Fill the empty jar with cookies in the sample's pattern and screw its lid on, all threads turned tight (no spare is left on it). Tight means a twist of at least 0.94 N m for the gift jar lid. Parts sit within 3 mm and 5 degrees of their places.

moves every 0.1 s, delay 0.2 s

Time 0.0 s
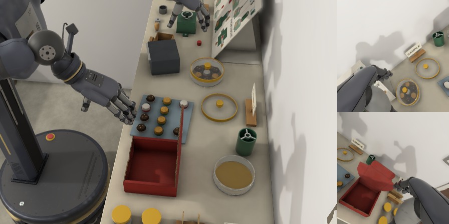C549 R463683405500600500599500486096t515488623i521606624m504606625r487607622l472604602e364642379 L515703516500600500401500514096t515512623i521394624m504394625r487393622l472396602e462691586

hold
B504500495
B513500481
B526499463
R503502497 L503502497 B537498448
L504503495 B544498439
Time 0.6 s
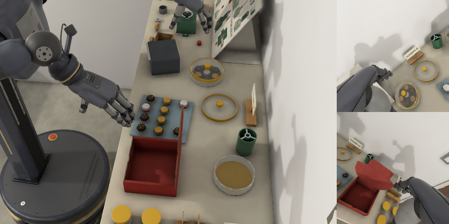C549 R462682403500600500599500484096t515488623i521606624m504606625r487607622l472604602e363642378 L516702513500600500401500516096t515512623i521394624m504394625r487393622l472396602e466691583

B546497437
R499500499 B544498439
B538498448
B527499463
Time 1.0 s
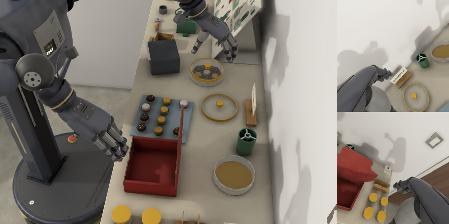C549 R460683379500600500594500465096t515488623i521606624m504606625r487607622l472604602e358643376 L535703476499600500406499535096t515512623i521394624m504394625r487393622l472396602e494691560

B514499480
R498498504 L498498504
R498497505
hold
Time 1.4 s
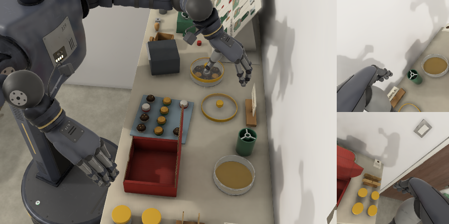C549 R457683367500600500590501457096t515488623i521606624m504606625r487607622l472604602e354643374 L541704457499600501410499543096t515512623i521394624m504394625r487393622l472396602e511691541

hold
hold
hold
hold
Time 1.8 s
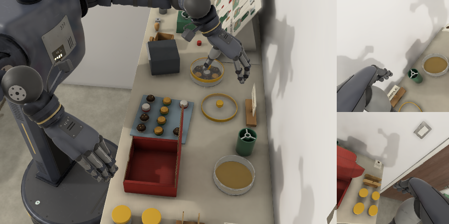C549 R457683369500600500590500457096t515488623i521606624m504606625r487607622l472604602e354643374 L540703459500600500410500543096t515512623i521394624m504394625r487393622l472396602e511691541

hold
hold
hold
R499501498
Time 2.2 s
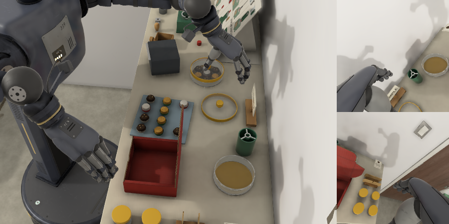C549 R456683369500600500590500457096t515488623i521606624m504606625r487607622l472604602e354643374 L540703459500600500410500543096t515512623i521394624m504394625r487393622l472396602e511691541

R496504495500499500500
R491509489500497500500e492512496
R485516482500495501500e487520494
R482524478501493501500e485530492
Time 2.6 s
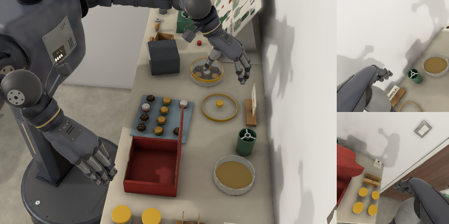C549 R456684367500600500591500458096t515488623i521606624m504606625r487607622l472604602e354644374 L540703459500600500410500543096t515512623i521394624m504394625r487393622l472396602e511691541

R482533478502490502500e485538490
R485541482502487502500e488543489
R491547490501483501500e493549488
R498550499501480500500e498551489
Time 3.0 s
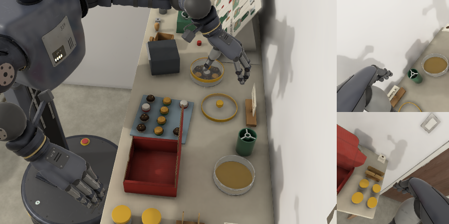C549 R449693359498600502594502467096t515488623i521606624m504606625r487607622l472604602e347656370 L540703459500600500410500543096t515512623i521394624m504394625r487393622l472396602e511691541

R505550507501478500500e507550489
R512547514500476500500e512547491
R516541520499476499500e517541492
R517534521498479498500e518533494
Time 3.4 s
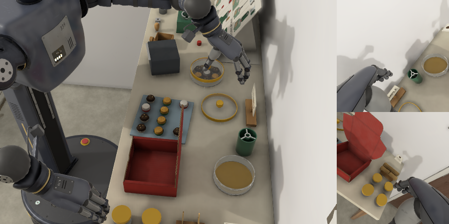C549 R448717359497600503600503500096t515488623i521606624m504606625r487607622l472604602e347677366 L540703459500600500410500543096t515512623i521394624m504394625r487393622l472396602e511691541

R516525520498482498500e516525496
R512516516499487498500e514516497
R507509509500493499500
hold
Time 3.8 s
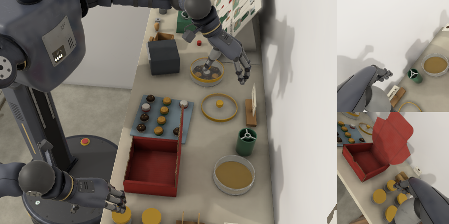C549 R455730367499600500596501530096t515488623i521606624m504606625r487607622l472604602e355693363 L540703459500600500410500543096t515512623i521394624m504394625r487393622l472396602e511691541

R500500501
hold
hold
hold
Ri499500500m500491500r500498500
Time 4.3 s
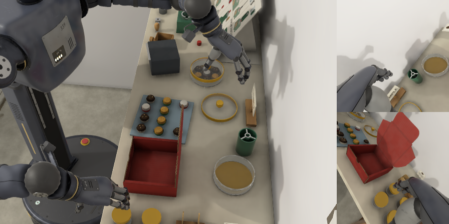C549 R457732369500600500594500533096t515488623i521606624m504606625r487607622l472604602e357695362 L540703459500600500410500543096t515512623i521394624m504394625r487393622l472396602e511691541

Ri497500500m500470494r500475500l501490505
Ri495500500m501447474r501445484l504460505
Ri495500500m502448453r502440459l507438484
Rm502469456r502460446l506447457
Rm501490474l503474455
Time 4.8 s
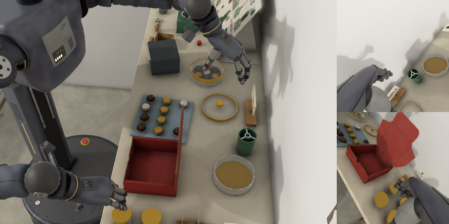C549 R456732369500600500594500533087t515488623i518605624m504575618r488580621l473591608e357695362 L540703459500600500410500543096t515512623i521394624m504394625r487393622l472396602e511691541

Rl500497472
Rm500499498r501500495l500500493
Rl501500498
Rl501500498
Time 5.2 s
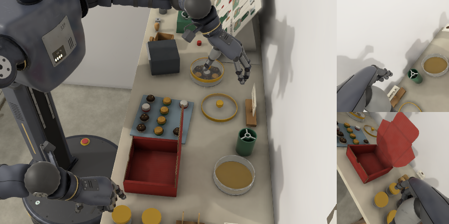C549 R456732369500600500594500533072t515488623i515605624m506544576r490540569l478538566e357695362 L540703459500600500410500543096t515512623i521394624m504394625r487393622l472396602e511691541

Rl501500498
hold
Rl500500499
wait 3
R502500515t500505502i500490502 L500487500
R504501531t500512502i500483502 L500474502
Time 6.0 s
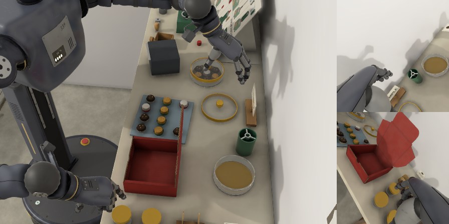C549 R456732369500600500594500533072t515488623i515605624m506543574r491540566l479539560e357695362 L540703459500600500410500543096t515512623i521394624m504394625r487393622l472396602e511691541

R505501545t500511501i500484501 L502464510
R507501552t500512500i500489500 L504463519
R509502555t500509500i500489500 L508472532
R511502556t500511500i500488500 L511485542
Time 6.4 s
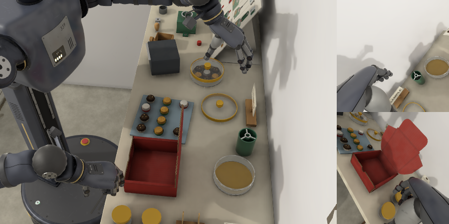C549 R458732383500600500594500533052t515499625i515589626m506543574r491540566l479539560e358697362 L541691461500600500410500543096t515512623i521394624m504394625r487393622l472396602e512686540

R512502556t500512500i500489500 L512494547
R514501555t500510500i500495500 L511498546e496502538
R515501553t500509500i500497500 L509500540
R516502553t500505499i500491498m500500499l500500499 L507500532
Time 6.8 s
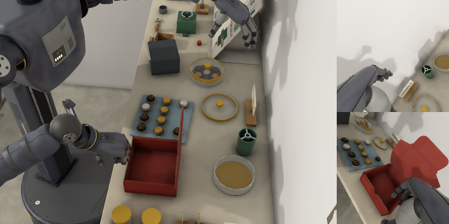C549 R463733407500600500594500533033t515512625i515576626m506543574r491540566l479539560e371707362 L545685479500600500410500543096t515512623i521394624m504394625r487393622l472396602e511684552

R519503552t500500499i500499500m500501500l500501500 L506500524
R521502551t500503499i500496499 L505500518
R524502550t500501501i500504501 L503500510
R527502549 L501500504
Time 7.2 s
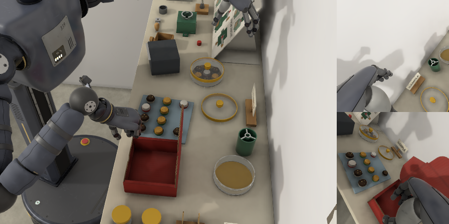C549 R471734429500600500594500533025t515517624i515572625m506543574r491540566l479539559e394719367 L548685492500600500410500543096t515512623i521394624m504394625r487393622l472396602e509685564

R530502546
R533502543
R538502540
R542502536
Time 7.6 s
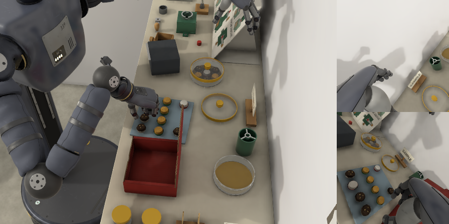C549 R483735450499600500594501533025t515519625i515574626m506544574r491540566l479540560e419724380 L549685494500600500410500543096t515512623i521394624m504394625r487393622l472396602e508685566

R546502530
R549502525
R551501521
R552502519
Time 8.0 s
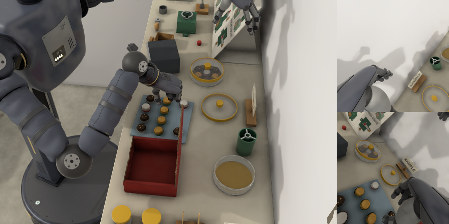C549 R499736463499600500594501533025t515519625i515574626m506544574r491540566l479540560e436723395 L549685494500600500410500543096t515512623i521394624m504394625r487393622l472396602e508685566

R553502517l500499500
R553502517e523482531
R552505517e523472527
R549509516e521466525
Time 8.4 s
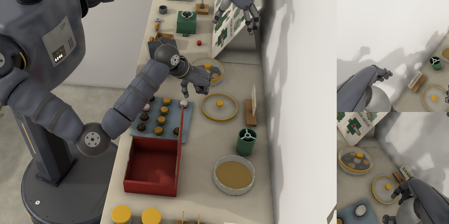C549 R524737473499600500594501533025t515519625i515574626m506544574r491540566l479539560e448718409 L549685494500600500410500543096t515512623i521394624m504394625r487393622l472396602e508685566

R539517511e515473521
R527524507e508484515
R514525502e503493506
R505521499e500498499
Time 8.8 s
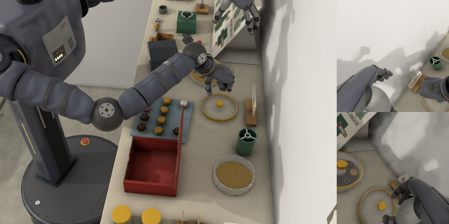C549 R542743480499600499594502533025t515519625i515574626m506544574r491540566l478539560e457705421 L549685494500600500410500543096t515512623i521394624m504394625r487393622l472396602e508685566

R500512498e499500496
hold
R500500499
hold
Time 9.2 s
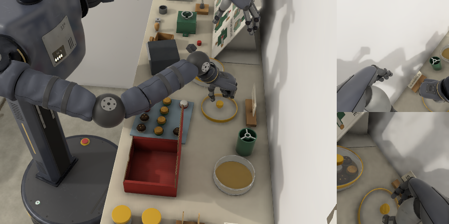C549 R544750480500600500594500533025t515519625i515574626m506544574r491540566l478539560e458704423 L549685494500600500410500543096t515512623i521394624m504394625r487393622l472396602e508686566

hold
R500500493500506499500e500495494
R499500487500513499500e500490490
R499500485500516500500e499492491
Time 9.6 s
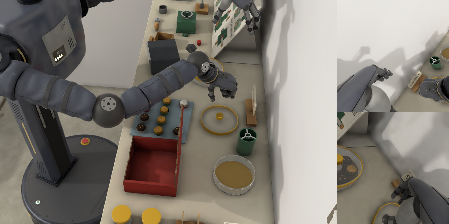C549 R545750480500600500595500532025t515519625i515574626m506544574r491540566l478539560e458704422 L549685494500600500410500543096t515512623i521394624m504394625r487393622l472396602e508686566

R499500486500516500500
R500501486500515500500
R500500487500514500500
R499500492500508500500
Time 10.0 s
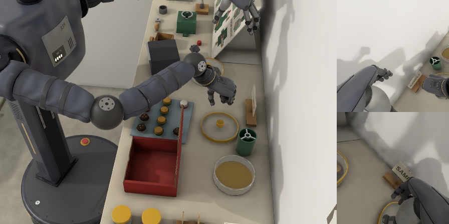C549 R544750474501600500600499509025t515519625i515574626m506544574r491540566l478539560e458701419 L549685494500600500410500543096t515512623i521394624m504394625r487393622l472396602e508686566

hold
hold
hold
R500500494500507500500
R499500487500513500500
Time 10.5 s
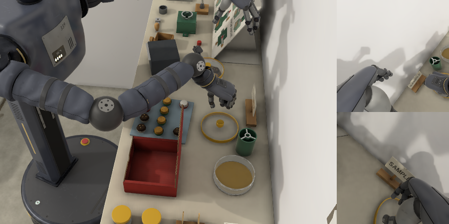C549 R544750471501600500600499500025t515519625i515574626m506544574r491540566l478539560e458701418 L549685494500600500410500543096t515512623i521394624m504394625r487393622l472396602e508686566

R498500484500515500500
R498500484500515501500
R499500484500515501500
R499500485499515500500e501495500
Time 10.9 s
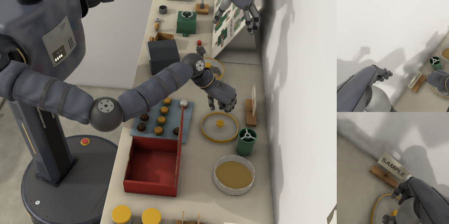C549 R544750467501600500599499487025t515519625i515574626m506544574r491540566l478539560e457701417 L549685494500600500410500543096t515512623i521394624m504394625r487393622l472396602e508686566

R499500486499515500500
R499499487500513500500
R499499492500508500500
hold
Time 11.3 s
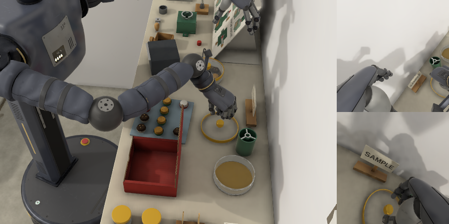C549 R543750461500600500594500466025t515519625i515574626m506544574r491540566l478539560e458700417 L549685494500600500410500543096t515512623i521394624m504394625r487393622l472396602e508685566

hold
hold
R500507499
R500515499500499500500
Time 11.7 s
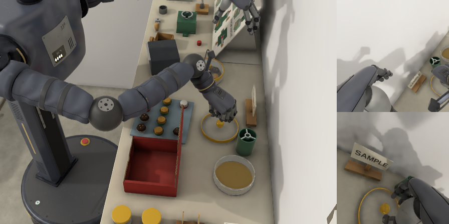C549 R543750458500600500590500456025t515519625i515574626m506544574r491540566l478539560e458700417 L549685494500600500410500543096t515512623i521394624m504394625r487393622l472396602e508685566

R499517499
R499513500
R500507500
hold
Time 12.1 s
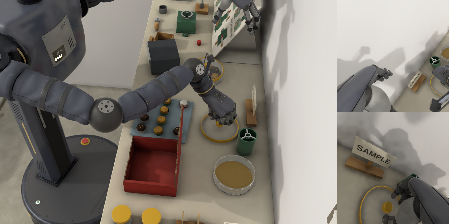C549 R543754458500600500590500457025t515519625i515574626m506544574r491540566l478539560e457703417 L549685494500600500410500543096t515512623i521394624m504394625r487393622l472396602e508685566

hold
hold
Le499494505
Re500500500 Le496484511
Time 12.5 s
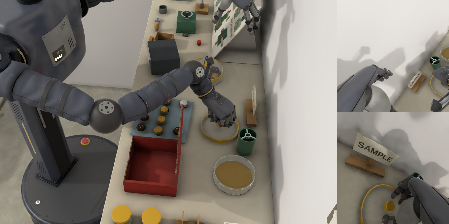C549 R543757458500600500590500457025t515519625i515574626m506544574r491540566l478539560e457704418 L549685494500600500410500543096t515512623i521394624m504394625r487393622l472396602e508685566

L499499500e495477513
Le494476513
Le493477513
Le492477513
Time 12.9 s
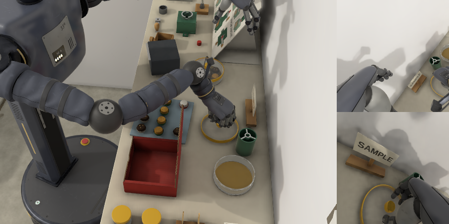C549 R543757458500600500590500457025t515519625i515574626m506544574r491540566l478539560e457704418 L549685494500600501410499543096t515512623i521394624m504394625r487393622l472396602e507680569

Le492478511
Le492478509
Le492478507
Le491477506
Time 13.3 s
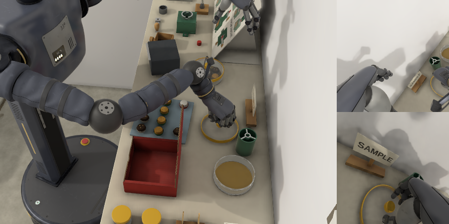C549 R543757458500600500590500457025t515519625i515574626m506544574r491540566l478539560e457704418 L549685494500600500410500543096t515512623i521394624m504394625r487393622l472396602e504670574

Le491477504
Le490478505
Le490477503
L499500499e490477501
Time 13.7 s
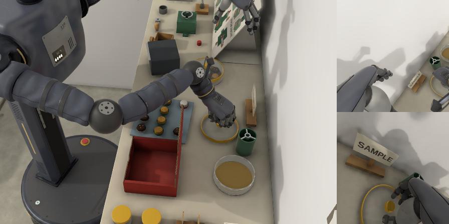C549 R543757458500600500590500457025t515519625i515574626m506544574r491540566l478539560e457704418 L549685494500600500410499543096t515512623i521394624m504394625r487393622l472396602e500660577

Le489477500
L500500500e490480500
Le494489500
hold
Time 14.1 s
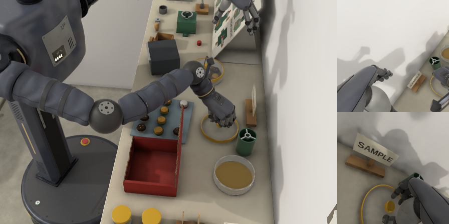C549 R543757458500600500590500457025t515519625i515574626m506544574r491540566l478539560e457704418 L549686494500600500410500543096t515512623i521394624m504394625r487393622l472396602e496650578

hold
hold
Lt500501500i500499500
Lt500506498i500493497m500496498r500499499
Lt500514493i500484491m500489494r500492496l500496497
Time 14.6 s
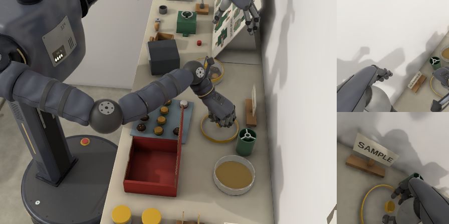C549 R543757458500600500590500457025t515519625i515574626m506544574r491540566l478539560e457704418 L549685494500600500410500543096t515512623i521394624m504394625r487393622l472396602e494648578

Lt502520487i500478485m500481487r500484490l499489492
Lt502519486m500481486r500482488l499485488
Lt498511490i500489489l498484486
Lt499504495m500493494r500493494
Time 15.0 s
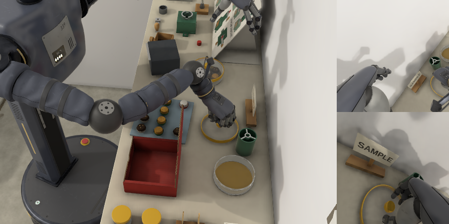C549 R543757458500600500590500457025t515519625i515574626m506544574r491540566l478539560e457704418 L549685494500600500410500543096t516525617i521381618m504384619r487386618l472393600e494648578

Lt499501497r500494495
Lt500501499l499496495
Rt500509500i500492500 Lt500499501i500501501m500500501r500501501l500499499
Rt500513500i500488500 Lt500496503i500503502m500502501r500503502
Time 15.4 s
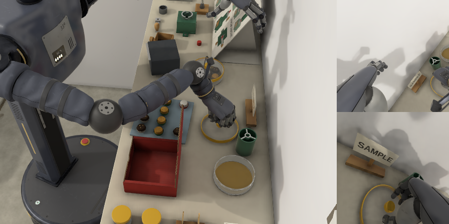C549 R543757458500600500590500457025t515519625i515574626m506544574r491540566l478539560e457704418 L549685494500600500410500543096t515536607i521370607m504370609r487372607l470378588e494648578

Rt500507500i500493500 Lt500498502i500501501m500501500
Rt500507498i500494498m500500499r500500499l500501499 Lt500496503i500503502m500502501
Rt501510497i501491497m500500497r500500497l501500498 Lt500500501m500502502
Rt501515495i502486496l501501497 Lt500499501m500500501
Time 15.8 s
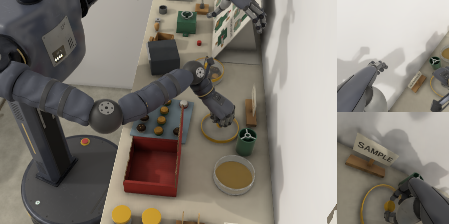C549 R543757458500600500590500457012t515528625i515566626m506544574r491540566l478539560e457704418 L549685494500600500410500543096t515534608i521372609m504371609r487373608l470377586e494648578

Rm500500497r500500497 Lm500502502
Rm500500497r500500497l501500497 Lt500498501i500501501m500501500
R499493500m500500497l500500498 Lt500501500i500500501m500501501
R498478500m500500497r499500497l500500498 Lt500501500
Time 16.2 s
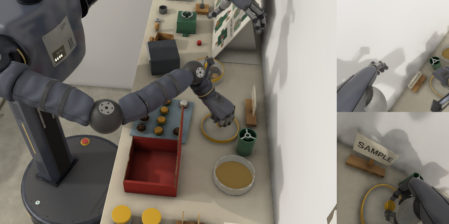C549 R543757458500600500590500457009t515530624i516565625m506544571r491540563l479540557e457704418 L549685494500600500410500543096t515533610i521374610m504372610r487373608l470377586e494648578

R492467502500498500500m500500497r499500497l500500498 Li500499500
R479464507500495500500e497484482
R467468511500493501500m500500497r500501498l500501498e494485477 L499502494500501500500
R460472513500492501500e492488476 L499509482500503500500
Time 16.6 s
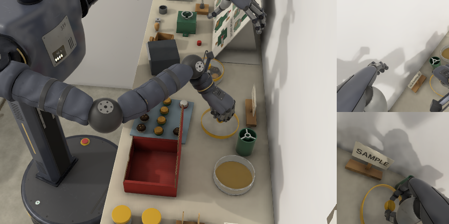C549 R543751458500600500590500457009t515530624i516565625m506544568r490540560l479540555e457700415 L549686494500600500410500543096t515533610i521374611m504373611r487373608l470377586e494648578

R456477513501491501500m500500497r500501498l500501498 L499516468500505500500
R455480512501490501500 L500521457500507500500
R454483510500490501500 L500524452500507500500
R452484509500490500500m500501499r500502499l500501499 L499524451500508500500e513502461
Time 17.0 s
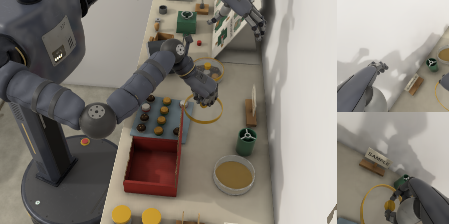C549 R526737463500600500595500469009t515530624i516565625m506544565r490541558l478541552e454696405 L549689487500600500412500547096t515533610i521374611m504373611r487373608l470377586e497648573

R451487506500490500500e489495480 L499524451499508500500e511503460
R450490500500490501500e486495477 L499524451499508499500
R451494491500490501500 L500525451500507499500
R455499480500490501500 L500524451500507500500
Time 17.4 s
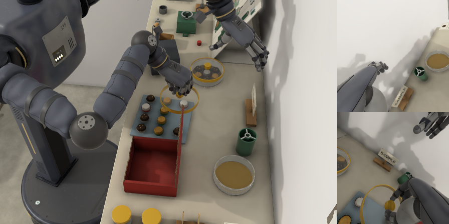C549 R506730467501600500599499483010t515530624i516565625m506545563r490542556l478542551e449694397 L549699466499600500418499557096t515533610i521374611m504373611r487373608l470377586e502649556

R462502469500490501500 L499524451499508500500
R471503460500490501500 L499524450499508499500
R479502455501490501500 L500524451500508499500e500519455
R486501452501490501500 L500524451499508500500e497520453
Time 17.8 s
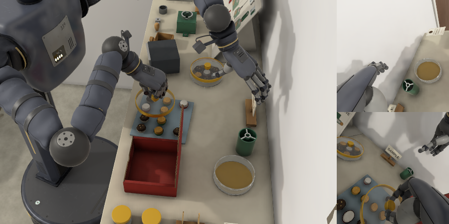C549 R487729459501600499600499498010t515530624i516565625m506545563r490542556l478542551e438695383 L548710445499600500425499566096t515533610i521374611m504373611r487373608l470377586e506655538

R491499450500490501500 L500525452499508500500
R495497450500490501500 L500527453500507499500
R499495450500491500500e450490480 L500531457500507499500
R501493449500491500500 L500536465499508499500
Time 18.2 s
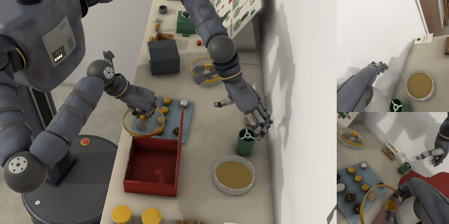C549 R480729439500600500599500513010t515530624i516565625m506545563r490542556l478542551e415695367 L548721423499600500433499575096t515533610i521374611m504373611r487373608l470377586e505665517

R501491450500490500500 L500540476499507499500
R502490451500490500500 L501540490499506499500
R503490453500492500500 L501536498499505500500e497531496
R503490457 L502528502500504500500e498526498
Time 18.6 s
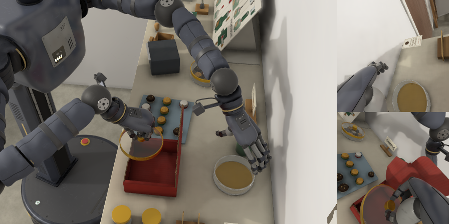C549 R480727417499600500596500527010t515530624i516565625m506545563r490542556l478542551e395692360 L548736408500600500442499582096t515533610i521374611m504373611r487373608l470377586e500680500

R503491464499499500500 L500519501
R502493472 L500507500
R501494482
R501497492
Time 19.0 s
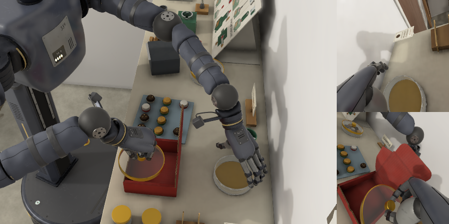C549 R481723399499600500594500534010t515530624i516565625m506545563r490542556l478542551e387690359 L548749408500600500447499585096t515533610i521374611m504373611r487373608l470377586e498690498

hold
R500500501
L500500500
L500506500
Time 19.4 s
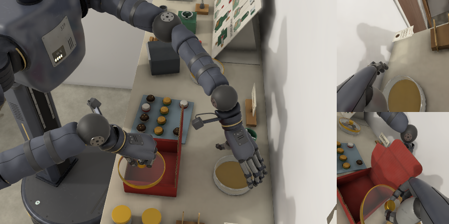C549 R482721394499600500594500534010t515530624i516565625m506545563r490542556l478542551e386690359 L548749408500600500447500585096t515533610i521374611m504373611r487373608l470377586e498690498

L500518500499501500500
L501525500
L501525500
Rt502512497i502486495r499501500 L500517500
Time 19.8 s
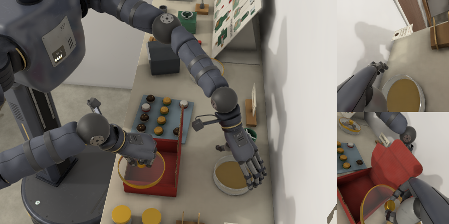C549 R481721394499600500594501533010t515530624i516565625m506545563r490542556l478542551e386690359 L548752407500600500447500585096t515533610i521374611m504373611r487373608l470377586e498692497

L499508500
hold
hold
hold
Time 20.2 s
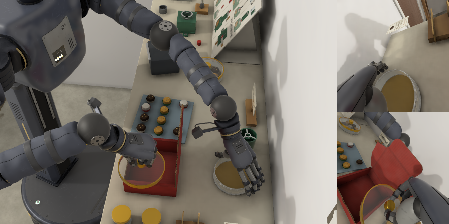C549 R481721394499600500594501533010t516530624i516564625m506545563r490543556l478542551e386690359 L548760407500600499448500585096t515533610i521374611m504373611r487373608l470377586e496697496

Lt500493505i500510507m500508506r500507506l502507507
Lt500488508i500514510m500512509r500512509l502511511
Lt500488508i500514510m500512509r500512509l501511510
Lt500497503i500514508m500512508r500512508l500511508
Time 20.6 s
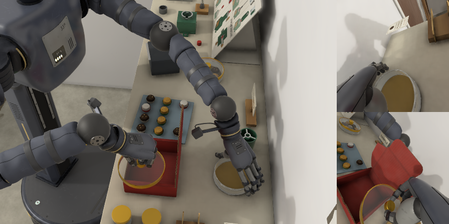C549 R481721394499600500594501533010t516529624i516564625m506545563r489543556l478542551e386690359 L548760407500600499448500585096t515530612i521378614m504377614r487376611l471381590e496697496

Lt500507495i500502500m500512506r500512506l500510507
Lt500503497i500509504m500501500r500507504l500506504
Lt500497500i500507502m500497497
Lt500491505i500509504m500495497r500501500l500501501
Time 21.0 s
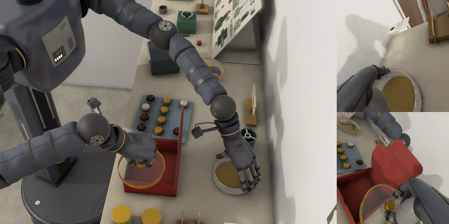C549 R481721394499600500594501533010t516529624i516564625m506545563r489543556l478542551e386690359 L549759407500600499448501585096t515529614i521387621m504390624r487392621l472395601e496697496

L500495501i500506503m500501500
L500485501i500505502m500502501
L500471501t499498500r500502501
L500458501i499508503m500501500r500503501
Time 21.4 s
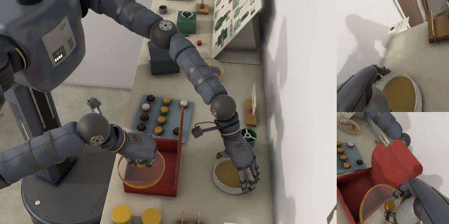C549 R481721394499600500594501533010t516529624i516564625m506545563r489543556l478542551e386690359 L548758408500600500448500585096t516524617i521388621m504387621r487393621l472396603e496697496

Rt500514496i501488496 L499452506500501500500e511471513
L498452513t499497501i499508503m500501500e514470522
L498458522500501500500e516470533
L498465532500501500500t499495502i500509503m500501500r501503501e518475540
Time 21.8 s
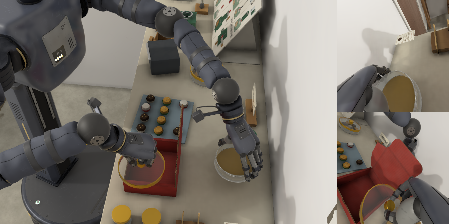C549 R481721394499600500594501533010t516529624i515564625m506545563r489543556l478542551e386690359 L548741409500600500448500586096t516524616i521388621m504389622r487394621l472396603e500688500

L498474540t499494502i500510503m500502500e517482546
L497483545500501501500t498493503m500502501e514485551
L496491548500502501500i499511504r501504501
L495497549t498492503i499511504m500503501
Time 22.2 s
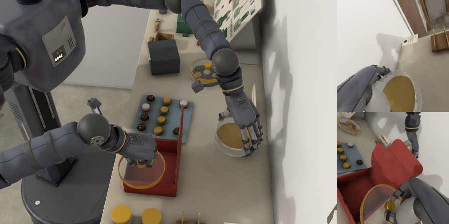C549 R481721394499600500594501533010t515529624i515564625m506545563r489543556l478542551e386689359 L548728421501600500449501586096t516522617i521389621m504389622r488394621l472396603e507677517

L496499549
L496500549500501500500t498490503i499513504
L496501549500502500500i499514505m500504501r500505501
L496503549t498489504i499515505e495499546
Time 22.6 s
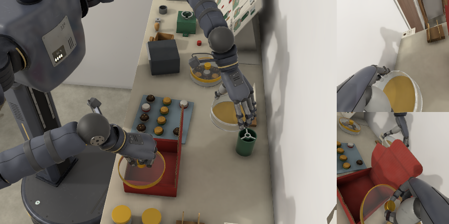C549 R481721394499600500594501533010t515529624i515564625m506545563r489543556l478542551e386689359 L546726444500600499451501587096t516522618i521388621m504389622r488393621l472396603e511674540

L497506548501501501500
L496510547t498487504i499517505m501505501r501506502
R500500500 L496519542500501501500
L498529534500502500500t497485504i499518505m501506501r501507502
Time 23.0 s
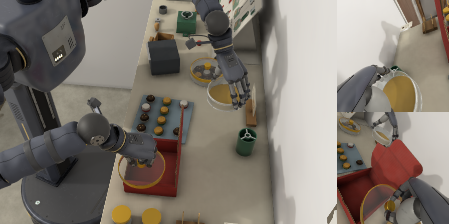C549 R481721394499600500594501533010t515529624i515564625m506545563r489543556l478542551e386689359 L544728465500600499452501588096t516522619i521388621m504389622r487393621l472396603e509674561

L499538522t497485504i499519506m500507501
L499544510501501500500e499514504
L499545502
L500540499500501501500
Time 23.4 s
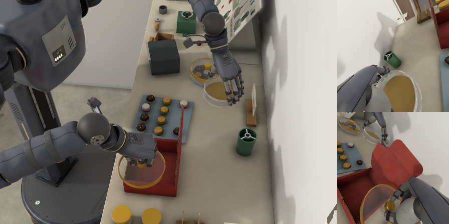C549 R481721394499600500594501533010t515529624i515564625m506545563r489543556l478542551e386689359 L543741478500600499454501589096t516521619i521388621m504389622r487393622l472396603e505681574

L500532500t496484504i499520506
L500523500
L500515500500500499500
hold
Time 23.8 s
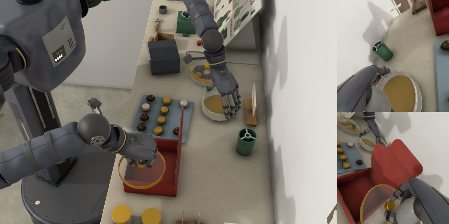C549 R482721394499600500594501533010t515529624i515564625m506545563r489543556l478542551e386689359 L543756478499600500455500589096t516521619i521387621m504389622r487393622l472396603e506687572

hold
Lt496485504i499521506m501508502r502508502
hold
L501500500 B500500500
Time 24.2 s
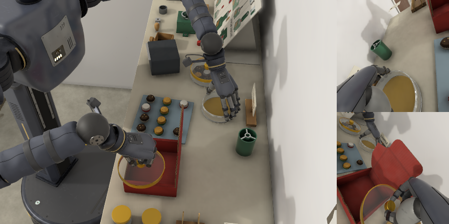C549 R481721394500600500594500533010t515529624i515564625m506545563r489543556l478542551e386689359 L543759478500600500455500589096t515521619i521388621m504389622r487393621l472397603e506688571

hold
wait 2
L500500500
Lt497486504m500507501
hold
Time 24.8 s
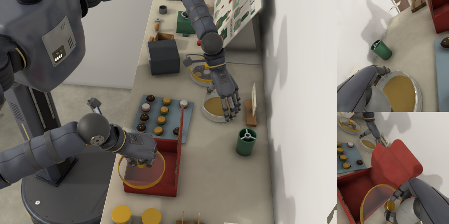C549 R481721394499600500594501533010t515529624i515564625m506545563r489543556l478542551e386689359 L543759477500600500455500589096t515522619i522388621m504389622r488393622l472397603e506688571

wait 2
Lt498490504i499511504m500504501r501504501
Lt500499500i500501500m500501500r500501500
Lt500501499i500499499m500498499r500499499l500499499
Lt500501498i500497498m500497498r500497498l500497498
Rt499514496 Lt500503498i500496498m500496498r500496498
Lt499504497i500492494m500493495r500492495l499489492
Lt497506496i499492494m500492495r500489493l499485488
Lt497503497r500489493
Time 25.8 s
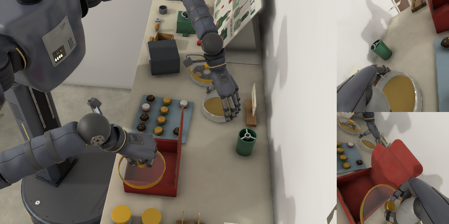C549 R482721394499600500594501533010t515529624i515564625m506545563r489543556l478542551e386689359 L544759477500600500455500589096t516525617i522385620m504387621r488390620l472396602e506688571

Lt500501499i499498498
Rt502513496 Lt502499500
L499494501t502499500
L499482501t501499500
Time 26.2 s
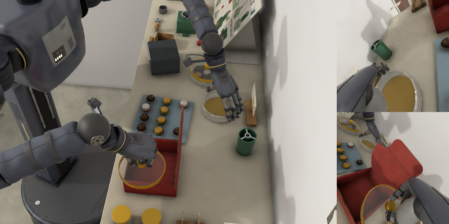C549 R482721394499600500594501533010t513530624i515564625m506545563r489543556l478542551e386689359 L544759477500600500455500589096t513530613i521378614m504379616r488378612l472383593e506688571

L499471501
L499466501
L499471500
L500485500
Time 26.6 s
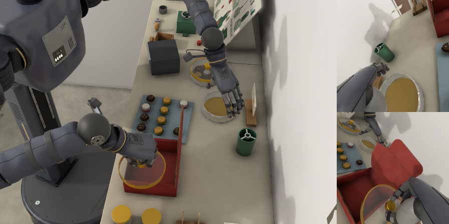C549 R482721394499600500594501533010t514530624i515564625m506545563r489543556l478542551e386689359 L543754478500600499455501589096t515528613i521378614m504379616r488377612l472383592e506686573

L500497500
hold
hold
Li500501501
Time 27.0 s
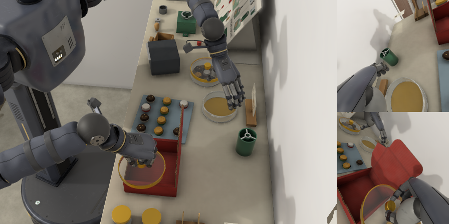C549 R481721394499600500594501533010t514530624i515564625m506545563r489543556l478542551e386689359 L543744478500600500455500589096t515528614i521378614m504379616r488377612l472383592e505683574

Lt500497502i498504503m499512503r500507502l500500499
Lt500493506i496509507m500551496r499536505l501517511
Rt503513497i502487497 Lt500488508i495513508m501569476r501573483l504555511
Lt500487507i496513507m503560457r502571460l506573484
Lm502530463r502544455l506559456
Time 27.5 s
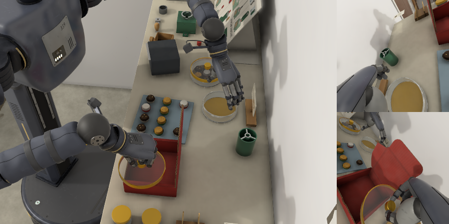C549 R482721394499600500594501533010t514530624i515564625m506545563r489543556l478542551e386689359 L543744478500600500455500589096t515524618i518383618m504411617r487400617l473393600e505683574

Lr501513469l503525459
Lm500502494r501502490
Lm500501498l500499493
L494500501t501492502i500507502r500500497l500499495
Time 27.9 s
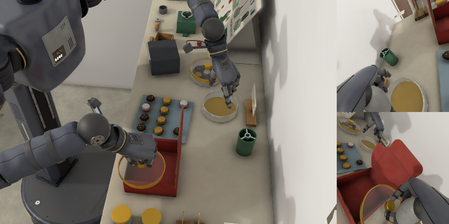C549 R481721394499600500594501533010t516530624i515565625m506545563r489543556l478542551e386689359 L543744478500600500455500589073t515513623i515394624m506456577r489459572l478462567e505683574

L479502503t500488502i500511502
L464504505500499500500t500489501i500511501r500500497e494497513
L453505506t500489500i500512500e493498515
Rt500513496i502487496 L451507506500499500500t500490500i500510500e493500515
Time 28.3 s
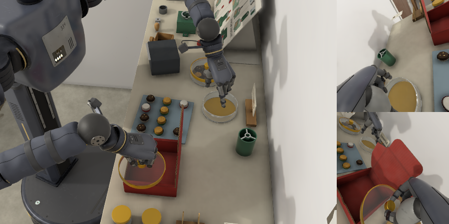C549 R482721394499600500594501533010t516530624i515565625m506545563r489543556l478542551e386689359 L537745478500600500455500589059t515504625i515403626m506456575r490460567l478461559e505683576

L455510505t500490500i500511500
L465511503500499501500t500489500i500511500
L477514502t500490500i500511500
L487512502t500491500i500505500
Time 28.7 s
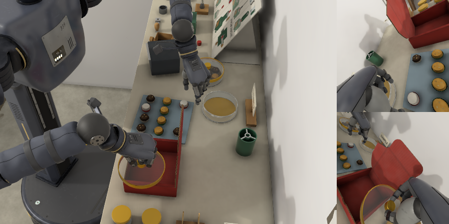C549 R481721394499600500594501533010t515530624i515565625m506545563r489543556l478542551e386690359 L520748481501600499454501589043t515493625i515415626m506456575r490460567l478461559e502684581

Lt500492500i500505500
L499501500t500497499i500507499m500500499r500500499
Li500503500
Lt500495499i500506499
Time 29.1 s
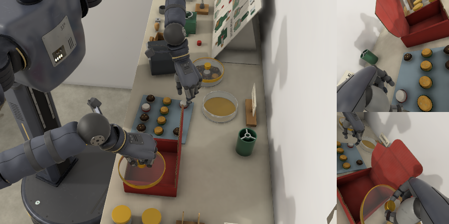C549 R482721394499600500594501533010t515530624i515565625m506545563r489543556l478542551e386690359 L513752481500600499453500588025t515481625i515425626m506456575r490460567l478461559e501686582

L500503500t500499500i500499500m500500501
L499510500t500496500i500505499m500500501
L499514499t500501500i500497500
L499513499501499500500
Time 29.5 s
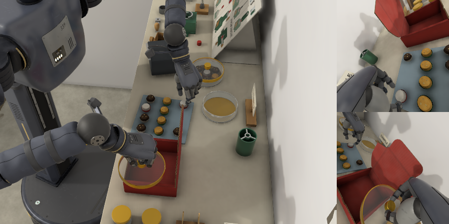C549 R482721394499600500594501533010t515530624i515565625m506545563r489543556l478542551e386690359 L513753481500600499453500588020t515478624i515430625m506457574r490460566l478461559e501686582

L500509500
L500505501
hold
hold
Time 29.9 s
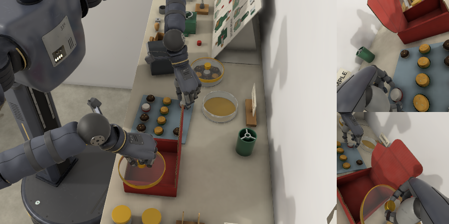C549 R482721394499600500594501533010t515530624i515565625m506545563r489543556l478542551e386690359 L513758481500600500452499588022t515479624i515427625m506457574r490460566l478461559e502689581

hold
Lt500494500i500506500
Lt500499500i500501500
Lt500495500i500504500m500500498r500500498l501500499
Li500503500m500500499r500500501l501500500
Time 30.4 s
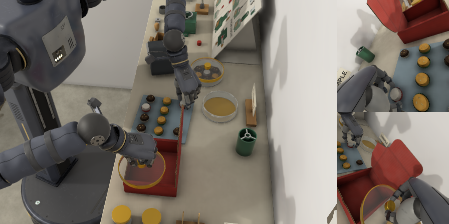C549 R482721394499600500594501533010t515530624i515565625m506545563r489543556l478542551e386690359 L513758481500600500452500588019t515477624i516429625m506457574r490460566l478461559e502689581

Lm500500501r500500501
Lt500497500i500504500m500500501l500500501
Lt500499500i500501500
Lt500496499i500504499m500500497r500500497l500500498
L500494500
L500483500t500495499i500505499m500500497r500500497l501500497
L505475499500497499500m500500497r500500497l501500497
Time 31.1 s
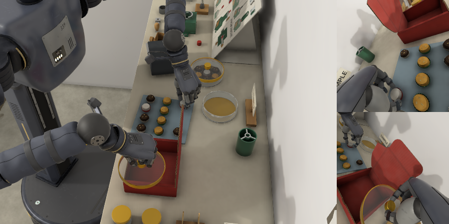C549 R481721394499600500594501533010t515530624i515565625m506545563r489543556l478542551e386690359 L513758481500600500452500588015t515474624i516432625m506457574r490460566l479461559e502689581

L516475498500490500500m500500497r500500497
L527480497500485500500m500500497e505489493
L534489497500484500500m500500497r500499498l500499499
L537495497500484500500
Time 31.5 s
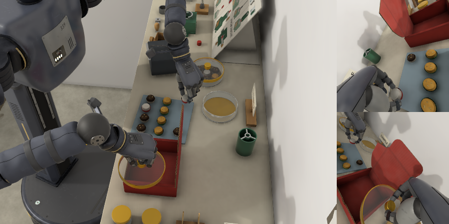C549 R481721394499600500594501533010t515530624i515565625m506545563r489543556l478542551e386690359 L516750481500600500447500585013t515473624i515433625m506457570r490460562l479461555e502686581

L538499497500484500500
L537501497500484499500
L533503497500485499500i501505499r500499499l500500499
L527504497500488500500
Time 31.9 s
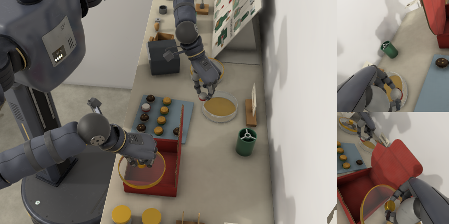C549 R482721394499600500594501533010t515530624i515565625m506545563r489543556l478542551e386690359 L531746479500600500428500569013t515473624i515433625m507457567r490459560l479460554e504684576

L520506498500490500500
L512506499500493499500e503501492
L505503500e501500497
Le500500500
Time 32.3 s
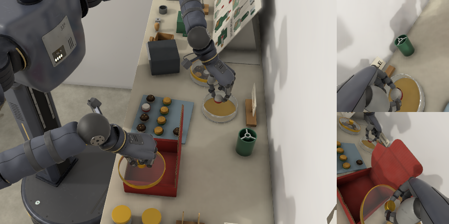C549 R482721394499600500594501533010t515530624i515565625m506545563r489543556l478542551e386690359 L543748478499600500416499555013t515473624i516433625m507457567r490458559l479460553e507686570

hold
hold
L499512500
L498523500
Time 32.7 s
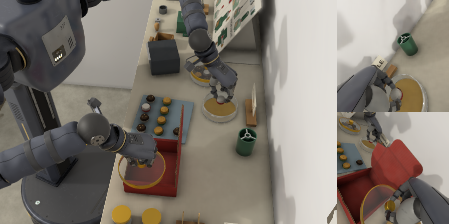C549 R481721394499600500594501533010t515530624i515565625m506545563r489543556l478542551e386689359 L545749478500600500415500552013t515473624i516433625m507457567r490458559l479460553e507686569

L498524500499500500500
L500517500499500500500
L500509500
hold
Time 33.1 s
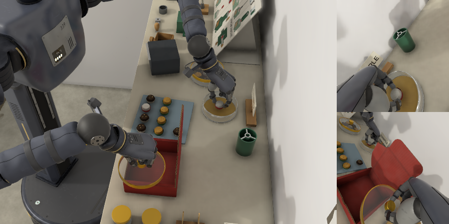C549 R482721394499600500594501533010t515530624i515565625m506545563r489543556l478542551e386689359 L544756478500600500415500552013t515473624i516433625m507457567r490458559l479460553e507690569

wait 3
Lt500498500i500502500
Lt501500500i500501500
Lt500501500i500498500
Lt500503500i500497500
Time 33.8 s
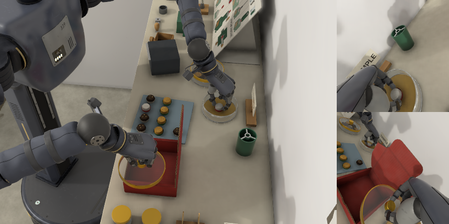C549 R482721394499600500594501533010t515530624i515565625m506545563r489543556l478542551e386689359 L544759478500600500415500552014t515473624i515433625m507457567r490458559l479460553e507691569

Lt500504500i500496500
Lm500500501r500500501l500500501
Lt500503500i500498500m500500504r500501503l500501503
Li500498500m500500506r500501505l500501504
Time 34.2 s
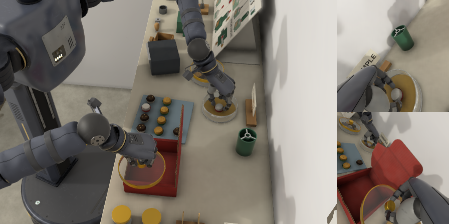C549 R482721394499600500594501533010t515530624i515565625m506545563r489543556l478542551e386689359 L544759478500600500415500552018t515476624i515430625m506457567r490458559l479460553e507691569

L500492500r500501505l500501504e501493499
L499478500499499501500m500500504r500501503l501501502e500486503
L489472493497495501500r500500502l501500502
L473476481494490502500
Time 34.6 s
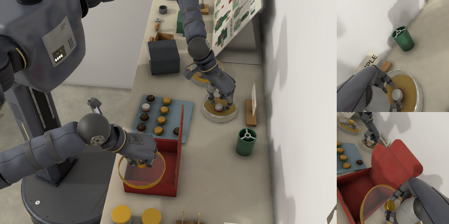C549 R482721394499600500594501533010t515530624i515565625m506545563r489543556l478542551e386690359 L544758478500600500415500552021t515478624i515428625m506457572r490460564l478461557e507690569

L461485472493488503500
L457493468492487503500t500501500
L456499468492486503500e507508470
L456502469492486503500e506510464
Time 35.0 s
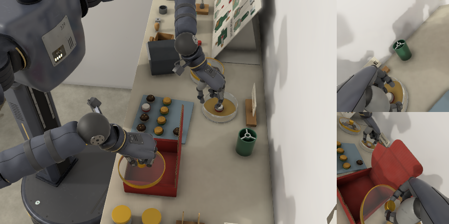C549 R481721394499600500594501533010t515530624i515565625m506545563r489543556l478542551e386689359 L532747469498600490408502539022t515479624i515427625m507457574r490460566l479461559e508688566

L459502471492487503500e505511466
L464505474493489503500e503513468
L473508480494491503500e501512474
L482512487496493502500e499513481
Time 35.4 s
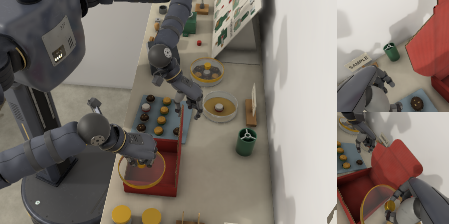C549 R481721394499600500594501533010t515530624i515565625m506545563r489543556l478542551e386689359 L514748456497597478402501520023t515479624i515427625m507457574r490460566l479461559e511692552

L490511494497496501500
L496505498
hold
L500500500
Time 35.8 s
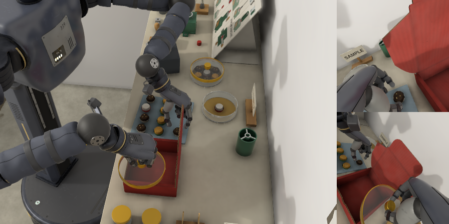C549 R482721394499600500594501533010t515530624i515565625m506545563r489543556l478542551e386689359 L507752451497596472401500512023t515479624i515427625m507457574r490460566l479461559e510697543

hold
L500504500501500500500
L501510500
L501514499
L501514499
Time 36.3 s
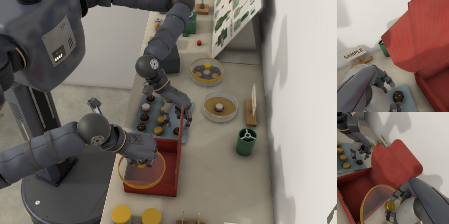C549 R481721394499600500594501533010t515530624i515565625m506545563r489543556l478542551e386689359 L507753450497596472401500512023t515479624i515427625m507457574r490460566l479461559e510698543

L500509500
hold
L500501501
hold
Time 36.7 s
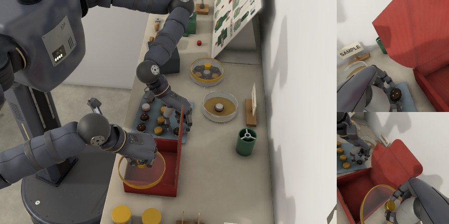C549 R482721394499600500594501533010t515530624i515565625m506545563r489543556l478542551e386689359 L507758450497596473401500512023t515479624i515427625m507457574r490460566l479461559e510701542

hold
Lt500492500i499505500
L500499500t500490500
Lt500496500i500505500
Li500506500
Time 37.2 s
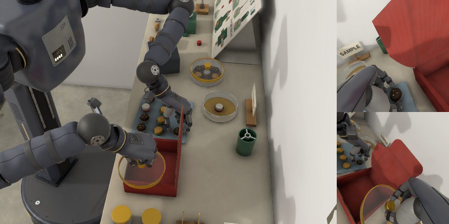C549 R482721394499600500594501533010t515530624i515565625m506545563r489543556l478542551e386689359 L507758450497596473401500512021t515478624i515428625m507457574r490460566l479461559e510701542

Lt500499499i501505499
Lt501496499m500500497r500500498l500500498
L500493500t501493499i501503499r500500497
L500480500m500500497l500500497e503486500
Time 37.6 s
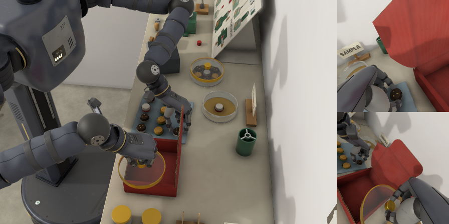C549 R481721394499600500594501533010t515530624i515565625m506545563r489543556l478542551e386689359 L507758450497596473401500512015t515475624i515433626m507457574r490460566l479461559e510701542

L509473505t500495499m500500497r500500497
L523474512i500504499l500499498
L536482519r499499498
L543491523
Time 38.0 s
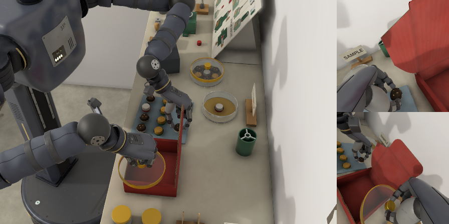C549 R482721394499600500594501533010t515530624i515565625m506545563r489543556l478542551e386690359 L508753450497596473401500512013t515472624i516433625m507457571r491460563l479461557e511696544

L544497524
L543500524e496492526
L540501521e496494521
L535502518e496498517
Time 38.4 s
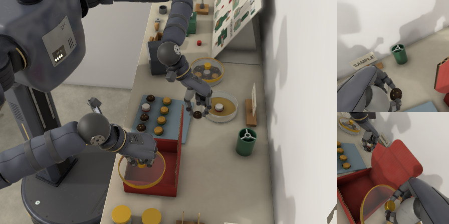C549 R482721394499600500594501533010t515530624i515565625m506545563r489543556l478542551e386690359 L523746459497596473401500512013t515472624i515433625m507457569r490459561l478460555e510693557

L527504515
L519507511
L511506507
L504503502
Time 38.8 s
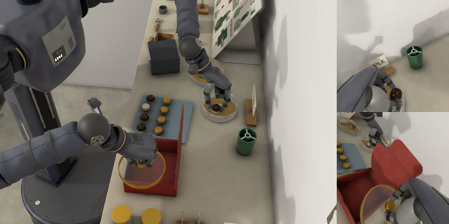C549 R482721394499600500594501533010t515530624i515565625m506545563r489543556l478542551e386689359 L541748468496596473401500512013t515472624i515433625m507457569r490459561l478460555e508691564

L501501500
hold
hold
L499511500
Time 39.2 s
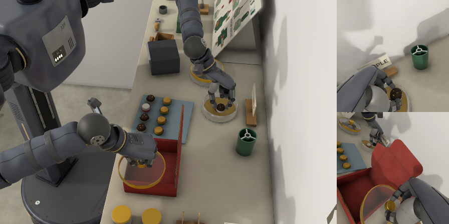C549 R482721394499600500594501533010t515530624i515565625m506545563r489543556l478542551e386690359 L544749469496596473401500512013t515472624i515433625m507457569r490459561l478460555e508692565

Rt501512497i503486496 L499522501500499500500
L499524501
L500517500
L500509500
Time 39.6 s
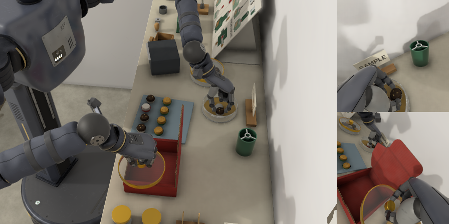C549 R481721394499600500594501533010t515530624i516564625m506545563r489543556l478542551e386690359 L543755470497596473401500511013t515472624i515433625m507457569r490459561l478460555e508695565

hold
hold
hold
Lt500498500i500502500
Lt500499500i500501500
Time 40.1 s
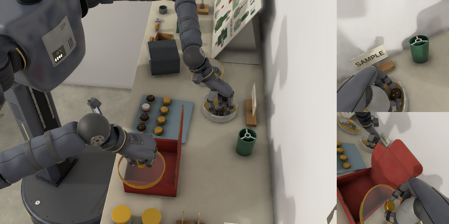C549 R482721394499600500594501533010t515529624i517564625m506545563r489543556l478542551e386690359 L543759469497596473401500511013t515473624i515432625m507457569r490459561l478460555e507697564

Lt500502500i500498500
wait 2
Rt502513496i500487495 Lt500501500m500500501r500500501l500500501
L500493500t500502500m500500502r500500502l500500502
L499481500500501500500r500501503e501489502
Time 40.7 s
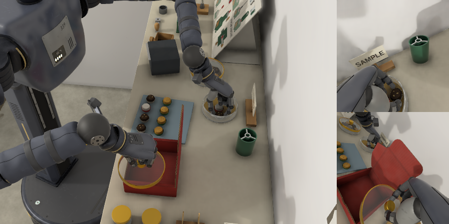C549 R482721394499600500594501533010t515529624i517564625m506545563r489543556l478542551e386690359 L543759470497596473401500511016t515474624i515431625m507457569r490459561l478460555e507697564

L491474503500505500500m500500502r500501503l500500502e499484511
L477476509500511500500m500500502r500500502e495486521
L464483513499515501500m500500502r500500502l500500501e491490528
L458491515499517501500m500500502l501500501
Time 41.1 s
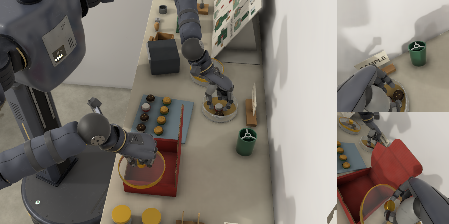C549 R482721394499600500594501533010t516529624i515564625m506545563r489543556l478542551e386689359 L541751470496596473401500516017t515476624i515430625m507457571r490460564l478460557e507693566

L456497515499517501500m499500502
L455500515499517501500r500500501
L456501514498517501500l500501501
L457502514498517501500e486496523
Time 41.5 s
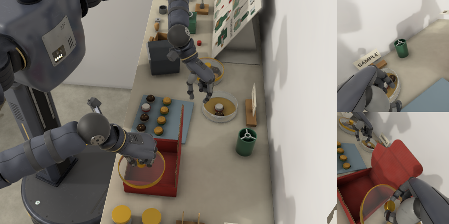C549 R481721394499600500594501534010t516529624i515564625m506545563r489543556l478542551e386689359 L525747476489596473407500537017t515476624i515430625m507457573r490460566l478460558e503691579

L460503514499515501500e487496521
L466504512499513501500
L474508509499511501500
L484511505500508501500
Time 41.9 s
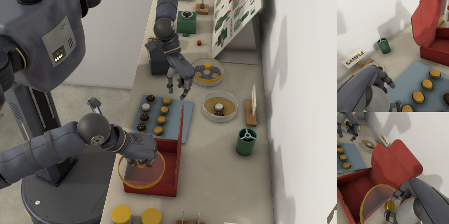C549 R481721394499600500594501533010t516529624i515564625m506545563r489543556l478542551e386690359 L506748482482595475419500558018t515476624i515430625m506457574r490460566l478461559e497690589

L491510503500505501500
L497505501
hold
L500500500
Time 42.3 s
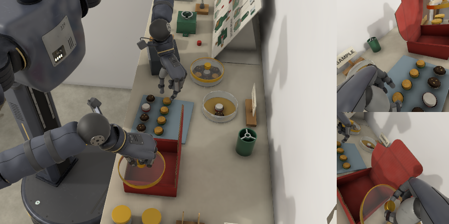C549 R482721394499600500594501533010t516529624i515564625m506545563r489543556l478542551e386689359 L498752485478595476427500568018t515476624i515430625m506457574r490460566l478461559e494691593

hold
L500504500t500503500i500497500
L501510500
L501514500
L500514500500501500500
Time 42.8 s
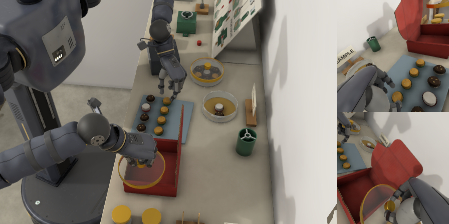C549 R481721394499600500594501533010t516529624i515564625m506545563r489543556l478542551e386689359 L498753485478595476427500568019t515477624i515429625m506457574r490460566l478461559e494692593

L500510501
hold
hold
hold
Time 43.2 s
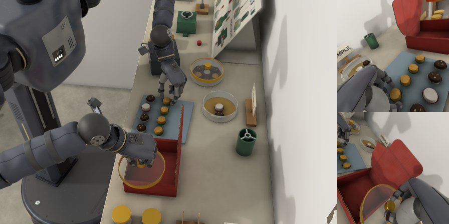C549 R482721394499600500594501533010t516529624i515564625m506545563r489543556l478542551e386689359 L498758485478595477427500569022t515479624i515427625m506457574r490460566l478461559e494694592

Lt500495500i499505500
hold
Rt500514496i502488496 Li500505500
Lt500497501i500506500
Lt500497501
Lt500501500i500501500
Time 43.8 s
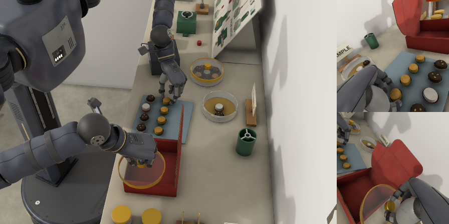C549 R482721394499600500594501533010t515529624i515564625m506545563r489543556l478542551e386689359 L498758485478595477427500569016t515475624i515431626m506457574r490460566l478461559e494694592

Lt501496499i501505499m500499499r500500499l501500499
Lt501495498i501506498m500500497r500500497l501500497
L500493500t501493498i501507498
L500481500t500493499m500500497r500500497
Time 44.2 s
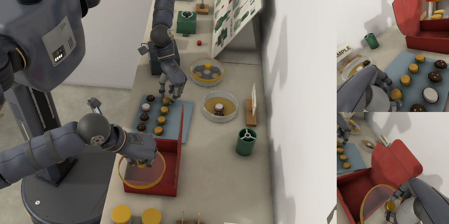C549 R481721394499600500594501533010t515529624i515564624m506545563r489543556l478542551e386689359 L498758485478595477427500569014t515474624i515433626m506457573r490460566l479461559e494694592

L509474497500505500500m500500497r500500497l500500498
L525475493500511500500m500500497l500499498
L538482489500516500500t500495499i500504499r500499498
L545490487500517500500m500499499
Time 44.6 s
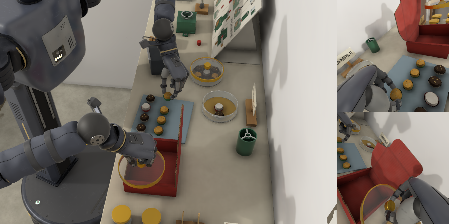C549 R481721394499600500594501533010t515529624i515564624m506545563r489543556l478542551e386689359 L501750484477595478431500572013t515473624i516434625m506457569r490460562l479461556e494691593

L547497487500517500500
L547499487500517500500e517499472
L542501488499516500500
L537502489499514500500
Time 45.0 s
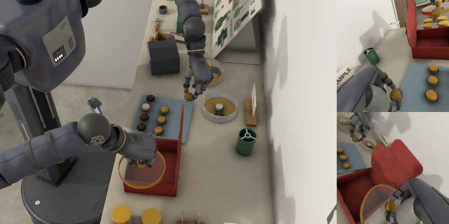C549 R482721394499600500594501533010t515529624i515564624m506545563r489543556l478542551e386689359 L520747479472595485450499587013t515473624i515434625m506456568r490459561l479460555e499687585

L529505492500511500500i500506499
L521507495500508499500t501494499i501506499m500500499r500499499
L512506497500505499500l500500499
L504503499
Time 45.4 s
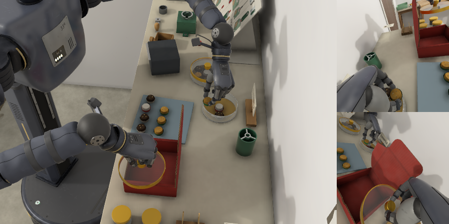C549 R482721394499600500594501533010t515529624i515564624m506545563r489543556l478542551e386690359 L535748475468594490468499595013t515473624i515434625m506456568r490459561l479460555e505690573

Lt500496499i500505499
Lm500500501
Ll501500501
L500506500t500495499
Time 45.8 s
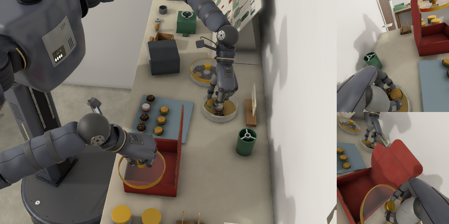C549 R482721394499600500594501533010t515529624i515564624m506545563r489543556l478542551e386690359 L536749475469594491471500596013t515473625i515434626m506456567r490458560l478460554e506692570

L501517501
L500523501
L500521501
L500513500
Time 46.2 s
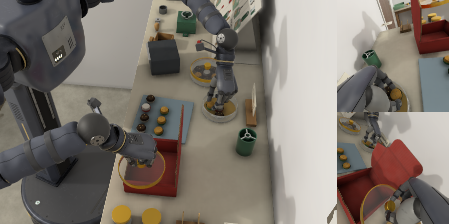C549 R481721394499600500594501533010t515529624i515564624m506545563r489543556l478542551e386690359 L537754475469594491471500596013t515473624i515434625m506456567r490458560l479460555e506694570

L500506500
hold
hold
hold
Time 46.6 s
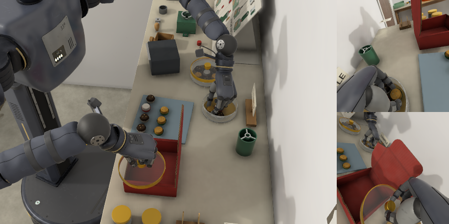C549 R482721394499600500594501533010t515529624i515564624m506545563r489543556l478542551e386690359 L537759475469595491471500596013t515473624i515434625m506456567r490458560l479460555e506697569

Lt500498500i500502500
Lt500499500i500501500
Lt500502500i500499500
Lt500503500i500497500
Lt500503500
Li500497500r500500501
Lm500501503r500501503l500500502
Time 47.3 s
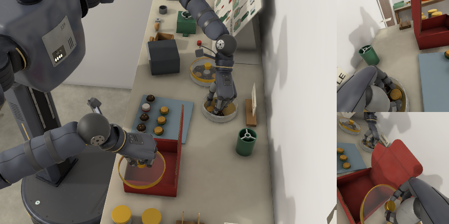C549 R482721394499600500594501533010t515529624i515564624m506545563r489543556l478542551e386690359 L537759475469595491471500596017t515476625i515432626m506456568r490458560l479460555e506697569

Lm500501504r500502503l500500503
L499492500m500500505r500502503e501492501
L499479501m500500502r500500502
L489472503499502500500m500500502r500500502l500500502
L471475507500504500500m500500502r500500502
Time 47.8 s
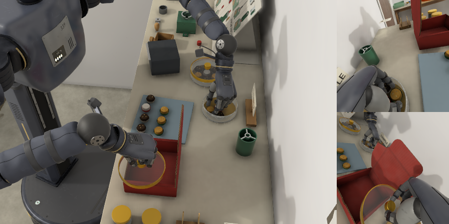C549 R482721394499600500594501533010t515529624i515564624m506545563r489543556l478542551e386690359 L536758475469595491471500596019t515477625i515429626m506457571r490460563l479460557e506696569

L456484511500504500500
L451492513500504500500l500501501
L449498513500505500500e488492525
Rt502514497i502488497 L449500512500505500500
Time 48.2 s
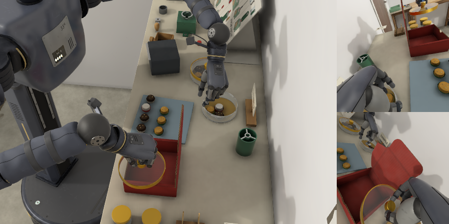C549 R482721394499600500594501533010t515529624i515564624m506545563r489543556l478542551e386690359 L526748477469595492475500597019t515477625i515429626m506457574r490460565l478460559e504691577

L449500512500505501500i500501500
L449501512500505501500
L454503511500504501500
L460505510500503501500
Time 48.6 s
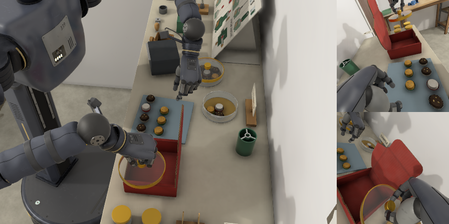C549 R482721394499600500594501534010t515530624i515564625m506545563r489543556l478542551e386689359 L507747482469595493481500598019t515477625i515429626m506457574r490460566l478461560e499688586

L470508507500503500500
L480511504500503500500e498502503
L489510503
L496505501
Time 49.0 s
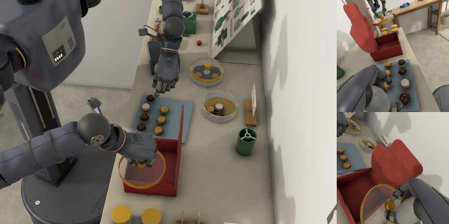C549 R481721394499600500594501533010t515530625i515565625m506545563r489543556l478542551e386689359 L488749487468595495486500599019t515477625i515430626m506457574r490460566l478461560e495689592

hold
hold
hold
L501506500t500502500i500498500
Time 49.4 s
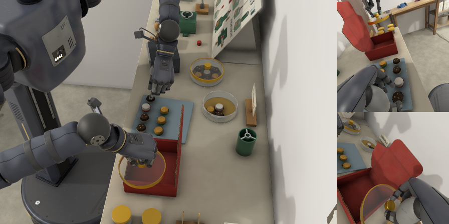C549 R482721394499600500594501533010t515530625i515565625m506545563r489543556l478542551e386689359 L484752488468595496488500599019t515477625i515430626m506457574r490460566l478461560e495690592

L501513500
L500515500
L500512500
L500506500
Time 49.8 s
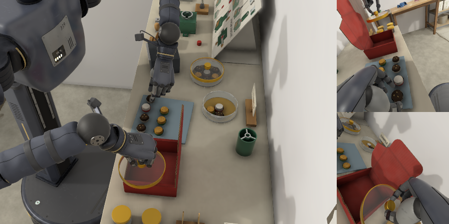C549 R481721394499600500594501533010t515530625i515565625m506545563r489543556l478542551e386689359 L484756488468595496488500599021t515478625i515428626m506457574r490460566l478461560e495691591

L500502500501500500500
hold
hold
Lt500494500i500506500
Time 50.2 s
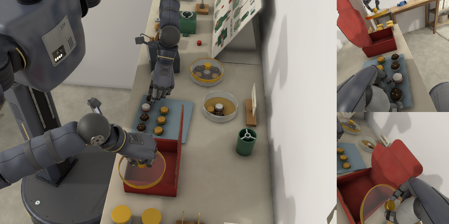C549 R481721394499600500594501533010t515530625i515565625m506545563r489543556l478542551e386689359 L484758488468595497488500599022t515479625i515428626m506457574r490460566l478461560e495692591

Li500507500
Lt500494500i500507500
Li500503499
Lt501495498i501507498m500500499r500499499l501500499
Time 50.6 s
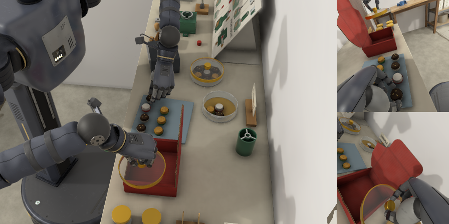C549 R482721394499600500594501533010t515530625i515565625m506545563r489543556l478542551e386689359 L484758488468595497488499599015t515475625i515432626m506457574r490460566l478461560e496692591

Lt501494498m500500497r500500498l501500497
L500498500t501493499i501507499r500500497
L500486500500501500500t500494499i500506499m500500497r500500497
L503474500500503500500t500495499i500505499m500500497r500500497l500500498
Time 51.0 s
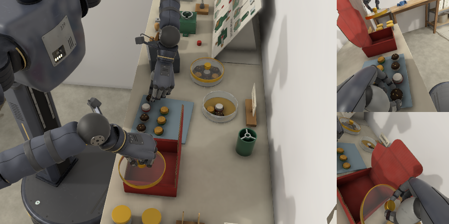C549 R482721394499600500594501533010t515530625i515565625m506545563r489543556l478542551e386689359 L484758488468595497488499599014t515474624i516434625m506457572r490460564l479461558e495692591

L515473498500509500500m500500497r500499498l500499498
L527480497500515500500e510492487
L536488495500518501500
L540494495500518501500
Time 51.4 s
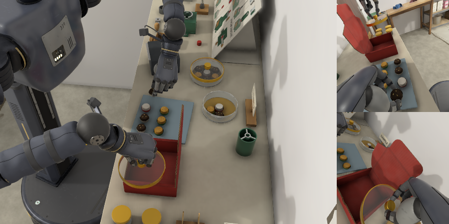C549 R481721394500600500594501533010t515530625i515565625m506545563r489543556l478542551e386689359 L488749488468595500497499600014t515474624i515434626m506456569r491460561l479460555e496690590

L541498496500518500500
L540500496500518499500
L540500496500518500500
L540500496500518500500e515502461
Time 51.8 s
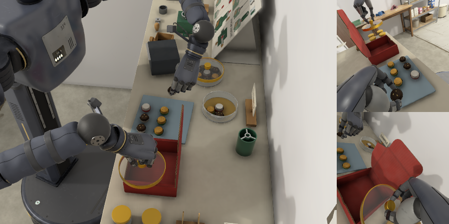C549 R482721394499600500594501533010t515530625i515565625m506545563r489543556l478542551e386689359 L505746486468594508524500597014t515474624i515434626m506457568r491459561l479460555e502690580

L541501496500518499500t500493499i501506499r499499499e513500459
L541501496500518499500m500499499l500500499e512500454
L538502496500517500500m500499498
L535503497500516499500r500500499
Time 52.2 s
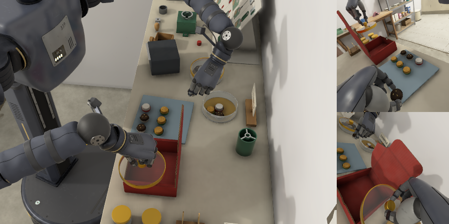C549 R482721394499600500594501533010t515530625i515565625m506545563r489543556l478542551e386689359 L521746485471594515546500589013t515474624i515434626m506457568r490459561l479460555e508692564

L527506498501513499500
L518508499501509499500
L509506500501505499500
Lt500494499
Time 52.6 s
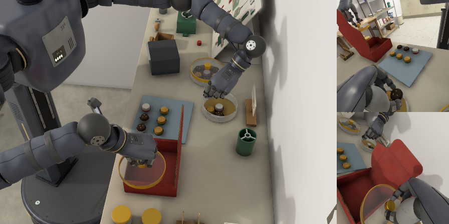C549 R482721394499600500594501533010t515530625i515565625m506545563r489543556l478542551e386690359 L536748483475594522566501575014t515473625i515434626m506456567r490459560l478460554e511693544

L501500501t500495499i500505499m500500501
hold
Lr500500501
L500502500
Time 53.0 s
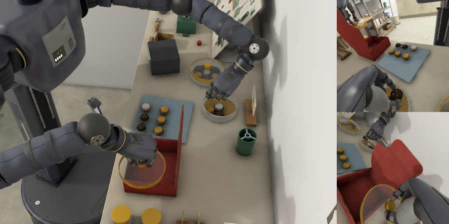C549 R481721394499600500594501533010t515530625i515565625m506545563r489543556l478542551e386690359 L538749483476594523568500573014t515473625i515434626m506456567r490459559l478460554e511694539

L499512500
L499521499499500500500
L500522499
L500518500
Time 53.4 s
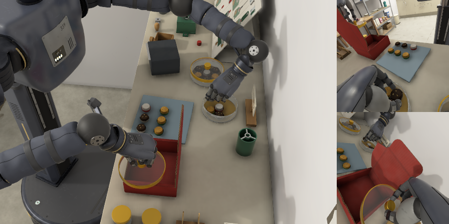C549 R481721394499600500594501533010t515530625i515565625m506545563r489543556l478542551e386690359 L537753483476594523568500573014t515473625i515434626m507456567r490459560l478460554e511695538

L500509500
L499503500
hold
hold
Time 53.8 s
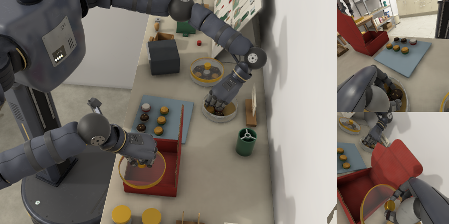C549 R482721394499600500594501533010t515530625i515565625m506545563r489543556l478542551e386690359 L538759483476595522568500573014t515473625i515434626m507456567r490459560l478460554e510699537

Lt501496499i501504499
Lt500499500i500501500
Lt500501500i500499500
Lt500502500i500498500
Lt500503500i500497500
Rt500513496i502486496 Lt500504500i500496500
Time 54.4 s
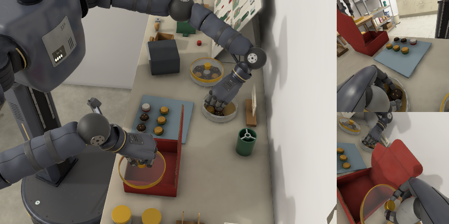C549 R482721394499600500594501533010t515530625i515565625m506545563r489543556l478542551e386690359 L537759483476595522568500573015t515474625i515433626m506456567r490459560l478460554e510699537

Lt500502500i500496500m500500502r500500501l500500501
Li500498500m500501503r500501503l500501502
L500497500t500499500i500500499m500502504r500501504l500501504
L500487500m500501504r500501504l501501504
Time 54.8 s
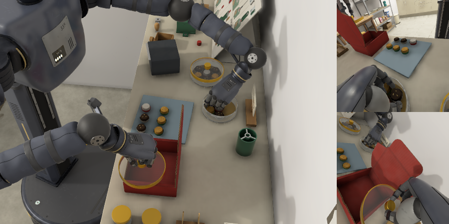C549 R482721394499600500594501533010t515530624i515565625m506545563r489543556l478542551e386690359 L537759483476595522568500573020t515478625i515429626m506456568r490459560l478460554e510699537

L498476498499500499500m500500502r500500502l501500502e502485510
L487474489495499495500i500501500m500500502r500500502l501500502e503482525
L476477479492499491500m500499502l500500501
L467486473490499489500
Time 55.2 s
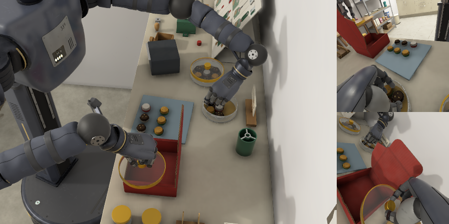C549 R482721394499600500594501533010t515530624i515565625m506545563r489543556l478542551e386690359 L537754483477595522568500573019t515477625i515429625m507457572r490460565l479461559e511696539

L462494471490498489500
L457499478490498489500
L453500488490498489500e495498532
L452500501489499490500e493496536
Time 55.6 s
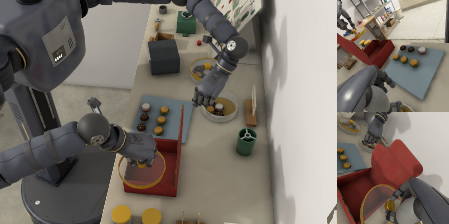C549 R481721394499600500594501533010t515530624i515565625m506545563r489543556l478542551e386690359 L525748472492599509567499574019t515477625i515430625m507456574r490460566l479461559e511692551

L454501510490499490500
L460503513491499491500
L467506512493499493500
L477510508495500495500
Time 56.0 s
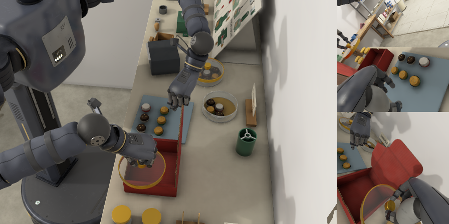C549 R481721394499600500594501534010t515530624i515565625m506545563r489543556l478542551e386690359 L506748470508600494565499576019t515477625i515430625m507456574r490460566l479461560e508691566

Rt502513496 L486512505496500497500
L494508502
L499503501499500499500
hold
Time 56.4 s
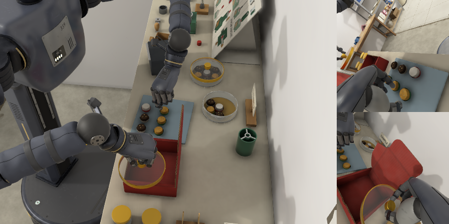C549 R481721394499600500594501533010t515530624i515565625m506545563r489543556l478542551e386690359 L496751473517598486564500576019t515477625i515430625m507456574r490460566l479461560e505692575

hold
L500507501t501502500i500497500
L500514501
L500515501501500501500
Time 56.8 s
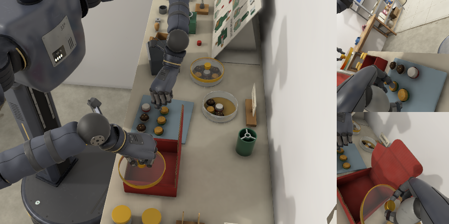C549 R482721394499600500594501533010t515530624i515565625m506545563r489543556l478542551e386690359 L496752473517597485564500577019t515477625i515430625m507456574r490460566l479461560e504693575

L500511500t500501500e501502497
L499507500e501499498
hold
hold
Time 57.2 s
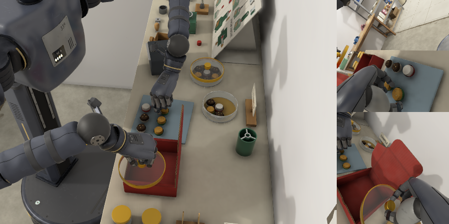C549 R482721394499600500594501533010t515530624i515565625m506545563r489543556l478542551e386690359 L495758474516598486564500576022t515479625i515427625m507456574r490460566l479461560e504695574

hold
Lt500494500i500504500
Li500510500
Lt500494500i500505500
Lt500495500i500505500
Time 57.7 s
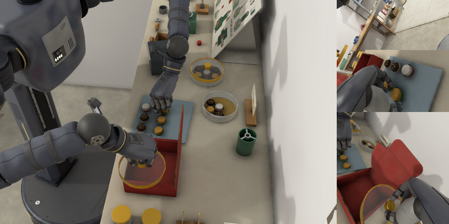C549 R482721394499600500594501533010t515530624i515565625m506545563r489543556l478542551e386690359 L495758474517598486564500577021t515478625i515428625m507456574r490460566l479461560e504694574

Lt500495499i500503499m500500499
Lt500493498i500505498m500500497r500500497l501499498
L500498500t500494498
L501486500t500492498i501507499m500500497r500500497l501500497
L504473500t500493499m500500497r500500497l500500498
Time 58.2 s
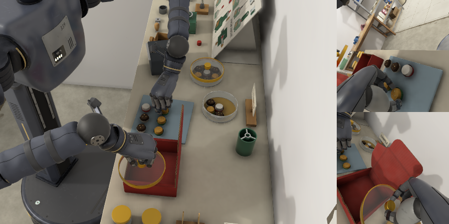C549 R481721394499600500594501533010t515530624i515565625m506545563r489543556l478542551e386690359 L495758474517598486564500577014t515473625i515433626m507456574r490460566l479461559e504694574

L520472500500498500500m500500497r500500497l500500498
L538479499500496500500
L550488499500495500500m500500497r500499498l500499498
L553496499500495500500t501494499i501506499e504497491
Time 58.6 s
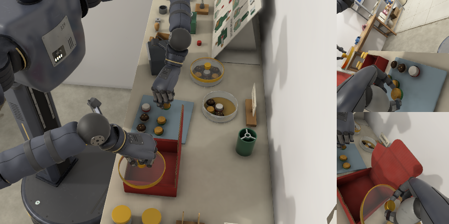C549 R481721394499600500594501533010t515530624i515565625m506545563r489543556l478542551e386690359 L499750474517598486564500577013t515472625i515433626m507456569r490460562l479460556e504691575

L553500499500496500500t500495499i500505499m500500499
L553499499500496499500
L553500499500495499500m500500501
L551501500500495499500r500500501l500500501
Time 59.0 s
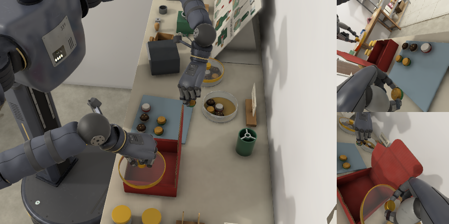C549 R482721394499600500594501533010t515530624i515565625m506545563r489543556l478542551e386690359 L521747473517598487558500581013t515472625i515433626m507456567r490459560l479459554e506691572

L545502500500496500500
L538503500500497500500e505500481
L528506499500497499500
L519507499
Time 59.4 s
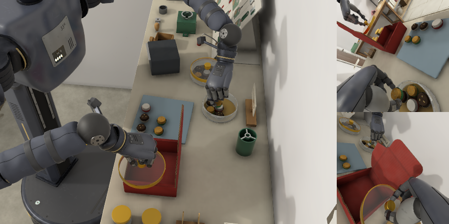C549 R482721394499600500594501533010t515530624i515565625m506545563r489543556l478542551e386690359 L540747473518598488553500585013t515472625i515433626m507456567r490459560l478459555e508693564

L510505500
hold
hold
hold
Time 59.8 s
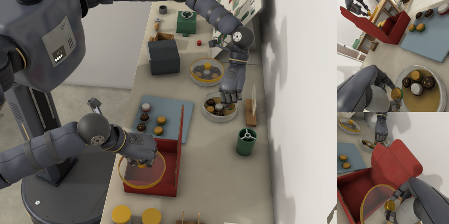C549 R482721394499600500594501533010t515530624i515565625m506545563r489543556l478542551e386690359 L552749473519598489551500586013t515472625i515433626m507456567r490459561l478459555e509694559

L499511501
L498522502
L499523501500499500500
L500516500
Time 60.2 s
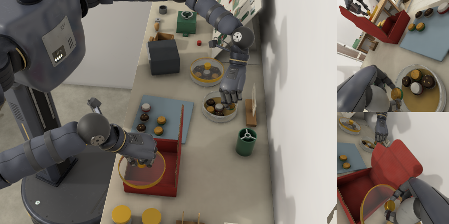C549 R481721394499600500594501533010t515530624i515565625m506545563r489543556l478542551e386690359 L552751473519597489551500586013t515472625i515433626m507456567r490459561l478459555e509695559

L500509500
L499503500
hold
hold
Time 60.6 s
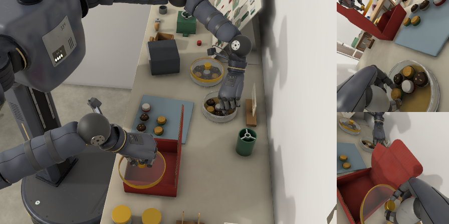C549 R482721394499600500594501533010t515530624i515565625m506545563r489543556l478542551e386690359 L551759473519598489550500587013t515472625i515433626m507456567r490459561l478459555e509698558

Lt500496499i501504499
Lt500499500i500501500
Lt500501500i500499500
Lt500502500i500498500
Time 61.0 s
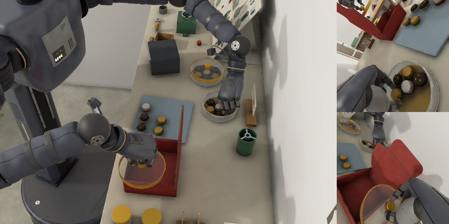C549 R482721394499600500594501533010t515530624i515565625m506545563r489543556l478542551e386690359 L551759473519597489550500587013t515473625i515433626m507456567r490459561l478459555e509698558

Lt500503500i500497500
Lt500504500i500496500
Li500498500m500500502r500500502l500500501
Lm500501504l500500502
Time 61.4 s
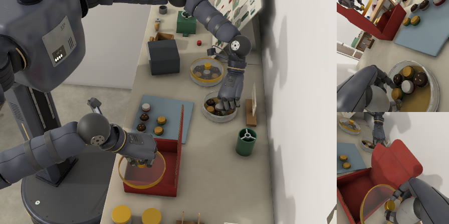C549 R482721394499600500594501533010t515530624i515565625m506545563r489543556l478542551e386690359 L551759473519597489550500587017t515475625i515430626m507456568r490459561l478459555e509698558

L500498500t500500499i500501500m499500505r500501504
L499485500500498500500m499501503l500500502
L495473499500496500500m500500502e500482510
L480473498500490500500m500500502r500500502l501501502e498479520
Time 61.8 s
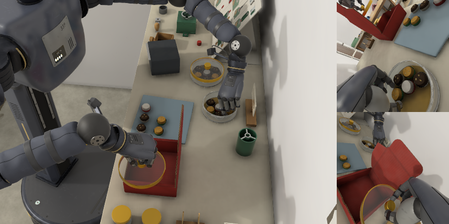C549 R482721394499600500594501533010t515530624i515565625m506545563r489543556l478542551e386690359 L551758473519598489550500587020t515477624i515429626m506457572r491460564l478459557e509698558

L463480496500484500500
L454489495500482500500
L451496494500481500500l500501501
L450500493500481501500
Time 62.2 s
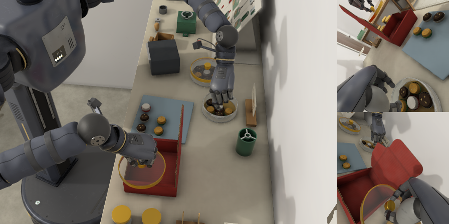C549 R482721394499600500594501533010t515530624i515565625m506545563r489543556l478542551e386690359 L541748472522597493534499594019t515477624i515429626m506457574r491460566l479460559e508691566

L450500493499481501500
L451500494500481501500
L451500494500481500500
L451500494500481500500
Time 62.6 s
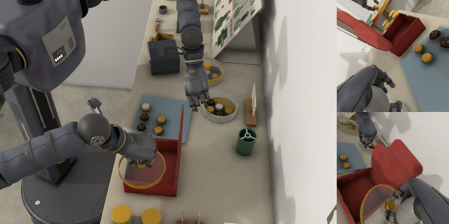C549 R482721394499600500594501533010t515530624i515565625m506545563r489543556l478542551e386690359 L522748470523597498510499599019t515477624i515429626m506457574r491460566l479461560e506685572

L452500493500481500500
L453500493500481500500
L454501493499481500500
L456503494500482501500e507514455
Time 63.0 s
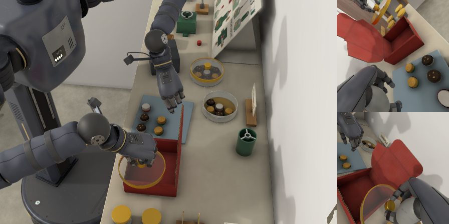C549 R482721394499600500594501533010t515530624i515565625m506545563r489543556l478542551e386690359 L499748467523597505479499598019t515477624i515429626m506457574r491460566l479461560e508688567

L461506495500484501500e504514453
L472510497500487500500e501515462
L483512498500491500500e499513474
L492508499500495500500
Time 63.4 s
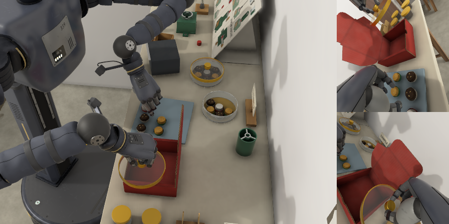C549 R481721394499600500594501533010t515530624i515565625m506545563r489543556l478542551e386689359 L481749465520597510456500590019t515477624i515429626m506457574r491460566l479461560e511694549

hold
hold
hold
L501507501501500500500t500503500i500498499
L502514501
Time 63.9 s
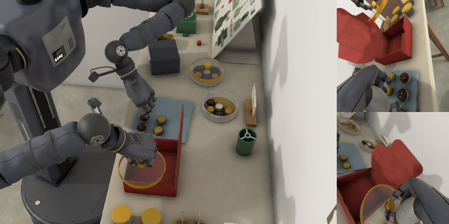C549 R482721394499600500594501533010t515530624i515565625m506545563r489543556l478542551e386690359 L478752465520597511450500587019t515477624i515429626m506457574r491460566l479461560e510698541

L501515501
L500512501500500501500i500499500
hold
L500502500
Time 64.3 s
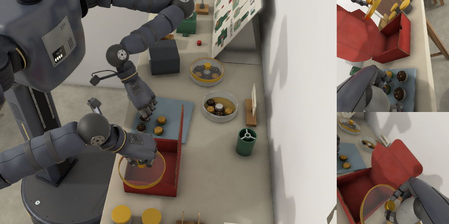C549 R481721394499600500594501533010t515530624i515565625m506545563r489543556l478542551e386690359 L478756465520597512450500587022t515479624i515427625m506457574r491460566l479461560e510701542

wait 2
Lt500497500i500503500
Lt500493500i500508500
Lt500496500i500504500m500500499r500500499l500500499
Lm500500501r499500500l500499500
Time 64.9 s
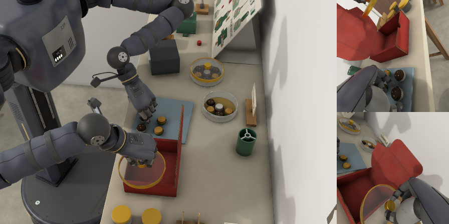C549 R481721394499600500594501533010t515530624i515565625m506545563r489543556l478542551e386690359 L478758465519597512450499587023t515479624i515427625m506457574r491460566l479461560e510702542

Lt500502500i500504500
Lm500500501
hold
Lt500498500i500501500
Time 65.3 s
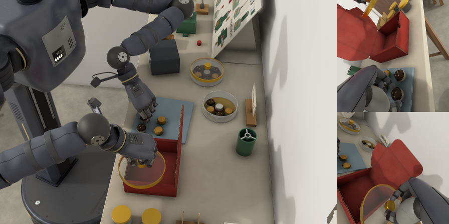C549 R481721394499600500594501533010t515530624i515565625m506545563r489543556l478542551e386690359 L478758465519597512450499587016t515476624i515433625m506457575r490460566l478460560e510702542

Lt501494499i501504498m500500497r500499498l501500498
Lr500500497
L500498500i500504499m500500497l501500497
L500486500t500496500i500503500m500500497r500500497
L503474501m500500497l500500498
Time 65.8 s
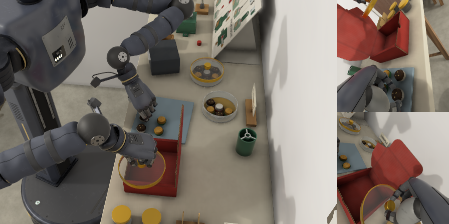C549 R481721394499600500594501533010t515530624i515565625m506545563r489543556l478542551e386690359 L478758465519597512450499587014t515475624i516435624m506457572r490460564l479460558e510702542

L519473505r500499498l500500498
L535478508e502475533
L546487511500500500500t500495499i500505499m500499499r500499498
L550495512
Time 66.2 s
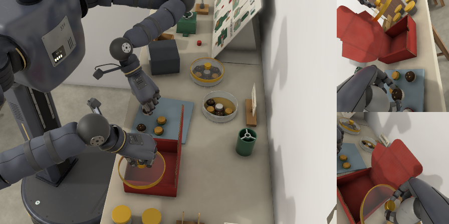C549 R481721394499600500594500533010t515530624i515565625m506545563r489543556l478542551e386690359 L484749466519597512450499587014t515475624i515435625m506457569r490460562l479460555e511696546

L551499512
L551500511t500494499i501506499m500500499l500499499
L551500512r500499499
L551500512m500500499e494492520
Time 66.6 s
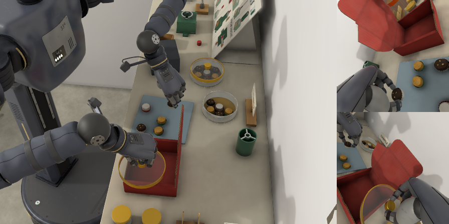C549 R482721394499600500594501533010t515530624i515565625m506545563r489543556l478542551e386690359 L505747471519597512450499587014t515474624i515435625m507456568r490459560l479460555e509690562

L551500512m500500499
L551500512
L549500512
L547500511
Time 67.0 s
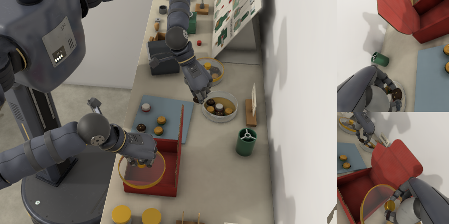C549 R481721394499600500594501533010t515530624i515565625m506545563r489543556l478542551e386690359 L527747476519598512450499587014t515474624i515435625m507456567r490458559l478459554e506688571

L542501509
L536503508
L526506506
L517507504
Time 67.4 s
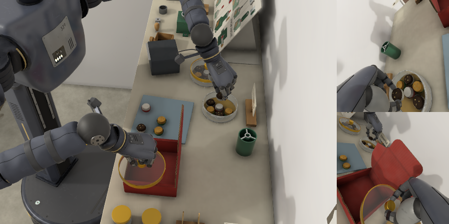C549 R482721394499600500594501533010t515530624i515565625m506545563r489543556l478542551e386690359 L545747480519598512450499587014t515474624i515435625m507456567r490458559l478459554e506688573

L508505502e501500497
L502502501e500497500
hold
hold
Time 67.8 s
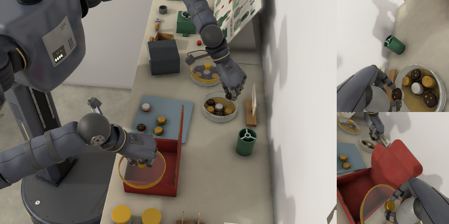C549 R482721394499600500594501533010t515530624i515565625m506545563r489543556l478542551e386690359 L553749482519598512450499587014t515474624i515435625m507456567r490458559l478459554e506688572

L500510499500500499500
L501521499
L500523499
L500517500499500500500
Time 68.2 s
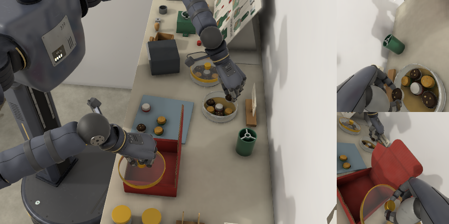C549 R481721394499600500594501533010t515530624i515565625m506545563r489543556l478542551e386689359 L553752482520597512450499587014t515474624i515435625m507456567r490458559l478459554e506689572

L500509500
hold
hold
hold
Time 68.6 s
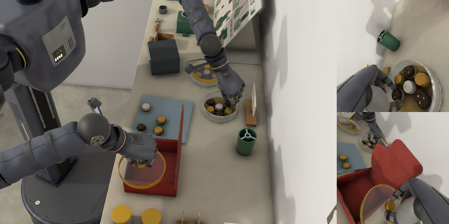C549 R482721394499600500594501533010t515530624i515565625m506545563r489543556l478542551e386689359 L553759482519597511450500587014t515474624i515435625m507456567r490458559l478459554e506692571

Lt500497499i500503499
Lt499500500i500501500
Lt500502500i500498500
Lt500503500i500497500
Lt500503500i500497500
Li500496500m500500501r500500501l500500501
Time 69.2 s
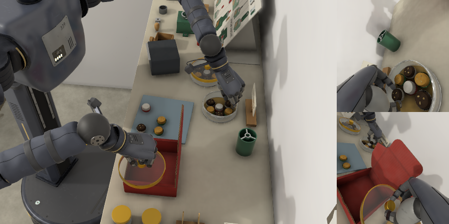C549 R482721394499600500594501533010t515530624i515565625m506545563r489543556l478542551e386689359 L553759482520597511450500587016t514476624i515434626m507456567r490458559l478459554e506692571

Lt501499500m500501503r500500502l500501502
Lm500502504r500500503l501502503
L499493500m500500506r500500503l501501504
L499480500l501501503
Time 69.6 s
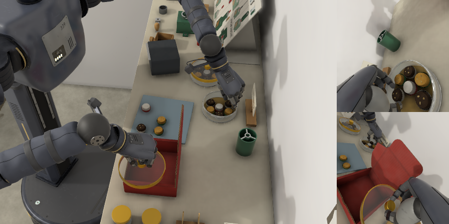C549 R482721394499600500594501533010t515530624i515565625m506545563r489543556l478542551e386689359 L553758482520597511450500587019t515478624i515430626m507457568r490458561l478460555e506692571

L490473497m500500502r500500502
L473476492500499499500m500500502l500500501
L459483487r500501501l500500501e501493498
L453492485501499500500r500501501e503494493
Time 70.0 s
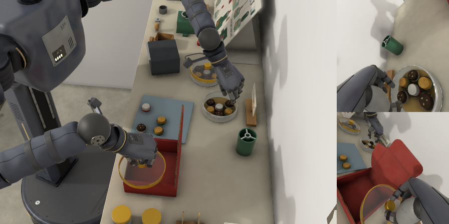C549 R482721394499600500594501533010t515530624i515565625m506545563r489543556l478542551e386689359 L550751481520597511450500587018t515476624i515430626m507457573r490458564l479461559e506690572

L452498484501499500500
L452501484r500501501
L451500484500498500500
L451500484
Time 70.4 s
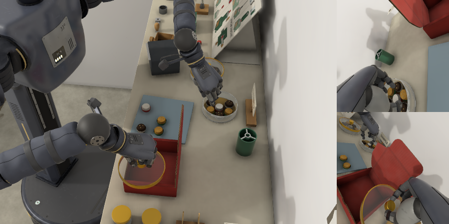C549 R481721394499600500594501533010t515530624i515565625m506545563r489543556l478542551e386690359 L530747474521597512448501586018t515476624i515430626m507457574r490459565l479461559e507688570

L452501484
L453502484501499500500
L457503486
L463505488500499500500e504504471
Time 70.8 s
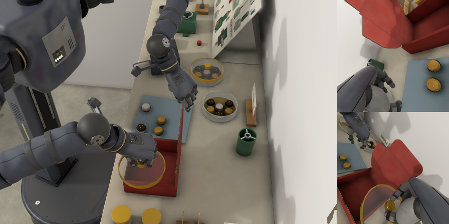C549 R481721394499600500594501533010t515530624i515565625m506545563r489543556l478542551e386690359 L509748468521597512447501585018t515476624i515430626m507457574r490460566l479461559e509691562

L472508491e502504476
L481511494500499500500e501509484
L490510497
L497505499
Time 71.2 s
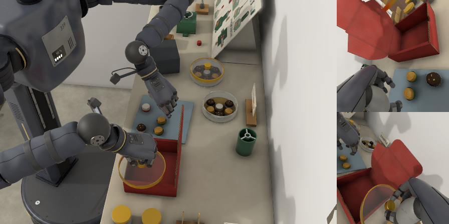C549 R481721394499600500594501533010t515530624i515565625m506545563r489543556l478542551e386689359 L495750463521597513445501584018t515476624i515430626m507457574r490460566l479461559e511693549

hold
hold
hold
L499507500t500503500i500498500
L499513500500500501500
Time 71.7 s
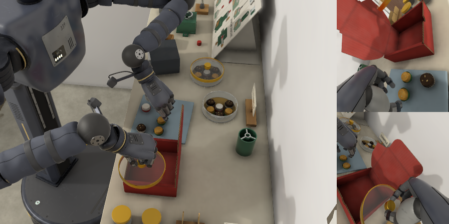C549 R482721394499600500594501533010t515530624i515565625m506545563r489543556l478542551e386689359 L494752462521597513445501584018t515476624i515430626m507457574r490460566l479461559e511696547

L500514500
L501511500
L500507500
hold
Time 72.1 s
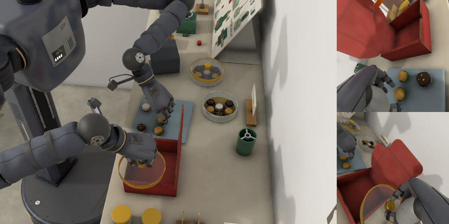C549 R481721394499600500594501533010t515530624i515565625m506545563r489543556l478542551e386689359 L493756462520597513445500584022t515479624i515428626m507457574r490460566l479461559e510698547

hold
hold
Lt500494500i500506500
hold
Li500506500
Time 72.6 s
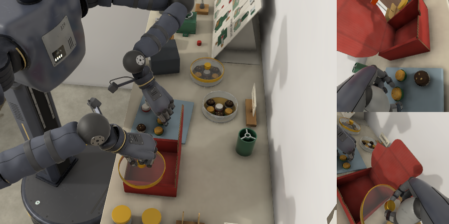C549 R481721394499600500594501533010t515530624i515565625m506545563r489543556l478542551e386689359 L493758462520597513445500584022t515479624i515428626m507457574r490460566l479461559e510699547

Lt500495500i500505500
Lt500497499i500505499m500500499
Lt500496499m500500497r500499498l500499498
L500492501t501494499i501507499r500500497l501500497
L501479501501498500500m500500497
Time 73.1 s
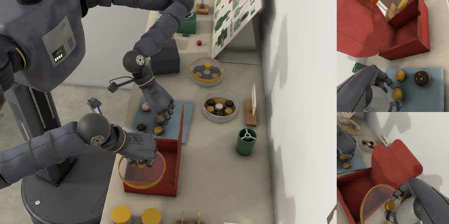C549 R481721394499600500594501533010t515530624i515565625m506545563r489543556l478542551e386689359 L493758462520597513445500584014t515474625i515433626m507457574r490460566l479461559e510699547

L509472504501494500500m500500497r500500497l500500498e503481501
L521476510500488500500t500494499
L533484516500483500500
L539492519500482500500
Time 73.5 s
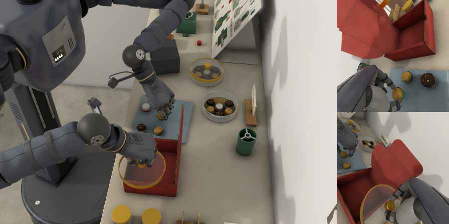C549 R482721394499600500594501533010t515530624i515565625m506545563r489543556l478542551e386689359 L494752462520597514443500582013t515474625i515434626m507457571r490460563l479461557e511695547

L541497520500482500500
L540499519500482500500
L540500519500482500500e498496511
L540500519500482500500i500505498m500500499r500499499l501499499
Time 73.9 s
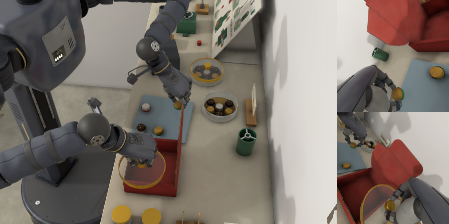C549 R482721394499600500594501533010t515530624i515565625m506545563r489543556l478542551e386690359 L510746471515597519423500564013t515474625i515435626m507457569r490459561l478461556e510692554

L540500520500481500500
L540500520501482499500
L539501519501483499500
L536502517500484499500
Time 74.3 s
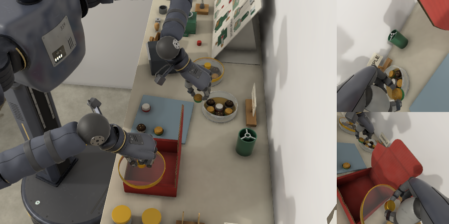C549 R481721394499600500594501533010t515530624i515565625m506545563r489543556l478542551e386690359 L527747479509597522409499541013t515474625i515435626m507457569r490459561l479460555e509691559

L529505514500486500500e500499501
L521507511500489500500
L513506506500493499500
hold
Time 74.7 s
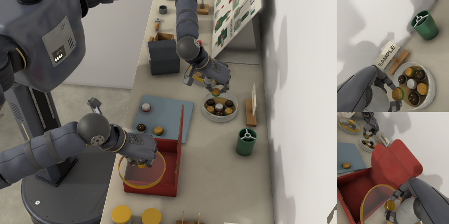C549 R482721394499600500594501533010t515530624i515565625m506545563r489543556l478542551e386689359 L542748486503597524402499518013t515474625i515434625m507457568r490459560l479460555e509692560

hold
L499500500i501506499m500499499
hold
L500506500t500493499l500500499
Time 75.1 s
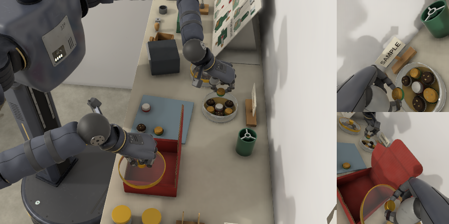C549 R482721394499600500594501533010t515530624i515565625m506545563r489543556l478542551e386689359 L546749488502597524401500511013t515474625i515434625m507457568r490459560l479460555e509692559

L500517499
L500522499r500500499
L500520500i501507498
L500513500m500500499
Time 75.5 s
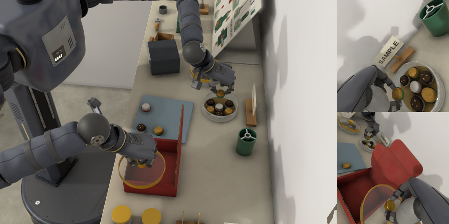C549 R481721394499600500594501533010t515530624i515565625m506545563r489543556l478542551e386689359 L546753488503597524401500512014t515473625i515434626m507456568r490459560l479460554e509694559

L499506500
hold
hold
hold
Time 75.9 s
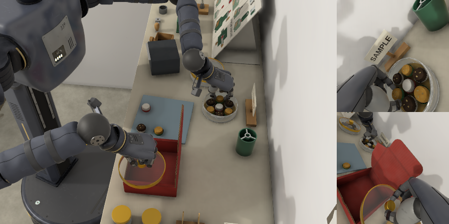C549 R482721394499600500594501533010t515530624i515565625m506545563r489543556l478542551e386689359 L546759488503597524401500512014t515474625i515435625m507456567r490459560l479460554e509697558

Lt500496499i500503499
Lt500499500i500500501
Lt500502500i500499500
Lt500503500i500498500
Lt500504500i500497499
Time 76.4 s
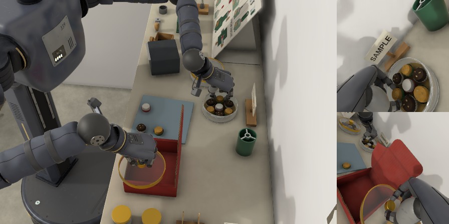C549 R482721394499600500594501533010t515530624i515565625m506545563r489543556l478542551e386689359 L546759488503597524401500512014t515474625i515434626m507456567r490459560l479460554e509697558

Lt500503500
Lt500501500m500501503r500500502l500500502
Lm499501505r500500503l500501504
L500495500m499500506r500500504
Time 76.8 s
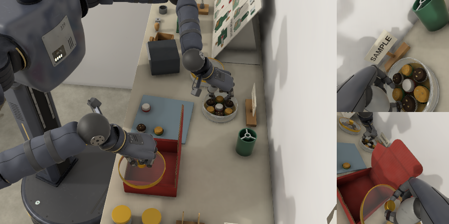C549 R482721394499600500594501533010t515530624i515565625m506545563r489543556l478542551e386689359 L546759488503597524401500512020t514478625i515430625m507456567r490459560l479460554e509697558

L500487500t501499499
L500480500m500500502r500500502l500500502
L500478500m500500502r500500502e501488503
L500482501e501489502
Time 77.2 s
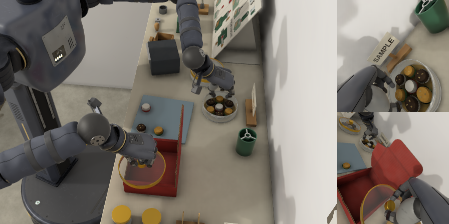C549 R482721394499600500594501533010t515530624i515565625m506545563r489543556l478542551e386689359 L546755488503597524401500512019t515477624i515430625m506456572r490459564l478461558e509696559

L500491501r500501501
L500498500r500501501
hold
hold
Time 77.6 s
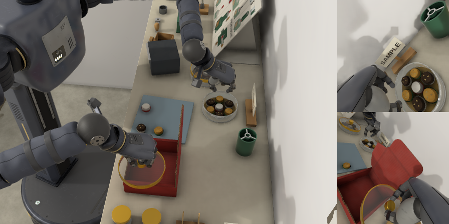C549 R481721394499600500594501533010t515530624i515565625m506545563r489543556l478542551e386690359 L546749488503597524401500512019t515477624i515430625m506457574r490459565l478461559e509692559

L498502490492500501500
L496505481485500502500
L496506480483500502500
L497504483485500501500
L498502490491500501500
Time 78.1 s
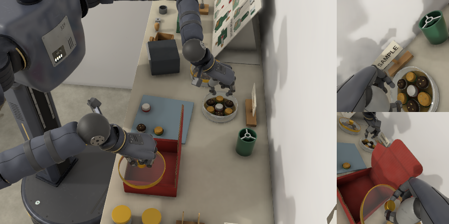C549 R481721394499600500594501533010t515530624i515565625m506545563r489543556l478542551e386690359 L545750483501599514401500512019t515477624i515430625m506457574r490460566l478461559e509694560

hold
hold
L500500500
L500502500
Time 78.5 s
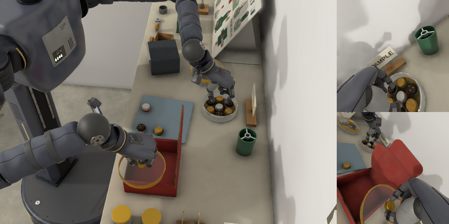C549 R482721394499600500594501533010t515530624i515565625m506545563r489543556l478542551e386690359 L544752478500600500401500512019t515477624i515430625m506457574r490460566l478461559e508697562

L501509500
L501517501
L500518501501500499500
L500514500e500503498
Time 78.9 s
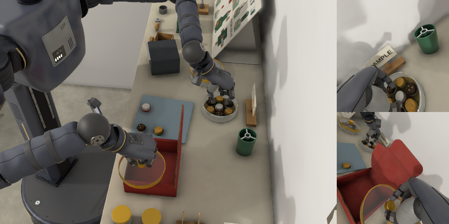C549 R481721394499600500594501533010t515530624i515565625m506545563r489543556l478542551e386690359 L544754478500600500401500512019t515477624i515430625m506457574r490460566l478461559e508697561

L499507500
L499503500
Lt500501501
hold
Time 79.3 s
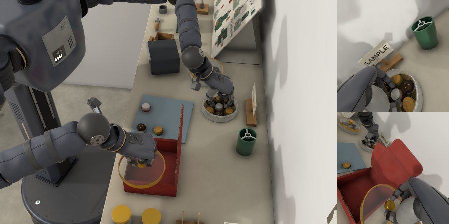C549 R481721394499600500594501533010t515530624i515565625m506545563r489543556l478542551e386690359 L544759478501600500401500512018t515475624i515430625m506457574r490460566l478461559e508699561

hold
hold
hold
hold
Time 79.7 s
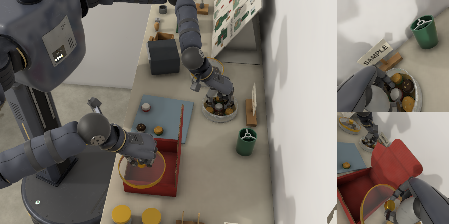C549 R482721394499600500594501533010t515530624i515565625m506545563r489543556l478542551e386690359 L544759478500600501401500512019t515477625i515430625m506457574r490460566l478461559e508699561

Lt500495500i500504500
Lt500494500
Lt500494500i500505500
Lt500498499i500502499
Lt501494498i501506498m500500498r500500498l501500499
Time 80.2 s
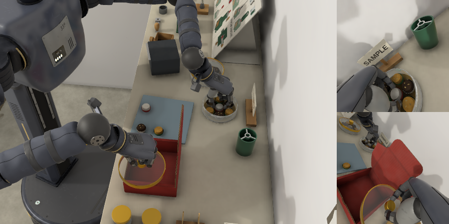C549 R482721394499600500594501533010t515530624i515565625m506545563r489543556l478542551e386690359 L544759478500600501401500512015t515474625i515431625m506457574r490460566l478461559e508699561

Lm500500497r500500497l501500497
Lt500494499
L501498500m500500497r500500497
Lt500495499m500500497r500500497l500500498
L501499501m500500497l500500498
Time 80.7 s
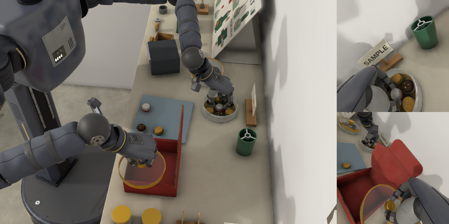C549 R482721394499600500594501533010t515530624i515565625m506545563r489543556l478542551e386690359 L544759478501600501401500512013t515472624i516433625m506456571r491460563l479460557e508699561

L501501501
Lm500499498r499499498l500499498
hold
hold
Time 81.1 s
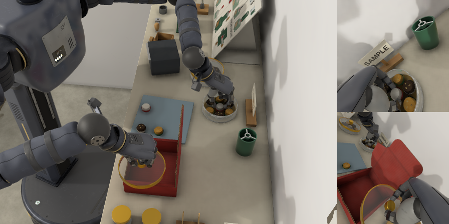C549 R482721394499600500594501533010t515530624i515565625m506545563r489543556l478542551e386690359 L545759478500600501401500512013t515472624i516433625m506456568r491460561l479460555e508699561

Lt500498500i500502500
Lt500501500i500501500m500501501r501501501l500501501
Lt500502500i500498500
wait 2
Li500501500
L500495500t500502500i500501500m500500503r499500502l500500502
L500486500i500500501m500500505r499499504l500500503
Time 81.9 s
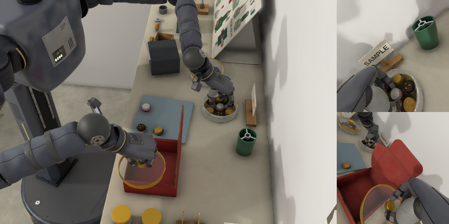C549 R482721394499600500594501533010t515530624i515565625m506545563r489543556l478542551e386690359 L545759478501600501401500512016t515474624i516431625m506456568r491460560l478460554e508699561

L500479500t500502500m500500505
L499478501i499499500m500500502r500499503
L499483501m500500502r500500502l500500502
L500491500r500500502
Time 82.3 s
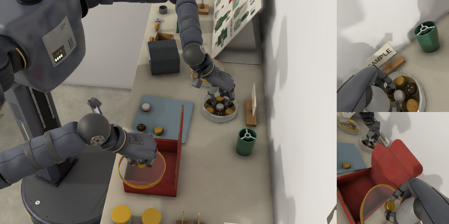C549 R482721394499600500594501533010t515530624i515565625m506545563r489543556l478542551e386690359 L545754478501600501401501512017t515476624i516431626m506457572r490460563l478460557e508697561

hold
Ll501500501
hold
L499500500499504501500
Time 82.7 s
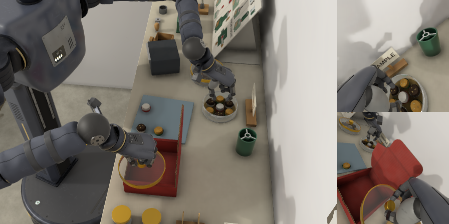C549 R482721394499600500594501533010t515530624i515565625m506545563r489543556l478542551e386690359 L545749478501600501401500512018t515476624i515430625m506457574r490459566l478460559e508696562

L497501499497511502500
L496501499495516503500
L495501499495517504500e495497518
L496501499495517504500
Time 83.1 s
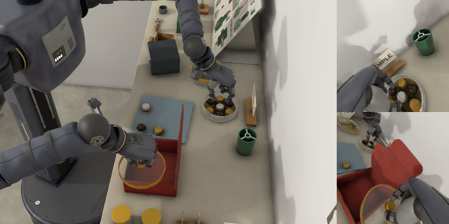C549 R481721394499600500594501533010t515530624i515565625m506545563r489543556l478542551e386690359 L544750478499600499402499519018t515476624i515430625m506457574r490459566l479460559e508696564

L496501498495517504500
L495502498495517504500
L495501498495517503500
L496501499495518503500
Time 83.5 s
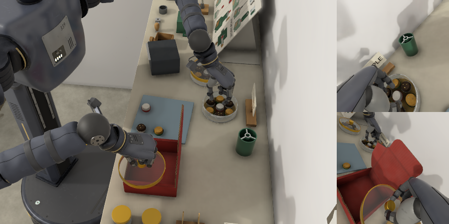C549 R482721394499600500594501533010t515530624i515565625m506545563r489543556l478542551e386690359 L542750477491599492411496546018t515476624i515430625m506457574r490459566l479460559e506695570

L496501499495518504500
L496502498495517504500
L496502498495517503500
L496501498495517503500
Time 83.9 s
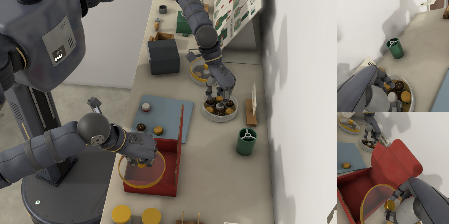C549 R481721394499600500594501533010t515530624i515565625m506545563r489543556l478542551e386690359 L540751476484598489425495566018t515476624i515430625m506457574r490459566l479460559e504696574

L496501498495517504500
L496502497495517504500e501503496
L496502497495518503500e502505493
L496501498496514502500
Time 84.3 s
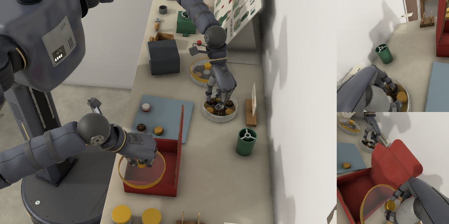C549 R481721394499600500594501533010t515530624i515565625m506545563r489543556l478542551e386690359 L537751475475596486446498584018t515476624i515430625m506457574r490459566l479460559e504698575

hold
hold
hold
L500508500
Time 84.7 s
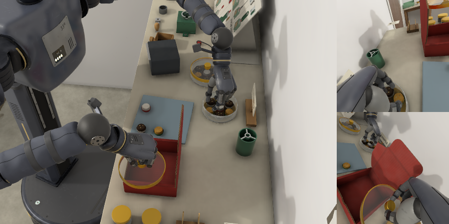C549 R482721394499600500594501533010t515530624i515565625m506545563r489543556l478542551e386690359 L536752474470594486460501592018t515476624i515430625m506457574r490459566l479460559e504700573

L500517500501501500500
L499519500
L499514500
L500507500
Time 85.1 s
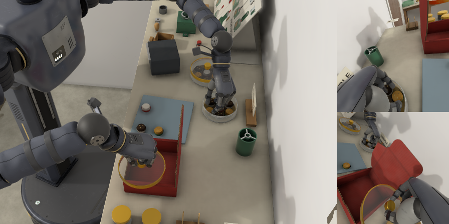C549 R481721394499600500594501533010t515530624i515565625m506545563r489543556l478542551e386690359 L536756474470595487461500592018t515476624i515430625m506457574r490459566l479460559e504701572

hold
hold
Lt500496500i500503500
Lt500495500i500504500
Li500504500
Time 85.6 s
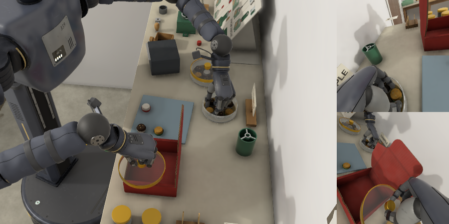C549 R481721394499600500594501533010t515530624i515565625m506545563r489543556l478542551e386690359 L536759474470595487461500592018t515476624i515430625m506457574r490459566l479460559e504703571

Lt501500500i501500500
Lt501496499i501504499m500500499r500500499l500500499
Lt501495499i501505499m500500497r500500497l500500497
Lt500494499i500506499
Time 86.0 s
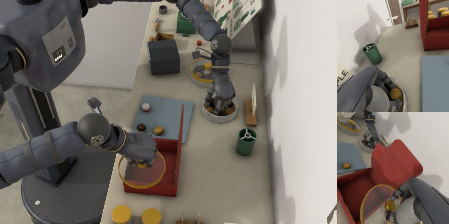C549 R481721394499600500594501533010t515530624i515565625m506545563r489543556l478542551e386690359 L536759474470595487461500592014t515473625i515432625m506457574r490459566l479460559e504703571

L500499501m500500497r500500497
L500498502m500500497r500500497l500500498
L501499502m500500497l500499498
L501500502m500500497r500499497l500499498
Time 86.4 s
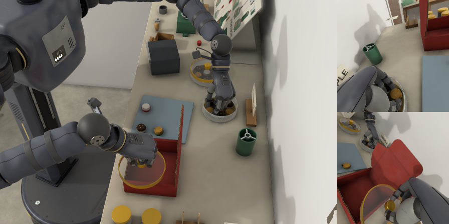C549 R482721394499600500594501533010t515530624i515565625m506545563r489543556l478542551e386690359 L536759474470595487461500592013t515472624i515433625m507457570r490460563l479460556e504703572

L501501501
hold
hold
hold
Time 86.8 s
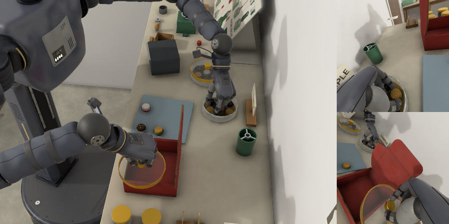C549 R482721394499600500594501533010t515530624i515565625m506545563r489543556l478542551e386690359 L537759475470595487461500592013t515472624i515433625m507457567r490459560l478459554e504703572

Lt500497499i500503499
Lt500499500i500501500
Lt500502500i500498500
Lt500503500i500497500
hold
Lt500502500m500500501r500500501l500500501
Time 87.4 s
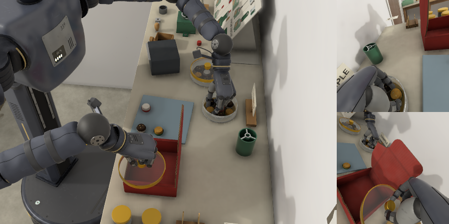C549 R482721394499600500594501533010t515530624i515565625m506545563r489543556l478542551e386690359 L536759475470595487461500592014t515473624i515432625m507457567r490459559l478459554e504703572

L500495501m500500504r500501503l500500502
L500486501m500500505r500502503
L500480500m500500505r500502503
L500478500m500500502r500500502l500500502
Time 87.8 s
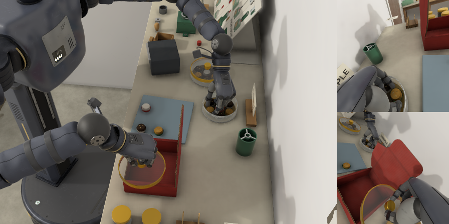C549 R482721394499600500594501533010t515530624i515565625m506545563r489543556l478542551e386690359 L536758475470595488461500592018t515476624i515430625m507457568r490459561l478459555e504703572

L500482500m500500502r500500502
L500491500r500500502
Lr500500502l501501502
hold
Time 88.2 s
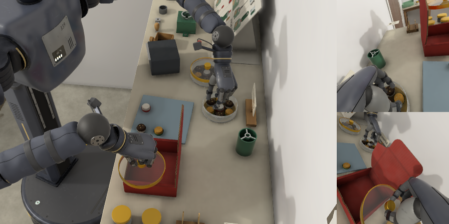C549 R481721394499600500594501533010t515530624i515565625m506545563r489543556l478542551e386689359 L537750475470595487461500592018t515476624i515430625m507457572r490460564l478459557e504700573

Lm500499501r500499501l501501502
L500500501500504501500
L500501503500510501500
L500501504500515500500
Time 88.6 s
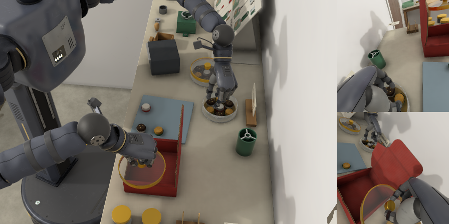C549 R482721394499600500594501533010t515530624i515565625m506545563r489543556l478542551e386690359 L537749475470595487461500592018t515476624i515430625m507457574r490460566l479460559e504699573

L501501505500518500500
L500501505500518500500e505501486
L500501505500517500500e505499486
L500501505500517500500
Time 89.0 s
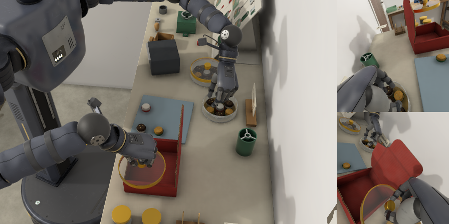C549 R482721394499600500594501533010t515530624i515565625m506545563r489543556l478542551e386690359 L537750477468594494480500598018t515476624i515430625m507456574r490460566l479461560e505701569

L500501504500517500500
L501501505500518500500
L501501505500518500500
L500501505500517500500
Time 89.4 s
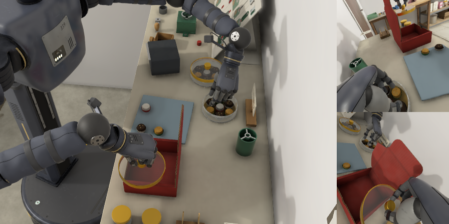C549 R482721394499600500594501533010t515530624i515565625m506545563r489543556l478542551e386689359 L537750479467594503509500600018t515476624i515430625m507456574r490460566l479461560e507702563

L500501504500517500500
L500501505500517500500
L500501505500517500500
L500501505500517500500
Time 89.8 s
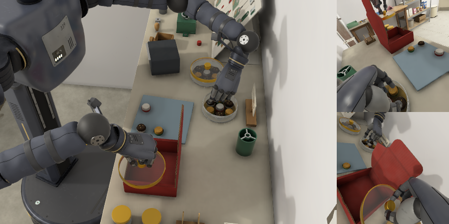C549 R481721394499600500594501533010t515530624i515565625m506545563r489543556l478542551e386689359 L537751482469594511534500594018t515476624i515430625m507456574r490460566l479461560e509702555

L500501505501518500500
L500501503501514500500
hold
Rt500512496 L500500501
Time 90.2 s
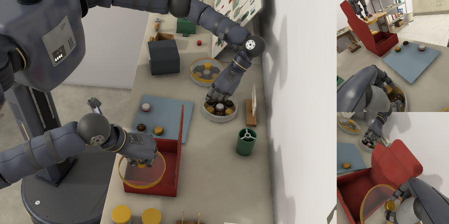C549 R482721394499600500594501533010t515530624i515565625m506545563r489543556l478542551e386689359 L537751484473594519557500582018t515476624i515430625m507456574r490460566l479461560e510701546

L499500501500500500500
hold
L500505500
L500514501500500499500e500502500
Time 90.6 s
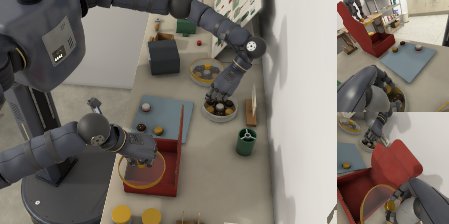C549 R482721394499600500594501533010t515530624i515564625m506545563r489543556l478542551e386689359 L537752484473594520559500580018t515476624i515430625m507456574r490460566l479461560e510701544

L500519501
L500516501
L499511500
hold
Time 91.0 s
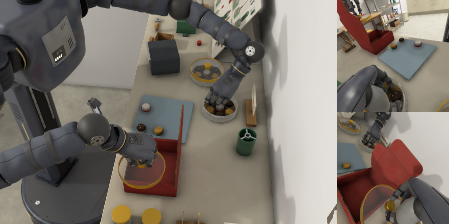C549 R482721394499600500594501533010t514530624i515564625m506545563r489543556l478542551e386689359 L537757485474595520560500580018t515476624i515430625m507456574r490460566l479461560e509702544

hold
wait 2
Lt500496500i500504500
Rt502513497 Lt500495500
Lt500495500i500505500
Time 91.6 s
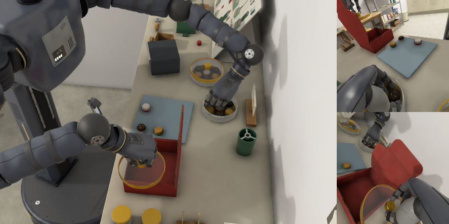C549 R481721394499600500594501533010t514530624i515564625m506545563r489543556l478542551e386689359 L537759485474595519560500580018t515476624i515430625m507456574r490460566l479461560e509704544

L500500500t500498500i500502500
Lt501496499i501504499m500500498r500500498l500500498
L500499499m500500497r500500497
L500498499t501494499i501506499l500500497
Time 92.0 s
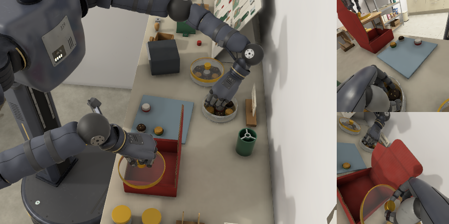C549 R481721394499600500594501533010t515530624i515564625m506545563r489543556l478542551e386689359 L537759485474595519560500580014t515473625i515432626m507456574r490460566l479461560e509704544

L500499499t500495499i500505499m500500497r500500497
L500501499m500500497l500500498
Lr500499498l500499498
hold
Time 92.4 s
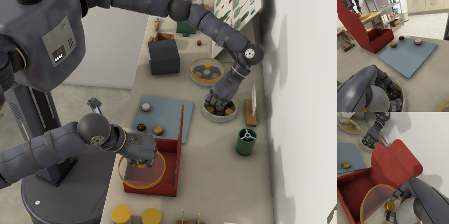C549 R482721394499600500594501533010t515530624i515564625m506545563r489543556l478542551e386689359 L537759484474595519560500580013t515472625i515433625m507456571r490460563l479461557e509704543

L500500500
hold
Lt500496499i501503499
Lt500499500i500501500
Lt500501500i500499500
Lt500502500i500498500
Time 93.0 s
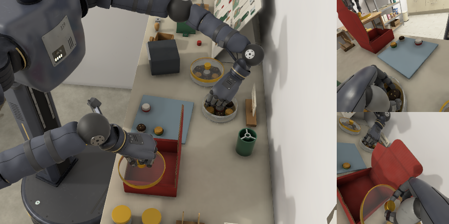C549 R481721394499600500594501533010t515530624i515564625m506545563r489543556l478542551e386689359 L537759484474595519560500580013t515473625i515433625m507456569r491459561l479460555e509704543

Lt500503500i500497500
hold
Lt500502500i500499500m500500501r500500501l500500501
Lm500500503r500500502l500500502
L500498500m500500504
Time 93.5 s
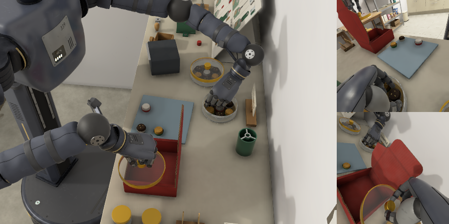C549 R482721394499600500594501533010t515530624i515564625m506545563r489543556l478542551e386689359 L537759484474595519560500580018t515476625i515430625m507456569r491459561l479460555e509704543

L500491500m499500504r500500502l500500502
L500482500r499500502
L499478500
L499479500m500500501r500500502l500501501
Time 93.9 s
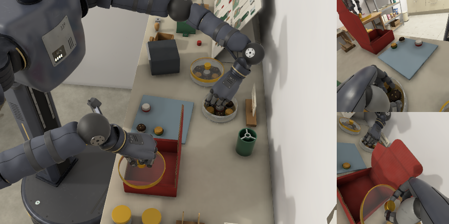C549 R482721394499600500594501533010t515530624i515564625m506545563r489543556l478542551e386689359 L537757484474595519560500580018t515476625i515430625m506456573r491459563l478460557e509703543

L500487501
Lr500501501
L500500500l501501501
hold
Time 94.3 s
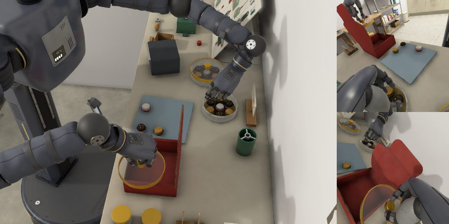C549 R481721394499600500594501533010t515530624i515564625m506545563r489543556l478542551e386689359 L537750484474595520560500580018t515476625i515430625m506457574r490459566l478460559e510700545

L501500499499500499500
L505500496496500495500
L510500492492500490500
L512501490491500488500
L512501490491500487500e500497511
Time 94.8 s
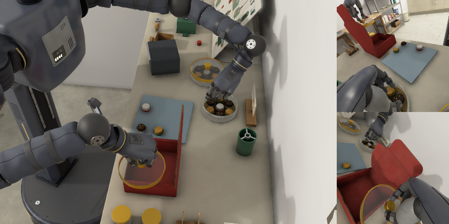C549 R481721394499600500594501533010t515530624i515564625m506545563r489543556l478542551e386689359 L538750483477596517559500580018t515476625i515430625m506457574r490460566l479461560e510700545

L513501490491500487500
L513501490490500487500
L512502490490500488500
L512502491491500488500
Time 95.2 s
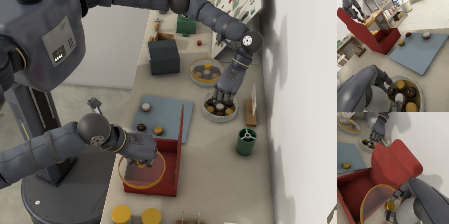C549 R482721394499600500594501533010t515530624i515564625m506545563r489543556l478542551e386689359 L544750478495600504560500580018t515476625i515430625m506457574r490460566l479461560e510699549

L512501491491500488500
L510501492492500490500
L506501495495500494500
hold
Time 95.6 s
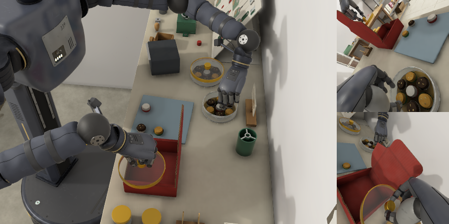C549 R482721394499600500594501533010t515530624i515564625m506545563r489543556l478542551e386689359 L550751473513599490560500580018t515476625i515430625m506457574r490460566l479461560e509702553

hold
hold
L499510501501500500500
L498518502
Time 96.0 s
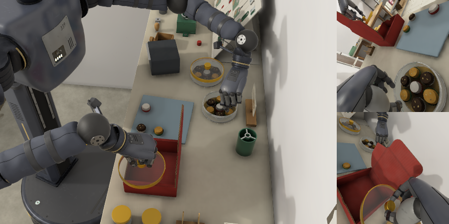C549 R482721394499600500594501533010t515530624i515564625m506545563r489543556l478542551e386689359 L552751472518597486560500580018t515476625i515430625m506457574r490460566l479461560e509703554

L499519501
L500514500
L500508500
hold
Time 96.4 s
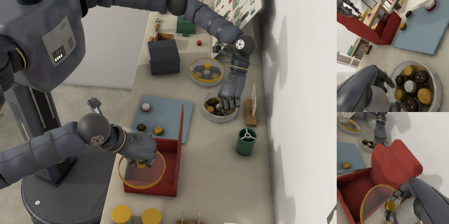C549 R482721394499600500594501533010t515530624i515564625m506545563r489543556l478542551e386689359 L552757472518597487560500580018t515476625i515430625m506457574r490460566l479461560e508705554

hold
hold
Lt500494500i500504500
hold
Li500504500
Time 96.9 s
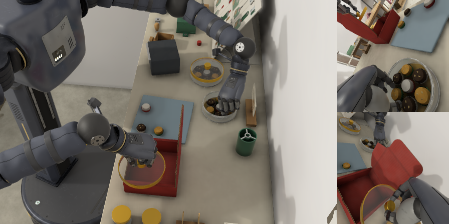C549 R481721394499600500594501533010t515530624i515564625m506545563r489543556l478542551e386689359 L552759472518597487560500580018t515476625i515430625m506457574r490460566l479461560e508706554

Lt500498499i500502499
Lt501494498i501506498m500500498r500499498l500499498
Lm500500497r500500497l500500497
hold
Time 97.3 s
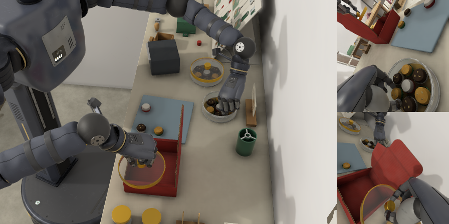C549 R481721394499600500594501533010t515530624i515564625m506545563r489543556l478542551e386689359 L552759472518597487560500580014t515473625i515432626m506457574r490460566l479461560e508706554

L499498501m500500497r500500497l501500498
Lt500495499m500500497r500500497l501499498
L500500501m500500497
L500501501
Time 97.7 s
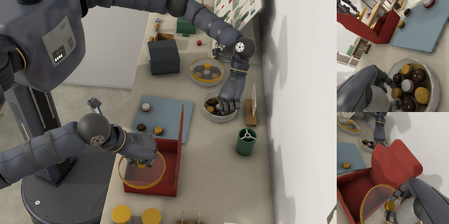C549 R482721394499600500594501533010t515530624i515564625m506545563r489543556l478542551e386689359 L552759472518597487560500580013t515472624i516433625m506456571r490460563l479461557e508706554

Lm500499498r500499498l500499498
hold
hold
Lt500497500i500503500l500500501
Lt501500500i500501500m500501501r500501501
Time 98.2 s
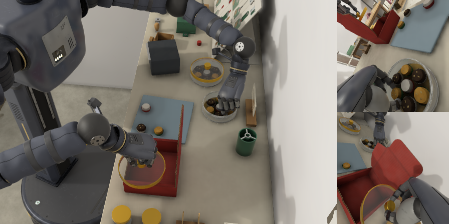C549 R482721394499600500594501533010t515530624i515564625m506545563r489543556l478542551e386689359 L552759473518597487560500580013t515472624i516433625m506456567r490459559l479459553e508706554

L500495500t500501500i500498500
L500486500t500501500
L500479500e503488502
L499478500
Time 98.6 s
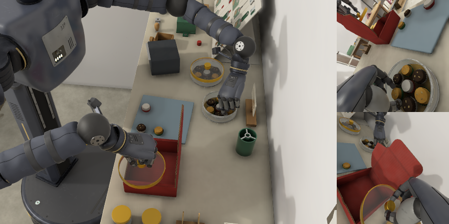C549 R482721394499600500594501533010t515530624i515564625m506545563r489543556l478542551e386689359 L552758473518597487560500580015t515473624i516432625m506456568r490460560l478459554e508706554

L499483501t500503500i500501500m500500503r500500502l500500502
L500492501i499500500m500500505r500499504
Lm500500505
Lm500500502r500499503l500500502
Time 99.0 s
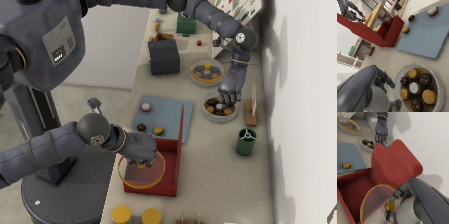C549 R481721394499600500594501533010t515530624i515564625m506545563r489543556l478542551e386689359 L551750473518597487560500580016t515475624i516431625m506457569r490460561l478459555e508702555

Lm500500502r500500502
L499506499500499500500i500499501
L498517497500497501500l500501501
L498523497500496501500r500500501l501502502
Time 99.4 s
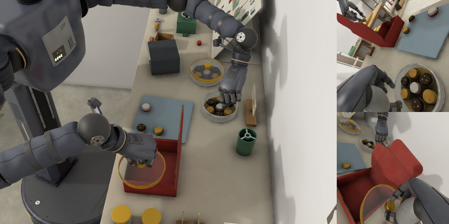C549 R482721394499600500594501533010t515530624i515564625m506545563r489543556l478542551e386689359 L552750473518597487559500580018t515476624i515430625m506457573r490459565l478459558e509701555

L500521498500497500500i500501500
L500513500500498500500
L499506500
L499501500
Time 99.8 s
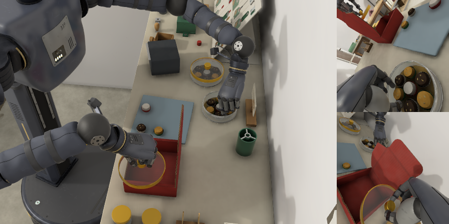C549 R482721394499600500594501533010t515530624i515564625m506545563r489543556l478542551e386689359 L551758472518598488556500583018t515476624i515430626m506457574r490459566l479461560e508705555

hold
hold
Lt500495500i500507500
hold
Lt500495500
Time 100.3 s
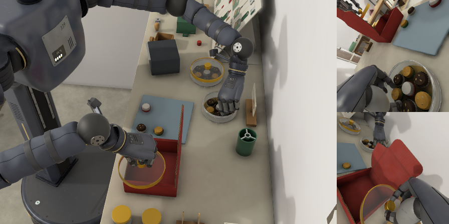C549 R481721394499600500594501533010t515530624i515564625m506545563r489543556l478542551e386689359 L551759472518598488555500583018t515476624i515430626m506457574r490459566l479461560e507706555

Lt500497499i500505498
Lt500494498i501508497m500500498r500500497l500499498
Li501507498m500500497l501500497
Lt501492499i501507499
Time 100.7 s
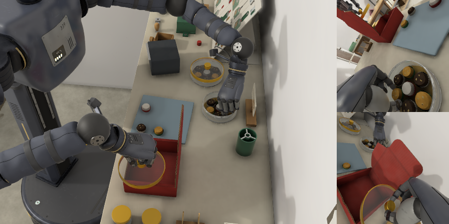C549 R481721394499600500594501533010t515530624i515564625m506545563r489543556l478542551e386689359 L551759472518598488555500583014t515474625i515434626m506457574r490459566l479461560e507706555

Li501506499m500500497r500500497l500500497
L500499500m500500497
L501498501
Lt500493498m500500497r499499498l500499498
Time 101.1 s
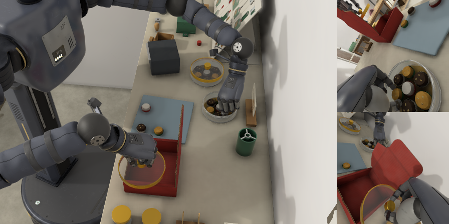C549 R482721394499600500594501533010t515530624i515564625m506545563r489543556l478542551e386689359 L551759472518598488555500583013t515474624i515435626m507457571r490460563l479461557e507706555

L502499502
L502500502
L501501501
hold
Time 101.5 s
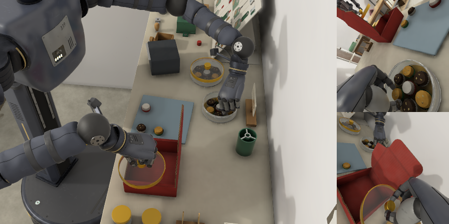C549 R482721394499600500594501533010t515530624i515564625m506545563r489543556l478542551e386689359 L552759472518598488555500583013t515474625i515435626m507457567r490459560l478460554e508706555

L500501500
hold
hold
Lt500495499i500505499r500500499
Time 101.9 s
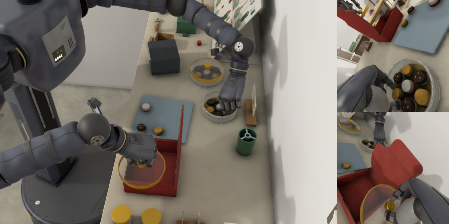C549 R482721394499600500594501533010t515530624i515564625m506545563r489543556l478542551e386689359 L552759473518598488555500583013t515474624i515435626m507457567r490459560l478460554e508706555

Lt500498500i500502500
Lt500501500i500499500r500500501
Lt500502500i500498500r500500501
Lt500503500i500496500
Lt500503500
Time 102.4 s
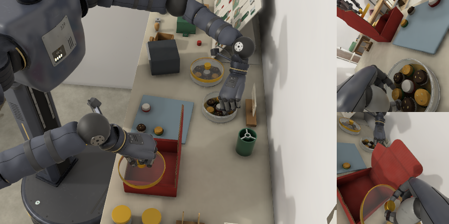C549 R481721394499600500594501533010t515530624i515564625m506545563r489543556l478542551e386689359 L552759473518598488555500583014t515474625i515434626m507457567r490459559l478460554e508706555

Li500497500
Lt501500500m500500502r500500502l500501502
Lt500499500m500500505r500500503l501502503
Lm500500506r500499503
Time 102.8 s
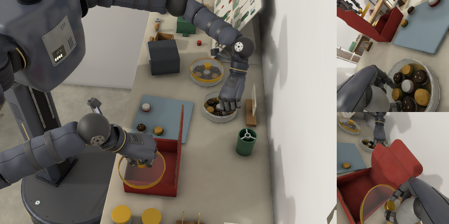C549 R482721394499600500594501533010t515530624i515564625m506545563r489543556l478542551e386689359 L552759473518598488555500583019t515477625i515431626m507457567r490459560l478460554e508706555

Lr500500502l501501502
Lr500500502l500500502
Lm499500502
Lr500500502
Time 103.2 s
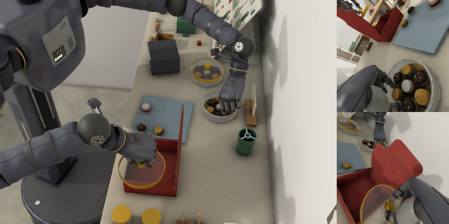C549 R482721394499600500594501533010t515530624i515564625m506545563r489543556l478542551e386689359 L552759473518598488555500583019t515477625i515429626m507457573r490459564l479462557e508706555

L500498500l500499501
L500492500r500501501
L500485501
L500479501
L500477500e503487502
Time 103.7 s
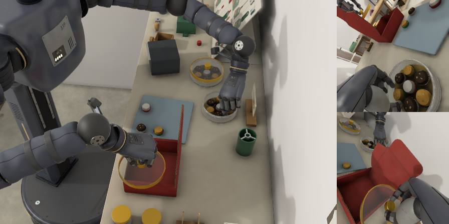C549 R482721394499600500594501533010t515530624i515564625m506545563r489543556l478542551e386689359 L552757472518598488555500583019t515477625i515429626m506457574r490459566l478461559e508706555

L500484500
hold
hold
hold
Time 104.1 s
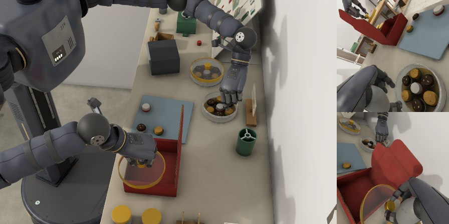C549 R481721394499600500594501533010t515530624i515564625m506545563r489543556l478542551e386689359 L552749473518598488555500583019t515477625i515429626m506457574r490460566l478461559e509701556

L500501502500492500500t500498500i500502500
L500501505500485500500
Rt503514496i502487496 L500501507500482500500
L500501507500482499500i500501499
L500501506500482499500
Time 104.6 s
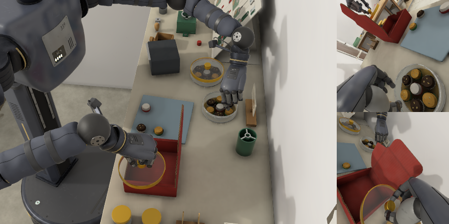C549 R482721394499600500594501533010t515530624i515564625m506545563r489543556l478542551e386689359 L552750474519598490546500589017t515475625i515430626m506457574r490460566l478461559e508701559

L500501506499482500500
Rt500513496 L501501506499482500500
L501502506500482500500e497493513
L500501506500482500500
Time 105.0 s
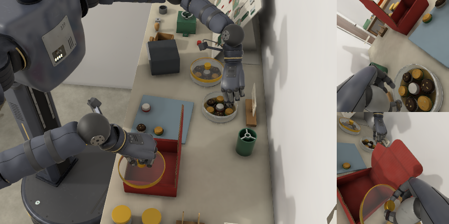C549 R482721394499600500594501533010t517530624i516564625m506545563r489543556l478542551e386689359 L552750476522597495524500597016t515475625i515431625m506457574r490460566l478461559e506701567

L500500506500482500500
L500501506500482500500
L501501506500482500500
L501502506500482500500
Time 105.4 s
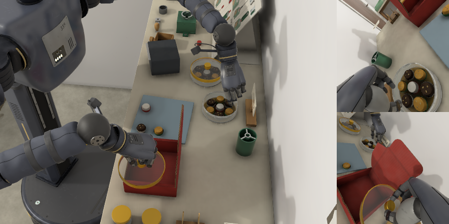C549 R481721394499600500594501533010t516530624i516564625m506545563r489543556l478542551e386690359 L553751479522597501493500600016t515475625i515431625m506457574r490460566l478461559e505698572

L501502506500483500500
L501501504500489500500
hold
hold
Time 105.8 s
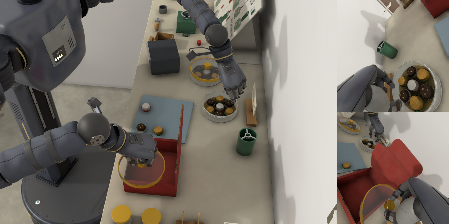C549 R482721394499600500594501533010t516530624i516564625m506545563r489543556l478542551e386690359 L553752482521597507468500595016t515475625i515431625m506457574r490460566l478461559e504698574

hold
L499508500
L498516500
L499518500
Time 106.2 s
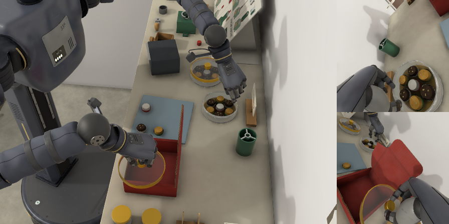C549 R482721394499600500594501533010t516530624i516564625m506545563r489543556l478542551e386690359 L553752483521597508464500593016t515475625i515431625m506457574r490460566l478461559e504698574

L500513500
L500507500
hold
hold
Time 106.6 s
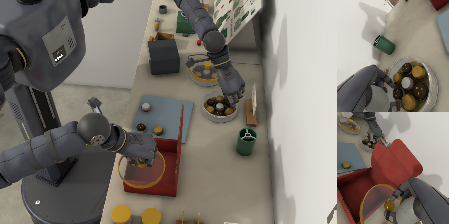C549 R482721394499600500594501533010t516530624i516564625m506545563r489543556l478542551e386690359 L553758483521597508464500593016t515475625i515431625m506457574r490460566l478461559e503701574

Lt500495500i500503500
hold
Li500503500
Lt500498499i500502500
Lt500495498i500505499m500500498r500500498l501500499
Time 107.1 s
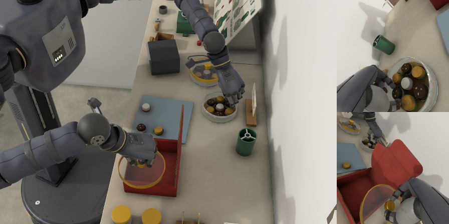C549 R482721394499600500594501533010t516530624i516564625m506545563r489543556l478542551e386690359 L553759483521597508464500593013t515472625i515432625m506457574r490460566l478461559e503701574

Lm501500497r500500497l501500497
Rt499513496 Lt501494499i501506499
Lm500500497r500500497
Lm500500497r500500497l500499498
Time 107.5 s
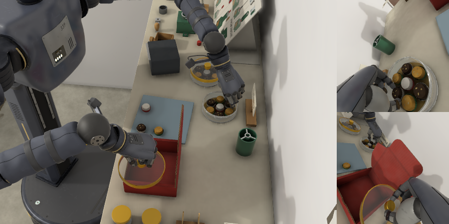C549 R482721394499600500594501533010t516530624i516564625m506545563r489543556l478542551e386690359 L553759482521597508465500593012t515471624i515432625m506457573r490460564l479461558e503701574

Lm500500497
L500499499m500500497r500499498l500499498
L500500498
L499501498
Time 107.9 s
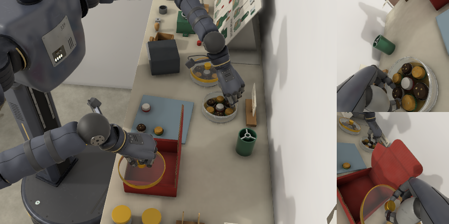C549 R481721394499600500594501533010t514530624i516564625m506545563r489543556l478542551e386690359 L553759483521597508464500593012t515471624i516433626m507457569r490460561l479460555e503701574

L499501499t500495499m500499499r500499499
Rt502513497
hold
hold
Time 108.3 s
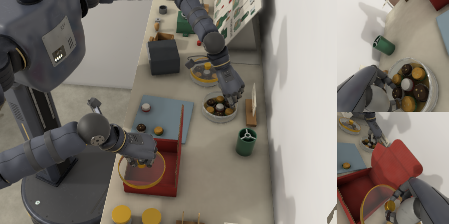C549 R481721394499600500594501533010t514530624i516564625m506545563r489543556l478542551e386690359 L553759482521597508464500593012t515471624i516433625m506456567r490459560l479459554e504701573

Lt500497499i500503499
Lt501500500i500500501
Lt500502500i500498500
Lt500502500i500498500
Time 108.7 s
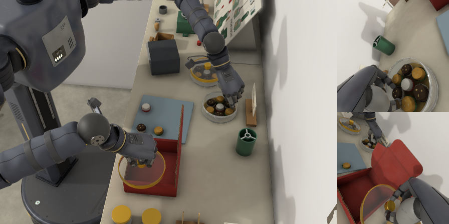C549 R481721394499600500594501533010t515530624i516564625m506545563r489543556l478542551e386690359 L553759482521597508464500593012t515472624i516433625m507456566r490459559l479460554e504701573

hold
hold
Lt500501500m500500502r500500501l500500501
Lt500501500i500501500m500501505r500500502l500500502
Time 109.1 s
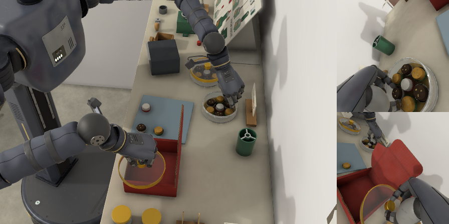C549 R482721394499600500594501533010t515530624i516564625m506545563r489543556l478542551e386690359 L553759482521597508464500593016t515474624i516431626m507456566r490459559l479460554e504701573

Lm500500506l500500503
Lm500500502r500500502
L500496500m500500502r500500502
L500489500m500500502l500500502e502493499
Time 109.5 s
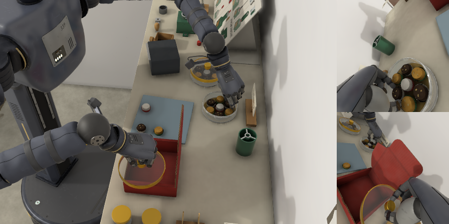C549 R482721394499600500594501533010t515530624i516564625m506545563r489543556l478542551e386690359 L553759482521597508464500593016t515474624i516431626m507456571r490459561l478460556e504701573

L500481500i499500500r500500502e502488501
L500476500m500500502
L499480500r500500502l500501501
L499490500
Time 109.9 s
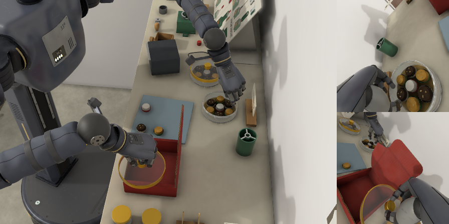C549 R482721394499600500594501533010t515530624i516564625m506545563r489543556l478542551e386689359 L553753482521597508464500593016t515474624i515431626m507456573r490459564l478460558e504698574

Lr500501501
Lr500501501l501501501
hold
L499500499499497501500
L498500496496490503500
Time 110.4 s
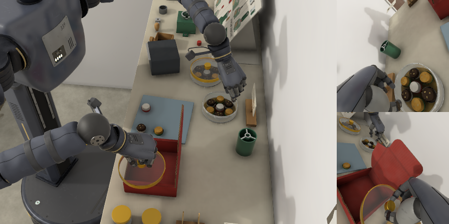C549 R482721394499600500594501533010t515530624i516564625m506545563r489543556l478542551e386690359 L553749482521597508465500593016t515475624i515431626m507457574r490459565l478461559e504696574

L496501494494486505500
L495501493494484505500
L495500493494484505500
L495501494494484505500
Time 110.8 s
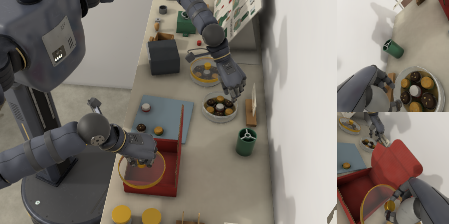C549 R481721394499600500594501533010t515530624i516564625m506545563r489543556l478542551e386690359 L552750480516599506453503588016t515475624i515431626m507457574r490460566l479461560e504698574

L496502494494484505500
L496501494494484504500
Rt503513496 L495501494493484504500
L495501495493484505500
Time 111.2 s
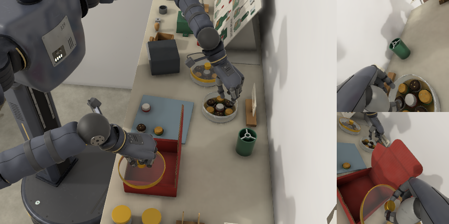C549 R481721394499600500594501533010t515530624i516564625m506545563r489543556l478542551e386690359 L550750477508600500433506574016t515475624i515431626m507457574r490460566l479461560e504700572

L495500494494484505500
L495501494494484505500
L495502494494484505500e501504494
Rt500513496 L495502494494484505500
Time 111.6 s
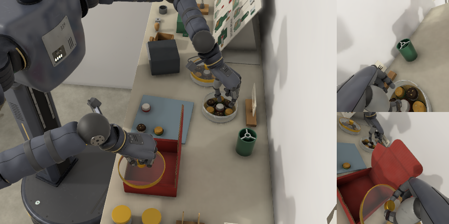C549 R481721394499600500594501533010t516530624i516564625m506545563r489543556l478542551e386690359 L548750475503600492419507558016t515475624i515431626m507457574r490460566l479461560e504703571

L495501494494484505500
L495501495494484505500
L495501495494484504500
L495502494494484504500
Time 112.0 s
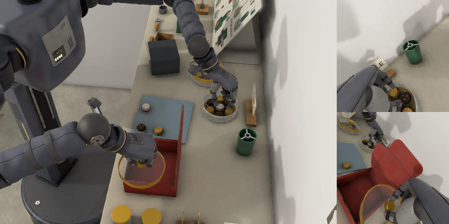C549 R482721394499600500594501533010t516530624i516564625m506545563r489543556l478542551e386689359 L545751471498598482406504534016t515475624i515431626m507457574r490460566l479461560e504706568

L496501495495487504500
hold
hold
hold
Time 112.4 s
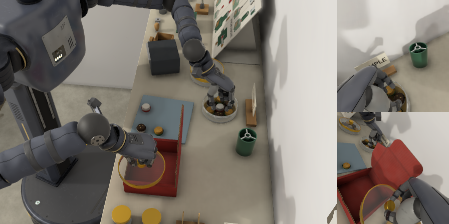C549 R481721394499600500594501533010t516530624i516564625m506545563r489543556l478542551e386689359 L543752469497596473401500511016t515475624i515431626m507457574r490460566l479461560e504709565

L499509500
L499517500
L499519500
L500514501e499503501
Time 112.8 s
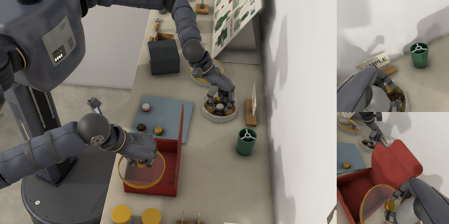C549 R482721394499600500594501533010t516530624i516564625m506545563r489543556l478542551e386689359 L543752469497596473401500510016t515475624i515431626m507457574r490460566l479461560e504710565

hold
L500501501
hold
hold
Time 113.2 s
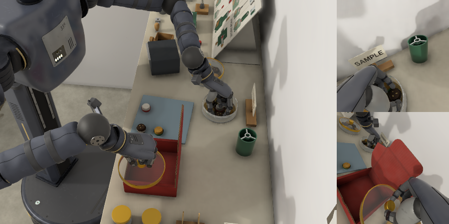C549 R482721394499600500594501533010t516530624i516564625m506545563r489543556l478542551e386690359 L543759469497596473401500510016t515475624i515431626m507457574r490460566l479461560e504712565

L500500500t500496500i500505500
Rt500513496 Lt500496499i500505499l500500499
Lt501494499i501507499m500500497r500500497l500500498
Li501506498l501500497
Lt500493499i501506499m500500497
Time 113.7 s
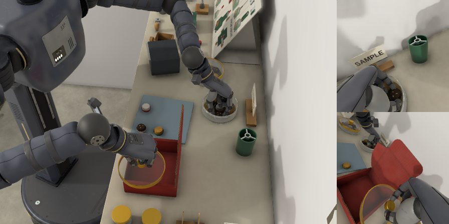C549 R482721394499600500594501533010t516530624i516564625m506545563r489543556l478542551e386690359 L543759469497596473401500510013t515473624i515433626m507457574r490460566l479461560e504712565

Lm500500497r500500497l501500497
Lm500500497
L500499500m500500497r499500497
L501499500m500500497r499499498l500499499
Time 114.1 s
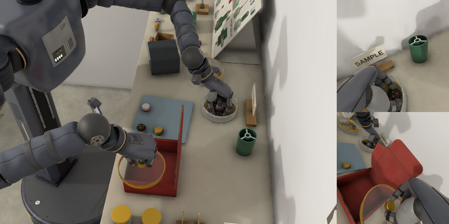C549 R481721394499600500594501533010t515530624i516564625m506545563r489543556l478542551e386690359 L543759469497596473401500510012t515472624i515434626m507457570r491460562l479461556e504712565

hold
L501501500
Lm500499500r500499499l500499499
hold
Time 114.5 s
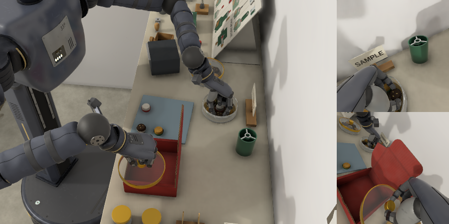C549 R482721394499600500594501533010t515530624i516564625m506545563r489543556l478542551e386690359 L543759469497596473401500510012t515472624i515434626m507457567r490459560l479460555e504712565

hold
Lt500497499i500503499
Lt500501500i500501500m500501500l500501501
Lt500502500i500498500
Lt500503500i500497500
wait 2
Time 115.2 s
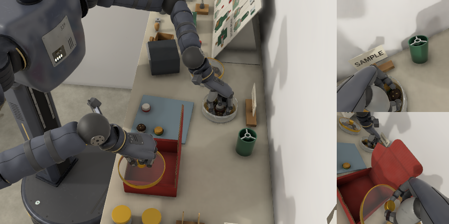C549 R481721394499600500594501533010t515530624i516564625m506545563r489543556l478542551e386690359 L543759469497596473401500510015t515474625i515432626m507457567r490458559l478460554e504712565

Lm500500503r500501503l501500502
Li500501500m499500505r500502503l501501502
Lm499500506r500502504l501501503
Lm500500502r500501503
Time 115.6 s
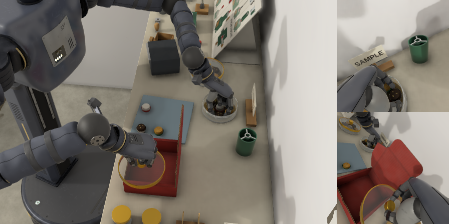C549 R482721394499600500594501533010t515530624i516564625m506545563r489543556l478542551e386690359 L543759469497596473401500510017t515475624i515430626m507457568r490459560l479461555e504712565

L500496500t500499500m500500502l500500502
L500488500m500500502r500500502
L500481501l500500501
L500476501m500499502r500499502l500500501
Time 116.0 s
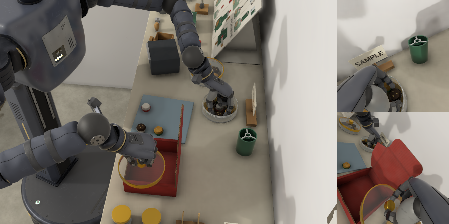C549 R482721394499600500594501533010t515530624i516564625m506545563r489543556l478542551e386690359 L543759469497596473401500510017t515475624i515431626m506457572r490461564l479461558e504712565

L500480500
L499490499
hold
L500500500
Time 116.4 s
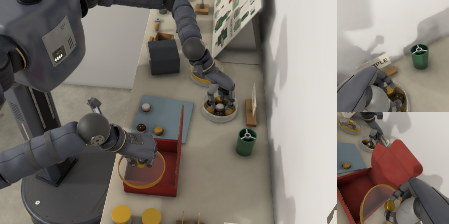C549 R481721394499600500594501533010t515530624i516564625m506545563r489543556l478542551e386690359 L543750469497596473401500510016t515475624i515431626m506457574r490460566l478461559e505708565

hold
R499500508500499500500 L500493500
R499502522500498500500 L500481500500499500500
R499504536500497500500 L500467501501496500500e506483495
R499506545500496500500 L500457502504492501500
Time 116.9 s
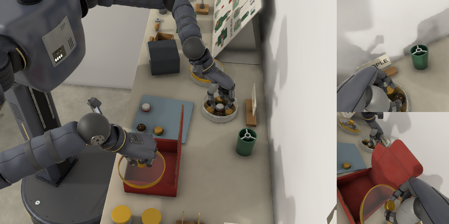C549 R481721395499600500594501534010t515530624i516564625m506545563r489543556l478542551e386690359 L543749469497596473401500510016t515475624i515431626m506456574r490460566l478461559e505708565

R500506549500495500500 L501452504506489501500
R501506549500495500500 L501451508507488501500
R503506549501496500500 L503455516506487501500
R504507550501496500500e533503509 L506461526506487501500
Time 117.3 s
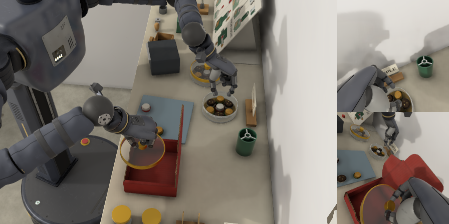C549 R481723410499600500592501538010t515530624i516564625m506545563r489543556l478542551e394691360 L543734470498597476400499502016t515475624i515431626m506456574r490460566l478461559e508700560

R506507550500496500500 L508472536506488502500
R509506549500496500500 L510486544506488502500
R513506548500495500500 L511496547507487501500e495493523
R517507546500495500500 L510499546507488501500e494492524
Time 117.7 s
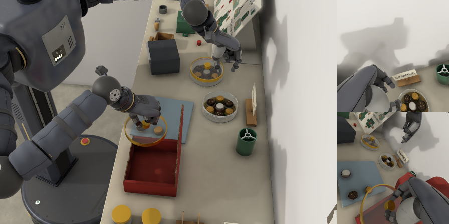C549 R483727434499600500589501545010t515530624i516564625m506545563r489543556l478542551e409693364 L546715481501599486402498481016t515475624i515431626m506456574r490460566l478461559e509691560

R520507544500496499500 L509500542506489501500e494490521
R524507542500496499500 L508500537505490501500e494488519
R529507538500496500500 L507500529504492501500e495491514
R535507532501496500500 L505500522503494501500
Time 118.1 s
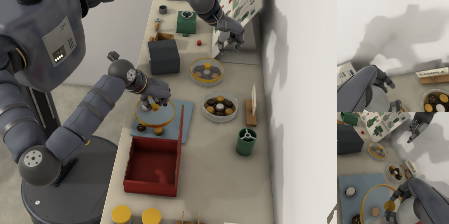C549 R490730454499600500586501551010t515530624i516564625m506545563r489543556l478542551e427696374 L550714501501600495407499464016t515475624i515431626m506456574r490460566l478461559e507687569

R541507525501496499500 L503500514502497500500
R544507519500495499500 L501500506
R546506514500495499500e523499530
R548506511500496499500t500513497i502486496e522496531
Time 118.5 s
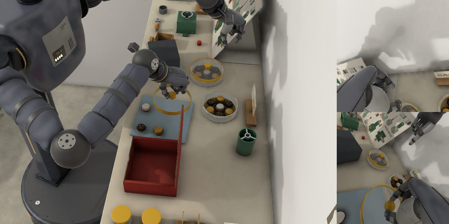C549 R505733468499600500583501556010t515530624i516564625m506545563r489543556l478542551e442697388 L552714511500600499411500455016t515475624i515431626m506456574r490460566l478461559e505685574

R549506510501496499500
R548506510501496499500
R545508509500496499500
R540512508500496499500e516496538
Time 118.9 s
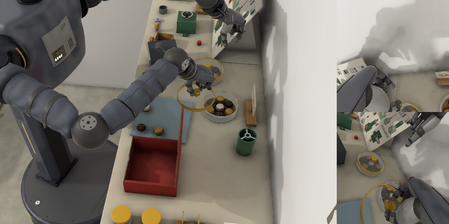C549 R522735473499600500579501561010t515530624i516564625m506545563r489543556l478542551e452696402 L552714511500600500411500455016t515475624i515431626m506456574r490460566l478461559e505685575

R531514505500497499500e512492531
R520514502500498499500e507494521
R510512500e503498511
R504506499
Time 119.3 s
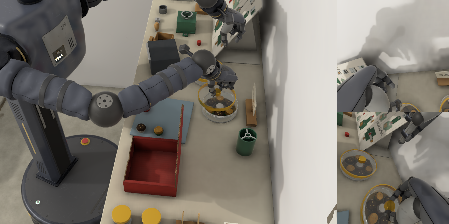C549 R542741478499600500575501566010t515529625i516564625m506545563r489543556l478542551e459695418 L552714511500600500411500455016t515475624i515431626m506456574r490460566l478461559e505685575

hold
R500499499500500499500
hold
hold
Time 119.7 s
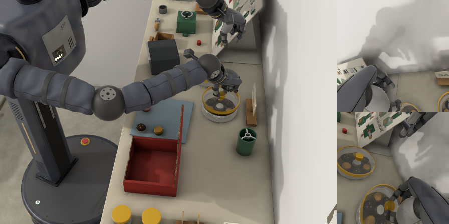C549 R545744478499600500574501567010t515529625i516564625m506545563r489543556l478542551e460695421 L552714511500600500411500455016t515475624i515431626m506456574r490460566l478461559e505685575

R499507500
R499513500
R499514500
R500511500
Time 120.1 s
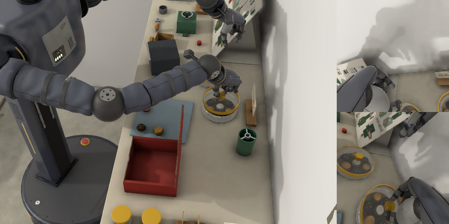C549 R545745478500600500574500567010t515529625i516564625m506545563r489543556l478542551e460695421 L552714511500600500411500455016t515475624i515431626m506456574r490460566l478461559e505685575

R500506500
hold
hold
Rt502514496i501487496
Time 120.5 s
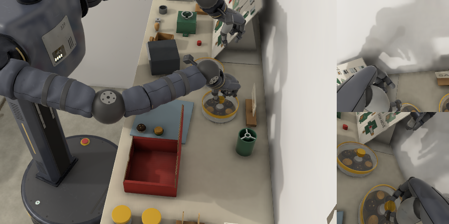C549 R544749478500600500574500567010t514529625i516564625m506545563r489543556l478542551e459698421 L552714511500600500411500455016t515475624i515431626m506456574r490460566l478461559e505685575

hold
Lt500507501i500491500m499499504r500500501
Lt499527501i500471497m498488524r499498515l501501504
Lt499544494i500451488m497454540r496476541l499493530
Lt500552482i504452483m497423530r494436545l495459545
Lt500537482i506471487m499425509r496419525l489421526
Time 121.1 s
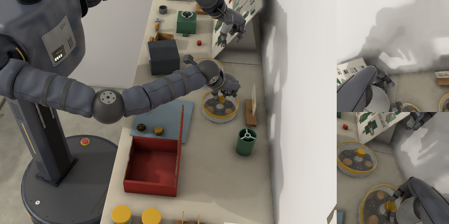C549 R544749478500600500574500567010t514529624i515564625m506545563r489543556l478542551e459698421 L552714511500600500411500455022t515478625i515427626m506456577r490460567l478461559e505685575

Li506484490r499437502l491421496
Lt501509492r503471492l497454483
Lt501503496i501496497r503485492l501487489
Rt502510497i502491497 Lt501498502i500503502m501502503r502495498l501497497
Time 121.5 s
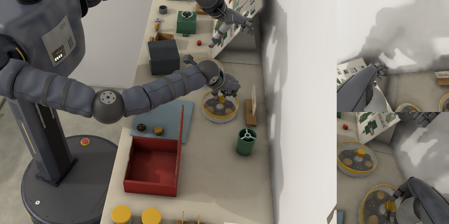C549 R544749478500600500574500567010t514529624i515564625m506545563r489543556l478542551e459698421 L552714511500600500411500455096t514533610i520374610m503374610r485384612l470392599e505685575

Rt501503499i501497499 Lt500494505i500503502m500501501
Rt500499500i500501500 Lt500497503i500503503m500503503
Rt500498500i500502500 Lt500494504i500503502m500503501
Rt500497500i500503500 Lt500487507i500507504m500505502
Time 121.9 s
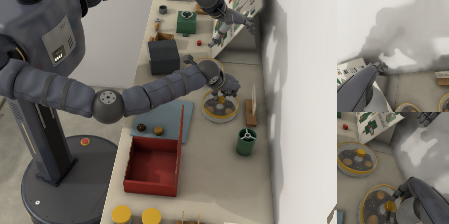C549 R544749478500600500574500567011t515529624i516564625m506545563r489543556l478542551e459698421 L552714511500600500411500455096t515534609i521373609m504372610r488372607l470379588e505685575

Rt500496500i500504500 Lt500501499i500500501m500500501
Rt500493500i499507500m500499505r500498503l501498504 Lt500505497i500498499
Rt500495500i499505500m500498507r500499503l500499503 Lm500498500
Rm500498507r500498507l501498506
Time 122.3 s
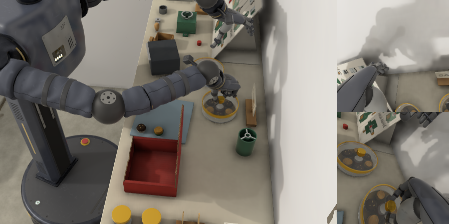C549 R544750478500600500574500567016t514526624i516568625m506545563r489543556l478542551e459698421 L552714511500600500411500455096t515525614i521378612m504375612r488373607l470378587e505685575

Rm500500506r500500504l500500503
R500498500t501500500m500500505l500500503
R498488501499500498500m500500502r500500502l500500502
R494478502496500496500m500500502
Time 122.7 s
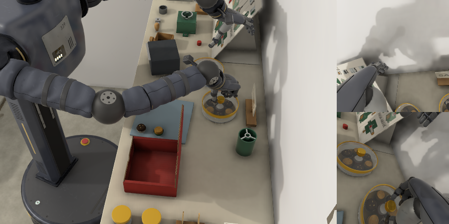C549 R544750478500600500574500567022t514521624i515573625m506543570r490541561l478540556e459698421 L552714511500600500411500455096t515533610i521374610m504373612r488373607l470378587e505685575

R484479505492500493500r500500502
R473486509489500490500r500500502l501500501e495477477
R467493511488500489500
R465498511488500489500r500499501
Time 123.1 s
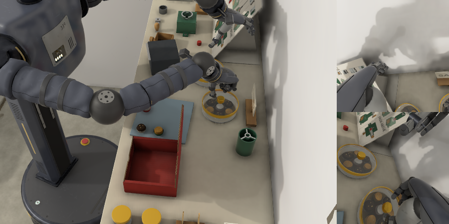C549 R542743479506600494574500567022t515521624i515573625m506543574r490541564l478540558e459693417 L552714511500600500411500455096t515533610i521374610m504373612r488373607l470378587e505685575

R465500512487500489500r500499501
R466502512487500489500l500499501
R467504512487500489500
R468508511487500489500e503511509 L500501498e500499500
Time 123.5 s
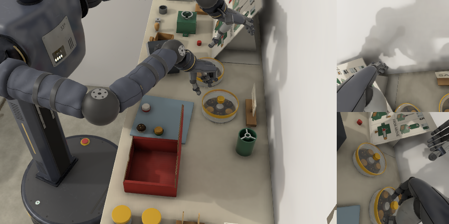C549 R528741483523594475574500567022t515521624i515573625m506543574r490541566l479540559e457685410 L552714511500600500411500455096t515533610i521374610m504373612r488373607l470378587e505685575

R477517508487500489500e502530510 L498507487e505498490
R488527505488500489500e501541514 L495513474e507497481
R496532501488500489500e498543513 L493520461e510498471
R500532499488500490500e496543515 L491523455500499500500e511495464
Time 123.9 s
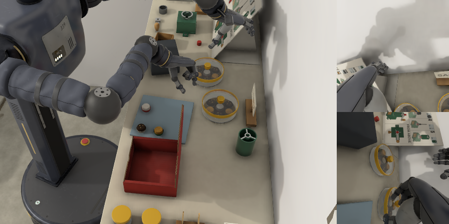C549 R516745487538583459574500567022t515521624i515573625m506543574r490540566l478539560e458690413 L552715509500600500411500455096t515533610i521374610m504373612r488373607l470378587e506685573

R501527498490500491500e494537512 L491522458500495500500e510491462
R500520499492500493500e493529509 L492518465500489500500e506488461
R499511500495500496500e496517505 L494517472500485500500e506491462
R500504500 L495517477500483500500e503493464
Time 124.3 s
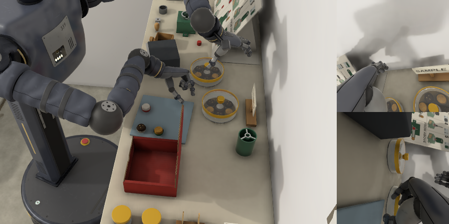C549 R516757486549568446574500567022t515521624i515573625m506543574r490540566l478539560e456708419 L549724492500600500412500453096t515533610i521374610m504373612r488373607l470378587e510683559

L496519480500482500500e501497467
L497521483500481500500e500500467
L497525489500481500500e499503473
L498526494500482500500e498504479
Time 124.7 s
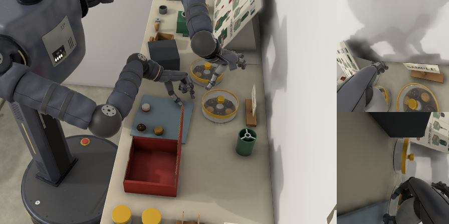C549 R516760486551564443574500567022t515521624i515573625m506543574r490540566l478539560e455712420 L547731482500600500424500435096t515533610i521374610m504373612r488373607l470378587e511679543

L499524498499484500500e499503481
L501519499499487500500e498501486
L500511500500492500500e499501491
Le500503496
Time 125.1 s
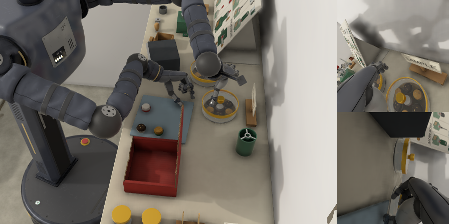C549 R516760486551564443574500567022t515521624i515573625m506543574r490540566l478539560e455712420 L546743478500600500447500415096t515533610i521374610m504373612r488373607l470378587e511681532

hold
hold
L500501500
hold
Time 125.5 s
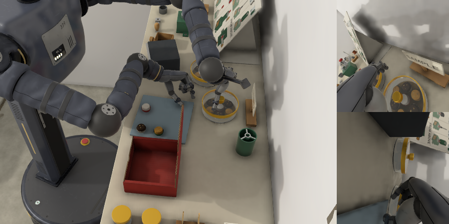C549 R516759486551564443574500567022t515521624i515573625m506543574r490540566l478539560e455711420 L546745478500600500453500412096t515533610i521374610m504373612r488373607l470378587e511681530

L500506500
L500518499
L500525499
L500523499500501500500
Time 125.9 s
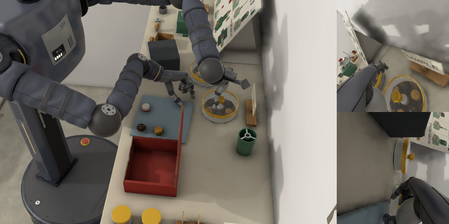C549 R516760486551564443574500567022t515521624i515573625m506543574r490540566l478539560e455711420 L546747478500600500453500412096t515533610i521374610m504373612r488373607l470378587e511682530

L500515500
L499507500
hold
hold
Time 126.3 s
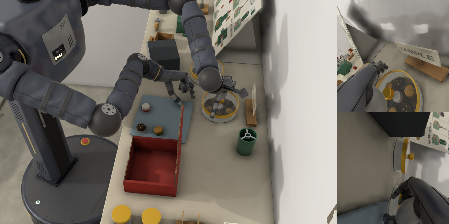C549 R516760486551564443574500567022t515521624i515573625m506543574r490540566l478539560e455711420 L546755477500600500452500412096t515533610i521374610m504373612r488373607l470378587e510687529

hold
Lt500492506i500507506m500509507r500508506l502508508
Lt500488508i500511508m500512509r500511509l502511510
Li500511509m500513509r500511509l501511510
Lt500493504i500512508m500513508r500511508l500511508
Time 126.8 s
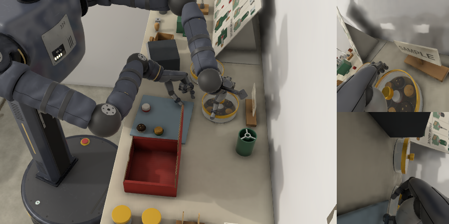C549 R516760486551564443574500567022t515521624i515573625m506543574r490540566l478539560e455711420 L546756477500600500452500412096t515532611i521375611m504375613r488374608l470379588e510687529

Lt500503500i500511507m500503502r500513506l500507505
Lt500498501i500505501m500504500r500505502l500500499
Lt501483506i499509502m500506499r500503501
Lt501468509i499513502m500508500
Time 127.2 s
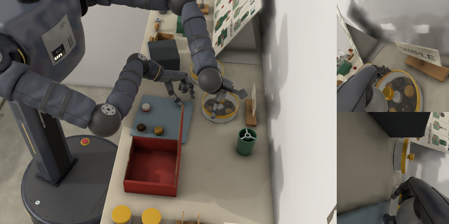C549 R516760486551564443574500567022t515521624i515573625m506543574r490540566l478539560e455711420 L546756478501600500452501412096t515525616i521386620m504386622r488389619l472396602e510687529

L500504500r500503501
L501509501t500467508i499522507m500517505r500505502l499501501
L501511501500510500500t500465507l499502502
L500511500500530500500m501517505e503493520
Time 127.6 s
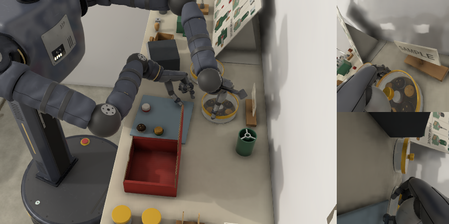C549 R516760486551564443574500567022t515521624i515573625m506543574r490540566l478539560e455711420 L545756477500600500452500412096t516522618i521387619m504386621r488389619l473395602e510687529

L500511499500545501500t500465507i500523507r501506502
L499511500501550501500
L499511500501550501500e501494540
L499511500500550501500e498492542
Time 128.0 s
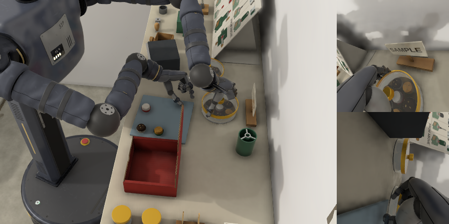C549 R515759486551564443574500567022t515521624i515573625m506543574r490540566l478539560e455711420 L545756477501600499424500436096t516522618i521387620m503387622r487390620l472398603e511684536

L498511500500551501500e496494542
L498511501501551501500e494497541
L498511502501550501500e493497537
L498512502500549500500e493496530
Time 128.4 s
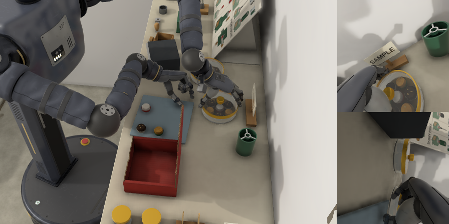C549 R515760486551564443574500567022t515521624i515573625m506543574r490540566l478539560e455712420 L545756476501600499400501503096t518522618i521387621m503387623r487390620l472398603e511680553

L498512502500544500500e495492518
L499511502500535500500e497490508
L499511502500528500500
L499511503500526500500
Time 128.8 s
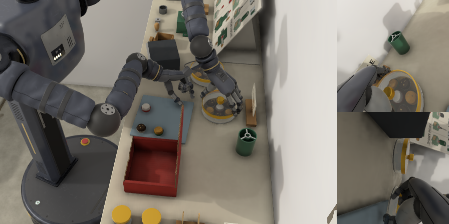C549 R515759486551564443574500567022t515521624i515573625m506543574r490540566l478539560e455711420 L544756477500600500425500567096t519522619i521386620m503386623r487390620l472398603e508676565

L500511503500525500500e500511504
L500511503500525499500e500526508
L500511503500525499500e500536509
L500511503500525500500e499538505
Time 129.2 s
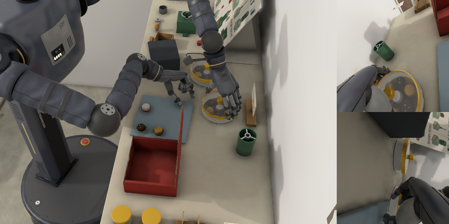C549 R515760486551564443574500567022t515521624i515573625m506543574r490540566l478539560e455711420 L544756477500600500456500590096t519522619i521386620m503386623r487390620l472398603e508674566

L500511503500529500500e499540500
L500511503500537500500e500541490
L501511504500544500500
L501511504500548501500t497466506r501506502
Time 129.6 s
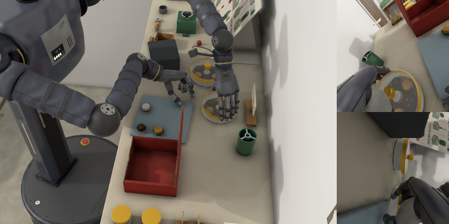C549 R515759486551564443574500567022t515521624i515573625m506543574r490540566l478539560e455711420 L543756477500600500493500600096t521521619i521386620m503386623r487390620l472398603e507687568

L501511504500544501500
L501511503500527501500
hold
L500510503
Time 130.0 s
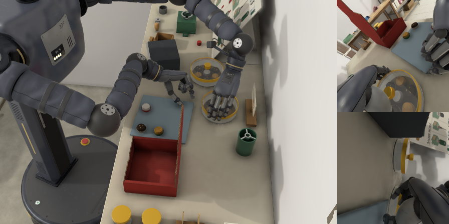C549 R515759486551564443574500567022t515521624i515573625m506543574r490540566l478539560e455711420 L544756478500600500554500584096t521521619i521386620m503386623r487390620l472398603e510696555

hold
hold
L500506503t498476505i500516505m501511502r500505501
L500503503t499495502i500504502m500503501r500501500
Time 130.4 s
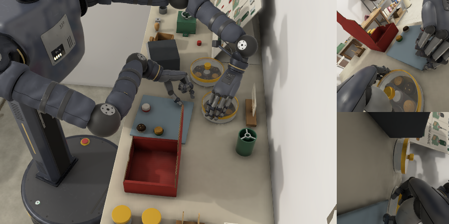C549 R515760486551564443574500567022t515521624i515573625m506543574r490540566l478539560e455711420 L544756478500600500561500580096t521521619i521386620m503386623r487390620l472398603e510697552

L501502503t500501499i500499499m500499499r500499499l500499499
L501502502499499500500t500503498i500498499m500498499r500498499l500497498
L500502501499491500500t500504497i500498498m500497498r500497498l500496497
L499501500499481500500t499504497i500496496m500496496r500493496l500492495e497498521
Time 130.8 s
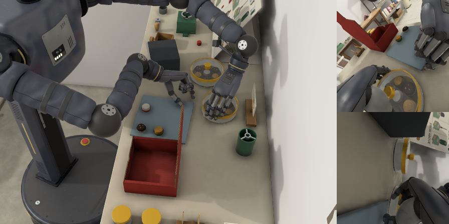C549 R516760486551564443574500567022t515521624i515573625m506543574r490540566l478539560e455711420 L544756478500600501561500579096t521522619i521384619m503384622r487389620l472398603e510696553

L500500499500468500500t501508494i500493494m501493494r501493495l500489492
L500500499500457500500t497504496i500495496m501495495r501493494l500490492e494488534
L499499498499458500500t495501498i500498498m501498497r501495496e494478530
L499499498499464500500i500501500l500496496e497469518
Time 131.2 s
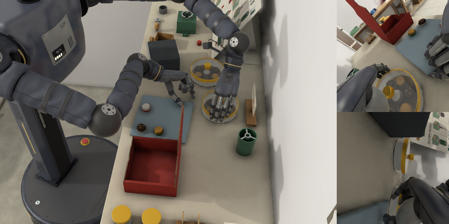C549 R516760486551564443574500567022t515521624i515573625m506543574r490540566l478539560e455711420 L544757478500600501529499596096t521529614i521378614m503378617r487382615l472387596e508696561

Re500500499 L500500498499467500500t497498501e500463506
L500500498500469500500t499500500
L500499499500472500500e501472494
L499500499499474501500
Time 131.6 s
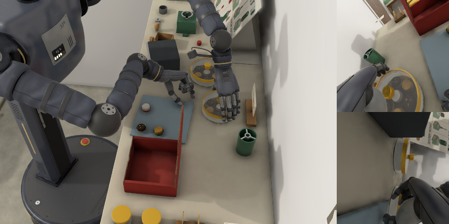C549 R516760486551564443574500567022t515521624i515573625m506543574r490540566l478539560e455711420 L544757478500600500475500597096t515528614i521378614m504378615r488378612l472384593e507683569

L499500499499474501500e501486493
L500500499500471501500
L502500498500467500500
L502500498500463500500
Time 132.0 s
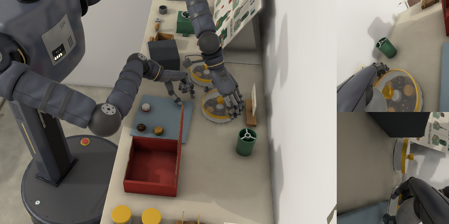C549 R516760486551564443574500567022t515521624i515573625m506543574r490540566l478539560e455711420 L543757477499600500440500580096t515528614i521378614m504378615r488378612l472383593e507674567

L502499499500457500500e506507478
L502500499500451500500
L502500499500448500500e507504461
L502500499501447500500
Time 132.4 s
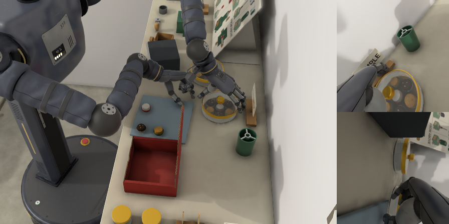C549 R516760486551564443574500567022t515521624i515573625m506543574r490540566l478539560e455711420 L544757477499600500406500533096t515528614i521378614m504378615r488378612l472383593e509677561

L502500500501447500500
L501501501500447501500e501510456
L501501501500447501500
L501500501501448501500
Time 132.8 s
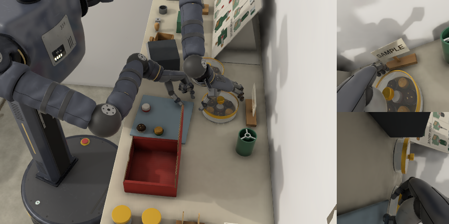C549 R516760486551564443574500567022t515521624i515573625m506543574r490540566l478539560e455711420 L545757477500600499410500457096t515528614i521378614m504378615r488378612l472383593e511680544

L500501501501463501500
L500500500500484500500
hold
L499500501500500500500
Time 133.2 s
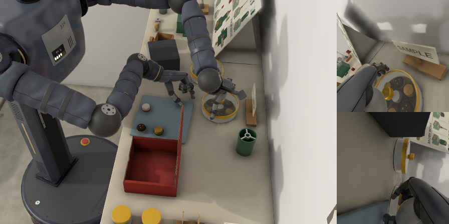C549 R516760486551564443574500567022t515521624i515573625m506543574r490540566l478539560e455711420 L546757477500600500450500414096t515528614i521378614m504378615r488378612l472383593e510685529

Lt500498501i500501501m500501501r500503502l500503502
Lt500492505i500509507m500510507r500511507l500510508
Lt500488507i500512508m500512508r500513508l500511509
Li500513508m500512507r500512507l500508506
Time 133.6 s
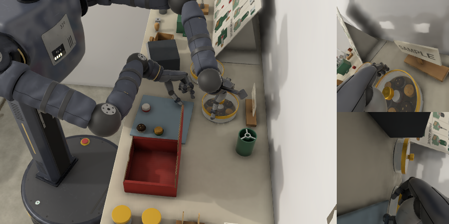C549 R516760486551564443574500567022t515521624i515573625m506543574r490540566l478539560e455711420 L546757477500600500452500412096t515527614i521379614m504378616r488379613l472386595e510686528

Lt500495503i500505503m500500499r500503502l500499499
Lt500488504i500507502m500502499r500502501
Lt501474507i499513503m500505499r500501500
Lt501466507i499518504m500509501r500503501
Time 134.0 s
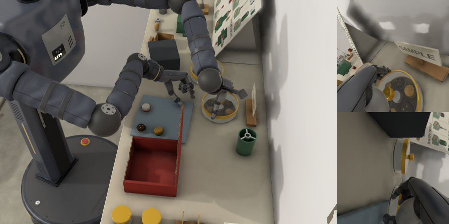C549 R516760486551564443574500567022t515521624i515573625m506543574r490540566l478539560e455711420 L546756478500600500452500412096t515524617i521385620m504385621r488389620l473395602e510686528

Lt501469507m500510502r500506502l499497498
L501508501t500464507i499524508m500516505r500507502l499501501
L501519501r501507502e499507496
L500522500500516500500t499464506m501515504e501502506
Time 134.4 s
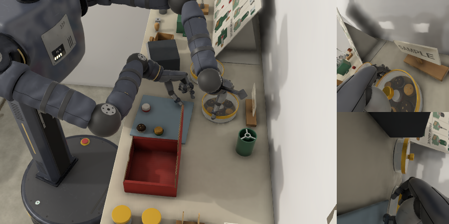C549 R516760486551564443574500567022t515521624i515573625m506543574r490540566l478539560e455711420 L545757477500600499452499412096t516521618i521385619m504384619r487388619l473395602e510686528

L500521499501537501500t501463506i499524507r501506502
L500521499501551502500
L499521500501555502500e503495540
L499521500501555501500e500494543
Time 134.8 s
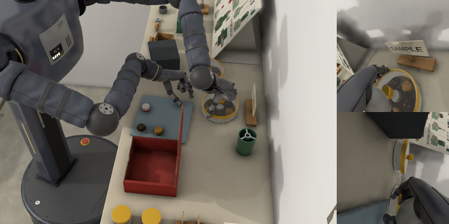C549 R514759486552564443574500567022t515521624i515573625m506543574r490540566l478539560e455711420 L545757477502600499432501427096t516521618i521384619m503384620r487388619l472396603e511683532

L499521501501555501500e498497541
L499520501501555502500e496500541
L499520501501555501500e494499538
L499521502501550500500e494500529
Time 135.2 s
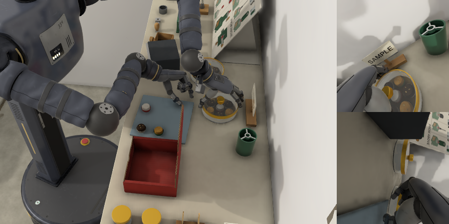C549 R514759486552564443574500567022t515521624i515573625m506543574r490540566l478539560e455711420 L545757476501600499400501497096t516521618i520384619m503384620r486388619l472396603e511678550

L499521502501543501500e496497515
L499521501501539501500e498488503
L500520501501533500500e500488494
L500520501501526500500
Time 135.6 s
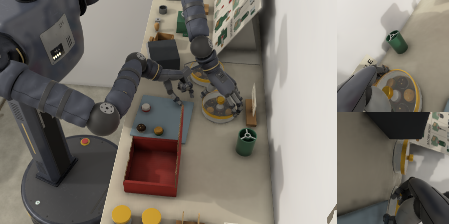C549 R515759487551564443574500567022t515521624i515573625m506543574r490540566l478539560e455711420 L544757477500600499427500569096t517521619i520384619m503385620r486388619l472396603e508674563

L501520501500521500500e502509498
L501520501500520500500e502525507
L501520501500520500500e501537513
L501520500500523501500e501545511
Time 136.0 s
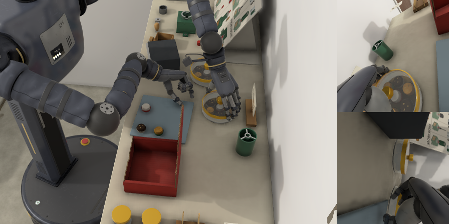C549 R515759486551564443574500567022t515521624i515573625m506543574r490540566l478539560e455711420 L543757477501600500453501588096t518521619i520385619m503385620r486388619l472396603e508669562

L500520500501528501500e499551507
L500520501500533500500e499551500
L499520501499532501500e499544493
L499520500500520501500e500528491
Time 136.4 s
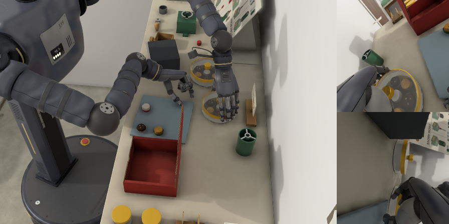C549 R515759487551564443574500567022t515521624i515573625m506543574r490540566l478539560e455711420 L544757478501600500491500600096t521521619i520384619m503385621r487389619l472396603e508683567

L498520500500508501500
Lt493463506
hold
R505502497
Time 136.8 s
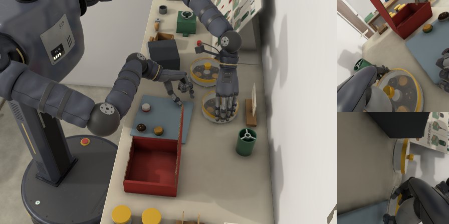C549 R515759486551564443574500567022t515521624i515573625m506543574r490540566l478539560e455711420 L544757478501600500513500599096t525521619i520384619m502385621r486389620l472396603e508692565

R513503487
R519503479
R520503478
R517503482
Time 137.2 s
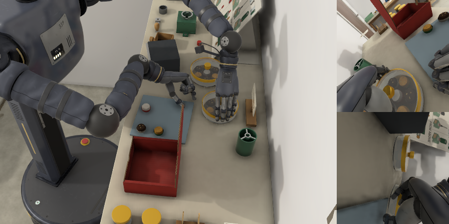C549 R517760484551564443574500567022t515521624i515573625m506543574r490540566l478539560e455711419 L544757478501600499513500599096t525521619i520384619m502385621r486390620l472396603e508692565

R512503489
R507502494
R506502494i500502501
R508502493
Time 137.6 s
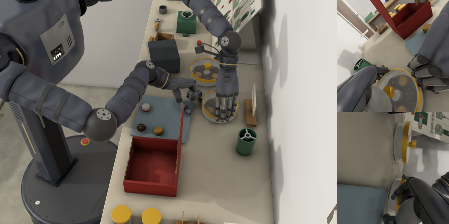C549 R523760477551564443574500567021t515521624i515571625m506543574r490540566l478539560e454710415 L544757478501600499512500599096t525521619i520384619m502385621r486390620l472396603e508692565

R509502492
R509502491i499505501
Ri498506501
R508503491i498507501
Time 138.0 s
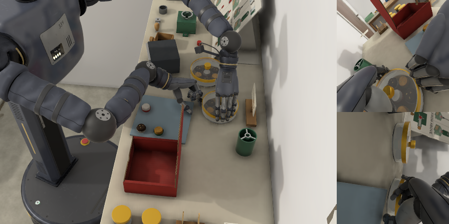C549 R523760477552565444573500568020t515521624i516569625m506543574r490540566l478539560e453710414 L544757478501600499512500599096t524521619i519384619m502385621r486390620l472396603e508692565

Ri497508501
Ri497509502
R508503491i496510502
R509503489i496511502 L498523501
R511503488 L498525501
Ri496512501 L498526501
R511503489i496513500 L497528502501505502500
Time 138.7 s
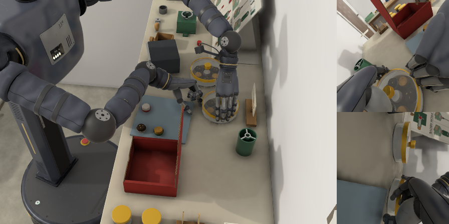C549 R523760477552565445573500568020t515521624i516569625m506543574r490540566l478539560e453710413 L544758477501600499512501599096t524521619i519384619m502385621r486389620l472396603e508693565

R512503489 L497528502501511502500
R512503488i495514500 L497529502501517502500
R513503488 L497529503501519502500
Ri495515501 L497529503501520502500
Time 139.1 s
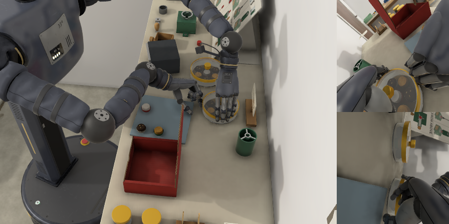C549 R523760477552565445573500569021t515521624i516570625m506543574r490540566l478539560e453710413 L544758477502600499517500599096t524520619i518384619m501385620r485389620l472396603e508693563

L497530503501521502500
R513503487i494516501 L496529504501522502500
Ri494516501 L496529505501522502500
Ri494517501 L496529505501523502500
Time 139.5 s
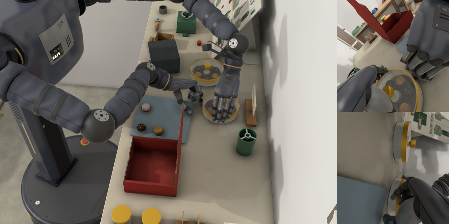C549 R523760477552565445572500569021t515521624i516570625m506543574r490540566l478539560e453710413 L544758477502600499538500592096t527520619i516383618m500385621r485390620l472396603e509696558

L495529506502523502500
Ri494515500 L495530508502522502500
L496529507502516502500
L496529508
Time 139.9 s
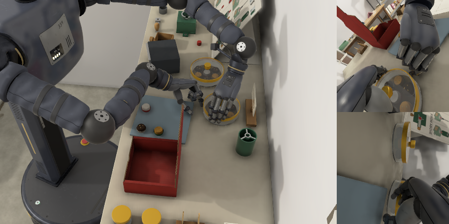C549 R523760477553565446572500569022t515521624i515573626m506543574r490540566l478539560e453710413 L545758476502600498557501582096t527519619i514383618m499385620r484389619l472396603e510697551

Ri495510499
Ri495509499
R513502487i495508500
Ri495507500
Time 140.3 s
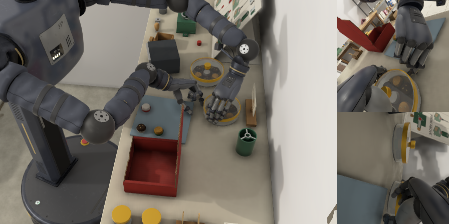C549 R523760477553565446572500570024t515521624i515577626m506543574r490540566l478539560e453710413 L544759476502600498566500575096t525519620i514383618m498385620r484388619l472396603e510698548

Ri495506500
Ri495505500 L495528508
Ri495504500 L495529508
Ri495504501 L495529508
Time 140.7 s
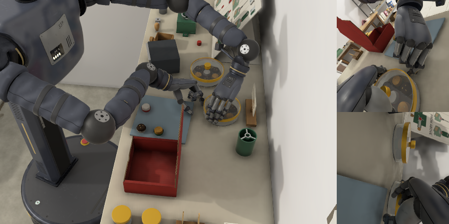C549 R524760477553565446572500570024t515521624i515577625m506543574r490540566l478539560e453709413 L545759476501600497566502575096t524519620i514382617m498384620r483387619l472396603e510698548

Ri495503501 L495529508504508501500
Ri495503501 L494529510504514500500
Ri495502500 L493529511504519500500
L494529511505516501500m505515504r505507502l500502501
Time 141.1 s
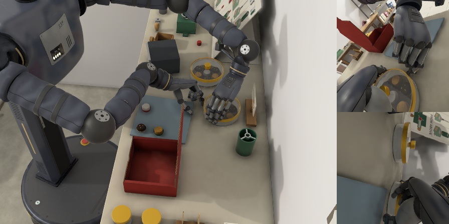C549 R524760477553565446572500570024t515521624i515576626m506543574r490540566l478539560e453709413 L544759477500600496567503574096t523518620i514382617m499384620r483386618l472396602e510699547

Ri495500499
Ri495498499 L495529512504507501500
Ri495497499 Lt496466505r506506502l501500500
Ri496496499
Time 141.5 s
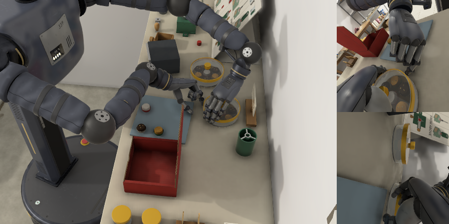C549 R523760477553565446571500570025t515521624i515578626m506543574r490540566l478539560e453709413 L544760476501600496575502566096t521518620i513381617m498384620r482386618l471396602e510699544

Ri496495499
R511502485i496494499 L495528511
R509502488i496493500 L496526509503504501500
R506502492 L497522507502501501500
R502502496i497492499e498510504 L497518505502500500500
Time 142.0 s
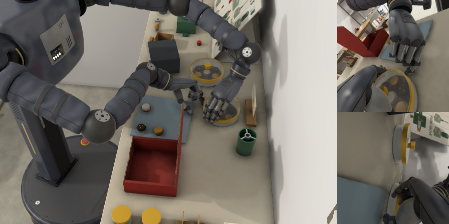C549 R524760477553565446571500570025t515521624i515577625m506543574r490540566l478539560e453709413 L544760477501600496575502566096t521517620i513381616m498383620r482385617l470395602e510699544

R499502501i497491499e495517506 L498514503501499500500
R493502510i498495499e494521509 L499509501500498500500
R490501514i500501500e495519510 L499505500499497500500
R493501510e497512507 L499505500
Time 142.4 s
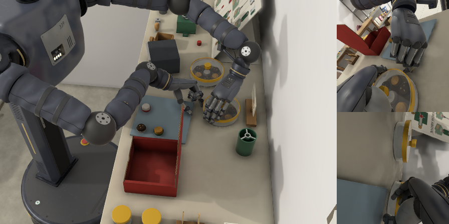C549 R523760477552564443574500567021t515521624i514571625m506543574r490540566l478539560e452713414 L544760476501600497572502569096t519518620i517381617m502383620r485384617l472395602e510699547

Ri501503500
hold
hold
hold
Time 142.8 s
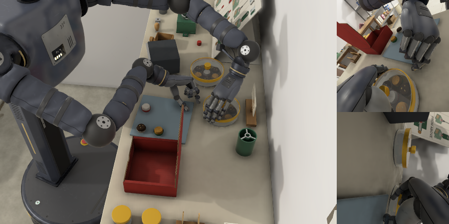C549 R520760481551564443574500567021t515521624i515572625m506543574r490540566l478539560e451718417 L544759476501600496570502571096t519518620i519381617m503382621r487384617l472395602e510699548

hold
R500502500
hold
hold
L500500500500500500500
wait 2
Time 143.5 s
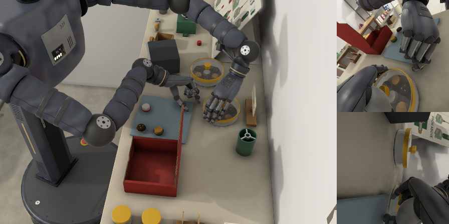C549 R520761481551564443574500567022t514521624i515572625m506543574r490540566l478539560e451718417 L544759476501600496570502571096t519518620i519381617m503383621r487384617l472395602e510699548

hold
Rt502499500
Lt499481504i500515506m500509502r500504501
Lt500498501i500501501m500501501r500501500
Lt500501499i500499499m500499499r500499499l500499499
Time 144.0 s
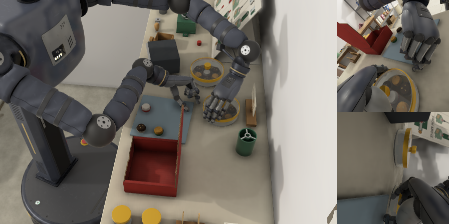C549 R520761481551564443574500567022t514521624i515572625m506543574r490540566l478539560e451718417 L544759476501600497570502571096t520518620i519381617m503383621r487384617l472395602e510699548

Lt498503498i500498498m500498498r500497498l500497498
Lt505504497i500498498m500497497r500496497l500495497
Rt503499501 Lt498506496i501495496m500494495r501493495l500490492
Lt496512491i502493493m501491491r501493494l499487488
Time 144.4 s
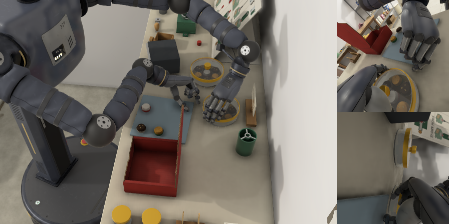C549 R520761481551564443574500567022t514521624i515572625m506543574r490540566l478539560e451718417 L544759476501600497570502571096t520521618i518379615m503380619r486382616l472394601e510699548

Lt493509494i502496495m501494493r501493494
Li501499498m501498496
Rt503499500 Lt498501499i501501501r500498498l499495494
R499497501 L500496500m500501501l499496496
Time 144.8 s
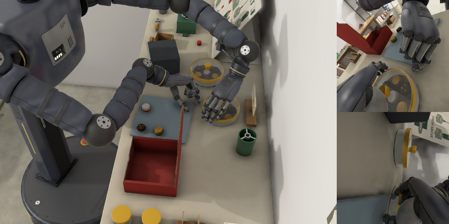C549 R520761481551564443574500567022t514521625i515572625m506543574r490540566l478539560e451718417 L544759476501600496570502571096t517532611i520373609m504372611r487374609l472383592e510699548

R495486503e497506501 L500488500t499501499
R489476505e497506500 L500477500l499497497
R484474504t499500500 L501466500
R481474502t498501500 L504461500
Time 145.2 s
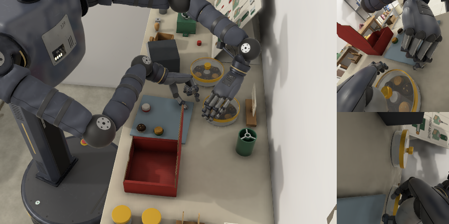C549 R520758482551564443574500567023t517520625i515572625m506543574r490540566l478539560e451719417 L544757476501600496570502571096t516533610i521374610m504373611r487373608l471379589e510698549

R479476500 L510463501
R479478500 L512469501
R481480500 L512475500
R486484500 L509483500e501488491
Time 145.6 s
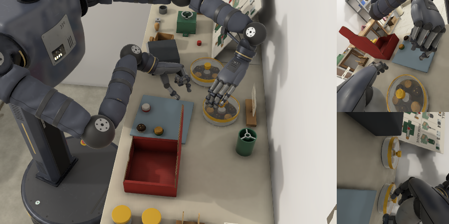C549 R511746483551564443574500567022t515521625i515572625m506543574r490540566l478539560e451718416 L547740477501600496570502571096t515533610i521374611m504373612r487373608l470378587e511691549

R493492500 L504492500
L501498500
hold
hold
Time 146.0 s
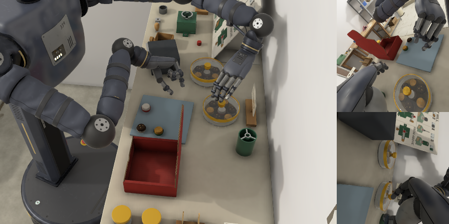C549 R506741483551564443574500567022t515521625i515572625m506543574r490540566l478539560e451717415 L550734477501600496570502571096t515533610i521374611m504373612r487373608l470378587e511687545

hold
hold
R499499500
hold
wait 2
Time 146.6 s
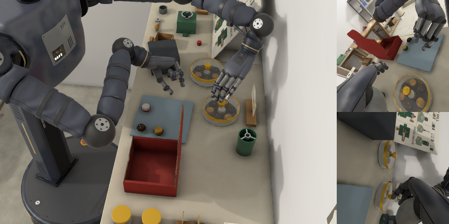C549 R506741483551564443574500567022t515521625i515572625m506543574r490540566l478539560e451717415 L550734477501600496570502571096t515533610i521374611m504373612r487373608l470378587e511687545

Li500501500m500501500
Lt500496503i498505504m500514505r500507504l500501501
Lt500490508i496512509m500553500r500540508l501516513
Lt499483511i495518512m501575477r501577488l505557516
Lt500483510i496516510m502564461r502576459l508578490
Lt501488506m502532466r503546455l507564460
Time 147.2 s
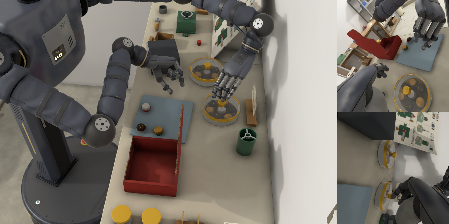C549 R506741483551564443574500567022t515521625i515572625m506543574r490540566l478539560e451717415 L550734477501600496570502571096t515527615i518381616m504408616r487397615l471387595e511687545

Ll503528459
Lt500498501m500502493l500504477
Lm500501496r500500498l501500496
Lr500500496l501500497
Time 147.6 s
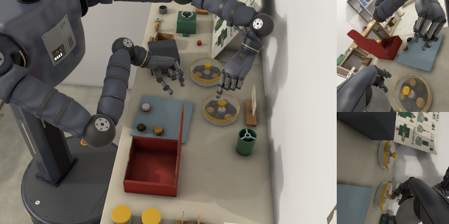C549 R506741483551564443574500567022t515521625i515572625m506543574r490540566l478539560e451717415 L550734477501600496570502571072t515512623i515396624m506455579r490460572l478461567e511687545

Lr500500496
Rt500499500i500503500 Lm500500499r500500498
Rt499487501i500517499m499502507r500500503 Lr500500499l500500499
Rt499467498i500533495m498524533r499507526l501499512
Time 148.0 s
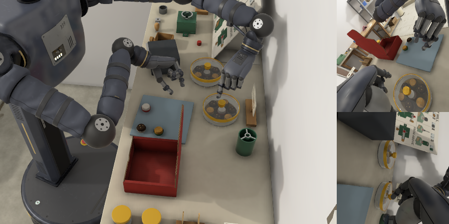C549 R506741483551564443574500567022t515521625i515572625m506543574r490540566l478539560e451717415 L550734477501600496570502571071t515512623i515396624m506456575r490460567l479461561e511687545

Rt499453489i505548485m497561540r497541547l497518539 Lr500500499
Rt499457483i506541482m499576526r494580537l493559541
Rt499473484i503525486m500567502r496577516l489584513
Rt500488490i502510493r501553492l493570486
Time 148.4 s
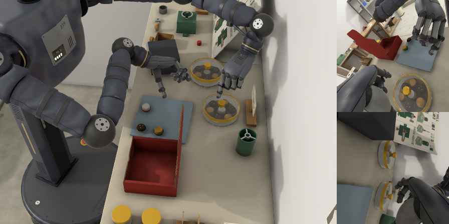C549 R506741483551564443574500567096t514484621i518613617m504579614r487558605l478543587e451717415 L550734477501600496570502571071t515512623i515396624m506456574r490460566l479461560e511687545

Rt501495495r503521491
Rt501497497m500503498r502510494l500509490
Rt501503502m500499500r501501501l501500500 L499502504497501498500t500493501i500507501
Rt501508505i500497502m500497501 L498506514492503494500t500488501i500512501
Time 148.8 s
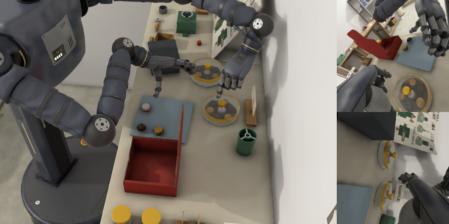C549 R506741483551564443574500567096t514465607i521630607m504630609r487628606l469623586e451717415 L550734477501600496570502571071t515512623i515396624m506456574r490460566l479461560e511687545

R500500501t500502502i500499501m499500500 L498510522489505490500t500487501i500512500
Rt500506504i500495503m500498501 L498511525487507489500t500487500i500506499
R500494501t500513507i500492505m500495502 L497511525487507489500t500488500i500508499
R500482499501501500500t500499499i500501500m500501500 L497511524487506489500t500487500i500512500
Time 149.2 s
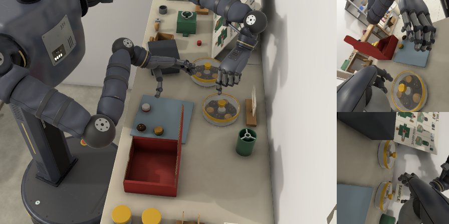C549 R506741483551564443574500567096t515469610i521628608m504629609r487628608l470622587e451717415 L550737483511598484574503567052t515500624i515410626m506456574r490460566l479461560e510689556

R505476498504504501500t500504502i500498501m500499501e507486503 L497511523487506489500t500487500i500512500
R513481498508509502500t500492496i500503499m500503500e508483504 L497512524486507489500t500489500i500511500
R521488496511512502500t500502502i500497502m500499501e508482504 L498512524487507490500i500507499m500500499r500500499l500500499
R525494495512513502500t500507504i500495503m500498501e507484504 L498511521489506491500t500502500i500502500m500501500r500499500l501500500
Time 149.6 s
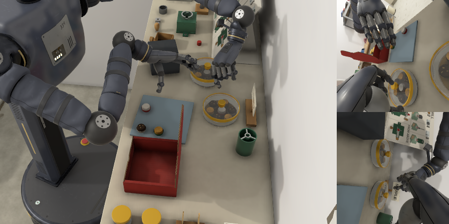C549 R506735482549566443576499565096t515473613i521626610m504628610r487627608l470622587e453714416 L549741491523591466580502560034t515487624i515420625m506456574r490460566l479461560e505695574

R526496495512513502500t500495497i500501499m500499501e506486504 L499508515492504493500t500498500i500502500m500500501r500499500
R525497495512513502500e506486505 L499504507496502496500t501489498i501512498m500500499r500500499l500500499
R524498494512513503500t500491495i500504498e506486506 Lt500498500i500502500m500499500r500501500l499500500
R525499494512513503500e505486505 Lt500493499i500507499m500500499r500500499l500500499
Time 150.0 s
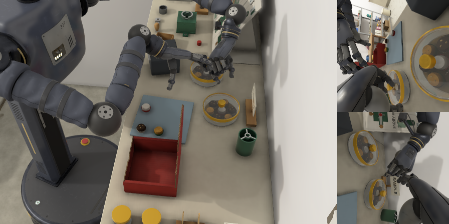C549 R517732481535578448588491546096t515473614i521623612m504626611r487627608l470622587e456707417 L549746500531580449585500553025t515481624i515426625m506457574r490459566l479461560e498698585

R525499494512513502500e505485505 Lt500504501i499494501m500500501r500500501l500500501
R525499494512513502500e505487507 L500500500
R525499495512513502500e504488507
R525500495512513502500e504487508 Lt500502500
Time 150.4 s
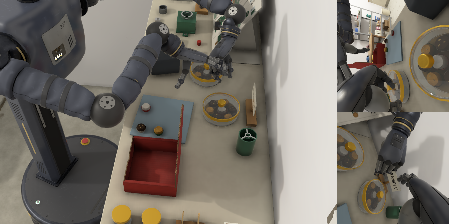C549 R528732478522588457596489526096t515467610i521626610m504627611r487627608l470622587e458700420 L549746499532580449585500552018t515476624i515430625m506457574r490460566l479461559e498698585

R525502494512513502500e503488507
R524504494512513502500e503490509
R522507494512513502500e503492510
R519512495512513502500e503495511
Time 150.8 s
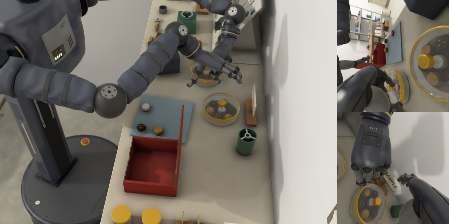C549 R538733477511595471599490505096t515467610i521626610m504627611r487627608l470622587e460695424 L549746500532580449585500552022t515479624i515427625m506456574r490460566l478461560e498698585

R514517496512513502500e501500508
R508521497512513502500e500507506
R503522498512513502500e499507502
R501521498511511501500e499504498
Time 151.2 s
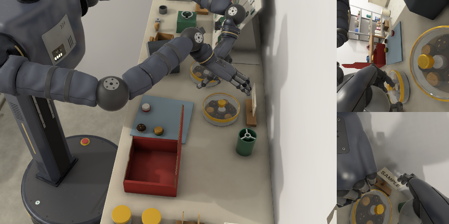C549 R545737476504599485599494486096t515467610i521626610m504627611r487627608l470622587e461693428 L549746500532580449585500552022t515479624i515427625m506456574r490460566l478461560e498698585

R500516498508508501500e499504498
Re499504499
R499501500501502500500
hold
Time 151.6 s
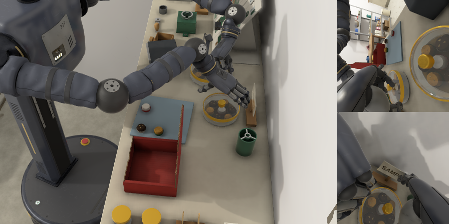C549 R546746475500600500595500470096t515467610i521626610m504627611r487627608l470622587e461695429 L549746499532580449585500552022t515479624i515427625m506456574r490460566l478461560e498698585

hold
R500512500499499500500 L501511498
R499524500 L502522495
R499526501 L502527495
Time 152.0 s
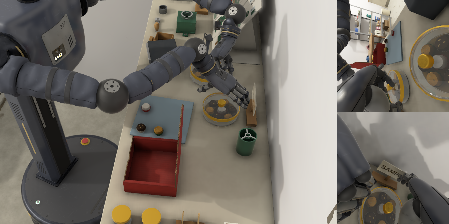C549 R545747475500600501595500468096t515467610i521626610m504627611r487627608l470622587e461696429 L549746499532580449585500552022t515479624i515427625m506456574r490460566l478461560e498698585

R500520500 L502526498e500509495
R500511500 L500522499499500500500e501505496
L499516500
L500508500
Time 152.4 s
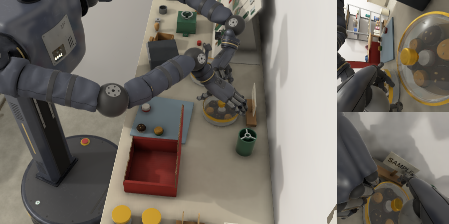C549 R545757475500600500595500469096t515467610i521626610m504627611r487627608l470622587e460701430 L550757498531580449585500552022t515479624i515427625m506456574r490460566l478461560e498703582

hold
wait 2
Rt500507505i500492506m500492506r500491507l502492508
Rt500513509i500489509m500488509r500487509l502489510
Ri500489509m500488509r500487509l502489510
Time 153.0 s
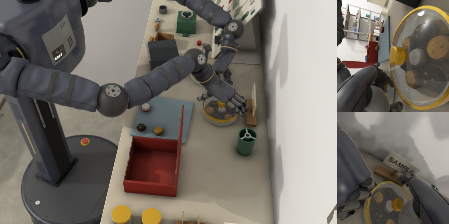C549 R545757476500600500595500469096t515467610i521626610m504627611r487627608l470622587e460701430 L550760498531580448585501552022t515479624i515427625m506456574r490460566l478461560e499704582

Ri500488508m500488508r500488508l501489508
Rt501499500i500490505m500496502r500495504l500494505
Rt500503500i500492502m500498499l500498501
Rt500518506i500489503m500496499r500498500
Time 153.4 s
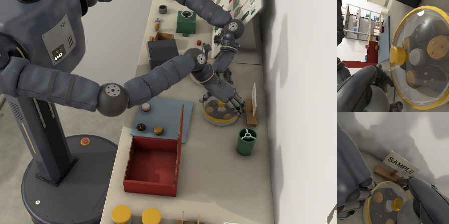C549 R545757476500600500595500469096t515477618i521616619m504616620r487613618l472610598e460701430 L550760498531580448585501552022t515479624i515427625m506456574r490460566l478461560e499704582

Rt501531509i500485503m500494500r500499500
R500506500r500498500
R500514500t501535507i499477507m500486504r500494502l500496503
R499518500t501537507l500495504
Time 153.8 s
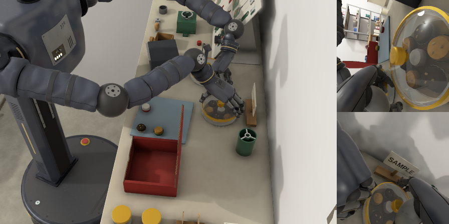C549 R545757476500600500595499469096t515477617i521613620m504614620r487611620l472607600e460701430 L550760498531580448585500552022t515479624i515427625m506456574r490460566l478461560e499704582

Rt501536508i499475508m500486505r500495501
R500518499t501535507r501495502
hold
hold
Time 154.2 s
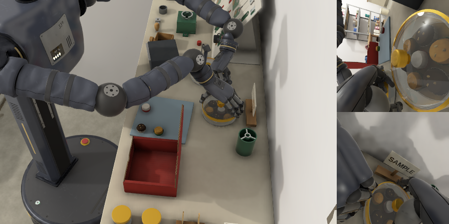C549 R545757476501600500595499469096t515478618i521614620m503614621r487611620l472604603e460702431 L549760498532579448585500552022t515479624i515427625m506456574r490460566l478461560e499704582

R500518499 L504502497
Rr501494502 L507503493
L509503490
L509503490
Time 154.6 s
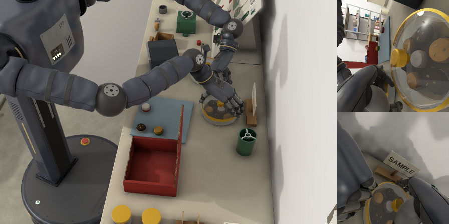C549 R545757476502600500595498469096t515478618i521614621m503614622r487611620l472603603e460702431 L549760498532579448585500552022t515479624i515427625m506456574r490460566l478461560e499704581

L509502491
L508502491
L508502490i498496501
L507502490
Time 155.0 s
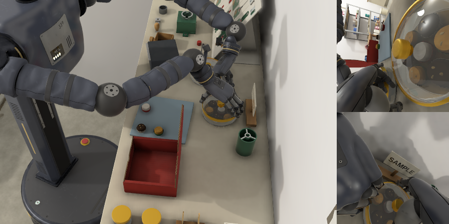C549 R545757476502600500595498469096t515478619i521614620m503614622r487611620l472603603e460702431 L551760495531580448585500552021t515479624i516430625m506456574r490460566l478461560e500705578

L508502489i497495501
R500519500 L508502488i497493501
L508502488i496492501
hold
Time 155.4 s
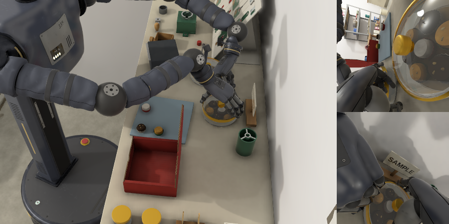C549 R545757475501600500595499468096t516479619i520615620m502615622r486611620l472603603e460702431 L552760494531580448586500551020t515479624i517431625m506456574r490460566l478461560e501705576

L506502490i496491500
R499519503 Li495491500
Li495490500
R499520503 L506502489i494490500
R499523503 L507502487i494489500
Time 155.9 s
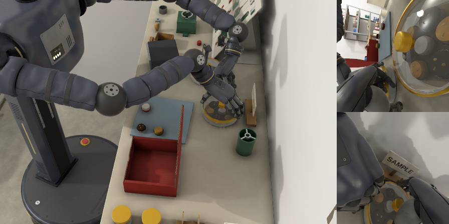C549 R546757475501600500595499468096t516479619i519615620m502615622r486611620l472603603e460702431 L552760494530580448586500551021t515479624i517430625m506456574r490460566l478461560e501705575

R499524503 L507502486i493489500
R499525503 L508501485i493489501
R499526503500494502500 Li493488501
R498526504500487502500 L508501485i493488500
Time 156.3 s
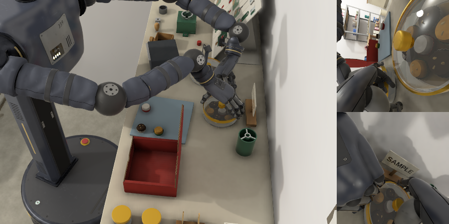C549 R546757475501600499594498467096t516480619i519615620m502615621r485612620l472603603e460702431 L552760494530580448586500551021t515479624i516430625m506456574r490460566l478461560e502705574

R497527505501481502500 L508502484i492487500
R497527506501479502500 L508502484
R496526508501478502500t496533505r504492502 L508501485i492486500
R495526510501477502500 L508501485i492486500
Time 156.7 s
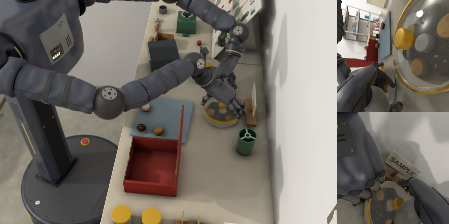C549 R546757474501600499598499481096t522481620i516617619m499616621r483611620l472603603e459703428 L553760493530580448586500550021t515479624i516430625m506456574r490460566l478461560e502705573

R494526511501476502500 Li492485500
R493526512500475502500i505471509r505493502 L506501486i492484500
R493526514500475503500 L507500487i492484500
R492526514501475503500 L508500486i492483500
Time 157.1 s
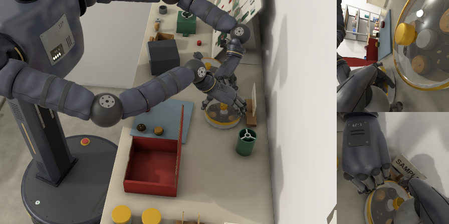C549 R546757473502600499600498506096t523482620i514618618m498617621r482612619l472603603e458703422 L553761492530580449586500550021t515479624i515430625m506456574r490460566l478461560e503706572

R492526514501479503500
R493527514501486503500 Li493482500
R493527514 L506500485
Li493481500
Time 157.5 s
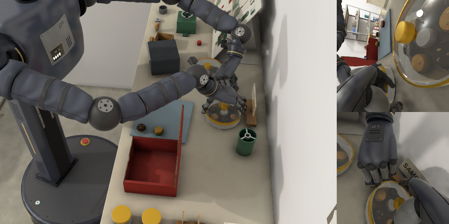C549 R546758473502600499596498527096t521483620i513618617m497617621r481612619l472603603e457704420 L554761492530580449586500551021t515479624i515430625m506456574r490460566l478461560e503706572

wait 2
Li492480499
hold
R492527514
Li492480499
R492527514501489503500 Li492479499
R491528514500483503500
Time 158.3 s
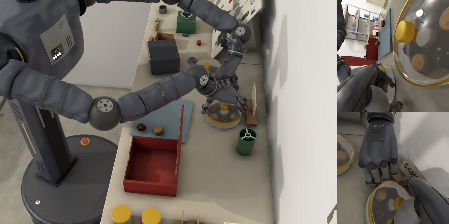C549 R546758473502600499596498527096t521483620i512618617m497617621r481613619l472603603e457704420 L554760492530580449586500551021t515479624i515429625m506456574r490460566l478461560e503706572

R490528515500479503500 L505501485
R489527516501478503500 Li491479499
R489527516501481504500 Li491479499
R490528515500487504500t500532505r507492502
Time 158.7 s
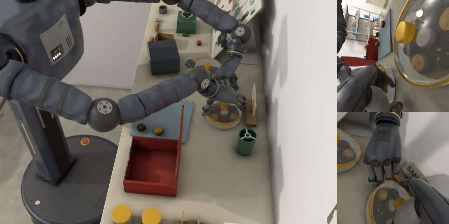C549 R546758473503600499592498540096t519483620i512618617m497617621r481613619l472603603e457705419 L554760492530580449586500551022t515479624i515428625m506456574r490460566l478461560e503706572

hold
Li491478499
R492527512501495504500t507532506r506493502
R492527512
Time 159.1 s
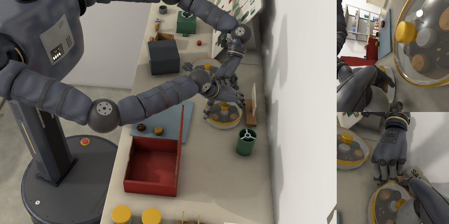C549 R545758474504600499587498549096t507481619i514617618m499617621r482615618l472603603e457705419 L554760492530580449586500551022t515479624i515428625m506456574r490460566l478461560e503706572

hold
R494525510500498504500 L504501487
R495523508500499503500 L501501490
R496519507500500503500 L498501494i491478498
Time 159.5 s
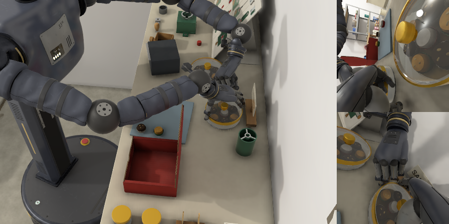C549 R545758474504600499586497551096t502481618i516617618m500618621r483616617l472603603e456706418 L554760492530580449586500551022t515479624i515428625m506456574r490460566l478461560e503706572

R497516505500500502500 L495501499i491478498
R498512503500501501500 L492500504i492478498
R498507502499502501500 L489501509
R498506502 L491501509i494484498
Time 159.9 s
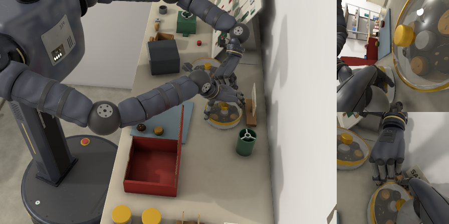C549 R545758474504600499587496549096t505480618i519616619m502617621r486615618l472603603e456706418 L553761493532580449585500552024t515479624i513424626m506456574r490460566l478461560e502706575

R498506502 Li495494499
R499506502500500500500t502534506 L499501502i497502500
R499507502t499534506 Li499509501
L500501500i501514500
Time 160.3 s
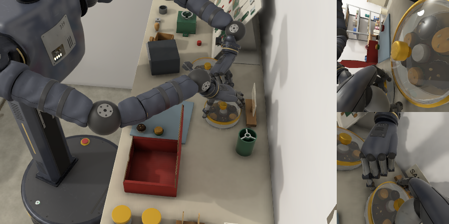C549 R545757473504600499588497548096t513480619i520616619m503616622r487613618l472603603e456705417 L550760496531580448585500552032t515479624i511407625m506456574r490460566l478461560e499705580

Li503515500
Rt498534506i501473508m501484503 Li503512500
Li502507500
hold
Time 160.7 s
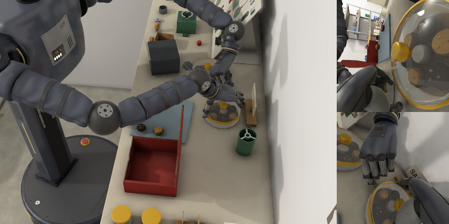C549 R545757474504600499588497548096t511480619i520615619m503616622r487613618l472603603e456705417 L550760496531580448585500552025t515479624i514422625m506457574r490460566l478461560e499705580

R499505500 L500497502t500502500i500500499
R499502499 L497488506i500499500
R500501499t498534506r502495502 L496476508e496487513
L497464507e498481512
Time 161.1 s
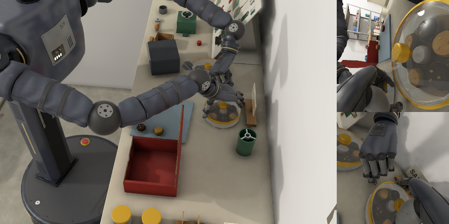C549 R545757474504600499588497548096t510480618i521615620m504616622r487614618l472603603e456705417 L550759496531580448585500552023t515480624i515427625m506457574r490460566l478461560e499705580

L497458505
Rt497534506m501484503r501493502 L495458506
R498501502 L494462508
R495501508 L495468508
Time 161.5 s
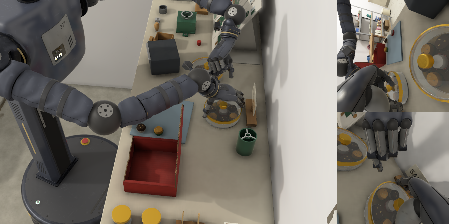C549 R545757474504600499588497548096t510480618i521615620m504616622r488614618l472603603e456705417 L548744499532579448585500552025t515481624i515425626m506456574r490460566l478461560e498698585

R494501512 L496479506
R494501513
R495501510 L500499501
hold
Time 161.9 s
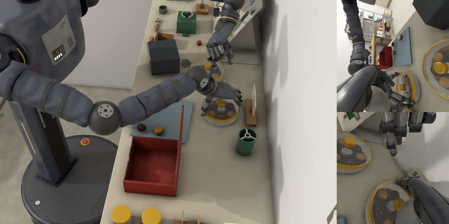C549 R543757477504600499588497548096t508480618i522615620m505616622r488614618l472603603e456705418 L546732502532579448585500552025t515481624i515425626m506456574r490460566l478461560e496694589

hold
Rt500534506m500484503
hold
Rt499518505i499487505m500492502r500497501
Rt499500500i500499500m500499500r500499500
Rt500498499i500501499m500501499r500501499l500501499
Rt500497498i500502499m500502498r500503498l500502499
Rt499497498i500503498m500503497r500504497l500504498
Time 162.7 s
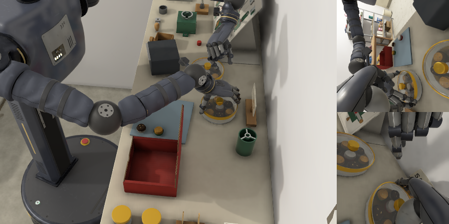C549 R542757479504600499588497548096t508479618i521616619m505617621r488614618l472603603e456706418 L546732502531580448585500552025t515481624i515425626m506456574r490460566l478461560e496694589

R500500500t503494496i500507494m500507495r500507495l500509494
Rt509493495m500505495r500506495l500512491
Rt507496498i500503497m499502497
Rt504500500
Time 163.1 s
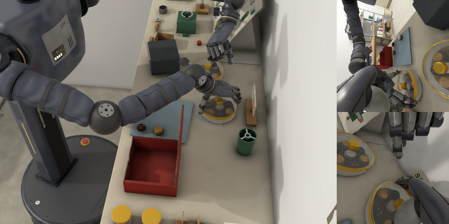C549 R542758479504600499588497548096t508474615i521620617m505621618r488619615l472605602e456706418 L546732502531580448585500552025t515481624i515425626m506456574r490460566l478461560e496694589

Rt501502501i500498501l500504496
Rt500502499m500499500l499504496
hold
R500492500
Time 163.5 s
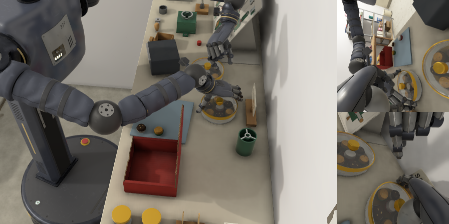C549 R542758479504600499588497548096t515471614i522623614m504623615r488623611l472614595e456706418 L546732502531580448585501552025t515481624i515425626m506456574r490460566l478461560e496694589

R500477500e503484496
R500462500e505469493
R499452500e505465493
R496447499500501501500
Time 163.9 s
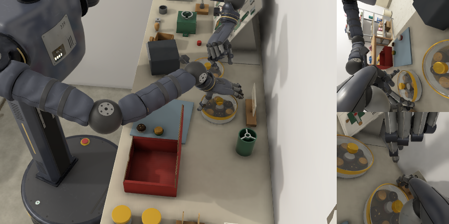C549 R542753479504600499588497548096t514473614i521622614m504622615r488623611l472615594e457703417 L547732502531580448585501552025t515481624i515425626m506456574r490460566l478461560e496694589

R494445498500502501500
R488446496
R481449494500502500500
R471460490
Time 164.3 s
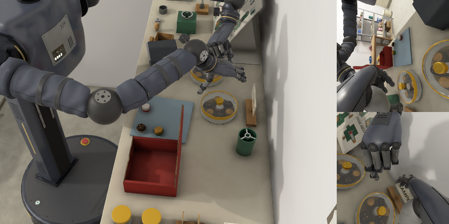C549 R541732479503600499589498546096t514473614i521622614m504622615r488623611l472615594e458689414 L547732502531580448585501552025t515481624i515425626m506456574r490460566l478461560e496694589

R459475486500502501500
R451488483l499503497
R448496482501502501500
R448500480 L499502494504499502500
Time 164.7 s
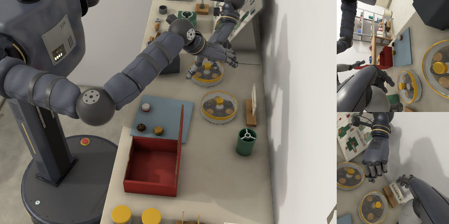C549 R532715476504600498589497545096t514473614i521622614m504622615r488623611l472615594e454681404 L547732503531579448585501552025t515481624i515425626m506456574r490460566l478461560e496694589

R449501477500501502500l499503497 L499506484510498506500
R452501472500502502500 L499509475513498509500e519496469
R456502466l499503497 L499510472515497510500e521494463
R460502461500502502500 L499510472516497510500e519496460
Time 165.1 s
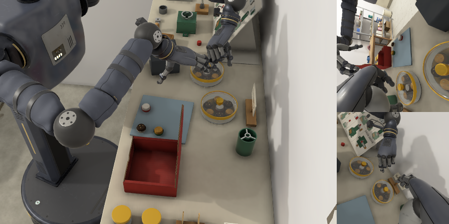C549 R507713466503600499591498542096t514473614i521622614m504622615r488623611l472615594e443682388 L546733500529584454585501553025t515481624i515425626m506456574r490460566l478461560e499694586

R463501458 L498510473515497510500e519497456
R467500456500501501500 L499511474515497510500e516497454
R469501454500501501500 L499511474515497510500e513497452
R472501452501502502500 L499510474514498510500
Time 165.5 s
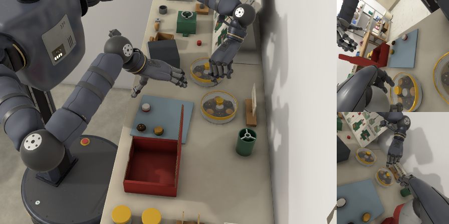C549 R489713450502600499592498539096t514473614i521622614m504622615r488623611l472616593e427683373 L545738489516595475582501557025t515481624i515425626m506456574r490460566l478461560e507692569

R474500450 L499509477513498509500
R477500450500502501500 L499507484510499506500
R478500450 L499503493
R481499454500501501500e449497493
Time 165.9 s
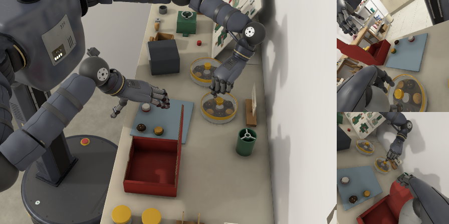C549 R478713433501600500593499537096t514473614i522622614m504622615r488623611l472616593e403685361 L544743480503600494580501559025t515481624i515425626m506456574r490460566l478461560e511691548

R484499460500502501500
R488499467
R492501474
R495500483
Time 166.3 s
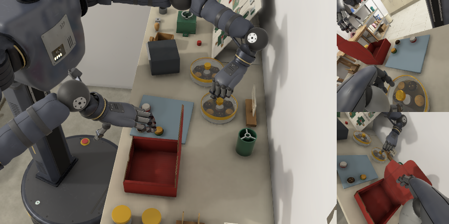C549 R468713410500600500594500535096t514473614i522622614m504622615r488623611l472616593e381684358 L544744477500600500580500560025t515481624i515425626m506456574r490460566l478461560e511691543

R498500493
hold
hold
R500500500
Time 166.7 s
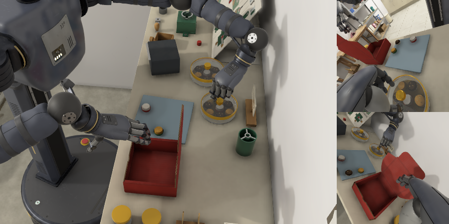C549 R466713402500600500594500534096t514473614i521622614m504622615r488623611l472616593e374684358 L544744477500600500580500560025t515481624i515425626m506456574r490460566l478461560e511691543

L500501500
L499507500
L498514499
L498515499
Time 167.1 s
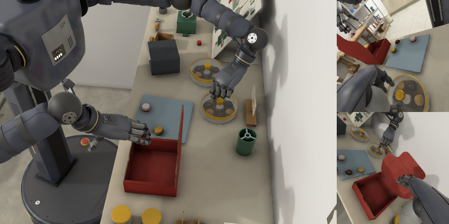C549 R466713402500600500594500534096t514473614i521622614m504622615r488623611l472616593e375684358 L544744477500600500580500560025t515481624i515425626m506456574r490460566l478461560e511691543

L499512500
L500507500500500499500
hold
hold
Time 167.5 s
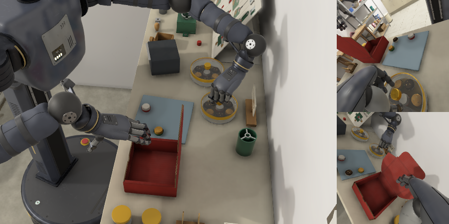C549 R466713402500600500594500534096t514473614i521622614m504622615r488623611l472616593e375684358 L543750477500600500580500560025t515481624i515425626m506456574r490460566l478461560e511694543

hold
Lt500492500i500509500
Lt500488500i500512500
Lt500488500i500512500
Lt500497500i500504499r500500499
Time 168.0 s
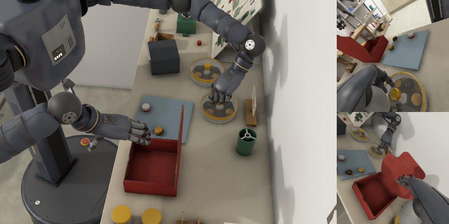C549 R466713402500600500594500534096t514473614i522622614m504622615r488623611l472616593e375684358 L543750477500600500580500560023t515480624i515427626m506457574r490460566l478461560e511695543

Lt500494498i501508497m500500498r500500498l501500498
Lt501488496i502513495m500500497r500500497
L500502500t501486495i502514495r500500497l501500497
L500503500t501485496i502514496m500500497r500500497
L500504500500488500500m500500497r500500497l501500497
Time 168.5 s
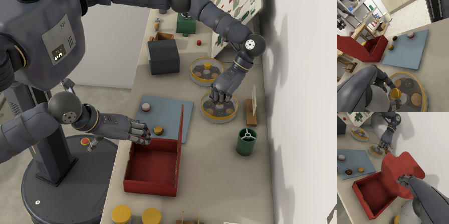C549 R466713402500600500594500534096t514473614i521622614m504622615r488623611l472616593e375684358 L544750477500600500580500560011t515472624i515436625m506456573r490460565l479461558e511695543

L500504500500468500500m500500497r500500497e498499537
L500503501500454500500t502485496m500500497r500500497l500500498
L500503502499449500500t505485496m500500497r500500497l500500498
L500503501499451501500
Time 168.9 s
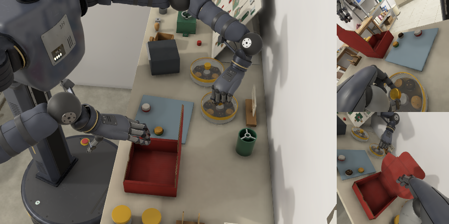C549 R466713402500600500594500534096t514473614i521622614m504622615r488623611l472616593e375684358 L544751477501600501566499575010t513471624i516437625m506456569r490460561l479461555e510695550

L500503500499456501500t510485496m500500497r500499498l500499498e493485531
L500503500499460500500
L499503500499463500500
L499503500499465500500t511485496m500499498r499499499l500499499
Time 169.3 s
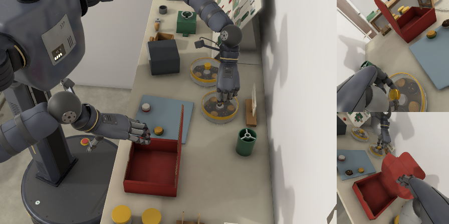C549 R466713402500600500594500534096t514473614i522622614m504622615r488623611l472616593e375685358 L544751477500600501502499600010t510471623i516437625m506456566r491460558l479460553e507691568

L499503501500465501500e498497505
L499503501500464501500
L500503500500462500500i501512496r500499499l500499499
L500503500500460500500
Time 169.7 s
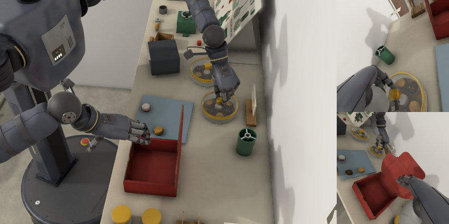C549 R466713402500600500594500534096t514473614i522622614m504622615r488623611l472616593e375685358 L544751477500600500452500588010t513471624i516437625m506455563r490459557l478459552e506686572

L500503500500455500500
L500503500500450500500
L500502500500448500500e510504460
L500502499501448500500
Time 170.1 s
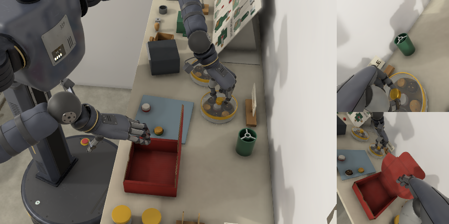C549 R466713402500600500594500534096t514473614i522622614m504622615r488623611l472616593e375685358 L544751477500600500411500546010t514471624i516437625m506455563r490458556l478458551e507688568

L500502500501448500500
L499502500500448500500
L499502500500448500500e501506452
L499502500501453501500e499495457
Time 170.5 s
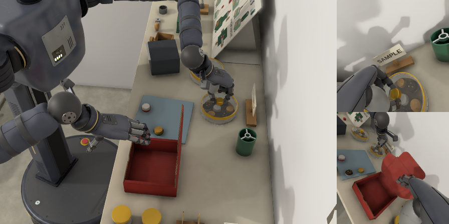C549 R466713402500600500594500534096t514473614i521622614m504622615r488623611l472616593e375685358 L544751477500600500402500483011t515471624i516436625m506455563r490458556l478458551e511691551

L499502500501471500500e499492474
L499502500501489500500
hold
hold
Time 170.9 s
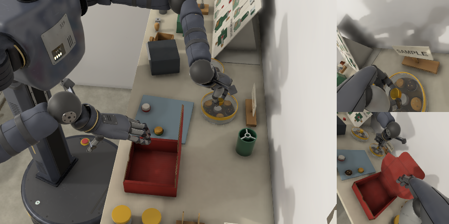C549 R466713402500600500594500534096t514473614i522622614m504622615r488623611l472616593e375684358 L544751477500600499435500424011t516471624i515436625m506455563r490458556l478458551e511690535

L500500501t503489497i501509498r500499500
L500497501t500497499i500502499r500499500e500494501
Lt500501500i500499500r500501500e501492498
Re500501500 L500498500500503500500t499502500i500498500r500501500
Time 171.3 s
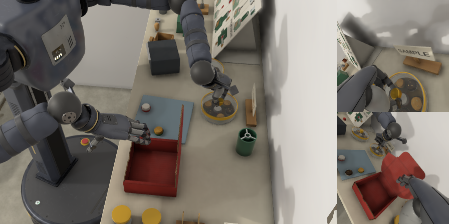C549 R466713402500600500594500534096t514473614i521622614m504622615r488623611l472616593e375685358 L543751477500600500438500421011t517471624i515436625m506455563r490458556l478458551e511690534

L500499500500521500500t499504500i500497500
L500498500500540500500i500497500e502484530
L499501501500549500500
L500499501499551500500t499502500i500498500m500501504r500500503l500501503
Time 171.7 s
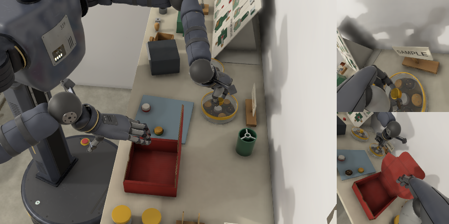C549 R466713402500600500594500534096t514473614i521622614m504622615r488623611l472616593e375684358 L544750477500600500429500430014t517473624i515433625m506455563r490458556l478458551e511686537

L500500500499551500500i500498500m500502507r500501503
L500500500500551500500t498502500m500502508r500501507l501502506
L500500500500551500500m500500506l500501503
L500499500499550500500i500499500m500500502l500500503
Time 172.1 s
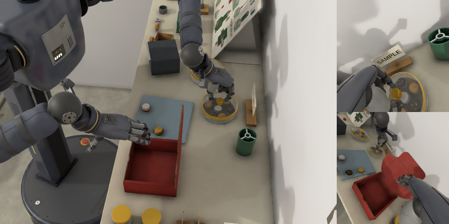C549 R466713402500600500594500534096t514473614i522622614m504622615r488623611l472616593e375684358 L544750477500600500400500496018t517476624i515430625m506456566r490459558l478459553e511683555

Re501500500 L500499501499544500500m500500502r500500502l500500502e492495525
L501500501499539500500m500500502r500500502
L501500500499536500500r500500502
L501499499499534500500l500500501
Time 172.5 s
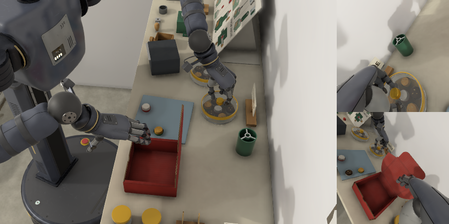C549 R466713402500600500594500534096t514473614i521622614m504622615r488623611l472616593e375684358 L543750477500600501418499557020t515478624i515429625m506457572r490459563l478460557e507682569

L502499500500533500500m500499501
L501500500500534499500e501517497
L500500500500536500500l501501501e502530492
L500500500500539500500e503531485
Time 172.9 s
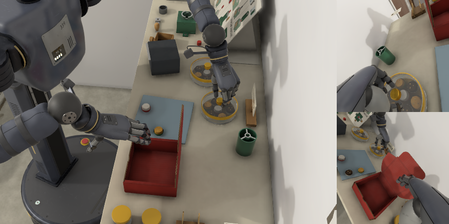C549 R466713402500600500594500534096t514473614i522622614m504622615r488623611l472616593e375684358 L544750477500600500463500593020t515478624i515428625m506457574r490460566l478460558e506682571

L500501500500542500500
L499501500500547500500
L499500500500550500500
L500500499500551499500
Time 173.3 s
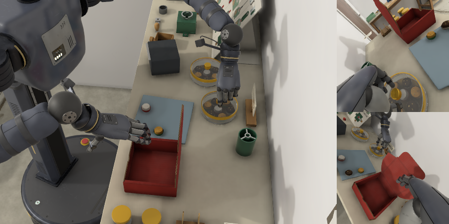C549 R466713402500600500594500534096t514473614i522622614m504622615r488623611l472616593e375684358 L544750477500600500519500598020t515478624i515428625m506456574r490460566l479461559e508693565

L500500499500540499500
L499499500501521500500
hold
hold
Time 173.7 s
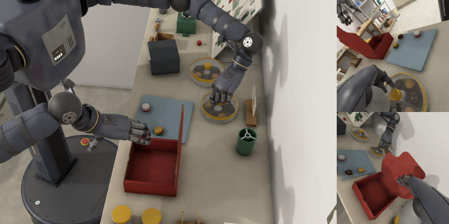C549 R466713402500600500594500534096t514473614i522622614m504622615r488623611l472616593e375684358 L543750477500600499577501564020t515478624i515428625m506456574r490460566l479461559e510696545

hold
hold
Lt500497500i500503500
Lt500490500i500510500
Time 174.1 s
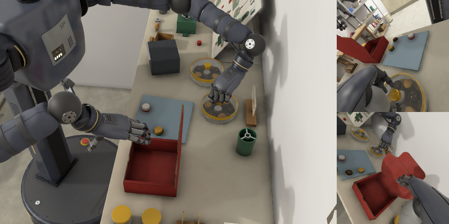C549 R466713402500600500594500534096t514473614i522622614m504622615r488623611l472616593e375684358 L543750477500600500580500560020t515478624i515428625m506456574r490460566l479461559e511695543

Lt500497500i500503500
Li500501500
Lt500501500i500502500
Lt501493499i501508499m500500499r500500499l500500499
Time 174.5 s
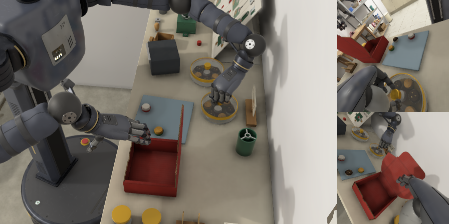C549 R466713402500600500594500534096t514473614i522622614m504622615r488623611l472616593e375684358 L543750477500600500580500560012t515472624i515434625m507456574r490460566l479461559e511695543

Lt501487497i502514496m500500497r500500497l500500497
Lt500500501i500499500m499500500r500500501l500500501
Lt500497499i500505499r500500501l500500501
Lt500491497i501511497m500500498r500500499l500499499
L500501500t501485496i502516495r500500497l501500497
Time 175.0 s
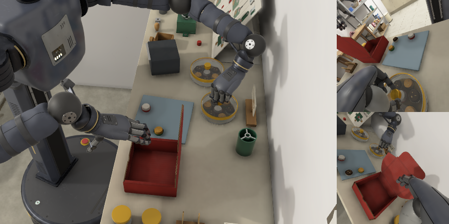C549 R466713402500600500594500534096t514473614i522622614m504622615r488623611l472616593e375684358 L543750477500600500580500560010t515471624i516436625m507456572r490460564l479461558e511695543

L501503500l501500497
L501504500500496500500m500500497r500500497l501499498
L501505500500479499500m500500497r500500497l500500498e499501525
L501504500500460500500m500500497l500500498e496500546
L501504502500450500500m500500497r500500497l500500498e493498553
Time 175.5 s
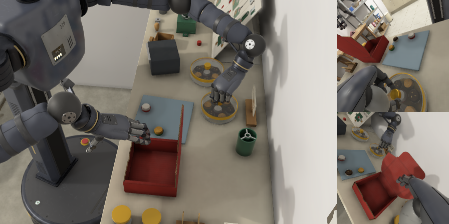C549 R466713402500600500594500534096t514473614i521622614m504622615r488623611l472616593e375684358 L543750477500600500580500561010t515471624i515437625m506456571r490460563l479461556e511696544

L500504502499449500500t506485496m500500497l500499498e491495549
L500503501499453500500t510485496m500500497r500499497l500499498e491491539
L499503500499457501500
L499503500499460501500t511485496i501513496m500499498l500499498
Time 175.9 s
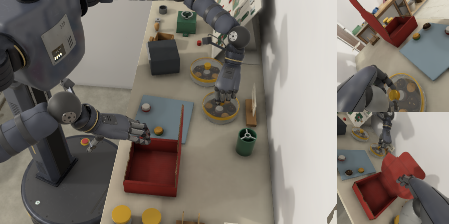C549 R466713402500600500594500534096t514473614i522622614m504622615r488623611l472616593e374684358 L544750477501600501526499597009t508471623i516438625m507456566r491460559l479460553e508694563

L499503500499463500500t511485496m500499498r499499499
L499503501500464500500
L499504501500463501500
L500503500500461500500t510485496i502513496r500499499
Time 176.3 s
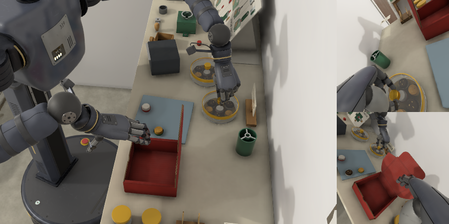C549 R466713402500600500594500534096t514473614i522622614m504622615r488623611l472616593e375684358 L544750477500600500468500595010t510471624i515438625m507455563r490459557l478459551e506689572

L500503500500459500500
L500503500500455500500
L500503500500451500500
L500503500500448500500
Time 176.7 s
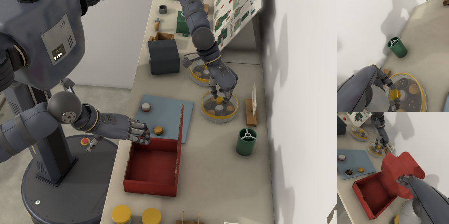C549 R466713402500600500594500534096t514473614i522622614m504622615r488623611l472616593e375684358 L543750477500600500423500563010t513471624i516437625m507455563r490458556l478459551e506689571

L500503500500448500500e509507456
L500503500500448500500
L500503500501448500500
L500503500501447500500e501508451
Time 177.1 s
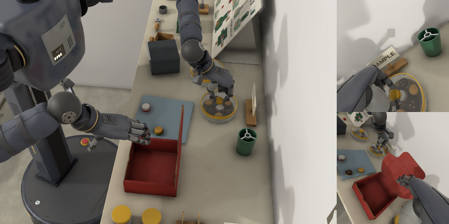C549 R466713402500600500594500534096t514473614i522622614m504622615r488623611l472616593e375684358 L544750477500600499400500496010t514471624i516437625m507455563r490458556l478459551e510692557

L499503500501450500500e500495454
L499501500501467500500e500488469
L499498500501486500500
L500498501
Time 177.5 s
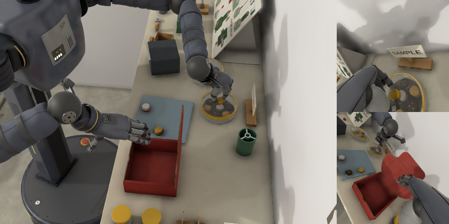C549 R466713402500600500594500534096t514473614i521622614m504622615r488623611l472616593e375684358 L544750477500600499429500429010t514471624i516437625m507455563r490458556l478459551e511693538

hold
hold
Lt499485496i502513496r500499500
hold
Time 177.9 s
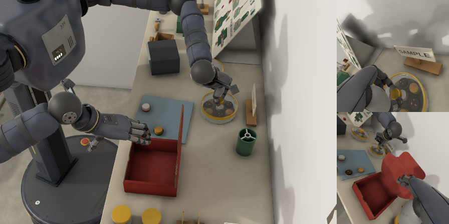C549 R466713402500600500594500534096t514473614i522622614m504622615r488623611l472616593e375684358 L544750477500600500439500421010t520471624i515437625m507455563r490458556l478459551e511691535

hold
hold
Lt499489497i502511497
Lt500496499i501504499
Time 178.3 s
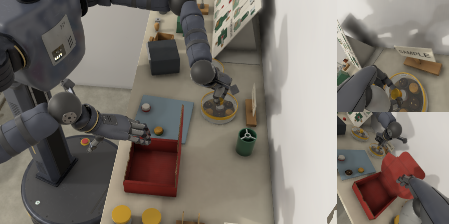C549 R466713402500600500594500534096t514473614i521622614m504622615r488623611l472616593e375684358 L543750477500600500439500421010t520471624i515436625m507455563r490457556l478459551e511691535

Lt500501500i500499500
Lt501502500i500498500
Lt500503500i500497500
Lt500504500i500496500
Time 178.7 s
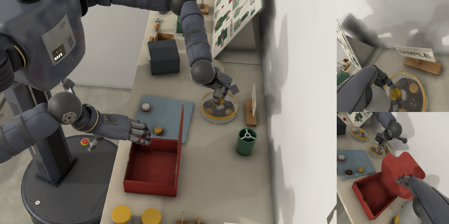C549 R466713402500600500594500534096t514473614i522622614m504622615r488623611l472616593e375684358 L543750477500600500439500421013t520472624i515434625m507455563r490457556l478459551e511691534

Lt498504500i500496500m500501505r500500503l501502502
Lt497503500i500497500m500502507r500500504l500502505
Lt497502500i500498500m500501508r500501503l500501504
Lt497501500m500500506r500502506l500501503
Lm500500505r500501504l500500502
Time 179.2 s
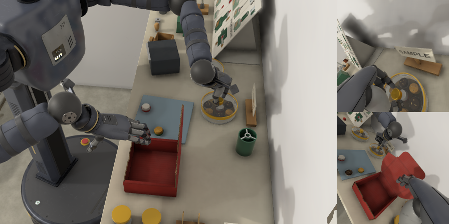C549 R466713402500600500594500534096t514473614i522622614m504622615r488623611l472616593e375684358 L543749477500600500439500421018t518476624i515430625m507456567r490457558l479460553e511691534

L500501501m500500502e500495501
L500502500500502500500m500500502r500500502l500500502e501491500
L500501500500519500500e502486514
L500501500500539500500l501500502
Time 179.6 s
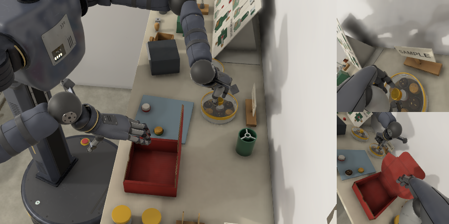C549 R466713402500600500594500534096t514473614i522622614m504622615r488623611l472616593e374684358 L543750477500600500439500421020t515477624i515429625m507457573r490459563l478461556e511691535

L500499501500549500500r500501501
L499501502500551501500l501500502
L500500501499551500500r500501501l500500501
L500500500499551500500
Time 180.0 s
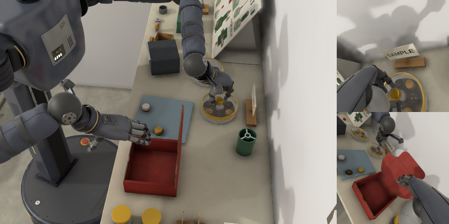C549 R466713402500600500594500534096t514473614i522622614m504622615r488623611l472616593e374684358 L544750477500600500414501449020t515477624i515429625m507457574r490459565l479461558e511686545

L499499499500551500500e492494540
L500499500500550500500
L500499500499546500500
L501500500499541500500e495495518
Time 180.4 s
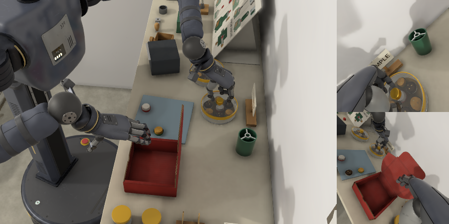C549 R466713402500600500594500534096t514473614i521622614m504622615r488623611l472616593e375684358 L543750477500600501405500532020t515477624i515429625m507457574r490460566l479461559e509684563

L501500501499537500500
L501499500499535500500
L501500500500533500500
L501499500500533500500
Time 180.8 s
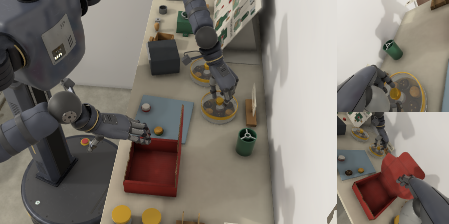C549 R466713402500600500594500534096t514473614i522622614m504622615r488623611l472616593e374684358 L543750477500600500442500581020t515477624i515429625m507457574r490460566l479461559e506682571

L500500500500536500500e502525492
L500500500500539500500e502535486
L500501500500542500500
L500501500500547500500
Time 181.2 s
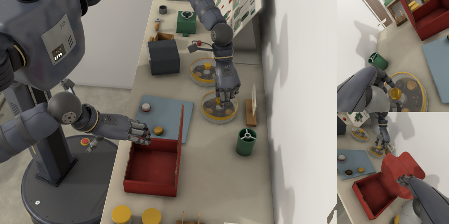C549 R466713402500600500594500534096t514473614i521622614m504622615r488623611l472616593e374684358 L544750477500600500481500598020t515477624i515429625m507457574r490460566l479461559e507687570

L499501499500550500500
L499500499500551499500
L500499500500540499500
L500499500501521500500
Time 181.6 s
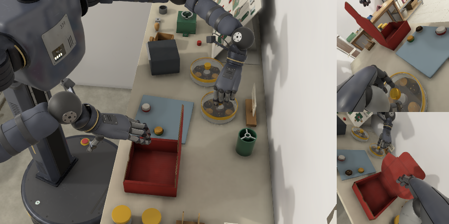C549 R466713402500600500594500534096t514473614i522622614m504622615r488623611l472616593e375684358 L544750477500600500545500589020t515477624i515429625m507457574r490460566l479461559e509696555

hold
hold
hold
hold
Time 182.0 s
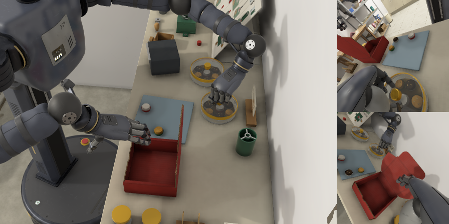C549 R466713402500600500594500534096t514473614i521622614m504622615r488623611l472616593e375684358 L543750477499600500580501560020t515477624i515429625m507457574r490460566l479461559e510696543

Lt500496500i500504500
Lt499489500i500512500
Lt500489500
Lt500497499i500503499
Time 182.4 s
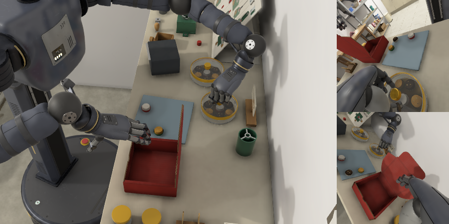C549 R466713402500600500594500534096t514473614i522622614m504622615r488623611l472616593e375684358 L543750477500600500580500560019t515477624i515429625m507457574r490460566l479461559e510696543

Lt501487496i502513495m500500498r500500498l500500499
Lt502476491i504523490m500500497r500500497l501500497
L500501500t503471488i505528487
L500507500i505527488m500500497r500500497
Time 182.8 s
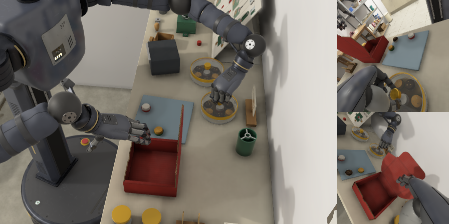C549 R466713402500600500594500534096t514473614i522622614m504622615r488623611l472616593e375684358 L543750477500600500580500560011t515471624i515435625m507457574r490460566l479461559e510696543

L500512500500496500500t503471489i505528488m500500497r500500497l500500498
L500513501500479500500m500500497l500500498e498504526
L501513501500460500500t503471489m500500497r500500497l500500498e496502547
L501512501500451500500m500500497r500500497l501499498
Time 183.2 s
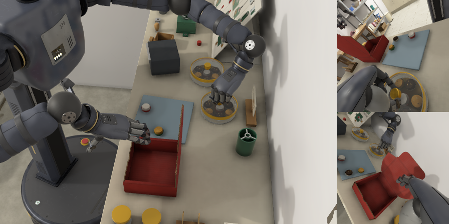C549 R466713402500600500594500534096t514473614i521622614m504622615r488623611l472616593e375684358 L543751477500600500579500562009t515470624i517437625m507456570r491460562l479461556e510697543

L502512501500449501500
L503512500500452501500t509471489m500500497r499499498l500499498
L503512501500457501500
L503512501500460501500
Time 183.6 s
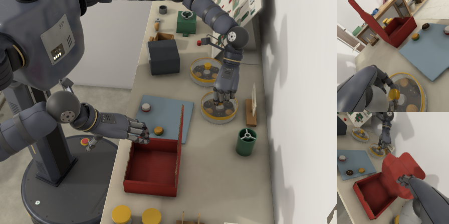C549 R465713403500600500594500534096t514473614i521622614m504622615r488623611l472616593e375684358 L543751477501600500526500597008t508470623i517438624m507456567r491460559l479460553e508695563

L503511502500462501500m500499498r500499499l500499499
L503511503500463501500
L502512503501463501500
L501511504501461501500r500499499l500499499
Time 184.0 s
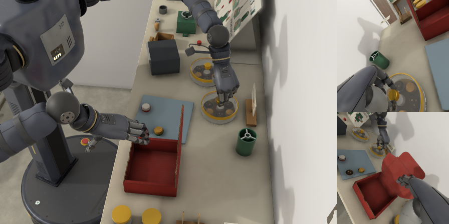C549 R465713402500600500594500534096t514473614i522622614m504622615r488623611l472616593e374684358 L543751476501600500468501595007t503469622i517439624m507456564r490459557l478459552e506691572

L501511504501459501500
L501511504501455501500t522472491i503522490r500499499
L501510503501451501500
L500510502500448501500t526472491i503519491r499499500e508511465
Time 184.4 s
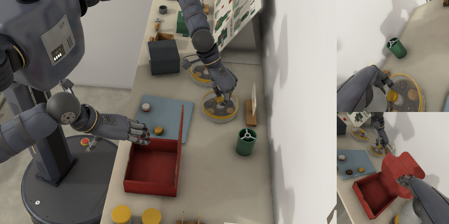C549 R465713402500600500594500534096t514473614i522622614m504622615r488623611l472616593e375684358 L543751476500600499428501569005t497468621i518442623m507455563r490458556l478458551e506692570

L499510502500447501500e508509457
L498510502501447501500
L498510501501448501500t528471491i504519492
L498510501501448501500e500513453
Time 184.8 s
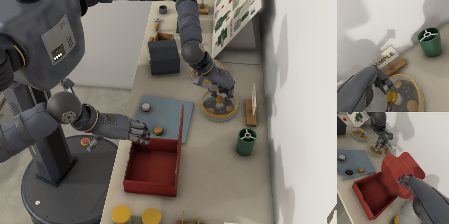C549 R466713402500600500594500534096t514473614i522622614m504622615r488623611l472616593e375684358 L544751477500600499400500496004t495469620i516443623m507455563r490457556l478458551e509695557

L497510500501450501500t521473492i504521491e500499454
L497510499501467501500e500494468
L498510499501486500500
hold
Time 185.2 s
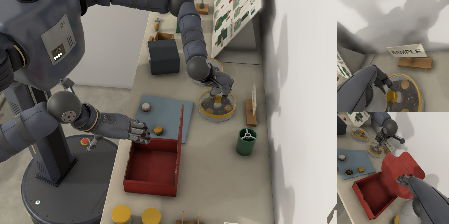C549 R466713402500600500594500534096t514473614i522622614m504622615r488623611l472616593e375684358 L544751478500600499429500429004t495468620i517443623m507455563r489457556l478458551e510696538

hold
L499502499500500501500t518479495i502516493e501494498
L498496499t508492500i501506498e502486499
L496495502t500501500i500499500e502487502
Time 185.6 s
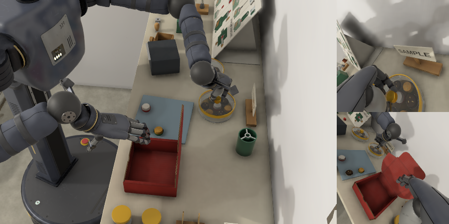C549 R466713402500600500594500534096t514473614i522622614m504622615r488623611l472616593e375684358 L544751477501600500438501421003t494468620i517445623m507455563r489457556l478458551e510695535

L494496505500503500500t499501500i500498500e501489509
L495497504500521500500t500502499i500497500e502487519
L498499502500541500500t500503499i500497500e502483532
L500500501500550500500t510509502i499489501m500501505r500501504l500500502
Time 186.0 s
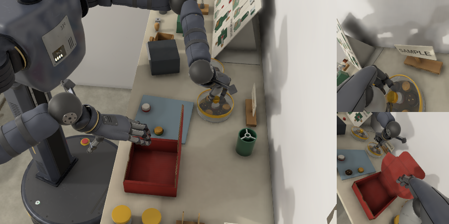C549 R466713402500600500594500534096t514473614i521622614m504622615r488623611l472616593e375684358 L543750478500600500438500422007t494470620i518442623m507455563r489457556l478458551e511690536

L501500501500552500500t516508504i498489502m500501506l501502505
L500500501500552500500t516505504m500500506r500502507l501503506
L500499500500552500500t513500502m499500506l500502503
L500499500500552500500t512498501i499499500m499500505r500499503l500500502
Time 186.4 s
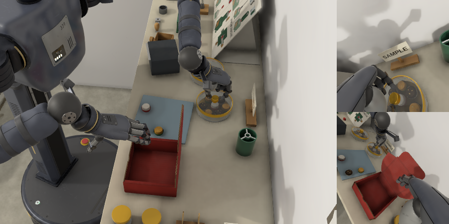C549 R466713402500600500594500534096t514473614i522622614m504622615r488623611l472616593e375685358 L542750478500600500405500469016t498477621i517435624m507456565r490458558l478458552e511685552

L500500500499551500500t510497500i500499500r500500502l500500502
L501500500499546500500t505498500m500500502r500500502e492494525
L501500500499540501500t500499500r500501502
L501500500500536501500t497499500m500500501l501500501
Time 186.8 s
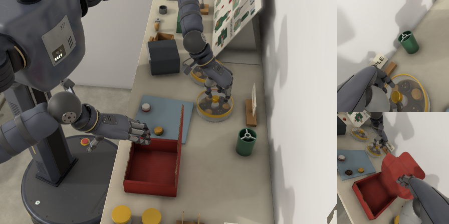C549 R466713402500600500594500534096t514473614i522622614m504622615r488623611l472616593e375685358 L541750478500600501415500553022t517479624i515429625m506457573r490459564l478460557e507685570

L502500500500534500500i499500500
L502500500499534500500t497500500
L501500500499535500500e501517496
L500500499500537500500l500501501e502528490
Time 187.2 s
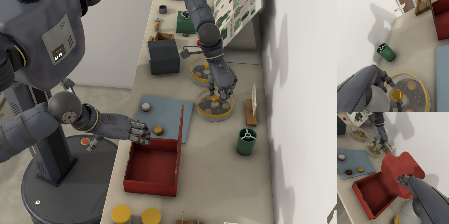C549 R466713402500600500594500534096t514473614i522622614m504622615r488623611l472616593e375684358 L542750478500600501456499590021t517478624i515428625m506457574r490460566l479460559e505683573

L500500500500540500500e504530482
L500501500500544500500
L500501499500549500500
L499500499500552499500
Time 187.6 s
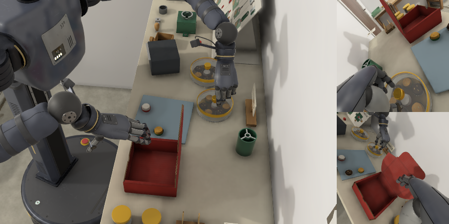C549 R466713402500600500594500534096t514473614i522622614m504622615r488623611l472616593e374684358 L542750479500600500509500600021t515478624i515428625m506457574r490460566l479461560e507693569

L499500500500553499500
L500499500500541500500
L500499500501521500500
hold
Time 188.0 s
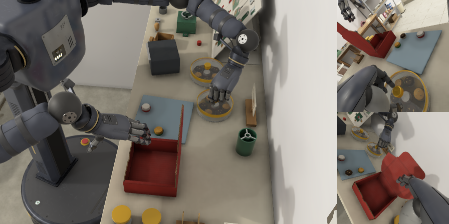C549 R466713402500600500594500534096t514473614i522622614m504622615r488623611l472616593e375684358 L542750478500600499574500567021t515478624i515428625m506457574r490460566l478461560e510696550

hold
hold
hold
Lt500496500i500504500
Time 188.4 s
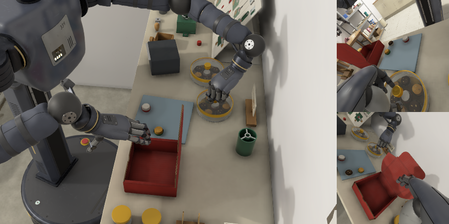C549 R466713402500600500594500534096t514473614i522622614m504622615r488623611l472616593e375684358 L542750478500600500585500552021t515478624i515428625m506457574r490460566l478461560e511696543

Lt500489500i501512500
Lt500496499i500504499l501500499
Lt500499500i500501500l501500500
Lt500497500i500497500
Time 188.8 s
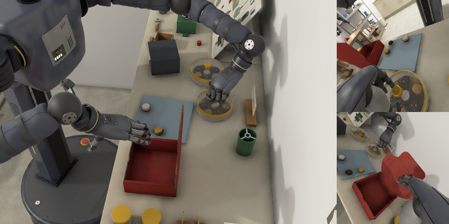C549 R466713402500600500594500534096t514473614i521622614m504622615r488623611l472616593e375684358 L542750478500600500585500553018t515476624i515430625m506457574r490460566l478461560e511696543

Lt500498501
Lt500496500
Lt500499500i500501500
Lt501492498i501509498m500500499r500500499l500499499
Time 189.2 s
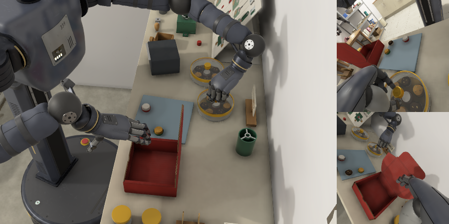C549 R466713402500600500594500534096t514473614i522622614m504622615r488623611l472616593e375684358 L542750478500600500585500553011t515471624i516433625m506457574r490460566l479461560e511696543

Lt502485495i502516495m500500497r500500497l500500497
Lt502481493i502518494l501500497
Lt501485495i501514496m500500497r500500497l501500497
L500501500i502514496m500500497r500500497l501499497
L500506500t500492498i501509498m500500497
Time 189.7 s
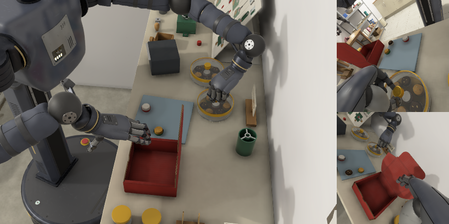C549 R466713402500600500594500534096t514473614i522622614m504622615r488623611l472616593e375684358 L542750478500600500585500553006t515467624i516436625m506456572r490460564l479461557e511696543

L500511500t500494499i501506499m500500497r500500497l500500498e500501498
L500511500t501492498i501508498m500500497r500499497l500500498
L500509501501496500500t502490497i501509497m500500497l500500498
L500506502500478500500t503488496i502511496m500500497r500499497l500499498
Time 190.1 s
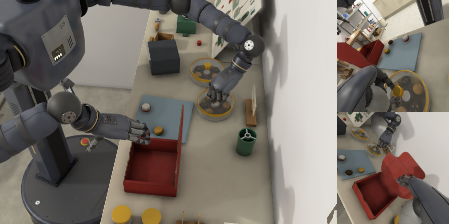C549 R466713402500600500594500534096t514473614i521622614m504622615r488623611l472616593e375684358 L542750478500600500585500553006t515467624i515437625m506456569r490460561l479460555e510696543

L500505503500458500500t503486495i502511496m500500497r500499498
L499505503500448500500t504485495i502512496l500499499e492501556
L499504502500447501500i502512496m500499498r500499499l500499499e489496552
L498503501499452501500t504488496i502511496r500499499e490492541
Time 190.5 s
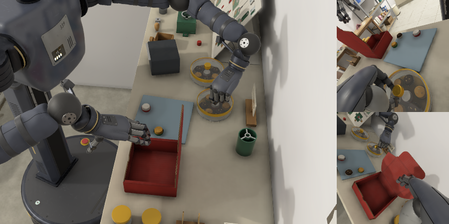C549 R466713402500600500594500534096t514473614i521622614m504622615r488623611l472616593e375684358 L542752478501600500565499576001t513464622i516441623m506456565r490459557l478460552e510697553

L498502500499457500500t502491497
L498502499499460500500i501507498r500499499
L499502499499462500500t503491498
L499502500499463500500t501510504i498493504m500501512r500502510l501502509
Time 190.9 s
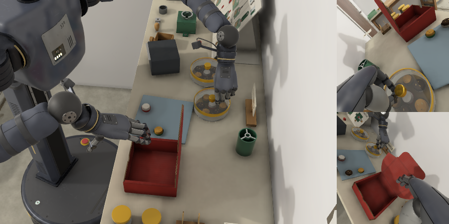C549 R466713402500600500594500534096t514473614i521622614m504622615r488623611l472616593e375684358 L542753479500600501499499600000t514457620i517447621m506455563r490458556l478459551e506694570

L499502500500463500500t502503502i499496502m500501511r500503509l501502508
L498503500500462501500t502496499i500504499m500500506r500501505l501501504
L499503500500460500500t503496499i501504499m500500497r500500497l500500498
L499503500500456500500t503499500i500501500m500500497r500500497
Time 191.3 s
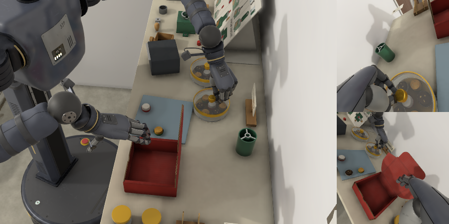C549 R466713402500600500594500534096t514473614i521622614m504622615r488623611l472616593e375684358 L542752479500600500453500588000t513459622i517446623m506457568r490459561l479460555e505690574

L499503499500450500500t502502501i499498501m500500497r500500497l500500498
L500503498500447500500t502504501i499496501m500500497r500499498l500499498
L500503498501446499500t502504501i499495501e510510455
L500503499501445500500t502504501m499500500r500499500l500499500
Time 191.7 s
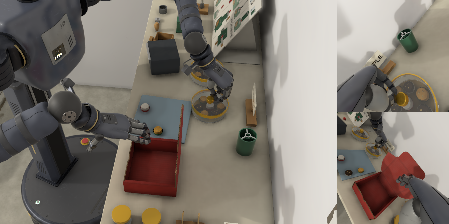C549 R466713402500600500594500534096t514473614i522622614m504622615r488623611l472616593e375684358 L542752479499600499407500536000t513459622i517447623m506456569r490460561l479461555e507694568

L500503499501445500500t502504502i499495502m500500502r500500502l501500502
L499503500501445500500t502503501i499497501m500500503e502507451
L498504500501446500500t503500500i500499500m500500501e502491452
L499500499501460500500t503502501i500498501e502482463
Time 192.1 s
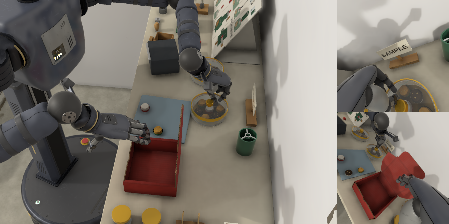C549 R466713402500600500594500534096t514473614i521622614m504622615r488623611l472616593e375684358 L542752478500600499409499459000t513461623i516444624m506456568r490459560l479460555e510698549

L499495499502481501500t502503501e501484482
L500493501501494500500t501501501i500499501e501488494
L500495502t500505501i499497501m500500502r500500502l500500502
L500498501500500500500
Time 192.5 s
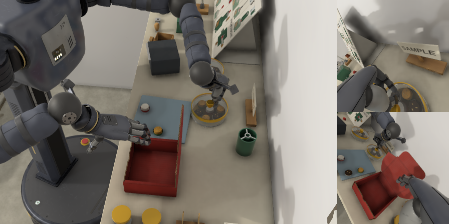C549 R466713402500600500594500534096t514473614i521622614m504622615r488623611l472616593e375684358 L542751478500600500444500417000t515462623i516442625m506456569r490459561l479460556e511693535

Lm500500502
L500500499m500500502r499500502l500500502
Lm500500502
Lm500500502l500501501
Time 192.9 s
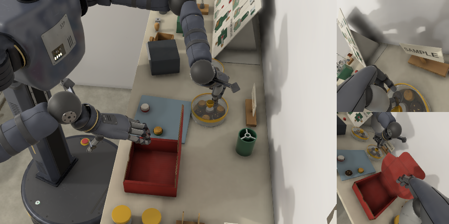C549 R466713402500600500594500534096t514473614i522622614m504622615r488623611l472616593e375684359 L542750479500600500445500416003t515466624i516440626m506456571r490459563l479460558e511692535

L500496500500501500500t499508501i499494500m500500502r500501501
L499488500500503500500t499519500i499485500e501487503
L498483499500507500500t499530499i499478500r500501501e502478504
L494485498500512500500t500527499i500480500e502477506
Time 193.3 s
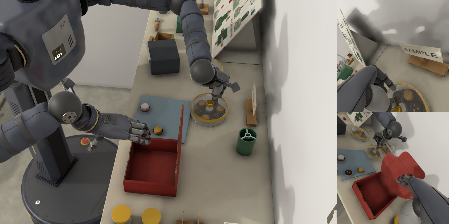C549 R466713402500600500594500534096t514473614i522622614m504622615r488623611l472616593e374684358 L542750479500600500445500417005t515467624i515439626m506456573r490459565l479461559e511691535

L491491496500515500500t500513499e501486508
L489495495500516500500t500501500e501492508
L488500494500517500500t500496501
L487501494500517501500
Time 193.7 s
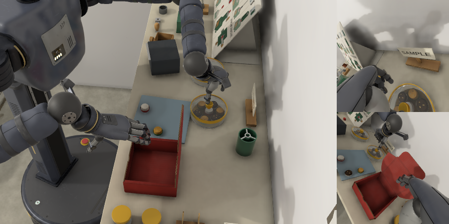C549 R466713402500600500594500534096t514473614i522622614m504622615r488623611l472616593e374684358 L539743477500600500430500428045t515496624i515415626m506456574r490460566l479461559e511683537

L489501495500522501500t500498500
L494500497500535500500
L499500499500546500500e498490538
L500499501499551500500
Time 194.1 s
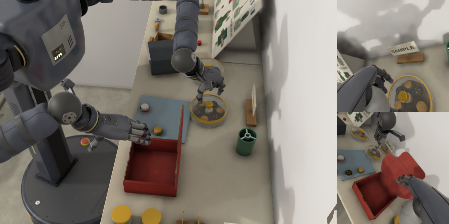C549 R466713402500600500594500534096t514473614i521622614m504622615r488623611l472616593e374684358 L534744475500600500411500454042t515492625i515414626m506456574r490460566l479461559e512682541

L500499501499552500500
L500499500500552500500e491497543
L500500500500550500500
L500500500499546500500
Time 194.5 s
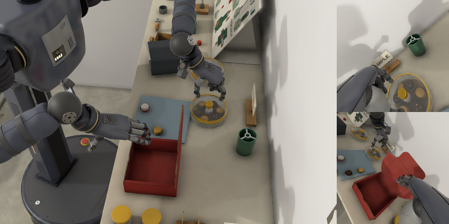C549 R466713402500600500594500534096t514473614i522622614m504622615r488623611l472616593e375685358 L534744475500600500402500518042t515492624i515414626m506456574r490460566l479461559e510680559

L500501501499542501500
L501500501499539501500e495495512
L502499500499536500500
L502499500499534499500
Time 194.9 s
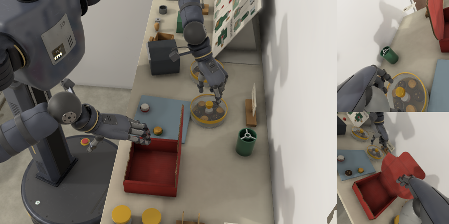C549 R466713402500600500594500534096t514473614i521622614m504622615r488623611l472616593e374684358 L534744475499600501441499581042t515492624i515414626m506456574r490460566l479461559e506679571

L501499499499535500500
Re500500501 L500500500500536500500e503527493
L500500500500537500500e504536487
L500502501500542500500
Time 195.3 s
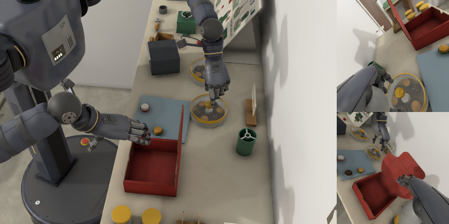C549 R466713402500600500594500534096t514473614i522622614m504622615r488623611l472616593e375684358 L534743474500600500489500599042t515492624i515414626m506456574r490460566l479461559e506680572

L500501500500548500500
L500500499500551500500
L500500499500550500500
L499500500500533500500
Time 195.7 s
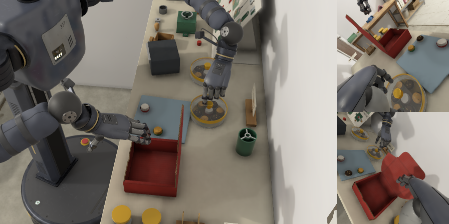C549 R466713402500600500594500534096t514473614i521622614m504622615r488623611l472616593e375684358 L534744475500600500551500586042t515492624i515414626m506456574r490460566l479461559e508692563

L500500500500513499500
hold
hold
hold
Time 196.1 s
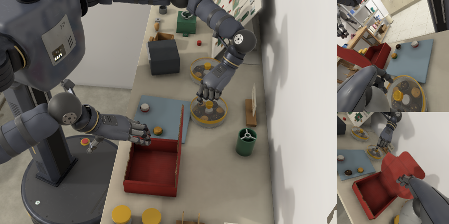C549 R466713402500600500594500534096t514473614i522622614m504622615r488623611l472616593e375684358 L534744474500600499580501560042t515492624i515414626m506456574r490460566l479461559e511693550

L500500500
Lt500501500i500498499
Lt500510500i501487497m499497509r500500503l500500501
Lt500526496i503474493m498477533r499493526l501501514
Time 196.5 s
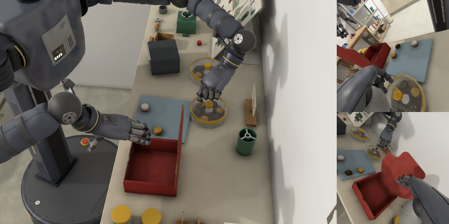C549 R466713402500600500594500534096t514473614i521622614m504622615r488623611l472616593e375684358 L534744475500600500580500560042t515492624i515414626m506456574r490460566l479461559e511693550

Lt500537488i505465487m498439540r497459548l497484538
Lt499533484i505469485m499425526r495419538l493443542
Lt499520486m500434501r498417513l489416512
Lt500509491i502491493m500465491r501446491l492432490
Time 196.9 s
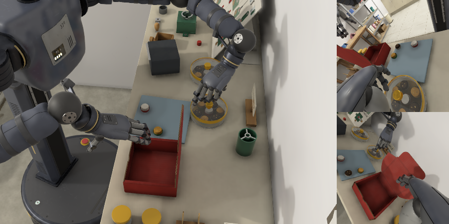C549 R466713402500600500594500534096t514473614i522622614m504622615r488623611l472616593e375684358 L534744475500600500580500560096t515522618i519384616m504420614r487442605l478457586e511693550

Lm500486494l498469482
Lr501494496l501491491
L499505499t501499501i500501501r500501502l502498497
L498514497t500492506i500505503m500503501e500503497
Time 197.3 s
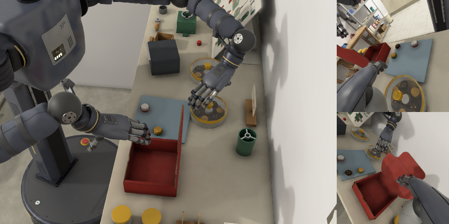C549 R466713402500600500594500534096t514473614i521622614m504622615r488623611l472616593e375684358 L534744475500600500580500560096t515536606i521371607m504370608r487371606l469380589e511693550

L497522497t500498502i500501500m500501500e500506496
L498523498501500500500t500491506i500505503m500504502
L499521499t500501500i500499501m500501502
L499517499t500497502i500500501m500500501
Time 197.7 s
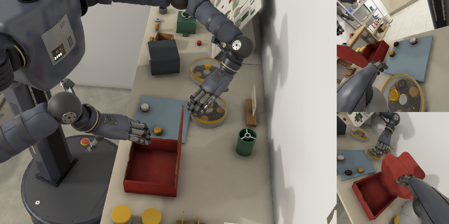C549 R466713402500600500594500534096t514473614i522622614m504622615r488623611l472616593e375684358 L533750474500600500580500560096t515532610i521373608m504371609r487373608l471380590e510694549

L499512500t500490506i500505503m500503502
L500506500t500503498i500501500m500501501
Lt500505497
Lt500508495i500497499
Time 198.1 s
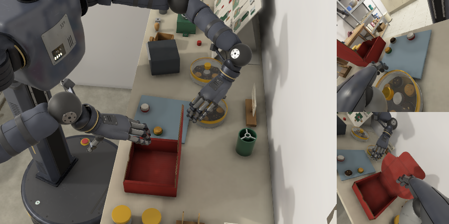C549 R466713402500600500594500534096t514473614i522622614m504622615r488623611l472616593e375684358 L533757473500600501580500560096t515528613i521375610m504373610r487373608l471380590e510698547

hold
Lt500494504i500505505m500507506r500508506l501508507
Lt500488508i500512509m500511509r500512509l501512510
Lt500488508i500512509m500512509r500512509l500512510
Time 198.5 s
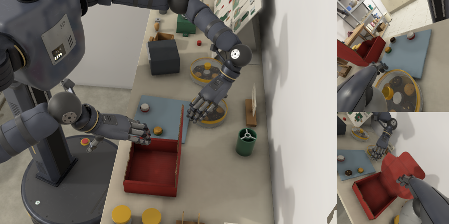C549 R466713402500600500594500534096t514473614i521622614m504622615r488623611l472616593e375684359 L533757473500600501580500560096t515533610i521374610m504374611r487373608l471380590e510698547

Lt500492505i500513508m500512508r500512508l500508505
Lt500503499i500511506m500512506r500512506
Lt500498501i499506502m500502500r500503502l500497498
Lt500483506i499510502m500503498
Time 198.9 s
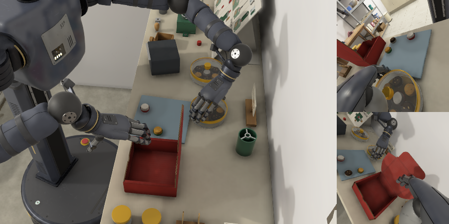C549 R466713402500600500594500534096t514473614i521622614m504622615r488623611l472616593e375684358 L533757473500600500580500560096t515524616i521385619m504385622r487388619l472396602e510698547

Lt502467510i499513502m500504498r500495498
L503501502t501470509m500506500r501500500
L507501504t500467507i499522507m500513504r501509502l500504503
L512502507t499467506i499525508m500516505l500505503
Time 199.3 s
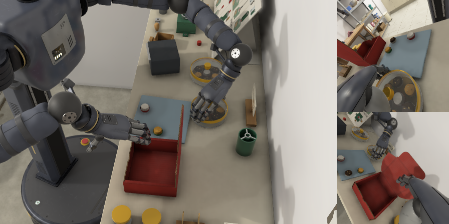C549 R466713402500600500594500534096t514473614i522622614m504622615r488623611l472616593e375684358 L533757474500600500580499560096t516523618i521387619m504386620r487388620l472392600e510698547

L516502509
L517502510t497467506r501507502
L515502509
L511502507
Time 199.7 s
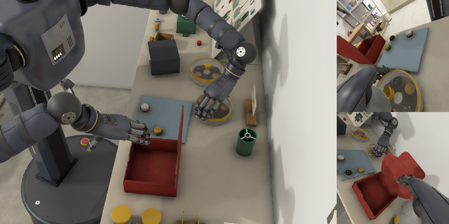C549 R466713402500600500594500534096t514473614i521622614m504622615r488623611l472616593e374684359 L538756476501600501580499560096t517521619i521386620m503386622r487390620l472397603e510698546

L506502504
Lt495467506i500524507m501515503r501508502
hold
hold
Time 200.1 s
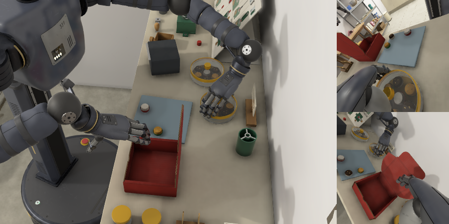C549 R466713402500600500594500534096t514473614i522622614m504622615r488623611l472616593e375684359 L542756478501600501580499560096t517521619i521386620m504386622r487390620l472397603e510698544

L501508501
L501513501499497501500
L500513500499479501500t494468506m501515503r501509503e498505523
L500513500500459501500t501466506i498525507m500516503r500505502e496503544
L500513500500449501500e492501552
L501513500499448501500e491497546
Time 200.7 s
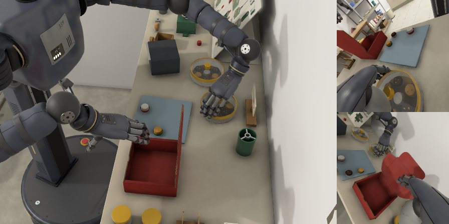C549 R465713402500600500594500534096t514473614i521622614m504622615r488623611l472616593e375684358 L542757478501600500572499569096t515522619i522386620m505386622r488390620l472397603e510698548

L501513500499454501500r500507502e492491535
L500513500499461501500e495487523
L500513500500464501500e497487514
L500513500499466501500
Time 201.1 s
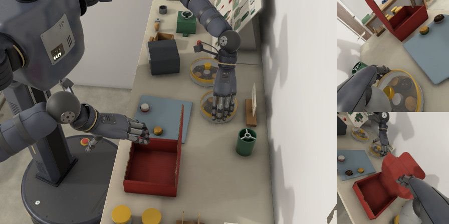C549 R465713402500600500594500534096t514473614i521622614m504622615r488623611l472616593e375684358 L542756477501600501509499600096t518522619i522386620m504386622r487389620l472397603e507694567

L500514500499468501500e499489505
L500514500499469501500
L500514500499467501500
L500514500499463501500
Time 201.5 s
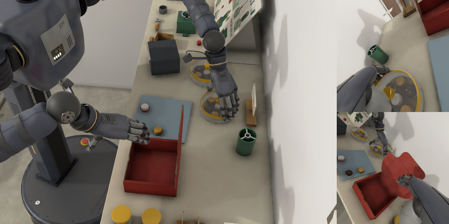C549 R465713402500600500594500534096t514473614i521622614m504622615r488623611l472616593e375685358 L542756477501600501466499594096t518522619i521386620m504386622r487390620l472397603e506687571

L501514500500460500500
L501514500500455500500
L502514501500450500500e507514469
L502514501500447499500e507514462
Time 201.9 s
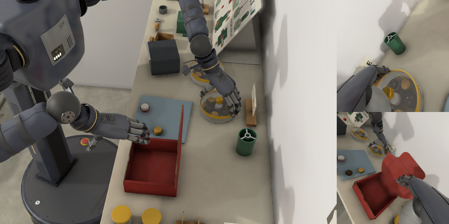C549 R465713402500600500594500534096t514473614i522622614m504622615r488623611l472616593e375685358 L542756476499600501425499566096t517522619i521386620m504386622r487390620l472397603e507688568

L502514501501447499500e506514456
L502514502501447500500e504514452
L502514502501446500500
L502514502501446500500
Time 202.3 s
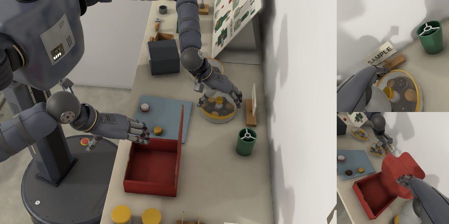C549 R465713402500600500594500534096t514473614i522622614m504622615r488623611l472616593e375684358 L543756476499600499400499490096t517522619i521386620m504386622r487390620l472397603e510692553

L501515502502449500500e495515458
L500515502502466500500e496508471
L500514502502486500500e498504486
hold
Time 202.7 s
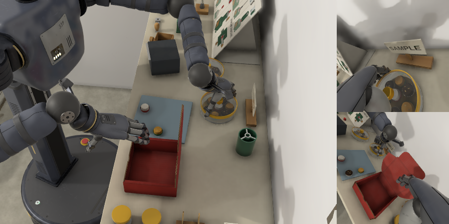C549 R465713402500600500594500534096t514473614i522622614m504622615r488623611l472616593e375684358 L544756477500600499435499424096t516521619i521386620m504386622r487389620l472397603e510697535

hold
L500508501t501468507i499520506m500513503r501505502e500498497
L500503501t498490503i500507503m500505501r500502501e501491497
L500503501t499501500i500499500m500499500r500499500e501492496
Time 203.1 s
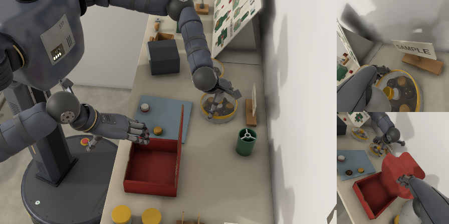C549 R465713402500600500594500534096t514473614i522622614m504622615r488623611l472616593e375684358 L544756477500600499444499417096t516521619i522386620m504386622r487389620l472397603e510696533

L500503501501500500500t499502499i500498499m500498499r500498498l500498499e500498498
L500502500501508500500t500503498i500498498m500497498r500497497l500496498
L499503500501518500500t499504497i500497497m500496497r500497497l500495497
L499502500501532500500t499506494i500492493m500492493r500492494l500491493
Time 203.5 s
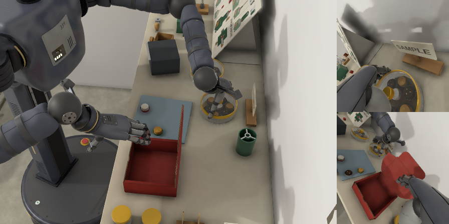C549 R466713402500600500594500534096t514473614i521622614m504622615r488623611l472616593e375685358 L544756477500600499444499417096t516524618i522383619m504384621r487388620l472397603e510693533

L499500499500544500500t498505495i500494494m500495495r500491494e503488533
L498500499500549500500t497501498i499497497m500498497r501493495l500490492
L497499500500549500500t500499500i499501500
L498499500499549500500
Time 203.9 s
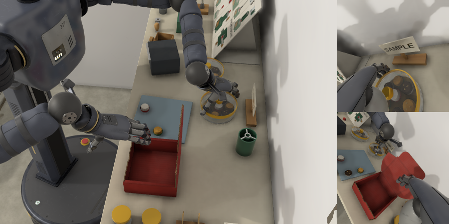C549 R466713402500600500594500534096t514473614i521622614m504622615r488623611l472616593e375685358 L544757477500600501414500449096t515530613i522378614m504377615r487381614l472389598e511690542

L498500500499550500500t502499500i500501501l499497497
L498501501500550500500
L498500501500548500500e492492531
L499500501499543501500
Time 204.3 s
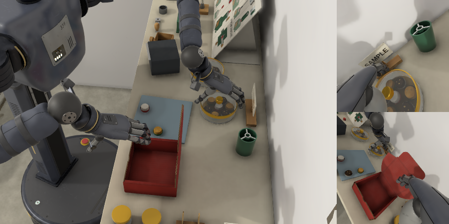C549 R466713402500600500594500534096t514473614i521622614m504622615r488623611l472616593e375685358 L543757476500600501402500521096t515529613i521378614m504378615r488377611l472383593e510688560

L500499501499538501500
L500500501499535501500
L500500501499533500500
L501500501499532500500
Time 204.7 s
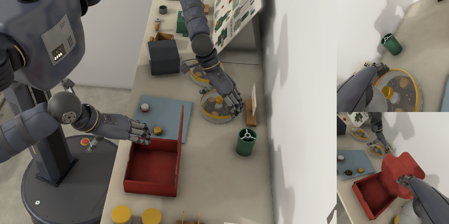C549 R466713402500600500594500534096t514473614i522622614m504622615r488623611l472616593e375684358 L542757477500600501430499572096t515528613i521378614m504378615r488377611l472384593e507685570

L501499501500532500500
L500500501500534500500e500527494
L499500501500537500500e500534489
L499502503500540500500
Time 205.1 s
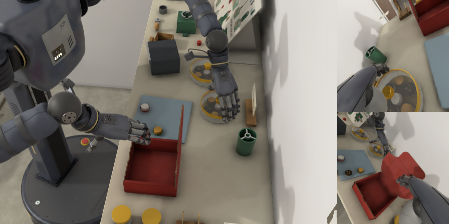C549 R466713402500600500594500534096t514473614i522622614m504622615r488623611l472616593e375684358 L542756477500600501478499597096t515528613i521378614m504378615r488377611l472384593e507687570

L500500502500545500500
L501500501500549500500
L501500500500550500500
L500500501500541500500
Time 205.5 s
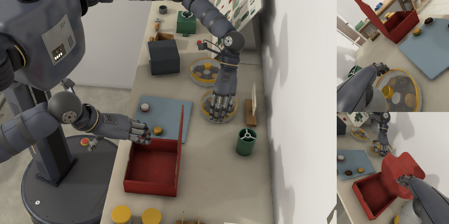C549 R466713402500600500594500534096t514473614i522622614m504622615r488623611l472616593e375684358 L542757478500600501536499593096t515528613i521378614m504378615r488377611l472383593e508697562

L500500501500522500500
hold
hold
hold
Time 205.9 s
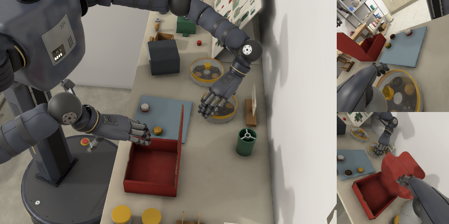C549 R466713402500600500594500534096t514473614i522622614m504622615r488623611l472616593e375684358 L542757478499600500579501561096t515528613i521378614m504378615r488377611l472383593e510699545

hold
Lt500501500i500503502m500503502r500503502l500504504
Lt500494504i500512508m500512508r500511508l500512509
Lt500491506i500512508r500511508l500512509
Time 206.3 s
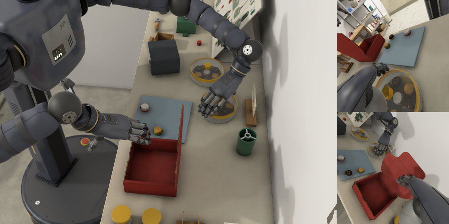C549 R466713402500600500594500534096t514473614i521622614m504622615r488623611l472616593e375684358 L542757478499600500580501560096t515528613i521378614m504378615r488377611l472383592e510699544

Lt500491506i500512508m500512508r500512507l500509506
Li500503501m500501499r500505503l500498499
Lt500488504i500509502m500504499
Lt501473508i499516504m500507499r500504501
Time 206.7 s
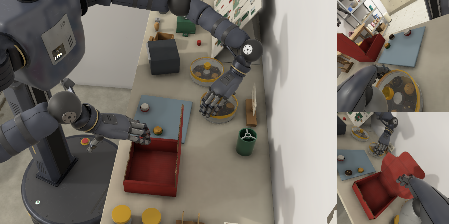C549 R466713402500600500594500534096t514473614i522622614m504622615r488623611l472616593e375684358 L542756478499600500580501560096t515525616i521385620m504386622r488388619l472398603e510699544

Lt501469508i499519505m500510501r500506502
Lt499470507i499522506m500514503r500508502l500501500
L500505500t499465507i499525508m501516505r501507502l500504502e501498498
L500509500500498500500t498465507
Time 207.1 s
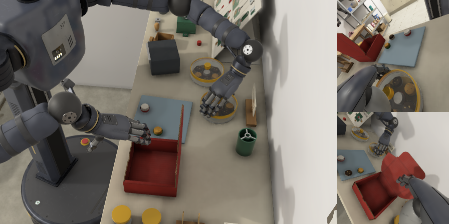C549 R466713402500600500594500534096t514473614i522622614m504622615r488623611l472616593e375684358 L542756478499600500580500560096t517522618i521386619m503385620r487389620l472393601e510699544

L500510500501480499500m501515504r501505502
L500511500501460500500
L500511500501449500500e492501553
L501511500501447500500t501464507r500507502e491493548
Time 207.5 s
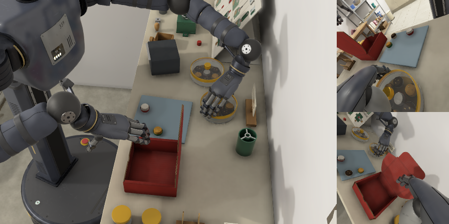C549 R465713402500600500594500534096t514473614i522622614m504622615r488623611l472616593e375684358 L542756478500600500573500568096t516522618i522386620m504386622r488389620l472397602e510698548

L500510499501452500500e492487537
L500511499501459500500e495487523
L500511500501463500500e497485515
L500511500501465501500
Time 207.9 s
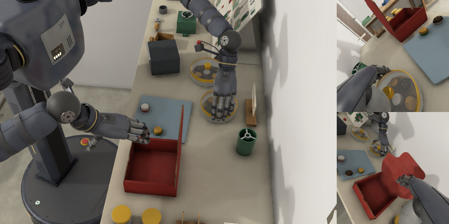C549 R465713402500600500594500534096t514473614i522622614m504622615r488623611l472616593e375684358 L542756477500600499510500600096t516522618i522386620m504386622r488389620l472397602e507695567

L500511500501467501500
L500511500501468501500e501492499
L500511500501466501500
L500511500501463501500
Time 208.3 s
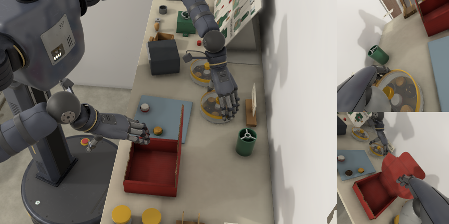C549 R465713402500600500594500534096t514473614i522622614m504622615r488623611l472616593e375684358 L542756477501600500465500594096t516522619i522386620m504386622r487389620l472397602e506689571

L501511500501460501500
L502511500501455501500
L502511501501450501500e508511467
L502511501501446500500e508511459
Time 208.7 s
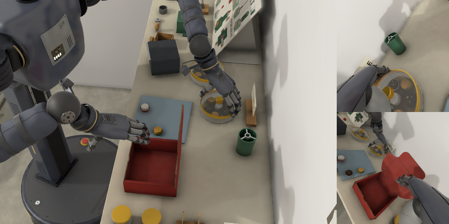C549 R465713402500600500594500534096t514473614i522622614m504622615r488623611l472616593e375684358 L543756476500600500420500560096t517522619i522385620m504385622r487389620l472397602e507689568

L502511501501445500500e506514455
L502511501501446501500e504514451
L502511502501447501500e501514453
L501511502501463501500
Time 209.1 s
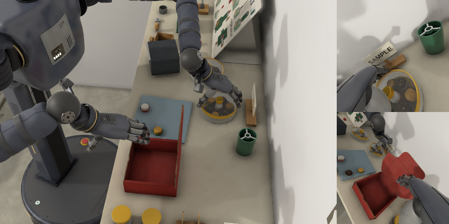C549 R465713402500600500594500534096t514473614i521622614m504622615r488623611l472616593e375684358 L544756476501600499401501488096t517522619i522385620m504385622r487389620l472397602e510693553

L500511501501484501500
hold
hold
L500506501t500466507i499522507m500513503r500506502l500502501
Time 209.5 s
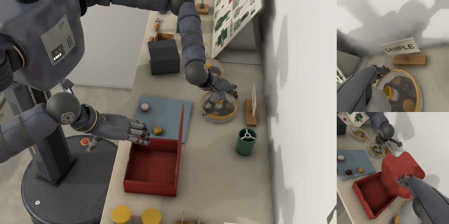C549 R465713402500600500594500534096t514473614i521622614m504622615r488623611l472616593e375684358 L544756476501600500419501441096t516522619i522385620m504385622r487389620l472397602e510696540

L500501500500500500500t499487504i500509503m500505501r500502501l500500501
L500501500t499501500i500499500m500499500r500499500l500499500
L500500500t499502499i500498499m500498499r500498499l500497498
L500493500t500503497i500498498m500497498r500497498l500496497
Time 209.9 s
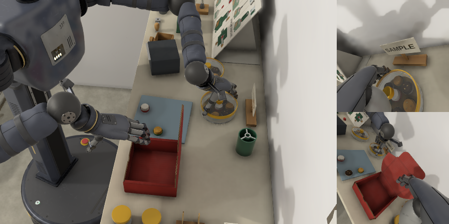C549 R466713402500600500594500534096t514473614i521622614m504622615r488623611l472616593e375684358 L544756476501600500419500441096t517522619i521385620m503385622r487389620l472398603e511696541

L499485500501501500500t501504497i500497498m500497497r500497497l500494496
L499478500501504500500t504507494i500491493m500493494r501494495l499487491
L499476501500507501500t497504496i500495495m500495495r501493494l500489492
L498478503500507501500t497501498i500496496m501497497r500493495
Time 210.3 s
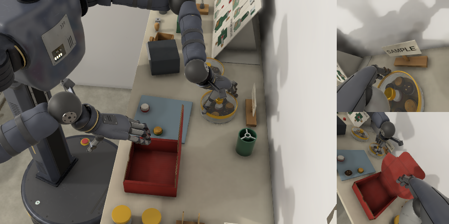C549 R466713402500600500594500534096t514473614i522622614m504622615r488623611l472616593e375684358 L544753477501600500419501441096t517525616i521385620m503382620r487386618l472395602e511694541

L498482504500506501500i500498496r500496497l500496496
L498490502500504500500i500498498m500501500l499496497
L499496500m500501500
hold
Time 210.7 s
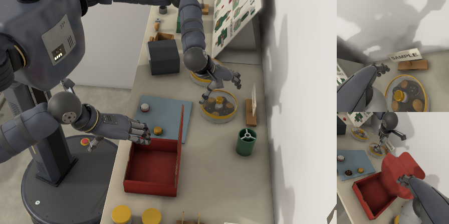C549 R466713402500600500594500534096t514473614i522622614m504622615r488623611l472616593e375684358 L543744478500600500414500449096t515529613i521379615m504377615r487378612l472385594e511690545

Li500501500
hold
Lt501498502i499502502m500507502r500502501
Lt501494504i497507505m500537502r500524506l500506505
Lt501489507i495512508m501567483r500563495l503540514
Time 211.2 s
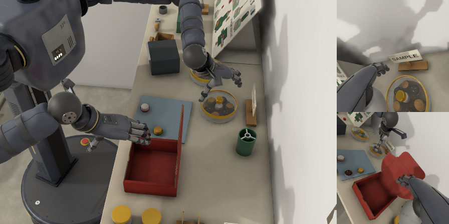C549 R466713402500600500594500534096t514473614i522622614m504622615r488623611l472616593e375684358 L543743477500600500413500451096t515528613i521379614m504378615r488378611l472383592e511690545

Lt498486508i495514508m502566463r502575469l506570496
Lt499489506m502541459r502555451l506569466
Lt501494503r502522460l505538454
Lt501498501r501504484
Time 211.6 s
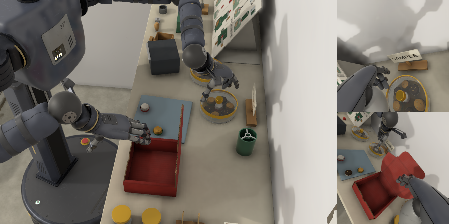C549 R466713402500600500594500534096t514473614i522622614m504622615r488623611l472616593e375684358 L543743477500600500413500451089t515519620i517389621m505442601r487438608l474423607e511690545

Lm500501497r501500497l500500489
Lt500496501i500504501r500500497l500500496
L500501500t500488502i500512501
L500503500i500512500e500498500
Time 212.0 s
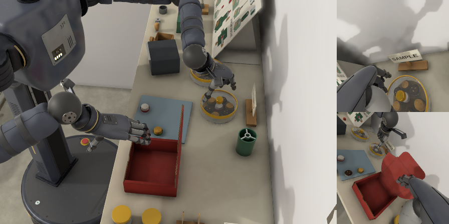C549 R466713402500600500594500534096t514473614i521622614m504622615r488623611l472616593e375684358 L543743477500600500413500451072t515513623i515396624m506456576r490460569l479461562e511690545

L500504500t500487500i500508499
L500503500t499490499i499509499
L500503500t499490499i499513500
L501503500t500487500i500513500
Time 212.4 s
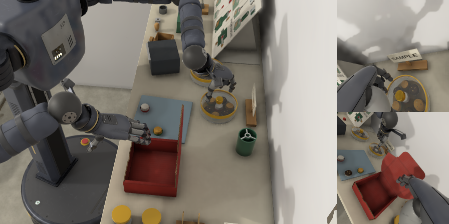C549 R466713402500600500594500534096t514473614i521622614m504622615r488623611l472616593e375684358 L543744477500600500413500451053t516500625i516409625m506456575r490460566l478461559e511689545

L500503500t500487500i500505500
L500503501t500495500i500505500
L500503500t500498500
L500503500t500498500
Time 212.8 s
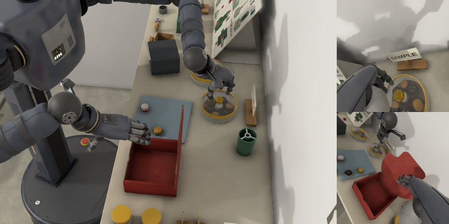C549 R466713402500600500594500534096t514473614i522622614m504622615r488623611l472616593e375684359 L543745477500600500413500451032t515486624i515422625m506456575r490460566l478461559e511690545

L500503500
L500503500i500504500m500500499
L500503500t501490499i501512498m500500497r500500497l501499498
L500503500t500497500i500503500m500500499r500500499l501500500
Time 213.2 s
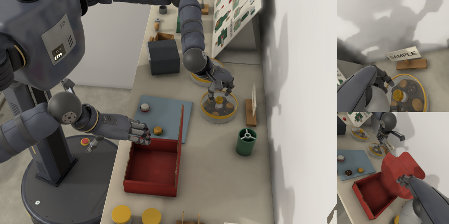C549 R466713402500600500594500534096t514473614i522622614m504622615r488623611l472616593e375684359 L543747477500600500413500451027t515482624i515425625m506456575r490460566l478461559e511691545

L500503501t500501500i500497500m500500501
L500503501r500500501
L500503500l500500501
L499503500
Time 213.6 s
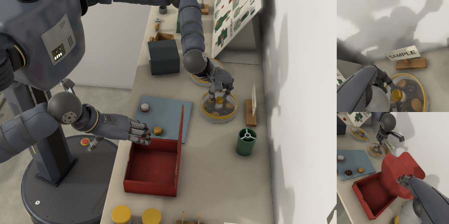C549 R466713402500600500594500534096t514473614i522622614m504622615r488623611l472616593e375684359 L543748477500600500413500451020t515478624i515430625m506457573r490460565l479461559e511691545

L499503500
L500503500
hold
hold
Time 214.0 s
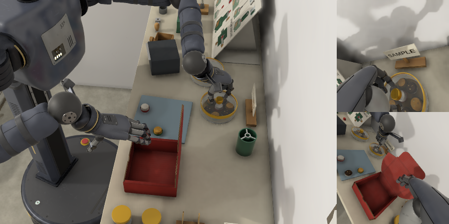C549 R466713402500600500594500534096t514473614i522622614m504622615r488623611l472616593e375684359 L543749478500600500413500451025t515481624i515426625m506457574r490460566l479461559e511692545

hold
Lt500492500i500507500
Lt500488500i500511500
Li500511500
Lt500498500i500502500
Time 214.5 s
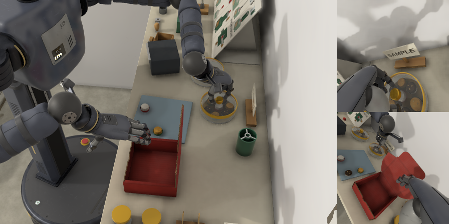C549 R466713402500600500594500534096t514473614i522622614m504622615r488623611l472616593e375684359 L543750477500600500413500451020t515478624i515429625m506457574r490460566l479461559e511692545

Lt501495499i501505499m500500498r500500498l500500498
Lt501492497i501508497m500500497r500500497l501500497
L500498500t501492498
L500493500t500491498i501509498m500500497r500500497l501499497
L500488500m500500497r500500497
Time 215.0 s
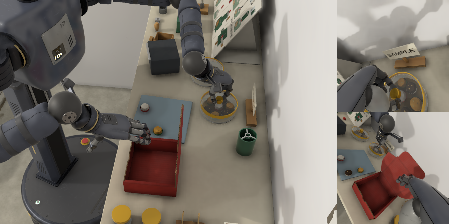C549 R466713402500600500594500534096t514473614i521622614m504622615r488623611l472616593e375684359 L543750477500600500413500451011t515471624i516435625m506456573r490460564l479461558e511692545

L499486501m500500497l501500498
L499489501500500501500m500500497r500500497l500500498
hold
Lt501491498m500500497r500499497l500500498
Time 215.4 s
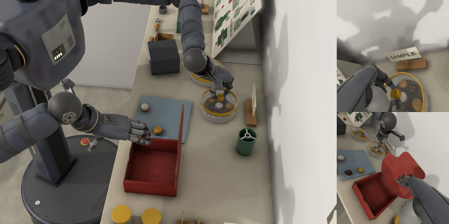C549 R466713402500600500594500534096t514473614i521622614m504622615r488623611l472616593e375684359 L543746478500600500413500451010t515471624i515435625m506456569r490460561l479460555e511691545

hold
Lm500500497r500499498l500499498
Re502505500 L492499499500502500500
L479500498500505500500
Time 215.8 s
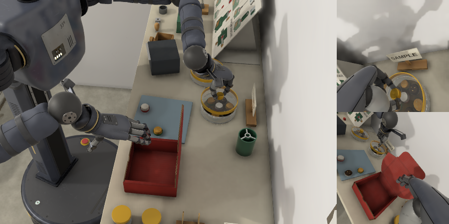C549 R466713402500600500594500534096t514473614i522622614m504622615r488623611l472616593e375684359 L543744478499600500413499451010t515471624i515435625m507456566r490459558l479460552e511690545

L466501497500509500500m500499498r500499499l500499499
L457501496500512500500e500498506
L453501496500514500500e501490503
Re500499500 L452501495500514500500r500499499e501488498
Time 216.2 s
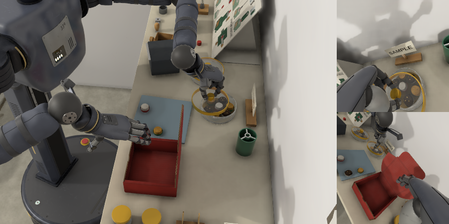C549 R466713402500600500594500534096t514473614i522622614m504622615r488623611l472616593e375685358 L533745476500600500409500459011t515471624i515435625m507456563r490458557l478459551e511691547

L452503495500514500500e501485494
L452504495500513500500e501486489
L461509497501512500500e501490488
L475517498501511501500e500497492
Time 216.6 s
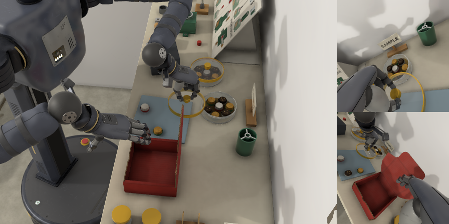C549 R466713402500600500594500534096t514473614i521622614m504622615r488623611l472616593e375685358 L512746474501600500402501479011t515471624i515435625m507455563r490457556l478459551e511687546

L489522499500509501500e500503499
L496520500500507501500
L499513500500504500500
L500506500
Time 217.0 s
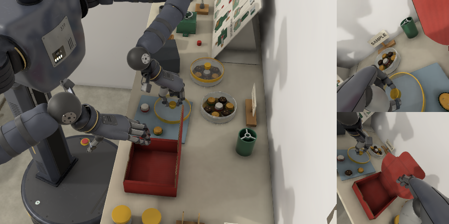C549 R466713402500600500594500534096t514473614i521622614m504622615r488623611l472616593e375686358 L503752474500600500400500493011t515471624i515435625m507455563r490457556l478459551e512685542

hold
hold
hold
Lt500496499i500505499
Lt500499500i500500501
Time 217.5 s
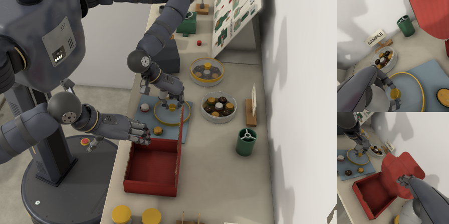C549 R466713402500600500594500534096t514473614i521622614m504622615r488623611l472616593e375686358 L503755474500600500400500496011t515471624i515435625m507455563r490457556l478459551e511687543

Lt500502500i500498500
Lt500503500i500497500
Lt500504500i500496499
hold
Lm500501505r500500503l500501503
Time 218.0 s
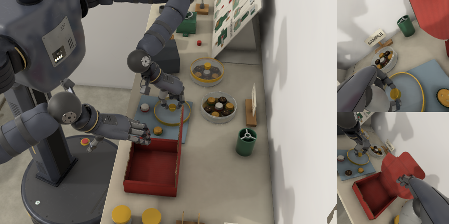C549 R466713402500600500594500534096t514473614i521622614m504622615r488623611l472616593e375686358 L503755474500600500400500496014t515473624i515433626m507455563r490457556l478459551e512687543

Lm500501506r500501504
L501493500t500501500m500499507r500502507l501502506
L502480500500499500500m500500506r500501504l501501503
L513476502500495500500m500500502r500500504
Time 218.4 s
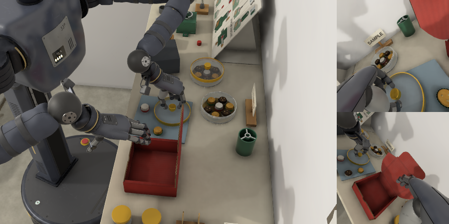C549 R466713402500600500594500534096t514473614i522622614m504622615r488623611l472616593e375686358 L503755474500600500400500496018t515476624i515430625m507456566r490458558l478459553e512687543

L531482505500489500500m500500502r500500502l500500502
L545490507500485500500m500500502e500492512
Re500499500 L550496507500484500500m500500503r500500502e500495509
L550500507500485500500l500500502e500500505
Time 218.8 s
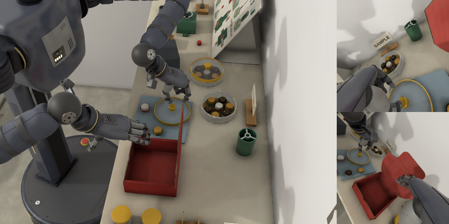C549 R466713402500600500594500534096t514473614i522622614m504622615r488623611l472616593e375686358 L507748474500600500400500491019t515476624i515430625m507456571r490459563l479461556e511683545

L549502506500485500500r500500502e500503502
L545502505500486500500r500501501e500501497
L538506505500488499500l501500501e501504494
L529507504500490499500e501506494
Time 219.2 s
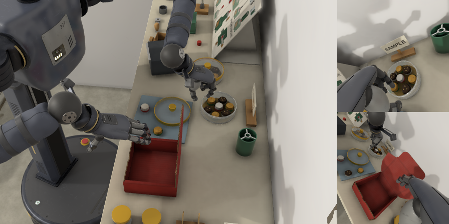C549 R466713402500600500594500534096t514473614i521622614m504622615r488623611l472616593e375685358 L528746477500600500405500468019t515476624i515430625m507456574r490459565l478461558e511682548

L519511503500492499500e500506495
L509510502500495499500
L503505500
hold
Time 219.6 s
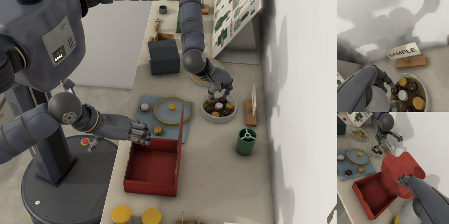C549 R466713402500600500594500534096t514473614i522622614m504622615r488623611l472616593e375686358 L544750479500600500413500451019t515476624i515430625m507456574r490460566l479461560e511684545

hold
hold
L500508500t500497500i500502500
L499517500t501493499i501506499m500500498r500500498l500500498
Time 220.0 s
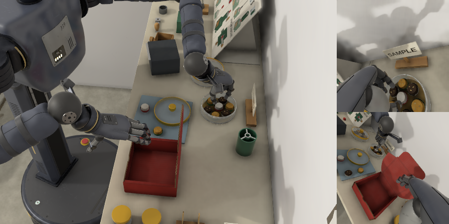C549 R466713402500600500594500534096t514473614i522622614m504622615r488623611l472616593e375685358 L544751479500600500413501450019t515476624i515430625m507456574r490460566l479461560e512685544

L499518500499500501500t500498500i500502500m499500500r499500500l500501500
L500513500t500502500i500499500l500500501
L500507500m500500502r500500501l500500501
Lm500500501
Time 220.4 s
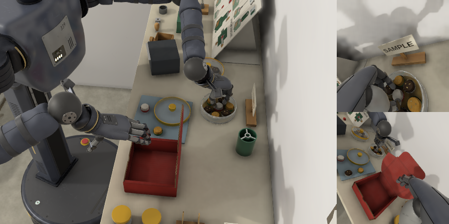C549 R466713402500600500594500534096t514473614i522622614m504622615r488623611l472616593e375685358 L544757479500600500413499450013t515472624i516433625m506456573r490460565l479461559e511688544

hold
hold
Lt500496500i499502500
Lt500495500i499503500
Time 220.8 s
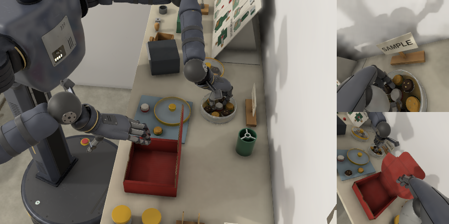C549 R466713402500600500594500534096t514473614i522622614m504622615r488623611l472616593e375685358 L544758479500600499413500450017t515476624i515431625m506456574r490460566l479461560e511689544

hold
Lt500497500i500504500
Lt500501500i501500500
Lt500496499i501504499m500500499r500500499l500500499
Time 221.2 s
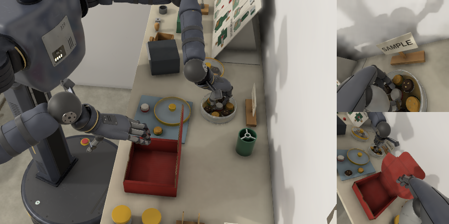C549 R466713402500600500594500534096t514473614i522622614m504622615r488623611l472616593e375685358 L544758479500600499413500450013t515472624i515432625m506456574r490460566l479461560e511689544

Lt501495499i501505499m500500497r500500497l500500497
Ll501500497
Lm500500497r500500497
L500499499t500495499m500500497r500500497l501499498
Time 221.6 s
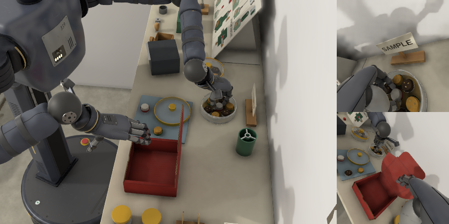C549 R466713402500600500594500534096t514473614i522622614m504622615r488623611l472616593e375685358 L544759479500600499413499450012t515472624i516433625m506456573r490460565l479461559e511689544

L500499498m500500497l500500498
L499499497t500495499i500505499m500500497r500499498l500500498
L498500497
L498501497t501496499m500500498r499499498l500499499
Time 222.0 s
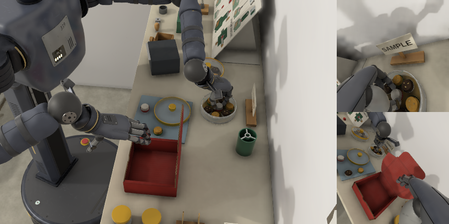C549 R466713402500600500594500534096t514473614i521622614m504622615r488623611l472616593e375685358 L544758478500600499413499450010t515470624i516434625m506456569r490460561l479460555e511689544

L499502497t501496499
Lr499499499l500499499
hold
hold
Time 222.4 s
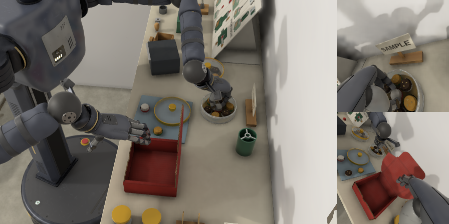C549 R466713402500600500594500534096t514473614i522622614m504622615r488623611l472616593e375685358 L544758477500600499413500450009t515469624i515435625m506456566r490459559l479460554e511689543

Lt500498500i500502500
Lt500499500i500500501
Lt500502500i500499500
Lt500503500i500498500
Li500498499
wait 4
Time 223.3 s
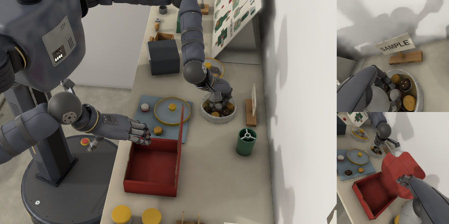C549 R466713402500600500594500534096t514473614i522622614m504622615r488623611l472616593e375685358 L544759477500600499413499450014t515472624i515432625m506456566r490458559l478459553e511689542

hold
Li500501500
hold
L500493500
L501482500498500499500e501488503
Re500499500 L504478497494498496500t500502500m500500502r500500502l500500502
L508485493489496493500i500499500r500500503l500500503
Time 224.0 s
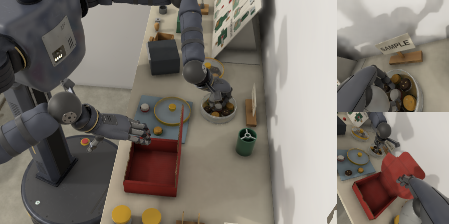C549 R466713402500600500594500534096t514473614i522622614m504622615r488623611l472616593e375685358 L543758477500600499413499450014t515473624i515432625m506456566r490458559l478459553e511689542

L511494489487495491500t500502500m500500502r500499503
L512500489486495491500t500502500m500500502r500500503
L510499491489496493500m500500502l500500502
Lm500500502r500500502
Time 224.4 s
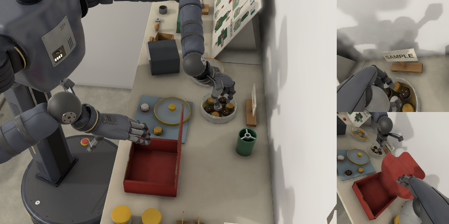C549 R466713402500600500594500534096t514473614i522622614m504622615r488623611l472616593e375685358 L547751474509599486416500446016t515474624i515431625m506456568r490458562l478459556e511686545

L501500499m500500502r500500502
Lm500500502
Lm500500502r500501501l501501501
L500505501m500500502
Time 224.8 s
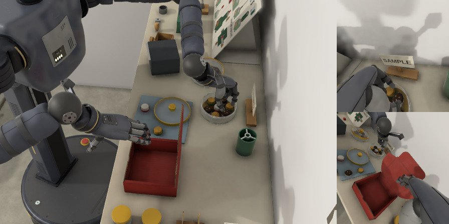C549 R466713402500600500594500534096t514473614i522622614m504622615r488623611l472616593e375685358 L550751471516596477418500443017t515476624i515431625m506457570r490458564l478459558e511688546

L500514501500502500500m500500502r500501501
L500519501m500500502
L500517501500502500500l500501501
L500511500
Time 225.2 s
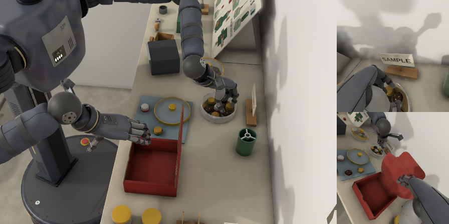C549 R466713402500600500594500534096t514473614i522622614m504622615r488623611l472616593e375685358 L550754471515596477417500444017t515476624i515431625m506457572r490459565l478460559e511689546

L500505500i500500501
hold
hold
hold
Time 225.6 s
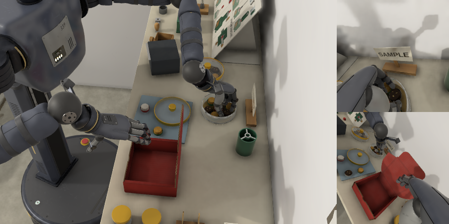C549 R466713402500600500594500534096t514473614i521622614m504622615r488623611l472616593e375685358 L550759471515596477416500445017t515476624i515431625m506457574r490460566l478461560e511692546

Lt500496501i500506500
hold
Lt500496500
Li500505499
Lt501494498i501508498m500500498r500500498l501499498
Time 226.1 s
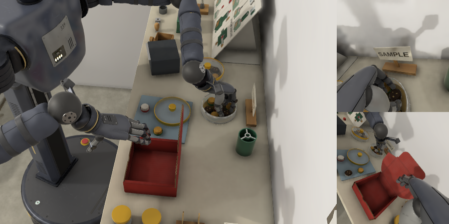C549 R466713402500600500594500534096t514473614i522622614m504622615r488623611l472616593e375685358 L550759471515596477416500446014t515474625i515433626m506457574r490460566l478461560e511692546

Lm500500497r500500497
Lt501492498i501508498m500500497l501499497
Lm500500497r500500497
Lm500500497r500500497l500500498
L499499499m500500497l500500498
L499499497
L499500497t500493499m500499498r500499498l500499498
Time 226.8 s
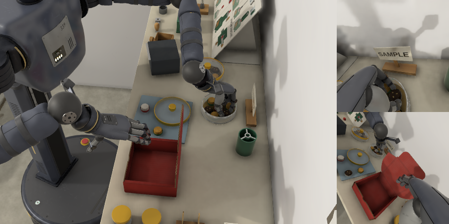C549 R466713402500600500594500534096t514473614i521622614m504622615r488623611l472616593e375685358 L550759471515596477416500446013t515473624i515435626m507457569r490460562l479460556e511692546

L499501498
hold
hold
hold
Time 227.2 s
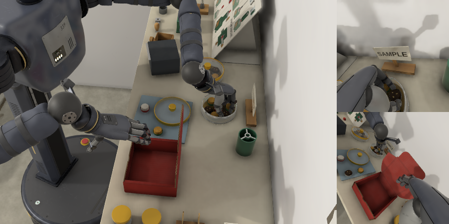C549 R466713402500600500594500534096t514473614i522622614m504622615r488623611l472616593e375685358 L549759470515596477416500446013t515473624i515435626m507456567r490459560l478460554e511692545

L501500500
L502499500
hold
L502500500
hold
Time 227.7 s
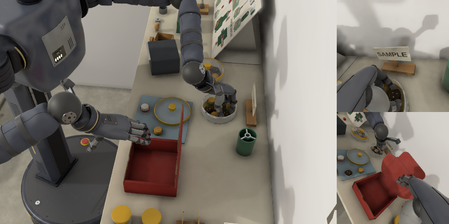C549 R466713402500600500594500534096t514473614i521622614m504622615r488623611l472616593e375685358 L550759470515596477416500446013t515473625i515435626m507456567r490459559l478459554e511692545

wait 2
Lt500496499i500504499
Lt500501500i500501500
Lt500502500i500498500
Lt500503500i500497500
Li500497500
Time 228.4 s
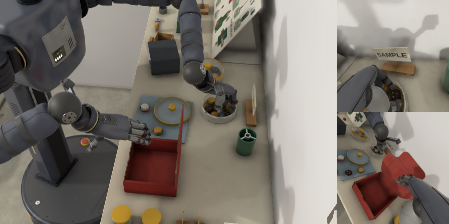C549 R466713402500600500594500534096t514473614i521622614m504622615r488623611l472616593e375685358 L550759470515596477416500446015t515475625i515435626m507456567r490459559l478459554e511692545

hold
Lt500499500m500501503r500500502l500501502
Lm500501505l501502503
Lm500500505
Lt500499500m499500505r500500502l501501503
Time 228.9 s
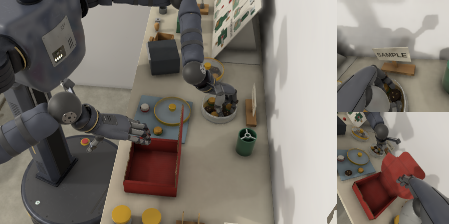C549 R466713402500600500594500534096t514473614i521622614m504622615r488623611l472616593e375685358 L550759470515596477416500446018t514477625i515432626m507456567r490459560l478459554e511692545

Lm499500502r500500502
Lm500500502r500500502
L499494501r500500502l500500502
L499483501501500501500r500500502
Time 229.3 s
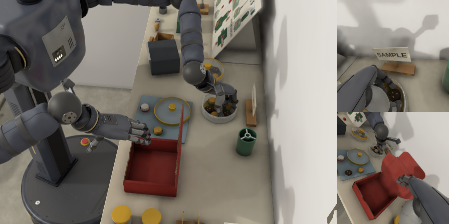C549 R466713402500600500594500534096t514473614i521622614m504622615r488623611l472616593e375685358 L550759470515596477416500446017t515475625i515431626m506457573r490459563l479461558e511692545

L497479505505500503500
L491485511510499507500r500501501
L488492515513498509500r500501501
L487497516514497510500e501489492
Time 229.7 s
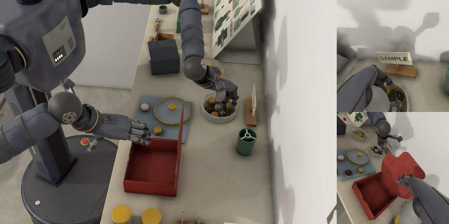C549 R466713402500600500594500534096t514473614i521622614m504622615r488623611l472616593e375685358 L549754471513597480416500446017t515475625i515431626m507457574r490459565l479461560e511689545

L487498517514497510500e500492493
L487499518514497509500e500497494
L488500516513498509500e500497493
L489501514512498508500e500496492
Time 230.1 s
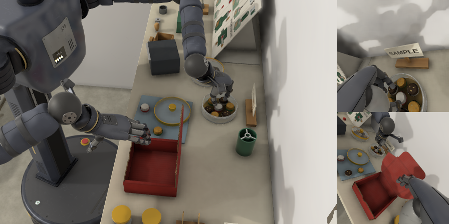C549 R466713402500600500594500534096t514473614i522622614m504622615r488623611l472616593e375686358 L543751479500600499418499442017t515475625i515431626m507457574r490460566l479461560e512686543

L493500510509499506500e500494494
Le501496497
L499500501
hold
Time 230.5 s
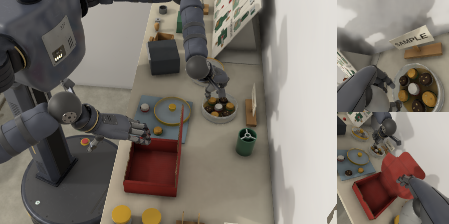C549 R466713402500600500594500534096t514473614i522622614m504622615r488623611l472616593e375685358 L539751485488598516420500440017t515475625i515431626m507457574r490460566l479461560e511684540

hold
L501509500
L502517500
L501519500
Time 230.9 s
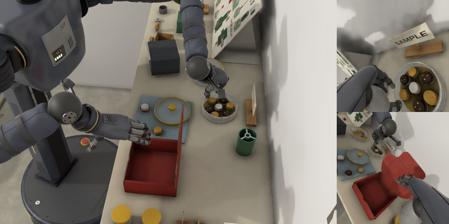C549 R466713402500600500594500534096t514473614i522622614m504622615r488623611l472616593e375685358 L538752486488598517420500440017t515475625i515431626m507457574r490460566l479461560e511684540

L500514500
hold
L500502500
hold
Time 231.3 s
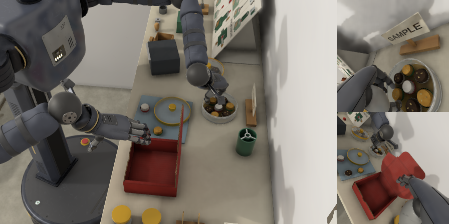C549 R466713402500600500594500534096t514473614i521622614m504622615r488623611l472616593e375685358 L539759486487598517420500440017t515475625i515431626m507457574r490460566l479461560e511687539

hold
Lt500495500i500506500
Lt501495499i501506499
Lt501493499i501508498m500500497r500500497l500499498
Li501507498l501500497
Lt500492498i500508498m500500497r500500497
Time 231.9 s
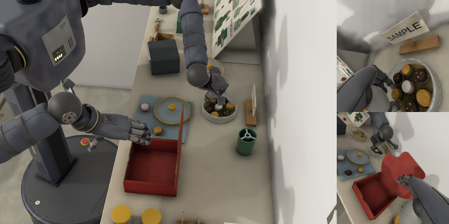C549 R466713402500600500594500534096t514473614i521622614m504622615r488623611l472616593e375685358 L539759486488598517420500440014t515473625i515434626m507457574r490460566l479461560e511688539

Lm500500497r500500497l501500497
Lm500500497r500500497
L499499499m500500497
L499498498m500500497r500499498l500499499
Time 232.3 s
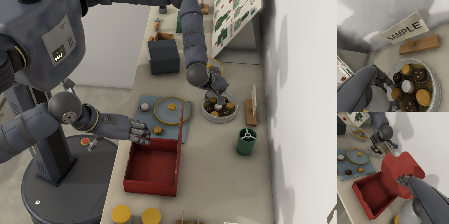C549 R466713402500600500594500534096t514473614i522622614m504622615r488623611l472616593e375685358 L539759486488598517420500440013t515473624i515434626m507456570r490460562l479461556e511688539

L499499498
L499501498
hold
hold
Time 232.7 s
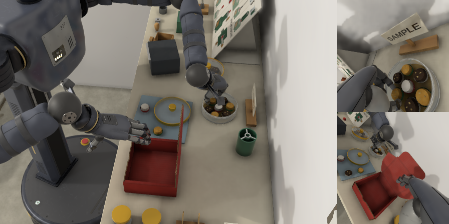C549 R466713402500600500594500534096t514473614i522622614m504622615r488623611l472616593e375685358 L538758485488598517420500440013t515473624i515434626m507456566r490459560l479460554e511688538

hold
Lt500496499i501504499
Lt500501500i500501500
Lt500501500i500498500
Lt500502500i500497500
hold
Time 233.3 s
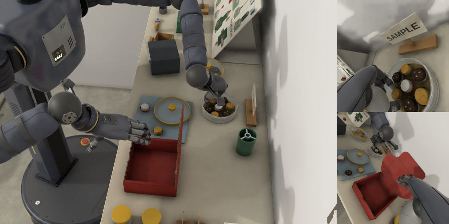C549 R466713402500600500594500534096t514473614i522622614m504622615r488623611l472616593e375685358 L538759485488598517420500440014t515474624i515434626m507456566r490459560l479460554e511688538

hold
Lm500500503r500500502l500500502
Lm500500505l500501502
Lm499500506l500502503
Lm499500502r500500502l500501503
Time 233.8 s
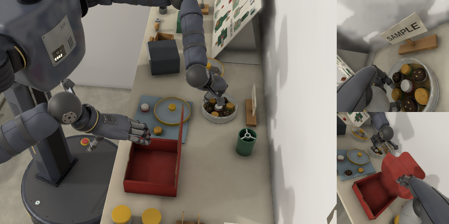C549 R466713402500600500594500534096t514473614i521622614m504622615r488623611l472616593e375685358 L538759485488598517420500440017t515475624i515431626m507456568r490459561l479460555e511688538

L500494500i500501500m500500502l500500502
L500483500500501500500m500500502r500500502
L500480499499505500500r500500502l500500501e501486506
L501487499498511500500m500500502e501489511
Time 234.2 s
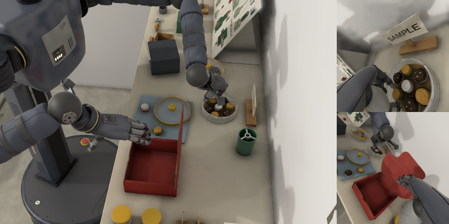C549 R466713402500600500594500534096t514473614i521622614m504622615r488623611l472616593e375685358 L538758485488598517420500440017t515475624i515431626m506457571r490459563l478461558e511688538

L502495498497516500500r500500502e500492515
L502498497496517500500
L502498497496517499500
L503498497496517499500
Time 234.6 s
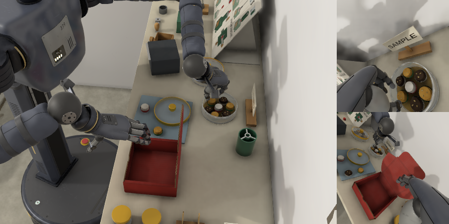C549 R466713402500600500594500534096t514473614i522622614m504622615r488623611l472616593e375685358 L539752484491598515410498456016t515475624i515431626m506457574r490459565l478461559e512683542

L503499496496517499500
L503499496496516500500
L503499497497516500500
L503499497497517499500
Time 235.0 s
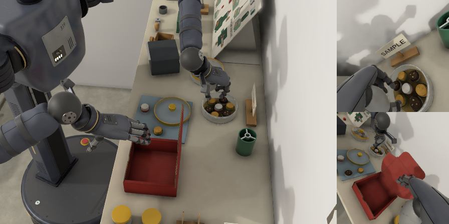C549 R466713402500600500594500534096t514473614i521622614m504622615r488623611l472616593e375685358 L540752482495599512403498477016t515475624i515431626m506457574r490459566l478461559e511682549

L503500497496517499500e498498515
Re500501500 L503500497496517500500
L502500497496517500500e497500515
L503500497496516499500
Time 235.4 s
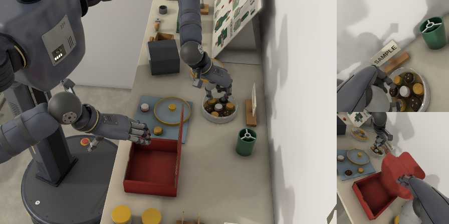C549 R466713402500600500594500534096t514473614i522622614m504622615r488623611l472616593e375684358 L542751480498600507400498505016t515475624i515431626m506457574r490459566l478461559e510681556

L504498496496516499500
L503500496496517500500
L502500498497513500500
L501500499498506500500
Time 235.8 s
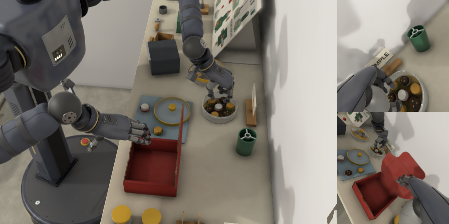C549 R466713402500600500594500534096t514473614i522622614m504622615r488623611l472616593e375685358 L543751479500600502404499529016t515475624i515431626m506457574r490459566l478461559e509682562

hold
hold
hold
L499509500500496500500
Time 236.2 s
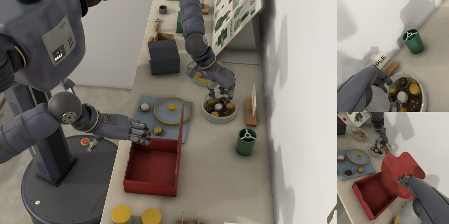C549 R466713402500600500594500534096t514473614i522622614m504622615r488623611l472616593e375685358 L544751478500600500407500538016t515475624i515431626m506457574r490459566l478461559e508682565

L499517499500492500500e503506490
L499519499500492500500
L500513499500494499500
L500507500500496499500
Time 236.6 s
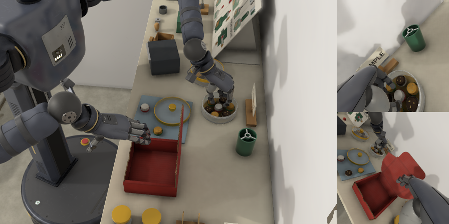C549 R466713402500600500594500534096t514473614i522622614m504622615r488623611l472616593e375685358 L544756478500600500405500531016t515475624i515431626m506457574r490459566l478461559e509684563

L500502501
hold
hold
Lt500496500i500505500
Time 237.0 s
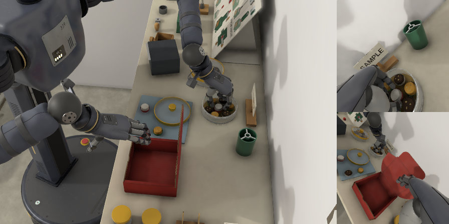C549 R466713402500600500594500534096t514473614i522622614m504622615r488623611l472616593e375685358 L544759478501600500403501526016t515475624i515431626m506457574r490459566l478461559e509686561

L500500500t500495500
Lt500495500
Lt500497499i500504498
Lt501495499i501507498m500500497r500500497l501499498
hold
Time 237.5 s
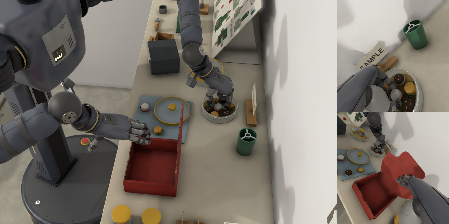C549 R466713402500600500594500534096t514473614i522622614m504622615r488623611l472616593e375685358 L544759478501600500404501526013t515473625i515434626m506457574r490459566l478461559e509686561

Lt501493499i501507499m500500497l501499497
L500499500m500500497r499500497
L501499499m500500497l500500498
hold
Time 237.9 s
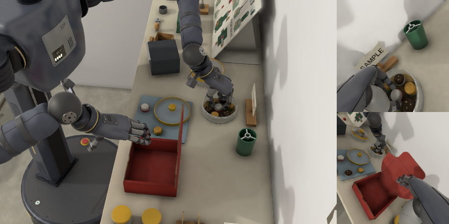C549 R466713402500600500594500534096t514473614i522622614m504622615r488623611l472616593e375685358 L544759478501600500403501526013t515473625i515435625m507457571r491459563l479460557e509686561

L501501499t500493498m500500497r500499498l500499498
L501501499
hold
hold
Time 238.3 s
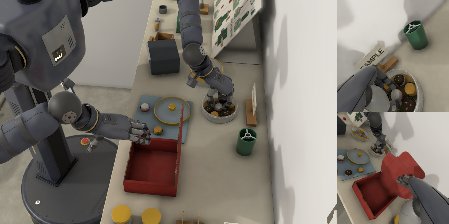C549 R466713402500600500594500534096t514473614i522622614m504622615r488623611l472616593e375685358 L544758477501600500403501526012t515473625i515436626m507457568r490460561l479460555e509686561

hold
Lt500497499i500503499
Lt501500500i500501500
Lt500501500i500498500
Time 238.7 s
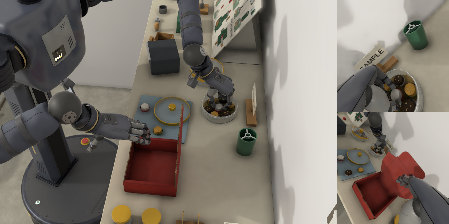C549 R466713402500600500594500534096t514473614i521622614m504622615r488623611l472616593e375685358 L544759477501600500403501526012t515473624i515435626m507457566r490459560l479459554e509686561

Lt500503500i500497500
hold
hold
Lt500499500i500498500m500500502r500500502l500500502
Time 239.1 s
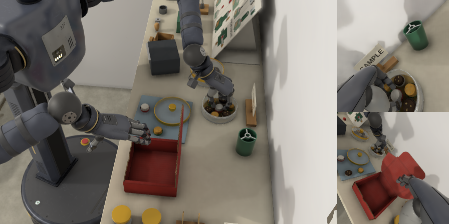C549 R466713402500600500594500534096t514473614i521622614m504622615r488623611l472616593e375685358 L544759477501600500403501526014t515474624i515434626m507457566r490459560l479459554e509686561

Li500499500m500499504r500500503
Lr500500503
Lm500499504l500500502
L500493501501500500500r500500502
L500482501502501500500r500500502l500500502
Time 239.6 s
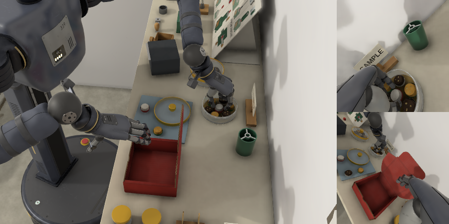C549 R466713402500600500594500534096t514473614i522622614m504622615r488623611l472616593e375685358 L544759477501600500404501526017t515475624i515431626m507456570r490459562l478459556e509686561

L503479506505503499500m499500502r500500502
L507486516510505497500l500501501
L510494520512506496500r500501501e499489503
L510498519512506496500m500501501r500501501e499491502
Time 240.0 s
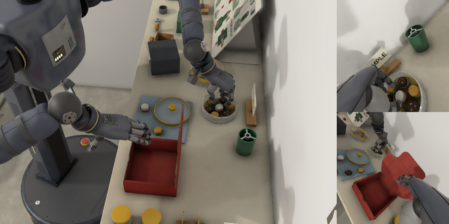C549 R466713402500600500594500534096t514473614i521622614m504622615r488623611l472616593e375685358 L545753478501600504404500528017t515475624i515431626m507456572r490459564l478459558e509683562

L507500513508504497500l501501501e499493502
L502501506504502499500e500499500
hold
L500500500
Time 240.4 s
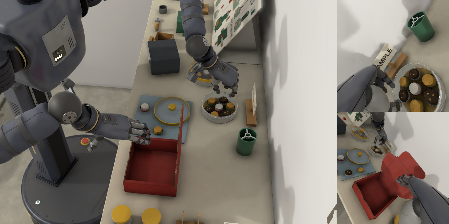C549 R466713402500600500594500534096t514473614i522622614m504622615r488623611l472616593e375686358 L548751486507598518406500535016t515475624i515431626m506456574r490460565l478460558e509679563

hold
L500504499
L500513499
L499518500499500500500
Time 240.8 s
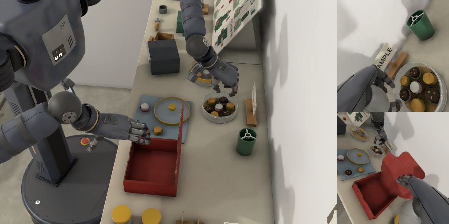C549 R466713402500600500594500534096t514473614i522622614m504622615r488623611l472616593e375685358 L549752487508598520407500536016t515475624i515431626m506457574r490460566l479461559e509679563

L499516500
L500510501
L500505500
Li500501500
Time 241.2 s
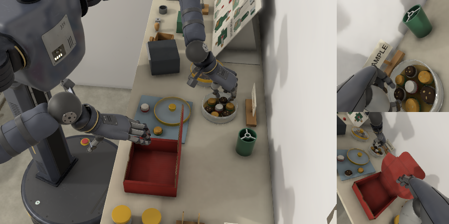C549 R466713402500600500594500534096t514473614i521622614m504622615r488623611l472616593e375685358 L549757486508598519407500536016t515475624i515431626m506457574r490460566l479461559e509683562

hold
hold
Lt500495500i500505500
hold
Lt500498500i500503499
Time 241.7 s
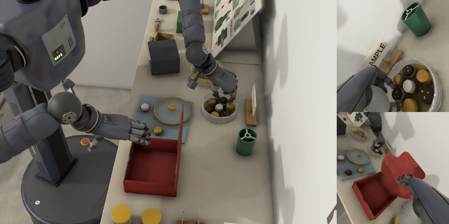C549 R466713402500600500594500534096t514473614i522622614m504622615r488623611l472616593e375685358 L549759486508598519407500536016t515475624i515432626m506457574r490460566l479461559e509683562

Lt501497499i501506498m500500499r500500499
Lt501495499i501507498m500500497r500500497l500500498
Lt501493499
Lm500500497r500500497l501500497
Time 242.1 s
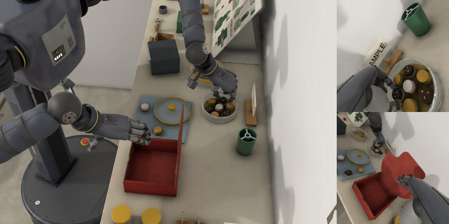C549 R466713402500600500594500534096t514473614i521622614m504622615r488623611l472616593e375685358 L549759486508598519407500536013t515474625i516434625m506457573r490460565l479461559e509683562

Lm500500497r500500497
Lm500500497l501499498
L499499500
L498499500m500499498r500499498l500499498
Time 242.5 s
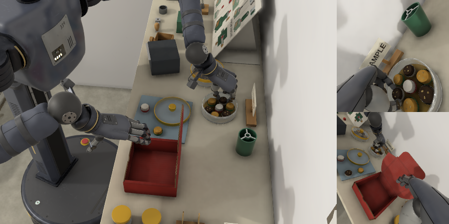C549 R466713402500600500594500534096t514473614i522622614m504622615r488623611l472616593e375685358 L549759486508598519407500536012t515473625i516434625m506457569r490460562l479461556e509683562

L497500499
L497501499
hold
hold
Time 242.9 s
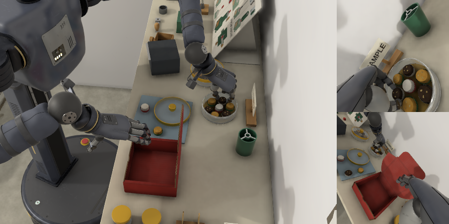C549 R466713402500600500594500534096t514473614i522622614m504622615r488623611l472616593e375685358 L548759486508598519407500536013t515473625i516434625m506456567r490459560l479460554e509683562

hold
Lt500497499i500503499
Lt500501500i500501500
Lt500502500i500499500
Lt500503500i500497500
hold
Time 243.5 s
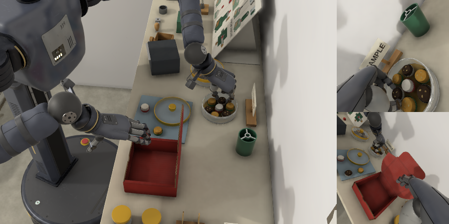C549 R466713402500600500594500534096t514473614i521622614m504622615r488623611l472616593e375685358 L547759486508598519407500536014t515473625i515434625m506456567r490459559l479460554e509683562

hold
Lm500500502r500500502l500500502
Lt500499500m500501505l500500503
Li500501500
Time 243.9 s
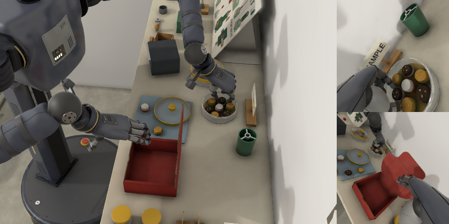C549 R466713402500600500594500534096t514473614i522622614m504622615r488623611l472616593e375685358 L547759486508598519407500536018t515476625i515431625m506456567r490459559l479460554e509683562

Lm500501504r500500502
L500493500499500500500m500500502l500500502
Re500500499 L499482499498500501500m500500502r500500502e499489504
L497478494494499502500m500499502r500500502
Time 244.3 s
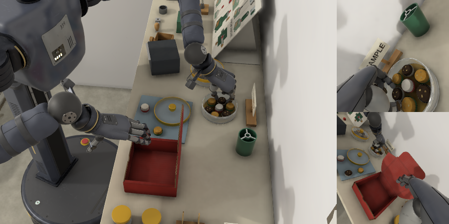C549 R466713402500600500594500534096t514473614i522622614m504622615r488623611l472616593e375685358 L547759486508598519407500536016t515475625i515431625m506457572r490459562l479460557e509683562

L494486488488497504500l500501501
L492494483483497506500r500500502
L492499482482497506500
L492499482482497506500l501500501
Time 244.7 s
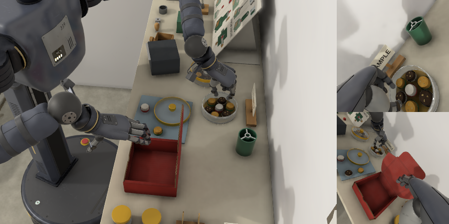C549 R466713402500600500594500534096t514473614i522622614m504622615r488623611l472616593e375685358 L547752484506599512406501535016t515475625i515432625m506457574r490459564l478460558e508681564

L492500482483496506500
L491500483483496506500
L491500483484497505500r500501501e498507506
L494500488488498504500e499505502
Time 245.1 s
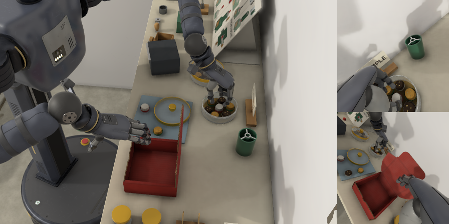C549 R466713402500600500594500534096t514473614i521622614m504622615r488623611l472616593e375685358 L542751474495598483404501529016t515475625i515432625m506456574r490459566l479461559e507685568

L498500495
hold
hold
L500509500
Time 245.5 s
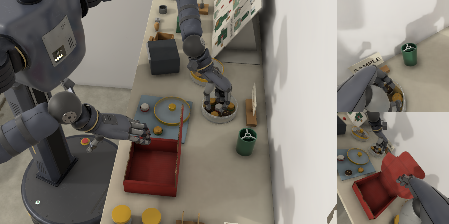C549 R466713402500600500594500534096t514473614i522622614m504622615r488623611l472616593e375685358 L539751468491594467403500526016t515475625i515432625m506456574r491460566l479461560e507688569

L501518500
L501519500
L500518500500500499500
L500508499
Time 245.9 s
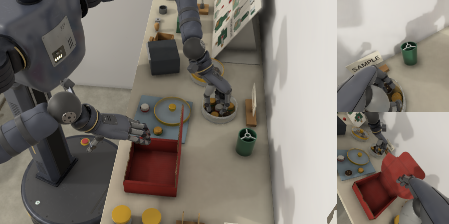C549 R466713402500600500594500534096t514473614i521622614m504622615r488623611l472616593e375685358 L540754468491594467403500526016t515475625i515432625m506456574r491460567l479461560e507690569

L499502500
hold
hold
Lt501495500i500504500
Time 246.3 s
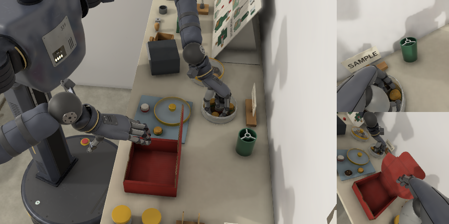C549 R466713402500600500594500534096t514473614i522622614m504622615r488623611l472616593e375685358 L540759468492594466404501526016t515475625i515432625m506456574r491460567l479461560e507692568

Lt501496499i500503499m500500499r500500499
Lt501493499i500506499m500500497r500500497l500500497
Lt500495499i500505499
Lt500495499m500500497r500500497
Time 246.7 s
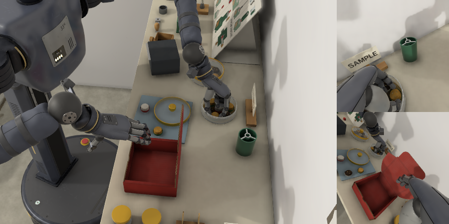C549 R466713402500600500594500534096t514473614i522622614m504622615r488623611l472616593e375685358 L540759468492594466404501526014t515473625i515433626m506456574r491460566l479461560e507692568

Lt500495499i501505499m500500497r500500497l500500498
Lm500500497l500500498
L502499500t500494499m500500497r499499498
L503499500r499499498l500499498
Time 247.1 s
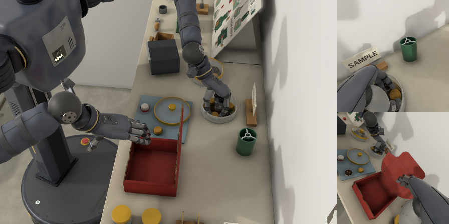C549 R466713402500600500594500534096t514473614i522622614m504622615r488623611l472616593e375685358 L540759468492594466404501526013t515472624i515434625m507456570r491460562l479460556e507692568

L503499500i500505499m500500498
L502500500i500506499r500499498
hold
L500501500
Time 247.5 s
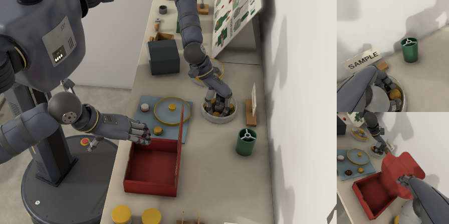C549 R466713402500600500594500534096t514473614i521622614m504622615r488623611l472616593e375685358 L541759468492594466404501526012t515472625i515434625m507456567r490459560l478459554e507692568

hold
hold
hold
L499501501
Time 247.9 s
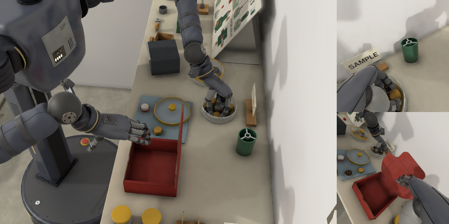C549 R466713402500600500594500534096t514473614i522622614m504622615r488623611l472616593e375685358 L541759468492594466404501526012t515472625i515434626m507456567r490459559l478459554e507692568

hold
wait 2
Lt500497499i500503499
Lt500499500i500501500
Lt500502500i500498500
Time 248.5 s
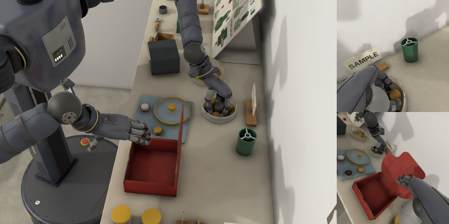C549 R466713402500600500594500534096t514473614i522622614m504622615r488623611l472616593e375685358 L541759469492594466404501526012t515472625i515434626m507456567r490459559l478459554e507692568

Lt500503500i500497500
hold
hold
Lt500501500m500500501r500500501l500500501
Lm500500502r500500502
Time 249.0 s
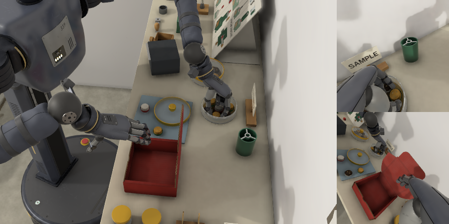C549 R466713402500600500594500534096t514473614i522622614m504622615r488623611l472616593e375685358 L541759469492594467404501526016t515474625i515432626m507456567r490459559l478459554e507692568

Lm500500505r500501504l501502503
Li500501500m500500502r500501505
L499493500500501500500t501500500m500500502l501501503
L499483500500503500500m500500502
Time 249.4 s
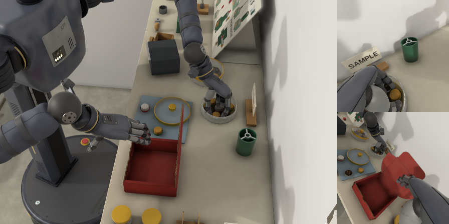C549 R466713402500600500594500534096t514473614i522622614m504622615r488623611l472616593e375685358 L541759469492594467404501526017t514475625i515431626m507456570r490460562l479460556e507692568

L499480501500507500500r500500502l500500502
L499487502500513500500
L499495503500517500500m499500502e498489507
Re499499500 L498498503500519500500l500500501e499488505
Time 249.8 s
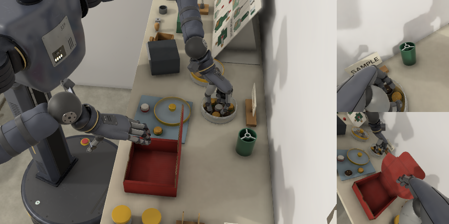C549 R466713402500600500594500534096t514473614i522622614m504622615r488623611l472616593e375685358 L540753469489594467406501534017t515475625i515431626m507456572r490460565l479461559e507690570

L497498503500519500500m500500502
L497499503500519500500
L497498503500519500500m500500501
L497499503500519500500
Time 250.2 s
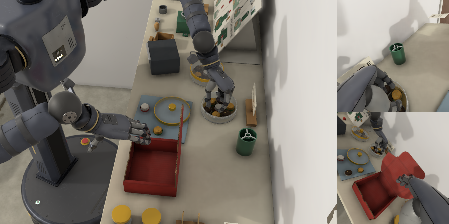C549 R466713402500600500594500534096t514473614i522622614m504622615r488623611l472616593e375685358 L539752470482594471417501555017t515475625i515431626m506457573r490460566l479461560e506685572

L497499503500519500500
L496500503500519500500
L496500503500519500500
L496500503500519500500
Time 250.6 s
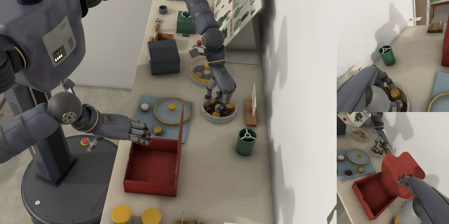C549 R466713402500600500594500534096t514473614i521622614m504622615r488623611l472616593e375685358 L537751472473594478438501578016t515475625i515431626m506457574r490460566l479461560e506685573

L496500503500519500500
L496500503500519500500
L496500503500519499500
L496500503500519499500
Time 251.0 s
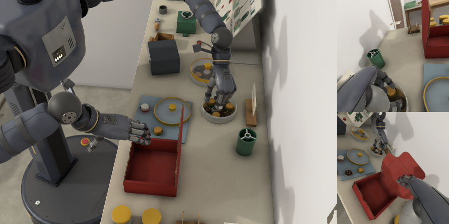C549 R466713402500600500594500534096t514473614i521622614m504622615r488623611l472616593e375685358 L536751473469594485459500591016t515475625i515431626m506457574r490460566l479461560e506690572

L497500502500515500500
hold
L500500500500502500500
hold
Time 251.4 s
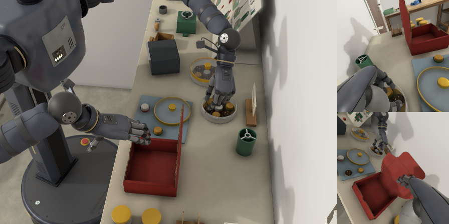C549 R466713402500600500594500534096t514473614i522622614m504622615r488623611l472616593e375685358 L534751475467594493483501599016t515475625i515431626m506457574r490460566l479461560e507694568

hold
L500509501501497501500e500499500
L500517502501495502500
L500518502500495503500
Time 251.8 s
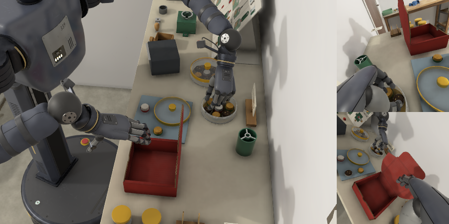C549 R466713402500600500594500534096t514473614i522622614m504622615r488623611l472616593e375685358 L534752475466594494485501599016t515475625i515431626m506457574r490460566l479461560e507694567

L500514501500496502500
L500507500
L500502500500499500500
hold
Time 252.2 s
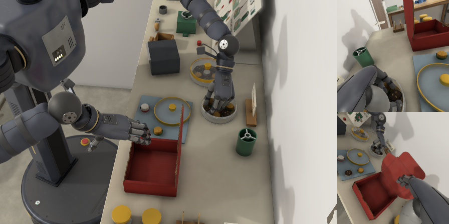C549 R466713402500600500594500534096t514473614i522622614m504622615r488623611l472616593e375685358 L534759475464593492478499598016t515475625i515431626m506457574r490460566l479461560e507696567

hold
Lt500495500i500505500
Lt500496499i500504499r500500499
Lt500493499i501506499m500500497r500500497l501500498
Li501506498l501500497
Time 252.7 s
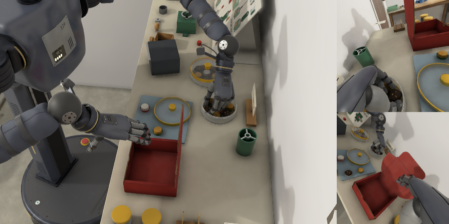C549 R466713402500600500594500534096t514473614i521622614m504622615r488623611l472616593e375685358 L534759475464593492478500597015t515475625i515432626m506457574r490460566l479461560e507696567

Lt500493499m500500497r500500497
Li500506499m500500497r500500497l500500497
Lm500500497r500500497
L501499501m500500497r500499498l500499498
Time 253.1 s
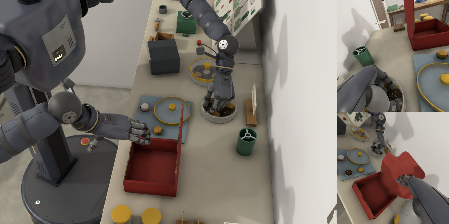C549 R466713402500600500594500534096t514473614i522622614m504622615r488623611l472616593e375685358 L534759475464593492478500597012t515473625i516434625m506457571r490460563l479461557e507696567

L502499501m500500497r500499498
L502500502
L502501501m500499499r499499499l500499499
L501502501
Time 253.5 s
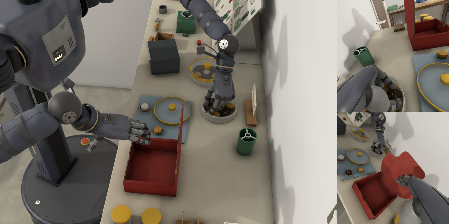C549 R466713402500600500594500534096t514473614i522622614m504622615r488623611l472616593e375685358 L534758475464593492478500597011t515472625i515435625m506457568r490460560l479461555e507696568

hold
L500501501
hold
Lt500496499i501504499
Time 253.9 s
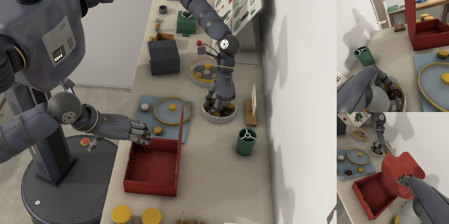C549 R466713402500600500594500534096t514473614i521622614m504622615r488623611l472616593e375685358 L535758476464593492478500597011t516471624i515435625m506456567r490459559l478459554e507697567

Lt500499500i500501500
Lt500501500i500499500
Lt500503500i500498500
Lt500503500i500498500
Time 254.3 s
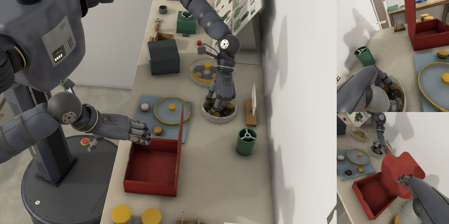C549 R466713402500600500594500534096t514473614i521622614m504622615r488623611l472616593e375685358 L535758476464593492478500597012t516471624i515434626m506456567r490459559l478459554e507696567

hold
Lt500501500
Lm500500502r500500502l500500502
Lt499501500m500501505r500502503l501502503
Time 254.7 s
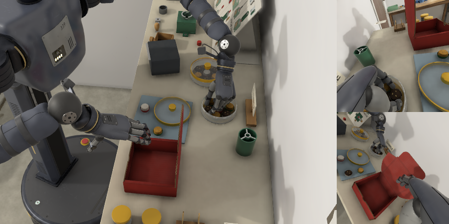C549 R466713402500600500594500534096t514473614i521622614m504622615r488623611l472616593e375685358 L535759476464593492478499598016t516474625i515432626m506456567r490459559l478459554e507697568

Lr500502503
Lm500500505r500501503l501501503
Lm500500502
L500498500m500500502r500500502l500500502
L500487500500499500500r500500502
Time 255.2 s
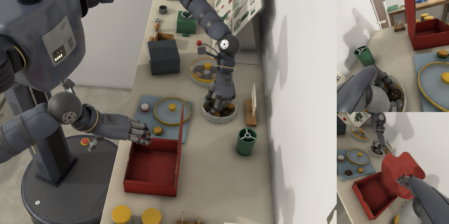C549 R466713402500600500594500534096t514473614i521622614m504622615r488623611l472616593e375685358 L535759476464593492478500597016t515475625i515431626m506457572r490461563l479461558e507697568

L499477500501497499500m500500501l500500501
L494477500503491498500r500499501
L488485500504486497500e497475515
L484491499504483496500m500500501e496474515
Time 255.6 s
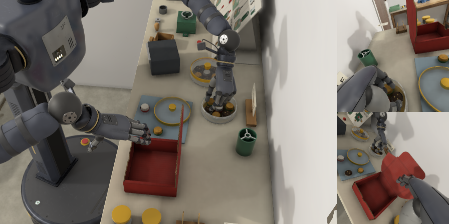C549 R466713402500600500594500534096t514473614i522622614m504622615r488623611l472616593e375685358 L535753476465593492474499597016t515475625i515431626m506457573r490460565l478461559e506694569

L483494499504482496500e496478512
L482496499504482496500
L481498499504483496500
L481499499505483496500
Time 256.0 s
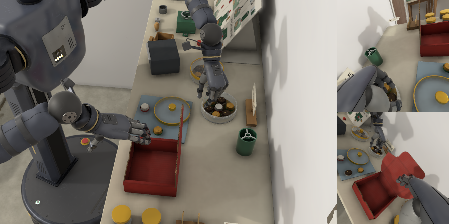C549 R466713402500600500594500534096t514473614i521622614m504622615r488623611l472616593e375685358 L528749475473596490451495587016t515475625i515431626m507457574r490460566l478461559e505684575

L482499499505482496500
L482499499504482496500
L482499498504482496500
L482500498504482496500e506496484
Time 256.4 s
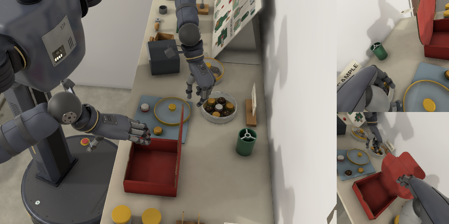C549 R466713402500600500594500534096t514473614i522622614m504622615r488623611l472616593e375685358 L521749475481598491430494571016t515475625i515431626m507457574r490460566l478461559e504679575

L483500498504482496500e507497481
L483500498505482496500
L482501498505482496500
L482500498504483496500
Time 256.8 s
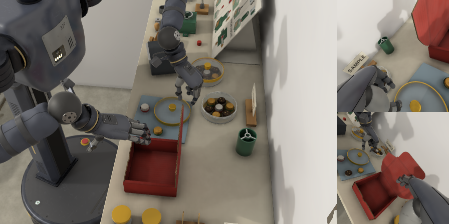C549 R466713402500600500594500534096t514473614i522622614m504622615r488623611l472616593e375685358 L513748475490599493414495550016t515475625i515431626m507457574r490460566l478461559e507678570

L482500499504483497500
L482500499505483496500
L484500499505484496500e505499463
L490500499503490498500e502499476
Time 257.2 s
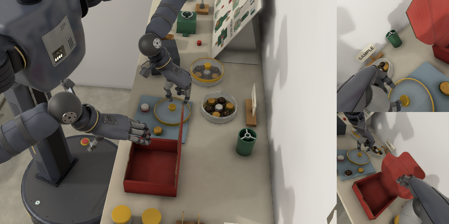C549 R466713402500600500594500534096t514473614i522622614m504622615r488623611l472616593e375685358 L506748474497600497403498526016t515475625i515431626m507457574r490460566l478461559e510679558

Le500499491
hold
hold
L500504500t500503500i500497500
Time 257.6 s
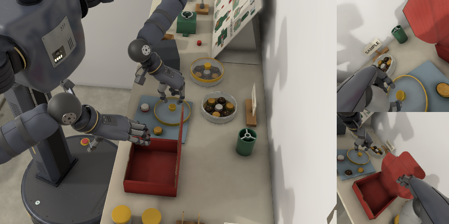C549 R466713402500600500594500534096t514473614i522622614m504622615r488623611l472616593e375685358 L503748474500600501401500514016t515475625i515431626m507457574r490460566l478461559e511679548

L500509499t500506500i500495500
L501511500t500505500
L501510500
L501510501
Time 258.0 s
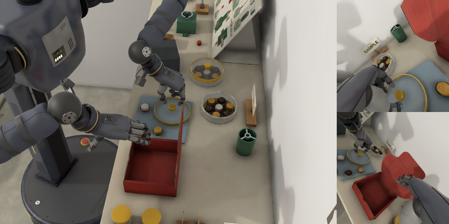C549 R466713402500600500594500534096t514473614i521622614m504622615r488623611l472616593e375685358 L503751474500600501401500514022t515479625i515428626m507457574r490460566l478461559e511680547

L500510500499501500500
L500506500
L500502500500500500500
hold
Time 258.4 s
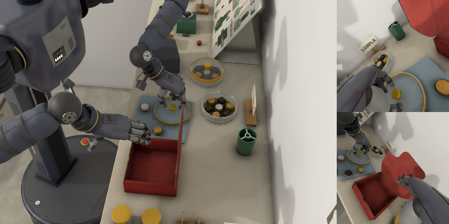C549 R466713402500600500594500534096t514473614i522622614m504622615r488623611l472616593e375685358 L503755474500600500401500515024t515480625i515426626m507457574r490460566l478461559e511682547

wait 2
Rt501500501i499498502m500493502r500498501
Rt501504504i496493506m500463502r500476506l500496503
Rt501510507i495488508m501433483r500436495l503461513
Rt499514507i495486507m502434463r502424469l506430495
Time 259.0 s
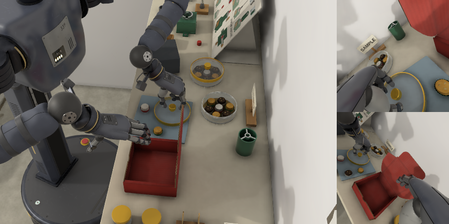C549 R466713402500600500594500534096t515473614i521621614m504621615r488623611l472616593e375685358 L503755474500600500401500515024t515480625i515426626m507457574r490460566l478461559e511683547

Rt501511505m501459460r502444451l506431466
Ri498495502r502478460l505462454
Rt500502501m501497490r501496484l502491471
Rm500499496l500500489
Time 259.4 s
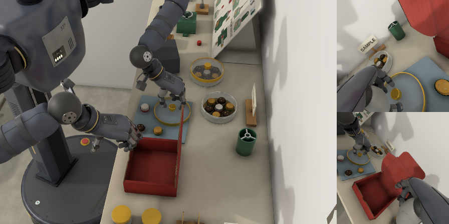C549 R466713402500600500594500534077t515485622i516607623m505547585r489544587l477547592e375685358 L503755474500600500401500515024t515480625i515426626m507457574r490460566l478461559e511683547

Rr500500498l500501497
Rt500510502i500496502r500500496l500501497 Lt500494500i500506500
Rt500517502i500488502 Lt500490500i500510500
Rt500516501 Lt500493499i500506499m500500499
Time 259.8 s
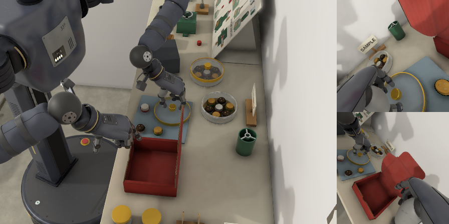C549 R466713402500600500594500534073t515488623i515606624m506544575r490540570l478539562e375685358 L503755474500600500401500515024t515480625i515426626m507457574r490460566l478461559e511683547

Rt500511500i500486500 Lt500497500i500504500m499500500
Rt500510500i500489500 Lt500496500i500505500
Rt500514500i500489500 Lt500497500
Rt500513500i500488500 Lt500498500i500501499
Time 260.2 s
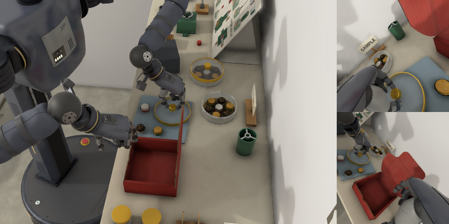C549 R466713402500600500594500534050t515504625i515594626m506544574r490540566l478539560e375685358 L503755474500600500401500515013t515473624i515434625m507457574r490460566l478461559e511683547

Rt500510500i500488500 Lt500496499i501506498m500500499
Rt500500499i500498500 Lt500492498i501510497m501500497r500500498l500499498
Rt500505499i500494499m500500498r500500498l501500498 Lt501490497i502512497r500500497l501500497
Rt500498500i500499500m501500500r500501500l501500500 Lt501489497i501511497m500500497l501499497
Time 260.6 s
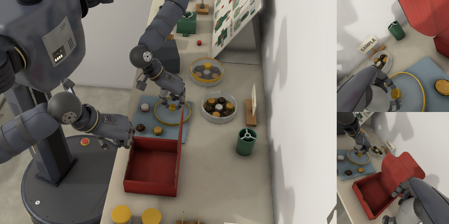C549 R466713402500600500594500534027t515519625i515577625m506544574r490540566l478539560e375685358 L503755474500600500401500515012t515472625i515435626m506457574r490460566l478461559e511683547

Rt500503500i500493499m500500499r500500499 Lm500500497r500500497l501499498
Rt500500501i500499500m500500501r500500501 Lm500500497r500500497l501499498
Rt500504500i500497500 Lm500500497l500500498
Rt500499500i500501500 L500497500m500500497r500500497l500500498
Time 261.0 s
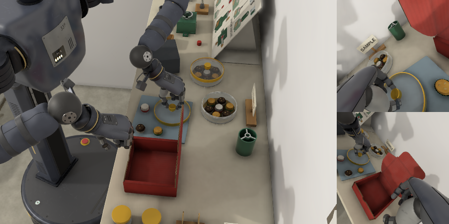C549 R466713402500600500594500534024t515520624i515574625m506544574r490540566l479539559e375685358 L503755474500600500401500515010t515472624i515437625m506457571r490460562l479460556e511683547

Rt500499500 L500484500
R501500502t500499500i500501500 L502472500500499500500m500500497r500499497l500499498e499483504
R506503512497499498500 L512473501500493500500e499482504
R512507524495497497500 L523482502500486500500m500500497l500499498e499489500
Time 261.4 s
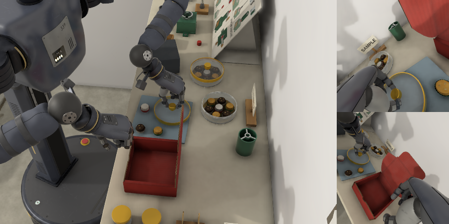C549 R466713402500600500594500534022t515521624i515573625m506543574r490540566l479539559e375685358 L503753474500600500401500515010t515472624i515437625m507456567r490460559l479460554e511682548

R519511535493496496500 L532491503500482500500e500496500
R524512542491496495500 L536496503500481500500m500499498r500499499e500498497
R524513546490496494500 L536499504500481500500
R524513546491496494500 L535500503500481500500
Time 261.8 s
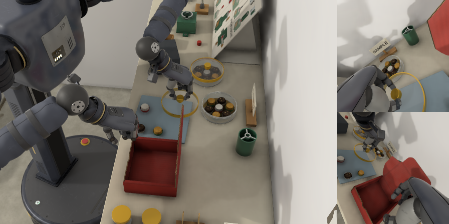C549 R471716411504600493593499538023t515521624i515573625m506544574r490540566l479539559e384685358 L511744474500600500400500498010t515472624i515437625m507456564r490459557l478458552e511676549

R523513546491495494500 L534500503500481500500m500499500r499499499l500500499
R523514545491495494500 L534500503500481499500
R524514545491496494500 L534500503500481499500
R524514545490496494500 L534500503500482500500
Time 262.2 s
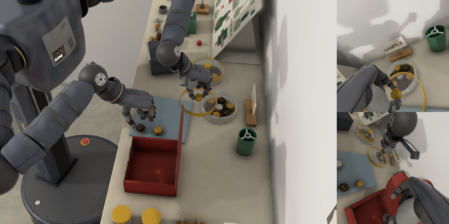C549 R482721430513597480590497544023t515521624i515573625m506544574r490540566l479539559e409688363 L527744476499600500405499469011t515472624i515437625m507455563r490458556l478458551e511678546

R523513545490495494500 L529499503500485500500e500499489
R523513545491495494500 L522499503500488499500
R523513545491495494500 L511499501500493499500
R523514545491495494500 L503500500
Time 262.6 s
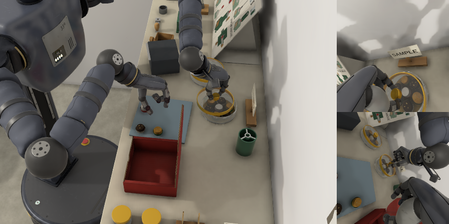C549 R493727449522592467586497550023t515521624i515573625m506544574r490540566l479539559e432691377 L541744477499600500416499446011t515472624i515437625m507455563r489458556l478458551e511679542

R523514545491495494500e534501546
R523514545491495493500
R523516544490495493500
R521521541491496494500e519515546
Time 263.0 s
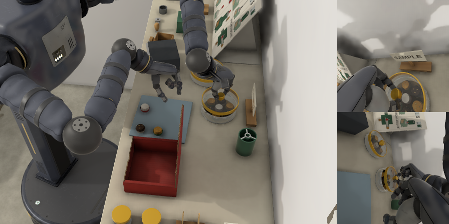C549 R503733468532584457582497557023t515521624i515573625m506544574r490540566l479539559e449693396 L544744477500600500420500440011t515472624i515437625m507455563r489458556l478458551e511679540

R516530530491496494500e508535536
R510539517491495494500e496551523
R505541505492496495500e489551512
R502537499494496496500e486543506
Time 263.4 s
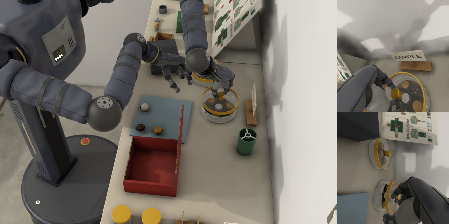C549 R513742485543574448578498562023t515521624i515573625m506544574r490540566l479539559e457700415 L544744478500600500420500441011t515472624i515437625m507455563r489458556l478458551e511679540

R501530497495497497500e485536502
R500521497497498497500e487527501
R500511498498499498500e493514500
R500504499
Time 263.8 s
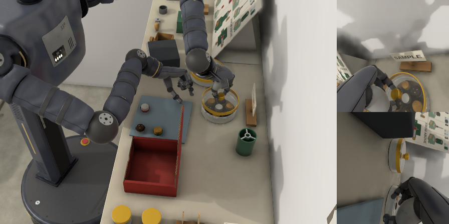C549 R514757486550566444575500566023t515521624i515573625m506544574r490540566l479539559e452719419 L544744477500600500420500441011t515472624i515437625m507455563r489458556l478458551e511679540

hold
L500499500
L500500500
L500506500
L500513500
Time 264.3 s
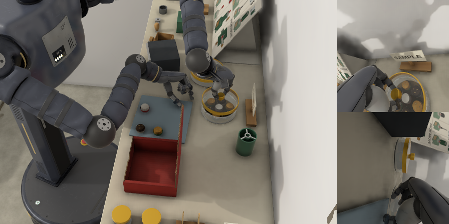C549 R515760485551564443574500567023t515521624i515573625m506544574r490540566l479539559e450722419 L544744477500600500420500441011t515472624i515437625m507455563r489458556l478458551e511679540

L499514500
L499510500500499500500
L500505499
hold
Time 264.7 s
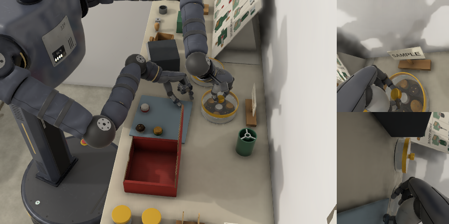C549 R515760485551564443574500567023t515521624i515573625m506544574r490540566l479539559e450722419 L544748477500600500420500441011t515472624i515437625m507455563r489458556l478458551e511681540

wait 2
Lt501494499i501505499
Lt501500500i500500501
Lt500502500i500499500
Lt500503500i500498500
Lt500504500i500497499
Lt500505500i500494500m500500502r500501502l500501501
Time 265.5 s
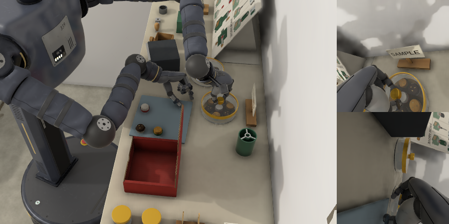C549 R514760485551564443574500567023t515521624i515573625m506544574r490540566l479539559e450722419 L544750477500600500420500440013t515473624i515435626m507455563r489458556l478458551e511682539

Lt500503500i500495500m500502506r501503503l501502505
Lm500502507r500502506l501501504
Lm500501508r500501504l501502504
Lr500500503l501501505
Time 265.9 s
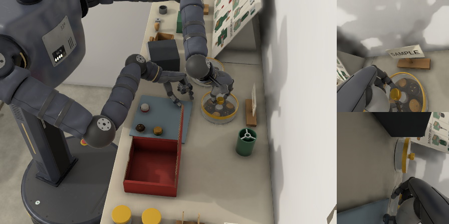C549 R515760485551564443574500567023t515521624i515573625m506544574r490540566l479539559e450722419 L544750477500600500420500440020t515478624i515429626m507456567r490460558l478460553e511682539

L499498500500497500500m500500502r500500502
L499496500500491500500m500500502r500500502
L500495500500487500500r500500502
L501495500500486500500r500500502
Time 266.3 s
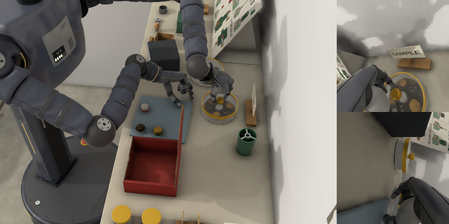C549 R515760485551564443574500567023t515521624i515573625m506544574r490540566l479539559e450722419 L544749477500600500422500437020t515478624i515429626m507457572r490460563l479461559e511682539

L501494500500485500500r500500502
Re500500500 L501494499500485500500r500500502e499496487
L501495499500485500500e498489485
L502494499500486500500e498488484
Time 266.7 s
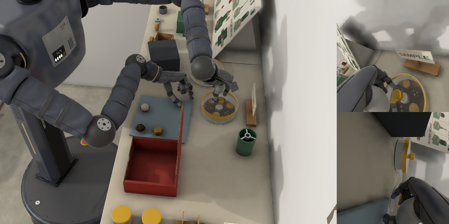C549 R515760485551564443574500567023t515521624i515573625m506544574r490540566l479539559e450722419 L544747477500600500438500422020t515478624i515429626m507457574r490460565l479461559e511683535

L502495499500489500500e498491488
hold
hold
hold
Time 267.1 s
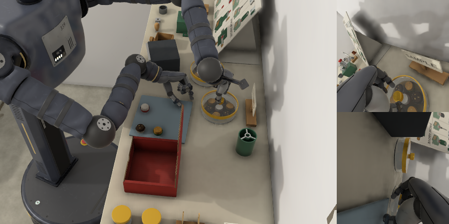C549 R515760485551564443574500567023t515521624i515573625m506544574r490540566l479539559e450722419 L545745477500600500452500412020t515478624i515429626m507457574r490460566l479461559e510679529

Lt500502500i500497499m499500501
Lt500515502i500482499m499497511r500500506l500500502
Lt500536497i501462493m497473535r498490529l500500515
Lt500549487i502455488m497435539r496456547l497480540
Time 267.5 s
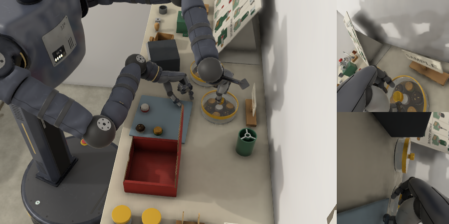C549 R515760485551564443574500567023t515521624i515573625m506544574r490540566l479539559e450722419 L545745477500600500453500412022t515479624i515427625m506457575r490460566l479461559e510678529

Lt500543481i506463485m498420522r494419535l492438539
Lt499526485i505479489m500441502r496425513l489416510
Lt500510492i504488492r502455494l490434486
Lt501504496m501489495r503484493l498468479
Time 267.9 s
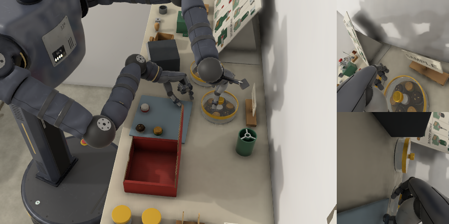C549 R515760485551564443574500567023t515521624i515573625m506544574r490540566l479539559e450722419 L545745477500600500452500412096t515525616i517382615m503401617r486422614l476443600e510678529

Lr503490494l501491490
L500507500t500499500i500501501m500498500r501496499l503499500
L500519500t500492505i500505503m500503502
L500526500t500498502i500501501m500501501
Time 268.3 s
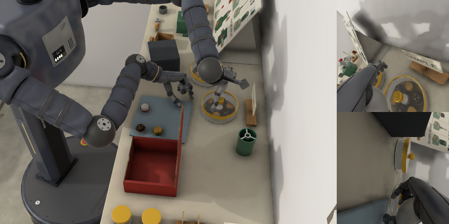C549 R515760485551564443574500567023t515521624i515573625m506544574r490540566l479539559e450722419 L545745477500600500452500412096t515536607i521371607m504370609r488372606l469376584e510678529

L500525500t500491506i500505503m500503501
L500517500t500501500i500500501m500501501
Lt500497502i500502501m500502501
L500501500t500504498i500498499m500499500
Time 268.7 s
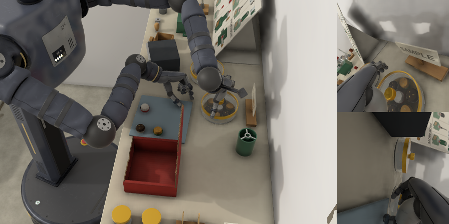C549 R515760485551564443574500567023t515521624i515573625m506544574r490540566l479539559e450722419 L545755477500600500452500412096t515530611i521375610m504373610r488373607l471379588e510684528

Li500499500m500500501
hold
Lt500494505i500507506m500508507r500507506l501508508
Lt500488508i500513509m500512509r500511509l501511510
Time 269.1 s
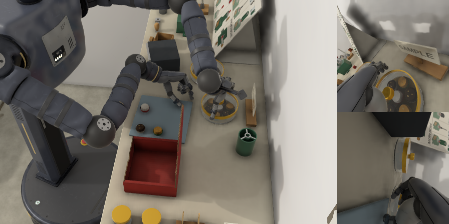C549 R515760485551564443574500567023t515521624i515573625m506544574r490540566l479539559e450722419 L545756477500600500452500412096t515532611i521374610m504373611r488373607l471379588e510685528

Li500514510m500513509r500511509l501512510
Lt500493504i500513508m500513507r500512508l501511508
Lt500503499i500507504m500504501r500507504l500503502
Lt500496501i500506501
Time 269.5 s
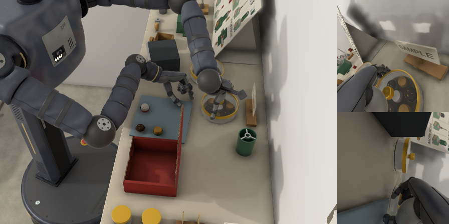C549 R515760485551564443574500567023t515521624i515573625m506544574r490540566l479539559e450722419 L545756477500600500452500412096t515524617i521384619m504384620r488384616l472391599e510685528

R500500500 L499501499500500501500t500481506i499510502m500504499
Lt501469510i499514503m500507501
L500503500i499515504m500508501r500505502
L500508501t500467507i499522507m500515504r500507502l500504503
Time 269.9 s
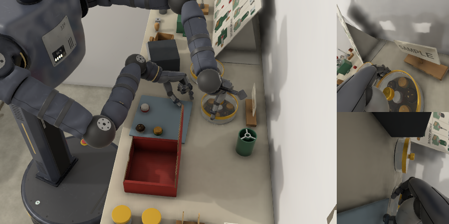C549 R515760485551564443574500567023t515521624i515573625m506544574r490540566l479539559e450722419 L545756477500600500452500412096t516524617i521387619m504386620r488389619l472392600e510685527

L500511500500511500500t500465507i499522507m500516505l501505503
L500511499501530500500e503495518
L499511499501544500500t500465507i500524507r501504501e504490528
L499511499500550501500e503490534
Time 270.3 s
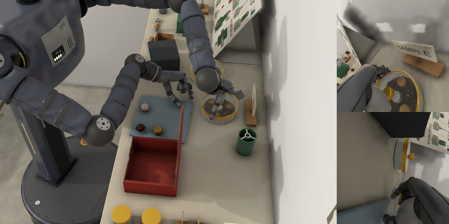C549 R514759485552564443574500567023t515521624i515573625m506544574r490540566l479539559e450722419 L545756476500600500443500418096t517522618i520387620m503386621r487390619l472396602e510685528

L499511500500551501500e501490539
L498510500501551501500e499494540
L498510500501550501500e497497542
L498510501500550501500e495497541
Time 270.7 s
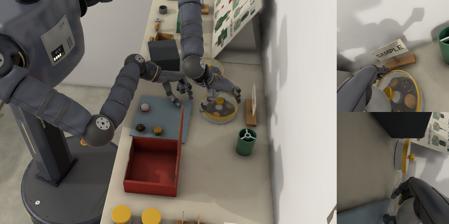C549 R514760485552564443574500567023t515521624i515573625m506544574r490540566l479539559e450722419 L544756476501600499403501475096t518522618i521387620m503387622r487390619l472397603e511679542

L498510501500551501500e494497535
L497511502501551501500e494499529
L498511502501545500500e495493518
L498511502500534500500e497489506
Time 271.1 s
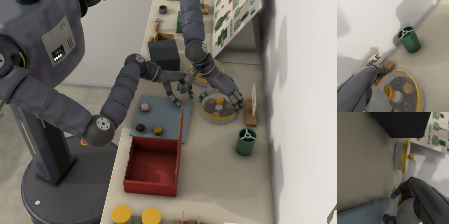C549 R514760485552564443574500567023t515521624i515573625m506544574r490540566l479539559e450722419 L544756476500600500412500547096t519522619i521386620m503386622r487390619l472397603e509676559

L499510502500527500500e499493500
L499511502500525500500e500500500
L500510502500524500500e500514507
L500510502500524500500e500529512
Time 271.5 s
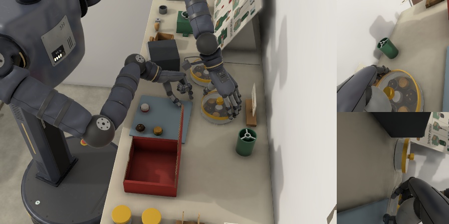C549 R514760485552564443574500567023t515521624i515573625m506544574r490540566l479539559e450722419 L543756476500600500444500583096t519521619i521386620m503386622r487389619l472397603e508671563

L500510502500525500500e500537511
Re500500500 L500510503500526500500e499539508
L500510502500529500500e498542504
L500510503500536500500e500539493
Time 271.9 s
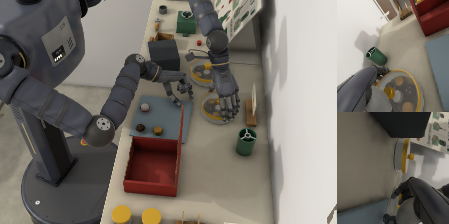C549 R514760485552564443574500567023t515521624i515573625m506544574r490540566l479539559e450723419 L543756476500600501471499596096t520521619i521386620m503386622r487389619l472397603e508679567

L500510504500543501500e503530479
L500511504500548501500e506520466
L500510503499546501500e506514460
L500510503499529501500
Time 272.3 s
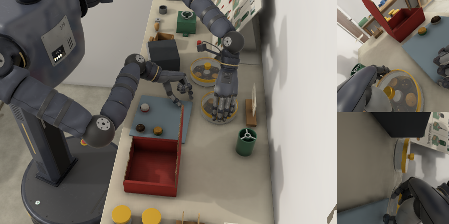C549 R514760485552564443574500567023t515521624i515573625m506544574r490540566l479539559e450722419 L543756477500600501530499595096t520521619i521385620m503385622r487389619l472397603e508693563

hold
hold
hold
L500505502t500472507i500517506m501512503r501503501l500500501
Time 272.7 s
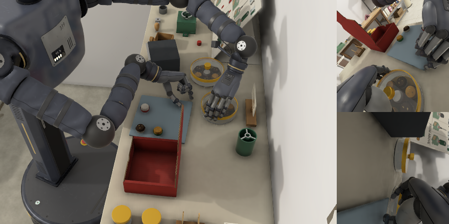C549 R514760485552564443574500567023t515521624i515573625m506544574r490540566l479539559e450722419 L543756477500600500560500580096t520521619i521385620m503386622r487389619l472397603e510695552

L500502502t499493502i500505502m500503501r500501500
L501502502t500501499i500499499m500499499r500499499l500499499
L500502502499499500500t500502498i500498498m500498498r500498498l500497498
L500501501499491500500t500503498i500497498m500497498r500497498l500496497
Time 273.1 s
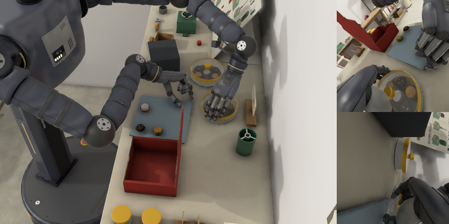C549 R514760485551564443574500567023t515521624i515573625m506544574r490540566l479539559e450722419 L543756477500600501560500580096t520521619i521384619m503385622r487388619l472397603e510695552

L500500500500481500500t501504497i500497497m500497497r500495497l500494496
L500500499500468500500t497507494i500494495m501493494r500491494l500490493e494493531
L499500498500457500500t496505496i500496496m501496495l499489492
L499498498499458500500t496501498i500498498r501495497l499492493e494477529
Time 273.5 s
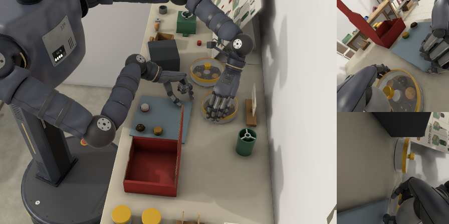C549 R515760485551564443574500567023t515521624i515573625m506544574r490540566l479539559e450722419 L543757477500600501543499590096t520526616i521381616m503381619r487384616l472392599e509695557

L499499498499465500500e498466515
L500499498499468500500i500501501l500498498e499460504
L500500498500470500500m500500501
L500500499500472500500
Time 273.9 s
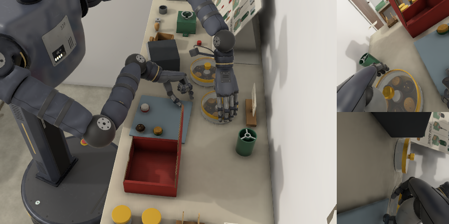C549 R515760485551564443574500567023t515521624i515573625m506544574r490540566l479539559e450722419 L543757477500600501493499600096t515528614i521378613m504378615r487377612l472384593e508686567

L500500500500474500500t500501500e500482494
L500500499500474500500
L500500498500472500500
L501500498500467500500
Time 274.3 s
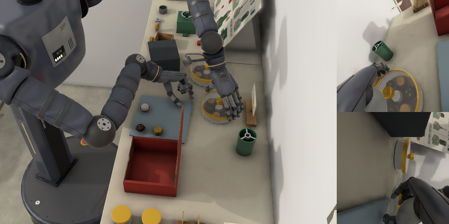C549 R515760485551564443574500567023t515521624i515573625m506544574r490540566l479539559e450723419 L543757477500600501449499586096t515528614i521379614m504377616r488377612l472382592e507674566

L502500499500463500500
L502500499500458500500e506507479
L502500499500452500500
L502500498500448499500e507505459
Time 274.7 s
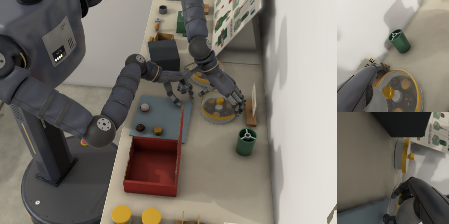C549 R515760485551564443574500567023t515521624i515573625m506544574r490540566l479539559e450722419 L543757476499600501418499557096t515528614i521379614m504377616r488377612l472382592e508675563

L502500499500447500500
L502500500500447500500e503508454
L501501501501447500500
L501501501501447501500e498511456
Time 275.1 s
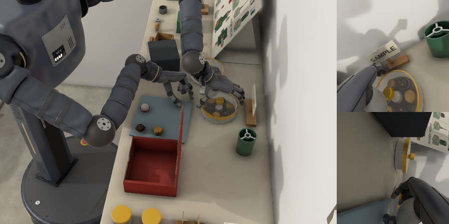C549 R514760485551564443574500567023t515521624i515573625m506544574r490540566l479539559e450722419 L544756476500600499403500477096t515528614i521379614m504377616r488377612l472382592e511678548

L501500501500447501500
L500500501500461500500
L499500501501482500500
hold
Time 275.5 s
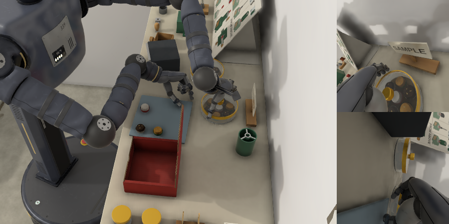C549 R515760485551564443574500567023t515521624i515573625m506544574r490540566l479539559e450722419 L545756476500600500446500416096t515528614i521379614m504377616r488377612l472382592e511682530

hold
Lt500499500i500501501m500502501r500502501l500501501
Lt500493504i500510507m500511507r500510507l500509508
Lt500488507i500513508m500513508r500513508l500512509
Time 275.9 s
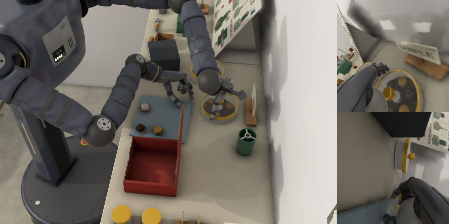C549 R515760485551564443574500567023t515521624i515573625m506544574r490540566l479539559e450722419 L545756477500600500453500412096t515528614i521379614m504378616r488377612l472382592e510684527

Li500514508m500513507r500513508l500511508
Lt501495503i500505503m500500499r500505503l500503502
Lt501490503i500507502m500502499
Lt501476506i499513503m500506499r500502500
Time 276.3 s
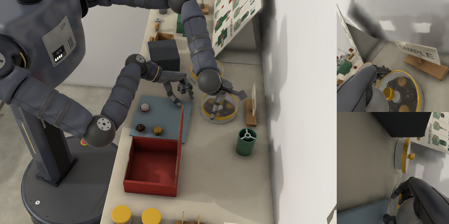C549 R514760485551564443574500567023t515521624i515573625m506544574r490540566l479539559e450722419 L545756477500600501453501412096t515524617i521387621m504387622r488390620l472397603e510684527

Lt501467507i499519504m500510501r500505501
L500501500t499470507i499520505m501512502r500508502
L500506501t498465507i499526508m501517505r501507502l500501501
L500515500
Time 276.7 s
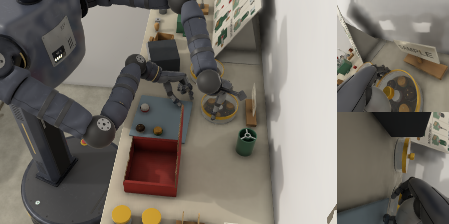C549 R514760485551564443574500567023t515521624i515573625m506544574r490540566l479539559e450722419 L545756477500600500452500412096t517521619i521386619m503385620r487388619l472395602e510684527

L500518499500513501500t497465506r501505502
L499518499500534501500t500463507m501515503e504496520
L499518499500548502500e504490530
L499517500500552502500e503491537
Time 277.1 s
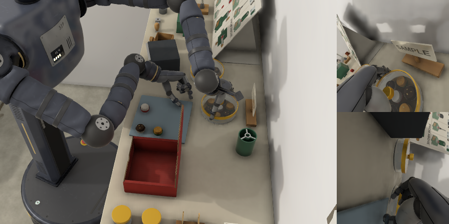C549 R514759485552564443574500567023t515521624i515573625m506544574r490540566l479539559e450722419 L545757476501600500441501419096t516521618i521386620m503385621r487389619l472397603e510684528

L498517500500552502500e501494541
L498517500501553502500e499497543
L498517501501553502500e497499543
L498517501501553502500e495499540
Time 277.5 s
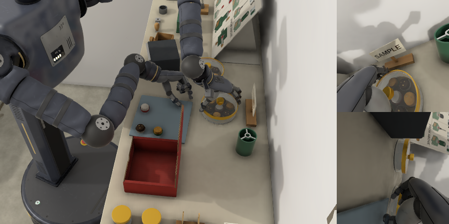C549 R514760485552564443574500567023t515521624i515573625m506544574r490540566l479539559e450723419 L544757476501600499402501480096t516522618i520386620m503386621r487389620l472397603e511678543

L497517502501551501500r501506502e494499534
L497517502501549502500e495498524
L498517502501544502500e497490509
L498517502500534501500e499490499
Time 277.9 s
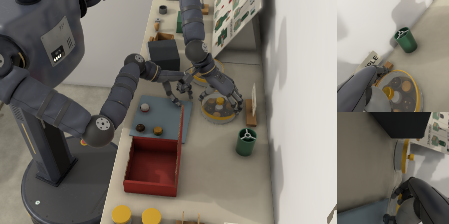C549 R514759486552564443574500567023t515521624i515573625m506544574r490540566l479539559e450723419 L543757476501600500415501553096t516522619i520386620m503386621r487389620l472397603e509675559

L499517502501526501500e500495496
L500517502501523501500e501508501
L500517502501522501500e502524507
L500517502501524501500e501538513
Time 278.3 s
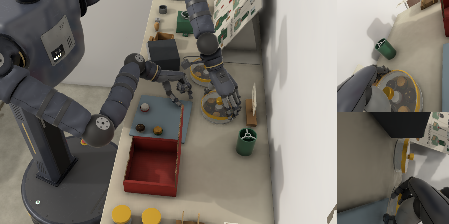C549 R514760485552564443574500567023t515521624i515573625m506544574r490540566l479539559e450722419 L543757476501600500448501586096t516522618i520387620m503386622r487390620l472397603e508669562

L500517502501527501500e500546513
L500517503501529501500e499548507
L499516502501527502500e499542500
L499516502501518502500
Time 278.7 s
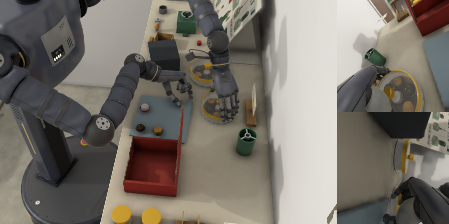C549 R514759486552564443574500567023t515521624i515573625m506544574r490540566l479539559e450723419 L543757476501600499481501598096t518523618i520387621m503387622r487390620l472397603e508680567

hold
hold
hold
R509502492e496506496 L499519501
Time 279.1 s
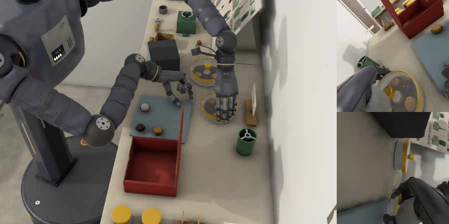C549 R514759485552564443574500567023t515521624i515573625m506544574r490540566l479539559e450722419 L543757477500600499501501600096t520522619i520387620m503387622r487390620l472397603e508690567

R516503485e492510493 L499521501
R519504482e494506492 L499523501
R519503484 L499525502
R516503488 L499525502
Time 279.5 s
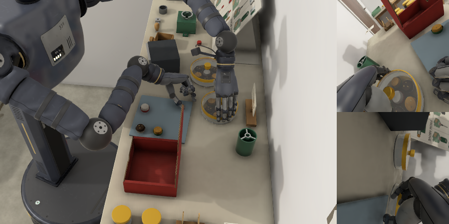C549 R517760482552564443574500567023t515521624i515573625m506544574r490540566l479539559e448724418 L543757477501600499501501600096t520522619i520387620m503387622r487390620l472397603e508690566

R512502491
R508502493 L498526503501504501500
R507502494 L497526504501506501500
R508503494 L497526505502507502500
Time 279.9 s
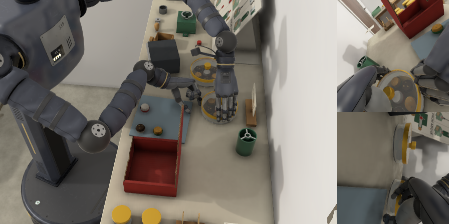C549 R522760478552564443574500567022t515521624i515573625m506544574r490540566l479539559e448724415 L543757477501600499501501600096t520523619i520386620m503387622r487391620l472397603e508690566

R509503494i499502501 L496526505502507502500
Ri498505501 L496526505501506502500
R507502495
Ri497509501
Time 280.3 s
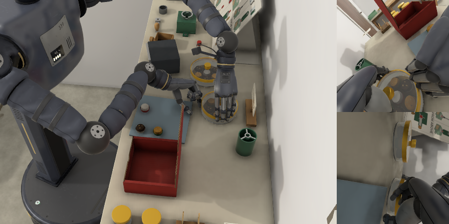C549 R523760476552564443574500568020t515521624i516567624m506544574r490540566l479539559e448724414 L543757477502600499508501600096t519522619i519386620m502387622r486390620l472397603e508691566

Ri497510502
Ri497511502
R508502495i497512501 L496527506502506502500
R509502494i497513501 L495527506502510502500
R511502493i496514501 L495528507502511503500
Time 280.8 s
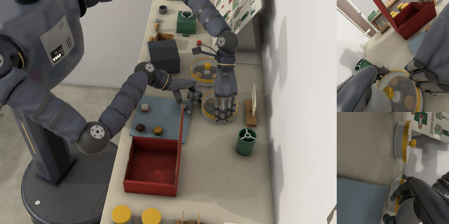C549 R523760476552564444573500568020t515521624i516567625m506544574r490540566l479539559e447724414 L543757477502600499508501600096t519522619i519386620m502387622r486390620l472397603e508691566

R511502492i496515501 L494528508501511503500
R511502491i496517501
Ri496518501
Ri495519501
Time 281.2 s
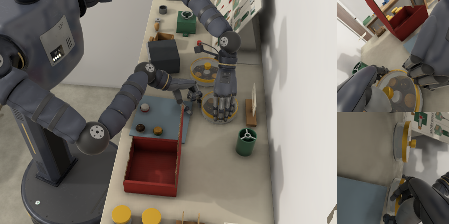C549 R523760476552564444573500568019t515521624i516567625m506544574r490540566l479539559e447724414 L542757477502600498518501598096t519521619i517385620m500386621r485389620l472397603e508693565

Ri495520500 L495528507502505503500
Ri495521500
Ri495522500
Ri494523500
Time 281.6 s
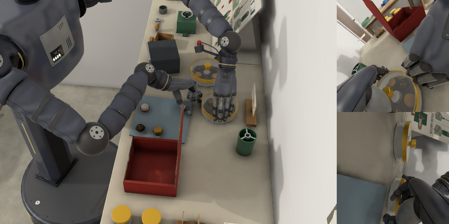C549 R523760476553564444573500569020t515521624i516568625m506544574r490540566l479539559e447723413 L542757477502600498519501598096t518521619i517385619m500385621r484389620l472397603e508693565

R511502491i494523500 L494529507502505502500
R511502489i494524500 L494530508502507502500
R511502488i494524500 L494530509502509503500
L493531509502510503500
R513502489i493523499 L493531509502509503500
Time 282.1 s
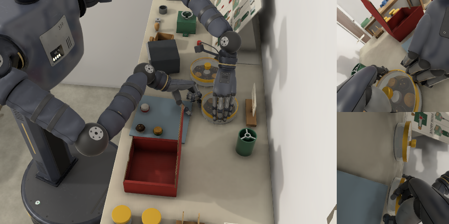C549 R522760475553564445572500569021t515521624i516571625m506544574r490540566l479539559e447724413 L542757477503600498521501598096t518520619i517384619m500385621r484389620l472397603e508693565

hold
L494530508
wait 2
R513502489 L493531508503508503500
R512502488 L493531509503510503500
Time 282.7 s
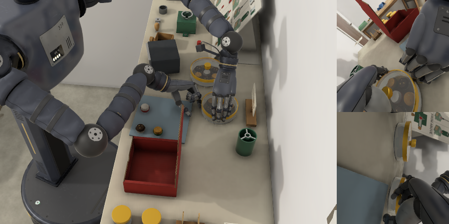C549 R522760475553565445572500569022t515521624i515572625m506544574r490540566l479539559e447724412 L542757478503600498525502597096t518520619i516384619m499385621r484389620l472397603e508694564

Ri493522499
hold
hold
R511502493i493521500 L495531507503504503500
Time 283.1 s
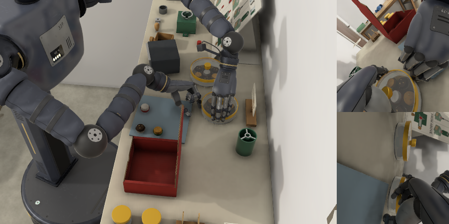C549 R522760474553565445572500569023t515521624i515574625m506544574r490540566l479539559e446724411 L542758478503600498529501596096t518520619i516384619m499385621r483388620l472397603e508694564

R509502496 L496530505503502503500
R508502499i493520500 L497530504503501503500
R507502502i494519499 L499529502503501503500
R506502504 L500528501502500503500
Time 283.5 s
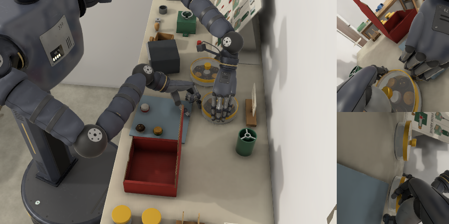C549 R521760474552564444573500569023t515521624i514574626m506544574r490540566l479539559e446724412 L542758478503600498527501596096t517520619i517384619m500385621r484388620l472397603e508694564

R504502506 L500527500502499503500
R501502508i496517498 L500521500e501504495
R498501509 L500514500e500499498
R497501509i497511498 L500508500
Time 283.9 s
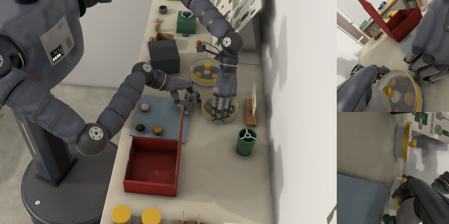C549 R520760476552564443574500567025t515521624i513577627m506544574r490540566l479539559e447725414 L543758477502600498523502597096t517522619i520385620m503386621r487389620l472397603e508694564

R496501508i498502499 L500503501502500501500
R496500505i501492501 L500502501
R498500502i503485501
Ri503485500
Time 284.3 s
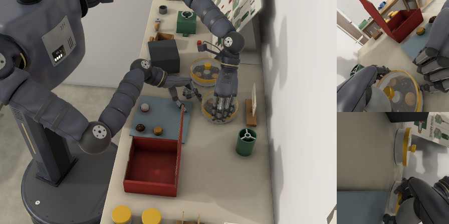C549 R519760480552564443574500567031t515521624i512591625m506544574r490540566l479539559e447726416 L543757477500600499524501597096t517521619i521386620m503386621r487389620l472397603e508692564

hold
hold
Ri500498500
hold
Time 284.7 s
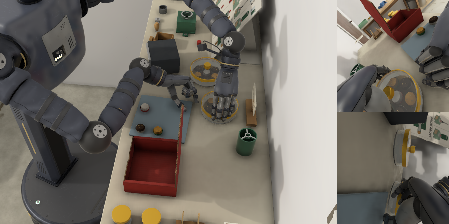C549 R518760480551564443574500567023t515521624i515575625m506544574r490540566l479539559e447726416 L543757477500600499523501597096t518521619i521386620m503386621r487389620l472397603e508692563

R500502500
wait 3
L500500500500500500500
Lr501507502
hold
hold
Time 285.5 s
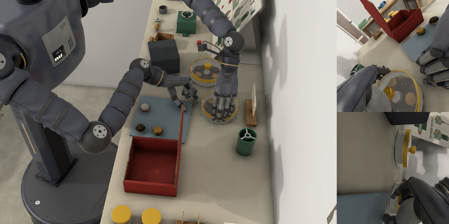C549 R518760480551564443574500567022t515521624i515573625m506544574r490540566l479539559e447726417 L543757477499600499523501597096t518521619i521386620m503386622r487389620l472397603e508692564

Lt499479505i500515505m500509502r500504501
Lt500497501i500502501m500502500r500501500
Lt500501499i500499499m500499499r500499499l500499499
Lt499503498i500498498m500498498r500498499l500497498
Lt499504497i500497498m500497497r500496498l500496497
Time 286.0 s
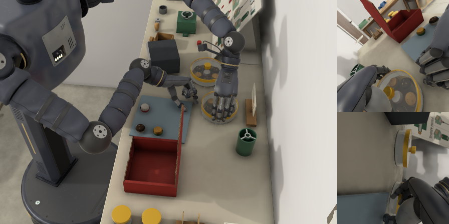C549 R518760480551564443574500567022t515521624i515573625m506544574r490540566l479539559e447726417 L543757477499600499523501597096t519522619i521384620m503384621r487388620l472397603e508692564

Lt499504497i500494496m500494496r500492494l500491494
Lt500509492i500489490m501490491r501489491l499485487
Lt497508493i500492492m501492493
Lt498505495i500495495r500492494
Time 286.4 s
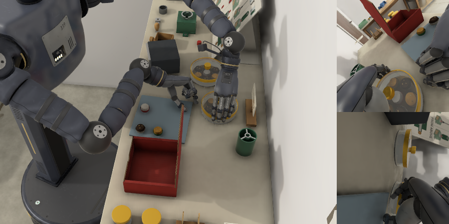C549 R518760480551564443574500567022t515521624i515573625m506544574r490540566l479539559e447726417 L543757477500600499523501597096t518527616i521380616m503380617r487383616l472390598e508692564

Li500499499l499495495
R498496501 L500497500
R494486504 L500488500
R490477505 L500477500t499500500
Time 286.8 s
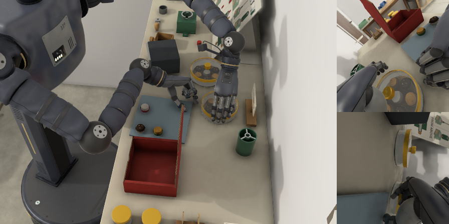C549 R518760480551564443574500567022t515521624i515573625m506544574r490540566l479539559e447726417 L543757477500600499523501597096t516533609i521373610m504373611r487373608l471380590e508692564

R485474503 L501467501l500499499
R482474500 L505462501
R479476498 L509463501e502483497
R479478498 L512468501e502484495
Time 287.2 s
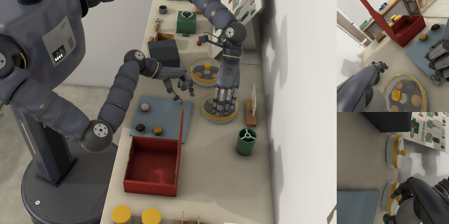C549 R513751482552564443574500567022t515521624i515573625m506544574r490540566l479539559e448724416 L544746477500600499523501597096t515533610i521373610m504373611r487373608l470378587e508689565

R481480498 L512474502
R485484498 L509482502
R492492499 L505491501
hold
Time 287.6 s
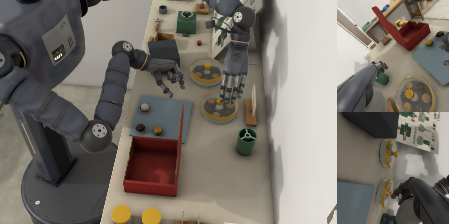C549 R505742481552564443574500567022t515521624i515573625m506544574r490540566l479539559e448721414 L548733478500600499523501597096t515533610i521373610m504373611r487373608l470378587e509683563

hold
hold
hold
hold
R500499500
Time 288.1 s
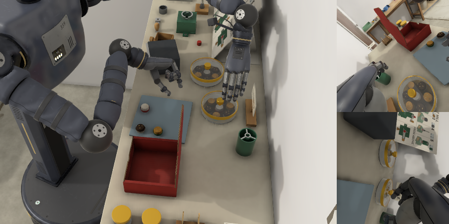C549 R504740481551564443574500567022t515521624i515573625m506544574r490540566l479539559e449721414 L549732478500600499523501597096t515533610i521373610m504373611r487373608l470378587e509682563

R500498500
hold
hold
hold
R507504507500494500500 L495510499500506500500
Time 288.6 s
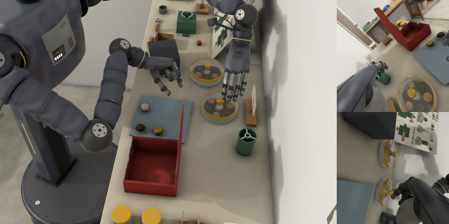C549 R504740481551564443574500567022t515521624i515573625m506544574r490540566l479539559e449721414 L549732478500600499523501597096t515533610i521373610m504373611r487373608l470378587e509682562

R514508514500487500500 L491521499501512500500
R518509516501484500500 L489527498501515500500
R518509517501483500500e502494494 L489526498500515500500
R518510517500483500500 L490522499500513500500e501508493
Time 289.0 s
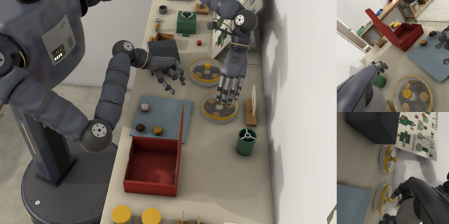C549 R508742485558564449566500575022t515521624i515573625m506544574r490540566l479539559e449720414 L547737478500600500534500594096t515533610i521373610m504373611r487373608l470378587e509684561

R518511517500483500500 L492516500500509500500
R517514515501483500500 L496508500500505500500
R515517512501482500500
R511522507500482500500
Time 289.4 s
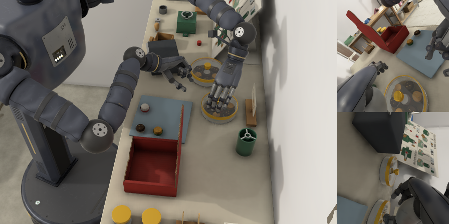C549 R516747493568564465545500589022t515521624i515573625m506544574r490540566l479539559e450718412 L543746478500600500550500587096t515533610i521373610m504373611r487373608l470378587e510688558

R507525502500483500500
R503523499501486500500
R502518497501490500500
R501510498501494500500
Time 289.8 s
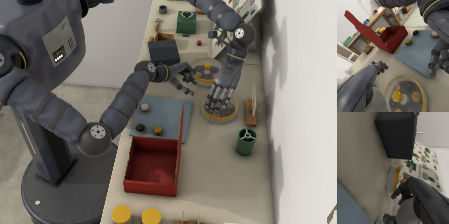C549 R521756496575564483522501598022t515521624i515573625m506544574r490540566l479539559e449718409 L543746478500600500550500586096t515533610i521373610m504373611r487373608l470378587e510689558

R500504499
hold
hold
L500513499
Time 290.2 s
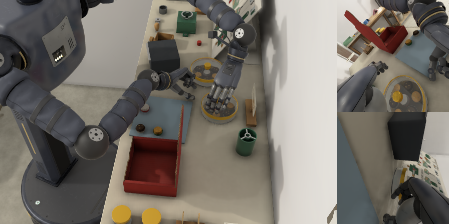C549 R521760496576564489514499599022t515521624i515573625m506544574r490540566l479539559e447718406 L543746478500600500550500586096t515533610i521373610m504373611r487373608l470378587e510689558

L500525499
L500527500
L500520500
L499512500500500499500
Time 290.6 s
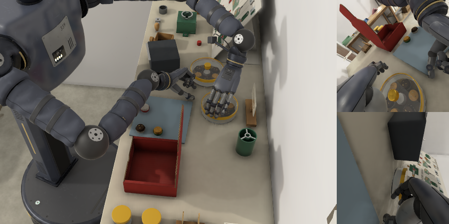C549 R521760496576564489514499599022t515521624i515573625m506544574r490540566l479539559e447718406 L543753477499600500550500586096t515533610i521373610m504373611r487373608l470378587e510692557

hold
hold
hold
R506500500499500501500 Lt500497503i500504503m500504503r500505504l501504504
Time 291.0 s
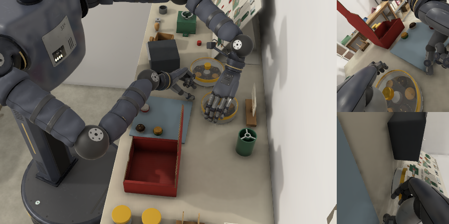C549 R521760496576564489514499599022t515521624i515573625m506544574r490540566l479539559e447718406 L543757477500600500550500586096t515533610i521373610m504373611r487373608l470378587e510695556

R512500499 Lt500490507i500512509m500512509r500513509l502511510
R515501499 Lt500488508r500513509l501511510
R515501498 Li500511508m500512508r500512508l501509508
R514501498 L500502500i500511507m500512507r500511506l500510508
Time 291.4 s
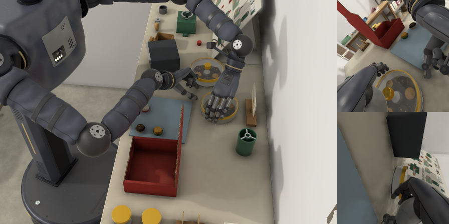C549 R524760496575565489515500599022t515521624i515573625m506544574r490540566l479539559e449716407 L543757477500600500550500586096t515528614i521380615m504380617r487381614l472385594e510695556

R512501497 L500505500t500502499i500506503m500501500r500503502l500503502
R509501498 L500511501t500491503i500507501m500503499r500502501
R508500499 L501517502t501476509i499512503m500505499r500499499
R507500500 L501518502t501470510i499515504m500507501r500501500
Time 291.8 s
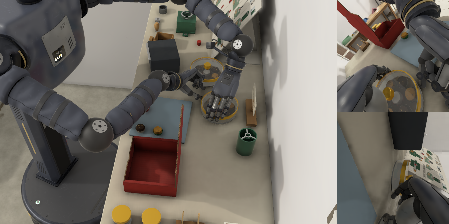C549 R529761495575565489515500599022t515521624i515573625m506544574r490540566l479539559e451714409 L543757477500600499550500586096t515526616i521386621m504387622r487390620l472394601e510695556

R507501499t499499500 L499520501t501472509i499519506m500512503r501506502
R509502497 L497521501501497501500t501466508i499523507m500514504r501505502l500504503
R512502496500500500500t498498500 L495521501501495502500e498505506
R513502496t497496500 L494521502501494502500r500505502e498503508
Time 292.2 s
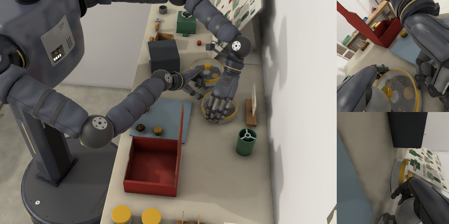C549 R531760495575565489514500599021t516522624i515573625m506544574r490540566l479539559e452713411 L543759477502600499550500587096t515524617i521386619m504386620r487389619l472392599e510696556

R513502495t496494501 L493521501501493502500t504466508m500514504
R511502494t494492501 L493521501
Rt493490502 L494521500
Rt491488501
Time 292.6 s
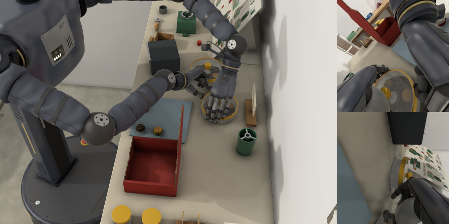C549 R534760496576565489514500599016t520527623i515573625m506544574r490540566l479539559e453712412 L542759478502600499542500591096t505523616i522387619m504385621r487387619l472396602e509695560

Rt490486501
Rt489485501 L495521500502498503500
R509502493t489484501 L494523500502495503500
R511502492t488484501 L493525500502492502500
R512502492t487483501 L492525501502488502500
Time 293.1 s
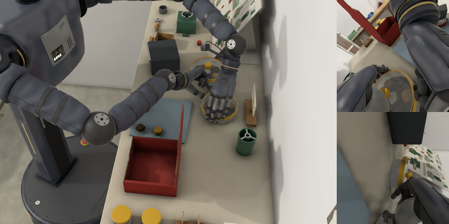C549 R534760496575565489514500599017t519526624i515573625m506544574r490540566l479539559e453712412 L541759478502600499541501591096t504523616i521387619m504385621r487387619l472396602e509695560

R512503491t486483500 L493525501502485503500t513467509
R512503491t485483500 L494525501502484503500
Rt485483499 L495525502502484503500
Rt485483499 L495524504502484504500
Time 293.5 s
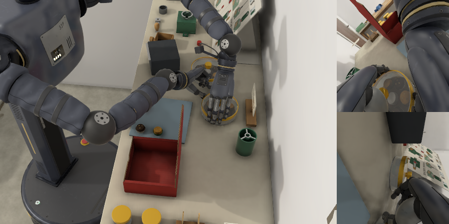C549 R535760496575565489515499599020t518524624i515573625m506544574r490540566l479539559e453711413 L540759477503600498526501597096t496521615i522387619m504385621r487385618l472396602e508694564

L495524504502484504500e497498509
Rt485484499 L495524505502488503500
Rt485485499 Lt521469511
hold
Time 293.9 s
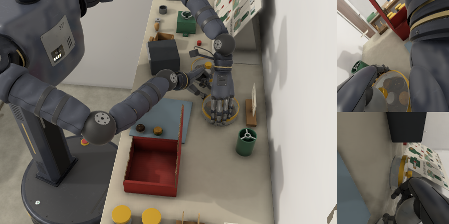C549 R535760496575565489515499599022t516521624i515573625m506544574r490540566l479539559e453711413 L541759476503600498508502600096t491520614i522387619m505384621r487384618l472395602e508692567

Rt485485499
R510502491t485485499
R511502489t484485499 L494525508
R513502487 L492526510
R515502485 L490527511503496504500
R517503485t483483499 L490527512503494504500
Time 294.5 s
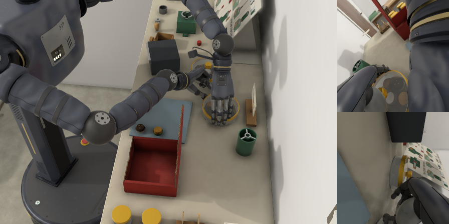C549 R535760496575565490515499599022t516521624i515573625m506544574r490540566l479539559e453711413 L540759476503600497507502600096t490520614i522386619m505383621r487383617l472395602e507692567

R517504485t483481499 L490527511503491504500
R516504485t482479499 L491527511504488504500r502512504
Rt482477498 L492527510504485504500
R512503485t482475498 L495525511505484503500
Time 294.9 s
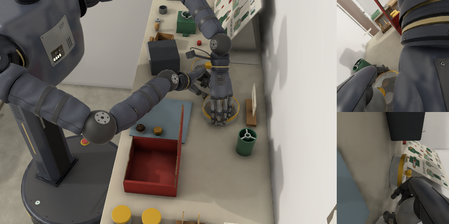C549 R537760495575565490515499599017t517526624i515573625m506544574r490540566l479539559e453711413 L539760476503600496502504600096t490518614i521385619m504382620r486380616l471395602e507692569

Rt482474497 L497524511505488503500t514474507r501513505
Rt482472497
Rt482471497
Rt482470497
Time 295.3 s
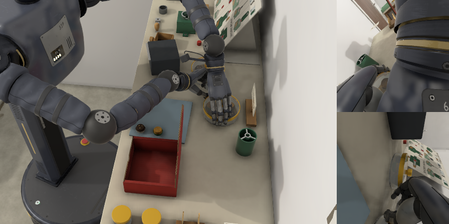C549 R537760495575565489515499599016t516527624i515573625m506544574r490540566l479539559e453711414 L538761475503600495487506599096t499513618i522387620m505382620r487377614l471392600e506690571

Rt482470496 L497523512r501513505
R507503486t482471496 L500521510506497504500
R501503487t482472496 L503519508506498504500
R495502489 L506516506506499503500t513475506r501511504
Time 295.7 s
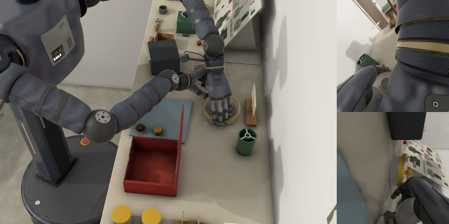C549 R537760496575565490515499599019t515525624i515573625m506544574r490540566l479539559e454711414 L538761475503600495486506599096t499513618i522387620m505382620r487377614l471392600e506690571

R490500492t484475496 L508513503505499502500
R484500497e494502488 L509510502505500502500
R479500500t491484497 L508507502504500503500t504475505r501508503e503499491
R474498504t495493498 L507506503e502497494
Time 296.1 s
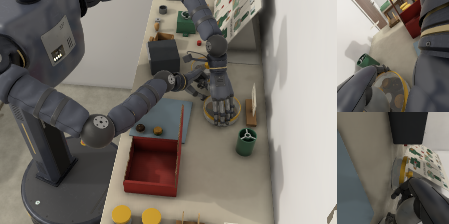C549 R533760495576565489514500599028t507516624i515573625m506544574r490540566l479539559e452713411 L540760474502600496488504599096t512514620i523387620m505383621r487380615l472394601e507690569

R473499506t508510503 L504505502503499502500
R483500505t513517504 L502504502
Rt512517503 L502505502
Rt509512501
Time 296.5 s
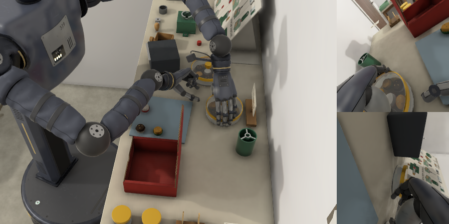C549 R524760495576564489515500599042t499501621i515573625m506544574r490540566l479539559e448716407 L542760474501600497489503599096t514516620i523389621m505385621r487382615l472396602e507689567

R501501500 Lt501472505i498518505m500514503r500505502l500499500
hold
hold
R501502500
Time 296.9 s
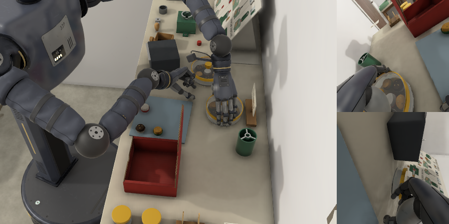C549 R521760496576564489515500599023t514520625i515573625m506544574r490540566l479539559e448716407 L542760474501600498489502599096t515516620i523389621m505385622r487382616l472396602e508689567

hold
R502502500
L501505502
hold
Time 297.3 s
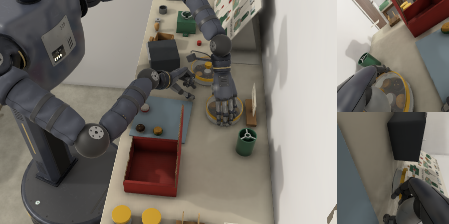C549 R521760496576565489514500599023t514521625i515573625m506544574r490540566l479539559e448716407 L542760474501600498489502599096t515515621i523389621m505384622r487382615l473396602e508689567

Lt499472505i497520506m499516503r501506502
R493497498
R480491494
R468485489
R461479483
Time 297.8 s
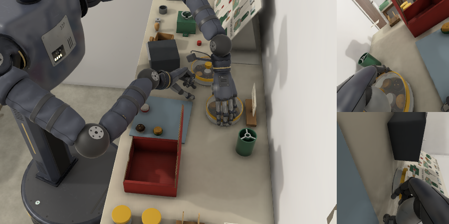C549 R520759496576565489514500599022t514521625i515573625m506544574r490540566l479539559e448716406 L542759474501600498489502599096t515515621i523388621m505384622r487382615l473396602e508689567

R463473476
R470469470501502501500
R477468467503505504500 L500505503
R481468467505510508500 L497505504
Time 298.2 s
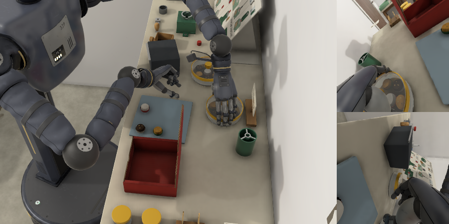C549 R505750489576564489514500599022t514521625i515573625m506544574r490540566l479539559e441715395 L542759474501600498489502599096t514516620i523389621m505385622r487382616l472396603e508689567

R484469467507513510500e485479476 L494505506
R484471468508515510500e485480479 L492505507
R483472467508515510500 L491505506
R483474465508515511500 L491505506
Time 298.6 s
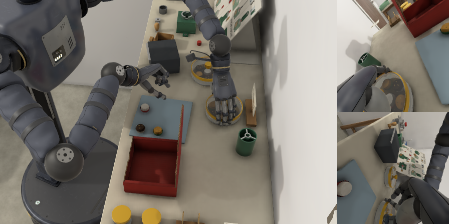C549 R495737475568572485527495596022t514521625i515573625m506544574r490540566l479539559e434707383 L541759475501600498488502599096t513516620i523389621m504385622r487382616l472396603e507689568

R484477462508514511500 L492505504
R485479461508514510500 L495505503
R485482460508515510500 Li498519505m501514503r503505502l500498499
R485484459508515510500
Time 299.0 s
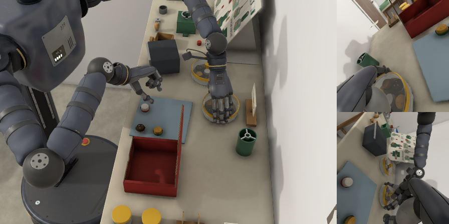C549 R488728462554582482546490588022t514521625i515573625m506544574r490540566l479539559e424699373 L539759477501600498488502599096t513516620i522389621m504385622r486382616l472396603e506688571

R486486458508514510500
R486488457508514510500
R487490457507514510500
R487492456507514511500e460488489
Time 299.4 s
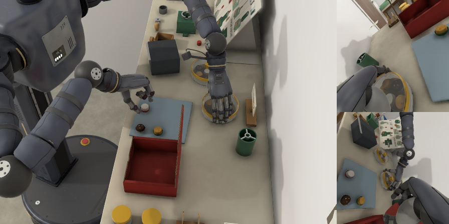C549 R480720442536592483567487573022t514521625i515573625m506544574r490540566l479539559e408694364 L538760477501600498488502599096t513516620i522389621m504385622r487382616l471396602e506688571

R487494456508514511500e459489491
R487494455508514510500
R487494457508514509500
R488494459507513509500 L498505501
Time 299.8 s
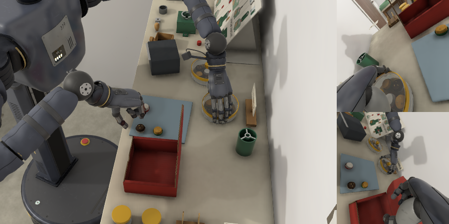C549 R474717426520597488581491558022t514521625i515573625m506544574r490540566l479539559e391689359 L538759477501600498488502599096t513516620i522389621m504385622r487382616l472396602e506688571

R490495465506511508500
R493497473504509507500
R496498483503506505500
R499499493
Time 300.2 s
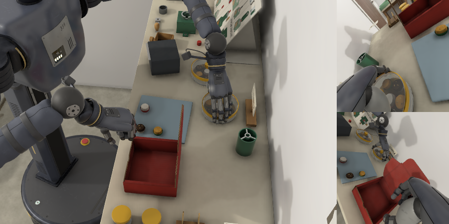C549 R467714406504600498592497539022t514521625i515573625m506544574r490540566l479539559e377687358 L538759477501600498488502599096t513516620i522389621m504385622r487382616l472396602e506688571

R500500498
hold
hold
L499503500t503484505i499509503m500507502r501503501l501500500
L500501499t500499500i500500501m500500501r500499500l501500500
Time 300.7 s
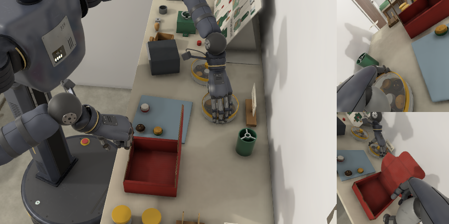C549 R466713402500600500594500534022t514521625i515573625m506544574r490540566l479539559e375687358 L538760477501600498488502599096t513516620i522389621m504385622r487382616l472396602e506688571

L500500499t500501499i500499499m500499499r500498499l500498499
L501501500t499502499i500499499m500498498r500497498l500498499
L509500500t500504498i500498498m500497497r500497497l499494496
L516498500501502501500t503508495i499493494m500494494r500494495l500489491
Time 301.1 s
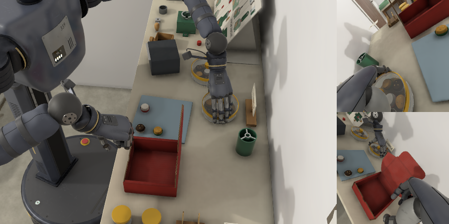C549 R466713402500600500594500534022t514521625i515573625m506544574r490540566l479539559e375687358 L539759477501600499488501599096t513518619i523386620m504383621r487380615l472395602e506688571

L513495500501508500500t501512492i499488490m500492491r500490491l499484486
L505493500501517500500t499510493i499490492m500492492r501494494l499488489
L500495501501531500500t500506495i499494496m500496496r501499498l499493494
L500498502500543500500l499497496
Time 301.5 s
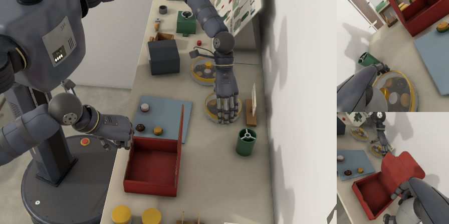C549 R466713402500600500594500534022t514521625i515573625m506544574r490540566l479539559e375687358 L543758477500600500497500600096t515529613i522377612m504376613r487372608l472383593e507689568

L501500502500551500500t501501499
L501501501500553500500
L500500500500537500500
hold
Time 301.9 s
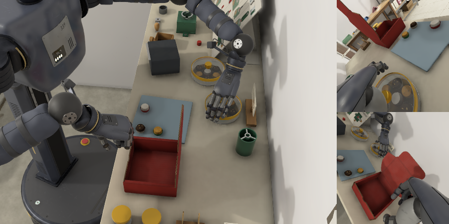C549 R466713402500600500594500534022t514521625i515573625m506544574r490540566l479539559e375687358 L543757478500600500558500582096t515532610i521374610m504373611r488373608l471380589e510695557

L500499501501503500500
L500500502
hold
hold
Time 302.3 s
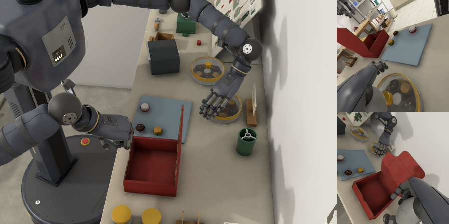C549 R466713402500600500594500534022t514521625i515573625m506544574r490540566l479539559e375687358 L543757478500600500575501566096t515532610i521374610m504373611r488373608l471380589e511697546

hold
L505500499t500495504i500507505m500506505r500506505l501507507
L509500499t500489508i500513509m500512509r500512509l501512510
Lt500489508i500512509m500512509r500512509l501512510
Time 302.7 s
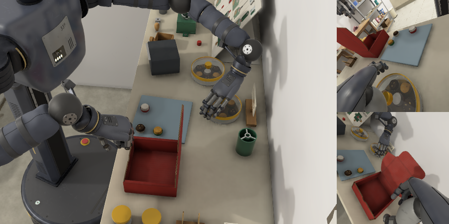C549 R466713402500600500594500534022t514521625i515573625m506544574r490540566l479539559e375687358 L544757478500600500575500566096t515532610i521374611m504373611r488373608l471380590e511697546

Lt500492505i500512508m500512508r500512508l500510507
L500500500t500502500i500511507m500512507r500512506
Lt500501498i500503500m500500499r500504502l500498499
L499501501t500487504i499508501m500502498
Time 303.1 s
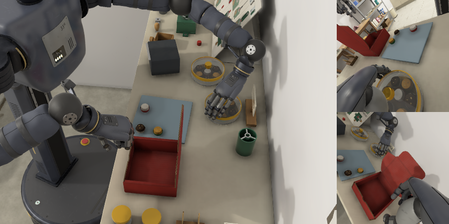C549 R466713402500600500594500534022t514521625i515573625m506544574r490540566l479539559e375687358 L546757477500600500575500566096t515524617i521386620m504385621r488387618l472395602e511697543

L497502501t501470510i499511502m500502498
L495501501t502469510i499514504m500508501
L493501501t502469508i499519506m500514503r500505502l500502501
L493502501t503467507i499520506m500515504l500504502
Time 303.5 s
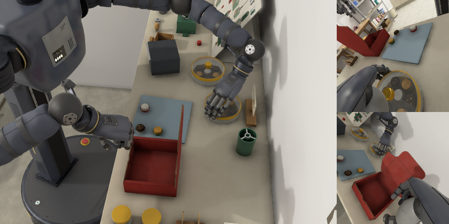C549 R466713402500600500594500534022t514521625i515573625m506544574r490540566l479539559e375687358 L545757478500600500575500566096t515523617i521387620m504386620r488389619l472392600e511697544

L494503501t502464507i499522507m500517505l500505503
L496510501r500505502
L498518501499498501500r501505501
L498518501499492502500i499523506m500514502e497506510
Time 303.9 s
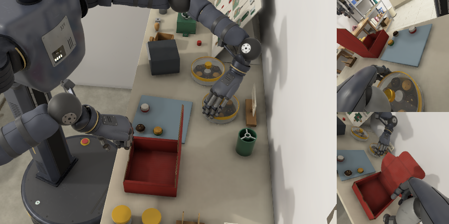C549 R466713402500600500594500534022t514521625i515573625m506544574r490540566l479539559e375687358 L543756478501600501575498566096t514522618i521390622m504389623r487391620l472397603e511696546

L499518501500484503500e497505517
L500518500500473503500e496504527
L500518501500464502500t507463507r500504501
L500518502499456502500
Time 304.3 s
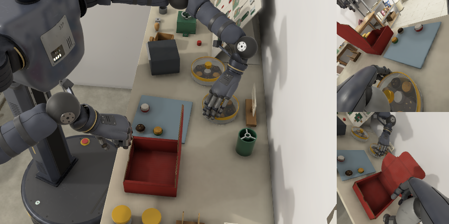C549 R465713402500600500594500534022t514521625i515573625m506544574r490540566l479539559e375687358 L542756477502600500567498574096t509523617i522391622m505389623r488391620l472398603e510696550

L499518502499452502500e492492537
L499518501499457503500t510465508r500505501e495481524
L498518501498465503500e498474512
Re501498500 L498518501498468503500e500471503
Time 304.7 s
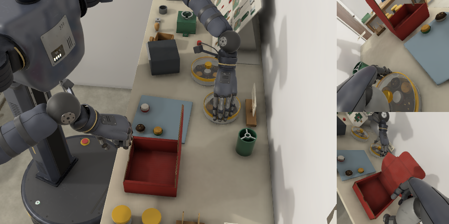C549 R465713402500600500594500534022t514521625i515573625m506544574r490540566l479539559e375687358 L543756477503600502508498600096t502521617i522390622m505388622r488389619l472398603e508692565

L498518502498470503500e500475498
L497518502498471503500t514465508i498522505r500505501e500486497
L497518502498472503500e500497499
L498518502498473502500e501504498
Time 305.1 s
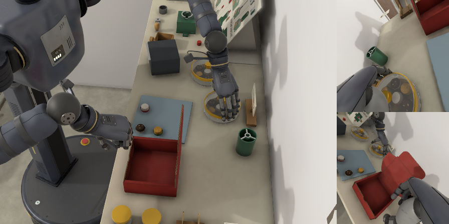C549 R465713402500600500594500534022t514521625i515573625m506544574r490540566l479539559e375686358 L543756476502600502466499594096t499521617i522391622m505388623r488389619l472398603e508678566

L499518502498471501500m499515503r500504501e502511497
L500518501498464501500e503516494
L501518501498457501500
L501518500498452500500
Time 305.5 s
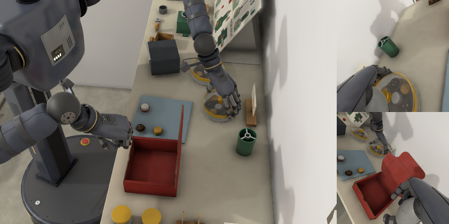C549 R465713402500600500594500534022t514521625i515573625m506544574r490540566l479539559e375686358 L543756476501600502432499574096t497520616i522391622m505387623r488388618l472398603e508675565

L502518500498448500500e507517470
Re499499500 L502518500498446500500e507516460
L502518501499445499500e506518456
L502518501500445499500e503520454
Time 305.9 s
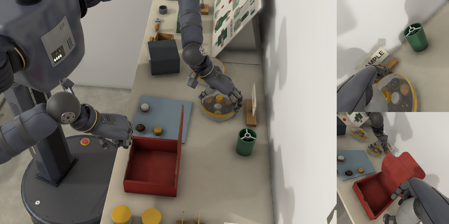C549 R465713402500600500594500534022t514521625i515573625m506544574r490540566l479539559e375687358 L543756476499600501401499515096t496520616i523391622m505387623r488387618l472398603e510679557

L502518502500445499500e500519456
L502518502500445499500e498522455
L502518502501446499500e495523459
L501518502501461499500e495520471
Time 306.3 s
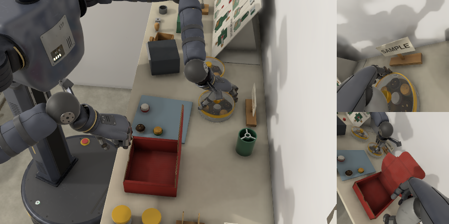C549 R465713402500600500594500534022t514521625i515573625m506544574r490540566l479539559e375686358 L544756476499600499419499441096t496520616i523391622m505387623r488387618l472398603e511684539

L500518502501481499500e497512485
hold
hold
R507504511497494496500 L502516501502499500500
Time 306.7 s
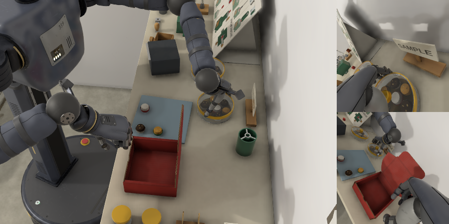C549 R465713402500600500594500534022t514521625i515573625m506544574r490540566l479539559e375686358 L544756476500600499450499413096t497520617i523390622m506387623r488387618l472398603e510688529

R509507524494488492500 L502514501502501500500
R510509530493486491500 L502512501502504499500
R510509530493486491500 L502511500501508499500
R510509529493485491500 L502509499501512499500
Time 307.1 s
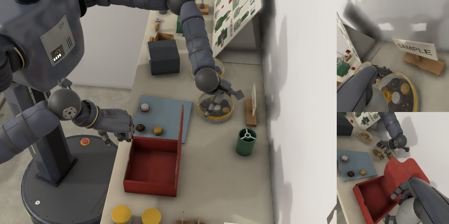C549 R467715408508600495590495544022t514521625i515573625m506544574r490540566l479539559e377687358 L544756476499600499448499415096t499520617i523390622m505387623r488388618l472398603e510688529

R510509529493485490500 L502508498502515499500
R511509529493486490500 L502506498502518499500
R510509529493486490500 L501505498502519498500
R509509529493485491500 L500505498502520498500t500465506
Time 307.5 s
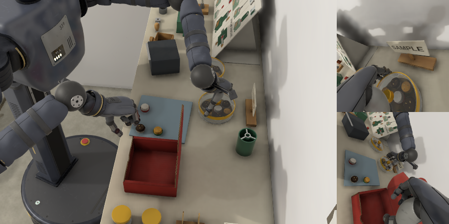C549 R471718421524596488577489563022t514521625i515573625m506544574r490540566l479539559e383690359 L544756476499600498432498427096t509521619i521389622m504387623r487389619l472398603e511686533

R509508529493485491500 L499505499502520498500t495465505i499524506r501502501e501494510
R510508529493485490500 L498506500502520498500t491466505m501515503
R510509529493485490500 L498506500502518499500t489466504i500525506
R510509528493486490500e522508506 L499506501502516499500t488466504m502515502r501502501
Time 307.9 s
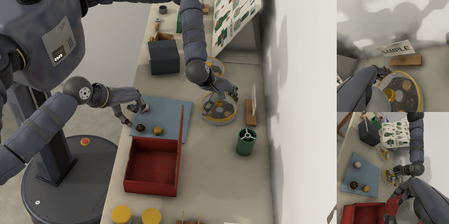C549 R475721432538591485562487578022t514521625i515573625m506544574r490540566l479539559e393694360 L544755474499600498416498446096t516520620i522389622m504388623r487390619l472398603e511684538

R511509528493486490500 L500506502502513498500
R512509528493485490500 L500507502502509498500t490468504i499524506r501504501
R513509527493485490500 L500507502502506498500t491470504i499522505m500514502r501504501
R513509526493485490500 L500507503502504498500t491476503i499519505m500513502r501503501
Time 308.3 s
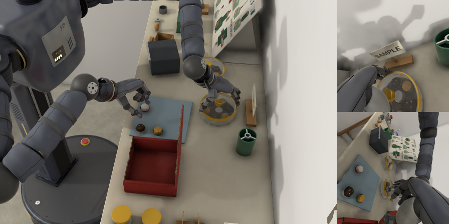C549 R481724446557581486538489592022t514521625i515573625m506544574r490540566l479539559e403698363 L544755474499600499406498467096t509520619i523389622m505387623r488389619l472398603e512682543

R513509526493486490500 Lt492482503i499516505m500511502r501502501
R515509526493486490500 Lt493484502i498514504m500510501
R516510527493486491500 L500506503
R522511531495490494500
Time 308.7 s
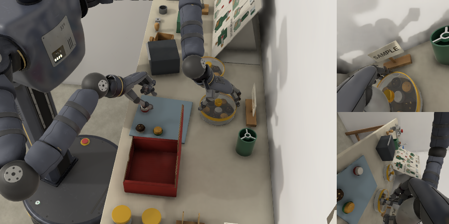C549 R487728457571570492516495599022t514521625i515573625m506544574r490540566l479539559e412702367 L544755474499600499404498471096t506520619i524390622m506387623r489389619l472398603e512682544

R529512537498495497500 Lt498489502i499512504m500509502
R534513540
R537513540
R538514539500500500500
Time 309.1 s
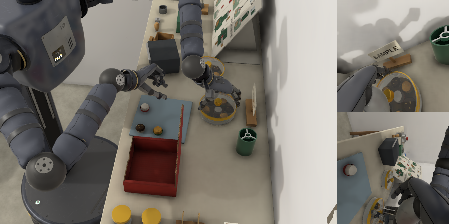C549 R497732471577564497504501600022t514521625i515573625m506544574r490540566l479539559e426706376 L544755474499600500404499471096t506520618i524389622m506387623r489389619l472398603e512682543

R537518537
R531527530
R523536521 Lt501494502i498509503m499507502r500501500
R514541510 Lt503497501i498507502m499506501
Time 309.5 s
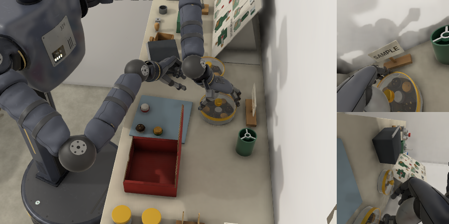C549 R511738486576564497503501600022t514521625i515573625m506544574r490540566l479539559e441711392 L544755474499600500404499471096t507521618i524390622m506387623r489389619l472398603e511682544

R507540502
R503533499 Lt502495501m500505501r500499500
R502523499 Lt501494502
R502513499 Lt501493502r499501500
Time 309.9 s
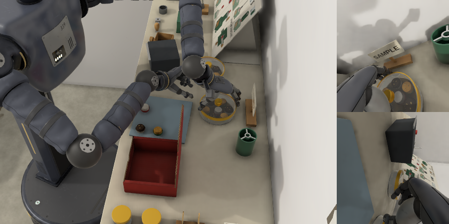C549 R518756492576564497504501600022t514521625i515573625m506544574r490540566l479539559e443720401 L544756474499600500404499471096t509523617i523390622m505388623r489390619l472398603e511682544

Li500507503r499502501
hold
hold
hold
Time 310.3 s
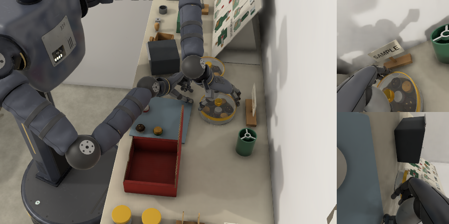C549 R519760492577564497504501600022t514521625i515573625m506544574r490540566l479539559e441723402 L544756474499600500404499471096t509521617i523389622m505387623r488389619l472398603e511682544

hold
R500500499
Li499509503m501506501r501502501
R501500499
hold
R501500500
R501500500
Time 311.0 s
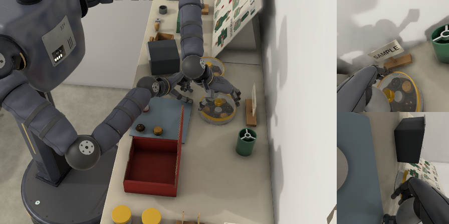C549 R519760492577564497504501600022t514521625i515573625m506544574r490540566l479539559e441723401 L544756474499600500404499471096t509521617i523389622m506387623r489389620l472398603e511682544

R505500501 L500507501
R511500502 L500509501
R515500502 L501512501
R518501500 L501515501t499493502m500506501r501503501
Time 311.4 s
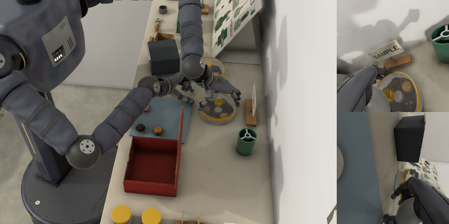C549 R519760492577564497504501600022t514521625i515573625m506544574r490540566l479539559e442723402 L544756474499600500404499471096t509521617i523389622m506387623r489389620l472398603e512682544

R517502499 L501518501t506492503i498509503m498507501r499504501
R515502499 L501521501501500499500
R513502499 L500521501t506490504i498510503m499508502
R511502499 L499522502t506492503i499509503m500507502r500503501
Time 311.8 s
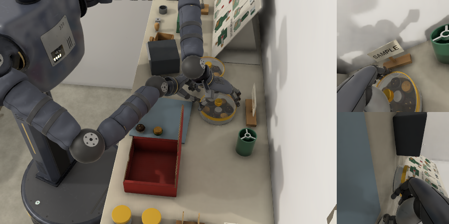C549 R526760492577564497504501600022t514521625i515573625m506544574r490540566l479539559e445720405 L544756474499600499404499471096t508522617i522389622m505387622r488389620l472398603e512683544

R511503498e504494502 L499522502502498499500t506495502i499507503m500506502r500502501e500506494
R511502497t498496500e504494502 L498521502502496499500
R509502497e502496501 L499521502
Rt496493500e501497500 L500521502501497499500
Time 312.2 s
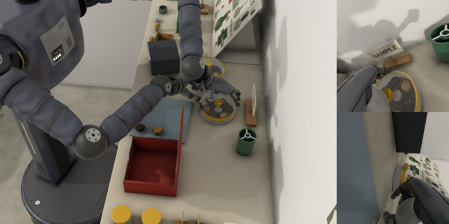C549 R529760493577564497504500600018t517525624i515573625m506544574r490540566l479539559e447718406 L543757474499600499404499471096t509522617i523386621m505385622r488388619l472398603e511683543

Rt495491501 Lt507494503i498511504m499509502r499505501
Rt494490501 Lt507493503i498512504
L500519502t504494503i498509503m499507502r499504501
R503502496500500500500t493489501 L500514502t500497501i499503501m500502501r500501501
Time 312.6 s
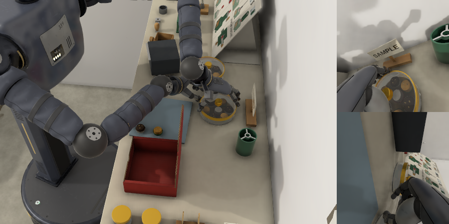C549 R529760493577564497504500600018t518525624i515573625m506544574r490540566l479539559e447717407 L543757474500600499405500470096t509522617i523386621m505385622r488387619l472398603e511683543

R499502496t492489501 L500508502t498500500i500499500m500499500r500499500l500499499
R497502496t493488501 L499503503501500501500t501502499i500498499m500498499r500498499l500498498
R496501497t494488500 L499499503501503501500t499503498i500498499m500497498r500497498l500496498
R496500498 L499498502500505500500t500504497i499498498m500497497r500496497l500495497
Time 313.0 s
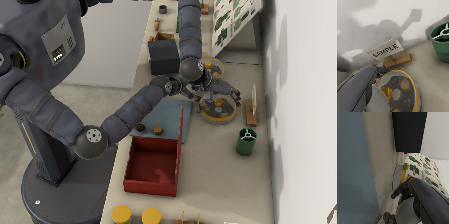C549 R529760493577564497504500600020t516524624i515573625m506544574r490540566l479539559e447718406 L543757474501600499405500469096t510523617i523384619m505383621r488386618l472398603e512683543

R496500499 L498499501500505500500t499506496i498493493m499494494r500493494l500489492
Rt499498500 L498500500500504500500t503504497i498491491m499496495r500493494l500489491
Rt500501500 Lt504501499i498495493m499498497r500496496
Rt503506500 Li499500499
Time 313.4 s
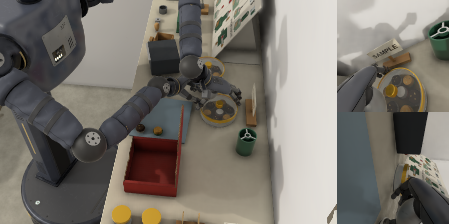C549 R527760492577564497504500600030t510513624i515573625m506544574r490540566l479539559e446719405 L543757475500600500403500476096t510529613i522379616m505378617r488380614l473391599e512682545

Rt504507500 Lt502499501i500503502m500501500l499497497
Rt504506500 Lt502500500
hold
R499500501
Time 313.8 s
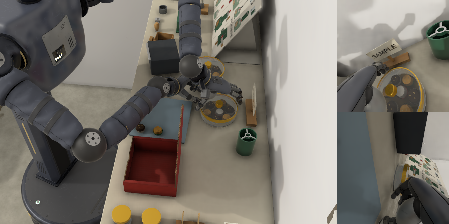C549 R527761492577564497504500600026t513517624i515573625m506544574r490540566l479539559e446719405 L543757475500600500403500477096t514528613i521377613m504377615r488377611l472383592e511682545

hold
R499500501
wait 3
R500500498 L501500497t500494504i500507506m500508506r500508506l500509507
R500500496 L502500495t500488507i500511507m500512508r500511508l500512509
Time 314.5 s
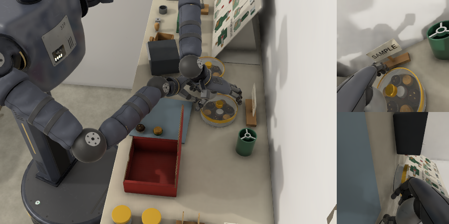C549 R527761492577564497504500600023t515520624i515573625m506544574r490540566l479539559e445719405 L543757475500600500403500477096t515528614i521378613m504378615r488377611l472383593e511682545

R500500495 L502500496i500512508m500512508r500512508l500511508
R501500495 L501500498t500494504i500509505m500509504l500503502
R502500497 Lt502491503i500506502m500502499r500503501l499496497
R503501498 L500502500t502479506i499512503m500505499
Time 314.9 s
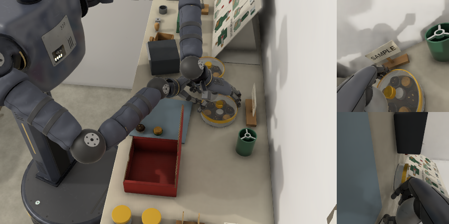C549 R527760491577564497504500600023t515520624i515573625m506544574r490540566l479539559e445719404 L543757473500600500403500476096t514523617i521385619m504386622r488388619l472398603e512682544

R503500499 L500505500t502466508i499517504m500507500
R503500499 L500507500t500469507i499519505m500510501r500505502
R504500500 L500511501t499465507i500525508m501515504r500506502l500501500
R506501500 L500516501
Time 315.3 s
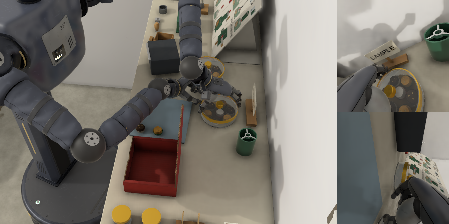C549 R528760490577564497504500600023t515520624i515573625m506544574r490540566l479539559e445718404 L543757473500600500403500477096t516521619i521385619m503385620r488389619l472396602e512683544

R508501500 L499520501t501463506
R509501499 L498523501501499501500r500504501
R511501498 L497524501501497502500
R513502497 L496524502501494502500e500508491
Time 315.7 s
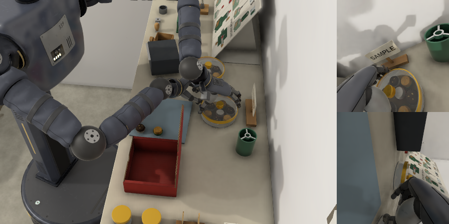C549 R529760490577564497504500600022t516521624i515573625m506544574r490540566l479539559e446717405 L543757473502600499403501476096t515521619i521384619m503385621r487389619l473400604e512684544

R514504497t497499500 L495525502502491502500
R511503497t495495501 L495525502502490502500
R508503496 L495525503502492503500t505466506r499506502l499496498
Rt493491502
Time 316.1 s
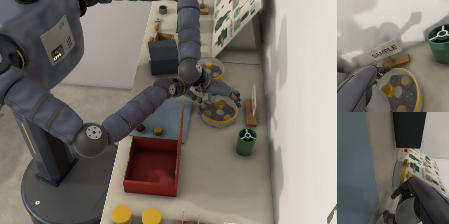C549 R532760491577564497504500600016t519527623i515573625m506544574r490540566l479539559e448716406 L543757472502600499405502469096t509518619i524382618m506382620r489386618l473400605e512684541

Rt492489501
Rt492487501
R507502495t491486501 L496525504502496502500
R508502494t491485501 L496525504502491502500
R509502492t490485501 L496526504501487502500
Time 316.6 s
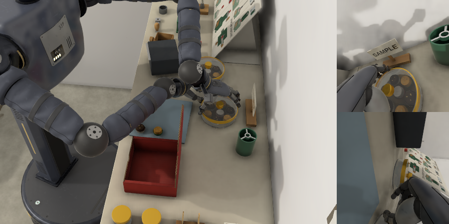C549 R532760491577564497504500600016t518527624i515573625m506544574r490540566l479539559e448716406 L543757472502600499406501466096t508517619i525382618m507381620r489385617l472396603e512684540

R510502491t489484501 L495526504501485502500
R511502491t488483501 L494526505502484503500
Rt487482500 L493527506502484504500t507467506i494528509r499507502
R512503492t487481500 L492527507501485504500
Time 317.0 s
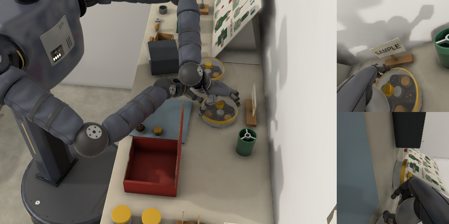C549 R532760491577564497504500600017t518526624i515573625m506544574r490540566l479539559e448715406 L543758472503600498409502458096t507517619i527382618m508381620r489384617l472396603e511685538

Rt486480500 L492526507501488504500
Rt485480500
Rt484479499 Lt503467505r499505502
Rt483479499
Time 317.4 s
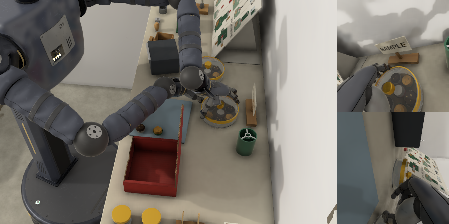C549 R532760491576565497504499600018t519525624i515573625m506544574r490540566l479539559e448715406 L542758472504600499417503444096t512517620i529380617m510380619r489385617l472396603e511687535

R511503491t482478499 L493525505501496505500
Rt481478499 L494525505501491505500
Rt481477498 L494524505500486505500e498512492
Rt480477498 L494523505500482505500e498511489
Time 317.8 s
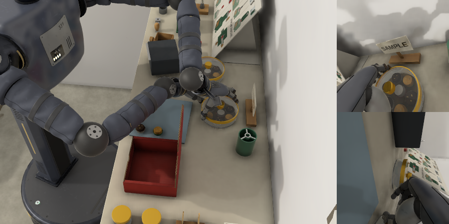C549 R532760491576565497504499600019t519524624i515573625m506544574r490540566l479539559e448715407 L542758473505600500419504442096t516516620i528380617m509380619r488385617l472396603e511687534

Rt480477498 L495523505500481505500t497467505i494529510
Rt480477498 L496522504500482506500
Rt480476497 L497522504500484506500
L497522505500489505500
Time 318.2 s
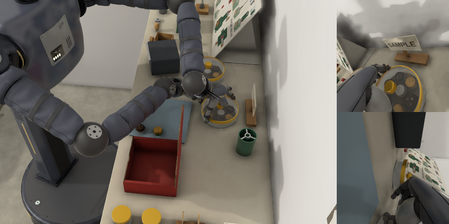C549 R532760491576565498504499600020t517523624i515573625m506544574r490540566l479539559e448716407 L542758473505600500430504428096t522517620i527379617m507381620r488387618l472396603e510688529

Rt479475497 L497522505499495505500t494467505r500503501
Rt480477497
hold
Rt480478497
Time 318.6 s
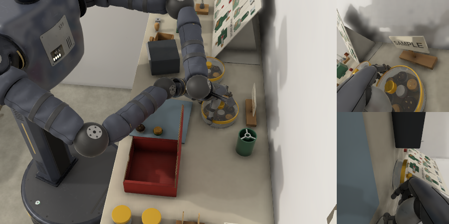C549 R532760491576565498504499600021t516522624i515573625m506544574r490540566l479539559e448716407 L542758473505600501444504417096t524517620i527380617m507382620r488388618l472396603e510690526

Rt480479497
hold
Rt480480497
Rt480480497
Rt479481497
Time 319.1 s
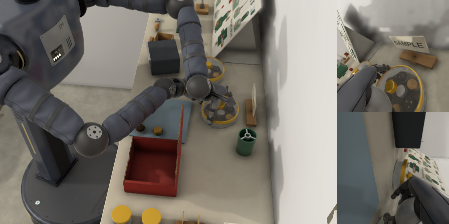C549 R532760491576565498504499600021t516523623i515573625m506544574r490540566l479539559e448716407 L542758473505600501444503417096t525517620i527380617m507382620r487389618l472396603e510690526

Rt480481497
Rt482482498
Rt484481498
Rt485481499
hold
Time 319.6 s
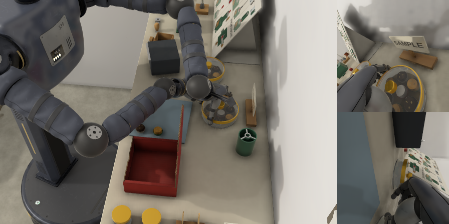C549 R532760491576565498504499600019t514524623i515573625m506544574r490540566l479539559e448716407 L542758473505600501444503417096t526517620i527379617m507382620r487389618l472396603e510690526

Rt486481499
Rt487480499
R509502492t487480499 L499521505
R505502493t488480499 L501521504
R501502493t489481499 L503520502
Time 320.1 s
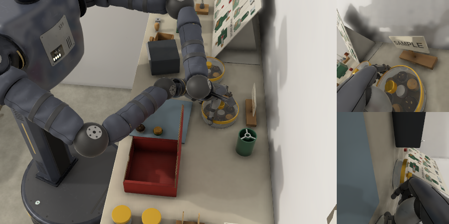C549 R532760491576565498504499600019t516524622i515573625m506544574r490540566l479539559e448716406 L542758473505600501444503417096t526517620i527379617m506382620r487389618l472396603e510690526

R497501495t490483499 L505520502
R492501497 L506518502
R487500499t494489500 L507516501
R480499500t498494500 L507513501
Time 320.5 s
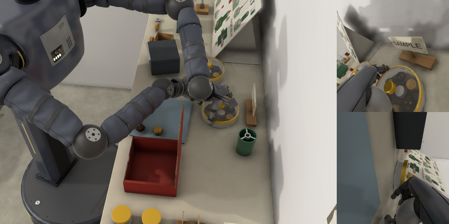C549 R530760491577564497504500600026t512518622i515573625m506544574r490540566l479539559e447717405 L542758472504600502445504417096t523517620i523379617m504383620r486389619l472396603e509690525

R470496502t501501500 L506510502
R463491499t507511501 L505507503
R458481494t507513502 L503505503
R458474488t506510502 L502504502
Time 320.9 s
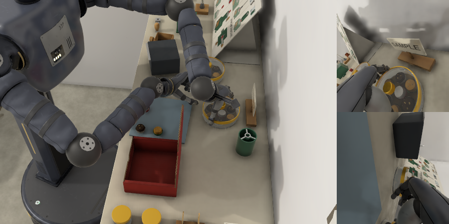C549 R522759490577564497504500600036t507508622i515573625m506544574r490540566l479539559e442721401 L543758472503600502445504416096t518517620i523379617m503382620r485388618l472396603e509690524

R460471482
R465471477501502502500
R472473474504507505500
R478475472506512508500
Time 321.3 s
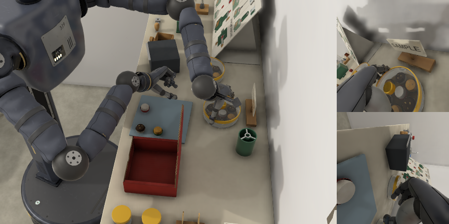C549 R504750487577564497504500600023t514520624i515573625m506544574r490540566l479539559e434721391 L544758472502600502445502417096t519517620i523380617m503382620r485388618l472396603e509689525

R480476473506514510500
R481477473506514510500
R481477472507514510500e486484482
R482478471507515511500e485485481
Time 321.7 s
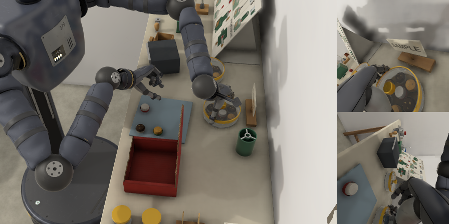C549 R491738475571570492516494599022t515521624i515573625m506544574r490540566l479539559e426718381 L544758472502600501445502417096t519517620i523380617m503382620r485388618l472396603e509689525

R483480469507515511500e483485483
R485482468507515510500e479485482
R487483466507515510500
R488484464507514510500
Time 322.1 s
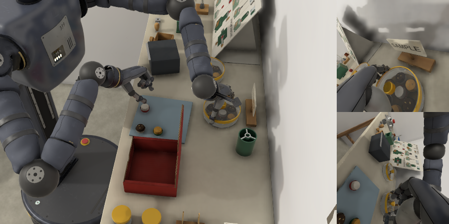C549 R482729463557581487538488592022t515521624i515573625m506544574r490540566l479539559e419711374 L544758472502600501445502417096t519517620i523380617m503382620r485388618l472396603e509690525

R489486463507514510500
R490488462507514510500
R491489461507515510500
R493491460507515510500
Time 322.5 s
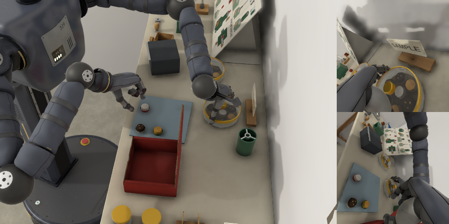C549 R475722448542589485558486580022t515521624i515573625m506544574r490540566l479539559e407705366 L544758472502600501445502417096t519517620i523380617m503382620r485388618l472396603e509689525

R494492459506514510500
R495493458507514510500
R495494458507514510500
R495495459507514510500
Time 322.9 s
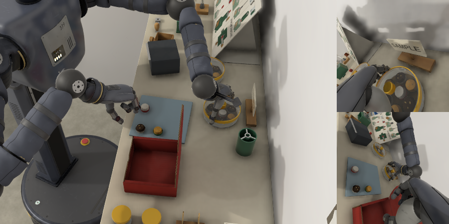C549 R470717428524596488578489562022t515521624i515573625m506544574r490540566l479539559e392699360 L544758472502600501445502417096t519517620i523380617m503382620r485388618l472396603e509690525

R496495461506514510500
R497495465505512509500
R498496472504509507500
R499498482503506504500
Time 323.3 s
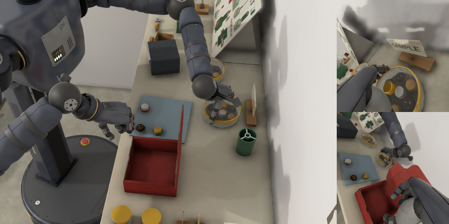C549 R467714413510599495589494546022t515521624i515573625m506544574r490540566l479539559e380694359 L544758472502600501445502417096t519517620i523380617m503382620r485388618l472396603e509690525

R500500492501503502500
R501501499500501501500
hold
hold
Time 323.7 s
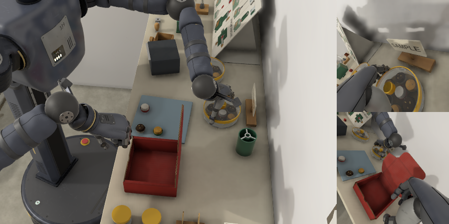C549 R465713403501600500594499534022t515521624i515573625m506544574r490540566l479539559e376693359 L544758472502600501445502417096t519517620i523380617m504382620r486388618l472396603e509690525

hold
R502500500
R503500500
R504501500
hold
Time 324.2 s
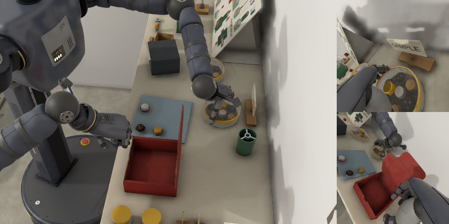C549 R465713403500600500594500534022t515521624i515573625m506544574r490540566l479539559e377693359 L544758472502600501445502417096t519517620i523380617m504382620r486388618l472396603e509690525

hold
hold
R501500501 L501501500500500500500
hold
Lt498466505i497528509r502504501
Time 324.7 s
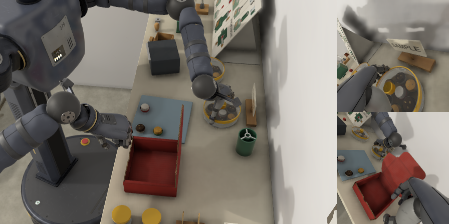C549 R465713403500600500594500534022t515521624i515573625m506544574r490540566l479539559e377693359 L544758472502600501445502416096t519517620i523380617m504382620r486388618l472396603e509690525

hold
hold
L500500500500500500500
hold
hold
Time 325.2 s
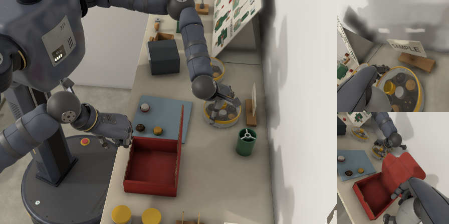C549 R466713403500600500594500534022t515521624i515573625m506544574r490540566l479539559e377693359 L544758472503600502445503416096t519517620i523381617m504382621r486389619l472396603e509689525

hold
Lt499480505i498516507m501510503r501502501
Lt500497501i500503501m500502500r500501500
Lt500501499i500499499m500499499r500499499l500499499
Lt500502498i500498498m500497498r500497498l500497498
Lt498502498i500497497m500496497r500496497l500496497
Lt501505497i499495496m500495496r501493496l500491494
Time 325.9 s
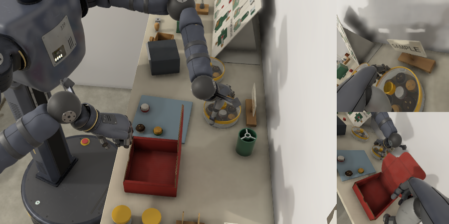C549 R466713403500600500594500534022t515521624i515573625m506544574r490540566l479539559e377693359 L544758472503600502445503416096t519520619i523379616m503381620r485388618l472397603e509689525

R500500500 Lt497511494i499494494m500494493r501491494l499487490
Li498497496m501496495r502491494
Lt496506496i499500499m501499497
Li499502501l499495495
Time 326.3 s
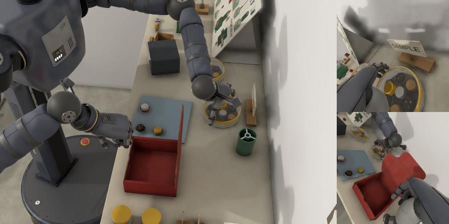C549 R466713403500600500594500534022t515521624i515573625m506544574r490540566l479539559e377693359 L544758472503600502445503416096t519525616i523374612m503376616r486381614l472389598e509689525

L502500500t499500499l499495495
L506498500499500502500l499496496
L507497500498504503500
L504498500499515502500
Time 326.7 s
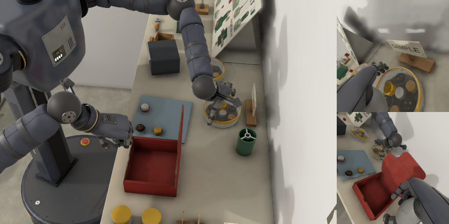C549 R466713403500600500594500534022t515521624i515573625m506544574r490540566l479539559e377693359 L545757472503600502445503416096t515531612i521375611m504375613r487375610l471381591e509689525

L501500499500528501500
L499500499500540500500e505488530
L498499500500547500500
L498499500500550500500
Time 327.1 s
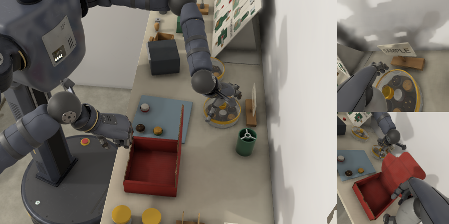C549 R466713403500600500594500534022t515521624i515573625m506544574r490540566l479539559e377693359 L546757471500600501423500436096t515531611i521375611m504375613r487375610l471379588e510688529

L498500500499550500500e500492543
L498500500499550500500
L498500500500550500500e495493540
L497501501500549500500
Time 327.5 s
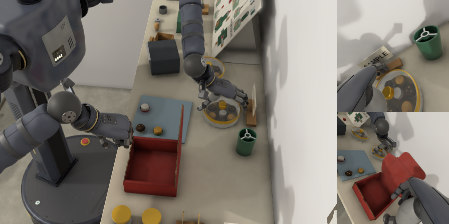C549 R466713403500600500594500534022t515521624i515573625m506544574r490540566l479539559e377693359 L546757471500600501400500496096t515531611i521375611m504375613r487375610l471379588e511683547

L498500501499546501500e494491527
L500499501499539501500
L501499501499532500500e498489506
L501499501500528500500
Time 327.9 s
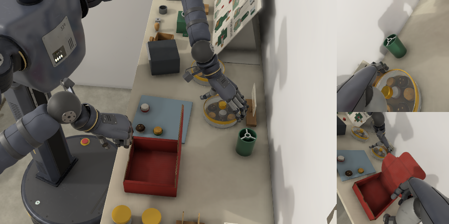C549 R466713403500600500594500534022t515521624i515573625m506544574r490540566l479539559e378694359 L544757472500600501427499569096t515531611i521375611m504375613r487375610l471379588e509680561

L501500501500528500500
L500501501500528500500e499520507
L500500502500528500500
L500500502500530500500e499532501
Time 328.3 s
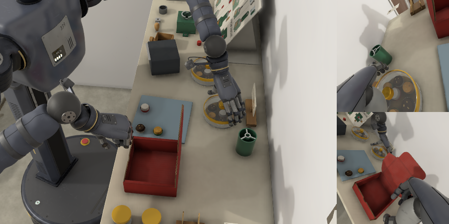C549 R466713403500600500594500534022t515521624i515573625m506544574r490540566l479539559e377693359 L544757472500600501463499593096t515531611i521375611m504375613r487375610l471379588e509678563

L500499501500535500500e499540493
L499501502500540500500
L500501502500545500500
L501500501500548499500
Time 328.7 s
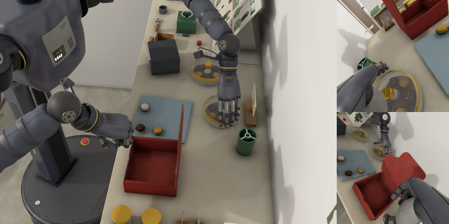C549 R466713403500600500594500534022t515521624i515573625m506544574r490540566l479539559e377693359 L544757472500600501510499600096t515531611i521375611m504375613r487375610l471379588e509692563

L500499500500536500500
L500499500500516500500
hold
hold
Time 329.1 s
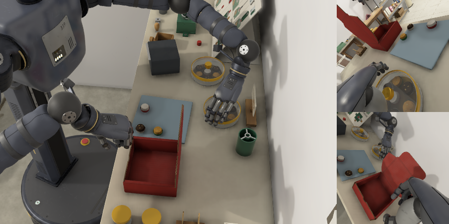C549 R466713403500600500594500534022t515521624i515573625m506544574r490540566l479539559e377693359 L544757473499600500561500579096t515531611i521375611m504375613r487375610l471379588e510698548

hold
L500500499
hold
L500500499
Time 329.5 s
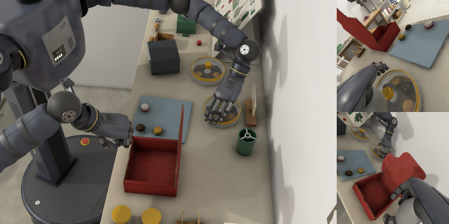C549 R466713403500600500594500534022t515521624i515573625m506544574r490540566l479539559e377693359 L544757473500600500562500579096t515531611i521375611m504375613r487375610l471379588e510698547

hold
hold
hold
Lt500495504i500506505m500505505r500506504l501506506
Lt500489507i500512509m500511509r500512509l501511510
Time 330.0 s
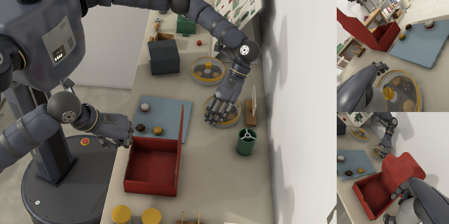C549 R466713403500600500594500534022t515521624i515573625m506544574r490540566l479539559e377693359 L544757473500600500562500579096t515531611i521375611m504375613r487375610l471379588e510698546

Lt500489507i500513509m500512509l501511510
Lt500492505i500514509m500513508r500511507l501511509
Lt500500501i500506504m500501500r500506503l500504503
Lt500499499i500504501m500501498
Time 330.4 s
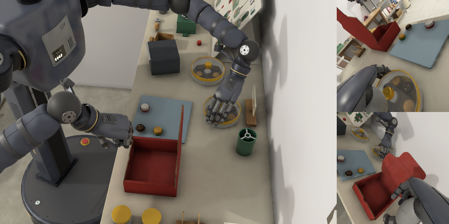C549 R466713403500600500594500534022t515521624i515573625m506544574r490540566l479539559e377693359 L544757473500600500562500579096t515524617i521385619m504384621r487386618l472390598e510698546

Lt500497500r500501500
Lt500488504i499510504m500507503l500505503
Lt500488505i499511505m500508504
L499500502t500488504i499512505
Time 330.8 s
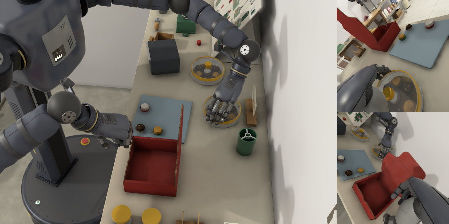C549 R466713403500600500594500534022t515521624i515573625m506544574r490540566l479539559e377693359 L544757473500600500562500579096t515524616i521386620m504385620r487389619l472392600e510698546

L499501503t499487504i499513505
L498502505t498486504m500508502r501502501
L497502506i500514505m501509502
L496501507t498486504i500516505m501510502r501504501
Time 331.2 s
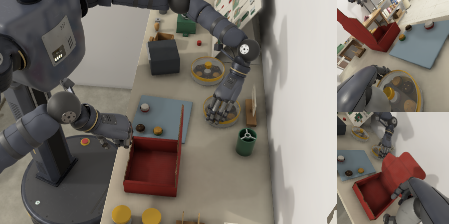C549 R466713403500600500594500534022t515521624i515573625m506544574r490540566l479539559e377693359 L544756473500600500562500579096t516522618i521385620m504385622r487389619l472398603e510698547

L497503507
L497507506t498484505i500516506m501511503r501505502
L498510504500497500500t498482505i499517506r501504501
L498510503501487500500
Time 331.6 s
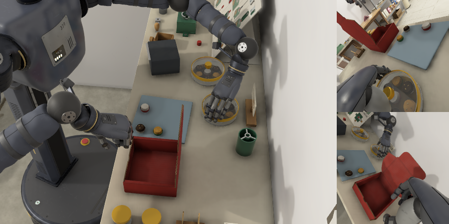C549 R466713403500600500594500534022t515521624i515573625m506544574r490540566l479539559e377693359 L543757476500600500562500579096t515521618i521385620m504385622r487388619l472398603e510698550

L499510503501474501500t502479506r501505502
L499510502501462501500e494497535
L500510501501455501500t505478506i499519506m500512503e493488536
L500510502501458501500t503475506i499521507m500514503e494484528
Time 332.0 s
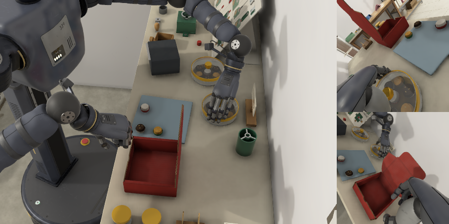C549 R465713403500600500594500534022t515521624i515573625m506544574r490540566l479539559e377693359 L543757476500600499539500592096t512522618i521385620m504385622r487388619l472398603e509698557

L499510502501463501500e496485518
L499510502501465501500t501473506i499522507r500506502e498484511
L499510502500467501500e500485504
L499511502500469501500t500471506i499524507m500515503e501489499
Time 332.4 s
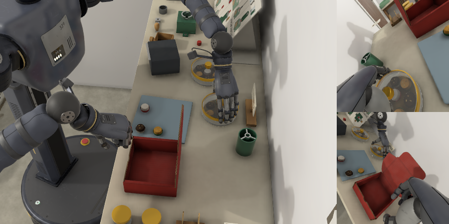C549 R465713403500600500594500534022t515521624i515573625m506544574r490540566l479539559e377693359 L543757475501600500487500599096t514521618i522385620m504385622r487388619l472398603e507692568

L499511502501469501500
L499511502501466501500t500469506i499525507m500516503r501507502
L500511503501461501500
L500511503500457501500t503466506i498526507m500517503
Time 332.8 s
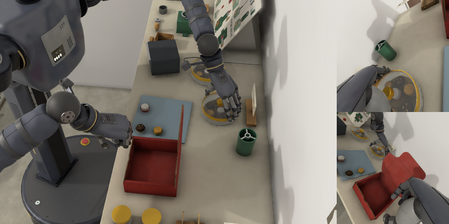C549 R465713403500600500594500534022t515521624i515573625m506544574r490540566l479539559e377693359 L543757474501600500439500580096t513521618i522385620m504385622r487388619l472398603e507686569

L500511502500453501500e507510472
L501511502501449501500e508508463
L501511502501447501500e507511457
L501512503501447500500e504515456
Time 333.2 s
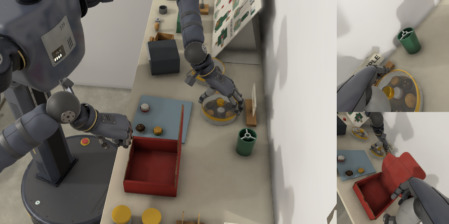C549 R465713403500600500594500534022t515521624i515573625m506544574r490540566l479539559e377693359 L544756474500600499407500536096t515520619i522385620m504385622r488388619l472398603e509689562

L501512503501447500500t500465505e501516455
L501512503501447501500e499514453
L501512504501447501500
L500512504502452501500e495512460
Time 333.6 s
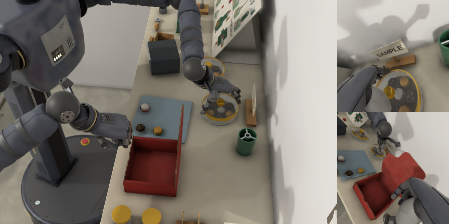C549 R465713403500600500594500534022t515521624i515573625m506544574r490540566l479539559e377693359 L544756475501600499408500462096t517520619i522385620m504385622r488388619l472398603e511693544

L500512503502470501500
hold
hold
hold
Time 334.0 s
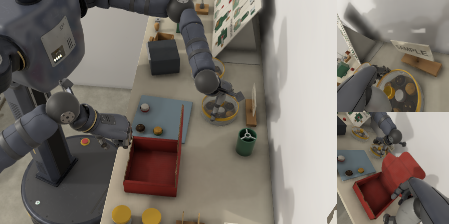C549 R465713403500600500594500534022t515521624i515573625m506544574r490540566l479539559e377693359 L545756475501600499449500414096t519520620i522385620m504385622r487389619l472398603e510695530

L501507501t500473506i499519507m500512503r500504501
L501503499t499493502i500505502m500503501r500501500e500494495
L501502499t500501499i500499499m500499499r500499499l500499499
L501502499500501500500t500502498i500498498m500498498r500498499l500497498
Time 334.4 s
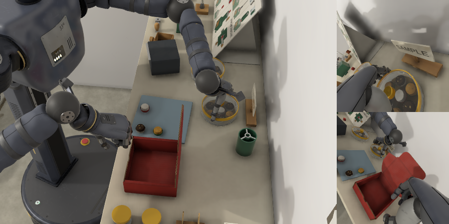C549 R465713403500600500594500534022t515521624i515573625m506544574r490540566l479539559e377693359 L545756475500600500449500414096t519520620i522385620m504385622r487389619l472398603e510695529

L500502499500508500500t500503498i500497498m500497498r500497498l500496497e501495505
L500501499501518500500t499504498i500496497m500496497r501495497l500494496
L499500499501532499500t502509493i500492493m500492493r501493494l500487490
L499500499500543500500t502507495i500495495m500495495r500492494e504488533
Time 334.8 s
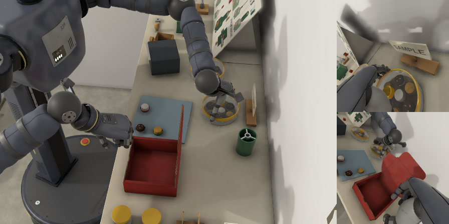C549 R466713403500600500594500534022t515521624i515573625m506544574r490540566l479539559e378693359 L545756475500600500442499418096t519523618i522381618m504382620r487386618l472395601e510693530

L498500500500548500500t499503496i500498497r500494495l500491492
L498499500500549500500t495499499m500500499
L497500500500549500500t495499501m500501500
L498500499499549500500t497499501i500501501l500499499
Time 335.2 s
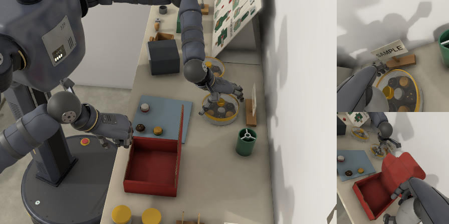C549 R466713403500600500594500534022t515521624i515573625m506544574r490540566l479539559e377693359 L545756474500600501405500469096t519531612i522376612m504376614r487377611l472382591e511688542

L498500500499549500500
L498499501500548500500e493493534
L499499501500544500500
L500500501499540501500
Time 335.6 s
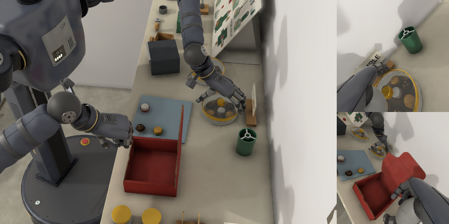C549 R466713403500600500594500534022t515521624i515573625m506544574r490540566l479539559e377693359 L543757474500600501409500541096t515529613i522377613m504377614r488377610l471381590e510687560

L500500501499536501500
L500499501499533500500
L501499501499531500500
L501500501500531500500
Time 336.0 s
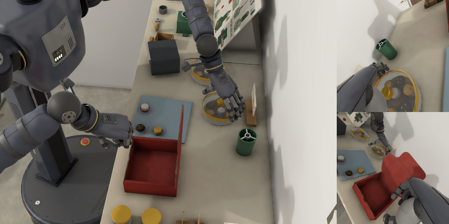C549 R466713403500600500594500534022t515521624i515573625m506544574r490540566l479539559e377693359 L543756474500600501446499584096t515529613i522378613m504377614r488377610l471381590e508684568

L500500501500533500500e500525496
L499500501500535500500e500534492
L500501502500538500500
L501501502500544500500
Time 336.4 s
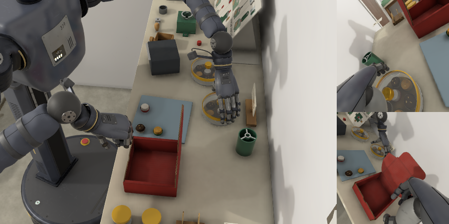C549 R466713403500600500594500534022t515521624i515573625m506544574r490540566l479539559e377693359 L543756475500600501484499599096t515529613i522378613m504377614r488377610l471381590e507689568

L501500501500548500500
L500500501500549500500
L500500501500540499500
L500500501500522499500
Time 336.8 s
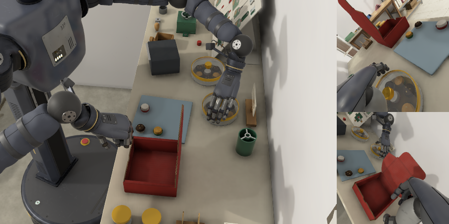C549 R466713403500600500594500534022t515521624i515573625m506544574r490540566l479539559e377693359 L543756476499600500553500585096t515529613i522378613m504377614r488377610l471381590e509698556

hold
hold
hold
hold
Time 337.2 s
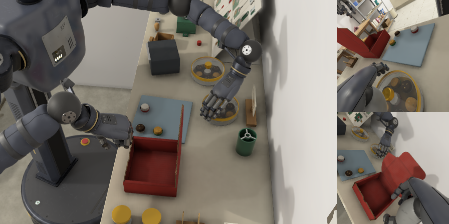C549 R466713403500600500594500534022t515521624i515573625m506544574r490540566l479539559e377693359 L543756476500600499575500566096t515529613i522378613m504377614r488377610l471381590e510699545

hold
hold
L500500501
hold
hold
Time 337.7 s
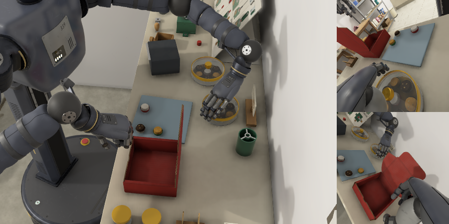C549 R466713403500600500594500534022t515521624i515573625m506544574r490540566l479539559e377693359 L543756476500600500575500566096t515529613i522378613m504377614r488377610l471381590e510699545

hold
Lt500494504i500508506m500508506r500506505l501505505
Lt500488507i500512508m500512508r500511508l501509508
Li500513508m500513508r500511508l501510508
Lt500495503i500512507m500513506r500512507l500511508
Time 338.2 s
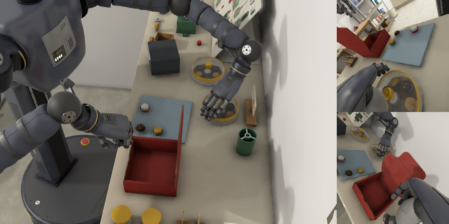C549 R466713403500600500594500534022t515521624i515573625m506544574r490540566l479539559e377693359 L543756476500600500575500567096t515527615i522381616m504380617r488379613l472383592e510699545

Lt500495501i499505501m500502499r500504503l500504503
Lt501482506i499511503m500504499
Lt501466509i499516503m500506499r500501500
Lt500469508m501509501
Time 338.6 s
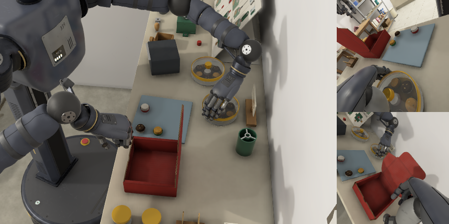C549 R466713403500600500594500534022t515521624i515573625m506544574r490540566l479539559e377693359 L543756476500600500575500566096t516525617i521387621m504387622r488390620l472393600e510699545

L500502500t499465507i499522506m501513503r500508502l500503502
L500506500t499464507i499524507m501515504r501507502l500504503
L500508500500491500500
L500508499500472500500e497500532
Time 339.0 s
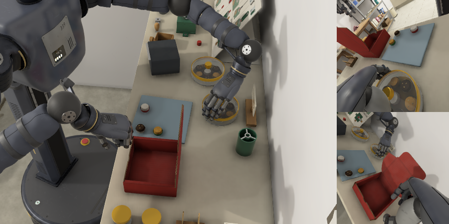C549 R466713403500600500594500534022t515521624i515573625m506544574r490540566l479539559e377693359 L543756476500600500575500567096t516522618i522387620m504386621r487389620l472394601e510699545

L500508499501456501500e495497545
L500508499500450501500
L500508499500452500500
L500509500500458500500
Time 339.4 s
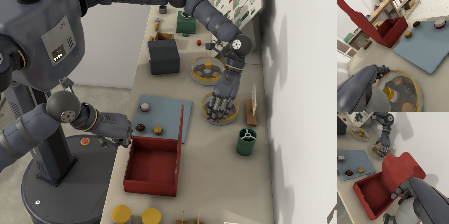C549 R465713403500600500594500534022t515521624i515573625m506544574r490540566l479539559e377693359 L543756475500600500538500592096t516522618i522387620m504386621r488389620l472397603e509698556

L500509500500462501500
L500509500500465501500e498486511
L500509500500466501500e499491506
L500509500500466501500e499500503
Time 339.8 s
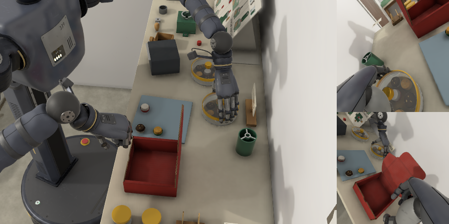C549 R465713403500600500594500534022t515521624i515573625m506544574r490540566l479539559e377693359 L543756475501600500479500598096t515522619i522387620m504386621r488389620l472397603e507694568

L500510500500465501500
L501510500500462500500
L501509501500459500500
L501510501500455500500
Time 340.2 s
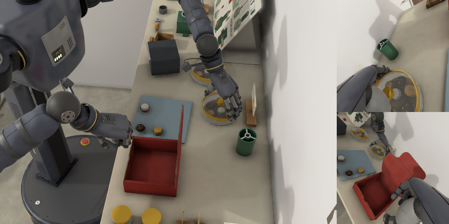C549 R465713403500600500594500534022t515521624i515573625m506544574r490540566l479539559e377693359 L543756474500600500435500576096t514522619i522387620m504386621r488389620l472397603e507692569

L501510501500451500500e506512470
L501510501500449500500e507509461
L501510501500449500500
L501510502501450500500
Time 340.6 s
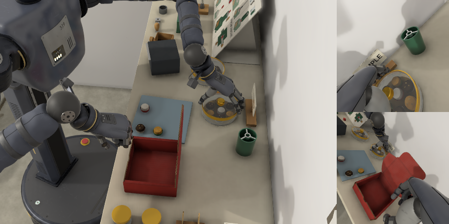C549 R465713403500600500594500534022t515521624i515573625m506544574r490540566l479539559e377693359 L544756474500600500402500519096t515521619i522386620m504385621r488389619l472397603e509695561

L501510502501454500500
L500510502501471500500
hold
hold
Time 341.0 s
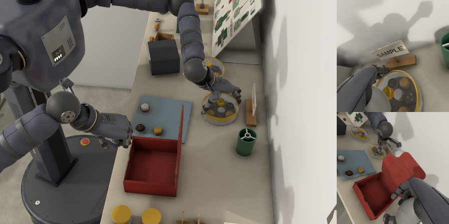C549 R465713403500600500594500534022t515521624i515573625m506544574r490540566l479539559e377693359 L545756474500600499409500459096t514521619i522386620m504385621r488388619l472397603e510699544

hold
L499506501t501472507i499517506m500511503r500505501
L499502501t500493503i500505502m500503501r500501500
L499502501t499501499i500499499m500499499r500499499l500499500
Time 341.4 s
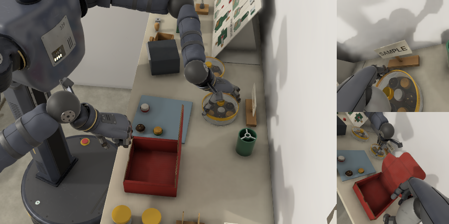C549 R465713403500600500594500534022t515521624i515573625m506544574r490540566l479539559e377693359 L545756474501600499413500451096t515521619i523386620m504385621r488388619l472397603e510700542

L499500500t499502498i500498498m500498498r500497499l500498499e501495497
L499492499t499502498i500497498m500497498r500496498l500496498e501493499
L501483499t499504497i500496497m500496497r500495497l500494496e501492499
L500477500t500507494i499492494m500492493r500494495l499485488e502488500
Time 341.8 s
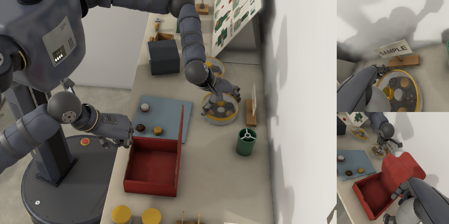C549 R466713403500600500594500534022t515521624i515573625m506544574r490540566l479539559e377693359 L545756474500600500413500451096t515524618i523384619m504384620r488387618l472397603e510699541

L499475502t500505496i499494495m500495495r500493494e502488502
L498479503t501502498r500494495e501492504
L498484503i499500499e501492502
L499492502e501494500
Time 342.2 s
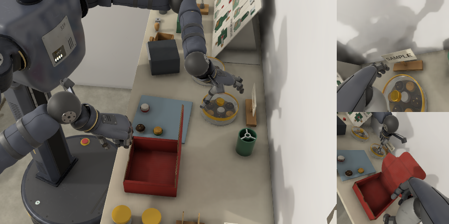C549 R466713403500600500594500534022t515521624i515573625m506544574r490540566l479539559e377693359 L545747474500600500413500451096t514530612i522378614m504377614r488380614l471384594e511695542

Le500500501
L500500500
hold
Li500500501
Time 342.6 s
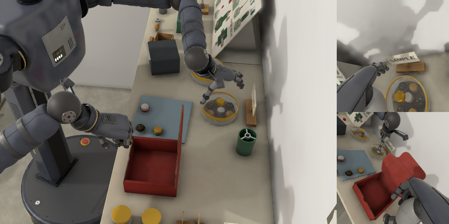C549 R466713403500600500594500534022t515521624i515573625m506544574r490540566l479539559e377693359 L544743475500600500413500450096t515530613i521378613m504377614r488376611l471381590e511693543

Lt500498502i499502503m500507502r500502501
Lt501494505i497507506m499537503r500524507l500506505
Lt501488508i495513509m501568484r500564496l503538516
Lt498485508i495515508m502567465r502576470l507571500
Lt500488505m502542460r502556452l507571468
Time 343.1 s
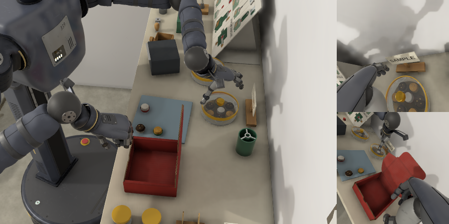C549 R466713403500600500594500534022t515521624i515573625m506544574r490540566l479539559e377693359 L544743475500600500413500450096t515529614i521378614m504381615r488378611l471381590e511693543

Lt500493503m501515474r502523463l504543457
hold
Lm500501496r501501496l501501491
Lr501500498l501500498
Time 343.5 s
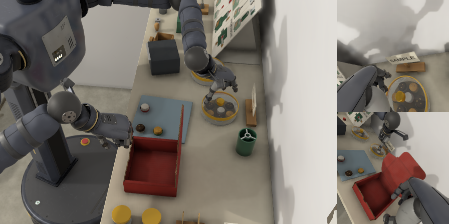C549 R466713403500600500594500534022t515521624i515573625m506544574r490540566l479539559e377693359 L544743475500600500413500450072t515513623i515397625m506455578r489459574l478461572e511693543

Lt500496501i500504501r500500495l501499496
Lt500488502i500512501
Lt500488501i500511500r500500497
Lt500487500
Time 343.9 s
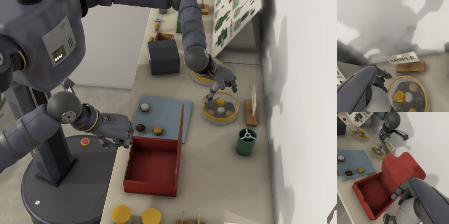C549 R466713403500600500594500534022t515521624i515573625m506544574r490540566l479539559e377693359 L544743475500600500413500450067t515510624i515401626m506456575r490460568l479461561e511693543

Lt500490500i500507499
Lt500489500i500512500
Lt500487500i500513500
Lt500489500i500511500
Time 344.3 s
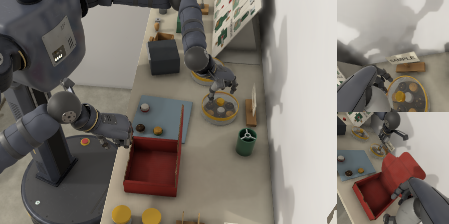C549 R466713403500600500594500534022t515521624i515573625m506544574r490540566l479539559e377693359 L544743475500600500413500450045t515495625i515413625m506456575r490460566l479461559e511693543

Lt500492500i500505500
Lt500499500i500505500
Lt500487498i501516497m500500497r500499498l500500498
Lt500499500i500502500m500501500r500499500l500501500
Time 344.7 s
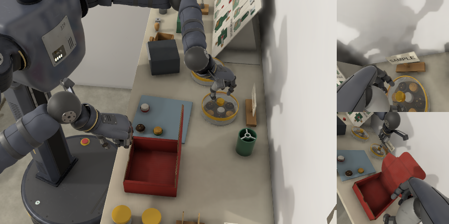C549 R466713403500600500594500534022t515521624i515573625m506544574r490540566l479539559e377693359 L544743475500600500413500450027t515482625i515425625m506456574r490460566l479461559e511693543

L500501500i500496500m500500501l500500501
L499508501i499491501r500500501l500500501
L499514501t500502500
L500515501
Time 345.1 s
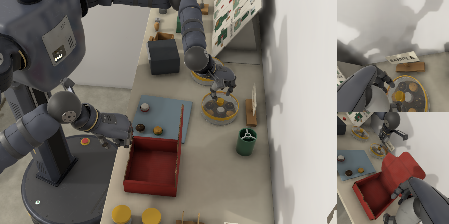C549 R466713403500600500594500534022t515521624i515573625m506544574r490540566l479539559e377693359 L544743475500600500413500450023t515480624i516428625m506457574r490459566l479461559e511693543

L500513500
L499508500
hold
hold
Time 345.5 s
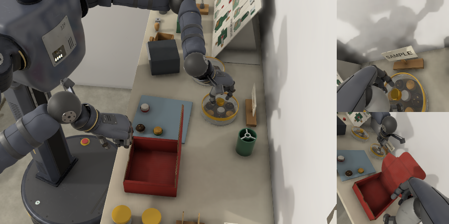C549 R466713403500600500594500534022t515521624i515573625m506544574r490540566l479539559e377693359 L544750475500600500413500450025t515481624i515426625m506456575r490459566l478461559e511696543

hold
hold
L500499501
hold
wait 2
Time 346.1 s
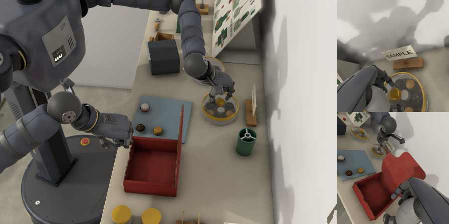C549 R466713403500600500594500534022t515521624i515573625m506544574r490540566l479539559e377693359 L544749476500600500413500450025t515481624i515426625m506456575r490459566l478461559e511696543

Lt500491500i500507500
Lt500487500i500511500
Li500511500
Lt500497499i500502499m500500499
Lt500494498i501506498m500500497r500500498l500500498
Lt501491497i502509497r500500497l501500497
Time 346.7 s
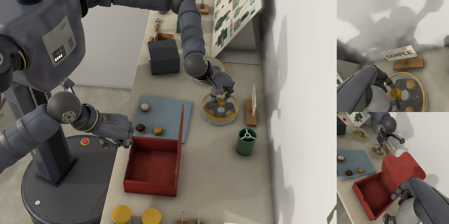C549 R466713403500600500594500534022t515521624i515573625m506544574r490540566l479539559e377693359 L544749476500600500413500450013t515472625i515433625m506456575r490459566l478461559e511696543

L500497500m500500497
L500492500m500500497r500500497l501499497
L500487500m500500497r500500497
L500486500m500500497l500500498
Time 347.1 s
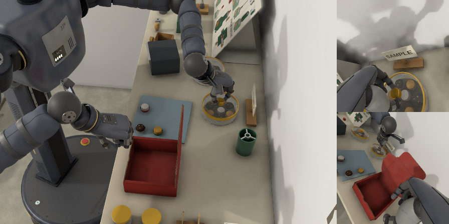C549 R466713403500600500594500534022t515521624i515573625m506544574r490540566l479539559e377693359 L544749476500600500413500450010t515470624i516435625m506456572r490459564l479461557e511696543

L500490500m500500497r500500497l500500498
L500495500
Li500508498m500500497r500500497l500499498
hold
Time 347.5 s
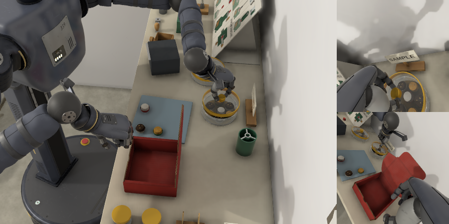C549 R466713403500600500594500534022t515521624i515573625m506544574r490540566l479539559e377693359 L544744475500600500413500451010t515470624i516435625m506456568r490459561l479460555e511694543

Lm500500497r499499498l500499498
L496495500500502500500
L489487500500507500500e501490506
L480484500500512500500m500499499r500499499l500499499
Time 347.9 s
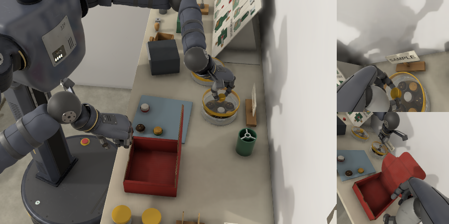C549 R466713403500600500594500534022t515521624i515573625m506544574r490540566l479539559e377693359 L544744475500600500413500450010t515470624i515434625m506456565r490459558l479459552e511694543

L472489500500516500500
L466494499500517501500
L465497499500517501500
L465499499500517500500
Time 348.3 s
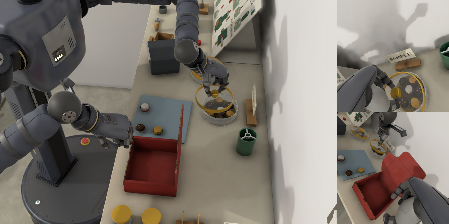C549 R466713403500600500594500534022t515521624i515573625m506544574r490540566l479539559e377693359 L536739475500600500406500465010t515470624i515434625m506455563r490458556l478458551e511691547

L465500499500517500500e499498508
L463501498500514501500e500497504
L460503498500508501500e501494494
L460510498e502491486
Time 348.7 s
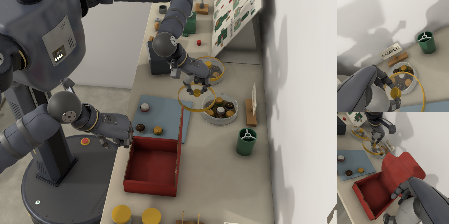C549 R466713403500600500594500534022t515521624i515573625m506544574r490540566l479539559e377693359 L521738475500600500401500490011t515470624i515434625m506455563r490458556l478458551e511691552

L467519499e501491482
L478526499e501500487
L490530500
L498527501
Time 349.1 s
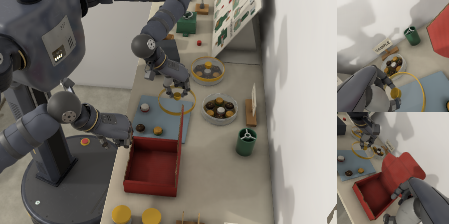C549 R466713403500600500594500534022t515521624i515573625m506544574r490540566l479539559e377693359 L505742474500600500400500497011t515470624i515434625m506455563r490458556l478458551e511688548

L501521500
L500513500
hold
hold
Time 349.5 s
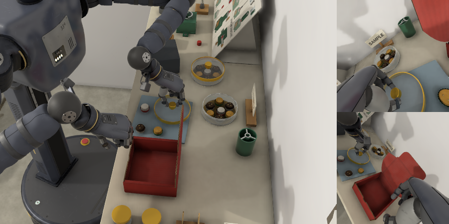C549 R466713403500600500594500534022t515521624i515573625m506544574r490540566l479539559e377693359 L503754474499600500400499497011t515470624i515434625m506455563r490458556l478458551e511693546

hold
Lt500494499i501506499r500499500
Lt500498500i500502500
L500500500t500501500i500499500r500501500
Lt500502500i500498500r500501500
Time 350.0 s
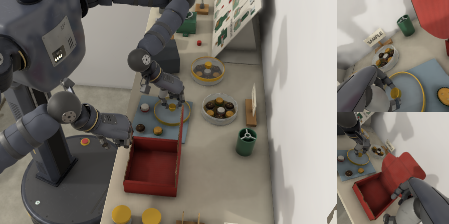C549 R466713403500600500594500534022t515521624i515573625m506544574r490540566l479539559e377693359 L502755474499600500400499497011t515470624i515434625m506455563r490458556l478458551e511694546

Lt500503500i500497500
Lt500504500i500496500
Lt500505500i500497500m500501502r500500502l500501501
Lm500501506r500500504l500502504
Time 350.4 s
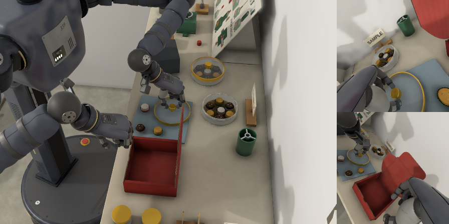C549 R466713403500600500594500534022t515521624i515573625m506544574r490540566l479539559e377693359 L502755474499600500400499497015t515473624i515432625m506455563r490458556l478458551e511694546

Lt500503500i500499500m500502507r500501503l501503504
Li500499500m500501507r500501506l501501505
Lm500500502
Lm500500502r500500504l500500503
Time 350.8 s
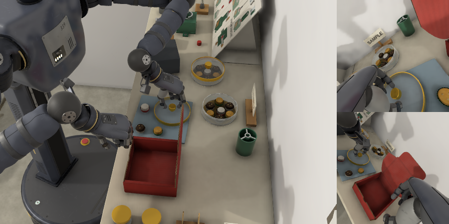C549 R466713403500600500594500534022t515521624i515573625m506544574r490540566l479539559e377693359 L502755474499600500400499497020t515478624i515429625m506457569r490459560l478461554e511694546

Lm500500502r500500502l500501502
Lm500500502r500500502l500500502
L501499500m500500502
L507493500500502500500m500499502
L513487500500505500500
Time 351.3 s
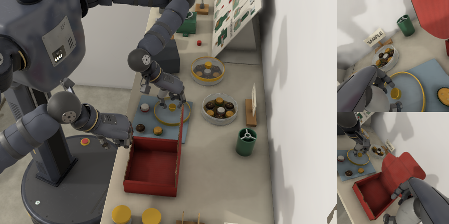C549 R466713403500600500594500534022t515521624i515573625m506544574r490540566l479539559e377693359 L502755474499600500400499497021t515478624i515428625m506457573r490460565l478461559e511694546

L518489500500510500500
L520495500500516500500
L521499501500519499500e497491524
L521499501500519499500e497491526
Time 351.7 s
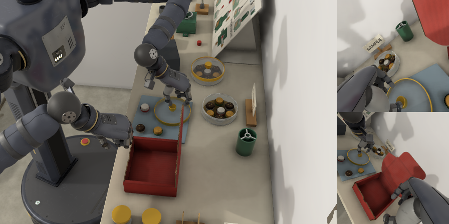C549 R466713403500600500594500534022t515521624i515573625m506544574r490540566l479539559e377693359 L508751474499600500400499508021t515478624i515428625m507456574r490460566l478461559e511691550

Re500499500 L520499500500519500500e496493524
L521499500499519500500e495494524
L521500500499519500500
L520501501500519500500
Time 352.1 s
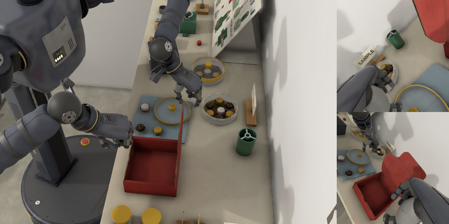C549 R466713403500600500594500534022t515521624i515573625m506544574r490540566l479539559e378694359 L517751474500600501407500536021t515478624i515428625m507456574r490460566l478461559e510687560

L521499500500519500500
L521500500500519500500
L520500500499519500500
L520500501499519500500
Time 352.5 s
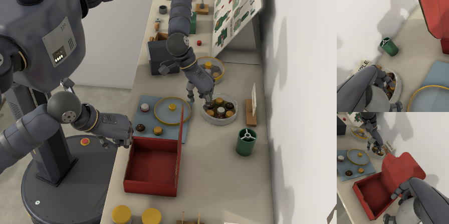C549 R466713403500600500594500534022t515521624i515573625m506544574r490540566l479539559e378694359 L526751474500600501421499561021t515478624i515428625m507456574r490460566l478461559e508685568

L521500501500519500500e499494504
Re498495500 L521500500500519500500e500493499
L520500500500520500500
L520500500500519499500
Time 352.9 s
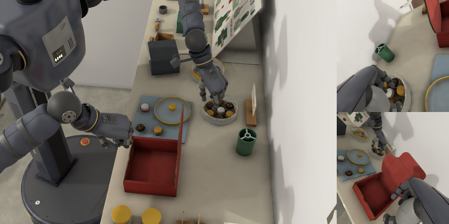C549 R466713403500600500594500534022t515521624i515573625m506544574r490540566l479539559e377693359 L535751474499600500441499581021t515478624i515428625m507456574r490460566l478461559e506684571

L520499500500518499500
L518500500500517500500
L511500500500511500500
hold
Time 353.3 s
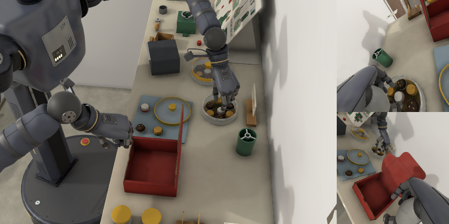C549 R466713403500600500594500534022t515521624i515573625m506544574r490540566l479539559e377692359 L544751474500600501465499594021t515478624i515428625m507456574r490460566l478461559e507684569

hold
hold
hold
L499509500499496500500t500497500i500503500
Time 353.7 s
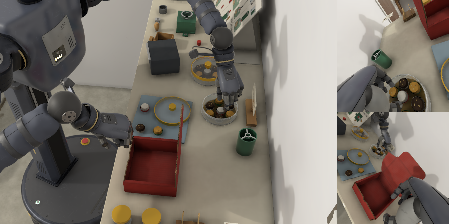C549 R466713403500600500594500534022t515521624i515573625m506544574r490540566l479539559e377692359 L546751474500600501471499596021t515478624i515428625m507456574r490460566l478461559e508685567

L498517499499493500500i500502500
L498519499500493500500t501493499i501507499m500500497r500500498l501500498
L499514499500495499500t500499500i500501500m499500500r500500501l501500501
L499508500t500496499i500504499m500500499r500500499l501500500
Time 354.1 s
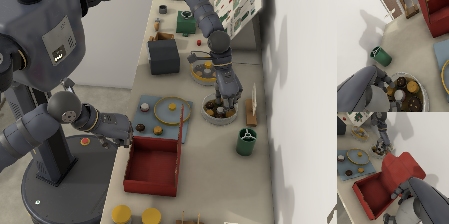C549 R466713403500600500594500534022t515521624i515573625m506544574r490540566l479539559e377692359 L545756474500600500465500594018t515476624i515430625m507456574r490460566l478461559e508686567

L500502501499499500500t499502501i499499501m500500502r500500501l500500502
Lt500498500i500502500l500501500e500496501
L500500500500500500500t501495499i501506499m500500498r500500498l500500498
Lt500496499i500504499m500500497r500500497
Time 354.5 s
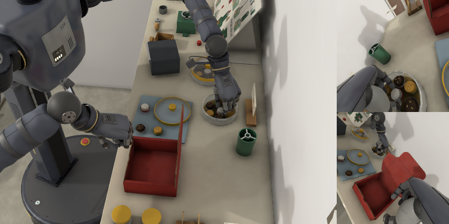C549 R466713403500600500594500534022t515521624i515573625m506544574r490540566l479539559e377692359 L545759474500600499461501592015t515474624i515432625m506457574r490460565l479461559e508688567

Ll500500497
Li500502500m500500497r500500497l500500498
Lm500500497l500499498
Lr500499498
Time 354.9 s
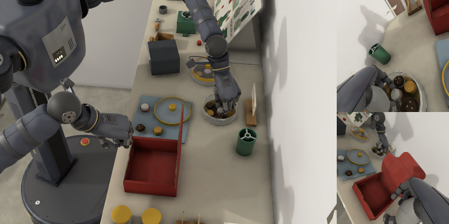C549 R466713403500600500594500534022t515521624i515573625m506544574r490540566l479539559e377693359 L545759473500600499462501592013t515473624i515434625m507456571r490460563l479461557e508686567

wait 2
L500499501
L499498502
L498499503
L498500503i500503499
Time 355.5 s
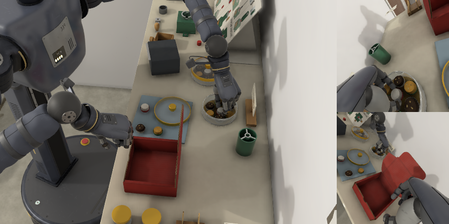C549 R466713403500600500594500534022t515521624i515573625m506544574r490540566l479539559e377693359 L545759474500600499462501592013t515473624i515433625m507456568r490459561l479460555e508686567

L498501503t500498500
L498502502
hold
Lt501498500
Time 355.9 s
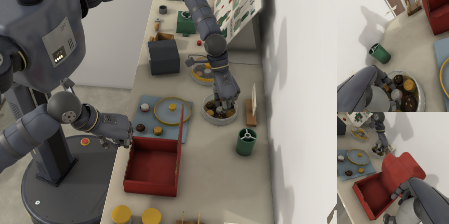C549 R466713403500600500594500534022t515521624i515573625m506544574r490540566l479539559e377693359 L544758475500600499462501592011t515471624i515435625m507457568r490459561l479460555e507686568

Lt501497500i501503500m500500499l500500499
Li501504499r499499499
L500501501t501497499m500499498
Lt500496499i500505499
L499501502
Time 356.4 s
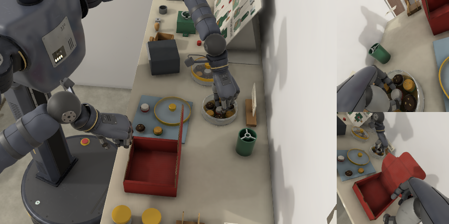C549 R466713403500600500594500534022t515521624i515573625m506544574r490540566l479539559e377693359 L544758475500600499462501592010t515471624i516435625m507456568r490458560l478460554e507686569

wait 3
Lt500498500i500502500
Lt500501500i500501500
Lt500502500i500499500
Li500499500
hold
hold
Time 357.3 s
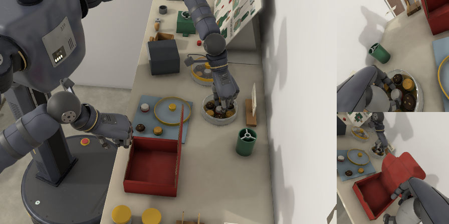C549 R466713403500600500594500534022t515521624i515573625m506544574r490540566l479539559e377693359 L544758475500600499462501592012t515472624i515434625m507456566r490458560l478460554e507686569

hold
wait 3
L501494500i500500499
L502482500501499498500
L507478503503499494500t500501500m500500501r500500501l500500501
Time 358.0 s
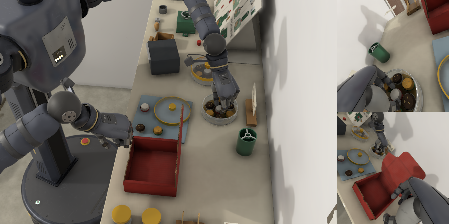C549 R466713403500600500594500534022t515521624i515573625m506544574r490540566l479539559e377693359 L544759476500600499462501592014t515473624i515433625m507456566r490458560l478460554e507686569

L514486506505499489500i500499500m500501503r500501503l501501502
L519495508506499486500t500502500i500499501m500501505r500502503l501502503
L518498507505499487500m500500505r500502503l501501503
L513499505504499491500m500500505r500501503
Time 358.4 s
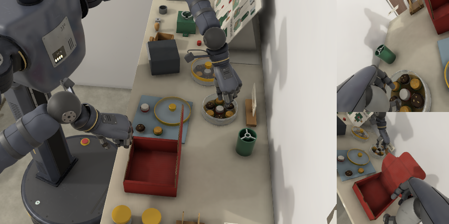C549 R466713403500600500594500534022t515521624i515573625m506544574r490540566l479539559e377693359 L547752477509600504460500592014t515473624i515433624m507456567r490458561l478460555e507683570

Lm500500502l500500502
L501500501m499500502r500500502
hold
Ll500500501
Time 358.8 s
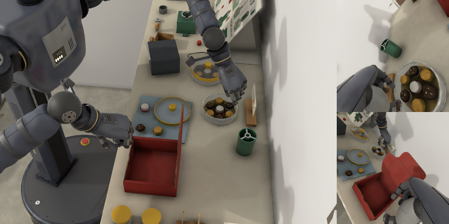C549 R466713403500600500594500534022t515521624i515573625m506544574r490540566l479539559e377693359 L554751479522597509459500591015t515474624i515432625m507457573r490460565l479461558e507682569

L500500500m500500501
L500501500
L499509500
L499517500
L499518501500501500500
L500513500
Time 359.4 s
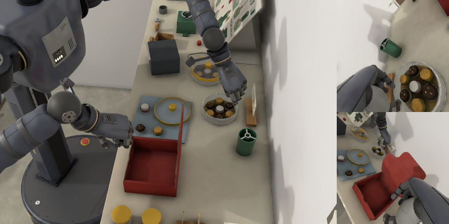C549 R466713403500600500594500534022t515521624i515573625m506544574r490540566l479539559e377693359 L554753480522597509459500591015t515474624i515432625m506457574r490460566l478461560e507682569

L500508500
L500502500
hold
hold
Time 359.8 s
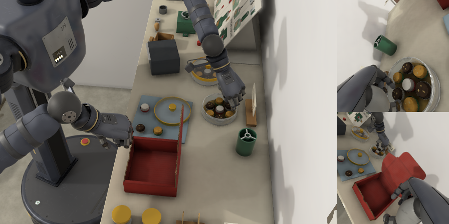C549 R466713403500600500594500534022t515521624i515573625m506544574r490540566l479539559e377693359 L553759480522597509460500592015t515474624i515432625m506457574r490460566l478461560e507685568

Lt501498501i500504500
Lt500497501
Lt500496500i500505500
Lt500498499i500502499
Lt501495498i501506498m500500497r500499498l501499498
Lr500500497
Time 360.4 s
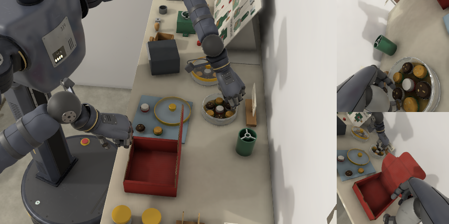C549 R466713403500600500594500534022t515521624i515573625m506544574r490540566l479539559e377693359 L553759480522597509460500592013t515473625i515434626m506457574r490460566l478461560e507685569

Lt501494499m500500497l501500497
Lm500500497r500500497l500500498
Lm500500497r500500497l500500498
L499500500m500500497l500499498
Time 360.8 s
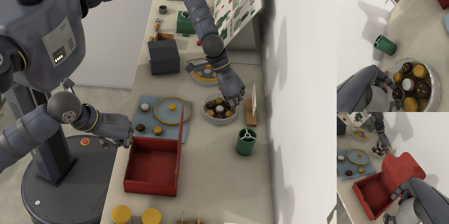C549 R466713403500600500594500534022t515521624i515573625m506544574r490540566l479539559e377693359 L553759480522597509460500592012t515473624i516435625m506457571r490460563l479461557e507685569

L498499500
L498500500m500499498r500499498l500499498
L498501499e501497497
hold
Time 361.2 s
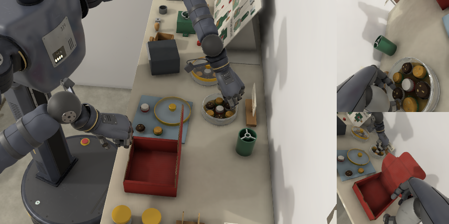C549 R466713403500600500594500534022t515521624i515573625m506544574r490540566l479539559e377693359 L553758480522597509460500592012t515472624i516435625m506456568r490460561l479460555e507685569

hold
hold
hold
Lt501496499i500504499r500499500
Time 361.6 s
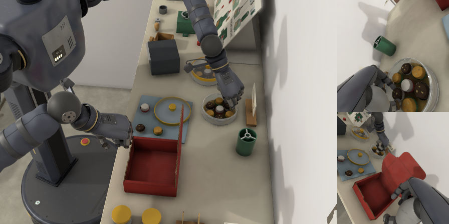C549 R466713403500600500594500534022t515521624i515573625m506544574r490540566l479539559e377692359 L553759479522597509460500592012t514472624i516435625m506456567r490459559l478459554e507684568

Lt500499500i500501500
Lt500501500i500499500r500501500
Li500499500r500501500
Lt500501500
hold
L500498500
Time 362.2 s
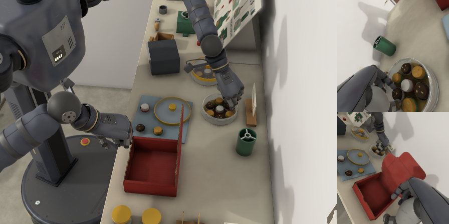C549 R466713403500600500594500534022t515521624i515573625m506544574r490540566l479539559e377692359 L552759479522597509460500592014t514474624i515433625m506456567r490460559l478459554e507684568

L500489500500501500500
L500480500500503500500
L499482499501508500500t501501500m500500502r500500502l500500502
L499491498501514500500i500499500r500501503l500500503
L500497496500517501500m500500502r500502503
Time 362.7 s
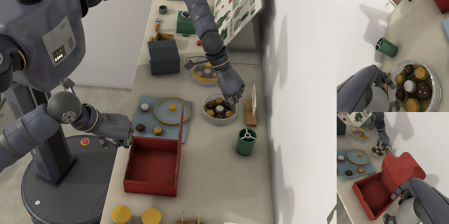C549 R466713403500600500594500534022t515521624i515573625m506544574r490540566l479539559e377692359 L553756479522597509461500592015t514474624i515433625m506456567r490460559l478459554e507683569

L501499495500517501500m500500502r500500502
L500499494500517501500m500500502r500500502l500500502
L500498494500517500500m500500502r500500502
L500499494500518500500m500500502r500500502
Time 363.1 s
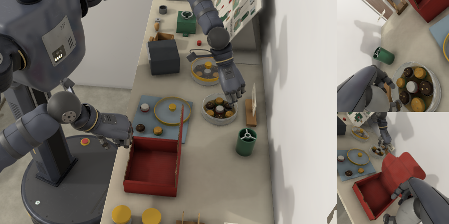C549 R466713403500600500594500534022t515521624i515573625m506544574r490540566l479539559e377692359 L552752478523597505481499598016t515475624i515432625m506456569r490461562l478459556e507682569

L500499494500518500500m500500502r500499502l501501502
L500500495500517501500m500500502r500499502
L500500495500517501500m500500502e504507487
L500500494500518500500m500500502
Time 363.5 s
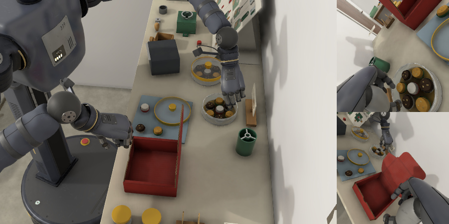C549 R466713403500600500594500534022t515521624i515573625m506544574r490540566l479539559e377692359 L552751475523597498510499600016t515475624i515432625m506456571r490460565l478460558e508687566

L500499494500518500500
L500499494500517501500
L500499494500517501500
L500500494500517500500
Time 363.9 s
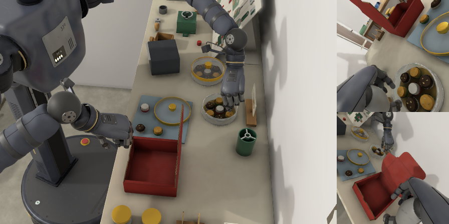C549 R466713403500600500594500534022t515521624i515573625m506544574r490540566l479539559e377693359 L552751472521598493535500594016t515475624i515432625m506456573r490460566l479460560e509690561

L500500495500516500500
L500500497500510500500
L500500499
hold
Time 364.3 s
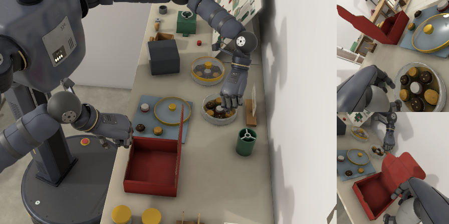C549 R466713403500600500594500534022t515521624i515573625m506544574r490540566l479539559e377693359 L552751470518598488555500584016t515475624i515432625m506456574r490460566l479460560e510693553

hold
hold
L501509500501500500500
L501518501e500505495
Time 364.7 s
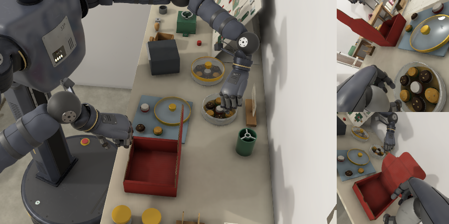C549 R466713403500600500594500534022t515521624i515573625m506544574r490540566l479539559e377693359 L552751469517598487559500580016t515475624i515432625m506456574r490460566l479460560e511693551

L500519501
L500514500500499500500
L499508500
hold
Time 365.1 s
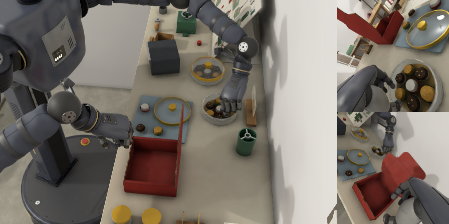C549 R466713403500600500594500534022t515521624i515573625m506544574r490540566l479539559e377692359 L552757469517598488559500580016t515475624i515432625m506456574r490460566l479460560e510695550

hold
hold
Lt500496500i499504500
hold
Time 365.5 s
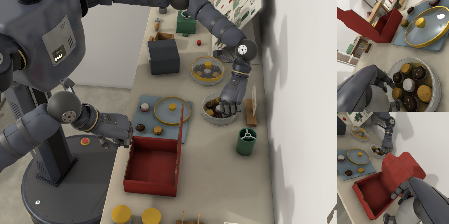C549 R466713403500600500594500534022t515521624i515573625m506544574r490540566l479539559e377692359 L552759469517598488559500581016t515475624i515432625m506456574r490460566l479460560e510696550

Lt500496500i500504500
Lt500498499i501502499
Lt500495499i501505499m500500497r500500497l500500498
hold
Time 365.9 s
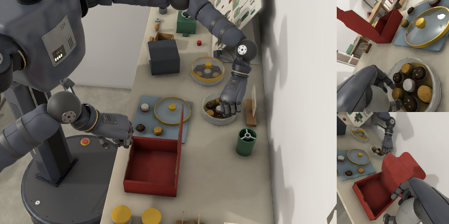C549 R466713403500600500594500534022t515521624i515573625m506544574r490540566l479539559e377692359 L552759469517598488559500581014t515473625i515433626m506456574r490460566l479460560e510696550

Lt500494499i500506499m500500497r500500497l500500497
Lm500500497r500500497
Lt501494499m500500497r500500497l500500498
L500499502m500500497l500499498
L499499503m500500497r500499498l500499498
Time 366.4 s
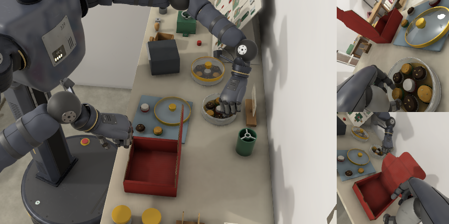C549 R466713403500600500594500534022t515521624i515573625m506544574r490540566l479539559e377692359 L552759469517598488559500581013t515473624i515434625m507456571r490460563l479460557e510696550

L499500503
hold
hold
L499500500
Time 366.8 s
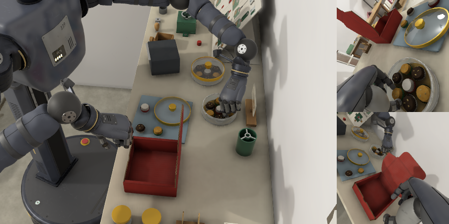C549 R466713403500600500594500534022t515521624i515573625m506544574r490540566l479539559e377692359 L552759470517598488559500581013t515472624i515434625m507456566r490459560l478459554e510696551

hold
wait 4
L499500501t500497499i501503499
Lt499500500i500501500
Lt500502500i500498500
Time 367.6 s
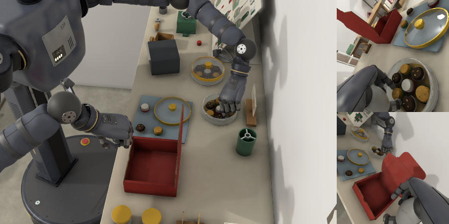C549 R466713403500600500594500534022t515521624i515573625m506544574r490540566l479539559e377692359 L552759470517598488559500581013t515472624i515434625m507456566r490459560l478459554e510696551

Lt500502500i500498500
hold
Li500499500
Lm500500502r500500502l500500502
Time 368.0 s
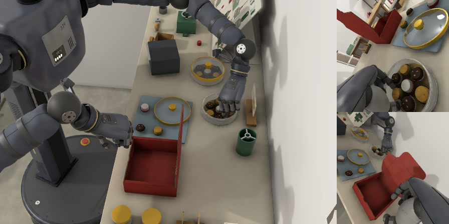C549 R466713403500600500594500534022t515521624i515573625m506544574r490540566l479539559e377692359 L551759471517598488559500581015t515474624i515432625m507456566r490459560l478459554e510696552

Lr500501504l501502503
Lm500501506r500501504l500501504
Lr500500504l500501503
L500494500501500501500m499500505r500500502l500500502
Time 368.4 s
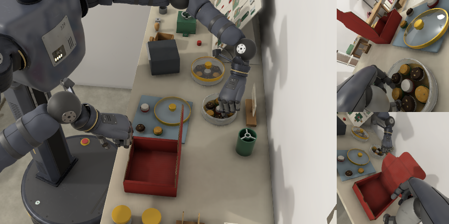C549 R466713403500600500594500534022t515521624i515573625m506544574r490540566l479539559e377692359 L552759471517598488559500581016t515475624i515431625m507456568r491460562l479460557e510696552

L499482500502500502500r500500502
L495478502504499506500
L489485506507498511500m500500501
L485494509509497514500
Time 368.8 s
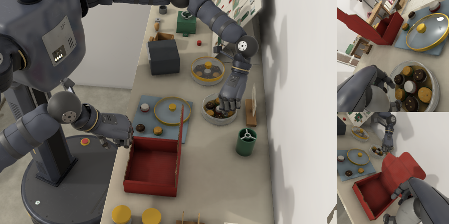C549 R466713403500600500594500534022t515521624i515573625m506544574r490540566l479539559e377692359 L551756471515598490559499581016t515475624i515431625m506457573r491460565l479461559e510695551

L484498509510497515500e501495491
L484500509510497515500e502496489
L483500510510497516500
L483500510510497515500
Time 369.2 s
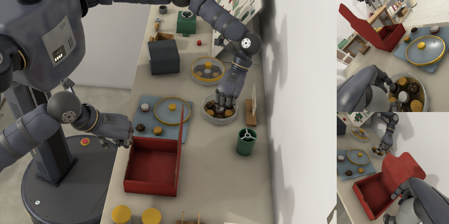C549 R466713403500600500594500534022t515521624i515573625m506544574r490540566l479539559e377692359 L544752475494600504555500583016t515475624i515431625m506457574r491460566l479461559e511692549

L485500509510498514500
L489500506507499511500
L495501503503499505500
hold
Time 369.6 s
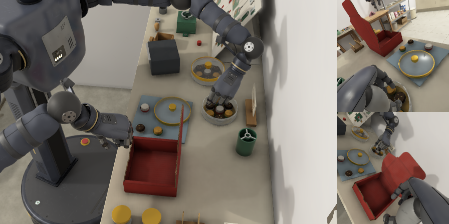C549 R466713403500600500594500534022t515521624i515573625m506544574r490540566l479539559e377692359 L537751479475596516552500585016t515475624i515431625m506457574r491460566l479461559e511692545

hold
hold
L500509500
L499517499
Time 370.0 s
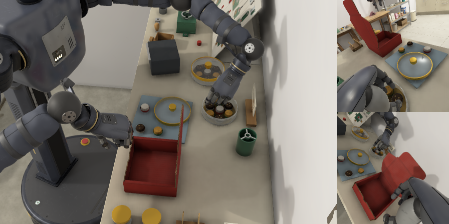C549 R466713403500600500594500534022t515521624i515573625m506544574r490540566l479539559e377692359 L536751480471594518552500586016t515475624i515431625m506457574r491460566l479461559e511693544

L499518499
L500513500
L500508501
hold
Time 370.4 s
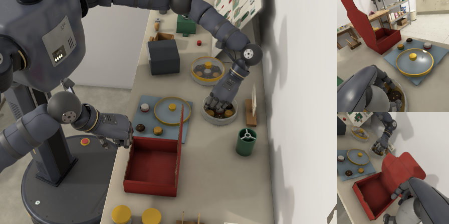C549 R466713403500600500594500534022t515521624i515573625m506544574r490540566l479539559e377692359 L536758480471594518552500586016t515475624i515431625m506457574r491460566l479461559e511696543

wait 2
Lt500495500i500505500
hold
Lt500498500i500503500
Lt500496499i500504499r499500499
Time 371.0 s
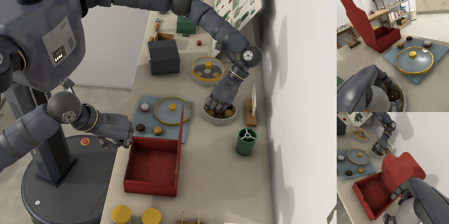C549 R466713403500600500594500534022t515521624i515573625m506544574r490540566l479539559e377692359 L536759480471594518552500586014t515473624i515433626m506457574r491460566l479461559e511697543

Lt501495498i501505498m500500497r500500497l500500498
Lt501493498i501507498
Lm500500497r500500497l501500497
Lm500500497r500500497
L500499500m500500497l501499498
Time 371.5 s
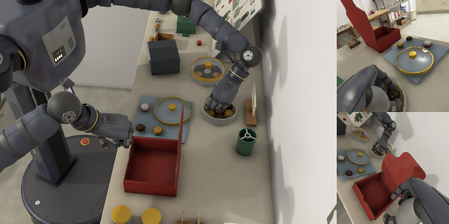C549 R466713403500600500594500534022t515521624i515573625m506544574r490540566l479539559e377692359 L536759480471594518552500586012t515472624i515434625m506457572r490460564l478461558e511697543

L501498501t500495499i500505499m500500497r500499498l500499498
hold
L501500501
L500501501
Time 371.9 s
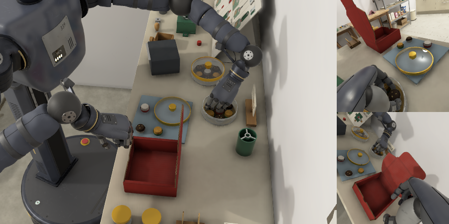C549 R466713403500600500594500534022t515521624i515573625m506544574r490540566l479539559e377692359 L536759480471594518552500586012t515472624i515434625m506457568r490460561l479460555e511697543

hold
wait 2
L500500501
hold
L500500501
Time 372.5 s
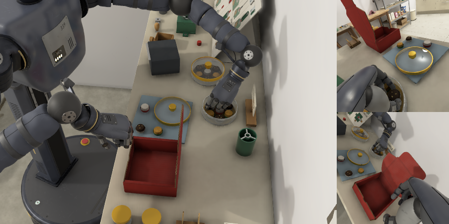C549 R466713403500600500594500534022t515521624i515573625m506544574r490540566l479539559e377692359 L536759480471594518552500586012t515472624i515434625m506457567r490459560l479460554e511697543

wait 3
Lt500498500i500502500
Lt500501500i500501500
Lt500501500i500499500
Lt500501500i500499500
hold
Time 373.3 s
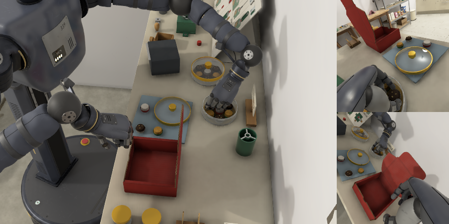C549 R466713403500600500594500534022t515521624i515573625m506544574r490540566l479539559e377692359 L536759481471594518552500586014t515473624i515433626m506457567r490459560l479460554e511697543

hold
L500494500
L500483500500498500500e502489505
L500480499500493501500m500500502r500500502l500500502e500487513
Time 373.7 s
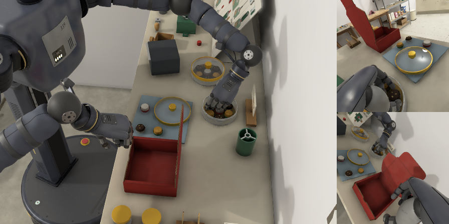C549 R466713403500600500594500534022t515521624i515573625m506544574r490540566l479539559e377692359 L536759481471594518552500586015t515474624i515432626m506457567r490459560l479460554e511697543

L500487498500486501500t500501500i500499500r500500503l500501503e501492517
L500495496500483502500m500500502r500499503l500501504
L500498495500482502500m500500502r500500502
L500499494500481501500m500500502r500500502
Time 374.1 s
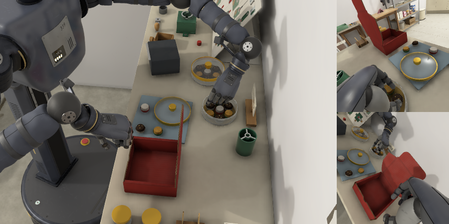C549 R466713403500600500594500534022t515521624i515573625m506544574r490540566l479539559e377693359 L536752480468594515542500591015t515474624i515432626m506457569r490459562l479460556e511693548

L500499494500481501500m500500502l500500501
L499499494499481501500m500500502r499500502
L499500494499481501500m500500502e497495518
Re500503500 L500500495500481501500m500500502
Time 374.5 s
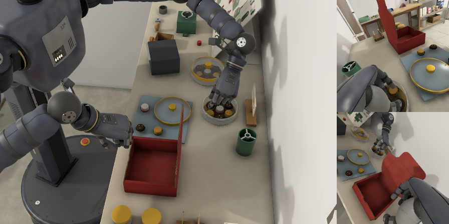C549 R466713403500600500594500534022t515521624i515573625m506544574r490540566l479539559e377692359 L536752477463593504512500599016t515475624i515431626m506457571r491459565l478461559e510693556

L500499494500481502500m500500502
L499499494500482502500m500499502
L500499494500482501500
L499500495500481501500
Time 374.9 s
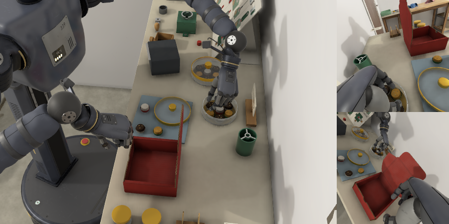C549 R466713403500600500594500534022t515521624i515573625m506544574r490540566l479539559e377693359 L536752474461592493484500599016t515475624i515431626m506457573r490459566l478461559e509691563

L499500494500481501500
L499499495500486501500e499489505
L499500497500493500500
hold
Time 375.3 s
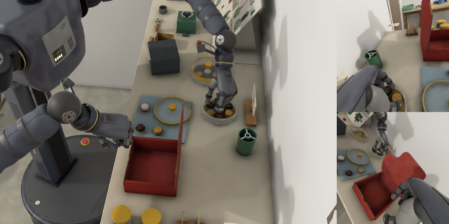C549 R466713403500600500594500534022t515521624i515573625m506544574r490540566l479539559e377693359 L536751471463591484461500592016t515475624i515431626m506456574r490459566l478461559e507688568

hold
hold
L501509501
L502517501
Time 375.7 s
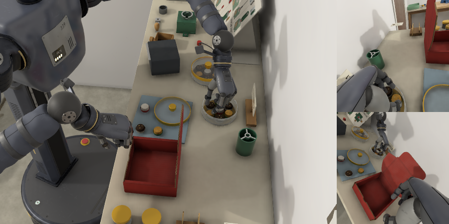C549 R466713403500600500594500534022t515521624i515573625m506544574r490540566l479539559e377693359 L535752470464591482455500589016t515475624i515431626m506456574r490459566l478461559e507686568

L501518501
L500513500499500500500
L500507500
L500502500
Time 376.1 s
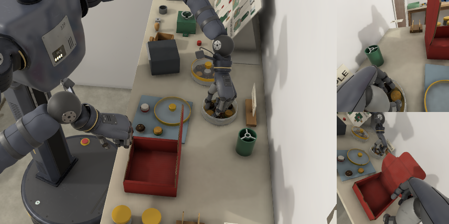C549 R466713403500600500594500534022t515521624i515573625m506544574r490540566l479539559e377693359 L536758471464591482455500589016t515475624i515431626m506456574r490459566l478461559e507689568

hold
hold
Lt500495500i500506500
hold
Lt500498500i500503500
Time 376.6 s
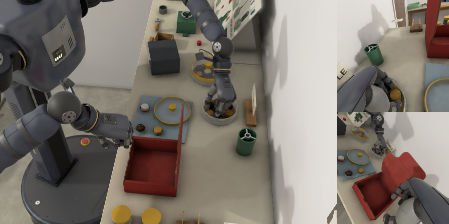C549 R466713403500600500594500534022t515521624i515573625m506544574r490540566l479539559e377693359 L536759470464591481455500589016t515475624i515431626m506456574r490459566l478461559e507691568

Lt501496499i501505498m500500499r500500499
Lt501495499i501506498m500500497r500500497l501500497
Lt501492498i501507498
Lm500500497r500500497
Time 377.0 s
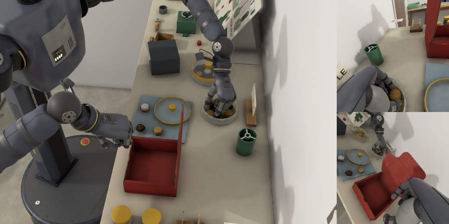C549 R466713403500600500594500534022t515521624i515573625m506544574r490540566l479539559e377693359 L536759470464591481455500589013t515473625i515434626m506456574r490459566l478461559e507691568

Lm500500497r500500497l500500498
Lt500493499m500500497l500499498
L500499501
L501499502m500500497r500499498l500499498
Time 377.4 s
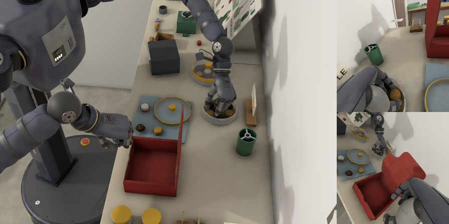C549 R466713403500600500594500534022t515521624i515573625m506544574r490540566l479539559e377693359 L536759470464591481455500589012t515472624i515435625m507456570r490460562l479461556e507691568

L501500502
L501502502
hold
hold
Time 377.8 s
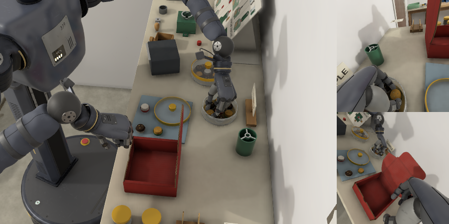C549 R466713403500600500594500534022t515521624i515573625m506544574r490540566l479539559e377693359 L536758471464591481455500589011t515471625i515435625m507456567r490459559l478459554e507690568

hold
hold
L500501502
hold
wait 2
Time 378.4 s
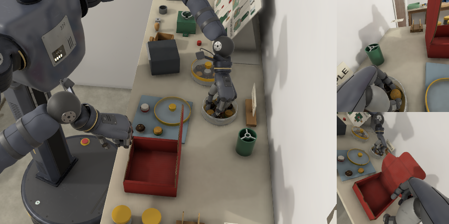C549 R466713403500600500594500534022t515521624i515573625m506544574r490540566l479539559e377693359 L536758471464591481455500589011t516471625i515435625m507456566r490459559l478459553e507691568

Lt499497499i500503499
Lt500501500i500501500
Lt500502500i500499500
Lt500503500i500498500
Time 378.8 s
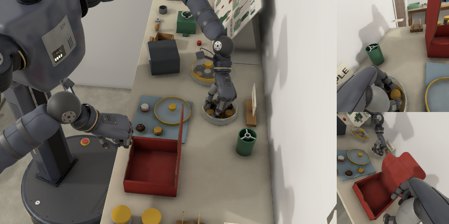C549 R466713403500600500594500534022t515521624i515573625m506544574r490540566l479539559e377693359 L536758472464591481455500589012t516471624i515434625m507456566r490459559l478459553e507691568

Li500498500
L500500500
hold
hold
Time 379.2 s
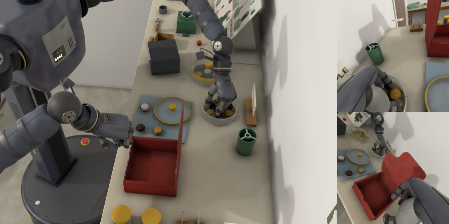C549 R466713403500600500594500534022t515521624i515573625m506544574r490540566l479539559e377693359 L536759472464591481455500589015t516474625i515432625m507456566r490459559l478459553e507691568

Lt500501500m500500502r500500502l500500502
Lm500500505r500501504l501501504
L500494500m500500506r500501505
L500483500500498500500t499500500m500500505r500501504l501501503
L500480500501494500500r500500502l500500502e500480504
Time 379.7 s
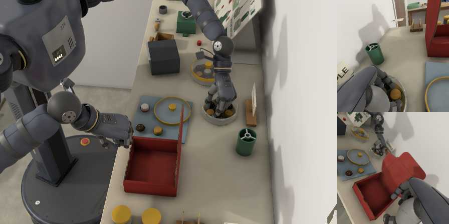C549 R466713403500600500594500534022t515521624i515573625m506544574r490540566l479539559e377693359 L536759472464591481455500589016t516475624i515431625m507456569r490459562l478460556e507691568

L501487499502488499500m499500502r500500502l500500502
L503494497502484499500
L503497497502482499500
L503499497502482499500
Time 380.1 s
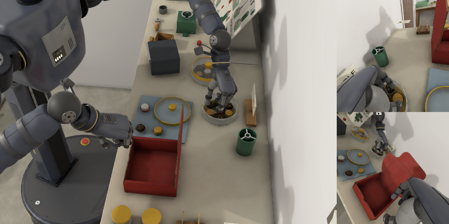C549 R466713403500600500594500534022t515521624i515573625m506544574r490540566l479539559e378694359 L537752471467592479444499583016t515475624i515431625m506457573r490460565l478461559e507684570

L503499497502482499500e501477490
L502499496502482499500e501488493
L503499496502482499500e501499497
L504499497502482499500e501506499
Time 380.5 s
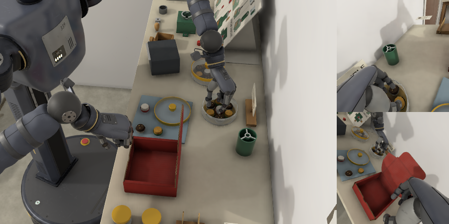C549 R466713403500600500594500534022t515521624i515573625m506544574r490540566l479539559e378693359 L539752470475593474424498565016t515475624i515431625m506457574r490460566l479461559e507673567

L504499497502482499500e502507496
L504499496502482499500e503506492
L504499495502482498500e503503491
L503500496502482498500
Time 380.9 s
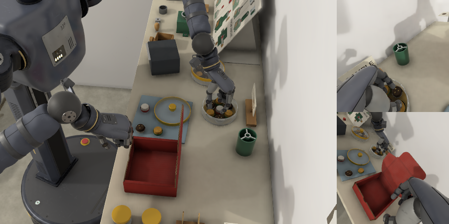C549 R466713403500600500594500534022t515521624i515573625m506544574r490540566l479539559e377693359 L540752468484594471410498544016t515475624i515431625m506457574r490460566l479461559e508674566

L503499496502482499500
L504499496502482499500
L503500496502482499500
L502500497502486499500
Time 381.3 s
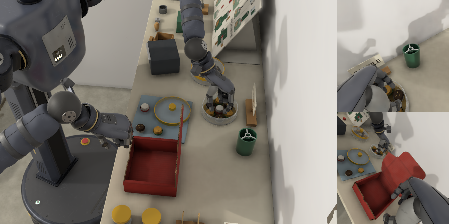C549 R466713403500600500594500534022t515521624i515573625m506544574r490540566l479539559e377693359 L542751467492595471402499521016t515475624i515431625m506457574r490460566l479461559e509676561

hold
hold
hold
hold
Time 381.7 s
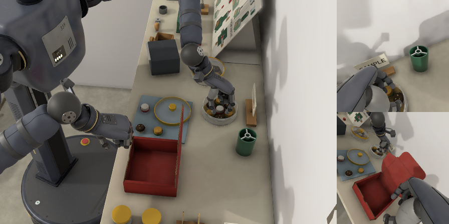C549 R466713403500600500594500534022t515521624i515573625m506544574r490540566l479539559e377693359 L543751465499596472400500502016t515475624i515431625m506457574r490460566l479461559e510677555

hold
L501509500e501503496
L501518500e501506496
L501519500
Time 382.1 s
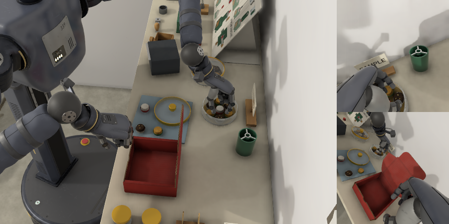C549 R466713403500600500594500534022t515521624i515573625m506544574r490540566l479539559e377693359 L543752465499596472400500503016t515475624i515431625m506457574r490460566l479461559e510677555

L501514500
L500506499
hold
L499500500
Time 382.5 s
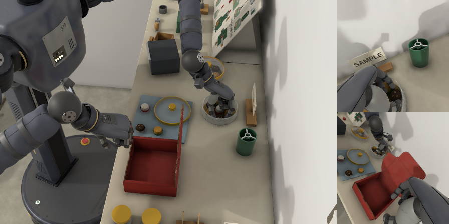C549 R466713403500600500594500534022t515521624i515573625m506544574r490540566l479539559e378694359 L544758465499596472400500503016t515475624i515431626m506457574r490460566l479461559e511680553

hold
Lt500495500i500504500
Lt500496499i500504499
Lt501494499i501506499m500500497r500500497l500500498
Lt501495499i501506499
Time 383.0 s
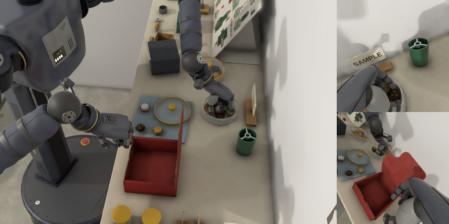C549 R466713403500600500594500534022t515521624i515573625m506544574r490540566l479539559e378694359 L544759465499596472400500503015t515474624i515432626m506457574r490460566l479461559e511680553

Lt500494499m500500497r500500497l501500497
Lm500500497r500500497
Lm500500497l501499498
L501499501t501494499m500500497r500499497l500500498
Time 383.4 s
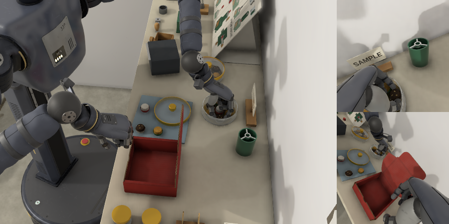C549 R466713403500600500594500534022t515521624i515573625m506544574r490540566l479539559e378694359 L544759465499596472400500503013t515473624i516434626m506456571r490460563l478460557e511680553

L501499502m500500497l500499498
L501500503
L501501503
hold
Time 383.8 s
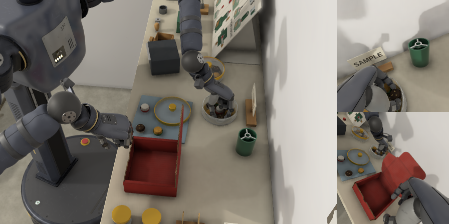C549 R466713403500600500594500534022t515521624i515573625m506544574r490540566l479539559e378694359 L544759466499596472400500503012t515472624i516434626m506456567r490459560l479460555e511680554

hold
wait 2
L499500500
hold
hold
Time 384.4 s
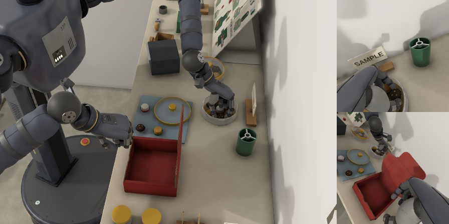C549 R466713403500600500594500534022t515521624i515573625m506544574r490540566l479539559e378694359 L544759466499596472400500503012t515472624i516434626m506456566r490459560l479459554e511680554

hold
Lt500497499i500503499
Lt501500500i500501500
Lt500502500i500498500
Lt500502500i500498500
Li500498500
Lt500501500
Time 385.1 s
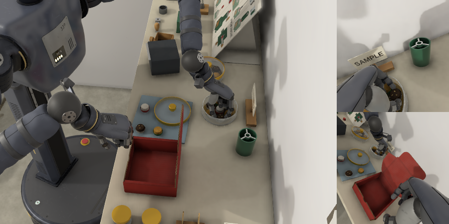C549 R466713403500600500594500534022t515521624i515573625m506544574r490540566l479539559e378694359 L544759466499596472400500503014t516473624i516433626m506456566r490459560l479459554e511680554

Lm500500503r500500502l500500502
Lm500500505r500502503
Li500501500m500500506r500502503l500500503
Lm500500505r500501503
L500493501501500500500i499501500m500500502
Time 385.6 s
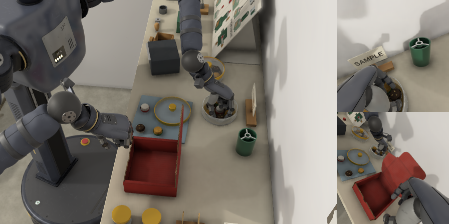C549 R466713403500600500594500534022t515521624i515573625m506544574r490540566l479539559e378694359 L544759466499596472400500503016t515475624i516431626m506457570r490460562l478459556e511680554

L500482502502500500500m500500502r500500502l500500501
L501478507507500499500r500500502
L501485514513500499500l500501501e499480494
L500494518517501499500r500499501l501502502
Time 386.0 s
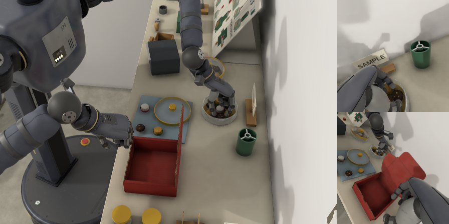C549 R466713403500600500594500534022t515521624i515573625m506544574r490540566l479539559e378694359 L544754467499597475400500502016t515475624i515431626m506457573r490461564l478459558e510678555

L501498520519501499500
L501500520519501500500
L502499520519501500500
L502500520518501499500
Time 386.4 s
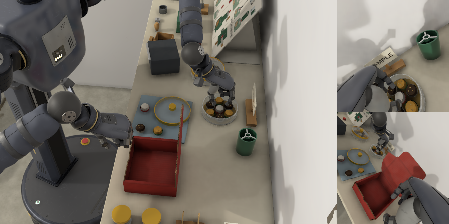C549 R466713403500600500594500534022t515521624i515573625m506544574r490540566l479539559e377693359 L544752476501600500400501504016t515475624i515431626m506457574r490460566l479461560e510671552

L501500518517501499500
L500500513513501500500e499492490
L500500506
hold
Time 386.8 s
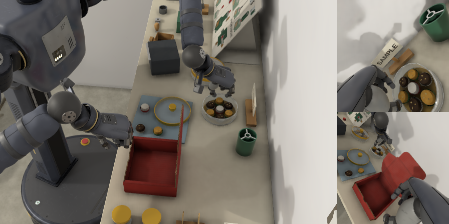C549 R466713403500600500594500534022t515521624i515573625m506544574r490540566l479539559e377693359 L545751484502597522400500505016t515475624i515431626m506457574r490460566l479461560e510668547

hold
L500509500
L500517500500500499500
L500519500
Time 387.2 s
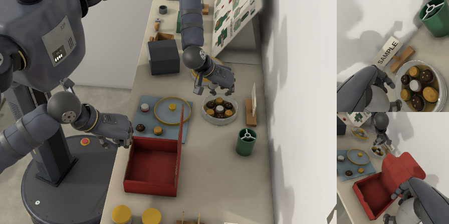C549 R466713403500600500594500534022t515521624i515573625m506544574r490540566l479539559e377693359 L545752486501596527400500506016t515475624i515431626m506457574r490460566l479461560e510667546

L500514500e502512500
L500507500e501508503
L500502501
hold
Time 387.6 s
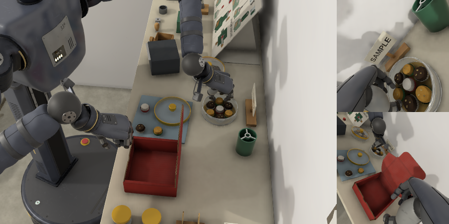C549 R466713403500600500594500534022t515521624i515573625m506544574r490540566l479539559e377693359 L545759486502596528400500506016t515475624i515431626m506457574r490460566l479461560e511672544

hold
Lt499496500i500506500
Lt500496499i501505499
Lt500493499i501508498m500500497r500500497l500500498
Ll500500497
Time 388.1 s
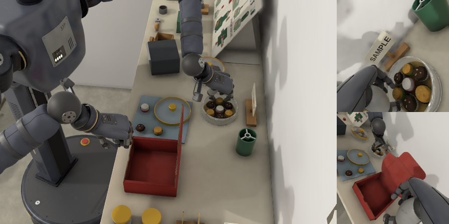C549 R466713403500600500594500534022t515521624i515573625m506544574r490540566l479539559e378694359 L545759486502596528400501506015t515474624i515432626m506457574r490460566l479461560e511673545

Lt500493499i500507499m500500497r500500497
Lt501492499m500500497r500500497l501500497
Lm500500497
L500499499t501493498i501507498m500500497r500499498l500499498
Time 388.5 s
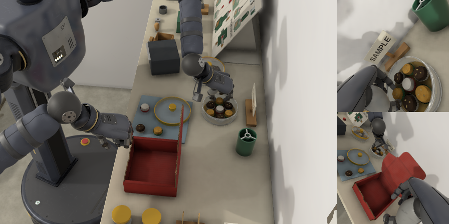C549 R466713403500600500594500534022t515521624i515573625m506544574r490540566l479539559e378694359 L545759486502596528400501506013t515473625i515434625m506457571r490460563l479461557e511673545

L500499498
L500500497m500499498r499499498l500499499
hold
L499501499
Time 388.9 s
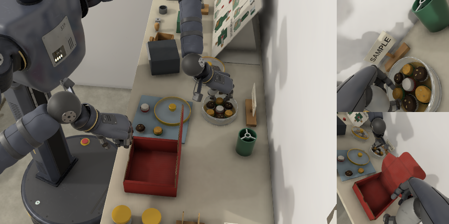C549 R466713403500600500594500534022t515521624i515573625m506544574r490540566l479539559e378694359 L545758486502596528400501506012t515473624i515435626m506457568r491460561l479460555e511673545

hold
L500500500
hold
Lt501495499i501505499r500499500
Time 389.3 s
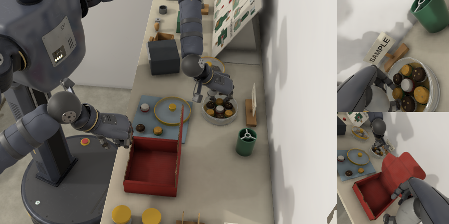C549 R466713403500600500594500534022t515521624i515573625m506544574r490540566l479539559e378694359 L545759485502596528400501506013t515473624i515435626m506456566r490459559l479460554e511673544

Lt500498500i500502500
Lt500501500i500499500r500501500
Lt500502500i500498500r500501500
Lt500502500
Li500499500
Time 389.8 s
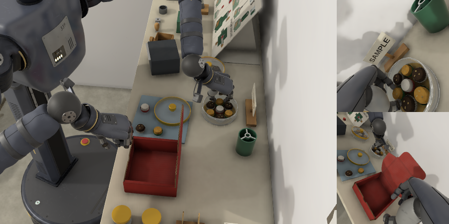C549 R466713403500600500594500534022t515521624i515573625m506544574r490540566l479539559e378694359 L545759485502596528400501506014t515473624i515434626m506456566r490459559l479460554e511673544

Li500499500
Lm500500502r500500502l500500502
Lr500500504l500501504
Lm500500502r500500504
L500498500m500500502r500500504
L500488499498500500500m500500502r500500502l500500502
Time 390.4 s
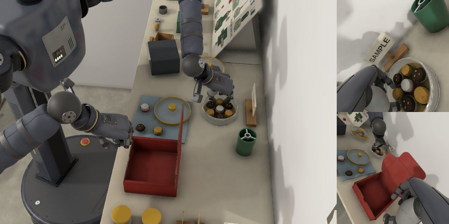C549 R466713403500600500594500534022t515521624i515573625m506544574r490540566l479539559e378694359 L545759485502596528400501506017t515475624i515431626m506456568r490460561l478460556e511673544

L499478497496500500500m500500502r500500502
L499480492490500501500m500500502
L499489485485500501500m500500502
L500497483484500501500m500500502
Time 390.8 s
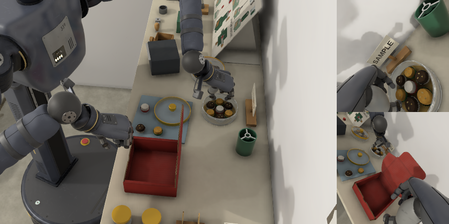C549 R466713403500600500594500534022t515521624i515573625m506544574r490540566l479539559e378694359 L545756484502597526400501506017t515475624i515431626m506456570r490460565l478461559e510671546

L500499484485500501500m500500502e500504510
L500499491490500501500m500500502e500502505
Lm500500502
hold
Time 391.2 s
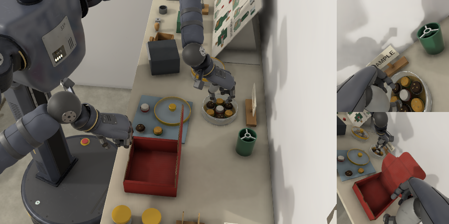C549 R466713403500600500594500534022t515521624i515573625m506544574r490540566l479539559e377693359 L545751477501600503400500505017t515475624i515431626m506456572r490460566l478461559e510672551

L500500500
hold
hold
L500509500t500499500
L500517500
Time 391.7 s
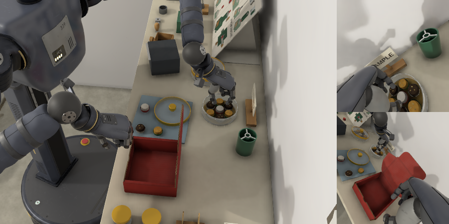C549 R466713403500600500594500534022t515521624i515573625m506544574r490540566l479539559e377693359 L545751476500600500400500506017t515475624i515431626m506456574r490460566l478461559e510672552

L500518500
L500513499
L500507500
L500502500
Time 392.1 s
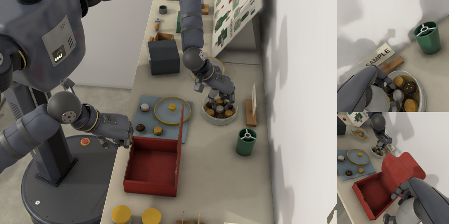C549 R466713403500600500594500534022t515521624i515573625m506544574r490540566l479539559e377693359 L545757476500600500400500505016t515474624i515431626m506456574r490460566l478461559e511675551

Li500501500
hold
Li500501499
hold
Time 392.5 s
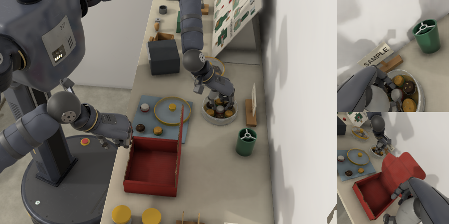C549 R466713403500600500594500534022t515521624i515573625m506544574r490540566l479539559e377693359 L545758476500600500400500506016t515474624i515432626m506456574r490460566l478461559e511676551

Lt500499500i500502500l501500500
Lt500494499i500506499m500500499r500500499l501500499
Lt500495499i500505499m500500497r500500497l501500497
Li500504499
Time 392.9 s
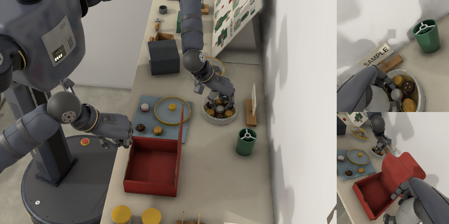C549 R466713403500600500594500534022t515521624i515573625m506544574r490540566l479539559e377693359 L545758476500600500400500506015t515474624i515433625m506456574r490460566l479461559e511676551

Lm500500497r500500497
Lm500500497r500499498l500499498
Lr500499498
L499500499
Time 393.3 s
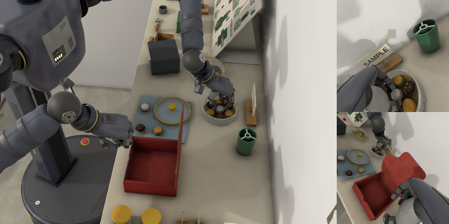C549 R466713403500600500594500534022t515521624i515573625m506544574r490540566l479539559e377693359 L545758476500600500400500506013t515473624i515434625m507456571r490460562l479461556e511676551

hold
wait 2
L499500500
L498500500
hold
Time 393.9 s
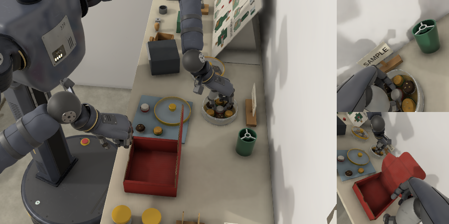C549 R466713403500600500594500534022t515521624i515573625m506544574r490540566l479539559e377693359 L545758475500600500400500505012t515472624i515434625m507456569r490459561l479460555e511676550

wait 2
Lt500498500i500502500
Lt500500501i500500501
Lt500501500i500499500
hold
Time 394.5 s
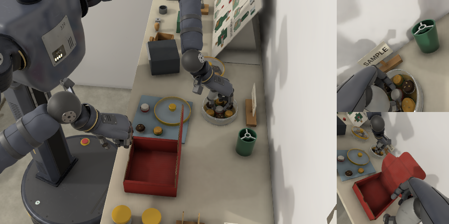C549 R466713403500600500594500534022t515521624i515573625m506544574r490540566l479539559e377693359 L544758475500600500400500505013t515473624i515434625m507456569r490459561l479460555e511676550

L500496500t500501499
L500487500
L500479500t500501500m500500501r500500501l500500501e498486502
L499476500i500499500m500500502r500500502l500500502
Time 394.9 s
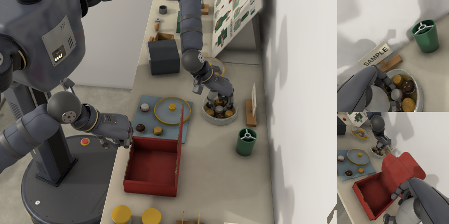C549 R466713403500600500594500534022t515521624i515573625m506544574r490540566l479539559e377693359 L544758475500600500400500505014t515474624i515433625m507456569r490459561l479460555e511676551

L499481500r500501503l500501503
L500490500i500499500m500500502r500501503
Lm500500502r500500502l500501502
Lr500500502
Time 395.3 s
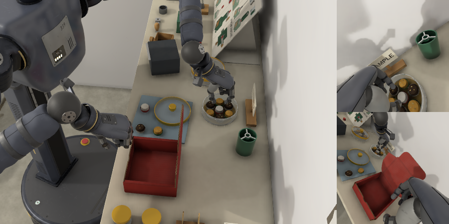C549 R466713403500600500594500534022t515521624i515573625m506544574r490540566l479539559e377693359 L544749475500600500400500506016t515475624i515432625m507456570r490459563l478460557e510671552

Lm499500502l501500501
L493500500500501500500t500506500i500494500m499500502
L479500500
L465500499500502500500
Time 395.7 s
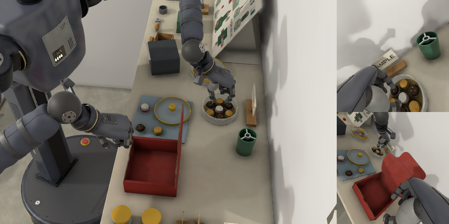C549 R466713403500600500594500534022t515521624i515573625m506544574r490540566l479539559e377693359 L544749475500600500400500505016t515475624i515432625m507456572r490460566l478461559e510671552

L455500499501503500500m500500501e500496499
L450500498501503500500e500494494
L448500498500503500500e500495490
L452500499500503500500
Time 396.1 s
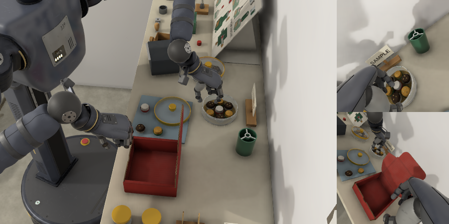C549 R466713403500600500594500534022t515521624i515573625m506544574r490540566l479539559e377693359 L533749475500600500400500508024t515480624i515426625m506456574r490460566l479461559e510670552

L459500499500503500500
L467501499500502501500
L474500499500502501500
L484500500
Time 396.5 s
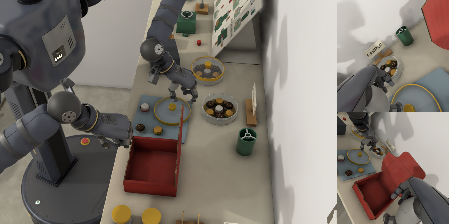C549 R466713403500600500594500534022t515521624i515573625m506544574r490540566l479539559e377693359 L510749474501600500401501513025t515480624i515426625m506456574r490460566l479461559e510669548

L493500500
hold
hold
hold
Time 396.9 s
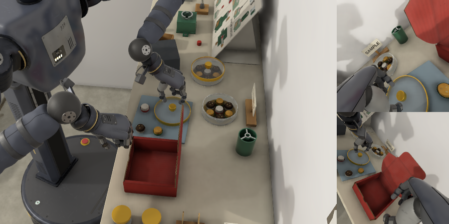C549 R466713403500600500594500534022t515521624i515573625m506544574r490540566l479539559e377693359 L503748474501600500401501515025t515480624i515426625m506456574r490460566l479461559e510670545

L500508500e500501496
L500516499
L501517499
L501513500
L500507501
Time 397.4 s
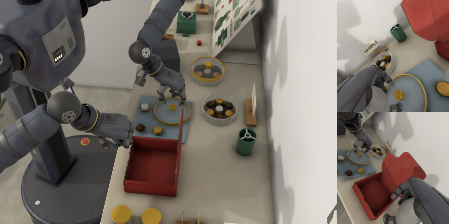C549 R466713403500600500594500534022t515521624i515573625m506544574r490540566l479539559e377693359 L503752474500600500401500515025t515480624i515426625m506456574r490460566l479461559e510671544

L500502500500500501500
hold
hold
Lt501496500i500503500
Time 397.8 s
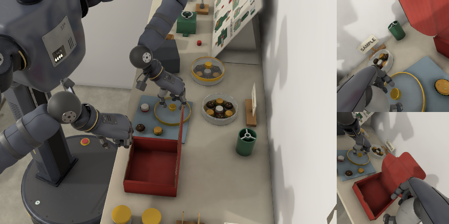C549 R466713403500600500594500534022t515521624i515573625m506544574r490540566l479539559e377693359 L503755474500600500401500515025t515480624i515426625m506456574r490460566l479461559e511673543

Lt501488500i500511500
Lt500488500i500511500
Lt500496500i500506500
Lt500498499i500503499m500500499r500500499
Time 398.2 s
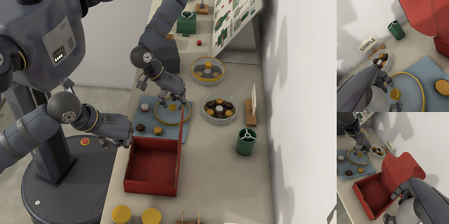C549 R466713403500600500594500534022t515521624i515573625m506544574r490540566l479539559e377693359 L503755474499600500401499515019t515477624i515429625m506456574r490460566l479461559e511673544

Lt501494498i501507498m500500497r500500497l500500498
L500497501t501492498
L500484500t501490498i501508498m500500497r500500497l501500497
L502472500500499499500i501508498m500500497r500500497
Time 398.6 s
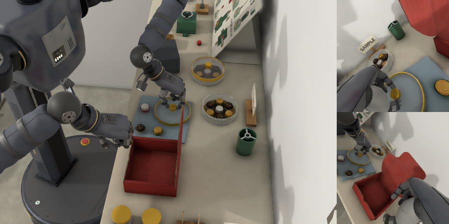C549 R466713403500600500594500534022t515521624i515573625m506544574r490540566l479539559e377693359 L503755474499600500401499515011t515472624i515435625m506456573r490460565l479461559e511673544

L512473501501492500500m500500497l501499498e497483503
R501500502 L523482501501485500500i501509498m500500497r500500497l500500498e498488499
R507504513497499498500 L531491500500482500500m500500497r500500497l500500498e499495497
R515508526494497497500 L535497501500482500500
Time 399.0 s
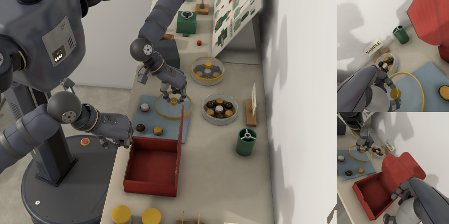C549 R466713403500600500594500534022t515521624i515573625m506544574r490540566l479539559e377693359 L505747474500600500400500510010t515470624i516435625m506456569r491460561l480461556e510668545

R522511538492496495500 L537499502500481500500m500500497r500499497l500499498
R526513546490496494500 L536500503500481500500
R527514549489495494500 L535500502500481499500m500500497l500499498
R527515549490495494500 L535499501500481499500
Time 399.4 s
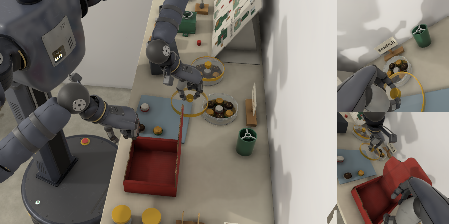C549 R471716412505600493593499537022t515521624i515573625m506544574r490540566l479539559e388696360 L519744474499600501402499483010t515470624i516435625m506456566r491460559l479460553e510668544

R527515548490495493500 L535500501500481500500m500499498r499499499l500499499e500502488
R527514548490495493500 L533500502500482500500
R526514548490495493500e553505534 L528499501500485499500
R526515548490495493500e548504536 L522499501500488499500r500498499
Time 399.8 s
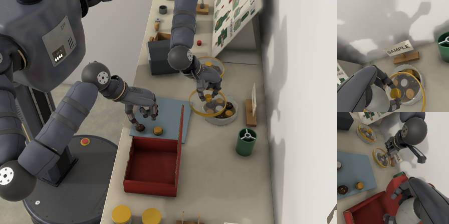C549 R482722430513597480590497543022t515521624i515573625m506544574r490540566l479539559e414702368 L533744475499600500409499459010t515470624i515435625m506456563r491459557l479459552e510670540

R526515548489495493500e546502540 L512500501
R526515548490495494500 L503500501500498500500
R527515548490495494500
R527515548490495493500 L500499500
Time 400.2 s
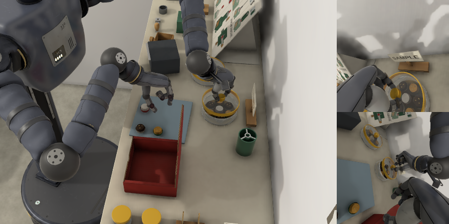C549 R496729453525590465586496551022t515521624i515573625m506544574r490540566l479539559e436704383 L544744475499600500420500441011t515470624i515435625m506455563r490457556l478459551e510671536

R526516547490494493500
R525520545490494494500
R520529536490495494500e516505539
R515538526490495493500e506518530
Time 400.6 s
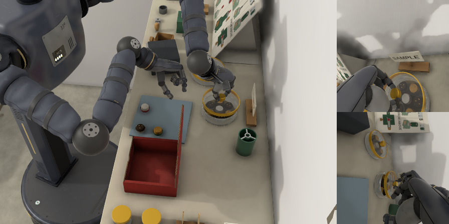C549 R508735473536581454581497558022t515521624i515573625m506544574r490540566l479539559e451705403 L544744476499600500420500440011t515470624i515435625m506455563r490457556l478459551e510671536

R509542512492495494500e494534517
R503541501493496496500e486541509
R501534496494497496500e484536503
R500525497496498497500e486528502
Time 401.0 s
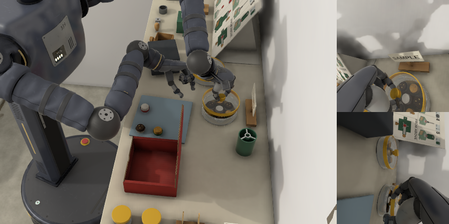C549 R515749485546570446577499564022t515521624i515573625m506544574r490540566l479539559e454713417 L544744476499600500420500440011t515470624i515435625m506455563r490457556l478459551e510671536

R500514498e491516500
hold
R500500499500499500500
hold
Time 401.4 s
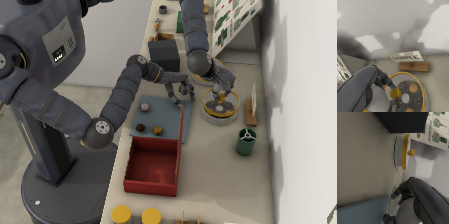C549 R516760484551564443575500566022t515521624i515573625m506544574r490540566l479539559e449725419 L544744475499600500420500440011t515470624i515435625m506455563r490457556l478459551e510671536

hold
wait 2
R499499500
hold
hold
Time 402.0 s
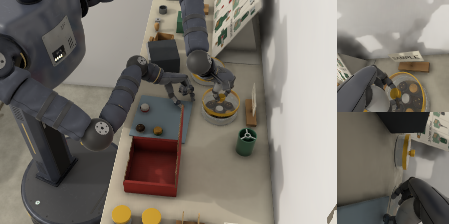C549 R516760483551564443574500567022t515521624i515573625m506544574r490540566l479539559e448725418 L544744476499600500420500440011t515470624i515435625m506455563r490457556l478459551e510671536

hold
L500507500
L499513499
L499514499500500499500
L500510499
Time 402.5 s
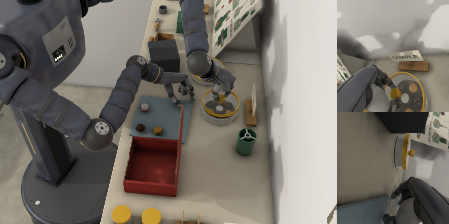C549 R515760483551564443574500567022t515521624i515573625m506544574r490540566l479539559e448725418 L544746476499600500420500440011t515470624i515435625m506455563r490457556l478459551e510672536

L500505500
hold
hold
hold
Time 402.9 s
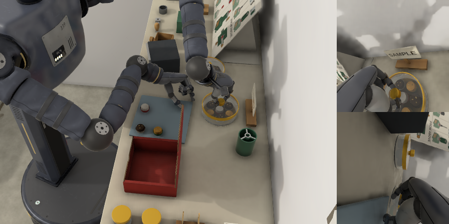C549 R515760483551564443574500567022t515521624i515573625m506544574r490540566l479539559e448725418 L544750475500600500420501440011t515470624i515435625m506455563r490457556l478459551e511674535

Lt500496499i500505499
Lt501500500i500500501
Lt500502500i500498500
Lt500503500i500497500
Lt500504500i500496499
Lt500504500i500496500m500501503r500501502l500501502
Lt500504500m500501507r500504503l501503503
L499500500m500502507r500501505l500502505
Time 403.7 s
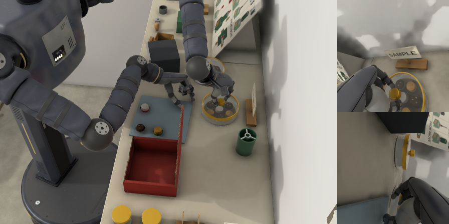C549 R515760483551565443574500567022t515521624i515573625m506544574r490540566l479539559e448725418 L544750475500600500420500440016t515474624i515431625m506455563r490457556l478459551e511674535

L499499500500496500500m500501507r500501503l500501503
L500497500500491500500m500500505r500499505l500500502
L500495499500487500500l501500502
L500494500500485500500
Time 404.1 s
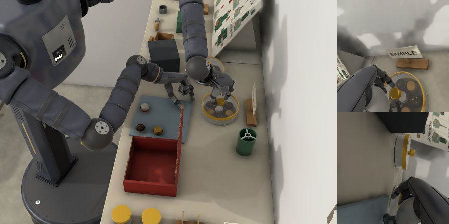C549 R515760484551564443574500567022t515521624i515573625m506544574r490540566l479539559e448725418 L544749475500600500422500437019t515477624i515429626m506457571r490459561l478461556e511675535

L501494500500485500500m500499501r500500502
L501494500500486500500l500500502
L502495499500486500500m500500501r500500502
L502495499500485500500r500501501l500500502e498500487
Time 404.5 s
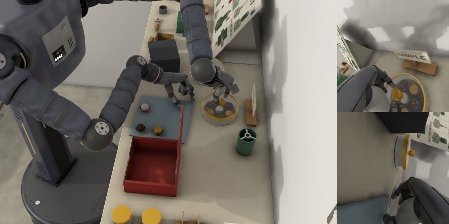C549 R515760483551564443574500567022t515521624i515573625m506544574r490540566l479539559e448725418 L544747475500600500437500422020t515478624i515429626m506457573r490459564l479461557e510676531

L502496499500488500500r500501501
R499500499
hold
hold
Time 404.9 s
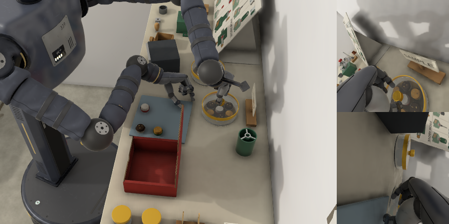C549 R515760483551564443574500567022t515521624i515573625m506544574r490540566l479539559e448724418 L545745475500600500452500412020t515478624i515429626m506457574r490460566l479461559e510676526

hold
Lt500502501i500497500m500500501
Lt500515502i500482499m499497511r499500506l500500501
Lt500536497i500466494m498473534r498492527l501500515
Lt500549486i502453486m497435538r495457547l497481540
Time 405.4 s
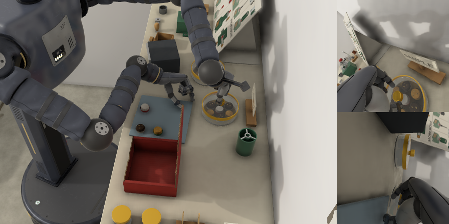C549 R515760483551564443574500567022t515521624i515573625m506544574r490540566l479539559e448724418 L545745475500600500453500412022t515479625i515427626m506457575r490460566l479461560e509676526

Lt499543482i503460484m499420522r497423537l492439539
Lm500441503r495422513l489419512
Lt500511491i504489493m501473494r502447492l493435489
Lt501504496m500489495l499470482
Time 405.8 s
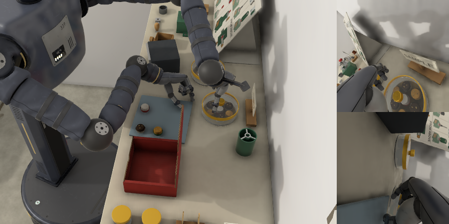C549 R515760483551564443574500567022t515521624i515573625m506544574r490540566l479539559e448724418 L545745475500600500453500412096t515530613i518377612m504388615r485406616l473426605e510676526

Lr503491495l501491491
L500506500t500498502i501502501m500499500r501500501l501497497
L500519500t500492505i500505503m500503502
L500526500t500498501i500502501m500501500
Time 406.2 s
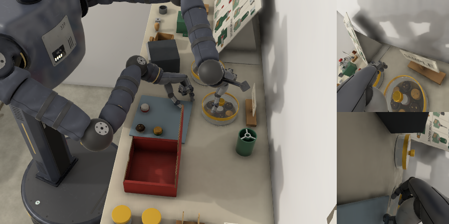C549 R515760483551564443574500567022t515521624i515573625m506544574r490540566l479539559e448724418 L545745475500600500453500412096t515536607i521371608m504371609r487371606l470379588e510676526

L500525500t500492505i500505503m500503501
L500516500t500502500i500500501m500501501
L500507500t500497502i500501501m500501501
Lt500492505i500504502m500503502
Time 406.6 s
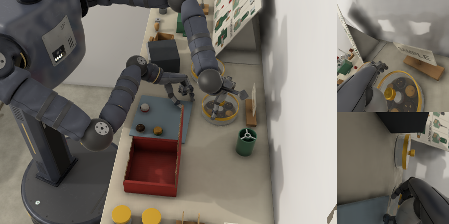C549 R515760483551565443574500567022t515521624i515573625m506544574r490540566l479539559e448724418 L545755475500600500453500412096t515530611i521376610m504373610r487373608l470377586e510681525

Lt500502499i500499500m500500501
Li500498499
Lt500500501i500504505m500506506r500509507l502508508
Lt500491506i500511509m500512509r500513509l502511510
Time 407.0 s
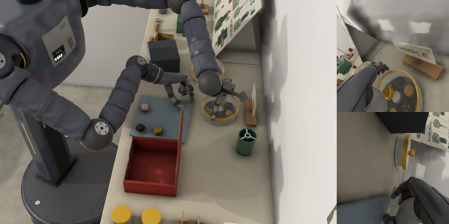C549 R515760483551564443574500567022t515521624i515573625m506544574r490540566l479539559e448724418 L546756475500600500453500412096t515528613i521376612m504375612r487373608l470377586e510682524

Lt500489507i500512509m500512509r500513509l502511510
Lt500492505i500515509m500513508r500512508l500510508
Lt500501500i500506502m500503501r500507505
Lt500496501i500509503m500503499l500504503
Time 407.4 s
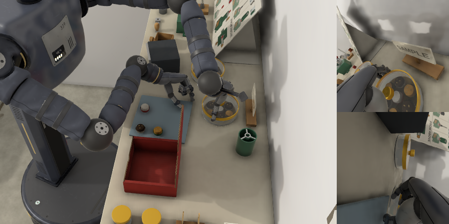C549 R515760483551564443574500567022t515521624i515573625m506544574r490540566l479539559e448724418 L545756475500600500453500412096t515524617i521384619m504384621r487385617l472388597e510682524

Lt500482506i500514504m500505499r500501500
Lt501469510i499518505m500507501r500501500
L500502500t501471508m500509501r500506501
L500505500t501466507i499524507m500513504r500508502l500504502
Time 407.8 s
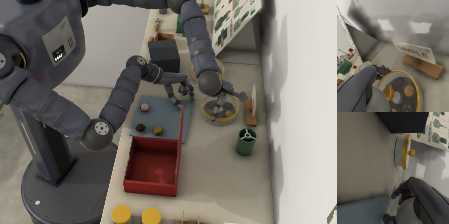C549 R515760483551564443574500567022t515521624i515573625m506544574r490540566l479539559e448724418 L545756475500600500453501412096t515523617i521387620m504386620r487389620l472393601e510682524

L500506500500511501500t501464507i499525508m500515505l500505503
L500506499500531501500r501506502e503489520
L500507499500545500500t498465507e504485530
L499507499500550501500e503486537
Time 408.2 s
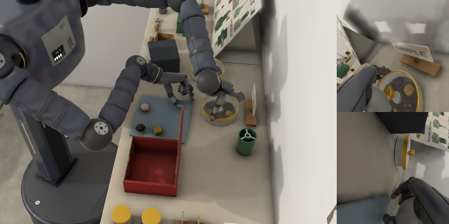C549 R515760483551564443574500567022t515521624i515573625m506544574r490540566l479539559e448724418 L545756475500600500448500415096t517522618i521387621m503387622r486391620l472397603e510682526

L499507500500551501500t496465507m502514503r502507502e502490541
L498507500500552501500e500493543
L498507500501552501500t495465506r502507502e498495544
L497507501501551501500e496497542
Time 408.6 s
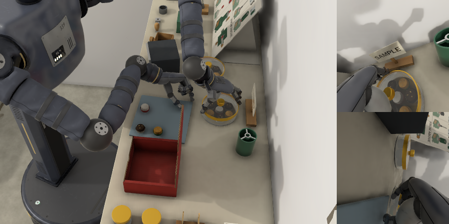C549 R515760483551564443574500567022t515521624i515573625m506544574r490540566l479539559e448725418 L545756474501600499403501477096t518522618i521387621m503387623r487391621l472398604e511675540

L497507502500550501500e495498536
L498507502500547500500t494466506r502509502e495498528
L498507502501543500500e496494516
L499507502501534500500t493466505r502510503e497489505
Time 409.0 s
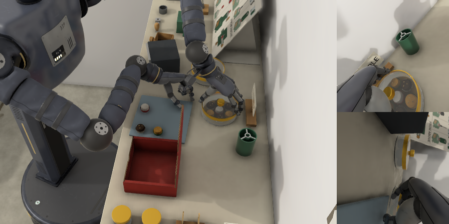C549 R515760483551564443574500567022t515521624i515573625m506544574r490540566l479539559e448725418 L544756474500600500412500548096t517521619i521386621m504386623r487390620l472398604e510673556

L499507503500527500500e498490500
R501500500 L500507503500523500500e499497502
L500507502500522500500t494467505m502515502r502512503e501514507
L501507502500524500500e501529514
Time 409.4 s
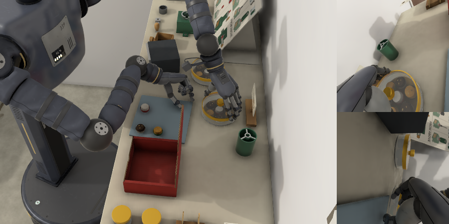C549 R515760483551564443574500567022t515521624i515573625m506544574r490540566l479539559e448725418 L543756474500600500444500583096t516521619i521386621m504386623r487390621l472398604e508668560

L501507503500526500500e501542515
L501507503500527499500e500543512
L501506503500528499500e499541505
L501506503500535500500r502513503e500544494
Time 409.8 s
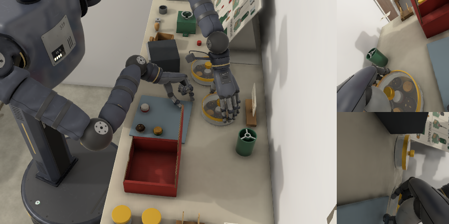C549 R515760484551564443574500567022t515521624i515573625m506544574r490540566l479539559e448724418 L543756475500600500475500597096t516521619i521386621m504386622r487390621l472398604e508677565

L501507504500544500500e503538479
L502507504500549500500
L502506503500549500500
L501506503500534500500
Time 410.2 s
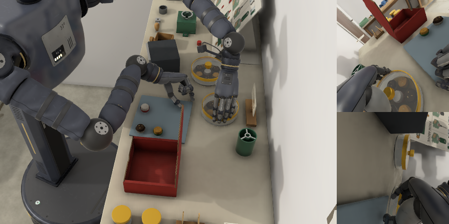C549 R515760483551564443574500567022t515521624i515573625m506544574r490540566l479539559e448724418 L543756475500600500530500595096t516521619i522386621m505386622r487390621l472398604e509693562

L501506502500515500500
hold
Lt493468505r502514503
Lt497471506i499522507m501512502r502510502
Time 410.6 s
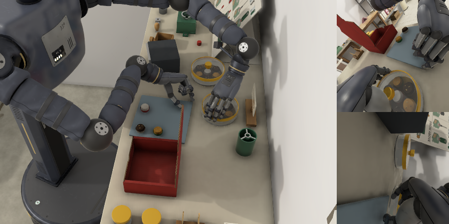C549 R515760483551564443574500567022t515521624i515573625m506544574r490540566l479539559e448725418 L543756476500600500564500576096t515521619i522386621m505386622r487390621l472398604e510697549

L501504502t498489503i499509503m500505501r501505502
L501503502t500501500i500499500m500499500r500499500
L501502502t500502499i500498499m500498499r500498499l500498499
Lt500503497i500498498m500498498r500498498l500496498
L501501501500493500500t499505496i500497498m500497497r500497497l500495497
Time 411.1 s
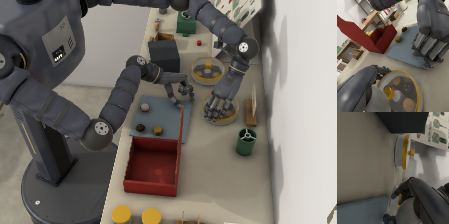C549 R515760483551564443574500567022t515521624i515573625m506544574r490540566l479539559e448725418 L543756476500600500564500576096t516521619i521385620m504385622r487389620l472398604e510697549

L500501500500484500500t499506495i500495495m500492492r500490492l500487490e498497518
L500500499499470500500t496505496i500493494m500494495r500493494
L500499499499457500500t500502498i500496496m500497497r500493495
L499499499499455500500i500499498l499494495e495480534
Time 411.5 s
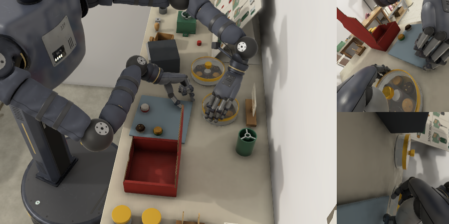C549 R515760483551565443574500567022t515521624i515573625m506544574r490540566l479539559e448725418 L543757476500600501556499583096t515527615i522381617m504380618r487384617l472392600e510696553

L499499498499461500500t502499500i500501500e497467522
Re500500501 L500499498500466500500m500501500e499462508
L500500498500468500500l500499499
L500500498500471500500
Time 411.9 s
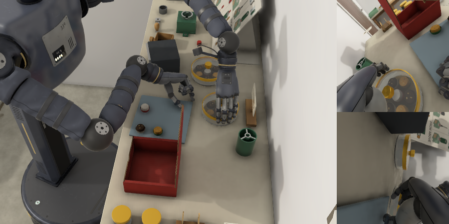C549 R515760484551564443574500567022t515521624i515573625m506544574r490540566l479539559e448725418 L543757476500600500498500600096t515529613i522378613m504377615r487377612l471382592e508688566

L499500499499472500500i500501501
L499500499499473500500t501500500
L500500498500471501500
L501500498500467501500
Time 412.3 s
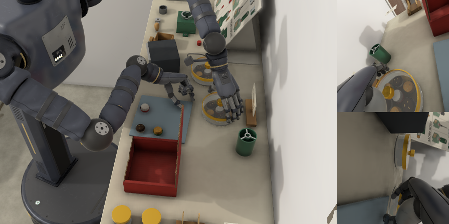C549 R515760483551564443574500567022t515521624i515573625m506544574r490540566l479539559e448725418 L543757475500600500456500590096t514528613i522378614m504378615r487377612l471381591e508676565

L502499499500464500500
L502499499500460499500e505505481
L502500499500453500500
L503500498500448500500e507505459
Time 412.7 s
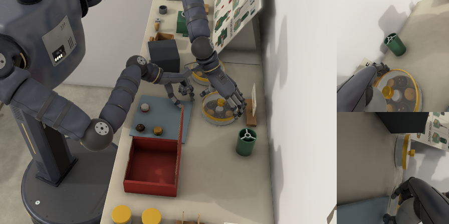C549 R515760483551564443574500567022t515521624i515573625m506544574r490540566l479539559e448725418 L544757475499600500420499560096t515528614i522379614m504378615r487377612l471381591e509677562

L503501499501446500500
L502500500501445500500e503507452
L501501501500445500500
L501500501500445500500e498513456
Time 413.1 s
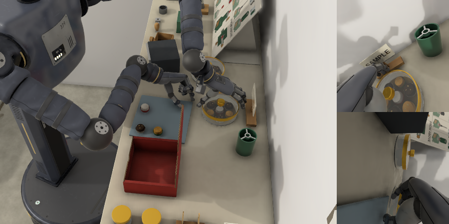C549 R515760483551564443574500567022t515521624i515573625m506544574r490540566l479539559e448724418 L545756474500600500400500491096t515528614i522379614m504378615r487377612l471381591e511679548

L501501502500446501500
L500500501501456501500
L499500500501477501500
L499500500
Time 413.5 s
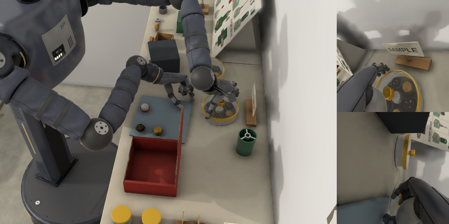C549 R515760483551564443574500567022t515521624i515573625m506544574r490540566l479539559e448724418 L546756475501600499438500421096t515528614i522379614m504378615r487377612l471381591e511684529

hold
L499500501500500500500
L500500500
hold
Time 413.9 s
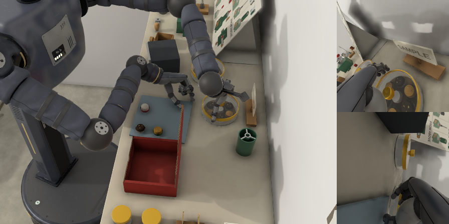C549 R515760483551564443574500567022t515521624i515573625m506544574r490540566l479539559e448724418 L545756475500600500455500410096t515528614i522379614m504378615r487377612l471381591e510687525

Lt500495503i500507505m500507505r500509506l501507506
Lt500488507i500512508m500511508r500513508l501511509
Li500512508m500512508r500513508l501511509
Lt500494504i500512506m500512506r500511505l500509507
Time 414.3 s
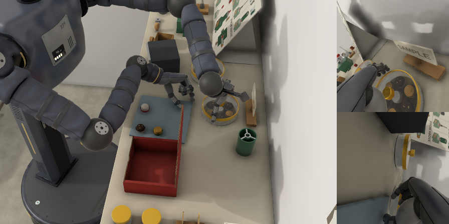C549 R515760483551565443574500567022t515521624i515573625m506544574r490540566l479539559e448724418 L545756475500600500456500410096t515528614i522380615m504379616r487379613l471383592e510687525

Lt500494502i499506502m500502499r500502501l500502501
Lt501480506i499512503m500504499r500503501
Lt501465508i499516503m500506499
Li499518505m500508501r501504501
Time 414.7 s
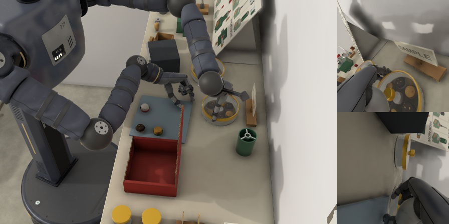C549 R515760483551564443574500567022t515521624i515573625m506544574r490540566l479539559e448724418 L546756475500600501456501410096t515525617i522388621m504388623r487391620l472395602e510686525

L500502501t499465507i499525507m500515504r501506502l500503503
L501505501t498464506
L501507500500509500500e501496504
L500507499500529500500
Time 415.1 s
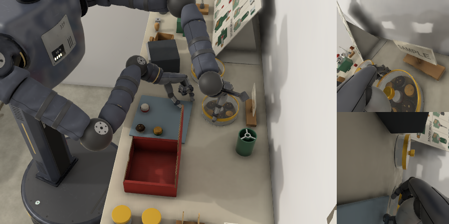C549 R515760483551564443574500567022t515521624i515573625m506544574r490540566l479539559e448724418 L545756475500600500455500410096t517521619i521386620m504385621r487389620l472393600e510687525

L500507499500546501500
L499507500500552501500t497465506m501515503e504488539
L499507500500552500500e502488541
L498507500501552500500e500492542
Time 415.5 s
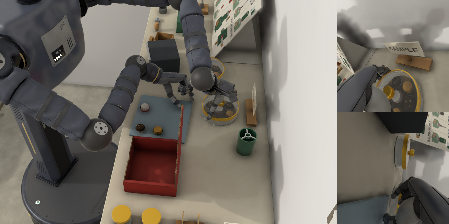C549 R515760483551564443574500567022t515521624i515573625m506544574r490540566l479539559e448725418 L545756474500600500433500426096t516521619i521386620m503385621r487389620l472397603e511683532

L498507500501553500500t496465506m502515503r502507502e498495543
L498507501500553500500e496498541
L498507501500552500500e494498539
L497507501500551500500e494497530
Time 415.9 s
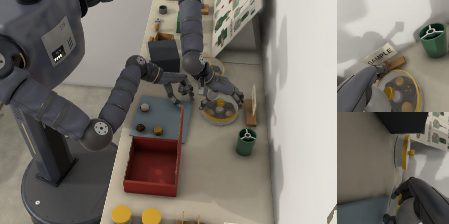C549 R515760483551564443574500567022t515521624i515573625m506544574r490540566l479539559e448725418 L545756474500600500400500492096t516521619i521386620m503386622r487389620l472397603e511678550

L497507502500547500500t495465506e495489517
L498507502500537500500e497488507
L499506502500529500500e498492503
L499506502500526500500e499499503
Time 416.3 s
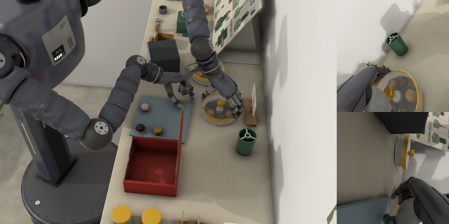C549 R515760483551564443574500567022t515521624i515573625m506544574r490540566l479539559e448725418 L544756474499600500421499562096t515521619i522386620m504385622r487389620l472397603e509674562

L500506502500525500500e500515507
L500506502500526500500e500533512
L500506502500528500500t498466506i499526507e500541512
L500506503500529500500e499540505
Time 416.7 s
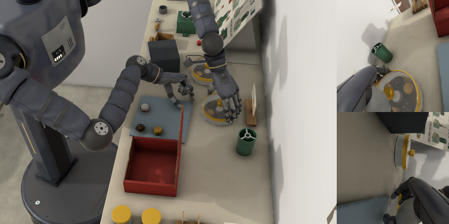C549 R515760483551564443574500567022t515521624i515573625m506544574r490540566l479539559e448725418 L543757474500600501458499591096t514521619i522386620m504386622r487389620l472397603e508674564

L500506502499524500500e500532499
L500506502499513500500e499519500
Le500508499
L500506501
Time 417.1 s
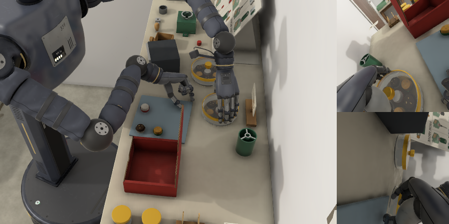C549 R515760483551564443574500567022t515521624i515573625m506544574r490540566l479539559e448725418 L543757475500600500495500600096t515521619i522386620m505386622r487389620l472397603e508688566

hold
R505501496
R512501489e495506496
R517502483e492509494 L500507501
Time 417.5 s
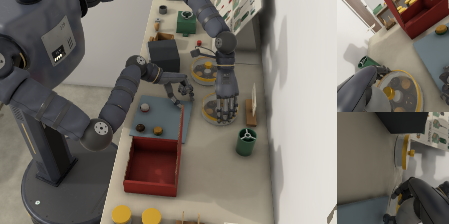C549 R515760483551564443574500567022t515521624i515573625m506544574r490540566l479539559e448725418 L543757475500600500498500600096t515521619i522387620m505386622r487390620l472397603e508690566

R517503484 L500509501
R515502487 L500513502
R512501489 L500518502
R510501491 L499523503500503501500t501463506i499525507m500515503r500506502
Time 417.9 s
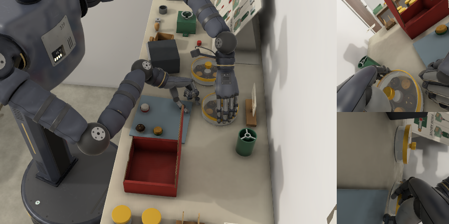C549 R521760478551564443574500567022t515521624i515573625m506544574r490540566l479539559e446727416 L543757475500600500498500600096t515521619i522386620m505386622r487390620l472397603e508690566

R511501490 L498525505501508501500
R512502489i499504501 L496527507501512502500
R512502487i498506501 L495528508501514502500
R512502485i497508501 L494529509501515502500
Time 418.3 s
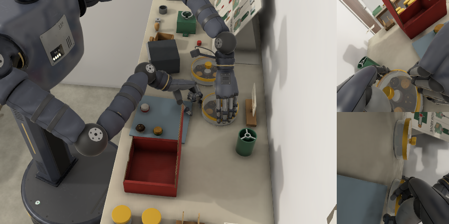C549 R523760475552565444574500568020t515521624i516568624m506544574r490540566l479539559e446726414 L543757475502600499502501600096t517521619i521385620m503385622r486389620l472397603e508691565

R511503482i497510502 L494530509502515502500
R510503481i496511502 L493531509502513503500
R510503481i496511502 L493531509502511503500
R512503481i496511502 L493531509502510503500
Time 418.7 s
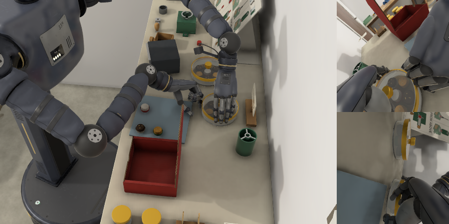C549 R523760475553565446572499569020t515521624i517568624m506544574r490540566l479539559e446726412 L543757476503600499518501598096t517519620i518383619m501383621r484388619l472397603e508693564

Ri494510501
Lt499466505i503528509m504518504
Ri493510501
Ri494510501
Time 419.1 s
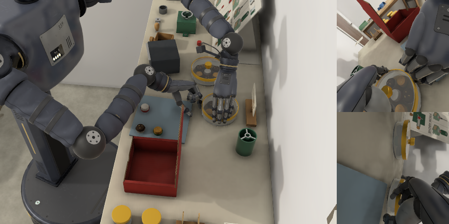C549 R523760474553566447571499570021t515521624i518571625m506544574r490540566l479539559e445726411 L543757476503600498525502597096t517518620i517382618m499383621r483387619l472397603e508695563

Ri494510501 L494530508503507503500
R514503482i493510501 L494530508503510503500
L494531508503512503500
R514503481i492510500 L493530508504513503500
R514503481 L493530508504512503500
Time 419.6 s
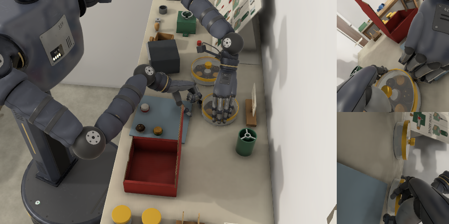C549 R522760474553566447571499570022t515521624i517572626m506544574r490540566l479539559e445726411 L543758476503600497527502596096t518517620i516382618m498382620r482387619l472397603e508695563

Ri493514500
Ri493516500
Ri493516500
Ri494518500
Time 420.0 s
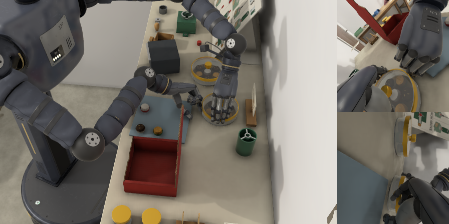C549 R523760472553565445572500569020t515521624i515568625m506544574r490540566l479539559e444726410 L543758476502600496534503594096t519518620i515382618m498383620r482387619l472397603e508696561

R511502492 L493529506e501505494
R510502496i494519499 L495528504505504502500
R508502499i494520499 L496527503505502502500
R506502502i494521499 L498526501504501502500
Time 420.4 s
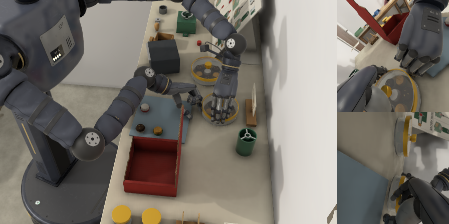C549 R523760472553565445572500569020t515521624i515568625m506544574r490540566l479539559e444726410 L543758476502600496534503594096t519518620i515382618m498383620r482387619l472397603e509696561

R504502505 L499525500504501502500
R502501508500502500500i495521499 L500522499504500502500
R501501509 L500518499504499502500
R499502511i496517500 L500513499
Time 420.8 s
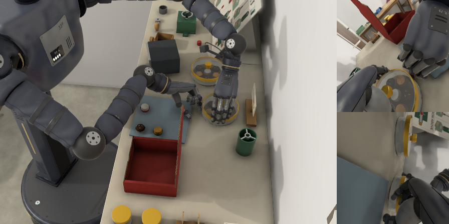C549 R522760473552564443574500567022t515521624i514572625m506544574r490540566l479539559e445726412 L543758476501600497531503595096t519519620i518382618m501383621r485387619l472397603e509695561

R497502512i496514500e503500508 L499507499
R494501512i497508500 L499502499
R493499511i499501500 L499500500
Ri502488500 L499500500
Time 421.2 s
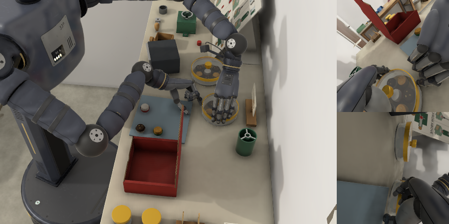C549 R520760477551564443575500567029t515521624i512586626m506544574r490540566l479539559e446727415 L543757476500600498529502596096t518519620i520383619m502384621r486387619l472397603e509695561

R497500502i503485500
Ri503487500
L500501500
hold
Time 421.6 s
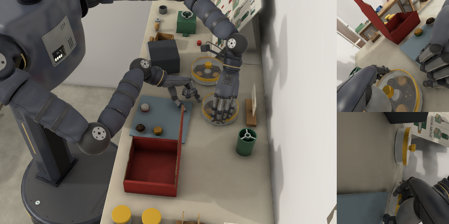C549 R518760480551564443575500566026t515521624i514580626m506544574r490540566l479539559e446728417 L543757476499600499530501595096t519519620i520384619m502384621r486388619l472397603e509694561

hold
R500501500
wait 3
Lt499481505i500514505m501509502r501504501
Lt500498501i500501501m500501501r500501500
Lt500501499i500499499m500499499r500499499l500499499
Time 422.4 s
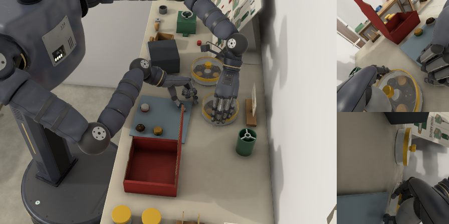C549 R518760480551564443575500566023t515521624i515574626m506544574r490540566l479539559e446728417 L543757476499600499530501595096t519519620i520384619m502384621r486388619l472397603e509694560

Lt499502498i500498498m500498498r500497498l500497498
Lt500503498i500498498m500497497r500496498l500495497
Lt500505496i500493494m500494495r500492494l500490493
R500501500 Lt499512490i501488488m501491491r501491493l498485487
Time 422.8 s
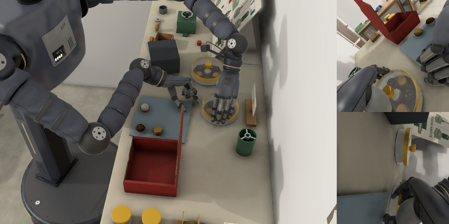C549 R518760480551564443575500566023t515521624i515574626m506544574r490540566l479539559e446728417 L543757476499600499530501595096t519522618i520382618m502382620r486385618l472395601e509694560

Lt498510492i502488487m501493493r502494494l499488489
Lt496504496i501493492m501496496r501493494l499492492
Lt497500499i501501499m501499499
R498495501 L500495500t498499500i500503503l499497497
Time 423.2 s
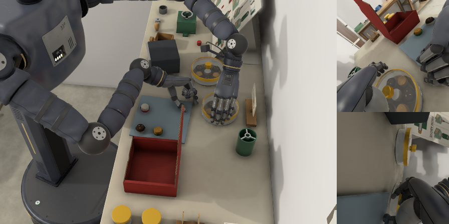C549 R518761480551564443575500566023t515521624i515574626m506544574r490540566l479539559e446728417 L543757476499600500530500595096t518534609i521371608m503373611r487377611l471381591e509694560

R494485504 L500486500t499500500i500504503r500499499l499497497
R489476505 L501475500499500500500
R484474503 L502465500
R481475501 L505462501e501481501
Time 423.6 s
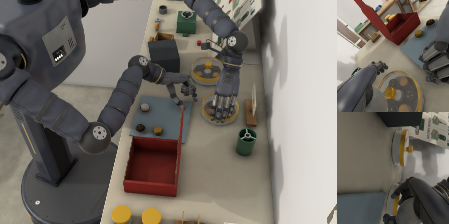C549 R517756481551564443575500566023t515521624i515574626m506544574r490540566l479539559e446727417 L543753476499600500530500595096t515533610i521374610m504373611r487373608l470378588e509693561

R479476499e503492495 L510463501
R479478498 L512468501
R481480498 L512475501
R486485499 L509483501
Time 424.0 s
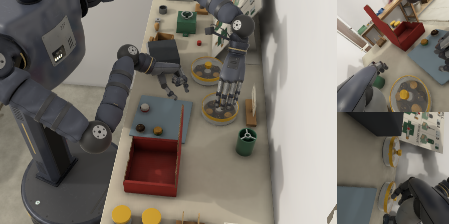C549 R508746482551564443575500567023t515521624i515574626m506544574r490540566l479539559e448725416 L546738476500600499530501595096t515533610i521374610m504373611r487373607l470378587e509686561

R493492500 L504492501
hold
hold
hold
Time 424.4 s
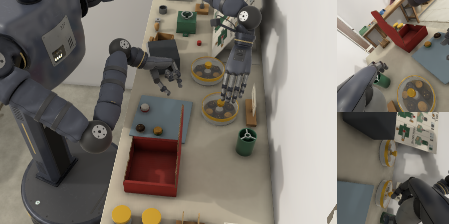C549 R503740481551564443575500567023t515521624i515574626m506544574r490540566l479539559e448723415 L549732476499600499530501595096t515533610i521374610m504373611r487373607l470378587e510683559

L500500500
hold
hold
hold
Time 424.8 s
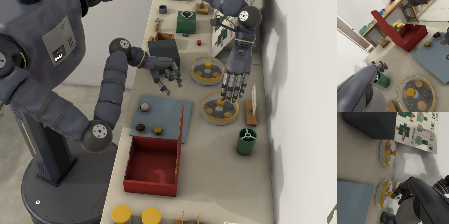C549 R503740481551564443575500566023t515521624i515574626m506544574r490540566l479539559e448723415 L550732477499600499530501595096t515533610i521374610m504373611r487373607l470378587e510683559

hold
hold
hold
hold
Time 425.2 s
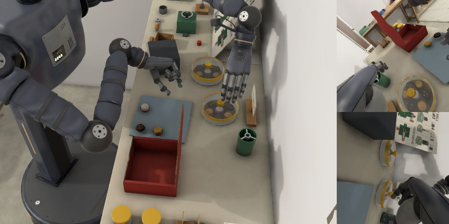C549 R503740481551564443575500566023t515521624i515574626m506544574r490540566l479539559e448723415 L550732477499600499530501595096t515533610i521374610m504373611r487373607l470378587e510683559

done
